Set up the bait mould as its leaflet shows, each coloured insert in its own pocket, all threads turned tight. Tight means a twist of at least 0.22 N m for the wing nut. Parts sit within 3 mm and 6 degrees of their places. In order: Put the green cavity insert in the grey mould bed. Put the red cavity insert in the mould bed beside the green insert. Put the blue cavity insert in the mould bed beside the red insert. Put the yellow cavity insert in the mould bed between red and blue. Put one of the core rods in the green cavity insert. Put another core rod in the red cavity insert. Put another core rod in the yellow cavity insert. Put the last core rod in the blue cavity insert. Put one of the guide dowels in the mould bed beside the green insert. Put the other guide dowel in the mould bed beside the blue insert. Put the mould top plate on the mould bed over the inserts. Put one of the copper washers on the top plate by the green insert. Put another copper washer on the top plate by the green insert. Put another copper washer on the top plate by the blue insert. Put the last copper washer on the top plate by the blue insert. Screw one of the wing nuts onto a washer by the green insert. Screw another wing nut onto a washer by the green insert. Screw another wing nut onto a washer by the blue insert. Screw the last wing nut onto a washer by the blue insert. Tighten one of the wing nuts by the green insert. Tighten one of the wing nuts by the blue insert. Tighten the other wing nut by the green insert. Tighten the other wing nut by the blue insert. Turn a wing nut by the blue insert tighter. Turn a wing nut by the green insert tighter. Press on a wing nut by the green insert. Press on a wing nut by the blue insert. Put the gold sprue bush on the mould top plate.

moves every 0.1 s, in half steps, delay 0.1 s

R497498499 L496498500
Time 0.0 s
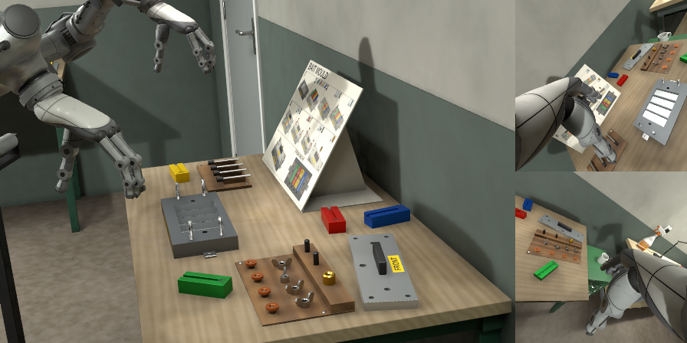C518 R434587518500600500596500472104t509490633i525612635m507613635r489613631e360564459 L452570670500600500404500528104t509510633i525388635m507387635r489387631e374557738

R497500499
Re500500500 L497500499e502496499
Re497496499 Le502494499
Re497492499 Le501494502
Re496490497 Le501492502
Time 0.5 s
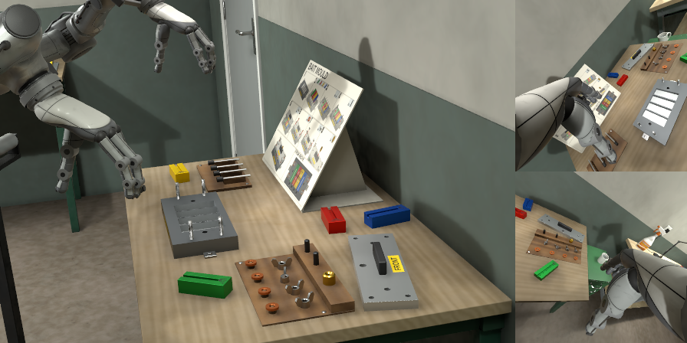C518 R434587518500600500596500472104t509490633i525612635m507613635r489613631e360564459 L452570670500600500404500528104t509510633i525388635m507387635r489387631e374557738

Re495486498 Le500490500
Re495486498 Le498488501
Re495484498 Le496486502
Re495482498 Le496486502
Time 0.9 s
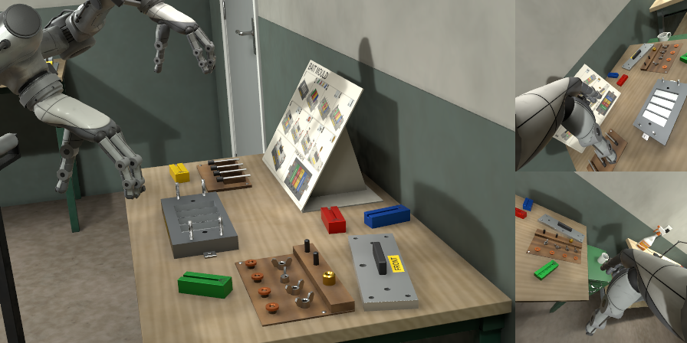C518 R434587518500600500596500472104t509490633i525612635m507613635r489613631e359561458 L452570670500600500404500528104t509510633i525388635m507387635r489387631e373555739

Re495484498 Le496486502
Re495484498 Le496486502
Re495484498 Le498484501
Re495484498 Le498486501
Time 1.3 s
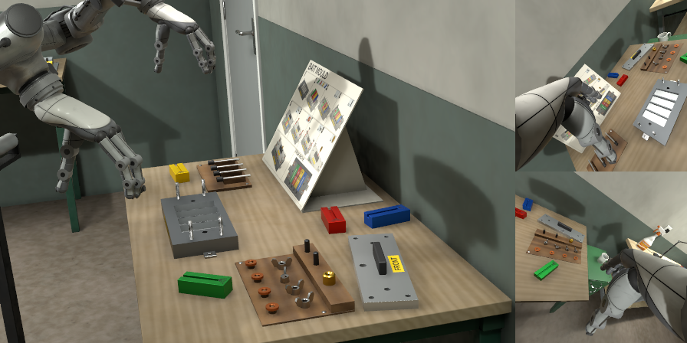C518 R434587518500600500596500472104t509490633i525612635m507613635r489613631e357557458 L452570670500600500404500528104t509510633i525388635m507387635r489387631e372553739

Re496488500 Le497488499
L497494499
R496496497e498492501 Le500492500
Re497496499
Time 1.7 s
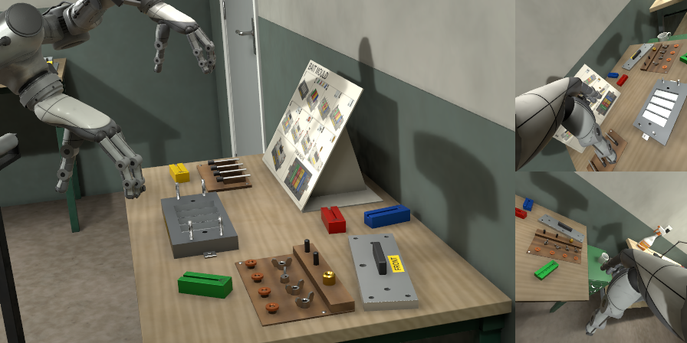C518 R434587518500600500596500472104t509490633i525612635m507613635r489613631e356554458 L452570670500600500404500528104t509510633i525388635m507387635r489387631e371550740

hold
R497500499 L495498498
hold
hold
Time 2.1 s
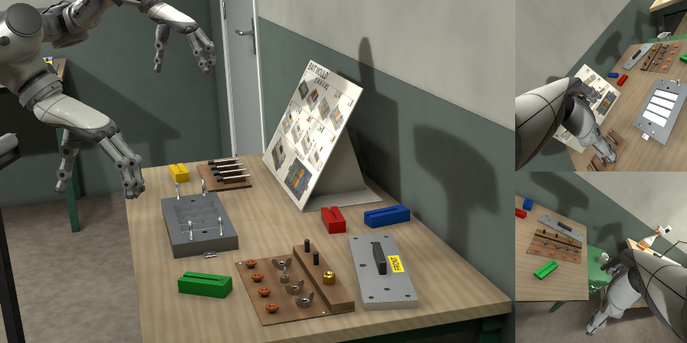C518 R434587518500600500596500472104t509490633i525612635m507613635r489613631e356553458 L452570670500600500404500528104t509510633i525388635m507387635r489387631e371549740

hold
B502501503
B507503513
B514506527
B522510543
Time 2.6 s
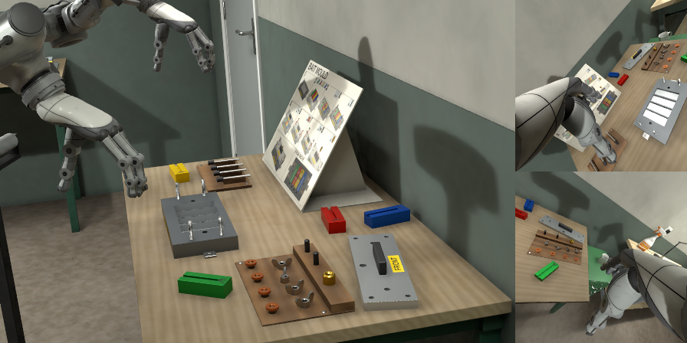C518 R435586520500600500596500473104t509490633i525612635m507613635r489613631e359553459 L451569672500600500404500527104t509510633i525388635m507387635r489387631e370549741

B529513556
B535516566
B538518572
B539519575
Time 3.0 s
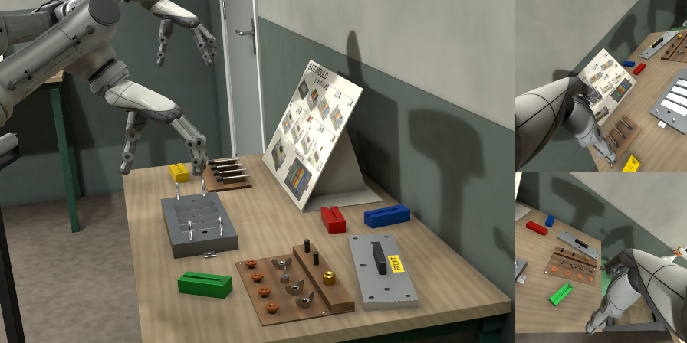C518 R459587543500600500599500488104t509490633i525612635m507613635r489613631e392553471 L451570696500600500401500512104t509510633i525388635m507387635r489387631e360549752

B539518575
B536517569
B532515562
B526512550
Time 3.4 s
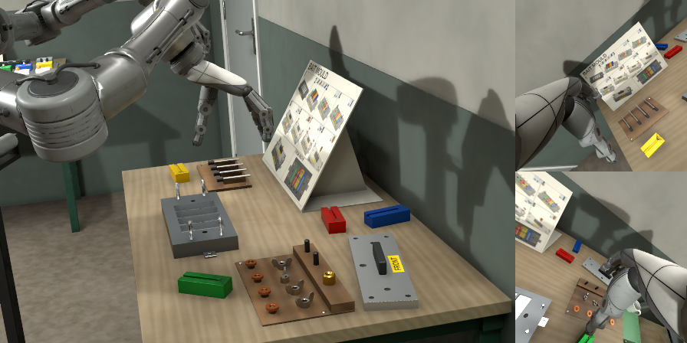C518 R484587582500600500600500509104t509490633i525612635m507613635r489613631e434553497 L445570730500600500400500491104t509510633i525388635m507387635r489387631e344549765

B519508536
B511505520
hold
hold
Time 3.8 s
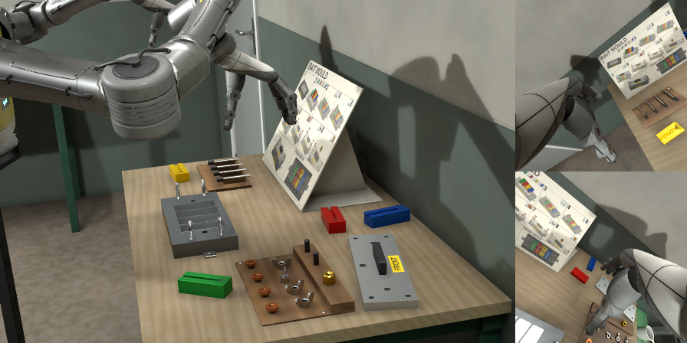C518 R494587605500600499598500520104t509490633i525612635m507613635r489613631e453553514 L439570747500600499402500480104t509510633i525388635m507387635r489387631e334549770

hold
hold
hold
hold
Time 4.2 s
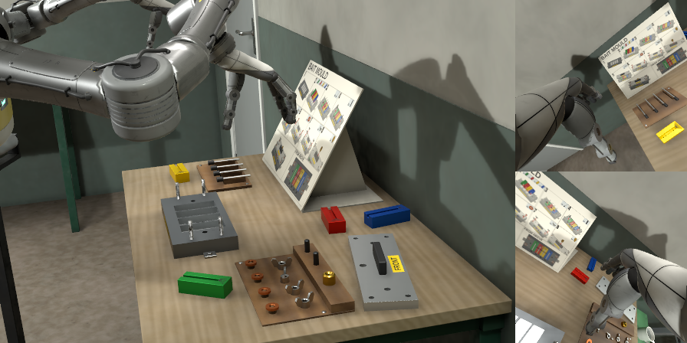C518 R493587604500600500598500520104t509490633i525612635m507613635r489613631e454553515 L438569747500600500402500480104t509510633i525388635m507387635r489387631e334549770

hold
hold
hold
R496500497501500502500
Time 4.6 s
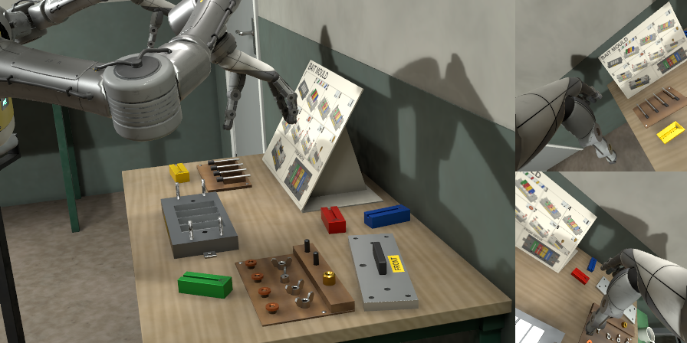C518 R494587605500600500598500520104t509490633i525612635m507613635r489613631e454553515 L438570747500600500402500480104t509510633i525388635m507387635r489387631e334549771

R491502500505500504500
R481506503508498507500e495500491
R473508505511496512500e493500488
R463510506516496517500e491504487
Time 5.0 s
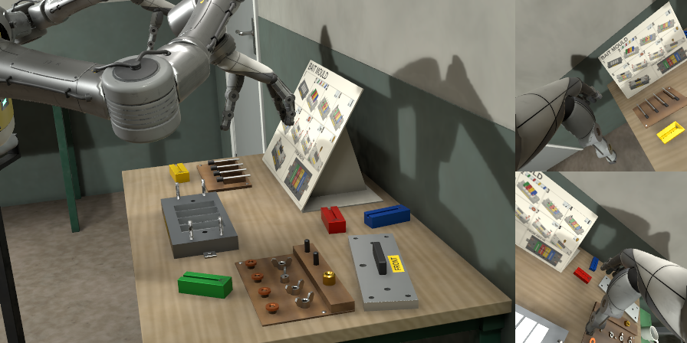C518 R492587605497600503598502521104t509490633i525612635m507613635r489613631e453553514 L438570747500600500402500480104t509510633i525388635m507387635r489387631e334549770

R453510509521498523500e487506480
R445508511527498529500e482504471
R439502512531500533500e480504470
R431494514536502538500e476504463
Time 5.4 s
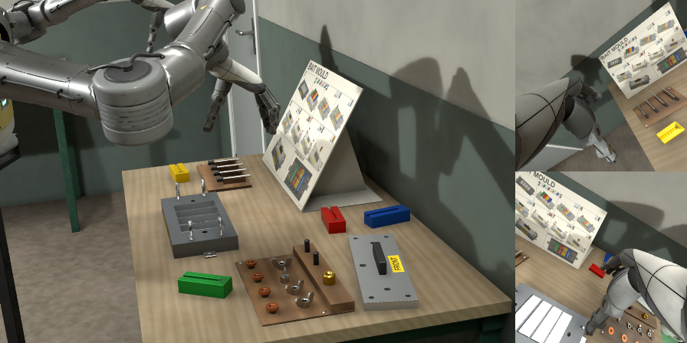C518 R482589608482597516596514524104t509490633i525612635m506613635r489613631e450554509 L438570747500600500402500480104t509510633i525388635m507387635r489387631e334549770

R423486513540506545500e472504460
R423472513542510550500e470504460
R426458514547514554500e465500455
R437442513550520560500e462498454
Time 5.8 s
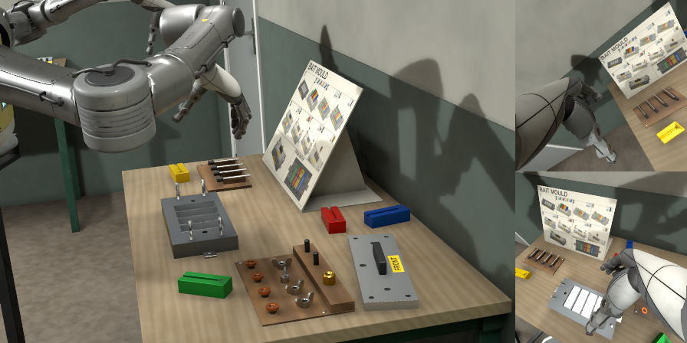C518 R466586613456580541590535527104t509490633i525612635m506613635r489613631e445554501 L438570747500600500402500480104t509510633i525388635m507387635r489387631e334549771

R451428510551526566500e460500455
R468414503554534571500e456498455
R491406496554542576500e452496453
R519404485553548578500e451492454
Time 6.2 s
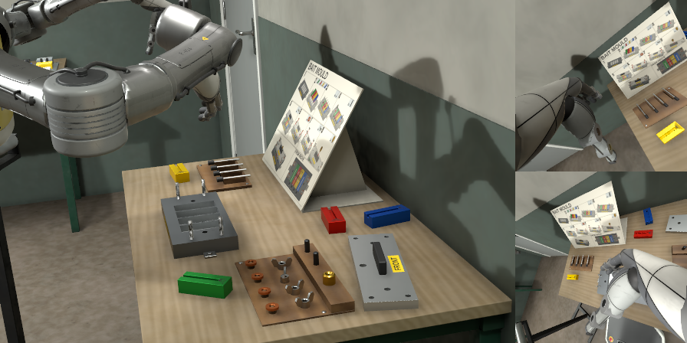C518 R455570617441536572573562529104t509490633i525612635m506613635r489613631e437552492 L438570747500600500402500480104t509510633i525388635m507387635r489387631e334549770

R551408473551554584500e449492455
R578418459550560586500e448490457
R598436446549564587500e450488461
R607458437544566588500e455486467
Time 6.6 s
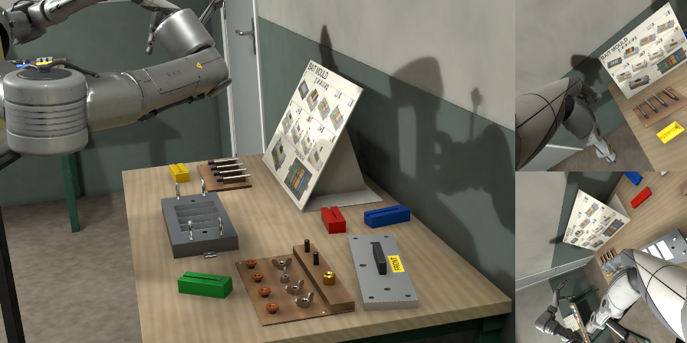C518 R466549613469478593541585534104t509490633i525612635m506613635r489613631e426549482 L438570747500600500402500480104t509510633i525388635m507387635r489387631e334549770

R608482434540566588500e465488476
R601506435537564587500e475488484
R592536435532564590500e483490489
R579568436527562594500e491492491
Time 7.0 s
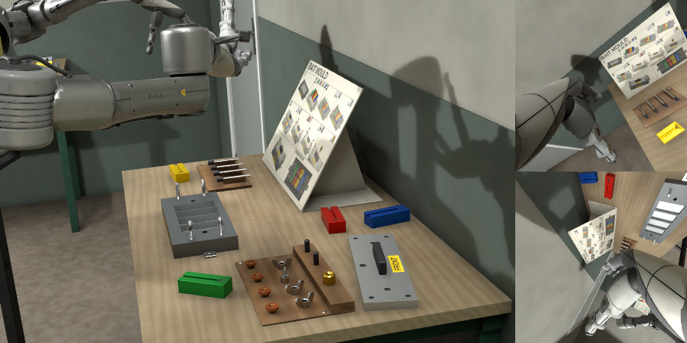C518 R490543600534453581505587549104t509490633i525612635m506613635r489613631e419545477 L438570747500600500402500480104t509510633i525388635m507387635r489387631e334549770

R564588437524558596500e494490497
R544606443520556598500e503490501
R520620449517552600500e509490504
R501622454515552601500e513490507
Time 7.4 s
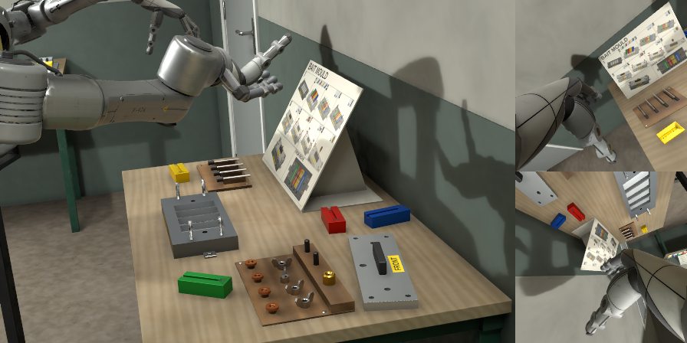C518 R507561586585483550474569567104t509490633i525612635m506613635r489613631e417543476 L438570747500600500402500480104t509510633i525388635m507387635r489387631e334549771

R485608463516548598500e518486509
R475592475517548595500e524482512
R472572485519548592500e527478517
R468552494518548585500e531478520 Le504498500
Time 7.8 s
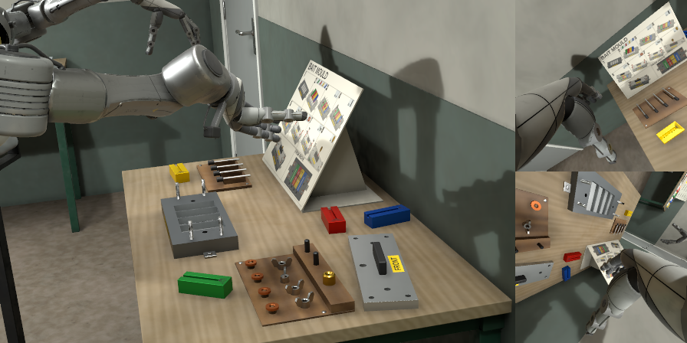C518 R506587577588542520463536586104t509490633i525612635m506613635r489613631e419541477 L438570747500600500402500480104t509510633i525388635m507387635r489387631e334549771

R462538502518546581500e531478520 Le503502501
R460526505514544574500e530482523
R456516507511540567500e526480520
R455510508509534561500e524480519
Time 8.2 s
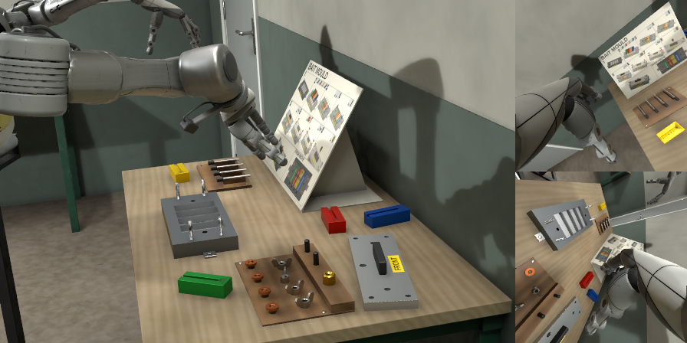C518 R497598576555584504482507598104t509490633i525612635m506613635r489613631e425536481 L438570747500600500402500480104t509510633i525388635m507387635r489387631e334550771

R457504509507530553500e521480518
R462502509505526547500e516486514
R466498509503522539500e516494514
R472494508503516530500e512494510
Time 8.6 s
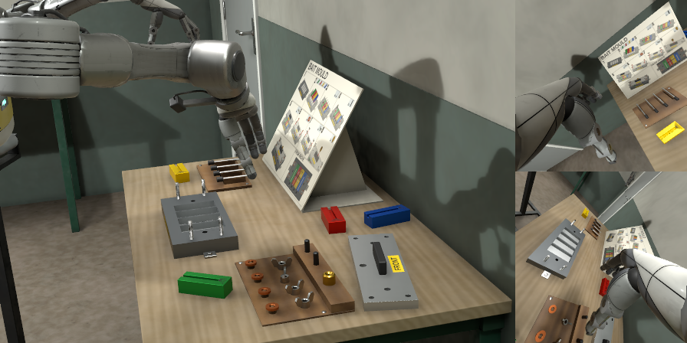C518 R487600578519598500504499600104t509490633i525612635m506613635r489613631e428532484 L438570747500600500402500480104t509510633i525388635m507387635r489387631e334550771

R478494505501512522500e512494510
R486496503501508515500e508498507
R492496502e505498504
hold
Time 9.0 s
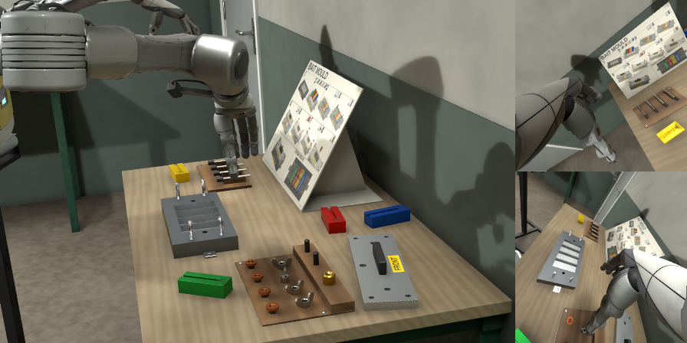C518 R482599579501600500514500599104t509490633i525612635m506613635r489613631e430531485 L438570747500600500402500480104t509510633i525388635m507387635r489387631e334549770

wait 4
R497498499
hold
R496498497
hold
hold
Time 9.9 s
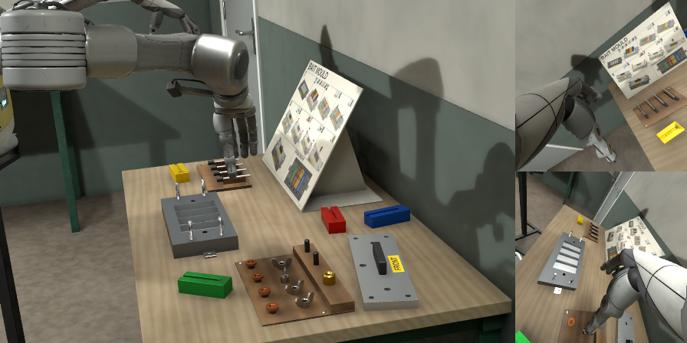C518 R482599579501600500514500599104t509490633i525612635m506613635r489613631e429530485 L438570747500600500402500480104t509510633i525388635m507387635r489387631e334549770

hold
Rr500499500
Rr499481501
Ri501500500r499449488
Rr500435456
Rr501456447
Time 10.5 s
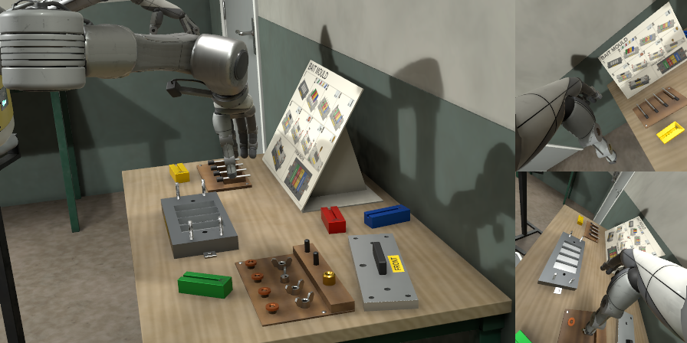C518 R482599579501600500514500599104t509490633i525612635m506613635r488586630e429530485 L438570747500600500402500480104t509510633i525388635m507387635r489387631e334549770

Rr502485461
hold
Rr501500494
Rr500501495 L497498499500502500500
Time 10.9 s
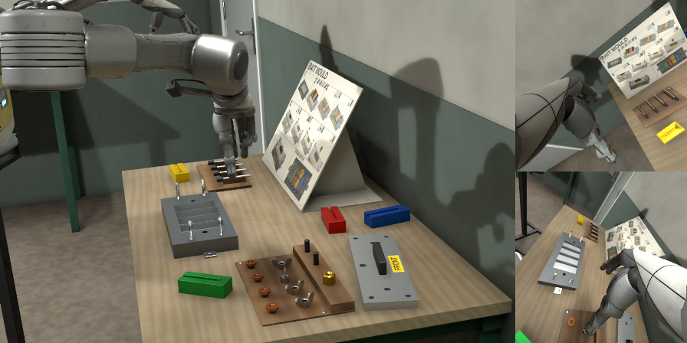C518 R482599579501600500514500599104t509490633i526612635m506613635r489542576e429530485 L438570747500600500402500480104t509510633i525388635m507387635r489387631e334549770

R494506492500490500500 L487500500500512500500
R489516483500478500500 L474502502500528500500
R481534469498460501500 L454506504500552500500
R475546457498444501500 L438510506500572500500
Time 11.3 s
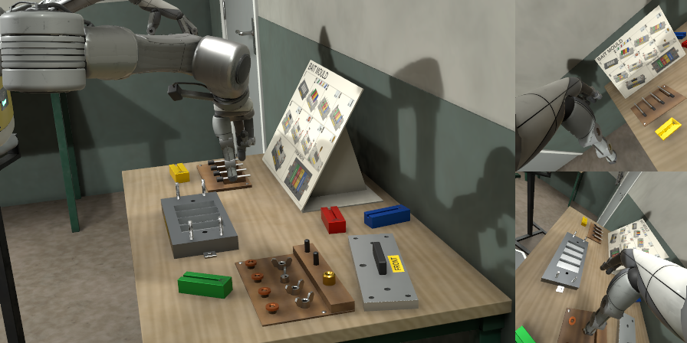C518 R481601578501600500507500600104t509490633i526612635m506613635r490543571e429531484 L436570747500600500401500489104t509510633i525388635m507387635r489387631e332552770

R471554450501434502500 L428512509500582500500
R471556445501430502500 L428512509500584500500e477546487
R471558445498428501500 L444508505500568500500
R471558445498428501500 L461506503498548501500
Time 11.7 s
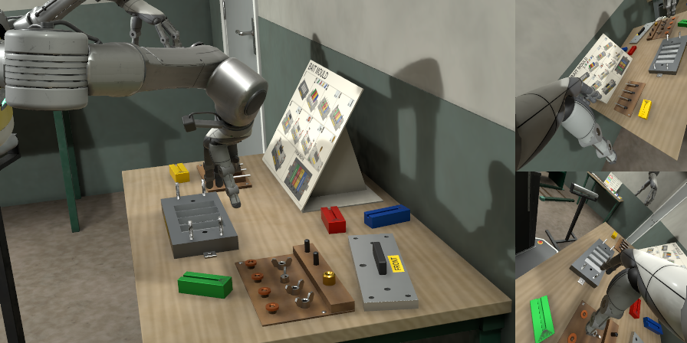C518 R475612568500600501464499593104t509490633i526612635m506613635r489543571e430537485 L423573749501600501409501543104t509510633i525388635m506387635r489387631e323562767

R471558445498430501500e522530520 L479502502499526503500
R471556445498430501500
R471554450498436501500
R475550457498444501500
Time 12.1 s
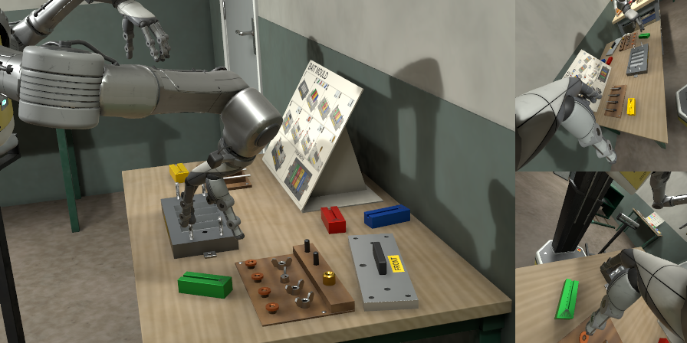C518 R470624557500600501423499564104t509490633i526612635m506613635r489543571e433543487 L418574750501600500421501562104t509510633i525388635m506387635r489387631e323565766

R482546471497462499500
R492540484497478499500
R495526491
hold
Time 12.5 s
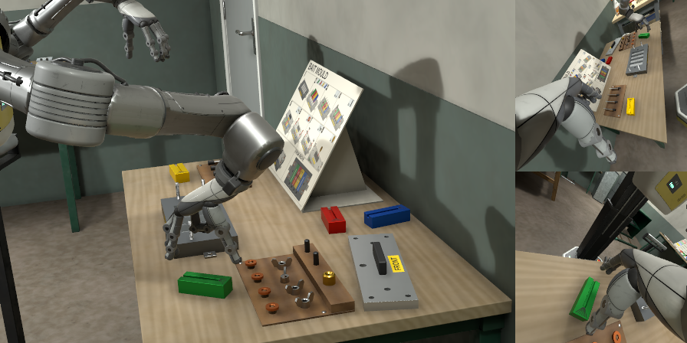C518 R466634551500600501408499539104t509490633i526612635m506613635r489543571e434549489 L418574750501600500421501562104t509510633i525388635m506387635r489387631e323565767

hold
hold
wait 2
L496498497
hold
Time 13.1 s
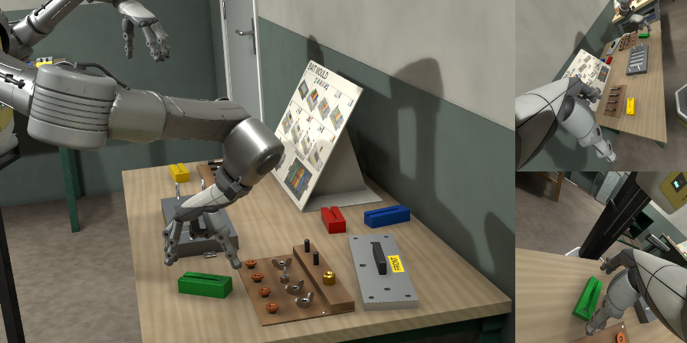C518 R466635550500600500408500538104t509490633i526612635m506613635r489543571e435550489 L418574750501600500421500562104t509510633i525388635m506387635r489387631e323565767

hold
hold
R499516498
R499534498
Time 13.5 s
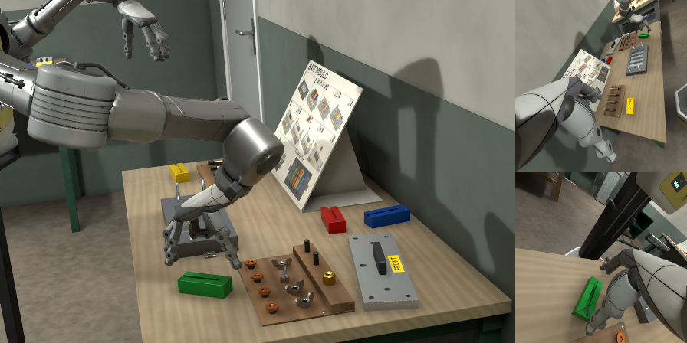C518 R466635550500600500408500538104t509490633i526612635m506613635r489543571e435550489 L417574749501600500421501562104t509510633i525388635m506387635r489387631e323565766

R499540498
R500534500499498498500
R498520501
hold
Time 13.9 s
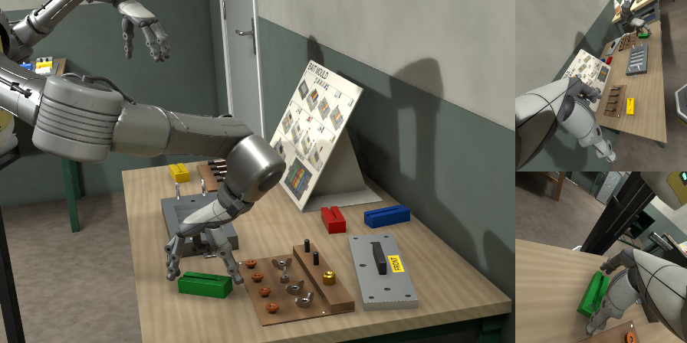C518 R466643550500600500407500538104t509490633i526612635m506613635r489543571e435554491 L418574749501600500421500562104t509510633i525388635m506387635r489387631e323565766

hold
hold
Rt501504501i500498501m500498500
Rt501507501i500494501m500495500
Rt501509500i500491500m500492500
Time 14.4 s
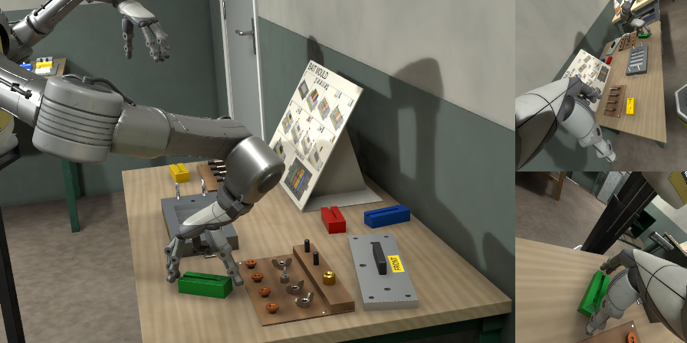C518 R466643551500600500407500538104t509491633i526612635m506612635r489543571e435555491 L417574749501600500421501562104t509510633i525388635m506387635r489387631e323565766

Rt502510500i500492499m500490500
Rt501503500m500495500
Rt500497500i500506499m500495500
Rt500509501i500497501m500497500
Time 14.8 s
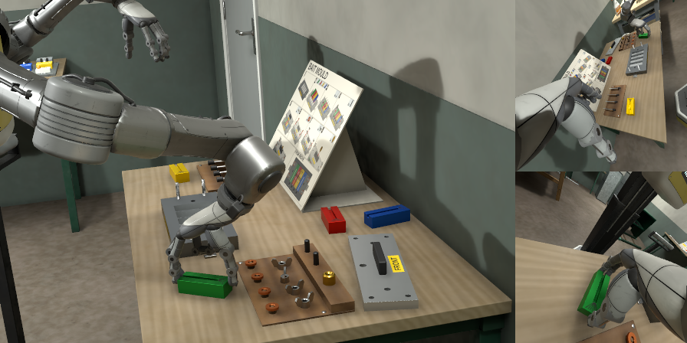C518 R466643551500600500407500538088t510499634i526603635m506603635r489543571e435555491 L418574749501600500421500562104t509510633i525388635m506387635r489387631e323565766

Rt501523501i499490502m500491500r500501497
Rt502535498i499482501m500485499r500500497
Rt502536497i499482500m500481498r500500497
R497496499t501535497r500500497
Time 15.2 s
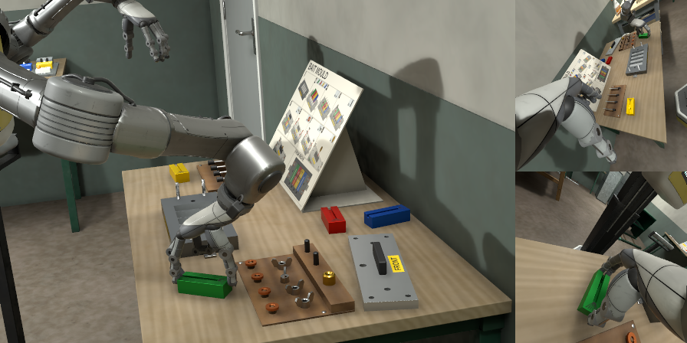C518 R466643551500600500407500538085t511502634i526602636m507602635r489544569e435555491 L418574749501600500421500562104t509510633i525388635m506387635r489387631e323565766

R496480502t501534498i499483501r500500497
R497460511500498500500t501532498i499484501m500483499r500500497
R495444534500494500500t501531498i499485501m500484499r500501497e518472513
R492434561500488500500t501530498i499486501r500501497e529476525
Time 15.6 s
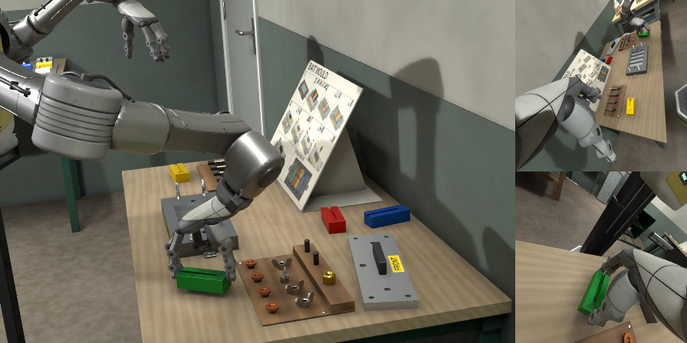C518 R466640551500600500407500537084t511502634i526602636m507602635r490544565e435553491 L418574749501600500421500562104t509510633i525388635m506387635r489387631e323565766

R488428583500484500500t501529498m499485499r500501497e538484538
R484428594500482500500t501529499e543492547
R485436603501480502500t501528499i498487501r499501499e554492564
R485446608501480502500t501526499i498488501m499486499r499502499 L496498497
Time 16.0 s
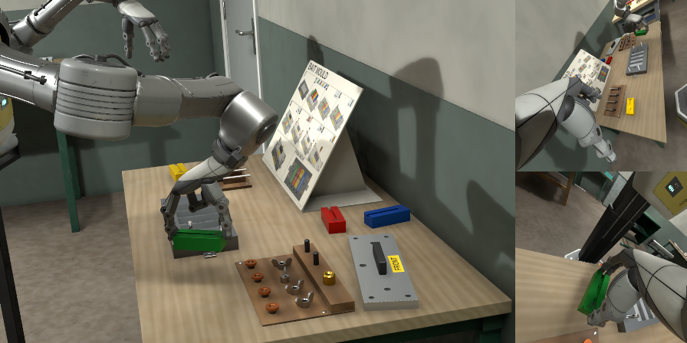C518 R464626567501600499404501527084t511501634i526602636m507602635r489545561e442549497 L418574749501600500421500562104t509510633i525388635m506387635r489387631e323565766

R485462612500478500500t501525499i499488501
R483474618500478500500t500525500m500487500
R482488620501476502500t500524500
R482498620501478502500t500524500i499489501e547520615
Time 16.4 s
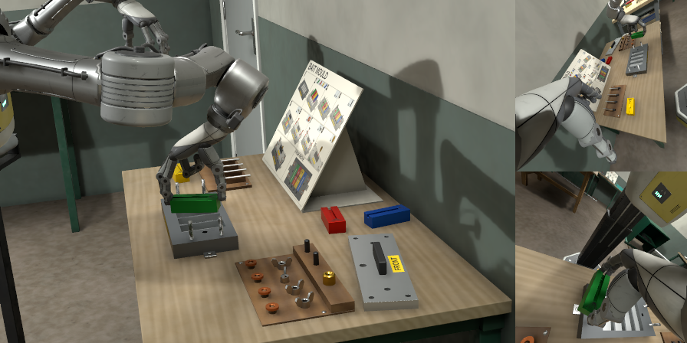C518 R461618591500600499401500512085t511501634i526602636m507602635r488547560e454550514 L417574749501600500421500562104t509510633i525388635m506387635r489387631e323565767

R481510619502478499500t500525499e540520623
R483518618502478499500t501528499i499487501m499486499e531526626
R484528615502478499500t501529499e521532629
R484534610502478499500t500528499e512530629
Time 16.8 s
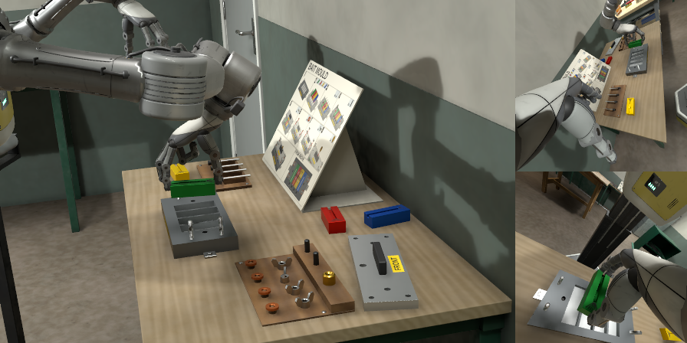C518 R458619616500600499400499495085t511501634i526602636m507602635r488547560e463555539 L417574750501600500421500562104t509510633i525388635m506387635r489387631e323565766

R485536601502480499500t500528499m500486499e502528619
R488536583502484499500t500528499e494526600
R491534552504490498500t500527499
R494532523503494496500t500527499
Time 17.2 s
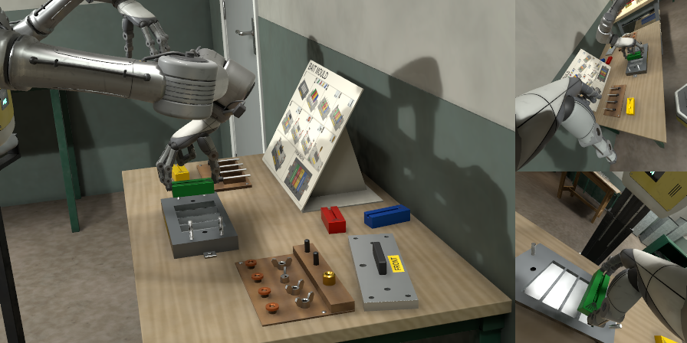C518 R455627638499600498402499481085t511501634i526602636m507602635r488547560e464560564 L417574750501600500421500562104t509510633i525388635m506387635r489387631e323564766

R497520504t500527499i499488501
Rt500527499
Rt500527499
Rt500527499 L497498499
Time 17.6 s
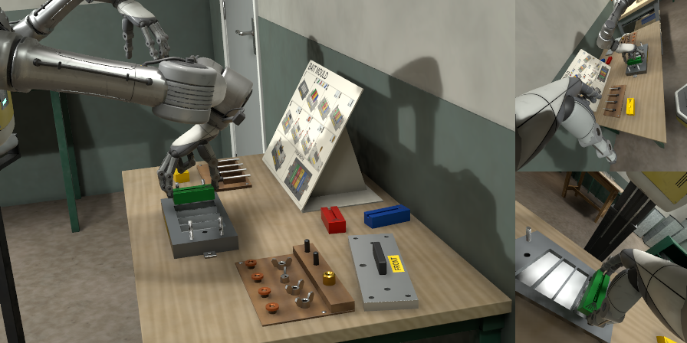C518 R455632641500600499402500478085t511501634i526602636m507602635r488547560e463563568 L417574749501600500421500562104t509510633i525388635m506387635r489387631e323564766

Rt500526499
R500502496506502503500t500526499
R502506495510502506500t500526499
R502508492511502508500t500526499
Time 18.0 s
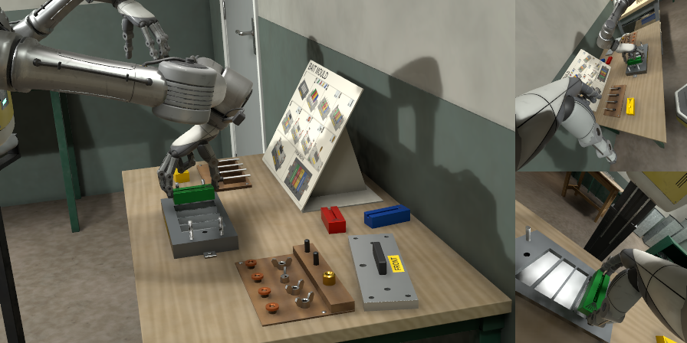C518 R455632641500600501402500479085t511501634i526602636m507602635r488547560e462564567 L417574750501600500421501562104t509510633i525388635m506387635r489387631e323565766

R501506493511502508500t500526499
R500506496509502504500t500526499m500487499
R499506498t500525499
R499504498t500525500
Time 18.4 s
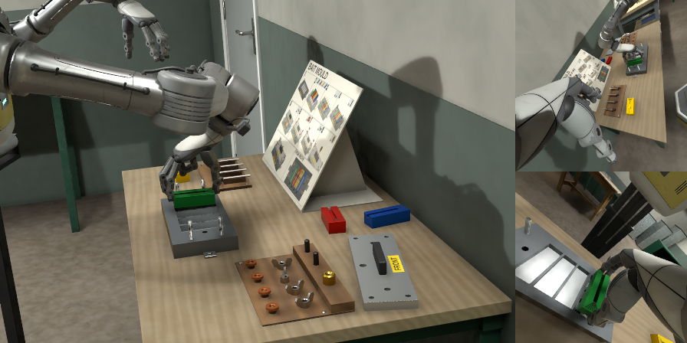C518 R455634641495600508402496480085t511501634i526602636m507602635r488547560e462567564 L417574749501600500421501562104t509510633i525388635m506387635r489387631e323565766

R501502497t499525500i499489501
R502500495t499524500
R502498495t500525499
R501500497497500499500t500528499i499487501m499486499
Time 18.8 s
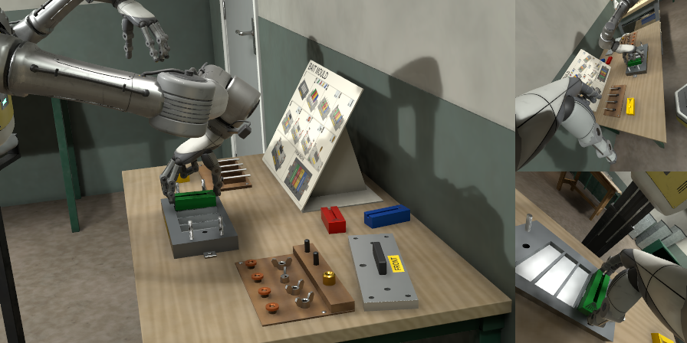C518 R455635641495600508402496480085t511501634i526602636m507602635r488547560e462568564 L417574750501600500421501562104t509510633i525388635m506387635r489387631e323565766

R499504498494500497500t500529499i499486501m499485499
R496506502492500493500t500528499
R496506502492500493500t500527499
R496506502493500495500t499527499
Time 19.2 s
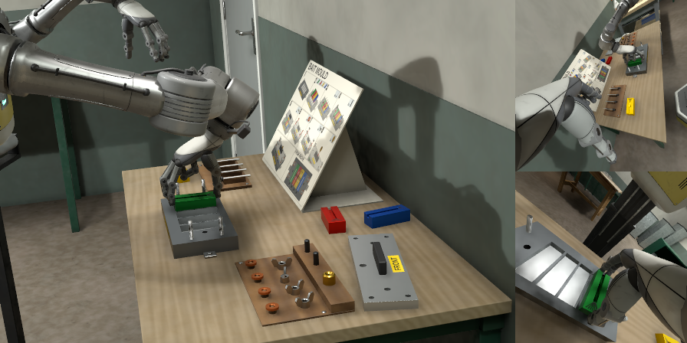C518 R455637641497600505402498480085t511502634i526602636m507602635r488547560e462567565 L417574750501600500421501562104t509510633i525388635m506387635r489387631e323565766

R496508500494500497500t499527499
Rt499527499
R497500499t499527499i499487501
Rt499527499
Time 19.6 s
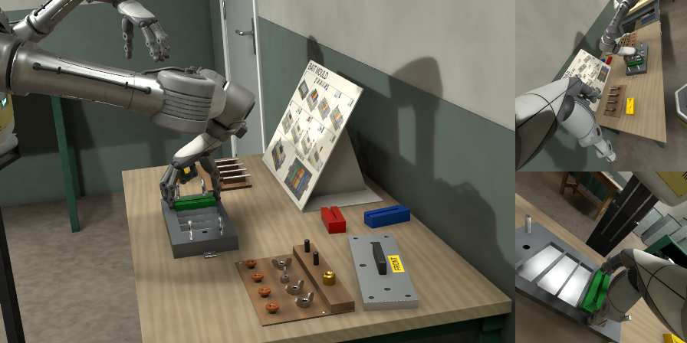C518 R455638641499600500402499480085t511501634i526602636m507602635r488547560e461568568 L417574750501600500421501562104t509510633i525388635m506387635r489387631e323565766

Rt499527499
Rt499527499
Rt499527499
Rt499520500i499490501m500489500
Rt500507500i500497500m500496500
Rt500499500i500501500m500501500
hold
Ri500501500m500501500
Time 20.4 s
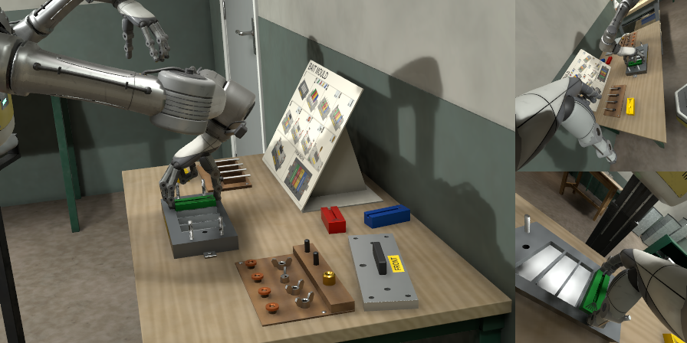C518 R455638641499600500402499480087t510500634i526603635m507603635r488547560e461568568 L417574750501600500421501562104t509510633i525388635m506387635r489387631e323565766

Rt500500501i500501500m500501500
Rt500498500i500503500m500503500
Rt499493500i500506500m500506500r500499503
Rt499491499i499503501m500508500r501497507
Ri499503500r501497507
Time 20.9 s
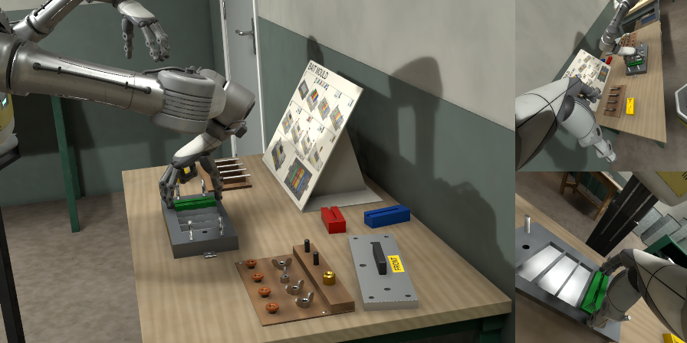C518 R455638641499600500402499480096t510496634i526608636m507607635r489547561e461567568 L417574750501600500421501562104t509510633i525388635m506387635r489387631e323565766

Ri500503500r500498506
R501482497r500500504
R504466495500504500500r500500503
R522462491500516500500
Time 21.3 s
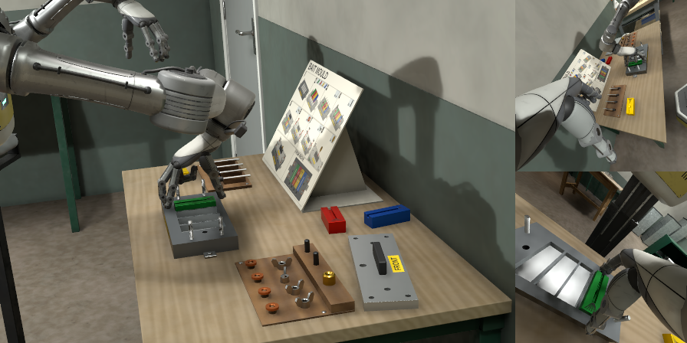C518 R455637641499600500402499480104t509490633i526611635m507613635r489543569e461567568 L417574750501600500421501562104t509510633i525388635m506387635r489387631e323565766

R543468484500530500500e508476473
R568470475500544500500
R584470471500556500500
R591476467500562500500
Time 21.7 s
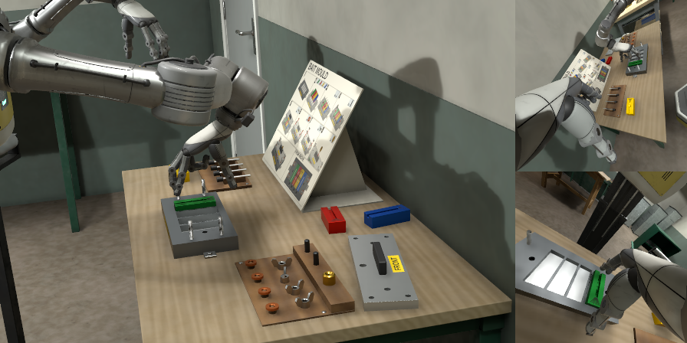C518 R464630638500600500400500500104t509489633i526611635m507613635r489543571e463562562 L417574750501600500421501562104t509510633i525388635m506387635r489387631e323565766

R593480466500562500500
R594486468502562499500e502488465
R594492468501562497500
R594496468501562497500
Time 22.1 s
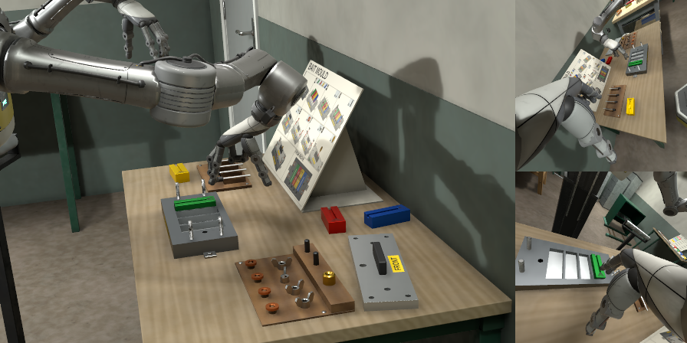C518 R483626632499600500410499543104t509489633i526611635m507613635r489543571e464560553 L417574749501600500421501562104t509510633i525388635m506387635r489387631e323565766

R596498467499562498500
R596502467500562500500
R593508466501562497500e499498489
R593514466501562497500e501498497
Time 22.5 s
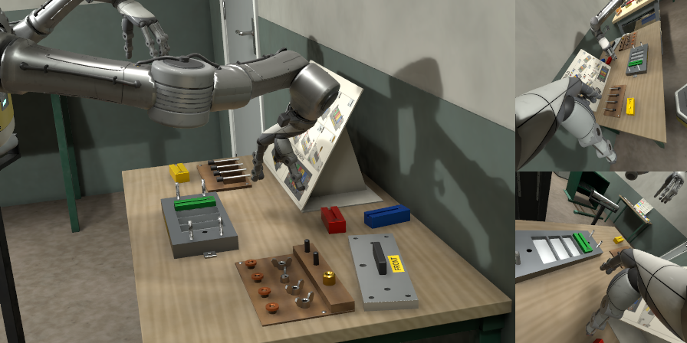C518 R504626626499600500438499578104t509489633i526611635m507613635r489543571e463559548 L417574750501600500421501562104t509510633i525388635m506387635r489387631e323565766

R591516467501560497500
R583518472501554497500
R567520478501546497500
R544526486499530498500
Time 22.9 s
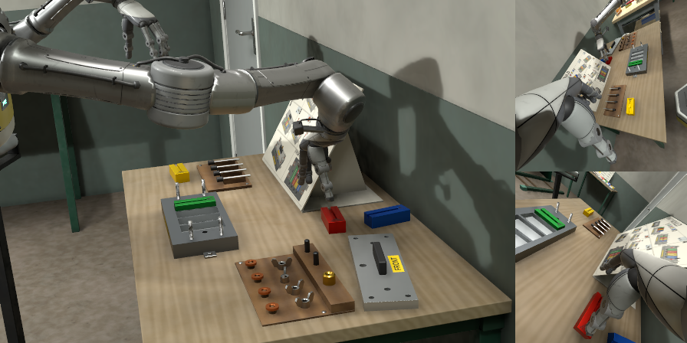C518 R523629620499600500476499597104t509489633i526611635m507613635r489543571e463560548 L417574750501600500421501562104t509510633i525388635m506387635r489387631e323565766

R520530491499516498500
R505520497
R499508498500502496500
hold
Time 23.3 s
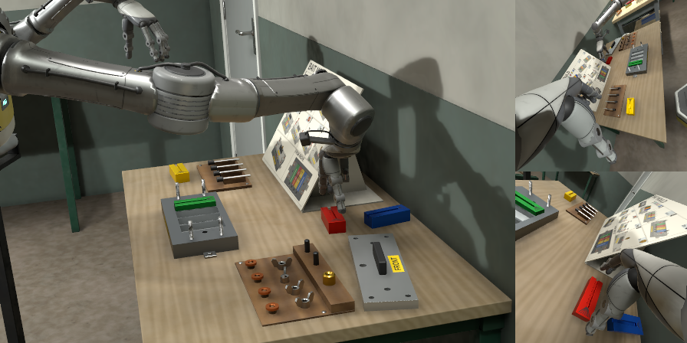C518 R529635618499600500491500600104t509489633i526611635m507613635r489543571e463562550 L417574750501600500421501562104t509510633i525388635m506387635r489387631e323565766

hold
hold
hold
R496516497500498500500
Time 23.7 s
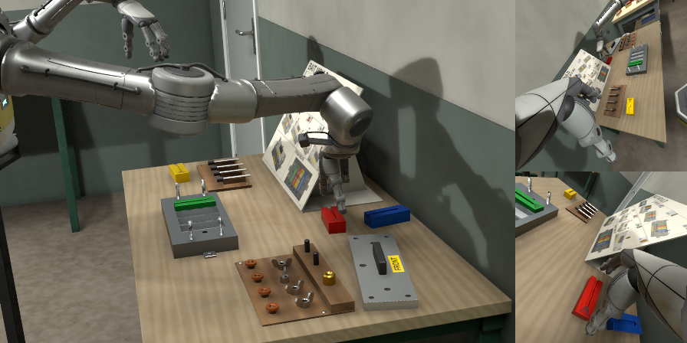C518 R530635618500600500491500600104t509489633i526611635m507613635r489543571e463562550 L417574750501600500421501562104t509510633i525388635m506387635r489387631e323565766

R496532497
R495538498
R497532499
R496520497
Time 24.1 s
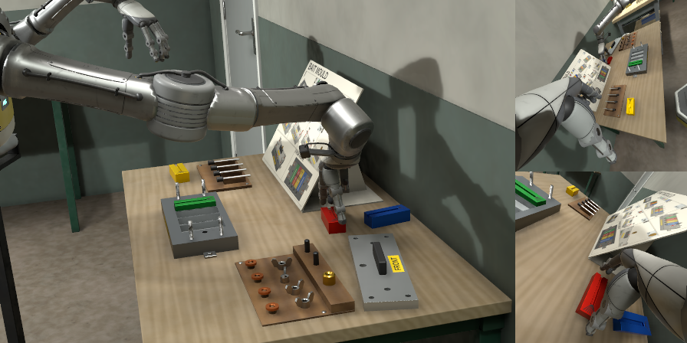C518 R529641618500600500490500599104t509489633i526611635m507613635r489543571e462566552 L417574750501600500421501562104t509510633i525388635m506387635r489387631e323565766

R496506497
R496498497500500500500
hold
hold
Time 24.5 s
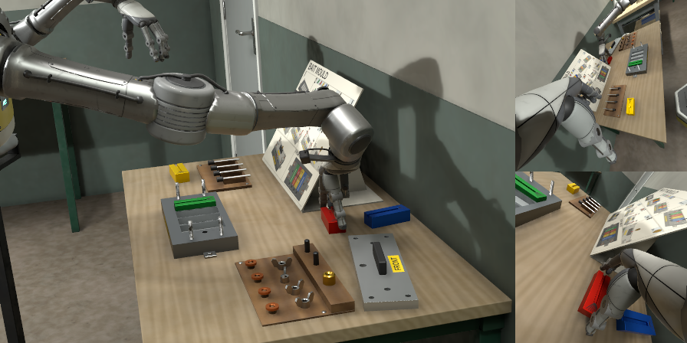C518 R529643618500600500490500599104t509489633i526611635m507613635r489543571e462567554 L417574750501600500421501562104t509510633i525388635m506387635r489387631e323565766

Rt501504501i500499500m500498500
Rt501507501i500496500m500495500
Rt502510501i500494500m500492500
Rt502510500i500494499m500490500
Rt500501500m500495500
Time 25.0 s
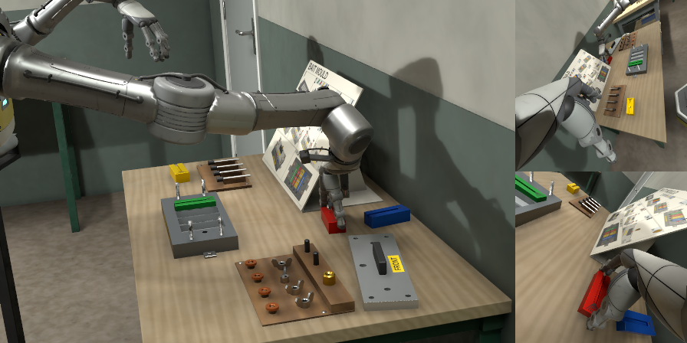C518 R529643618500600500490500599093t510497634i526605637m507608635r489543571e462567554 L417574750501600500421501562104t509510633i525388635m506387635r489387631e323565766

Rt499496500i500505499m500495500
Rt500508501i500499501m500497500
Rt501523500i499491501m500491499r500500497
Rt502535498i499483501m500485499
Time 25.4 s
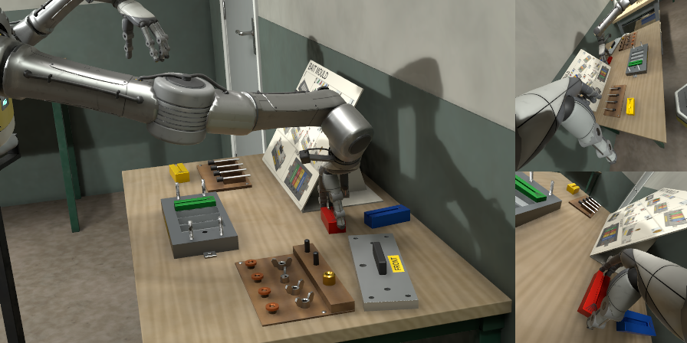C518 R529643618500600500490500599090t510498634i526605636m507602635r489543571e462567554 L417574750501600500421501562104t509510633i525388635m506387635r489387631e323565766

Rt501534498i499484501m500481499r500500497
R497494499t501534497i499483501m499480498r500500497
R493482499500498500500t501534497r500500497
R488468499500494500500t501534497r500500497e502480492
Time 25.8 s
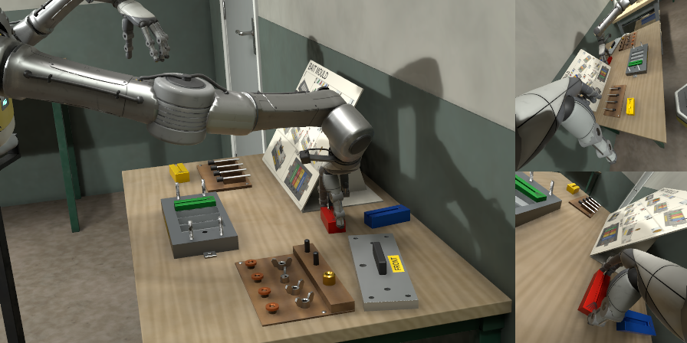C518 R529643618500600500490500599084t511502634i526602636m507602635r489544567e462567554 L417574750501600500421501562104t509510633i525388635m506387635r489387631e323565766

R471468502500482500500t501534498i499484501r500501497e504480491
R450474504500468500500t501532498i499485501m500481499r500501497
R426480510500452500500t500531498m500482499r500501497
R413482512501444502500t500531498r500501498
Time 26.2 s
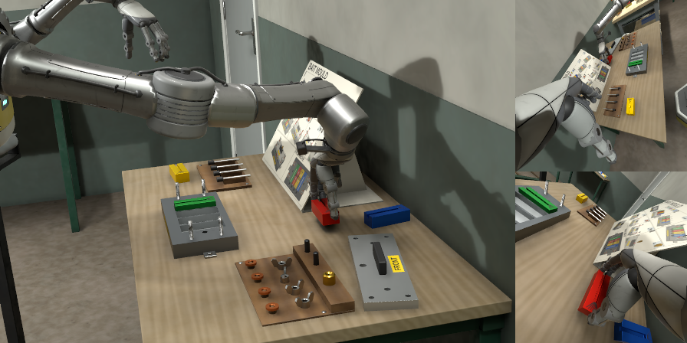C518 R524638619500600500478500597084t511502634i526602636m507602635r489544563e462564550 L417574750501600500421501562104t509510633i525388635m506387635r489387631e322565766

R405484514501438502500t500531498
R404484515501436502500t500531498r500502499e504494507
R402482516501436502500t500531498
R404482515499436503500t500531498
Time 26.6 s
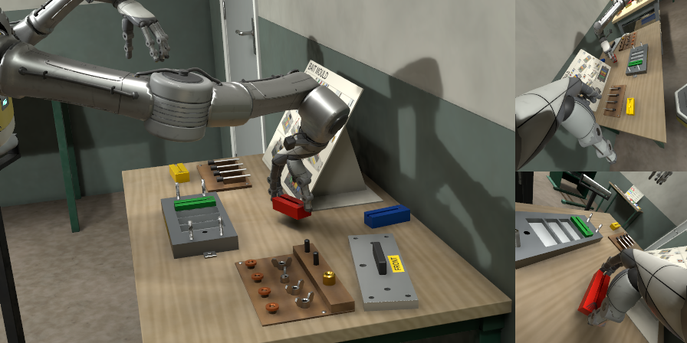C518 R506636622501600500440500580084t511502634i526602636m507602635r489546561e462564546 L417574750501600500421501562104t509510633i525388635m506387635r489387631e323565766

R404484515499436503500t500531498
R404484515499436503500t500531498i499486501
R403484513499438503500t500531498e505494527
R403484513499438503500t500531498e506494533
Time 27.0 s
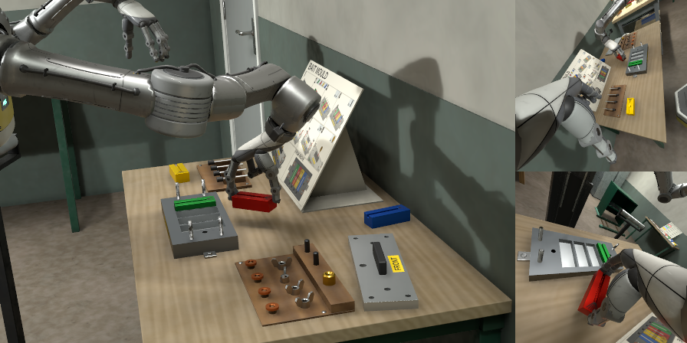C518 R486633626500600500411500545084t511502634i526602636m507602635r489547560e462563548 L417574750501600500421501562104t509510633i525388635m506387635r489387631e323565766

R404484515499438503500t500531498e505494536
R405484517498438501500t500531498e505498543
R416486513498446501500t500531498e503498539
R432492509499456503500t499531498e502502538
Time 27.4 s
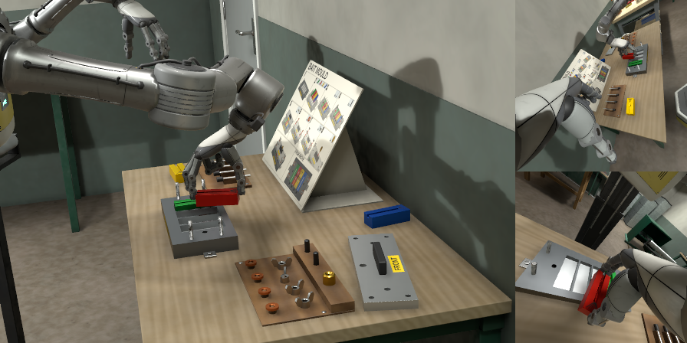C518 R467630629500600500400500503084t511502634i526602636m507602635r489547560e463561553 L417574750501600500421500562104t509510633i525388635m506387635r489387631e323565766

R457506505499472503500t499531498e499508528
R477516503501484502500t499531498e498514522
R490514498t499531498e499510514
Rt499531498
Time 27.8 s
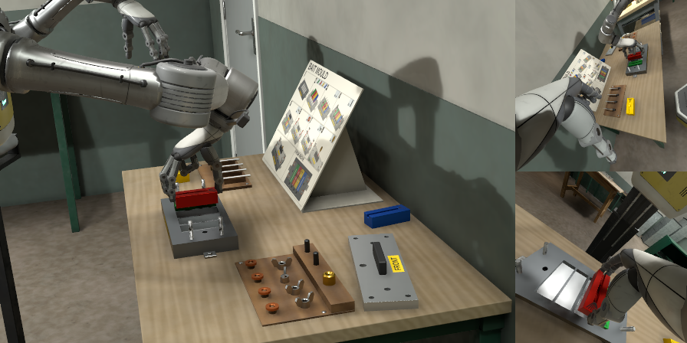C518 R457631631500600499402500480084t511502634i526602636m507602635r489547560e463563558 L417574750501600500421501562104t509510633i525388635m506387635r489387631e323565766

Rt499531498
Rt499531498
Rt499531498
Rt499531498
R499500498503500501500t499531498
R501504497506500503500t499531498
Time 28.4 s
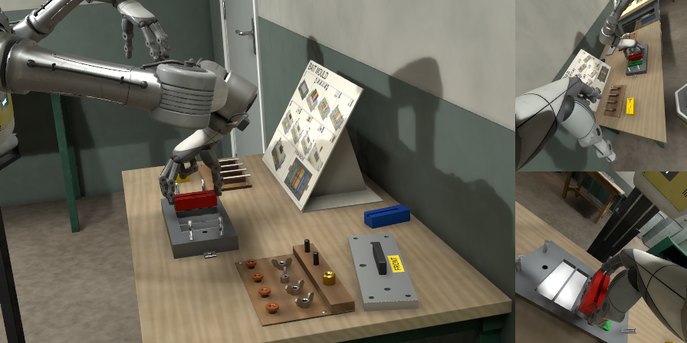C518 R457632631499600499402499479084t511502634i526602636m507602635r489547560e463563558 L417574750501600500421501562104t509510633i525388635m506387635r489387631e323565766

R502506495510500506500t499531498
R502508492511502508500t499531498
R502508495509502504500t499531498
R501506497505500502500t498531498
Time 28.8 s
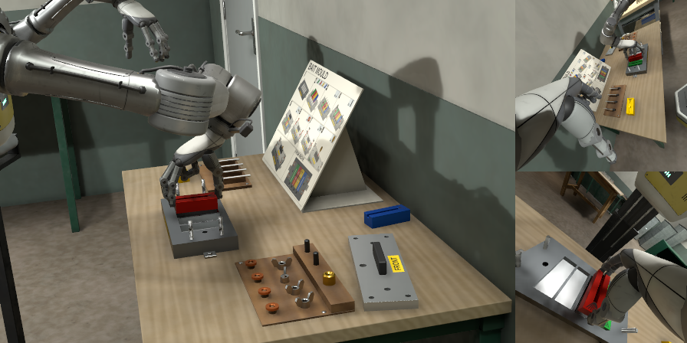C518 R457634630495600505402497479084t511502634i526602636m507602635r489547560e462565555 L417574750501600500421501562104t509510633i525388635m506387635r489387631e323565766

R499504498t498531498
R499502498t498531498
R501500497t498531498
R502500495t498531498
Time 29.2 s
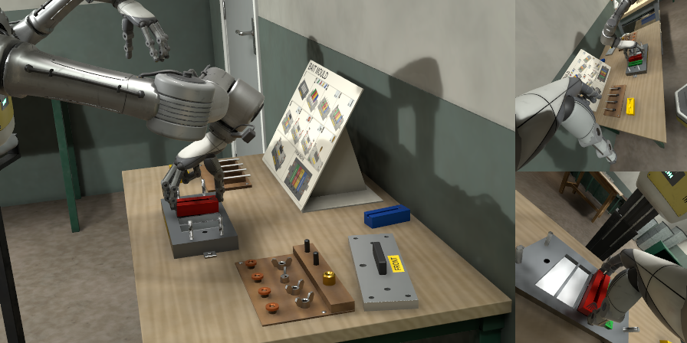C518 R458635630495600507402496479084t511502634i526602636m507602635r489547560e462567555 L417574750501600500421501562104t509510633i525388635m506387635r489387631e323565766

R502500495497500499500t498531498i500486501
R499502498496500497500t498531498
R498504501493500495500t498530498
R496508502490500494500t498530498i499486501
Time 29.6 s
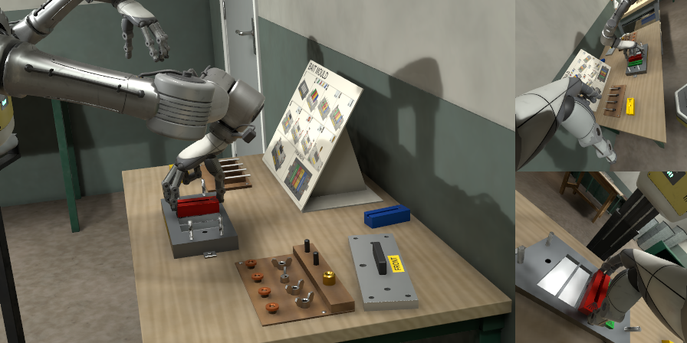C518 R458636630495600506402497479084t511502634i526602636m507602635r489547560e462567555 L417574750501600500421501562104t509510633i525388635m506387635r489387631e323565766

R496508502490500494500t498529498
R497512499493500495500t498529498m499482498
R497508499t498529499m500483499
Rt497528499i499487501
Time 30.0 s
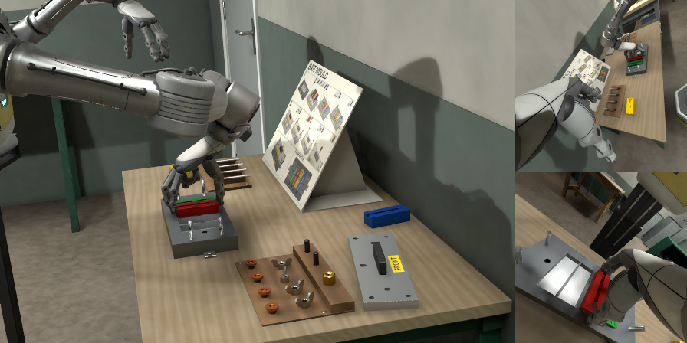C518 R457638631499600500402499480084t511502634i526602636m507602635r489547560e462567559 L417574750501600500421501562104t509510633i525388635m506387635r489387631e323565766

Rt497528499
Rt497528499
Rt498530498i499486501
Rt498531498m499482498
Rt498532498i499485501
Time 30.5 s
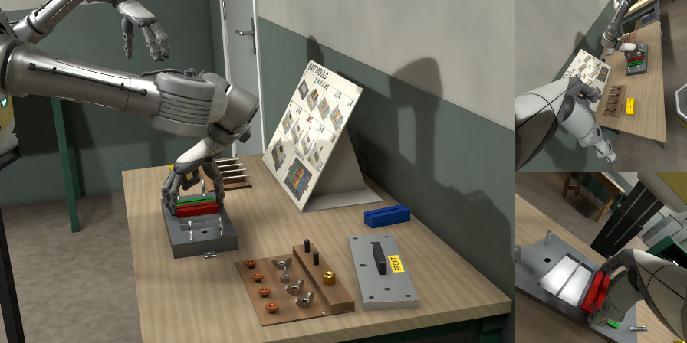C518 R457638631500600499402499480084t511502634i526602636m507602635r489547560e462567559 L417574750501600500421501562104t509510633i525388635m506387635r489387631e323565766

R499498498t498516500i500493501m500491500
Rt500499500i500500501m501500500
Ri500501500
Rm500501500
Rt500500501i500501500
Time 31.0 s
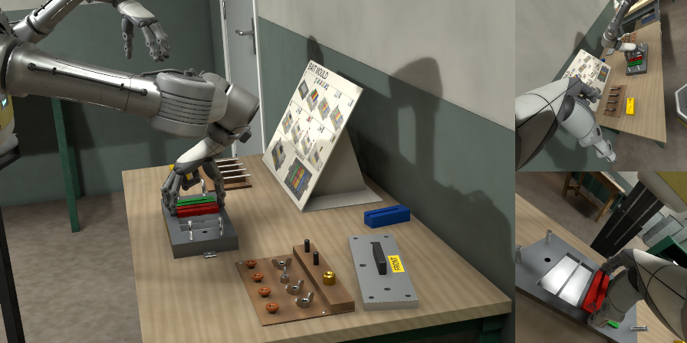C518 R457639631500600499402499480088t510500634i526604636m508604635r489547560e462567559 L417574750501600500421501562104t509510633i525388635m506387635r489387631e323565766

Rt500499500m500501500
Rt499495500i500504500m500504500
Rt499492499i499504500m499508500r500498505
Rt499492499i499506499
R496500497r500499506
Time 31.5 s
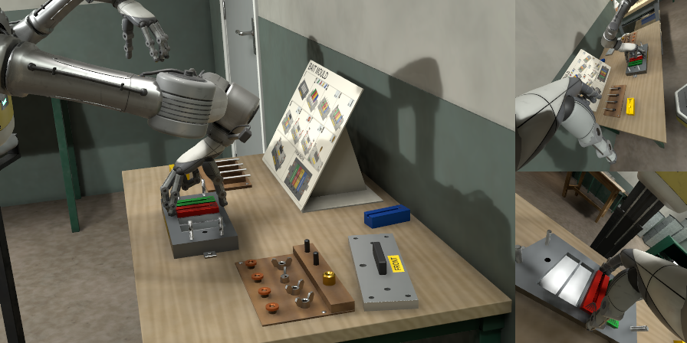C518 R458638631500600499402500479102t509493634i526609636m507611636r489545563e462567559 L417574750501600500421501562104t509510633i525388635m506387635r489387631e323565766

R498490496r500499506
R501470497500502500500
R513454495500514500500r500499503
R531450495500530500500
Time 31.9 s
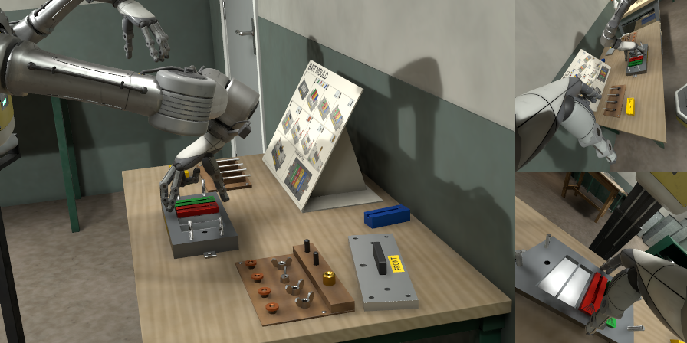C518 R458635631500600499402500481104t509490633i526612635m507613635r489544570e462566558 L417574750501600500421501562104t509510633i525388635m506387635r489387631e323565766

R552450491500546500500e506468469
R567446489502558499500r500500501
R577442487502564499500
R577442487502566499500
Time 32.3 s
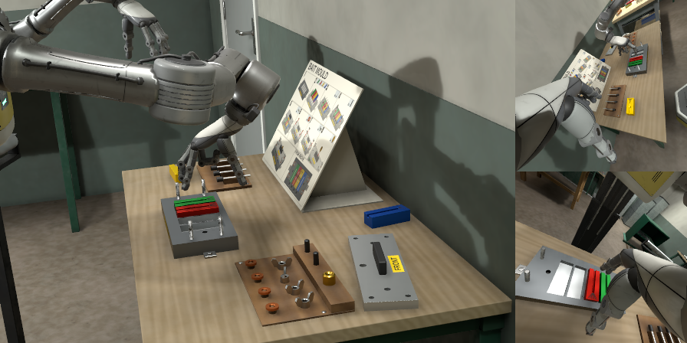C518 R470624629500600499401500516104t509490633i525612635m507613635r489544571e464559552 L417574750501600500421501562104t509510633i525388635m506387635r489387631e323565766

R577446487500568500500
R579452487500570500500e498470462
R581462486502572499500e497476465
R584472487502574499500e496482466
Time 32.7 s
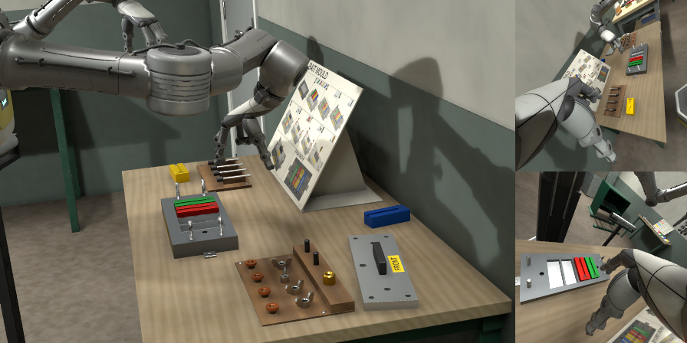C518 R486614627499600499421500561104t509490633i525612635m507613635r489544572e463553543 L417574750501600500421501562104t509510633i525388635m506387635r489387631e323565766

R585484485502574499500e496486471
R585494485501574497500
R586496486501574497500
R586500486501574497500
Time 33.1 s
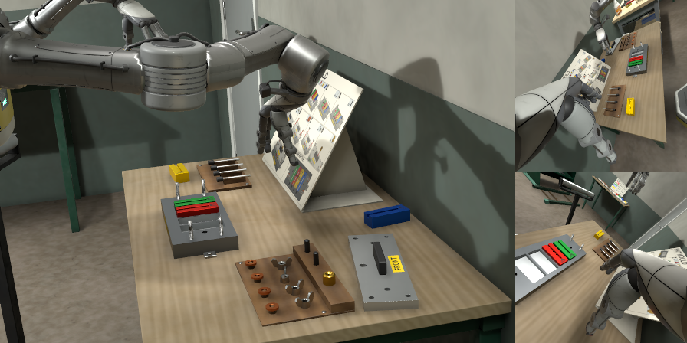C518 R504611625499600499463500593104t509490633i525612635m507613635r489544572e463550536 L417574750501600500421501562104t509510633i525388635m506387635r489387631e323565766

R586502486501574497500
R584506487501576497500e501490497
R584512487500576496500e502488504
R583520486500574496500e505496513
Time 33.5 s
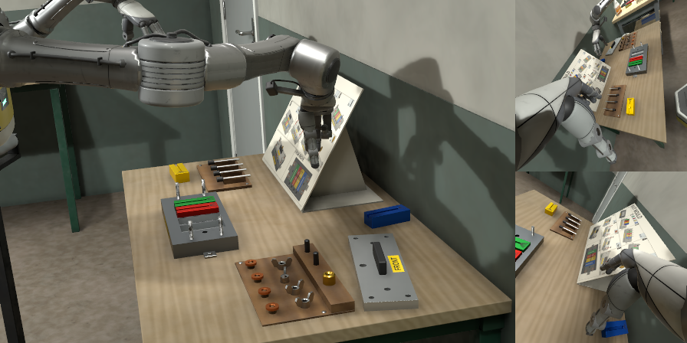C518 R522611622498600500516500599104t509490633i525612635m507613635r489544572e462548534 L417574750501600500421501562104t509510633i525388635m506387635r489387631e323565766

R581534486500572496500
R579544487500570496500
R577550491500568496500
R576552489500568496500
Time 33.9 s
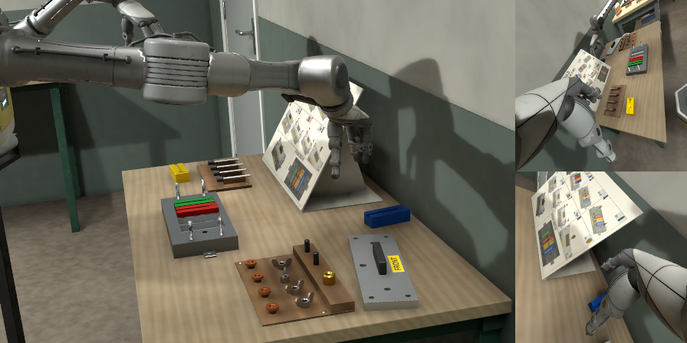C518 R540619620499600500563501577104t509490633i525612635m507613635r489544572e463549538 L417574750501600500421500562104t509510633i525388635m506387635r489387631e323565766

R574552490500566496500
R567550489498560496500
R550548492498546496500
R527546495498528496500
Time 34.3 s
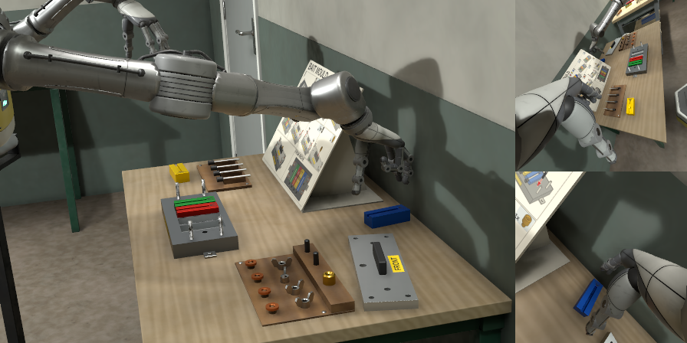C518 R555629618499600501591501542104t509490633i525612635m507613635r489544572e464557551 L417574750501600500421500562104t509510633i525388635m506387635r489387631e323565766

R510534497498512496500
R506524494m498506498
R505514497498502501500m497507498
Rm497508498
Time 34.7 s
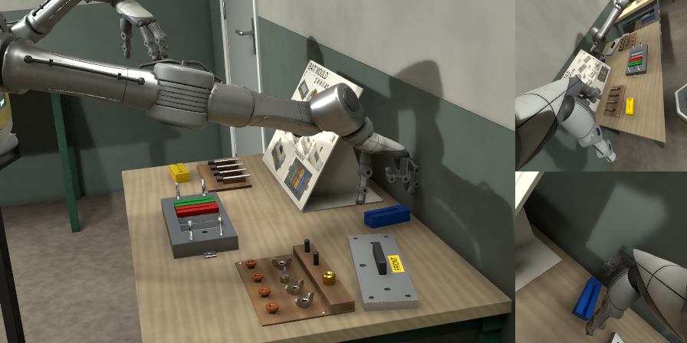C518 R557633618503600501594497534104t509490633i525612635m509607637r489544572e463563557 L417573749501600500421501562104t509510633i525388635m506387635r489387631e323565767

Rm496510497
Rm496511497
R504512495497500511500m496512497
R506522494496500514500m496513496
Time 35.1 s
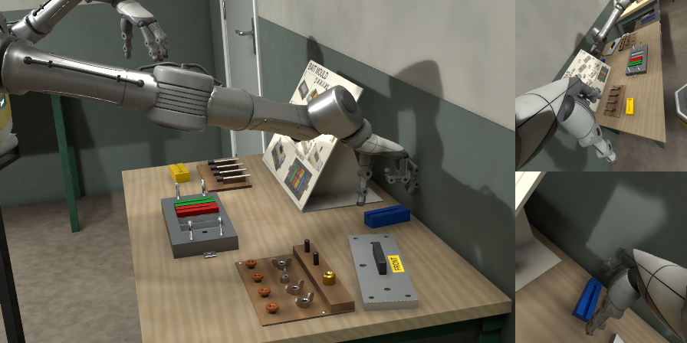C518 R557634618505600502594495534104t509490633i525612635m508607637r489544572e463564556 L417573749501600500421501562104t509510633i525388635m506387635r489387631e323565767

R509536495494502514500m496514496
R511548494495502516500m496515495
R511550494493502517500m495516495
R511548492m495517494
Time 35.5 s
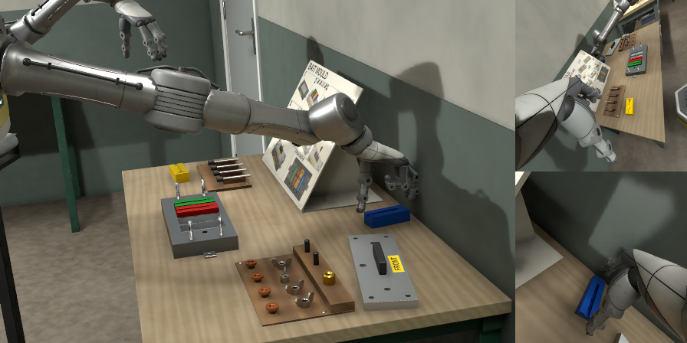C518 R557638618504600502594496534104t509490633i525612635m507607637r489544572e462566560 L416573749501600500421501562104t509510633i525388635m506387635r489387631e323564767

R511536492m495518494
Rm496519493
R511514492m496520493
Rm497521493
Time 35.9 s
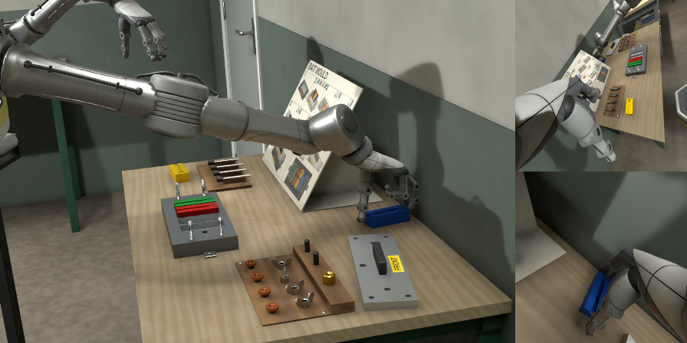C518 R557643618504600502593495536104t509490633i525612635m506607637r489544572e461570563 L416573749501600500421501562104t509510633i525388635m506387635r489387631e323564767

Rm498522492
R513498491m498523492
R513482491m499524491e506468537
R513466491m499525491e511458528
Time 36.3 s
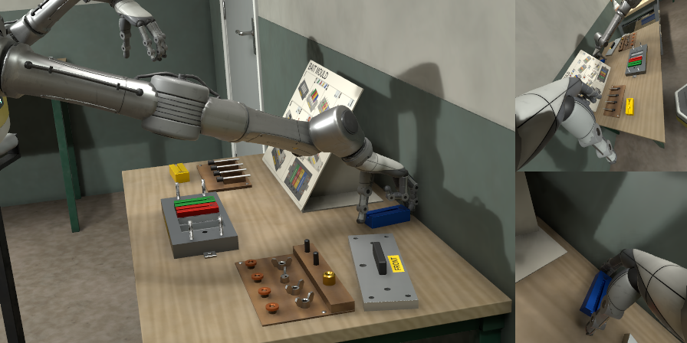C518 R557643618504600502593496536104t509490633i525612635m506608636r489544572e461570563 L416573749501600500421501562104t509510633i525388635m506387635r489387631e323565767

R514452493m498525490
R512448493m497527489
Rm496529488
Rm495530488
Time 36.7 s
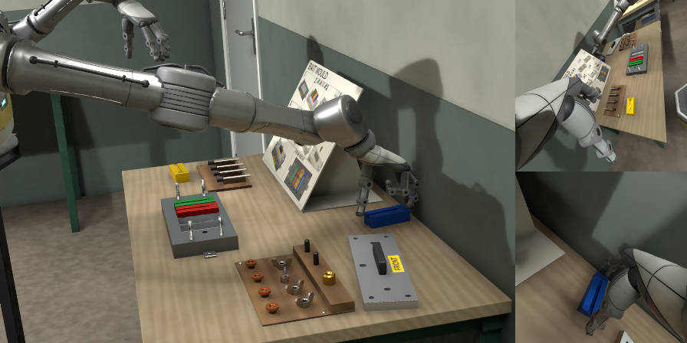C518 R557639618498600499594502534103t509490633i525612635m508606637r489544572e463565561 L417573750501600500421501562104t509510633i525388635m506387635r489387631e323564767

Rm495529488
Rm494527489
R505478497
R489474492
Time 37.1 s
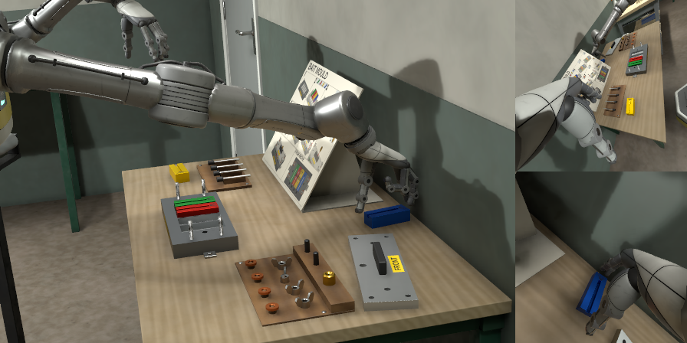C518 R556638617497600499594503534104t509490633i525612635m507609637r489544572e463564562 L417573750501600500421501562104t509510633i525388635m506387635r489387631e323564767

R461470487m495524489
R429470481
R420478481m498508496
R439486487m503487507e494488451
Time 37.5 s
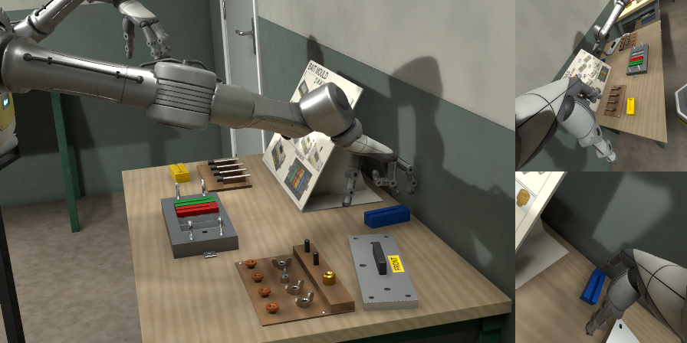C518 R547633615498600499594503533104t509490633i525612635m502634626r489544572e463561548 L418574750500600500421501562104t509510633i525388635m506387635r489387631e323565766

R483494498m504482508e503490501
R530498509m504483507
R560502516
R572502516
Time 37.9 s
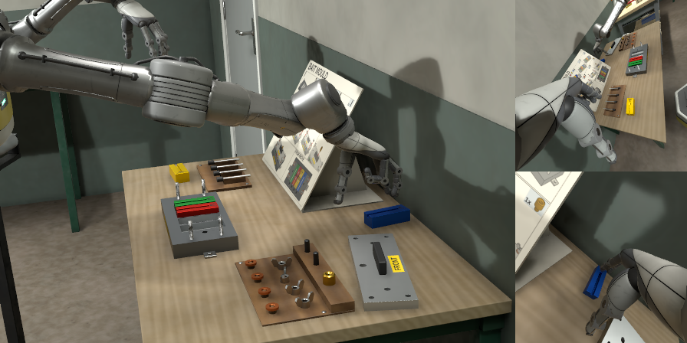C518 R547632615496600499594504533104t509490633i525612635m506615634r489544572e463559544 L417574750501600500421501562104t509510633i525388635m506387635r489387631e323565766

R560508511
R534520505
R515520499
R510520497m499510498
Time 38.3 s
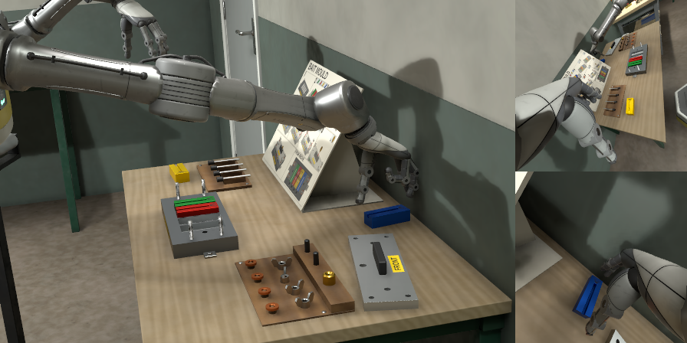C518 R557634617499600500594501533102t509490633i525612635m508604637r489544572e463562561 L416573749501600500421501562104t509510633i525388635m506387635r489387631e323565766

Rm498512497
Rm498514496
Rm498516495
R507518496m498518495
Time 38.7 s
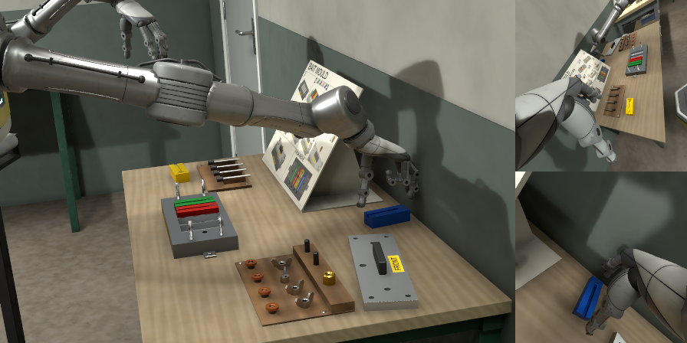C518 R557635618502600500594498533102t509490633i525612635m507603638r489544572e463563560 L416573749501600500421501562104t509510633i525388635m506387635r489387631e323564767

R510534497496498514500m498520494
R512550496m498522493
R511554494m498523492
R511544494m498525491
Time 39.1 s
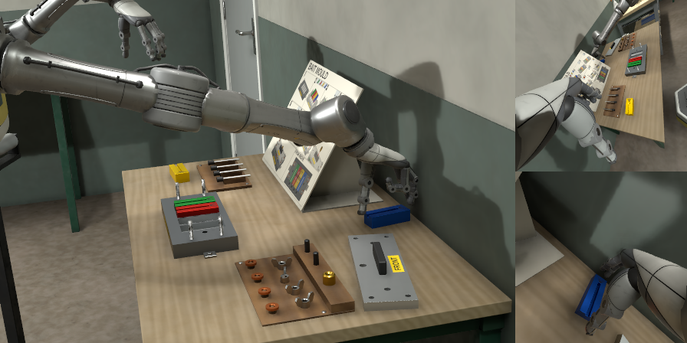C518 R557640618504600501593496536102t509490633i525612635m507604638r489544572e462567563 L415573749501600500421501562104t509510633i525388635m506387635r489387631e323564767

R511530492m498526491
R512512501501500502500t500502500i500499500m497526490
Rm497527489
Rm500526490
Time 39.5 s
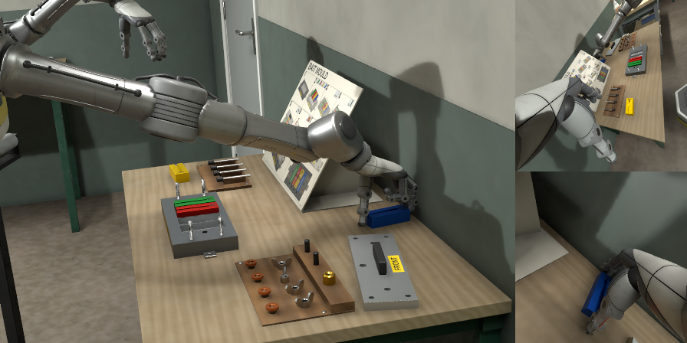C518 R557645619509599506592490538100t509491633i525609636m505606635r489544572e460571563 L416573749501600500421501562104t509510633i525388635m506387635r489387631e323564767

hold
R519490497488504511500i501504499m501527491
R516490496
Rm501528491
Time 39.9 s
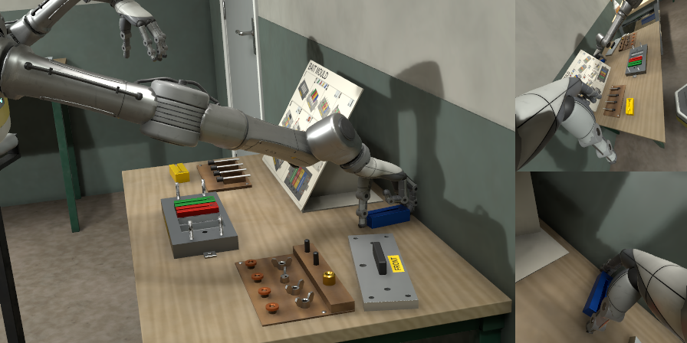C518 R557645619508600505592490537100t509492633i526609636m506607635r489544572e460572561 L416573749501600500421501562104t509510633i525388635m506387635r489387631e323565767

R513490495
R512490496m500529490
R507490496i499499500 L504502500
hold
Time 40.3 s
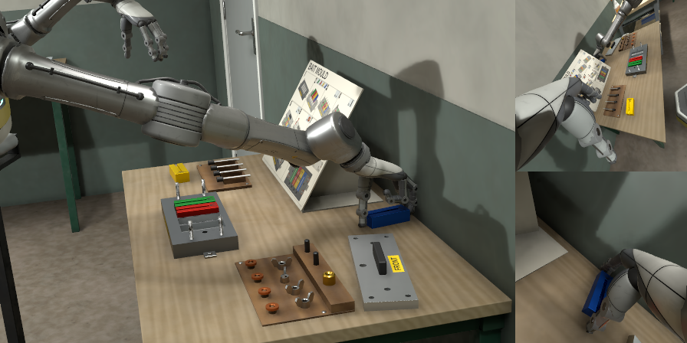C518 R557645619508600504593491536102t509492633i526611635m508607636r489544572e461571560 L417573749501600500421501562104t509510633i525388635m506387635r489387631e323564767

Rt501504501m499511497
R506492499i500497500m498502499
R506492499t500506501i500498501m498500500r500500499
R503492496496500509500t500509501i500496501m498499499r500500497
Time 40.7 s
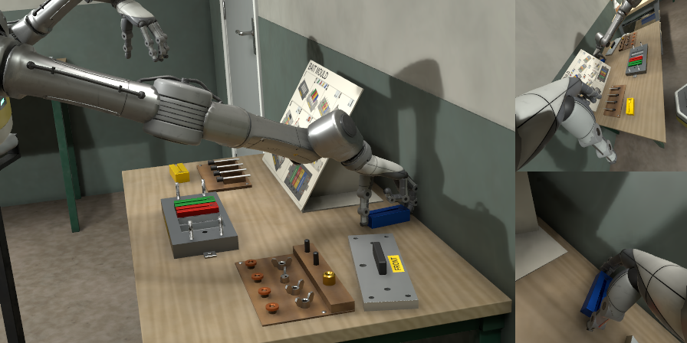C518 R557644619507600503593492537094t510495634i525608636m508603636r489544572e461570560 L417573750501600500421501562104t509510633i525388635m506387635r489387631e323564767

R500490491495502512500t500499500i500498500m499506499r500499500
R496488488494504514500m498508498r500500501
R495488487492504515500m497509498
R494488489494504514500m496510497
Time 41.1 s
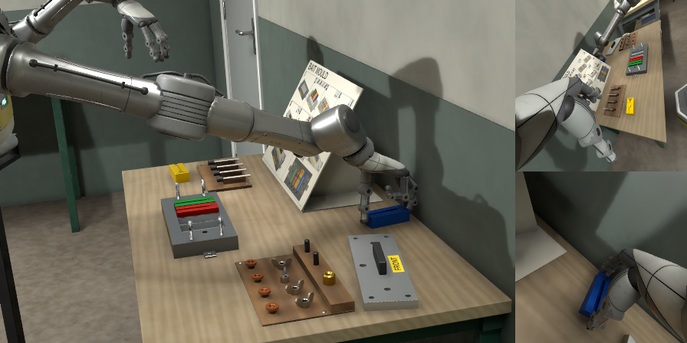C518 R557643618502600501593498536093t509495634i525606636m509602636r489543571e462568560 L417574750501600500421501562104t509510633i525388635m506387635r489387631e323565767

R494490489495502512500t500501500
R495492491m496509498
Rm496508498
hold
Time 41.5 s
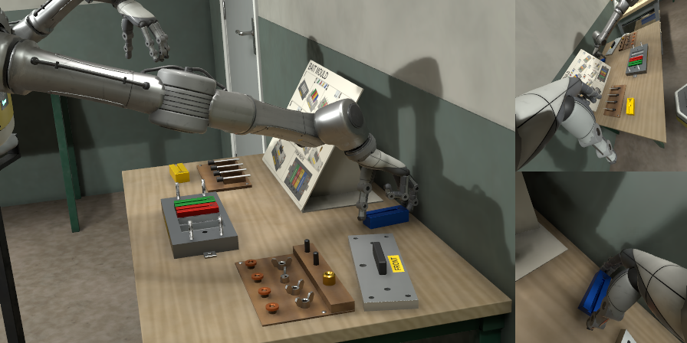C518 R556642617497600498593504536095t510496634i525607636m507607635r489544571e462566562 L417574750501600500421501562104t509510633i525388635m506387635r489387631e323565766

hold
R501498493502506499500
R500502491504510495500i501499500m498505499
R499502489504508495500
Rm498504499
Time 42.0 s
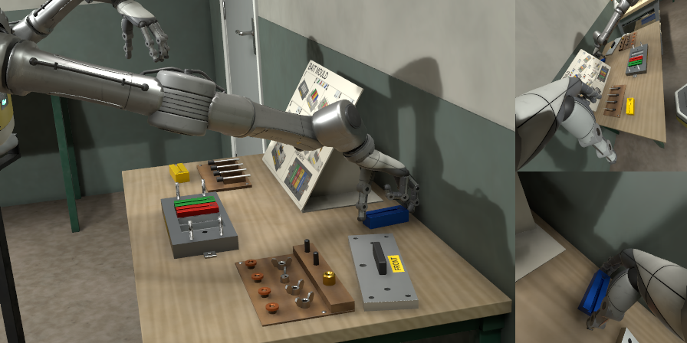C518 R556643617499600499595501532096t510496634i526607636m506609635r489544571e462567560 L417574750501600500421501562104t509510633i525388635m506387635r489387631e323565766

Ri499500500m499502499
Rm499501499
Rt500501500i500498500m500499500
Rt501504500i500495500m501495501
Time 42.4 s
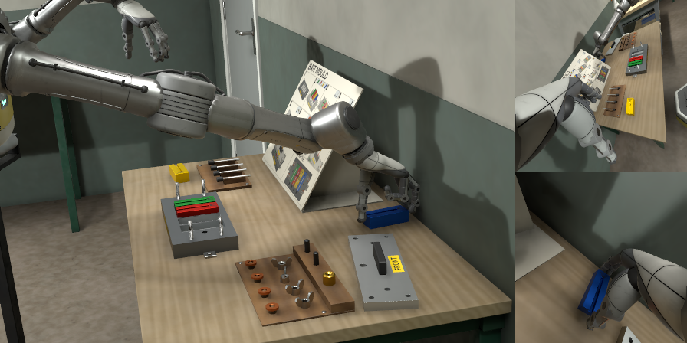C518 R556643616500600500595500532096t510496634i525607635m506609634r489544571e462567559 L417574750501600500421501562104t509510633i525388635m506387635r489387631e323565766

Ri500498500m501494501
Rt501504500i500501500m501494500
Rt500499500m500495500
Rt500505500i500496500m500498500
Rt501519501i499489501m500492500r500500498
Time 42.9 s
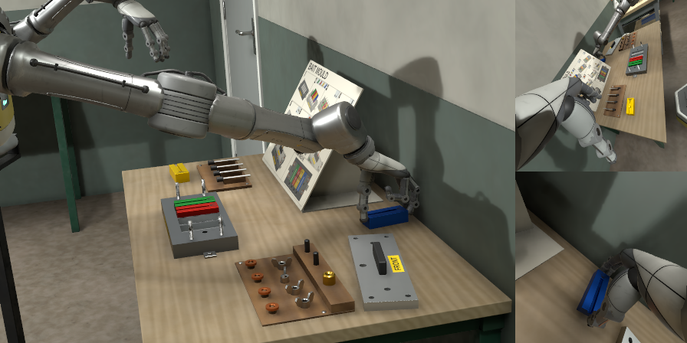C518 R556643616499600500595501531089t510499634i526606635m507603635r489544571e462567559 L417574750501600500421501562104t509510633i525388635m506387635r489387631e322565766

Rt502533499i499484501m500486499r500500497
R496494497t502535498i499484501m500483499r500500497
R492482498t502535498i499482501m499482499r500500497
R485468497t501533498r500500497
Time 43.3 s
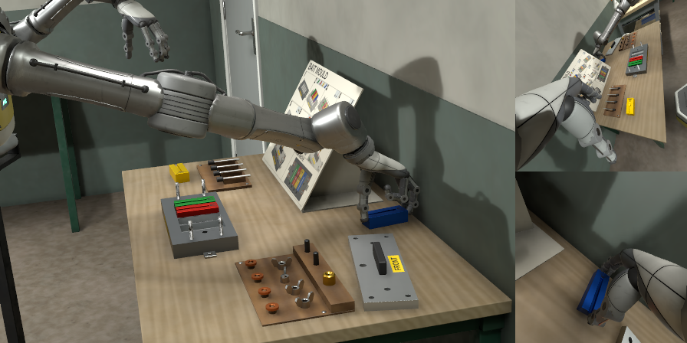C518 R556643616499600500595501531085t511502634i526602635m507603635r489544568e462567559 L417574750501600500421501562104t509510633i525388635m506387635r489387631e322565766

R463468495500502500500t501533498i499483501r500500497
R435474493t501533498m500483499r500501497e498484433
R405480491500504500500t501533498r500501497e492488416
R386482490501504502500t501533498m500484499r500501497e485494413
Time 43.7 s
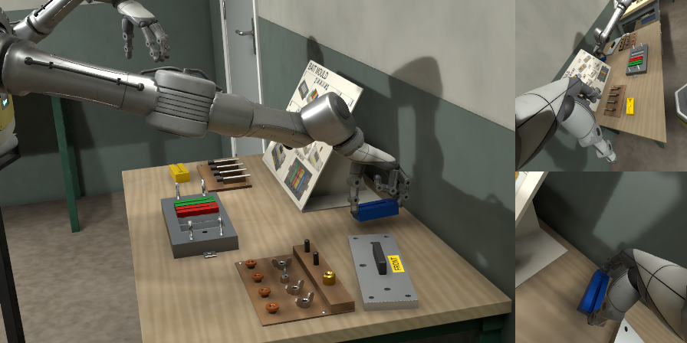C518 R549638616500600500595501531084t511502634i526602636m507602635r489544564e462564548 L417574750501600500421501562104t509510633i525388635m506387635r489387631e322565766

R374486490501504502500t501533498r500501497e482500419
R374486490501504502500t501533498e480504432
R373486490499504503500t501532498r500501499e481500442
R374486490500504504500t501532498e482502453
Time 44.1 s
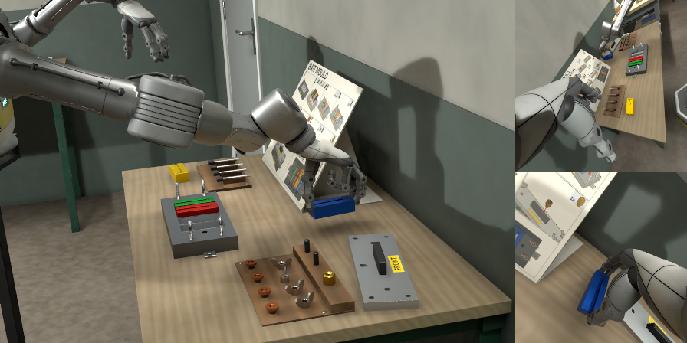C518 R525634614501600500596499527084t511502634i526602636m507602635r489546561e458564530 L417574750501600500421501562104t509510633i525388635m506387635r489387631e322565766

R373484490500504504500t501532498i498484501e483504459
R373486490500506504500t501532498e484508470
R374486492t501532498e485510476
R374486490497504504500t501532498i499484501e487510480
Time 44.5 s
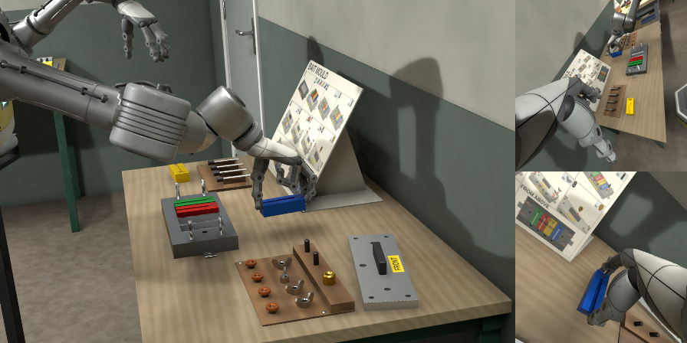C518 R500631613500600500597499523084t511502634i526602636m507602635r489546560e454565520 L417574750501600500421501562104t509510633i525388635m506387635r489387631e323565766

R374486490497504504500t501532498e489514488
R377486490499504503500t501532498e491518496
R392488494499504503500t501532498e495520503
R413494494t501532498e495524507
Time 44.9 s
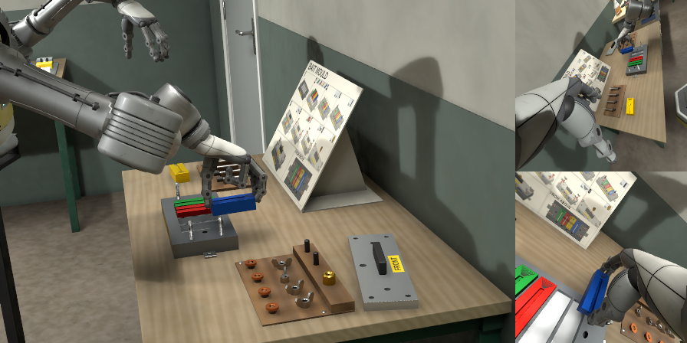C518 R474628611500600500598500520084t511502634i526602636m507602635r489546560e451568516 L417574750501600500421501562104t509510633i525388635m506387635r489387631e323565766

R444508496497502504500t501532498e496522509
R470520495t501532498e495520507
R487518498t501532498e498512505
Rt501532498e501504502
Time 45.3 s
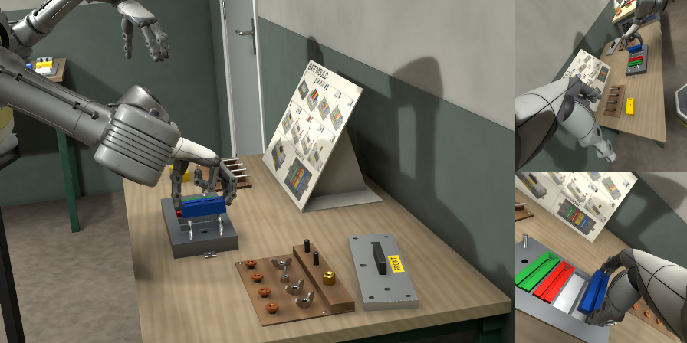C518 R462629610499600500598501518084t511502634i526602636m507602635r489546560e449573517 L417574750501600500421501562104t509510633i525388635m506387635r489387631e323565766

Rt501532498
Rt501532498
Rt501532498
Rt501532498
R498498496t501532498
Rt501532498
Rt501532498
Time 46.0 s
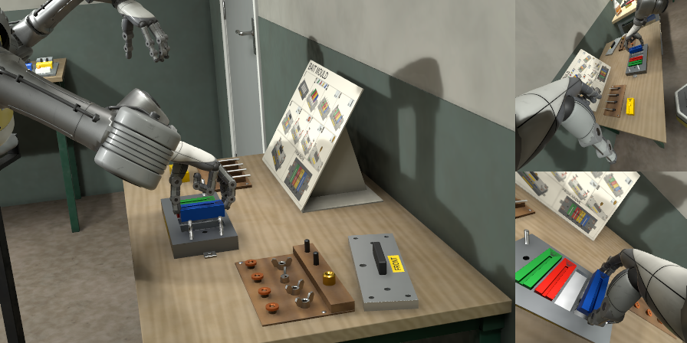C518 R461630610498600499598502519084t511502634i526602636m507602635r489546560e449573517 L417574750501600500421501562104t509510633i525388635m506387635r489387631e323565766

R498496496t501532498
Rt501532498m499484499
Rt501532498
R498502496504500500500t501532498
R499508494511500503500t501532498
R497514490514500506500t501532498
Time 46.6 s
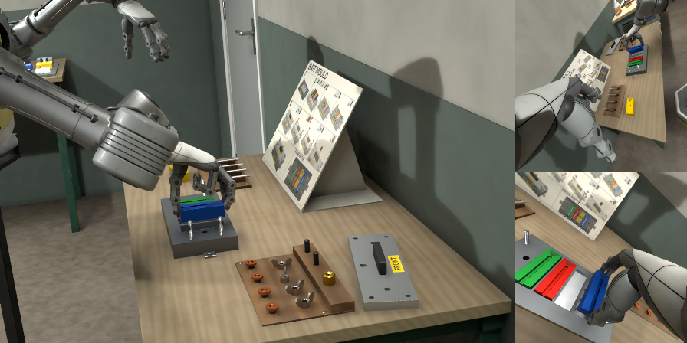C518 R461631610498600501598501519084t511502634i526602636m507602635r489546560e449573516 L417574750501600500421501562104t509510633i525388635m506387635r489387631e323565766

R498514488514500506500t501532498
R497512490512500505500t501532498
R500508496t501532498
R499506498t501532498
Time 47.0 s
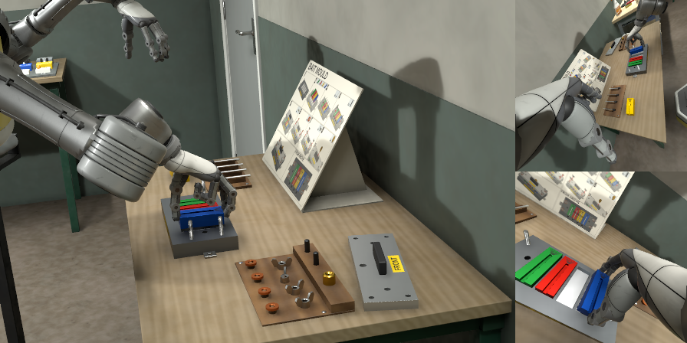C518 R461634609494599510598504519084t511502634i526602636m507602635r489546560e444575510 L417574749501600500421501562104t509510633i525388635m506387635r489387631e323565766

R501504497t501532498
Rt501532498
R502500495t501532498
R502500495499500498500t501532498
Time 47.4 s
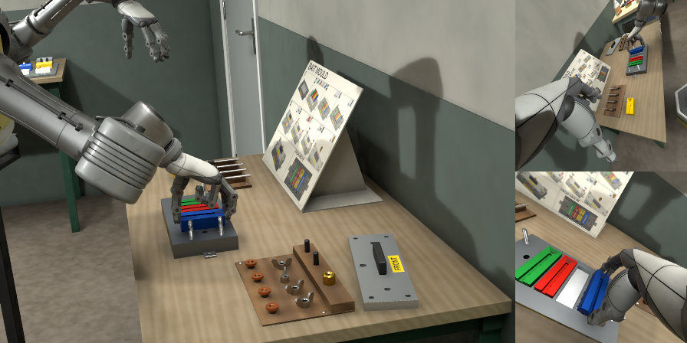C518 R461635608494599510598504519084t511502634i526602636m507602635r489546560e444575510 L417574750501600500421501562104t509510633i525388635m506387635r489387631e323565766

R501502497496500497500t501532498
R498504501494500497500t501532498
R496506502492500493500t501532498
R496506500492500493500t501532498
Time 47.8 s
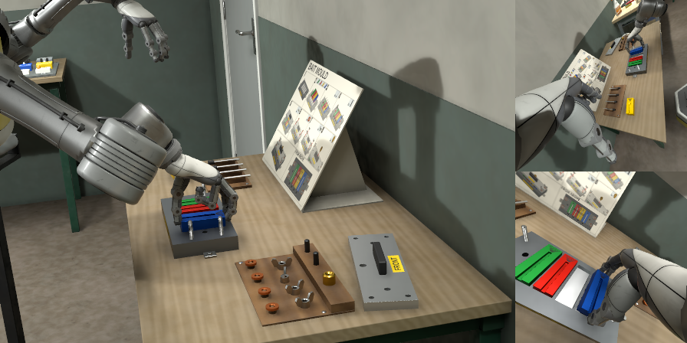C518 R462636609496600507598503519084t511502634i526602636m507602635r489546560e444576511 L417574750501600500421501562104t509510633i525388635m506387635r489387631e323565766

R494508501493500495500t501532498e509506520
R496508500t501532498e507502517
Rt501532498
Rt501532498
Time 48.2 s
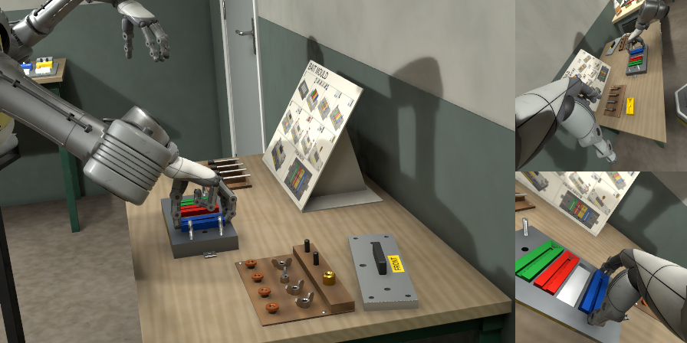C518 R461638609499600503598500519084t511502634i526602636m507602635r489546560e445578514 L417574750501600500421501562104t509510633i525388635m506387635r489387631e323565766

R499498498500500500500t501532498
Rt501532498
Rt501532498
Rt501532498
Rt501532498
Rt501532498 Lr500509501
Rt501532498 Lr499540495
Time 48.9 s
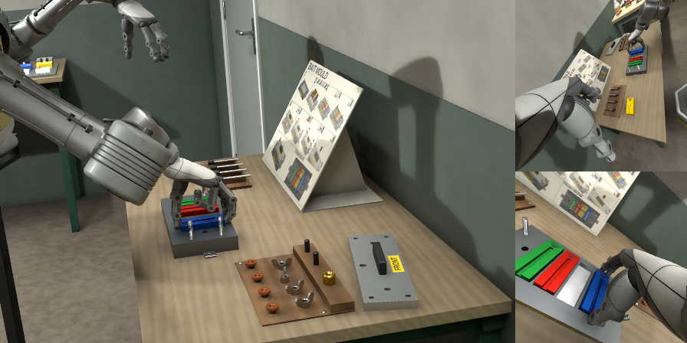C518 R461638609499600503598501519084t511502634i526602636m507602635r489546560e446578514 L417574750501600500421501562104t509510633i525388635m506387635r489387631e323565766

Rt501532498 Li501500500r500565467
Rt501532498 Lr500553446
Rt501532498 Lr502524454
Rt501532498 Lr501504477
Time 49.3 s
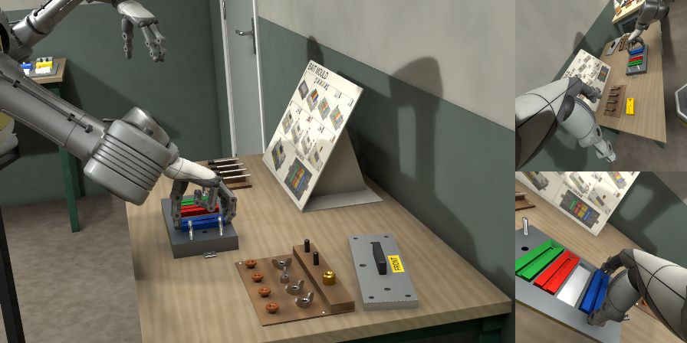C518 R461638609499600503598501519084t511502634i526602636m507602635r489546560e446578514 L417574750501600500421501562104t509510633i526388635m506387635r489456587e323565766

Rt501532498 Lr501501493
Rt501532498 Lr500499495
R496498497t500516500i499492501m500492500 L501506493500502500500
Rt500499500i500500501m500499500 L507522483500508500500
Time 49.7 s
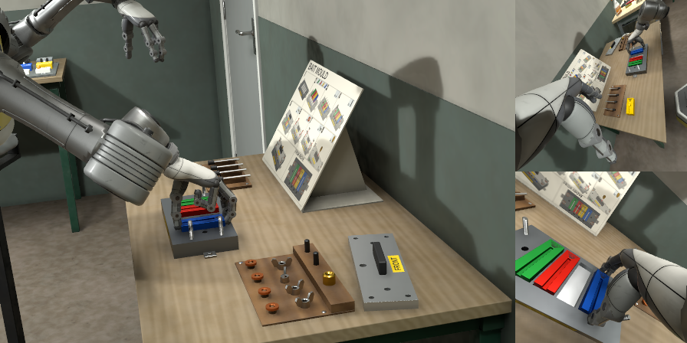C518 R461638609499600503598500519084t511502634i526602636m507602635r489546560e446578514 L417574750501600500421501562104t509510633i526388635m506387635r489457572e323565766

Ri500501500m500501500 L517546468500516500500
R499498498 L528572454500522500500
Rt500500501i500500499m500501500 L532590445500528500500
Rt500499500i500501500 L533596439501530497500
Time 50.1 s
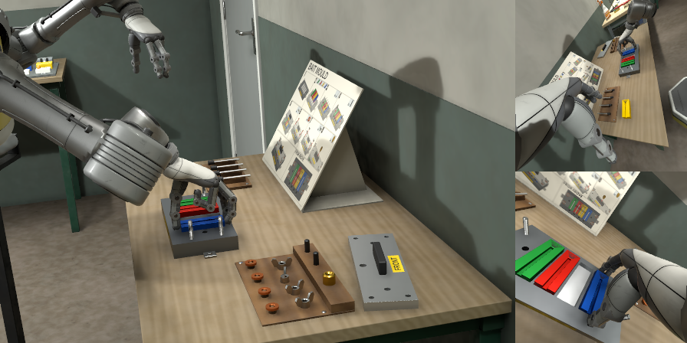C518 R461638609499600503598500519089t510499634i526604636m507604635r489546560e445578514 L422586743500600500430500571104t509510633i526388635m506387635r489456571e326568766

Rt499496500i500505500m500504500 L534600437501532497500
Rt499491499i500508500m500507500r500498505 L534598437499532498500
Rm500507500r500499506 L537600437500532500500e559564478
Rr500499506 L537600437501530497500
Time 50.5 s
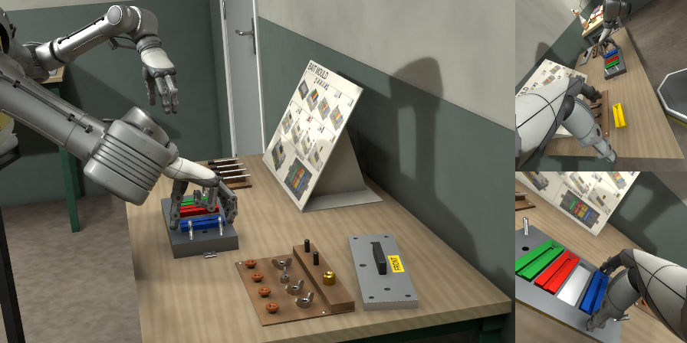C518 R461638609499600502598500519103t509492634i526611635m507610636r489545563e446578515 L429607730499600500448500585104t509510633i526388635m506387635r489456571e334578764

R498490496500498500500r500499506 L535598438501530497500
R497472495 L533592442501530497500
R498452483500492500500 L525580453500524500500
R497438465500478500500r500500501 L515564472500514500500
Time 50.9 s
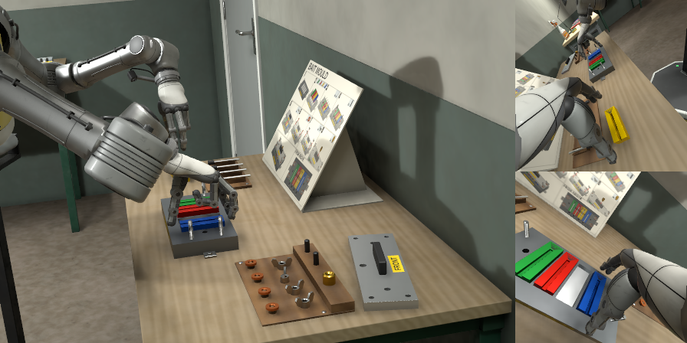C518 R461635609499600503598500520104t509490633i526612635m507612636r489544570e446576514 L437627718500600500467500594104t509510633i526388635m506387635r489456571e346590758

R497442456500472500500 L504540486
R496458462500476500500e484436445 L499516494501500497500
R497472472500482500500
R499478478500486500500
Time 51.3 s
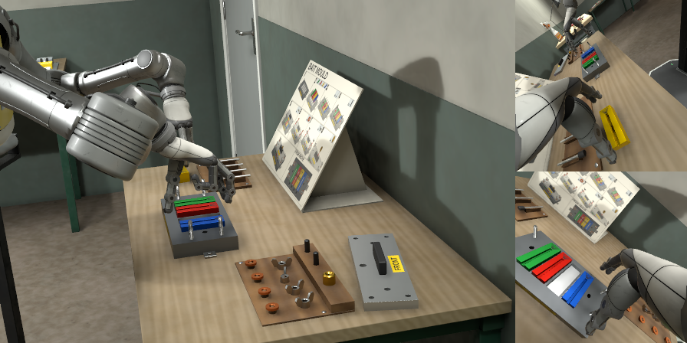C518 R461625601499600502593500537104t509490633i526612635m507612636r489544571e443564503 L438635716500600500471500596104t509510633i526388635m506387635r489456571e349595755

R499480478500486500500e490448473
R498480479500486500500e502418483
R497478481500484500500e519368501
R498474467500478500500e505340497
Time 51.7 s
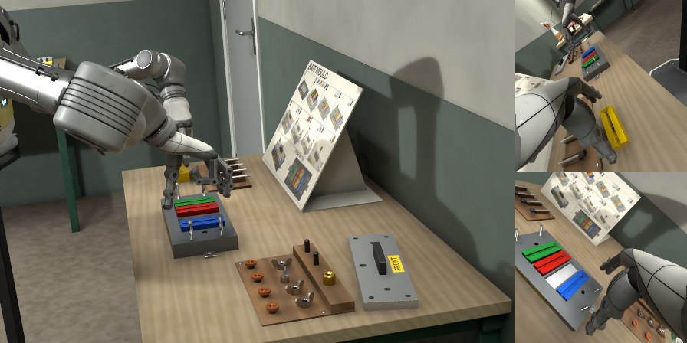C518 R461621597499600502589500546104t509490633i526612635m507612636r489544571e442553497 L438635716500600500471500596104t509510633i526388635m506387635r489456571e349595755

R498466436500462500500e452364456
R493468411500448500500e406400416
R492480400498440501500
R493490402498438501500
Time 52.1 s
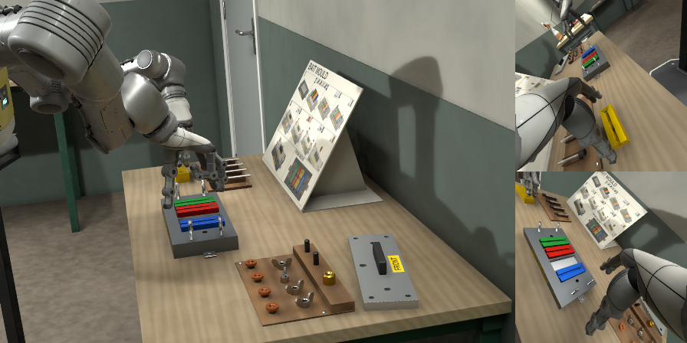C518 R460615584500600501571499570104t509490633i526612635m507612636r489544571e434526489 L438635716500600500471500596104t509510633i526388635m506387635r489456571e349595755

R496496412501442502500
R497498422501448502500
R499500439500460500500e482436509
R502498456499472498500e498448517
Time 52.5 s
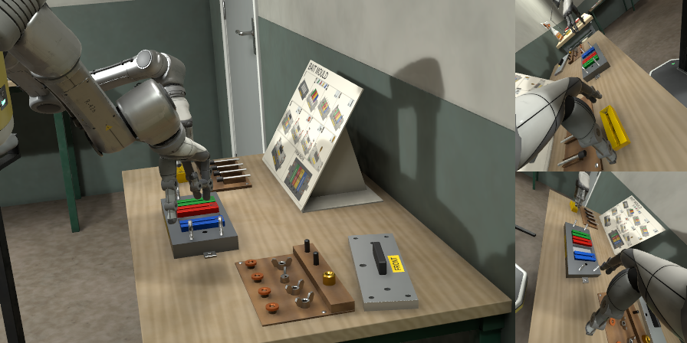C518 R459615566500600501538499592104t509490633i526612635m507612636r489544571e418513481 L438635716500600500471500596104t509510633i526388635m506387635r489456571e349595755

R500500466497480499500e505460518
R500500466496482500500e507466517
R497500468496480502500e508478516
R494498472498480501500e499496503
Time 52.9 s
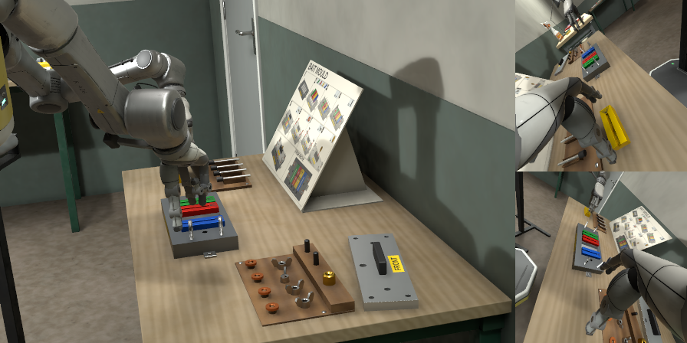C518 R460615558501600501525499597104t509490633i526612635m507612636r489544571e417504483 L438635716500600500471500596104t509510633i526388635m506387635r489456571e349595755

R493498474498478501500
R494500467498476501500
R493498470498478501500e487526484
R495498482e494516492
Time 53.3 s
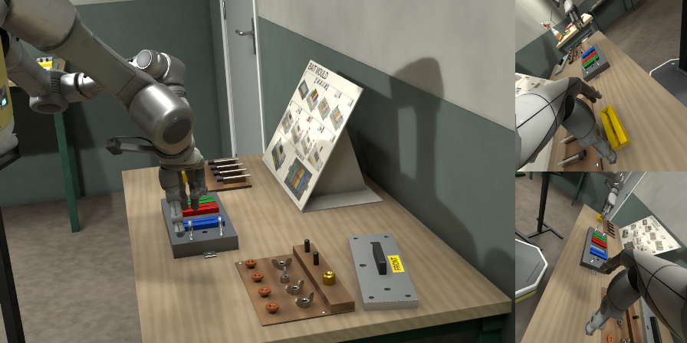C518 R459615552501600501509499600104t509490633i526612635m507612636r489544571e413506480 L438635716500600500471500596104t509510633i526388635m506387635r489456571e349595755

R497498495
hold
hold
hold
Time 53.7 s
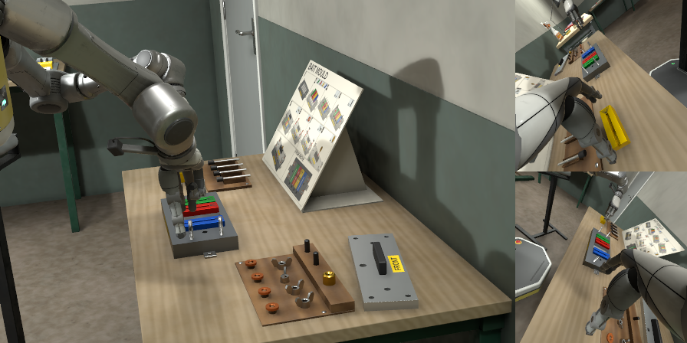C518 R459615551501600500506500600104t509490633i526612635m507612636r489544571e412508479 L438635716500600500471500596104t509510633i526388635m506387635r489456571e349595755

hold
hold
R496498502
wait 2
R497500499
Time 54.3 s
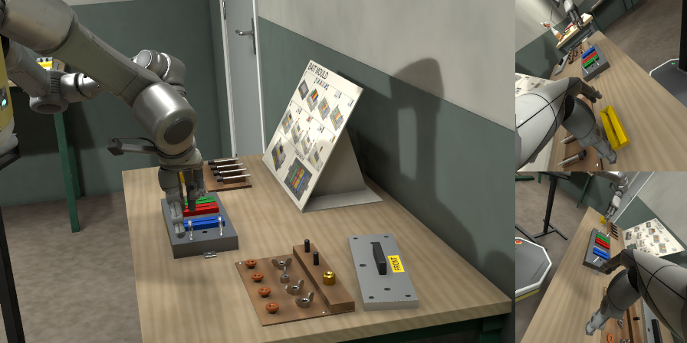C518 R459615551501600500506500600104t509490633i526612635m507612636r489544571e412508479 L438635716500600500471500596104t509510633i526388635m506387635r489456571e349595755

hold
L498512501
L498530501
L498540501
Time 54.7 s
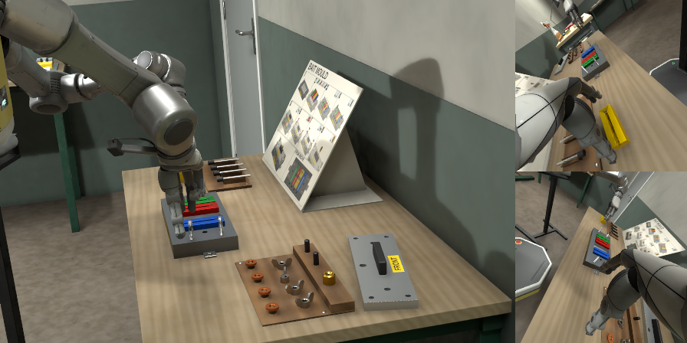C518 R459615551501600500506500600104t509490633i526612635m507612636r489544571e412508479 L438636716500600500471500596104t509510633i526388635m506387635r489456571e349595755

L498538501
L498524501
hold
L498500501502502499500
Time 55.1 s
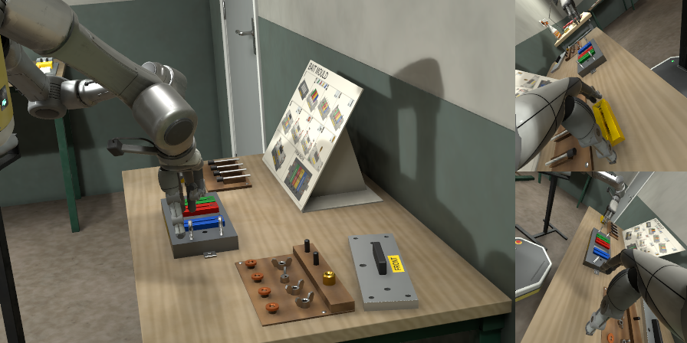C518 R459615551501600500506500600104t509490633i526612635m507612636r489544571e412508479 L438643716500600500471500596104t509510633i526388635m506387635r489456571e348598753

hold
hold
L497498499t500497501i500502501m500501500
Lt501494501i500505501m500505500
Lt501491500i500508500m500508500
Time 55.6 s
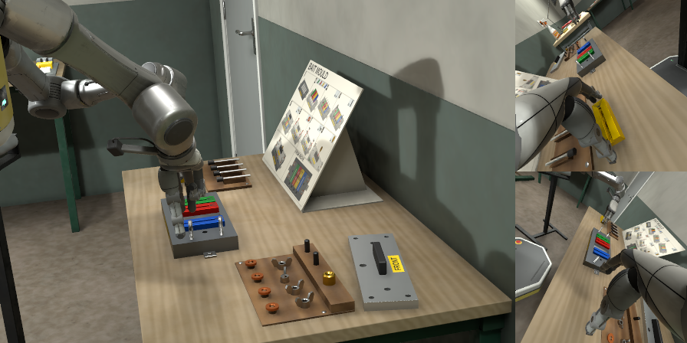C518 R459615551501600500506500600104t509490633i526612635m507612636r489544571e412508479 L438643716500600500471500596104t509509633i526388635m506388635r489456571e349598753

Lt502490500i500508499m500510500
Lt500497500i500506499m500505500
Lt500502500i500495500m500505500
Lt500489501i500504501r500500499
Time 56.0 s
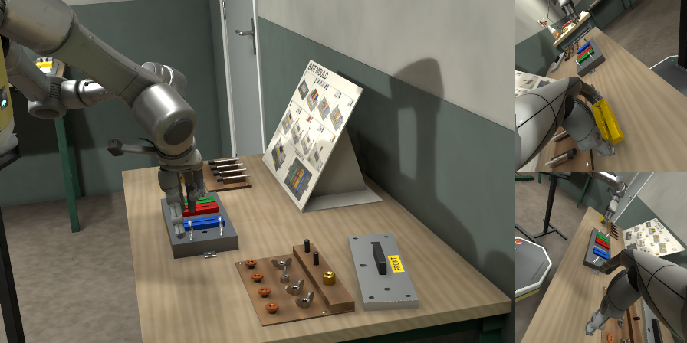C518 R459615551501600500506500600104t509490633i526612635m507612636r489544571e412508479 L438643716500600500471500596088t510501634i526397635m506397635r489456571e349598753

Lt501475501i499512501m500511500r500500497
Lt502463498i499519500m500517499r500500497
L498484496500498500500t502464497m500518498r500500497
L500464491500496500500t502465497r500500497
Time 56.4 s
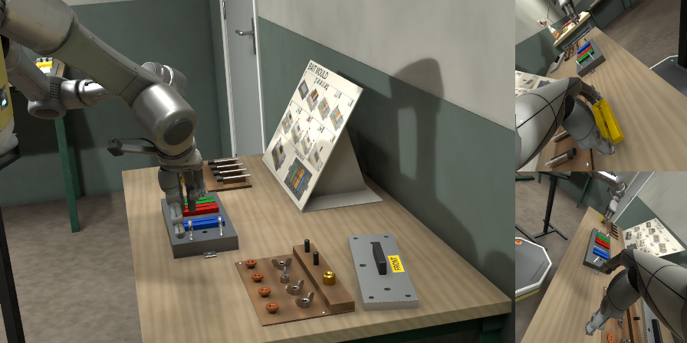C518 R459615551501600500506500600104t509490633i526612635m507612636r489544571e412508479 L438643716500600501471500596084t510499634i526398636m507398635r489456569e349598753

L506448469500486500500t501465498r500500497
L511438444500476500500t501467498r500499497e511510492
R497498499 L514432420499466498500t501468498i499515501m499516499r500499497
L518430409499460498500t501468498r500499497
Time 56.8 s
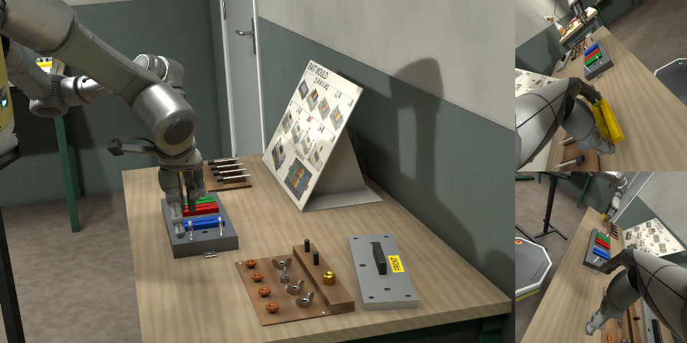C518 R459615551501600500506500600104t509490633i526612635m507612636r489544571e412508479 L440634711500600501462499593084t510499634i526399636m507399635r489456565e350598753

L518434402500458500500t501469498i499514501m500515499r500499497
L519442399498456501500t501470499e556536461
L520454397497454499500t501470499r500499498e565548443
L522468391499454498500t501471499e573554428
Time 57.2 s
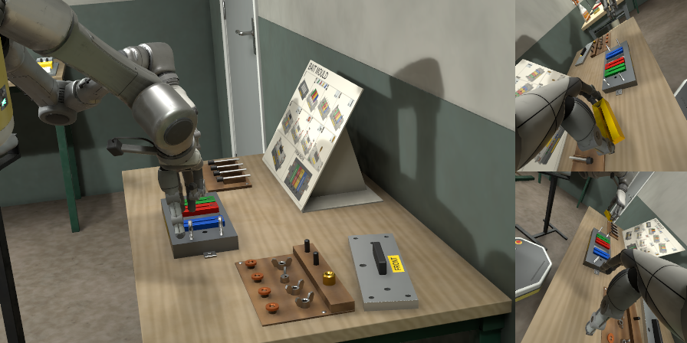C518 R459615551501600500506500600104t509490633i526612635m507612636r489544571e412508479 L444621691499600501437499577084t511499634i526398636m507398635r489454561e358603748

L521480389499452498500t501470499e578556413
L521490387500452500500t501470499e580554399
L522498389500452500500t501470499
L522504389500450500500t501470499
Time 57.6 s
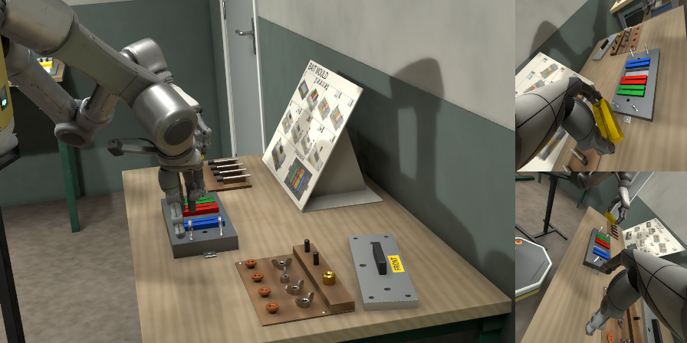C518 R459615551501600500506500600104t509490633i526612635m507612636r489544571e412508479 L449617668499600500414499551084t511499634i526399636m507398635r489454560e373614730

L521512389499450498500t501470499
L521520389502452499500t501470499
L519528390502454499500t501470499m499515499e550516385
L520534392502454499500t501470499e558494413
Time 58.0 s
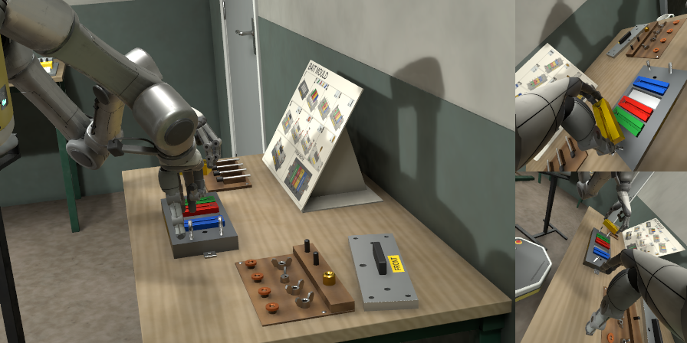C518 R459615551501600500506500600104t509490633i526612635m507612636r489544571e412508479 L454619645499600500402500518084t511499634i526399636m507398635r489454560e387622705

L518536402500458500500t501470499e557482433
L517534416500462500500t501470499e541488428
L510534442500474500500t501470499e516500440
L504534469500486500500t501470499e498506467
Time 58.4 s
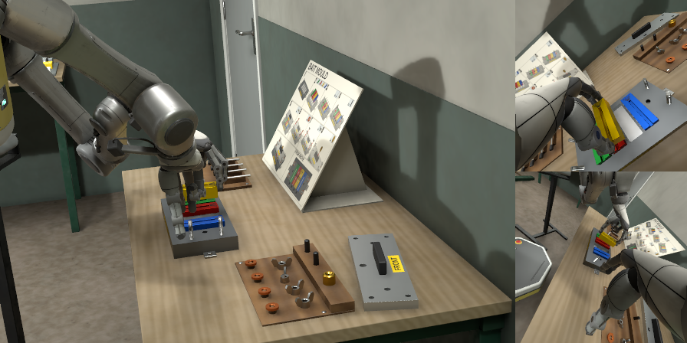C518 R459615551501600500506500600104t509490633i526612635m507612636r489544571e412508479 L458626624499600500401500487084t511499634i526399636m507398635r489454560e397620688

L500524491t501470499
Lt501470499
Lt501470499
L498498501499500498500t501470499
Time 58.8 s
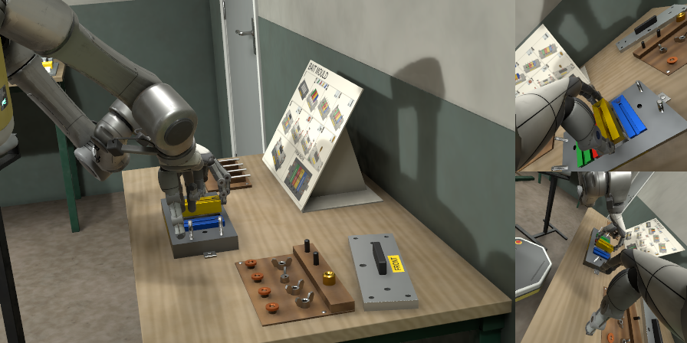C518 R459615551501600500506500600104t509490633i526612635m507612636r489544571e412508479 L459632620499600500402499480084t511499634i526399636m507398635r489454560e396621684

Lt501470499
Lt501470499
L496496502t501470499
Lt501470499
Lt501470499
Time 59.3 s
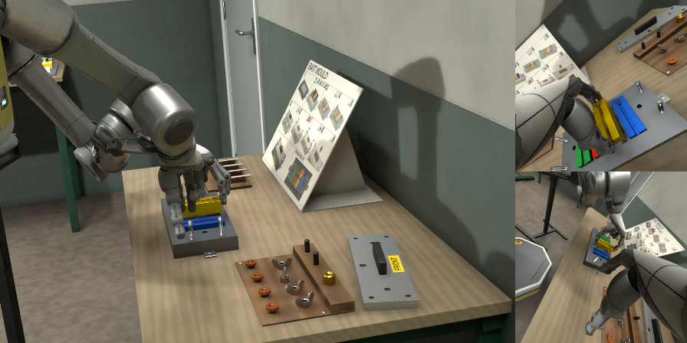C518 R459615551501600500506500600104t509490633i526612635m507612636r489544571e412508479 L459632620500600500402500480084t511499634i526399636m507398635r489454560e396621684

L497496504t501470499
Lt501470499
Lt501470499
Lt501470499
Lt500470499i499515501
L498498501501500502500t500470499
L497502499506500503500t500470499
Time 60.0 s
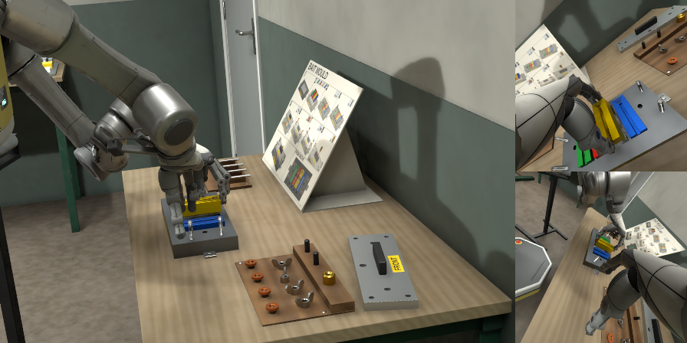C518 R459615551501600500506500600104t509490633i526612635m507612636r489544571e412508479 L459632620500600500402500480084t511499634i526399636m507398635r489454560e396621684

L496508497510498506500t500470499
L498510496511498508500t500470499
L499508498511498508500t500470499
L498506501t500470499
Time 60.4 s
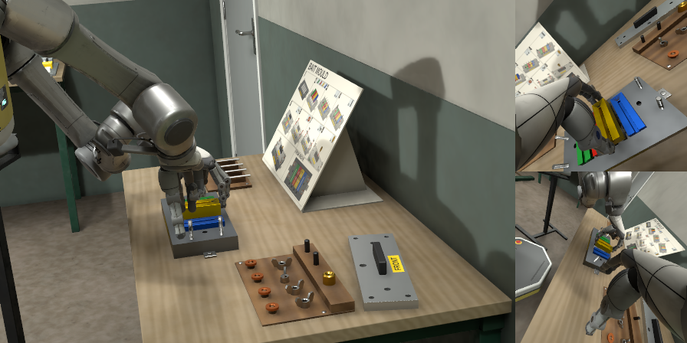C518 R459615551501600500506500600104t509490633i526612635m507612636r489544571e412508479 L459634620496600506402497479084t510499634i526399636m507398635r489454560e398621682

L498504501t500470499
L498502501t500470499
L500500500t500470499
L502500499t500470499
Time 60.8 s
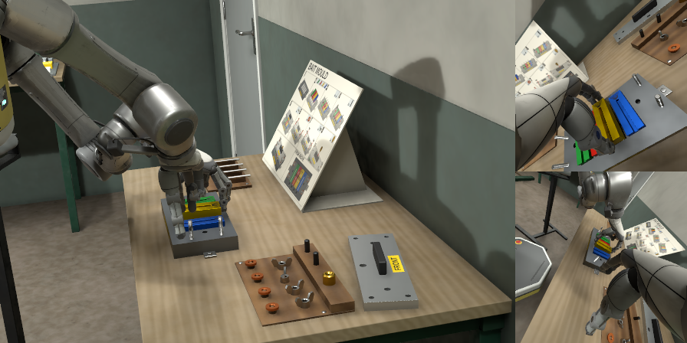C518 R459615551501600500506500600104t509490633i526612635m507612636r489544571e412508479 L459635620494599509402496479084t510499634i526399636m507398635r489454560e398620681

L502500499499500498500t500470499
L498502501496500497500t500470499
L496504502493500495500t500469499
L496506505490500494500t500469498
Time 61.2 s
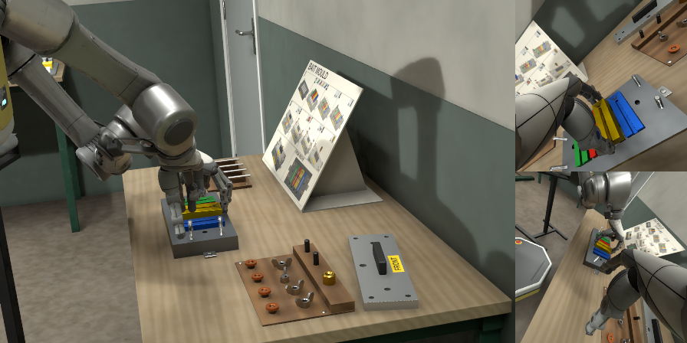C518 R459615551501600500506500600104t509490633i526612635m507612636r489544571e412508479 L460636620495600508402496479084t510499634i526399636m507399635r489454560e398621681

L494506506490500494500t500469498
L494508506493500495500t500469499m500515499
L496506505495500496500t500469499
Lt500470499
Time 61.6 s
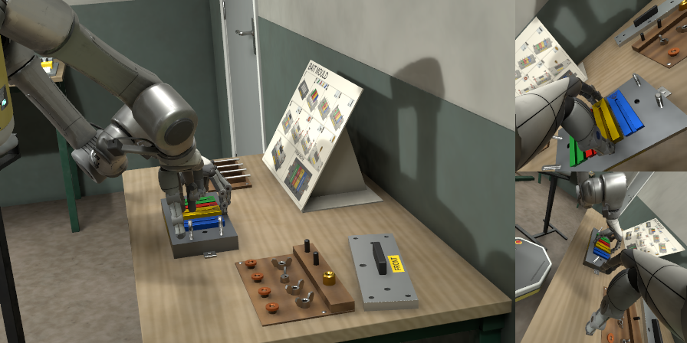C518 R459615551501600500506500600104t509490633i526612635m507612636r489544571e412508479 L459638620499600502402499479084t510499634i526399636m507399635r489454560e394623684

L496500502t500470499
Lt500470499
Lt500470499
Lt500470499
Lt500470499
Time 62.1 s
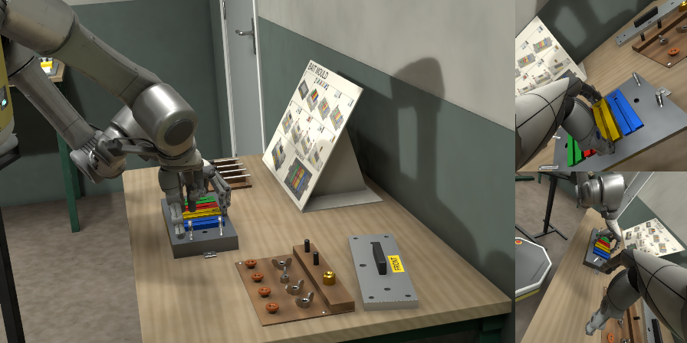C518 R459615551501600500506500600104t509490633i526612635m507612636r489544571e412508479 L459638620499600501402500479084t510499634i526399636m507399635r489454560e393623685

Lt500482501i499509501m500509500
Lt500497500i500501500m500502500
Lt500501500i500499500m500499500
hold
Li500499500
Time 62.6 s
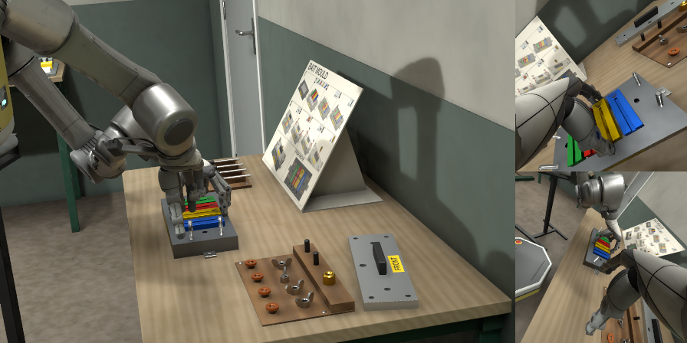C518 R459615551501600500506500600104t509490633i526612635m507612636r489544571e412508479 L459638620499600501402500479088t510501634i526397636m507397635r489454560e393623685

Lt500501500m500499500
Lt499503500i500496500m500496500
Lt499507500i500494500m500491500r500502504
Lt499507499i499496500m500492500r500501506
Li499496499r500501507
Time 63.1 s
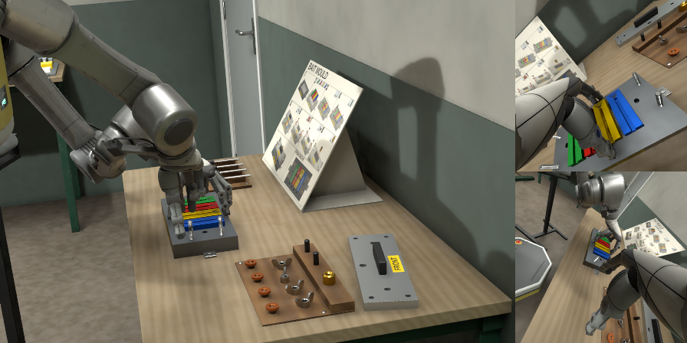C518 R459615551501600500506500600104t509490633i526612635m507612636r489544571e412508479 L459638620499600501402500479101t509507634i526391636m507390636r489455562e393623685

L497494504r500501506
L497478504500502500500r500501505
L499466512500506500500i500499500
L501466527500518500500e519482540
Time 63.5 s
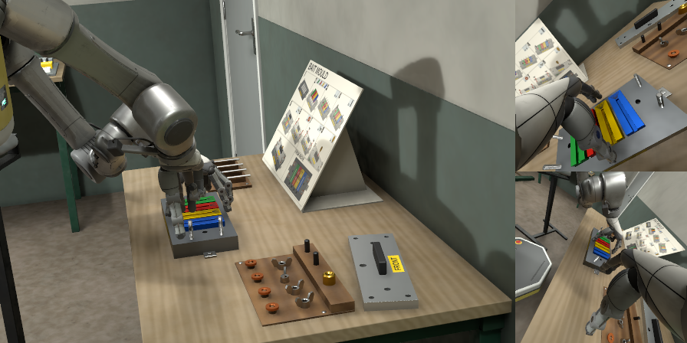C518 R459615551501600500506500600104t509490633i526612635m507612636r489544571e412508479 L459636621500600501402500480104t509510633i526388635m507387635r489456570e394623685

L503472548500530500500e524468587
L505474570498542501500e517458622
L504478577498546501500e501458622
L501482563498538501500
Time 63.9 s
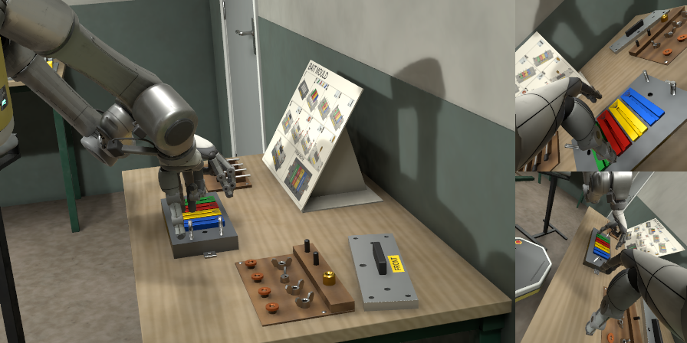C518 R459615551501600500506499600104t509490633i526612635m507612636r489544571e412508479 L460630631500600501400499503104t509510633i526388635m507387635r489456571e397617700

L500486538500524500500
L499492516
L500498504500504500500
hold
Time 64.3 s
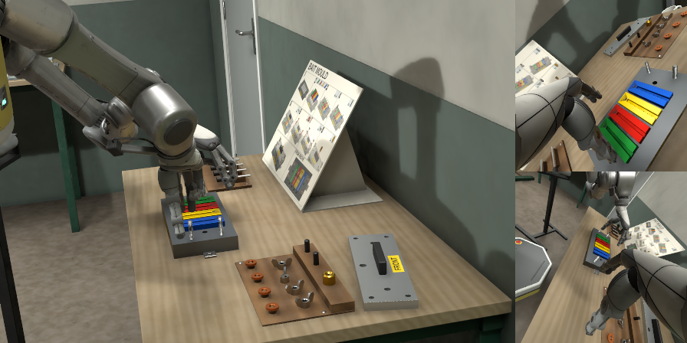C518 R459615551501600500506499600104t509490633i526612635m507612636r489544571e412508479 L461628638500600501402499518104t509510633i526388635m507387635r489456571e396613713

hold
L497498504
hold
Li499500500m499504500
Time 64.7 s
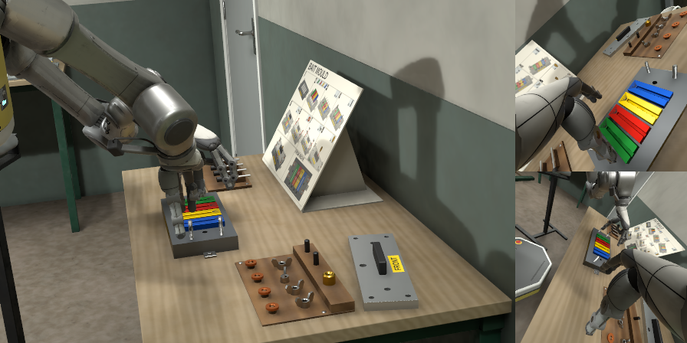C518 R459615551501600500506500600104t509490633i526612635m507612636r489544571e412508479 L461628638499600501402499519104t509510633i526388635m507387635r489456571e396612714

Li496500500m498525496
Li493500499m498554477
Li493500499m500555458
Li495500499m502532455
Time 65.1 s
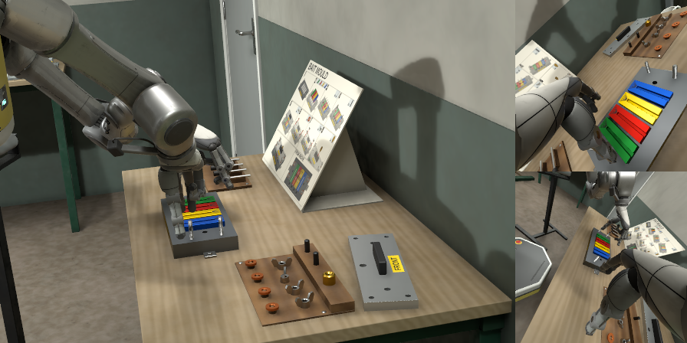C518 R459615551501600500506500600104t509490633i526612635m507612636r489544571e412508479 L461628638499600501402499519082t509510633i520390635m505433620r489456571e396612714

Lm501511474
hold
Lm500501494
Lt501496501i500498499
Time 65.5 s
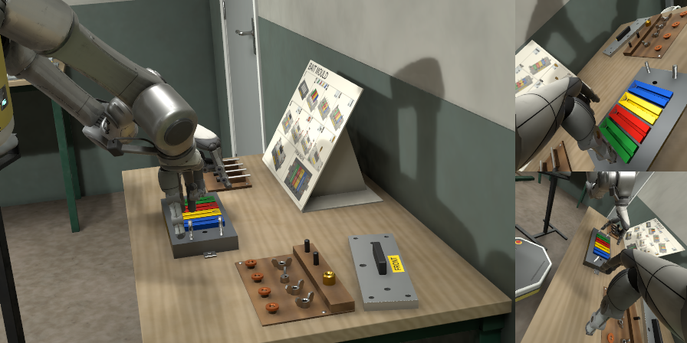C518 R459615551501600500506500600104t509490633i526612635m507612636r489544571e412508479 L461628638499600501402499519071t509510633i516393636m506453585r489456571e396612714

L499496512499506498500t501492501i500501500
L500492525499514498500t502490501i500504500
L500488543498524501500t502489500i500505499
L502484555498532501500t502490500i500503498
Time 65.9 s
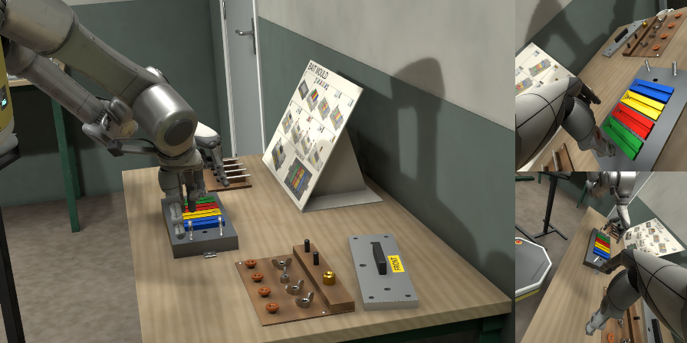C518 R459615551501600500506499600104t509490633i526612635m507612636r489544571e412508479 L461627641500600501403500525058t510500634i517400637m506453580r489456571e395611717

L504482568500540500500t502490500i500502498
L504482572500546500500t502490500i500504499
L504486577498548501500t502489500i500507500
L505490579497550499500t502489500i500510500
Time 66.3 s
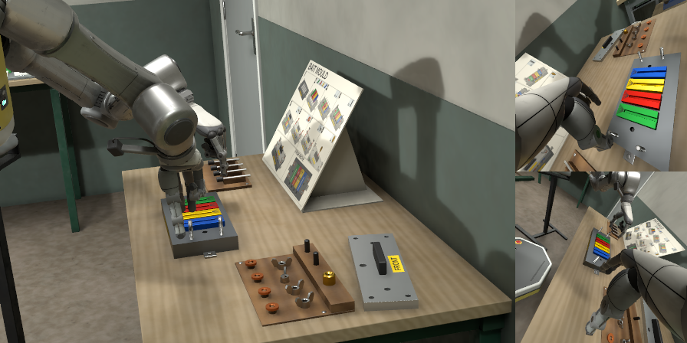C518 R459615551501600500506500600104t509490633i526612635m507612636r489544571e412508479 L462624655500600501415499552042t512487634i517405635m506453580r489456571e391602733

L506494580497550499500t502491500i500510500
L507498582498550501500t501492500i499510500
L506506580498548501500t501494500i500510500
L506512580498548501500t501494500i500511500
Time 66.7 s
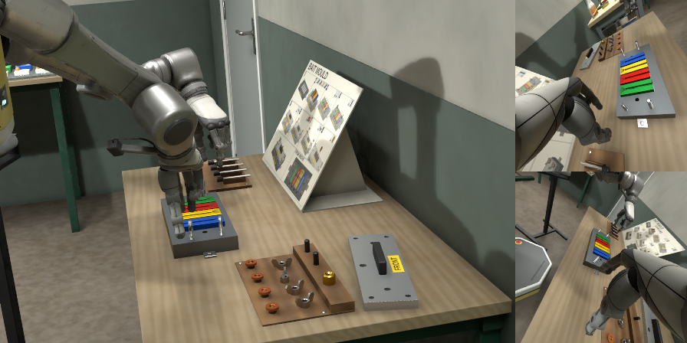C518 R459615551501600500506500600104t509490633i526612635m507612636r489544571e412508479 L464624671500600501438499579024t514476634i516418636m506453580r489456571e386587749

L506518576498544501500t499501500i500504500
L507520569498542501500t500491498i501513497m500500498r500500498
L504526559498536501500t500501500i500503500m500500501r500500501
L503526548498530501500t499500500i500501500m500500501r500500501
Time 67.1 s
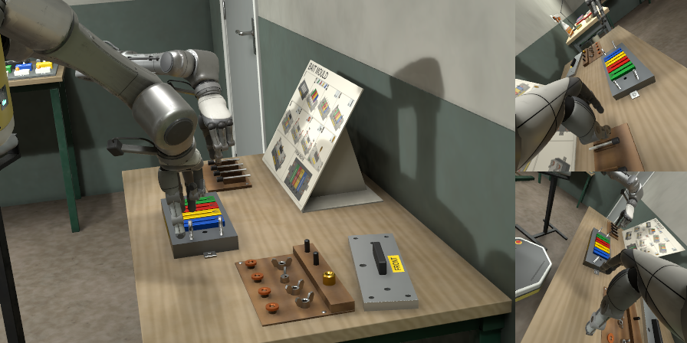C518 R459615551501600500506500600104t509490633i526612635m507612636r489544571e412508479 L465628686500600500466500594012t515469633i517430634m507453579r489456570e384577755

L502528533500520500500t500490498i501510498m500500499r500500499
L500528521502512499500t500500501i499500500m500500501r500501500
L498522508502506499500t500497500i500503500m500499500r500501500
Lt499505501i499494501m500500501r500500501
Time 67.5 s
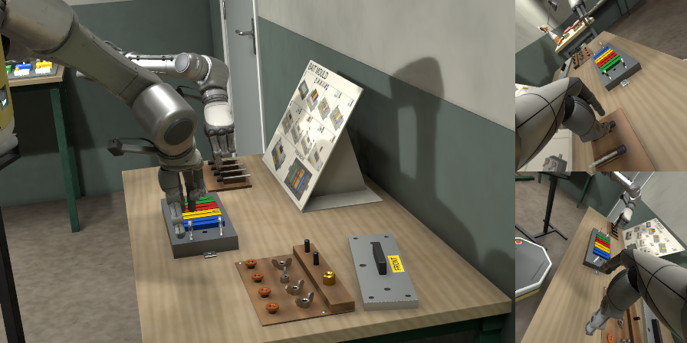C518 R459615551501600500506500600104t509490633i526612635m507612636r489544571e412508479 L466635692500600499479501598008t516467634i517432634m507453580r489457571e385577755

hold
hold
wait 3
L499500498
hold
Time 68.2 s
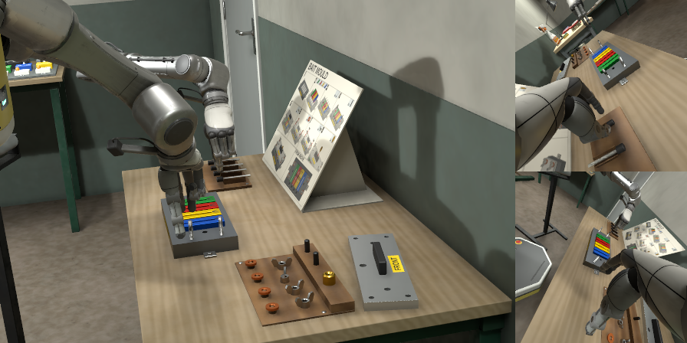C518 R459615551501600500506500600104t509490633i526612635m507612636r489544571e412508479 L466635692500600500479500598013t515470634i516429635m507453580r489457571e385578754

hold
hold
L498514501500502500500
L498530501501504502500
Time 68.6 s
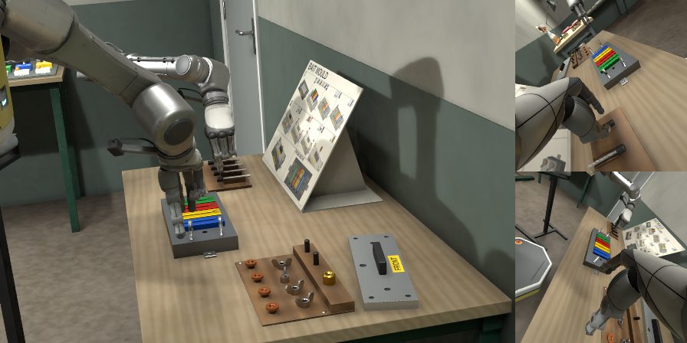C518 R459615551501600500506500600104t509490633i526612635m507612636r489544571e412508479 L466636692501600500479500598013t515470634i516429635m507453580r489457571e385578754

L498538501
L498532501
L498520501
hold
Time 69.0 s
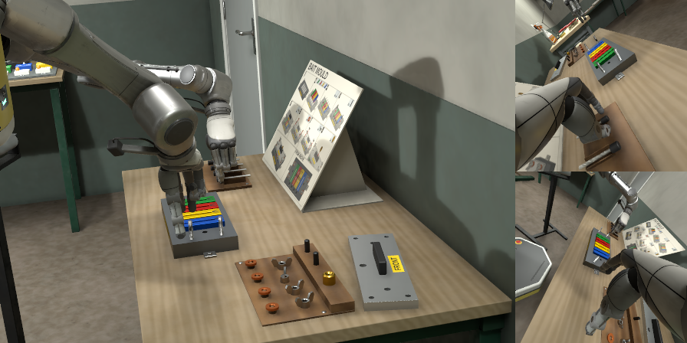C518 R459615551501600500506500600104t509490633i526612635m507612636r489544571e412508479 L466643692499600500481500598013t515470634i516429635m507453580r489457571e386581752

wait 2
Lt501497500i500502500
Lt501496500i500503500
hold
Lt501497500i500503500
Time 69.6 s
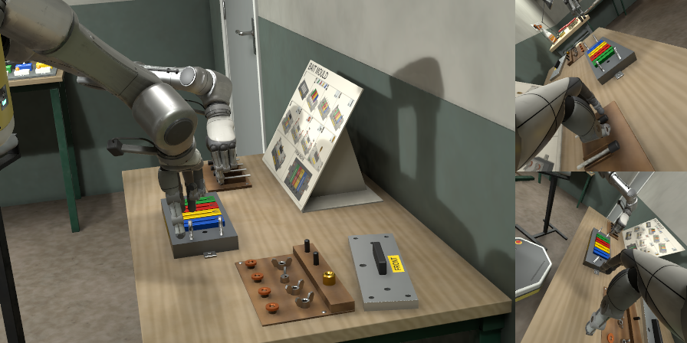C518 R459615551501600500506500600104t509490633i526612635m507612636r489544571e412508479 L466643692500600500481500598010t516468634i517430635m507453580r489457571e386581752

L497498499t500497500i500503500
Li500503500
Lt500497500i500504500
Lt500497500
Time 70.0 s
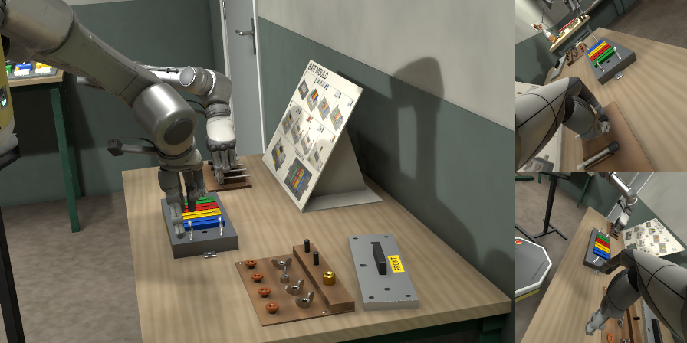C518 R459615551501600500506500600104t509490633i526612635m507612636r489544571e412508479 L466643692500600500481500598005t516464634i517434635m507453580r489457571e386581752

Lt500497500i500504500
Lt500501500i500501500
Lt500495498i501506498m500500499r500500499
Lt501488496i502511496m500500497r500500497
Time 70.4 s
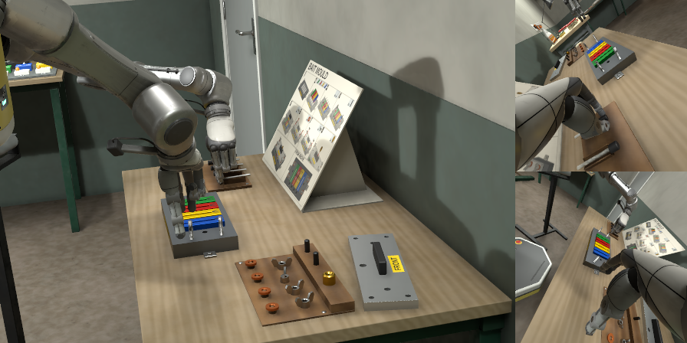C518 R459615551501600500506500600104t509490633i526612635m507612636r489544571e412508479 L466643692500600500481500598002t516463634i517436636m507453580r489457571e386581752

Lt502483494i503515494m500500496r500500497
Lt501484495r500500497
L497486499t501485495m500500497r500500497
L497468499t501485495m500500497r500500497
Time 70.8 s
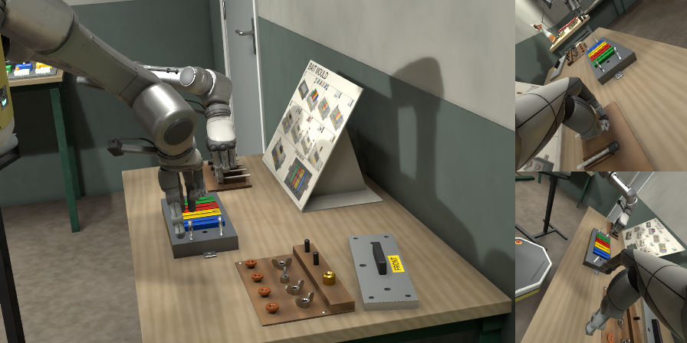C518 R459615551501600500506500600104t509490633i526612635m507612636r489544571e412508479 L466643692500600500481500598000t517461633i518438635m507453576r489457568e386581752

L494440492t501485495m500500497r500499497
L486410478t501485495m500500497r500499497
L477402456t501485495m500500497r500499497
L469420433t501485495m500500497r500499497
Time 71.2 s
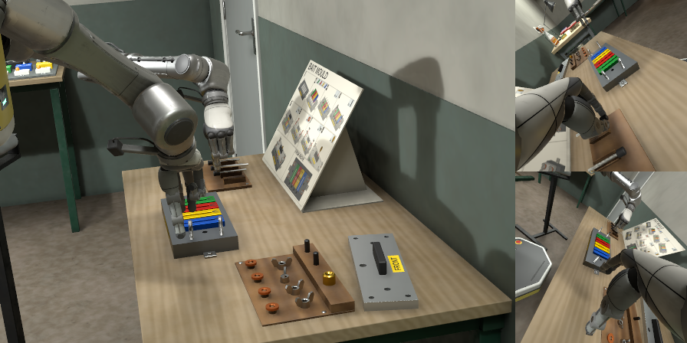C518 R459615551501600500506500600104t509490633i526612635m507612636r489544571e412508479 L465632690500600500481500598000t517461633i518438635m507453572r489456564e386577754

L460450412t501485495m500500497
L452480396t502485495m500499498r500499498
L447496388
L444500382
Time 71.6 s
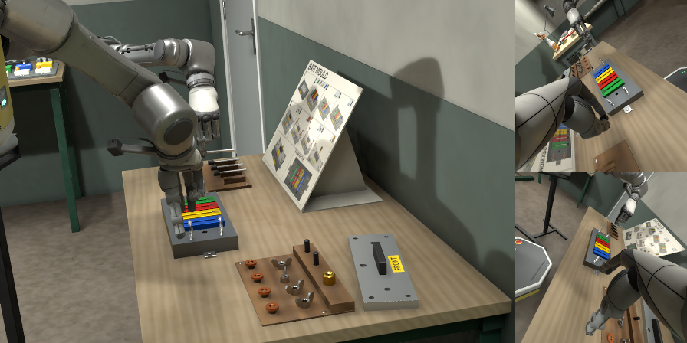C518 R459615551501600500506500600104t509490633i526612635m507612636r489544571e412508479 L458621673500600501481499598000t517461633i518438635m507453569r489454561e389575753

L446500386
L450506393
L458526409
L467556429497498499500
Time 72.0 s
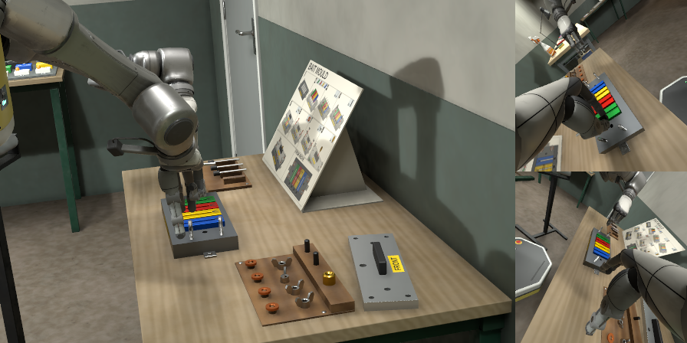C518 R459615551501600500506500600104t509490633i526612635m507612636r489544571e412508479 L447621649499600501481499598000t517461633i518438635m507452569r489454560e395584745

L476568454
L486558478
L494538494
L496518500
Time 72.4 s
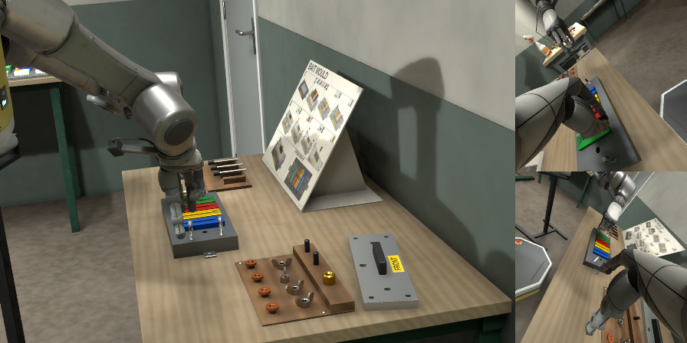C518 R459615551501600500506500600104t509490633i526612635m507612636r489544571e412508479 L442633638499600500480500598000t517461633i518438635m507452569r489454560e395595737

hold
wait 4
L499498503
hold
hold
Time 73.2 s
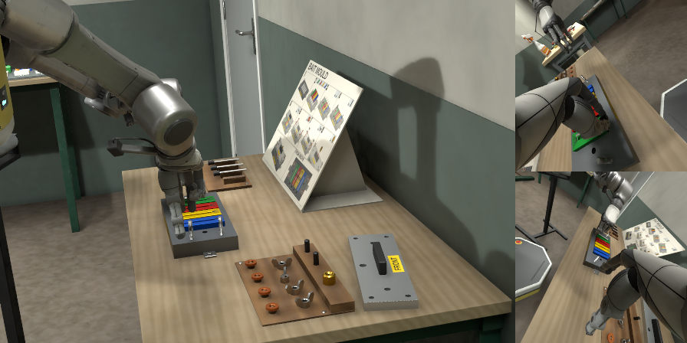C518 R459615551501600500506500600104t509490633i526612635m507612636r489544571e412508479 L442636638500600500480500598000t517461633i518438635m507452569r489454560e394596737

L497498504
hold
hold
L496502500503496496500
L496504500503492494500
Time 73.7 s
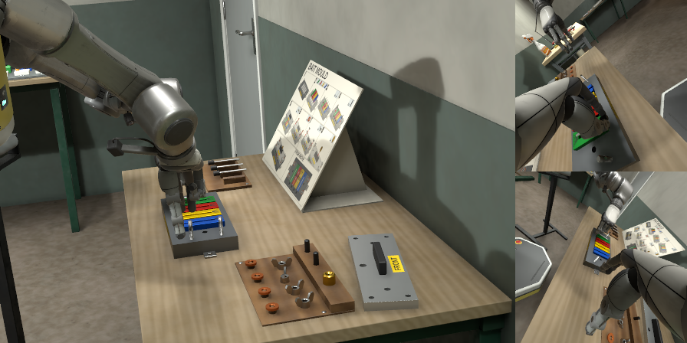C518 R459615551501600500506500600104t509490633i526612635m507612636r489544571e412508479 L442636638500600500480500598000t517461633i518438635m507452569r489454560e394596737

L496508500501492493500
L496510500500494496500
L496512500
L498510501
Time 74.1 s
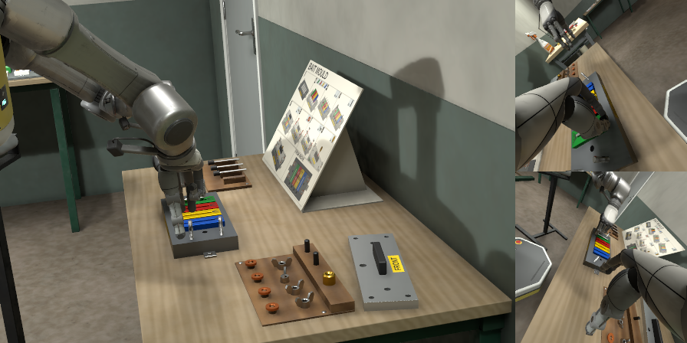C518 R459615551501600500506500600104t509490633i526612635m507612636r489544571e412508479 L442637638503600501475500597000t517461633i518438635m507452569r489454560e391599736

hold
hold
L496500502
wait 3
Lt502492498i500507498
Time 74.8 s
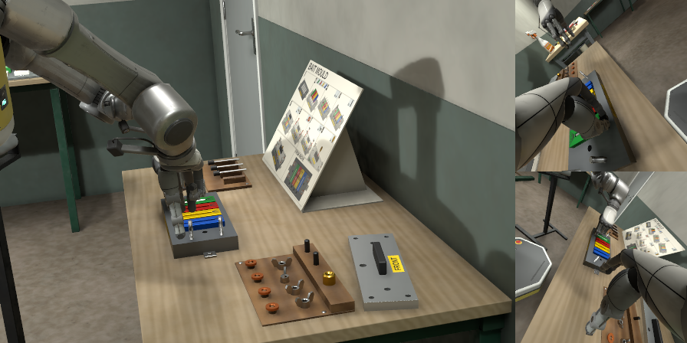C518 R459615551501600500506500600104t509490633i526612635m507612636r489544571e412508479 L442639638504600501475500597000t517461634i518438635m507452569r489454560e390599736

Lt500499500i500501500
Lt500501500i500499500
hold
Li500499500
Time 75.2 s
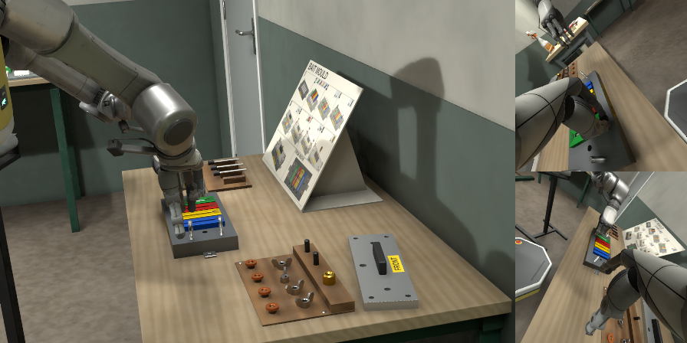C518 R459615551501600500506500600104t509490633i526612635m507612636r489544571e412508479 L442639638504600501475500597002t516463634i518437635m507452569r489454560e390599736

Lt500501500i500498500
Lt499505500i500494500m500500501r500500501
Lt499508500i499491500m500501505r500502505
Lt498509500i498490501m500501504r500501506
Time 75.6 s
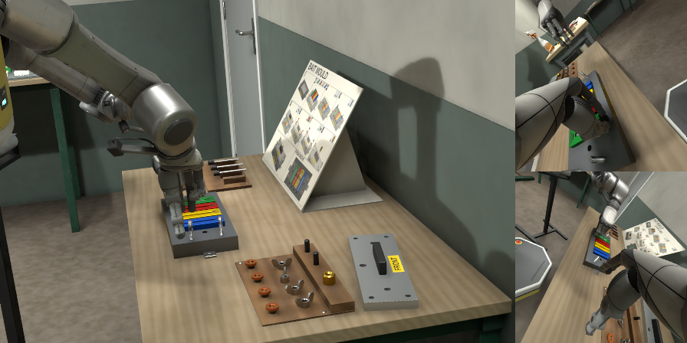C518 R459615551501600500506500600104t509490633i526612635m507612636r489544571e412508479 L442639638503600501475500597006t516465634i518434635m507452569r489454561e390599736

L498496501t499507500i498492501m500503505r500501506
L498482501i498494501m500500506r500501506
L498462505t500499500i499497500r500501505
L504434520i500502500m500499504
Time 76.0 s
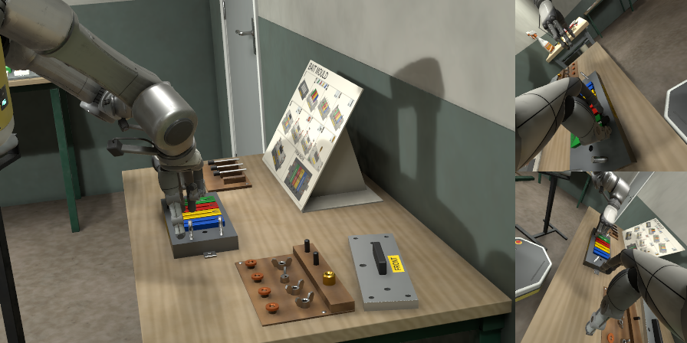C518 R459615551501600500506500600104t509490633i526612635m507612636r489544571e412508479 L442637638503600501475500597018t515473634i516424636m507454577r489456569e391599736

L510416540500502500500i500504500
L517424561m500499502
L523446578499502503500
L529470598499502503500
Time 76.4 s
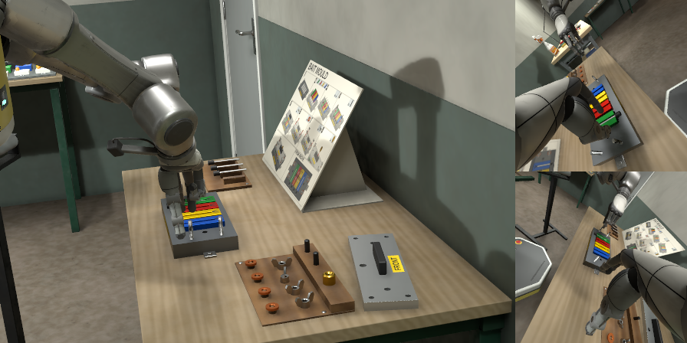C518 R459615551501600500506499600104t509490633i526612635m507612636r489544571e412508479 L445622647504600501476500597015t515472634i516427636m507453580r489457571e393588743

L534488611499504503500i500501500
L537496616499504503500
L538498618
L537498616501502502500
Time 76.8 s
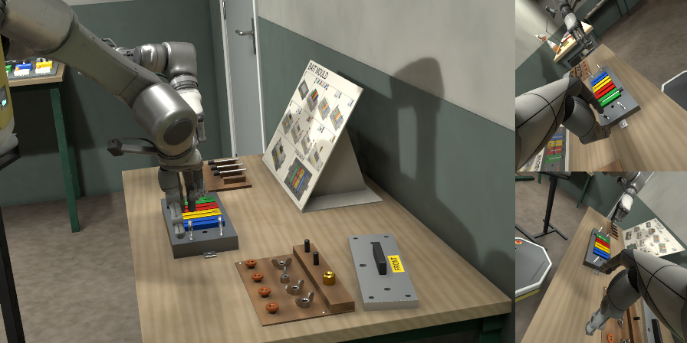C518 R459615551501600500506500600104t509490633i526612635m507612636r489544571e412508479 L452620670502600500478500598015t515472634i516427636m507453580r489457571e386576754

L534500616502504504500
L532506608
L530516599501502502500
L525544582501502502500
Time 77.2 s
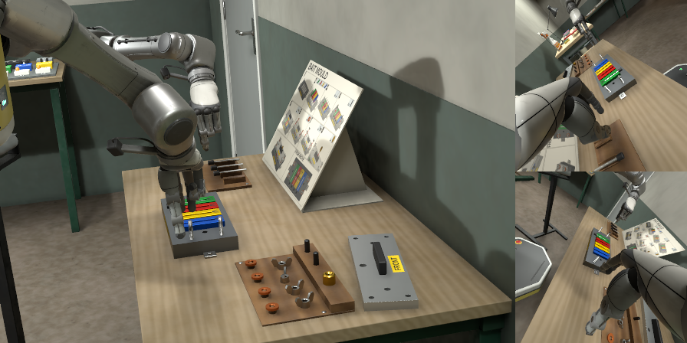C518 R459615551501600500506500600104t509490633i526612635m507612636r489544571e412508479 L459621693500600500480500598015t515472634i516427636m507453580r489457571e381568760

L518564560
L509566534
L504550516
L499526503
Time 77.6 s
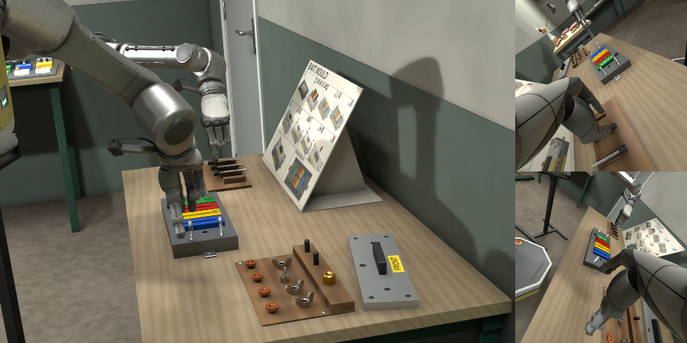C518 R459615551501600500506500600104t509490633i526612635m507612636r489544571e412508479 L463633704499600500481500598015t515472634i516427636m507453580r489457571e380572759

L496508500502502499500
hold
hold
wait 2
L499498498
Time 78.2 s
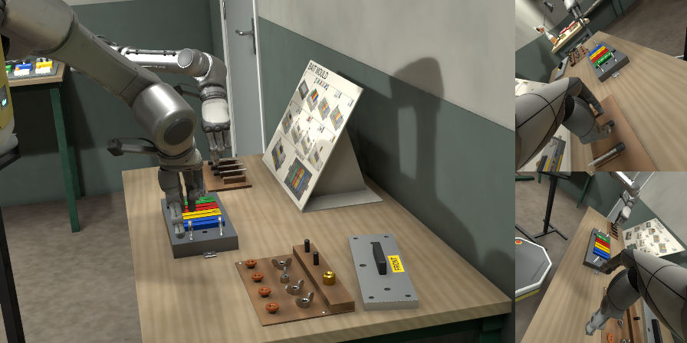C518 R459615551501600500506500600104t509490633i526612635m507612636r489544571e412508479 L463635704500600500482500598015t515472634i516427636m507453580r489457571e380573758

hold
hold
hold
L500516500
L500534500
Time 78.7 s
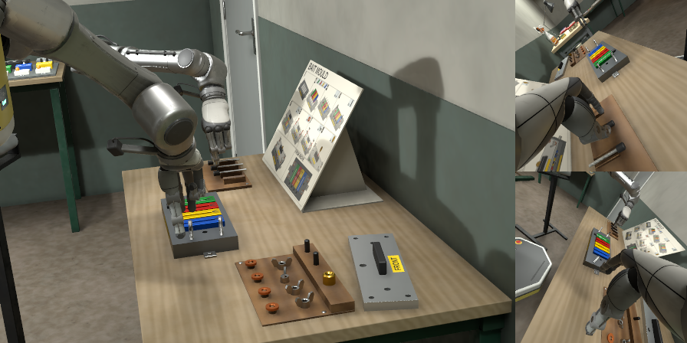C518 R459615551501600500506500600104t509490633i526612635m507612636r489544571e412508479 L463635704500600501482499598015t515472634i516427636m507453580r489457571e380573758

L499542498
L499534498
L498518501
hold
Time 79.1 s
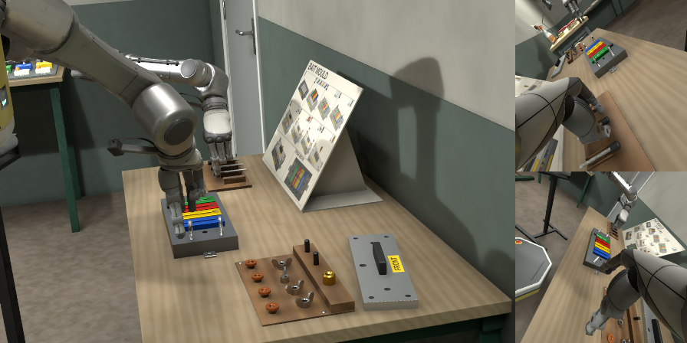C518 R459615551501600500506500600104t509490633i526612635m507612636r489544571e412508479 L464642704500600500482500598015t515472634i516427636m507453580r489457571e381577756

hold
hold
Lt500498501i500505500
Lt501497501i501506500
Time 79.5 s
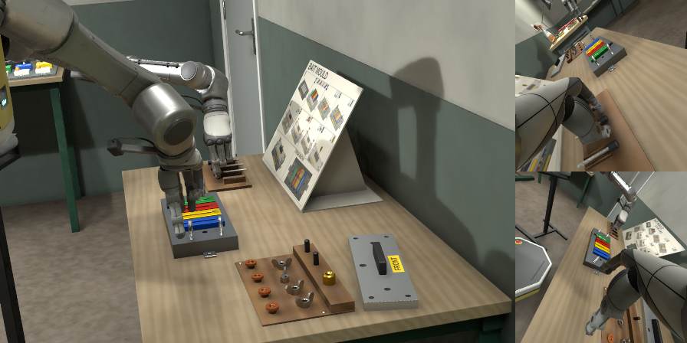C518 R459615551501600500506500600104t509490633i526612635m507612636r489544571e412508479 L464643704500600501482499598015t515471634i516428636m507453580r489457571e381578756

Lt501496500i501506500
Lt501494500i501506500
Lt501495500i501506500
Lt501495500i501506500
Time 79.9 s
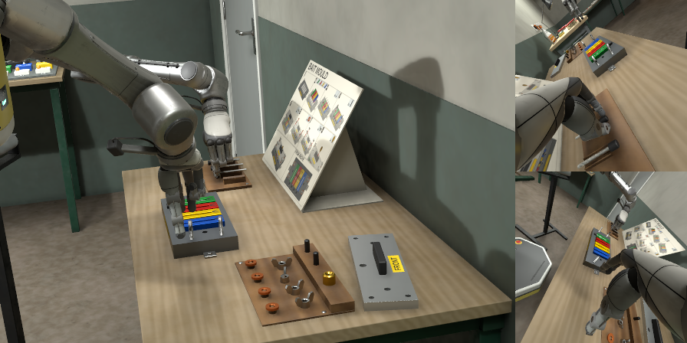C518 R459615551501600500506500600104t509490633i526612635m507612636r489544571e412508479 L464643704500600501482499598005t516466634i517436636m507453580r489457571e381578756

Lt501495500i501506500
Lt500496499i500505498
Lt501490497i501511496m500500497r500500498
Lt502484494i503516493r500500497
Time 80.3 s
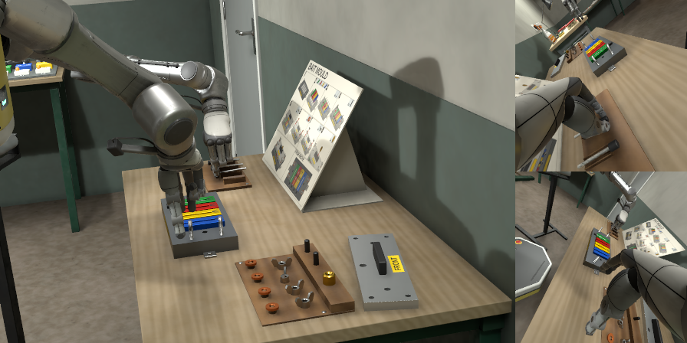C518 R459615551501600500506500600104t509490633i526612635m507612636r489544571e412508479 L464643704500600501482499598002t516464635i517439636m507453580r489457571e381578756

L499490498t502482494i503517493m500500496r500500497
L498472496t502482494i503518493m500500497r500500497
L494448485t502482494m500500497r500500497
L488428464t502482494m500500497r500500497
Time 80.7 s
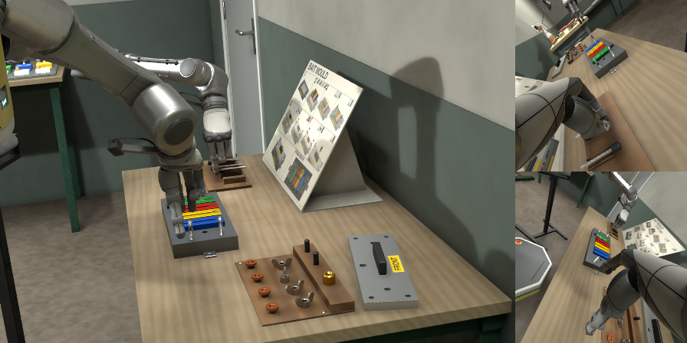C518 R459615551501600500506500600104t509490633i526612635m507612636r489544571e412508479 L463640704500600501482499598001t516463634i518440636m507452575r489456567e381577757

L482430437t502482494m500500497r500499497
L477452415t502482494m500500497r500499497
L473474397498498501500t502482494m500500497r500499497
L470490387t502482494m500500497
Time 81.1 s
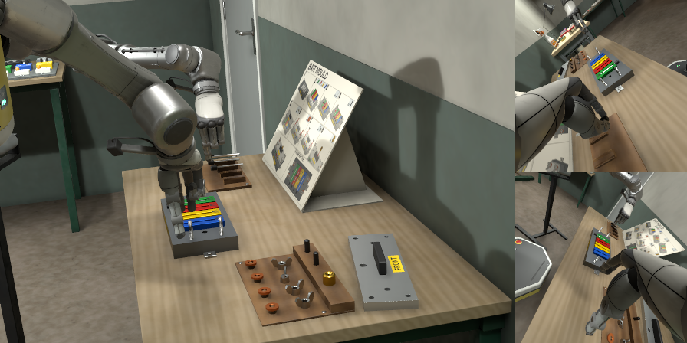C518 R459615551501600500506500600104t509490633i526612635m507612636r489544571e412508479 L460628689500600501481499598001t516463634i519440636m507452571r489455563e382573758

L467498382t502482494m500500497r500499498
L467498382t502482494m500499498
L468498379t502482494r500498499
L469498381t502482494
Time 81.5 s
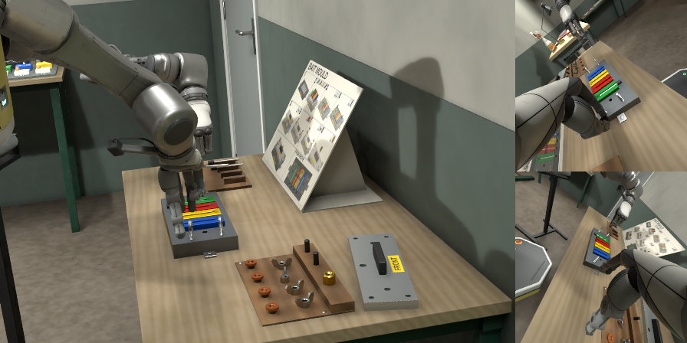C518 R459615551501600500506500600104t509490633i526612635m507612636r489544571e412508479 L454627665500600501480499598001t516463634i519440636m507452568r489454560e388579752

L469500381500498500500t502482494
L467500382t502482494
L469508390
L473524406
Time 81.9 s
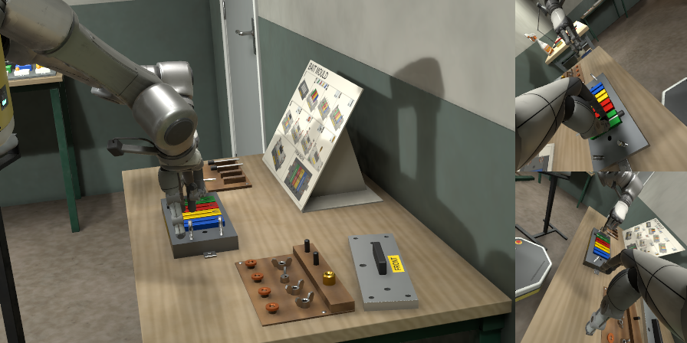C518 R459615551501600500506500600104t509490633i526612635m507612636r489544571e412508479 L448628640499600501480499598001t516463634i519440636m507451568r489453560e398588740

L480536432
L488538464
L493530488
hold
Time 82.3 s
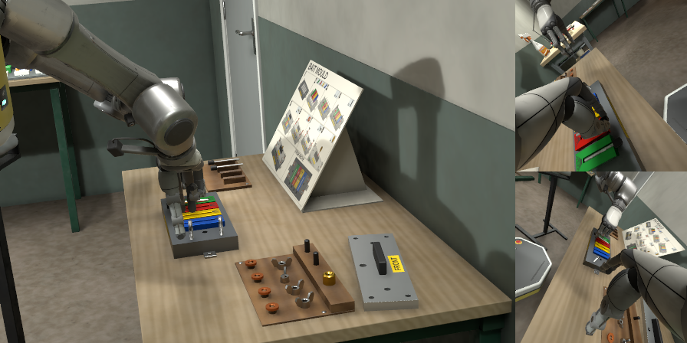C518 R459615551501600500506500600104t509490633i526612635m507612636r489544571e412508479 L444635628499600501480499598001t516463634i519440636m507451568r489453560e401597729

hold
hold
hold
L497500499499494498500
L496502500500490496500
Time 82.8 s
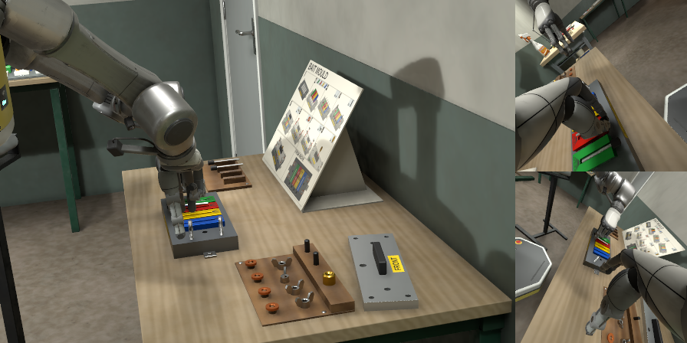C518 R459615551501600500506500600104t509490633i526612635m507612636r489544571e412508479 L444636628499600501480499598001t516463634i519440636m507451568r489453560e401598728

L495506498500488496500
L496508500501490497500
L497510499501494497500
L498510501
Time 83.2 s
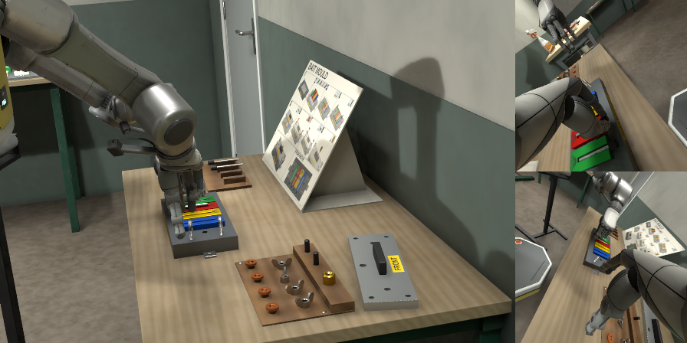C518 R459615551501600500506500600104t509490633i526612635m507612636r489544571e412508479 L444637627501600501472500596001t516463634i519440636m507451568r489453560e398601727

hold
hold
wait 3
L497498504
hold
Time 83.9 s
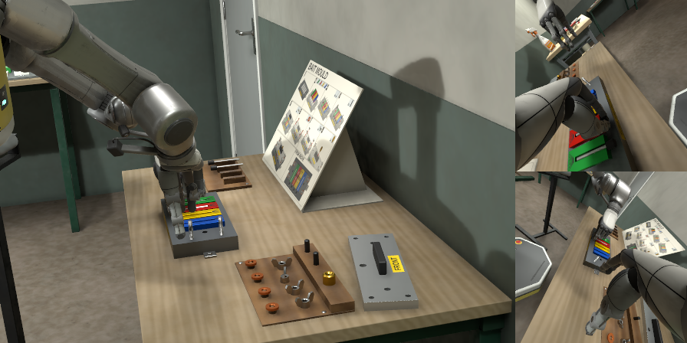C518 R459615551501600500506500600104t509490633i526612635m507612636r489544571e412508479 L444638627502600501472500596001t516463634i519440636m507451568r489453560e397602727

hold
hold
L496500502500498500500t502491497i501509497
Lt500501500i500501500
Li500499500
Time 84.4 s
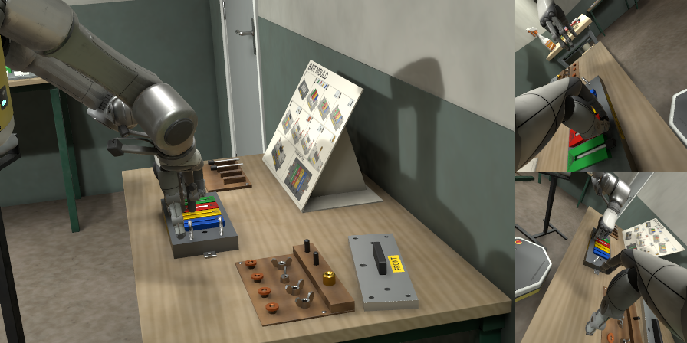C518 R459615551501600500506500600104t509490633i526612635m507612636r489544571e412508479 L444638627502600501471500596002t516463634i519440636m507451568r489453560e397602727

L498498501
Lt500500499i500499500
Lt500501500i500499500
Lt499505500i499495500m500500501
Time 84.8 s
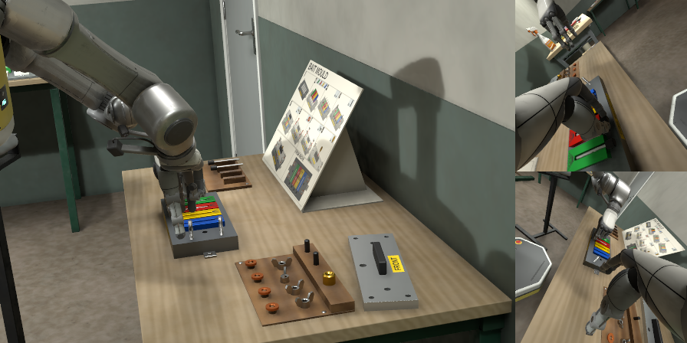C518 R459615551501600500506500600104t509490633i526612635m507612636r489544571e412508479 L444638627502600501471499596004t516465634i519438636m507451568r489453560e397603727

Lt499508500i498489499m500499504r500502505
Lt499506500m500501507
L498496501t500502500i499495500m500501504r500501506
L497478504t500499500m500502505r500501506
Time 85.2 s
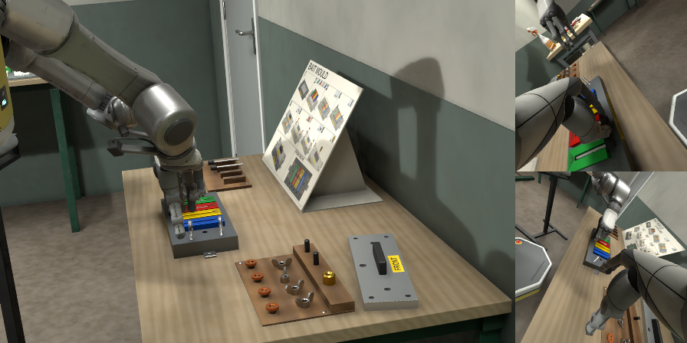C518 R459615551501600500506500600104t509490633i526612635m507612636r489544571e412508479 L444638627502600501471499596016t515472634i517428635m507452574r489455565e397603727

L499458512500502500500i499500500m500502504
L504446538m499501504r500501503
L510444570r500501502
L518458602498504501500m500499502
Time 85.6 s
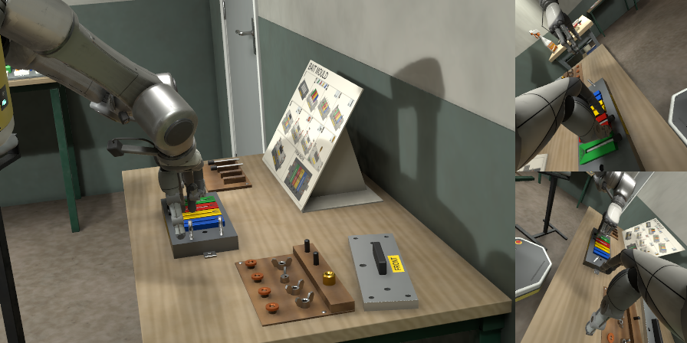C518 R459615551501600501506499600104t509490633i526612635m507612636r489544571e412508479 L445630632502600501472499596014t515471634i516428635m507454578r489456570e398598730

L520478623m500499502
L523492633499504503500
L523498633501504502500
L525500632501504502500
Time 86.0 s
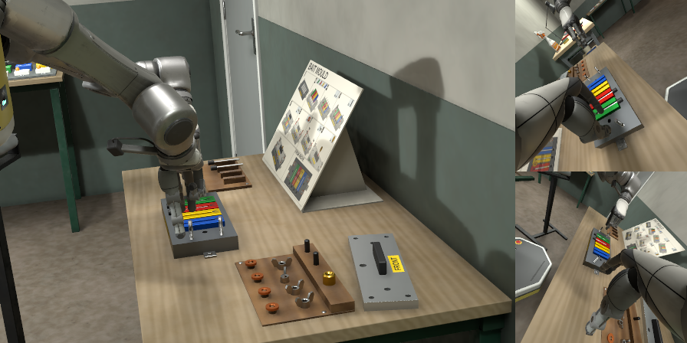C518 R459615551501600500506500600104t509490633i526612635m507612636r489544571e412508479 L449626657502600500474500597015t515471634i516427635m507453580r489457571e391585747

L523500633501504502500
L523498633499504503500
L523498633
L524498630500504500500
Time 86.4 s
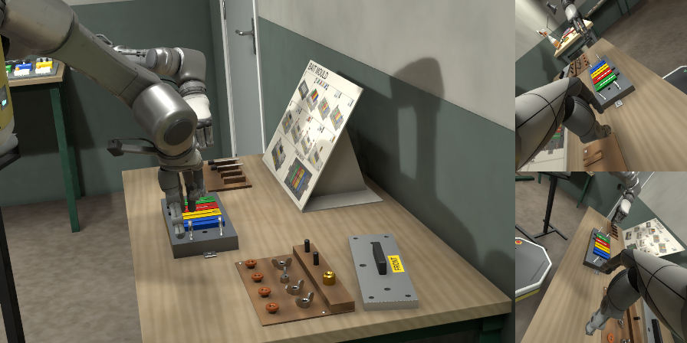C518 R459615551501600500506500600104t509490633i526612635m507612636r489544571e412508479 L455626684501600500477500597015t515471634i516427635m507453580r489457571e381573758

L523502628500504500500
L520516619501504502500
L517530600
L511540564503502501500
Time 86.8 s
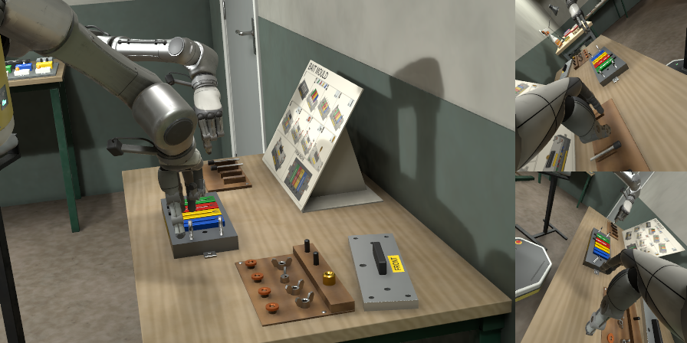C518 R459615551501600500506500600104t509490633i526612635m507612636r489544571e412508479 L459628710500600499480501598015t515471634i516427635m507453580r489457571e375567762

L504540534
L501526511
L498508501
hold
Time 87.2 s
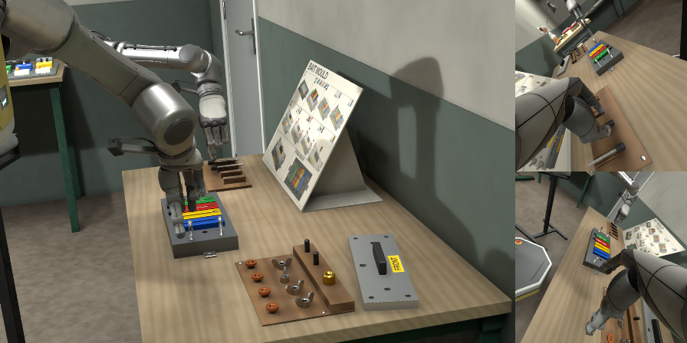C518 R459615551501600500506500600104t509490633i526612635m507612636r489544571e412508479 L461635717500600499480501598015t515471634i516427635m507453580r489457571e375570761

L497500499500500500500
hold
hold
hold
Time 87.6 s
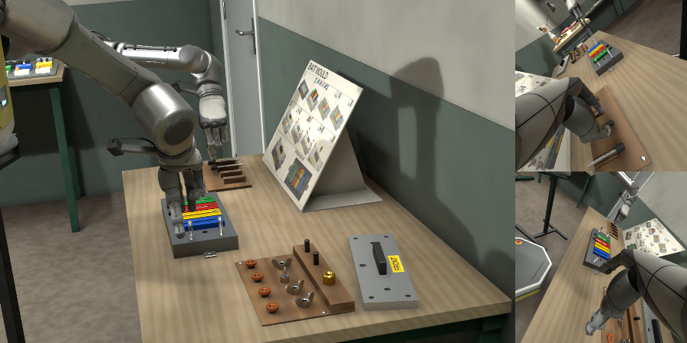C518 R459615551501600500506500600104t509490633i526612635m507612636r489544571e412508479 L461635716500600500481500598015t515471634i516427635m507453580r489457571e375570761

hold
hold
L499498498
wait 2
L497498499
hold
L497506499
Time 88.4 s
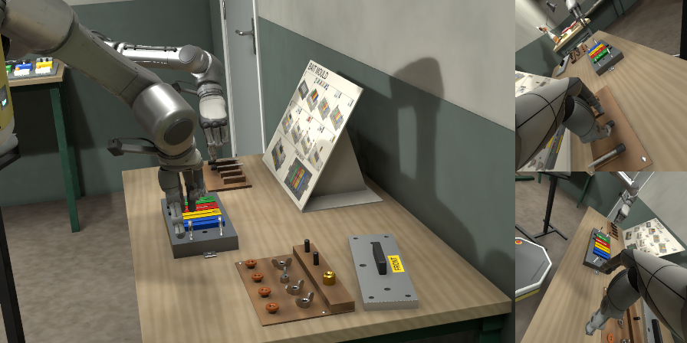C518 R459615551501600500506500600104t509490633i526612635m507612636r489544571e412508479 L461635716500600500481500598015t515471634i516427635m507453580r489457571e376570761

L500524500
L500536500502502499500
L499538498
L497526499
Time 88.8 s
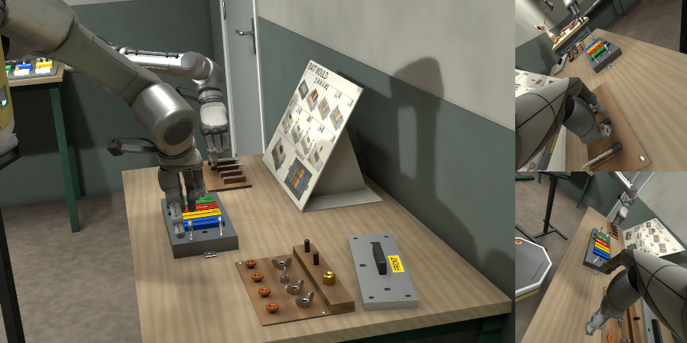C518 R459615551501600500506500600104t509490633i526612635m507612636r489544571e412508479 L461640716500600500481500598015t515471634i516427635m507453580r489457571e376573760

L497512499500500500500
hold
hold
hold
L498498501t500496500i500504500
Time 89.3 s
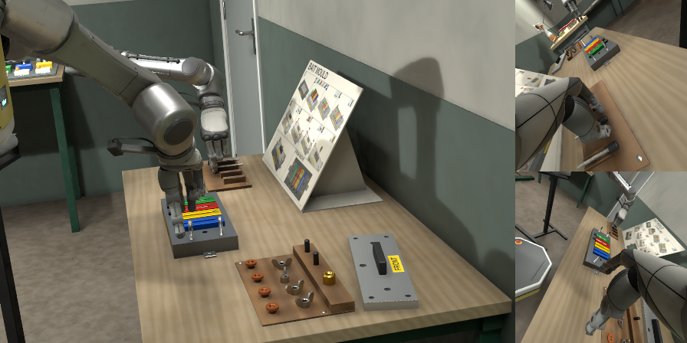C518 R459615551501600500506500600104t509490633i526612635m507612636r489544571e412508479 L461643716500600500481500598015t515471634i516427635m507453580r489457571e376575759

Lt501495500i500505500
Lt501495500i501505500
Lt501496500i501505500
Lt501496500i501505500
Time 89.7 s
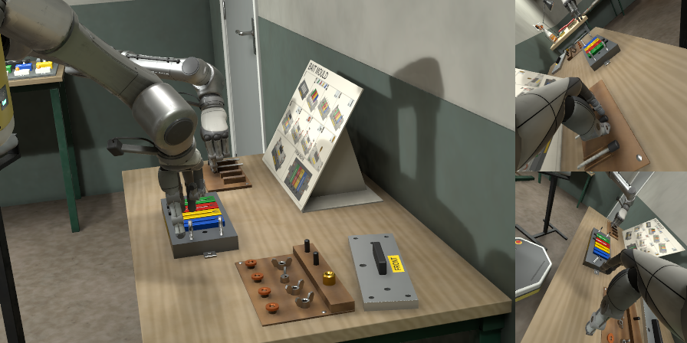C518 R459615551501600500506500600104t509490633i526612635m507612636r489544571e412508479 L461643716500600500481500598007t516466634i517432636m507453580r489457571e376575759

Lt501496500i500505500
Lt501496500i500505500
Lt500499500i500502500
Lt500493498i501507497m500500499r500500499
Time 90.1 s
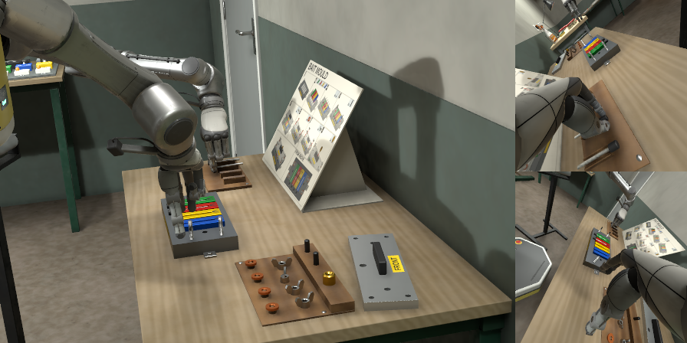C518 R459615551501600500506500600104t509490633i526612635m507612636r489544571e412508479 L461643716500600500481500598002t516463635i517437636m507453580r489457571e376575759

Lt501487495i502514494m500500496r500500497
Lt502483494i503516494
Lt501484494m500500497r500500497
L498488496t501484494m500500497r500500497
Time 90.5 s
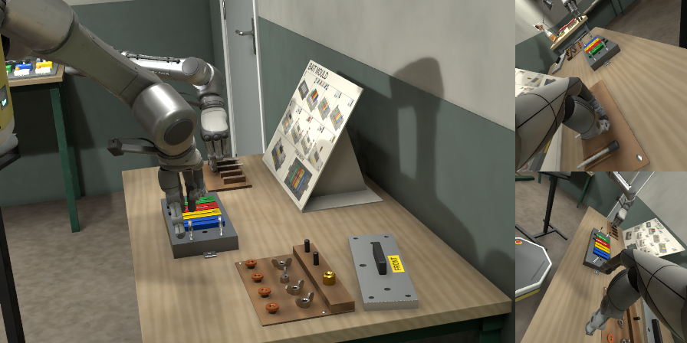C518 R459615551501600500506500600104t509490633i526612635m507612636r489544571e412508479 L461643716500600500481500598000t517462634i518438635m507453577r489457569e376575759

L497472495t501484495i502516494m500500497r500500497
L494460476t501485495m500500497r500499497
L491458448t501485495m500500497r500499497
L486458419t501484495m500500497r500499497
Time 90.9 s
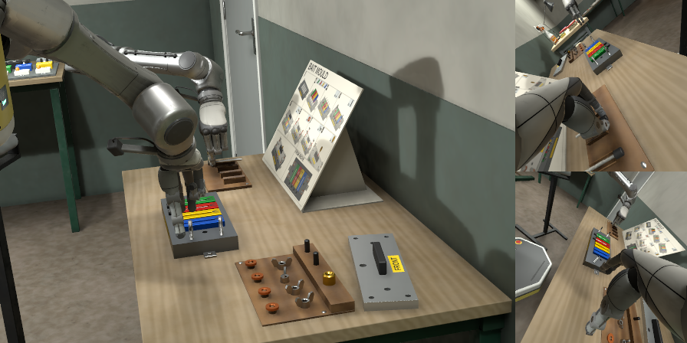C518 R459615551501600500506500600104t509490633i526612635m507612636r489544571e412508479 L460638713500600500481500598000t517462634i518438635m507453573r489456565e376573760

L481458397t501484495m500500497r500499497
L480460381t501484495m500500497
L479466375t501484494m500499497r500499498
L480474373498498501500t501484494r500498499
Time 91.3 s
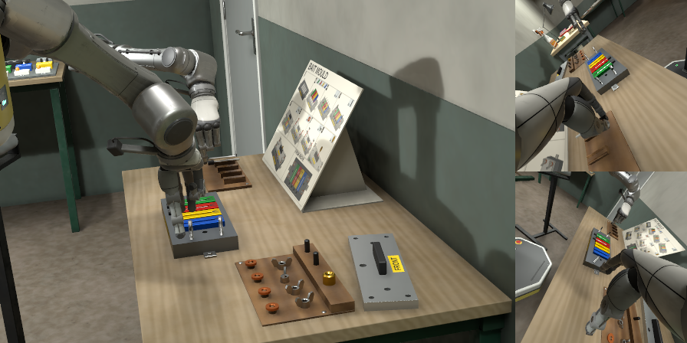C518 R459615551501600500506500600104t509490633i526612635m507612636r489544571e412508479 L457629691500600501481499598000t517461634i517438635m507452569r489455561e379573759

L478484373t501484495
L478492373t501484495
L477498372t501484495
L479500371499500498500t501484494
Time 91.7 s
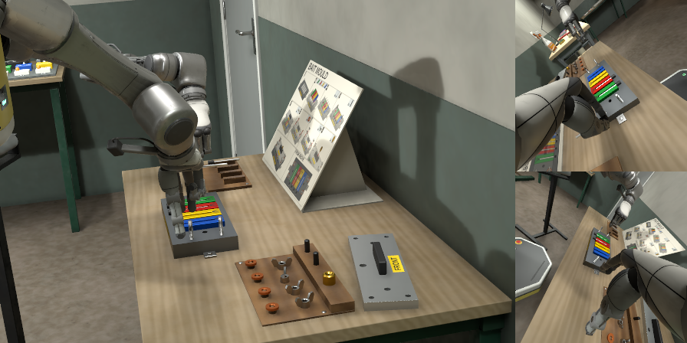C518 R459615551501600500506500600104t509490633i526612635m507612636r489544571e412508479 L453627665499600501480499598000t517461634i517438635m507451568r489453560e388579752

L479504371t501484494
L478510373t501484494
L478514373t501484495
L479516384t501484495
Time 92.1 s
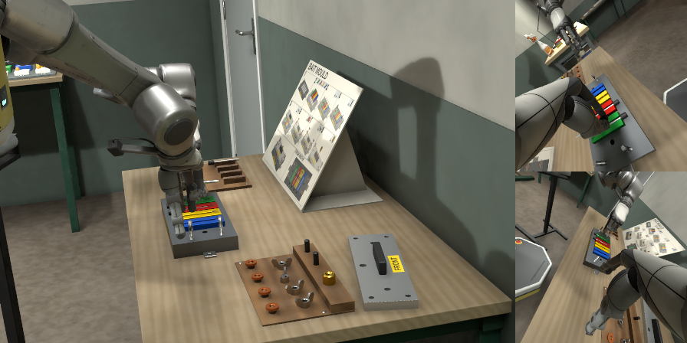C518 R459615551501600500506500600104t509490633i526612635m507612636r489544571e412508479 L449629638499600501480499598000t517461634i517438635m507451568r489453560e400589738

L481516397t501484495
L485520424499498498500t501484494
L491526457t501484494
L493524483t501484494
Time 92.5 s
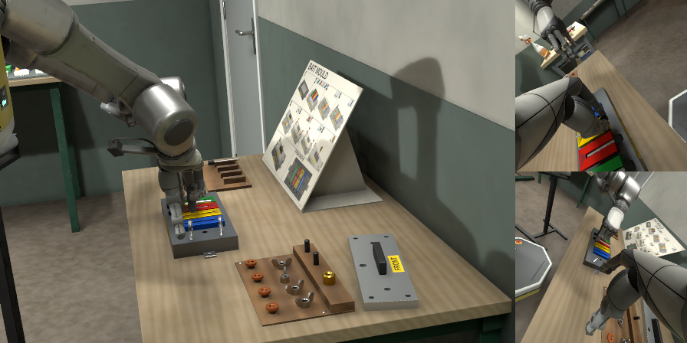C518 R459615551501600500506500600104t509490633i526612635m507612636r489544571e412508479 L446633618500600501480499598000t517461634i517438635m507451568r489453560e407597722

L496514497t501484495
Lt501484495
Lt501484495
Lt501484494
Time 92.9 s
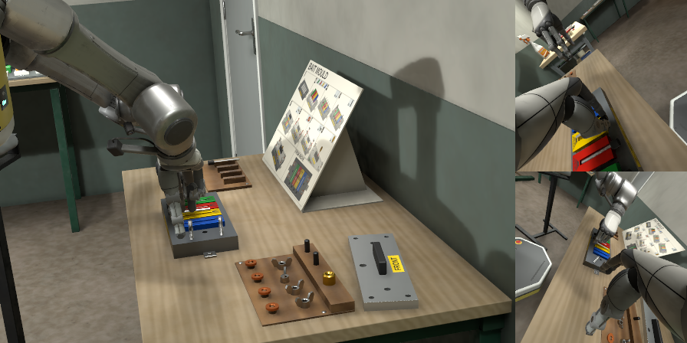C518 R459615551501600500506500600104t509490633i526612635m507612636r489544571e412508479 L446635617500600501479499598000t517461634i517438635m507451568r489453560e406600719

Lt501484494
Lt501484494
L497498504t501484495
Lt501484495
L497498504t501484495
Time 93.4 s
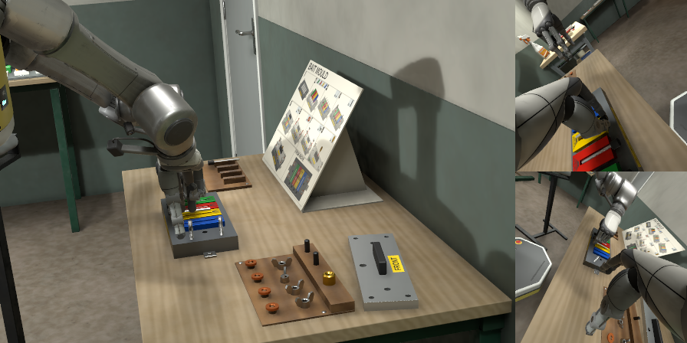C518 R459615551501600500506500600104t509490633i526612635m507612636r489544571e412508479 L446635617500600500479500598000t517461634i517438635m507451568r489453560e406600720

Lt501484494
Lt501484494
Lt501484494
L496504502501500497500t501484495
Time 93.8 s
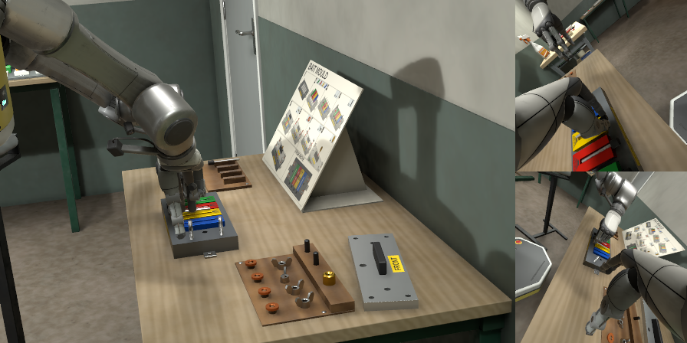C518 R459615551501600500506500600104t509490633i526612635m507612636r489544571e412508479 L446635617500600500479500598000t517461634i517438635m507451568r489453560e406600720

L495510503501498493500t501484495
L494514501t501484495
L496514502t501484494
Lt501484494
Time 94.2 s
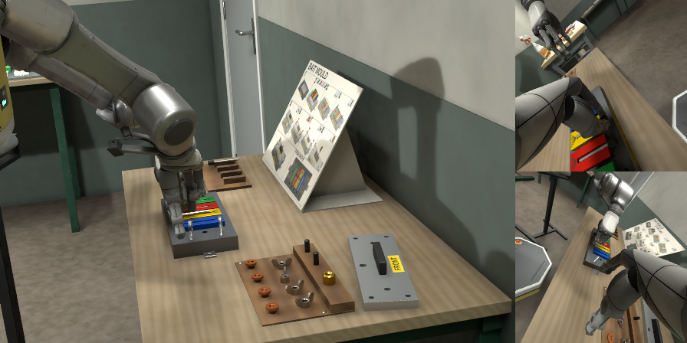C518 R459615551501600500506500600104t509490633i526612635m507612636r489544571e412508479 L446638617503600501479500598000t517461634i517438635m507451568r489453560e404601720

Lt500484494
L498498501t500484495
Lt500484495
Lt500488496i502512495
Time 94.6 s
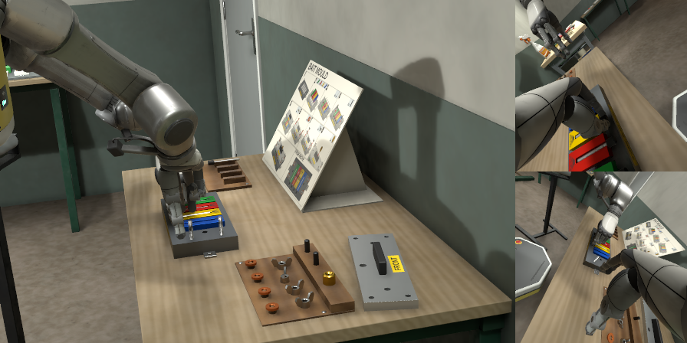C518 R459615551501600500506500600104t509490633i526612635m507612636r489544571e412508479 L446639617503600501479500598000t517461634i517438635m507451568r489453560e404602720

Lt500496499i501504499
L498498501500498500500t500500499i500499500
Lt500501500
Li500499500
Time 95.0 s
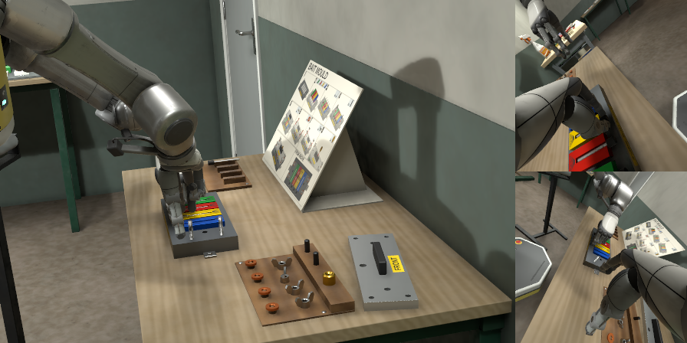C518 R459615551501600500506500600104t509490633i526612635m507612636r489544571e412508479 L446639617503600501478500598003t516463634i518437636m507451568r489453560e404602720

Lt500501500i500499500
Lt500502500i500497500
Lt499506500i499493500m500501503r500501503
Lt499506500i499492500m500500505r500503507
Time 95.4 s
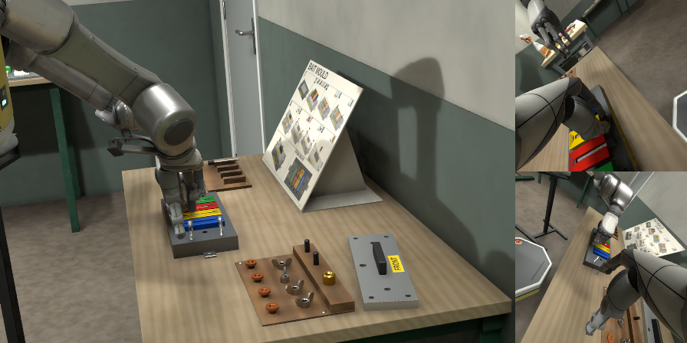C518 R459615551501600500506500600104t509490633i526612635m507612636r489544571e412508479 L446638617503600501478500597006t516465634i518434636m507451568r489453560e404602720

Li499495500m500503505r500503507
L496496502m500501506r500502506
L497480504t500501500m500499505r500501504
L498462510m500499504r500500503
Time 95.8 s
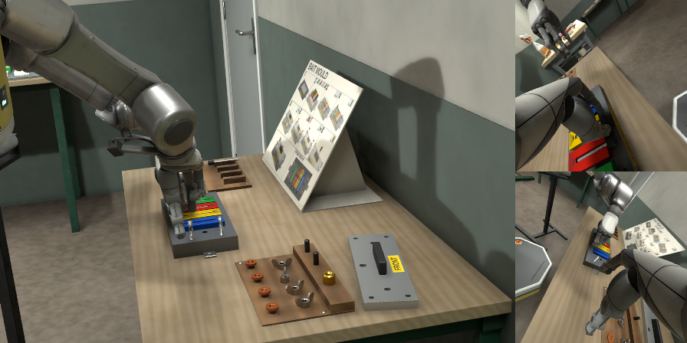C518 R459615551501600500506500600104t509490633i526612635m507612636r489544571e412508479 L446638617503600501478500597013t515470634i517428636m507454575r489457569e404602720

L503450535500502500500
L504448563m500500502
L509458595m500500502
L510472617
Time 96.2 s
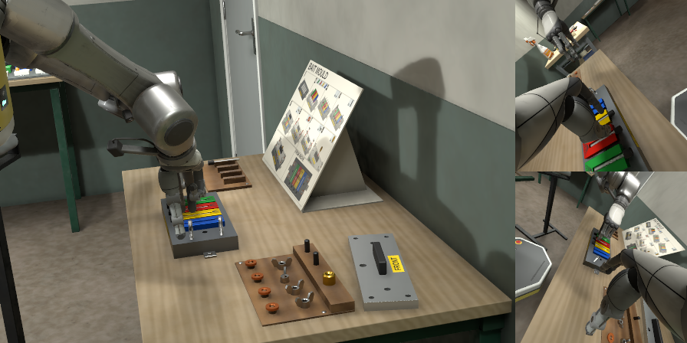C518 R459615551501600501506499600104t509490633i526612635m507612636r489544571e412508479 L447628626503600501479500598014t515470634i517428636m507453579r489456571e405596726

L511486628
L511494628499500503500
L514498629
L514500629501502502500
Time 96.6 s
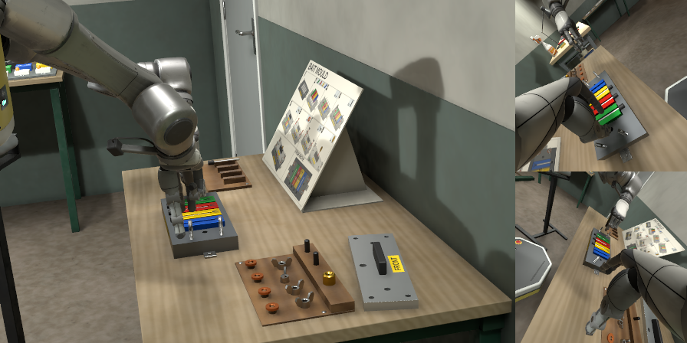C518 R459615551501600500506500600104t509490633i526612635m507612636r489544571e412508479 L449626652503600500479500598014t515470634i517428636m507453580r489456571e395585744

L512500629501502502500
L512498629
L512498629501500502500
L513500627
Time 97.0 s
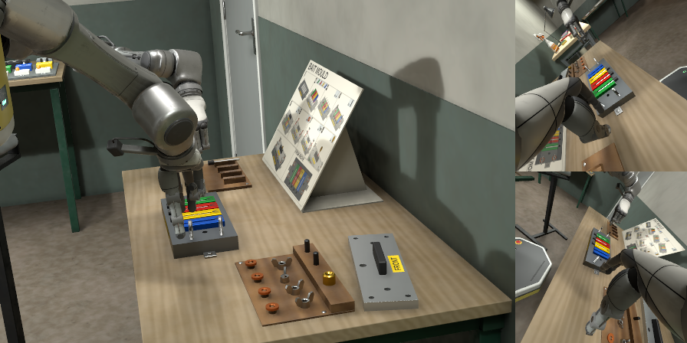C518 R459615551501600500506499600104t509490633i526612635m507612636r489544571e412508479 L453626678502600500480500598014t515470634i517428636m507453580r489456571e382574757

L515500626501500502500
L513500627
L513502627502502504500
L512504625
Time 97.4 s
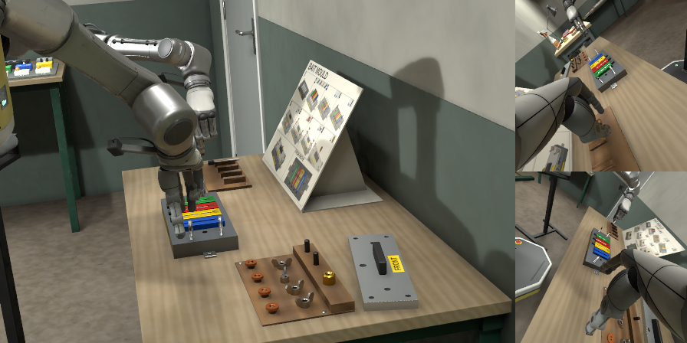C518 R459615551501600500506500600104t509490633i526612635m507612636r489544571e412508479 L456626705501600500480500598014t515470634i517428636m507453580r489456571e374566763

L512516612501500502500
L508530593
L506538558501500502500
L502538529
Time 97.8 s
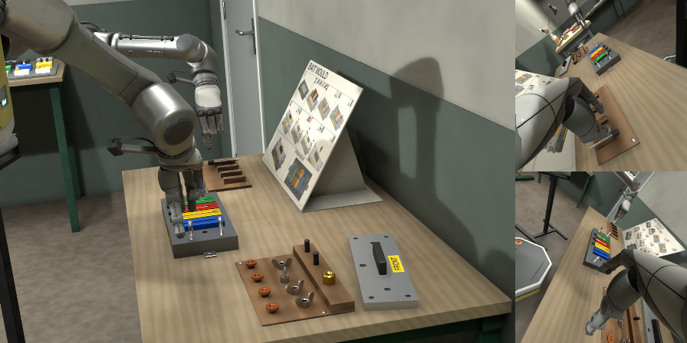C518 R459615551501600500506500600104t509490633i526612635m507612636r489544571e412508479 L458630727500600499480501598014t515471634i517428636m507453580r489456571e371565764

L499526507
L498508501
hold
hold
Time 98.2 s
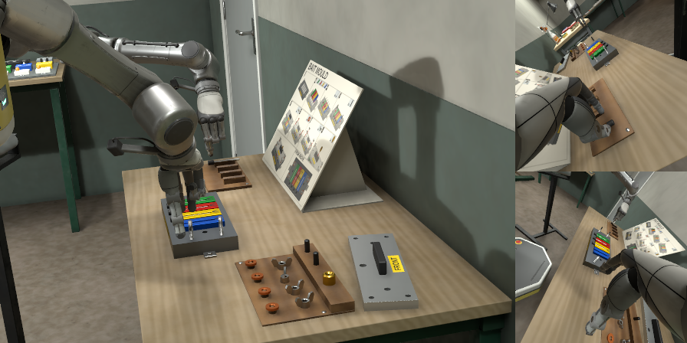C518 R459615551501600500506500600104t509490633i526612635m507612636r489544571e412508479 L458635729499600500480500598014t515471634i517428636m507453580r489456571e372567763

hold
hold
L500498496
hold
hold
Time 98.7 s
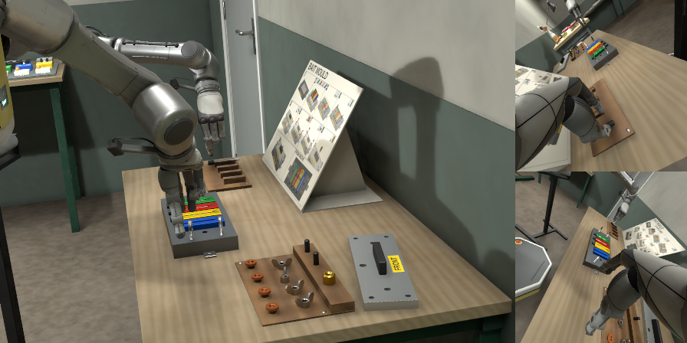C518 R459615551501600500506500600104t509490633i526612635m507612636r489544571e412508479 L458635728499600500480500598014t515471634i517428636m507453580r489456571e372567763

hold
L498518501
L498534501501502497500
L498540501
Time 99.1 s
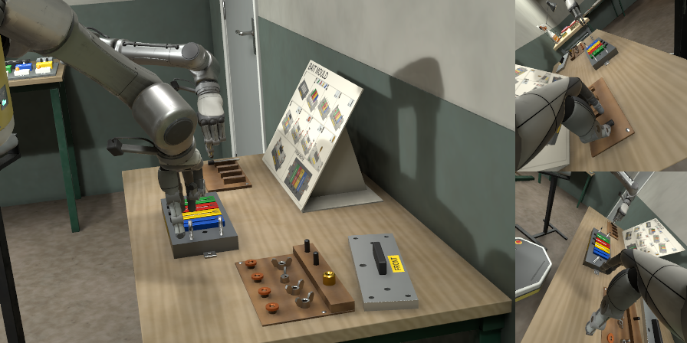C518 R459615551501600500506500600104t509490633i526612635m507612636r489544571e412508479 L458637728500600500481500598014t515471634i517428636m507453580r489456571e373568763

L500534500
L499522498500500500500
hold
hold
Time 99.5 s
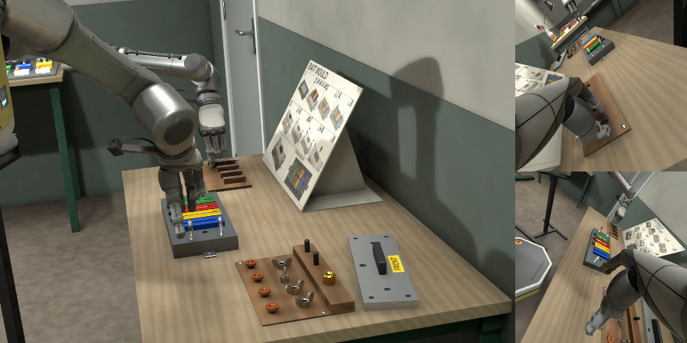C518 R459615551501600500506500600104t509490633i526612635m507612636r489544571e412508479 L459643728500600500481500598014t515471634i517428636m507453580r489456571e373572761

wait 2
Lt500499500i499502500
Lt501495500i500505500
Li501506500
Lt501496500i501506500
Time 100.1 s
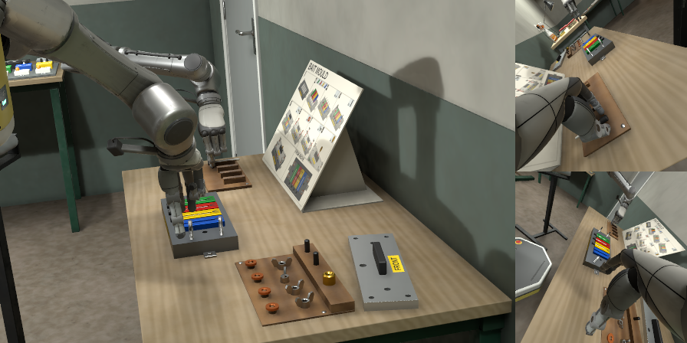C518 R459615551501600500506500600104t509490633i526612635m507612636r489544571e412508479 L459643728500600500481500598009t516468634i516431636m507453580r489456571e373572761

Lt500496500i500506500
Li500506500
Lt501496500i501506500
Lt500499500i500503499
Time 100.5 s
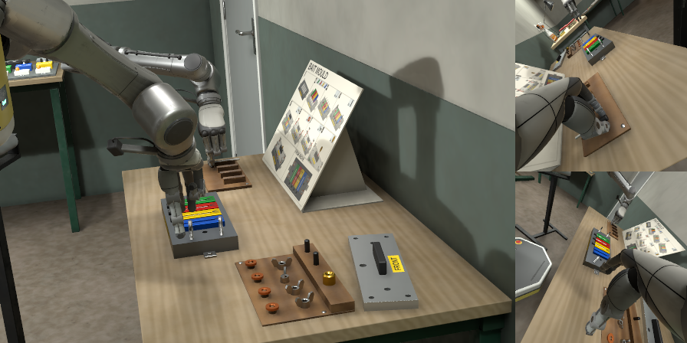C518 R459615551501600500506500600104t509490633i526612635m507612636r489544571e412508479 L459643728500600500481500598003t516464634i517437636m507453580r489456571e373572761

Lt500493498i501508497m500500499r500500499
Lt501486495i502514494m500500496r500500497
L497496499t502482494i503517494
L496482497t502483494i503516494m500500497r500500497
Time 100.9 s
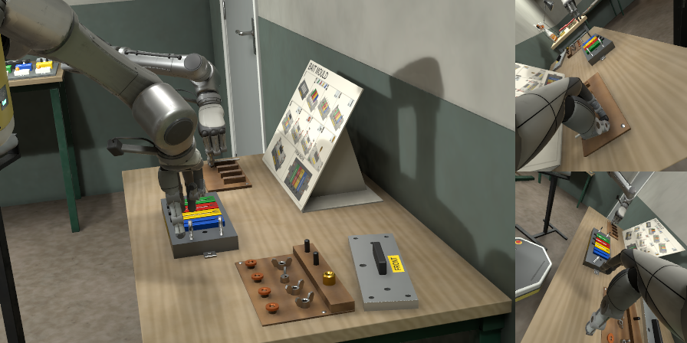C518 R459615551501600500506500600104t509490633i526612635m507612636r489544571e412508479 L459643728500600500481500598001t516463634i517439635m507453577r489456569e373572761

L497466490t502483494m500500497r500500497
L496460466t502483494i503517493m500500497r500500497
L494464438t501483494m500500497r500499497
L490464408t501483494m500500497r500499497
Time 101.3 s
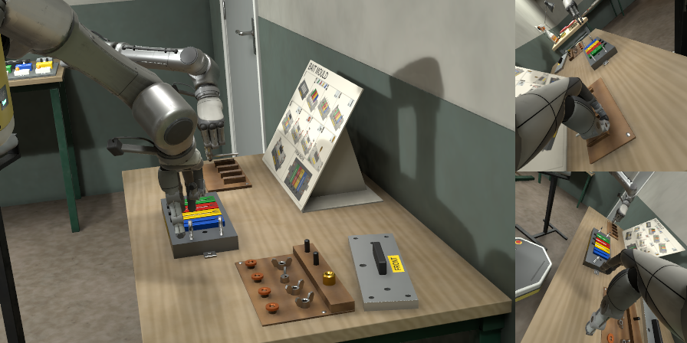C518 R459615551501600500506500600104t509490633i526612635m507612636r489544571e412508479 L458637724500600500481500598000t516462634i518439636m507453573r489456565e372570762

L488464388t501484494m500500497r500499497e516496496
L488466379t502484494m500500497r500499497
L490468379t502483494m500499497
L488474375t502483495i502516494r500499498
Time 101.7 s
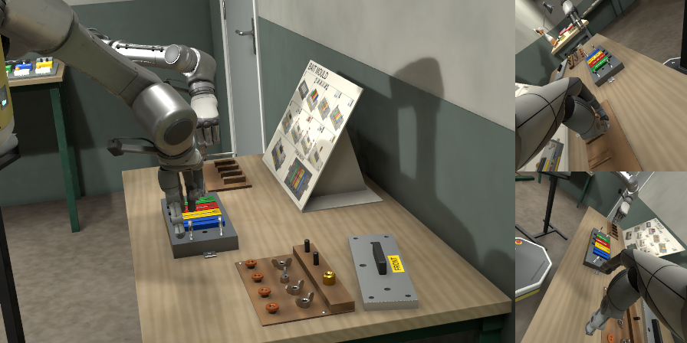C518 R459615551501600500506500600104t509490633i526612635m507612636r489544571e412508479 L456631701500600501481499598000t516463634i518440635m507453569r489455561e375569762

L486480376t502483495r500499499
L485490374t502483494
L488494375
L488498375
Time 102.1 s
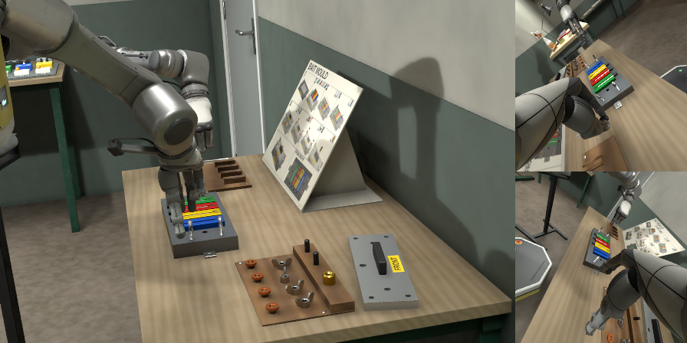C518 R459615551501600500506500600104t509490633i526612635m507612636r489544571e412508479 L454627675500600501481499598001t516462634i517439636m507452568r489454560e383574757

L488498375
L486500376
L485502374
L488506375499498498500
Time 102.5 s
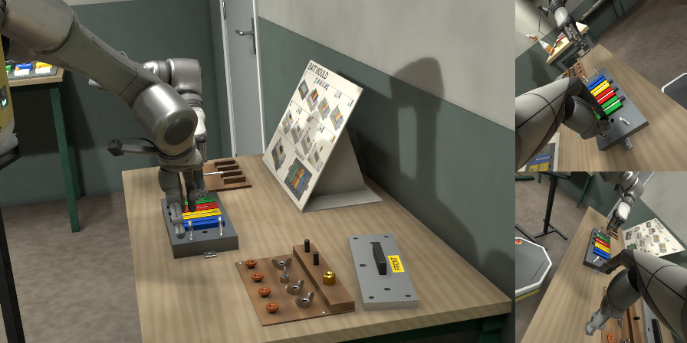C518 R459615551501600500506500600104t509490633i526612635m507612636r489544571e412508479 L452628649500600501481499598001t517462634i517439636m507452568r489454560e395583745

L487510378
L487512378
L488514379
L489514393
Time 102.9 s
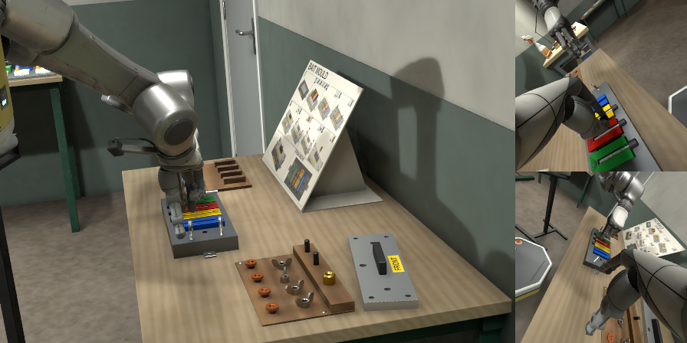C518 R459615551501600500506500600104t509490633i526612635m507612636r489544571e412508479 L450630623500600501480499598001t517462634i517439636m507452568r489454560e407592727

L490516413
L493520445
L496524475
L497518495
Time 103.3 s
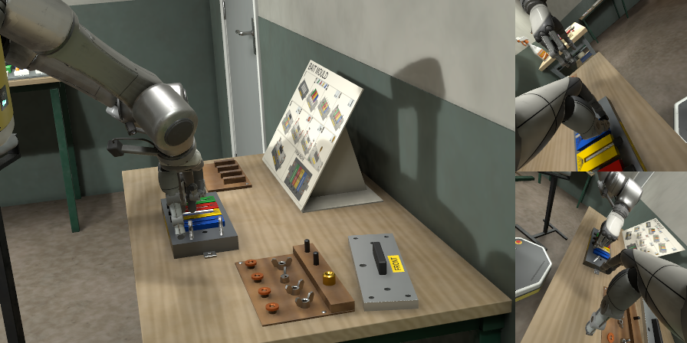C518 R459615551501600500506499600104t509490633i526612635m507612636r489544571e412508479 L449634607500600501480499598001t517462634i517439636m507452568r489454560e413598712

hold
hold
hold
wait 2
L497500504
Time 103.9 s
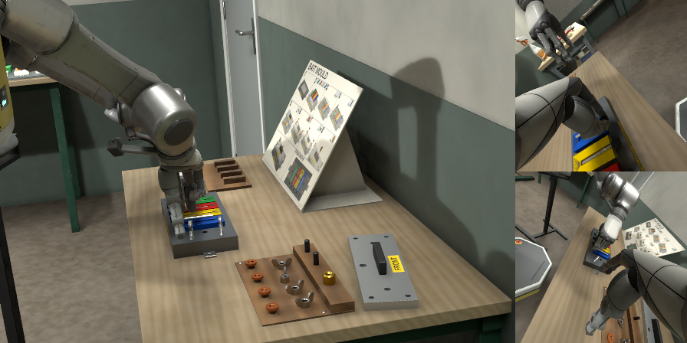C518 R459615551501600500506500600104t509490633i526612635m507612636r489544571e412508479 L449636606500600501480500598001t517462634i517439636m507452568r489454560e412600711

L496500505
hold
hold
hold
L498502501501498497500
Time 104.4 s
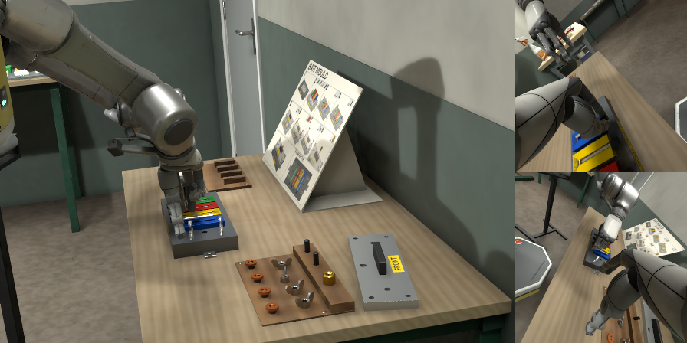C518 R459615551501600500506500600104t509490633i526612635m507612636r489544571e412508479 L448636607500600500480500598001t517462634i517439636m507452568r489454560e411600711

L498508501500496496500t502484495i503517493
L496512500
L496510502499498498500
L498506501
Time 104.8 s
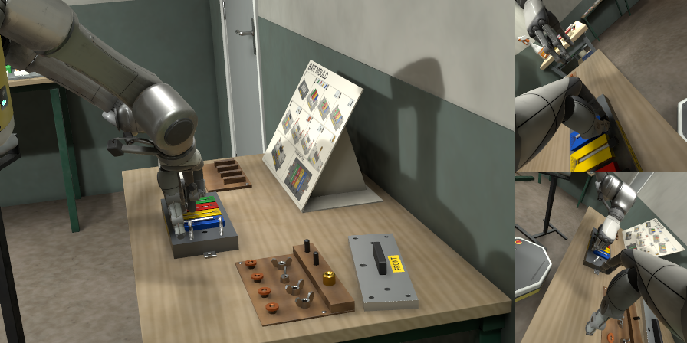C518 R459615551501600500506500600104t509490633i526612635m507612636r489544571e412508479 L448638607502600500479500598001t516463634i517440635m507452568r489454560e410601711

hold
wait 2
Ri499500500m500499500
Ri497500500m499484499
Ri494500500m498453484
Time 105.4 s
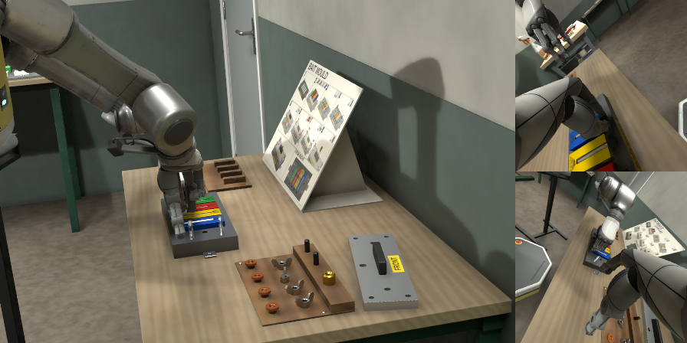C518 R459615551501600500506500600104t509490633i525612635m507607635r489544571e412508479 L448639607502600500478500598001t516463634i517440635m507452568r489454560e410602711

Ri492500499m499441458
Rm501459451
Rm501485465
hold
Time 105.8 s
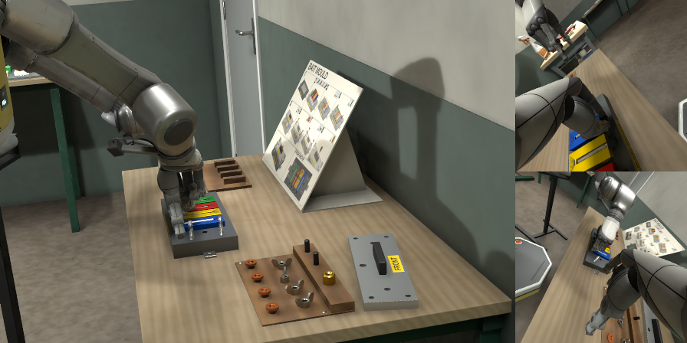C518 R459615551501600500506500600074t509490633i517612634m506548588r489544571e412508479 L448639607502600500478500598001t516463634i517440635m507452568r489454560e410602711

hold
hold
hold
R511500508499504498500t500503501i499493502e511506503 Lt502486496i502513495
R526506515500508496500t501507501i499490502e522514507 L498498501500498500500t501495499i501505499
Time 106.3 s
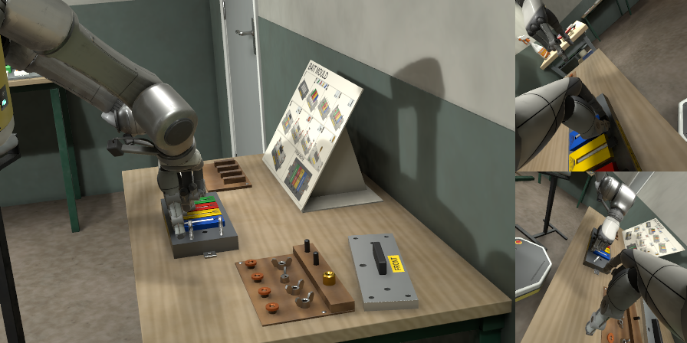C518 R459615551501600500506500600074t509490633i517612634m506547581r489544571e412508479 L448639607502600500478500598001t516463634i517440635m507452568r489454560e410602711

R548512522500516491500t502510501i500488501e535514515 Lt500501500i500499500
R565516529498522488500t502510500i500489500e545516521
R571514535497524486500t501509500i500491500e542530516 Lt500501500
R568514539498524483500t501509500i500491500e531552504 Li500499500
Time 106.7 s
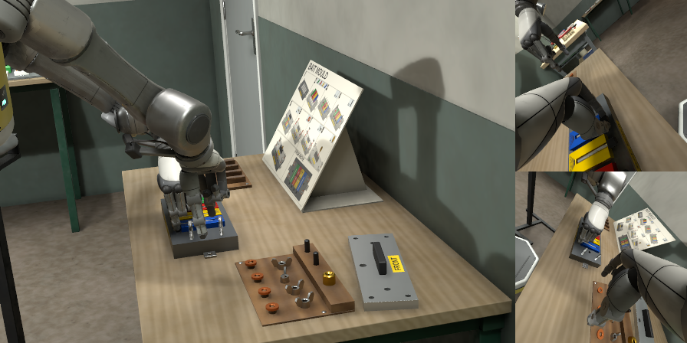C518 R471618556506600498518501598054t511502634i516596636m506547581r489544571e418510481 L448638607502600500477500597004t516464634i517438636m507452568r489454560e410602711

R571516539498526483500t501509500i500490500e529574498 L496498502t500502500i500498500
R576518541498526483500t501509500i500490500e533588503 Lt499506499i499492499m500500502r500501503
R583518542497528481500t501509500i500490500e541586514 Lt499509499i499489499m500500504r500502506
R586518543494530480500t501509500i500490500 Lt499505500i499493500m500501504r500503507
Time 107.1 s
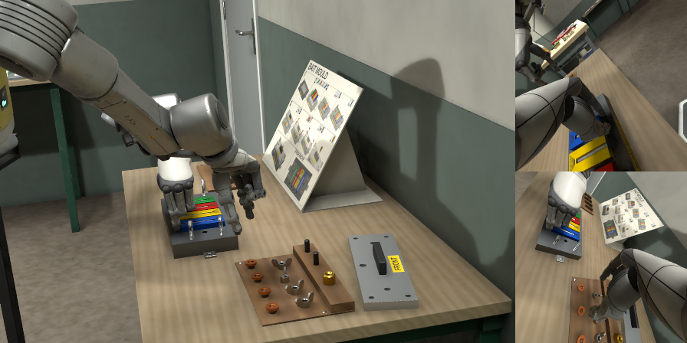C518 R487622563515599493536501593036t512513634i516584636m506547581r489544571e425523483 L448638607502600501477500597010t515468634i517433635m507452569r489454562e410602711

R585518541492530481500t501508500i500494500 L497488504m499501507r500501506
R581520541493528483500t501507500i500493500 L497472506500502500500m499500505r500500505
R572518539494524485500t502508500 L493464522m500499504r500500503
R560518532495520487500t500503499i500493498m500500499 L488468545500504500500t500499500m500500502
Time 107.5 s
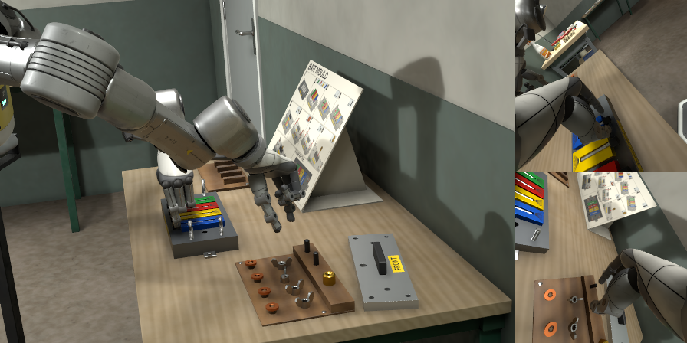C518 R506627572523596483556501583020t514525634i517574636m506547580r489544571e438541492 L448634608502600500478500598016t515472634i516427635m507452576r489456570e410600713

R542520523494514489500t501513497i502484496m500500497r500500498 L482474577500504500500m500500502r500500501
R524524515496508493500t500501500i499500500m501500500r500500501 L476476603501506502500m500500502
R508520507497504495500t500501500i500501500m500500501r500500501 L472476619501506502500m500500502
Rt500497501i499508501 L471476624499508503500m500500502
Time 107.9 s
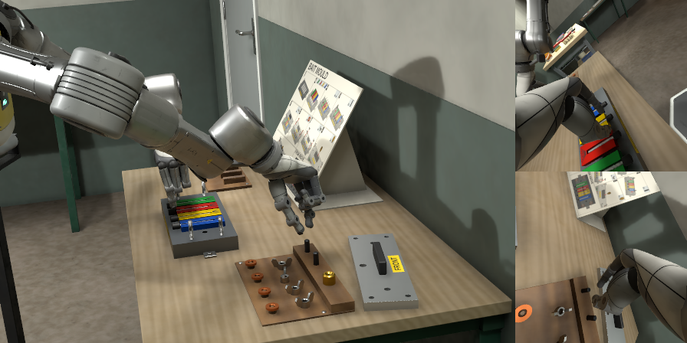C518 R513631575526594479561501579010t515531633i517567634m507547579r489544571e441547496 L445630624503600501481500598015t515471634i516427635m507453579r489456571e406596725

R498500501 L471476624499508503500
Ri499503501 L472476626501506502500e429438597
R498498501500500500500 L472478626501506502500e424434588
L472478626500508504500e421426582
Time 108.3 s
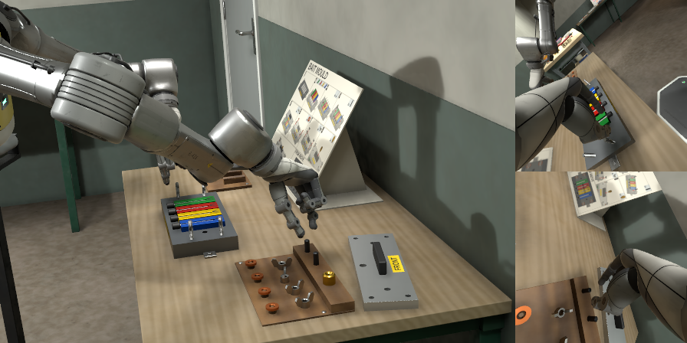C518 R513632575527594479562500579015t515529634i516572635m506547580r489544571e441549496 L439625650503600500486500599015t515471634i516427635m507453580r489456571e392584746

L472476626500508504500
L472476626501506502500
L473478625501506502500
L472478626501506502500
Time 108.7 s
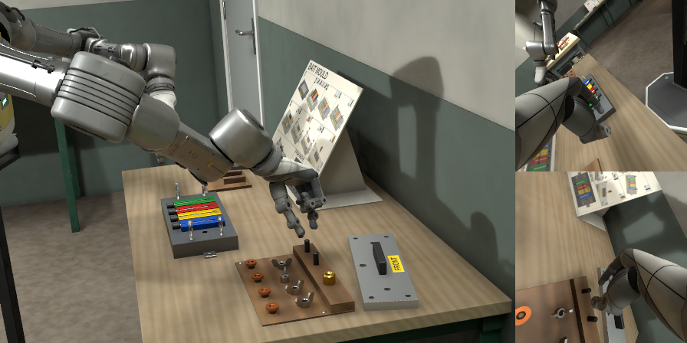C518 R513632575527594479562500579015t515529634i516572635m506547580r489544571e442549496 L433620679502600500491500600015t515471634i516427635m507453580r489456571e370564765

L472476623502506504500
L473476621502506504500
L477480603499506503500
L483486575499506503500
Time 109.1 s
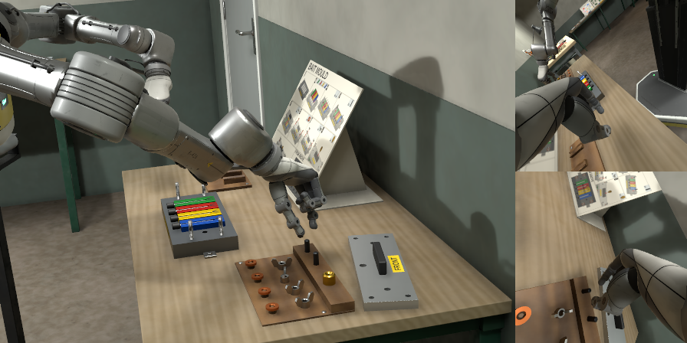C518 R513632575527594479562500579015t515529634i516572635m506547580r489544571e442549496 L428616701501600500495500600015t515471634i516427635m507453580r489456571e358551770

L491492543
L496496518
hold
hold
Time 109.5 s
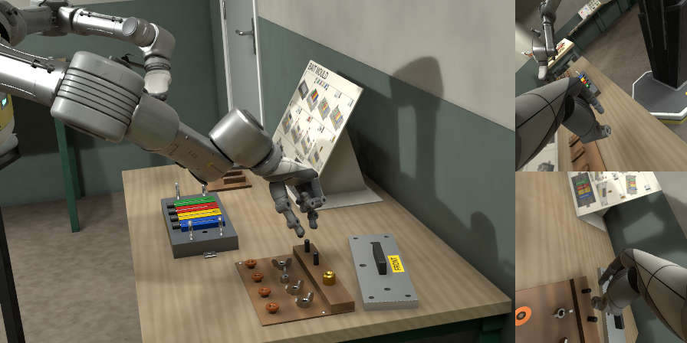C518 R513632575527594479562500579015t515529634i516572635m506547580r489544571e442549496 L427615708500600499497501600015t515471634i516427635m507453580r489456571e353546771

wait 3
L498498496
hold
hold
R497502499
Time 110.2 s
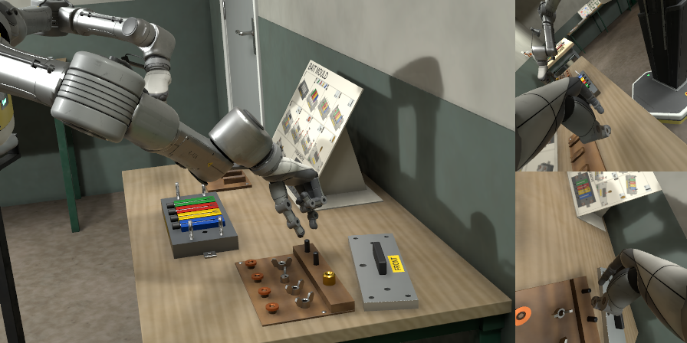C518 R513632575527594479562500579015t515529634i516572635m506547580r489544571e442549496 L427615708500600500497500600015t515471634i516427635m507453580r489456571e353546771

R498514501
R499528503
R499534503
R498530501
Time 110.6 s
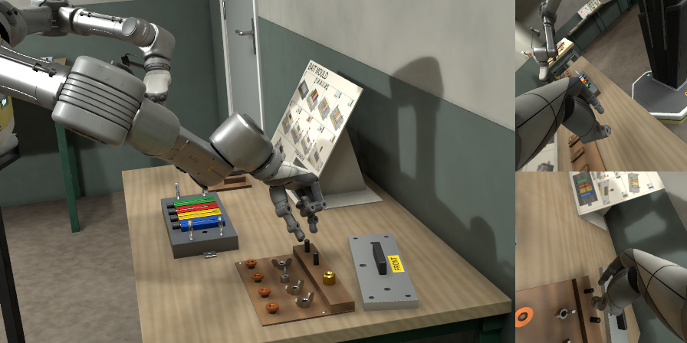C518 R513635575526594479562500579015t515529634i516572635m507547580r489544571e442551497 L427615708500600500497500600015t515471634i516427635m507453580r489456571e353546771

R497518499
R497506499
hold
hold
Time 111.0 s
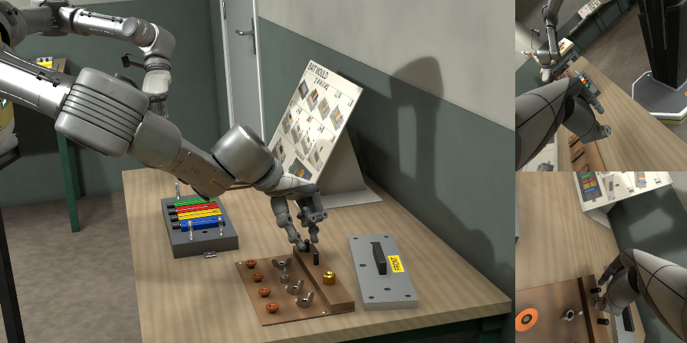C518 R513639576527594479562500579015t515529634i516572635m506547580r489544571e442555498 L427615708500600500497500600015t515471634i516427635m507453580r489456571e353546771

Rt500501500i500498500
Rt501504500i500495500
Ri500495500
Rt500504500i500495500
Rt500503501i500495500
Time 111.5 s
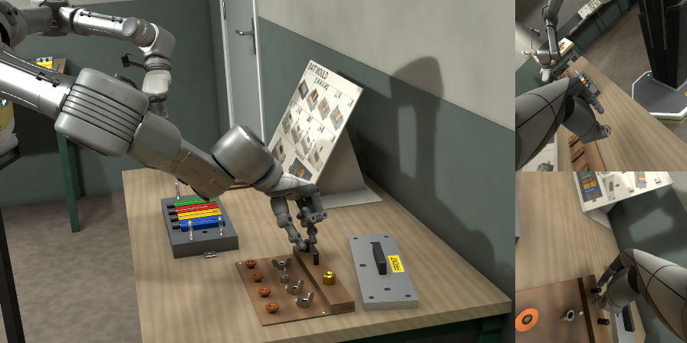C518 R513639576527594479562500579009t516533634i517568636m506547580r489544571e442555498 L427615708500600500497500600015t515471634i516427635m507453580r489456571e353546771

Rt501503501i501495500
Rt501504500i501494500
Rt501506500i501494500
Rt501506500i500494500
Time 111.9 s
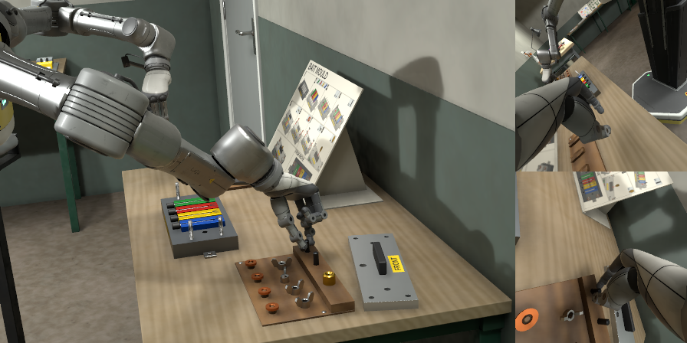C518 R513639576527594479562500579002t516537635i517561636m506547580r489544571e442555498 L427615708500600500497500600015t515471634i516427635m507453580r489456571e353546771

Rt500503499i500496499
Rt501509496i502489495m500500498r500500498
Rt501515494i503483492m500500496r500500497
R497496499t501518494i503483492r500500497
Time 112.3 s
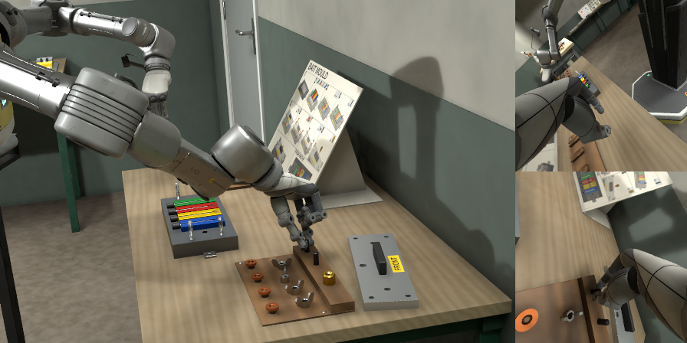C518 R513639576527594479562500579000t516538634i517559636m506547579r489544570e442555498 L427615708500600500497500600015t515471634i516427635m507453580r489456571e353546771

R497478499t501517494m500500497r500500497
R496460500502502499500t501517494m500500497r500500497
R488442511502504499500t501516494m500500497r500500497e507462501
R477432528500508500500t501516494m500500497r500500497
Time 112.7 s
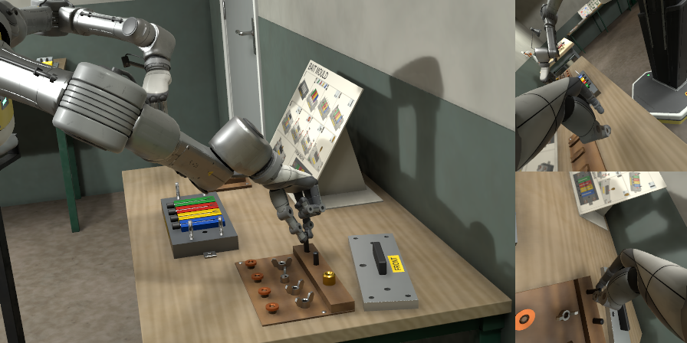C518 R512634576527594479562500578000t517539634i517559635m506547574r489544566e441552497 L427615708500600500497500600015t515471634i516427635m507453580r489456571e353546771

R456436557498514501500t501516494m500500497r500501497
R437450581498522501500t501516494m500500497r500501497
R424472597498526501500t501516494m500500497
R420488601500528500500t501516494m500501497r500501498e550538582
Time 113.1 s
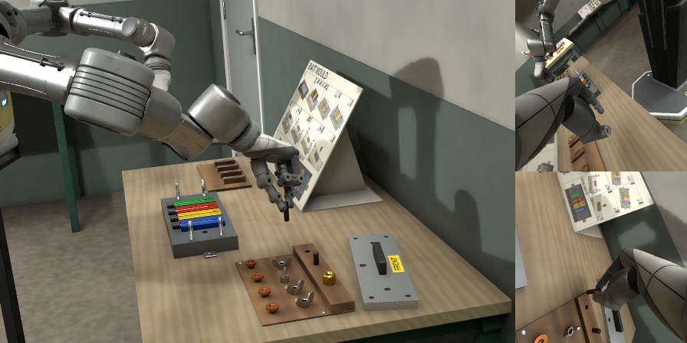C518 R503623588524594476571500570000t517539634i518559635m507548571r489545562e445548500 L427615708500600500497500600015t515471634i516427635m507453580r489456571e353546771

R417496605500528500500t501516495e553542596
R417498603498528501500t501516495r500501499e553544612
R418498602498526501500t501516495r500501499e547548622
R418498602498526501500t501516494e539548633
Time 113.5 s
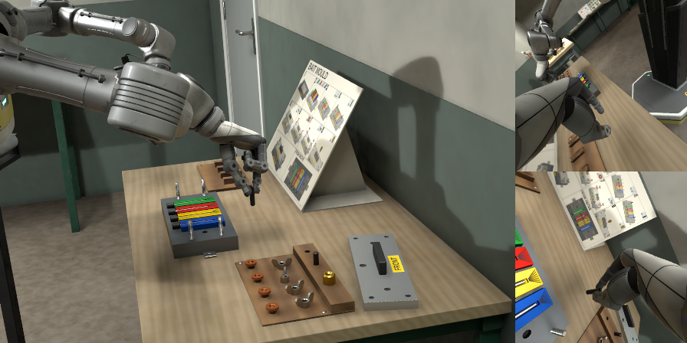C518 R486622609518594472584500555000t517538634i518559635m507549568r489546561e455556518 L427615708500600500497500600015t515471634i516427635m507453580r489456571e353546771

R418498602500528500500t501516494e530548642
R417498603500528500500t501516494e519548651
R417498603498528501500t501516495e515520657
R418500602498526501500t501516495e513476665
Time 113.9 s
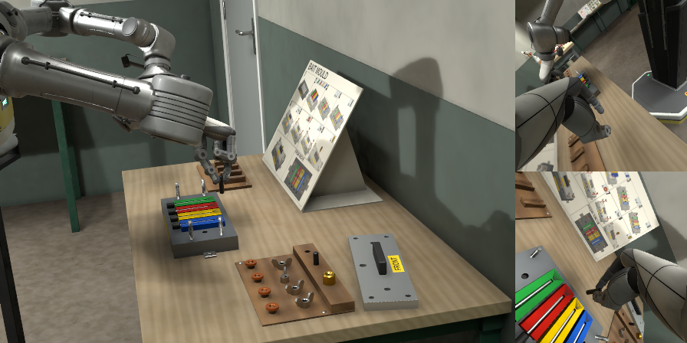C518 R470622630512594469593500538000t517539634i518559635m507549568r489546560e461566546 L427615708500600500497500600015t515471634i516427635m507453580r489456571e353546771

R424514592498524501500t501516495e505454656
R436528577500520500500t501516494e494458634
R457536548500514500500t501516494e491466595
R477534521500508500500t501516494e494476553
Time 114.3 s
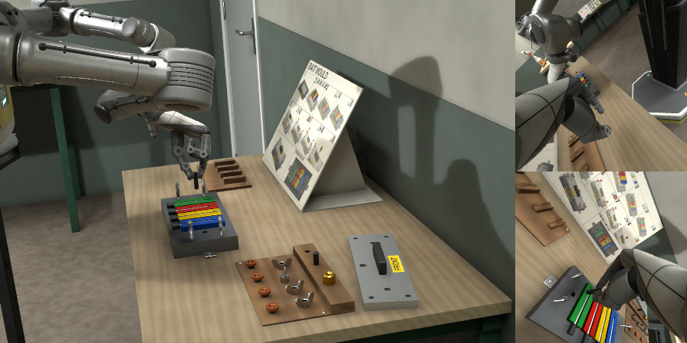C518 R455626649507594467597500522000t517539634i518559635m507549568r489546560e462560577 L426615708500600500497500600015t515471634i516427635m507453580r489456571e353546771

R493520504t501516495e498486522
Rt501516495e499496507
Rt501516495
Rt501516494
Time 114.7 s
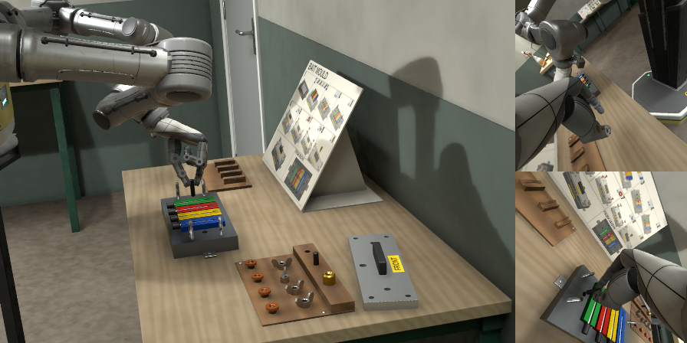C518 R454630650507594467598500520000t517538634i518559635m507549568r489546560e461557584 L427615708500600500497500600015t515471634i516427635m507453580r489456571e353546771

Rt501516494
Rt500516494
Rt500516495
R501498497t500516495
Rt500516495
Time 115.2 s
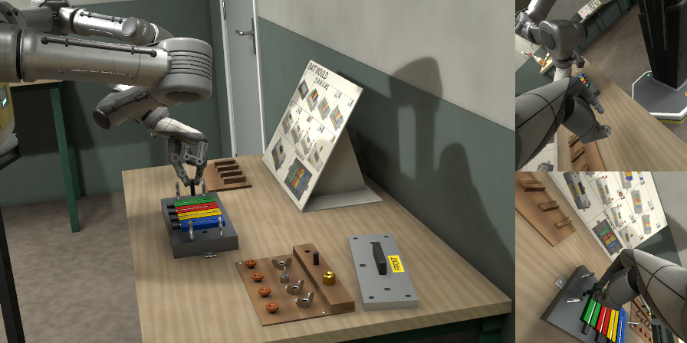C518 R454630650507594467598500520000t517538634i518559635m507549568r489546560e461557584 L427615708500600500497500600015t515471634i516427635m507453580r489456571e353546771

Rt500516494
Rt500516494
Rt500516494
R495502496t500516495
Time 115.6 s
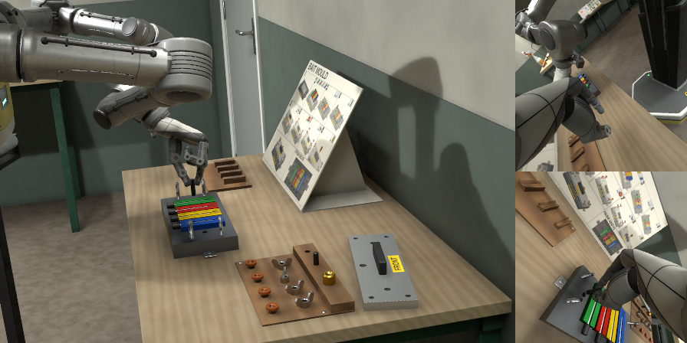C518 R454630650507594467598500520000t517539634i518559635m507549568r489546560e461557584 L427615708500600500497500600015t515471634i516427635m507453580r489456571e353546771

R494506494t500516495e500494504
R494510492t500516495e500486509
R495510496t500516495e499484512
R496512497t500516494e498492513
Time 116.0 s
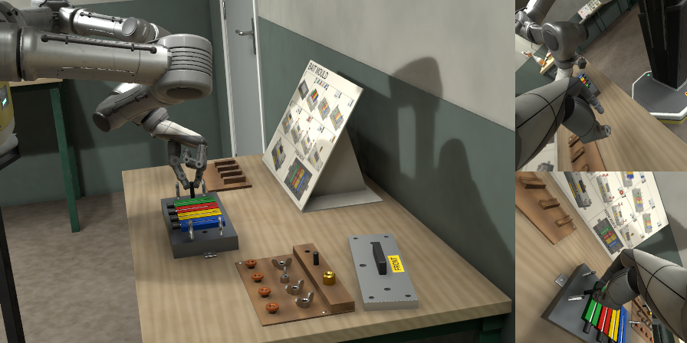C518 R453632649507594467598500520000t517538634i518559635m507549568r489546560e462556584 L427615708500600500497500600015t515471634i516427635m507453580r489456571e353546771

R499510498t500516494
Rt500516494
R498502496t500516495
Rt500516495
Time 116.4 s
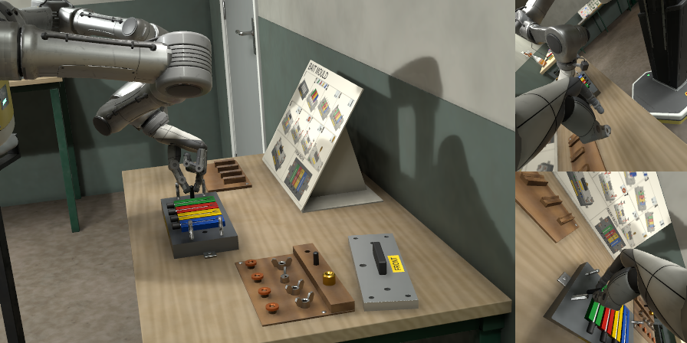C518 R453634649507594467598500520000t517539634i518559635m507549568r489546560e461555585 L427615708500600499497500600015t515471634i516427635m507453580r489456571e353546771

Rt500516495
Rt500516495
R499500498t500516494
R499504498t500516494
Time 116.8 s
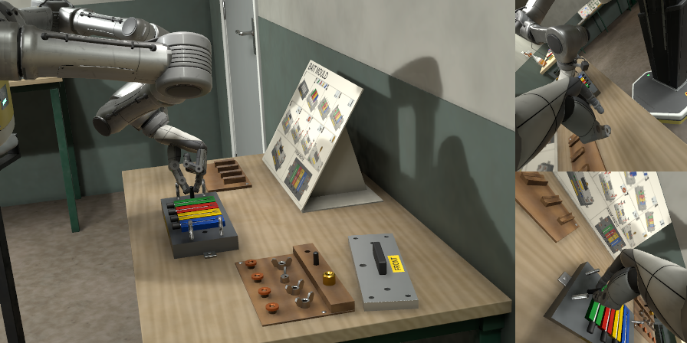C518 R453634649507594467598500520000t517538634i518559635m507549568r489546560e461555585 L427615708500600500497500600015t515471634i516427635m507453580r489456571e353546771

R499508498t500516494
R499510498t500516495
R499508498t500516495
Rt500516495
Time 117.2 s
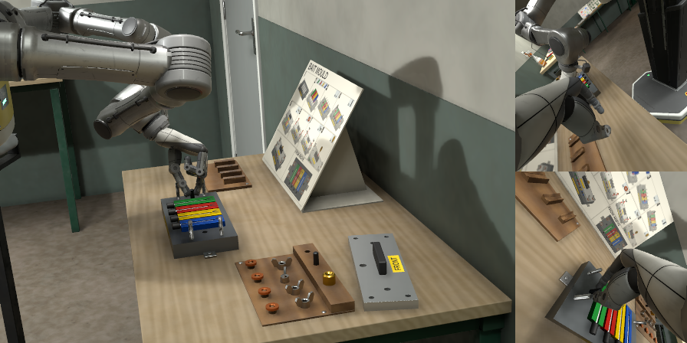C518 R454636649507594467598500520000t517538634i518559635m507549568r489546560e461556586 L427615708500600500497500600015t515471634i516427635m507453580r489456571e353546771

Rt500516495
R496498497t500516494
Rt500516494
Rt500516494
Rt500512496i503487495
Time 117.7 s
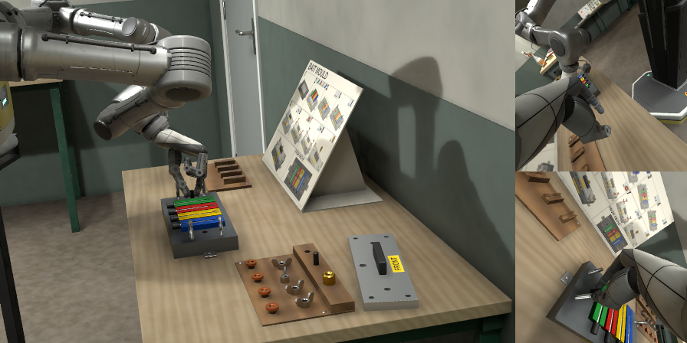C518 R453636649507594467598500520000t517539634i518559635m507549568r489546560e461557586 L427615708500600500497500600015t515471634i516427635m507453580r489456571e353546771

Rt500504499i501496499
R498498496500498500500t500499500i499500500
Ri499500500
Rt500499500i500500499
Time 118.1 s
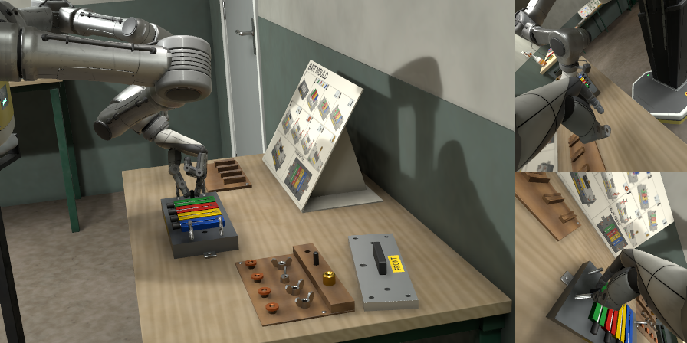C518 R453636649507594467598500521001t516537634i518560636m507549568r489546560e461556585 L427615708500600500497500600015t515471634i516427635m507453580r489456571e353546771

Ri500501500
Rt500498500i500503500
Rt499493500i499509500m500499503r500499503
Rt499491500i499511499m500498505r500499506
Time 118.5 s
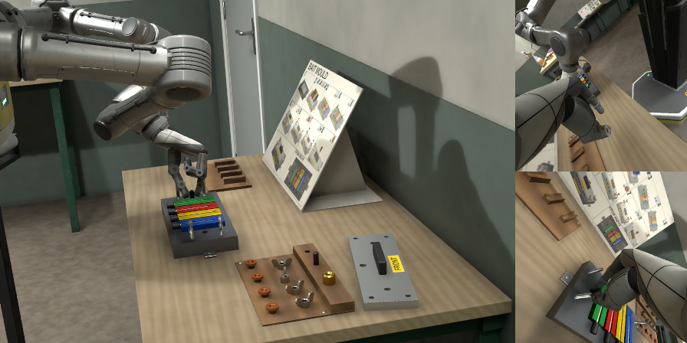C518 R453636649507594467598500521003t516536634i517562636m507549568r489546560e461556585 L427615708500600500497500600015t515471634i516427635m507453580r489456571e353546771

Rt499494500i499508500m500497506r500499506
R499496498t500499500m500500507r500499506
R499482498r500499505
R502466495m500501504r500499504e506458506
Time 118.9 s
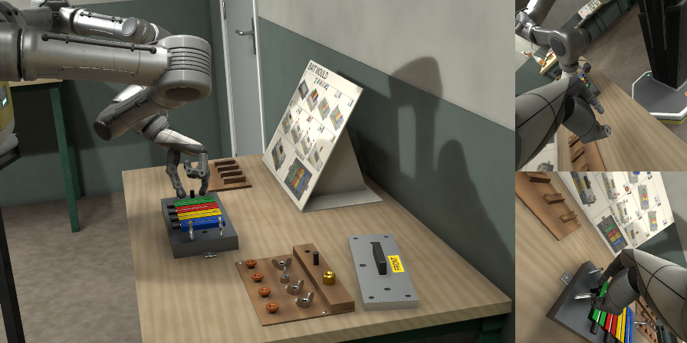C518 R453636649507594467598500521015t515528634i516572636m507546575r489545567e461556585 L427615708500600500497500600015t515471634i516427635m507453580r489456571e353546771

R511464478499498498500r500499502e512434493
R526472459500492500500m500500502e516440467
R543484432500486500500e521458423
R559492410500480500500e520468392
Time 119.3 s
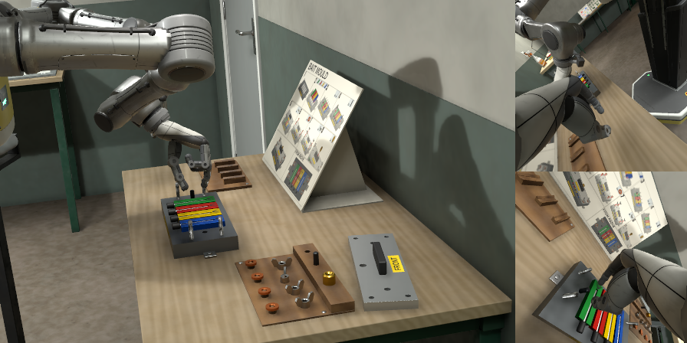C518 R456630645508594467597500524015t515529634i516572636m507547579r489544571e463546583 L426615708500600499497501600015t515471634i516427635m507453580r489456571e353546771

R568496394500478500500e514480368
R569498391500478500500
R569496391500476500500
R568494394502476499500e483468362
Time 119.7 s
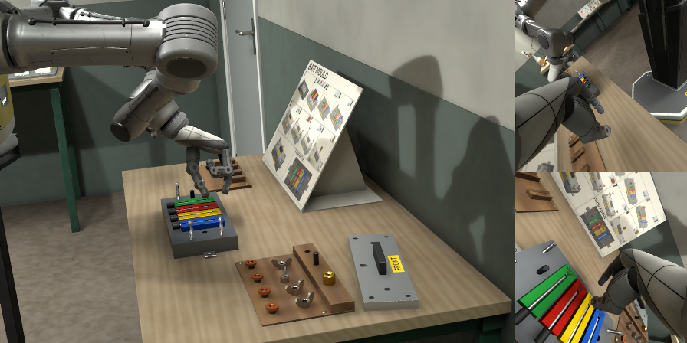C518 R470629626513594468593500538015t515529634i516572636m507547580r489543571e466541557 L427615708500600499497501600015t515471634i516427635m507453580r489456571e353546771

R568496394502478499500e475462368
R570496393501478502500
R570496393501476502500
R570496393502476499500e452472392
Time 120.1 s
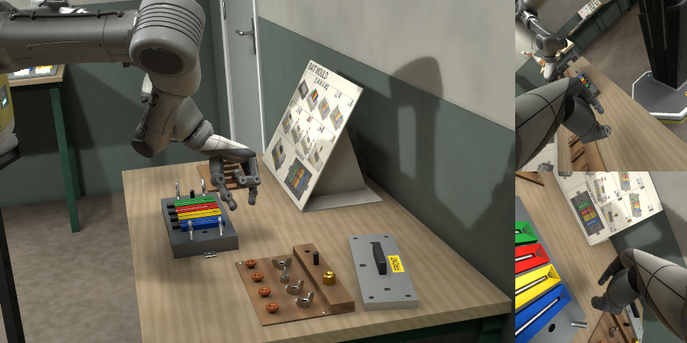C518 R485629604518594471585500553015t515529634i516572636m507547580r489543571e461533530 L427615708500600499497501600015t515471634i516427635m507453580r489456571e353546771

R571496390502478499500
R570496393502478499500
R570496393502476499500
R568496394502476499500e454488438
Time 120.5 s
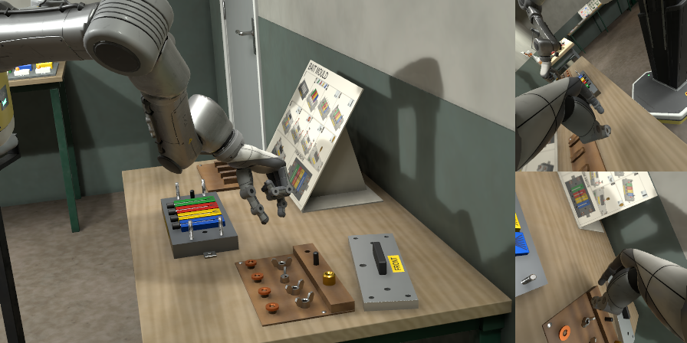C518 R499628582523594474575500567015t515529634i516572636m507547580r489543571e451528508 L427615708500600499497501600015t515471634i516427635m507453580r489456571e353546771

R561496406501480502500
R552500423501484502500
R533512451502490499500
R515524474
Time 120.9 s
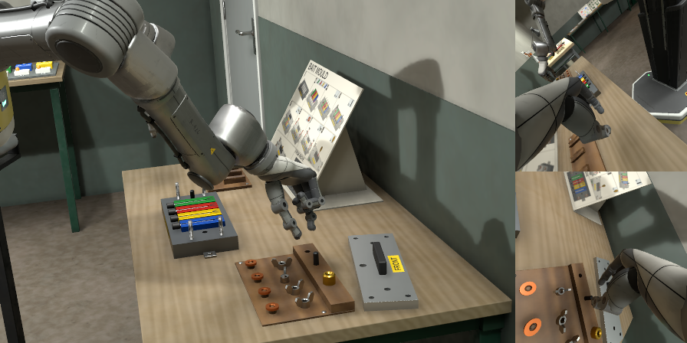C518 R513628563526594478563500577015t515529634i516572636m507547580r489543571e443526498 L427614708500600500497500600015t515471634i516427635m507453580r489456571e353546771

R504520491
R499506498500500500500
hold
hold
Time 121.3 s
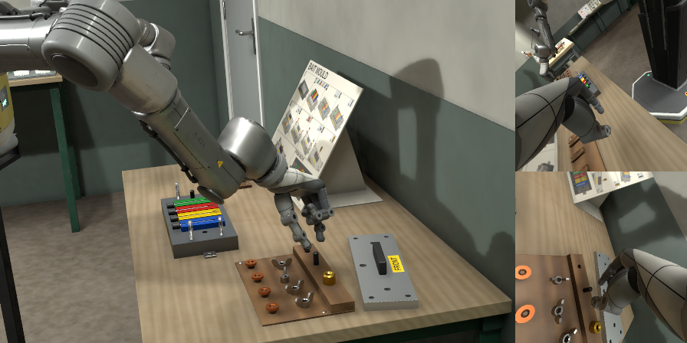C518 R515632560527594479562500578015t515529634i516572636m507547580r489543571e442530497 L427615708500600500497500600015t515471634i516427635m507453580r489456571e353546771

hold
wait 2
R498498501
hold
R498498501
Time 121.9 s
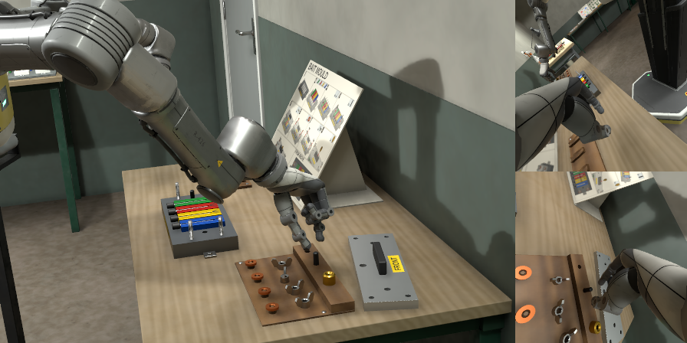C518 R515632560527594479562500578015t515529634i516572636m507547580r489543571e442530497 L427615708500600500497500600015t515471634i516427635m507453580r489456571e353546771

hold
hold
R502514504
R506530506
R505536504
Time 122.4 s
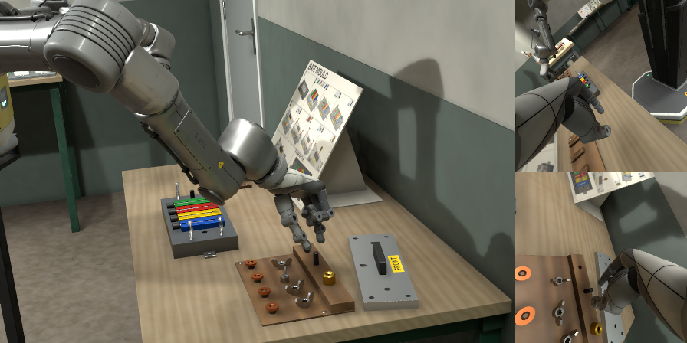C518 R515634561527594479562500578015t515529634i516572636m507547580r489543571e442531497 L426614708500600500497500600015t515471634i516427635m507453580r489456571e353546771

R501530502499498498500
R500518500
R497506499500500500500
hold
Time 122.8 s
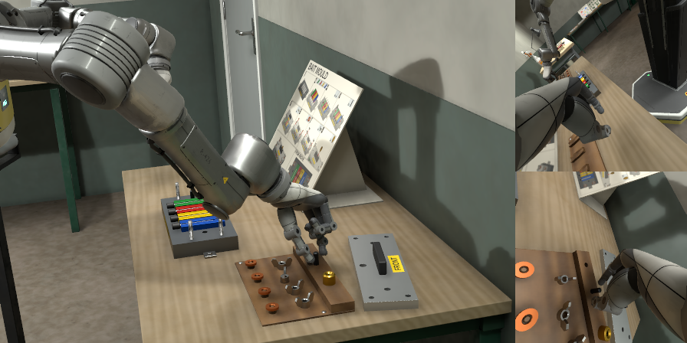C518 R516639561527594479561500579015t515529634i516572636m507547580r489543571e444537498 L427615708500600500497500600015t515471634i516427635m507453580r489456571e353546771

hold
Rt500501500i500497500
Rt501505500i500494500
Ri500494500
Rt501504500i501494500
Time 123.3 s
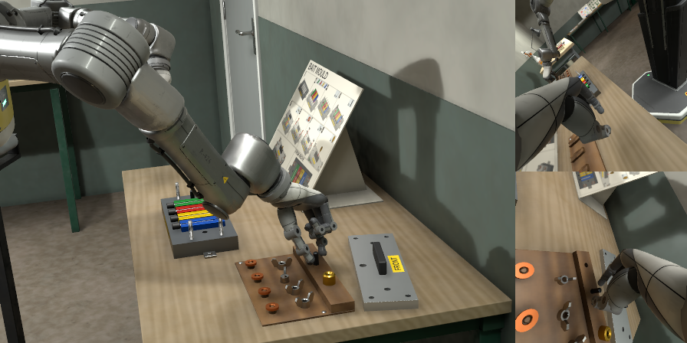C518 R516639561527594479562500579011t515531634i517570636m507547580r489543571e444537498 L427615708500600500497500600015t515471634i516427635m507453580r489456571e353546771

Rt501504500i501494500
Ri501494500
Rt500504500i500494500
Rt500504500i500494499
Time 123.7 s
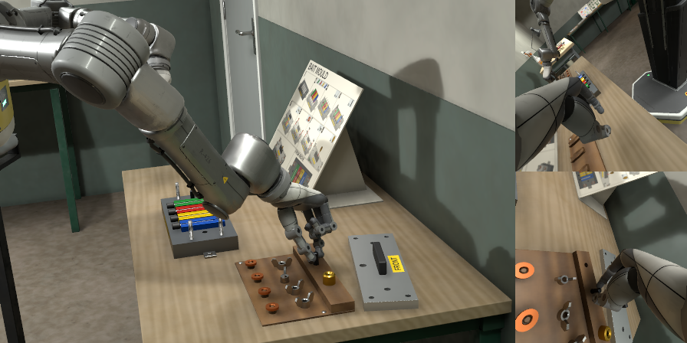C518 R516639561527594479562500579002t516536634i518562636m507547580r489543571e444537498 L427615708500600500497500600015t515471634i516427635m507453580r489456571e353546771

Rt500502499
Rt501508497i502490496m500500498r500500498
Rt501515495i503485494m500500496r500500497
Rt501517494i503483493r500500497
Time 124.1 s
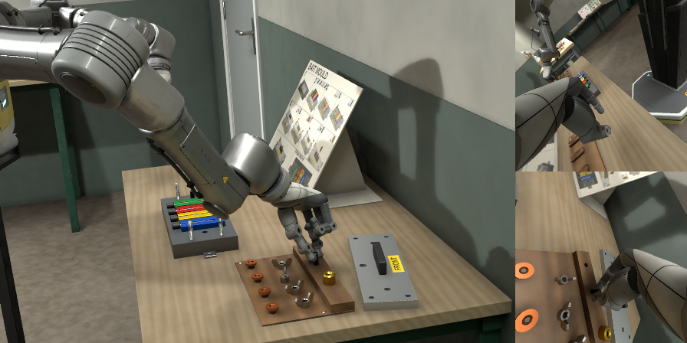C518 R516639561527594479562500579000t516537634i517559636m507547579r489543570e444537498 L427615708500600500497500600015t515471634i516427635m507453580r489456571e353546771

R497496499t502517494m500500497r500500497
R497482499t501516494m500500497r500500497
R497466499t501516495i503483493m500500497r500500497
R489454501500506500500t501516495m500500497r500501497
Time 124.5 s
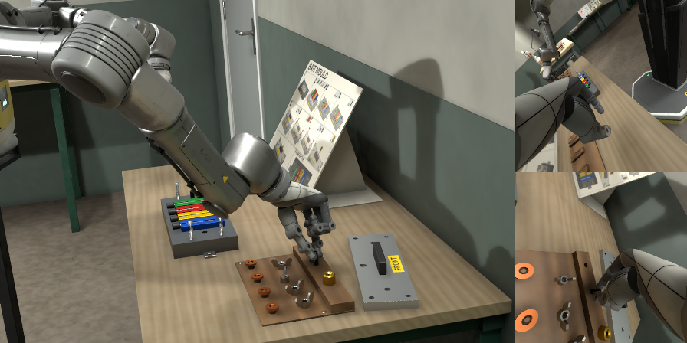C518 R516638561527594479562500579000t517538634i518559636m507547575r489544566e444536498 L427615708500600500497500600015t515471634i516427635m507453580r489456571e353546771

R478454505500512500500t501516495m500500497r500501497e501456506
R457462514500524500500t501516494m500500497r500501497
R440472518500538500500t501516494m500500497
R422478523498548501500t501516494m500501497r500501498
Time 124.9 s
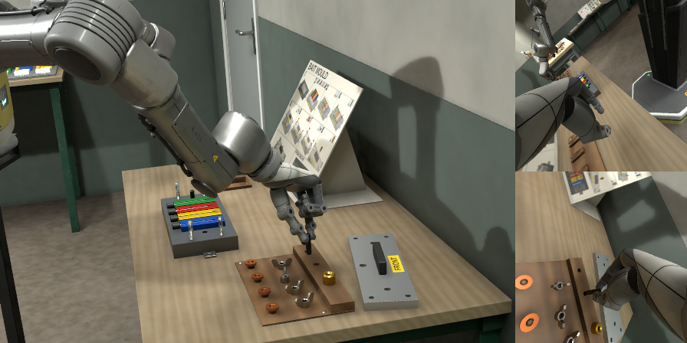C518 R512629562525594477569499573000t517538634i518559636m507547571r489545562e443528498 L427614708500600500497500600015t515471634i516427635m507453580r489456571e353546771

R414476525498552501500t501516495
R409476528500554500500t501516495m500501499r499502499e523498531
R408478531500552500500t501516495e531502542
R404482542498542501500t501516494e540510554
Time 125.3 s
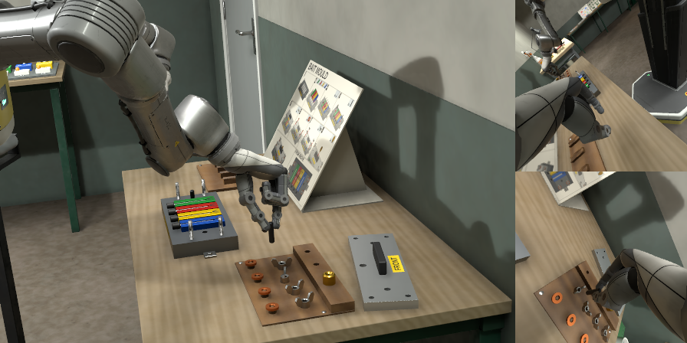C518 R495625567516594471590499544000t517538634i518559636m507548568r489546560e444526500 L427615708500600500497500600015t515471634i516427635m507453580r489456571e353546771

R401484552496532502500t501516494e546516562
R399492562496518502500t501516494e549526571
R404498571498508501500t501516495e551530584
R424506583t501516495e553534601
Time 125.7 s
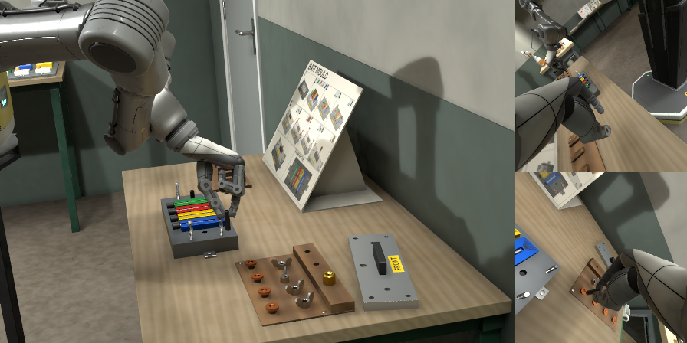C518 R475622577508594468598499522000t517538634i518559636m507549568r488547560e452529511 L427615708500600500497500600015t515471634i516427635m507453580r489456571e353546771

R447514592t501516495e552538611
R472522592t501516494e542538609
R492526579t501516494e531534592
R500530552t501516494
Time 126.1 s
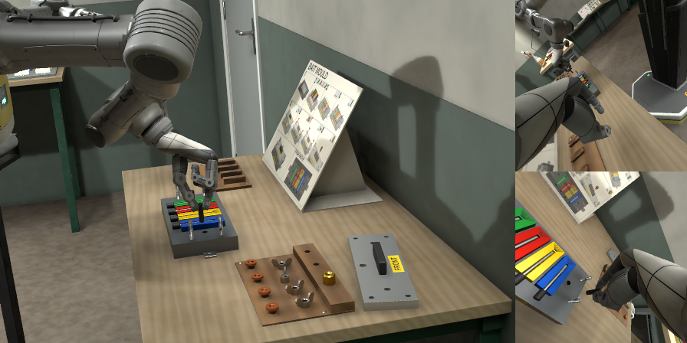C518 R463624595508594467598499521000t517538634i518559636m507549568r488547560e462537531 L427615708500600500497500600015t515471634i516427635m507453580r489456571e353546771

R500528525t501516495
R498518505t500516495
Rt500516495
Rt501516494
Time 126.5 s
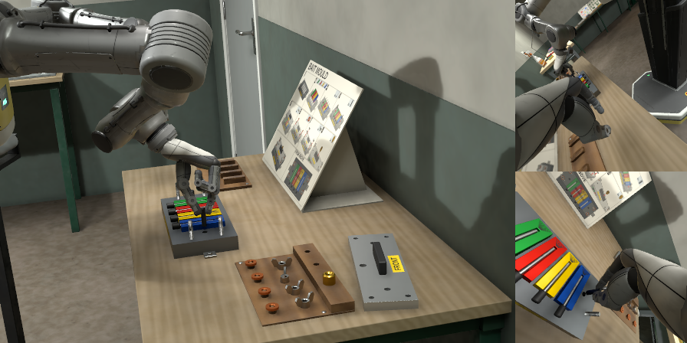C518 R464630602507594467598500521000t517538634i518559636m507549568r488547560e464542540 L427615708500600500497500600015t515471634i516427635m507453580r489456571e353546771

R497500499t500516494
Rt500516494
R498504496t500516495
R499510494502502499500t500516495
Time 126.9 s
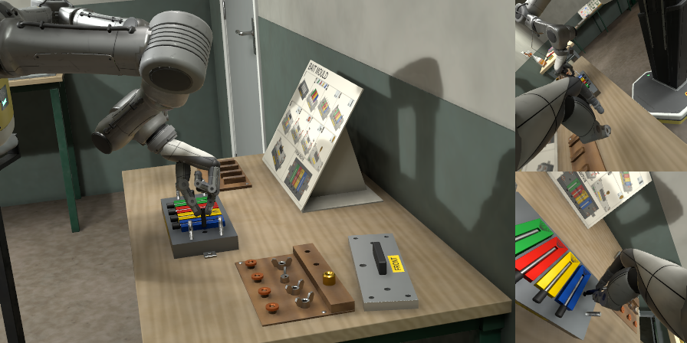C518 R463630603507594467598500521000t517538634i518559636m507549568r488547560e464542540 L427615708500600500497500600015t515471634i516427635m507453580r489456571e353546771

R497512495t500516495
R498512496t500516494
R499510498t500516494
R499508498t500516494
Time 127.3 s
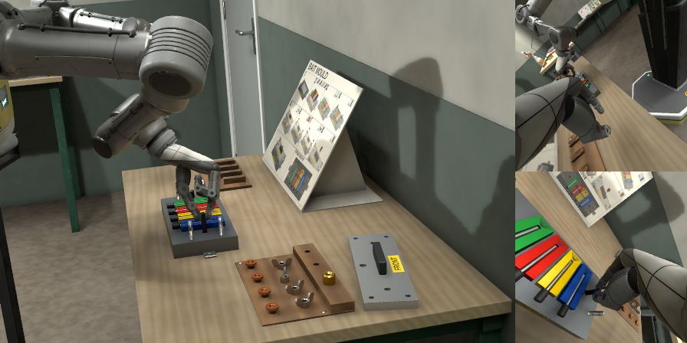C518 R463633602507594468598499520000t517538634i518559636m507549568r488547560e464544540 L427615708500600500497500600015t515471634i516427635m507453580r489456571e353546771

R496504497t500516495
Rt500516495
Rt500516495
R499498498t500516494
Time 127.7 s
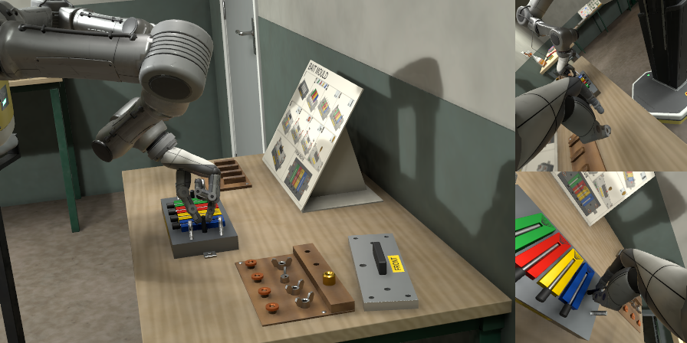C518 R463634602507594468598499520000t517538634i518559636m507549568r488547560e464546540 L427615708500600500497500600015t515471634i516427635m507453580r489456571e353546771

Rt500516494
R499502498t500516494
R499508498t500516495
R499512498t500516495
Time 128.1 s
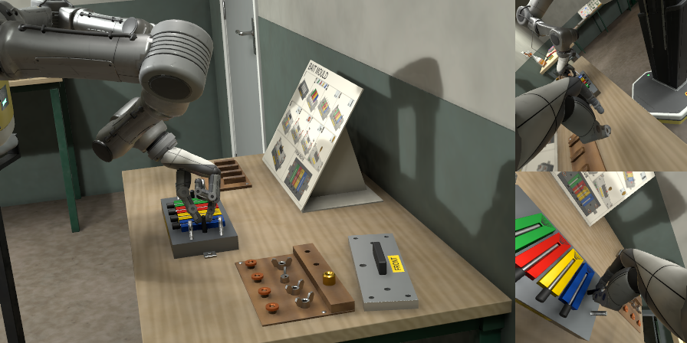C518 R463634602507594468598499520000t517538634i518559636m507549568r488547560e464546540 L427615708500600500497500600015t515471634i516427635m507453580r489456571e353546771

R498510496t500516495
Rt500516494
Rt500516494
Rt500516494
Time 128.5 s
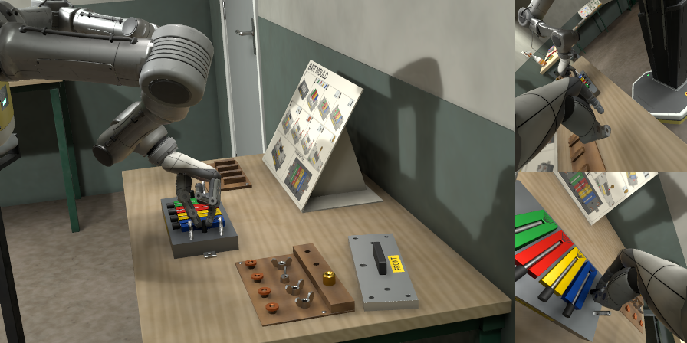C518 R463636602507594468598499520000t517538634i518559636m507549568r488547560e464547540 L427615708500600500497500600015t515471634i516427635m507453580r489456571e353546771

R499500498t500516494
Rt500512496i502487495
Rt500504499i501496499
Rt500499500i500501500
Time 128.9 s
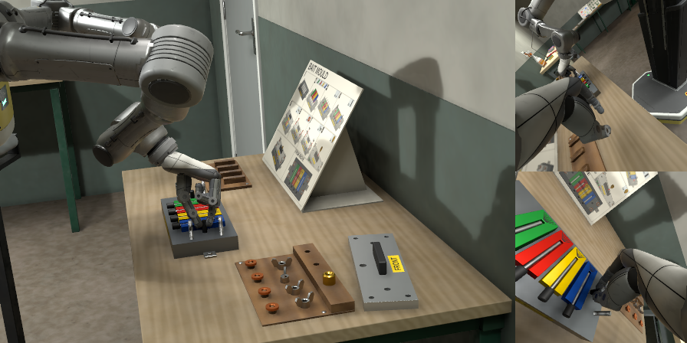C518 R463636602507594468598499520000t517538634i518559636m507549568r488547560e464547540 L427615708500600500497500600015t515471634i516427635m507453580r489456571e353546771

R499500498500498500500
hold
Rt500499500i500501500
Rt500497500i500503500
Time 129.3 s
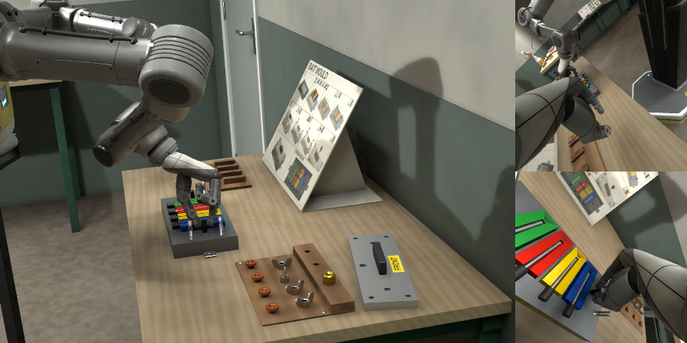C518 R463636602508594468598499521002t516536634i517560636m507549568r488547560e464547540 L427615708500600500497500600015t515471634i516427635m507453580r489456571e353546771

Rt499493500i499509499m500499503r500499503
Rt499491500i499511499m500498505r501497507
Rt499495500i499509500m500499508r501497507
R496494497r500498506
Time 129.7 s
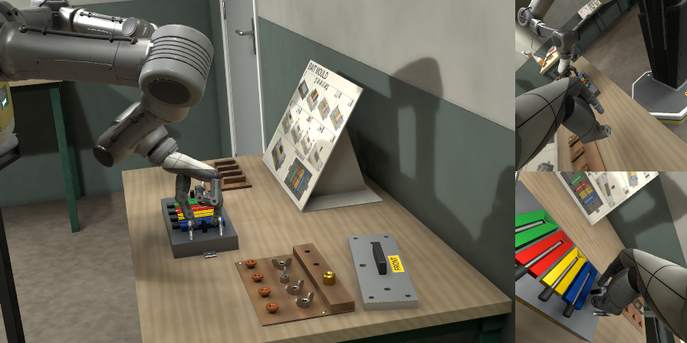C518 R463636602508594468598499521014t515528634i517570635m507547572r489544565e464547540 L427615708500600500497500600015t515471634i516427635m507453580r489456571e353546771

R498480496500502500500t500501500m500501504r500499504e502482499
R503466496i500499500m500500502r500500503e502470495
R520462487503502501500i500499500m500500502e497462477
R541468476505504502500m500500502e491458457
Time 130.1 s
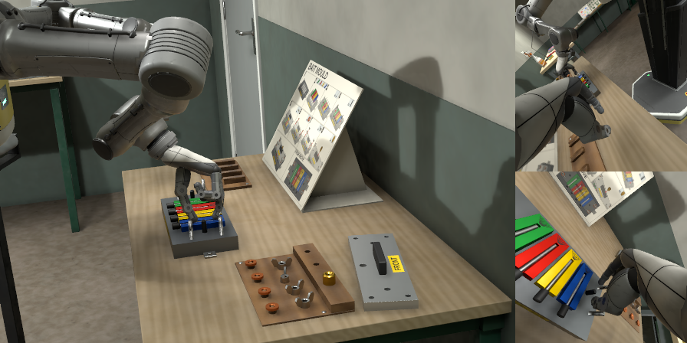C518 R464632602507594468598499520015t515529634i517572635m507547578r489543571e464544539 L427615708500600500497500600015t515471634i516427635m507453580r489456571e353546771

R569476459508506502500m500500502
R584480449510506502500
R575484454510506502500
R553488467509504500500
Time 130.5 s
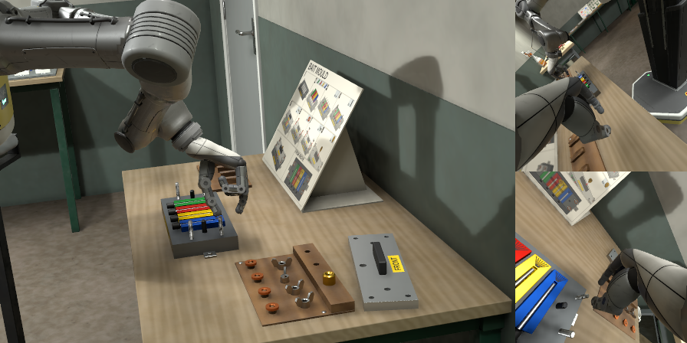C518 R478628594504596472599500516015t515529634i517572635m507547580r489544571e460536527 L427615708500600499497501600015t515471634i516427635m507453580r489456571e353546771

R526494484
R507496492502502499500
R499498498
hold
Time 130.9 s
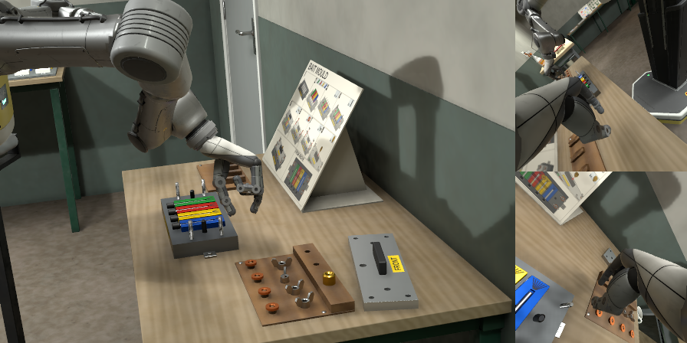C518 R484626591504597475599500514015t515529634i517572635m507547580r489544571e458534521 L427615708500600500497500600015t515471634i516427635m507453580r489456571e353546771

hold
Rt499496501i500506501m499500504r500500501
Rt497485503i500515502m499502521r500498514
Rt496474501i502529501m498523544r498511542
Rt495468498i505528499m497558547r498542556
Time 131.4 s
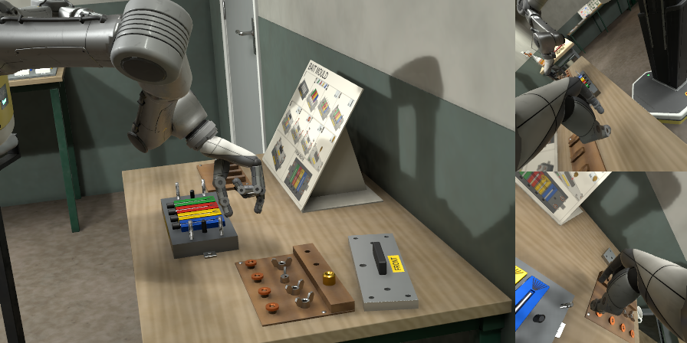C518 R484627591504597475599500514031t513518636i517584637m506547596r489541582e458534521 L427615708500600500497500600015t515471634i516427635m507453580r489456571e353546771

Rt496476496i506522497m501554529r499568540
Ri506511498m502534508r501556515
Rm502516500r502523500
Rt500499500r501508499
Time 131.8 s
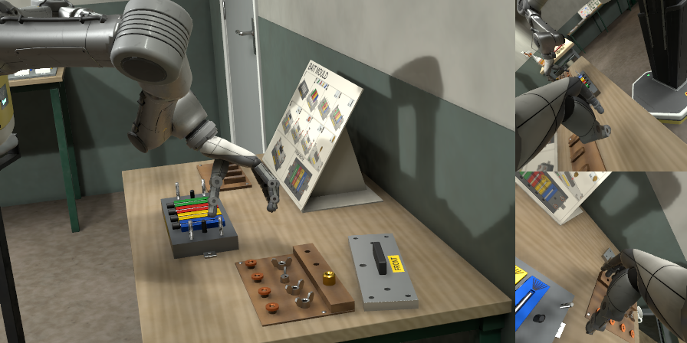C518 R484627591504597475599500514103t509490633i524612635m506605635r488609632e458534521 L427615708500600500497500600015t515471634i516427635m507453580r489456571e353546771

Rr500504499
R501498497t501506501i500499500m500497500r500499499
R513500491502500499500t501509501i500495500m500493500r500493500
R532500479504502500500t502511500i500492500m500490500r500490500e493488486
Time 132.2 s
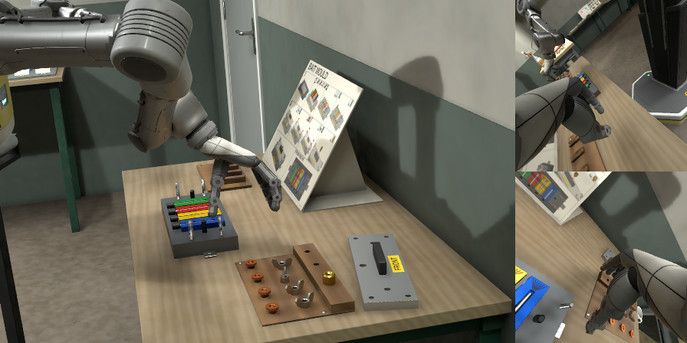C518 R484627591504597475599500514101t509493634i525611635m506610635r489610631e458534521 L427615708500600500497500600015t515471634i516427635m507453580r489456571e353546771

R556502464507504501500t502510500i500491500m500489500r500490500
R577502453510506502500t502510500i500491500m500489500r500490500
R589504446512508501500t502510500i500490500m500490500r500490500
R594504443512508501500t502510500i500490500m500490500r500490500
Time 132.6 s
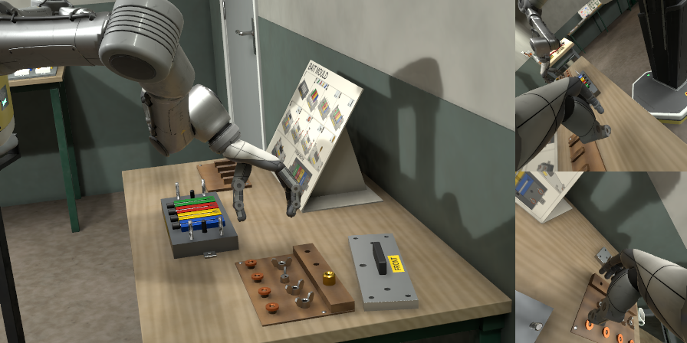C518 R497627584502598480599500511074t511507634i525598635m506595635r489596631e455533516 L427615708500600500497500600015t515471634i516427635m507453580r489456571e353546771

R596502442513508500500t502510500i500490500m500490500r500490500e487500480
R598502441512508498500t502511500i500490500m500489500r500489500e491500482
R596502442512508498500t502510500i500489500m500489500r500489500e495508491
R596502442512508498500t501509500i500489500m500490500r500493500e498514496
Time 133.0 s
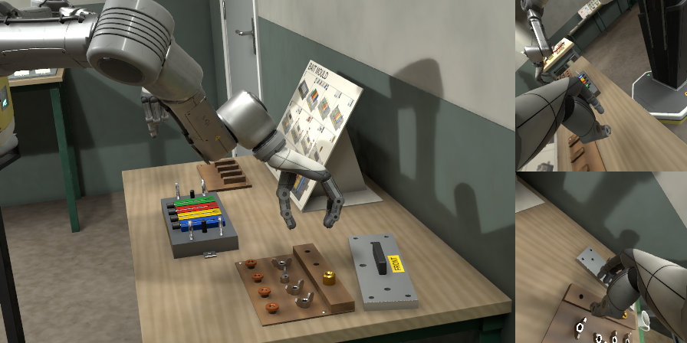C518 R517628573500599488600500505047t514520634i525585635m506582635r489582631e452532510 L427614708500600500497500600015t515471634i516427635m507453580r489456571e353546771

R593506444512508498500t500501500i500495500m500496500r500495500e502516504 Le506502499
R588502449512508498500t500501500i500496500m500497500r500496500
R576504455510506497500t500502500i500496500
R560510464508504498500
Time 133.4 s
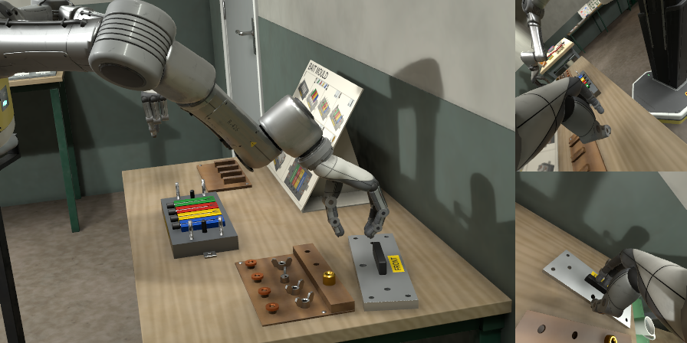C518 R536630562499600497600501500035t514525634i525576635m506574635r489575631e452534511 L427614708500600500497500600015t515471634i516427635m507453580r489456571e353545771

R540516477505504497500t500503500m500499500
R520522487t500499500
R506518494t500501500i500499500
Ri500501500
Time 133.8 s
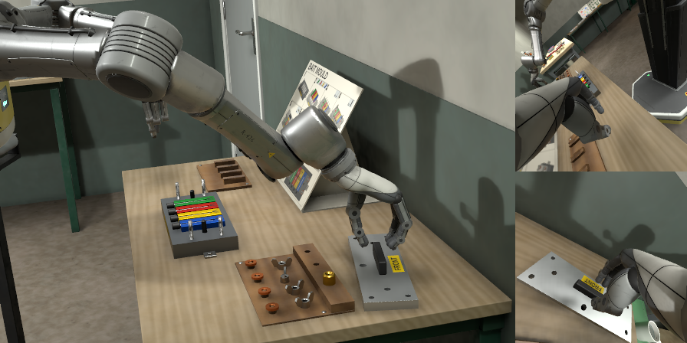C518 R544634558500600500600500498031t515527634i525573635m506573635r489574631e454538513 L427615708500600500497500600015t515471634i516427635m507453580r489456571e353545771

Rt500501500i500501500m500501500
hold
R498502501
R501514502
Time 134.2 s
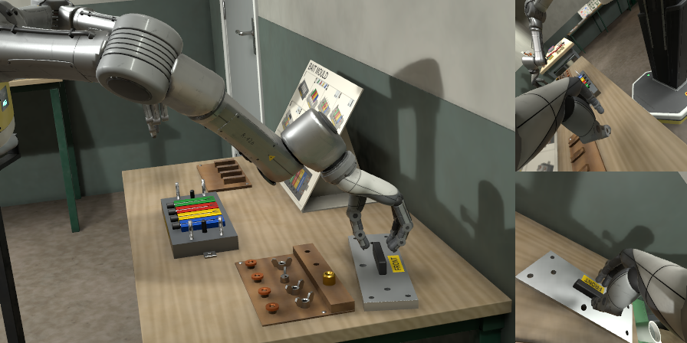C518 R544634558501600500600499498030t515528634i525574635m506574635r489574631e454540513 L427615708500600500497500600015t515471634i516427635m507453580r489456571e353545771

R502528504501500502500
R499534503
R498530501
R497516499
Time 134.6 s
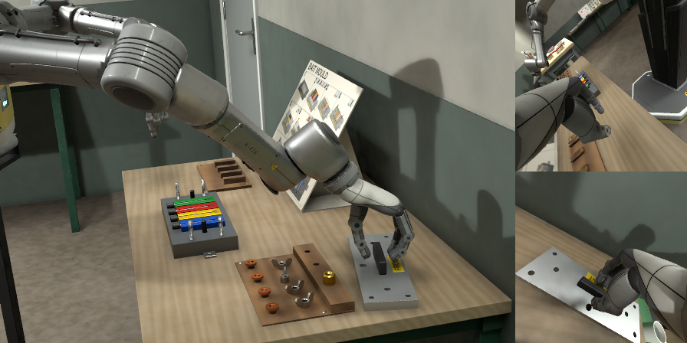C518 R544640559499600500600501498030t515528634i525574635m506574635r489574631e455543515 L427615708500600500497500600015t515471634i516427635m507453580r489456571e353545771

R498504501
Re506500511
hold
hold
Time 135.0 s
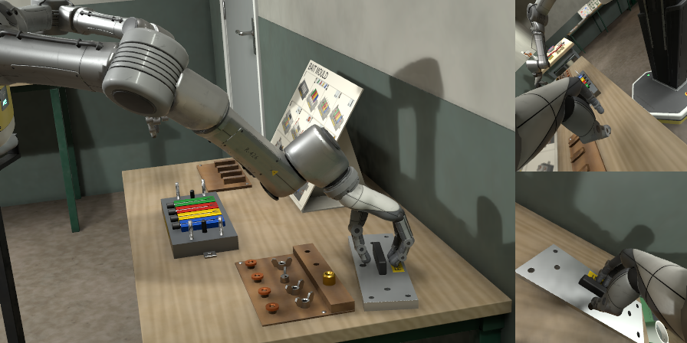C518 R545641559500600500600500498030t515528634i525574635m506574635r489574631e455545516 L427614708500600500497500600015t515471634i516427635m507453580r489456571e353545771

Rt500501500i500499500m500499500r500498500
Rt501504500i500495500m500495500r500495500
Rr500495500
Rt501503500i500495500m500495500r500495500
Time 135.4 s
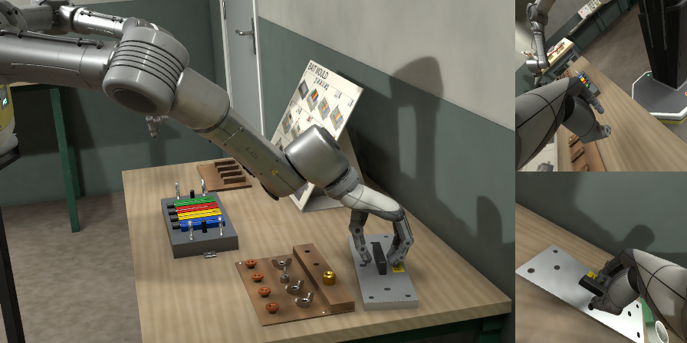C518 R545642559500600500600500498023t515531634i525570635m506570635r489570631e455545516 L427615708500600500497500600015t515471634i516427635m507453580r489456571e353545771

Rt500503500i500495500m500495500r500495500
Ri500495500m500495500r500495500
Rt500503500i500495500m500495500r500495500
Rt501503500i500495500m500495500r500495500
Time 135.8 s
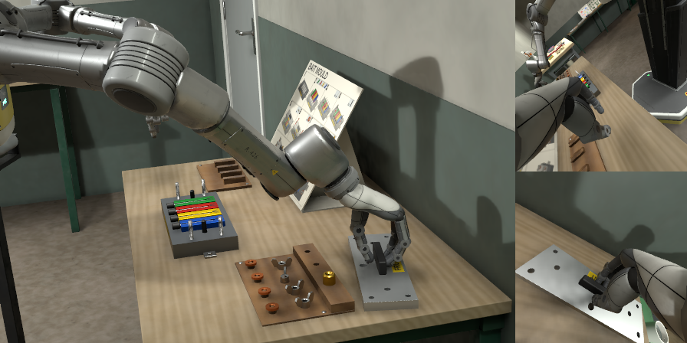C518 R545641559500600500600500498016t516533634i525565636m506565635r489565632e455545516 L427615708500600500497500600015t515471634i516427635m507453580r489456571e353545771

Rt501504501i500499500m500501500r500500499
Rm500501499r500501499
Rt500505499i499495499m500497499r500498499
Rt501515494i498487496m500492498r500498499
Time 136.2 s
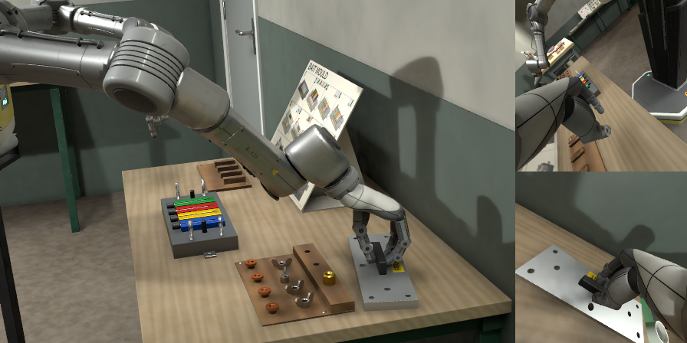C518 R545641559500600500600500498012t516537635i525564636m506565635r489564631e455544516 L427615708500600500497500600015t515471634i516427635m507453580r489456571e353545771

Rt503526488i497481492m500489496r500496499
Rt503528487i497481491r500495498
R495496498t503529488i497481492m499489496r500496499
R496480500t503529488
R494464501500498500500t503529488
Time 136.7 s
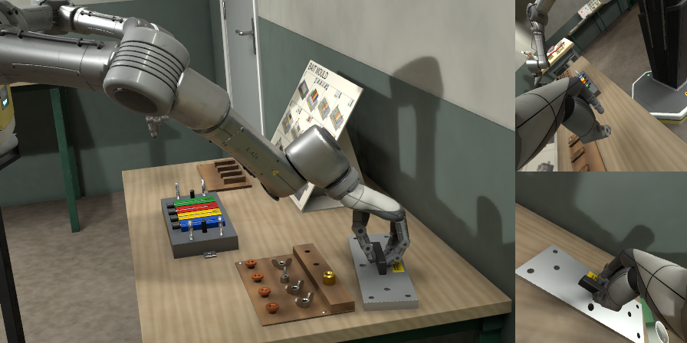C518 R545642559500600500600500498009t516538634i523562635m507562635r489563631e455545516 L427615708500600500497500600015t515471634i516427635m507453580r489456571e353545771

R490456507500490500500t503529487
R482456514499482498500t503529487
R475458518500476500500t502529487i500480492
R472462519500470500500t502529487m500490495
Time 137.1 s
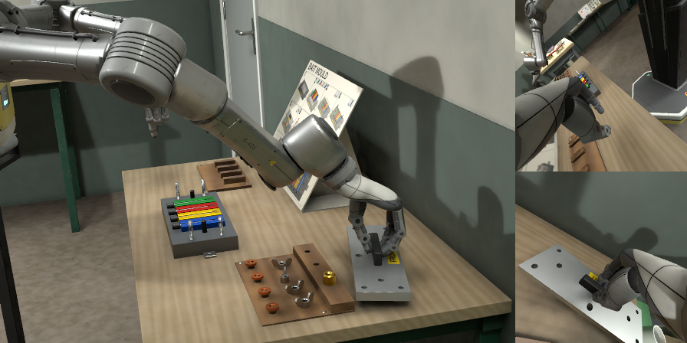C518 R543636560500600500600500504008t516537634i522562636m506561636r489561631e454540513 L427615708500600500497500600015t515471634i516427635m507453580r489456571e353545771

R470468520500468500500t502529487i498481492
R469474523500468500500t502530487i495483493e499474498 Le506508499
R471472522500470500500t503531487i496485494e498464501
R471470522500470500500t502531487i497484493
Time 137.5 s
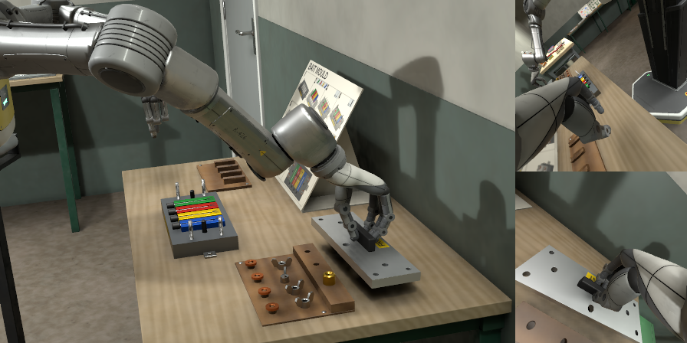C518 R537631564500600500597500526009t516536634i525560636m507561636r489563631e452535510 L427615708500600500497500600015t515471634i516427635m507453580r489456571e353545771

R468472521501470502500t502530487i497482492
R470470520503468501500t502530487
R470472520500468500500t502530487
R471472522500470500500t502530487r500498500
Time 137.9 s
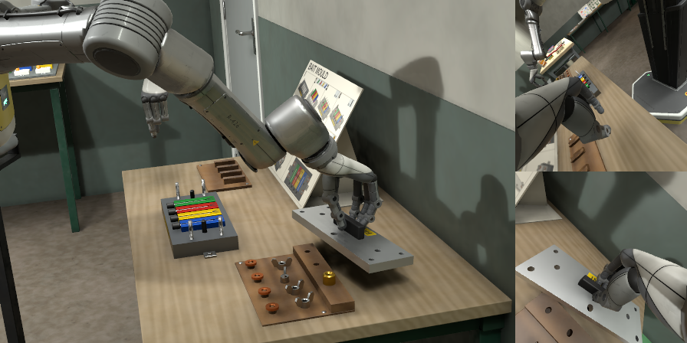C518 R532627569500600500588500547009t516537634i524561636m507561636r489562631e451529509 L427615708500600500497500600015t515471634i516427635m507453580r489456571e353545771

R469472523501470502500t502530487
R469474523501470502500t502530487m499490494
R469474523500468500500t502530487r500497499
R469474523500468500500t502530487
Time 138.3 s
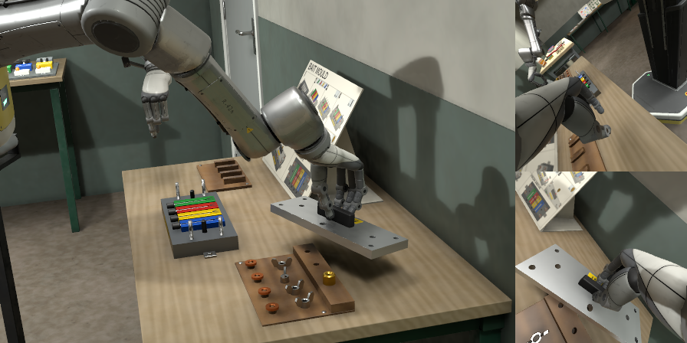C518 R526623573500600500576500565008t516537634i524561636m507561636r489562631e451520512 L427615708500600500497500600015t515471634i516427635m507453580r489456571e353545771

R468474521500470500500t502530487
R467478522498470501500t502530487r500498500
R468480521498470501500t502530487e515458558
R469482523500468500500t502530487e513482538
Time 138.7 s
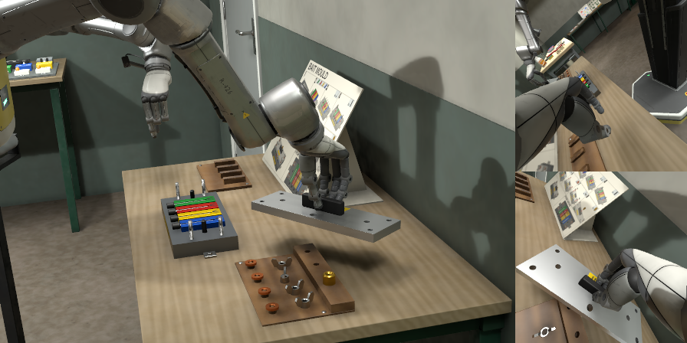C518 R521620578500600500560500580008t516537634i524561636m506561635r489561631e453510520 L427615708500600500497500600015t515471634i516427635m507453580r489456571e353545771

R468486521501468502500t502530487r500497499e509496522
R467490520499468503500t501530487e510504519
R467492520498468501500t501530487e510504519
R468492521500470500500t501530487e510504519
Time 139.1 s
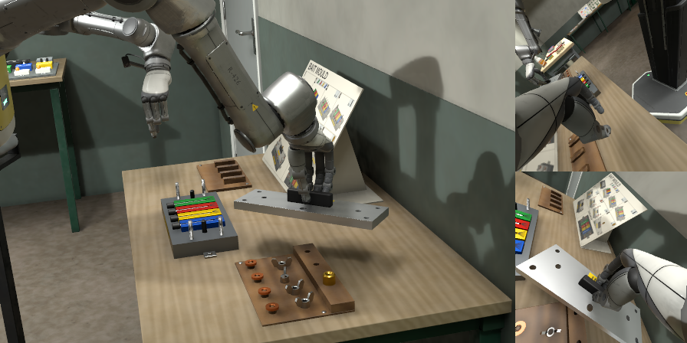C518 R515618583500600500540500592008t516537634i524561636m506561635r488561632e454508523 L427615708500600500497500600015t515471634i516427635m507453580r489456571e353545771

R468492521501470502500t501530487
R468492521501468502500t501530487
R471492522500468500500t501530487e512510519
R471492522500470500500t501530486e510516510
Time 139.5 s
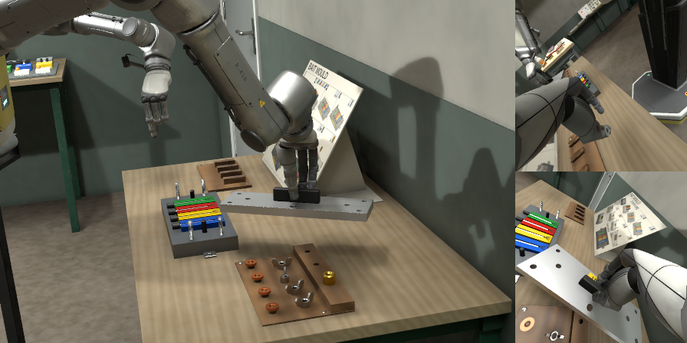C518 R509619587500600500518500598008t516537634i523561636m506561635r488560632e455508526 L427615708500600500497500600015t515471634i516427635m507453580r489456571e353545771

R470492520500470500500t501530486e510516510
R470492520501468502500t501530486e509514513
R468490521500468500500t501530487e512516514
R468492521500468500500t501530487e511518512
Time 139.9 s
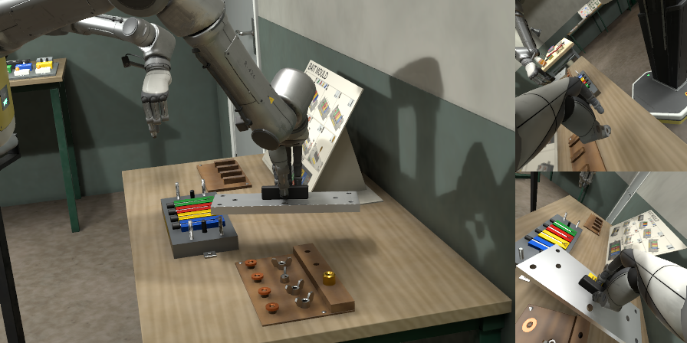C518 R503618592500600500496500600008t516537634i523561636m506561635r488560632e456510527 L427615708500600500497500600015t515471634i516427635m507453580r489456571e353545771

R468492521500470500500t500530487e511520512
R470492520501470502500t500530487e510518515
R470490520500470500500t500530487e510518515
R470490520500468500500t500530487e510518515
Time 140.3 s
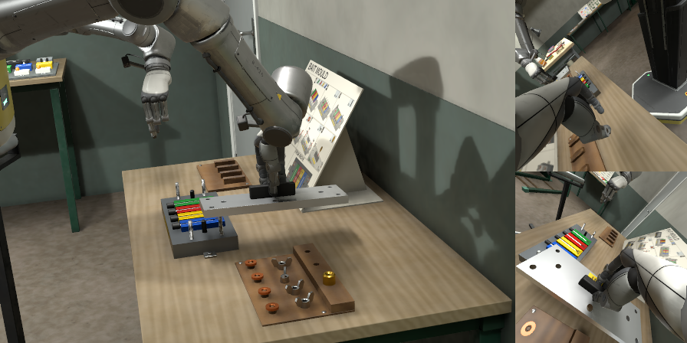C518 R497619596500600500473500596008t516537634i523561636m506561635r488560632e457513528 L427615708500600500497500600015t515471634i516427635m507453580r489456571e353545771

R468492521500468500500t500530487e511520517
R471490522500468500500t500530487e511522517
R468492521500470500500t500530487e511522517
R470490520501470502500t500530487e511524517
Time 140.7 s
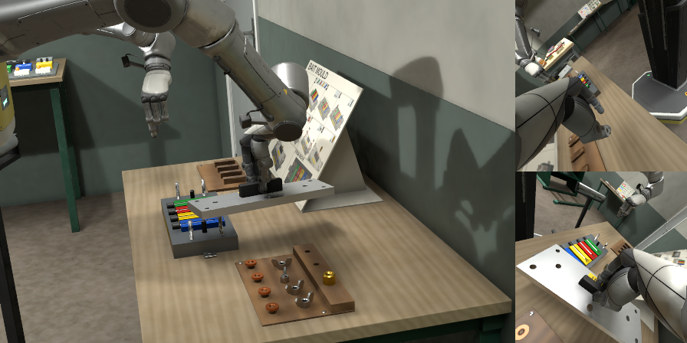C518 R491618601500600500452500588008t516537634i523561636m506561635r488560632e459517530 L427615708500600500497500600015t515471634i516427635m507453580r489456571e353545771

R470490520501470502500t500530487e512526519
R470492520500468500500t500530487e511524521
R470492520502468499500t499530487e511512530
R470490520502468499500t499530487
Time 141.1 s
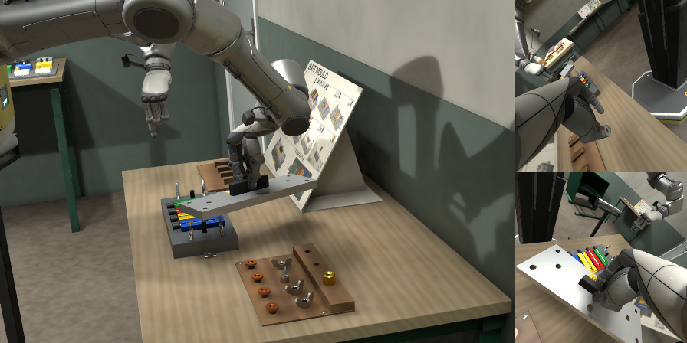C518 R486618605500600500433500575008t516537634i523561636m506561635r488560632e461521533 L427615708500600500497500600015t515471634i516427635m507453580r489456571e353545771

R468490521500470500500t499530487
R468492521500470500500t499530487
R470492520500468500500t499530487
R470492520500468500500t499530487
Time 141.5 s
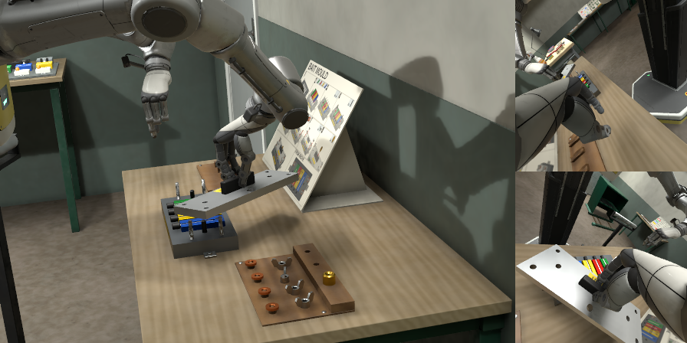C518 R480618610500600500418500558008t516537634i523561636m506561635r488560632e463521539 L427615708500600500497500600015t515471634i516427635m507453580r489456571e353545771

R470490520500470500500t499530487
R470490520500470500500t499530487
R470492520500468500500t499530487
R470492520500468500500t499530487
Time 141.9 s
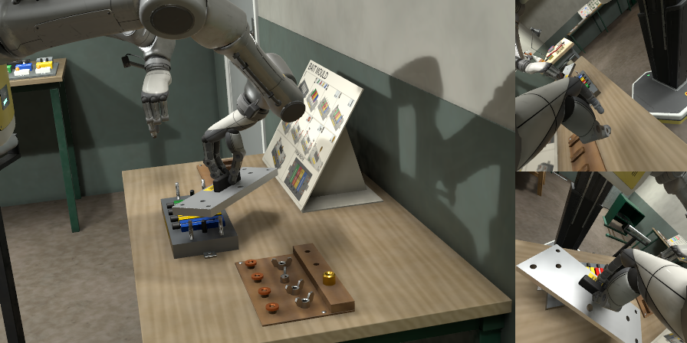C518 R474618614500600500408500538008t516537634i523561636m506561635r488560632e464521546 L427615708500600500497500600015t515471634i516427635m507453580r489456571e353545771

R470492520500468500500t498530487
R470490520500470500500t498530487
R469492519500470500500t498530487
R471492518499468498500t498530487r500498500
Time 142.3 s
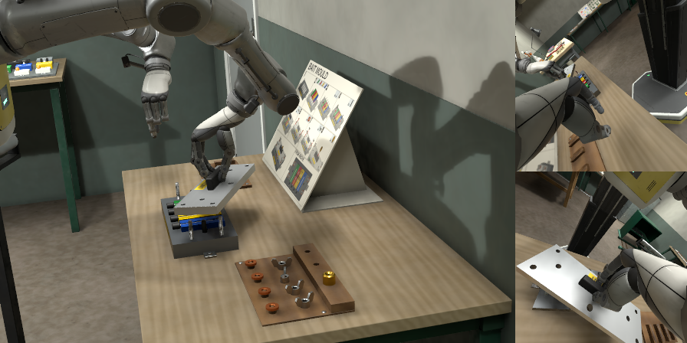C518 R468618619500600500401500516008t516537634i523561636m506561635r488560632e465521554 L427615708500600500497500600015t515471634i516427635m507453580r489456571e353545771

R469492519499468498500t498530487
R470490520500470500500t498530487
R471492518500472500500t498530487i499483493r500496499
R476496515500474500500t498530487
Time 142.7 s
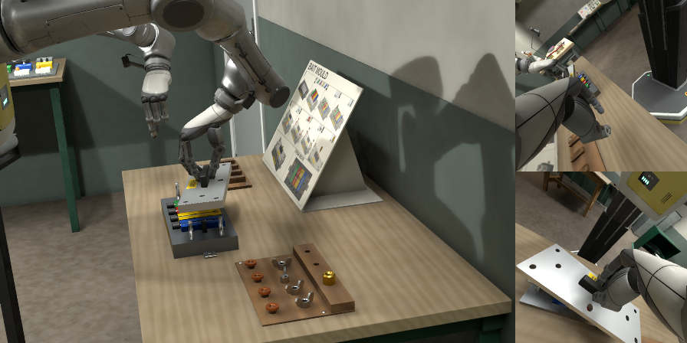C518 R463618624500600500400500493008t516537634i523561636m506561635r488561632e465520563 L427615708500600500497500600015t515471634i516427635m507453580r489456571e353545771

R482506509500482500500t498530487e499508532
R488514504t498530487i497485494r500495498e501514527
R495510498500498500500t498530487i496486494e501512515
Rt498530487e501506506
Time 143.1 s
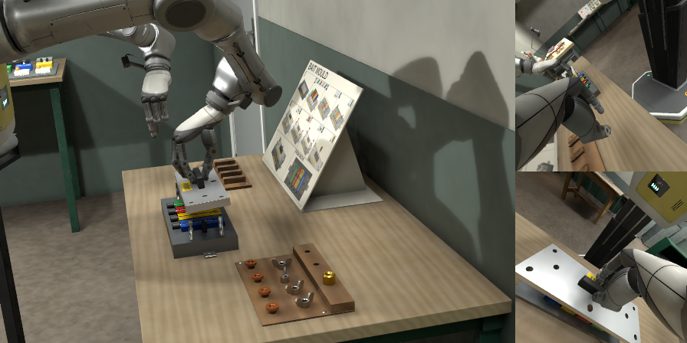C518 R459621626500600500402500480008t516536634i526561636m506561635r488561633e465522569 L427615708500600499497501600015t515471634i516427635m507453580r489456571e353545771

Rt498530487i497485494
Rt498530487i498483493m500491496
Rt497530487r501496499
Rt498530487i496485494
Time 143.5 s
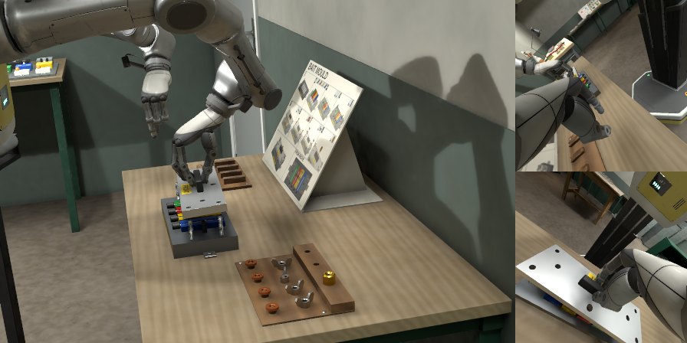C518 R459622626500600500402500480009t516536634i526561636m506561635r488560632e465522569 L427615708500600500497500600015t515471634i516427635m507453580r489456571e353545771

Rt498530487i496486494
Rt498530487m499490495r500493498
R498490496t498530487i497484493r500494498
Rt498530487
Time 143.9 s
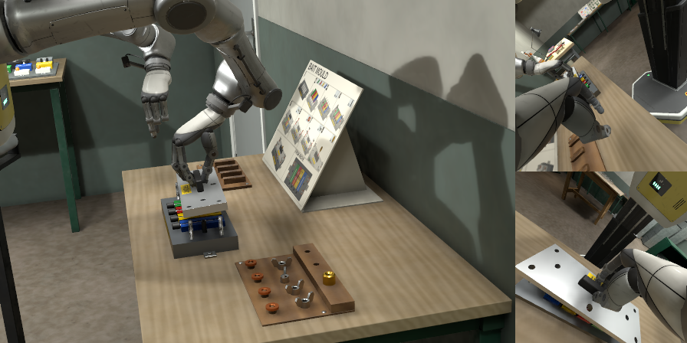C518 R459622626500600500402500480009t516537634i526561636m507561635r489560633e465522569 L427615708500600500497500600015t515471634i516427635m507453580r489456571e353545771

Rt498530487
Rt498530487r500493497
R498492496t498530487
R494492494504498503500t498530487
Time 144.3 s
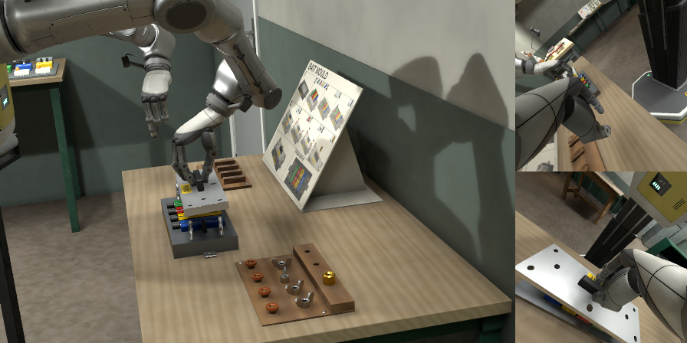C518 R459621626500600500402500480009t516536634i526561636m506561635r489560633e465522569 L427615708500600500497500600015t515471634i516427635m507453580r489456571e353545771

R494492492506496506500t498530487r500494498
R494492492505496509500t498530487
R494492494504496507500t498530487
R494496494503498505500t498530487
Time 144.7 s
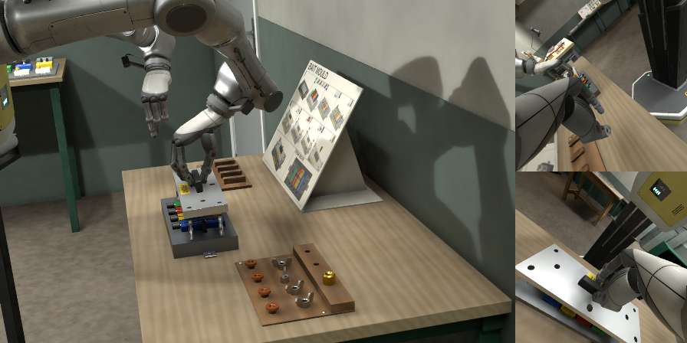C518 R458621625496600502403496478009t516536634i526561636m506561635r488560633e465523567 L427615708500600500497500600015t515471634i516427635m507453580r489456571e353545771

R494498494502498504500t498530487
Rt498530487
Rt498530487r500493497
Rt498530487
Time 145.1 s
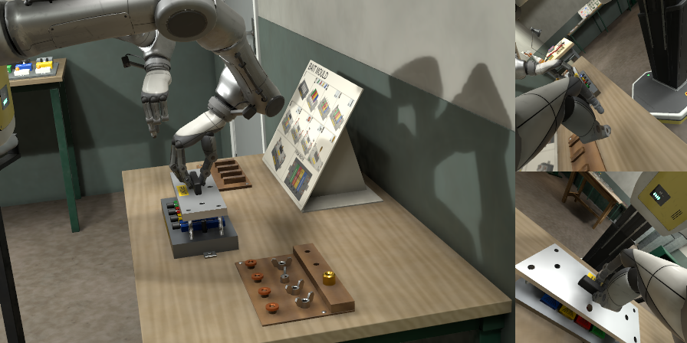C518 R458622625493600504403494476009t516536634i526561636m506561635r488560633e465525566 L427615708500600499497500600015t515471634i516427635m507453580r489456571e353545771

Rt498530487
R497494499t498530487m499491496
R497500499501500502500t498531487
R499506498t498531487
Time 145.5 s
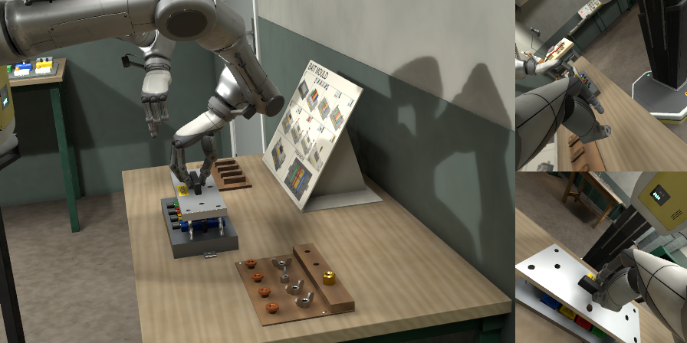C518 R458622625493600503403494476009t516536634i526561636m506561635r488560633e465525567 L427615708500600500497500600015t515471634i516427635m507453580r489456571e353545771

R498506496501500502500t498531487
R498502496t498531487
Rt498530487
Rt498530487
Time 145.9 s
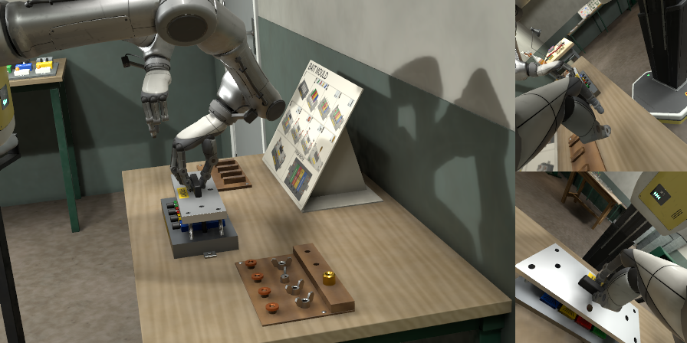C518 R458624625491600504403493476008t516536634i526561636m506560635r488560633e466527567 L427615708500600500497500600015t515471634i516427635m507453580r489456571e353545771

Rt498530487
Rt498530487
R498496496t497530487m500492496
R498488496t497530487
R498480496t498531487
R497474499t498531487
R497478499t498531487
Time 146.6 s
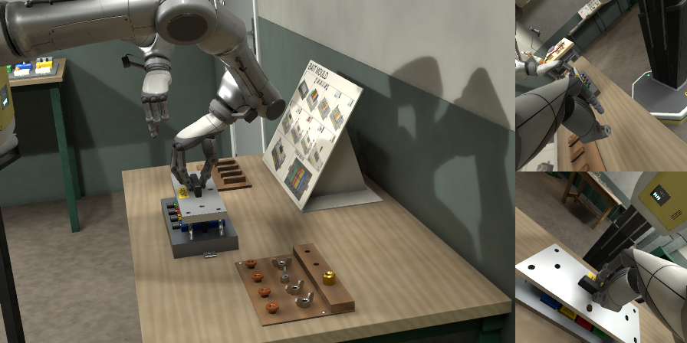C518 R458623625491600504403492476009t516536634i526560636m506560635r488560632e466526566 L427615708500600499497501600015t515471634i516427635m507453580r489456571e353545771

R496488497t497531487
R498494496t497531487r501494497
Rt497531487
R499494498t497531487
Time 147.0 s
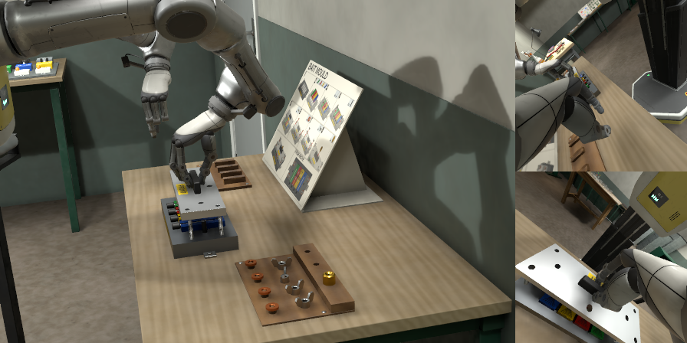C518 R458622625491600504403492476009t516536634i526560636m506560635r488559632e465525566 L427615708500600500497500600015t515471634i516427635m507453580r489456571e353545771

Rt497531487
Rt497531487r500495498
R496494497t497531487
R496502497498498496500t497531487
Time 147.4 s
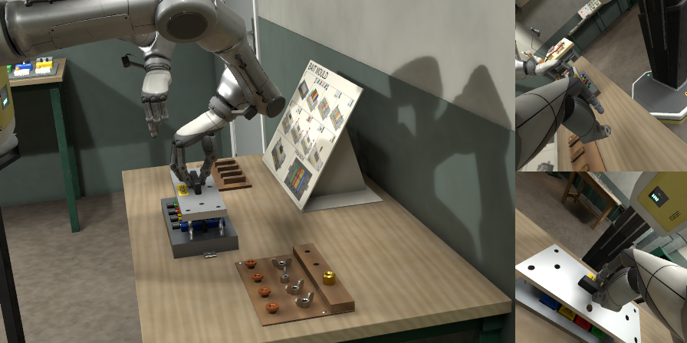C518 R458622625491600504403492476009t516536634i526560636m506560635r489560632e465526566 L427615708500600500497500600015t515471634i516427635m507453580r489456571e353545771

R496506497t497531487r500494498
R497508499499498498500t497531487
R497504499t497531487
Rt497531487r501493497
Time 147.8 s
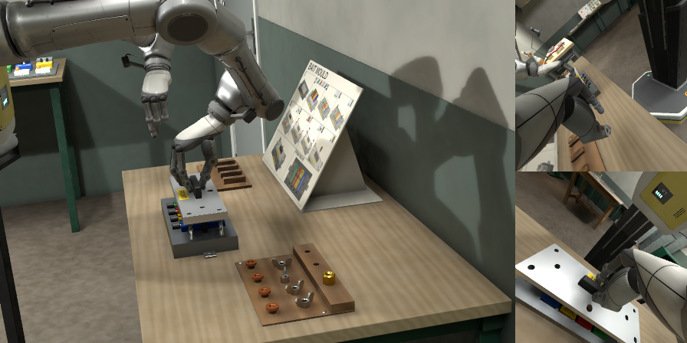C518 R457625625492600502403493475009t516536634i526560636m506560635r488560633e465527568 L427615708500600500497500600015t515471634i516427635m507453580r489456571e353545771

R498492496t497531487
Rt497531487
Rt497531487
R498496496t497531487r500494497
R498502496t497531487
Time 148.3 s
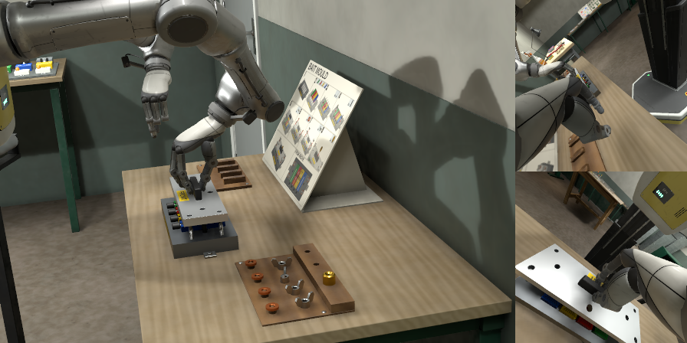C518 R457625625493600503403493475009t516536634i526560636m506560635r489560632e466527568 L427615708500600500497500600015t515471634i516427635m507453580r489456571e353545771

R496508497t497531487
R497510499t497531487
R497510499t497531487
R499510498t497531487
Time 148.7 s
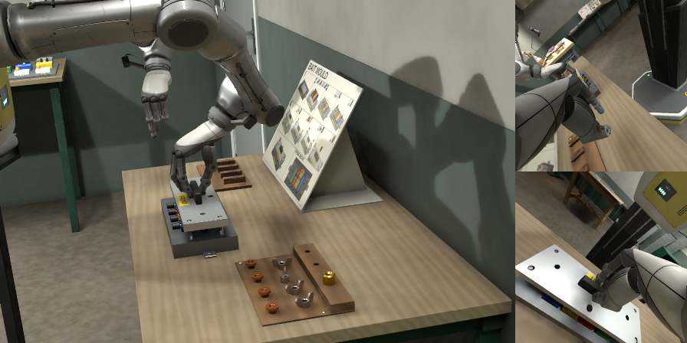C518 R457628625492600502403493475009t516536634i526560636m506560635r489560632e466530568 L427615708500600500497500600015t515471634i516427635m507453580r489456571e353545771

R498506496t497531487
Rt497531487i496484493
Rt497531487
Rt497531487
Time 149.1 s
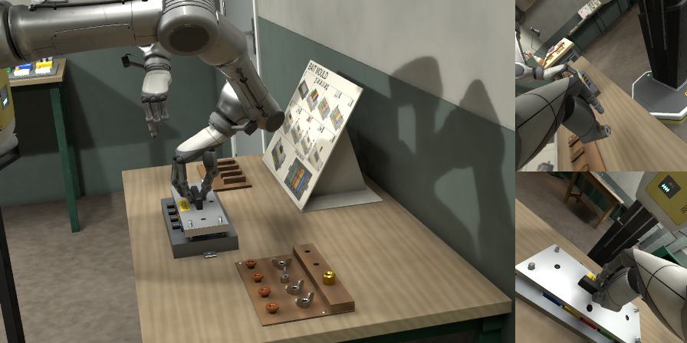C518 R458631625493600503403493475009t516536634i525561636m506560635r489560632e466531569 L427615708500600500497500600015t515471634i516427635m507453580r489456571e353545771

Rt497531487
R497498499t498516495i499492497m500496498r500497499
Rt500499500i501500500m500499500r500499500
R497498499500498500500i500501500m500501500r500501500
hold
Rt500501500i499501500m500501500r500502500
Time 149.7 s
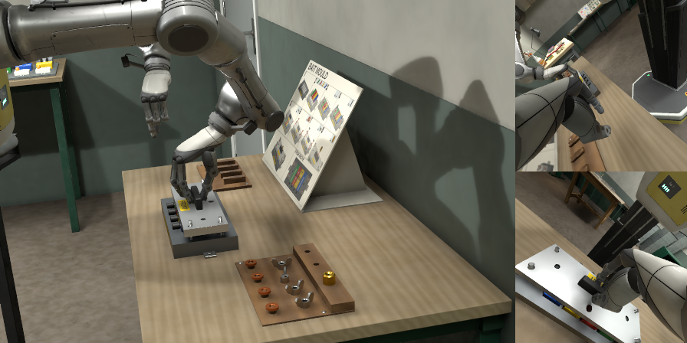C518 R457631625492600502404493474012t516533634i525562636m506561636r489560632e466532569 L426615708500600500497500600015t515471634i516427635m507453580r489456571e353545771

Rt500500499i500501500m500502500
Rt499496500i500505500m500505500r500505500
Rt499493500i500509500m500509500r500511499
Rt499493500i500510500m500510500r500511499
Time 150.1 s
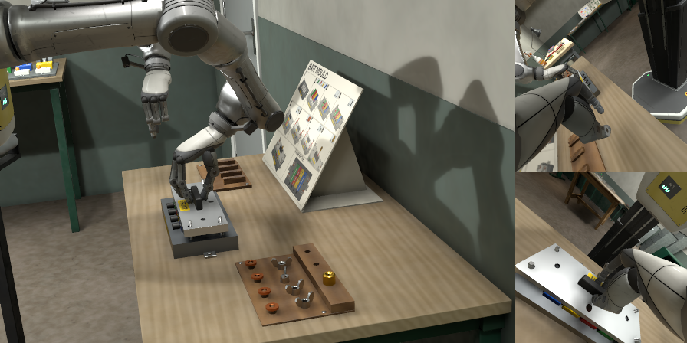C518 R457631625492600502404493474018t515531634i525566636m506565635r489565632e466532569 L427615708500600500497500600015t515471634i516427635m507453580r489456571e353545771

Rt500497500
R498490496m501503500
R498476496500502500500t500501500
R499456498e497468499
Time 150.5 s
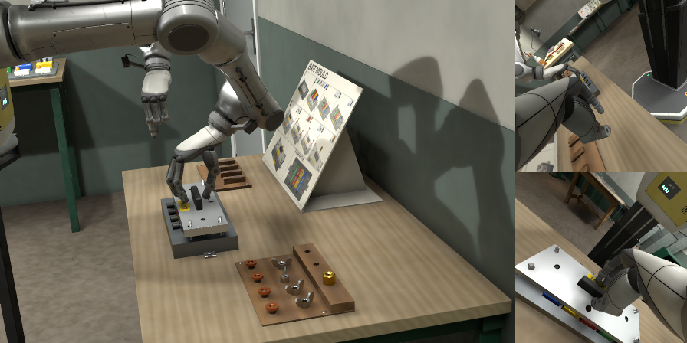C518 R457629625492600502404493474031t515527634i525574636m506574636r489574631e466531569 L427615708500600500497500600015t515471634i516427635m507453580r489456571e353545771

R499436498
R496428493
R491432487
R483450480
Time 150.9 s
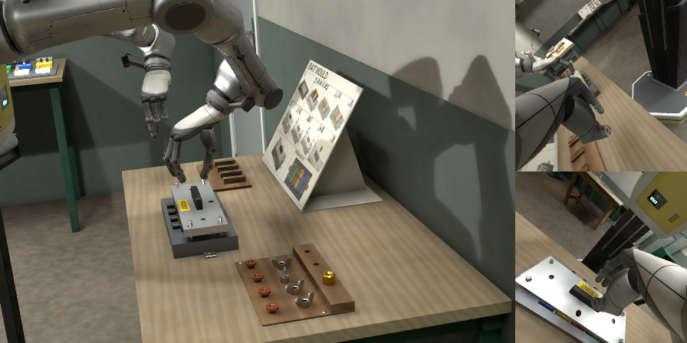C518 R457617624493600502403494475031t515527634i525574636m507574636r489574631e465522567 L427615708500600499497501600015t515471634i516427635m507453580r489456571e353545771

R477472474
R481490476
hold
R495498496
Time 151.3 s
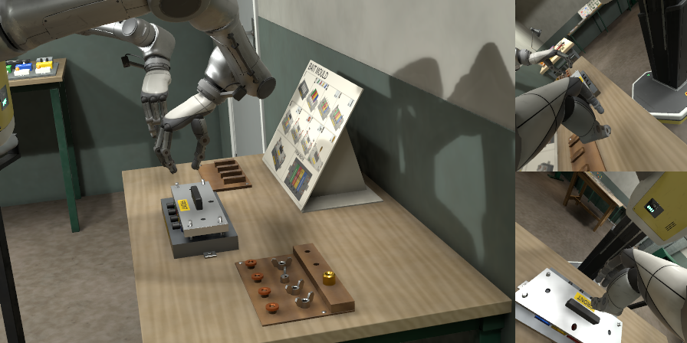C518 R453612620493600503403494475031t515527634i525574636m507574636r489574631e464516561 L427615708500600500497500600015t515471634i516427635m507453580r489456571e353546771

hold
hold
R497498499
R493498508507504501500
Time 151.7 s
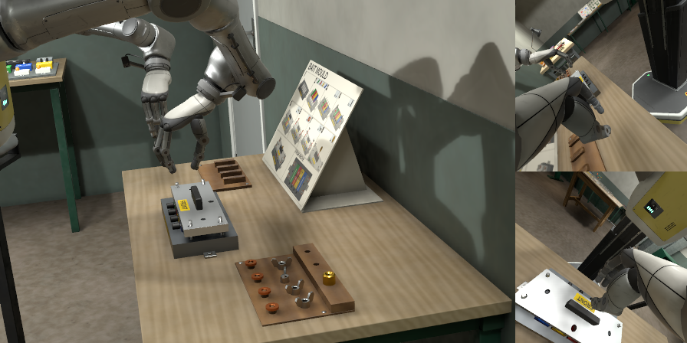C518 R453612620492600502403493475031t515527634i525574636m507574636r489574631e464516561 L427615708500600499497501600015t515471634i516427635m507453580r489456571e353546771

R486494525519512506500e502508487
R480486547531520511500e503514476
R477474569541528512500e503520467
R483460584550538514500e502524452
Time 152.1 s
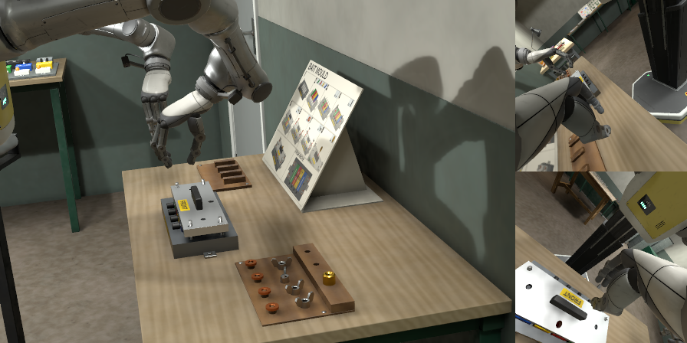C518 R450610629488598518402491483031t515527634i525574636m507574636r489574631e464517558 L427615708500600500497500600015t515471634i516427635m507453580r489456571e353545771

R498444594559550517500e499528435
R521428591559562517500e496534425
R549416580556572516500e492538412
R580414557550582514500e486540405
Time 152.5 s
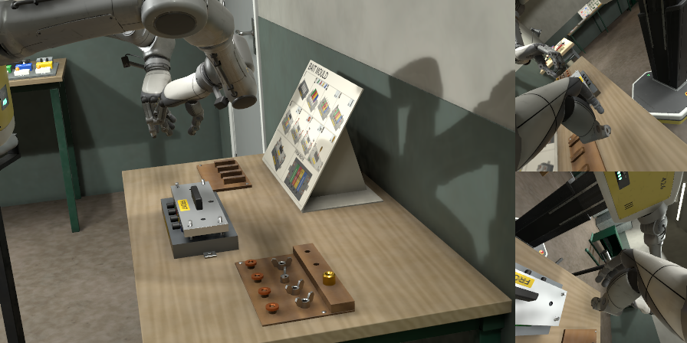C518 R452597649493583556403481516031t515527634i525574636m507574636r489574631e464521547 L427615708500600499497501600015t515471634i516427635m507453580r489456571e353545771

R605422523540590515500e480542402
R620442486525592516500e473542399
R622468449510592519500e467538404
R619490421497588524500e464530410
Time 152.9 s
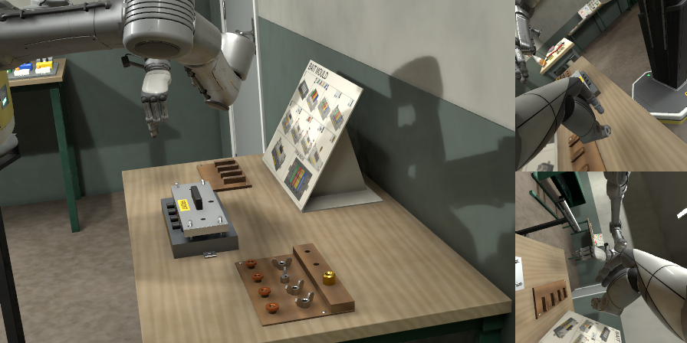C518 R475583654525570567432463563031t515527634i525574636m507574636r489574631e460527528 L427615708500600499497501600015t515471634i516427635m507453580r489456571e353545771

R600510397485578528500
R572526383477568533500e460518424
R538540376471556536500e460514433
R502548375466544538500e459510436
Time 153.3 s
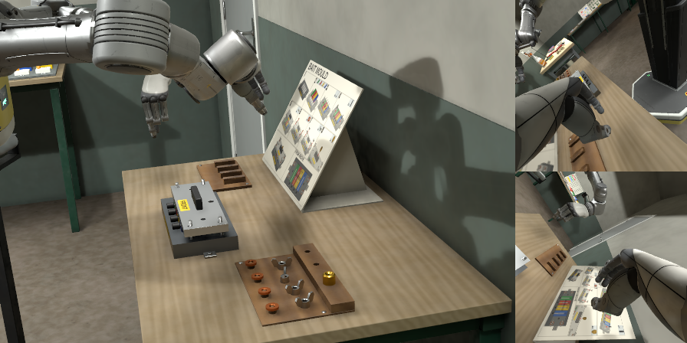C518 R495587632537584541482463591031t515527634i525574636m507574636r489574631e452531511 L427615708500600499497501600015t515471634i516427635m507453580r489456571e353545771

R474548383464532539500e462506445
R455542395466522538500e466502457
R442536408470514537500e470498464
R442524424474508532500e476494472
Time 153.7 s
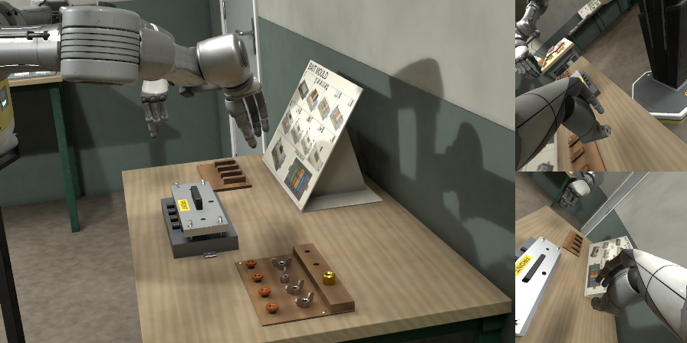C518 R489597608518597514509484598031t515527634i525574636m507574636r489574631e444532499 L427615708500600500497500600015t515471634i516427635m507453580r489456571e353546771

R446516440479504525500e481490481
R458512459484500517500e491498491
R473506476490500512500
hold
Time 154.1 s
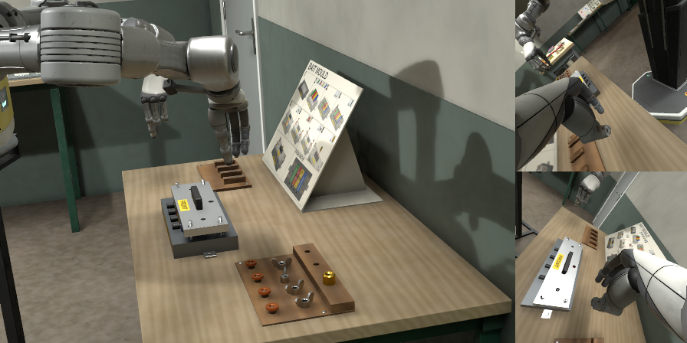C518 R478601597503600501513499599031t515527634i525574636m507574636r489574631e439531493 L427614708500600500497500600015t515471634i516427635m507453580r489456571e353546771

hold
hold
hold
hold
Rt499496501i500505501m500502500r499499500
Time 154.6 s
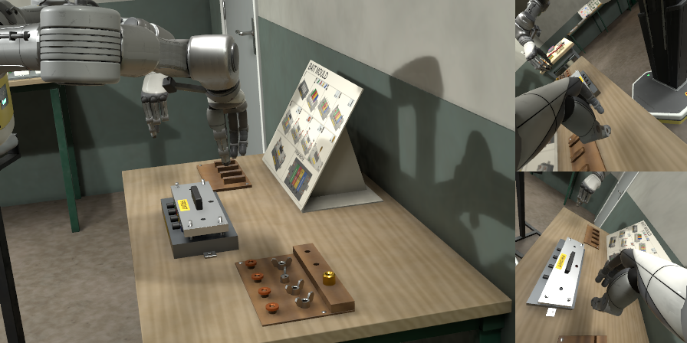C518 R478601596501600500513500599031t515527634i525574636m507574636r489574631e439531493 L427615708500600500497500600015t515471634i516427635m507453580r489456571e353545771

Rt497485502i501518502m500512501r499487492
Rt495473501i500526501m500526502r499472474
Rt495469498i500530498m500531500r501472452
Rt497478497m500525498r500485456
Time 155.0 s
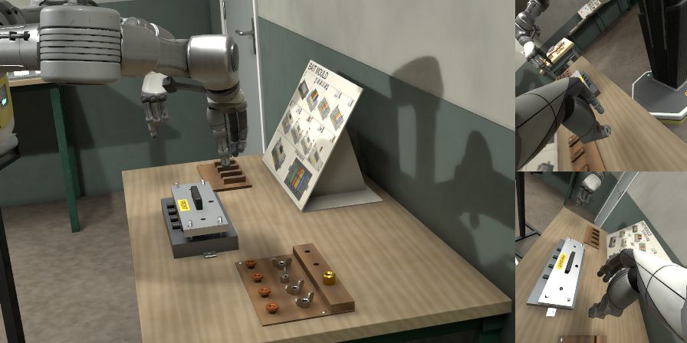C518 R478601596501600500513500599074t511506636i525598638m507594638r488550611e439531493 L427615708500600500497500600015t515471634i516427635m507453580r489456571e353545771

Ri500509498
Rr501501489
hold
R498500496t501503500i500499500m500498500r500501497
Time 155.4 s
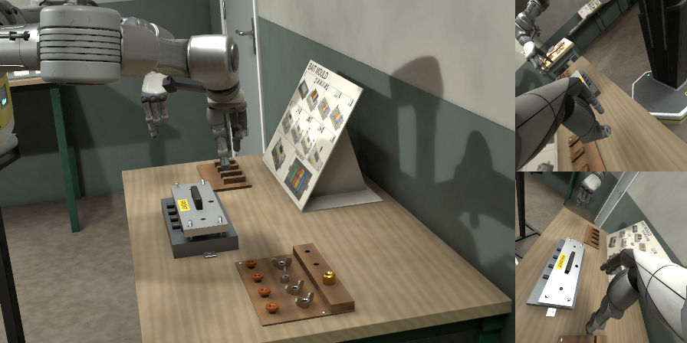C518 R478601596501600500513500599104t509490633i525612635m507612635r489542574e439531493 L427615708500600500497500600015t515471634i516427635m507453580r489456571e353545771

R498506492t501507500i500496500m500494500
R501514486t501509500i500493500m500491500
R504520482t502510500i500491500m500490500
R505524479t502510500i500490500m500490500
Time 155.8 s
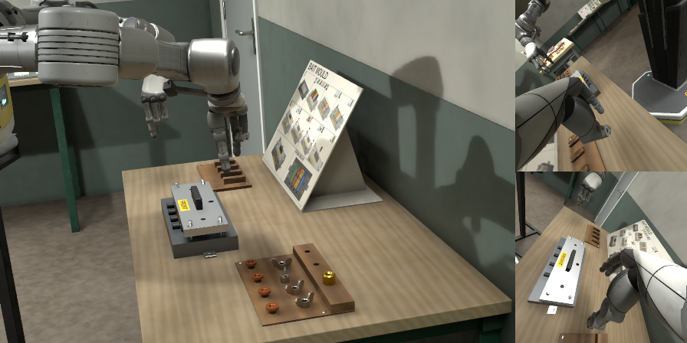C518 R478603594501600500513500599090t510499633i525605635m507605635r489543572e438531493 L427615708500600500497500600015t515471634i516427635m507453580r489456571e353545771

R507534471t502510501i500490500m500490500
R510544463t502510501i500490500m500490500
R510550459499502503500t502511500i500490500m500489500
R510548459t502510500i500490500m500489500
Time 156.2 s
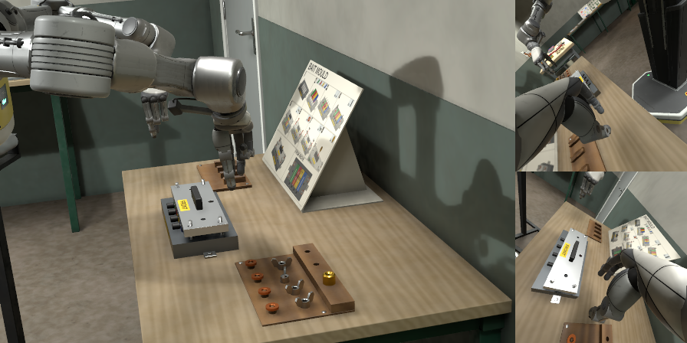C518 R480611588501600500513500599064t512512634i525592635m507591635r489543572e436534491 L427615708500600500497500600015t515471634i516427635m507453580r489456571e353545771

R512548458t501509500i500490500m500489500
R512550458t501509500i500489500m500490500
R511550460t501507500i500495500m500495500
R509548461t500502500i500495500m500496500
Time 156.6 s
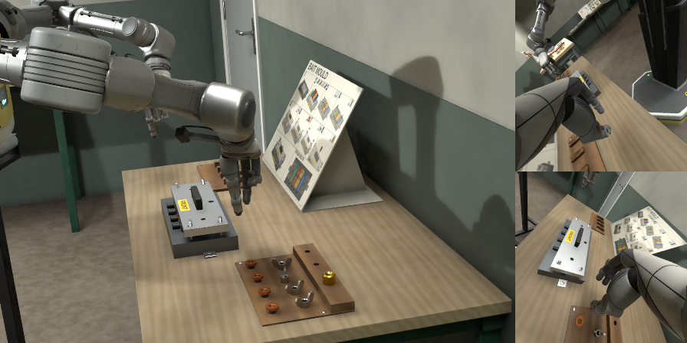C518 R483621580500600500514500599038t514524634i525578635m507577635r489543572e434538488 L427615708500600500497500600015t515471634i516427635m507453580r489456571e353545771

R510546463t500502500
R511544465500502500500t500505499i500496499m500497499r500500499
R507538474t500501500i500499500m500499500e505512504
R503532485t500501500i500499500m500499500e505512504
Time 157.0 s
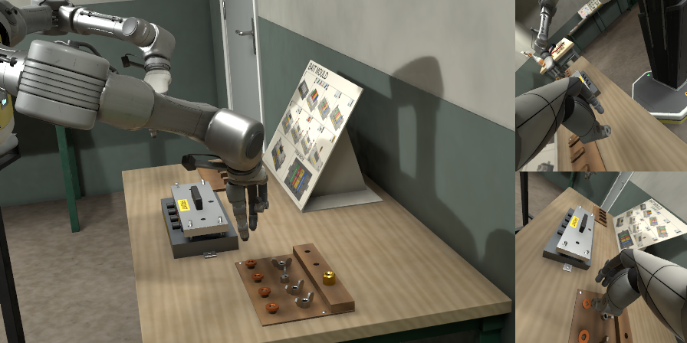C518 R485631572500600500514500599030t515528634i525574635m507574635r489543571e433542487 L427615708500600500497500600015t515471634i516427635m507453580r489456571e353545771

R501524493t500507498i500496499m500496499r500500498e505512504
R499520494t500499500i501500500m500500501r500500501
R500514496i500502501m500501501r500500501 L497500499
Rt499496501
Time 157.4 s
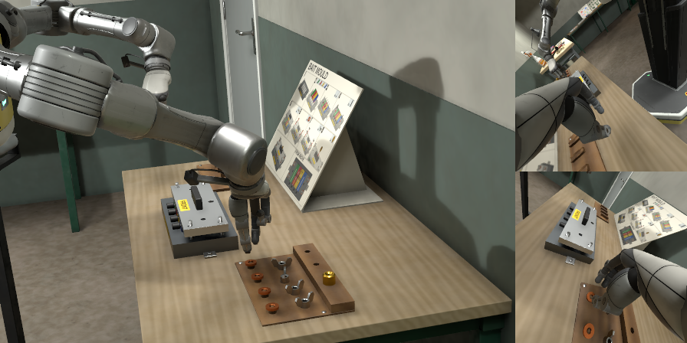C518 R486637570500600500514500599027t515530633i526573635m507573635r489543571e433544488 L427615708500600500497500600015t515471634i516427635m507453580r489456571e353546771

Rm500501500
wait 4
R496498502
hold
hold
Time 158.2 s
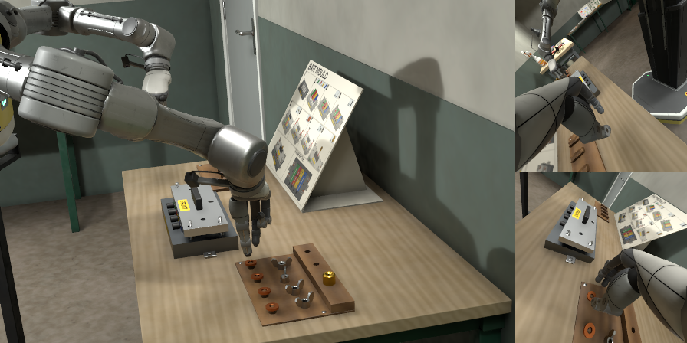C518 R486637571500600500514500599032t515527634i525575636m507574636r489543571e434545488 L427615708500600500497500600015t515471634i516427635m507453580r489456571e353546771

hold
R499516498
R499532498
R499540498
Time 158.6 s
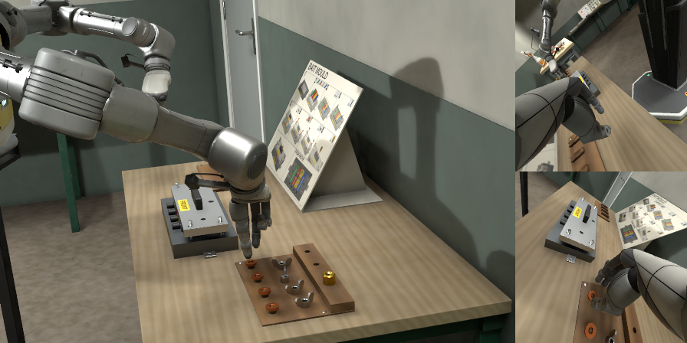C518 R486639571500600500514500599032t515527634i525575636m507574636r489543571e434545488 L426615708500600500497500600015t515471634i516427635m507453580r489456571e353546771

R499534498
R499520498
hold
R497498499
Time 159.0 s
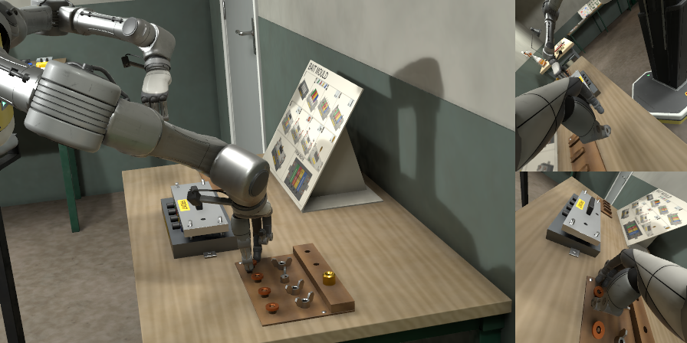C518 R486645570500600500514500599031t515527634i525575636m507574636r489543571e435550489 L427615708500600500497500600015t515471634i516427635m507453580r489456571e353546771

hold
Rt500501501i500497500m500498500
Rt501505501i500494500m500494500
Rt501505500i500493500
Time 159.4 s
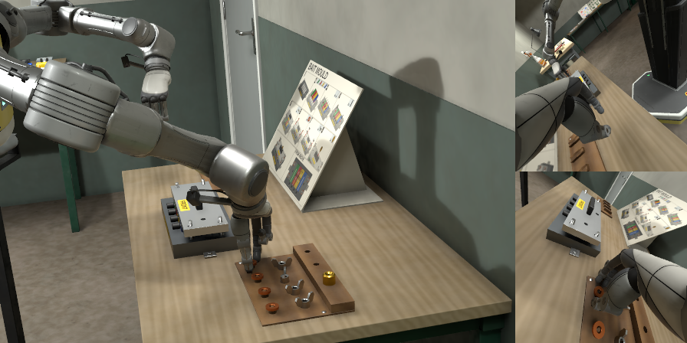C518 R486645570500600500514500599029t515528635i525573636m507573636r489543571e434550489 L427615708500600500497500600015t515471634i516427635m507453580r489456571e353546771

Rt501507500i500493500m500494500
Rt501506500i500493500m500494500
Rt500501500i500493500m500494500
Rt500500499i500493499m500499499
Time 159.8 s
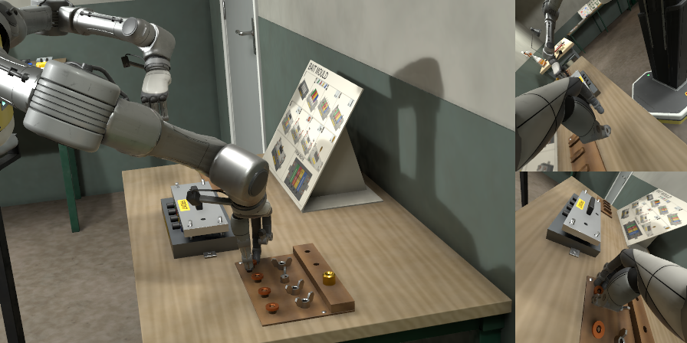C518 R486645570500600500514500599016t516533635i525564636m507566636r489543571e434550489 L427615708500600500497500600015t515471634i516427635m507453580r489456571e353546771

Rt501506499i500497499m500498499
Rt502513497m500497498r500500498
Rt502512498r500500497
R498496501t501509498i499497499r500500497
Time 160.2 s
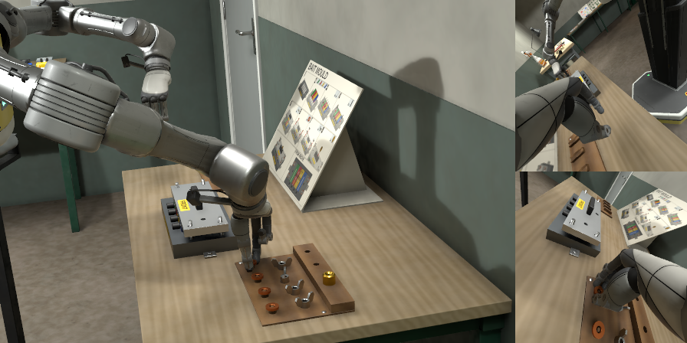C518 R486645570500600500514500599014t516534635i526562636m507565636r489543570e434550489 L427615708500600500497500600015t515471634i516427635m507453580r489456571e353546771

R497480504m500496499r500500497
R496462509r500500497
R489448531500504500500t501509497i499496498m500495498r500500497
R480444556500508500500r500501497
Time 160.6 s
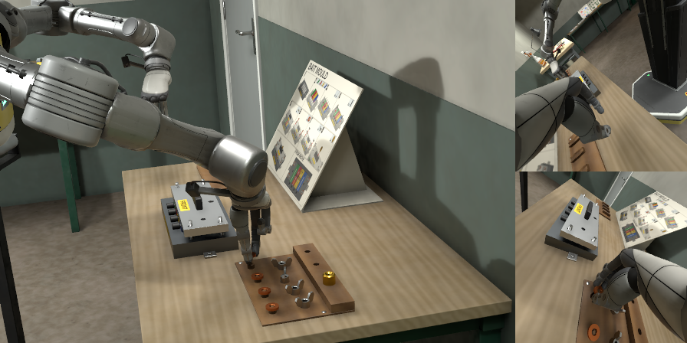C518 R486640572500600500515500599014t516534635i526563636m507565636r489543566e434548489 L427615708500600500497500600015t515471634i516427635m507453580r489456571e353546771

R473438578500512500500t501509498
R469436591500514500500t501510498i499495499r500501498
R466440602502514499500t501511498m499495498r500501498
R464450607502516499500t501511497r500501498
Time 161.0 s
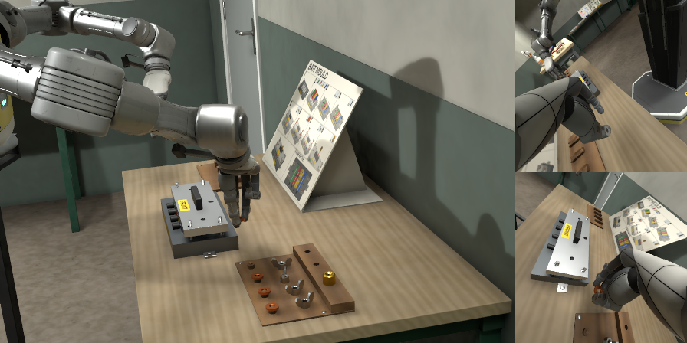C518 R481627589500600499523501597014t516534635i526563636m507565636r489545563e437545491 L427615708500600500497500600015t515471634i516427635m507453580r489456571e353546771

R463466610500516500500t501511497i499495498r500501498
R463478614501516502500t501510497r500501498
R462490617503516501500e548562581
R462496615502516499500e546562591
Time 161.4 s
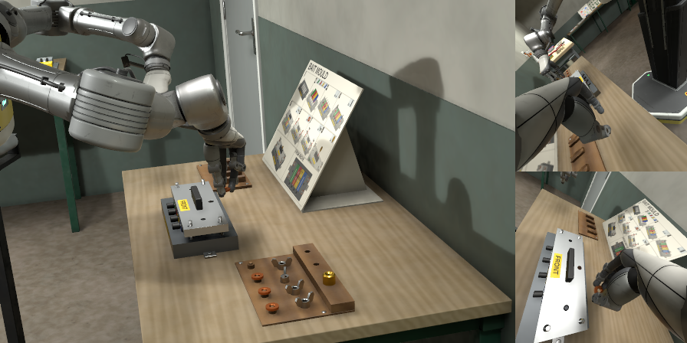C518 R473621612499600499534501594013t516535635i526563636m506565636r489546560e445555501 L427615708500600500497500600015t515471634i516427635m507453580r489456571e353546771

R460502616502518499500
R462508615502518499500
R462512615500516500500
R461518611499516498500
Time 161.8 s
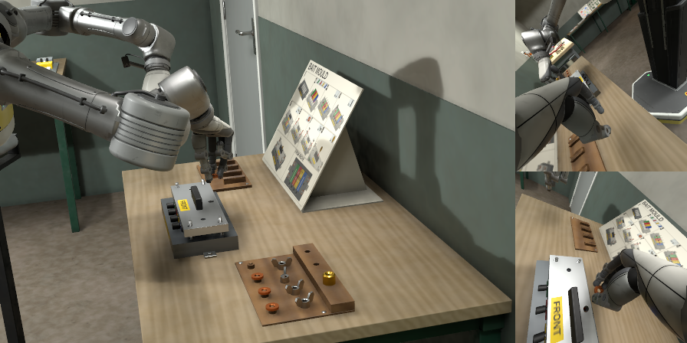C518 R466622636499600500546501589013t516535635i526563636m506565636r489546560e453568522 L427615708500600500497500600015t515471634i516427635m507453580r489456571e353546771

R467518599501514497500
R472518580502512499500e504538588
R481524549
R489528522
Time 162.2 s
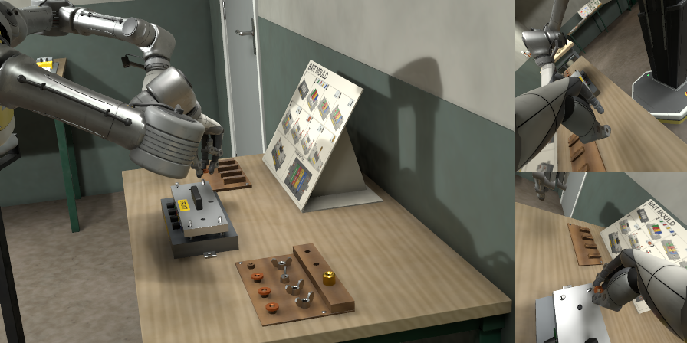C518 R460626656499600500554501584013t516535635i526563636m506565636r489546560e456579544 L427615708500600500497500600015t515471634i516427635m507453580r489456571e353546771

R496520505500502500500
hold
R499500498502500499500
hold
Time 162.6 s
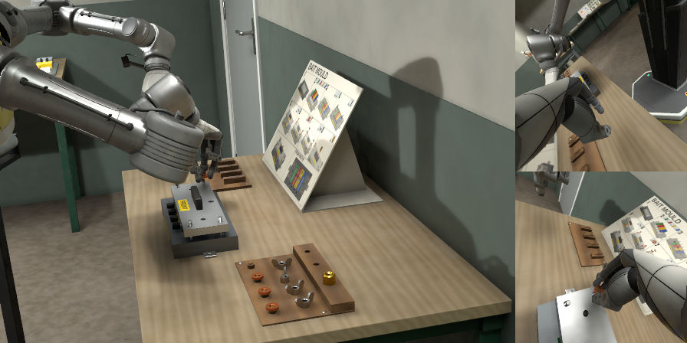C518 R459629658499600500555501583013t516535635i526563636m506565636r489546560e455582548 L427615708500600500497500600015t515471634i516427635m507453580r489456571e353546771

hold
R498498496
hold
R498498496t501510497i498494498
R499498494t501510497
Rt500510497
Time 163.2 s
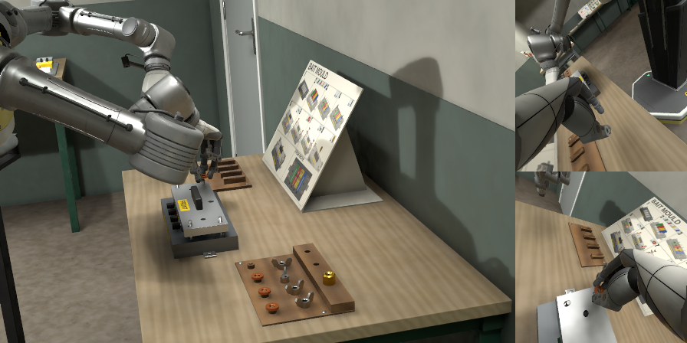C518 R459630658499600500555500584013t516535635i526563636m506565636r489546560e455582547 L427615708500600500497500600015t515471634i516427635m507453580r489456571e353546771

Rt500510497i499494498
Rt500510497
Rt500510497
R497502499499500498500t500510498
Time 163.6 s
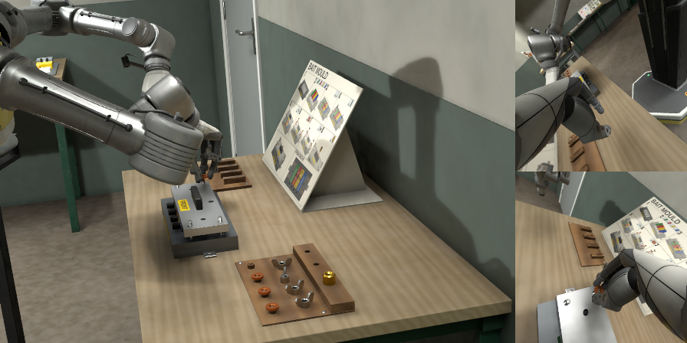C518 R459630657499600500555500584013t516535634i526563636m506565636r489546560e455582547 L427615708500600500497500600015t515471634i516427635m507453580r489456571e353546771

R495508498501500497500t500510498
R495510498503500496500t500510497
R496506497501500497500t500510497
Rt500510497
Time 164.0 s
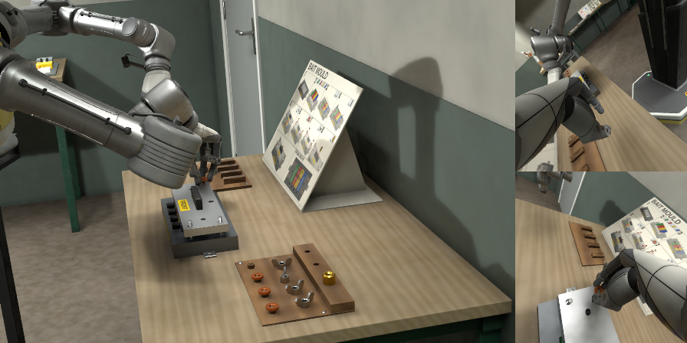C518 R459631657501600501555499584013t516535635i526563636m506565636r489546560e454584547 L427615708500600500497500600015t515471634i516427635m507453580r489456571e353546771

Rt500510497
Rt500510497
Rt500510497
Rt500508498i499495498m500496498
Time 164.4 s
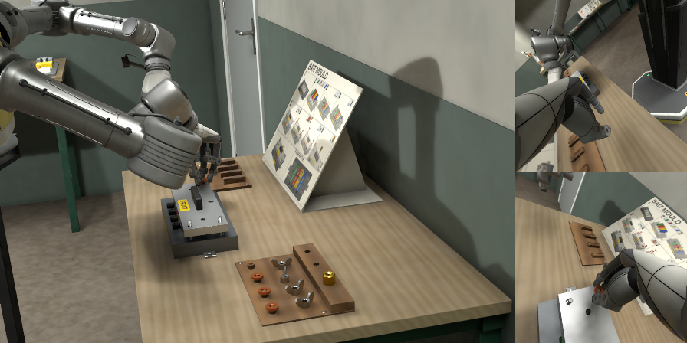C518 R459631657501600500555499584013t516535634i526563636m506565636r489546560e454584547 L427615708500600500497500600015t515471634i516427635m507453580r489456571e353546771

Rt500503500i500498500m500499500
Rt500499500i500501500m500501500
hold
Ri500501500m500501500
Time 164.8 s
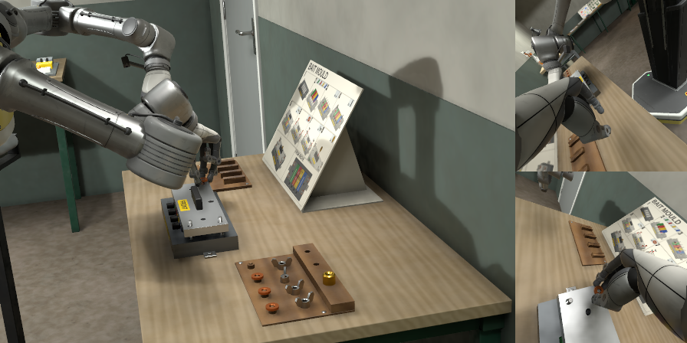C518 R459631657501600500555499584016t516533635i526563636m506566636r489546560e454584547 L427615708500600500497500600015t515471634i516427635m507453580r489456571e353546771

Rt500499500i500501500m500501500
Rt500497500i500503500m500503500
Rt499494500i499509500m500507500r500499503
Rt499494500i500510500m500507500r500498506
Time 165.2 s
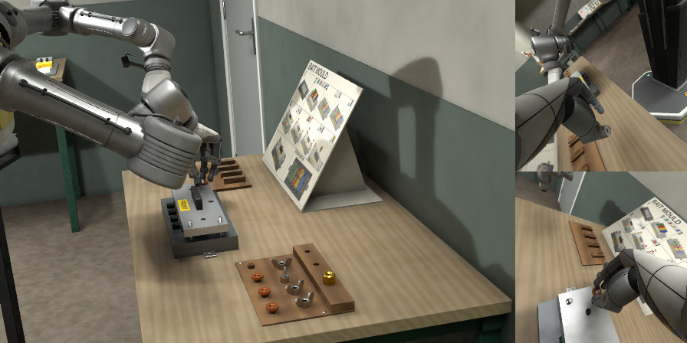C518 R459631657501600500555499584021t515531635i526566636m506569636r489546560e454584547 L427615708500600500497500600015t515471634i516427635m507453580r489456571e353546771

Rt500497500i500506500r500498508
R498496496r500499506
R500482496r500499505
R502468490r500500503
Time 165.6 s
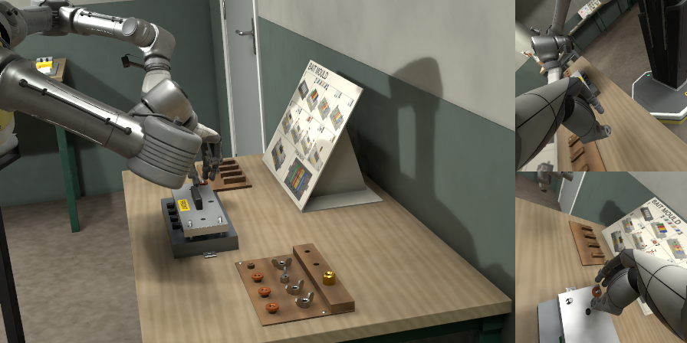C518 R459631657501600500555499584032t515527635i526574636m506575636r489544569e454584547 L427615708500600500497500600015t515471634i516427635m507453580r489456571e353546771

R506464472500498500500
R512472446500494500500
R523476415500490500500e499456412
R530480394501486502500e491444389
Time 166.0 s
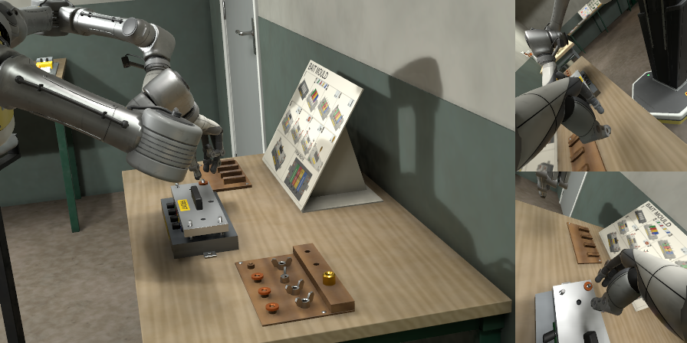C518 R461625650502600500552499585032t515527635i526574636m506575636r489544571e455579541 L427615708500600499497501600015t515471634i516427635m507453580r489456571e353546771

R533482383501486502500e480438381
R534486380499486503500
R536488379498486501500
R536492379498484501500
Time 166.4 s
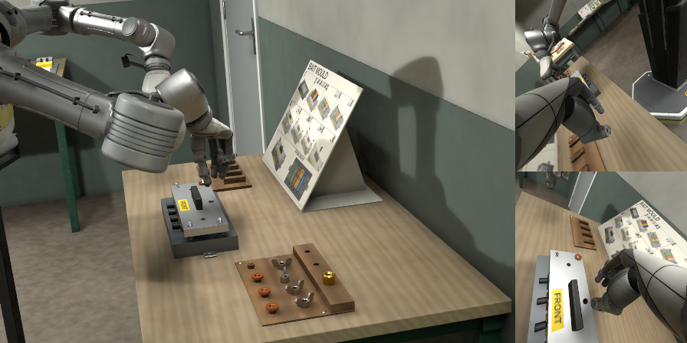C518 R468621626501600501543499590032t515527635i526574636m506575636r489544571e451567517 L427615708500600499497501600015t515471634i516427635m507453580r489456571e353545771

R535496378498484501500
R535498378500486500500
R536502379501486502500
R536506379499486503500
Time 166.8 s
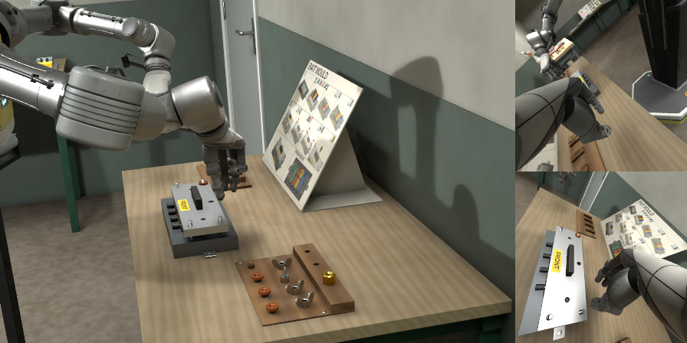C518 R475621601501600501533499594032t515527635i526574636m506575636r489544571e442553497 L427615708500600499497501600015t515471634i516427635m507453580r489456571e353545771

R535514382498486501500
R534522385498486501500
R532532386498486501500
R533536387498486501500
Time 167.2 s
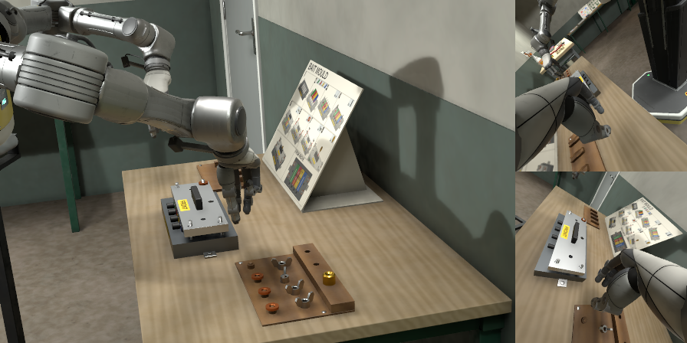C518 R483625577500600501523499597032t515527635i526574636m506575636r489544571e433540487 L427615708500600500497500600015t515471634i516427635m507453580r489456571e353546771

R528536399498488501500
R523536415498490501500
R514536445e504514503
R507536474498496501500e508518507
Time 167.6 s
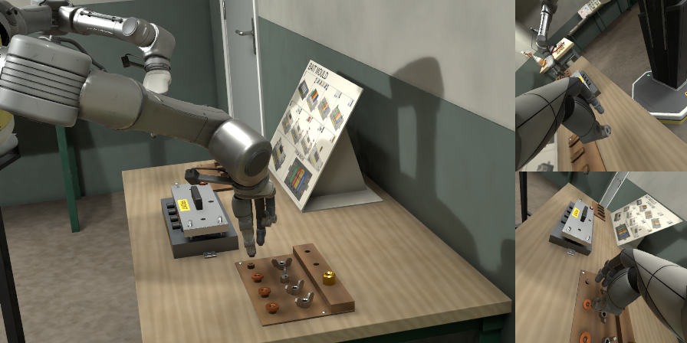C518 R489633557500600500516500599032t515527635i526574636m506575636r489544571e428540483 L427615708500600500497500600015t515471634i516427635m507453580r489456571e353545771

R501522493e507512505
hold
hold
hold
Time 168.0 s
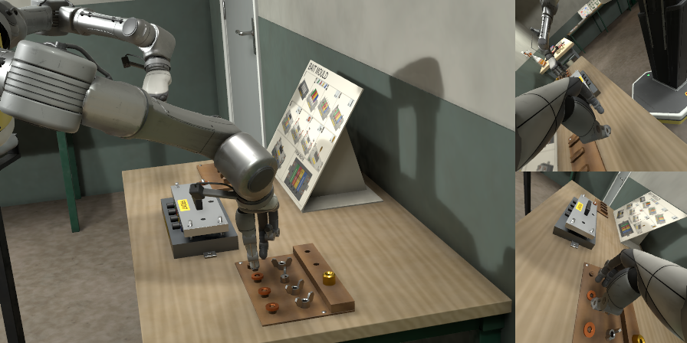C518 R489637556500600500514500599032t515527635i526574636m506575636r489544571e429542484 L427615708500600500497500600015t515471634i516427635m507453580r489456571e353546771

hold
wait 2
R499500503
hold
hold
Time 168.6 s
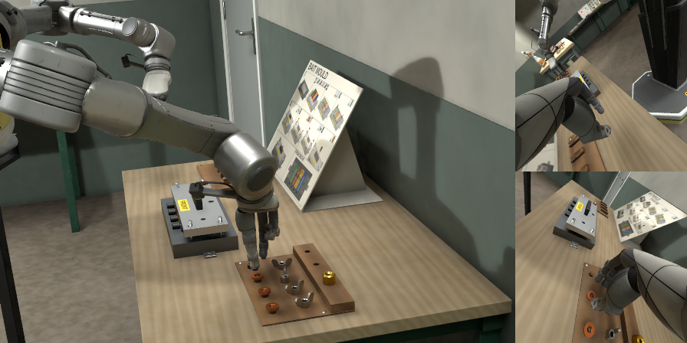C518 R489637556500600500514500599032t515527635i526574636m506575636r489544571e429542484 L427615708500600500497500600015t515471634i516427635m507453580r489456571e353546771

hold
R497514499
R497532499
R496540500
R497534499
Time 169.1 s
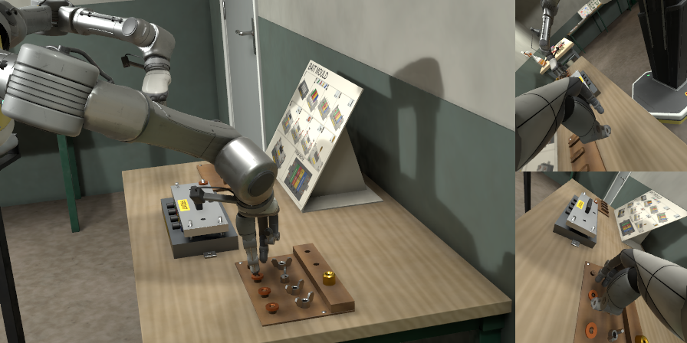C518 R489640556500600500515500599032t515527635i526574636m506575636r489544571e430544485 L426615708500600500497500600015t515471634i516427635m507453580r489456571e353546771

R497518499
hold
R498498501501500497500
hold
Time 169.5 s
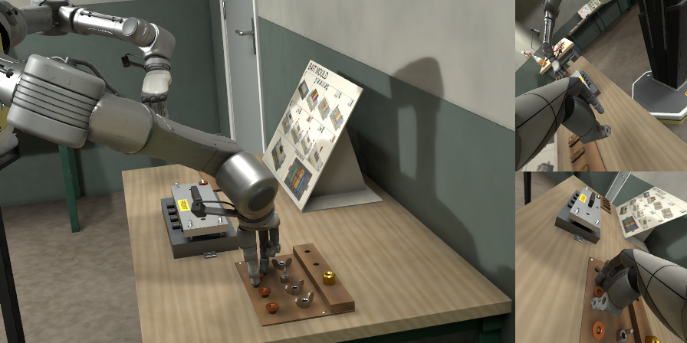C518 R489645556500600500514500599032t515527635i526574636m506575636r489544571e431547485 L427615708500600500497500600015t515471634i516427635m507453580r489456571e353546771

hold
R499498498t501503500i500497500m500497500
Rt501507500i500493500m500494500
Rm500494500
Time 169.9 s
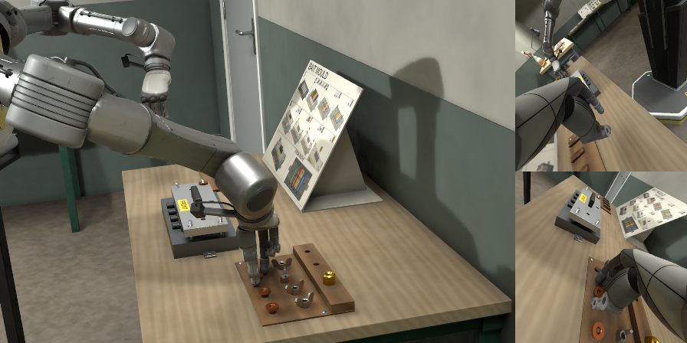C518 R489645556501600500514500599030t515527635i526573636m506574636r489544571e430547485 L427615708500600500497500600015t515471634i516427635m507453580r489456571e353546771

Rt501505500i500493500m501494500
Rt500500499i500493499m501494499
Ri500493499m500494499
Ri500494500m500499500
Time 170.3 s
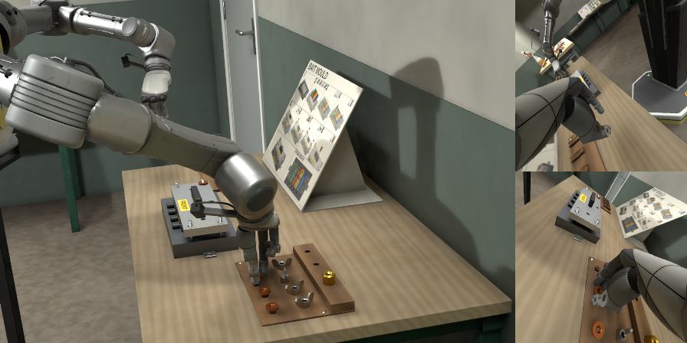C518 R489645556501600500514500599017t515532635i526564636m507566636r489544571e430547485 L427615708500600500497500600015t515471634i516427635m507453580r489456571e353546771

R498498501t500504500i499500500m500499500
Rt501510498i499500499m500498499r500500498
Rr500500497
R498496501t501508498i500497499m500496498r500500497
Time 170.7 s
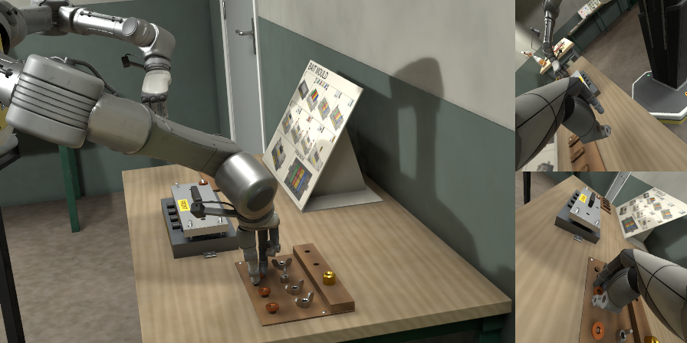C518 R489645556501600500514500599015t515532634i525562636m507564636r489544571e430547485 L427615708500600500497500600015t515471634i516427635m507453580r489456571e353546771

R497480504r500500497
R494462510t500507498i499496499r500500497
R483450532t500507499r500500497
R471446556t500507499r500501497
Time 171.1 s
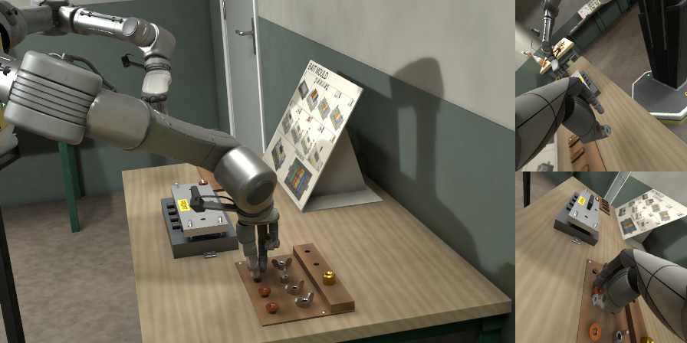C518 R489641557501600500514500599014t516533634i526562635m507564635r489544566e430545485 L427615708500600500497500600015t515471634i516427635m507453580r489456571e353546771

R462440581t501508499e517470511
R453438595t501509498r500501498
R451442603t501510497m499495498r500501498
R448450607t501510497i499496498r500501498
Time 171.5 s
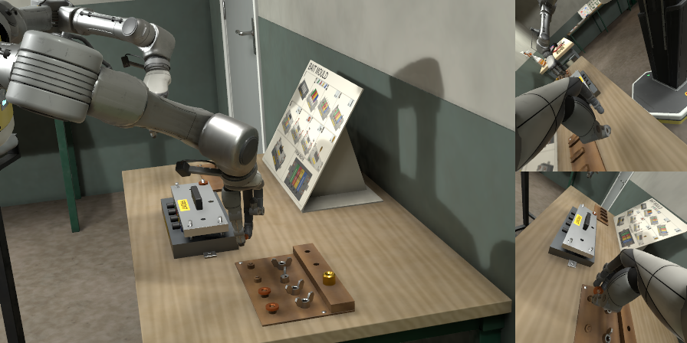C518 R482630572501600500514500599014t516533635i525562635m507564635r489545563e432539486 L427615708500600500497500600015t515471634i516427635m507453580r489456571e353546771

R447462609t501509497r500501498
R446474612t500509498i499495499
R445486613t500508498
R445494613t500509498
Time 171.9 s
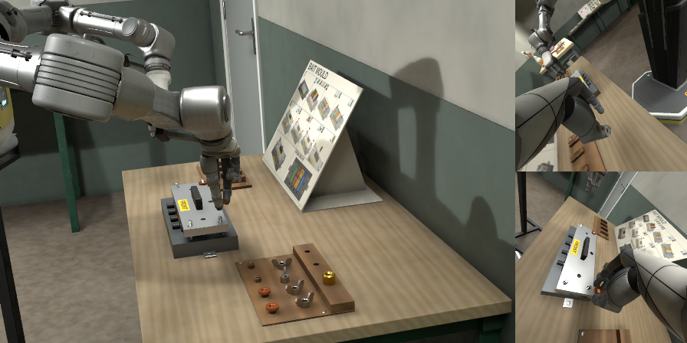C518 R472621595501600499514501599014t516534634i525562635m506564635r489546561e439542493 L427615708500600500497500600015t515471634i516427635m507453580r489456571e353546771

R445498615t500509497
R444502616t500509498e552560586
R444506616t500509498i499495498e549562596
R445508613t500509498
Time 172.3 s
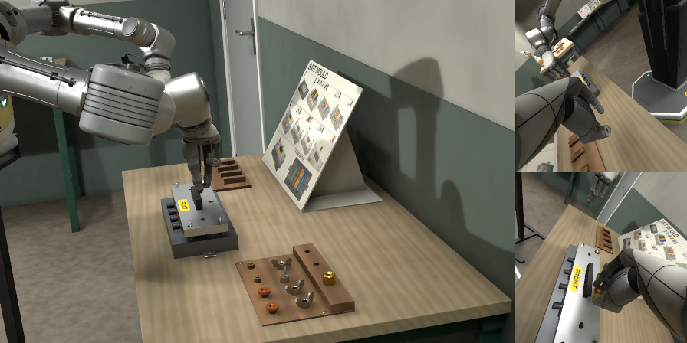C518 R461621619500600500515500599014t516533634i526562636m506564635r489546561e449555507 L427615708500600500497500600015t515471634i516427635m507453580r489456571e353546771

R446512612t500509497
R447514609t500509498
R452516598t500509498
R459516581t500509498m500496499
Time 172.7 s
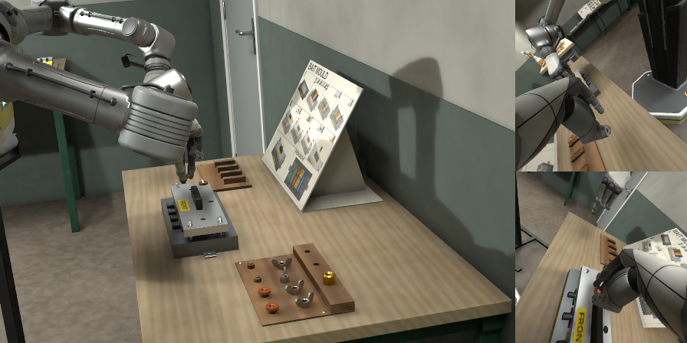C518 R450624643500600500515500599014t516533634i526562635m506564635r489546561e457568530 L427615708500600500497500600015t515471634i516427635m507453580r489456571e353546771

R473522551t499509498
R485526524t499509498
R494518506t499509497
R499506498t499509497
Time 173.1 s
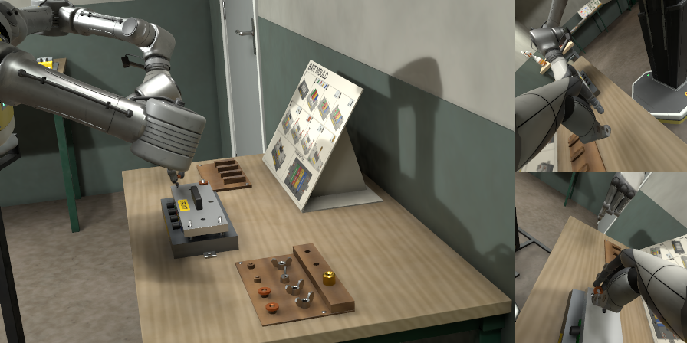C518 R444628655500600499515500599014t516533635i525562635m507564636r489546561e457576543 L426615708500600500497500600015t515471634i516427635m507453580r489456571e353546771

Rt499509497
Rt499509498
Rt499509498
Rt499509498
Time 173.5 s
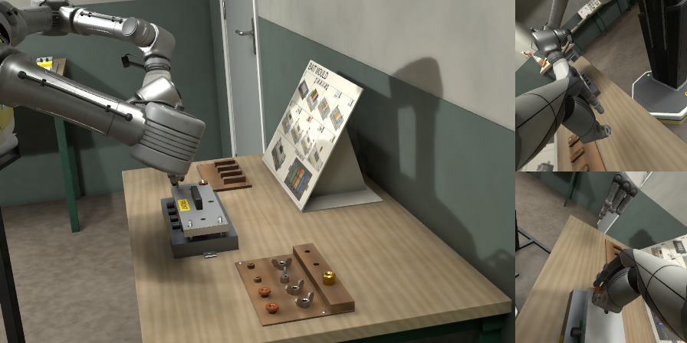C518 R444629655501600500514500599014t516533634i525562635m507564636r489546561e457577543 L427615708500600500497500600015t515471634i516427635m507453580r489456571e353546771

R498498496t499509498
R499498494t499509498
Rt499509498
Rt499509498
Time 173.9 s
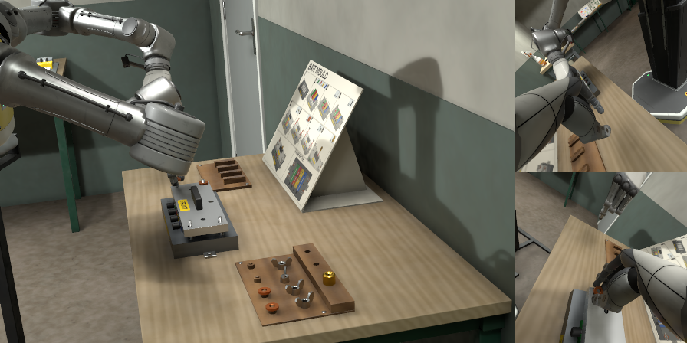C518 R444629655501600500514500599014t516533634i525562635m507564636r489546561e457577543 L427615708500600500497500600015t515471634i516427635m507453580r489456571e353546771

Rt499509498
Rt498509498
R498500496t498509497
R500506496502500499500t498509497
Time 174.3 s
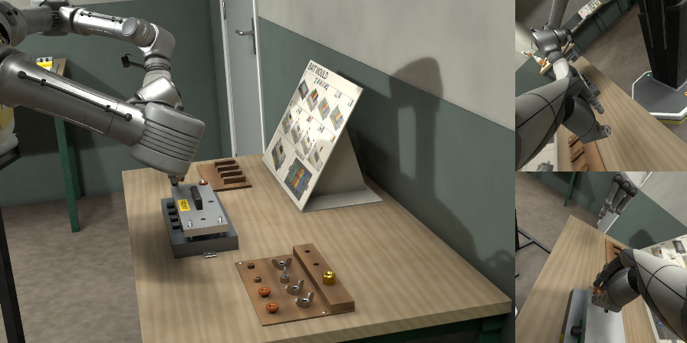C518 R444629655501600500514500599014t516533635i525562635m507564636r489546561e457577543 L427615708500600500497500600015t515471634i516427635m507453580r489456571e353546771

R499510494504500498500t498509497
R500510496t498509498
R498506496t498509498
Rt498509498
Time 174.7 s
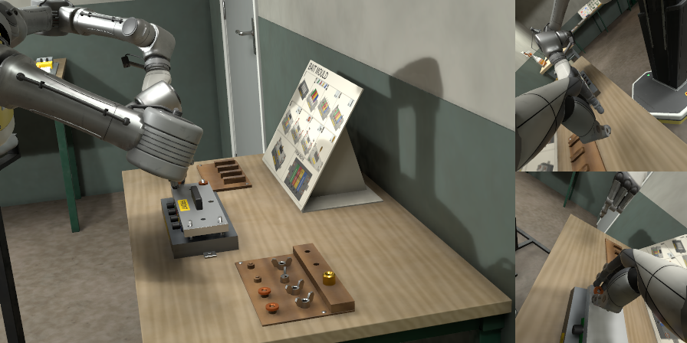C518 R444631654501600501514498599014t516533634i525562635m507564636r489546561e455579541 L427615708500600500497500600015t515471634i516427635m507453580r489456571e353546771

R497500499t498509498m500496498
Rt498509498
Rt498509497
Rt499505498i500498499m500498499
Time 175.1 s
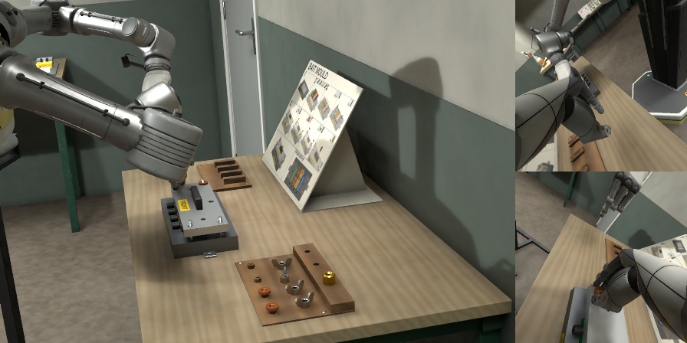C518 R444632655501600501514498599014t516533635i525562635m507563635r489546561e455579541 L427615708500600500497500600015t515471634i516427635m507453580r489456571e353546771

R499500498501498502500t500501500i500501500m500500501
Rt500499500m500501500
hold
R498500496t500499500i500501500m500501499
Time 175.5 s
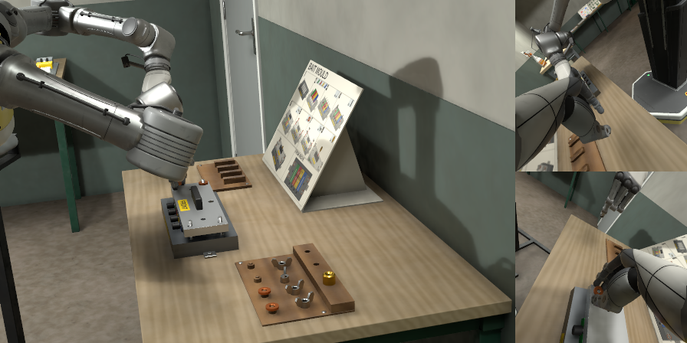C518 R444632655500600502514498599016t515532634i526563636m507565636r489546561e456579541 L427615708500600500497500600015t515471634i516427635m507453580r489456571e353546771

Rt500498500m500501500
Rt499494500i500506500m500506500r500500501
Rt498490500i500511500m500511500r500498505
Ri500509500m500508500r500499506
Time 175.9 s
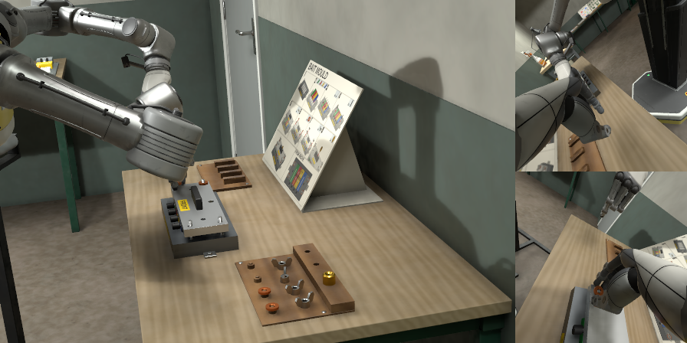C518 R444632655500600502514498599020t515531634i526565635m507567636r489546561e456579541 L427615708500600500497500600015t515471634i516427635m507453580r489456571e353546771

Rt499493500m500503500r500499506
R498490496r500499505
R500472496r500499504
R506458481t500502500
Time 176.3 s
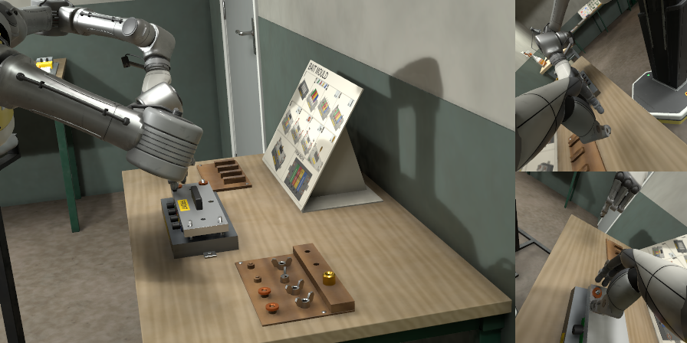C518 R444631654500600502514498599037t514522634i526574636m507575636r489544568e456579541 L427615708500600500497500600015t515471634i516427635m507453580r489456571e353546771

R516456458t501505500
R529464426t501506500r500500501e500446428
R539472402e490438404
R546482385498502501500e477436392
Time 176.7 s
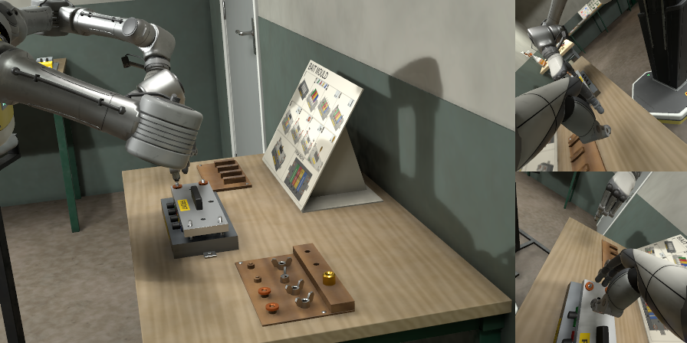C518 R448623646501600502514498599033t514525634i526574636m507575636r489544571e457571532 L427615708500600499497501600015t515471634i516427635m507453580r489456571e353546771

R547492380e466436389
R549498379
R550500381
R548500382
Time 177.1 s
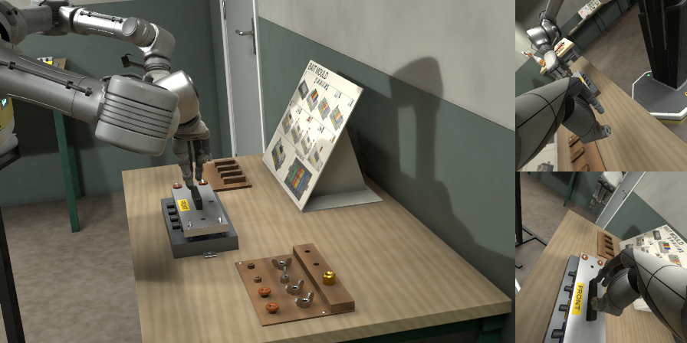C518 R458621623501600501514498599031t515527634i526574636m507575636r489544571e450558510 L427615708500600499497501600015t515471634i516427635m507453580r489456571e353545771

R548500382498500501500
R548498382
R550498381
R550498381498500501500
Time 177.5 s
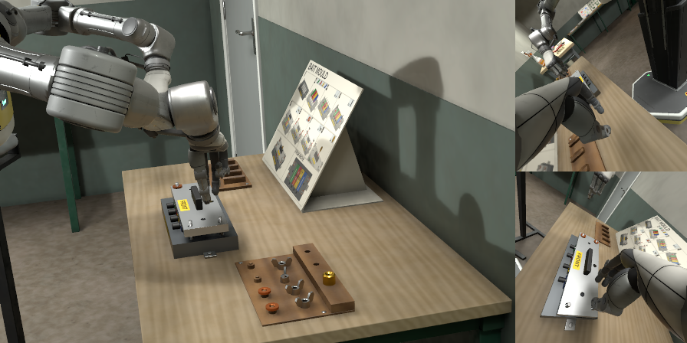C518 R468621598501600501514499599031t515527634i526574636m507575636r489544571e439544493 L427615708500600499497501600015t515471634i516427635m507453580r489456571e353546771

R549498383
R549498383
R547498384
R547504384
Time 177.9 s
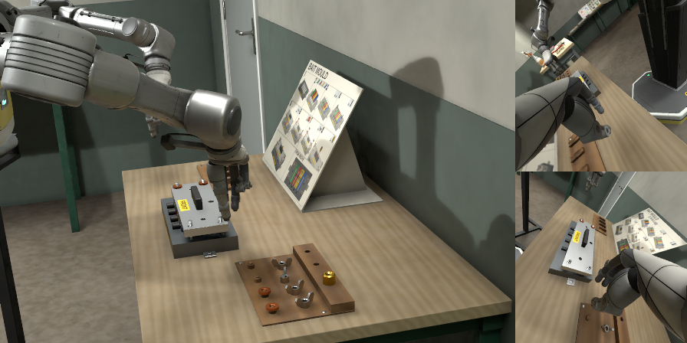C518 R478621574500600501514499599031t515527634i526574636m507575636r489544571e429533484 L427615708500600500497500600015t515471634i516427635m507453580r489456571e353546771

R547516384496500502500
R543536393e495516496
R536558411e506526503
R525564437
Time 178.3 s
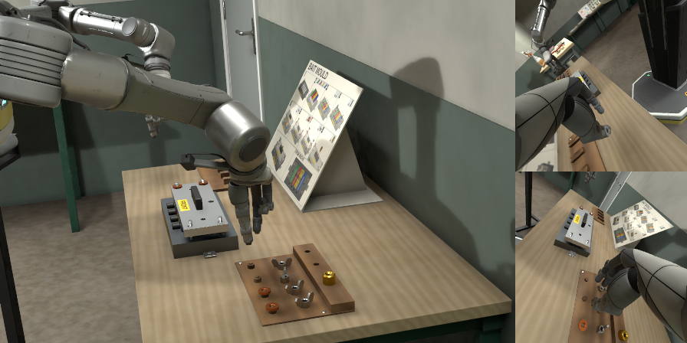C518 R488625550500600501514499599031t515527634i526574636m507575636r489544571e424533481 L426615708500600500497500600015t515471634i516427635m507453580r489456571e353546771

R513556464
R503538485
R498518496
hold
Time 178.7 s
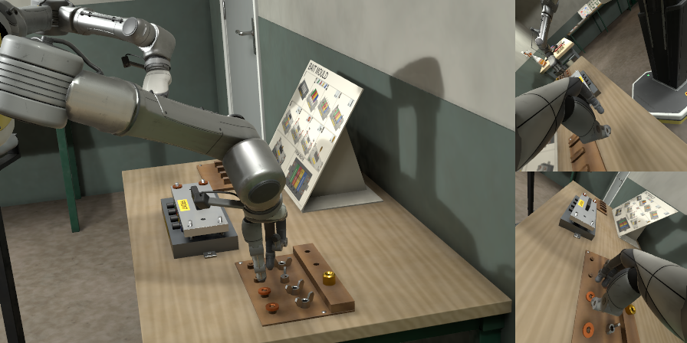C518 R492636541499600500514500599031t515527634i526574636m507575636r489544571e426540482 L427615708500600500497500600015t515471634i516427635m507453580r489456571e353546771

hold
hold
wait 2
R498496501
hold
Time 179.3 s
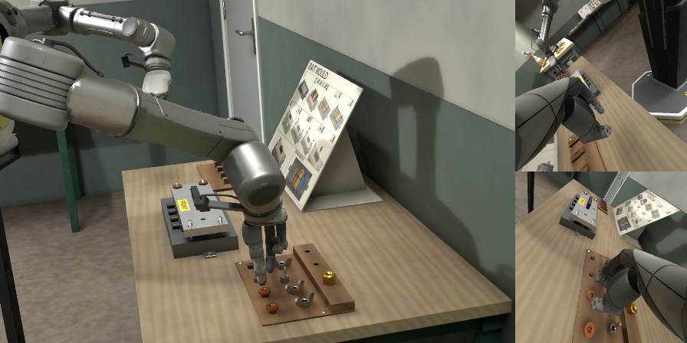C518 R492637541500600500514500599031t515527634i526574636m507575636r489544571e426540482 L427615708500600500497500600015t515471634i516427635m507453580r489456571e353546771

R498498501
hold
hold
R497516499
R497532499
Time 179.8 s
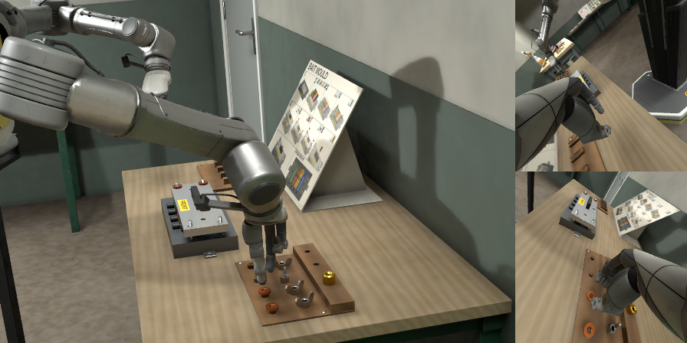C518 R492637541500600500514500599031t515527634i526574636m507575636r489544571e426540482 L427615708500600500497500600015t515471634i516427635m507453580r489456571e353546771

R497540499
R498534501
R498520501
hold
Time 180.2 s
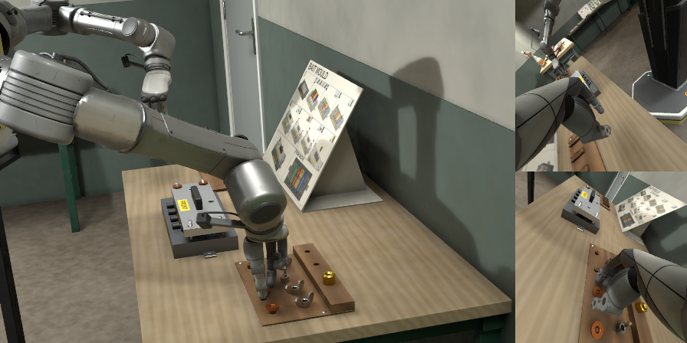C518 R492645541499600500514500599031t515527634i526574636m507575636r489544571e428545483 L427615708500600500497500600015t515471634i516427635m507453580r489456571e353546771

hold
hold
Ri500498500m500498500
Rt501503500i500495500m500495500
Ri500495500m500495500
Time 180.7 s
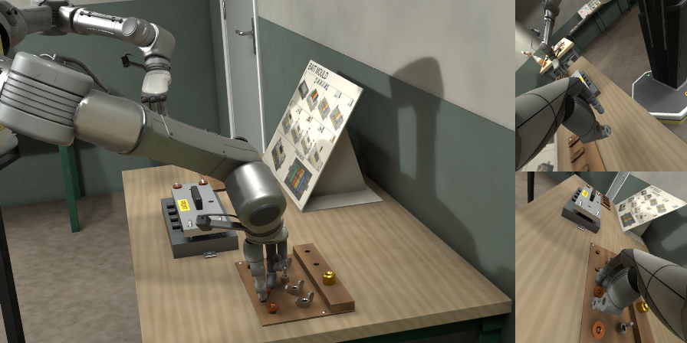C518 R492645541500600500514500599030t515527634i526573636m507573636r489544571e428545483 L427615708500600500497500600015t515471634i516427635m507453580r489456571e353546771

Rt501504500i500494500m500495500
Rt501503501i500494500m500495500
Rt500503501i500494500m500495500
Rt501504500i500494500m500494500
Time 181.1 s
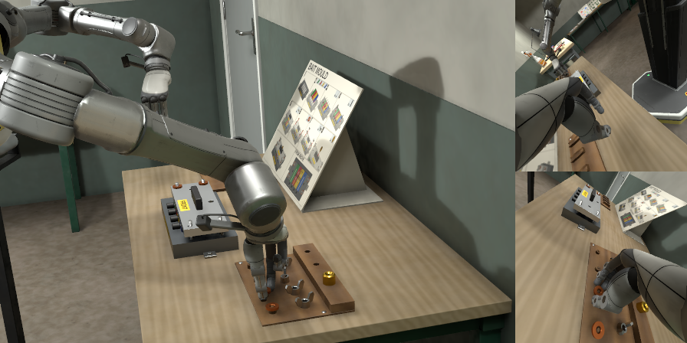C518 R492645541500600500514500599019t515531635i526565636m507566636r489544571e428545483 L427615708500600500497500600015t515471634i516427635m507453580r489456571e353546771

Rt500501500i500494500m500494500
Rt500503499i500497499m500499499
Rt501508498i499498499m500498498r500500499
Rt502514497i499497499m500497498r500500497
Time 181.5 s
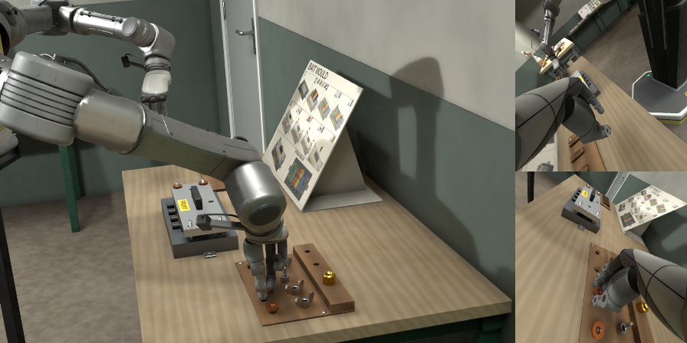C518 R492645541500600500514500599015t515531635i526561636m507564636r489544571e428545483 L427615708500600500497500600015t515471634i516427635m507453580r489456571e353546771

Rt501511498i499497499
R498496501t501508498r500500497
R497482504t501507498r500500497
R496468509500504500500t501507498r500500497
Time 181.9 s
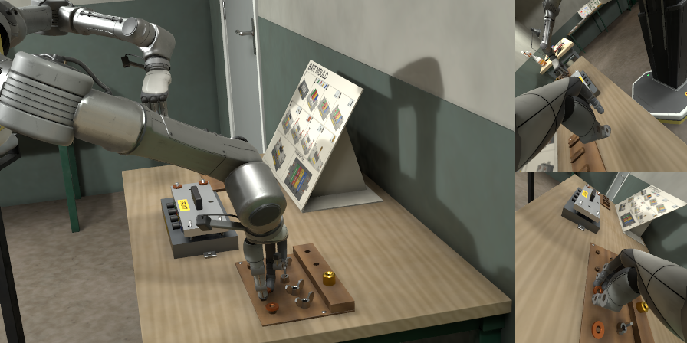C518 R492645541500600500514500599014t516533635i526562636m507564636r489544568e428545483 L427615708500600500497500600015t515471634i516427635m507453580r489456571e353546771

R489464526500512500500r500501497
R480470544500520500500e503466501
R475476561500528500500
R474480566499532498500t501509498i499496498r500501498
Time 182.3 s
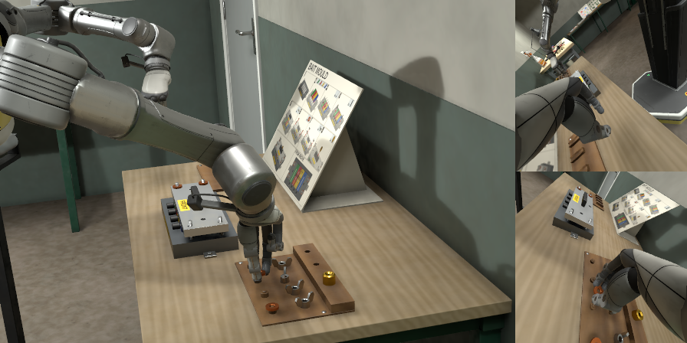C518 R490638548499600500524501597014t516533635i526562636m507564636r489545564e427540482 L427614708500600500497500600015t515471634i516427635m507453580r489456571e353545771

R470482572500532500500t501510497i499495498m500495498
R468480576502530499500t501510497r500501498
R468482576502530499500t501510498r500501498
R467482579502534499500t501509498e486578491
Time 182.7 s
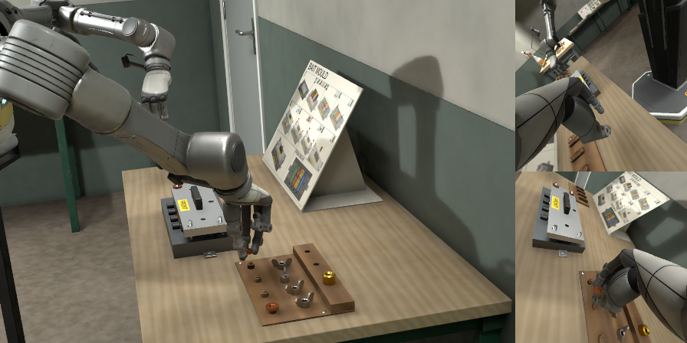C518 R484635563499600499546502589013t516534634i526562635m507564636r489546562e427536483 L427615708500600500497500600015t515471634i516427635m507453580r489456571e353545771

R465478588502540499500t501510498
R465476596502544499500
R465474600501546497500
R466476593501544497500
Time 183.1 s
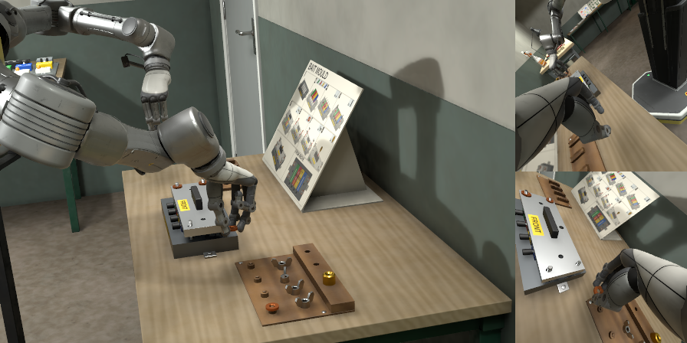C518 R478630581499600500569501573013t516534635i526562635m507564636r489546561e427552483 L426614708500600500497500600015t515471634i516427635m507453580r489456571e353546771

R469480578501536497500
R478492557500526500500
R486510533500516500500
R492518515
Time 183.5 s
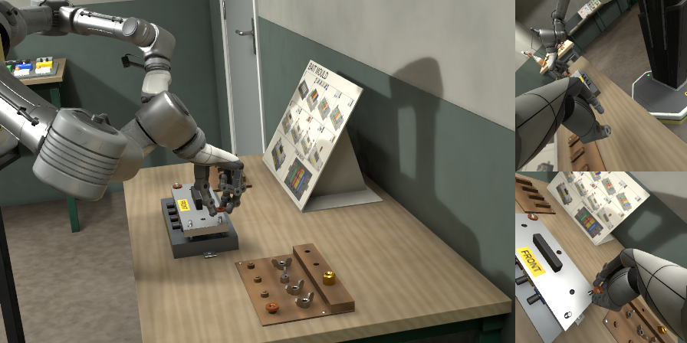C518 R472627596499600501584500554013t516534635i526562635m507564636r489546561e434567493 L427615708500600500497500600015t515471634i516427635m507453580r489456571e353546771

R495512503500502500500
R497504499
hold
hold
hold
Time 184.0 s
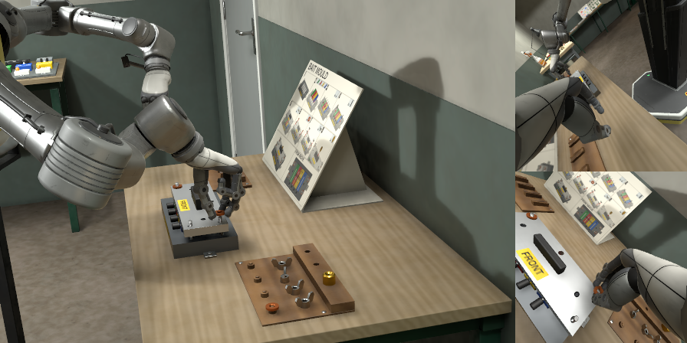C518 R472630597499600501585500553013t516534635i526562635m507564636r489546561e434571496 L427615708500600500497500600015t515471634i516427635m507453580r489456571e353546771

hold
R498498496
hold
hold
R499500498
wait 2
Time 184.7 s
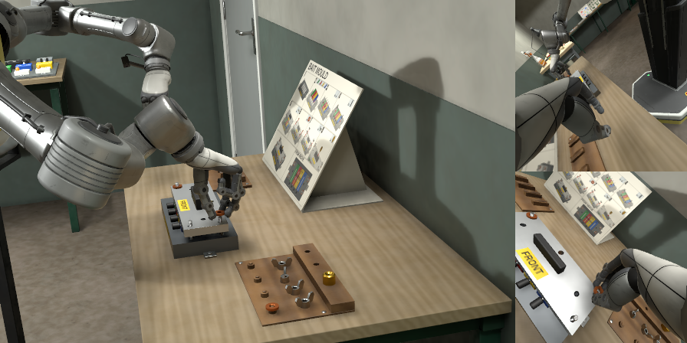C518 R472630597499600500585500553013t516534635i526562635m507564636r489546561e434571496 L427615708500600500497500600015t515471634i516427635m507453580r489456571e353546771

R498502496499500498500
R498506496
R498508496
R499506498
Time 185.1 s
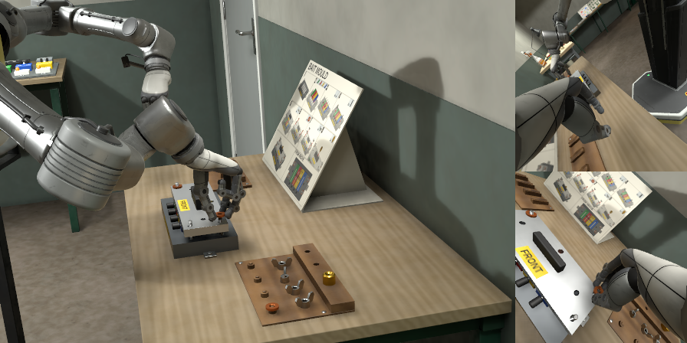C518 R472630597500600500585500553013t516534635i526562635m507564636r489546561e434572496 L427615708500600500497500600015t515471634i516427635m507453580r489456571e353546771

R499504498
hold
hold
Rt501508498i499496499m500496498
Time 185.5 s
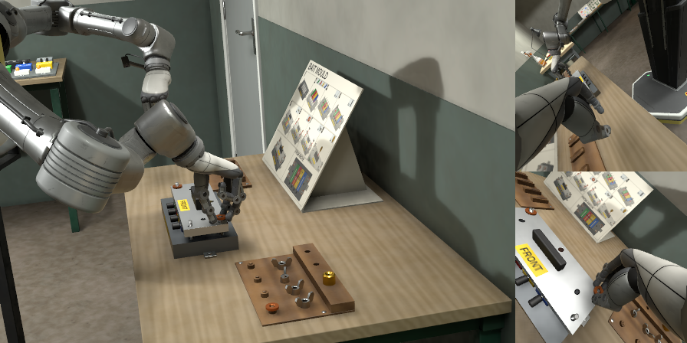C518 R472632597500600500585500553013t516534635i526562635m507564636r489546561e434572496 L427615708500600500497500600015t515471634i516427635m507453580r489456571e353546771

Rt500503499i500499499m500498499
Rt500499500i500500499m500501500
Ri500501500
Rt500499500m500501500
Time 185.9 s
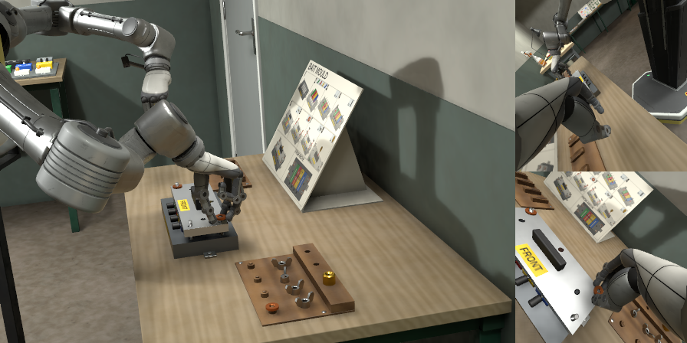C518 R472632597500600500585500553016t516532635i527563635m507565636r489546561e434572496 L427615708500600500497500600015t515471634i516427635m507453580r489456571e353546771

Rt500499500i500501500m500501500
Rt500497500i500503500m500503500
Rt499494500i500509500m500507500r500499503
Rt499491499i499510500m500508499r500499505
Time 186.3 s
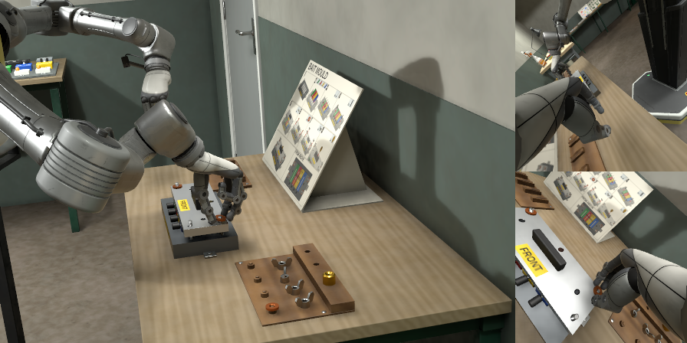C518 R472632597500600500585500553020t515531635i527566635m507568636r489546561e434572496 L427615708500600500497500600015t515471634i516427635m507453580r489456571e353546771

R497496499r500499506
R498484496t500498500m500502500r500499506e506484499
R501470493500498500500t500502500r500498505e506474494
R506472477500492500500t501504500e496462480
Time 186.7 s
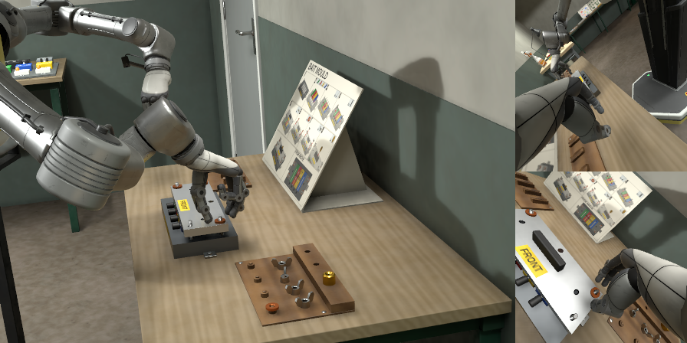C518 R472630596500600500585500553035t514524634i526575635m507574635r489545569e434571495 L427615708500600500497500600015t515471634i516427635m507453580r489456571e353546771

R513484457500486500500e482450462
R521496428500476500500r500500501
R529504405500468500500
R533510392500462500500
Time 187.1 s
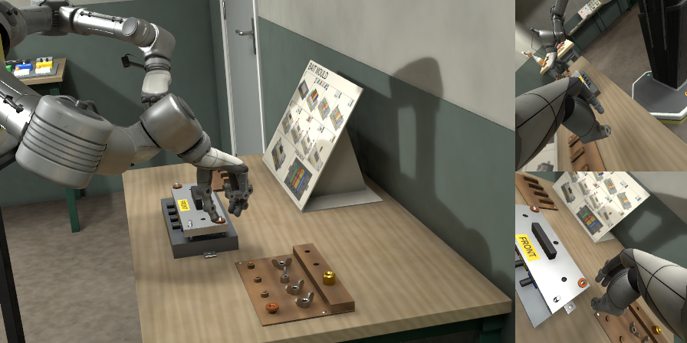C518 R476627586500600499577501564032t515527634i526575635m507574635r489543571e430561488 L427615708500600499497501600015t515471634i516427635m507453580r489456571e353546771

R534510389503462501500
R536508388503462501500
R537508390500462500500
R535506400500466500500
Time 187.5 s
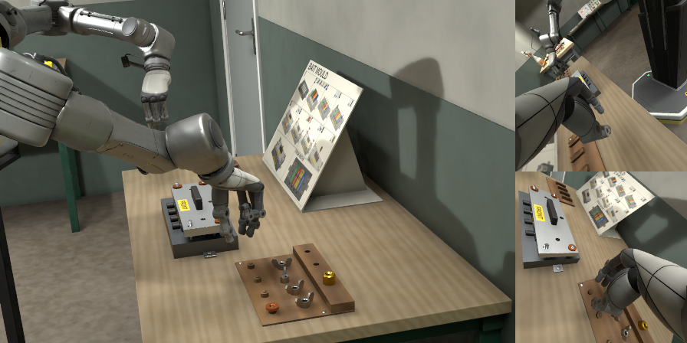C518 R483630563500600500557500583031t515527634i526575635m507574635r489543571e422544479 L427615708500600500497500600015t515471634i516427635m507453580r489456571e353546771

R532504411500470500500
R528506413498470501500e501486502
R529506405498466501500e499518498
R527508402498464501500e504532500
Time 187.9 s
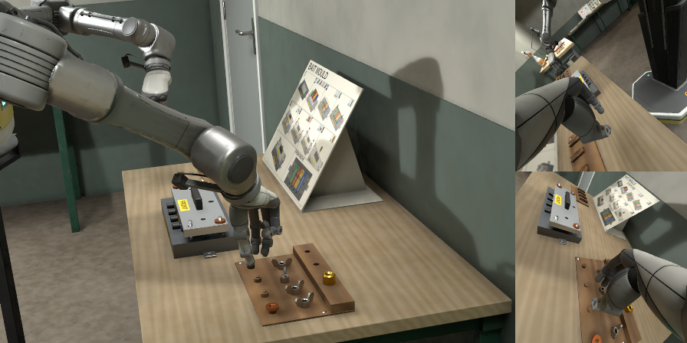C518 R490632544501600500537500593031t515527634i526575635m507574635r489543571e422533479 L427615708500600500497500600015t515471634i516427635m507453580r489456571e353546771

R527508413501468502500e513530507
R519514433499474503500e518534509
R511522460499484503500e517532511
R503526480498492501500
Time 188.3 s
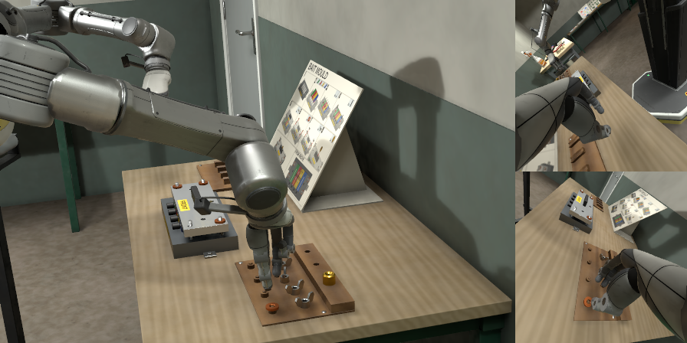C518 R495634528501600501517499599031t515527634i526575635m507574635r489543571e422538479 L427615708500600500497500600015t515471634i516427635m507453580r489456571e353546771

R499516494
hold
hold
hold
hold
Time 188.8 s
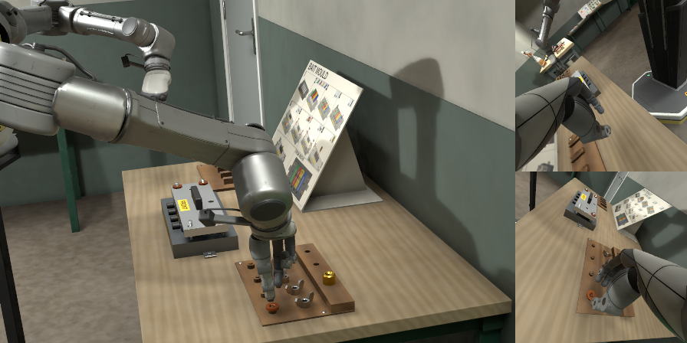C518 R495637526500600500515500599031t515527634i526575635m507574635r489543571e424541480 L427615708500600500497500600015t515471634i516427635m507453580r489456571e353546771

R496498502
R497498504
hold
hold
hold
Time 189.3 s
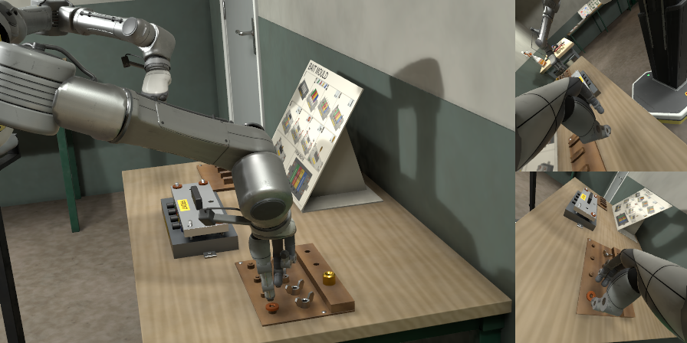C518 R495637527500600500515500599031t515527634i526575635m507574635r489543571e424541480 L427615708500600500497500600015t515471634i516427635m507453580r489456571e353546771

R497514499
R497532499
R497538499
R497532499
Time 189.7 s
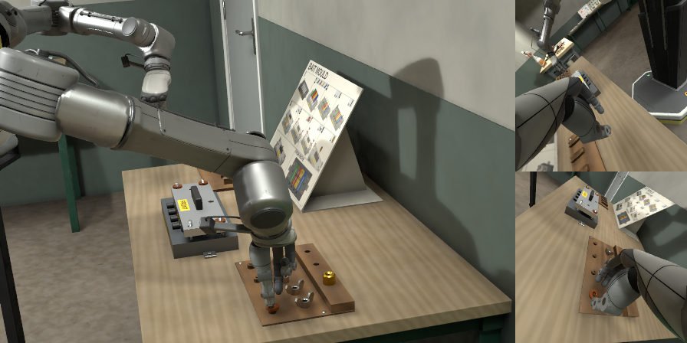C518 R495641526500600500515500599031t515527634i526575635m507574635r489543571e424543480 L427615708500600500497500600015t515471634i516427635m507453580r489456571e353546771

R497518499500500500500
R497506499
hold
hold
Rt500502500i500497500m500496500
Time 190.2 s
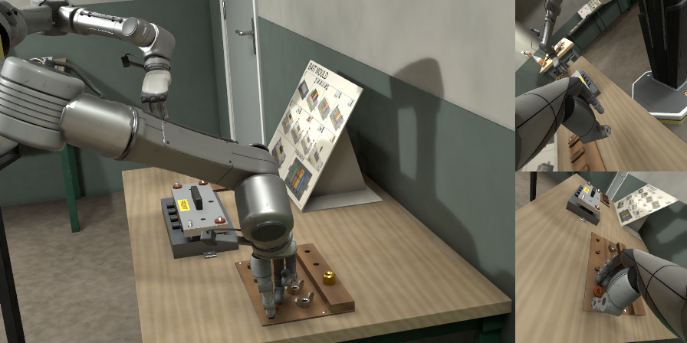C518 R495645526500600500515500599031t515527634i526575635m507574635r489543571e425546481 L427615708500600500497500600015t515471634i516427635m507453580r489456571e353546771

Rt501504500i500495500m500495500
Ri500495500m500495500
Rt501503500i500495500m500494500
R498498501t500503500i500495500m500495500
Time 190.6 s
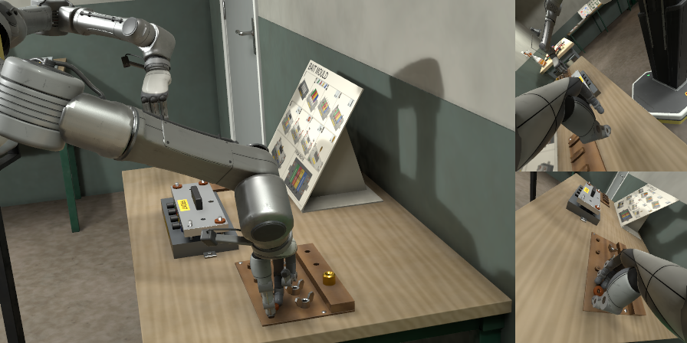C518 R495645526500600500515500599022t515531634i526570635m507569636r489543571e425546481 L427615708500600500497500600015t515471634i516427635m507453580r489456571e353546771

Ri500495500m500494500
Rt500501501i500495500m500494500
Rt500499500i500495500m500500499
Rt500501500i500499500m500498499
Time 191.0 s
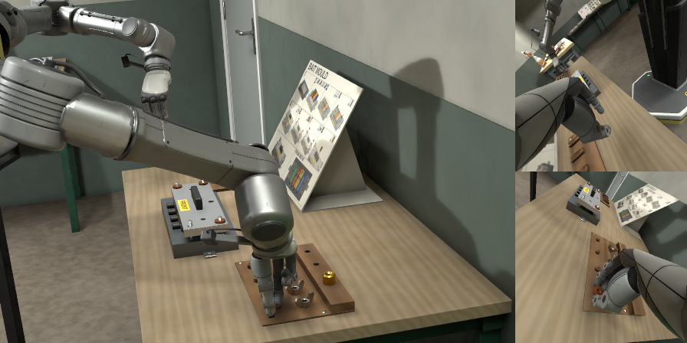C518 R495645526500600500515500599016t515531635i526564636m507563636r489543571e425546481 L427615708500600500497500600015t515471634i516427635m507453580r489456571e353546771

Rt501507498i500499499m499496498r500500499
Rt501509498i499499499r500500497
Rt501508498i499498499
R496490502t500506499i499497499r500500497
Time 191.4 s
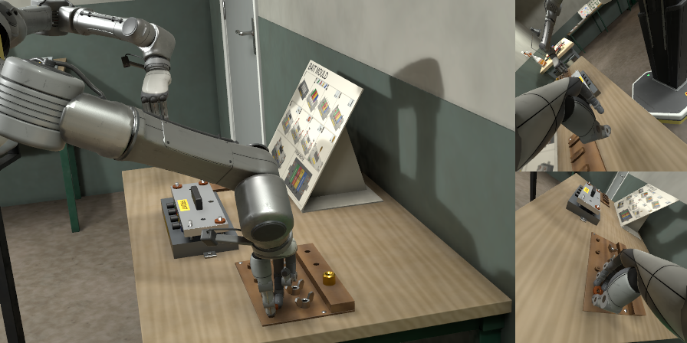C518 R495645526500600500515500599014t516533634i526564635m506563635r489543569e425546481 L427615708500600500497500600015t515471634i516427635m507453580r489456571e353546771

R495472503500498500500t500506499r500500497
R489456517500496500500t500506499r500500497
R477450537500494500500e497464495
R465446562500492500500t500506498r500501498
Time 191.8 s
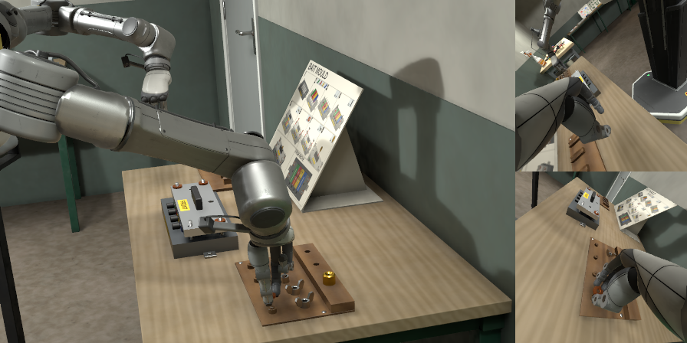C518 R494639529500600500513500599014t516533634i525563635m506563635r489543566e424543480 L427615708500600500497500600015t515471634i516427635m507453580r489456571e353546771

R454442581500488500500t500507498i500496499m500496499r500501498
R445446593501486502500t500506498i500497499r500501498
R441458597501486502500t500507498i499496499r500501499
R440472600501486502500t500506499i499497499r500501499e518488513
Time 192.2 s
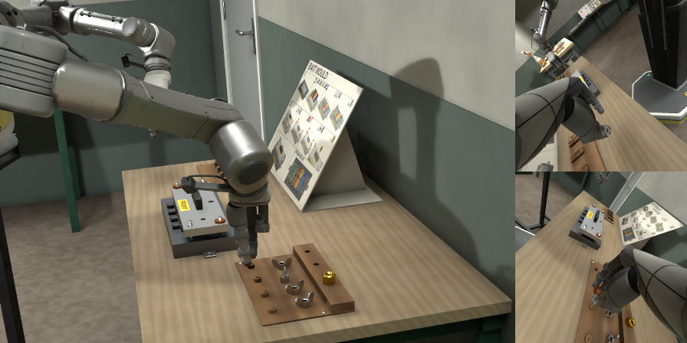C518 R484628545500600500504501600014t516533634i526563635m506562636r489545563e422535479 L427615708500600500497500600015t515471634i516427635m507453580r489456571e353546771

R439486603501484502500t500506499m500497499
R440494604502484499500t500506499
R437498603502484499500t500507498
R437498603503484501500t500507498
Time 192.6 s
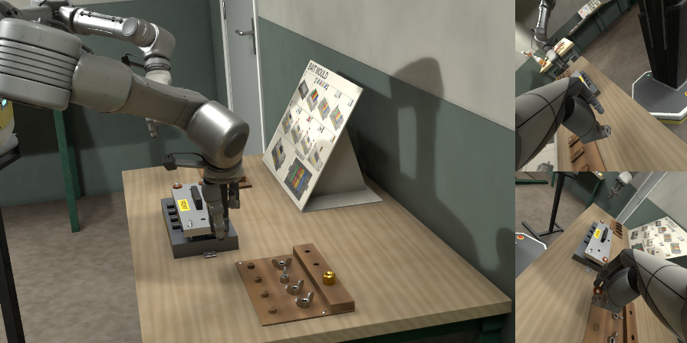C518 R472626567500600499493501600014t516533634i526563635m506562636r489546563e426534482 L427615708500600500497500600015t515471634i516427635m507453580r489456571e353546771

R437498603501484502500t499506498e547522538
R442500596500486500500t499506498e549522542
R453500582502488499500t499507498e541524539
R465506557503492501500t499507498e528526528
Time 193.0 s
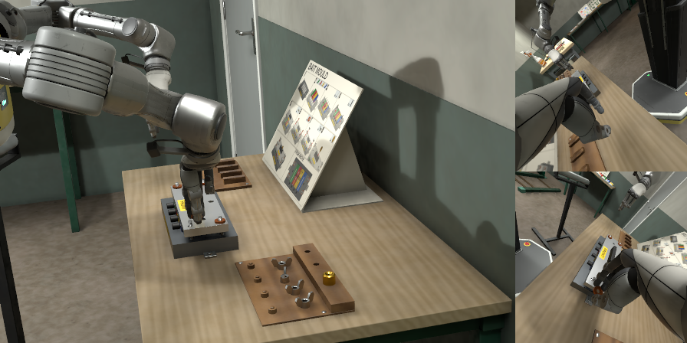C518 R460626587499600499483501598014t516533634i526563635m506562636r489546562e435538489 L427615708500600500497500600015t515471634i516427635m507453580r489456571e353546771

R477518530503496501500t499507499e519524519
R490520510502498499500t499506499
R495512503t499506499
Rt499506498
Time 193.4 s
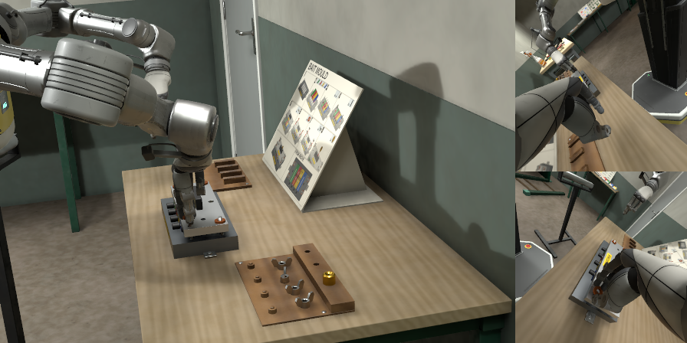C518 R457629594499600500480500598014t516533634i526563635m506562636r489546562e439543494 L427615708500600500497500600015t515471634i516427635m507453580r489456571e353547771

Rt499506498
Rt499506498r500500501
Rt499506499
Rt499506499
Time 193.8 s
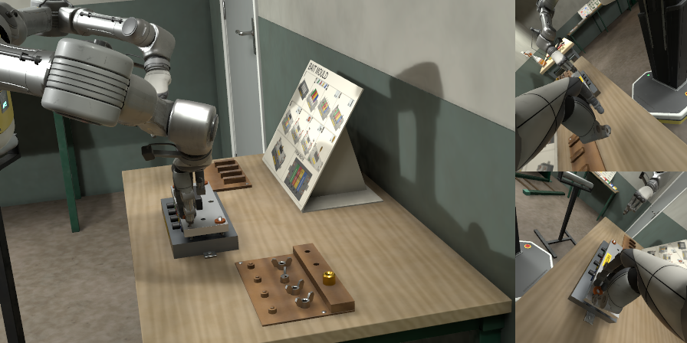C518 R457629594499600500480500598014t516533634i526563635m506562636r489546563e440543494 L427615708500600500497500600015t515471634i516427635m507453580r489456571e353546771

R500500496t499506499
Rt499506498
Rt498506498
Rt498506498
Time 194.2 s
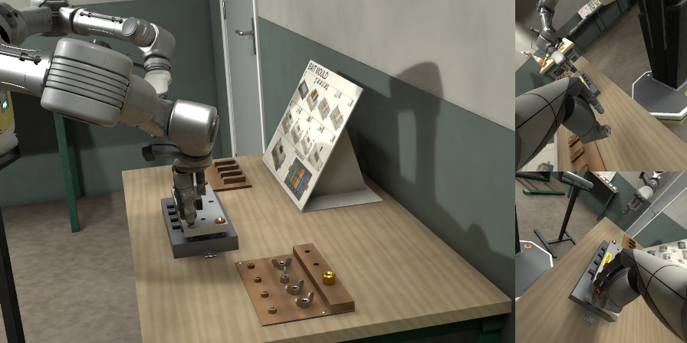C518 R457629593499600500480500598014t516533634i526563635m506562636r489546563e439543493 L427615708500600500497500600015t515471634i516427635m507453580r489456571e353546771

Rt498506498
Rt498506499
R498502501504500495500t498506499
R498506501507500492500t498506499
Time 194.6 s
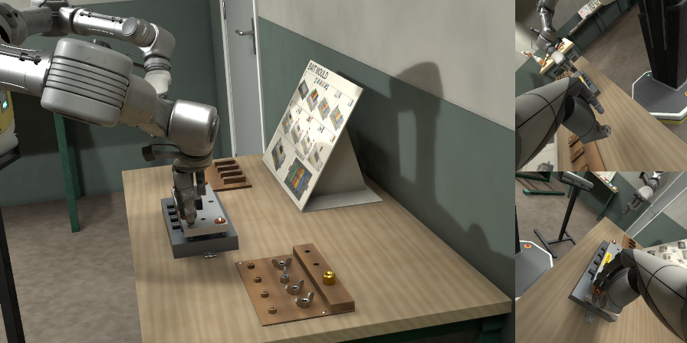C518 R457629594500600500480500598014t516532634i526563635m506562636r489546563e439543493 L427615708500600500497500600015t515471634i516427635m507453580r489456571e353546771

R497510499507500492500t498506498
R496510497t498506498
R497506499t498506498
R497502499502500499500t498506498
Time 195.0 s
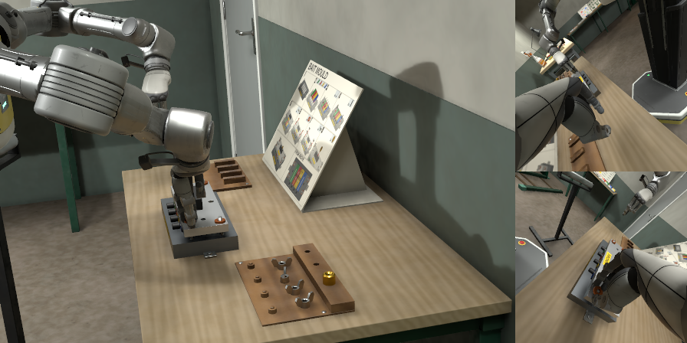C518 R457631594504600504480497598014t516533634i526563635m506562636r489546563e438545492 L427615708500600500497500600015t515471634i516427635m507453580r489456571e353546771

Rt498506499
Rt498506499
Rt498505499i500498499
R497500499500498500500t499502500i500499500m500499500
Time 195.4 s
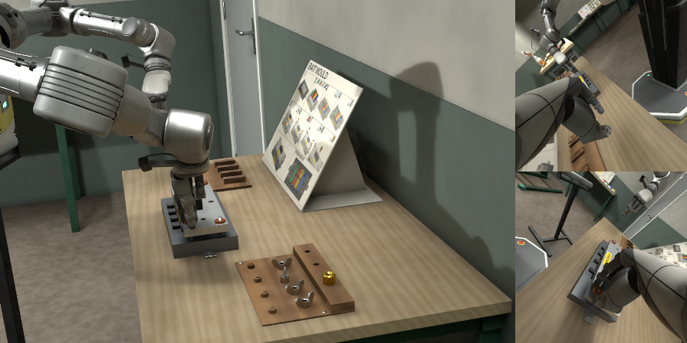C518 R457632594504600504480496598014t516532634i526563635m506562636r489546563e437546492 L427615708500600500497500600015t515471634i516427635m507453580r489456571e353546771

Rt500500499i500501500m500501500
Rt500499499
Ri500501500m500501500
Rt500499500i500501500m500501500
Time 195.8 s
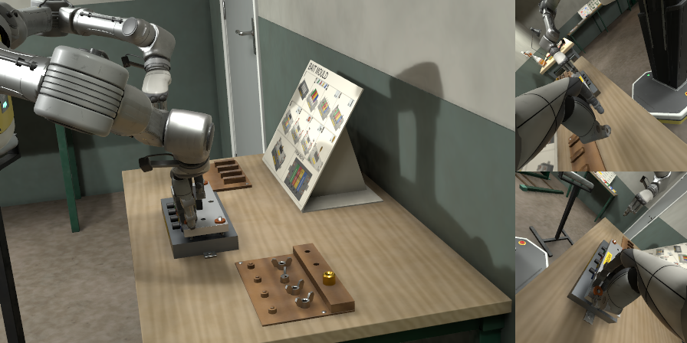C518 R457632594504600504479496598017t515531634i526564635m506564636r489546563e438546492 L427615708500600500497500600015t515471634i516427635m507453580r489456571e353546771

Rt500497500i500504500m500503500
Rt499494500i500509500m500508499r500499502
Rm500510499r500498505
Ri500505500r500499505
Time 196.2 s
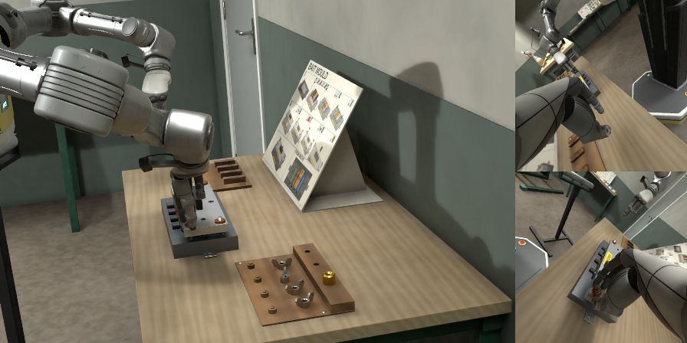C518 R457632594504600504479497598028t515527633i526571635m506569635r489545565e438546492 L427615708500600500497500600015t515471634i516427635m507453580r489456571e353546771

R500496500t500500501m500503500r500499505
R499484498t500502501
R503472496500502500500
R517474489500504500500
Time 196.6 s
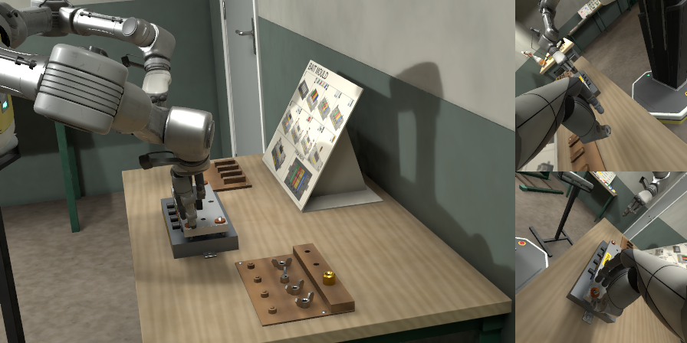C518 R457630594504600504479497598032t515526634i526574635m507574635r489543571e438545492 L427615708500600500497500600015t515471634i516427635m507453580r489456571e353546771

R535484477498506501500
R561498461498508501500
R582508450497510504500
R596514442497512504500
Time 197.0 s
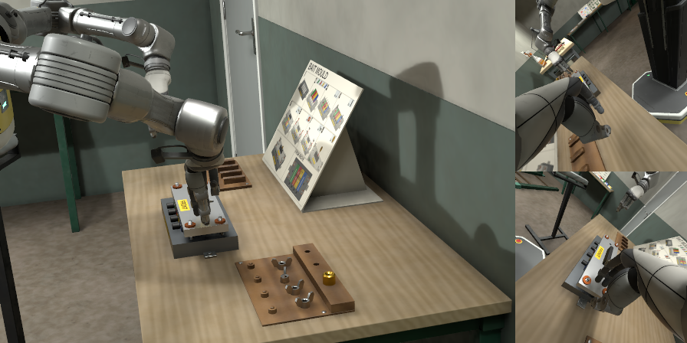C518 R467628588504600503484497599031t515527634i526574635m507574635r489543571e437541491 L426615708500600500497500600015t515471634i516427635m507453580r489456571e353546771

R600516440496512502500
R601516438496512502500
R597514440496512502500e520514521
R587514447496512502500e521514523
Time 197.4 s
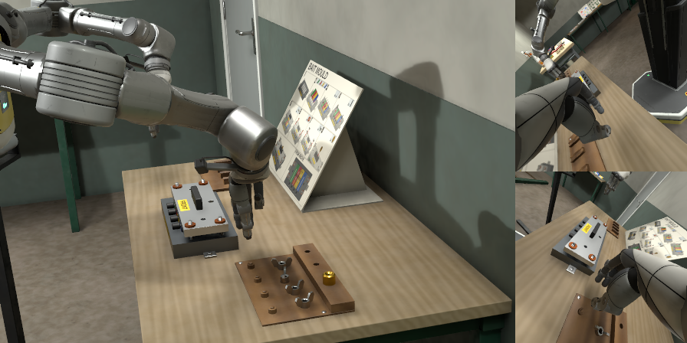C518 R488631575501600502492498600031t515527634i526574635m507574635r489543571e438543492 L427615708500600500497500600015t515471634i516427635m507453580r489456571e353546771

R569514459496510502500
R542522473
R519528485
R506520494
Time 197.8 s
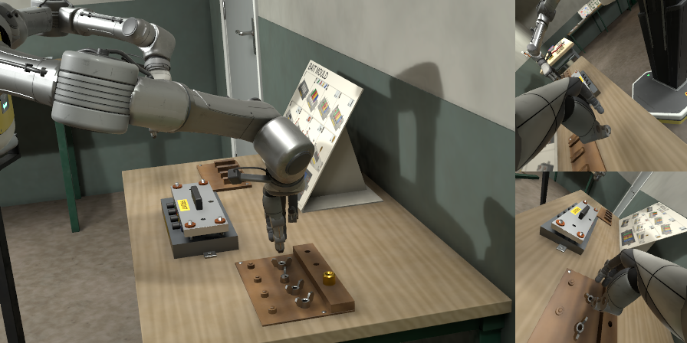C518 R500636568499600501498499600031t515527634i526574635m507574635r489543571e441547495 L427615708500600500497500600015t515471634i516427635m507453580r489456571e353546771

R501506497499502498500
hold
R497498499
hold
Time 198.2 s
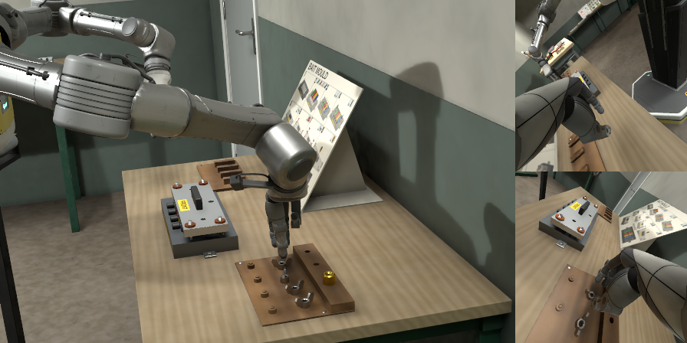C518 R501637567500600500499500600031t515527634i526574635m507574635r489543571e441548496 L427615708500600500497500600015t515471634i516427635m507453580r489456571e353546771

hold
R497516499t500501500
R497532499t501506499i499498500m500498500
R497538499499498498500t500502500i500499500m500499500
R497532499t500502500
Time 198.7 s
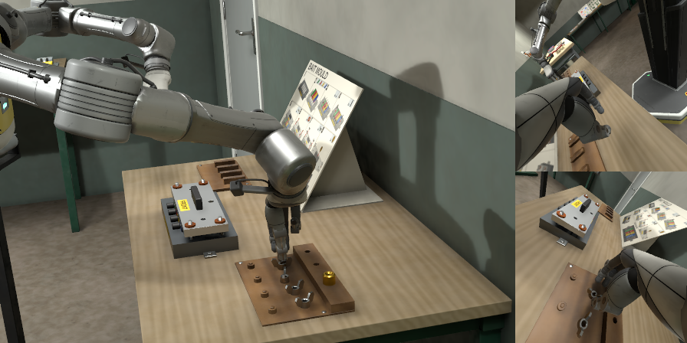C518 R501641568500600500498500600029t515529634i526573635m507574635r489543571e442551497 L427615708500600500497500600015t515471634i516427635m507453580r489456571e353546771

R497520499t500505499i500497499m500497499r500500499
Rt500499500i500499500m500499500r500500501
R498500501
hold
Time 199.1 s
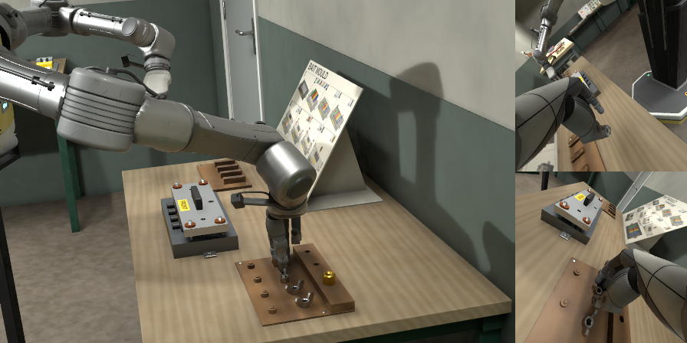C518 R501645567500600500498500600023t516532634i526571635m506571635r489543571e442553497 L427615708500600500497500600015t515471634i516427635m507453580r489456571e353546771

Rt500500501m500499500
Rt501503500i500496500m500495500
Rt501504500
Rt501505500i500495500m500495500
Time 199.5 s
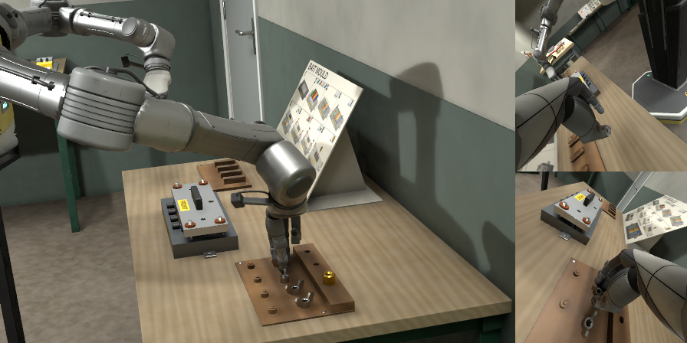C518 R501645568500600499498501600023t515531634i526570635m506570635r489543572e442553497 L427615708500600500497500600015t515471634i516427635m507453580r489456571e353546771

Rt501505500i500496500m500495500
Rt501506500i500496500m500495500
Rt501506500i500495500m500495500
Rt501507499i500496500m500495500
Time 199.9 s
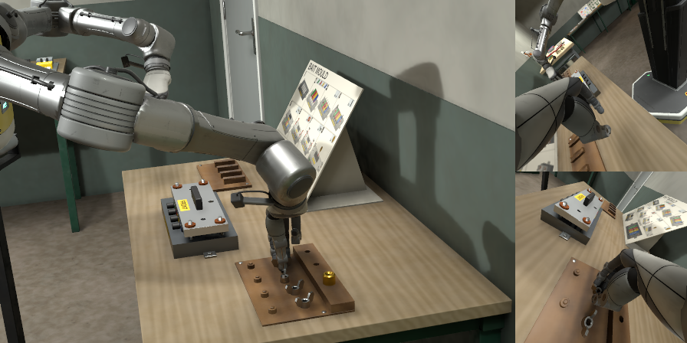C518 R501645567501600499498501600014t516534635i526564635m506563635r489543572e442553497 L427615708500600500497500600015t515471634i516427635m507453580r489456571e353546771

Rt501508499i500495500m500495500
Rt501505499i500499500m500499500
Rt501509497i499498499m500498498r500500499
Rt502513496i499496498m500496497r500500497
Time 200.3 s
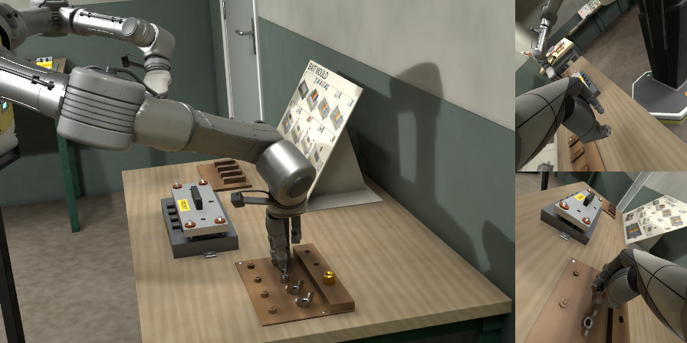C518 R501645568501600499498501600009t516536635i526561636m507560636r489543572e442553497 L427615708500600500497500600015t515471634i516427635m507453580r489456571e353546771

Rt502515496i499495498m500494497
Rt501513496i499494498r500500497
R498498501t501513496r500500497
R496482505t501513496r500500497
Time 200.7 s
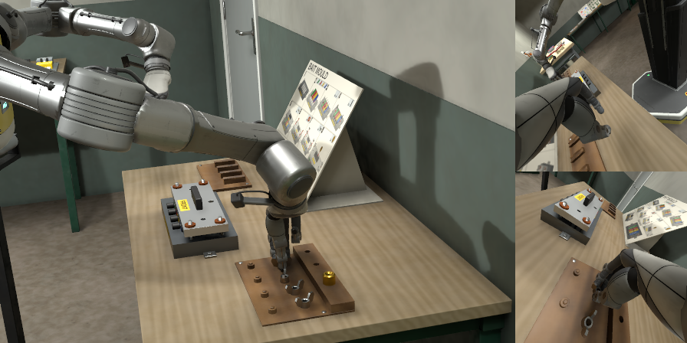C518 R501645567501600499498501600007t516538635i526561635m507560635r489543568e442553497 L427615708500600500497500600015t515471634i516427635m507453580r489456571e353546771

R492464511500502500500t501512496r500500497
R482450534500508500500t501512496r500501497e504464500
R468446560500512500500t501512496r500501497e510458506
R459442585502516499500t501512496r500501497e513456511
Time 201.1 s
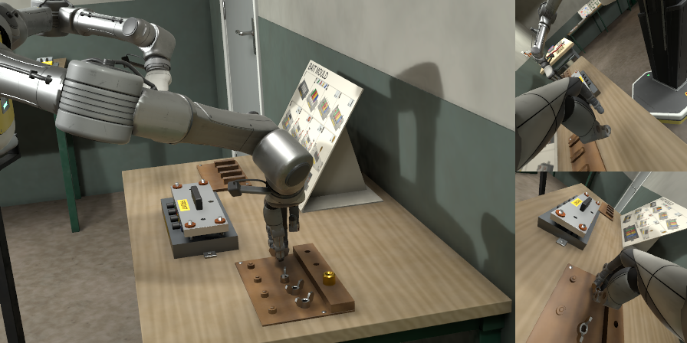C518 R499640571500600499500501600007t516538634i526561636m507560635r489544564e442549497 L427615708500600500497500600015t515471634i516427635m507453580r489456571e353546771

R452442598502518499500t501512496
R449448609503520501500t501512496r500501498
R445460610501522502500t501512496r500502499
R445472613500522500500t501512496
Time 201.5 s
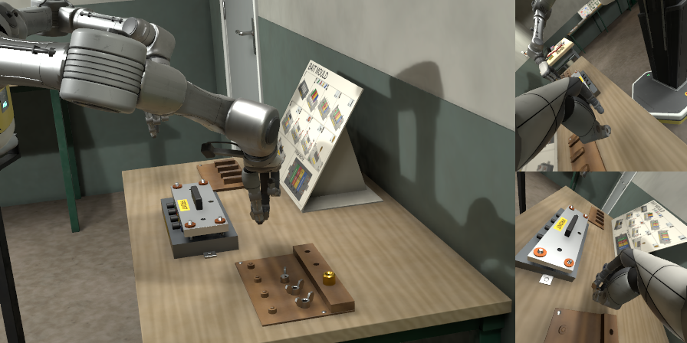C518 R490628590500600499512501599006t517538634i526561636m507560635r489545561e445540499 L426615708500600500497500600015t515471634i516427635m507453580r489456571e353546771

R444484616502522499500t501512496
R444492616502522499500t501511496
R444498616502524499500t501511497
R444500616502524499500t501511497i498493497
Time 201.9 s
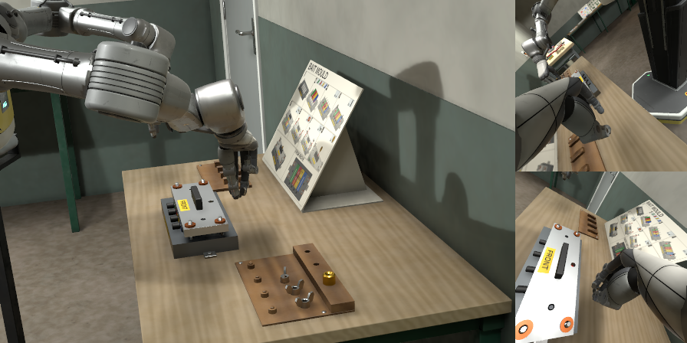C518 R479624614500600499528501596006t517538634i526561636m507560635r489547561e451548509 L427615708500600500497500600015t515471634i516427635m507453580r489456571e353546771

R444500616502524499500t501512497
R444498616502522499500t501512497
R445500613502522499500t501512497
R451500600501520497500t501512496e517550609
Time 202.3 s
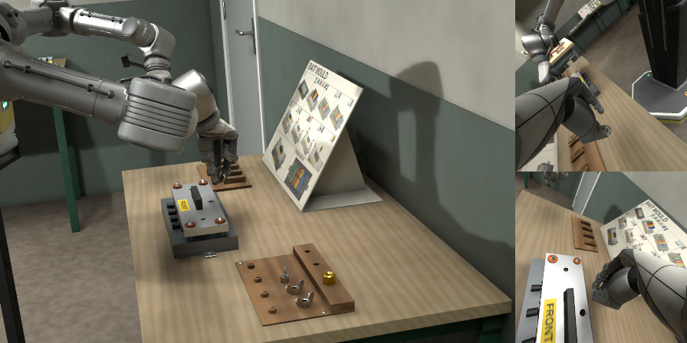C518 R468624639500600499543501590007t516538635i526561635m507560635r489547561e457564527 L427615708500600500497500600015t515471634i516427635m507453580r489456571e353546771

R458504583501518497500t501512496e510538596
R472514553t501512496
R485522526500506500500t501512497
R495518507t501512497
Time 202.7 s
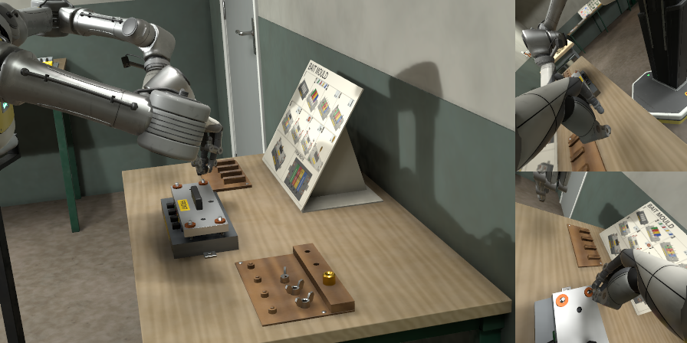C518 R460625657501600500554500584007t516538635i526561635m507560635r489547561e459573546 L427615708500600500497500600015t515471634i516427635m507453580r489456571e353546771

R497506499t501512497
Rt501512496
Rt501512496
Rt501512496
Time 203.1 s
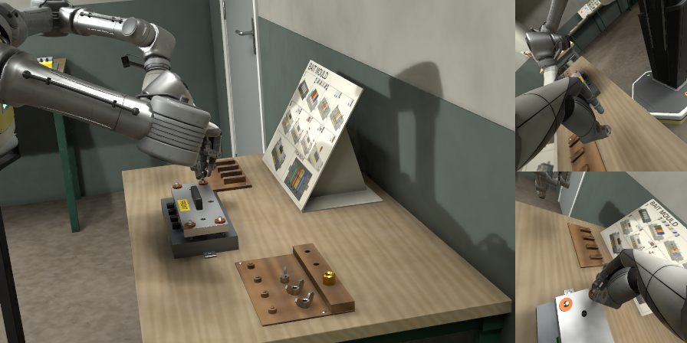C518 R459628658501600499555500584007t516538635i526561635m507560635r489547561e459575548 L427615708500600500497500600015t515471634i516427635m507453580r489456571e353546771

R498502496501500497500t501512496
R498506492t501512496
R496508493499500498500t501512496
R498506496499500498500t501512497
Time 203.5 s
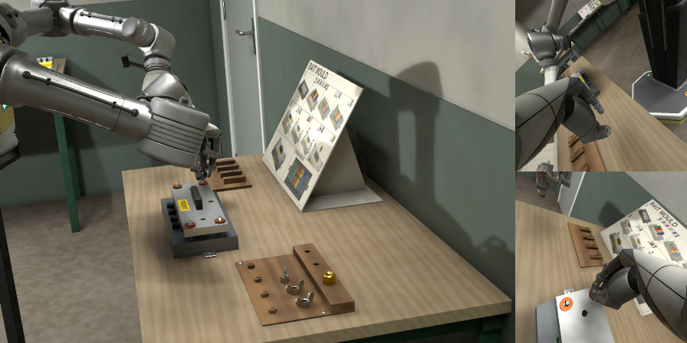C518 R459629657502600500555499584007t516538635i526561635m507560635r489547561e458576548 L427615708500600499497500600015t515471634i516427635m507453580r489456571e353546771

R499504498t501512497
Rt501512496
Rt501513496i499494498
Rt501512496
Rt500509497i499496498m500496498
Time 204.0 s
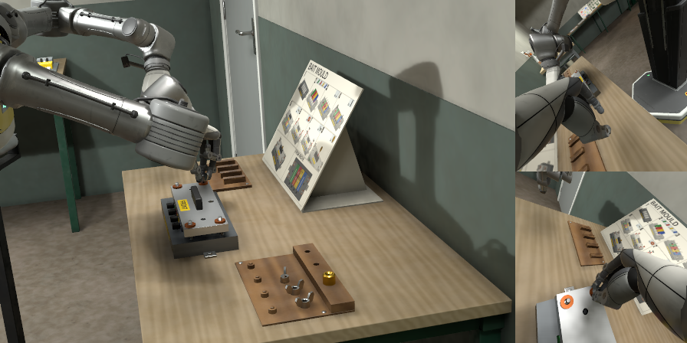C518 R459629657502600499555499584007t516538635i526561635m507560635r489547561e458577548 L427615708500600500497500600015t515471634i516427635m507453580r489456571e353546771

R496500497500498500500t500503499i499499499m500499499
Rt500499500i499500500m500501500
Ri500501500
Rt500499500m500501500
Rt500499500i500501500m500501500
R499498498t500497500i500503500m500503500
R499498498t499494500i500507500m500508500r500499503
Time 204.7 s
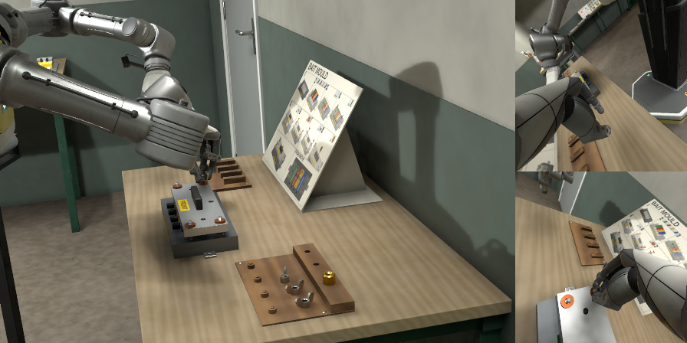C518 R459630657502600499554500584011t516536635i526563635m507562635r489547561e458577548 L427615708500600500497500600015t515471634i516427635m507453580r489456571e353546771

Rt499494500i500509501m500511500r500499506
Ri500505501m500507500r500499506
R499496498i500502500m500502500r500499505
R499480498r500498504
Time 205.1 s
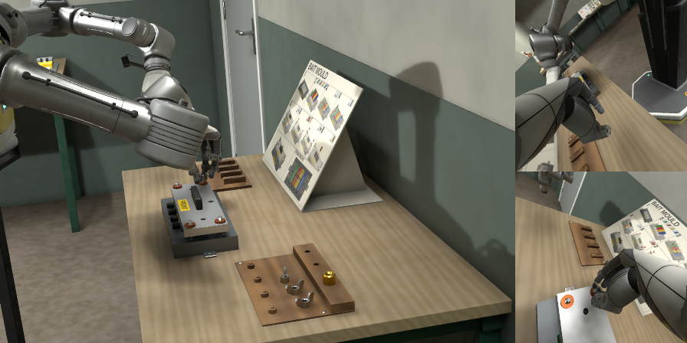C518 R459630657502600499554500584026t515530635i526572636m507572635r489545566e458577548 L427615708500600500497500600015t515471634i516427635m507453580r489456571e353546771

R500464496r500499504
R503462485500494500500r500499502
R510472468500484500500r500500501
R522486443500470500500
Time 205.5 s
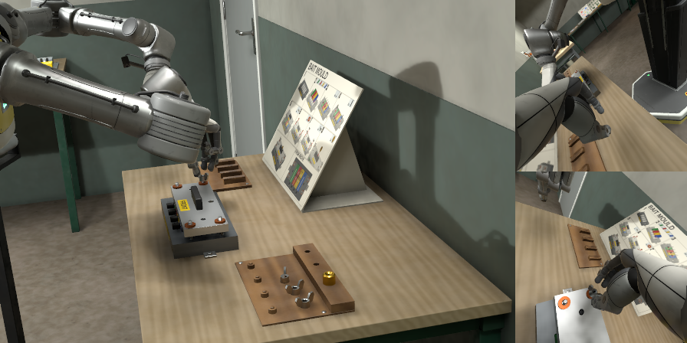C518 R459625656502600499553500585027t515529635i526572635m507572635r489544571e459573547 L427615708500600499497501600015t515471634i516427635m507453580r489456571e353546771

R530500421500458500500e497438409
R535508404501450502500
R539510398501444502500
R541510397501442502500
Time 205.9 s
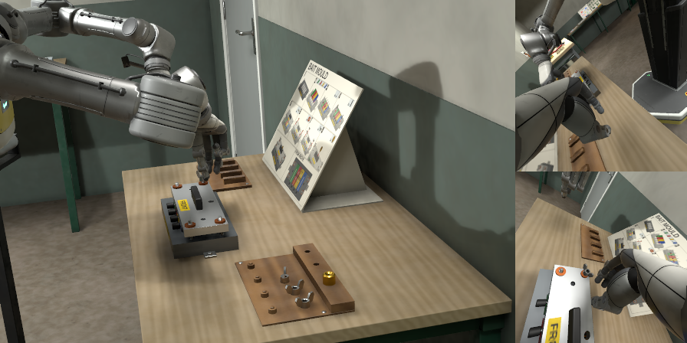C518 R465624642503600499528500596027t515529635i526572635m507572635r489544571e459561530 L427615708500600499497501600015t515471634i516427635m507453580r489456571e353546771

R541508399499444503500
R541508402499448503500
R543506405498450501500
R540508404498448501500
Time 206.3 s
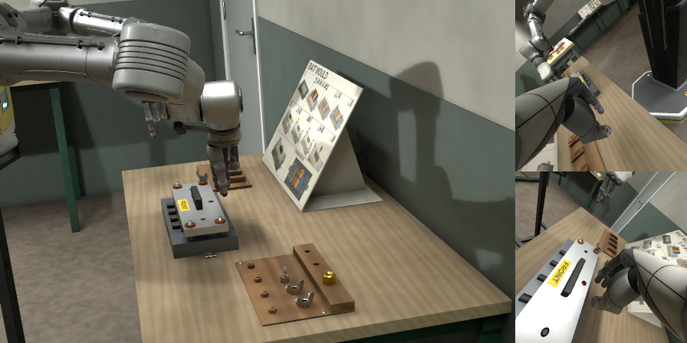C518 R473626621502600501488500599027t515529635i526572635m507572635r489544571e457540519 L426615708500600500497500600015t515471634i516427635m507453580r489456571e353546771

R536506402499444503500
R537508399499444503500
R537510399499442503500
R537510399497442504500e501526506
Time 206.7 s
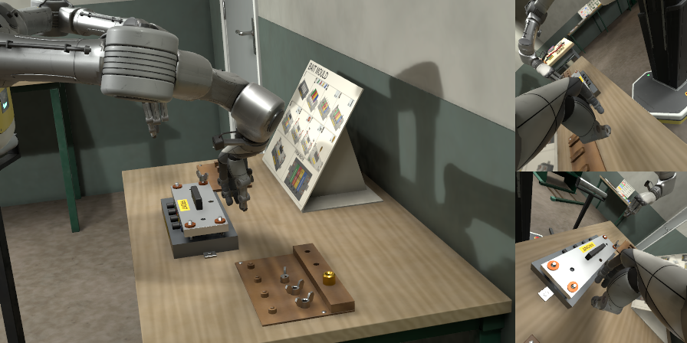C518 R482628602502600502452500588027t515529635i526572635m507572635r489544571e454542512 L427615708500600500497500600015t515471634i516427635m507453580r489456571e353546771

R539510398496442502500e509518518
R540510400496444502500e512514523
R539514398496444500500e512522523
R540510400496444500500e516514530
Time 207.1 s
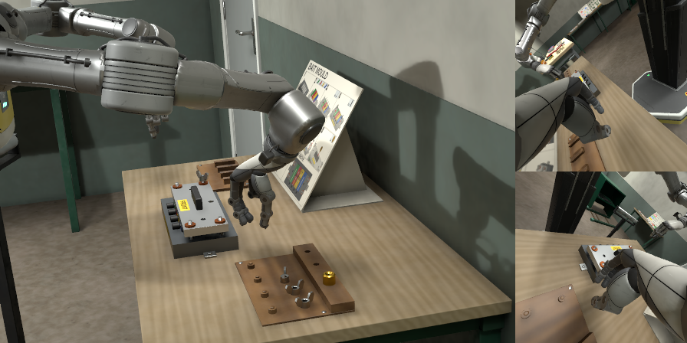C518 R490630581501600503421499561027t515529635i526572635m507572635r489544571e454546513 L426615708500600499497500600015t515471634i516427635m507453580r489456571e353546771

R537512399496442500500
R534508410496448500500
R529510421496456500500
R520520444496470500500
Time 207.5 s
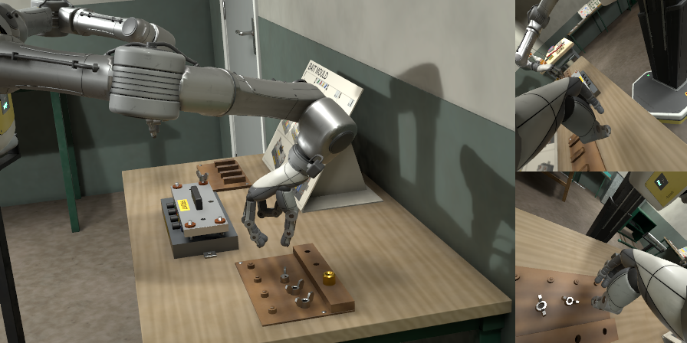C518 R498632561500600502404500527027t515529635i526572635m507572635r489544571e455549516 L427615708500600500497500600015t515471634i516427635m507453580r489456571e353546771

R510530468496482500500
R501524486
hold
R497500499
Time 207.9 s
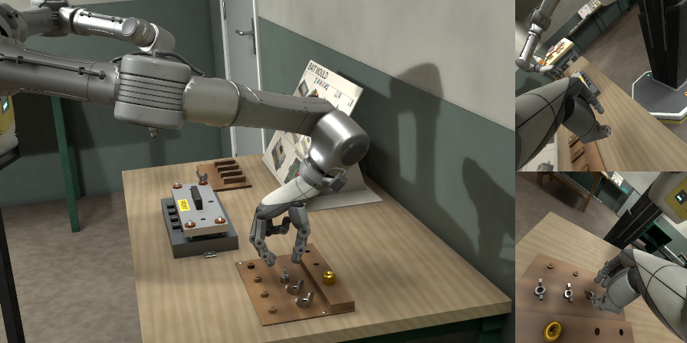C518 R501637553500600501401499512027t515529635i526572635m507572635r489544571e456553519 L427615708500600500497500600015t515471634i516427635m507453580r489456571e353546771

hold
R497500499
R497514499
R497530499e506516520
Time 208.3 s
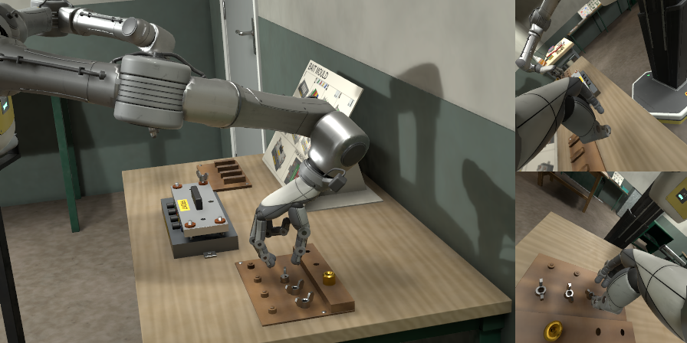C518 R501637553500600500401500512027t515529635i526572635m507572635r489544571e456553519 L427615708500600500497500600015t515471634i516427635m507453580r489456571e353546771

R496538500
R497534499
R496522502
hold
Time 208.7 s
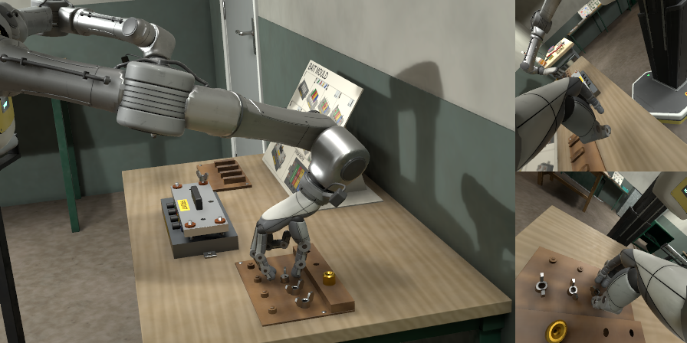C518 R501644553500600500401500512027t515529635i526572635m507572635r489544571e457556522 L427615708500600500497500600015t515471634i516427635m507453580r489456571e353546771

R496502497
hold
Rt500502499i500499500m500499500
Rt501506500i500496500m500496500
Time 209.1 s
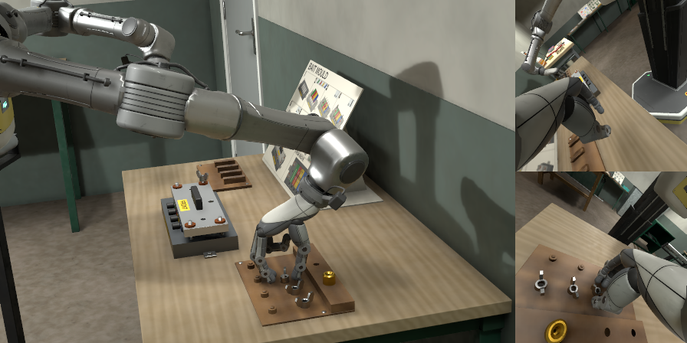C518 R501645554500600500401500512027t515529635i526572635m507572635r489544571e457557522 L426615708500600500497500600015t515471634i516427635m507453580r489456571e353546771

Ri500495500m500495500
Ri500495500m500495500
R496502497t501507499i500495500m500495500
Rt501507499i500495500m500495500
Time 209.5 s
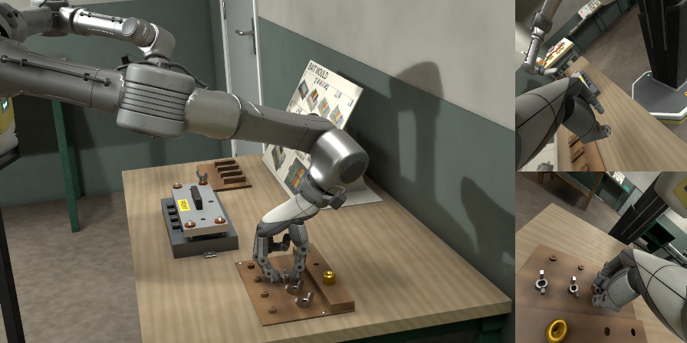C518 R501645554501600500401500512018t515532635i526566635m507566635r489544571e457557522 L427615708500600500497500600015t515471634i516427635m507453580r489456571e353546771

Rt501507499i500495500m500495500
Ri500495500m500495500
Rt500501500i500499500m500495500
Rt500502500i499498500m500499500
Rt501507498i499497499m500499499
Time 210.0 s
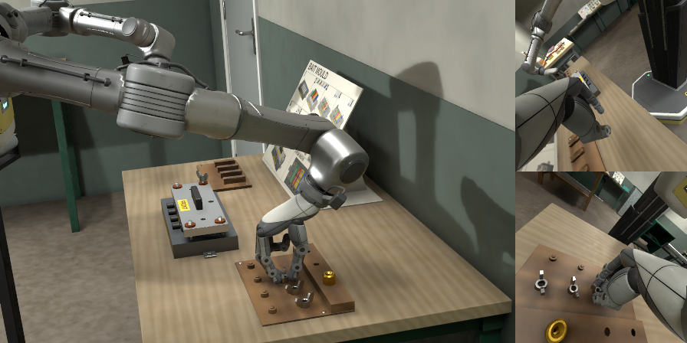C518 R501645554500600500401500512009t516536635i526561636m507559636r489544571e457557522 L426615708500600500497500600015t515471634i516427635m507453580r489456571e353546771

Rt501511497i499494498m499497498r500500497
Rt501514495i499493497m499495497
Rt501512496r500500497
R498500496t501512497r500500497
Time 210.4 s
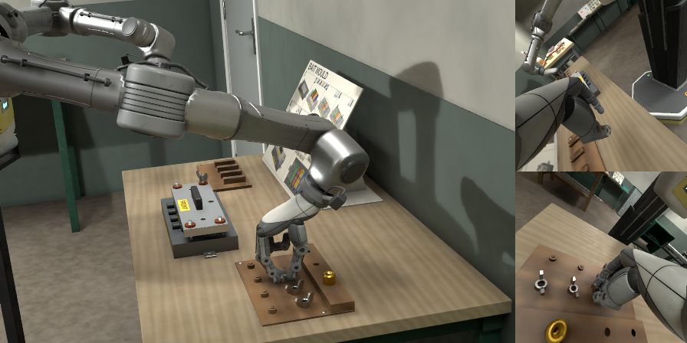C518 R501645554500600500401500512006t516538634i526561636m506559635r489544568e457557522 L427615708500600500497500600015t515471634i516427635m507453580r489456571e353546771

R497486499t501512497r500500497
R495468503499502498500t501512497i498492498m500496499r500501497
R484454522499514498500t501512497r500501497
R472448545500526500500t501511496r500501497
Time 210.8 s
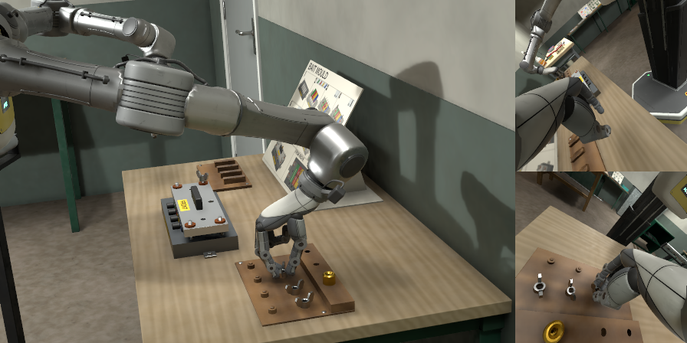C518 R501641554501600500401501513006t516538634i527561636m506559635r489544565e456555521 L427615708500600500497500600015t515471634i516427635m507453580r489456571e353546771

R461444564501538502500t501511496i498491497r500501497e491468475
R456442575503544501500t500512496e490464473
R451440583503548501500t500512497r500501498e488462473
R450440585503550501500t500512497r500501499e491462478
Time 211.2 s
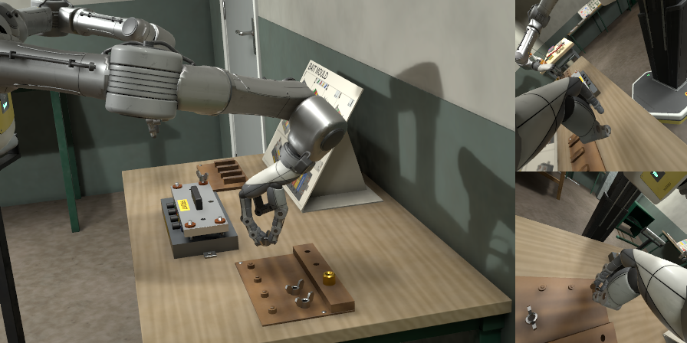C518 R493630568501600499408501540006t516538634i527561636m506558635r489546561e454548514 L427615708500600500497500600015t515471634i516427635m507453580r489456571e353546771

R448450586503552501500t500512496
R447460587503554501500t500512496
R447466592503554501500t500512496
R445480593503554501500t500511496e499478498
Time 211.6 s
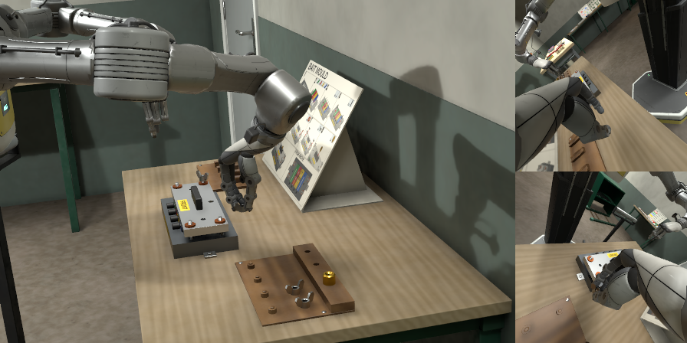C518 R483621586501600499429502570006t516538634i527561636m506559635r489546560e452540509 L427614708500600500497500600015t515471634i516427635m507453580r489456571e353547771

R446492594503556501500t500511496e503480505
R446496594504556500500t500511496e506476511
R445500593504554500500t500512497e512480523
R448498591504554498500t500511497m500497498e517484532
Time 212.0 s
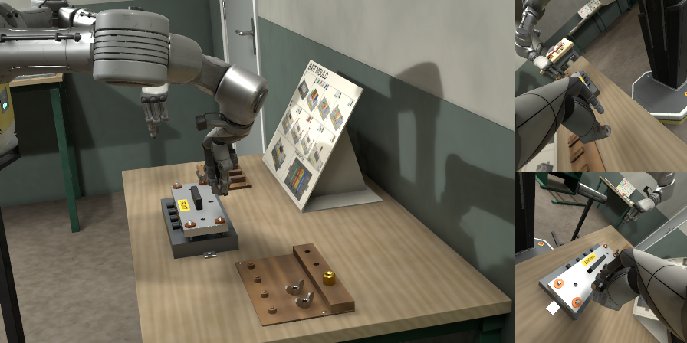C518 R472619606500600498461502592006t516538634i527561636m506558635r489546560e452535510 L427615708500600500497500600015t515471634i516427635m507453580r489456571e353546771

R444502591504552498500t500512497e517530527
R441502590504552498500t500512496
R441506590504552500500t500512497e512618532
R445508593505554497500t500511497e512632548
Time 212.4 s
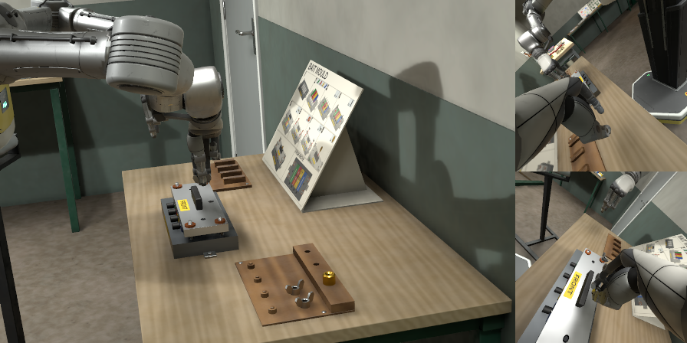C518 R461620625500600498498502600006t516538634i527561636m506559635r489546560e456539516 L426615708500600500497500600015t515471634i516427635m507453580r489456571e353546771

R446512594505556497500t500511497e511632571
R445514597504556498500t500512496
R448514589504552498500t500512496m500497499
R454512579503546496500t500511496i497491496
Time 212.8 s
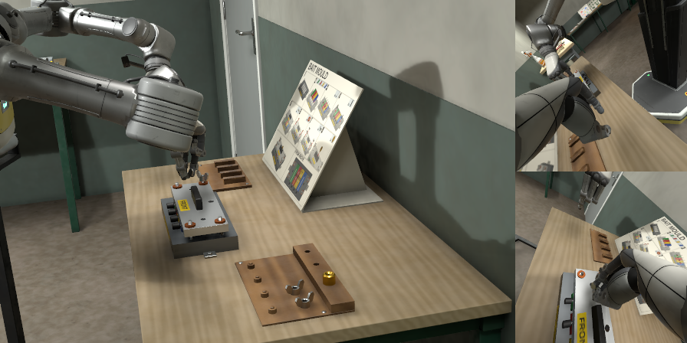C518 R450623644499600499536501593006t516538634i527561636m506559635r489546560e458564530 L427615708500600500497500600015t515471634i516427635m507453580r489456571e353546771

R468516555501534497500t500511496
R480526531501520497500t500511496
R490522510t500512497i498491497
R496510500t500512497
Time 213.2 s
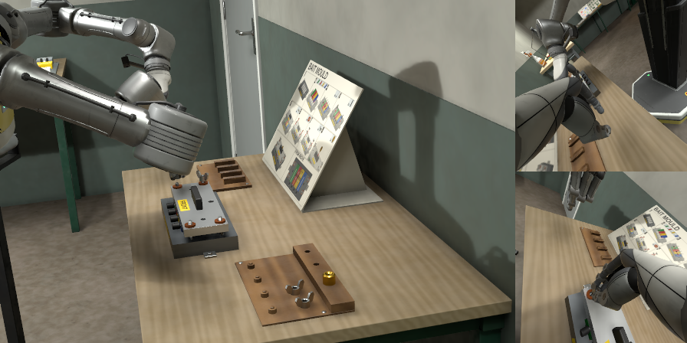C518 R445627654500600500554500584006t516538634i526561636m507558635r489546560e457578547 L427615708500600500497500600015t515471634i516427635m507453580r489456571e353546771

Rt499512497
R497500499t499511496
Rt499511496
Rt499511496
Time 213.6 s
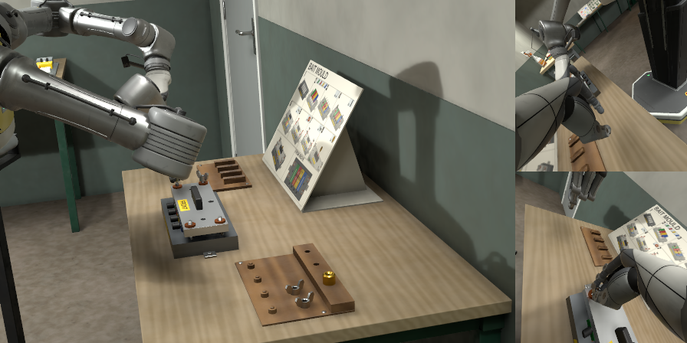C518 R445628654501600500554500584006t516538634i526561636m507559635r489546560e457580547 L427615708500600500497500600015t515471634i516427635m507453580r489456571e353546771

Rt499511497
R500502496504502500500t499511497
R499504494506502499500t499511497
R498508492506502499500t499512497
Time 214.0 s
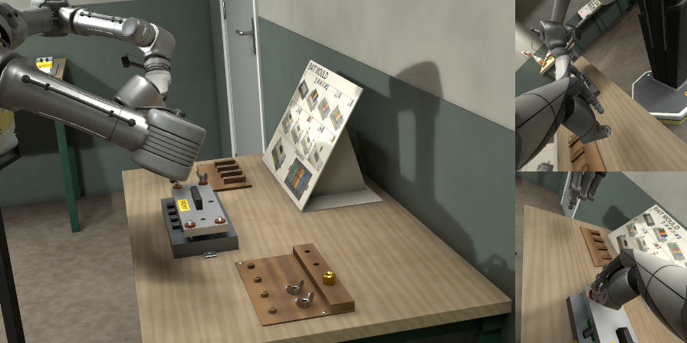C518 R445628654501600502555498584006t516538634i526561636m507559635r489546560e456581547 L427615708500600499497501600015t515471634i516427635m507453580r489456571e353546771

R497508495504500498500t499512497
Rt499512496
Rt499512496
Rt499512496
Rt499512496
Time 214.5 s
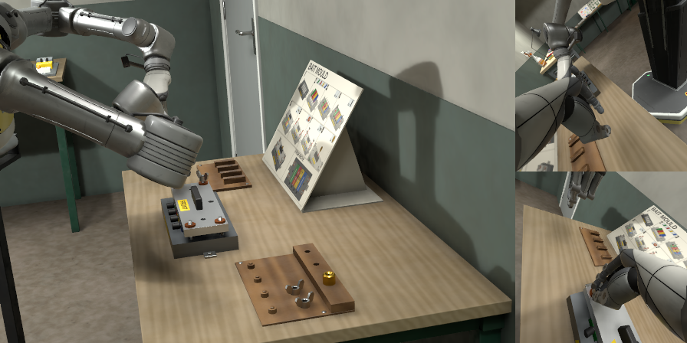C518 R445629654502600504555496583007t516537634i526561636m507558635r489546560e455583545 L427615708500600500497500600015t515471634i516427635m507453580r489456571e353546771

Rt499508497i498493497m500498499
Rt500502500i500498500m500499500
Rt500499500i500501500m500501500
hold
Ri500501500m500502500
Rt500499500i500501500
Rt500497500i500504500m500504500
Rt499493500i499508499m500510500r500499504
Rt499493499i499509499m500511500r500499506
Rt499496500i500505500r500499506
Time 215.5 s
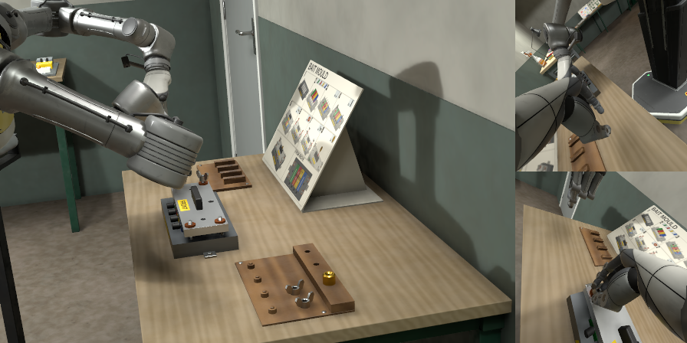C518 R445630654502600504555496583017t516533635i526567636m507565635r489546561e455583545 L427615708500600500497500600015t515471634i516427635m507453580r489456571e353546771

R499494498t500499500i500502500m500503500r500499505
R499480498t500501500r500498505e510480502
R501464493
R508462480500496500500
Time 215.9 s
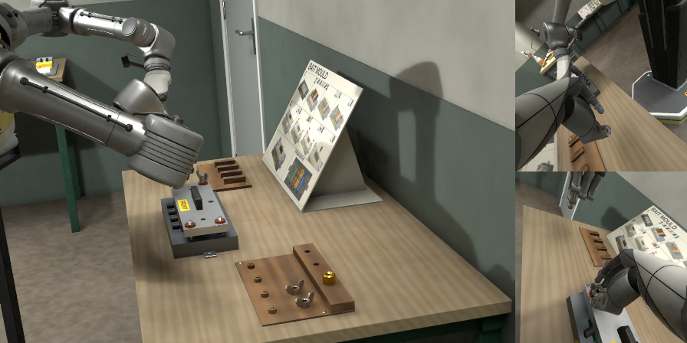C518 R445628654502600504555496583027t515529634i526572635m507572635r489544569e455582545 L427615708500600500497500600015t515471634i516427635m507453580r489456571e353546771

R516470462500488500500
R533482435500480500500
R546492412501474502500
R554498397499470503500
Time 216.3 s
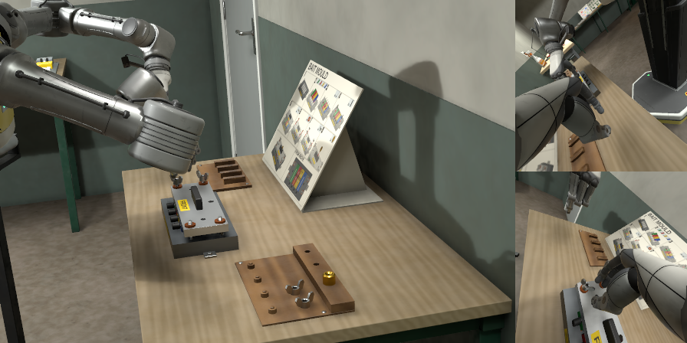C518 R448622647502600504548496588027t515530634i526572635m507572635r489543571e457574536 L427615708500600499497501600015t515471634i516427635m507453580r489456571e353546771

R556498391498468501500e479404387
R557498390498466501500e474396400
R559498389498466501500e471390416
R559498389498466501500e474382439
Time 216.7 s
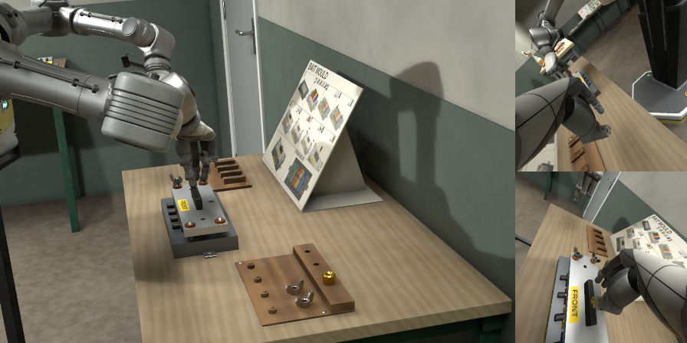C518 R460622625501600503527497596027t515529634i526572635m507572635r489543571e452556512 L427615708500600499497501600015t515471634i516427635m507453580r489456571e353546771

R559498389498468501500
R560498391498470501500
R560498391498470501500e482430483
R558498392498468501500
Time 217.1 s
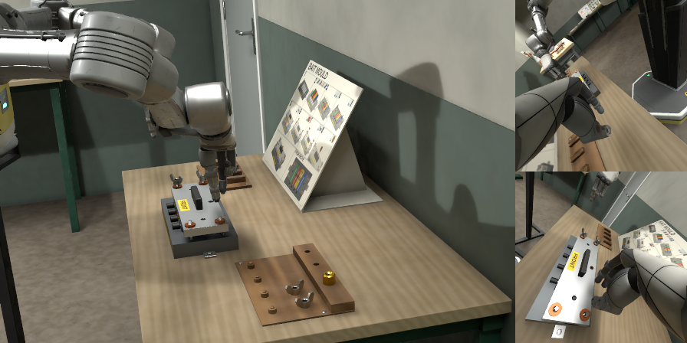C518 R472622603500600502504498600027t515529634i526572635m507572635r489543571e447534502 L427615708500600500497500600015t515471634i516427635m507453580r489456571e353546771

R555498394498466501500
R554502392498464501500
R556510391496466502500e496528493
R556520391496466502500e507532505
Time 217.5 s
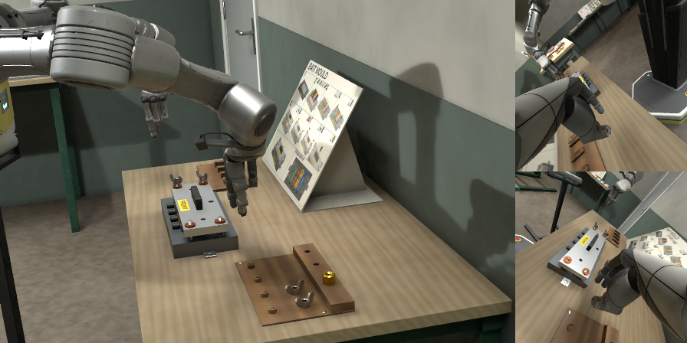C518 R484622581500600502481498598027t515530634i526572635m507572635r489543571e441534496 L427615708500600500497500600015t515471634i516427635m507453580r489456571e353546771

R557526393498466501500e514536513
R555530394498466501500e519540519
R554532397496468500500e526542532
R548534407496470500500e529544537
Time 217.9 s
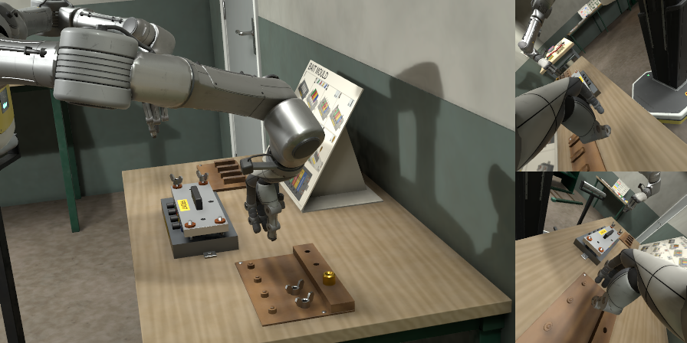C518 R496627559500600502458498591027t515530634i526572635m507572635r489543571e443540497 L427615708500600500497500600015t515471634i516427635m507453580r489456571e353546771

R541532419497474499500e528536540
R526534446497484499500e522536533
R513534473496492500500e518530529
R502524490496496500500
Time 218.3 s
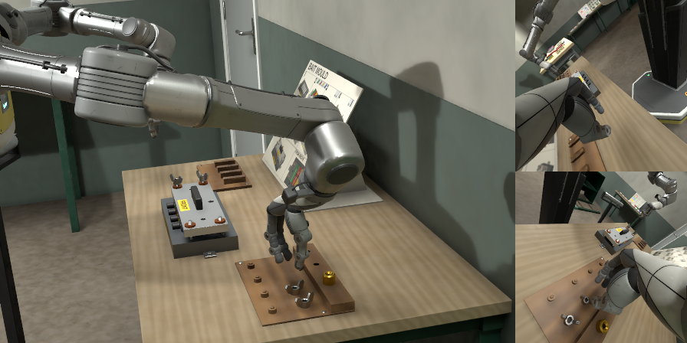C518 R505634543500600502443499582027t515530634i526572635m507572635r489543571e447547503 L427615708500600500497500600015t515471634i516427635m507453580r489456571e353546771

hold
hold
R497498499
R497502499
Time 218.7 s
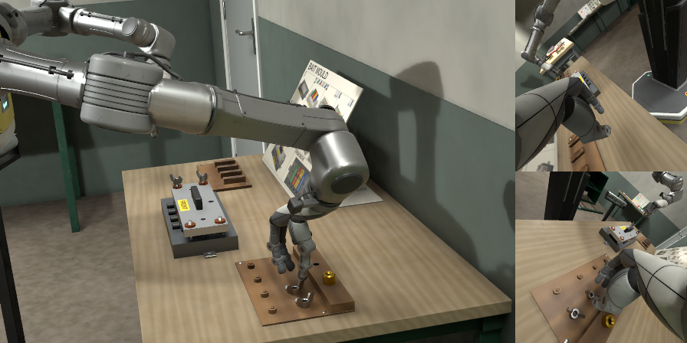C518 R505637541500600500442500581027t515530634i526572635m507572635r489543571e448550504 L427615708500600500497500600015t515471634i516427635m507453580r489456571e353546771

R497516499
R498532501502498499500
R496538502
R496534502
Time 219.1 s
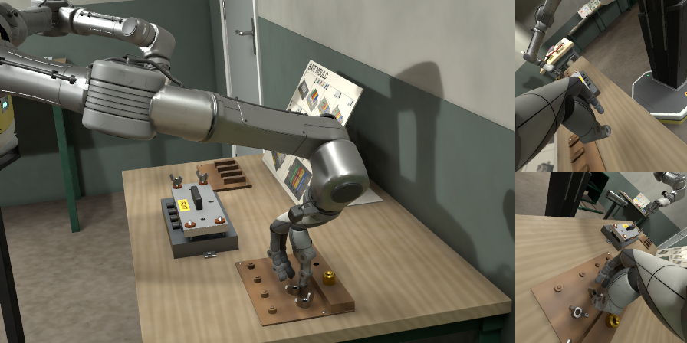C518 R505642542500600501441499581027t515530634i526572635m507572635r489543571e448552505 L427615708500600500497500600015t515471634i516427635m507453580r489456571e353546771

R497520499499500498500
hold
hold
hold
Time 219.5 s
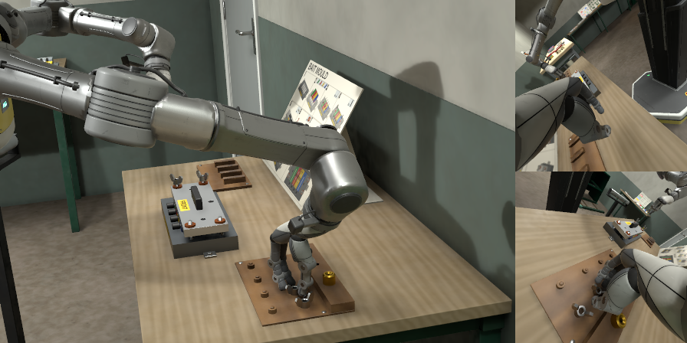C518 R505645542500600500441500581026t515530634i526572635m507572635r489543571e449555507 L426615708500600500497500600015t515471634i516427635m507453580r489456571e353546771

Rt500501500i500499500m500499500
Rt501504500i500496500m500495500
hold
Rt501505500i500495500m500495500
Rt501505500i500496500m500495500
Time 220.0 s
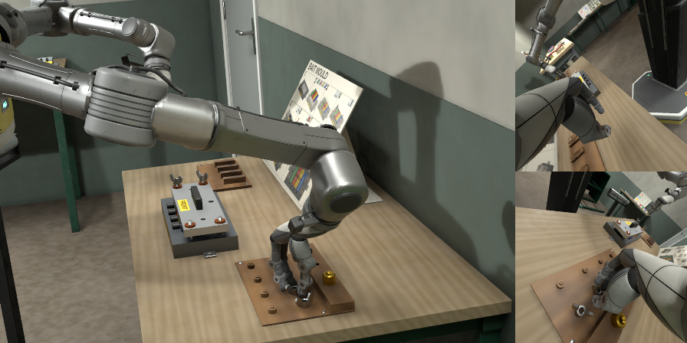C518 R505645541501600500441500581021t515531634i526568635m507568635r489543571e449555506 L427615708500600500497500600015t515471634i516427635m507453580r489456571e353546771

Rt501505500i500495500m500495500
Rt501506500i500495500m500495500
Rt501506500i500495500m500495500
Rt501507500i500495500m500495500
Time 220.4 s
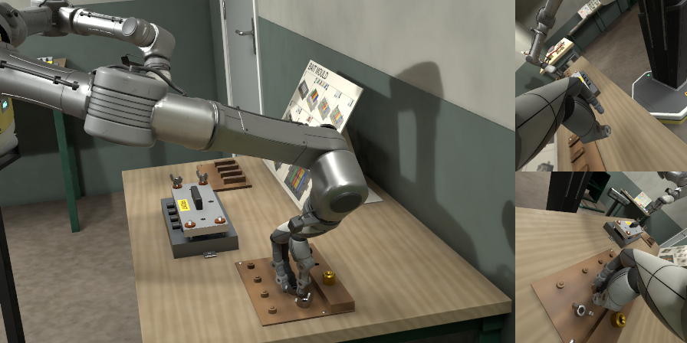C518 R506645541501600500441501581011t516535635i526562635m507561635r489543571e449555506 L427615708500600500497500600015t515471634i516427635m507453580r489456571e353546771

Rt501503499i500495500m500499500
Rt501507498i499498499m500498499
Rt501512496i499497498m500497497r500501498
Rt502516495i499496497m500495497r500500497
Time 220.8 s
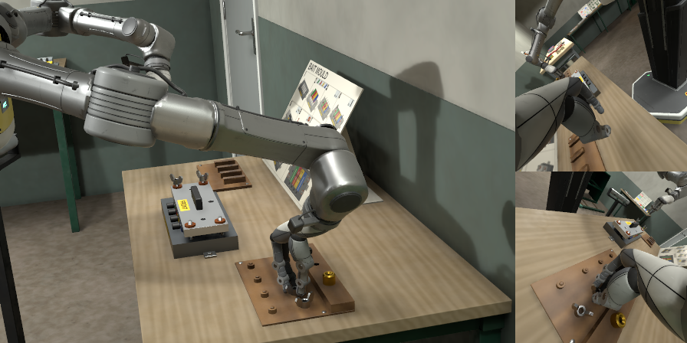C518 R505645541501600500441501581009t516535635i526560636m507560636r489543571e449555506 L427615708500600500497500600015t515471634i516427635m507453580r489456571e353546771

Rt502515496i499495498r500500497
Rt501513496i498494498r500500497
Rt501513496r500500497
R496498502t501512496r500500497
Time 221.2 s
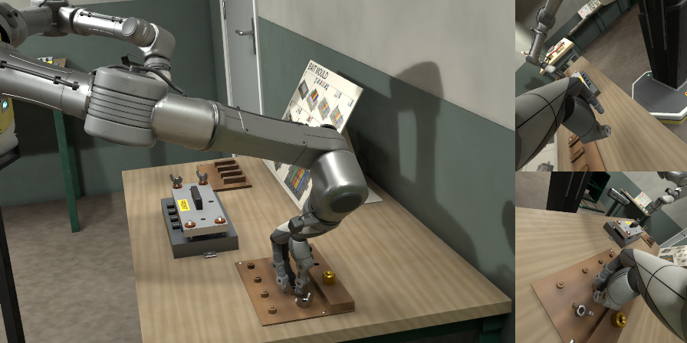C518 R505645541501600500441500581007t516538635i526561635m507560635r489544567e449555506 L427615708500600500497500600015t515471634i516427635m507453580r489456571e353546771

R495484503500502500500t501512497r500501497
R494470506500504500500t501512497r500501497
R486464521500514500500t501512497r500501497e493472483
R473470539500524500500t501512496e486470473
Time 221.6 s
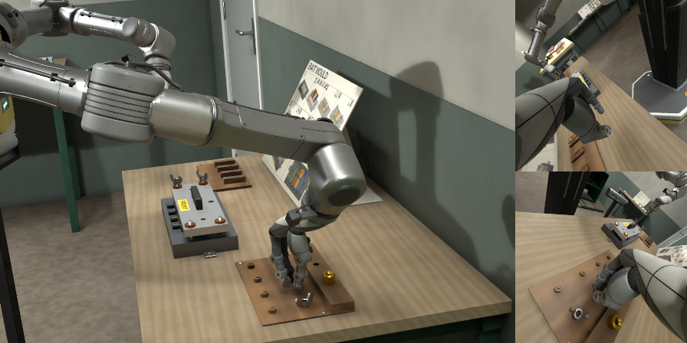C518 R505642542501600500443501582007t516538635i525561636m507560635r489545563e448553505 L427615708500600500497500600015t515471634i516427635m507453580r489456571e353546771

R461474559502538499500t501512496r500501498e476462463
R451474574502548499500t501512496r500502499
R448472582502552499500t500512496i499493497
R446472583503554501500t500511497
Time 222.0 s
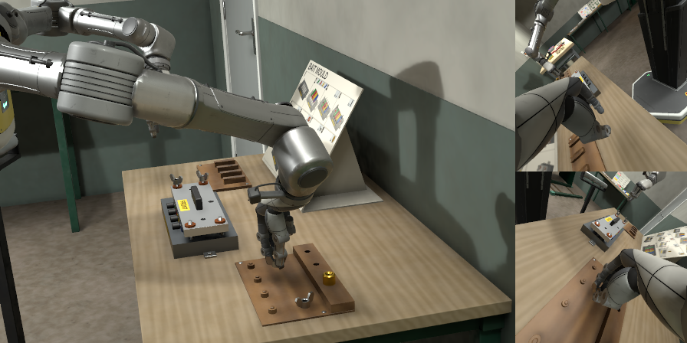C518 R497637555501600499468501595007t516538635i525561636m507560635r489546560e443544497 L427615708500600500497500600015t515471634i516427635m507453580r489456571e353546771

R446472583503554501500t500511497
R448474582502552499500t500512497e494444497
R454478572504546498500t500512496
R460480562504538498500t500512496
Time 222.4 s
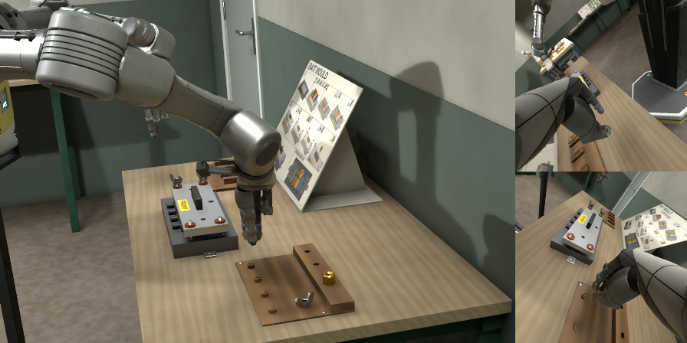C518 R487632572500600498505502600007t516538635i526561635m507560635r489547560e439534493 L427615708500600500497500600015t515471634i516427635m507453580r489456571e353546771

R462482556502534499500t500512496e501492502
R458480561502536499500t500512496e489542483
R453480566504540498500t500512496e483582477
R457482564504542498500t500512497
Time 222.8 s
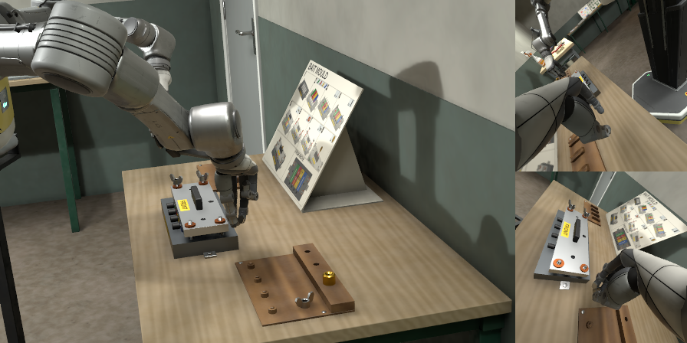C518 R479628585500600498531502595007t516538634i526561635m507560635r489547560e438532493 L427615708500600499497500600015t515471634i516427635m507453580r489456571e353546771

R463484558504538498500t500512497
R472492546503530496500t500512497
R484508529503518496500t500512496
R491516514502508499500t500512496
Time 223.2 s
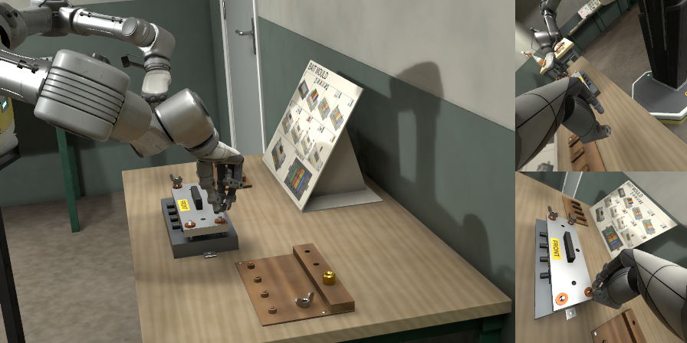C518 R472625596501600500553500585007t516538635i526561635m507560635r489547560e438547492 L427615708500600500497500600015t515471634i516427635m507453580r489456571e353546771

R496512502t500510497i499494498
Rt500508498i499495499m500496499
Rt500508498
R497498499t500508497
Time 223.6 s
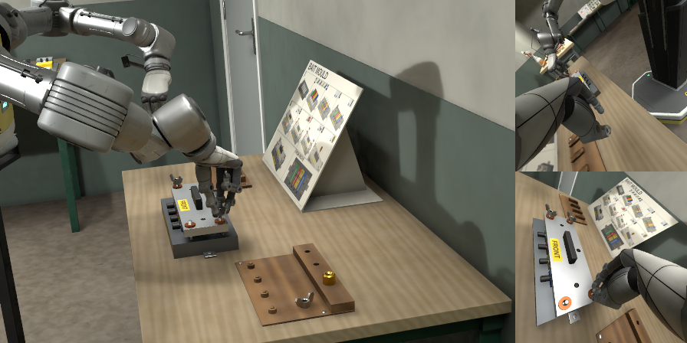C518 R472628597501600500555500584007t516537635i526561635m507560635r489547560e438551493 L427615708500600500497500600015t515471634i516427635m507453580r489456571e353546771

R497500499499500498500t500509497m499496498
R497504499500500496500t500509497
R496508497500500496500t500509498
R498508496t500509498
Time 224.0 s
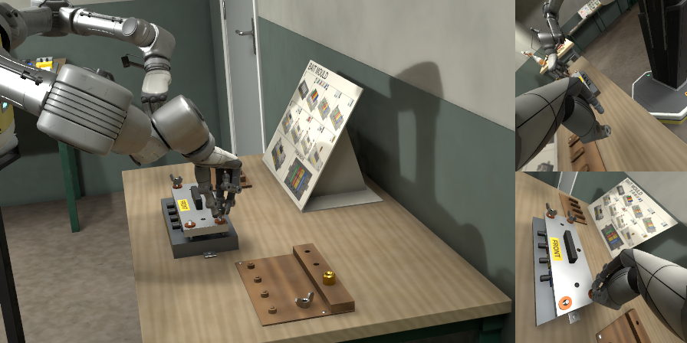C518 R472628597502600500555499584007t516537634i526561636m506559635r489547560e438552493 L427615708500600500497500600015t515471634i516427635m507453580r489456571e353546771

R499506498t500509497
Rt500509497
Rt500509497
Rt500509498
Rt499509498
Rt500505499i499497499m500498499
Rt500501500i500499500m500499500
Rt500500499i500501500m500501500
Rt500499500i500501500
Ri500501500m500501500
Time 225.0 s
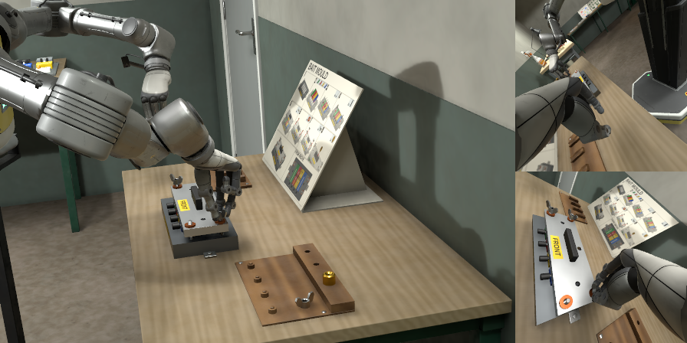C518 R472629596503600500554499584009t516536635i526562636m506560635r489547560e437553493 L427615708500600500497500600015t515471634i516427635m507453580r489456571e353546771

Rt500499500i500502500m500502500
Rt499496500i500505500m500505500
Rt499493499i500509499m500510500r500498505
Rm500509500r500499506
Rt500498500r500499506
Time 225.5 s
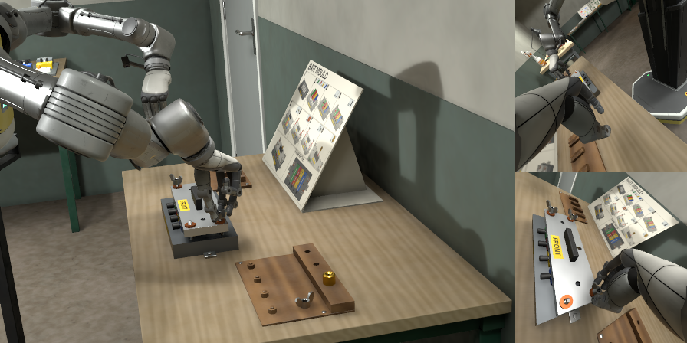C518 R472630596503600500555499584022t515530634i526569635m506568635r489545563e437554493 L427615708500600500497500600015t515471634i516427635m507453580r489456571e353546771

R497490499r500499505
R497476499t500501500r500498504
R501466493499498498500i499500501r500499503
R509466482500492500500
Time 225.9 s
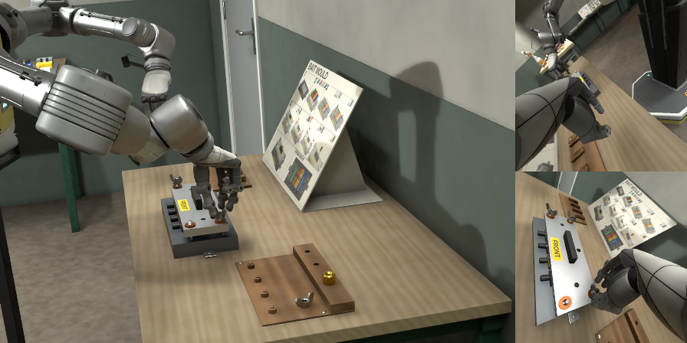C518 R472627596503600500554499584026t515530634i526572635m506571635r489544570e437552492 L427615708500600500497500600015t515471634i516427635m507453580r489456571e353546771

R516476467500482500500
R529494444498472501500
R534506432499466503500
R534508437501468502500e504418507
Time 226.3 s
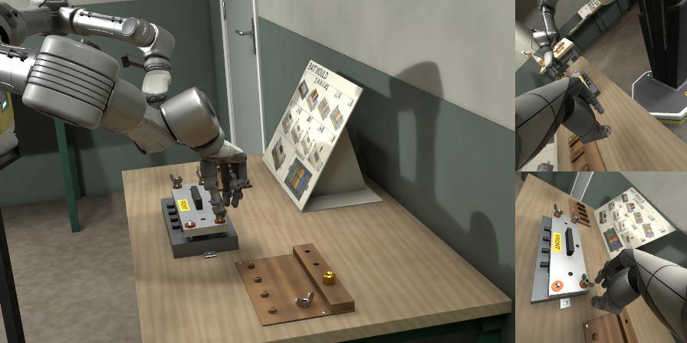C518 R476624588503600499541499591026t515530634i525572636m506571635r489544571e435542489 L426615708500600500497500600015t515471634i516427635m507453580r489456571e353546771

R530506446501470502500
R530506446498472501500
R531506443497472499500e512468519
R531506443497470499500e498512496
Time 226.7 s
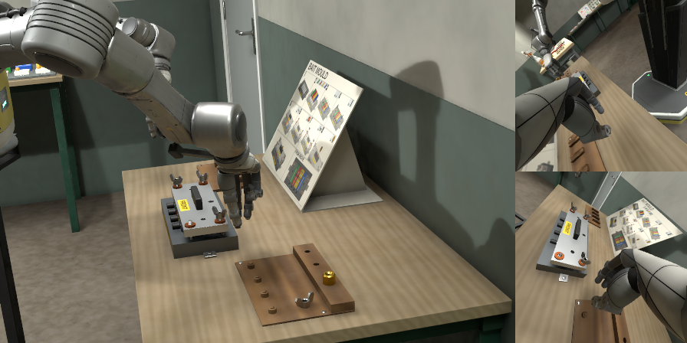C518 R483626576503600501521499598026t515530634i525572636m506571635r489544571e437526492 L427615708500600500497500600015t515471634i516427635m507453580r489456571e353546771

R529508439499468503500
R535510429497462504500
R541514419497456504500
R546514412499450503500
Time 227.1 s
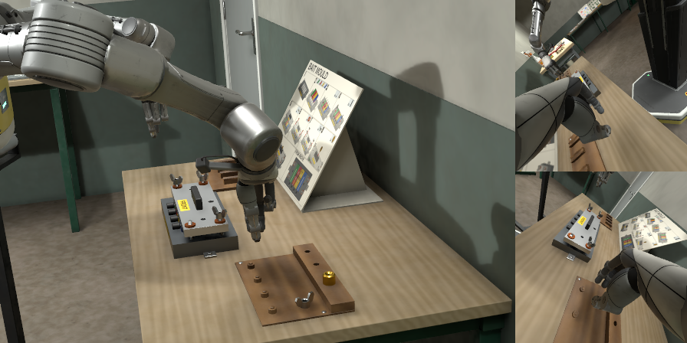C518 R491628562503600500496500600026t515530634i525572636m506571635r489544571e436530490 L427614708500600500497500600015t515471634i516427635m507453580r489456571e353546771

R549514408499450503500e530548527
R548516407497450504500e540544542 Le504502500
R549516408496450502500e547548554
R544516416496454502500e546546557
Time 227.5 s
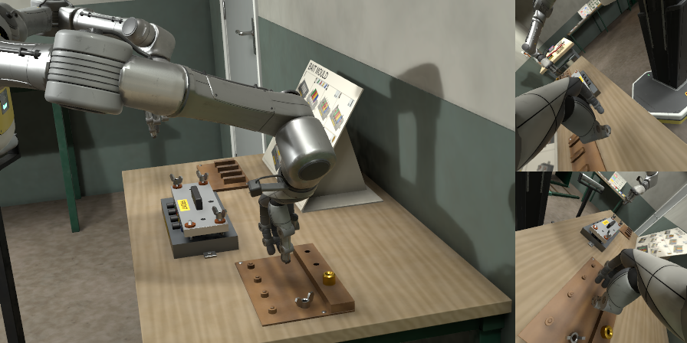C518 R502631544502600502462499592026t515530634i525572636m506571635r489544571e440540494 L427615708500600500497500600015t515471634i516427635m507453580r489456571e353546771

R534516428495460503500
R521522450495472503500
R510528472496484502500
R501524488
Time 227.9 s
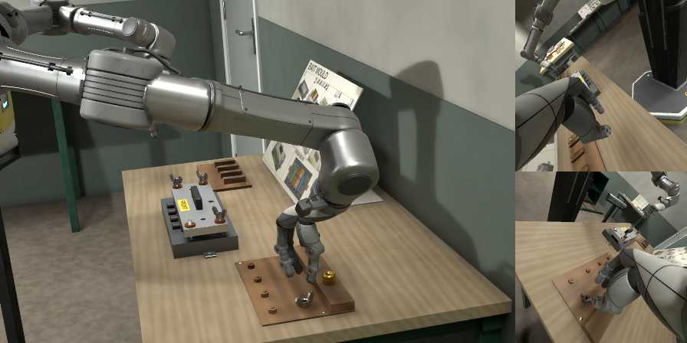C518 R509635531501600501441499580026t515530634i525572636m506571635r489544571e448548504 L427615708500600500497500600015t515471634i516427635m507453580r489456571e353545771

R497512495
R495502496
hold
hold
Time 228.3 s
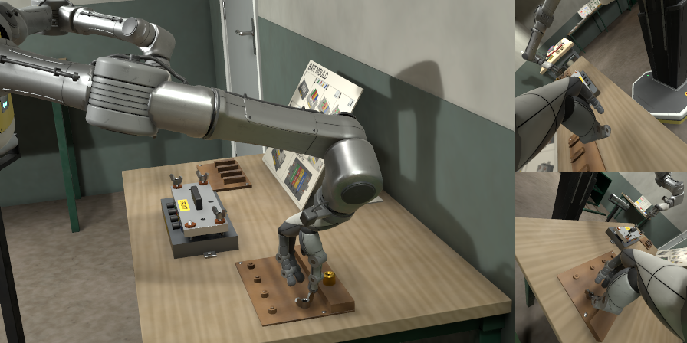C518 R509637530500600500439500580026t515530634i525572636m506571635r489544571e449551507 L427615708500600500497500600015t515471634i516427635m507453580r489456571e353545771

hold
hold
R496498502
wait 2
R497514499500498500500
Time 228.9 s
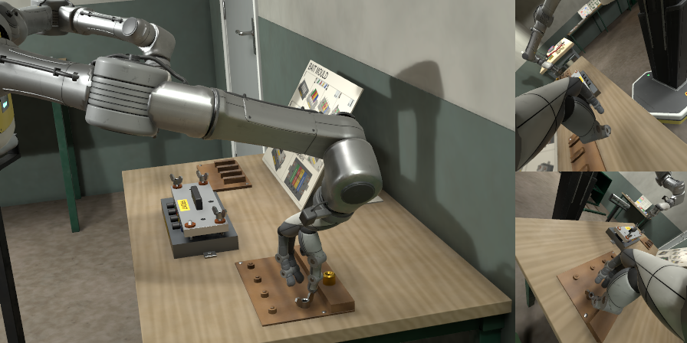C518 R509637530500600500439500580026t515530634i525572636m506571635r489544571e449551506 L427615708500600500497500600015t515471634i516427635m507453580r489456571e353545771

R497532499
R498538501
R498532501
R496518500
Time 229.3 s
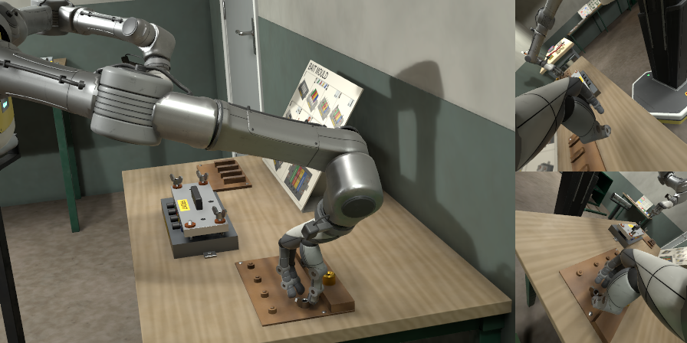C518 R509644530500600500439500579026t515530634i525572636m506571635r489544571e450555509 L427615708500600500497500600015t515471634i516427635m507453580r489456571e353545771

hold
R497500499
hold
hold
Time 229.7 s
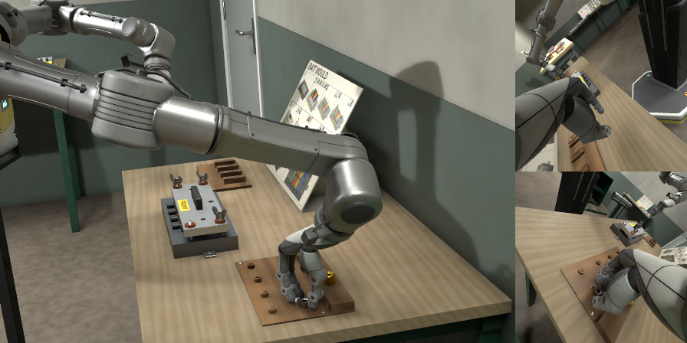C518 R509645530500600500439500579026t515530634i525572636m506571635r489544571e450557510 L426615708500600500497500600015t515471634i516427635m507453580r489456571e353545771

Rt500502500i500497499m501499500
Rt501505500i500494499m501495500
Ri500494500
Rt501505500m500495500
Rt501505500i500496500m500495500
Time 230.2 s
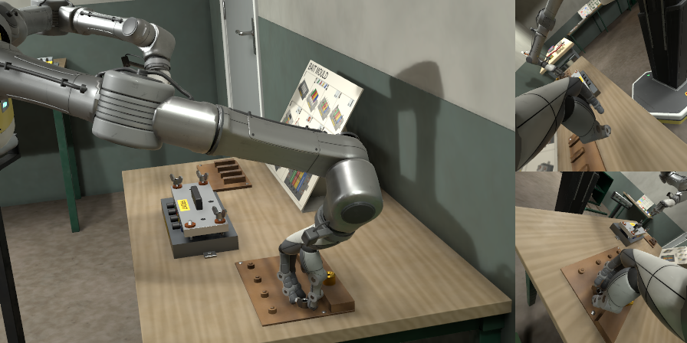C518 R509645529500600500439500579019t515532634i525566635m507567635r489544571e450557510 L427615708500600500497500600015t515471634i516427635m507453580r489456571e353545771

R496500500500500500500t501505500i500495500m500495500
Rt501506500i500495500m500495500
Rt501506500i500495500m500495500
R496500502500500500500t501503499i500499500m500499500
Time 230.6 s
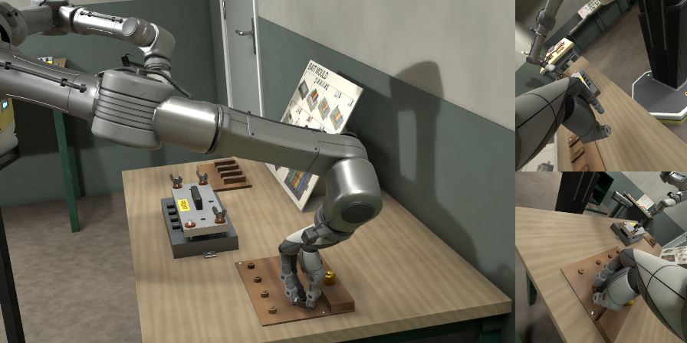C518 R509645529500600500439500579011t516535635i526562636m507562635r489544571e450556510 L427615708500600500497500600015t515471634i516427635m507453580r489456571e353545771

Rt501508497i499497498m499498498
Rt501513496i499496498m499496498r500500497
Rt501514496i499494498m499495498
Rt501513496m500495498r500500497
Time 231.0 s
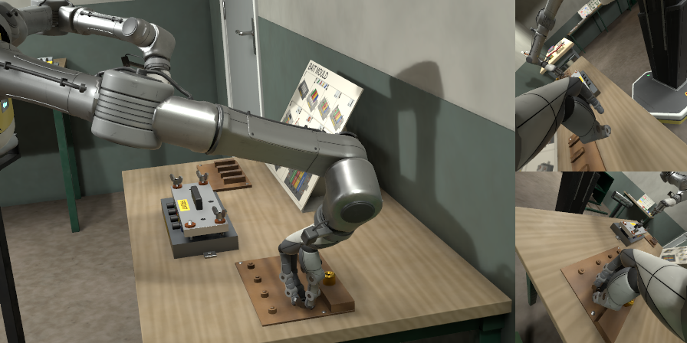C518 R509645530500600499439501579008t516537635i525561635m507561635r489544570e450556510 L427615708500600500497500600015t515471634i516427635m507453580r489456571e353545771

Rt501512497r500500497
R497496499t501512496r500500497
R496482502t501512496r500501497
R490468507500502500500t501512496r500501497e495474487
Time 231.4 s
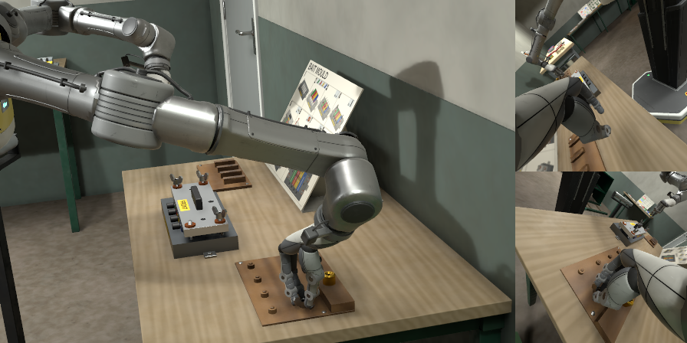C518 R509645530500600500439500579007t516538635i526561636m507560635r489544566e450556509 L427615708500600500497500600015t515471634i516427635m507453580r489456571e353545771

R476464527500506500500t501511496i498493497r500501497e488460473
R459470547500510500500t500508498i499495498m500496498r500501497
R440472570502514499500t500508498
R426474587502518499500t500510497i499495498r500501498
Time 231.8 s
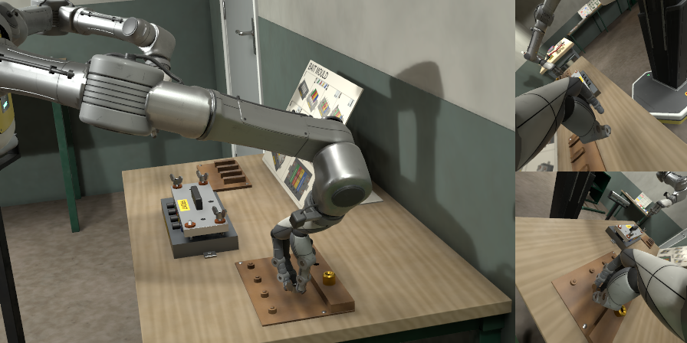C518 R505639535500600499442501581007t516537634i526561635m507560635r489545562e447549503 L427615708500600500497500600015t515471634i516427635m507453580r489456571e353545771

R419472595503518501500t500511497i499494498r500501499e471460463
R419472595503520501500t501513496m499495498
R420474597503520501500t500512496i498494498
R420474597503520501500t500512497e491468491
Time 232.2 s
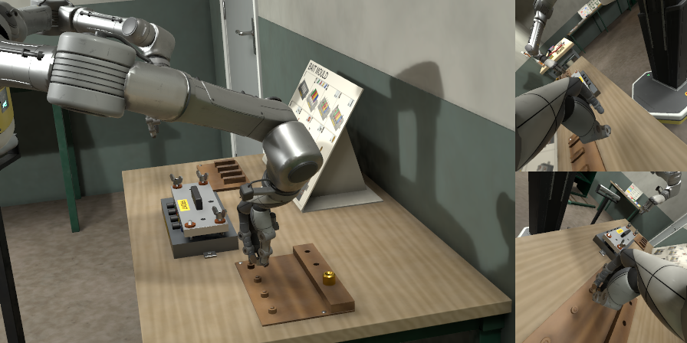C518 R489634554501600499453501588007t516538634i526561635m507560635r489546560e440540494 L427615708500600500497500600015t515471634i516427635m507453580r489456571e353545771

R418474598503520501500t500511497i498493498
R419472595503520501500t500511497
R419474595503518501500t500512496
R423474593502518499500t500512496e514476518
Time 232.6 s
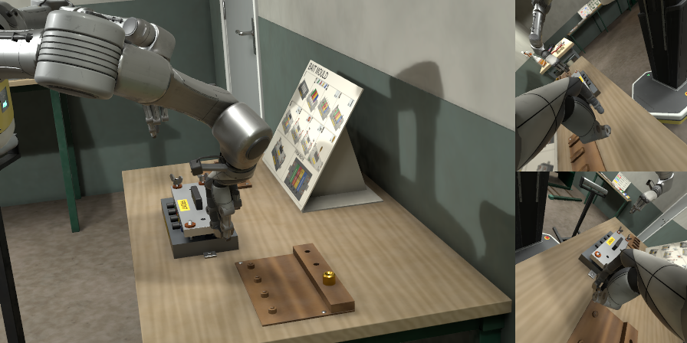C518 R473629573500600499466501594007t516538635i526561636m506560635r489547560e438533493 L427615708500600500497500600015t515471634i516427635m507453580r489456571e353546771

R431480584502518499500t500512496e518478522
R443486568503514501500t500511496e518492522
R460502544504508500500t500511496e516504517
R478516523t500511497e511514508
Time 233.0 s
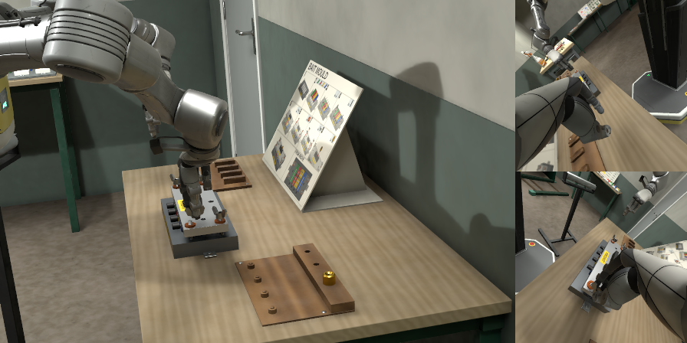C518 R459625590500600499477501597007t516538634i526561636m506560635r489547560e441529497 L427615708500600500497500600015t515471634i516427635m507453580r489456571e353546771

R490514507502502499500t499511497
Rt499511497
Rt499512496
Rt499512496
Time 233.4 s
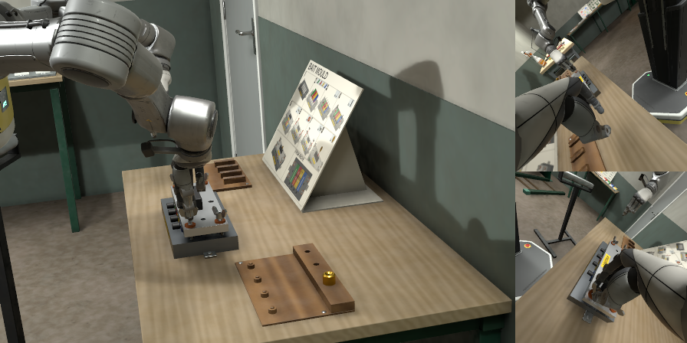C518 R457627594500600500479500598007t516537634i526561636m506560635r489547560e443531498 L427615708500600500497500600015t515471634i516427635m507453580r489456571e353545771

R497500499503500501500t499512497
R501504497505500504500t499511497
R503508496506500506500t499511497
R501510497505500504500t499512496
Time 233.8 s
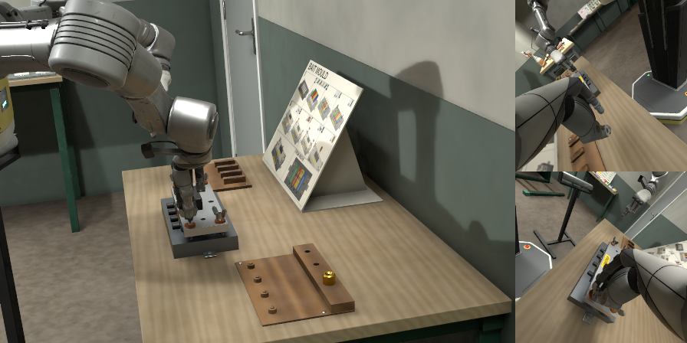C518 R457628593499600502479498598007t516537635i526561636m506560635r489547560e443531498 L426615708500600500497500600015t515471634i516427635m507453580r489456571e353545771

R499510498t499512496m500496498
Rt499511496
Rt499511497
Rt498511497
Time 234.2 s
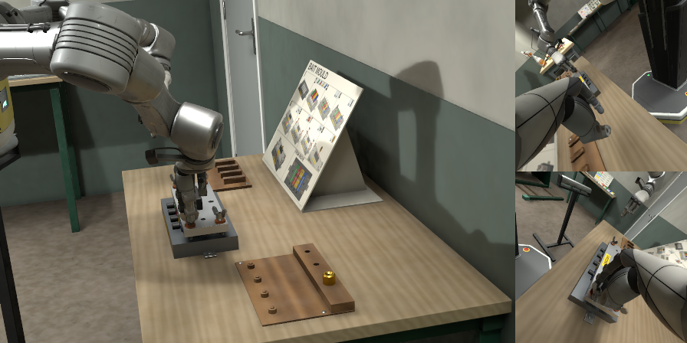C518 R457629593497600504479496598007t516538634i526561636m506560635r489547560e443533498 L427615708500600500497500600015t515471634i516427635m507453580r489456571e353545771

Rt498511497
Rt499509498i499495498m500497499 L498498496502498499500
Rt500503499i500498499m500499499 L498496488509492500500
Rt500499500i500501500m500501500 L498492474519484501500
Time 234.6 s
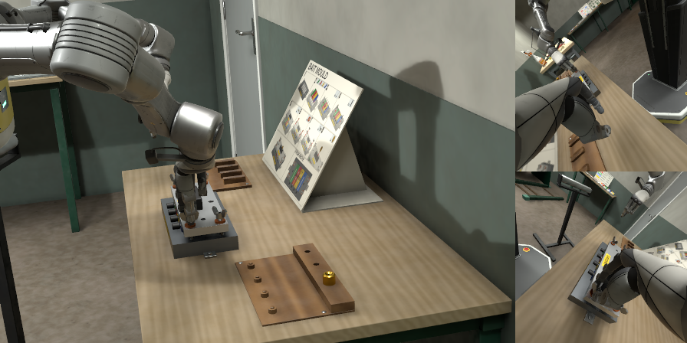C518 R457629593497600504479496598007t516537635i526561636m507560635r489547560e443533498 L427615708500600501496499600015t515471634i516427635m507453580r489456571e353545771

L499486451534470505500
Rt500499500i500501500m500501500 L500482432543458509500
Ri500501500m500501500 L504482430541458510500
Rt500497500i500503500m500503500 L505486436536466508500e598590466
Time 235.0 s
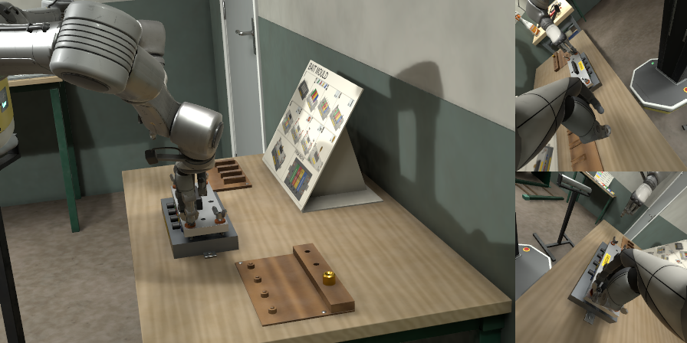C518 R457630593497600503479496598011t516535635i526562636m507562635r489547560e443533498 L426612699492597524474474593015t515471634i516428635m507453580r489456571e360547770

Rt499494500i500509500m500508500r500499503 L506488443532470508500e598670437
Rt499494499i500511499m500510500r500499506 L509488432532466513500e620662414
Ri500507499m500507500r500499506 L516488415532460517500e648560412
Rt500499500i500502500r500499506 L525488401529462516500e657468421
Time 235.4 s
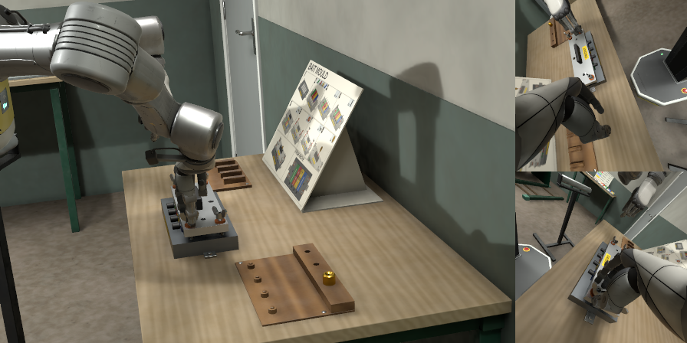C518 R457630593497600503479496598026t515530634i526572635m507571635r489545565e443533498 L428610686476588541456452576015t515471634i516428635m507453580r489456571e381573759

Ri500499500r500499505 L528492399520468512500e637434430
R497488499r500499504 L524494417510476506500e599436443
R496470500i500499500r500499502 L515496442501484502500e556466461
R502454504495496498500 L505498470498492501500e525490480
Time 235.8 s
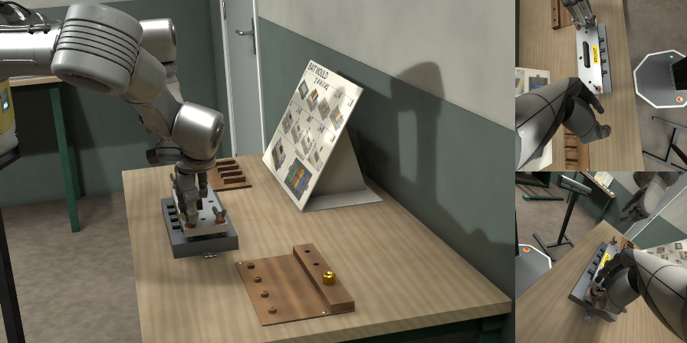C518 R458628593497600504479496598027t515529634i526572635m507572635r489544571e443532498 L433608668460579546447439559015t515471634i516428635m507453580r489456571e409563744

R512448505486490496500
R531450506470478491500
R548456506455468483500e550452578
R562456510444460475500e562444608
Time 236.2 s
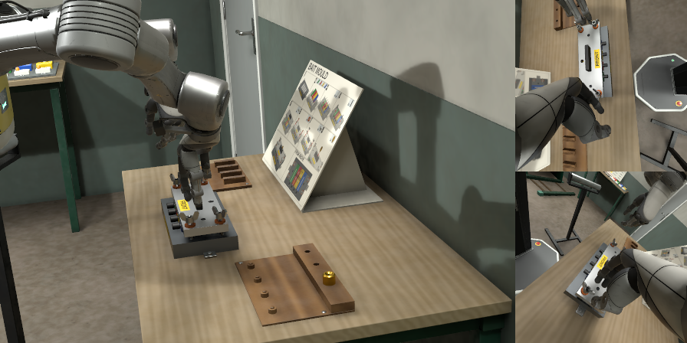C518 R462619593502599490469510595027t515529634i526572635m507572635r489544571e444526500 L433608665459579545446439558015t515471634i516428635m507453580r489456571e413562741

R564454514438454469500e559444620
R569460506445460468500e545456605
R574468495458468472500e529468580
R569480484475480482500
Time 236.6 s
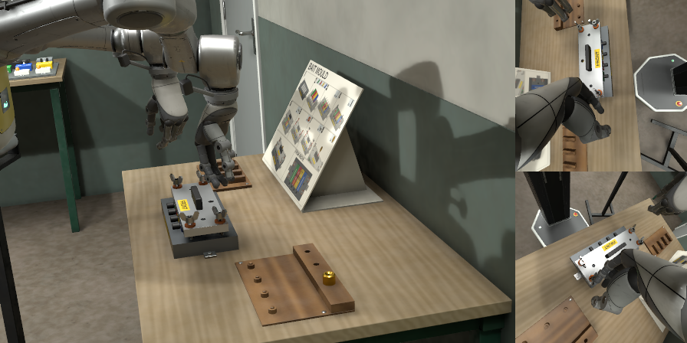C518 R478610593529586458451551571027t515529634i526572635m507572635r489544571e455515521 L433608666459580544446440558015t515471634i516428635m507453580r489456571e412562741

R553490481488490490500
R530498484495496496500
hold
hold
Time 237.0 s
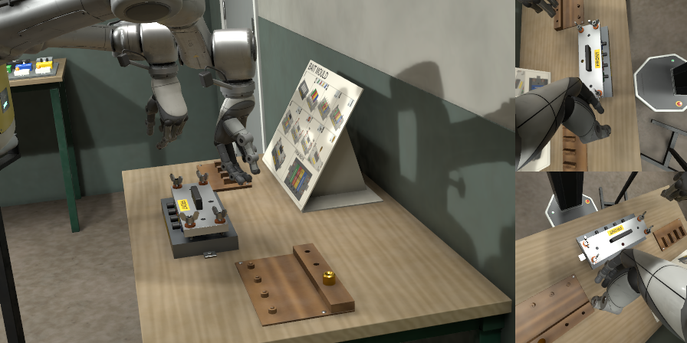C518 R488608589537580453450559563027t515529634i526572635m507572635r489544571e456513526 L433608665459580544446440558015t515471634i516428635m507453580r489456571e412562741

hold
R498498501
hold
Lt501495500i499492501m500500502
Lt504478498i499471499m499498521r500501511
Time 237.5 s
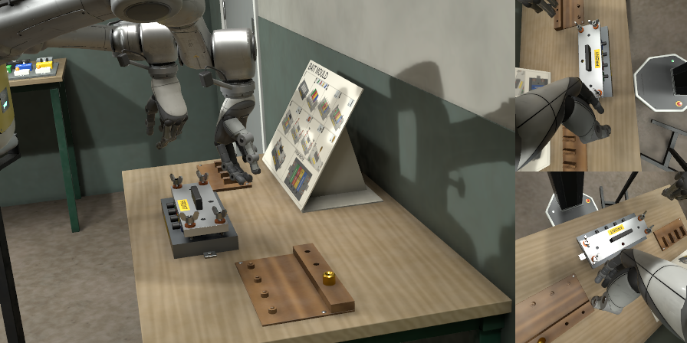C518 R488608589537580453450560563027t515529634i526572635m507572635r489544571e456513526 L433608665459580544446440558015t515471634i516428635m507453580r489456571e412562741

Lt509452488i503442488m497461552r498487541
Lt513436471i510437476m496404540r494438556
Lt511449469i511456475m499390502r492395523
Lt506474481i509478482r495412493
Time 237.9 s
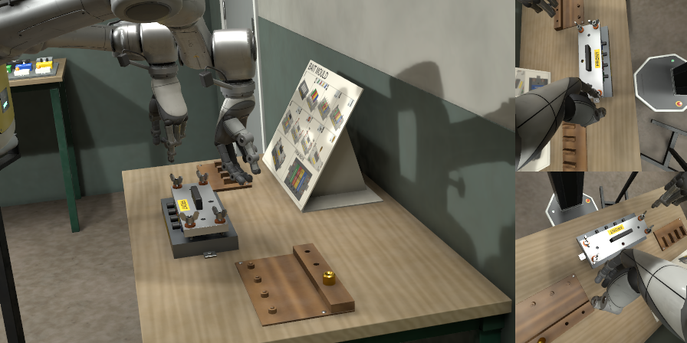C518 R488608589537580453450560563027t515529634i526572635m507572635r489544571e456513526 L433608665459580544446440558019t524424623i520369625m503408635r487438619e412562741

Lt501494495m502479487
Lt500501501i502499499m501498498
Lt499504502i502510510m500531519r501514509
Lt499507500i503518516m500590512r504566517
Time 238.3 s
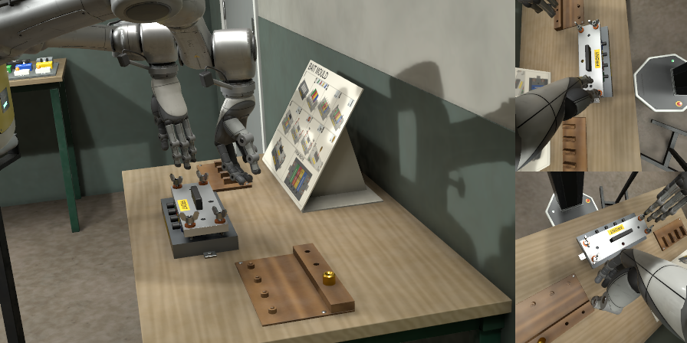C518 R488608589537580453450560563027t515529634i526572635m507572635r489544571e456513526 L433608665459580544446440558039t529399605i529348607m505339616r481351612e412562741

Lt498511498i502529519m501610467r507603483
Lt499511497i501521513m502575437r506583440
Lt499509499i500514507r503535439
Lt499505499
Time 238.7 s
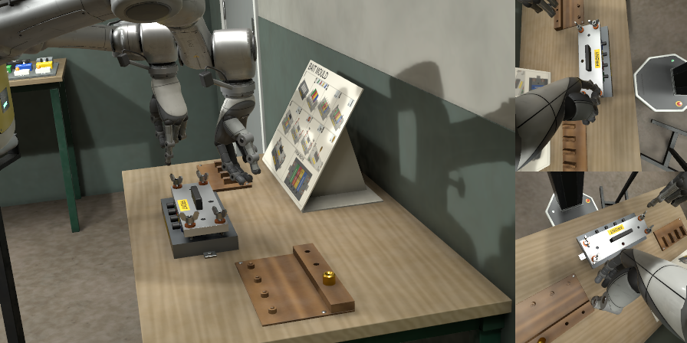C518 R488608589537580453450560563027t515529634i526572635m507572635r489544571e456513526 L433608665459580544446440558000t528409603i531376629m506456592r489457595e412562741

Lt500502497m500500495r500498492
Lt500502500r500500497
Rt501505500i500508501m500502501 Lm500500497
Rt504525497i502531500m501519505r500499511
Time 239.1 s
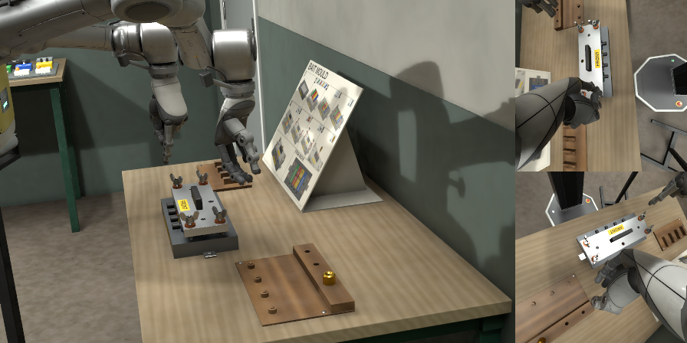C518 R488608589537580453450560563027t515529634i526572635m507572635r489544571e456513526 L433608665459580544446440558000t528414600i531381631m506458576r489459564e412562741

Rt510551485i503559488m500555501r498515543
Rt512559474i502565474m499570488r494565556
Rt510546473i500544475m497560477r492609520 Lm500500497
Rt506525481i500520484m498532481r494592486
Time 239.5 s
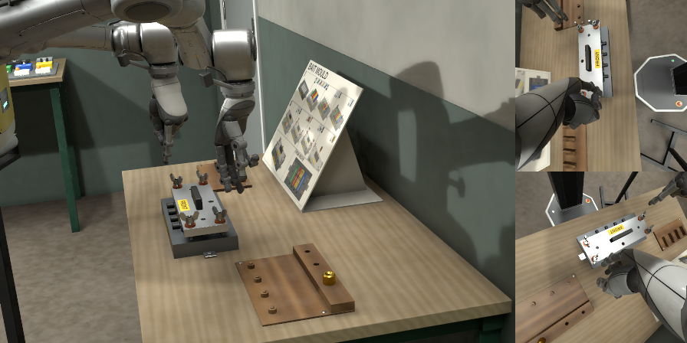C518 R488608589537580453450560563036t524578622i529632624m507627637r487563620e456513526 L433608665459580544446440558000t527414602i531381631m505457575r489460563e412562741

Rt503511490i500506494m499513490r498545475
Rt501504496i501500500m500499500r500510490 Lm501500497
Rt500498501i501491508m500461519r501486511
Rt498491501i502478517m500406506r504434524
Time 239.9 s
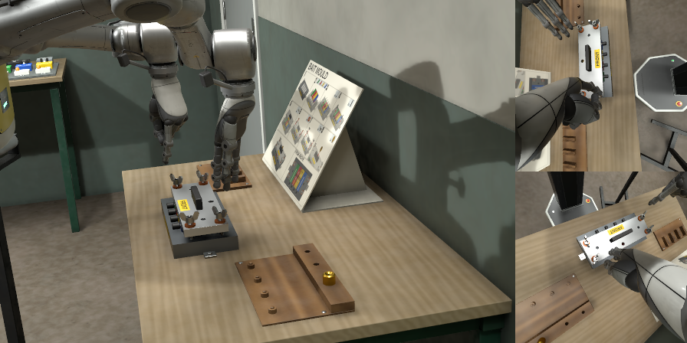C518 R488608589537580453450560563036t530603603i529651609m505658618r481655607e456513526 L433608665459580544446440558000t527414602i531381631m505457573r489460563e412562741

Rt498485499i502473518m501395458r507394491
Rt498487499m501435432r507411444
Ri500488506m501483450r504458440
Rt499495502r501494469
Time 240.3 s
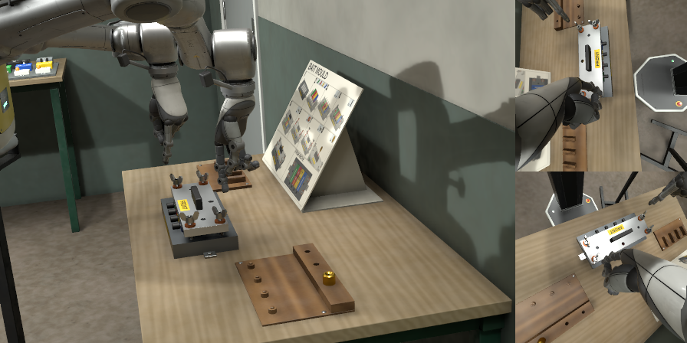C518 R488608589537580453450560563000t528590602i531624629m506543587r488545599e456513526 L433608665459580544446440558000t527414602i531381631m506457573r489460563e412562741

Rt500497501
Rt500499500r500501495
R498506501t500499501r500502495 L499506498
R498518501499500498500t500499500 L499518498499500498500
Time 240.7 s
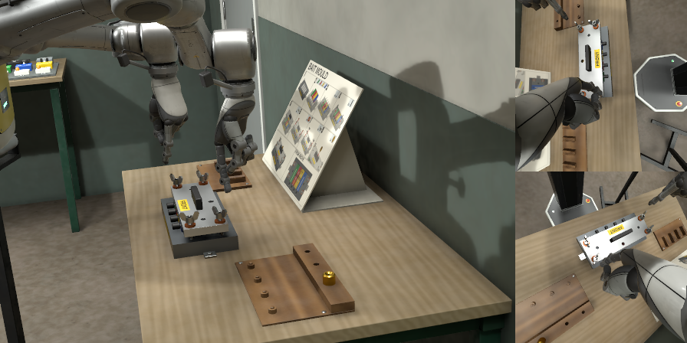C518 R488608589537580453450560563000t527586603i531618631m506543571r489539567e456513526 L433608665459580544446440558000t527414602i531381631m506457573r489460563e412562741

R498534501t500499499 L498534501
R498542501 L498544501
R497540499 L498542501
R497532499 L499532498
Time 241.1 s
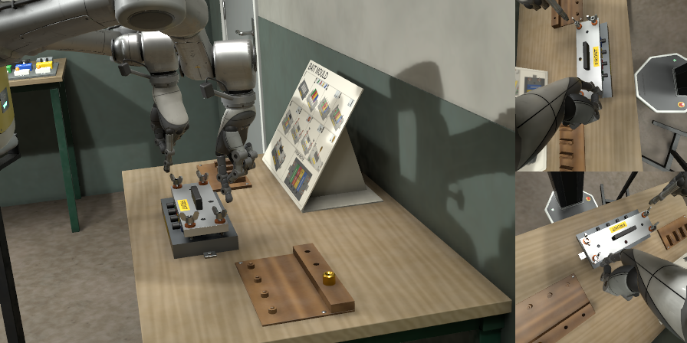C518 R488615590538580453450560562000t527586601i531618631m506543571r489541563e458517528 L433615665459580544445440558000t527414602i531381631m506457573r489460563e411566741

R497518499 L496518497
hold
L498500501
R498498501
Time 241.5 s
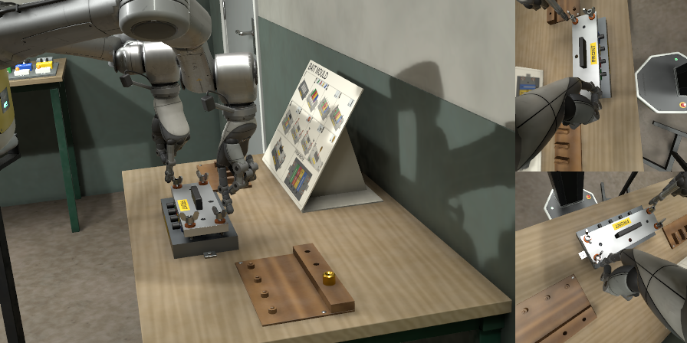C518 R488619589538580453450560562000t527586601i531618631m506543571r489541563e459520528 L433619665459580544445440558000t527414602i531381631m506457573r489460563e410569741

hold
L497498499
R493498490500514500500e499494503 L505498504500512500500
R478500462500552500500 L525500525500550500500
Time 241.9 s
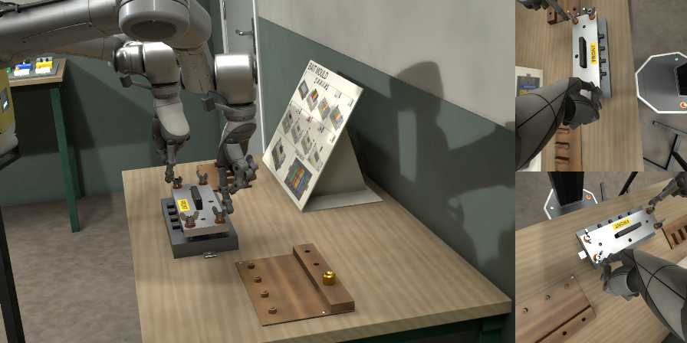C518 R488620590537580453451560563000t527586601i531618631m506543571r489541563e459520528 L434619665460580544446440559000t527414602i531381631m506457573r489460563e410569741

R460502442500590500500 L546502539500586500500
R447502447500606500500 L555500527500602500500
R437502463498608501500e481498460 L559500509502606499500
R433502481498608501500i502499501e484498470 L562498492502608499500i497502501
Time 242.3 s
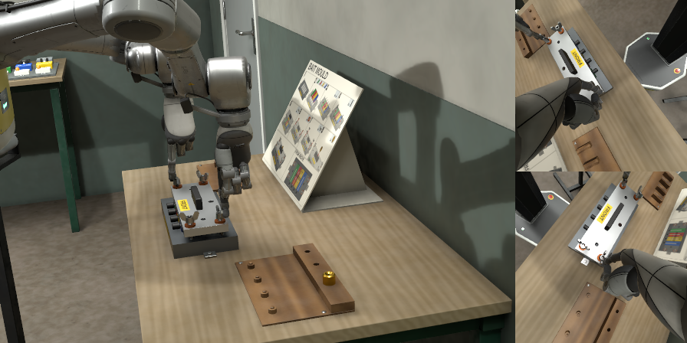C518 R478620580503580440497560580000t527586601i529620631m506543571r489541563e455519520 L444620671491580559489440579000t527414602i534380630m506457573r489460563e411565741

R431500498500610500500e485502472 L559498480500608500500i496502501
R432500513500610500500i503498500e490508476 L552498466499606498500i496503501
R437498527500610500500i503500500e495508487 L544498454499606498500i495503501
R445500541501608502500i504499500e502512499 L534498444501606497500i495503501
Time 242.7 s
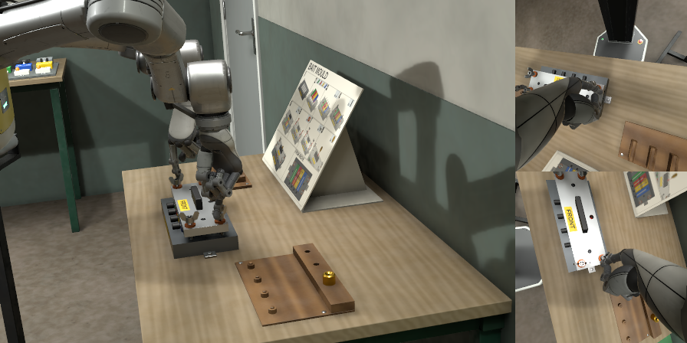C518 R463620580459580456555560558000t527586601i530619631m506543570r489541563e452519513 L458620666535580548548440565000t527414602i533381631m506457573r489460563e418561735

R453500552501606502500e507514505 L519498438499608498500
R467498561501608502500e513516516 L506498434499608498500
R480498565500608500500e518518525 L492498434497606499500i495502501
R494500566502608499500e519520528 L475500436497606499500i496499500
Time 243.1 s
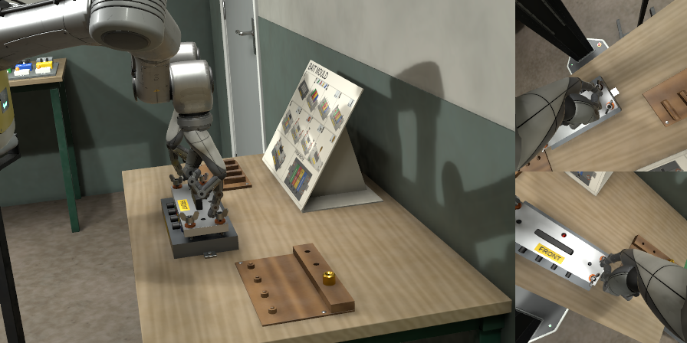C518 R455620592440580497580560502000t527586601i530618631m506543570r489541563e452521513 L462620652559580510579440512000t527414602i531384632m506457573r489460563e424558728

R503498553502580499500i504500499 L473500453497580499500
R499496512501500502500i504501499 L493498495499500498500i498497499
R498494474501424502500i504501499 L513496529500424500500i499496498
R507494458502386499500e493484495 L515496546500388500500i500496498
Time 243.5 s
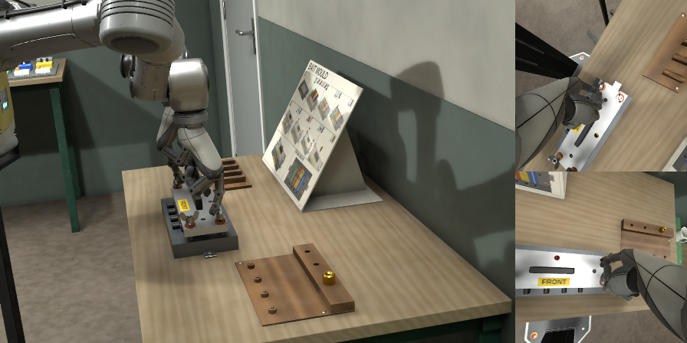C518 R455620598442580515577560478000t527586601i531617631m506543570r489541563e455523517 L460620646560580493579440490000t527414602i528383632m506457573r489460563e427556725

R520496460502378499500e497480504 L506498549500382500500i502499499
R531498468500380500500 L495498546499384498500i503500500
R538498478500382500500 L484498542499384498500
R543498486500384500500i500503499 L472500537500384500500
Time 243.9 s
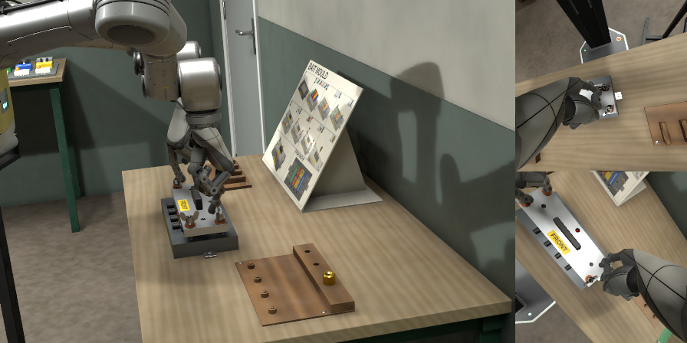C518 R460620588450580467567560543000t527586601i533615632m506543570r489541563e454520516 L461619657545580540560440552000t527414602i531381631m506457573r489460563e424559727

R546498494500382500500i500504499e515496533 L465500532500382500500
R547498502500382500500e517498536 L459500526500382500500
R547498511500384500500i499505499e518498543 L456498519500384500500
R543498520500384500500i499505498 L451498510500384500500
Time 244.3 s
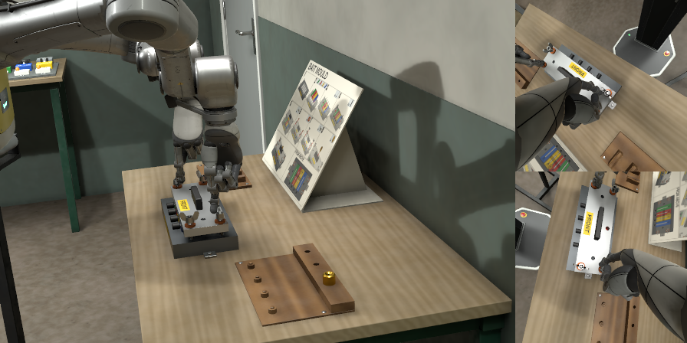C518 R471620586491580440512560579000t527586601i534617631m506543570r489541563e456519522 L452619664500580560501440580000t527414602i531381631m506457573r489460563e420563732

R537498528500384500500i498504499 L451500501500384500500
R529498534500384500500i497503499 L453500493500384500500
R522498538499384498500i497501500e512498536 L455500483500384500500
R513498541500384500500i499497501e511498533 L461498473500384500500
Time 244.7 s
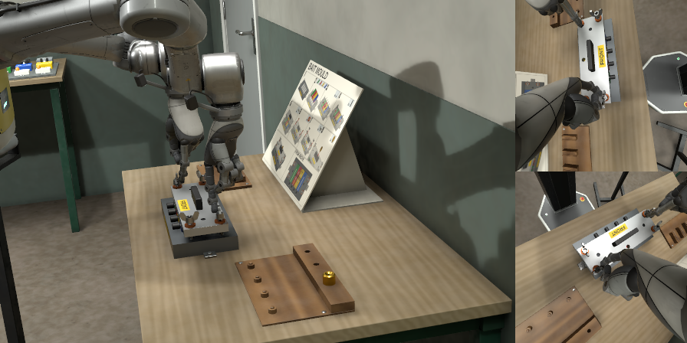C518 R481620593538580453449560562000t527586601i531623630m506543570r489541563e459520529 L440620663456580540442440555000t527414602i531381631m506457573r489460563e414569737

R506498545500384500500i500498501e509498529 L467498468501384502500e490512503
R497500545500382500500i500497501e509500525 L472500460501382502500e497506499
R491502543500382500500e506500520 L479502457502382499500e501514493
R485502540500384500500e503500514 L486502453500384500500e509506486
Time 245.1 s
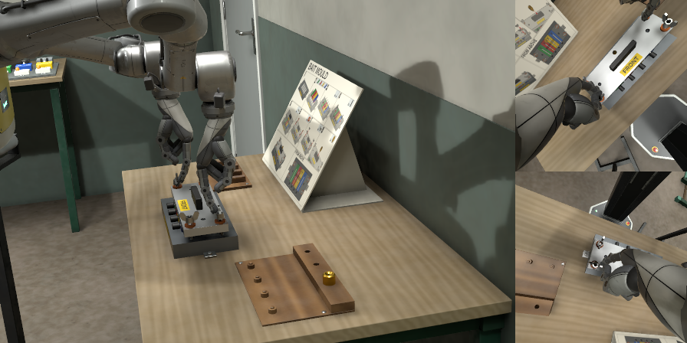C518 R483620604560580497420560503000t527586601i531620631m506543570r489541563e461519535 L433620654440580494421440493000t527414602i531381631m506457573r489460563e411572739

R488502529500412500500i499497501 L489502463500412500500e510500490
R514500504502494499500 L482500491500494500500
R539500479502574499500i499495502 L475500522501574502500
R546500458501612497500i500494502e501508497 L479500545501612502500i498503502
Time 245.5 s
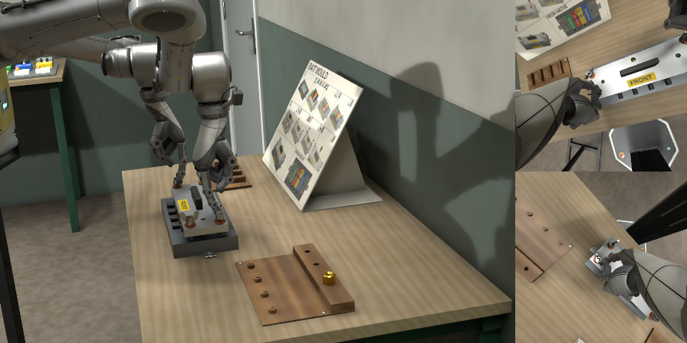C518 R483620608557580517423560477000t527586601i531622630m506543570r489541563e461519536 L431620649446580475427441467000t527414602i532377629m506457573r489460563e412573737

R535500443499618498500 L488500554501618502500
R521498432499620498500i501494502 L500500559499620503500i498506503
R505498427499618498500 L513500559501618502500i497509504
R484498427499616498500i501495502e485494458 L529500555501618502500i497510504
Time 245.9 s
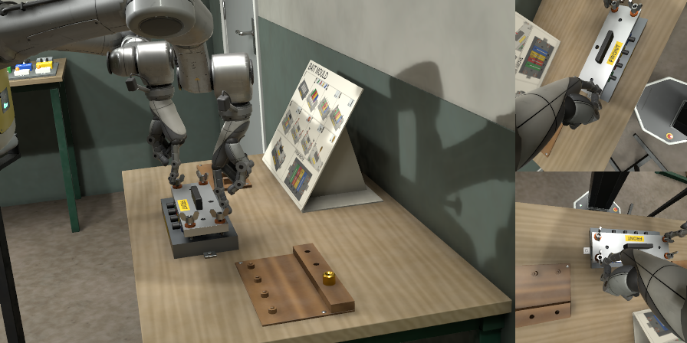C518 R490620595551580468432560542000t527586601i530618631m506543570r489541563e460520533 L430620661445580524427440532000t527414602i533376629m506457573r489460563e410565742

R468498431500616500500 L543500547501618502500i496510504
R451498442500616500500 L555498536500618500500i497506502
R440500455500616500500i502498501 L563498521500616500500i497505501
R430500471500616500500i502499500e479498457 L568498505501618497500
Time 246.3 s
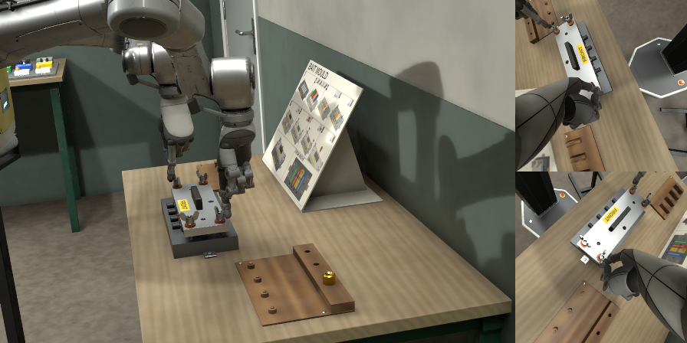C518 R481620581511580441486560578000t527586601i530616632m506543570r489541563e456519523 L441620671481580557475440576000t527414602i531384632m506457573r489460563e412559743

R427500486500616500500i502500500e482496466 L567496489501618497500i497502500
R426498505500616500500i502500500 L562496472499618498500
R430500521500616500500i503501500 L554498458499616498500
R438500537500616500500 L543498444499616498500
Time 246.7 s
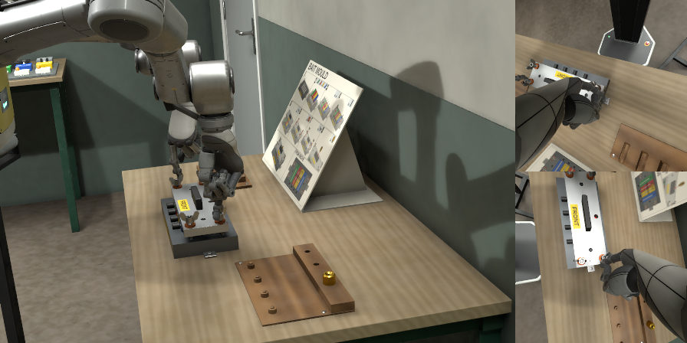C518 R465620580464580452549560563000t527586601i530617632m506543570r489541563e452518514 L456620667529580552540440570000t527414602i531386632m506457573r489460563e418555737

R448500550501616502500i503501499e506512508 L529498435499618498500
R462500561501616502500 L511498431499618498500i498499500
R477498569501616502500i503502499 L495498430499616498500i498497500
R495498571500614500500 L478500433499616498500i498496499
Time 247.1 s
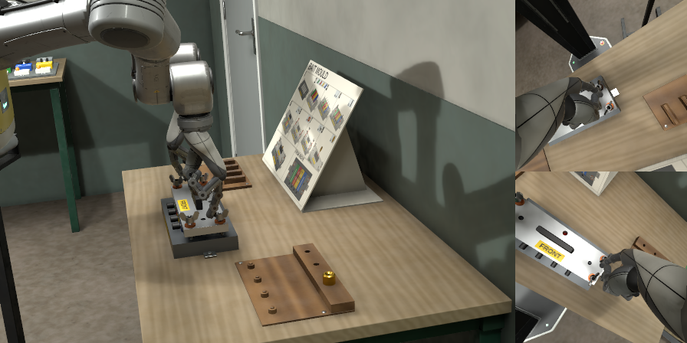C518 R455621591440580495580560505000t527586601i531615632m506543570r489541563e452521513 L462620653559580513578440516000t527414602i531387633m506457573r489460563e425552728

R503498557500588500500i503504498e520514533 L475498448500590500500i498494498
R502496512500506500500e506498511 L493496490498506501500i498493498
R499494473503426501500i503504498e494486497 L513494529497426499500i498493498
R509496457503386501500i502503499e492484489 L515496546497388499500i499494498m500500497
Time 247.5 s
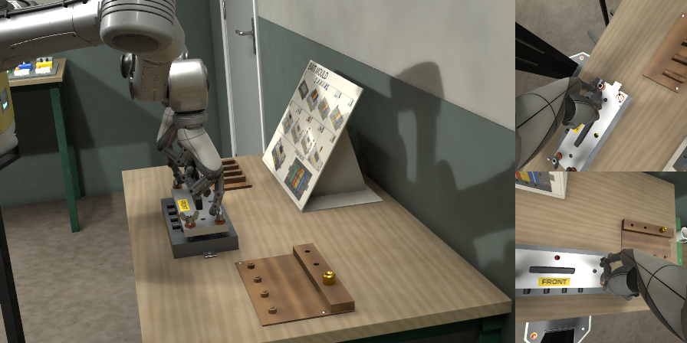C518 R455620598442580515577560478000t527586601i531618631m506543570r489541563e455523517 L460620646560580493579440490000t527414602i530382632m506457573r489460563e428550724

R520496460502380499500e497486499 L506498549500382500500
R531498468500380500500i502503499e505488513 L493500547500382500500i501497499
R540498477500380500500e509490522 L484500542500384500500i501500500
R545498487500380500500i502505498e513494529 L475500538500384500500i501503501m500500498
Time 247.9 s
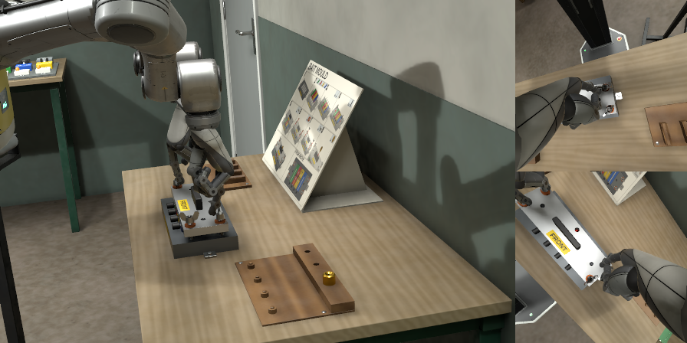C518 R459620588449579467567561542000t527586601i532617632m506543570r489541563e454520517 L460620657545580540560440553000t527414602i530377630m506457571r489460563e426554727

R549498494500380500500e515498533 L466498534500384500500i501504501
R550498505500380500500i500506498e518500538 L459498524500384500500m500500498
R549496512500382500500i499504499e517500536 L455498517500384500500
R543496520500384500500i498501500e517500541 L451500510502384499500
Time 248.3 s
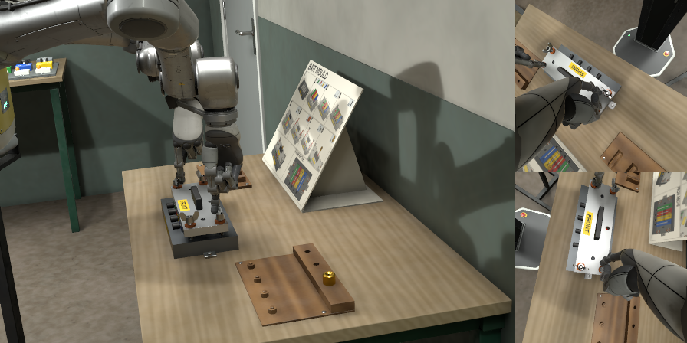C518 R471620586491580440512561579000t527586601i534622630m506543570r489541563e456519522 L452620664500580560501440580000t527414602i531381631m505457571r489460563e421557733

R536498526500384500500i497500500e515502537 L451500501502384499500
R528498532502384499500i498499500e513502538 L453498493500384500500
R522498538502384499500i499497501e512502535 L457500482500384500500
R514498543499384498500e511502533 L460500476500384500500
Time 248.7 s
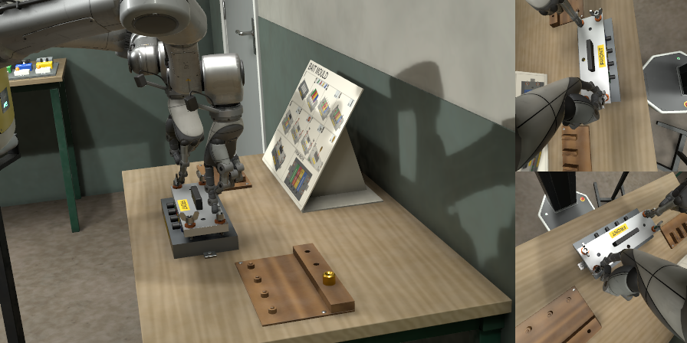C518 R481620593538580453449560562000t527586601i531621630m506543570r489541563e459518530 L440620663456580541442440555000t527415602i531381631m505456571r489460563e416561738

R506498545499384498500e510502531 L465500469500384500500
R497500545500384500500i499498501e508502523 L472500460500384500500
R494500540500398500500e506502520 L479500461500398500500
R494500523500438500500 L489500474500438500500
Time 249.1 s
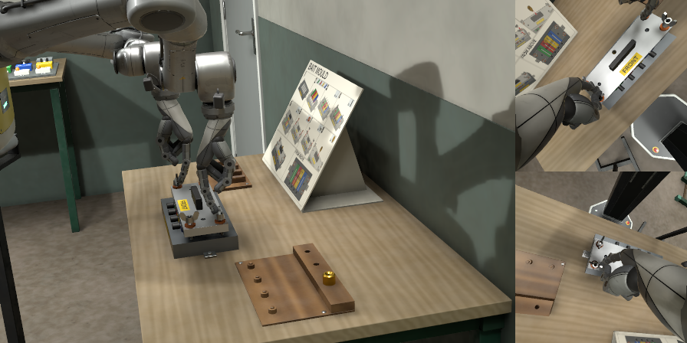C518 R483620604560580496420560504000t527586601i531620631m506543570r489541563e461518535 L433620654440580495420440494000t527415602i531381631m505456571r489460563e412567740

Ri500497501
Li500501501
Ri499497501 L498500501501500502500i500502501
Ri499496501
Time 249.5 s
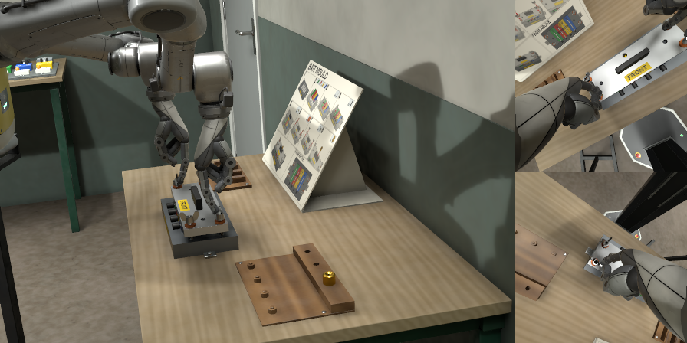C518 R482620606560580507421560490000t527586601i532620631m506543570r489541563e461518536 L433620652442580484423440480000t527415602i531380631m505456571r489460563e412570739

Li500501500
R496500505500486500500 L496498493500486500500i499502500
R489500517500444500500 L494500476500444500500
R491500521500432500500i499496502 L491502471500434500500
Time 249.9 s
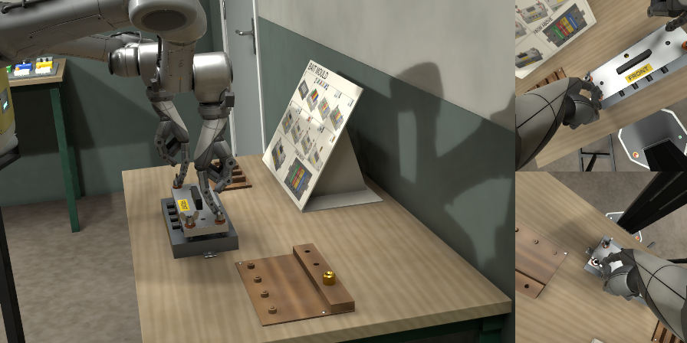C518 R482620607559580511422560484000t527586601i531619630m506543570r489541563e461518536 L433620651443580480425440473000t527415602i531381631m505456571r489460563e412570739

R514500501502498499500e502500508 L481502494500498500500
R538500478501574497500i499495502 L474502523500574500500
R544500459499610498500 L478502543501610502500i499503502
R536500445499616498500 L488500554501618502500
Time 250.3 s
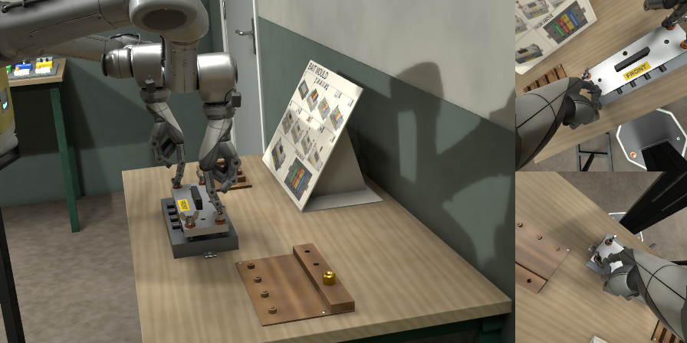C518 R486621606560580504420560493000t527586601i530619631m506543570r489541563e461518537 L430621651442580487422440483000t527415602i532378629m505456571r489460563e411571738

R521498432501618497500e492504468 L501498558501618502500i498505503
R502498427501618497500i501496501e488500461 L515500558501618502500i497508503
R484498427500616500500i502497501e485494458 L529500555501618502500i497507503
R466500432500616500500 L541500548500618500500i497507503
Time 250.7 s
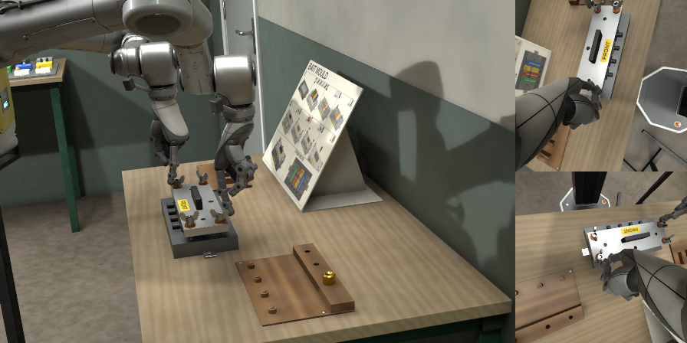C518 R489621590543580458443560555000t527586601i529617632m506543570r489541563e460519531 L432621665451580535435440547000t527415602i533379630m505456571r489460563e410564743

R452498444500614500500i503499501 L555498536500618500500i497507502
R440498455500614500500i503499500 L563498521502618499500i497506502
R430500471500616500500e480498458 L568496505502618499500i497504501
R427500486498616501500i502500500e484498470 L567496489499616498500i497502501
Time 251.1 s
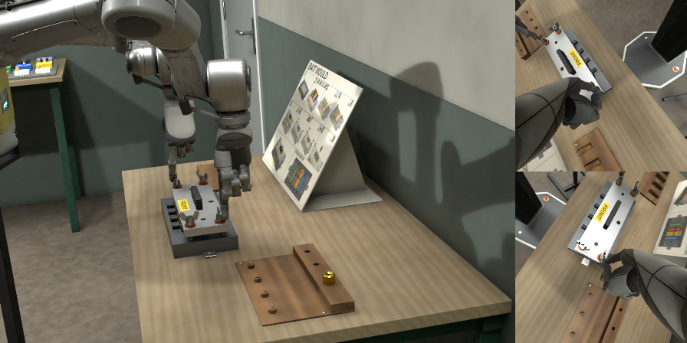C518 R477621579499580440502560580000t527586601i531617632m506543570r489541563e455518520 L445621671493580560491440579000t527415602i531384632m505456571r489460563e413558742

R426498505498616501500e488502477 L562496472499616498500
R428500522500616500500i502501500e491508480 L553498459499616498500i498500500
R436500538500616500500e500510496 L541496444499616498500
R448500550501616502500i502501499 L529498435499618498500i498499499
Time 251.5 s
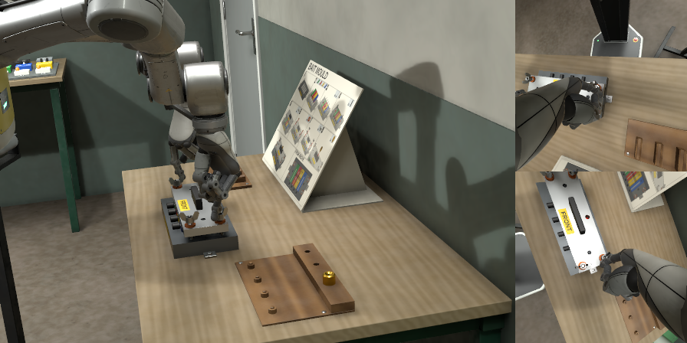C518 R461621581455580461562560551000t527586601i530617632m506543570r489541563e452518514 L459621665539580545554440560000t527415602i531385632m505456571r489460563e420554734

R463500563501616502500 L510498429499618498500i498497499
R477500569502614499500i503502499 L495498430499616498500
R493498572502614499500i503504498e520518530 L476498433499616498500
R503498557500588500500i503505498e520512533 L473498449498588501500i498496499
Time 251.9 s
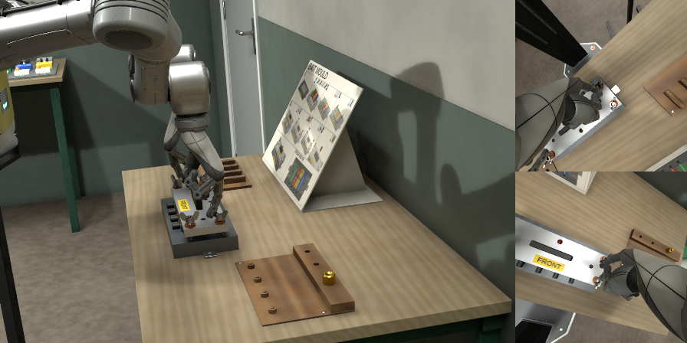C518 R454621595441580508580560489000t527586601i531615632m506543570r489541563e453522515 L462620649560580500580440500000t527415602i531384632m505456571r489460563e426552727

R502496512501504502500i503505498e506498511 L493496490498504501500
R499494473501426502500e494488494 L513496529498426501500i498496498
R508494455502388499500i503504498e492484493 L515496546500390500500i498497498
R519496458502380499500e496486497 L506498549500382500500i499497499
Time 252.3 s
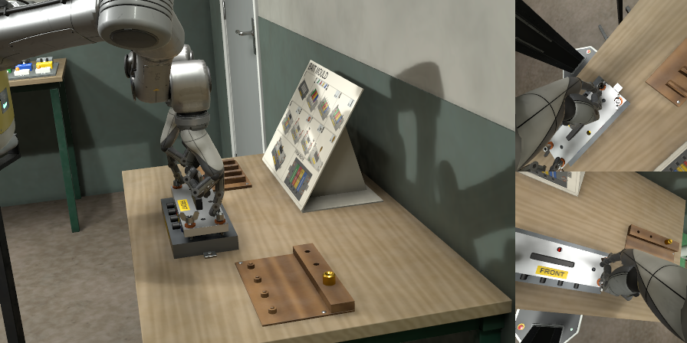C518 R455620595439580503579561495000t527586601i531618631m506543570r489541563e454521517 L461620648560580505580440507000t527415602i529381631m505456571r489460563e428551725

R531496468500380500500e504488512 L493498547499382498500i500498500
R539498479500380500500e509492522 L484500542499382498500i501499500
R546498489500380500500i502504499e513494529 L472500537500384500500i502502501
R550498496500380500500i500504499e515496533 L466498534500384500500
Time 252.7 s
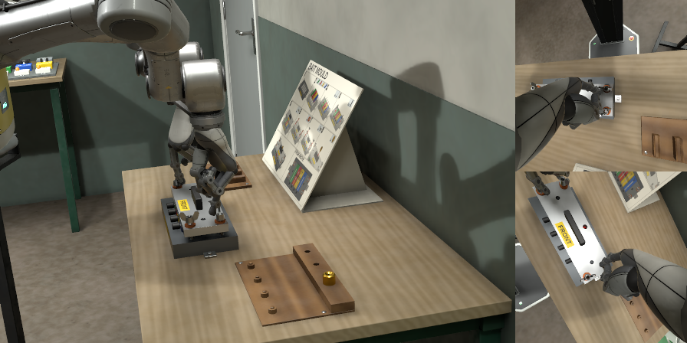C518 R462620587457580457557561556000t527586601i533617631m506543570r489541563e454519518 L459620659536580548548440564000t527415602i529379631m505456571r489460563e425554729

R549498503500382500500i499504499e517500536 L459498526500384500500
R547498511500382500500e517498541 L455500517500382500500
R543496520500384500500i498502499 L453500509500384500500
R536498526500384500500i498499500 L451498501500384500500
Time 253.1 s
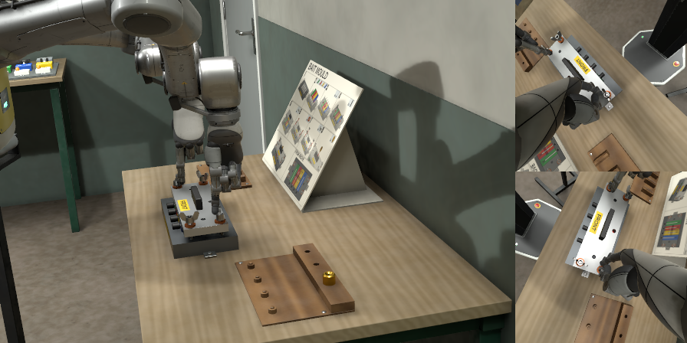C518 R474620587503579439495561579000t527586601i533621630m506543570r489541563e457518525 L449620664488580559484440579000t527415602i531381631m505456571r489460563e420558734

R531498533502382499500e513506534 L453500493500384500500
R522498538502382499500i499498501e512500535 L455500483500384500500
R514498543500384500500e511500533 L461500473500384500500
R506500545500384500500e510502531 L464498467501382502500
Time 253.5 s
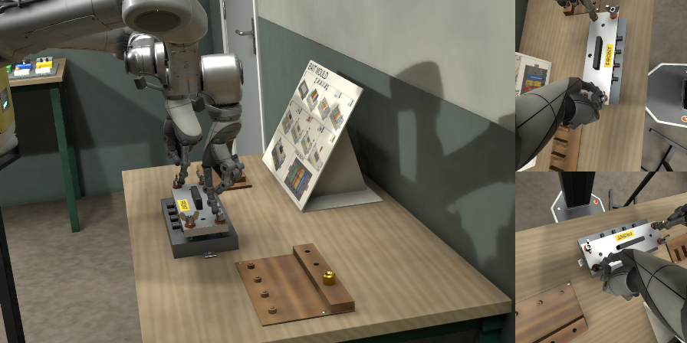C518 R482620595547580463437560550000t527586601i531620630m506543570r489541563e460518532 L438620661449580530431440541000t527415602i531381631m505456571r489460563e414563739

R497500545500384500500i499499501e507500526 L472500460501384502500
R488500542500384500500e505498518 L479500457500384500500
R484500538499384498500i500499500e504500516 L486502453500384500500
R488502529500410500500i501500500 L488502461501410502500
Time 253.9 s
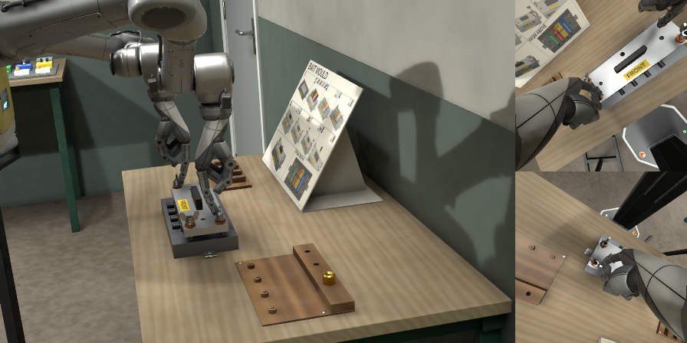C518 R482621606559580510421560487000t527586601i531620631m506543570r489541563e461517536 L433620651443580482423440477000t527415602i531380631m505456570r489460563e412569739

R514502504500496500500 L482502491501496502500i500501500
R541500478502574499500i500497501 L476502524501574502500
R546500458501612497500i500495502e501508497 L479502545500610500500
R535500443499618498500i500494502 L488500554500618500500i499506502
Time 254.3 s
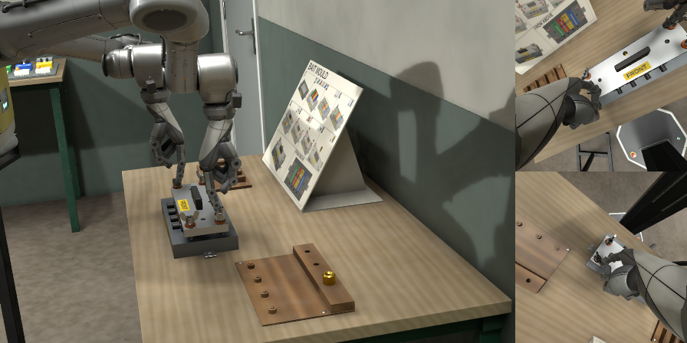C518 R486621606560580505420560493000t527586601i531623630m506543570r489541563e461518537 L430621651442580487422440482000t527415602i533376629m505456570r489460563e411572738

R518498432499618498500 L499500557501620502500i498507503
R502498427499618498500i500494502e488502461 L513500559501620502500
R486498426499618498500i501494502e485498454 L529500555501618502500i497508503
R469498433499616498500e483494455 L543498547501618502500i497509503
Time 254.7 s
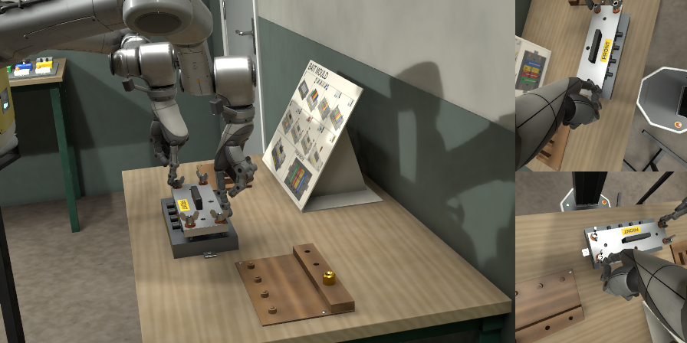C518 R489621590543580458442560555000t527586601i530620631m506543570r489541563e460518532 L432621665451580535435440547000t527415602i533378630m505456570r489460563e410564743

R451500442500616500500e480498449 L557498535502618499500i497508503
R440500455500616500500e479496452 L563498521502618499500i497506502
R430500471500616500500e480498458 L566498506500618500500
R427498486500616500500i502499500e482500466 L567496489500618500500i497503501
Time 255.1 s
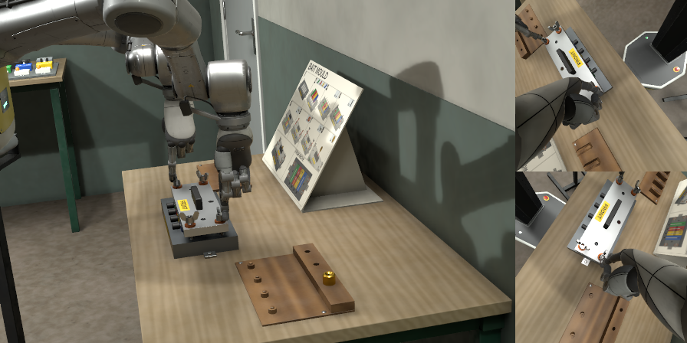C518 R477621579498580440503560580000t527586601i530617632m506543570r489541563e455517521 L445621671493580560491440579000t527415602i532385632m505456570r489460563e413558742

R426500505500616500500e486506469 L562498472499618498500
R430498521500616500500i502500500e492508481 L554498458499616498500
R436498538501616502500e499512494 L543496445499616498500i497500500
R448500550501616502500i503501500e505514502 L530498437499616498500i497499500
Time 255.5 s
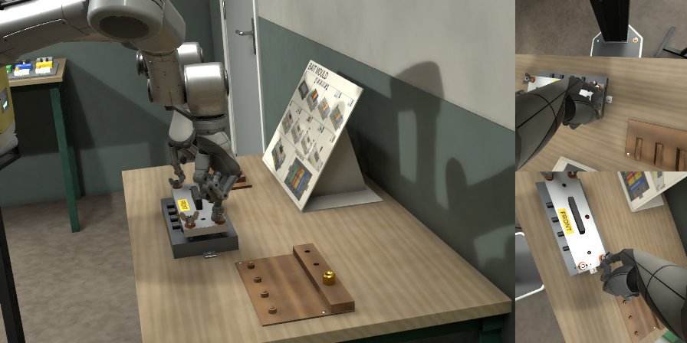C518 R462621581455580461562560551000t527586601i530616632m506543570r489541563e452517514 L459621664539580545554440560000t527415602i531387633m505456570r489460563e420554734

R460500562500616500500i503502499e513518516 L511498431499618498500i497497499
R475500568500616500500e518520525 L495498430499618498500
R493500572502614499500i503504498e519522528 L476500433499616498500i498496499
R503498557503588501500e517518527 L473500449497588499500i498496499
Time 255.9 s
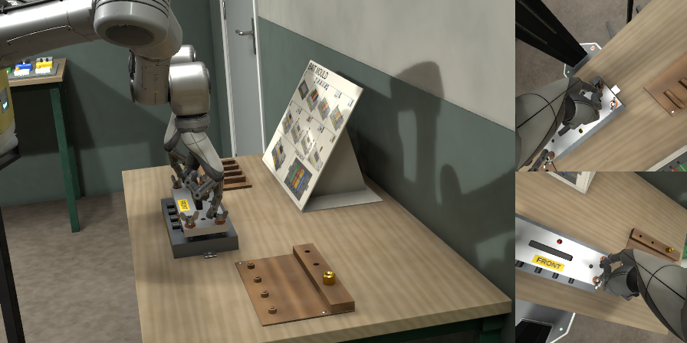C518 R454621595441580508579560488000t527586601i530615632m506543570r489541563e453520516 L462621649560580501580440499000t527415602i530386632m505456570r489460563e427551726

R501496511501504502500e505502509 L493496490498504501500i498495498
R501494472500426500500e494488489 L515494528498426501500i499494498
R509494457502388499500i503503499e493484495 L515496546500390500500
R520496460502380499500e497484504 L506498549500382500500i501496499
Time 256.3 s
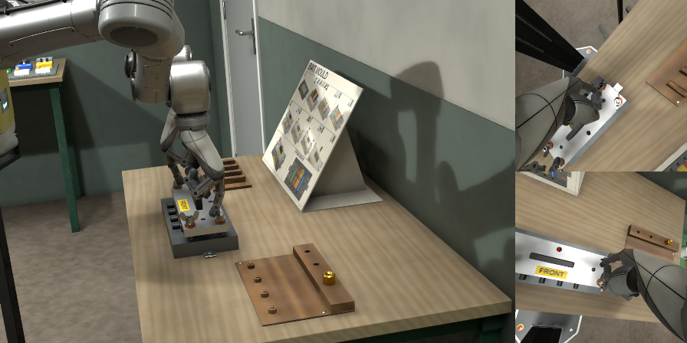C518 R455621595440580503580560495000t527586601i531617631m506543570r489541563e454521517 L461620648560580505580440507000t527415602i529380631m505456570r489460563e428551725

R529498469500380500500 L493500547500382500500i502501500
R538498478500380500500i503504499 L485498544499382498500
R545498487500382500500i502506498 L472500537499384498500i501502501
R549498494500382500500e515498533 L465500532500384500500
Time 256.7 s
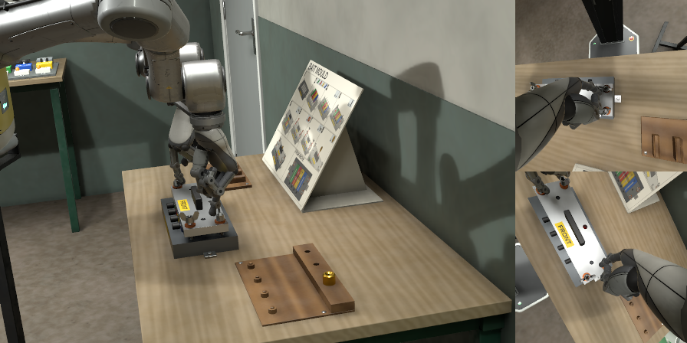C518 R462621587457580457557560556000t527586601i533617632m506543570r489541563e454518519 L459620659536580548548440564000t527415602i531381631m505456570r489460563e425554728

R549498503500382500500i500505498e517494541 L459500526500384500500i500501500
R542498507500398500500i499504498 L462498518500398500500
R523498506500440500500i498502499 L473498510500440500500
R506498503500478500500i497501500
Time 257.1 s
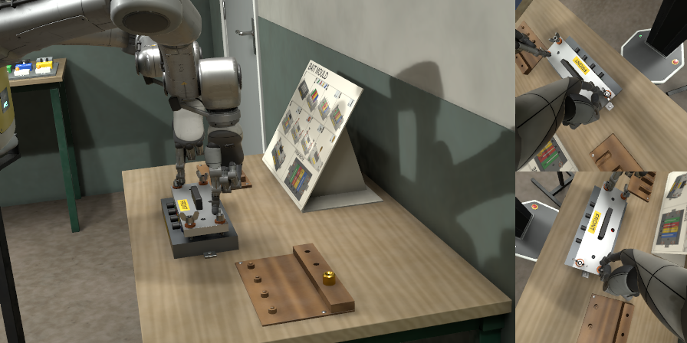C518 R474621587498580440502560580000t527586601i534622630m506543570r489541563e457517525 L450620665493580559491440580000t527415602i531382631m505456570r489460563e420558734

Ri498497501
L499500498502500499500
Ri498496501
L498500501500500500500
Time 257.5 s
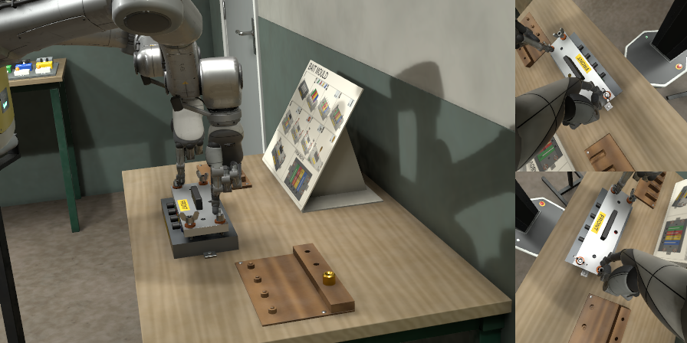C518 R474621587501580440498560580000t527586601i532621630m506543570r489541563e457517526 L449620664491580560488440579000t527415602i531382631m505456570r489460563e419558735

Ri498497502
R499498498499500498500i497497502 L497498499500498500500
R510498506499468498500 L484498499500466500500
R525498516500422500500 L466498500500422500500
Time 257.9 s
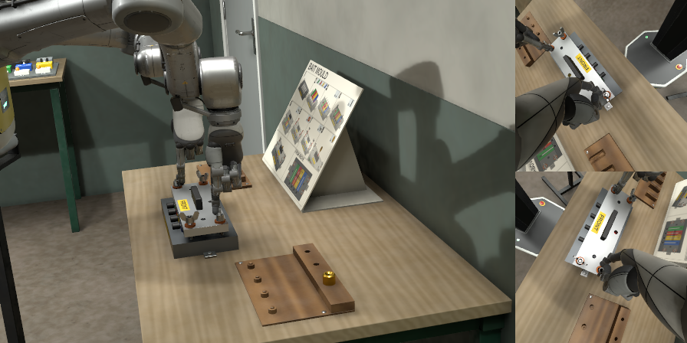C518 R474621587502580439497561579000t527586601i532619631m506543570r489541563e457517526 L449620664489580559486440579000t527415602i531382631m505456570r489460563e419558735

R529498530500394500500e513500538 L456500498500394500500
R527498538500384500500e514500543 L454500490500384500500
R518498543500384500500e512500535 L457500480500384500500e481520515
R511498546502384499500i498499500e510502531 L462498470500382500500
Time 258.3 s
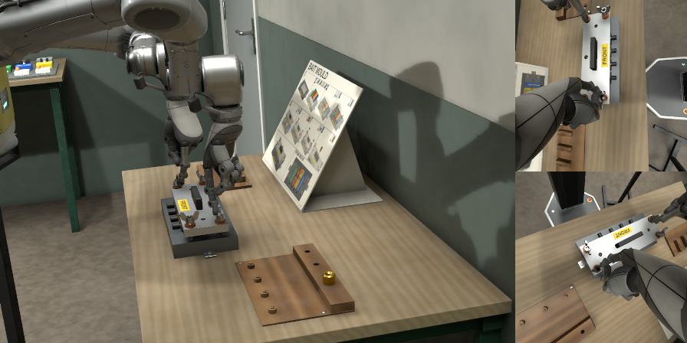C518 R482621594542580457443560556000t527586601i531618632m506543570r489541563e459517532 L439621662452580536436440548000t527415602i531382631m505456570r489460563e415562738

R502498546502384499500e508500528 L471498463500384500500
R495500546500384500500e507500526 L475502457500384500500
R488502541500384500500e505502518 L483502455500384500500
R481502537500386500500e503500510 L489502454500386500500
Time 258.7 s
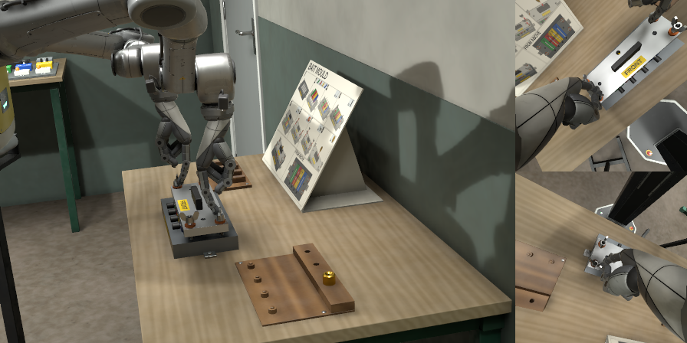C518 R483621605560580503420560495000t527586601i530619631m506543570r489541563e461517537 L433621653441580488421440485000t527415602i531381631m505456570r489460563e412568739

R499502516502450499500e502502508 L486502473501446502500
R531500490501544497500i500498501 L480500504501530502500
R547500464499604498500i501497501 L477502530501586502500i499503502
R542500446499620498500 L482502543500602500500
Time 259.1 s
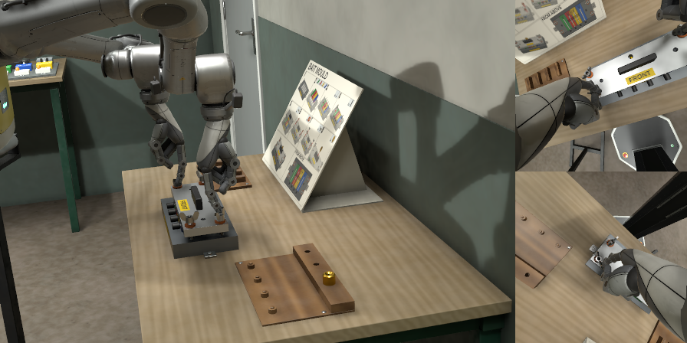C518 R485621607559580510421560486000t527586601i529620630m506543570r489541563e461517538 L430621649444580478425440471000t527415602i532377629m505456570r489460563e412572738

R525498432501622497500e494506472 L490500550501606502500i498505503
R508498426501622497500i502497501e489500463 L498498551501606502500i497507503
R488498425500622500500i502497501e486498457 L511500551501606502500i497508503
R471498427500620500500i503497501e483494455 L523500551501604502500i497509503
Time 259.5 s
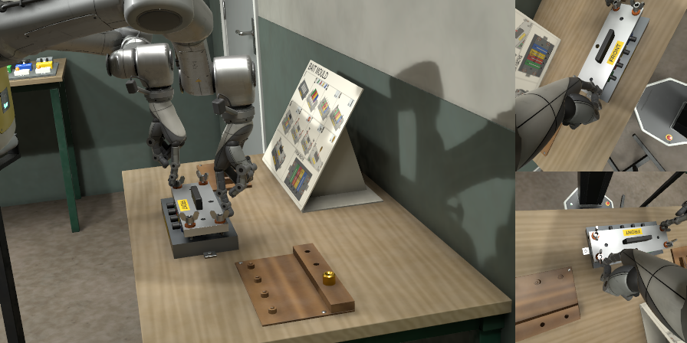C518 R489621591546580460440560552000t527586601i530619631m506543570r489541563e460518533 L430621661445580522425440530000t527415602i532378630m505456570r489460563e411565742

R452498439500620500500i503497501 L535498545501604502500
R435500455500620500500 L545498537500604500500i497506502
R447500472498584501500i503497501 L552498525500604500500
R469498489498538501500i504498501 L555498514502602499500
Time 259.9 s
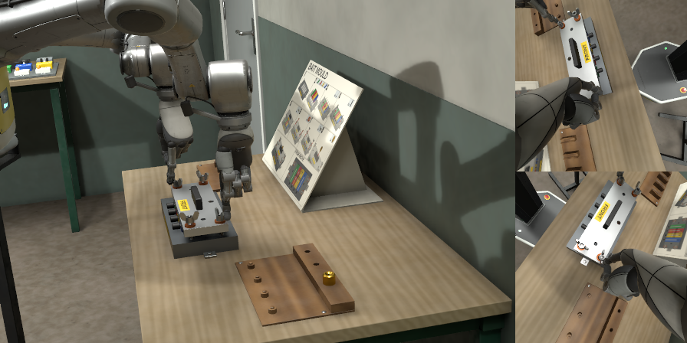C518 R478621580501580440500560580000t527586601i529618631m506543570r489541563e456517522 L439621670474580554466440572000t527415602i533381631m505456570r489460563e411559743

L543498509501574497500i495505502
R491500500i505497501 L523498506501534497500
hold
Ri506497500 Li493506502
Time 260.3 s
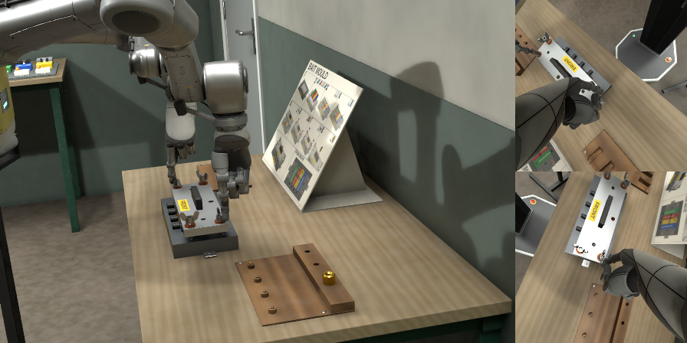C518 R477621579496580440508560579000t527586601i529618631m506543570r489541563e455517520 L446621671498580560499440580000t527415602i534381631m505456570r489460563e415556740

L504498503501500497500
R473500501499528503500i507497501 L520498499501528497500i492507502
R447500499501570502500e493498486 L541496492501568497500
R447500499501568502500 L542496489501566497500i492506502
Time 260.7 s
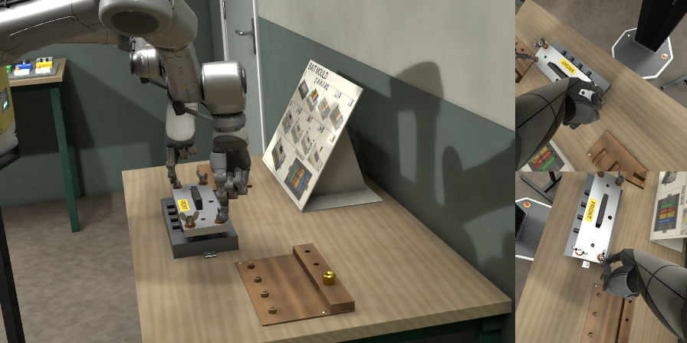C518 R474621579487579441520561577000t527586601i529617632m506543570r489541563e454517520 L448622670506580559511440579000t527415602i533382631m505456570r489460563e416556739

R468500499502532504500i508499500 L526496493500534496500i491506502
R483500502
R488500504500496504500
Ri509497500 L508496502i489507503
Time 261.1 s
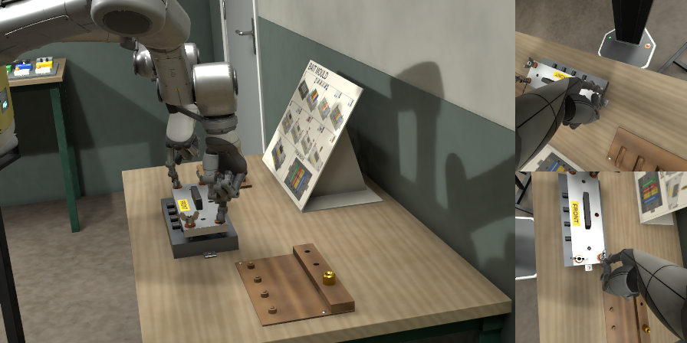C518 R469621578473580447539560570000t527586601i529619631m506543570r489541563e453516517 L452622669521580556531440574000t527415602i534381630m505456570r489460563e418555737

R488500504
R482500505502504504500i510497500 L512496498500508496500i488508503
R475500509502520504500 L520496491500524496500
R475500509502520504500 L520496491499524494500i487509503
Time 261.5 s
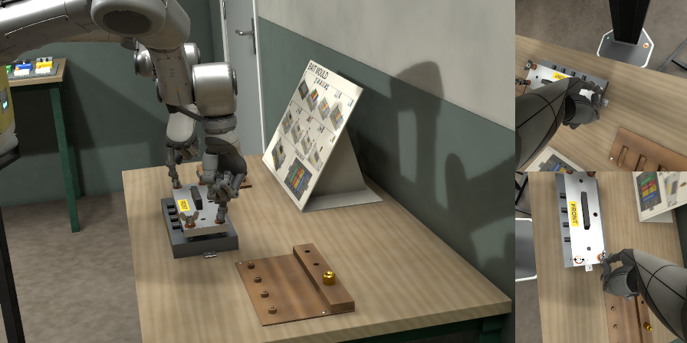C518 R468621579470580448543560567000t527586601i529618631m506543570r489541563e453516517 L453621668523580555535440572000t527415602i534380631m505456570r489460563e419554736

Ri511498500
R485498506
Li486510503
Ri512497500 L511496499i486510503
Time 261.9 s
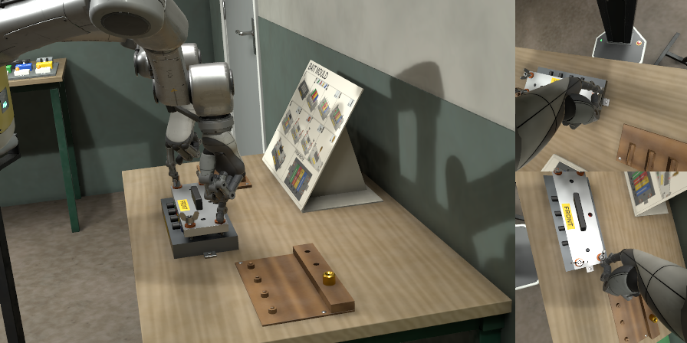C518 R467621579465580451549560563000t527586601i529619631m506543570r489541563e452517516 L454621667529580552542440568000t527415602i534380631m505456570r489460563e419554735

R492500506 L509496500i485510503
R502498504 L498494501i485510503
R511492503i512497500 L489490501i485511503
R513480502i510498500 L487482500
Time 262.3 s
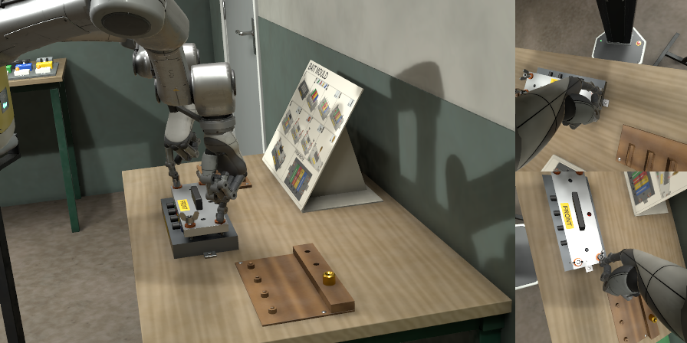C518 R468621579465580451549560563000t527586601i533617631m506543570r489541563e453517516 L453621668529580553542440568000t527415602i529382631m505456570r489460563e419554736

R508466502502490504500i508499500 L489470501498494496500
R503460501501482502500 L496458502498488496500i494507501
R499462503501466502500i502499500 L502456504498476496500
R504476507501442502500i494501500e504486516 L505472509499456498500i503499500
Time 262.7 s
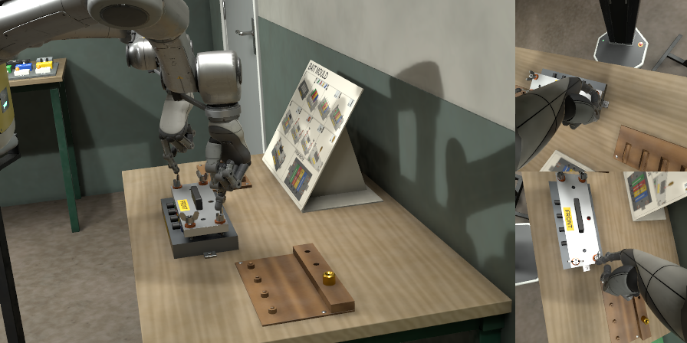C518 R470615579468580448543561567000t527586601i543616631m506543570r489541563e452514516 L451615668528580554537440571000t527415602i520390633m505456570r489460563e418551737

R506490511500418500500i492502500e511494526 L505486513500436500500i509493499
R508498519500402500500i493502500e515500528 L505496513500418500500i510492498
R505498527500394500500i494501500e517504532 L502496508499406498500i507495498
R502498533500392500500e517502536 L497498504500404500500
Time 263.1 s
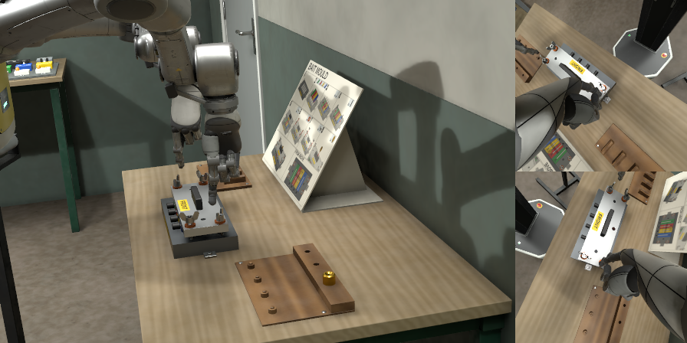C518 R473613581503580440497560580000t527586601i534618631m506543570r489541563e453512519 L451613670499580560499440580000t527415602i529383632m505456570r489460563e418550738

R497496538500394500500e516500539 L495500498500412500500
R491496543498396501500e516498539 L494512494500428500500
R487502543498400501500e516504535 L492526493501444497500
R487512539500414500500e515512528 L491530496502464499500
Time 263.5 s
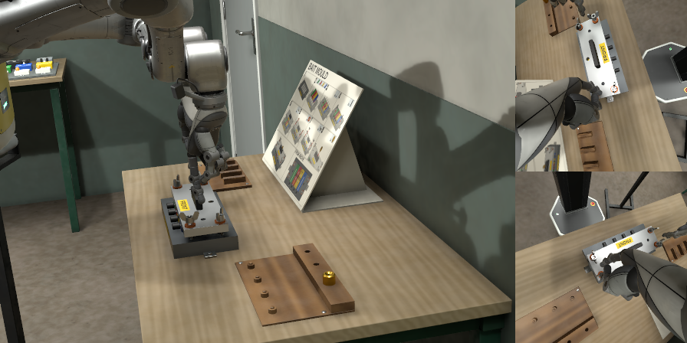C518 R475613590544579458443561555000t527586601i531618631m506543570r489541563e456511526 L449615669465580549455440566000t527415602i531381631m505456570r489460563e416552740

R491524530501434502500e514518527 L491526496500478500500
R493530517501458502500 L494514497
R496528509500476500500
R497516504 L498498501
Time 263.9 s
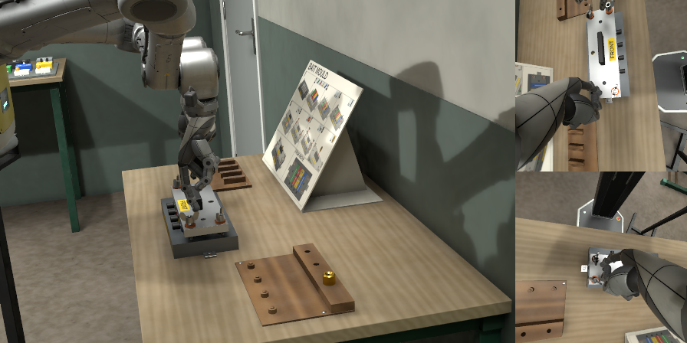C518 R474618597557580480425560526000t527586601i531618631m506543570r489541563e458514531 L448619669459580544446439559000t527415602i531381631m505456570r489460563e415556740

R498504501500496500500
hold
R497498499
R498498492502510499500 L505500504500510500500
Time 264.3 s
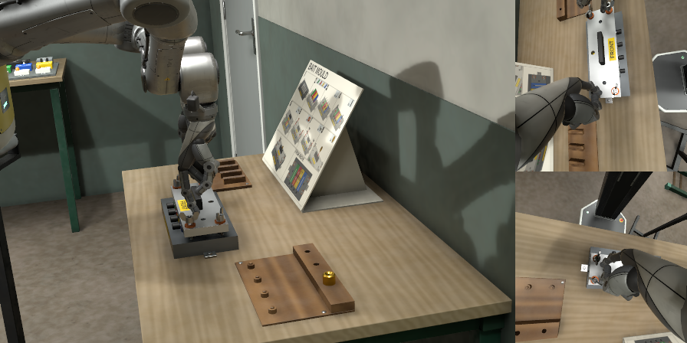C518 R474619597557580481424560524000t527586601i531618631m506543570r489541563e459515532 L448619669459580544446440559000t527415602i531381631m505456570r489460563e415556740

R503500462502548499500 L530502523499552498500
R505502432502586499500 L554504537501596497500
R492502425500606500500 L566502526502616499500
R475502432500610500500e478504450 L570500504502620499500i498501501
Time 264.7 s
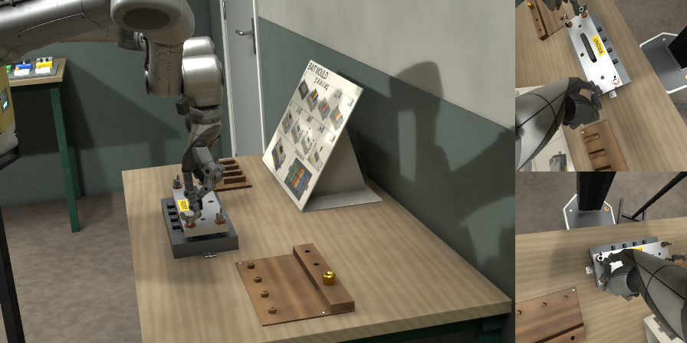C518 R474620588545580461440560553000t527586601i530620630m506543570r489541563e457516526 L456620674483580558478440577000t527415602i533380630m505456570r489460563e416555739

R459502445500610500500i502498501 L569498481499620498500i497502501
R447500456500608500500 L561498465499620498500
R437498470498608501500i503497501 L551498450501618497500i496502501e536488454
R430498483498608501500 L540496438501620497500i495502501e535484454
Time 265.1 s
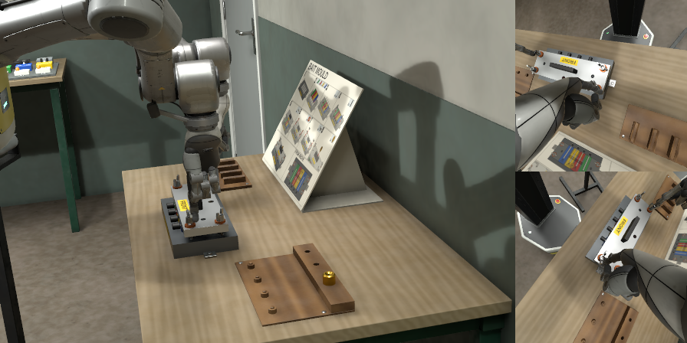C518 R464620576504580441495559580000t527586601i530620631m506543570r489541563e452517514 L472620670532580550544441567000t527415602i534380630m505456570r489460563e422552733

R429500499500610500500 L523498429501620497500
R430500512501608502500 L505498425499620498500i494502501
R435498527501608502500e498516492 L486498426499618498500
R444498536501600502500i503498500e505514504 L473498435499606498500
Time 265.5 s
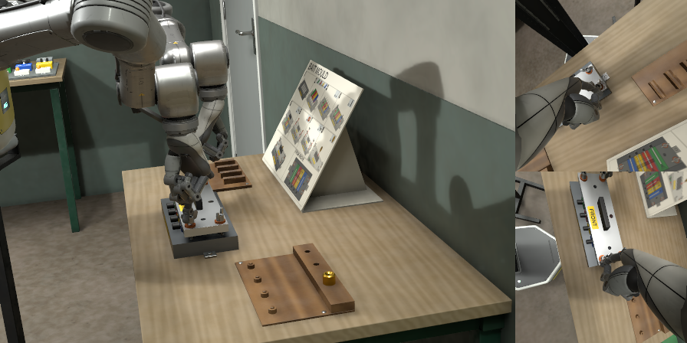C518 R449620577461580456554559560000t527586601i530619631m506543570r489541563e448520507 L477620654560580508579440509000t527415602i531384632m505456570r489460563e428549725

R461500534501572502500i504498500 L478500467499554498500
R477500526501542502500 L493498495498500501500i498497499
R488498520501528502500i504499501 L503498510498474501500
R491498521501524502500i503501500 L505498513499470498500i499496499
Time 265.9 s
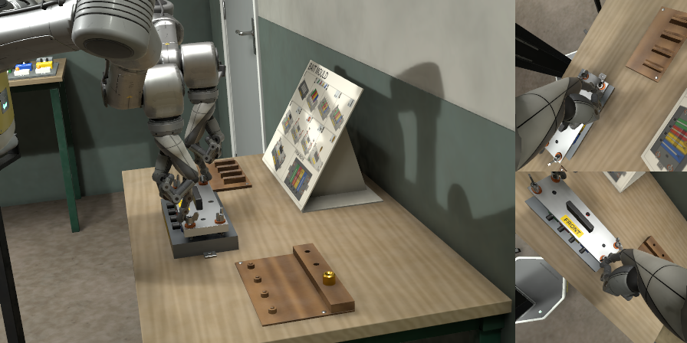C518 R442620584444580479575560528000t527586601i531616631m506543570r489541563e448523507 L475620648559580490579440486000t527415602i529384632m505456570r489460563e429548723

R489498522500524500500e512490519 L504498516499470498500
R486500525500524500500i503503499e522434559 L504498516500468500500i501497499
R487500523502524499500e521380595 L504496516500468500500i501497499
R493496522500532500500i503503499e514380603 L504496520499462498500i502498499
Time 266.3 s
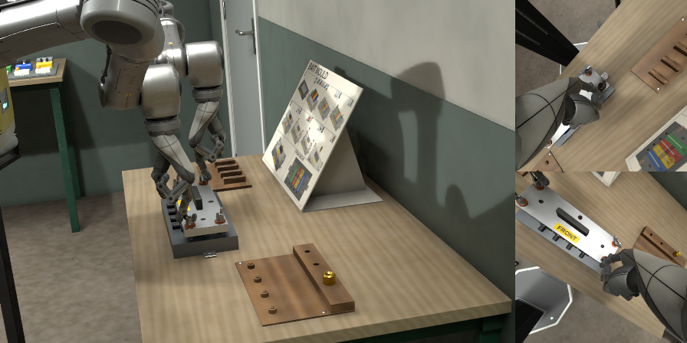C518 R440620588441580490579560513000t527586601i531617632m506543570r489541563e450519511 L476620651560580503580440503000t527415602i529380631m505456570r489460563e429549723

R496496536501562502500i503503499e512428582 L502498533499434498500i502501500
R500496543500570500500e513464563 L497498542500402500500i501502500
R501496511500506500500i502503498e505498509 L490500541500388500500
R504494473500430500500i501504498e494522463 L482500539499384498500
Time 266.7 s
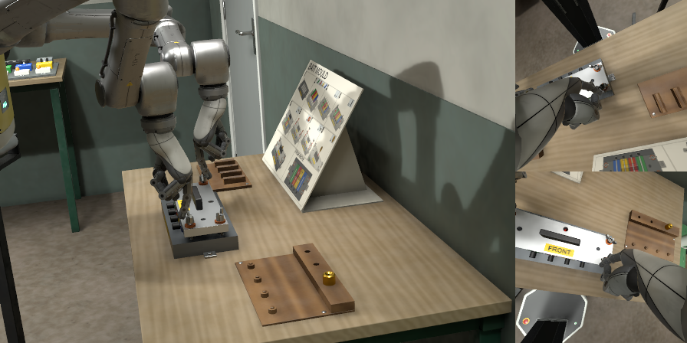C518 R440620595442580513578560483000t527586601i532617632m506543570r489541563e453502528 L476619659550580534567440544000t527415602i531381631m505456570r489460563e428550724

R512496455500390500500e491530448 L471498531499384498500
R523498458500382500500e496510480 L462496527500384500500
R532498472500382500500i500502499e502504499 L458498522500384500500
R539498484499382498500e507500514 L454500520500384500500
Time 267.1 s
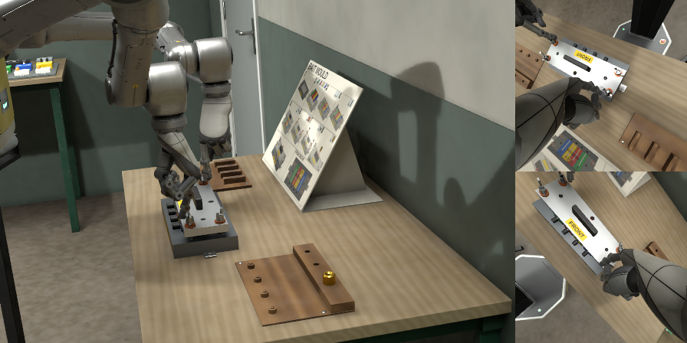C518 R444620585448580470569560541000t527586601i533620631m506543570r489541563e452506521 L469619666510579560512439579000t527415602i531381631m505456570r489460563e425552728

R545498494499382498500i499501499e512494532 L453500509499382498500
R548498502500382500500e514484547 L452500498499382498500
R546498510500382500500e514482552 L453500489500384500500
R543498518499382498500i499502500e514484552 L456500480498384501500
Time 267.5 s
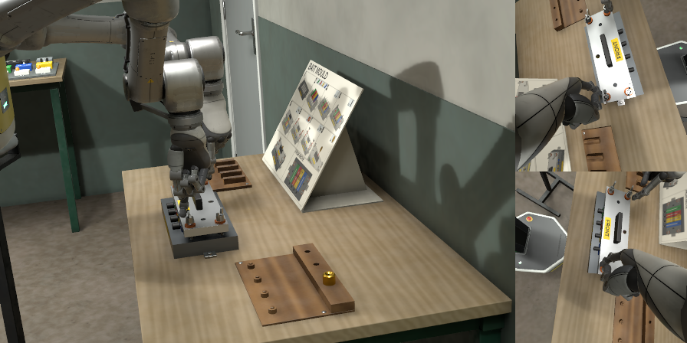C518 R455620583488580441515560579000t527586601i532619630m506543570r489541563e453504526 L457620667463580547449440562000t527415602i531381631m505456570r489460563e420555734

R538498525499384498500e514488552 L463498472500384500500
R532498531500384500500i499499501e511490551 L468498465500382500500
R524498537500384500500i499498501e510490549 L476498459500382500500
R517500541500384500500e508490550 L480500454500382500500
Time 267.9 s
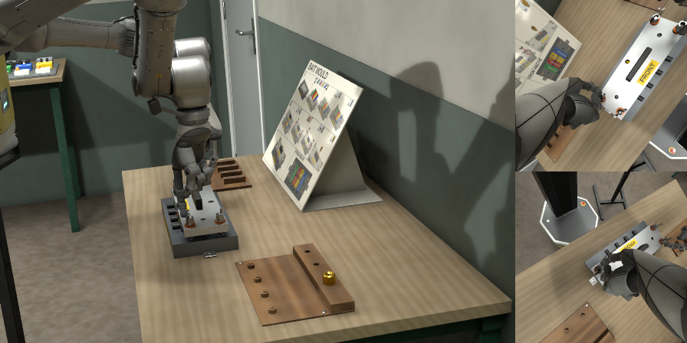C518 R465620588536580452452560564000t527586601i531620631m506543570r489541563e456501536 L449620659440580503420440504000t527415602i531381631m505456570r489460563e416560738

R507498544499384498500i500499500e511506528 L489502454500384500500
R498500544499384498500e510516515 L494504458500406500500
R488500542502384499500e506508515 L485502485500486500500i500501501
R483502541500384500500e502494526 L474502519500568500500i499502501
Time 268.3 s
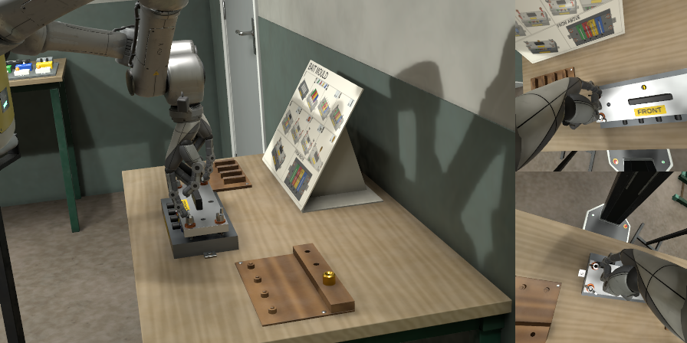C518 R468620599560580494421560507000t527586601i531619631m506543570r489541563e457501543 L448620649453580464436440451000t527415602i532379630m505456570r489460563e416566736

R475500538500382500500e501488527 L472500542501608502500i499504502
R479500529499404498500e501490522 L481500553501616502500i499506502
R507500510500486500500i499498501e502502512 L494498557499618503500i498507503
R541500487500568500500i499497501e504512498 L507500560501618502500
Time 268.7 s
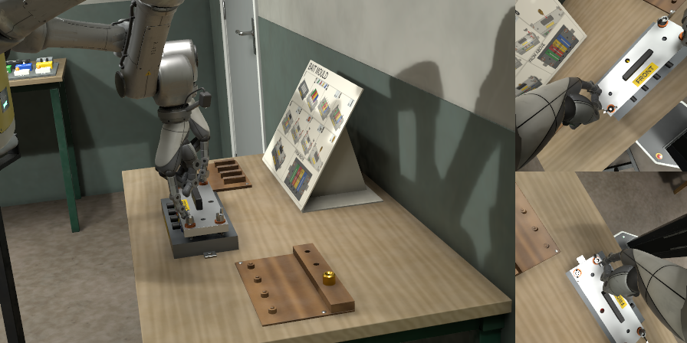C518 R463620608549580535436560453000t527586601i531621630m506543570r489541563e457499547 L444620659441581505420441506000t527415602i533378629m505456570r489460563e415562739

R553500467502610499500i500495502e504516482 L524500558501618502500i497507503
R547500452502618499500e501516472 L539500552501618502500i497506502
R533500439502620499500i500494502e498512462 L553498540500618500500i497505502
R520500431499620498500i500494502e494510454 L560498527502618499500
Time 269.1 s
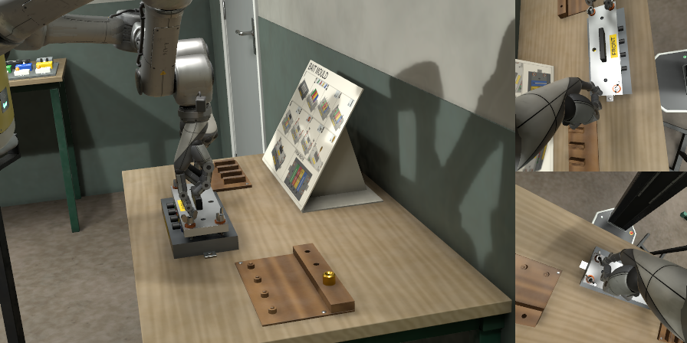C518 R473620599559580493420560510000t527586601i530621630m506543570r489541563e458501544 L450621672464580548452440564000t527415602i532382631m505456570r489460563e414556741

R501498425499618498500i501494502e491508448 L565496511502618499500
R483500425500618500500e488526425 L568496496502618499500
R464500433500618500500e485530420 L567496478501616497500
R451500442500618500500 L560498464499616498500i497502500
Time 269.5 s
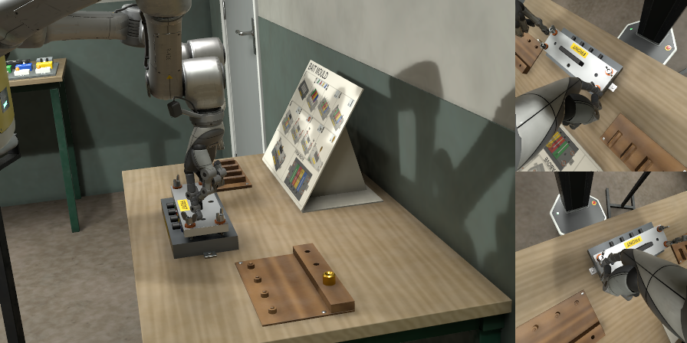C518 R472620583534580451455560566000t527586601i530618631m506543570r489541563e456504533 L465621674512580559516440578000t527415602i531384632m505456570r489460563e419552736

R439498458500616500500i502497501 L548496450500616500500i497501500
R431500473500616500500 L536496440501616497500i497499499
R426500489500616500500e485516458 L520496431501618497500i498497499
R424500506501616502500i503499501e489516470 L504498426499618498500
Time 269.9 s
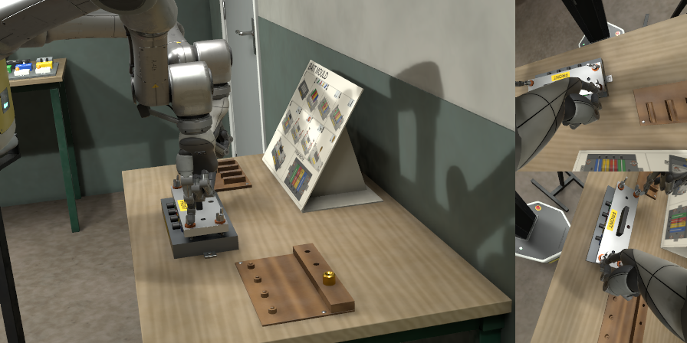C518 R458620575487580442519560578000t527586601i530616632m506543570r489541563e451508518 L476620662552580531569440541000t527415602i531386632m505456570r489460563e426550728

R429498524501616502500 L487498428500616500500i498497499
R440498536501610502500i503501500 L475498441500602500500i498496498
R458498536501584502500i503500500 L482498471497548499500i498495498
R474500532501558502500 L498498501497490499500i498494498
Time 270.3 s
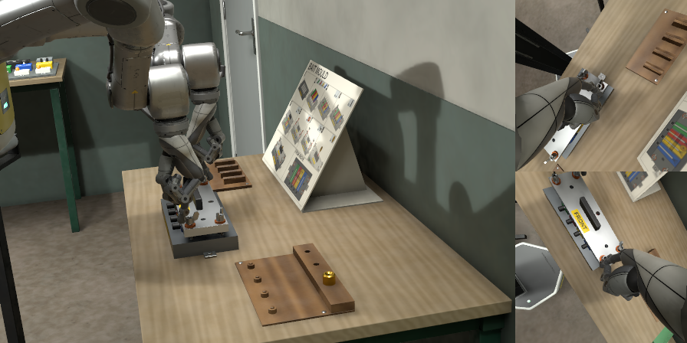C518 R444620581449581470570559541000t527586601i531616633m506543570r489541563e449512512 L474620647559580488578440482000t527415602i531385632m505456570r489460563e429548723

R482500530501544502500 L507498517498460501500
R485498526501540502500i502501499e510496519 L509496520498456501500
R484500529501542502500i502501499e517442566 L509496520499454498500i499497499
R489498540500562500500e519422592 L504496529499434498500i500497499
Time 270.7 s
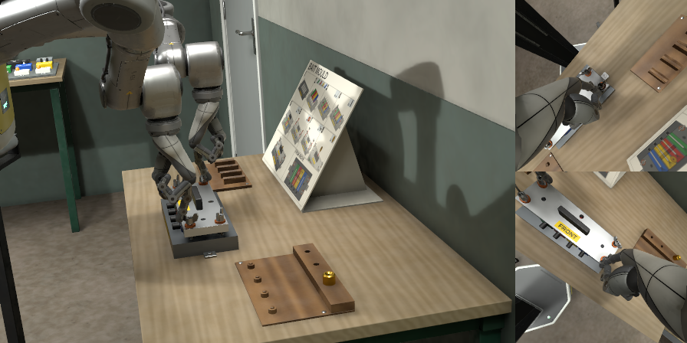C518 R441620587441580489579560516000t527586601i531615633m506543570r489541563e450514513 L476620651560580502580440503000t527415602i529380630m505456570r489460563e429549723

R495496555500588500500i502504498e518434594 L500498543500408500500i502501501
R499496532500544500500i502505498e510472544 L494498548500390500500i502502501
R502494487500458500500i502506498e497512481 L487498543499384498500
R510496459500400500500i502505498e491532448 L475500534499382498500
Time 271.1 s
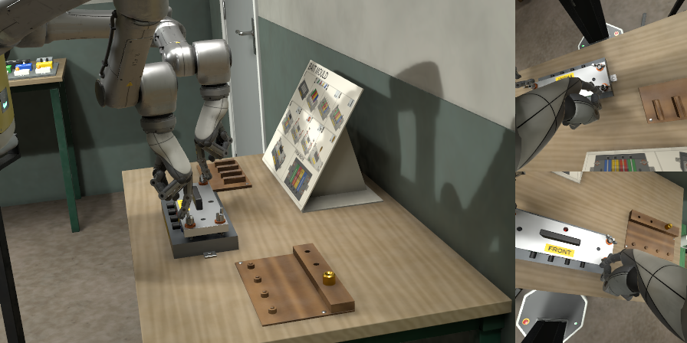C518 R440620594441580509579560488000t527586601i531616632m506543570r489541563e453502528 L476620661546580539561440552000t527415602i531381631m505456570r489460563e428550724

R520496453502384499500i502505498e491520466 L467498527500384500500e484508522
R530498466500382500500e500500496 L460498523500384500500
R537498480500382500500e506500511 L455498522500384500500
R544498493499382498500i500502499 L451502515500384500500
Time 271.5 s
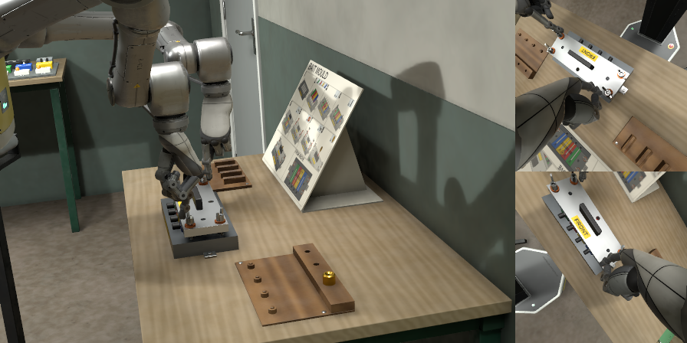C518 R445620584453580463563560549000t527586601i533619631m506543570r489541563e452506521 L467620667502580561502439580000t527415602i531381631m505456570r489460563e424552729

R546498498499382498500 L452500503500384500500
R547498507499384498500i499503499 L453500493500384500500
R546498514500384500500 L455498483499384498500
R541498521500382500500i498501500e514486556 L459498474499382498500
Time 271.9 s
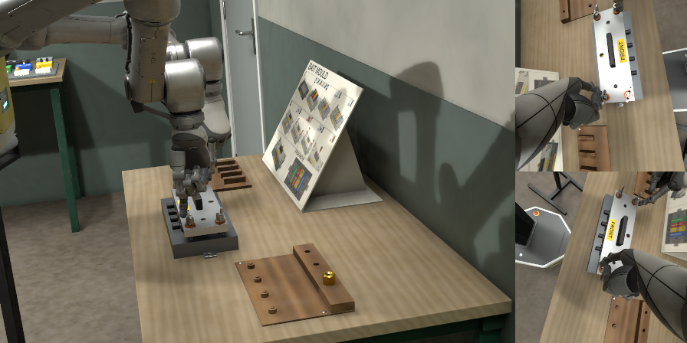C518 R457620583496580440505560580000t527586601i533621630m506543570r489541563e454504527 L456620666457580542442440555000t527415602i531381631m505456570r489460563e420556735

R534498530499384498500e512484557 L465498469500382500500
R528498535499384498500i499498500e511488555 L473500462500384500500
R519500540500382500500e512510532 L479502457498384501500
R511500542500382500500i499498501e511516521 L488502452498384501500
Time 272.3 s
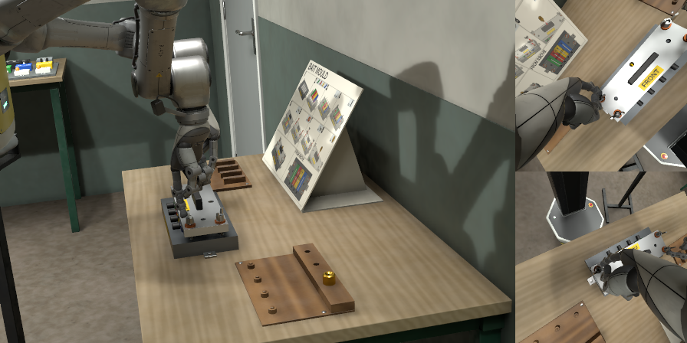C518 R466620590542580457444560557000t527586601i531620630m506543570r489541563e456501538 L449620658441580496420440494000t527415602i531381631m505456570r489460563e416561738

R502500542500386500500i500499501e509506525 L494502451500384500500
R498498530499418498500e505498527 L496500463500416500500
R497498515499462498500 L496500484500460500500
hold
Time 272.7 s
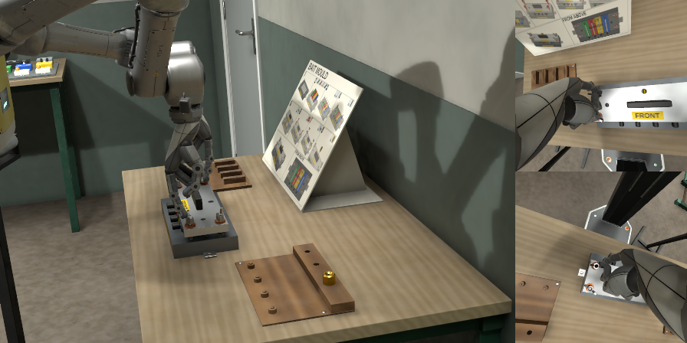C518 R468620599560580493421560509000t527586601i531619631m506543570r489541563e457502542 L448620648457580458442440445000t527415602i532380630m505456570r489460563e416567736

Li499503501
R498498501502500499500 L497500499501502502500
R493498513502466499500 L489500508501534502500i498503501
R487500527500422500500i499498500 L476500524500578500500
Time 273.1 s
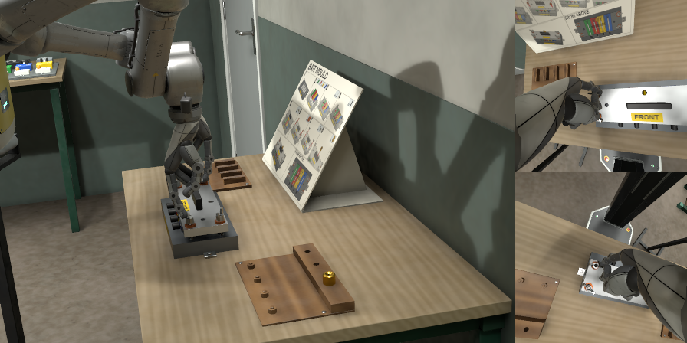C518 R468620599560580495421561507000t527586601i532620631m506543570r489541563e457502543 L448621648456580459441440446000t527415602i532380630m505456570r489460563e416567735

R478502535500394500500e500488530 L473498539500608500500
R473502535500388500500i499498501 L474498550501618502500i498505502
R496500518500450500500 L487500557501616502500
R530500497500538500500 L501500561501618502500i498506503e493464517
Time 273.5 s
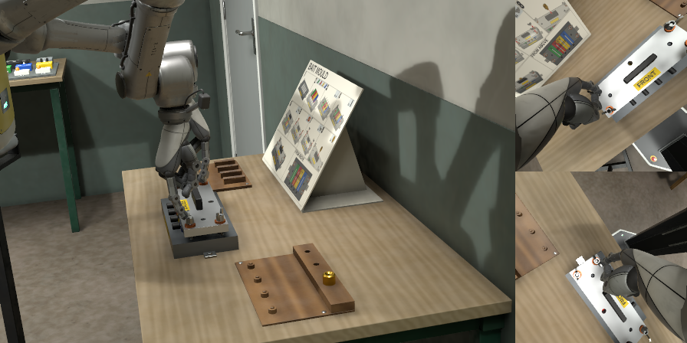C518 R463620608549580535435560453000t527586601i531620630m506543570r489541563e457500547 L444621658441580501420441500000t527415602i532379630m505456570r489460563e415562739

R550500476502600499500i499496502 L519500558501618502500i497506503
R552500457501618497500i499495502 L533498555501616502500i497506502
R540500443500620500500i500494502e498514467 L547500545501616502500
R525498432500618500500e494506463 L556498534500618500500
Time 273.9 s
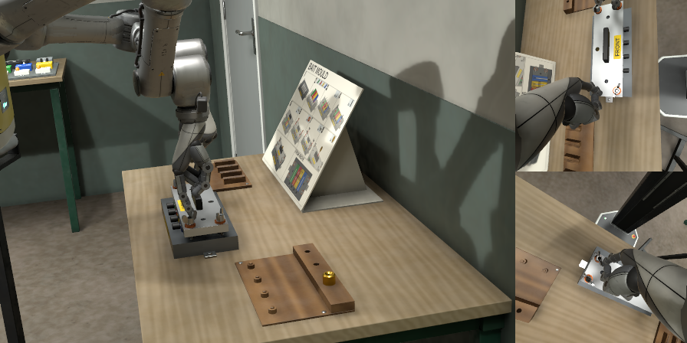C518 R473621600560580498420560503000t527586601i530621630m506543570r489541563e458502545 L449621671460580545447440560000t527415602i531383632m505456570r489460563e414556741

R507498428499618498500i501494502 L564498518500618500500
R490500426499616498500e490524430 L566496501501616497500
R471500432500616500500i502495502e486532419 L566496483501616497500i498501500
R456500438500616500500e481524422 L562496467501616497500i498500500
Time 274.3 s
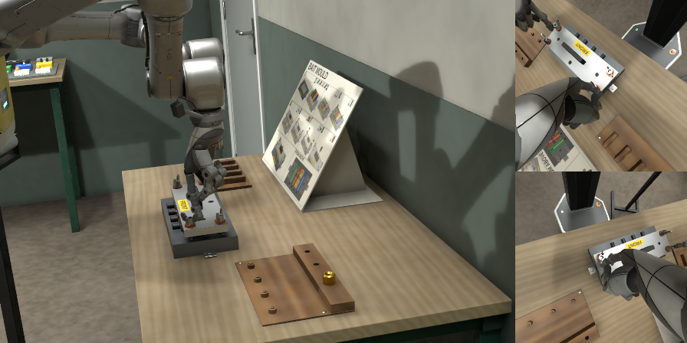C518 R473620585538580454450560562000t527586601i529617632m506543570r489541563e456504534 L464621675507580560509440579000t527415602i531384632m505456570r489460563e419552737

R442500451500616500500i502498500e481516438 L552496452502616499500i498499500
R433500468500614500500i502499500e481514447 L540496443500614500500
R426498485500616500500e483516455 L525498432499616498500i498498499
R425498499501616502500i503500500e485518463 L510498429499616498500i498497499
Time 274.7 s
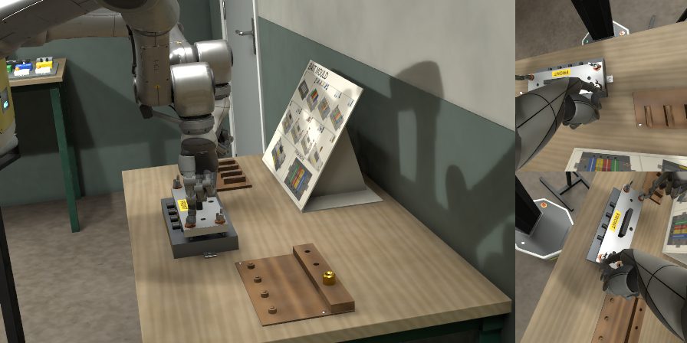C518 R460621575492580441513560579000t527586601i530616632m506543570r489541563e452508520 L476621664548580536565440546000t527415602i531384632m505456570r489460563e426550728

R428498518501616502500i503501500e492522472 L491498428499616498500
R435500535501614502500e501526484 L475500432500614500500i498497499
R450500538501594502500i503502499e505524497 L478498458498570501500i498497499
R470500534501566502500 L492498493497508499500i498496499
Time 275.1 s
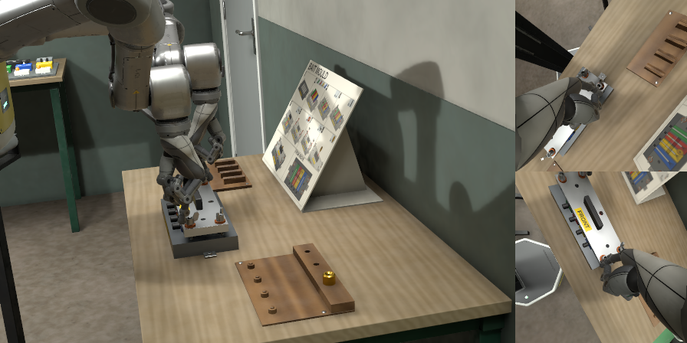C518 R445621580451580467567559545000t527586601i531616632m506543570r489541563e449512512 L475621648559580489578440484000t527415602i531383632m505456570r489460563e429548723

R482500530501548502500i502502499 L503498514497468499500i499496499
R485498528500542500500i502503499e510508510 L507498521500456500500
R484500529500542500500e516470543 L509496522500454500500i500497498
R487500536501556502500i502504498e520430580 L507496526499440498500i500497498
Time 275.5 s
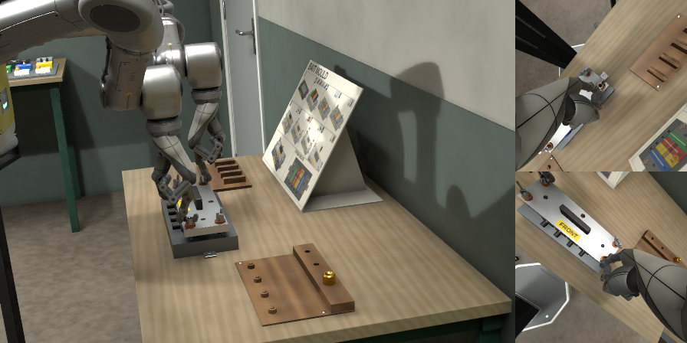C518 R441621586442580487578559518000t527586601i531616632m506543570r489541563e450515513 L476620651560580501580440500000t527415602i530381631m505456570r489460563e429548723

R493498551501582502500i502504498e520430593 L503498539499414498500i500499500
R500496543500562500500e512460566 L495500546497394499500i501501501
R501494502500484500500i502505498e500502500 L488500545498386501500
R506494465500416500500e491518462 L478498536500384500500
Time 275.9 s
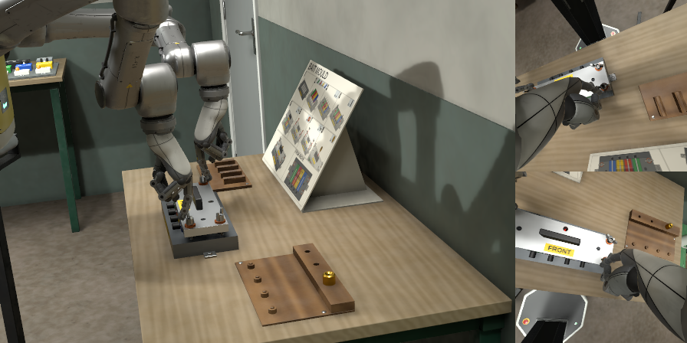C518 R440621595441580511579560485000t527586601i531617631m506543570r489541563e453504527 L476620660548580536564440548000t527415602i531380631m505456570r489460563e428550724

R518496452500386500500i502504498e491518466 L470496529502384499500i500501500
R528498463500382500500i501503499e498506492 L461498525500384500500
R535498477500382500500e504492516 L457498521499384498500
R542498489499382498500i500502500e509498518 L452500516499384498500
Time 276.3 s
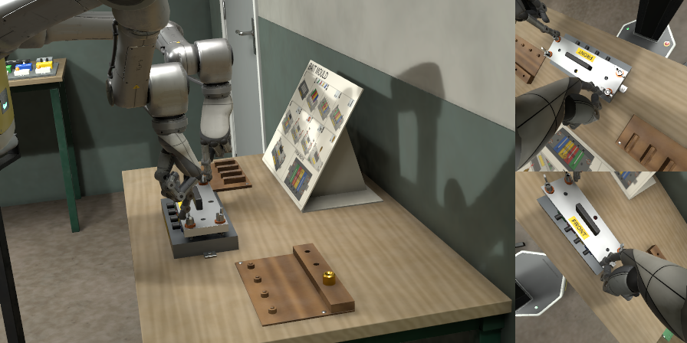C518 R445620584450580466566560546000t527586601i533620630m506543570r489541563e452506521 L468620667506580560507440579000t527415602i531381631m505456570r489460563e425552729

R546498496499382498500i499501500 L452500507500384500500
R547500502500384500500 L452498496500384500500
R547500511500384500500i499502499 L454500486500382500500
R542498519499384498500i499501499e515486553 L459500479500382500500
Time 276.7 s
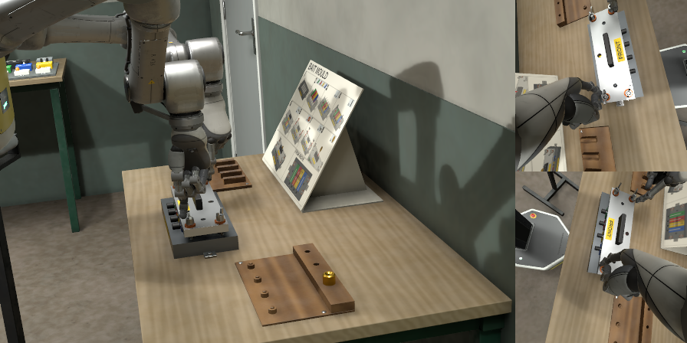C518 R456620583492580441510560579000t527586601i532621631m506543570r489541563e454505526 L457620667460580545446440559000t527415602i531381631m505456570r489460563e420555735

R536498526499382498500e513484554 L463500470498382501500
R528498532500384500500i499498501e511488551 L470498464500384500500
R521498539500384500500i500497501e509490547 L478500458500384500500
R514498543500384500500e507490548 L484500452500384500500
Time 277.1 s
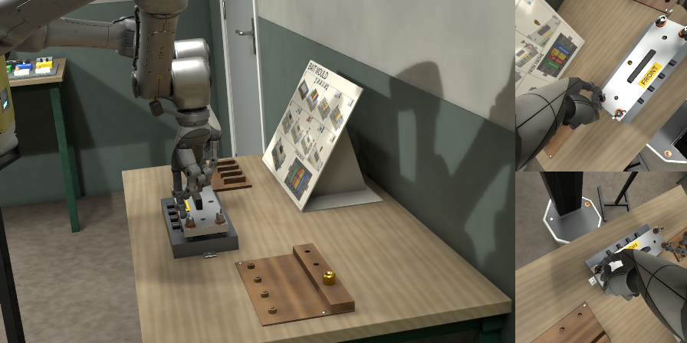C518 R466620589539580454448560561000t527586601i531620630m506543570r489541563e456502536 L449620659440580499420440499000t527415602i531381631m505456570r489460563e416560738

R505500543499384498500e506490545 L492502450500384500500
R496500543499384498500e508504523 L491502466500426500500
R487500543500384500500i499500500e508514511 L480502497500512500500
R480500540500384500500e505506513 L473500526500584500500i499503501
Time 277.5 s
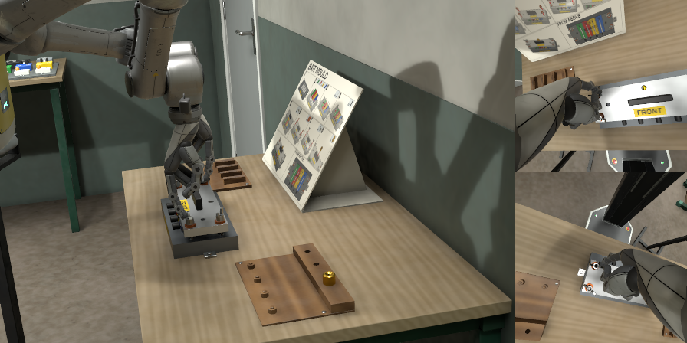C518 R467620600560580498420561502000t527586601i532619631m506543570r489541563e457501544 L448621649452580464435440452000t527415602i532378630m505456570r489460563e416566736

R476502535500384500500e501494522 L474500545501614502500
R485502524500424500500e500494518 L484500556501620502500i499506502
R518500504502512499500e503504505 L498500560501620502500
R545500483502584499500i500497502 L511500560501620502500i498506503
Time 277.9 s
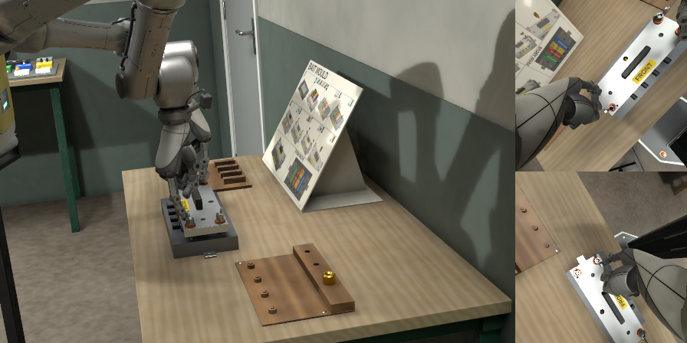C518 R464621607550580534434560455000t527586601i531621630m506543570r489541563e458500547 L444621660441581509420441512000t527415602i533378629m505456570r489460563e414561739

R553500463500614500500i500497502 L528500557501618502500i497506503
R544500447500620500500i500495502 L544500549501618502500i497507503
R530500437501618497500i501494502e496510459 L555498539501618502500i497507503e519472485
R512500428501618497500i501493503e492506455 L562496524502618499500i497506502e526474477
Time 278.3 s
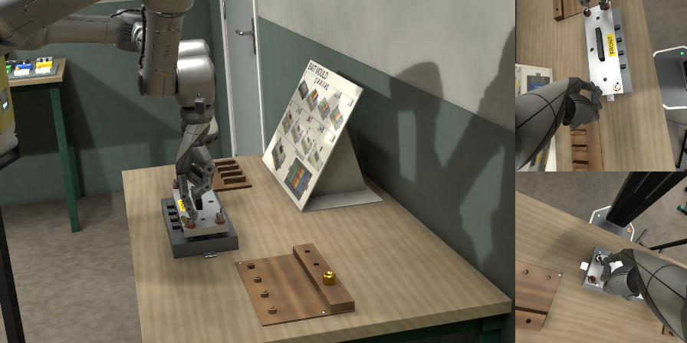C518 R474621598559580489421560515000t527586601i530622630m506543570r489541563e458503543 L451621672467580550456440567000t527415602i532381631m505456570r489460563e414555741

R495498426500618500500e488506447 L567496507501618497500i497504501e531480470
R478498428500618500500i501494502e485508442 L567498489501618497500
R461500435500616500500e483522430 L565498473502616499500i497500500
R447500447500618500500i502497501e481534422 L555496459502616499500
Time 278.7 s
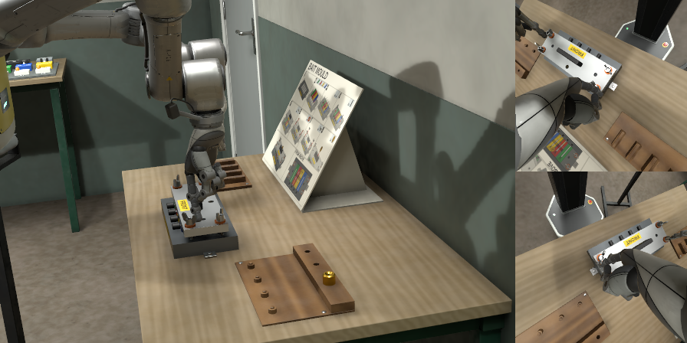C518 R471621582531580449459560569000t527586601i530618632m506543570r489541563e455504532 L467621673516580558521440577000t527415602i531386632m505456570r489460563e420551736

R436500459500618500500i502497501 L545498444500616500500i497499500
R429500477498616501500i502498500 L530498437499616498500i498498499
R425500495499616503500 L513498430499616498500i498497499
R425500512501616502500i503499500e490520469 L497498429499616498500
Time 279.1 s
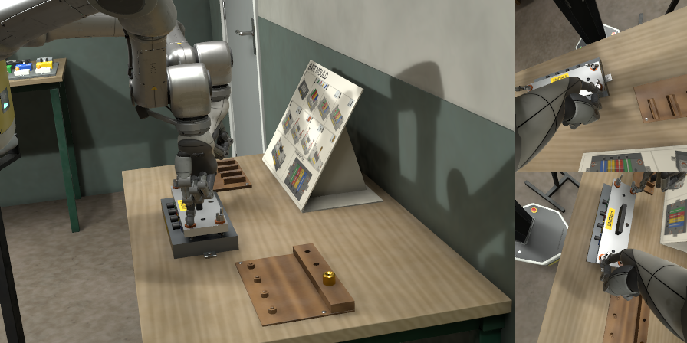C518 R457621575483580443524560577000t527586601i530616632m506543570r489541563e451509517 L477621661553580528571440536000t527415602i531385632m505456570r489460563e426549727

R429500529500618500500e497522481 L480498429499616498500i498496499
R444498534501604502500e502522495 L477498449499588498500i498496499
R463498533501576502500i503501500 L486498482500528500500
R477498530501552502500i502502499 L500498509498476501500i498497499
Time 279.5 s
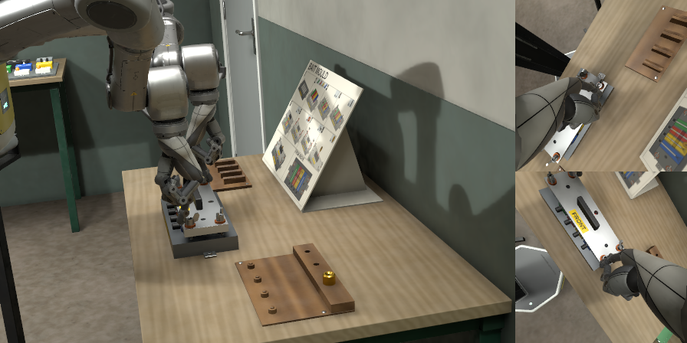C518 R444621581448580472571559538000t527586601i531615632m506543570r489541563e449513512 L475621647559580487577439482000t527415602i531382632m505456570r489460563e429547723

R484500529500544500500i502503499 L506498520498456501500i499497498
R484500529500542500500e514492527 L508496523498454501500
R486500533501548502500i502505498e519440569 L509496525500448500500
R490500546501574502500e521428591 L504496534499424498500i500497499
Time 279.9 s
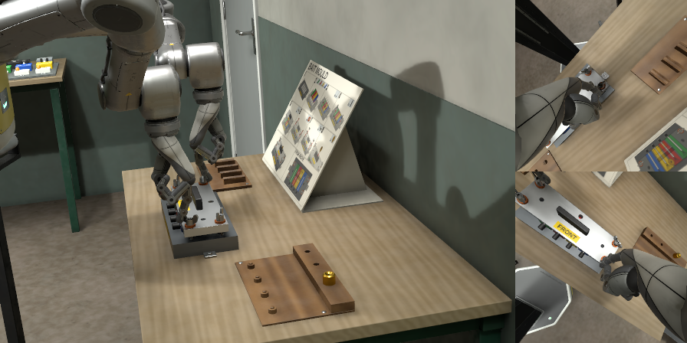C518 R440621587441580490579560513000t527586601i531616632m506543570r489541563e451515514 L477620651560580504580440506000t527415602i530381630m505456570r489460563e429548723

R497498549500580500500i502504498e517446579 L498498544499398498500i501500501
R500496513500512500500i502506498e503488519 L490500546499386498500i502501501
R506494472500432500500e492514468 L480500540500384500500i501502501
R514496454500390500500e490512469 L471498531500384500500
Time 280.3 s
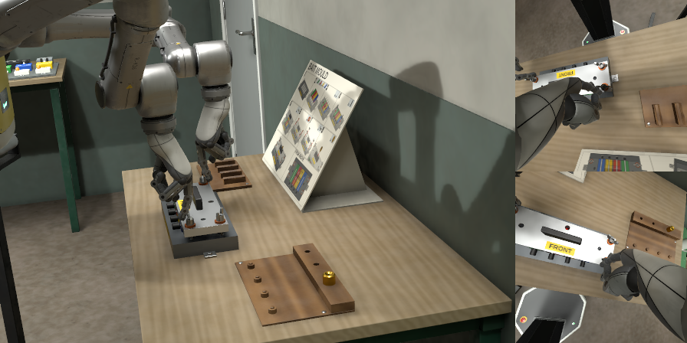C518 R440621593440580505580560493000t527586601i531618631m506543570r489541563e453505526 L475621662543580543556440557000t527415602i531380631m505456570r489460563e428550725

R525496457500380500500e495504487 L464496526500384500500i500501500
R533498473500380500500i501502499e503498505 L458500522500384500500
R539498484500382500500 L454498520499384498500
R545498494499384498500i500501499e512502523 L451500510500384500500
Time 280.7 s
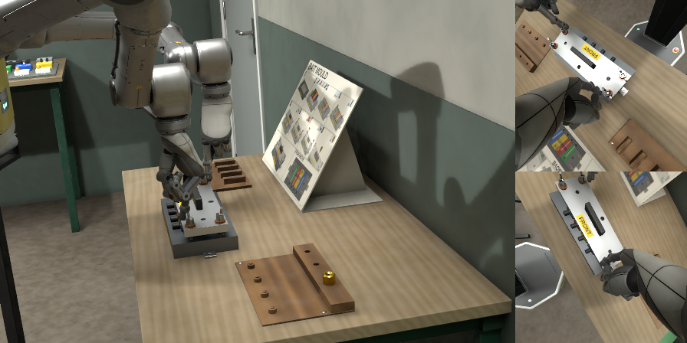C518 R446620583456580459558560555000t527586601i533620631m506543570r489541563e452506521 L466620667497580560495440580000t527415602i531381631m505456570r489460563e424552730

R543498500499394498500i499501499 L455500501500394500500
R527498499500434500500 L473500496500434500500
R509498500500476500500i498501500 L488498499500476500500
hold
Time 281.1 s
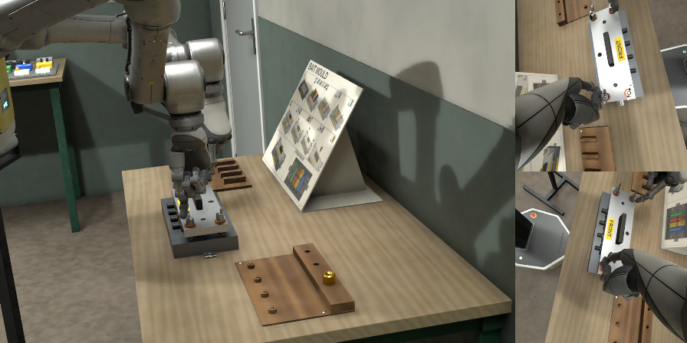C518 R455620582487580441517560578000t527586601i533621630m506543570r489541563e454506526 L458621668463580548451440563000t527415602i531381631m505456570r489460563e420555735

Ri498500501
R503500501500490500500i498499501 L495498496500490500500
R518500509500450500500 L481500490500450500500e496504505
R533498516499408498500i499500500 L467500481500408500500
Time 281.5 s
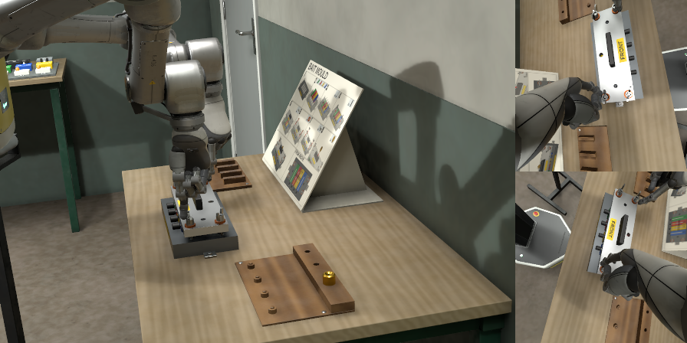C518 R456620582491580441511560579000t527586601i532621631m506543570r489541563e454506526 L457620667460580545447440559000t527415602i531381631m505456570r489460563e420555735

R536498526499388498500i499500500 L464500474499388498500
R531498533499384498500e513490550 L467498468499384498500
R522498538500384500500e510486553 L475500461500384500500
R517498541500384500500i499500499e508486550 L483500455500382500500
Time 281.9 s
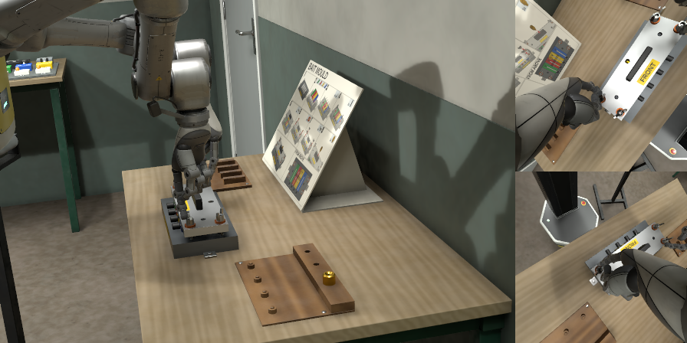C518 R465620588536580452452560564000t527586601i531620631m506543570r489541563e456504535 L449621659441580503420440504000t527415602i531381631m505456570r489460563e416559738

R506500542500384500500i500499500e506490546 L488502452500382500500
R498500544500384500500e505490543 L492502459500406500500
R489498544502384499500 L485502488500486500500
R483500541502384499500e506510511 L475500520500570500500
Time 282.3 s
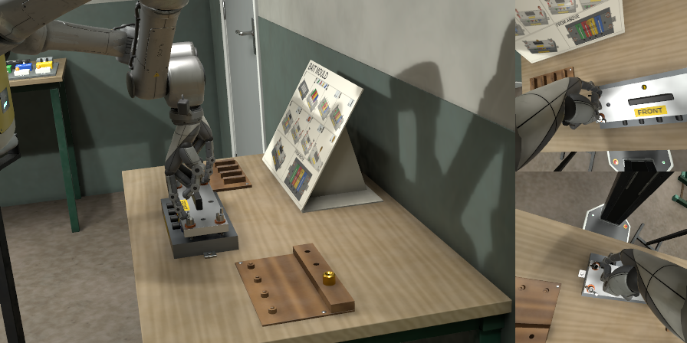C518 R468620599560580495420560507000t527586601i531619631m506543570r489541563e457501544 L448621649453580464436440451000t527415602i532379630m505456570r489460563e416565736

R474502536499384498500e506512506 L472500542501612502500i499504502
R478502527499404498500 L480500551501622502500
R507500510500482500500i500498501 L495500559501622502500i498506503
R540500490500566500500 L509500563501620502500i498507503
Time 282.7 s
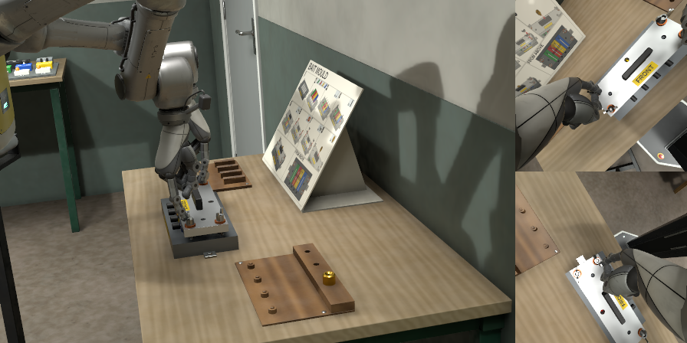C518 R463621608549580535436560453000t527586601i531621630m506543570r489541563e458501546 L444621659441581507420441508000t527415602i533377629m505456570r489460563e415560739

R552500470500608500500 L527500560501622502500i497508503
R548500454502616499500 L541500553501622502500i497508503
R534500441502616499500i501495502e497512465 L556498538501620502500i497506502
R521500432499616498500i501494502e495506460 L563498525502620499500i497505501
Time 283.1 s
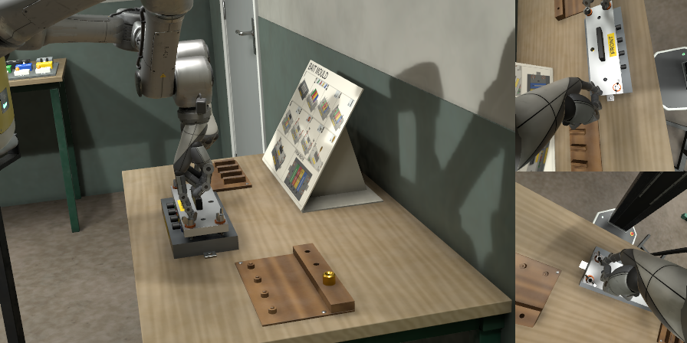C518 R473621599560580495420560508000t527586601i531622630m506543570r489541563e458504543 L451621672466580549454440566000t527415602i532382631m505456570r489460563e414555741

R505498427499616498500e490506451 L568498509502622499500
R488500427499616498500i501494502e487508446 L570496492502620499500i496503501
R471500432500614500500i501494502e483508439 L565496473501620497500i495504502
R455500440500614500500e483510441 L555496462501610497500
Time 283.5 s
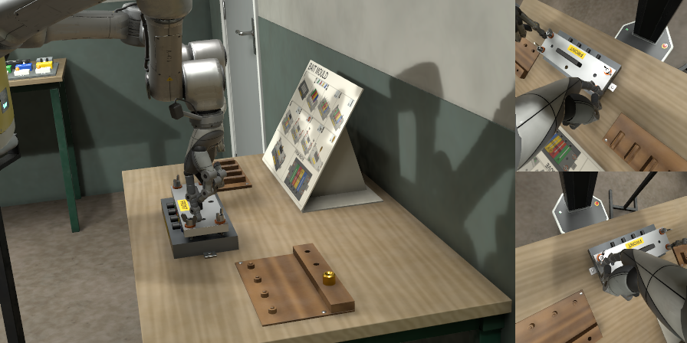C518 R472621584537580453452560564000t527586601i530620631m506543570r489541563e456504533 L466622673514580558521440577000t527415602i534383631m505456570r489460563e420551735

R442500454500614500500e482512444 L535496472501568497500i494503501
R438502467498606501500i504494502e485512454 L518496486
R454502481499564503500i504493502 Li490503501
R475500491499524503500
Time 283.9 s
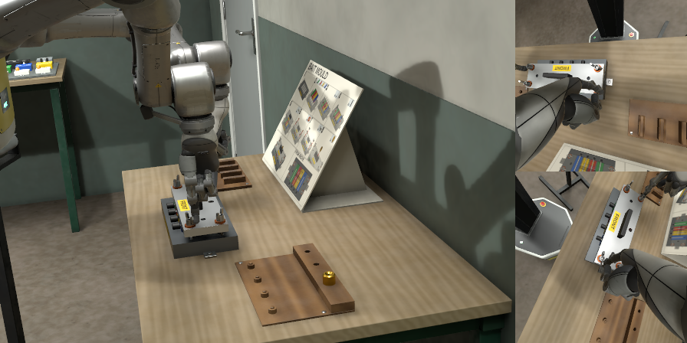C518 R461621576495580441509560580000t527586601i526621630m506543570r489541563e452506522 L472622669536580548551440562000t527415602i537382630m505456570r489460563e424550730

Ri507492503 Li488503502
Ri508491503
R486502494500504504500i508490503 L509496491497504495500i487504502
R469502496500534504500i509489503 L516496475497534495500i489505502
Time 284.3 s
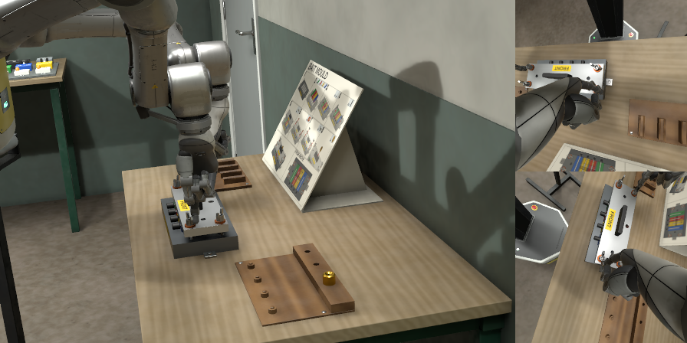C518 R460621576492580441514559579000t527586601i525621630m506543570r489541563e451507520 L472622669537580547552440561000t527415602i535381631m505456570r489460563e424550730

R454502495500558504500 L523494463497556495500i488505502
R461502496500542504500i510489503 L519494467497542495500
R475502495500514504500i511489504 Li485507503
Ri512488504 Li483508503
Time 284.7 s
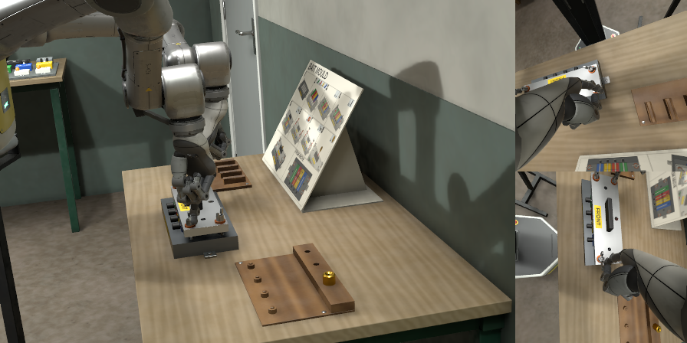C518 R455621576475581447538559572000t527586601i525621630m506543570r489541563e450509516 L475622664549580534568440542000t527415602i537379630m505456570r489460563e426549728

Ri512487504
Ri513486504 Li482509503
Li484510504
Ri514485504 Li483511504
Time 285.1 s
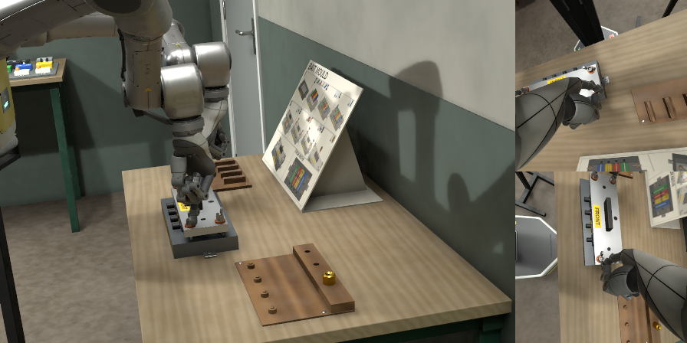C518 R455621576475581446539559571000t527586601i526621630m506543570r489541563e450509516 L475622665549580534568440542000t527415602i536379630m505456570r489460563e426549728

hold
Ri514484504
Ri514484504 Li482511503
Ri514483504
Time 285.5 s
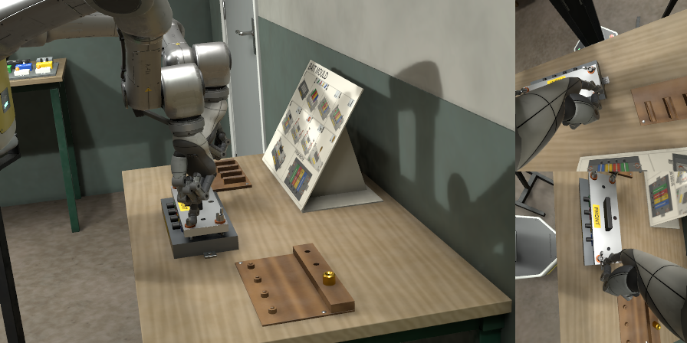C518 R455621576476581447539559571000t527586601i528621630m506543570r489541563e450509516 L475622665549580534569440542000t527415602i536379630m505456570r489460563e426549728

Ri515483504 Li481512503
Li481513503
R485502497i515483504 L505492493i481514503
R496500497500494509500 L499492498i480514503
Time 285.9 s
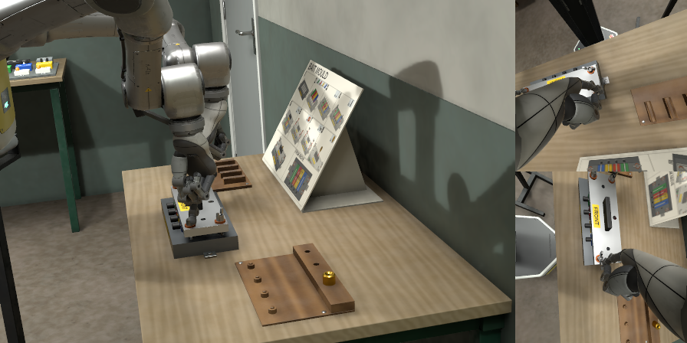C518 R455621576476581446539559571000t527586601i530620631m506543570r489541563e450509516 L475622665549580534569440542000t527415602i534380630m505456570r489460563e426549728

R505492497i514483503 L493486504
R505478497i512485502e498478510 L491476505i483514503
R508464498503490505500i508486502e493472508 L492464502495492496500i486514503
R516460501502486504500i505489502e495470516 L490454498496486497500i490513503
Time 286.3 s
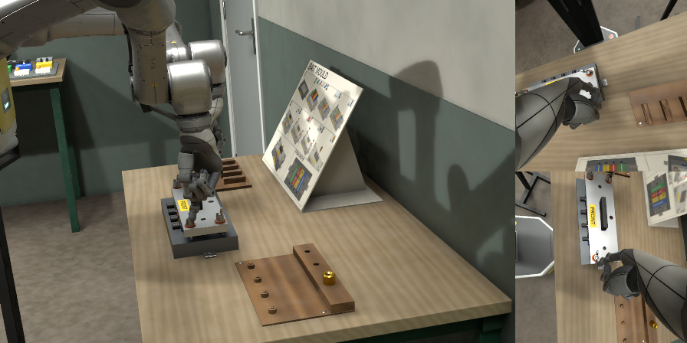C518 R459618576474580446538560571000t527586601i539613632m506543570r489541563e450507517 L472620667550580534568440542000t527415602i523382631m505456570r489460563e424548730

R537468505500476504500i500497501e503478523 L484456499496474497500i493511503
R570482513499466503500i491511498e517492541 L471474504496456497500i502500500
R585500519501460502500i489513497 L449492511497440499500i512490498
R570518517500460500500i492510498 L430498512498428501500i513490498e483500520
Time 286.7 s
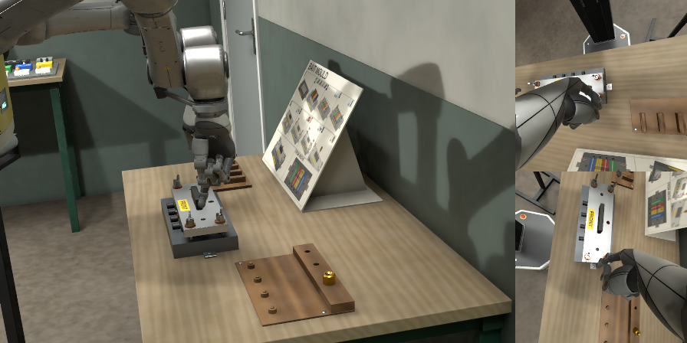C518 R469613577483580443523560577000t527586601i537612633m506543570r489541563e450502520 L467613667542579543555439557000t527415602i519391634m505456570r489460563e423544733

R541530510499464498500i496504499 L420498511500424500500i510493498
R518534504499472498500 L420498506500426500500
R505528502499480498500 L432506504500434500500
R500516500 L452522503500450500500
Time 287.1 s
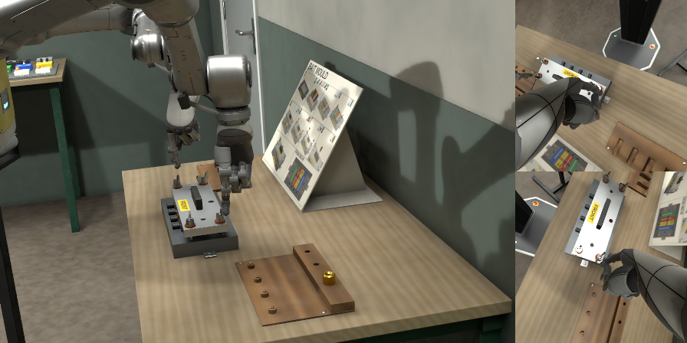C518 R478620579497580440503560580000t527586601i531618631m506543570r489541563e455508527 L449614670512580559515440578000t527415602i531382631m505456570r489460563e418546739

L472534503500464500500
R499500498502500499500 L486536503498474501500
L492526502500484500500
R497498499 L494512501
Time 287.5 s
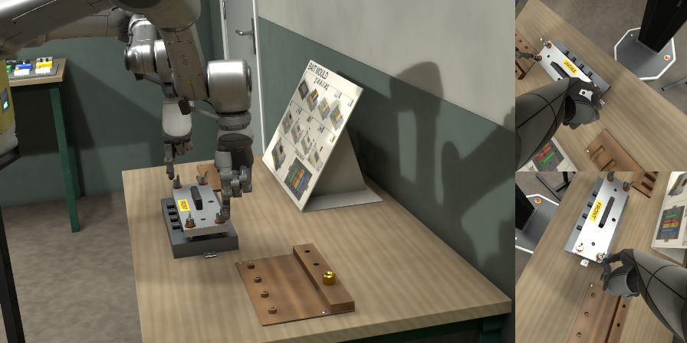C518 R479621579499580440503560580000t527586601i531618631m506543570r489541563e455508527 L445620671500580560500440580000t527415602i531382631m505456570r489460563e416550740

L497502499500498500500
hold
L498498501
hold
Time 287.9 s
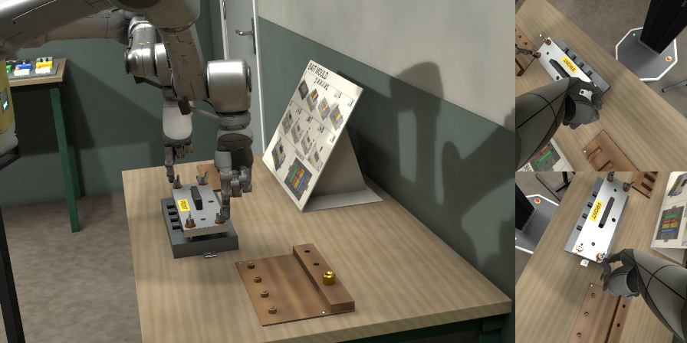C518 R479621579499580440503560580000t527586601i531618631m506543570r489541563e455508527 L445621671499580560498440580000t527415602i531382631m505456570r489460563e416551740

hold
L498498501
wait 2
R470500495498532501500 L524500499500534500500
R445502491498564501500e493500483 L549502494500566500500
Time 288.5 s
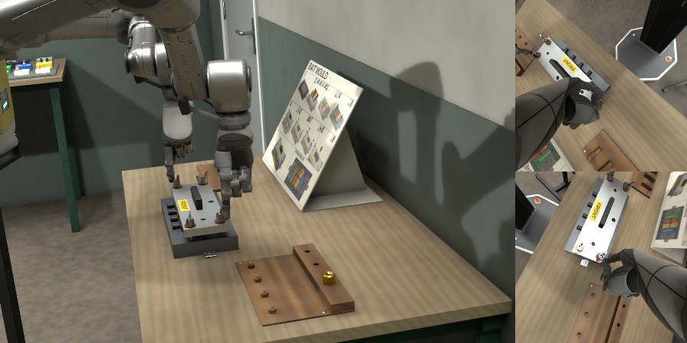C518 R478621579498580440504560580000t527586601i531618631m506543570r489541563e455508527 L445621671500580560500440580000t527415602i531382631m505456570r489460563e415551741

R439502496500580500500e491500480 L552500484500580500500
R448502505501574502500e495500487 L541498476500576500500
R465502507501548502500i503500500 L525498482499548498500i497501501
L511498492499518498500i493501501
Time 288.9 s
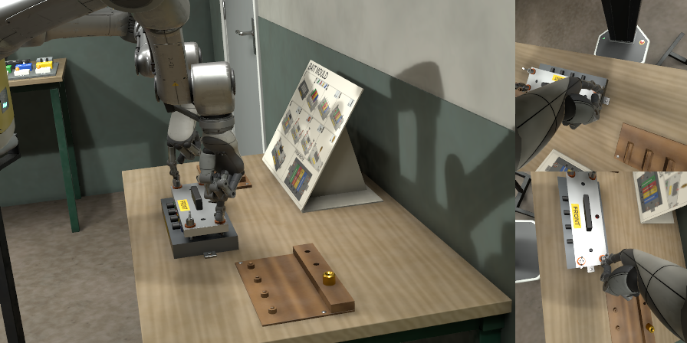C518 R466621580468580449544560567000t527586601i526619631m506543570r489541563e453508523 L456621668530580552542440568000t527415602i537381630m505456570r489460563e420549736

R492500502i504500500 Li491501501
Ri505500500 Li491502501
R494500501499498503500 Li490503501
R481500508499522503500i506500500 L510498488500516496500
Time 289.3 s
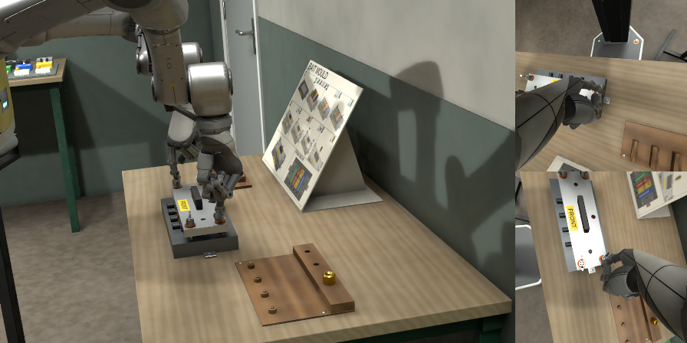C518 R466621580465580451547560565000t527586601i526619631m506543570r489541563e453508522 L456621667532580550546440566000t527415602i536380630m505456570r489460563e421549735

R464500517501556502500 L522498477498542496500i490503502
R456502528501578502500i509499500 L525496466498558496500i491504502
R457502539501586502500i510499500e506510506 L520498460498564496500
R469500535501560502500i511498500e507506514 L514498467497546495500i489506502
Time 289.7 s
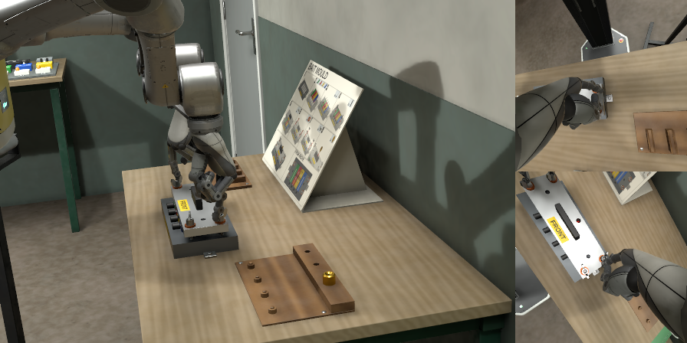C518 R459621584448580470570560538000t527586601i526619631m506543570r489541563e453509520 L460621663546580538565440547000t527415602i537379630m505456570r489460563e423548732

R481500524502524504500i512498500 Li487506503
Ri513498501 Li485507503
Ri513497501 L502498492495494496500
Ri514497501 L502498492i484509503
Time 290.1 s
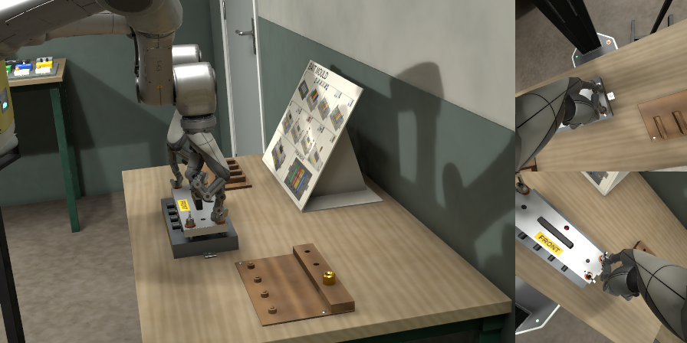C518 R457621587443580481577560521000t527586601i526620631m506543570r489541563e453509521 L461621660552580530572440536000t527415602i538379630m505456570r489460563e425547730

R490500512505498502500i515497500 L505496488495500496500i483509503
R488500520505512502500 L508496480495516496500i483509503
R487502523505520504500i516496500 L507496474494522497500i483509504
R488500520505510504500 L505496479494512497500i482509504
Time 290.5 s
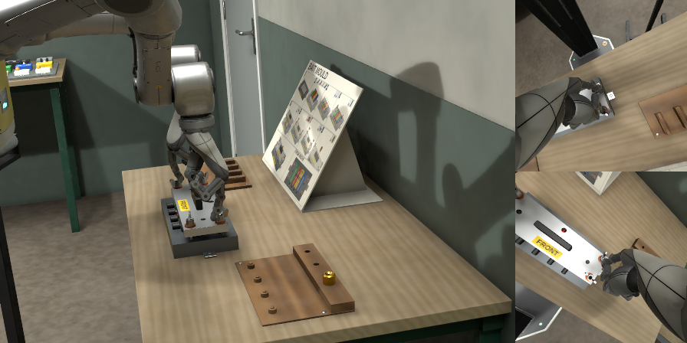C518 R456621588442580486579559514000t527586601i526619631m506543570r489541563e453509521 L461621658555580524575440528000t527415602i537379630m505456570r489460563e425547729

Ri517496500 Li481511504
Ri516496501 Li480511504
Li480512504
Ri516496500 Li480511503
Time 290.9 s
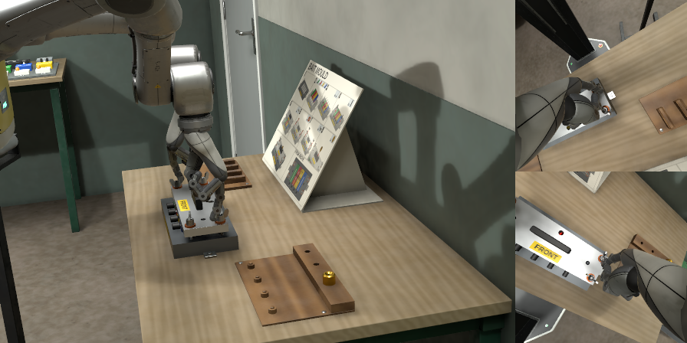C518 R456621589441580489580560509000t527586601i527620631m506543570r489541563e453510522 L461621658555580522577441524000t527415602i536379630m505456570r489460563e426547728

Ri517496500 L505498488i479511503
Li479511503
Ri518495500 Li479512503
Ri518495500
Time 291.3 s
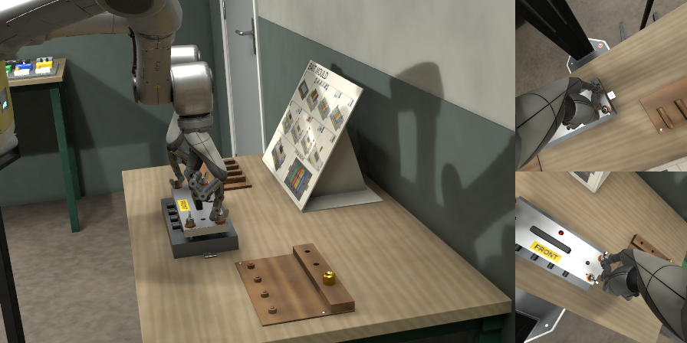C518 R456621589441580489580560509000t527586601i528619631m506543570r489541563e453510522 L461621657555580522577441523000t527415602i536380630m505456570r489460563e426547728

Ri519495499 Li479513503
Li479513503
Ri519495499 Li479514503
hold
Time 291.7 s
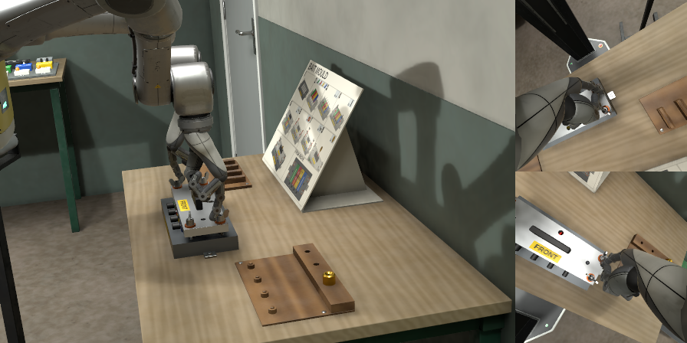C518 R456621589441580489580560509000t527586601i530618631m506543570r489541563e453510522 L461621657555580522577441524000t527415602i535381631m505456570r489460563e426547728

Ri519495500
hold
hold
Li480513503
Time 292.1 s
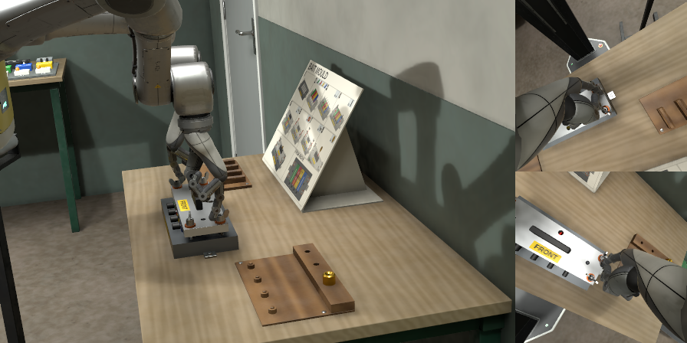C518 R456621589441580489580560509000t527586601i530618631m506543570r489541563e453510522 L461621657555580522577441524000t527415602i534382631m505456570r489460563e426547728

hold
Li480513502
R494500510 L502496492
R498498501 L496494500
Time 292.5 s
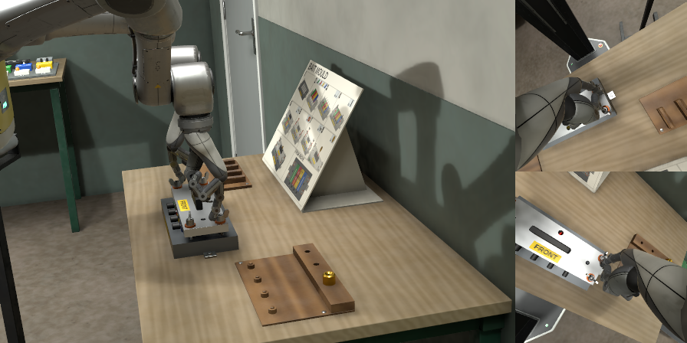C518 R456621589441580489580560509000t527586601i531618632m506543570r489541563e453510522 L461621657555580522577441523000t527415602i533382631m505456570r489460563e426547728

R502494492i518496499 L492490506
R503486489 L490482507i484513503
R503474489507490501500i514497498 L492470506
R502458495506484499500i510498498 L498456505495488498500i491511502
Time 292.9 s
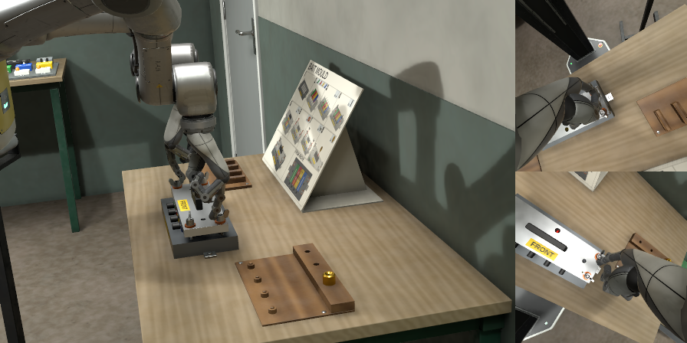C518 R457619586440579489579561511000t527586601i542616631m506543570r489541563e451508518 L460619660556580521576440525000t527415602i521388633m505456570r489460563e423545732

R500454496504472500500i506499499 L510454506495478498500i494507501
R502468490504450500500i502500499e491476500 L526472520497464499500i510491499
R504488482503428501500i488503501 L539490531500450500500i514488498
R511496478501408502500i487503501 L546498536500442500500i513490497
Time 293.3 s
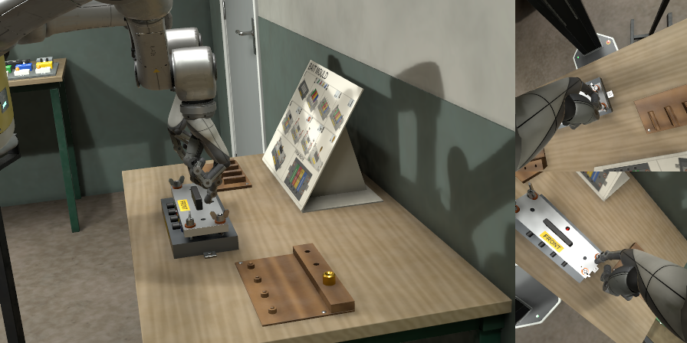C518 R458613583445580476574560531000t527586601i546615630m506543570r489541563e449504517 L463613663552580530570440539000t527415602i521389633m505456570r489460563e423542733

R514498479500398500500i490502501 L541504535500442500500i507495498
R516496483500394500500i493501500e507496517 L525518525499452498500
R515496490500394500500e509496522 L507530517501464497500
R515498499500400500500e510498524 L497534511501476497500
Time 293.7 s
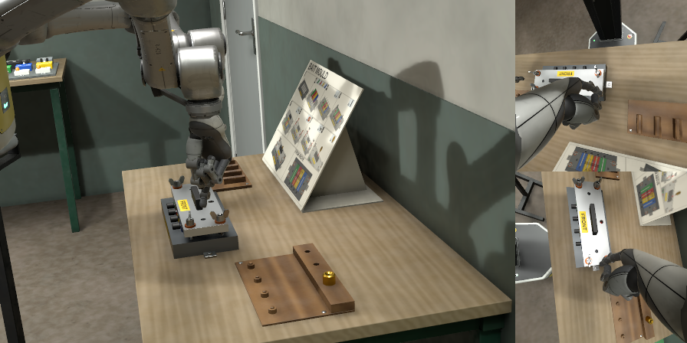C518 R462613578474580445534561572000t527586601i532618631m506543570r489541563e449503518 L470616670537580547551440562000t527415602i531381631m505456570r489460563e423543733

R516504505500410500500e514504527 L494528506499484498500
R513520507500432500500 L496516502500492500500
R510532506500452500500
R506536503500470500500
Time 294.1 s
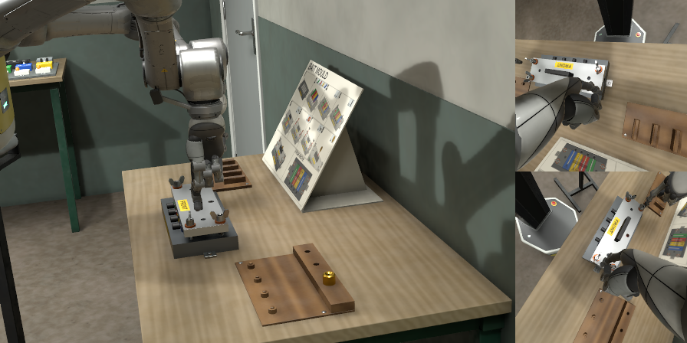C518 R467616578508580440489560579000t527586601i531619631m506543570r489541563e451504522 L470621671532580551544440567000t527415602i531381631m505456570r489460563e423547733

R504528503500482500500
R499514503
hold
R497498499502500499500
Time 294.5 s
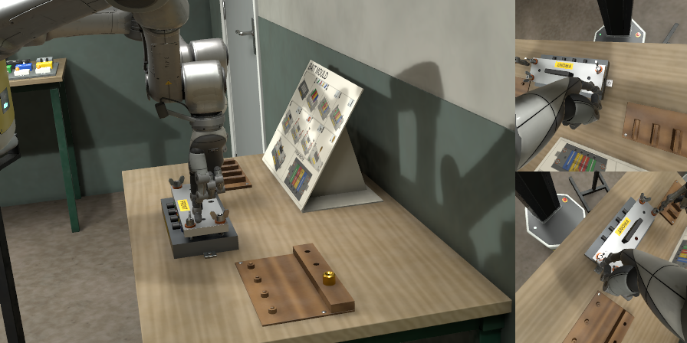C518 R468621579514580441480561577000t527586601i531619631m506543570r489541563e454508525 L470621671533580551544440567000t527415602i531381631m505456570r489460563e423547733

hold
R497500499
R489500497500510500500 L503500494500510500500
R467502486499538498500 L521502475499538498500e517494477
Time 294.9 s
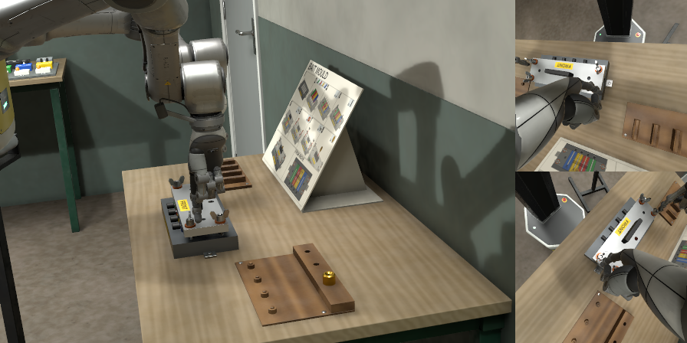C518 R468621579514580442480560578000t527586601i531619631m506543570r489541563e454508524 L470620671533580550544440566000t527415602i531381631m505456570r489460563e423547733

R449502477499566498500 L532504458499564498500
R444502480500578500500 L527500449499578498500
R451502490501570502500e490508473 L518500452499572498500
R469502496501542502500i503499501 L511500469498542496500i491500501
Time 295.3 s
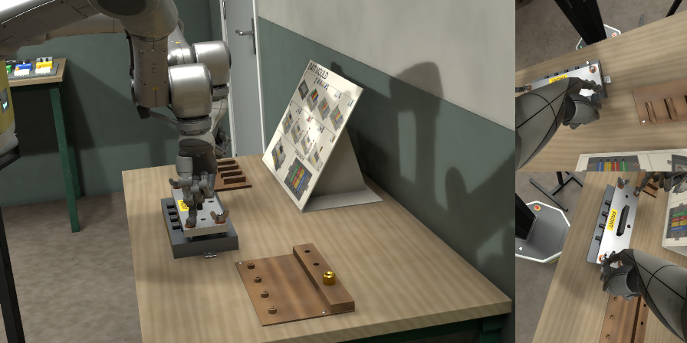C518 R458621576488580441517560578000t527586601i526620630m506543570r489541563e452510518 L475621663551580531570440540000t527415602i539381630m505456570r489460563e426546728

L505498484i488502502
Ri505498501 Li487503502
Ri506498501 Li486503502
R487502500499506503500i507497501 Li485504502
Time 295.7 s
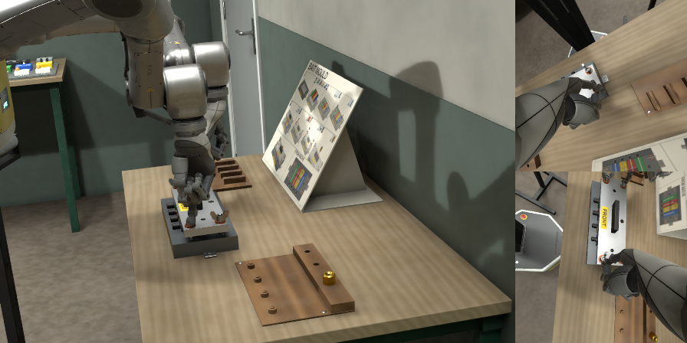C518 R456621576481580444528560575000t527586601i525620631m506543570r489541563e451510516 L476621661555580524575440530000t527415602i540379630m505456570r489460563e428545726

R468502503499540503500i508497501 Li484505502
R456502507499562503500i509497501 Li484506503
R464500505499542503500i510498501 Li483506503
L503498489495494496500i483506503
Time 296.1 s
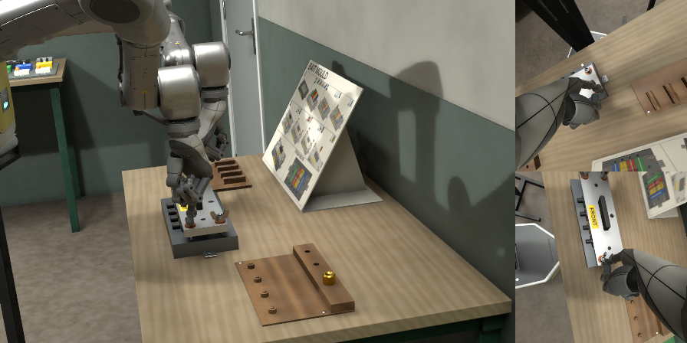C518 R451621577465580452550560563000t527586601i525620631m506543570r489541563e450512514 L476621661555580524575440529000t527415602i538380630m505456570r489460563e428545726

Ri511496501 Li482507502
Ri512496501 Li482507502
R489502501i513496501 Li482507502
R495502498503494505500i513495501 L501496493i484507503
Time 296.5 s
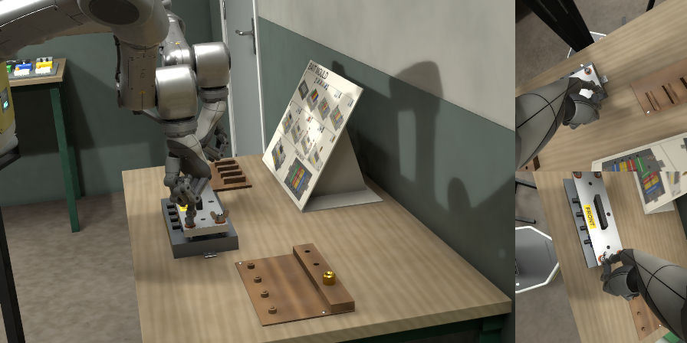C518 R450621577464580453552560561000t527586601i526620631m506543570r489541563e450512513 L476621661554580524575440529000t527415602i535381630m505456570r489460563e428545726

R505498493i514495501 L494496501i484507503
R509486491i514495500 L490488507i483508502
R506466494i512494500e491470505 L490476507
R511456492503494501500 L489462508495492496500
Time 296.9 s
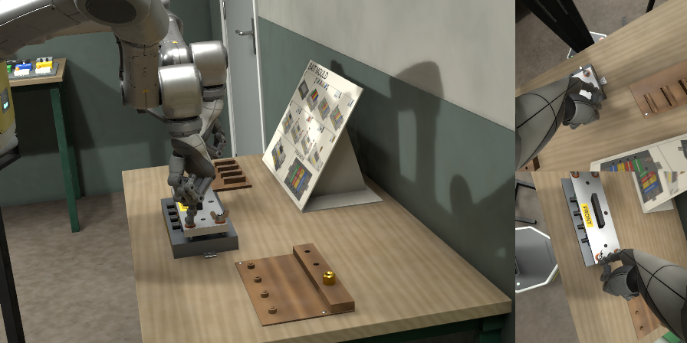C518 R453620576463580453551560561000t527586601i535619630m506543570r489541563e449512512 L475621663555580524575440529000t527415602i526382632m505456570r489460563e426545728

R526460481505496497500i506495501 L484448513496488497500i490506501
R552472466509496495500i496501501 L469448528497480499500i494503501
R578482452512498493500i491504500 L451456549498470501500i506496499
R595490445515494490500i491504500 L435464566498462501500i511494499
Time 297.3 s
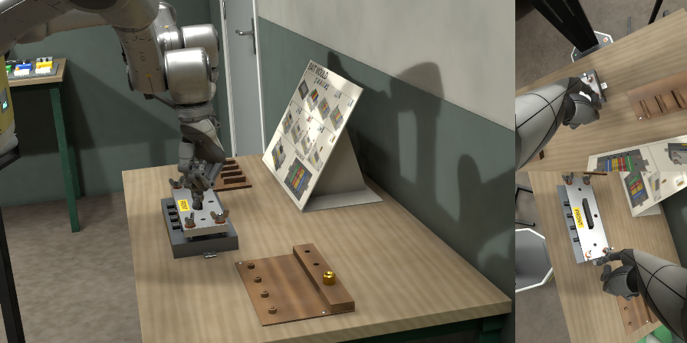C518 R461613571466583456551556565000t527586601i539616631m506543570r489541563e444506507 L470611668554580528571439537000t527415602i517387633m505456570r489460563e423540733

R601496442518490486500 L427464575500458500500i510495499
R601502439520482483500i498501500e477516465 L421462578500458500500i507498499
R602510437526476481500i499500500e482520471 L419462577500458500500i504499500
R604518436529468482500 L428468565501464502500
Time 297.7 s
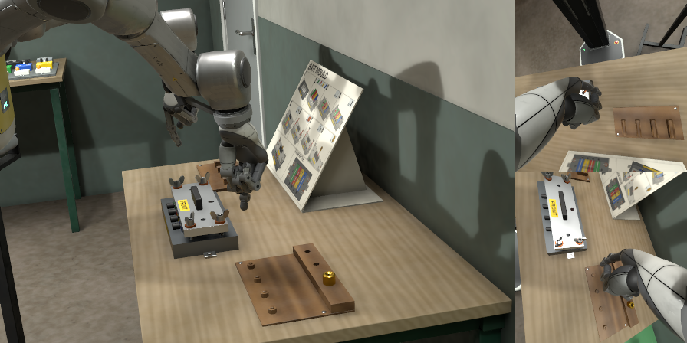C518 R483613559477591466549541577000t527586601i532619631m506543570r489541563e437508498 L455604683544580542557439555000t527415602i529382631m505456570r489460563e410534747

R607522437531464481500 L448478548501472502500i501500500
R612526438534460482500 L469486530501482502500
R616528441535460486500
R599524452531464490500
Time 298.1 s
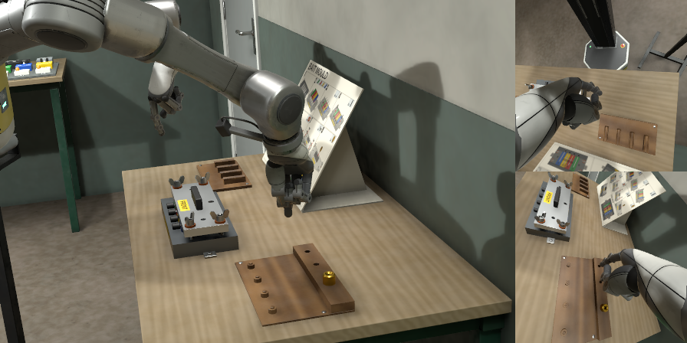C518 R506618547494599484530517594000t527586601i531619631m506543570r489541563e437518494 L445599692536580548547439564000t527415602i531381631m505456570r489460563e398529755

R574518465525474491500 L498500501
R543510479515484494500
R516502492507492496500
hold
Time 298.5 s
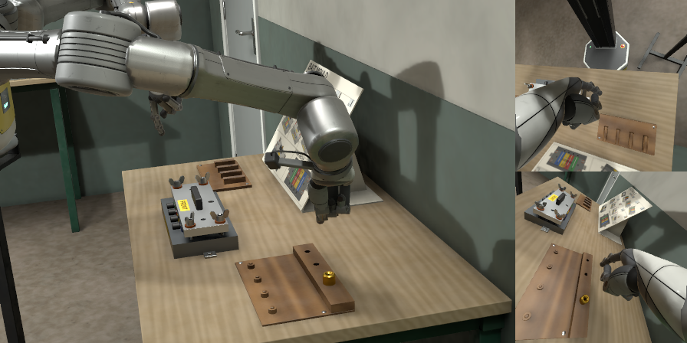C518 R520622541499600500514500599000t527586601i531619631m506543570r489541563e443534497 L445600692536580549547439564000t527415602i531381631m505456570r489460563e398529755

hold
hold
hold
hold
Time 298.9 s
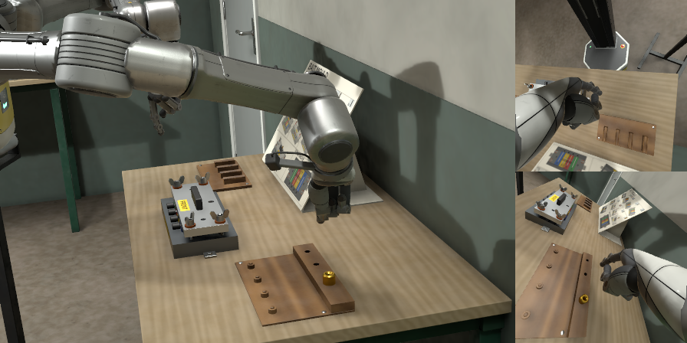C518 R520622541500600500514500599000t527586601i531619631m506543570r489541563e443535498 L445600692536580549547439564000t527415602i531381631m505456570r489460563e398529755

R497496504 L498500501
R497496504
hold
hold
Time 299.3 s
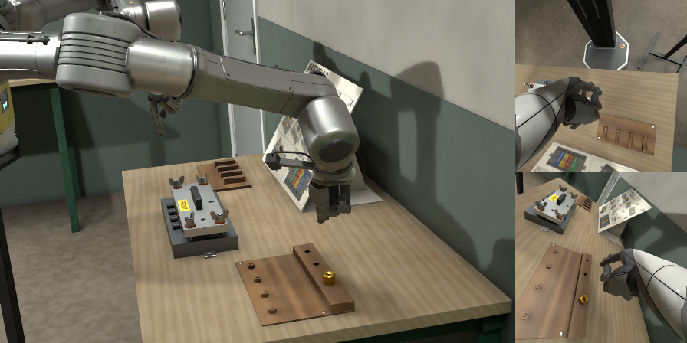C518 R520622541500600500514500599000t527586601i531619631m506543570r489541563e443535498 L445600692536580549547439564000t527415602i531381631m505456570r489460563e398529755

hold
Rt498493508i499499501m500499503
Rt494475523i497497502m500500523r500500502
Rt486436534i496495503m500527555r500501504
Rt486426525i496495503m501562559r500501505
Rt489439508m501559536r500501505
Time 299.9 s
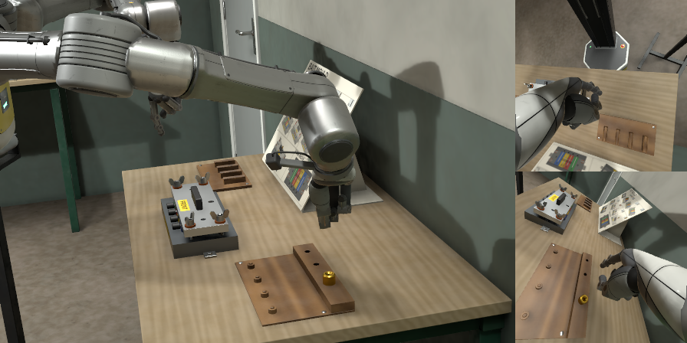C518 R520622541500600500514500599007t520557627i528616633m505545600r489541565e443535498 L445600692536580549547439564000t527415602i531381631m505456570r489460563e398529755

Rt494463496m501536508r500502505
Rm501518500
hold
Rt500501500i499500500m500497500
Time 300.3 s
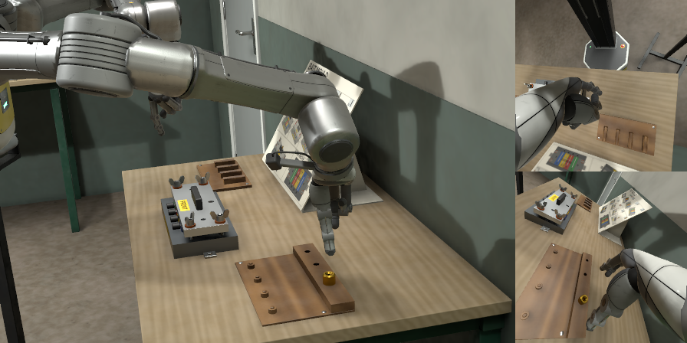C518 R520622541500600500514500599100t509493634i526611635m507607636r489543571e443535498 L445600692536580549547439564000t527415602i531381631m505456570r489460563e398529755

R496502502t501506500i500497500m500489499
R496506502t501509501i500493500m500489500
R498508501t502510500i500492499m500492500
R498508501t502510500i500494499m500491500
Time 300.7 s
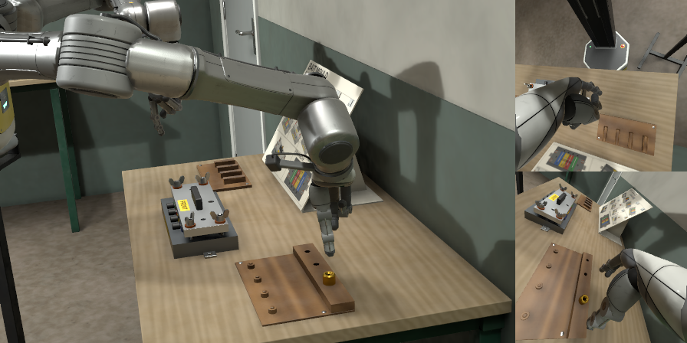C518 R520623541500600500514500599090t510497634i525606637m507601635r489544572e443535498 L445600692536580549547439564000t527415602i531381631m505456570r489460563e398529755

R496510502t502510500i500494499m500490500
R496512500t502510500i500492500m500490500
R497514499t502510500i500490500m500490500
R498514501t502510500i500490500m500489500e509508513
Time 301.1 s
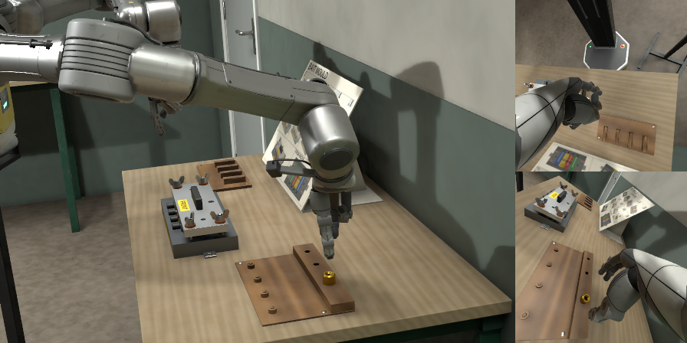C518 R520625541500600500514500599066t512510634i525596635m507589636r489544572e444537498 L445600692536580549547440564000t527415602i531381631m505456570r489460563e398529755

R496514502t502510500i500490500m500489500
R496514502t501509500i500490500m500495500
R496514500t500503500i500490500m500496500
R498510501t500502500i500495500
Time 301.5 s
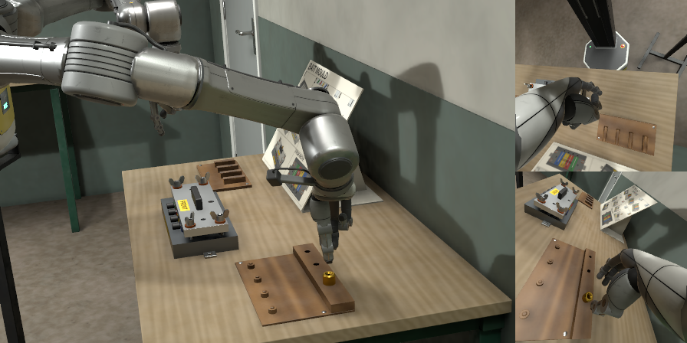C518 R520629541500600500514500599041t514523634i525583636m507577636r489544572e444538499 L445600693536580549547439564000t527415602i531381631m505456570r489460563e398529755

R498508501t500499500m500499500
R498508501t500504499i500498499m500497499r500500499
R496506502t500501500i500498500m500500499
R496506502i501500500m500499500
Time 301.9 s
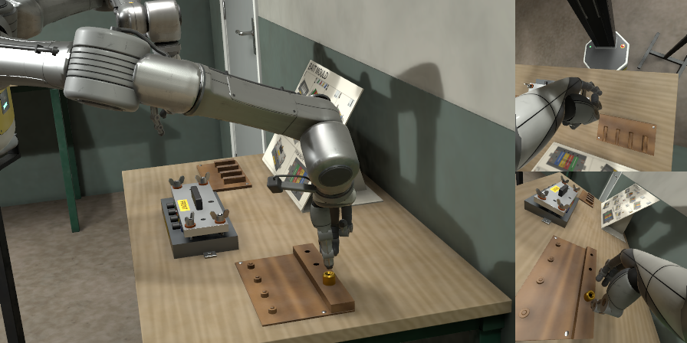C518 R520631541500600500514500599035t514525634i525577635m507574635r489544572e445540500 L445600692536580549547439564000t527415602i531381631m505456570r489460563e398529755

Rt500503500i500498500m500499500r500500499
Rt500501500i500499500m500501500r500500501
Rt500502500m500501500r500500501
Rt500499500
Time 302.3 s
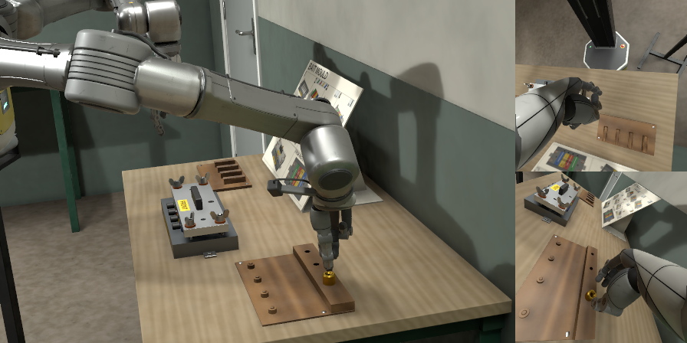C518 R520633541500600500514500599031t515527634i525575635m507574635r489544571e445541500 L445600692536580549547439564000t527415602i531381631m505456570r489460563e398529755

hold
hold
R497496499
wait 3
R496514502498502501500
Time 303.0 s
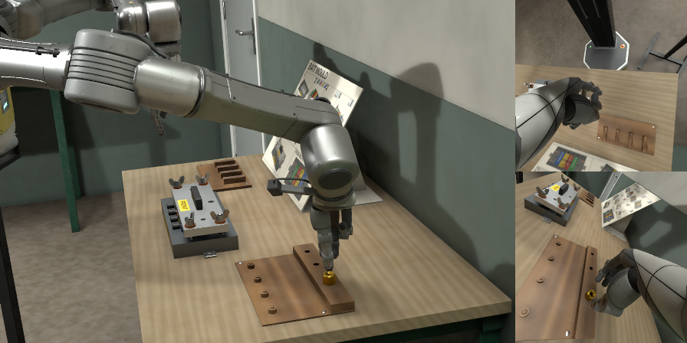C518 R520632541500600500514500599033t515526634i526575635m507574635r489544572e445541500 L445600692536580549547439564000t527415602i531381631m505456570r489460563e398529755

R496532502
R496538502
R498532501
R498518501
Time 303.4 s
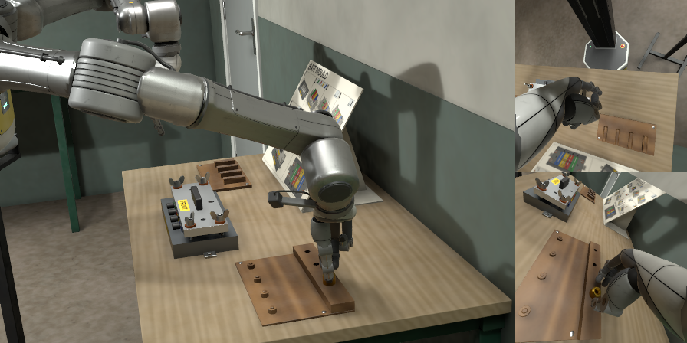C518 R520639541499600499515501599033t515526634i526575635m507574635r489544572e446544501 L445600692536580549547440564000t527415602i531381631m505456570r489460563e398529755

hold
R496498502
hold
Rt500501500i500499500m500499500
Rt501504500i500496500m500496500
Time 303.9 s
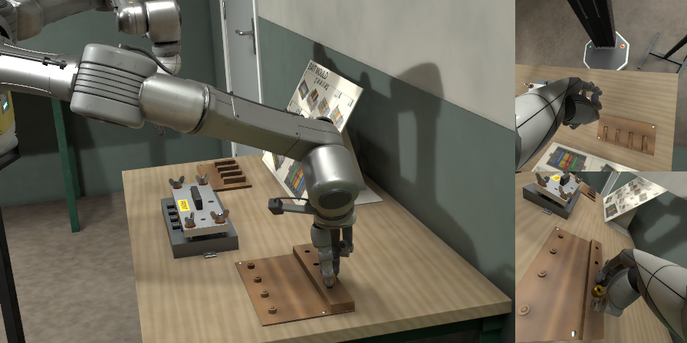C518 R520640541500600499515501599032t515526634i526575635m507574635r489544572e446546501 L445600692536580549547439564000t527415602i531381631m505456570r489460563e398529755

Ri500496500m500496500
Rt501504500i500495500m500496500
Rt500503500i500495500m500496500
Rt500503500i500495500m500496500
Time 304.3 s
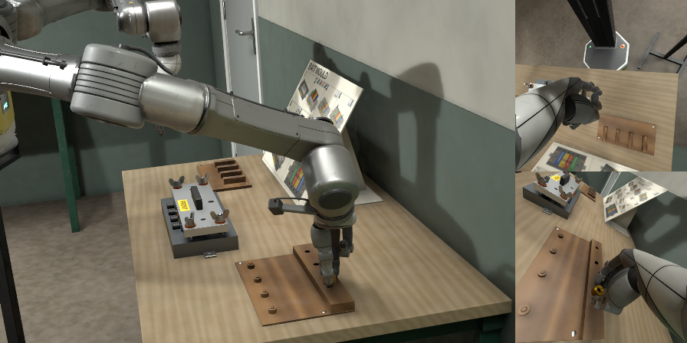C518 R520640541500600499515501599023t515531634i526569635m507569635r489544572e446546501 L445600692536580549547439564000t527415602i531381631m505456570r489460563e398529755

Rt500503500i500495500m500495500
Rt500503500i500495500m500495500
Rt500501500i500495500m500500501
Rt500503499i500499499m500499499r500500499
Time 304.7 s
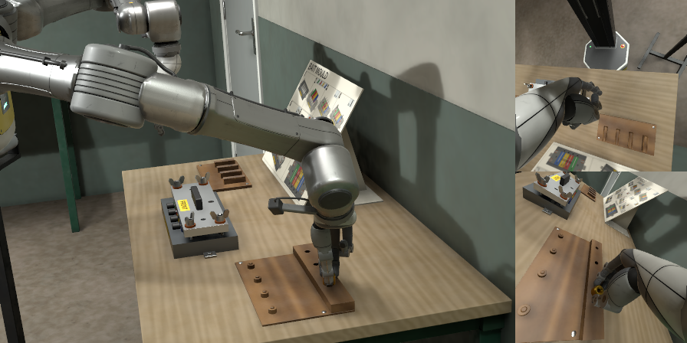C518 R520640541500600499515501599016t516533634i526564636m507565636r489544572e446546501 L445600692536580549547439564000t527415602i531381631m505456570r489460563e398529755

Rt501510497i499497498m500496498r500500497
Rt501512497i499496498m500495497
R496494502t501510497i499495498r500500497
R496480502t501510497i499494498m499495498r500500497e506486506
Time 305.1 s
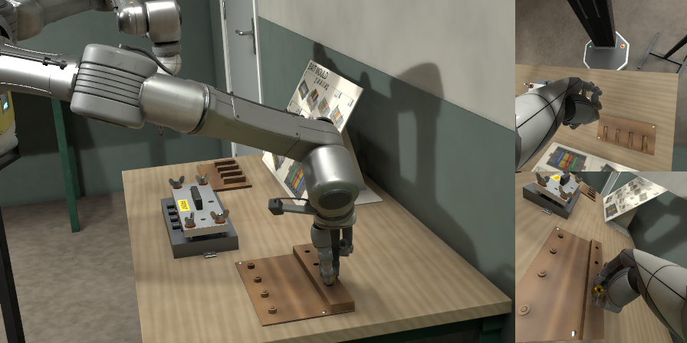C518 R520640541500600499515501599014t516535634i526564635m507565635r489544569e446546501 L445600692536580549547439564000t527415602i531381631m505456570r489460563e398529755

R497462504t501511497r500500497
R491444514t501511497m500494498r500500497
R480432526500498500500t501511497i498493498r500501497
R468420546t501511497r500501497
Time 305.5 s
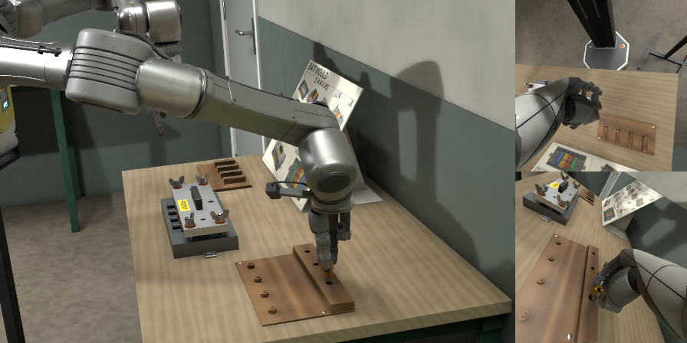C518 R519633543500600499515501599013t516535633i526564635m507564635r489544565e445541500 L445600692536580549547440564000t527415602i531381631m505456570r489460563e398529755

R459416563500496500500t501513497i498492498r500501497e485438490
R451412574500496500500t501515495m499493497e488434495
R450414576501494502500t501515495r500501498e487442498
R446422581501494502500t501515495i499491497e493448504
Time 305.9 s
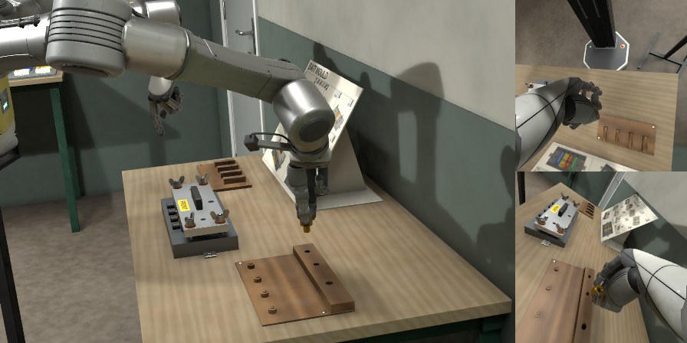C518 R511615556501600499512501599013t516535634i526564636m506564635r489545561e441528496 L445600692536580549547439564000t527415602i531381631m505456570r489460563e398529755

R442434587501494502500t500514496m500493497r500501499
R439450594500494500500t500514496
R434466598500494500500t500514495e510466524
R432482602501494502500t500514495e520472533
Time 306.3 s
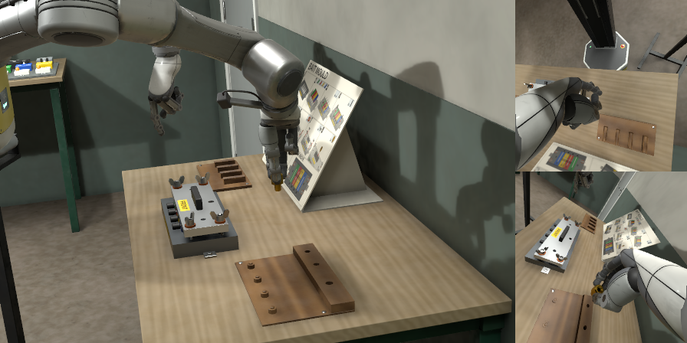C518 R499604574500600499508501600012t516536634i527564636m506564635r489546560e439517497 L445600693536580549547440564000t527415602i531381631m505456570r489460563e398529755

R433492604501494502500t500514495e527476542
R433506604503494501500t500514496e533482550
R433516601502494499500t500514496i497491497e537480562
R434530598502494499500t500514496e543484572
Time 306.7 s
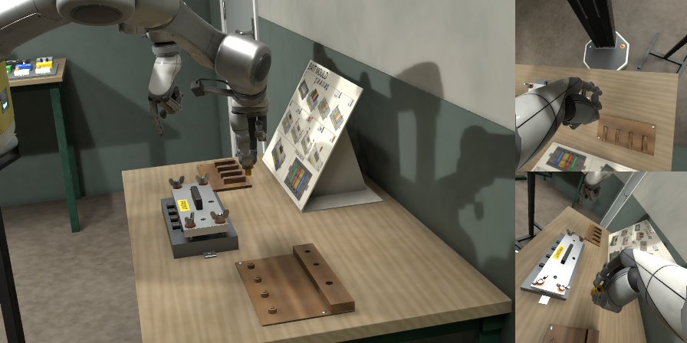C518 R486603595500600499504501600012t516535633i526564636m506563635r489546560e444511505 L445600693536580549547440564000t527415602i531381631m505456570r489460563e398529755

R435542595500494500500t500514496e547484588
R438552592500494500500t500515495e548516578
R439560586502494499500t500515495m500494497e546566553
R444562577t500515495
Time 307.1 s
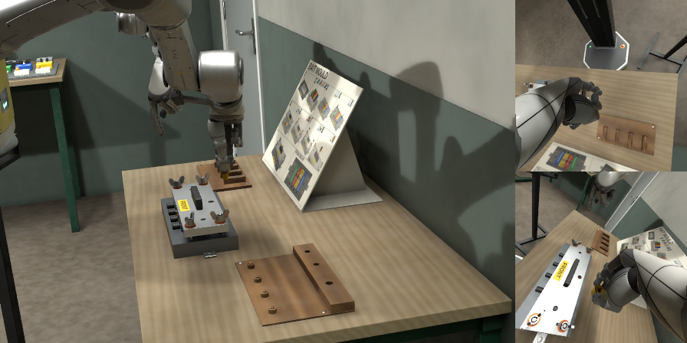C518 R473612615500600498500502600012t516535634i525564636m506563635r489546560e453508521 L445600693536580549547440564000t527415602i531381631m505456570r489460563e398529755

R455556565504498500500t500514496
R471548540t500514496m500494498
R485540519502498499500t500514496
R496522505t500514495
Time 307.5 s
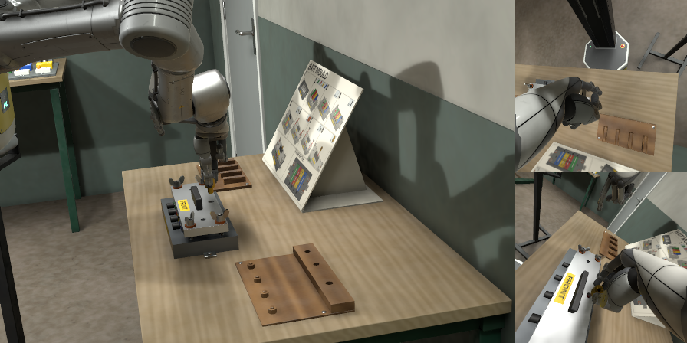C518 R465623627499600499498501600013t516535634i525564636m506563635r489546560e459527527 L445600693536580549547440564000t527415602i531381631m505456570r489460563e398529755

R498508501502500499500t500514495
Rt499514495
Rt499514495
Rt499514495
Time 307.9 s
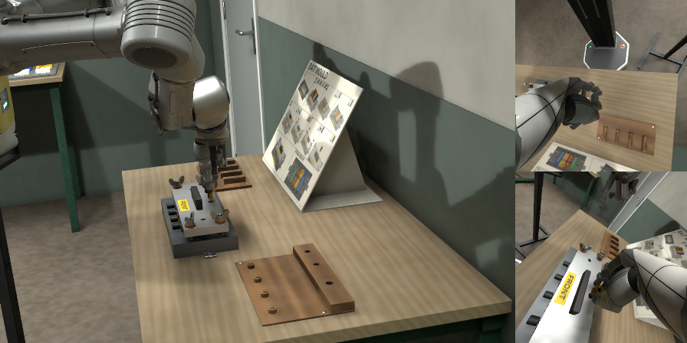C518 R465625627500600499497501600012t516535633i525564636m506563635r489546560e460531527 L445600693536580549547440564000t527415602i531381631m505456570r489460563e398529755

Rt499514495
R499500498t499514496
Rt499514496
Rt499514496
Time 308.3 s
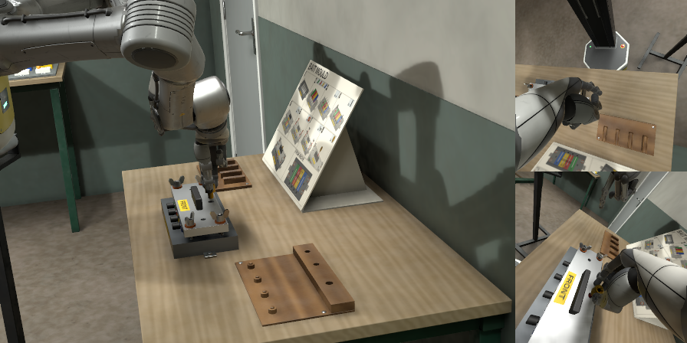C518 R465626627500600500497500600013t516535633i525564636m506563635r489546560e460531527 L445600693536580549547440564000t527415602i531381631m505456570r489460563e398529755

Rt499514496
Rt499514495
Rt499514495
R498500496503500501500t499514495
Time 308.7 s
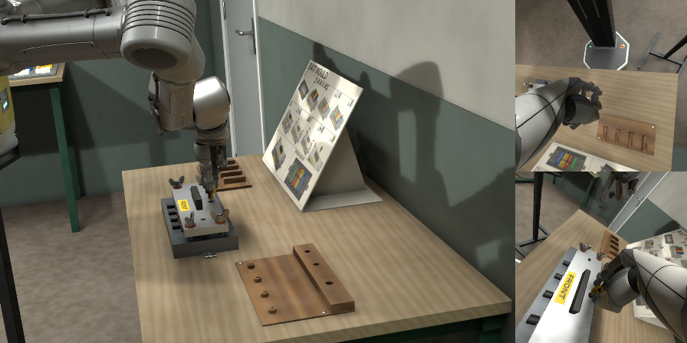C518 R465626627500600500497500600012t516535633i525564636m506563635r489546560e460531527 L445600693536580549547440564000t527415602i531381631m505456570r489460563e398529755

R497502495505500502500t498514496
R497506495508500502500t498514496
R498508496508500502500t498514496
R498510496t498514496
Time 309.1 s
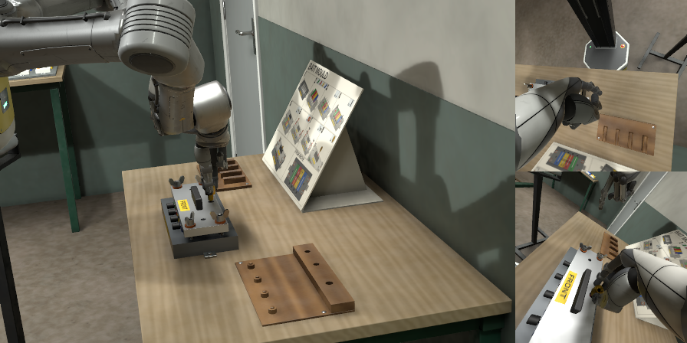C518 R465627627498600504497496600013t516535634i525564636m506563635r489546560e459532525 L445600693536580549547440564000t527415602i531381631m505456570r489460563e398529755

R497510499t498514495
Rt498514495
R497502499t498514495
Rt498514496
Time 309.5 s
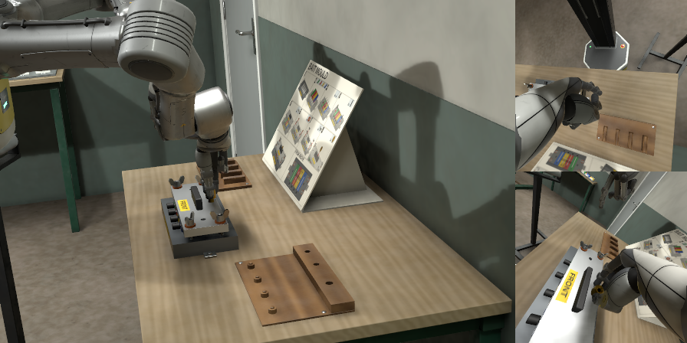C518 R465629627498600505497495600012t516535633i525564636m506563635r489546560e459535524 L445600693536580549547440564000t527415602i531381631m505456570r489460563e398529755

Rt498514496
Rt498514496
R497502499t498514496
R497512499t497514495i499491496
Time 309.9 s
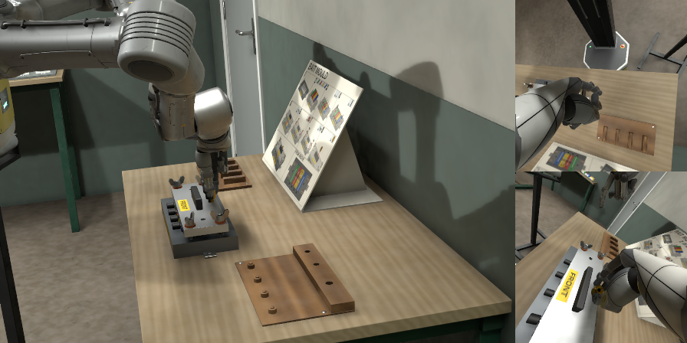C518 R465629627498600505497495600013t516535634i525564636m506563635r489546560e459535524 L445600693536580549547440564000t527415602i531381631m505456570r489460563e398529755

R497514499t497514495
R497508499t497514496m500495498
Rt497514496
Rt497514496
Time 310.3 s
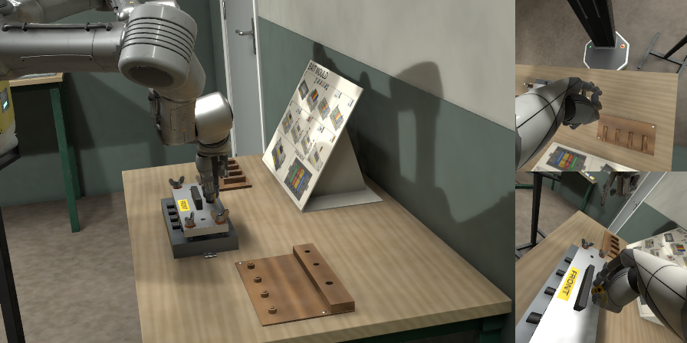C518 R465631627498600505497495600012t516535634i526563635m506563635r489546560e459537524 L445600693536580549547440564000t527415602i531381631m505456570r489460563e398529755

Rt497514495
Rt498507498i499496499m500497499
R497500499500498500500t500500501i500499500m500499500
Rt500499500i500501500m500501500
hold
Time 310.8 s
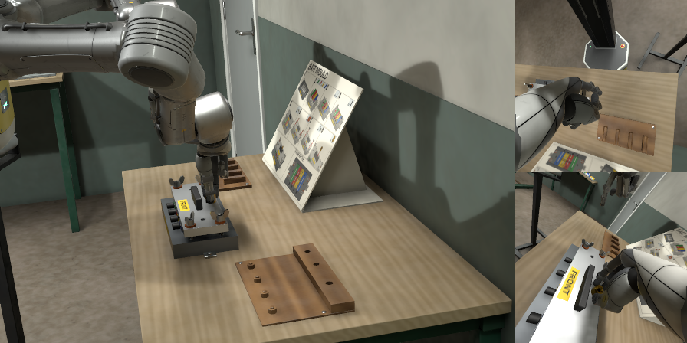C518 R465631627498600505497495600014t516534634i526564635m506563635r489546560e459537524 L445600693536580549547440564000t527415602i531381631m505456570r489460563e398529755

R497498499t500500499i500501499m500501499
Rt500499500i500501500m500501500
Rt499495500i500505500m500506500r500500501
Rt499493500i500510500m500511500r500498505
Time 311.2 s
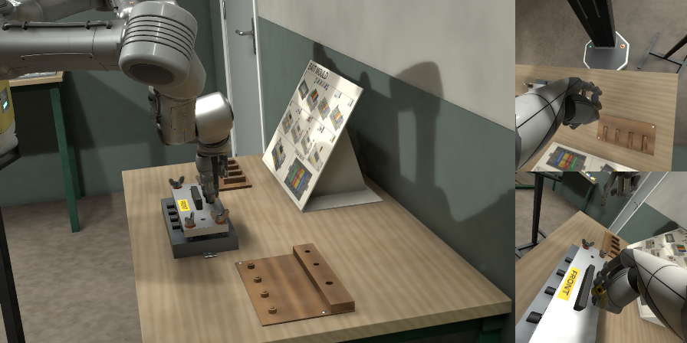C518 R465631627498600505497495600017t516533634i527566635m506565635r489546560e459536525 L445600693536580549547440564000t527415602i531381631m505456570r489460563e398529755

Ri499508500m500508500r500499506
Rt500498500r500499506
R497490499r500499506
R496474497
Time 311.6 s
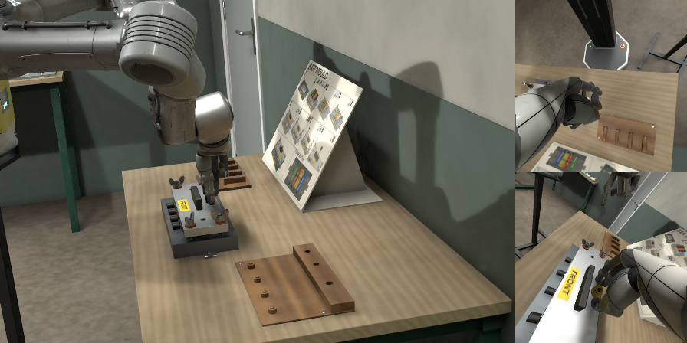C518 R465631627498600505497495600032t515526634i526575635m506575635r489545566e459536525 L445600693536580549547440564000t527415602i531381631m505456570r489460563e398529755

R496464484500502500500r500499503
R494466463
R491474432499502498500
R490480404497504499500
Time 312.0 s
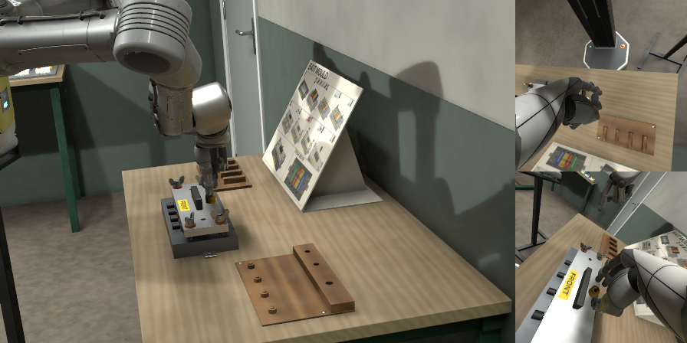C518 R465625623498600505498495600032t515527634i526575635m506575635r489543571e458531521 L445600693536580549547440564000t527415602i531381631m505456570r489460563e398529755

R488482384
R486482376498504501500
R486482376497504499500
R486484376496504500500e434444440
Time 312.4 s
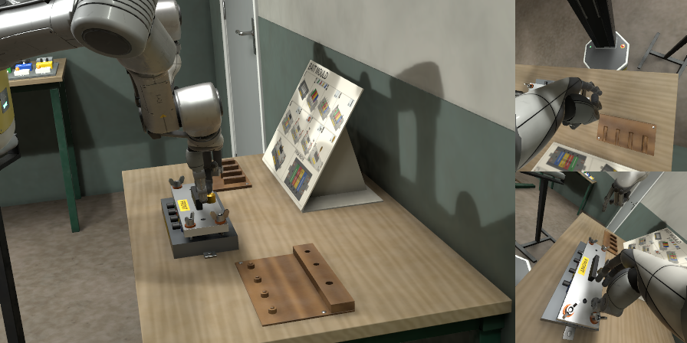C518 R464621601499600504500496600032t515527634i526575635m506575635r489543571e447520505 L445600693536580549547440564000t527415602i531381631m505456570r489460563e398529755

R489484377496504500500e421472424
R485482377496504500500e410492419
R485482377494504501500e405498423
R486482379e406500434
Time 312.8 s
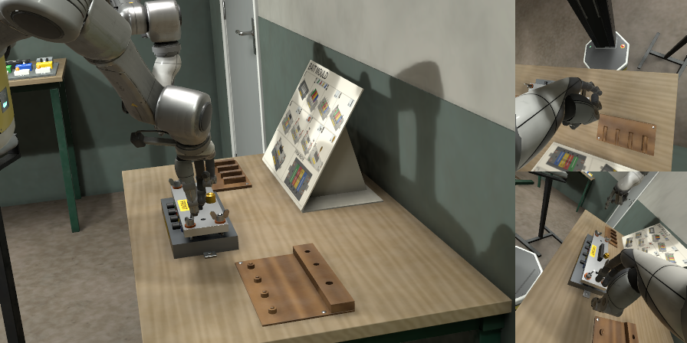C518 R462618575500600503503497600032t515527634i526575635m506575635r489543571e429513489 L445600693536580549547440564000t527415602i531381631m505456570r489460563e398529755

R489484395496502502500e422500451
R492488425496502502500
R497492456
R498496483
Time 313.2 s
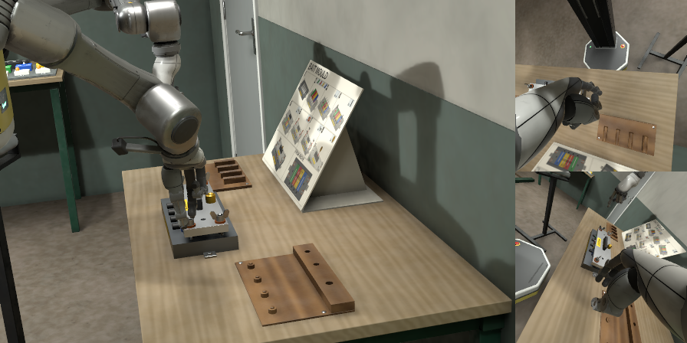C518 R459615554501600501505499600032t515527634i526575635m506575635r489543571e411513477 L445599692536580549547439564000t527415602i531381631m505456570r489460563e398529755

hold
hold
hold
hold
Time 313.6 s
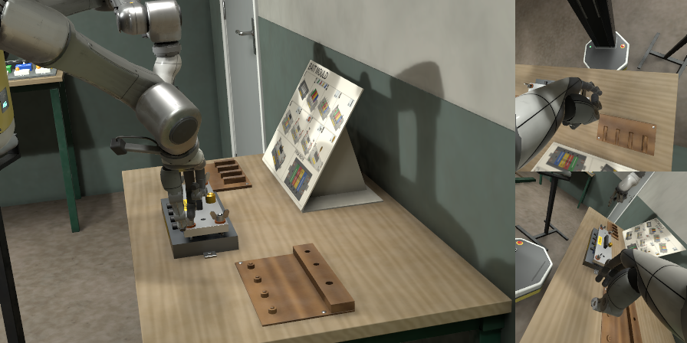C518 R459615551500600500505500600032t515527634i526575635m506575635r489543571e410513477 L445600693536580549547440564000t527415602i531381631m505456570r489460563e398529755

hold
hold
hold
hold
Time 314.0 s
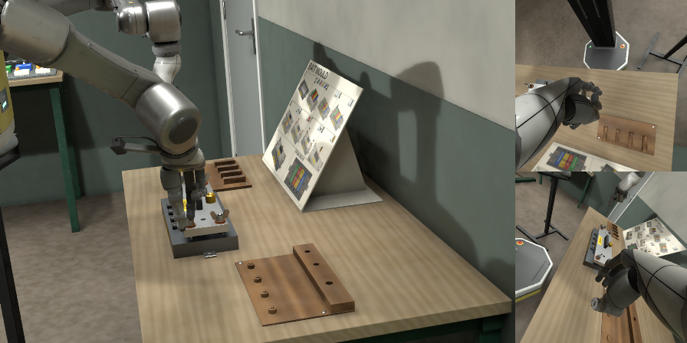C518 R459615551500600500505500600032t515527634i526575635m506575635r489543571e410513477 L445600692536580549547439564000t527415602i531381631m505456570r489460563e398529755

hold
hold
hold
hold
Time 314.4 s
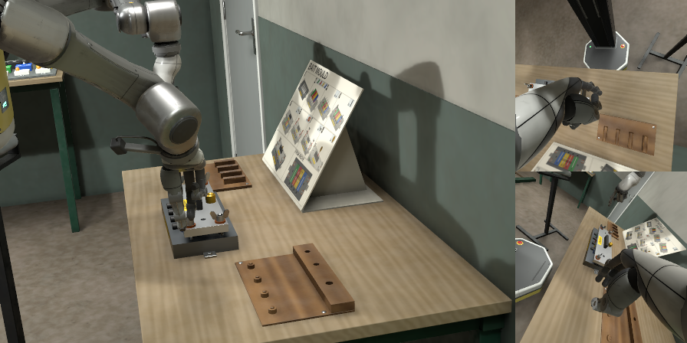C518 R459615551500600500505500600032t515527634i526575635m506575635r489543571e410513477 L445600692536580549547439564000t527415602i531381631m505456570r489460563e398529755

done
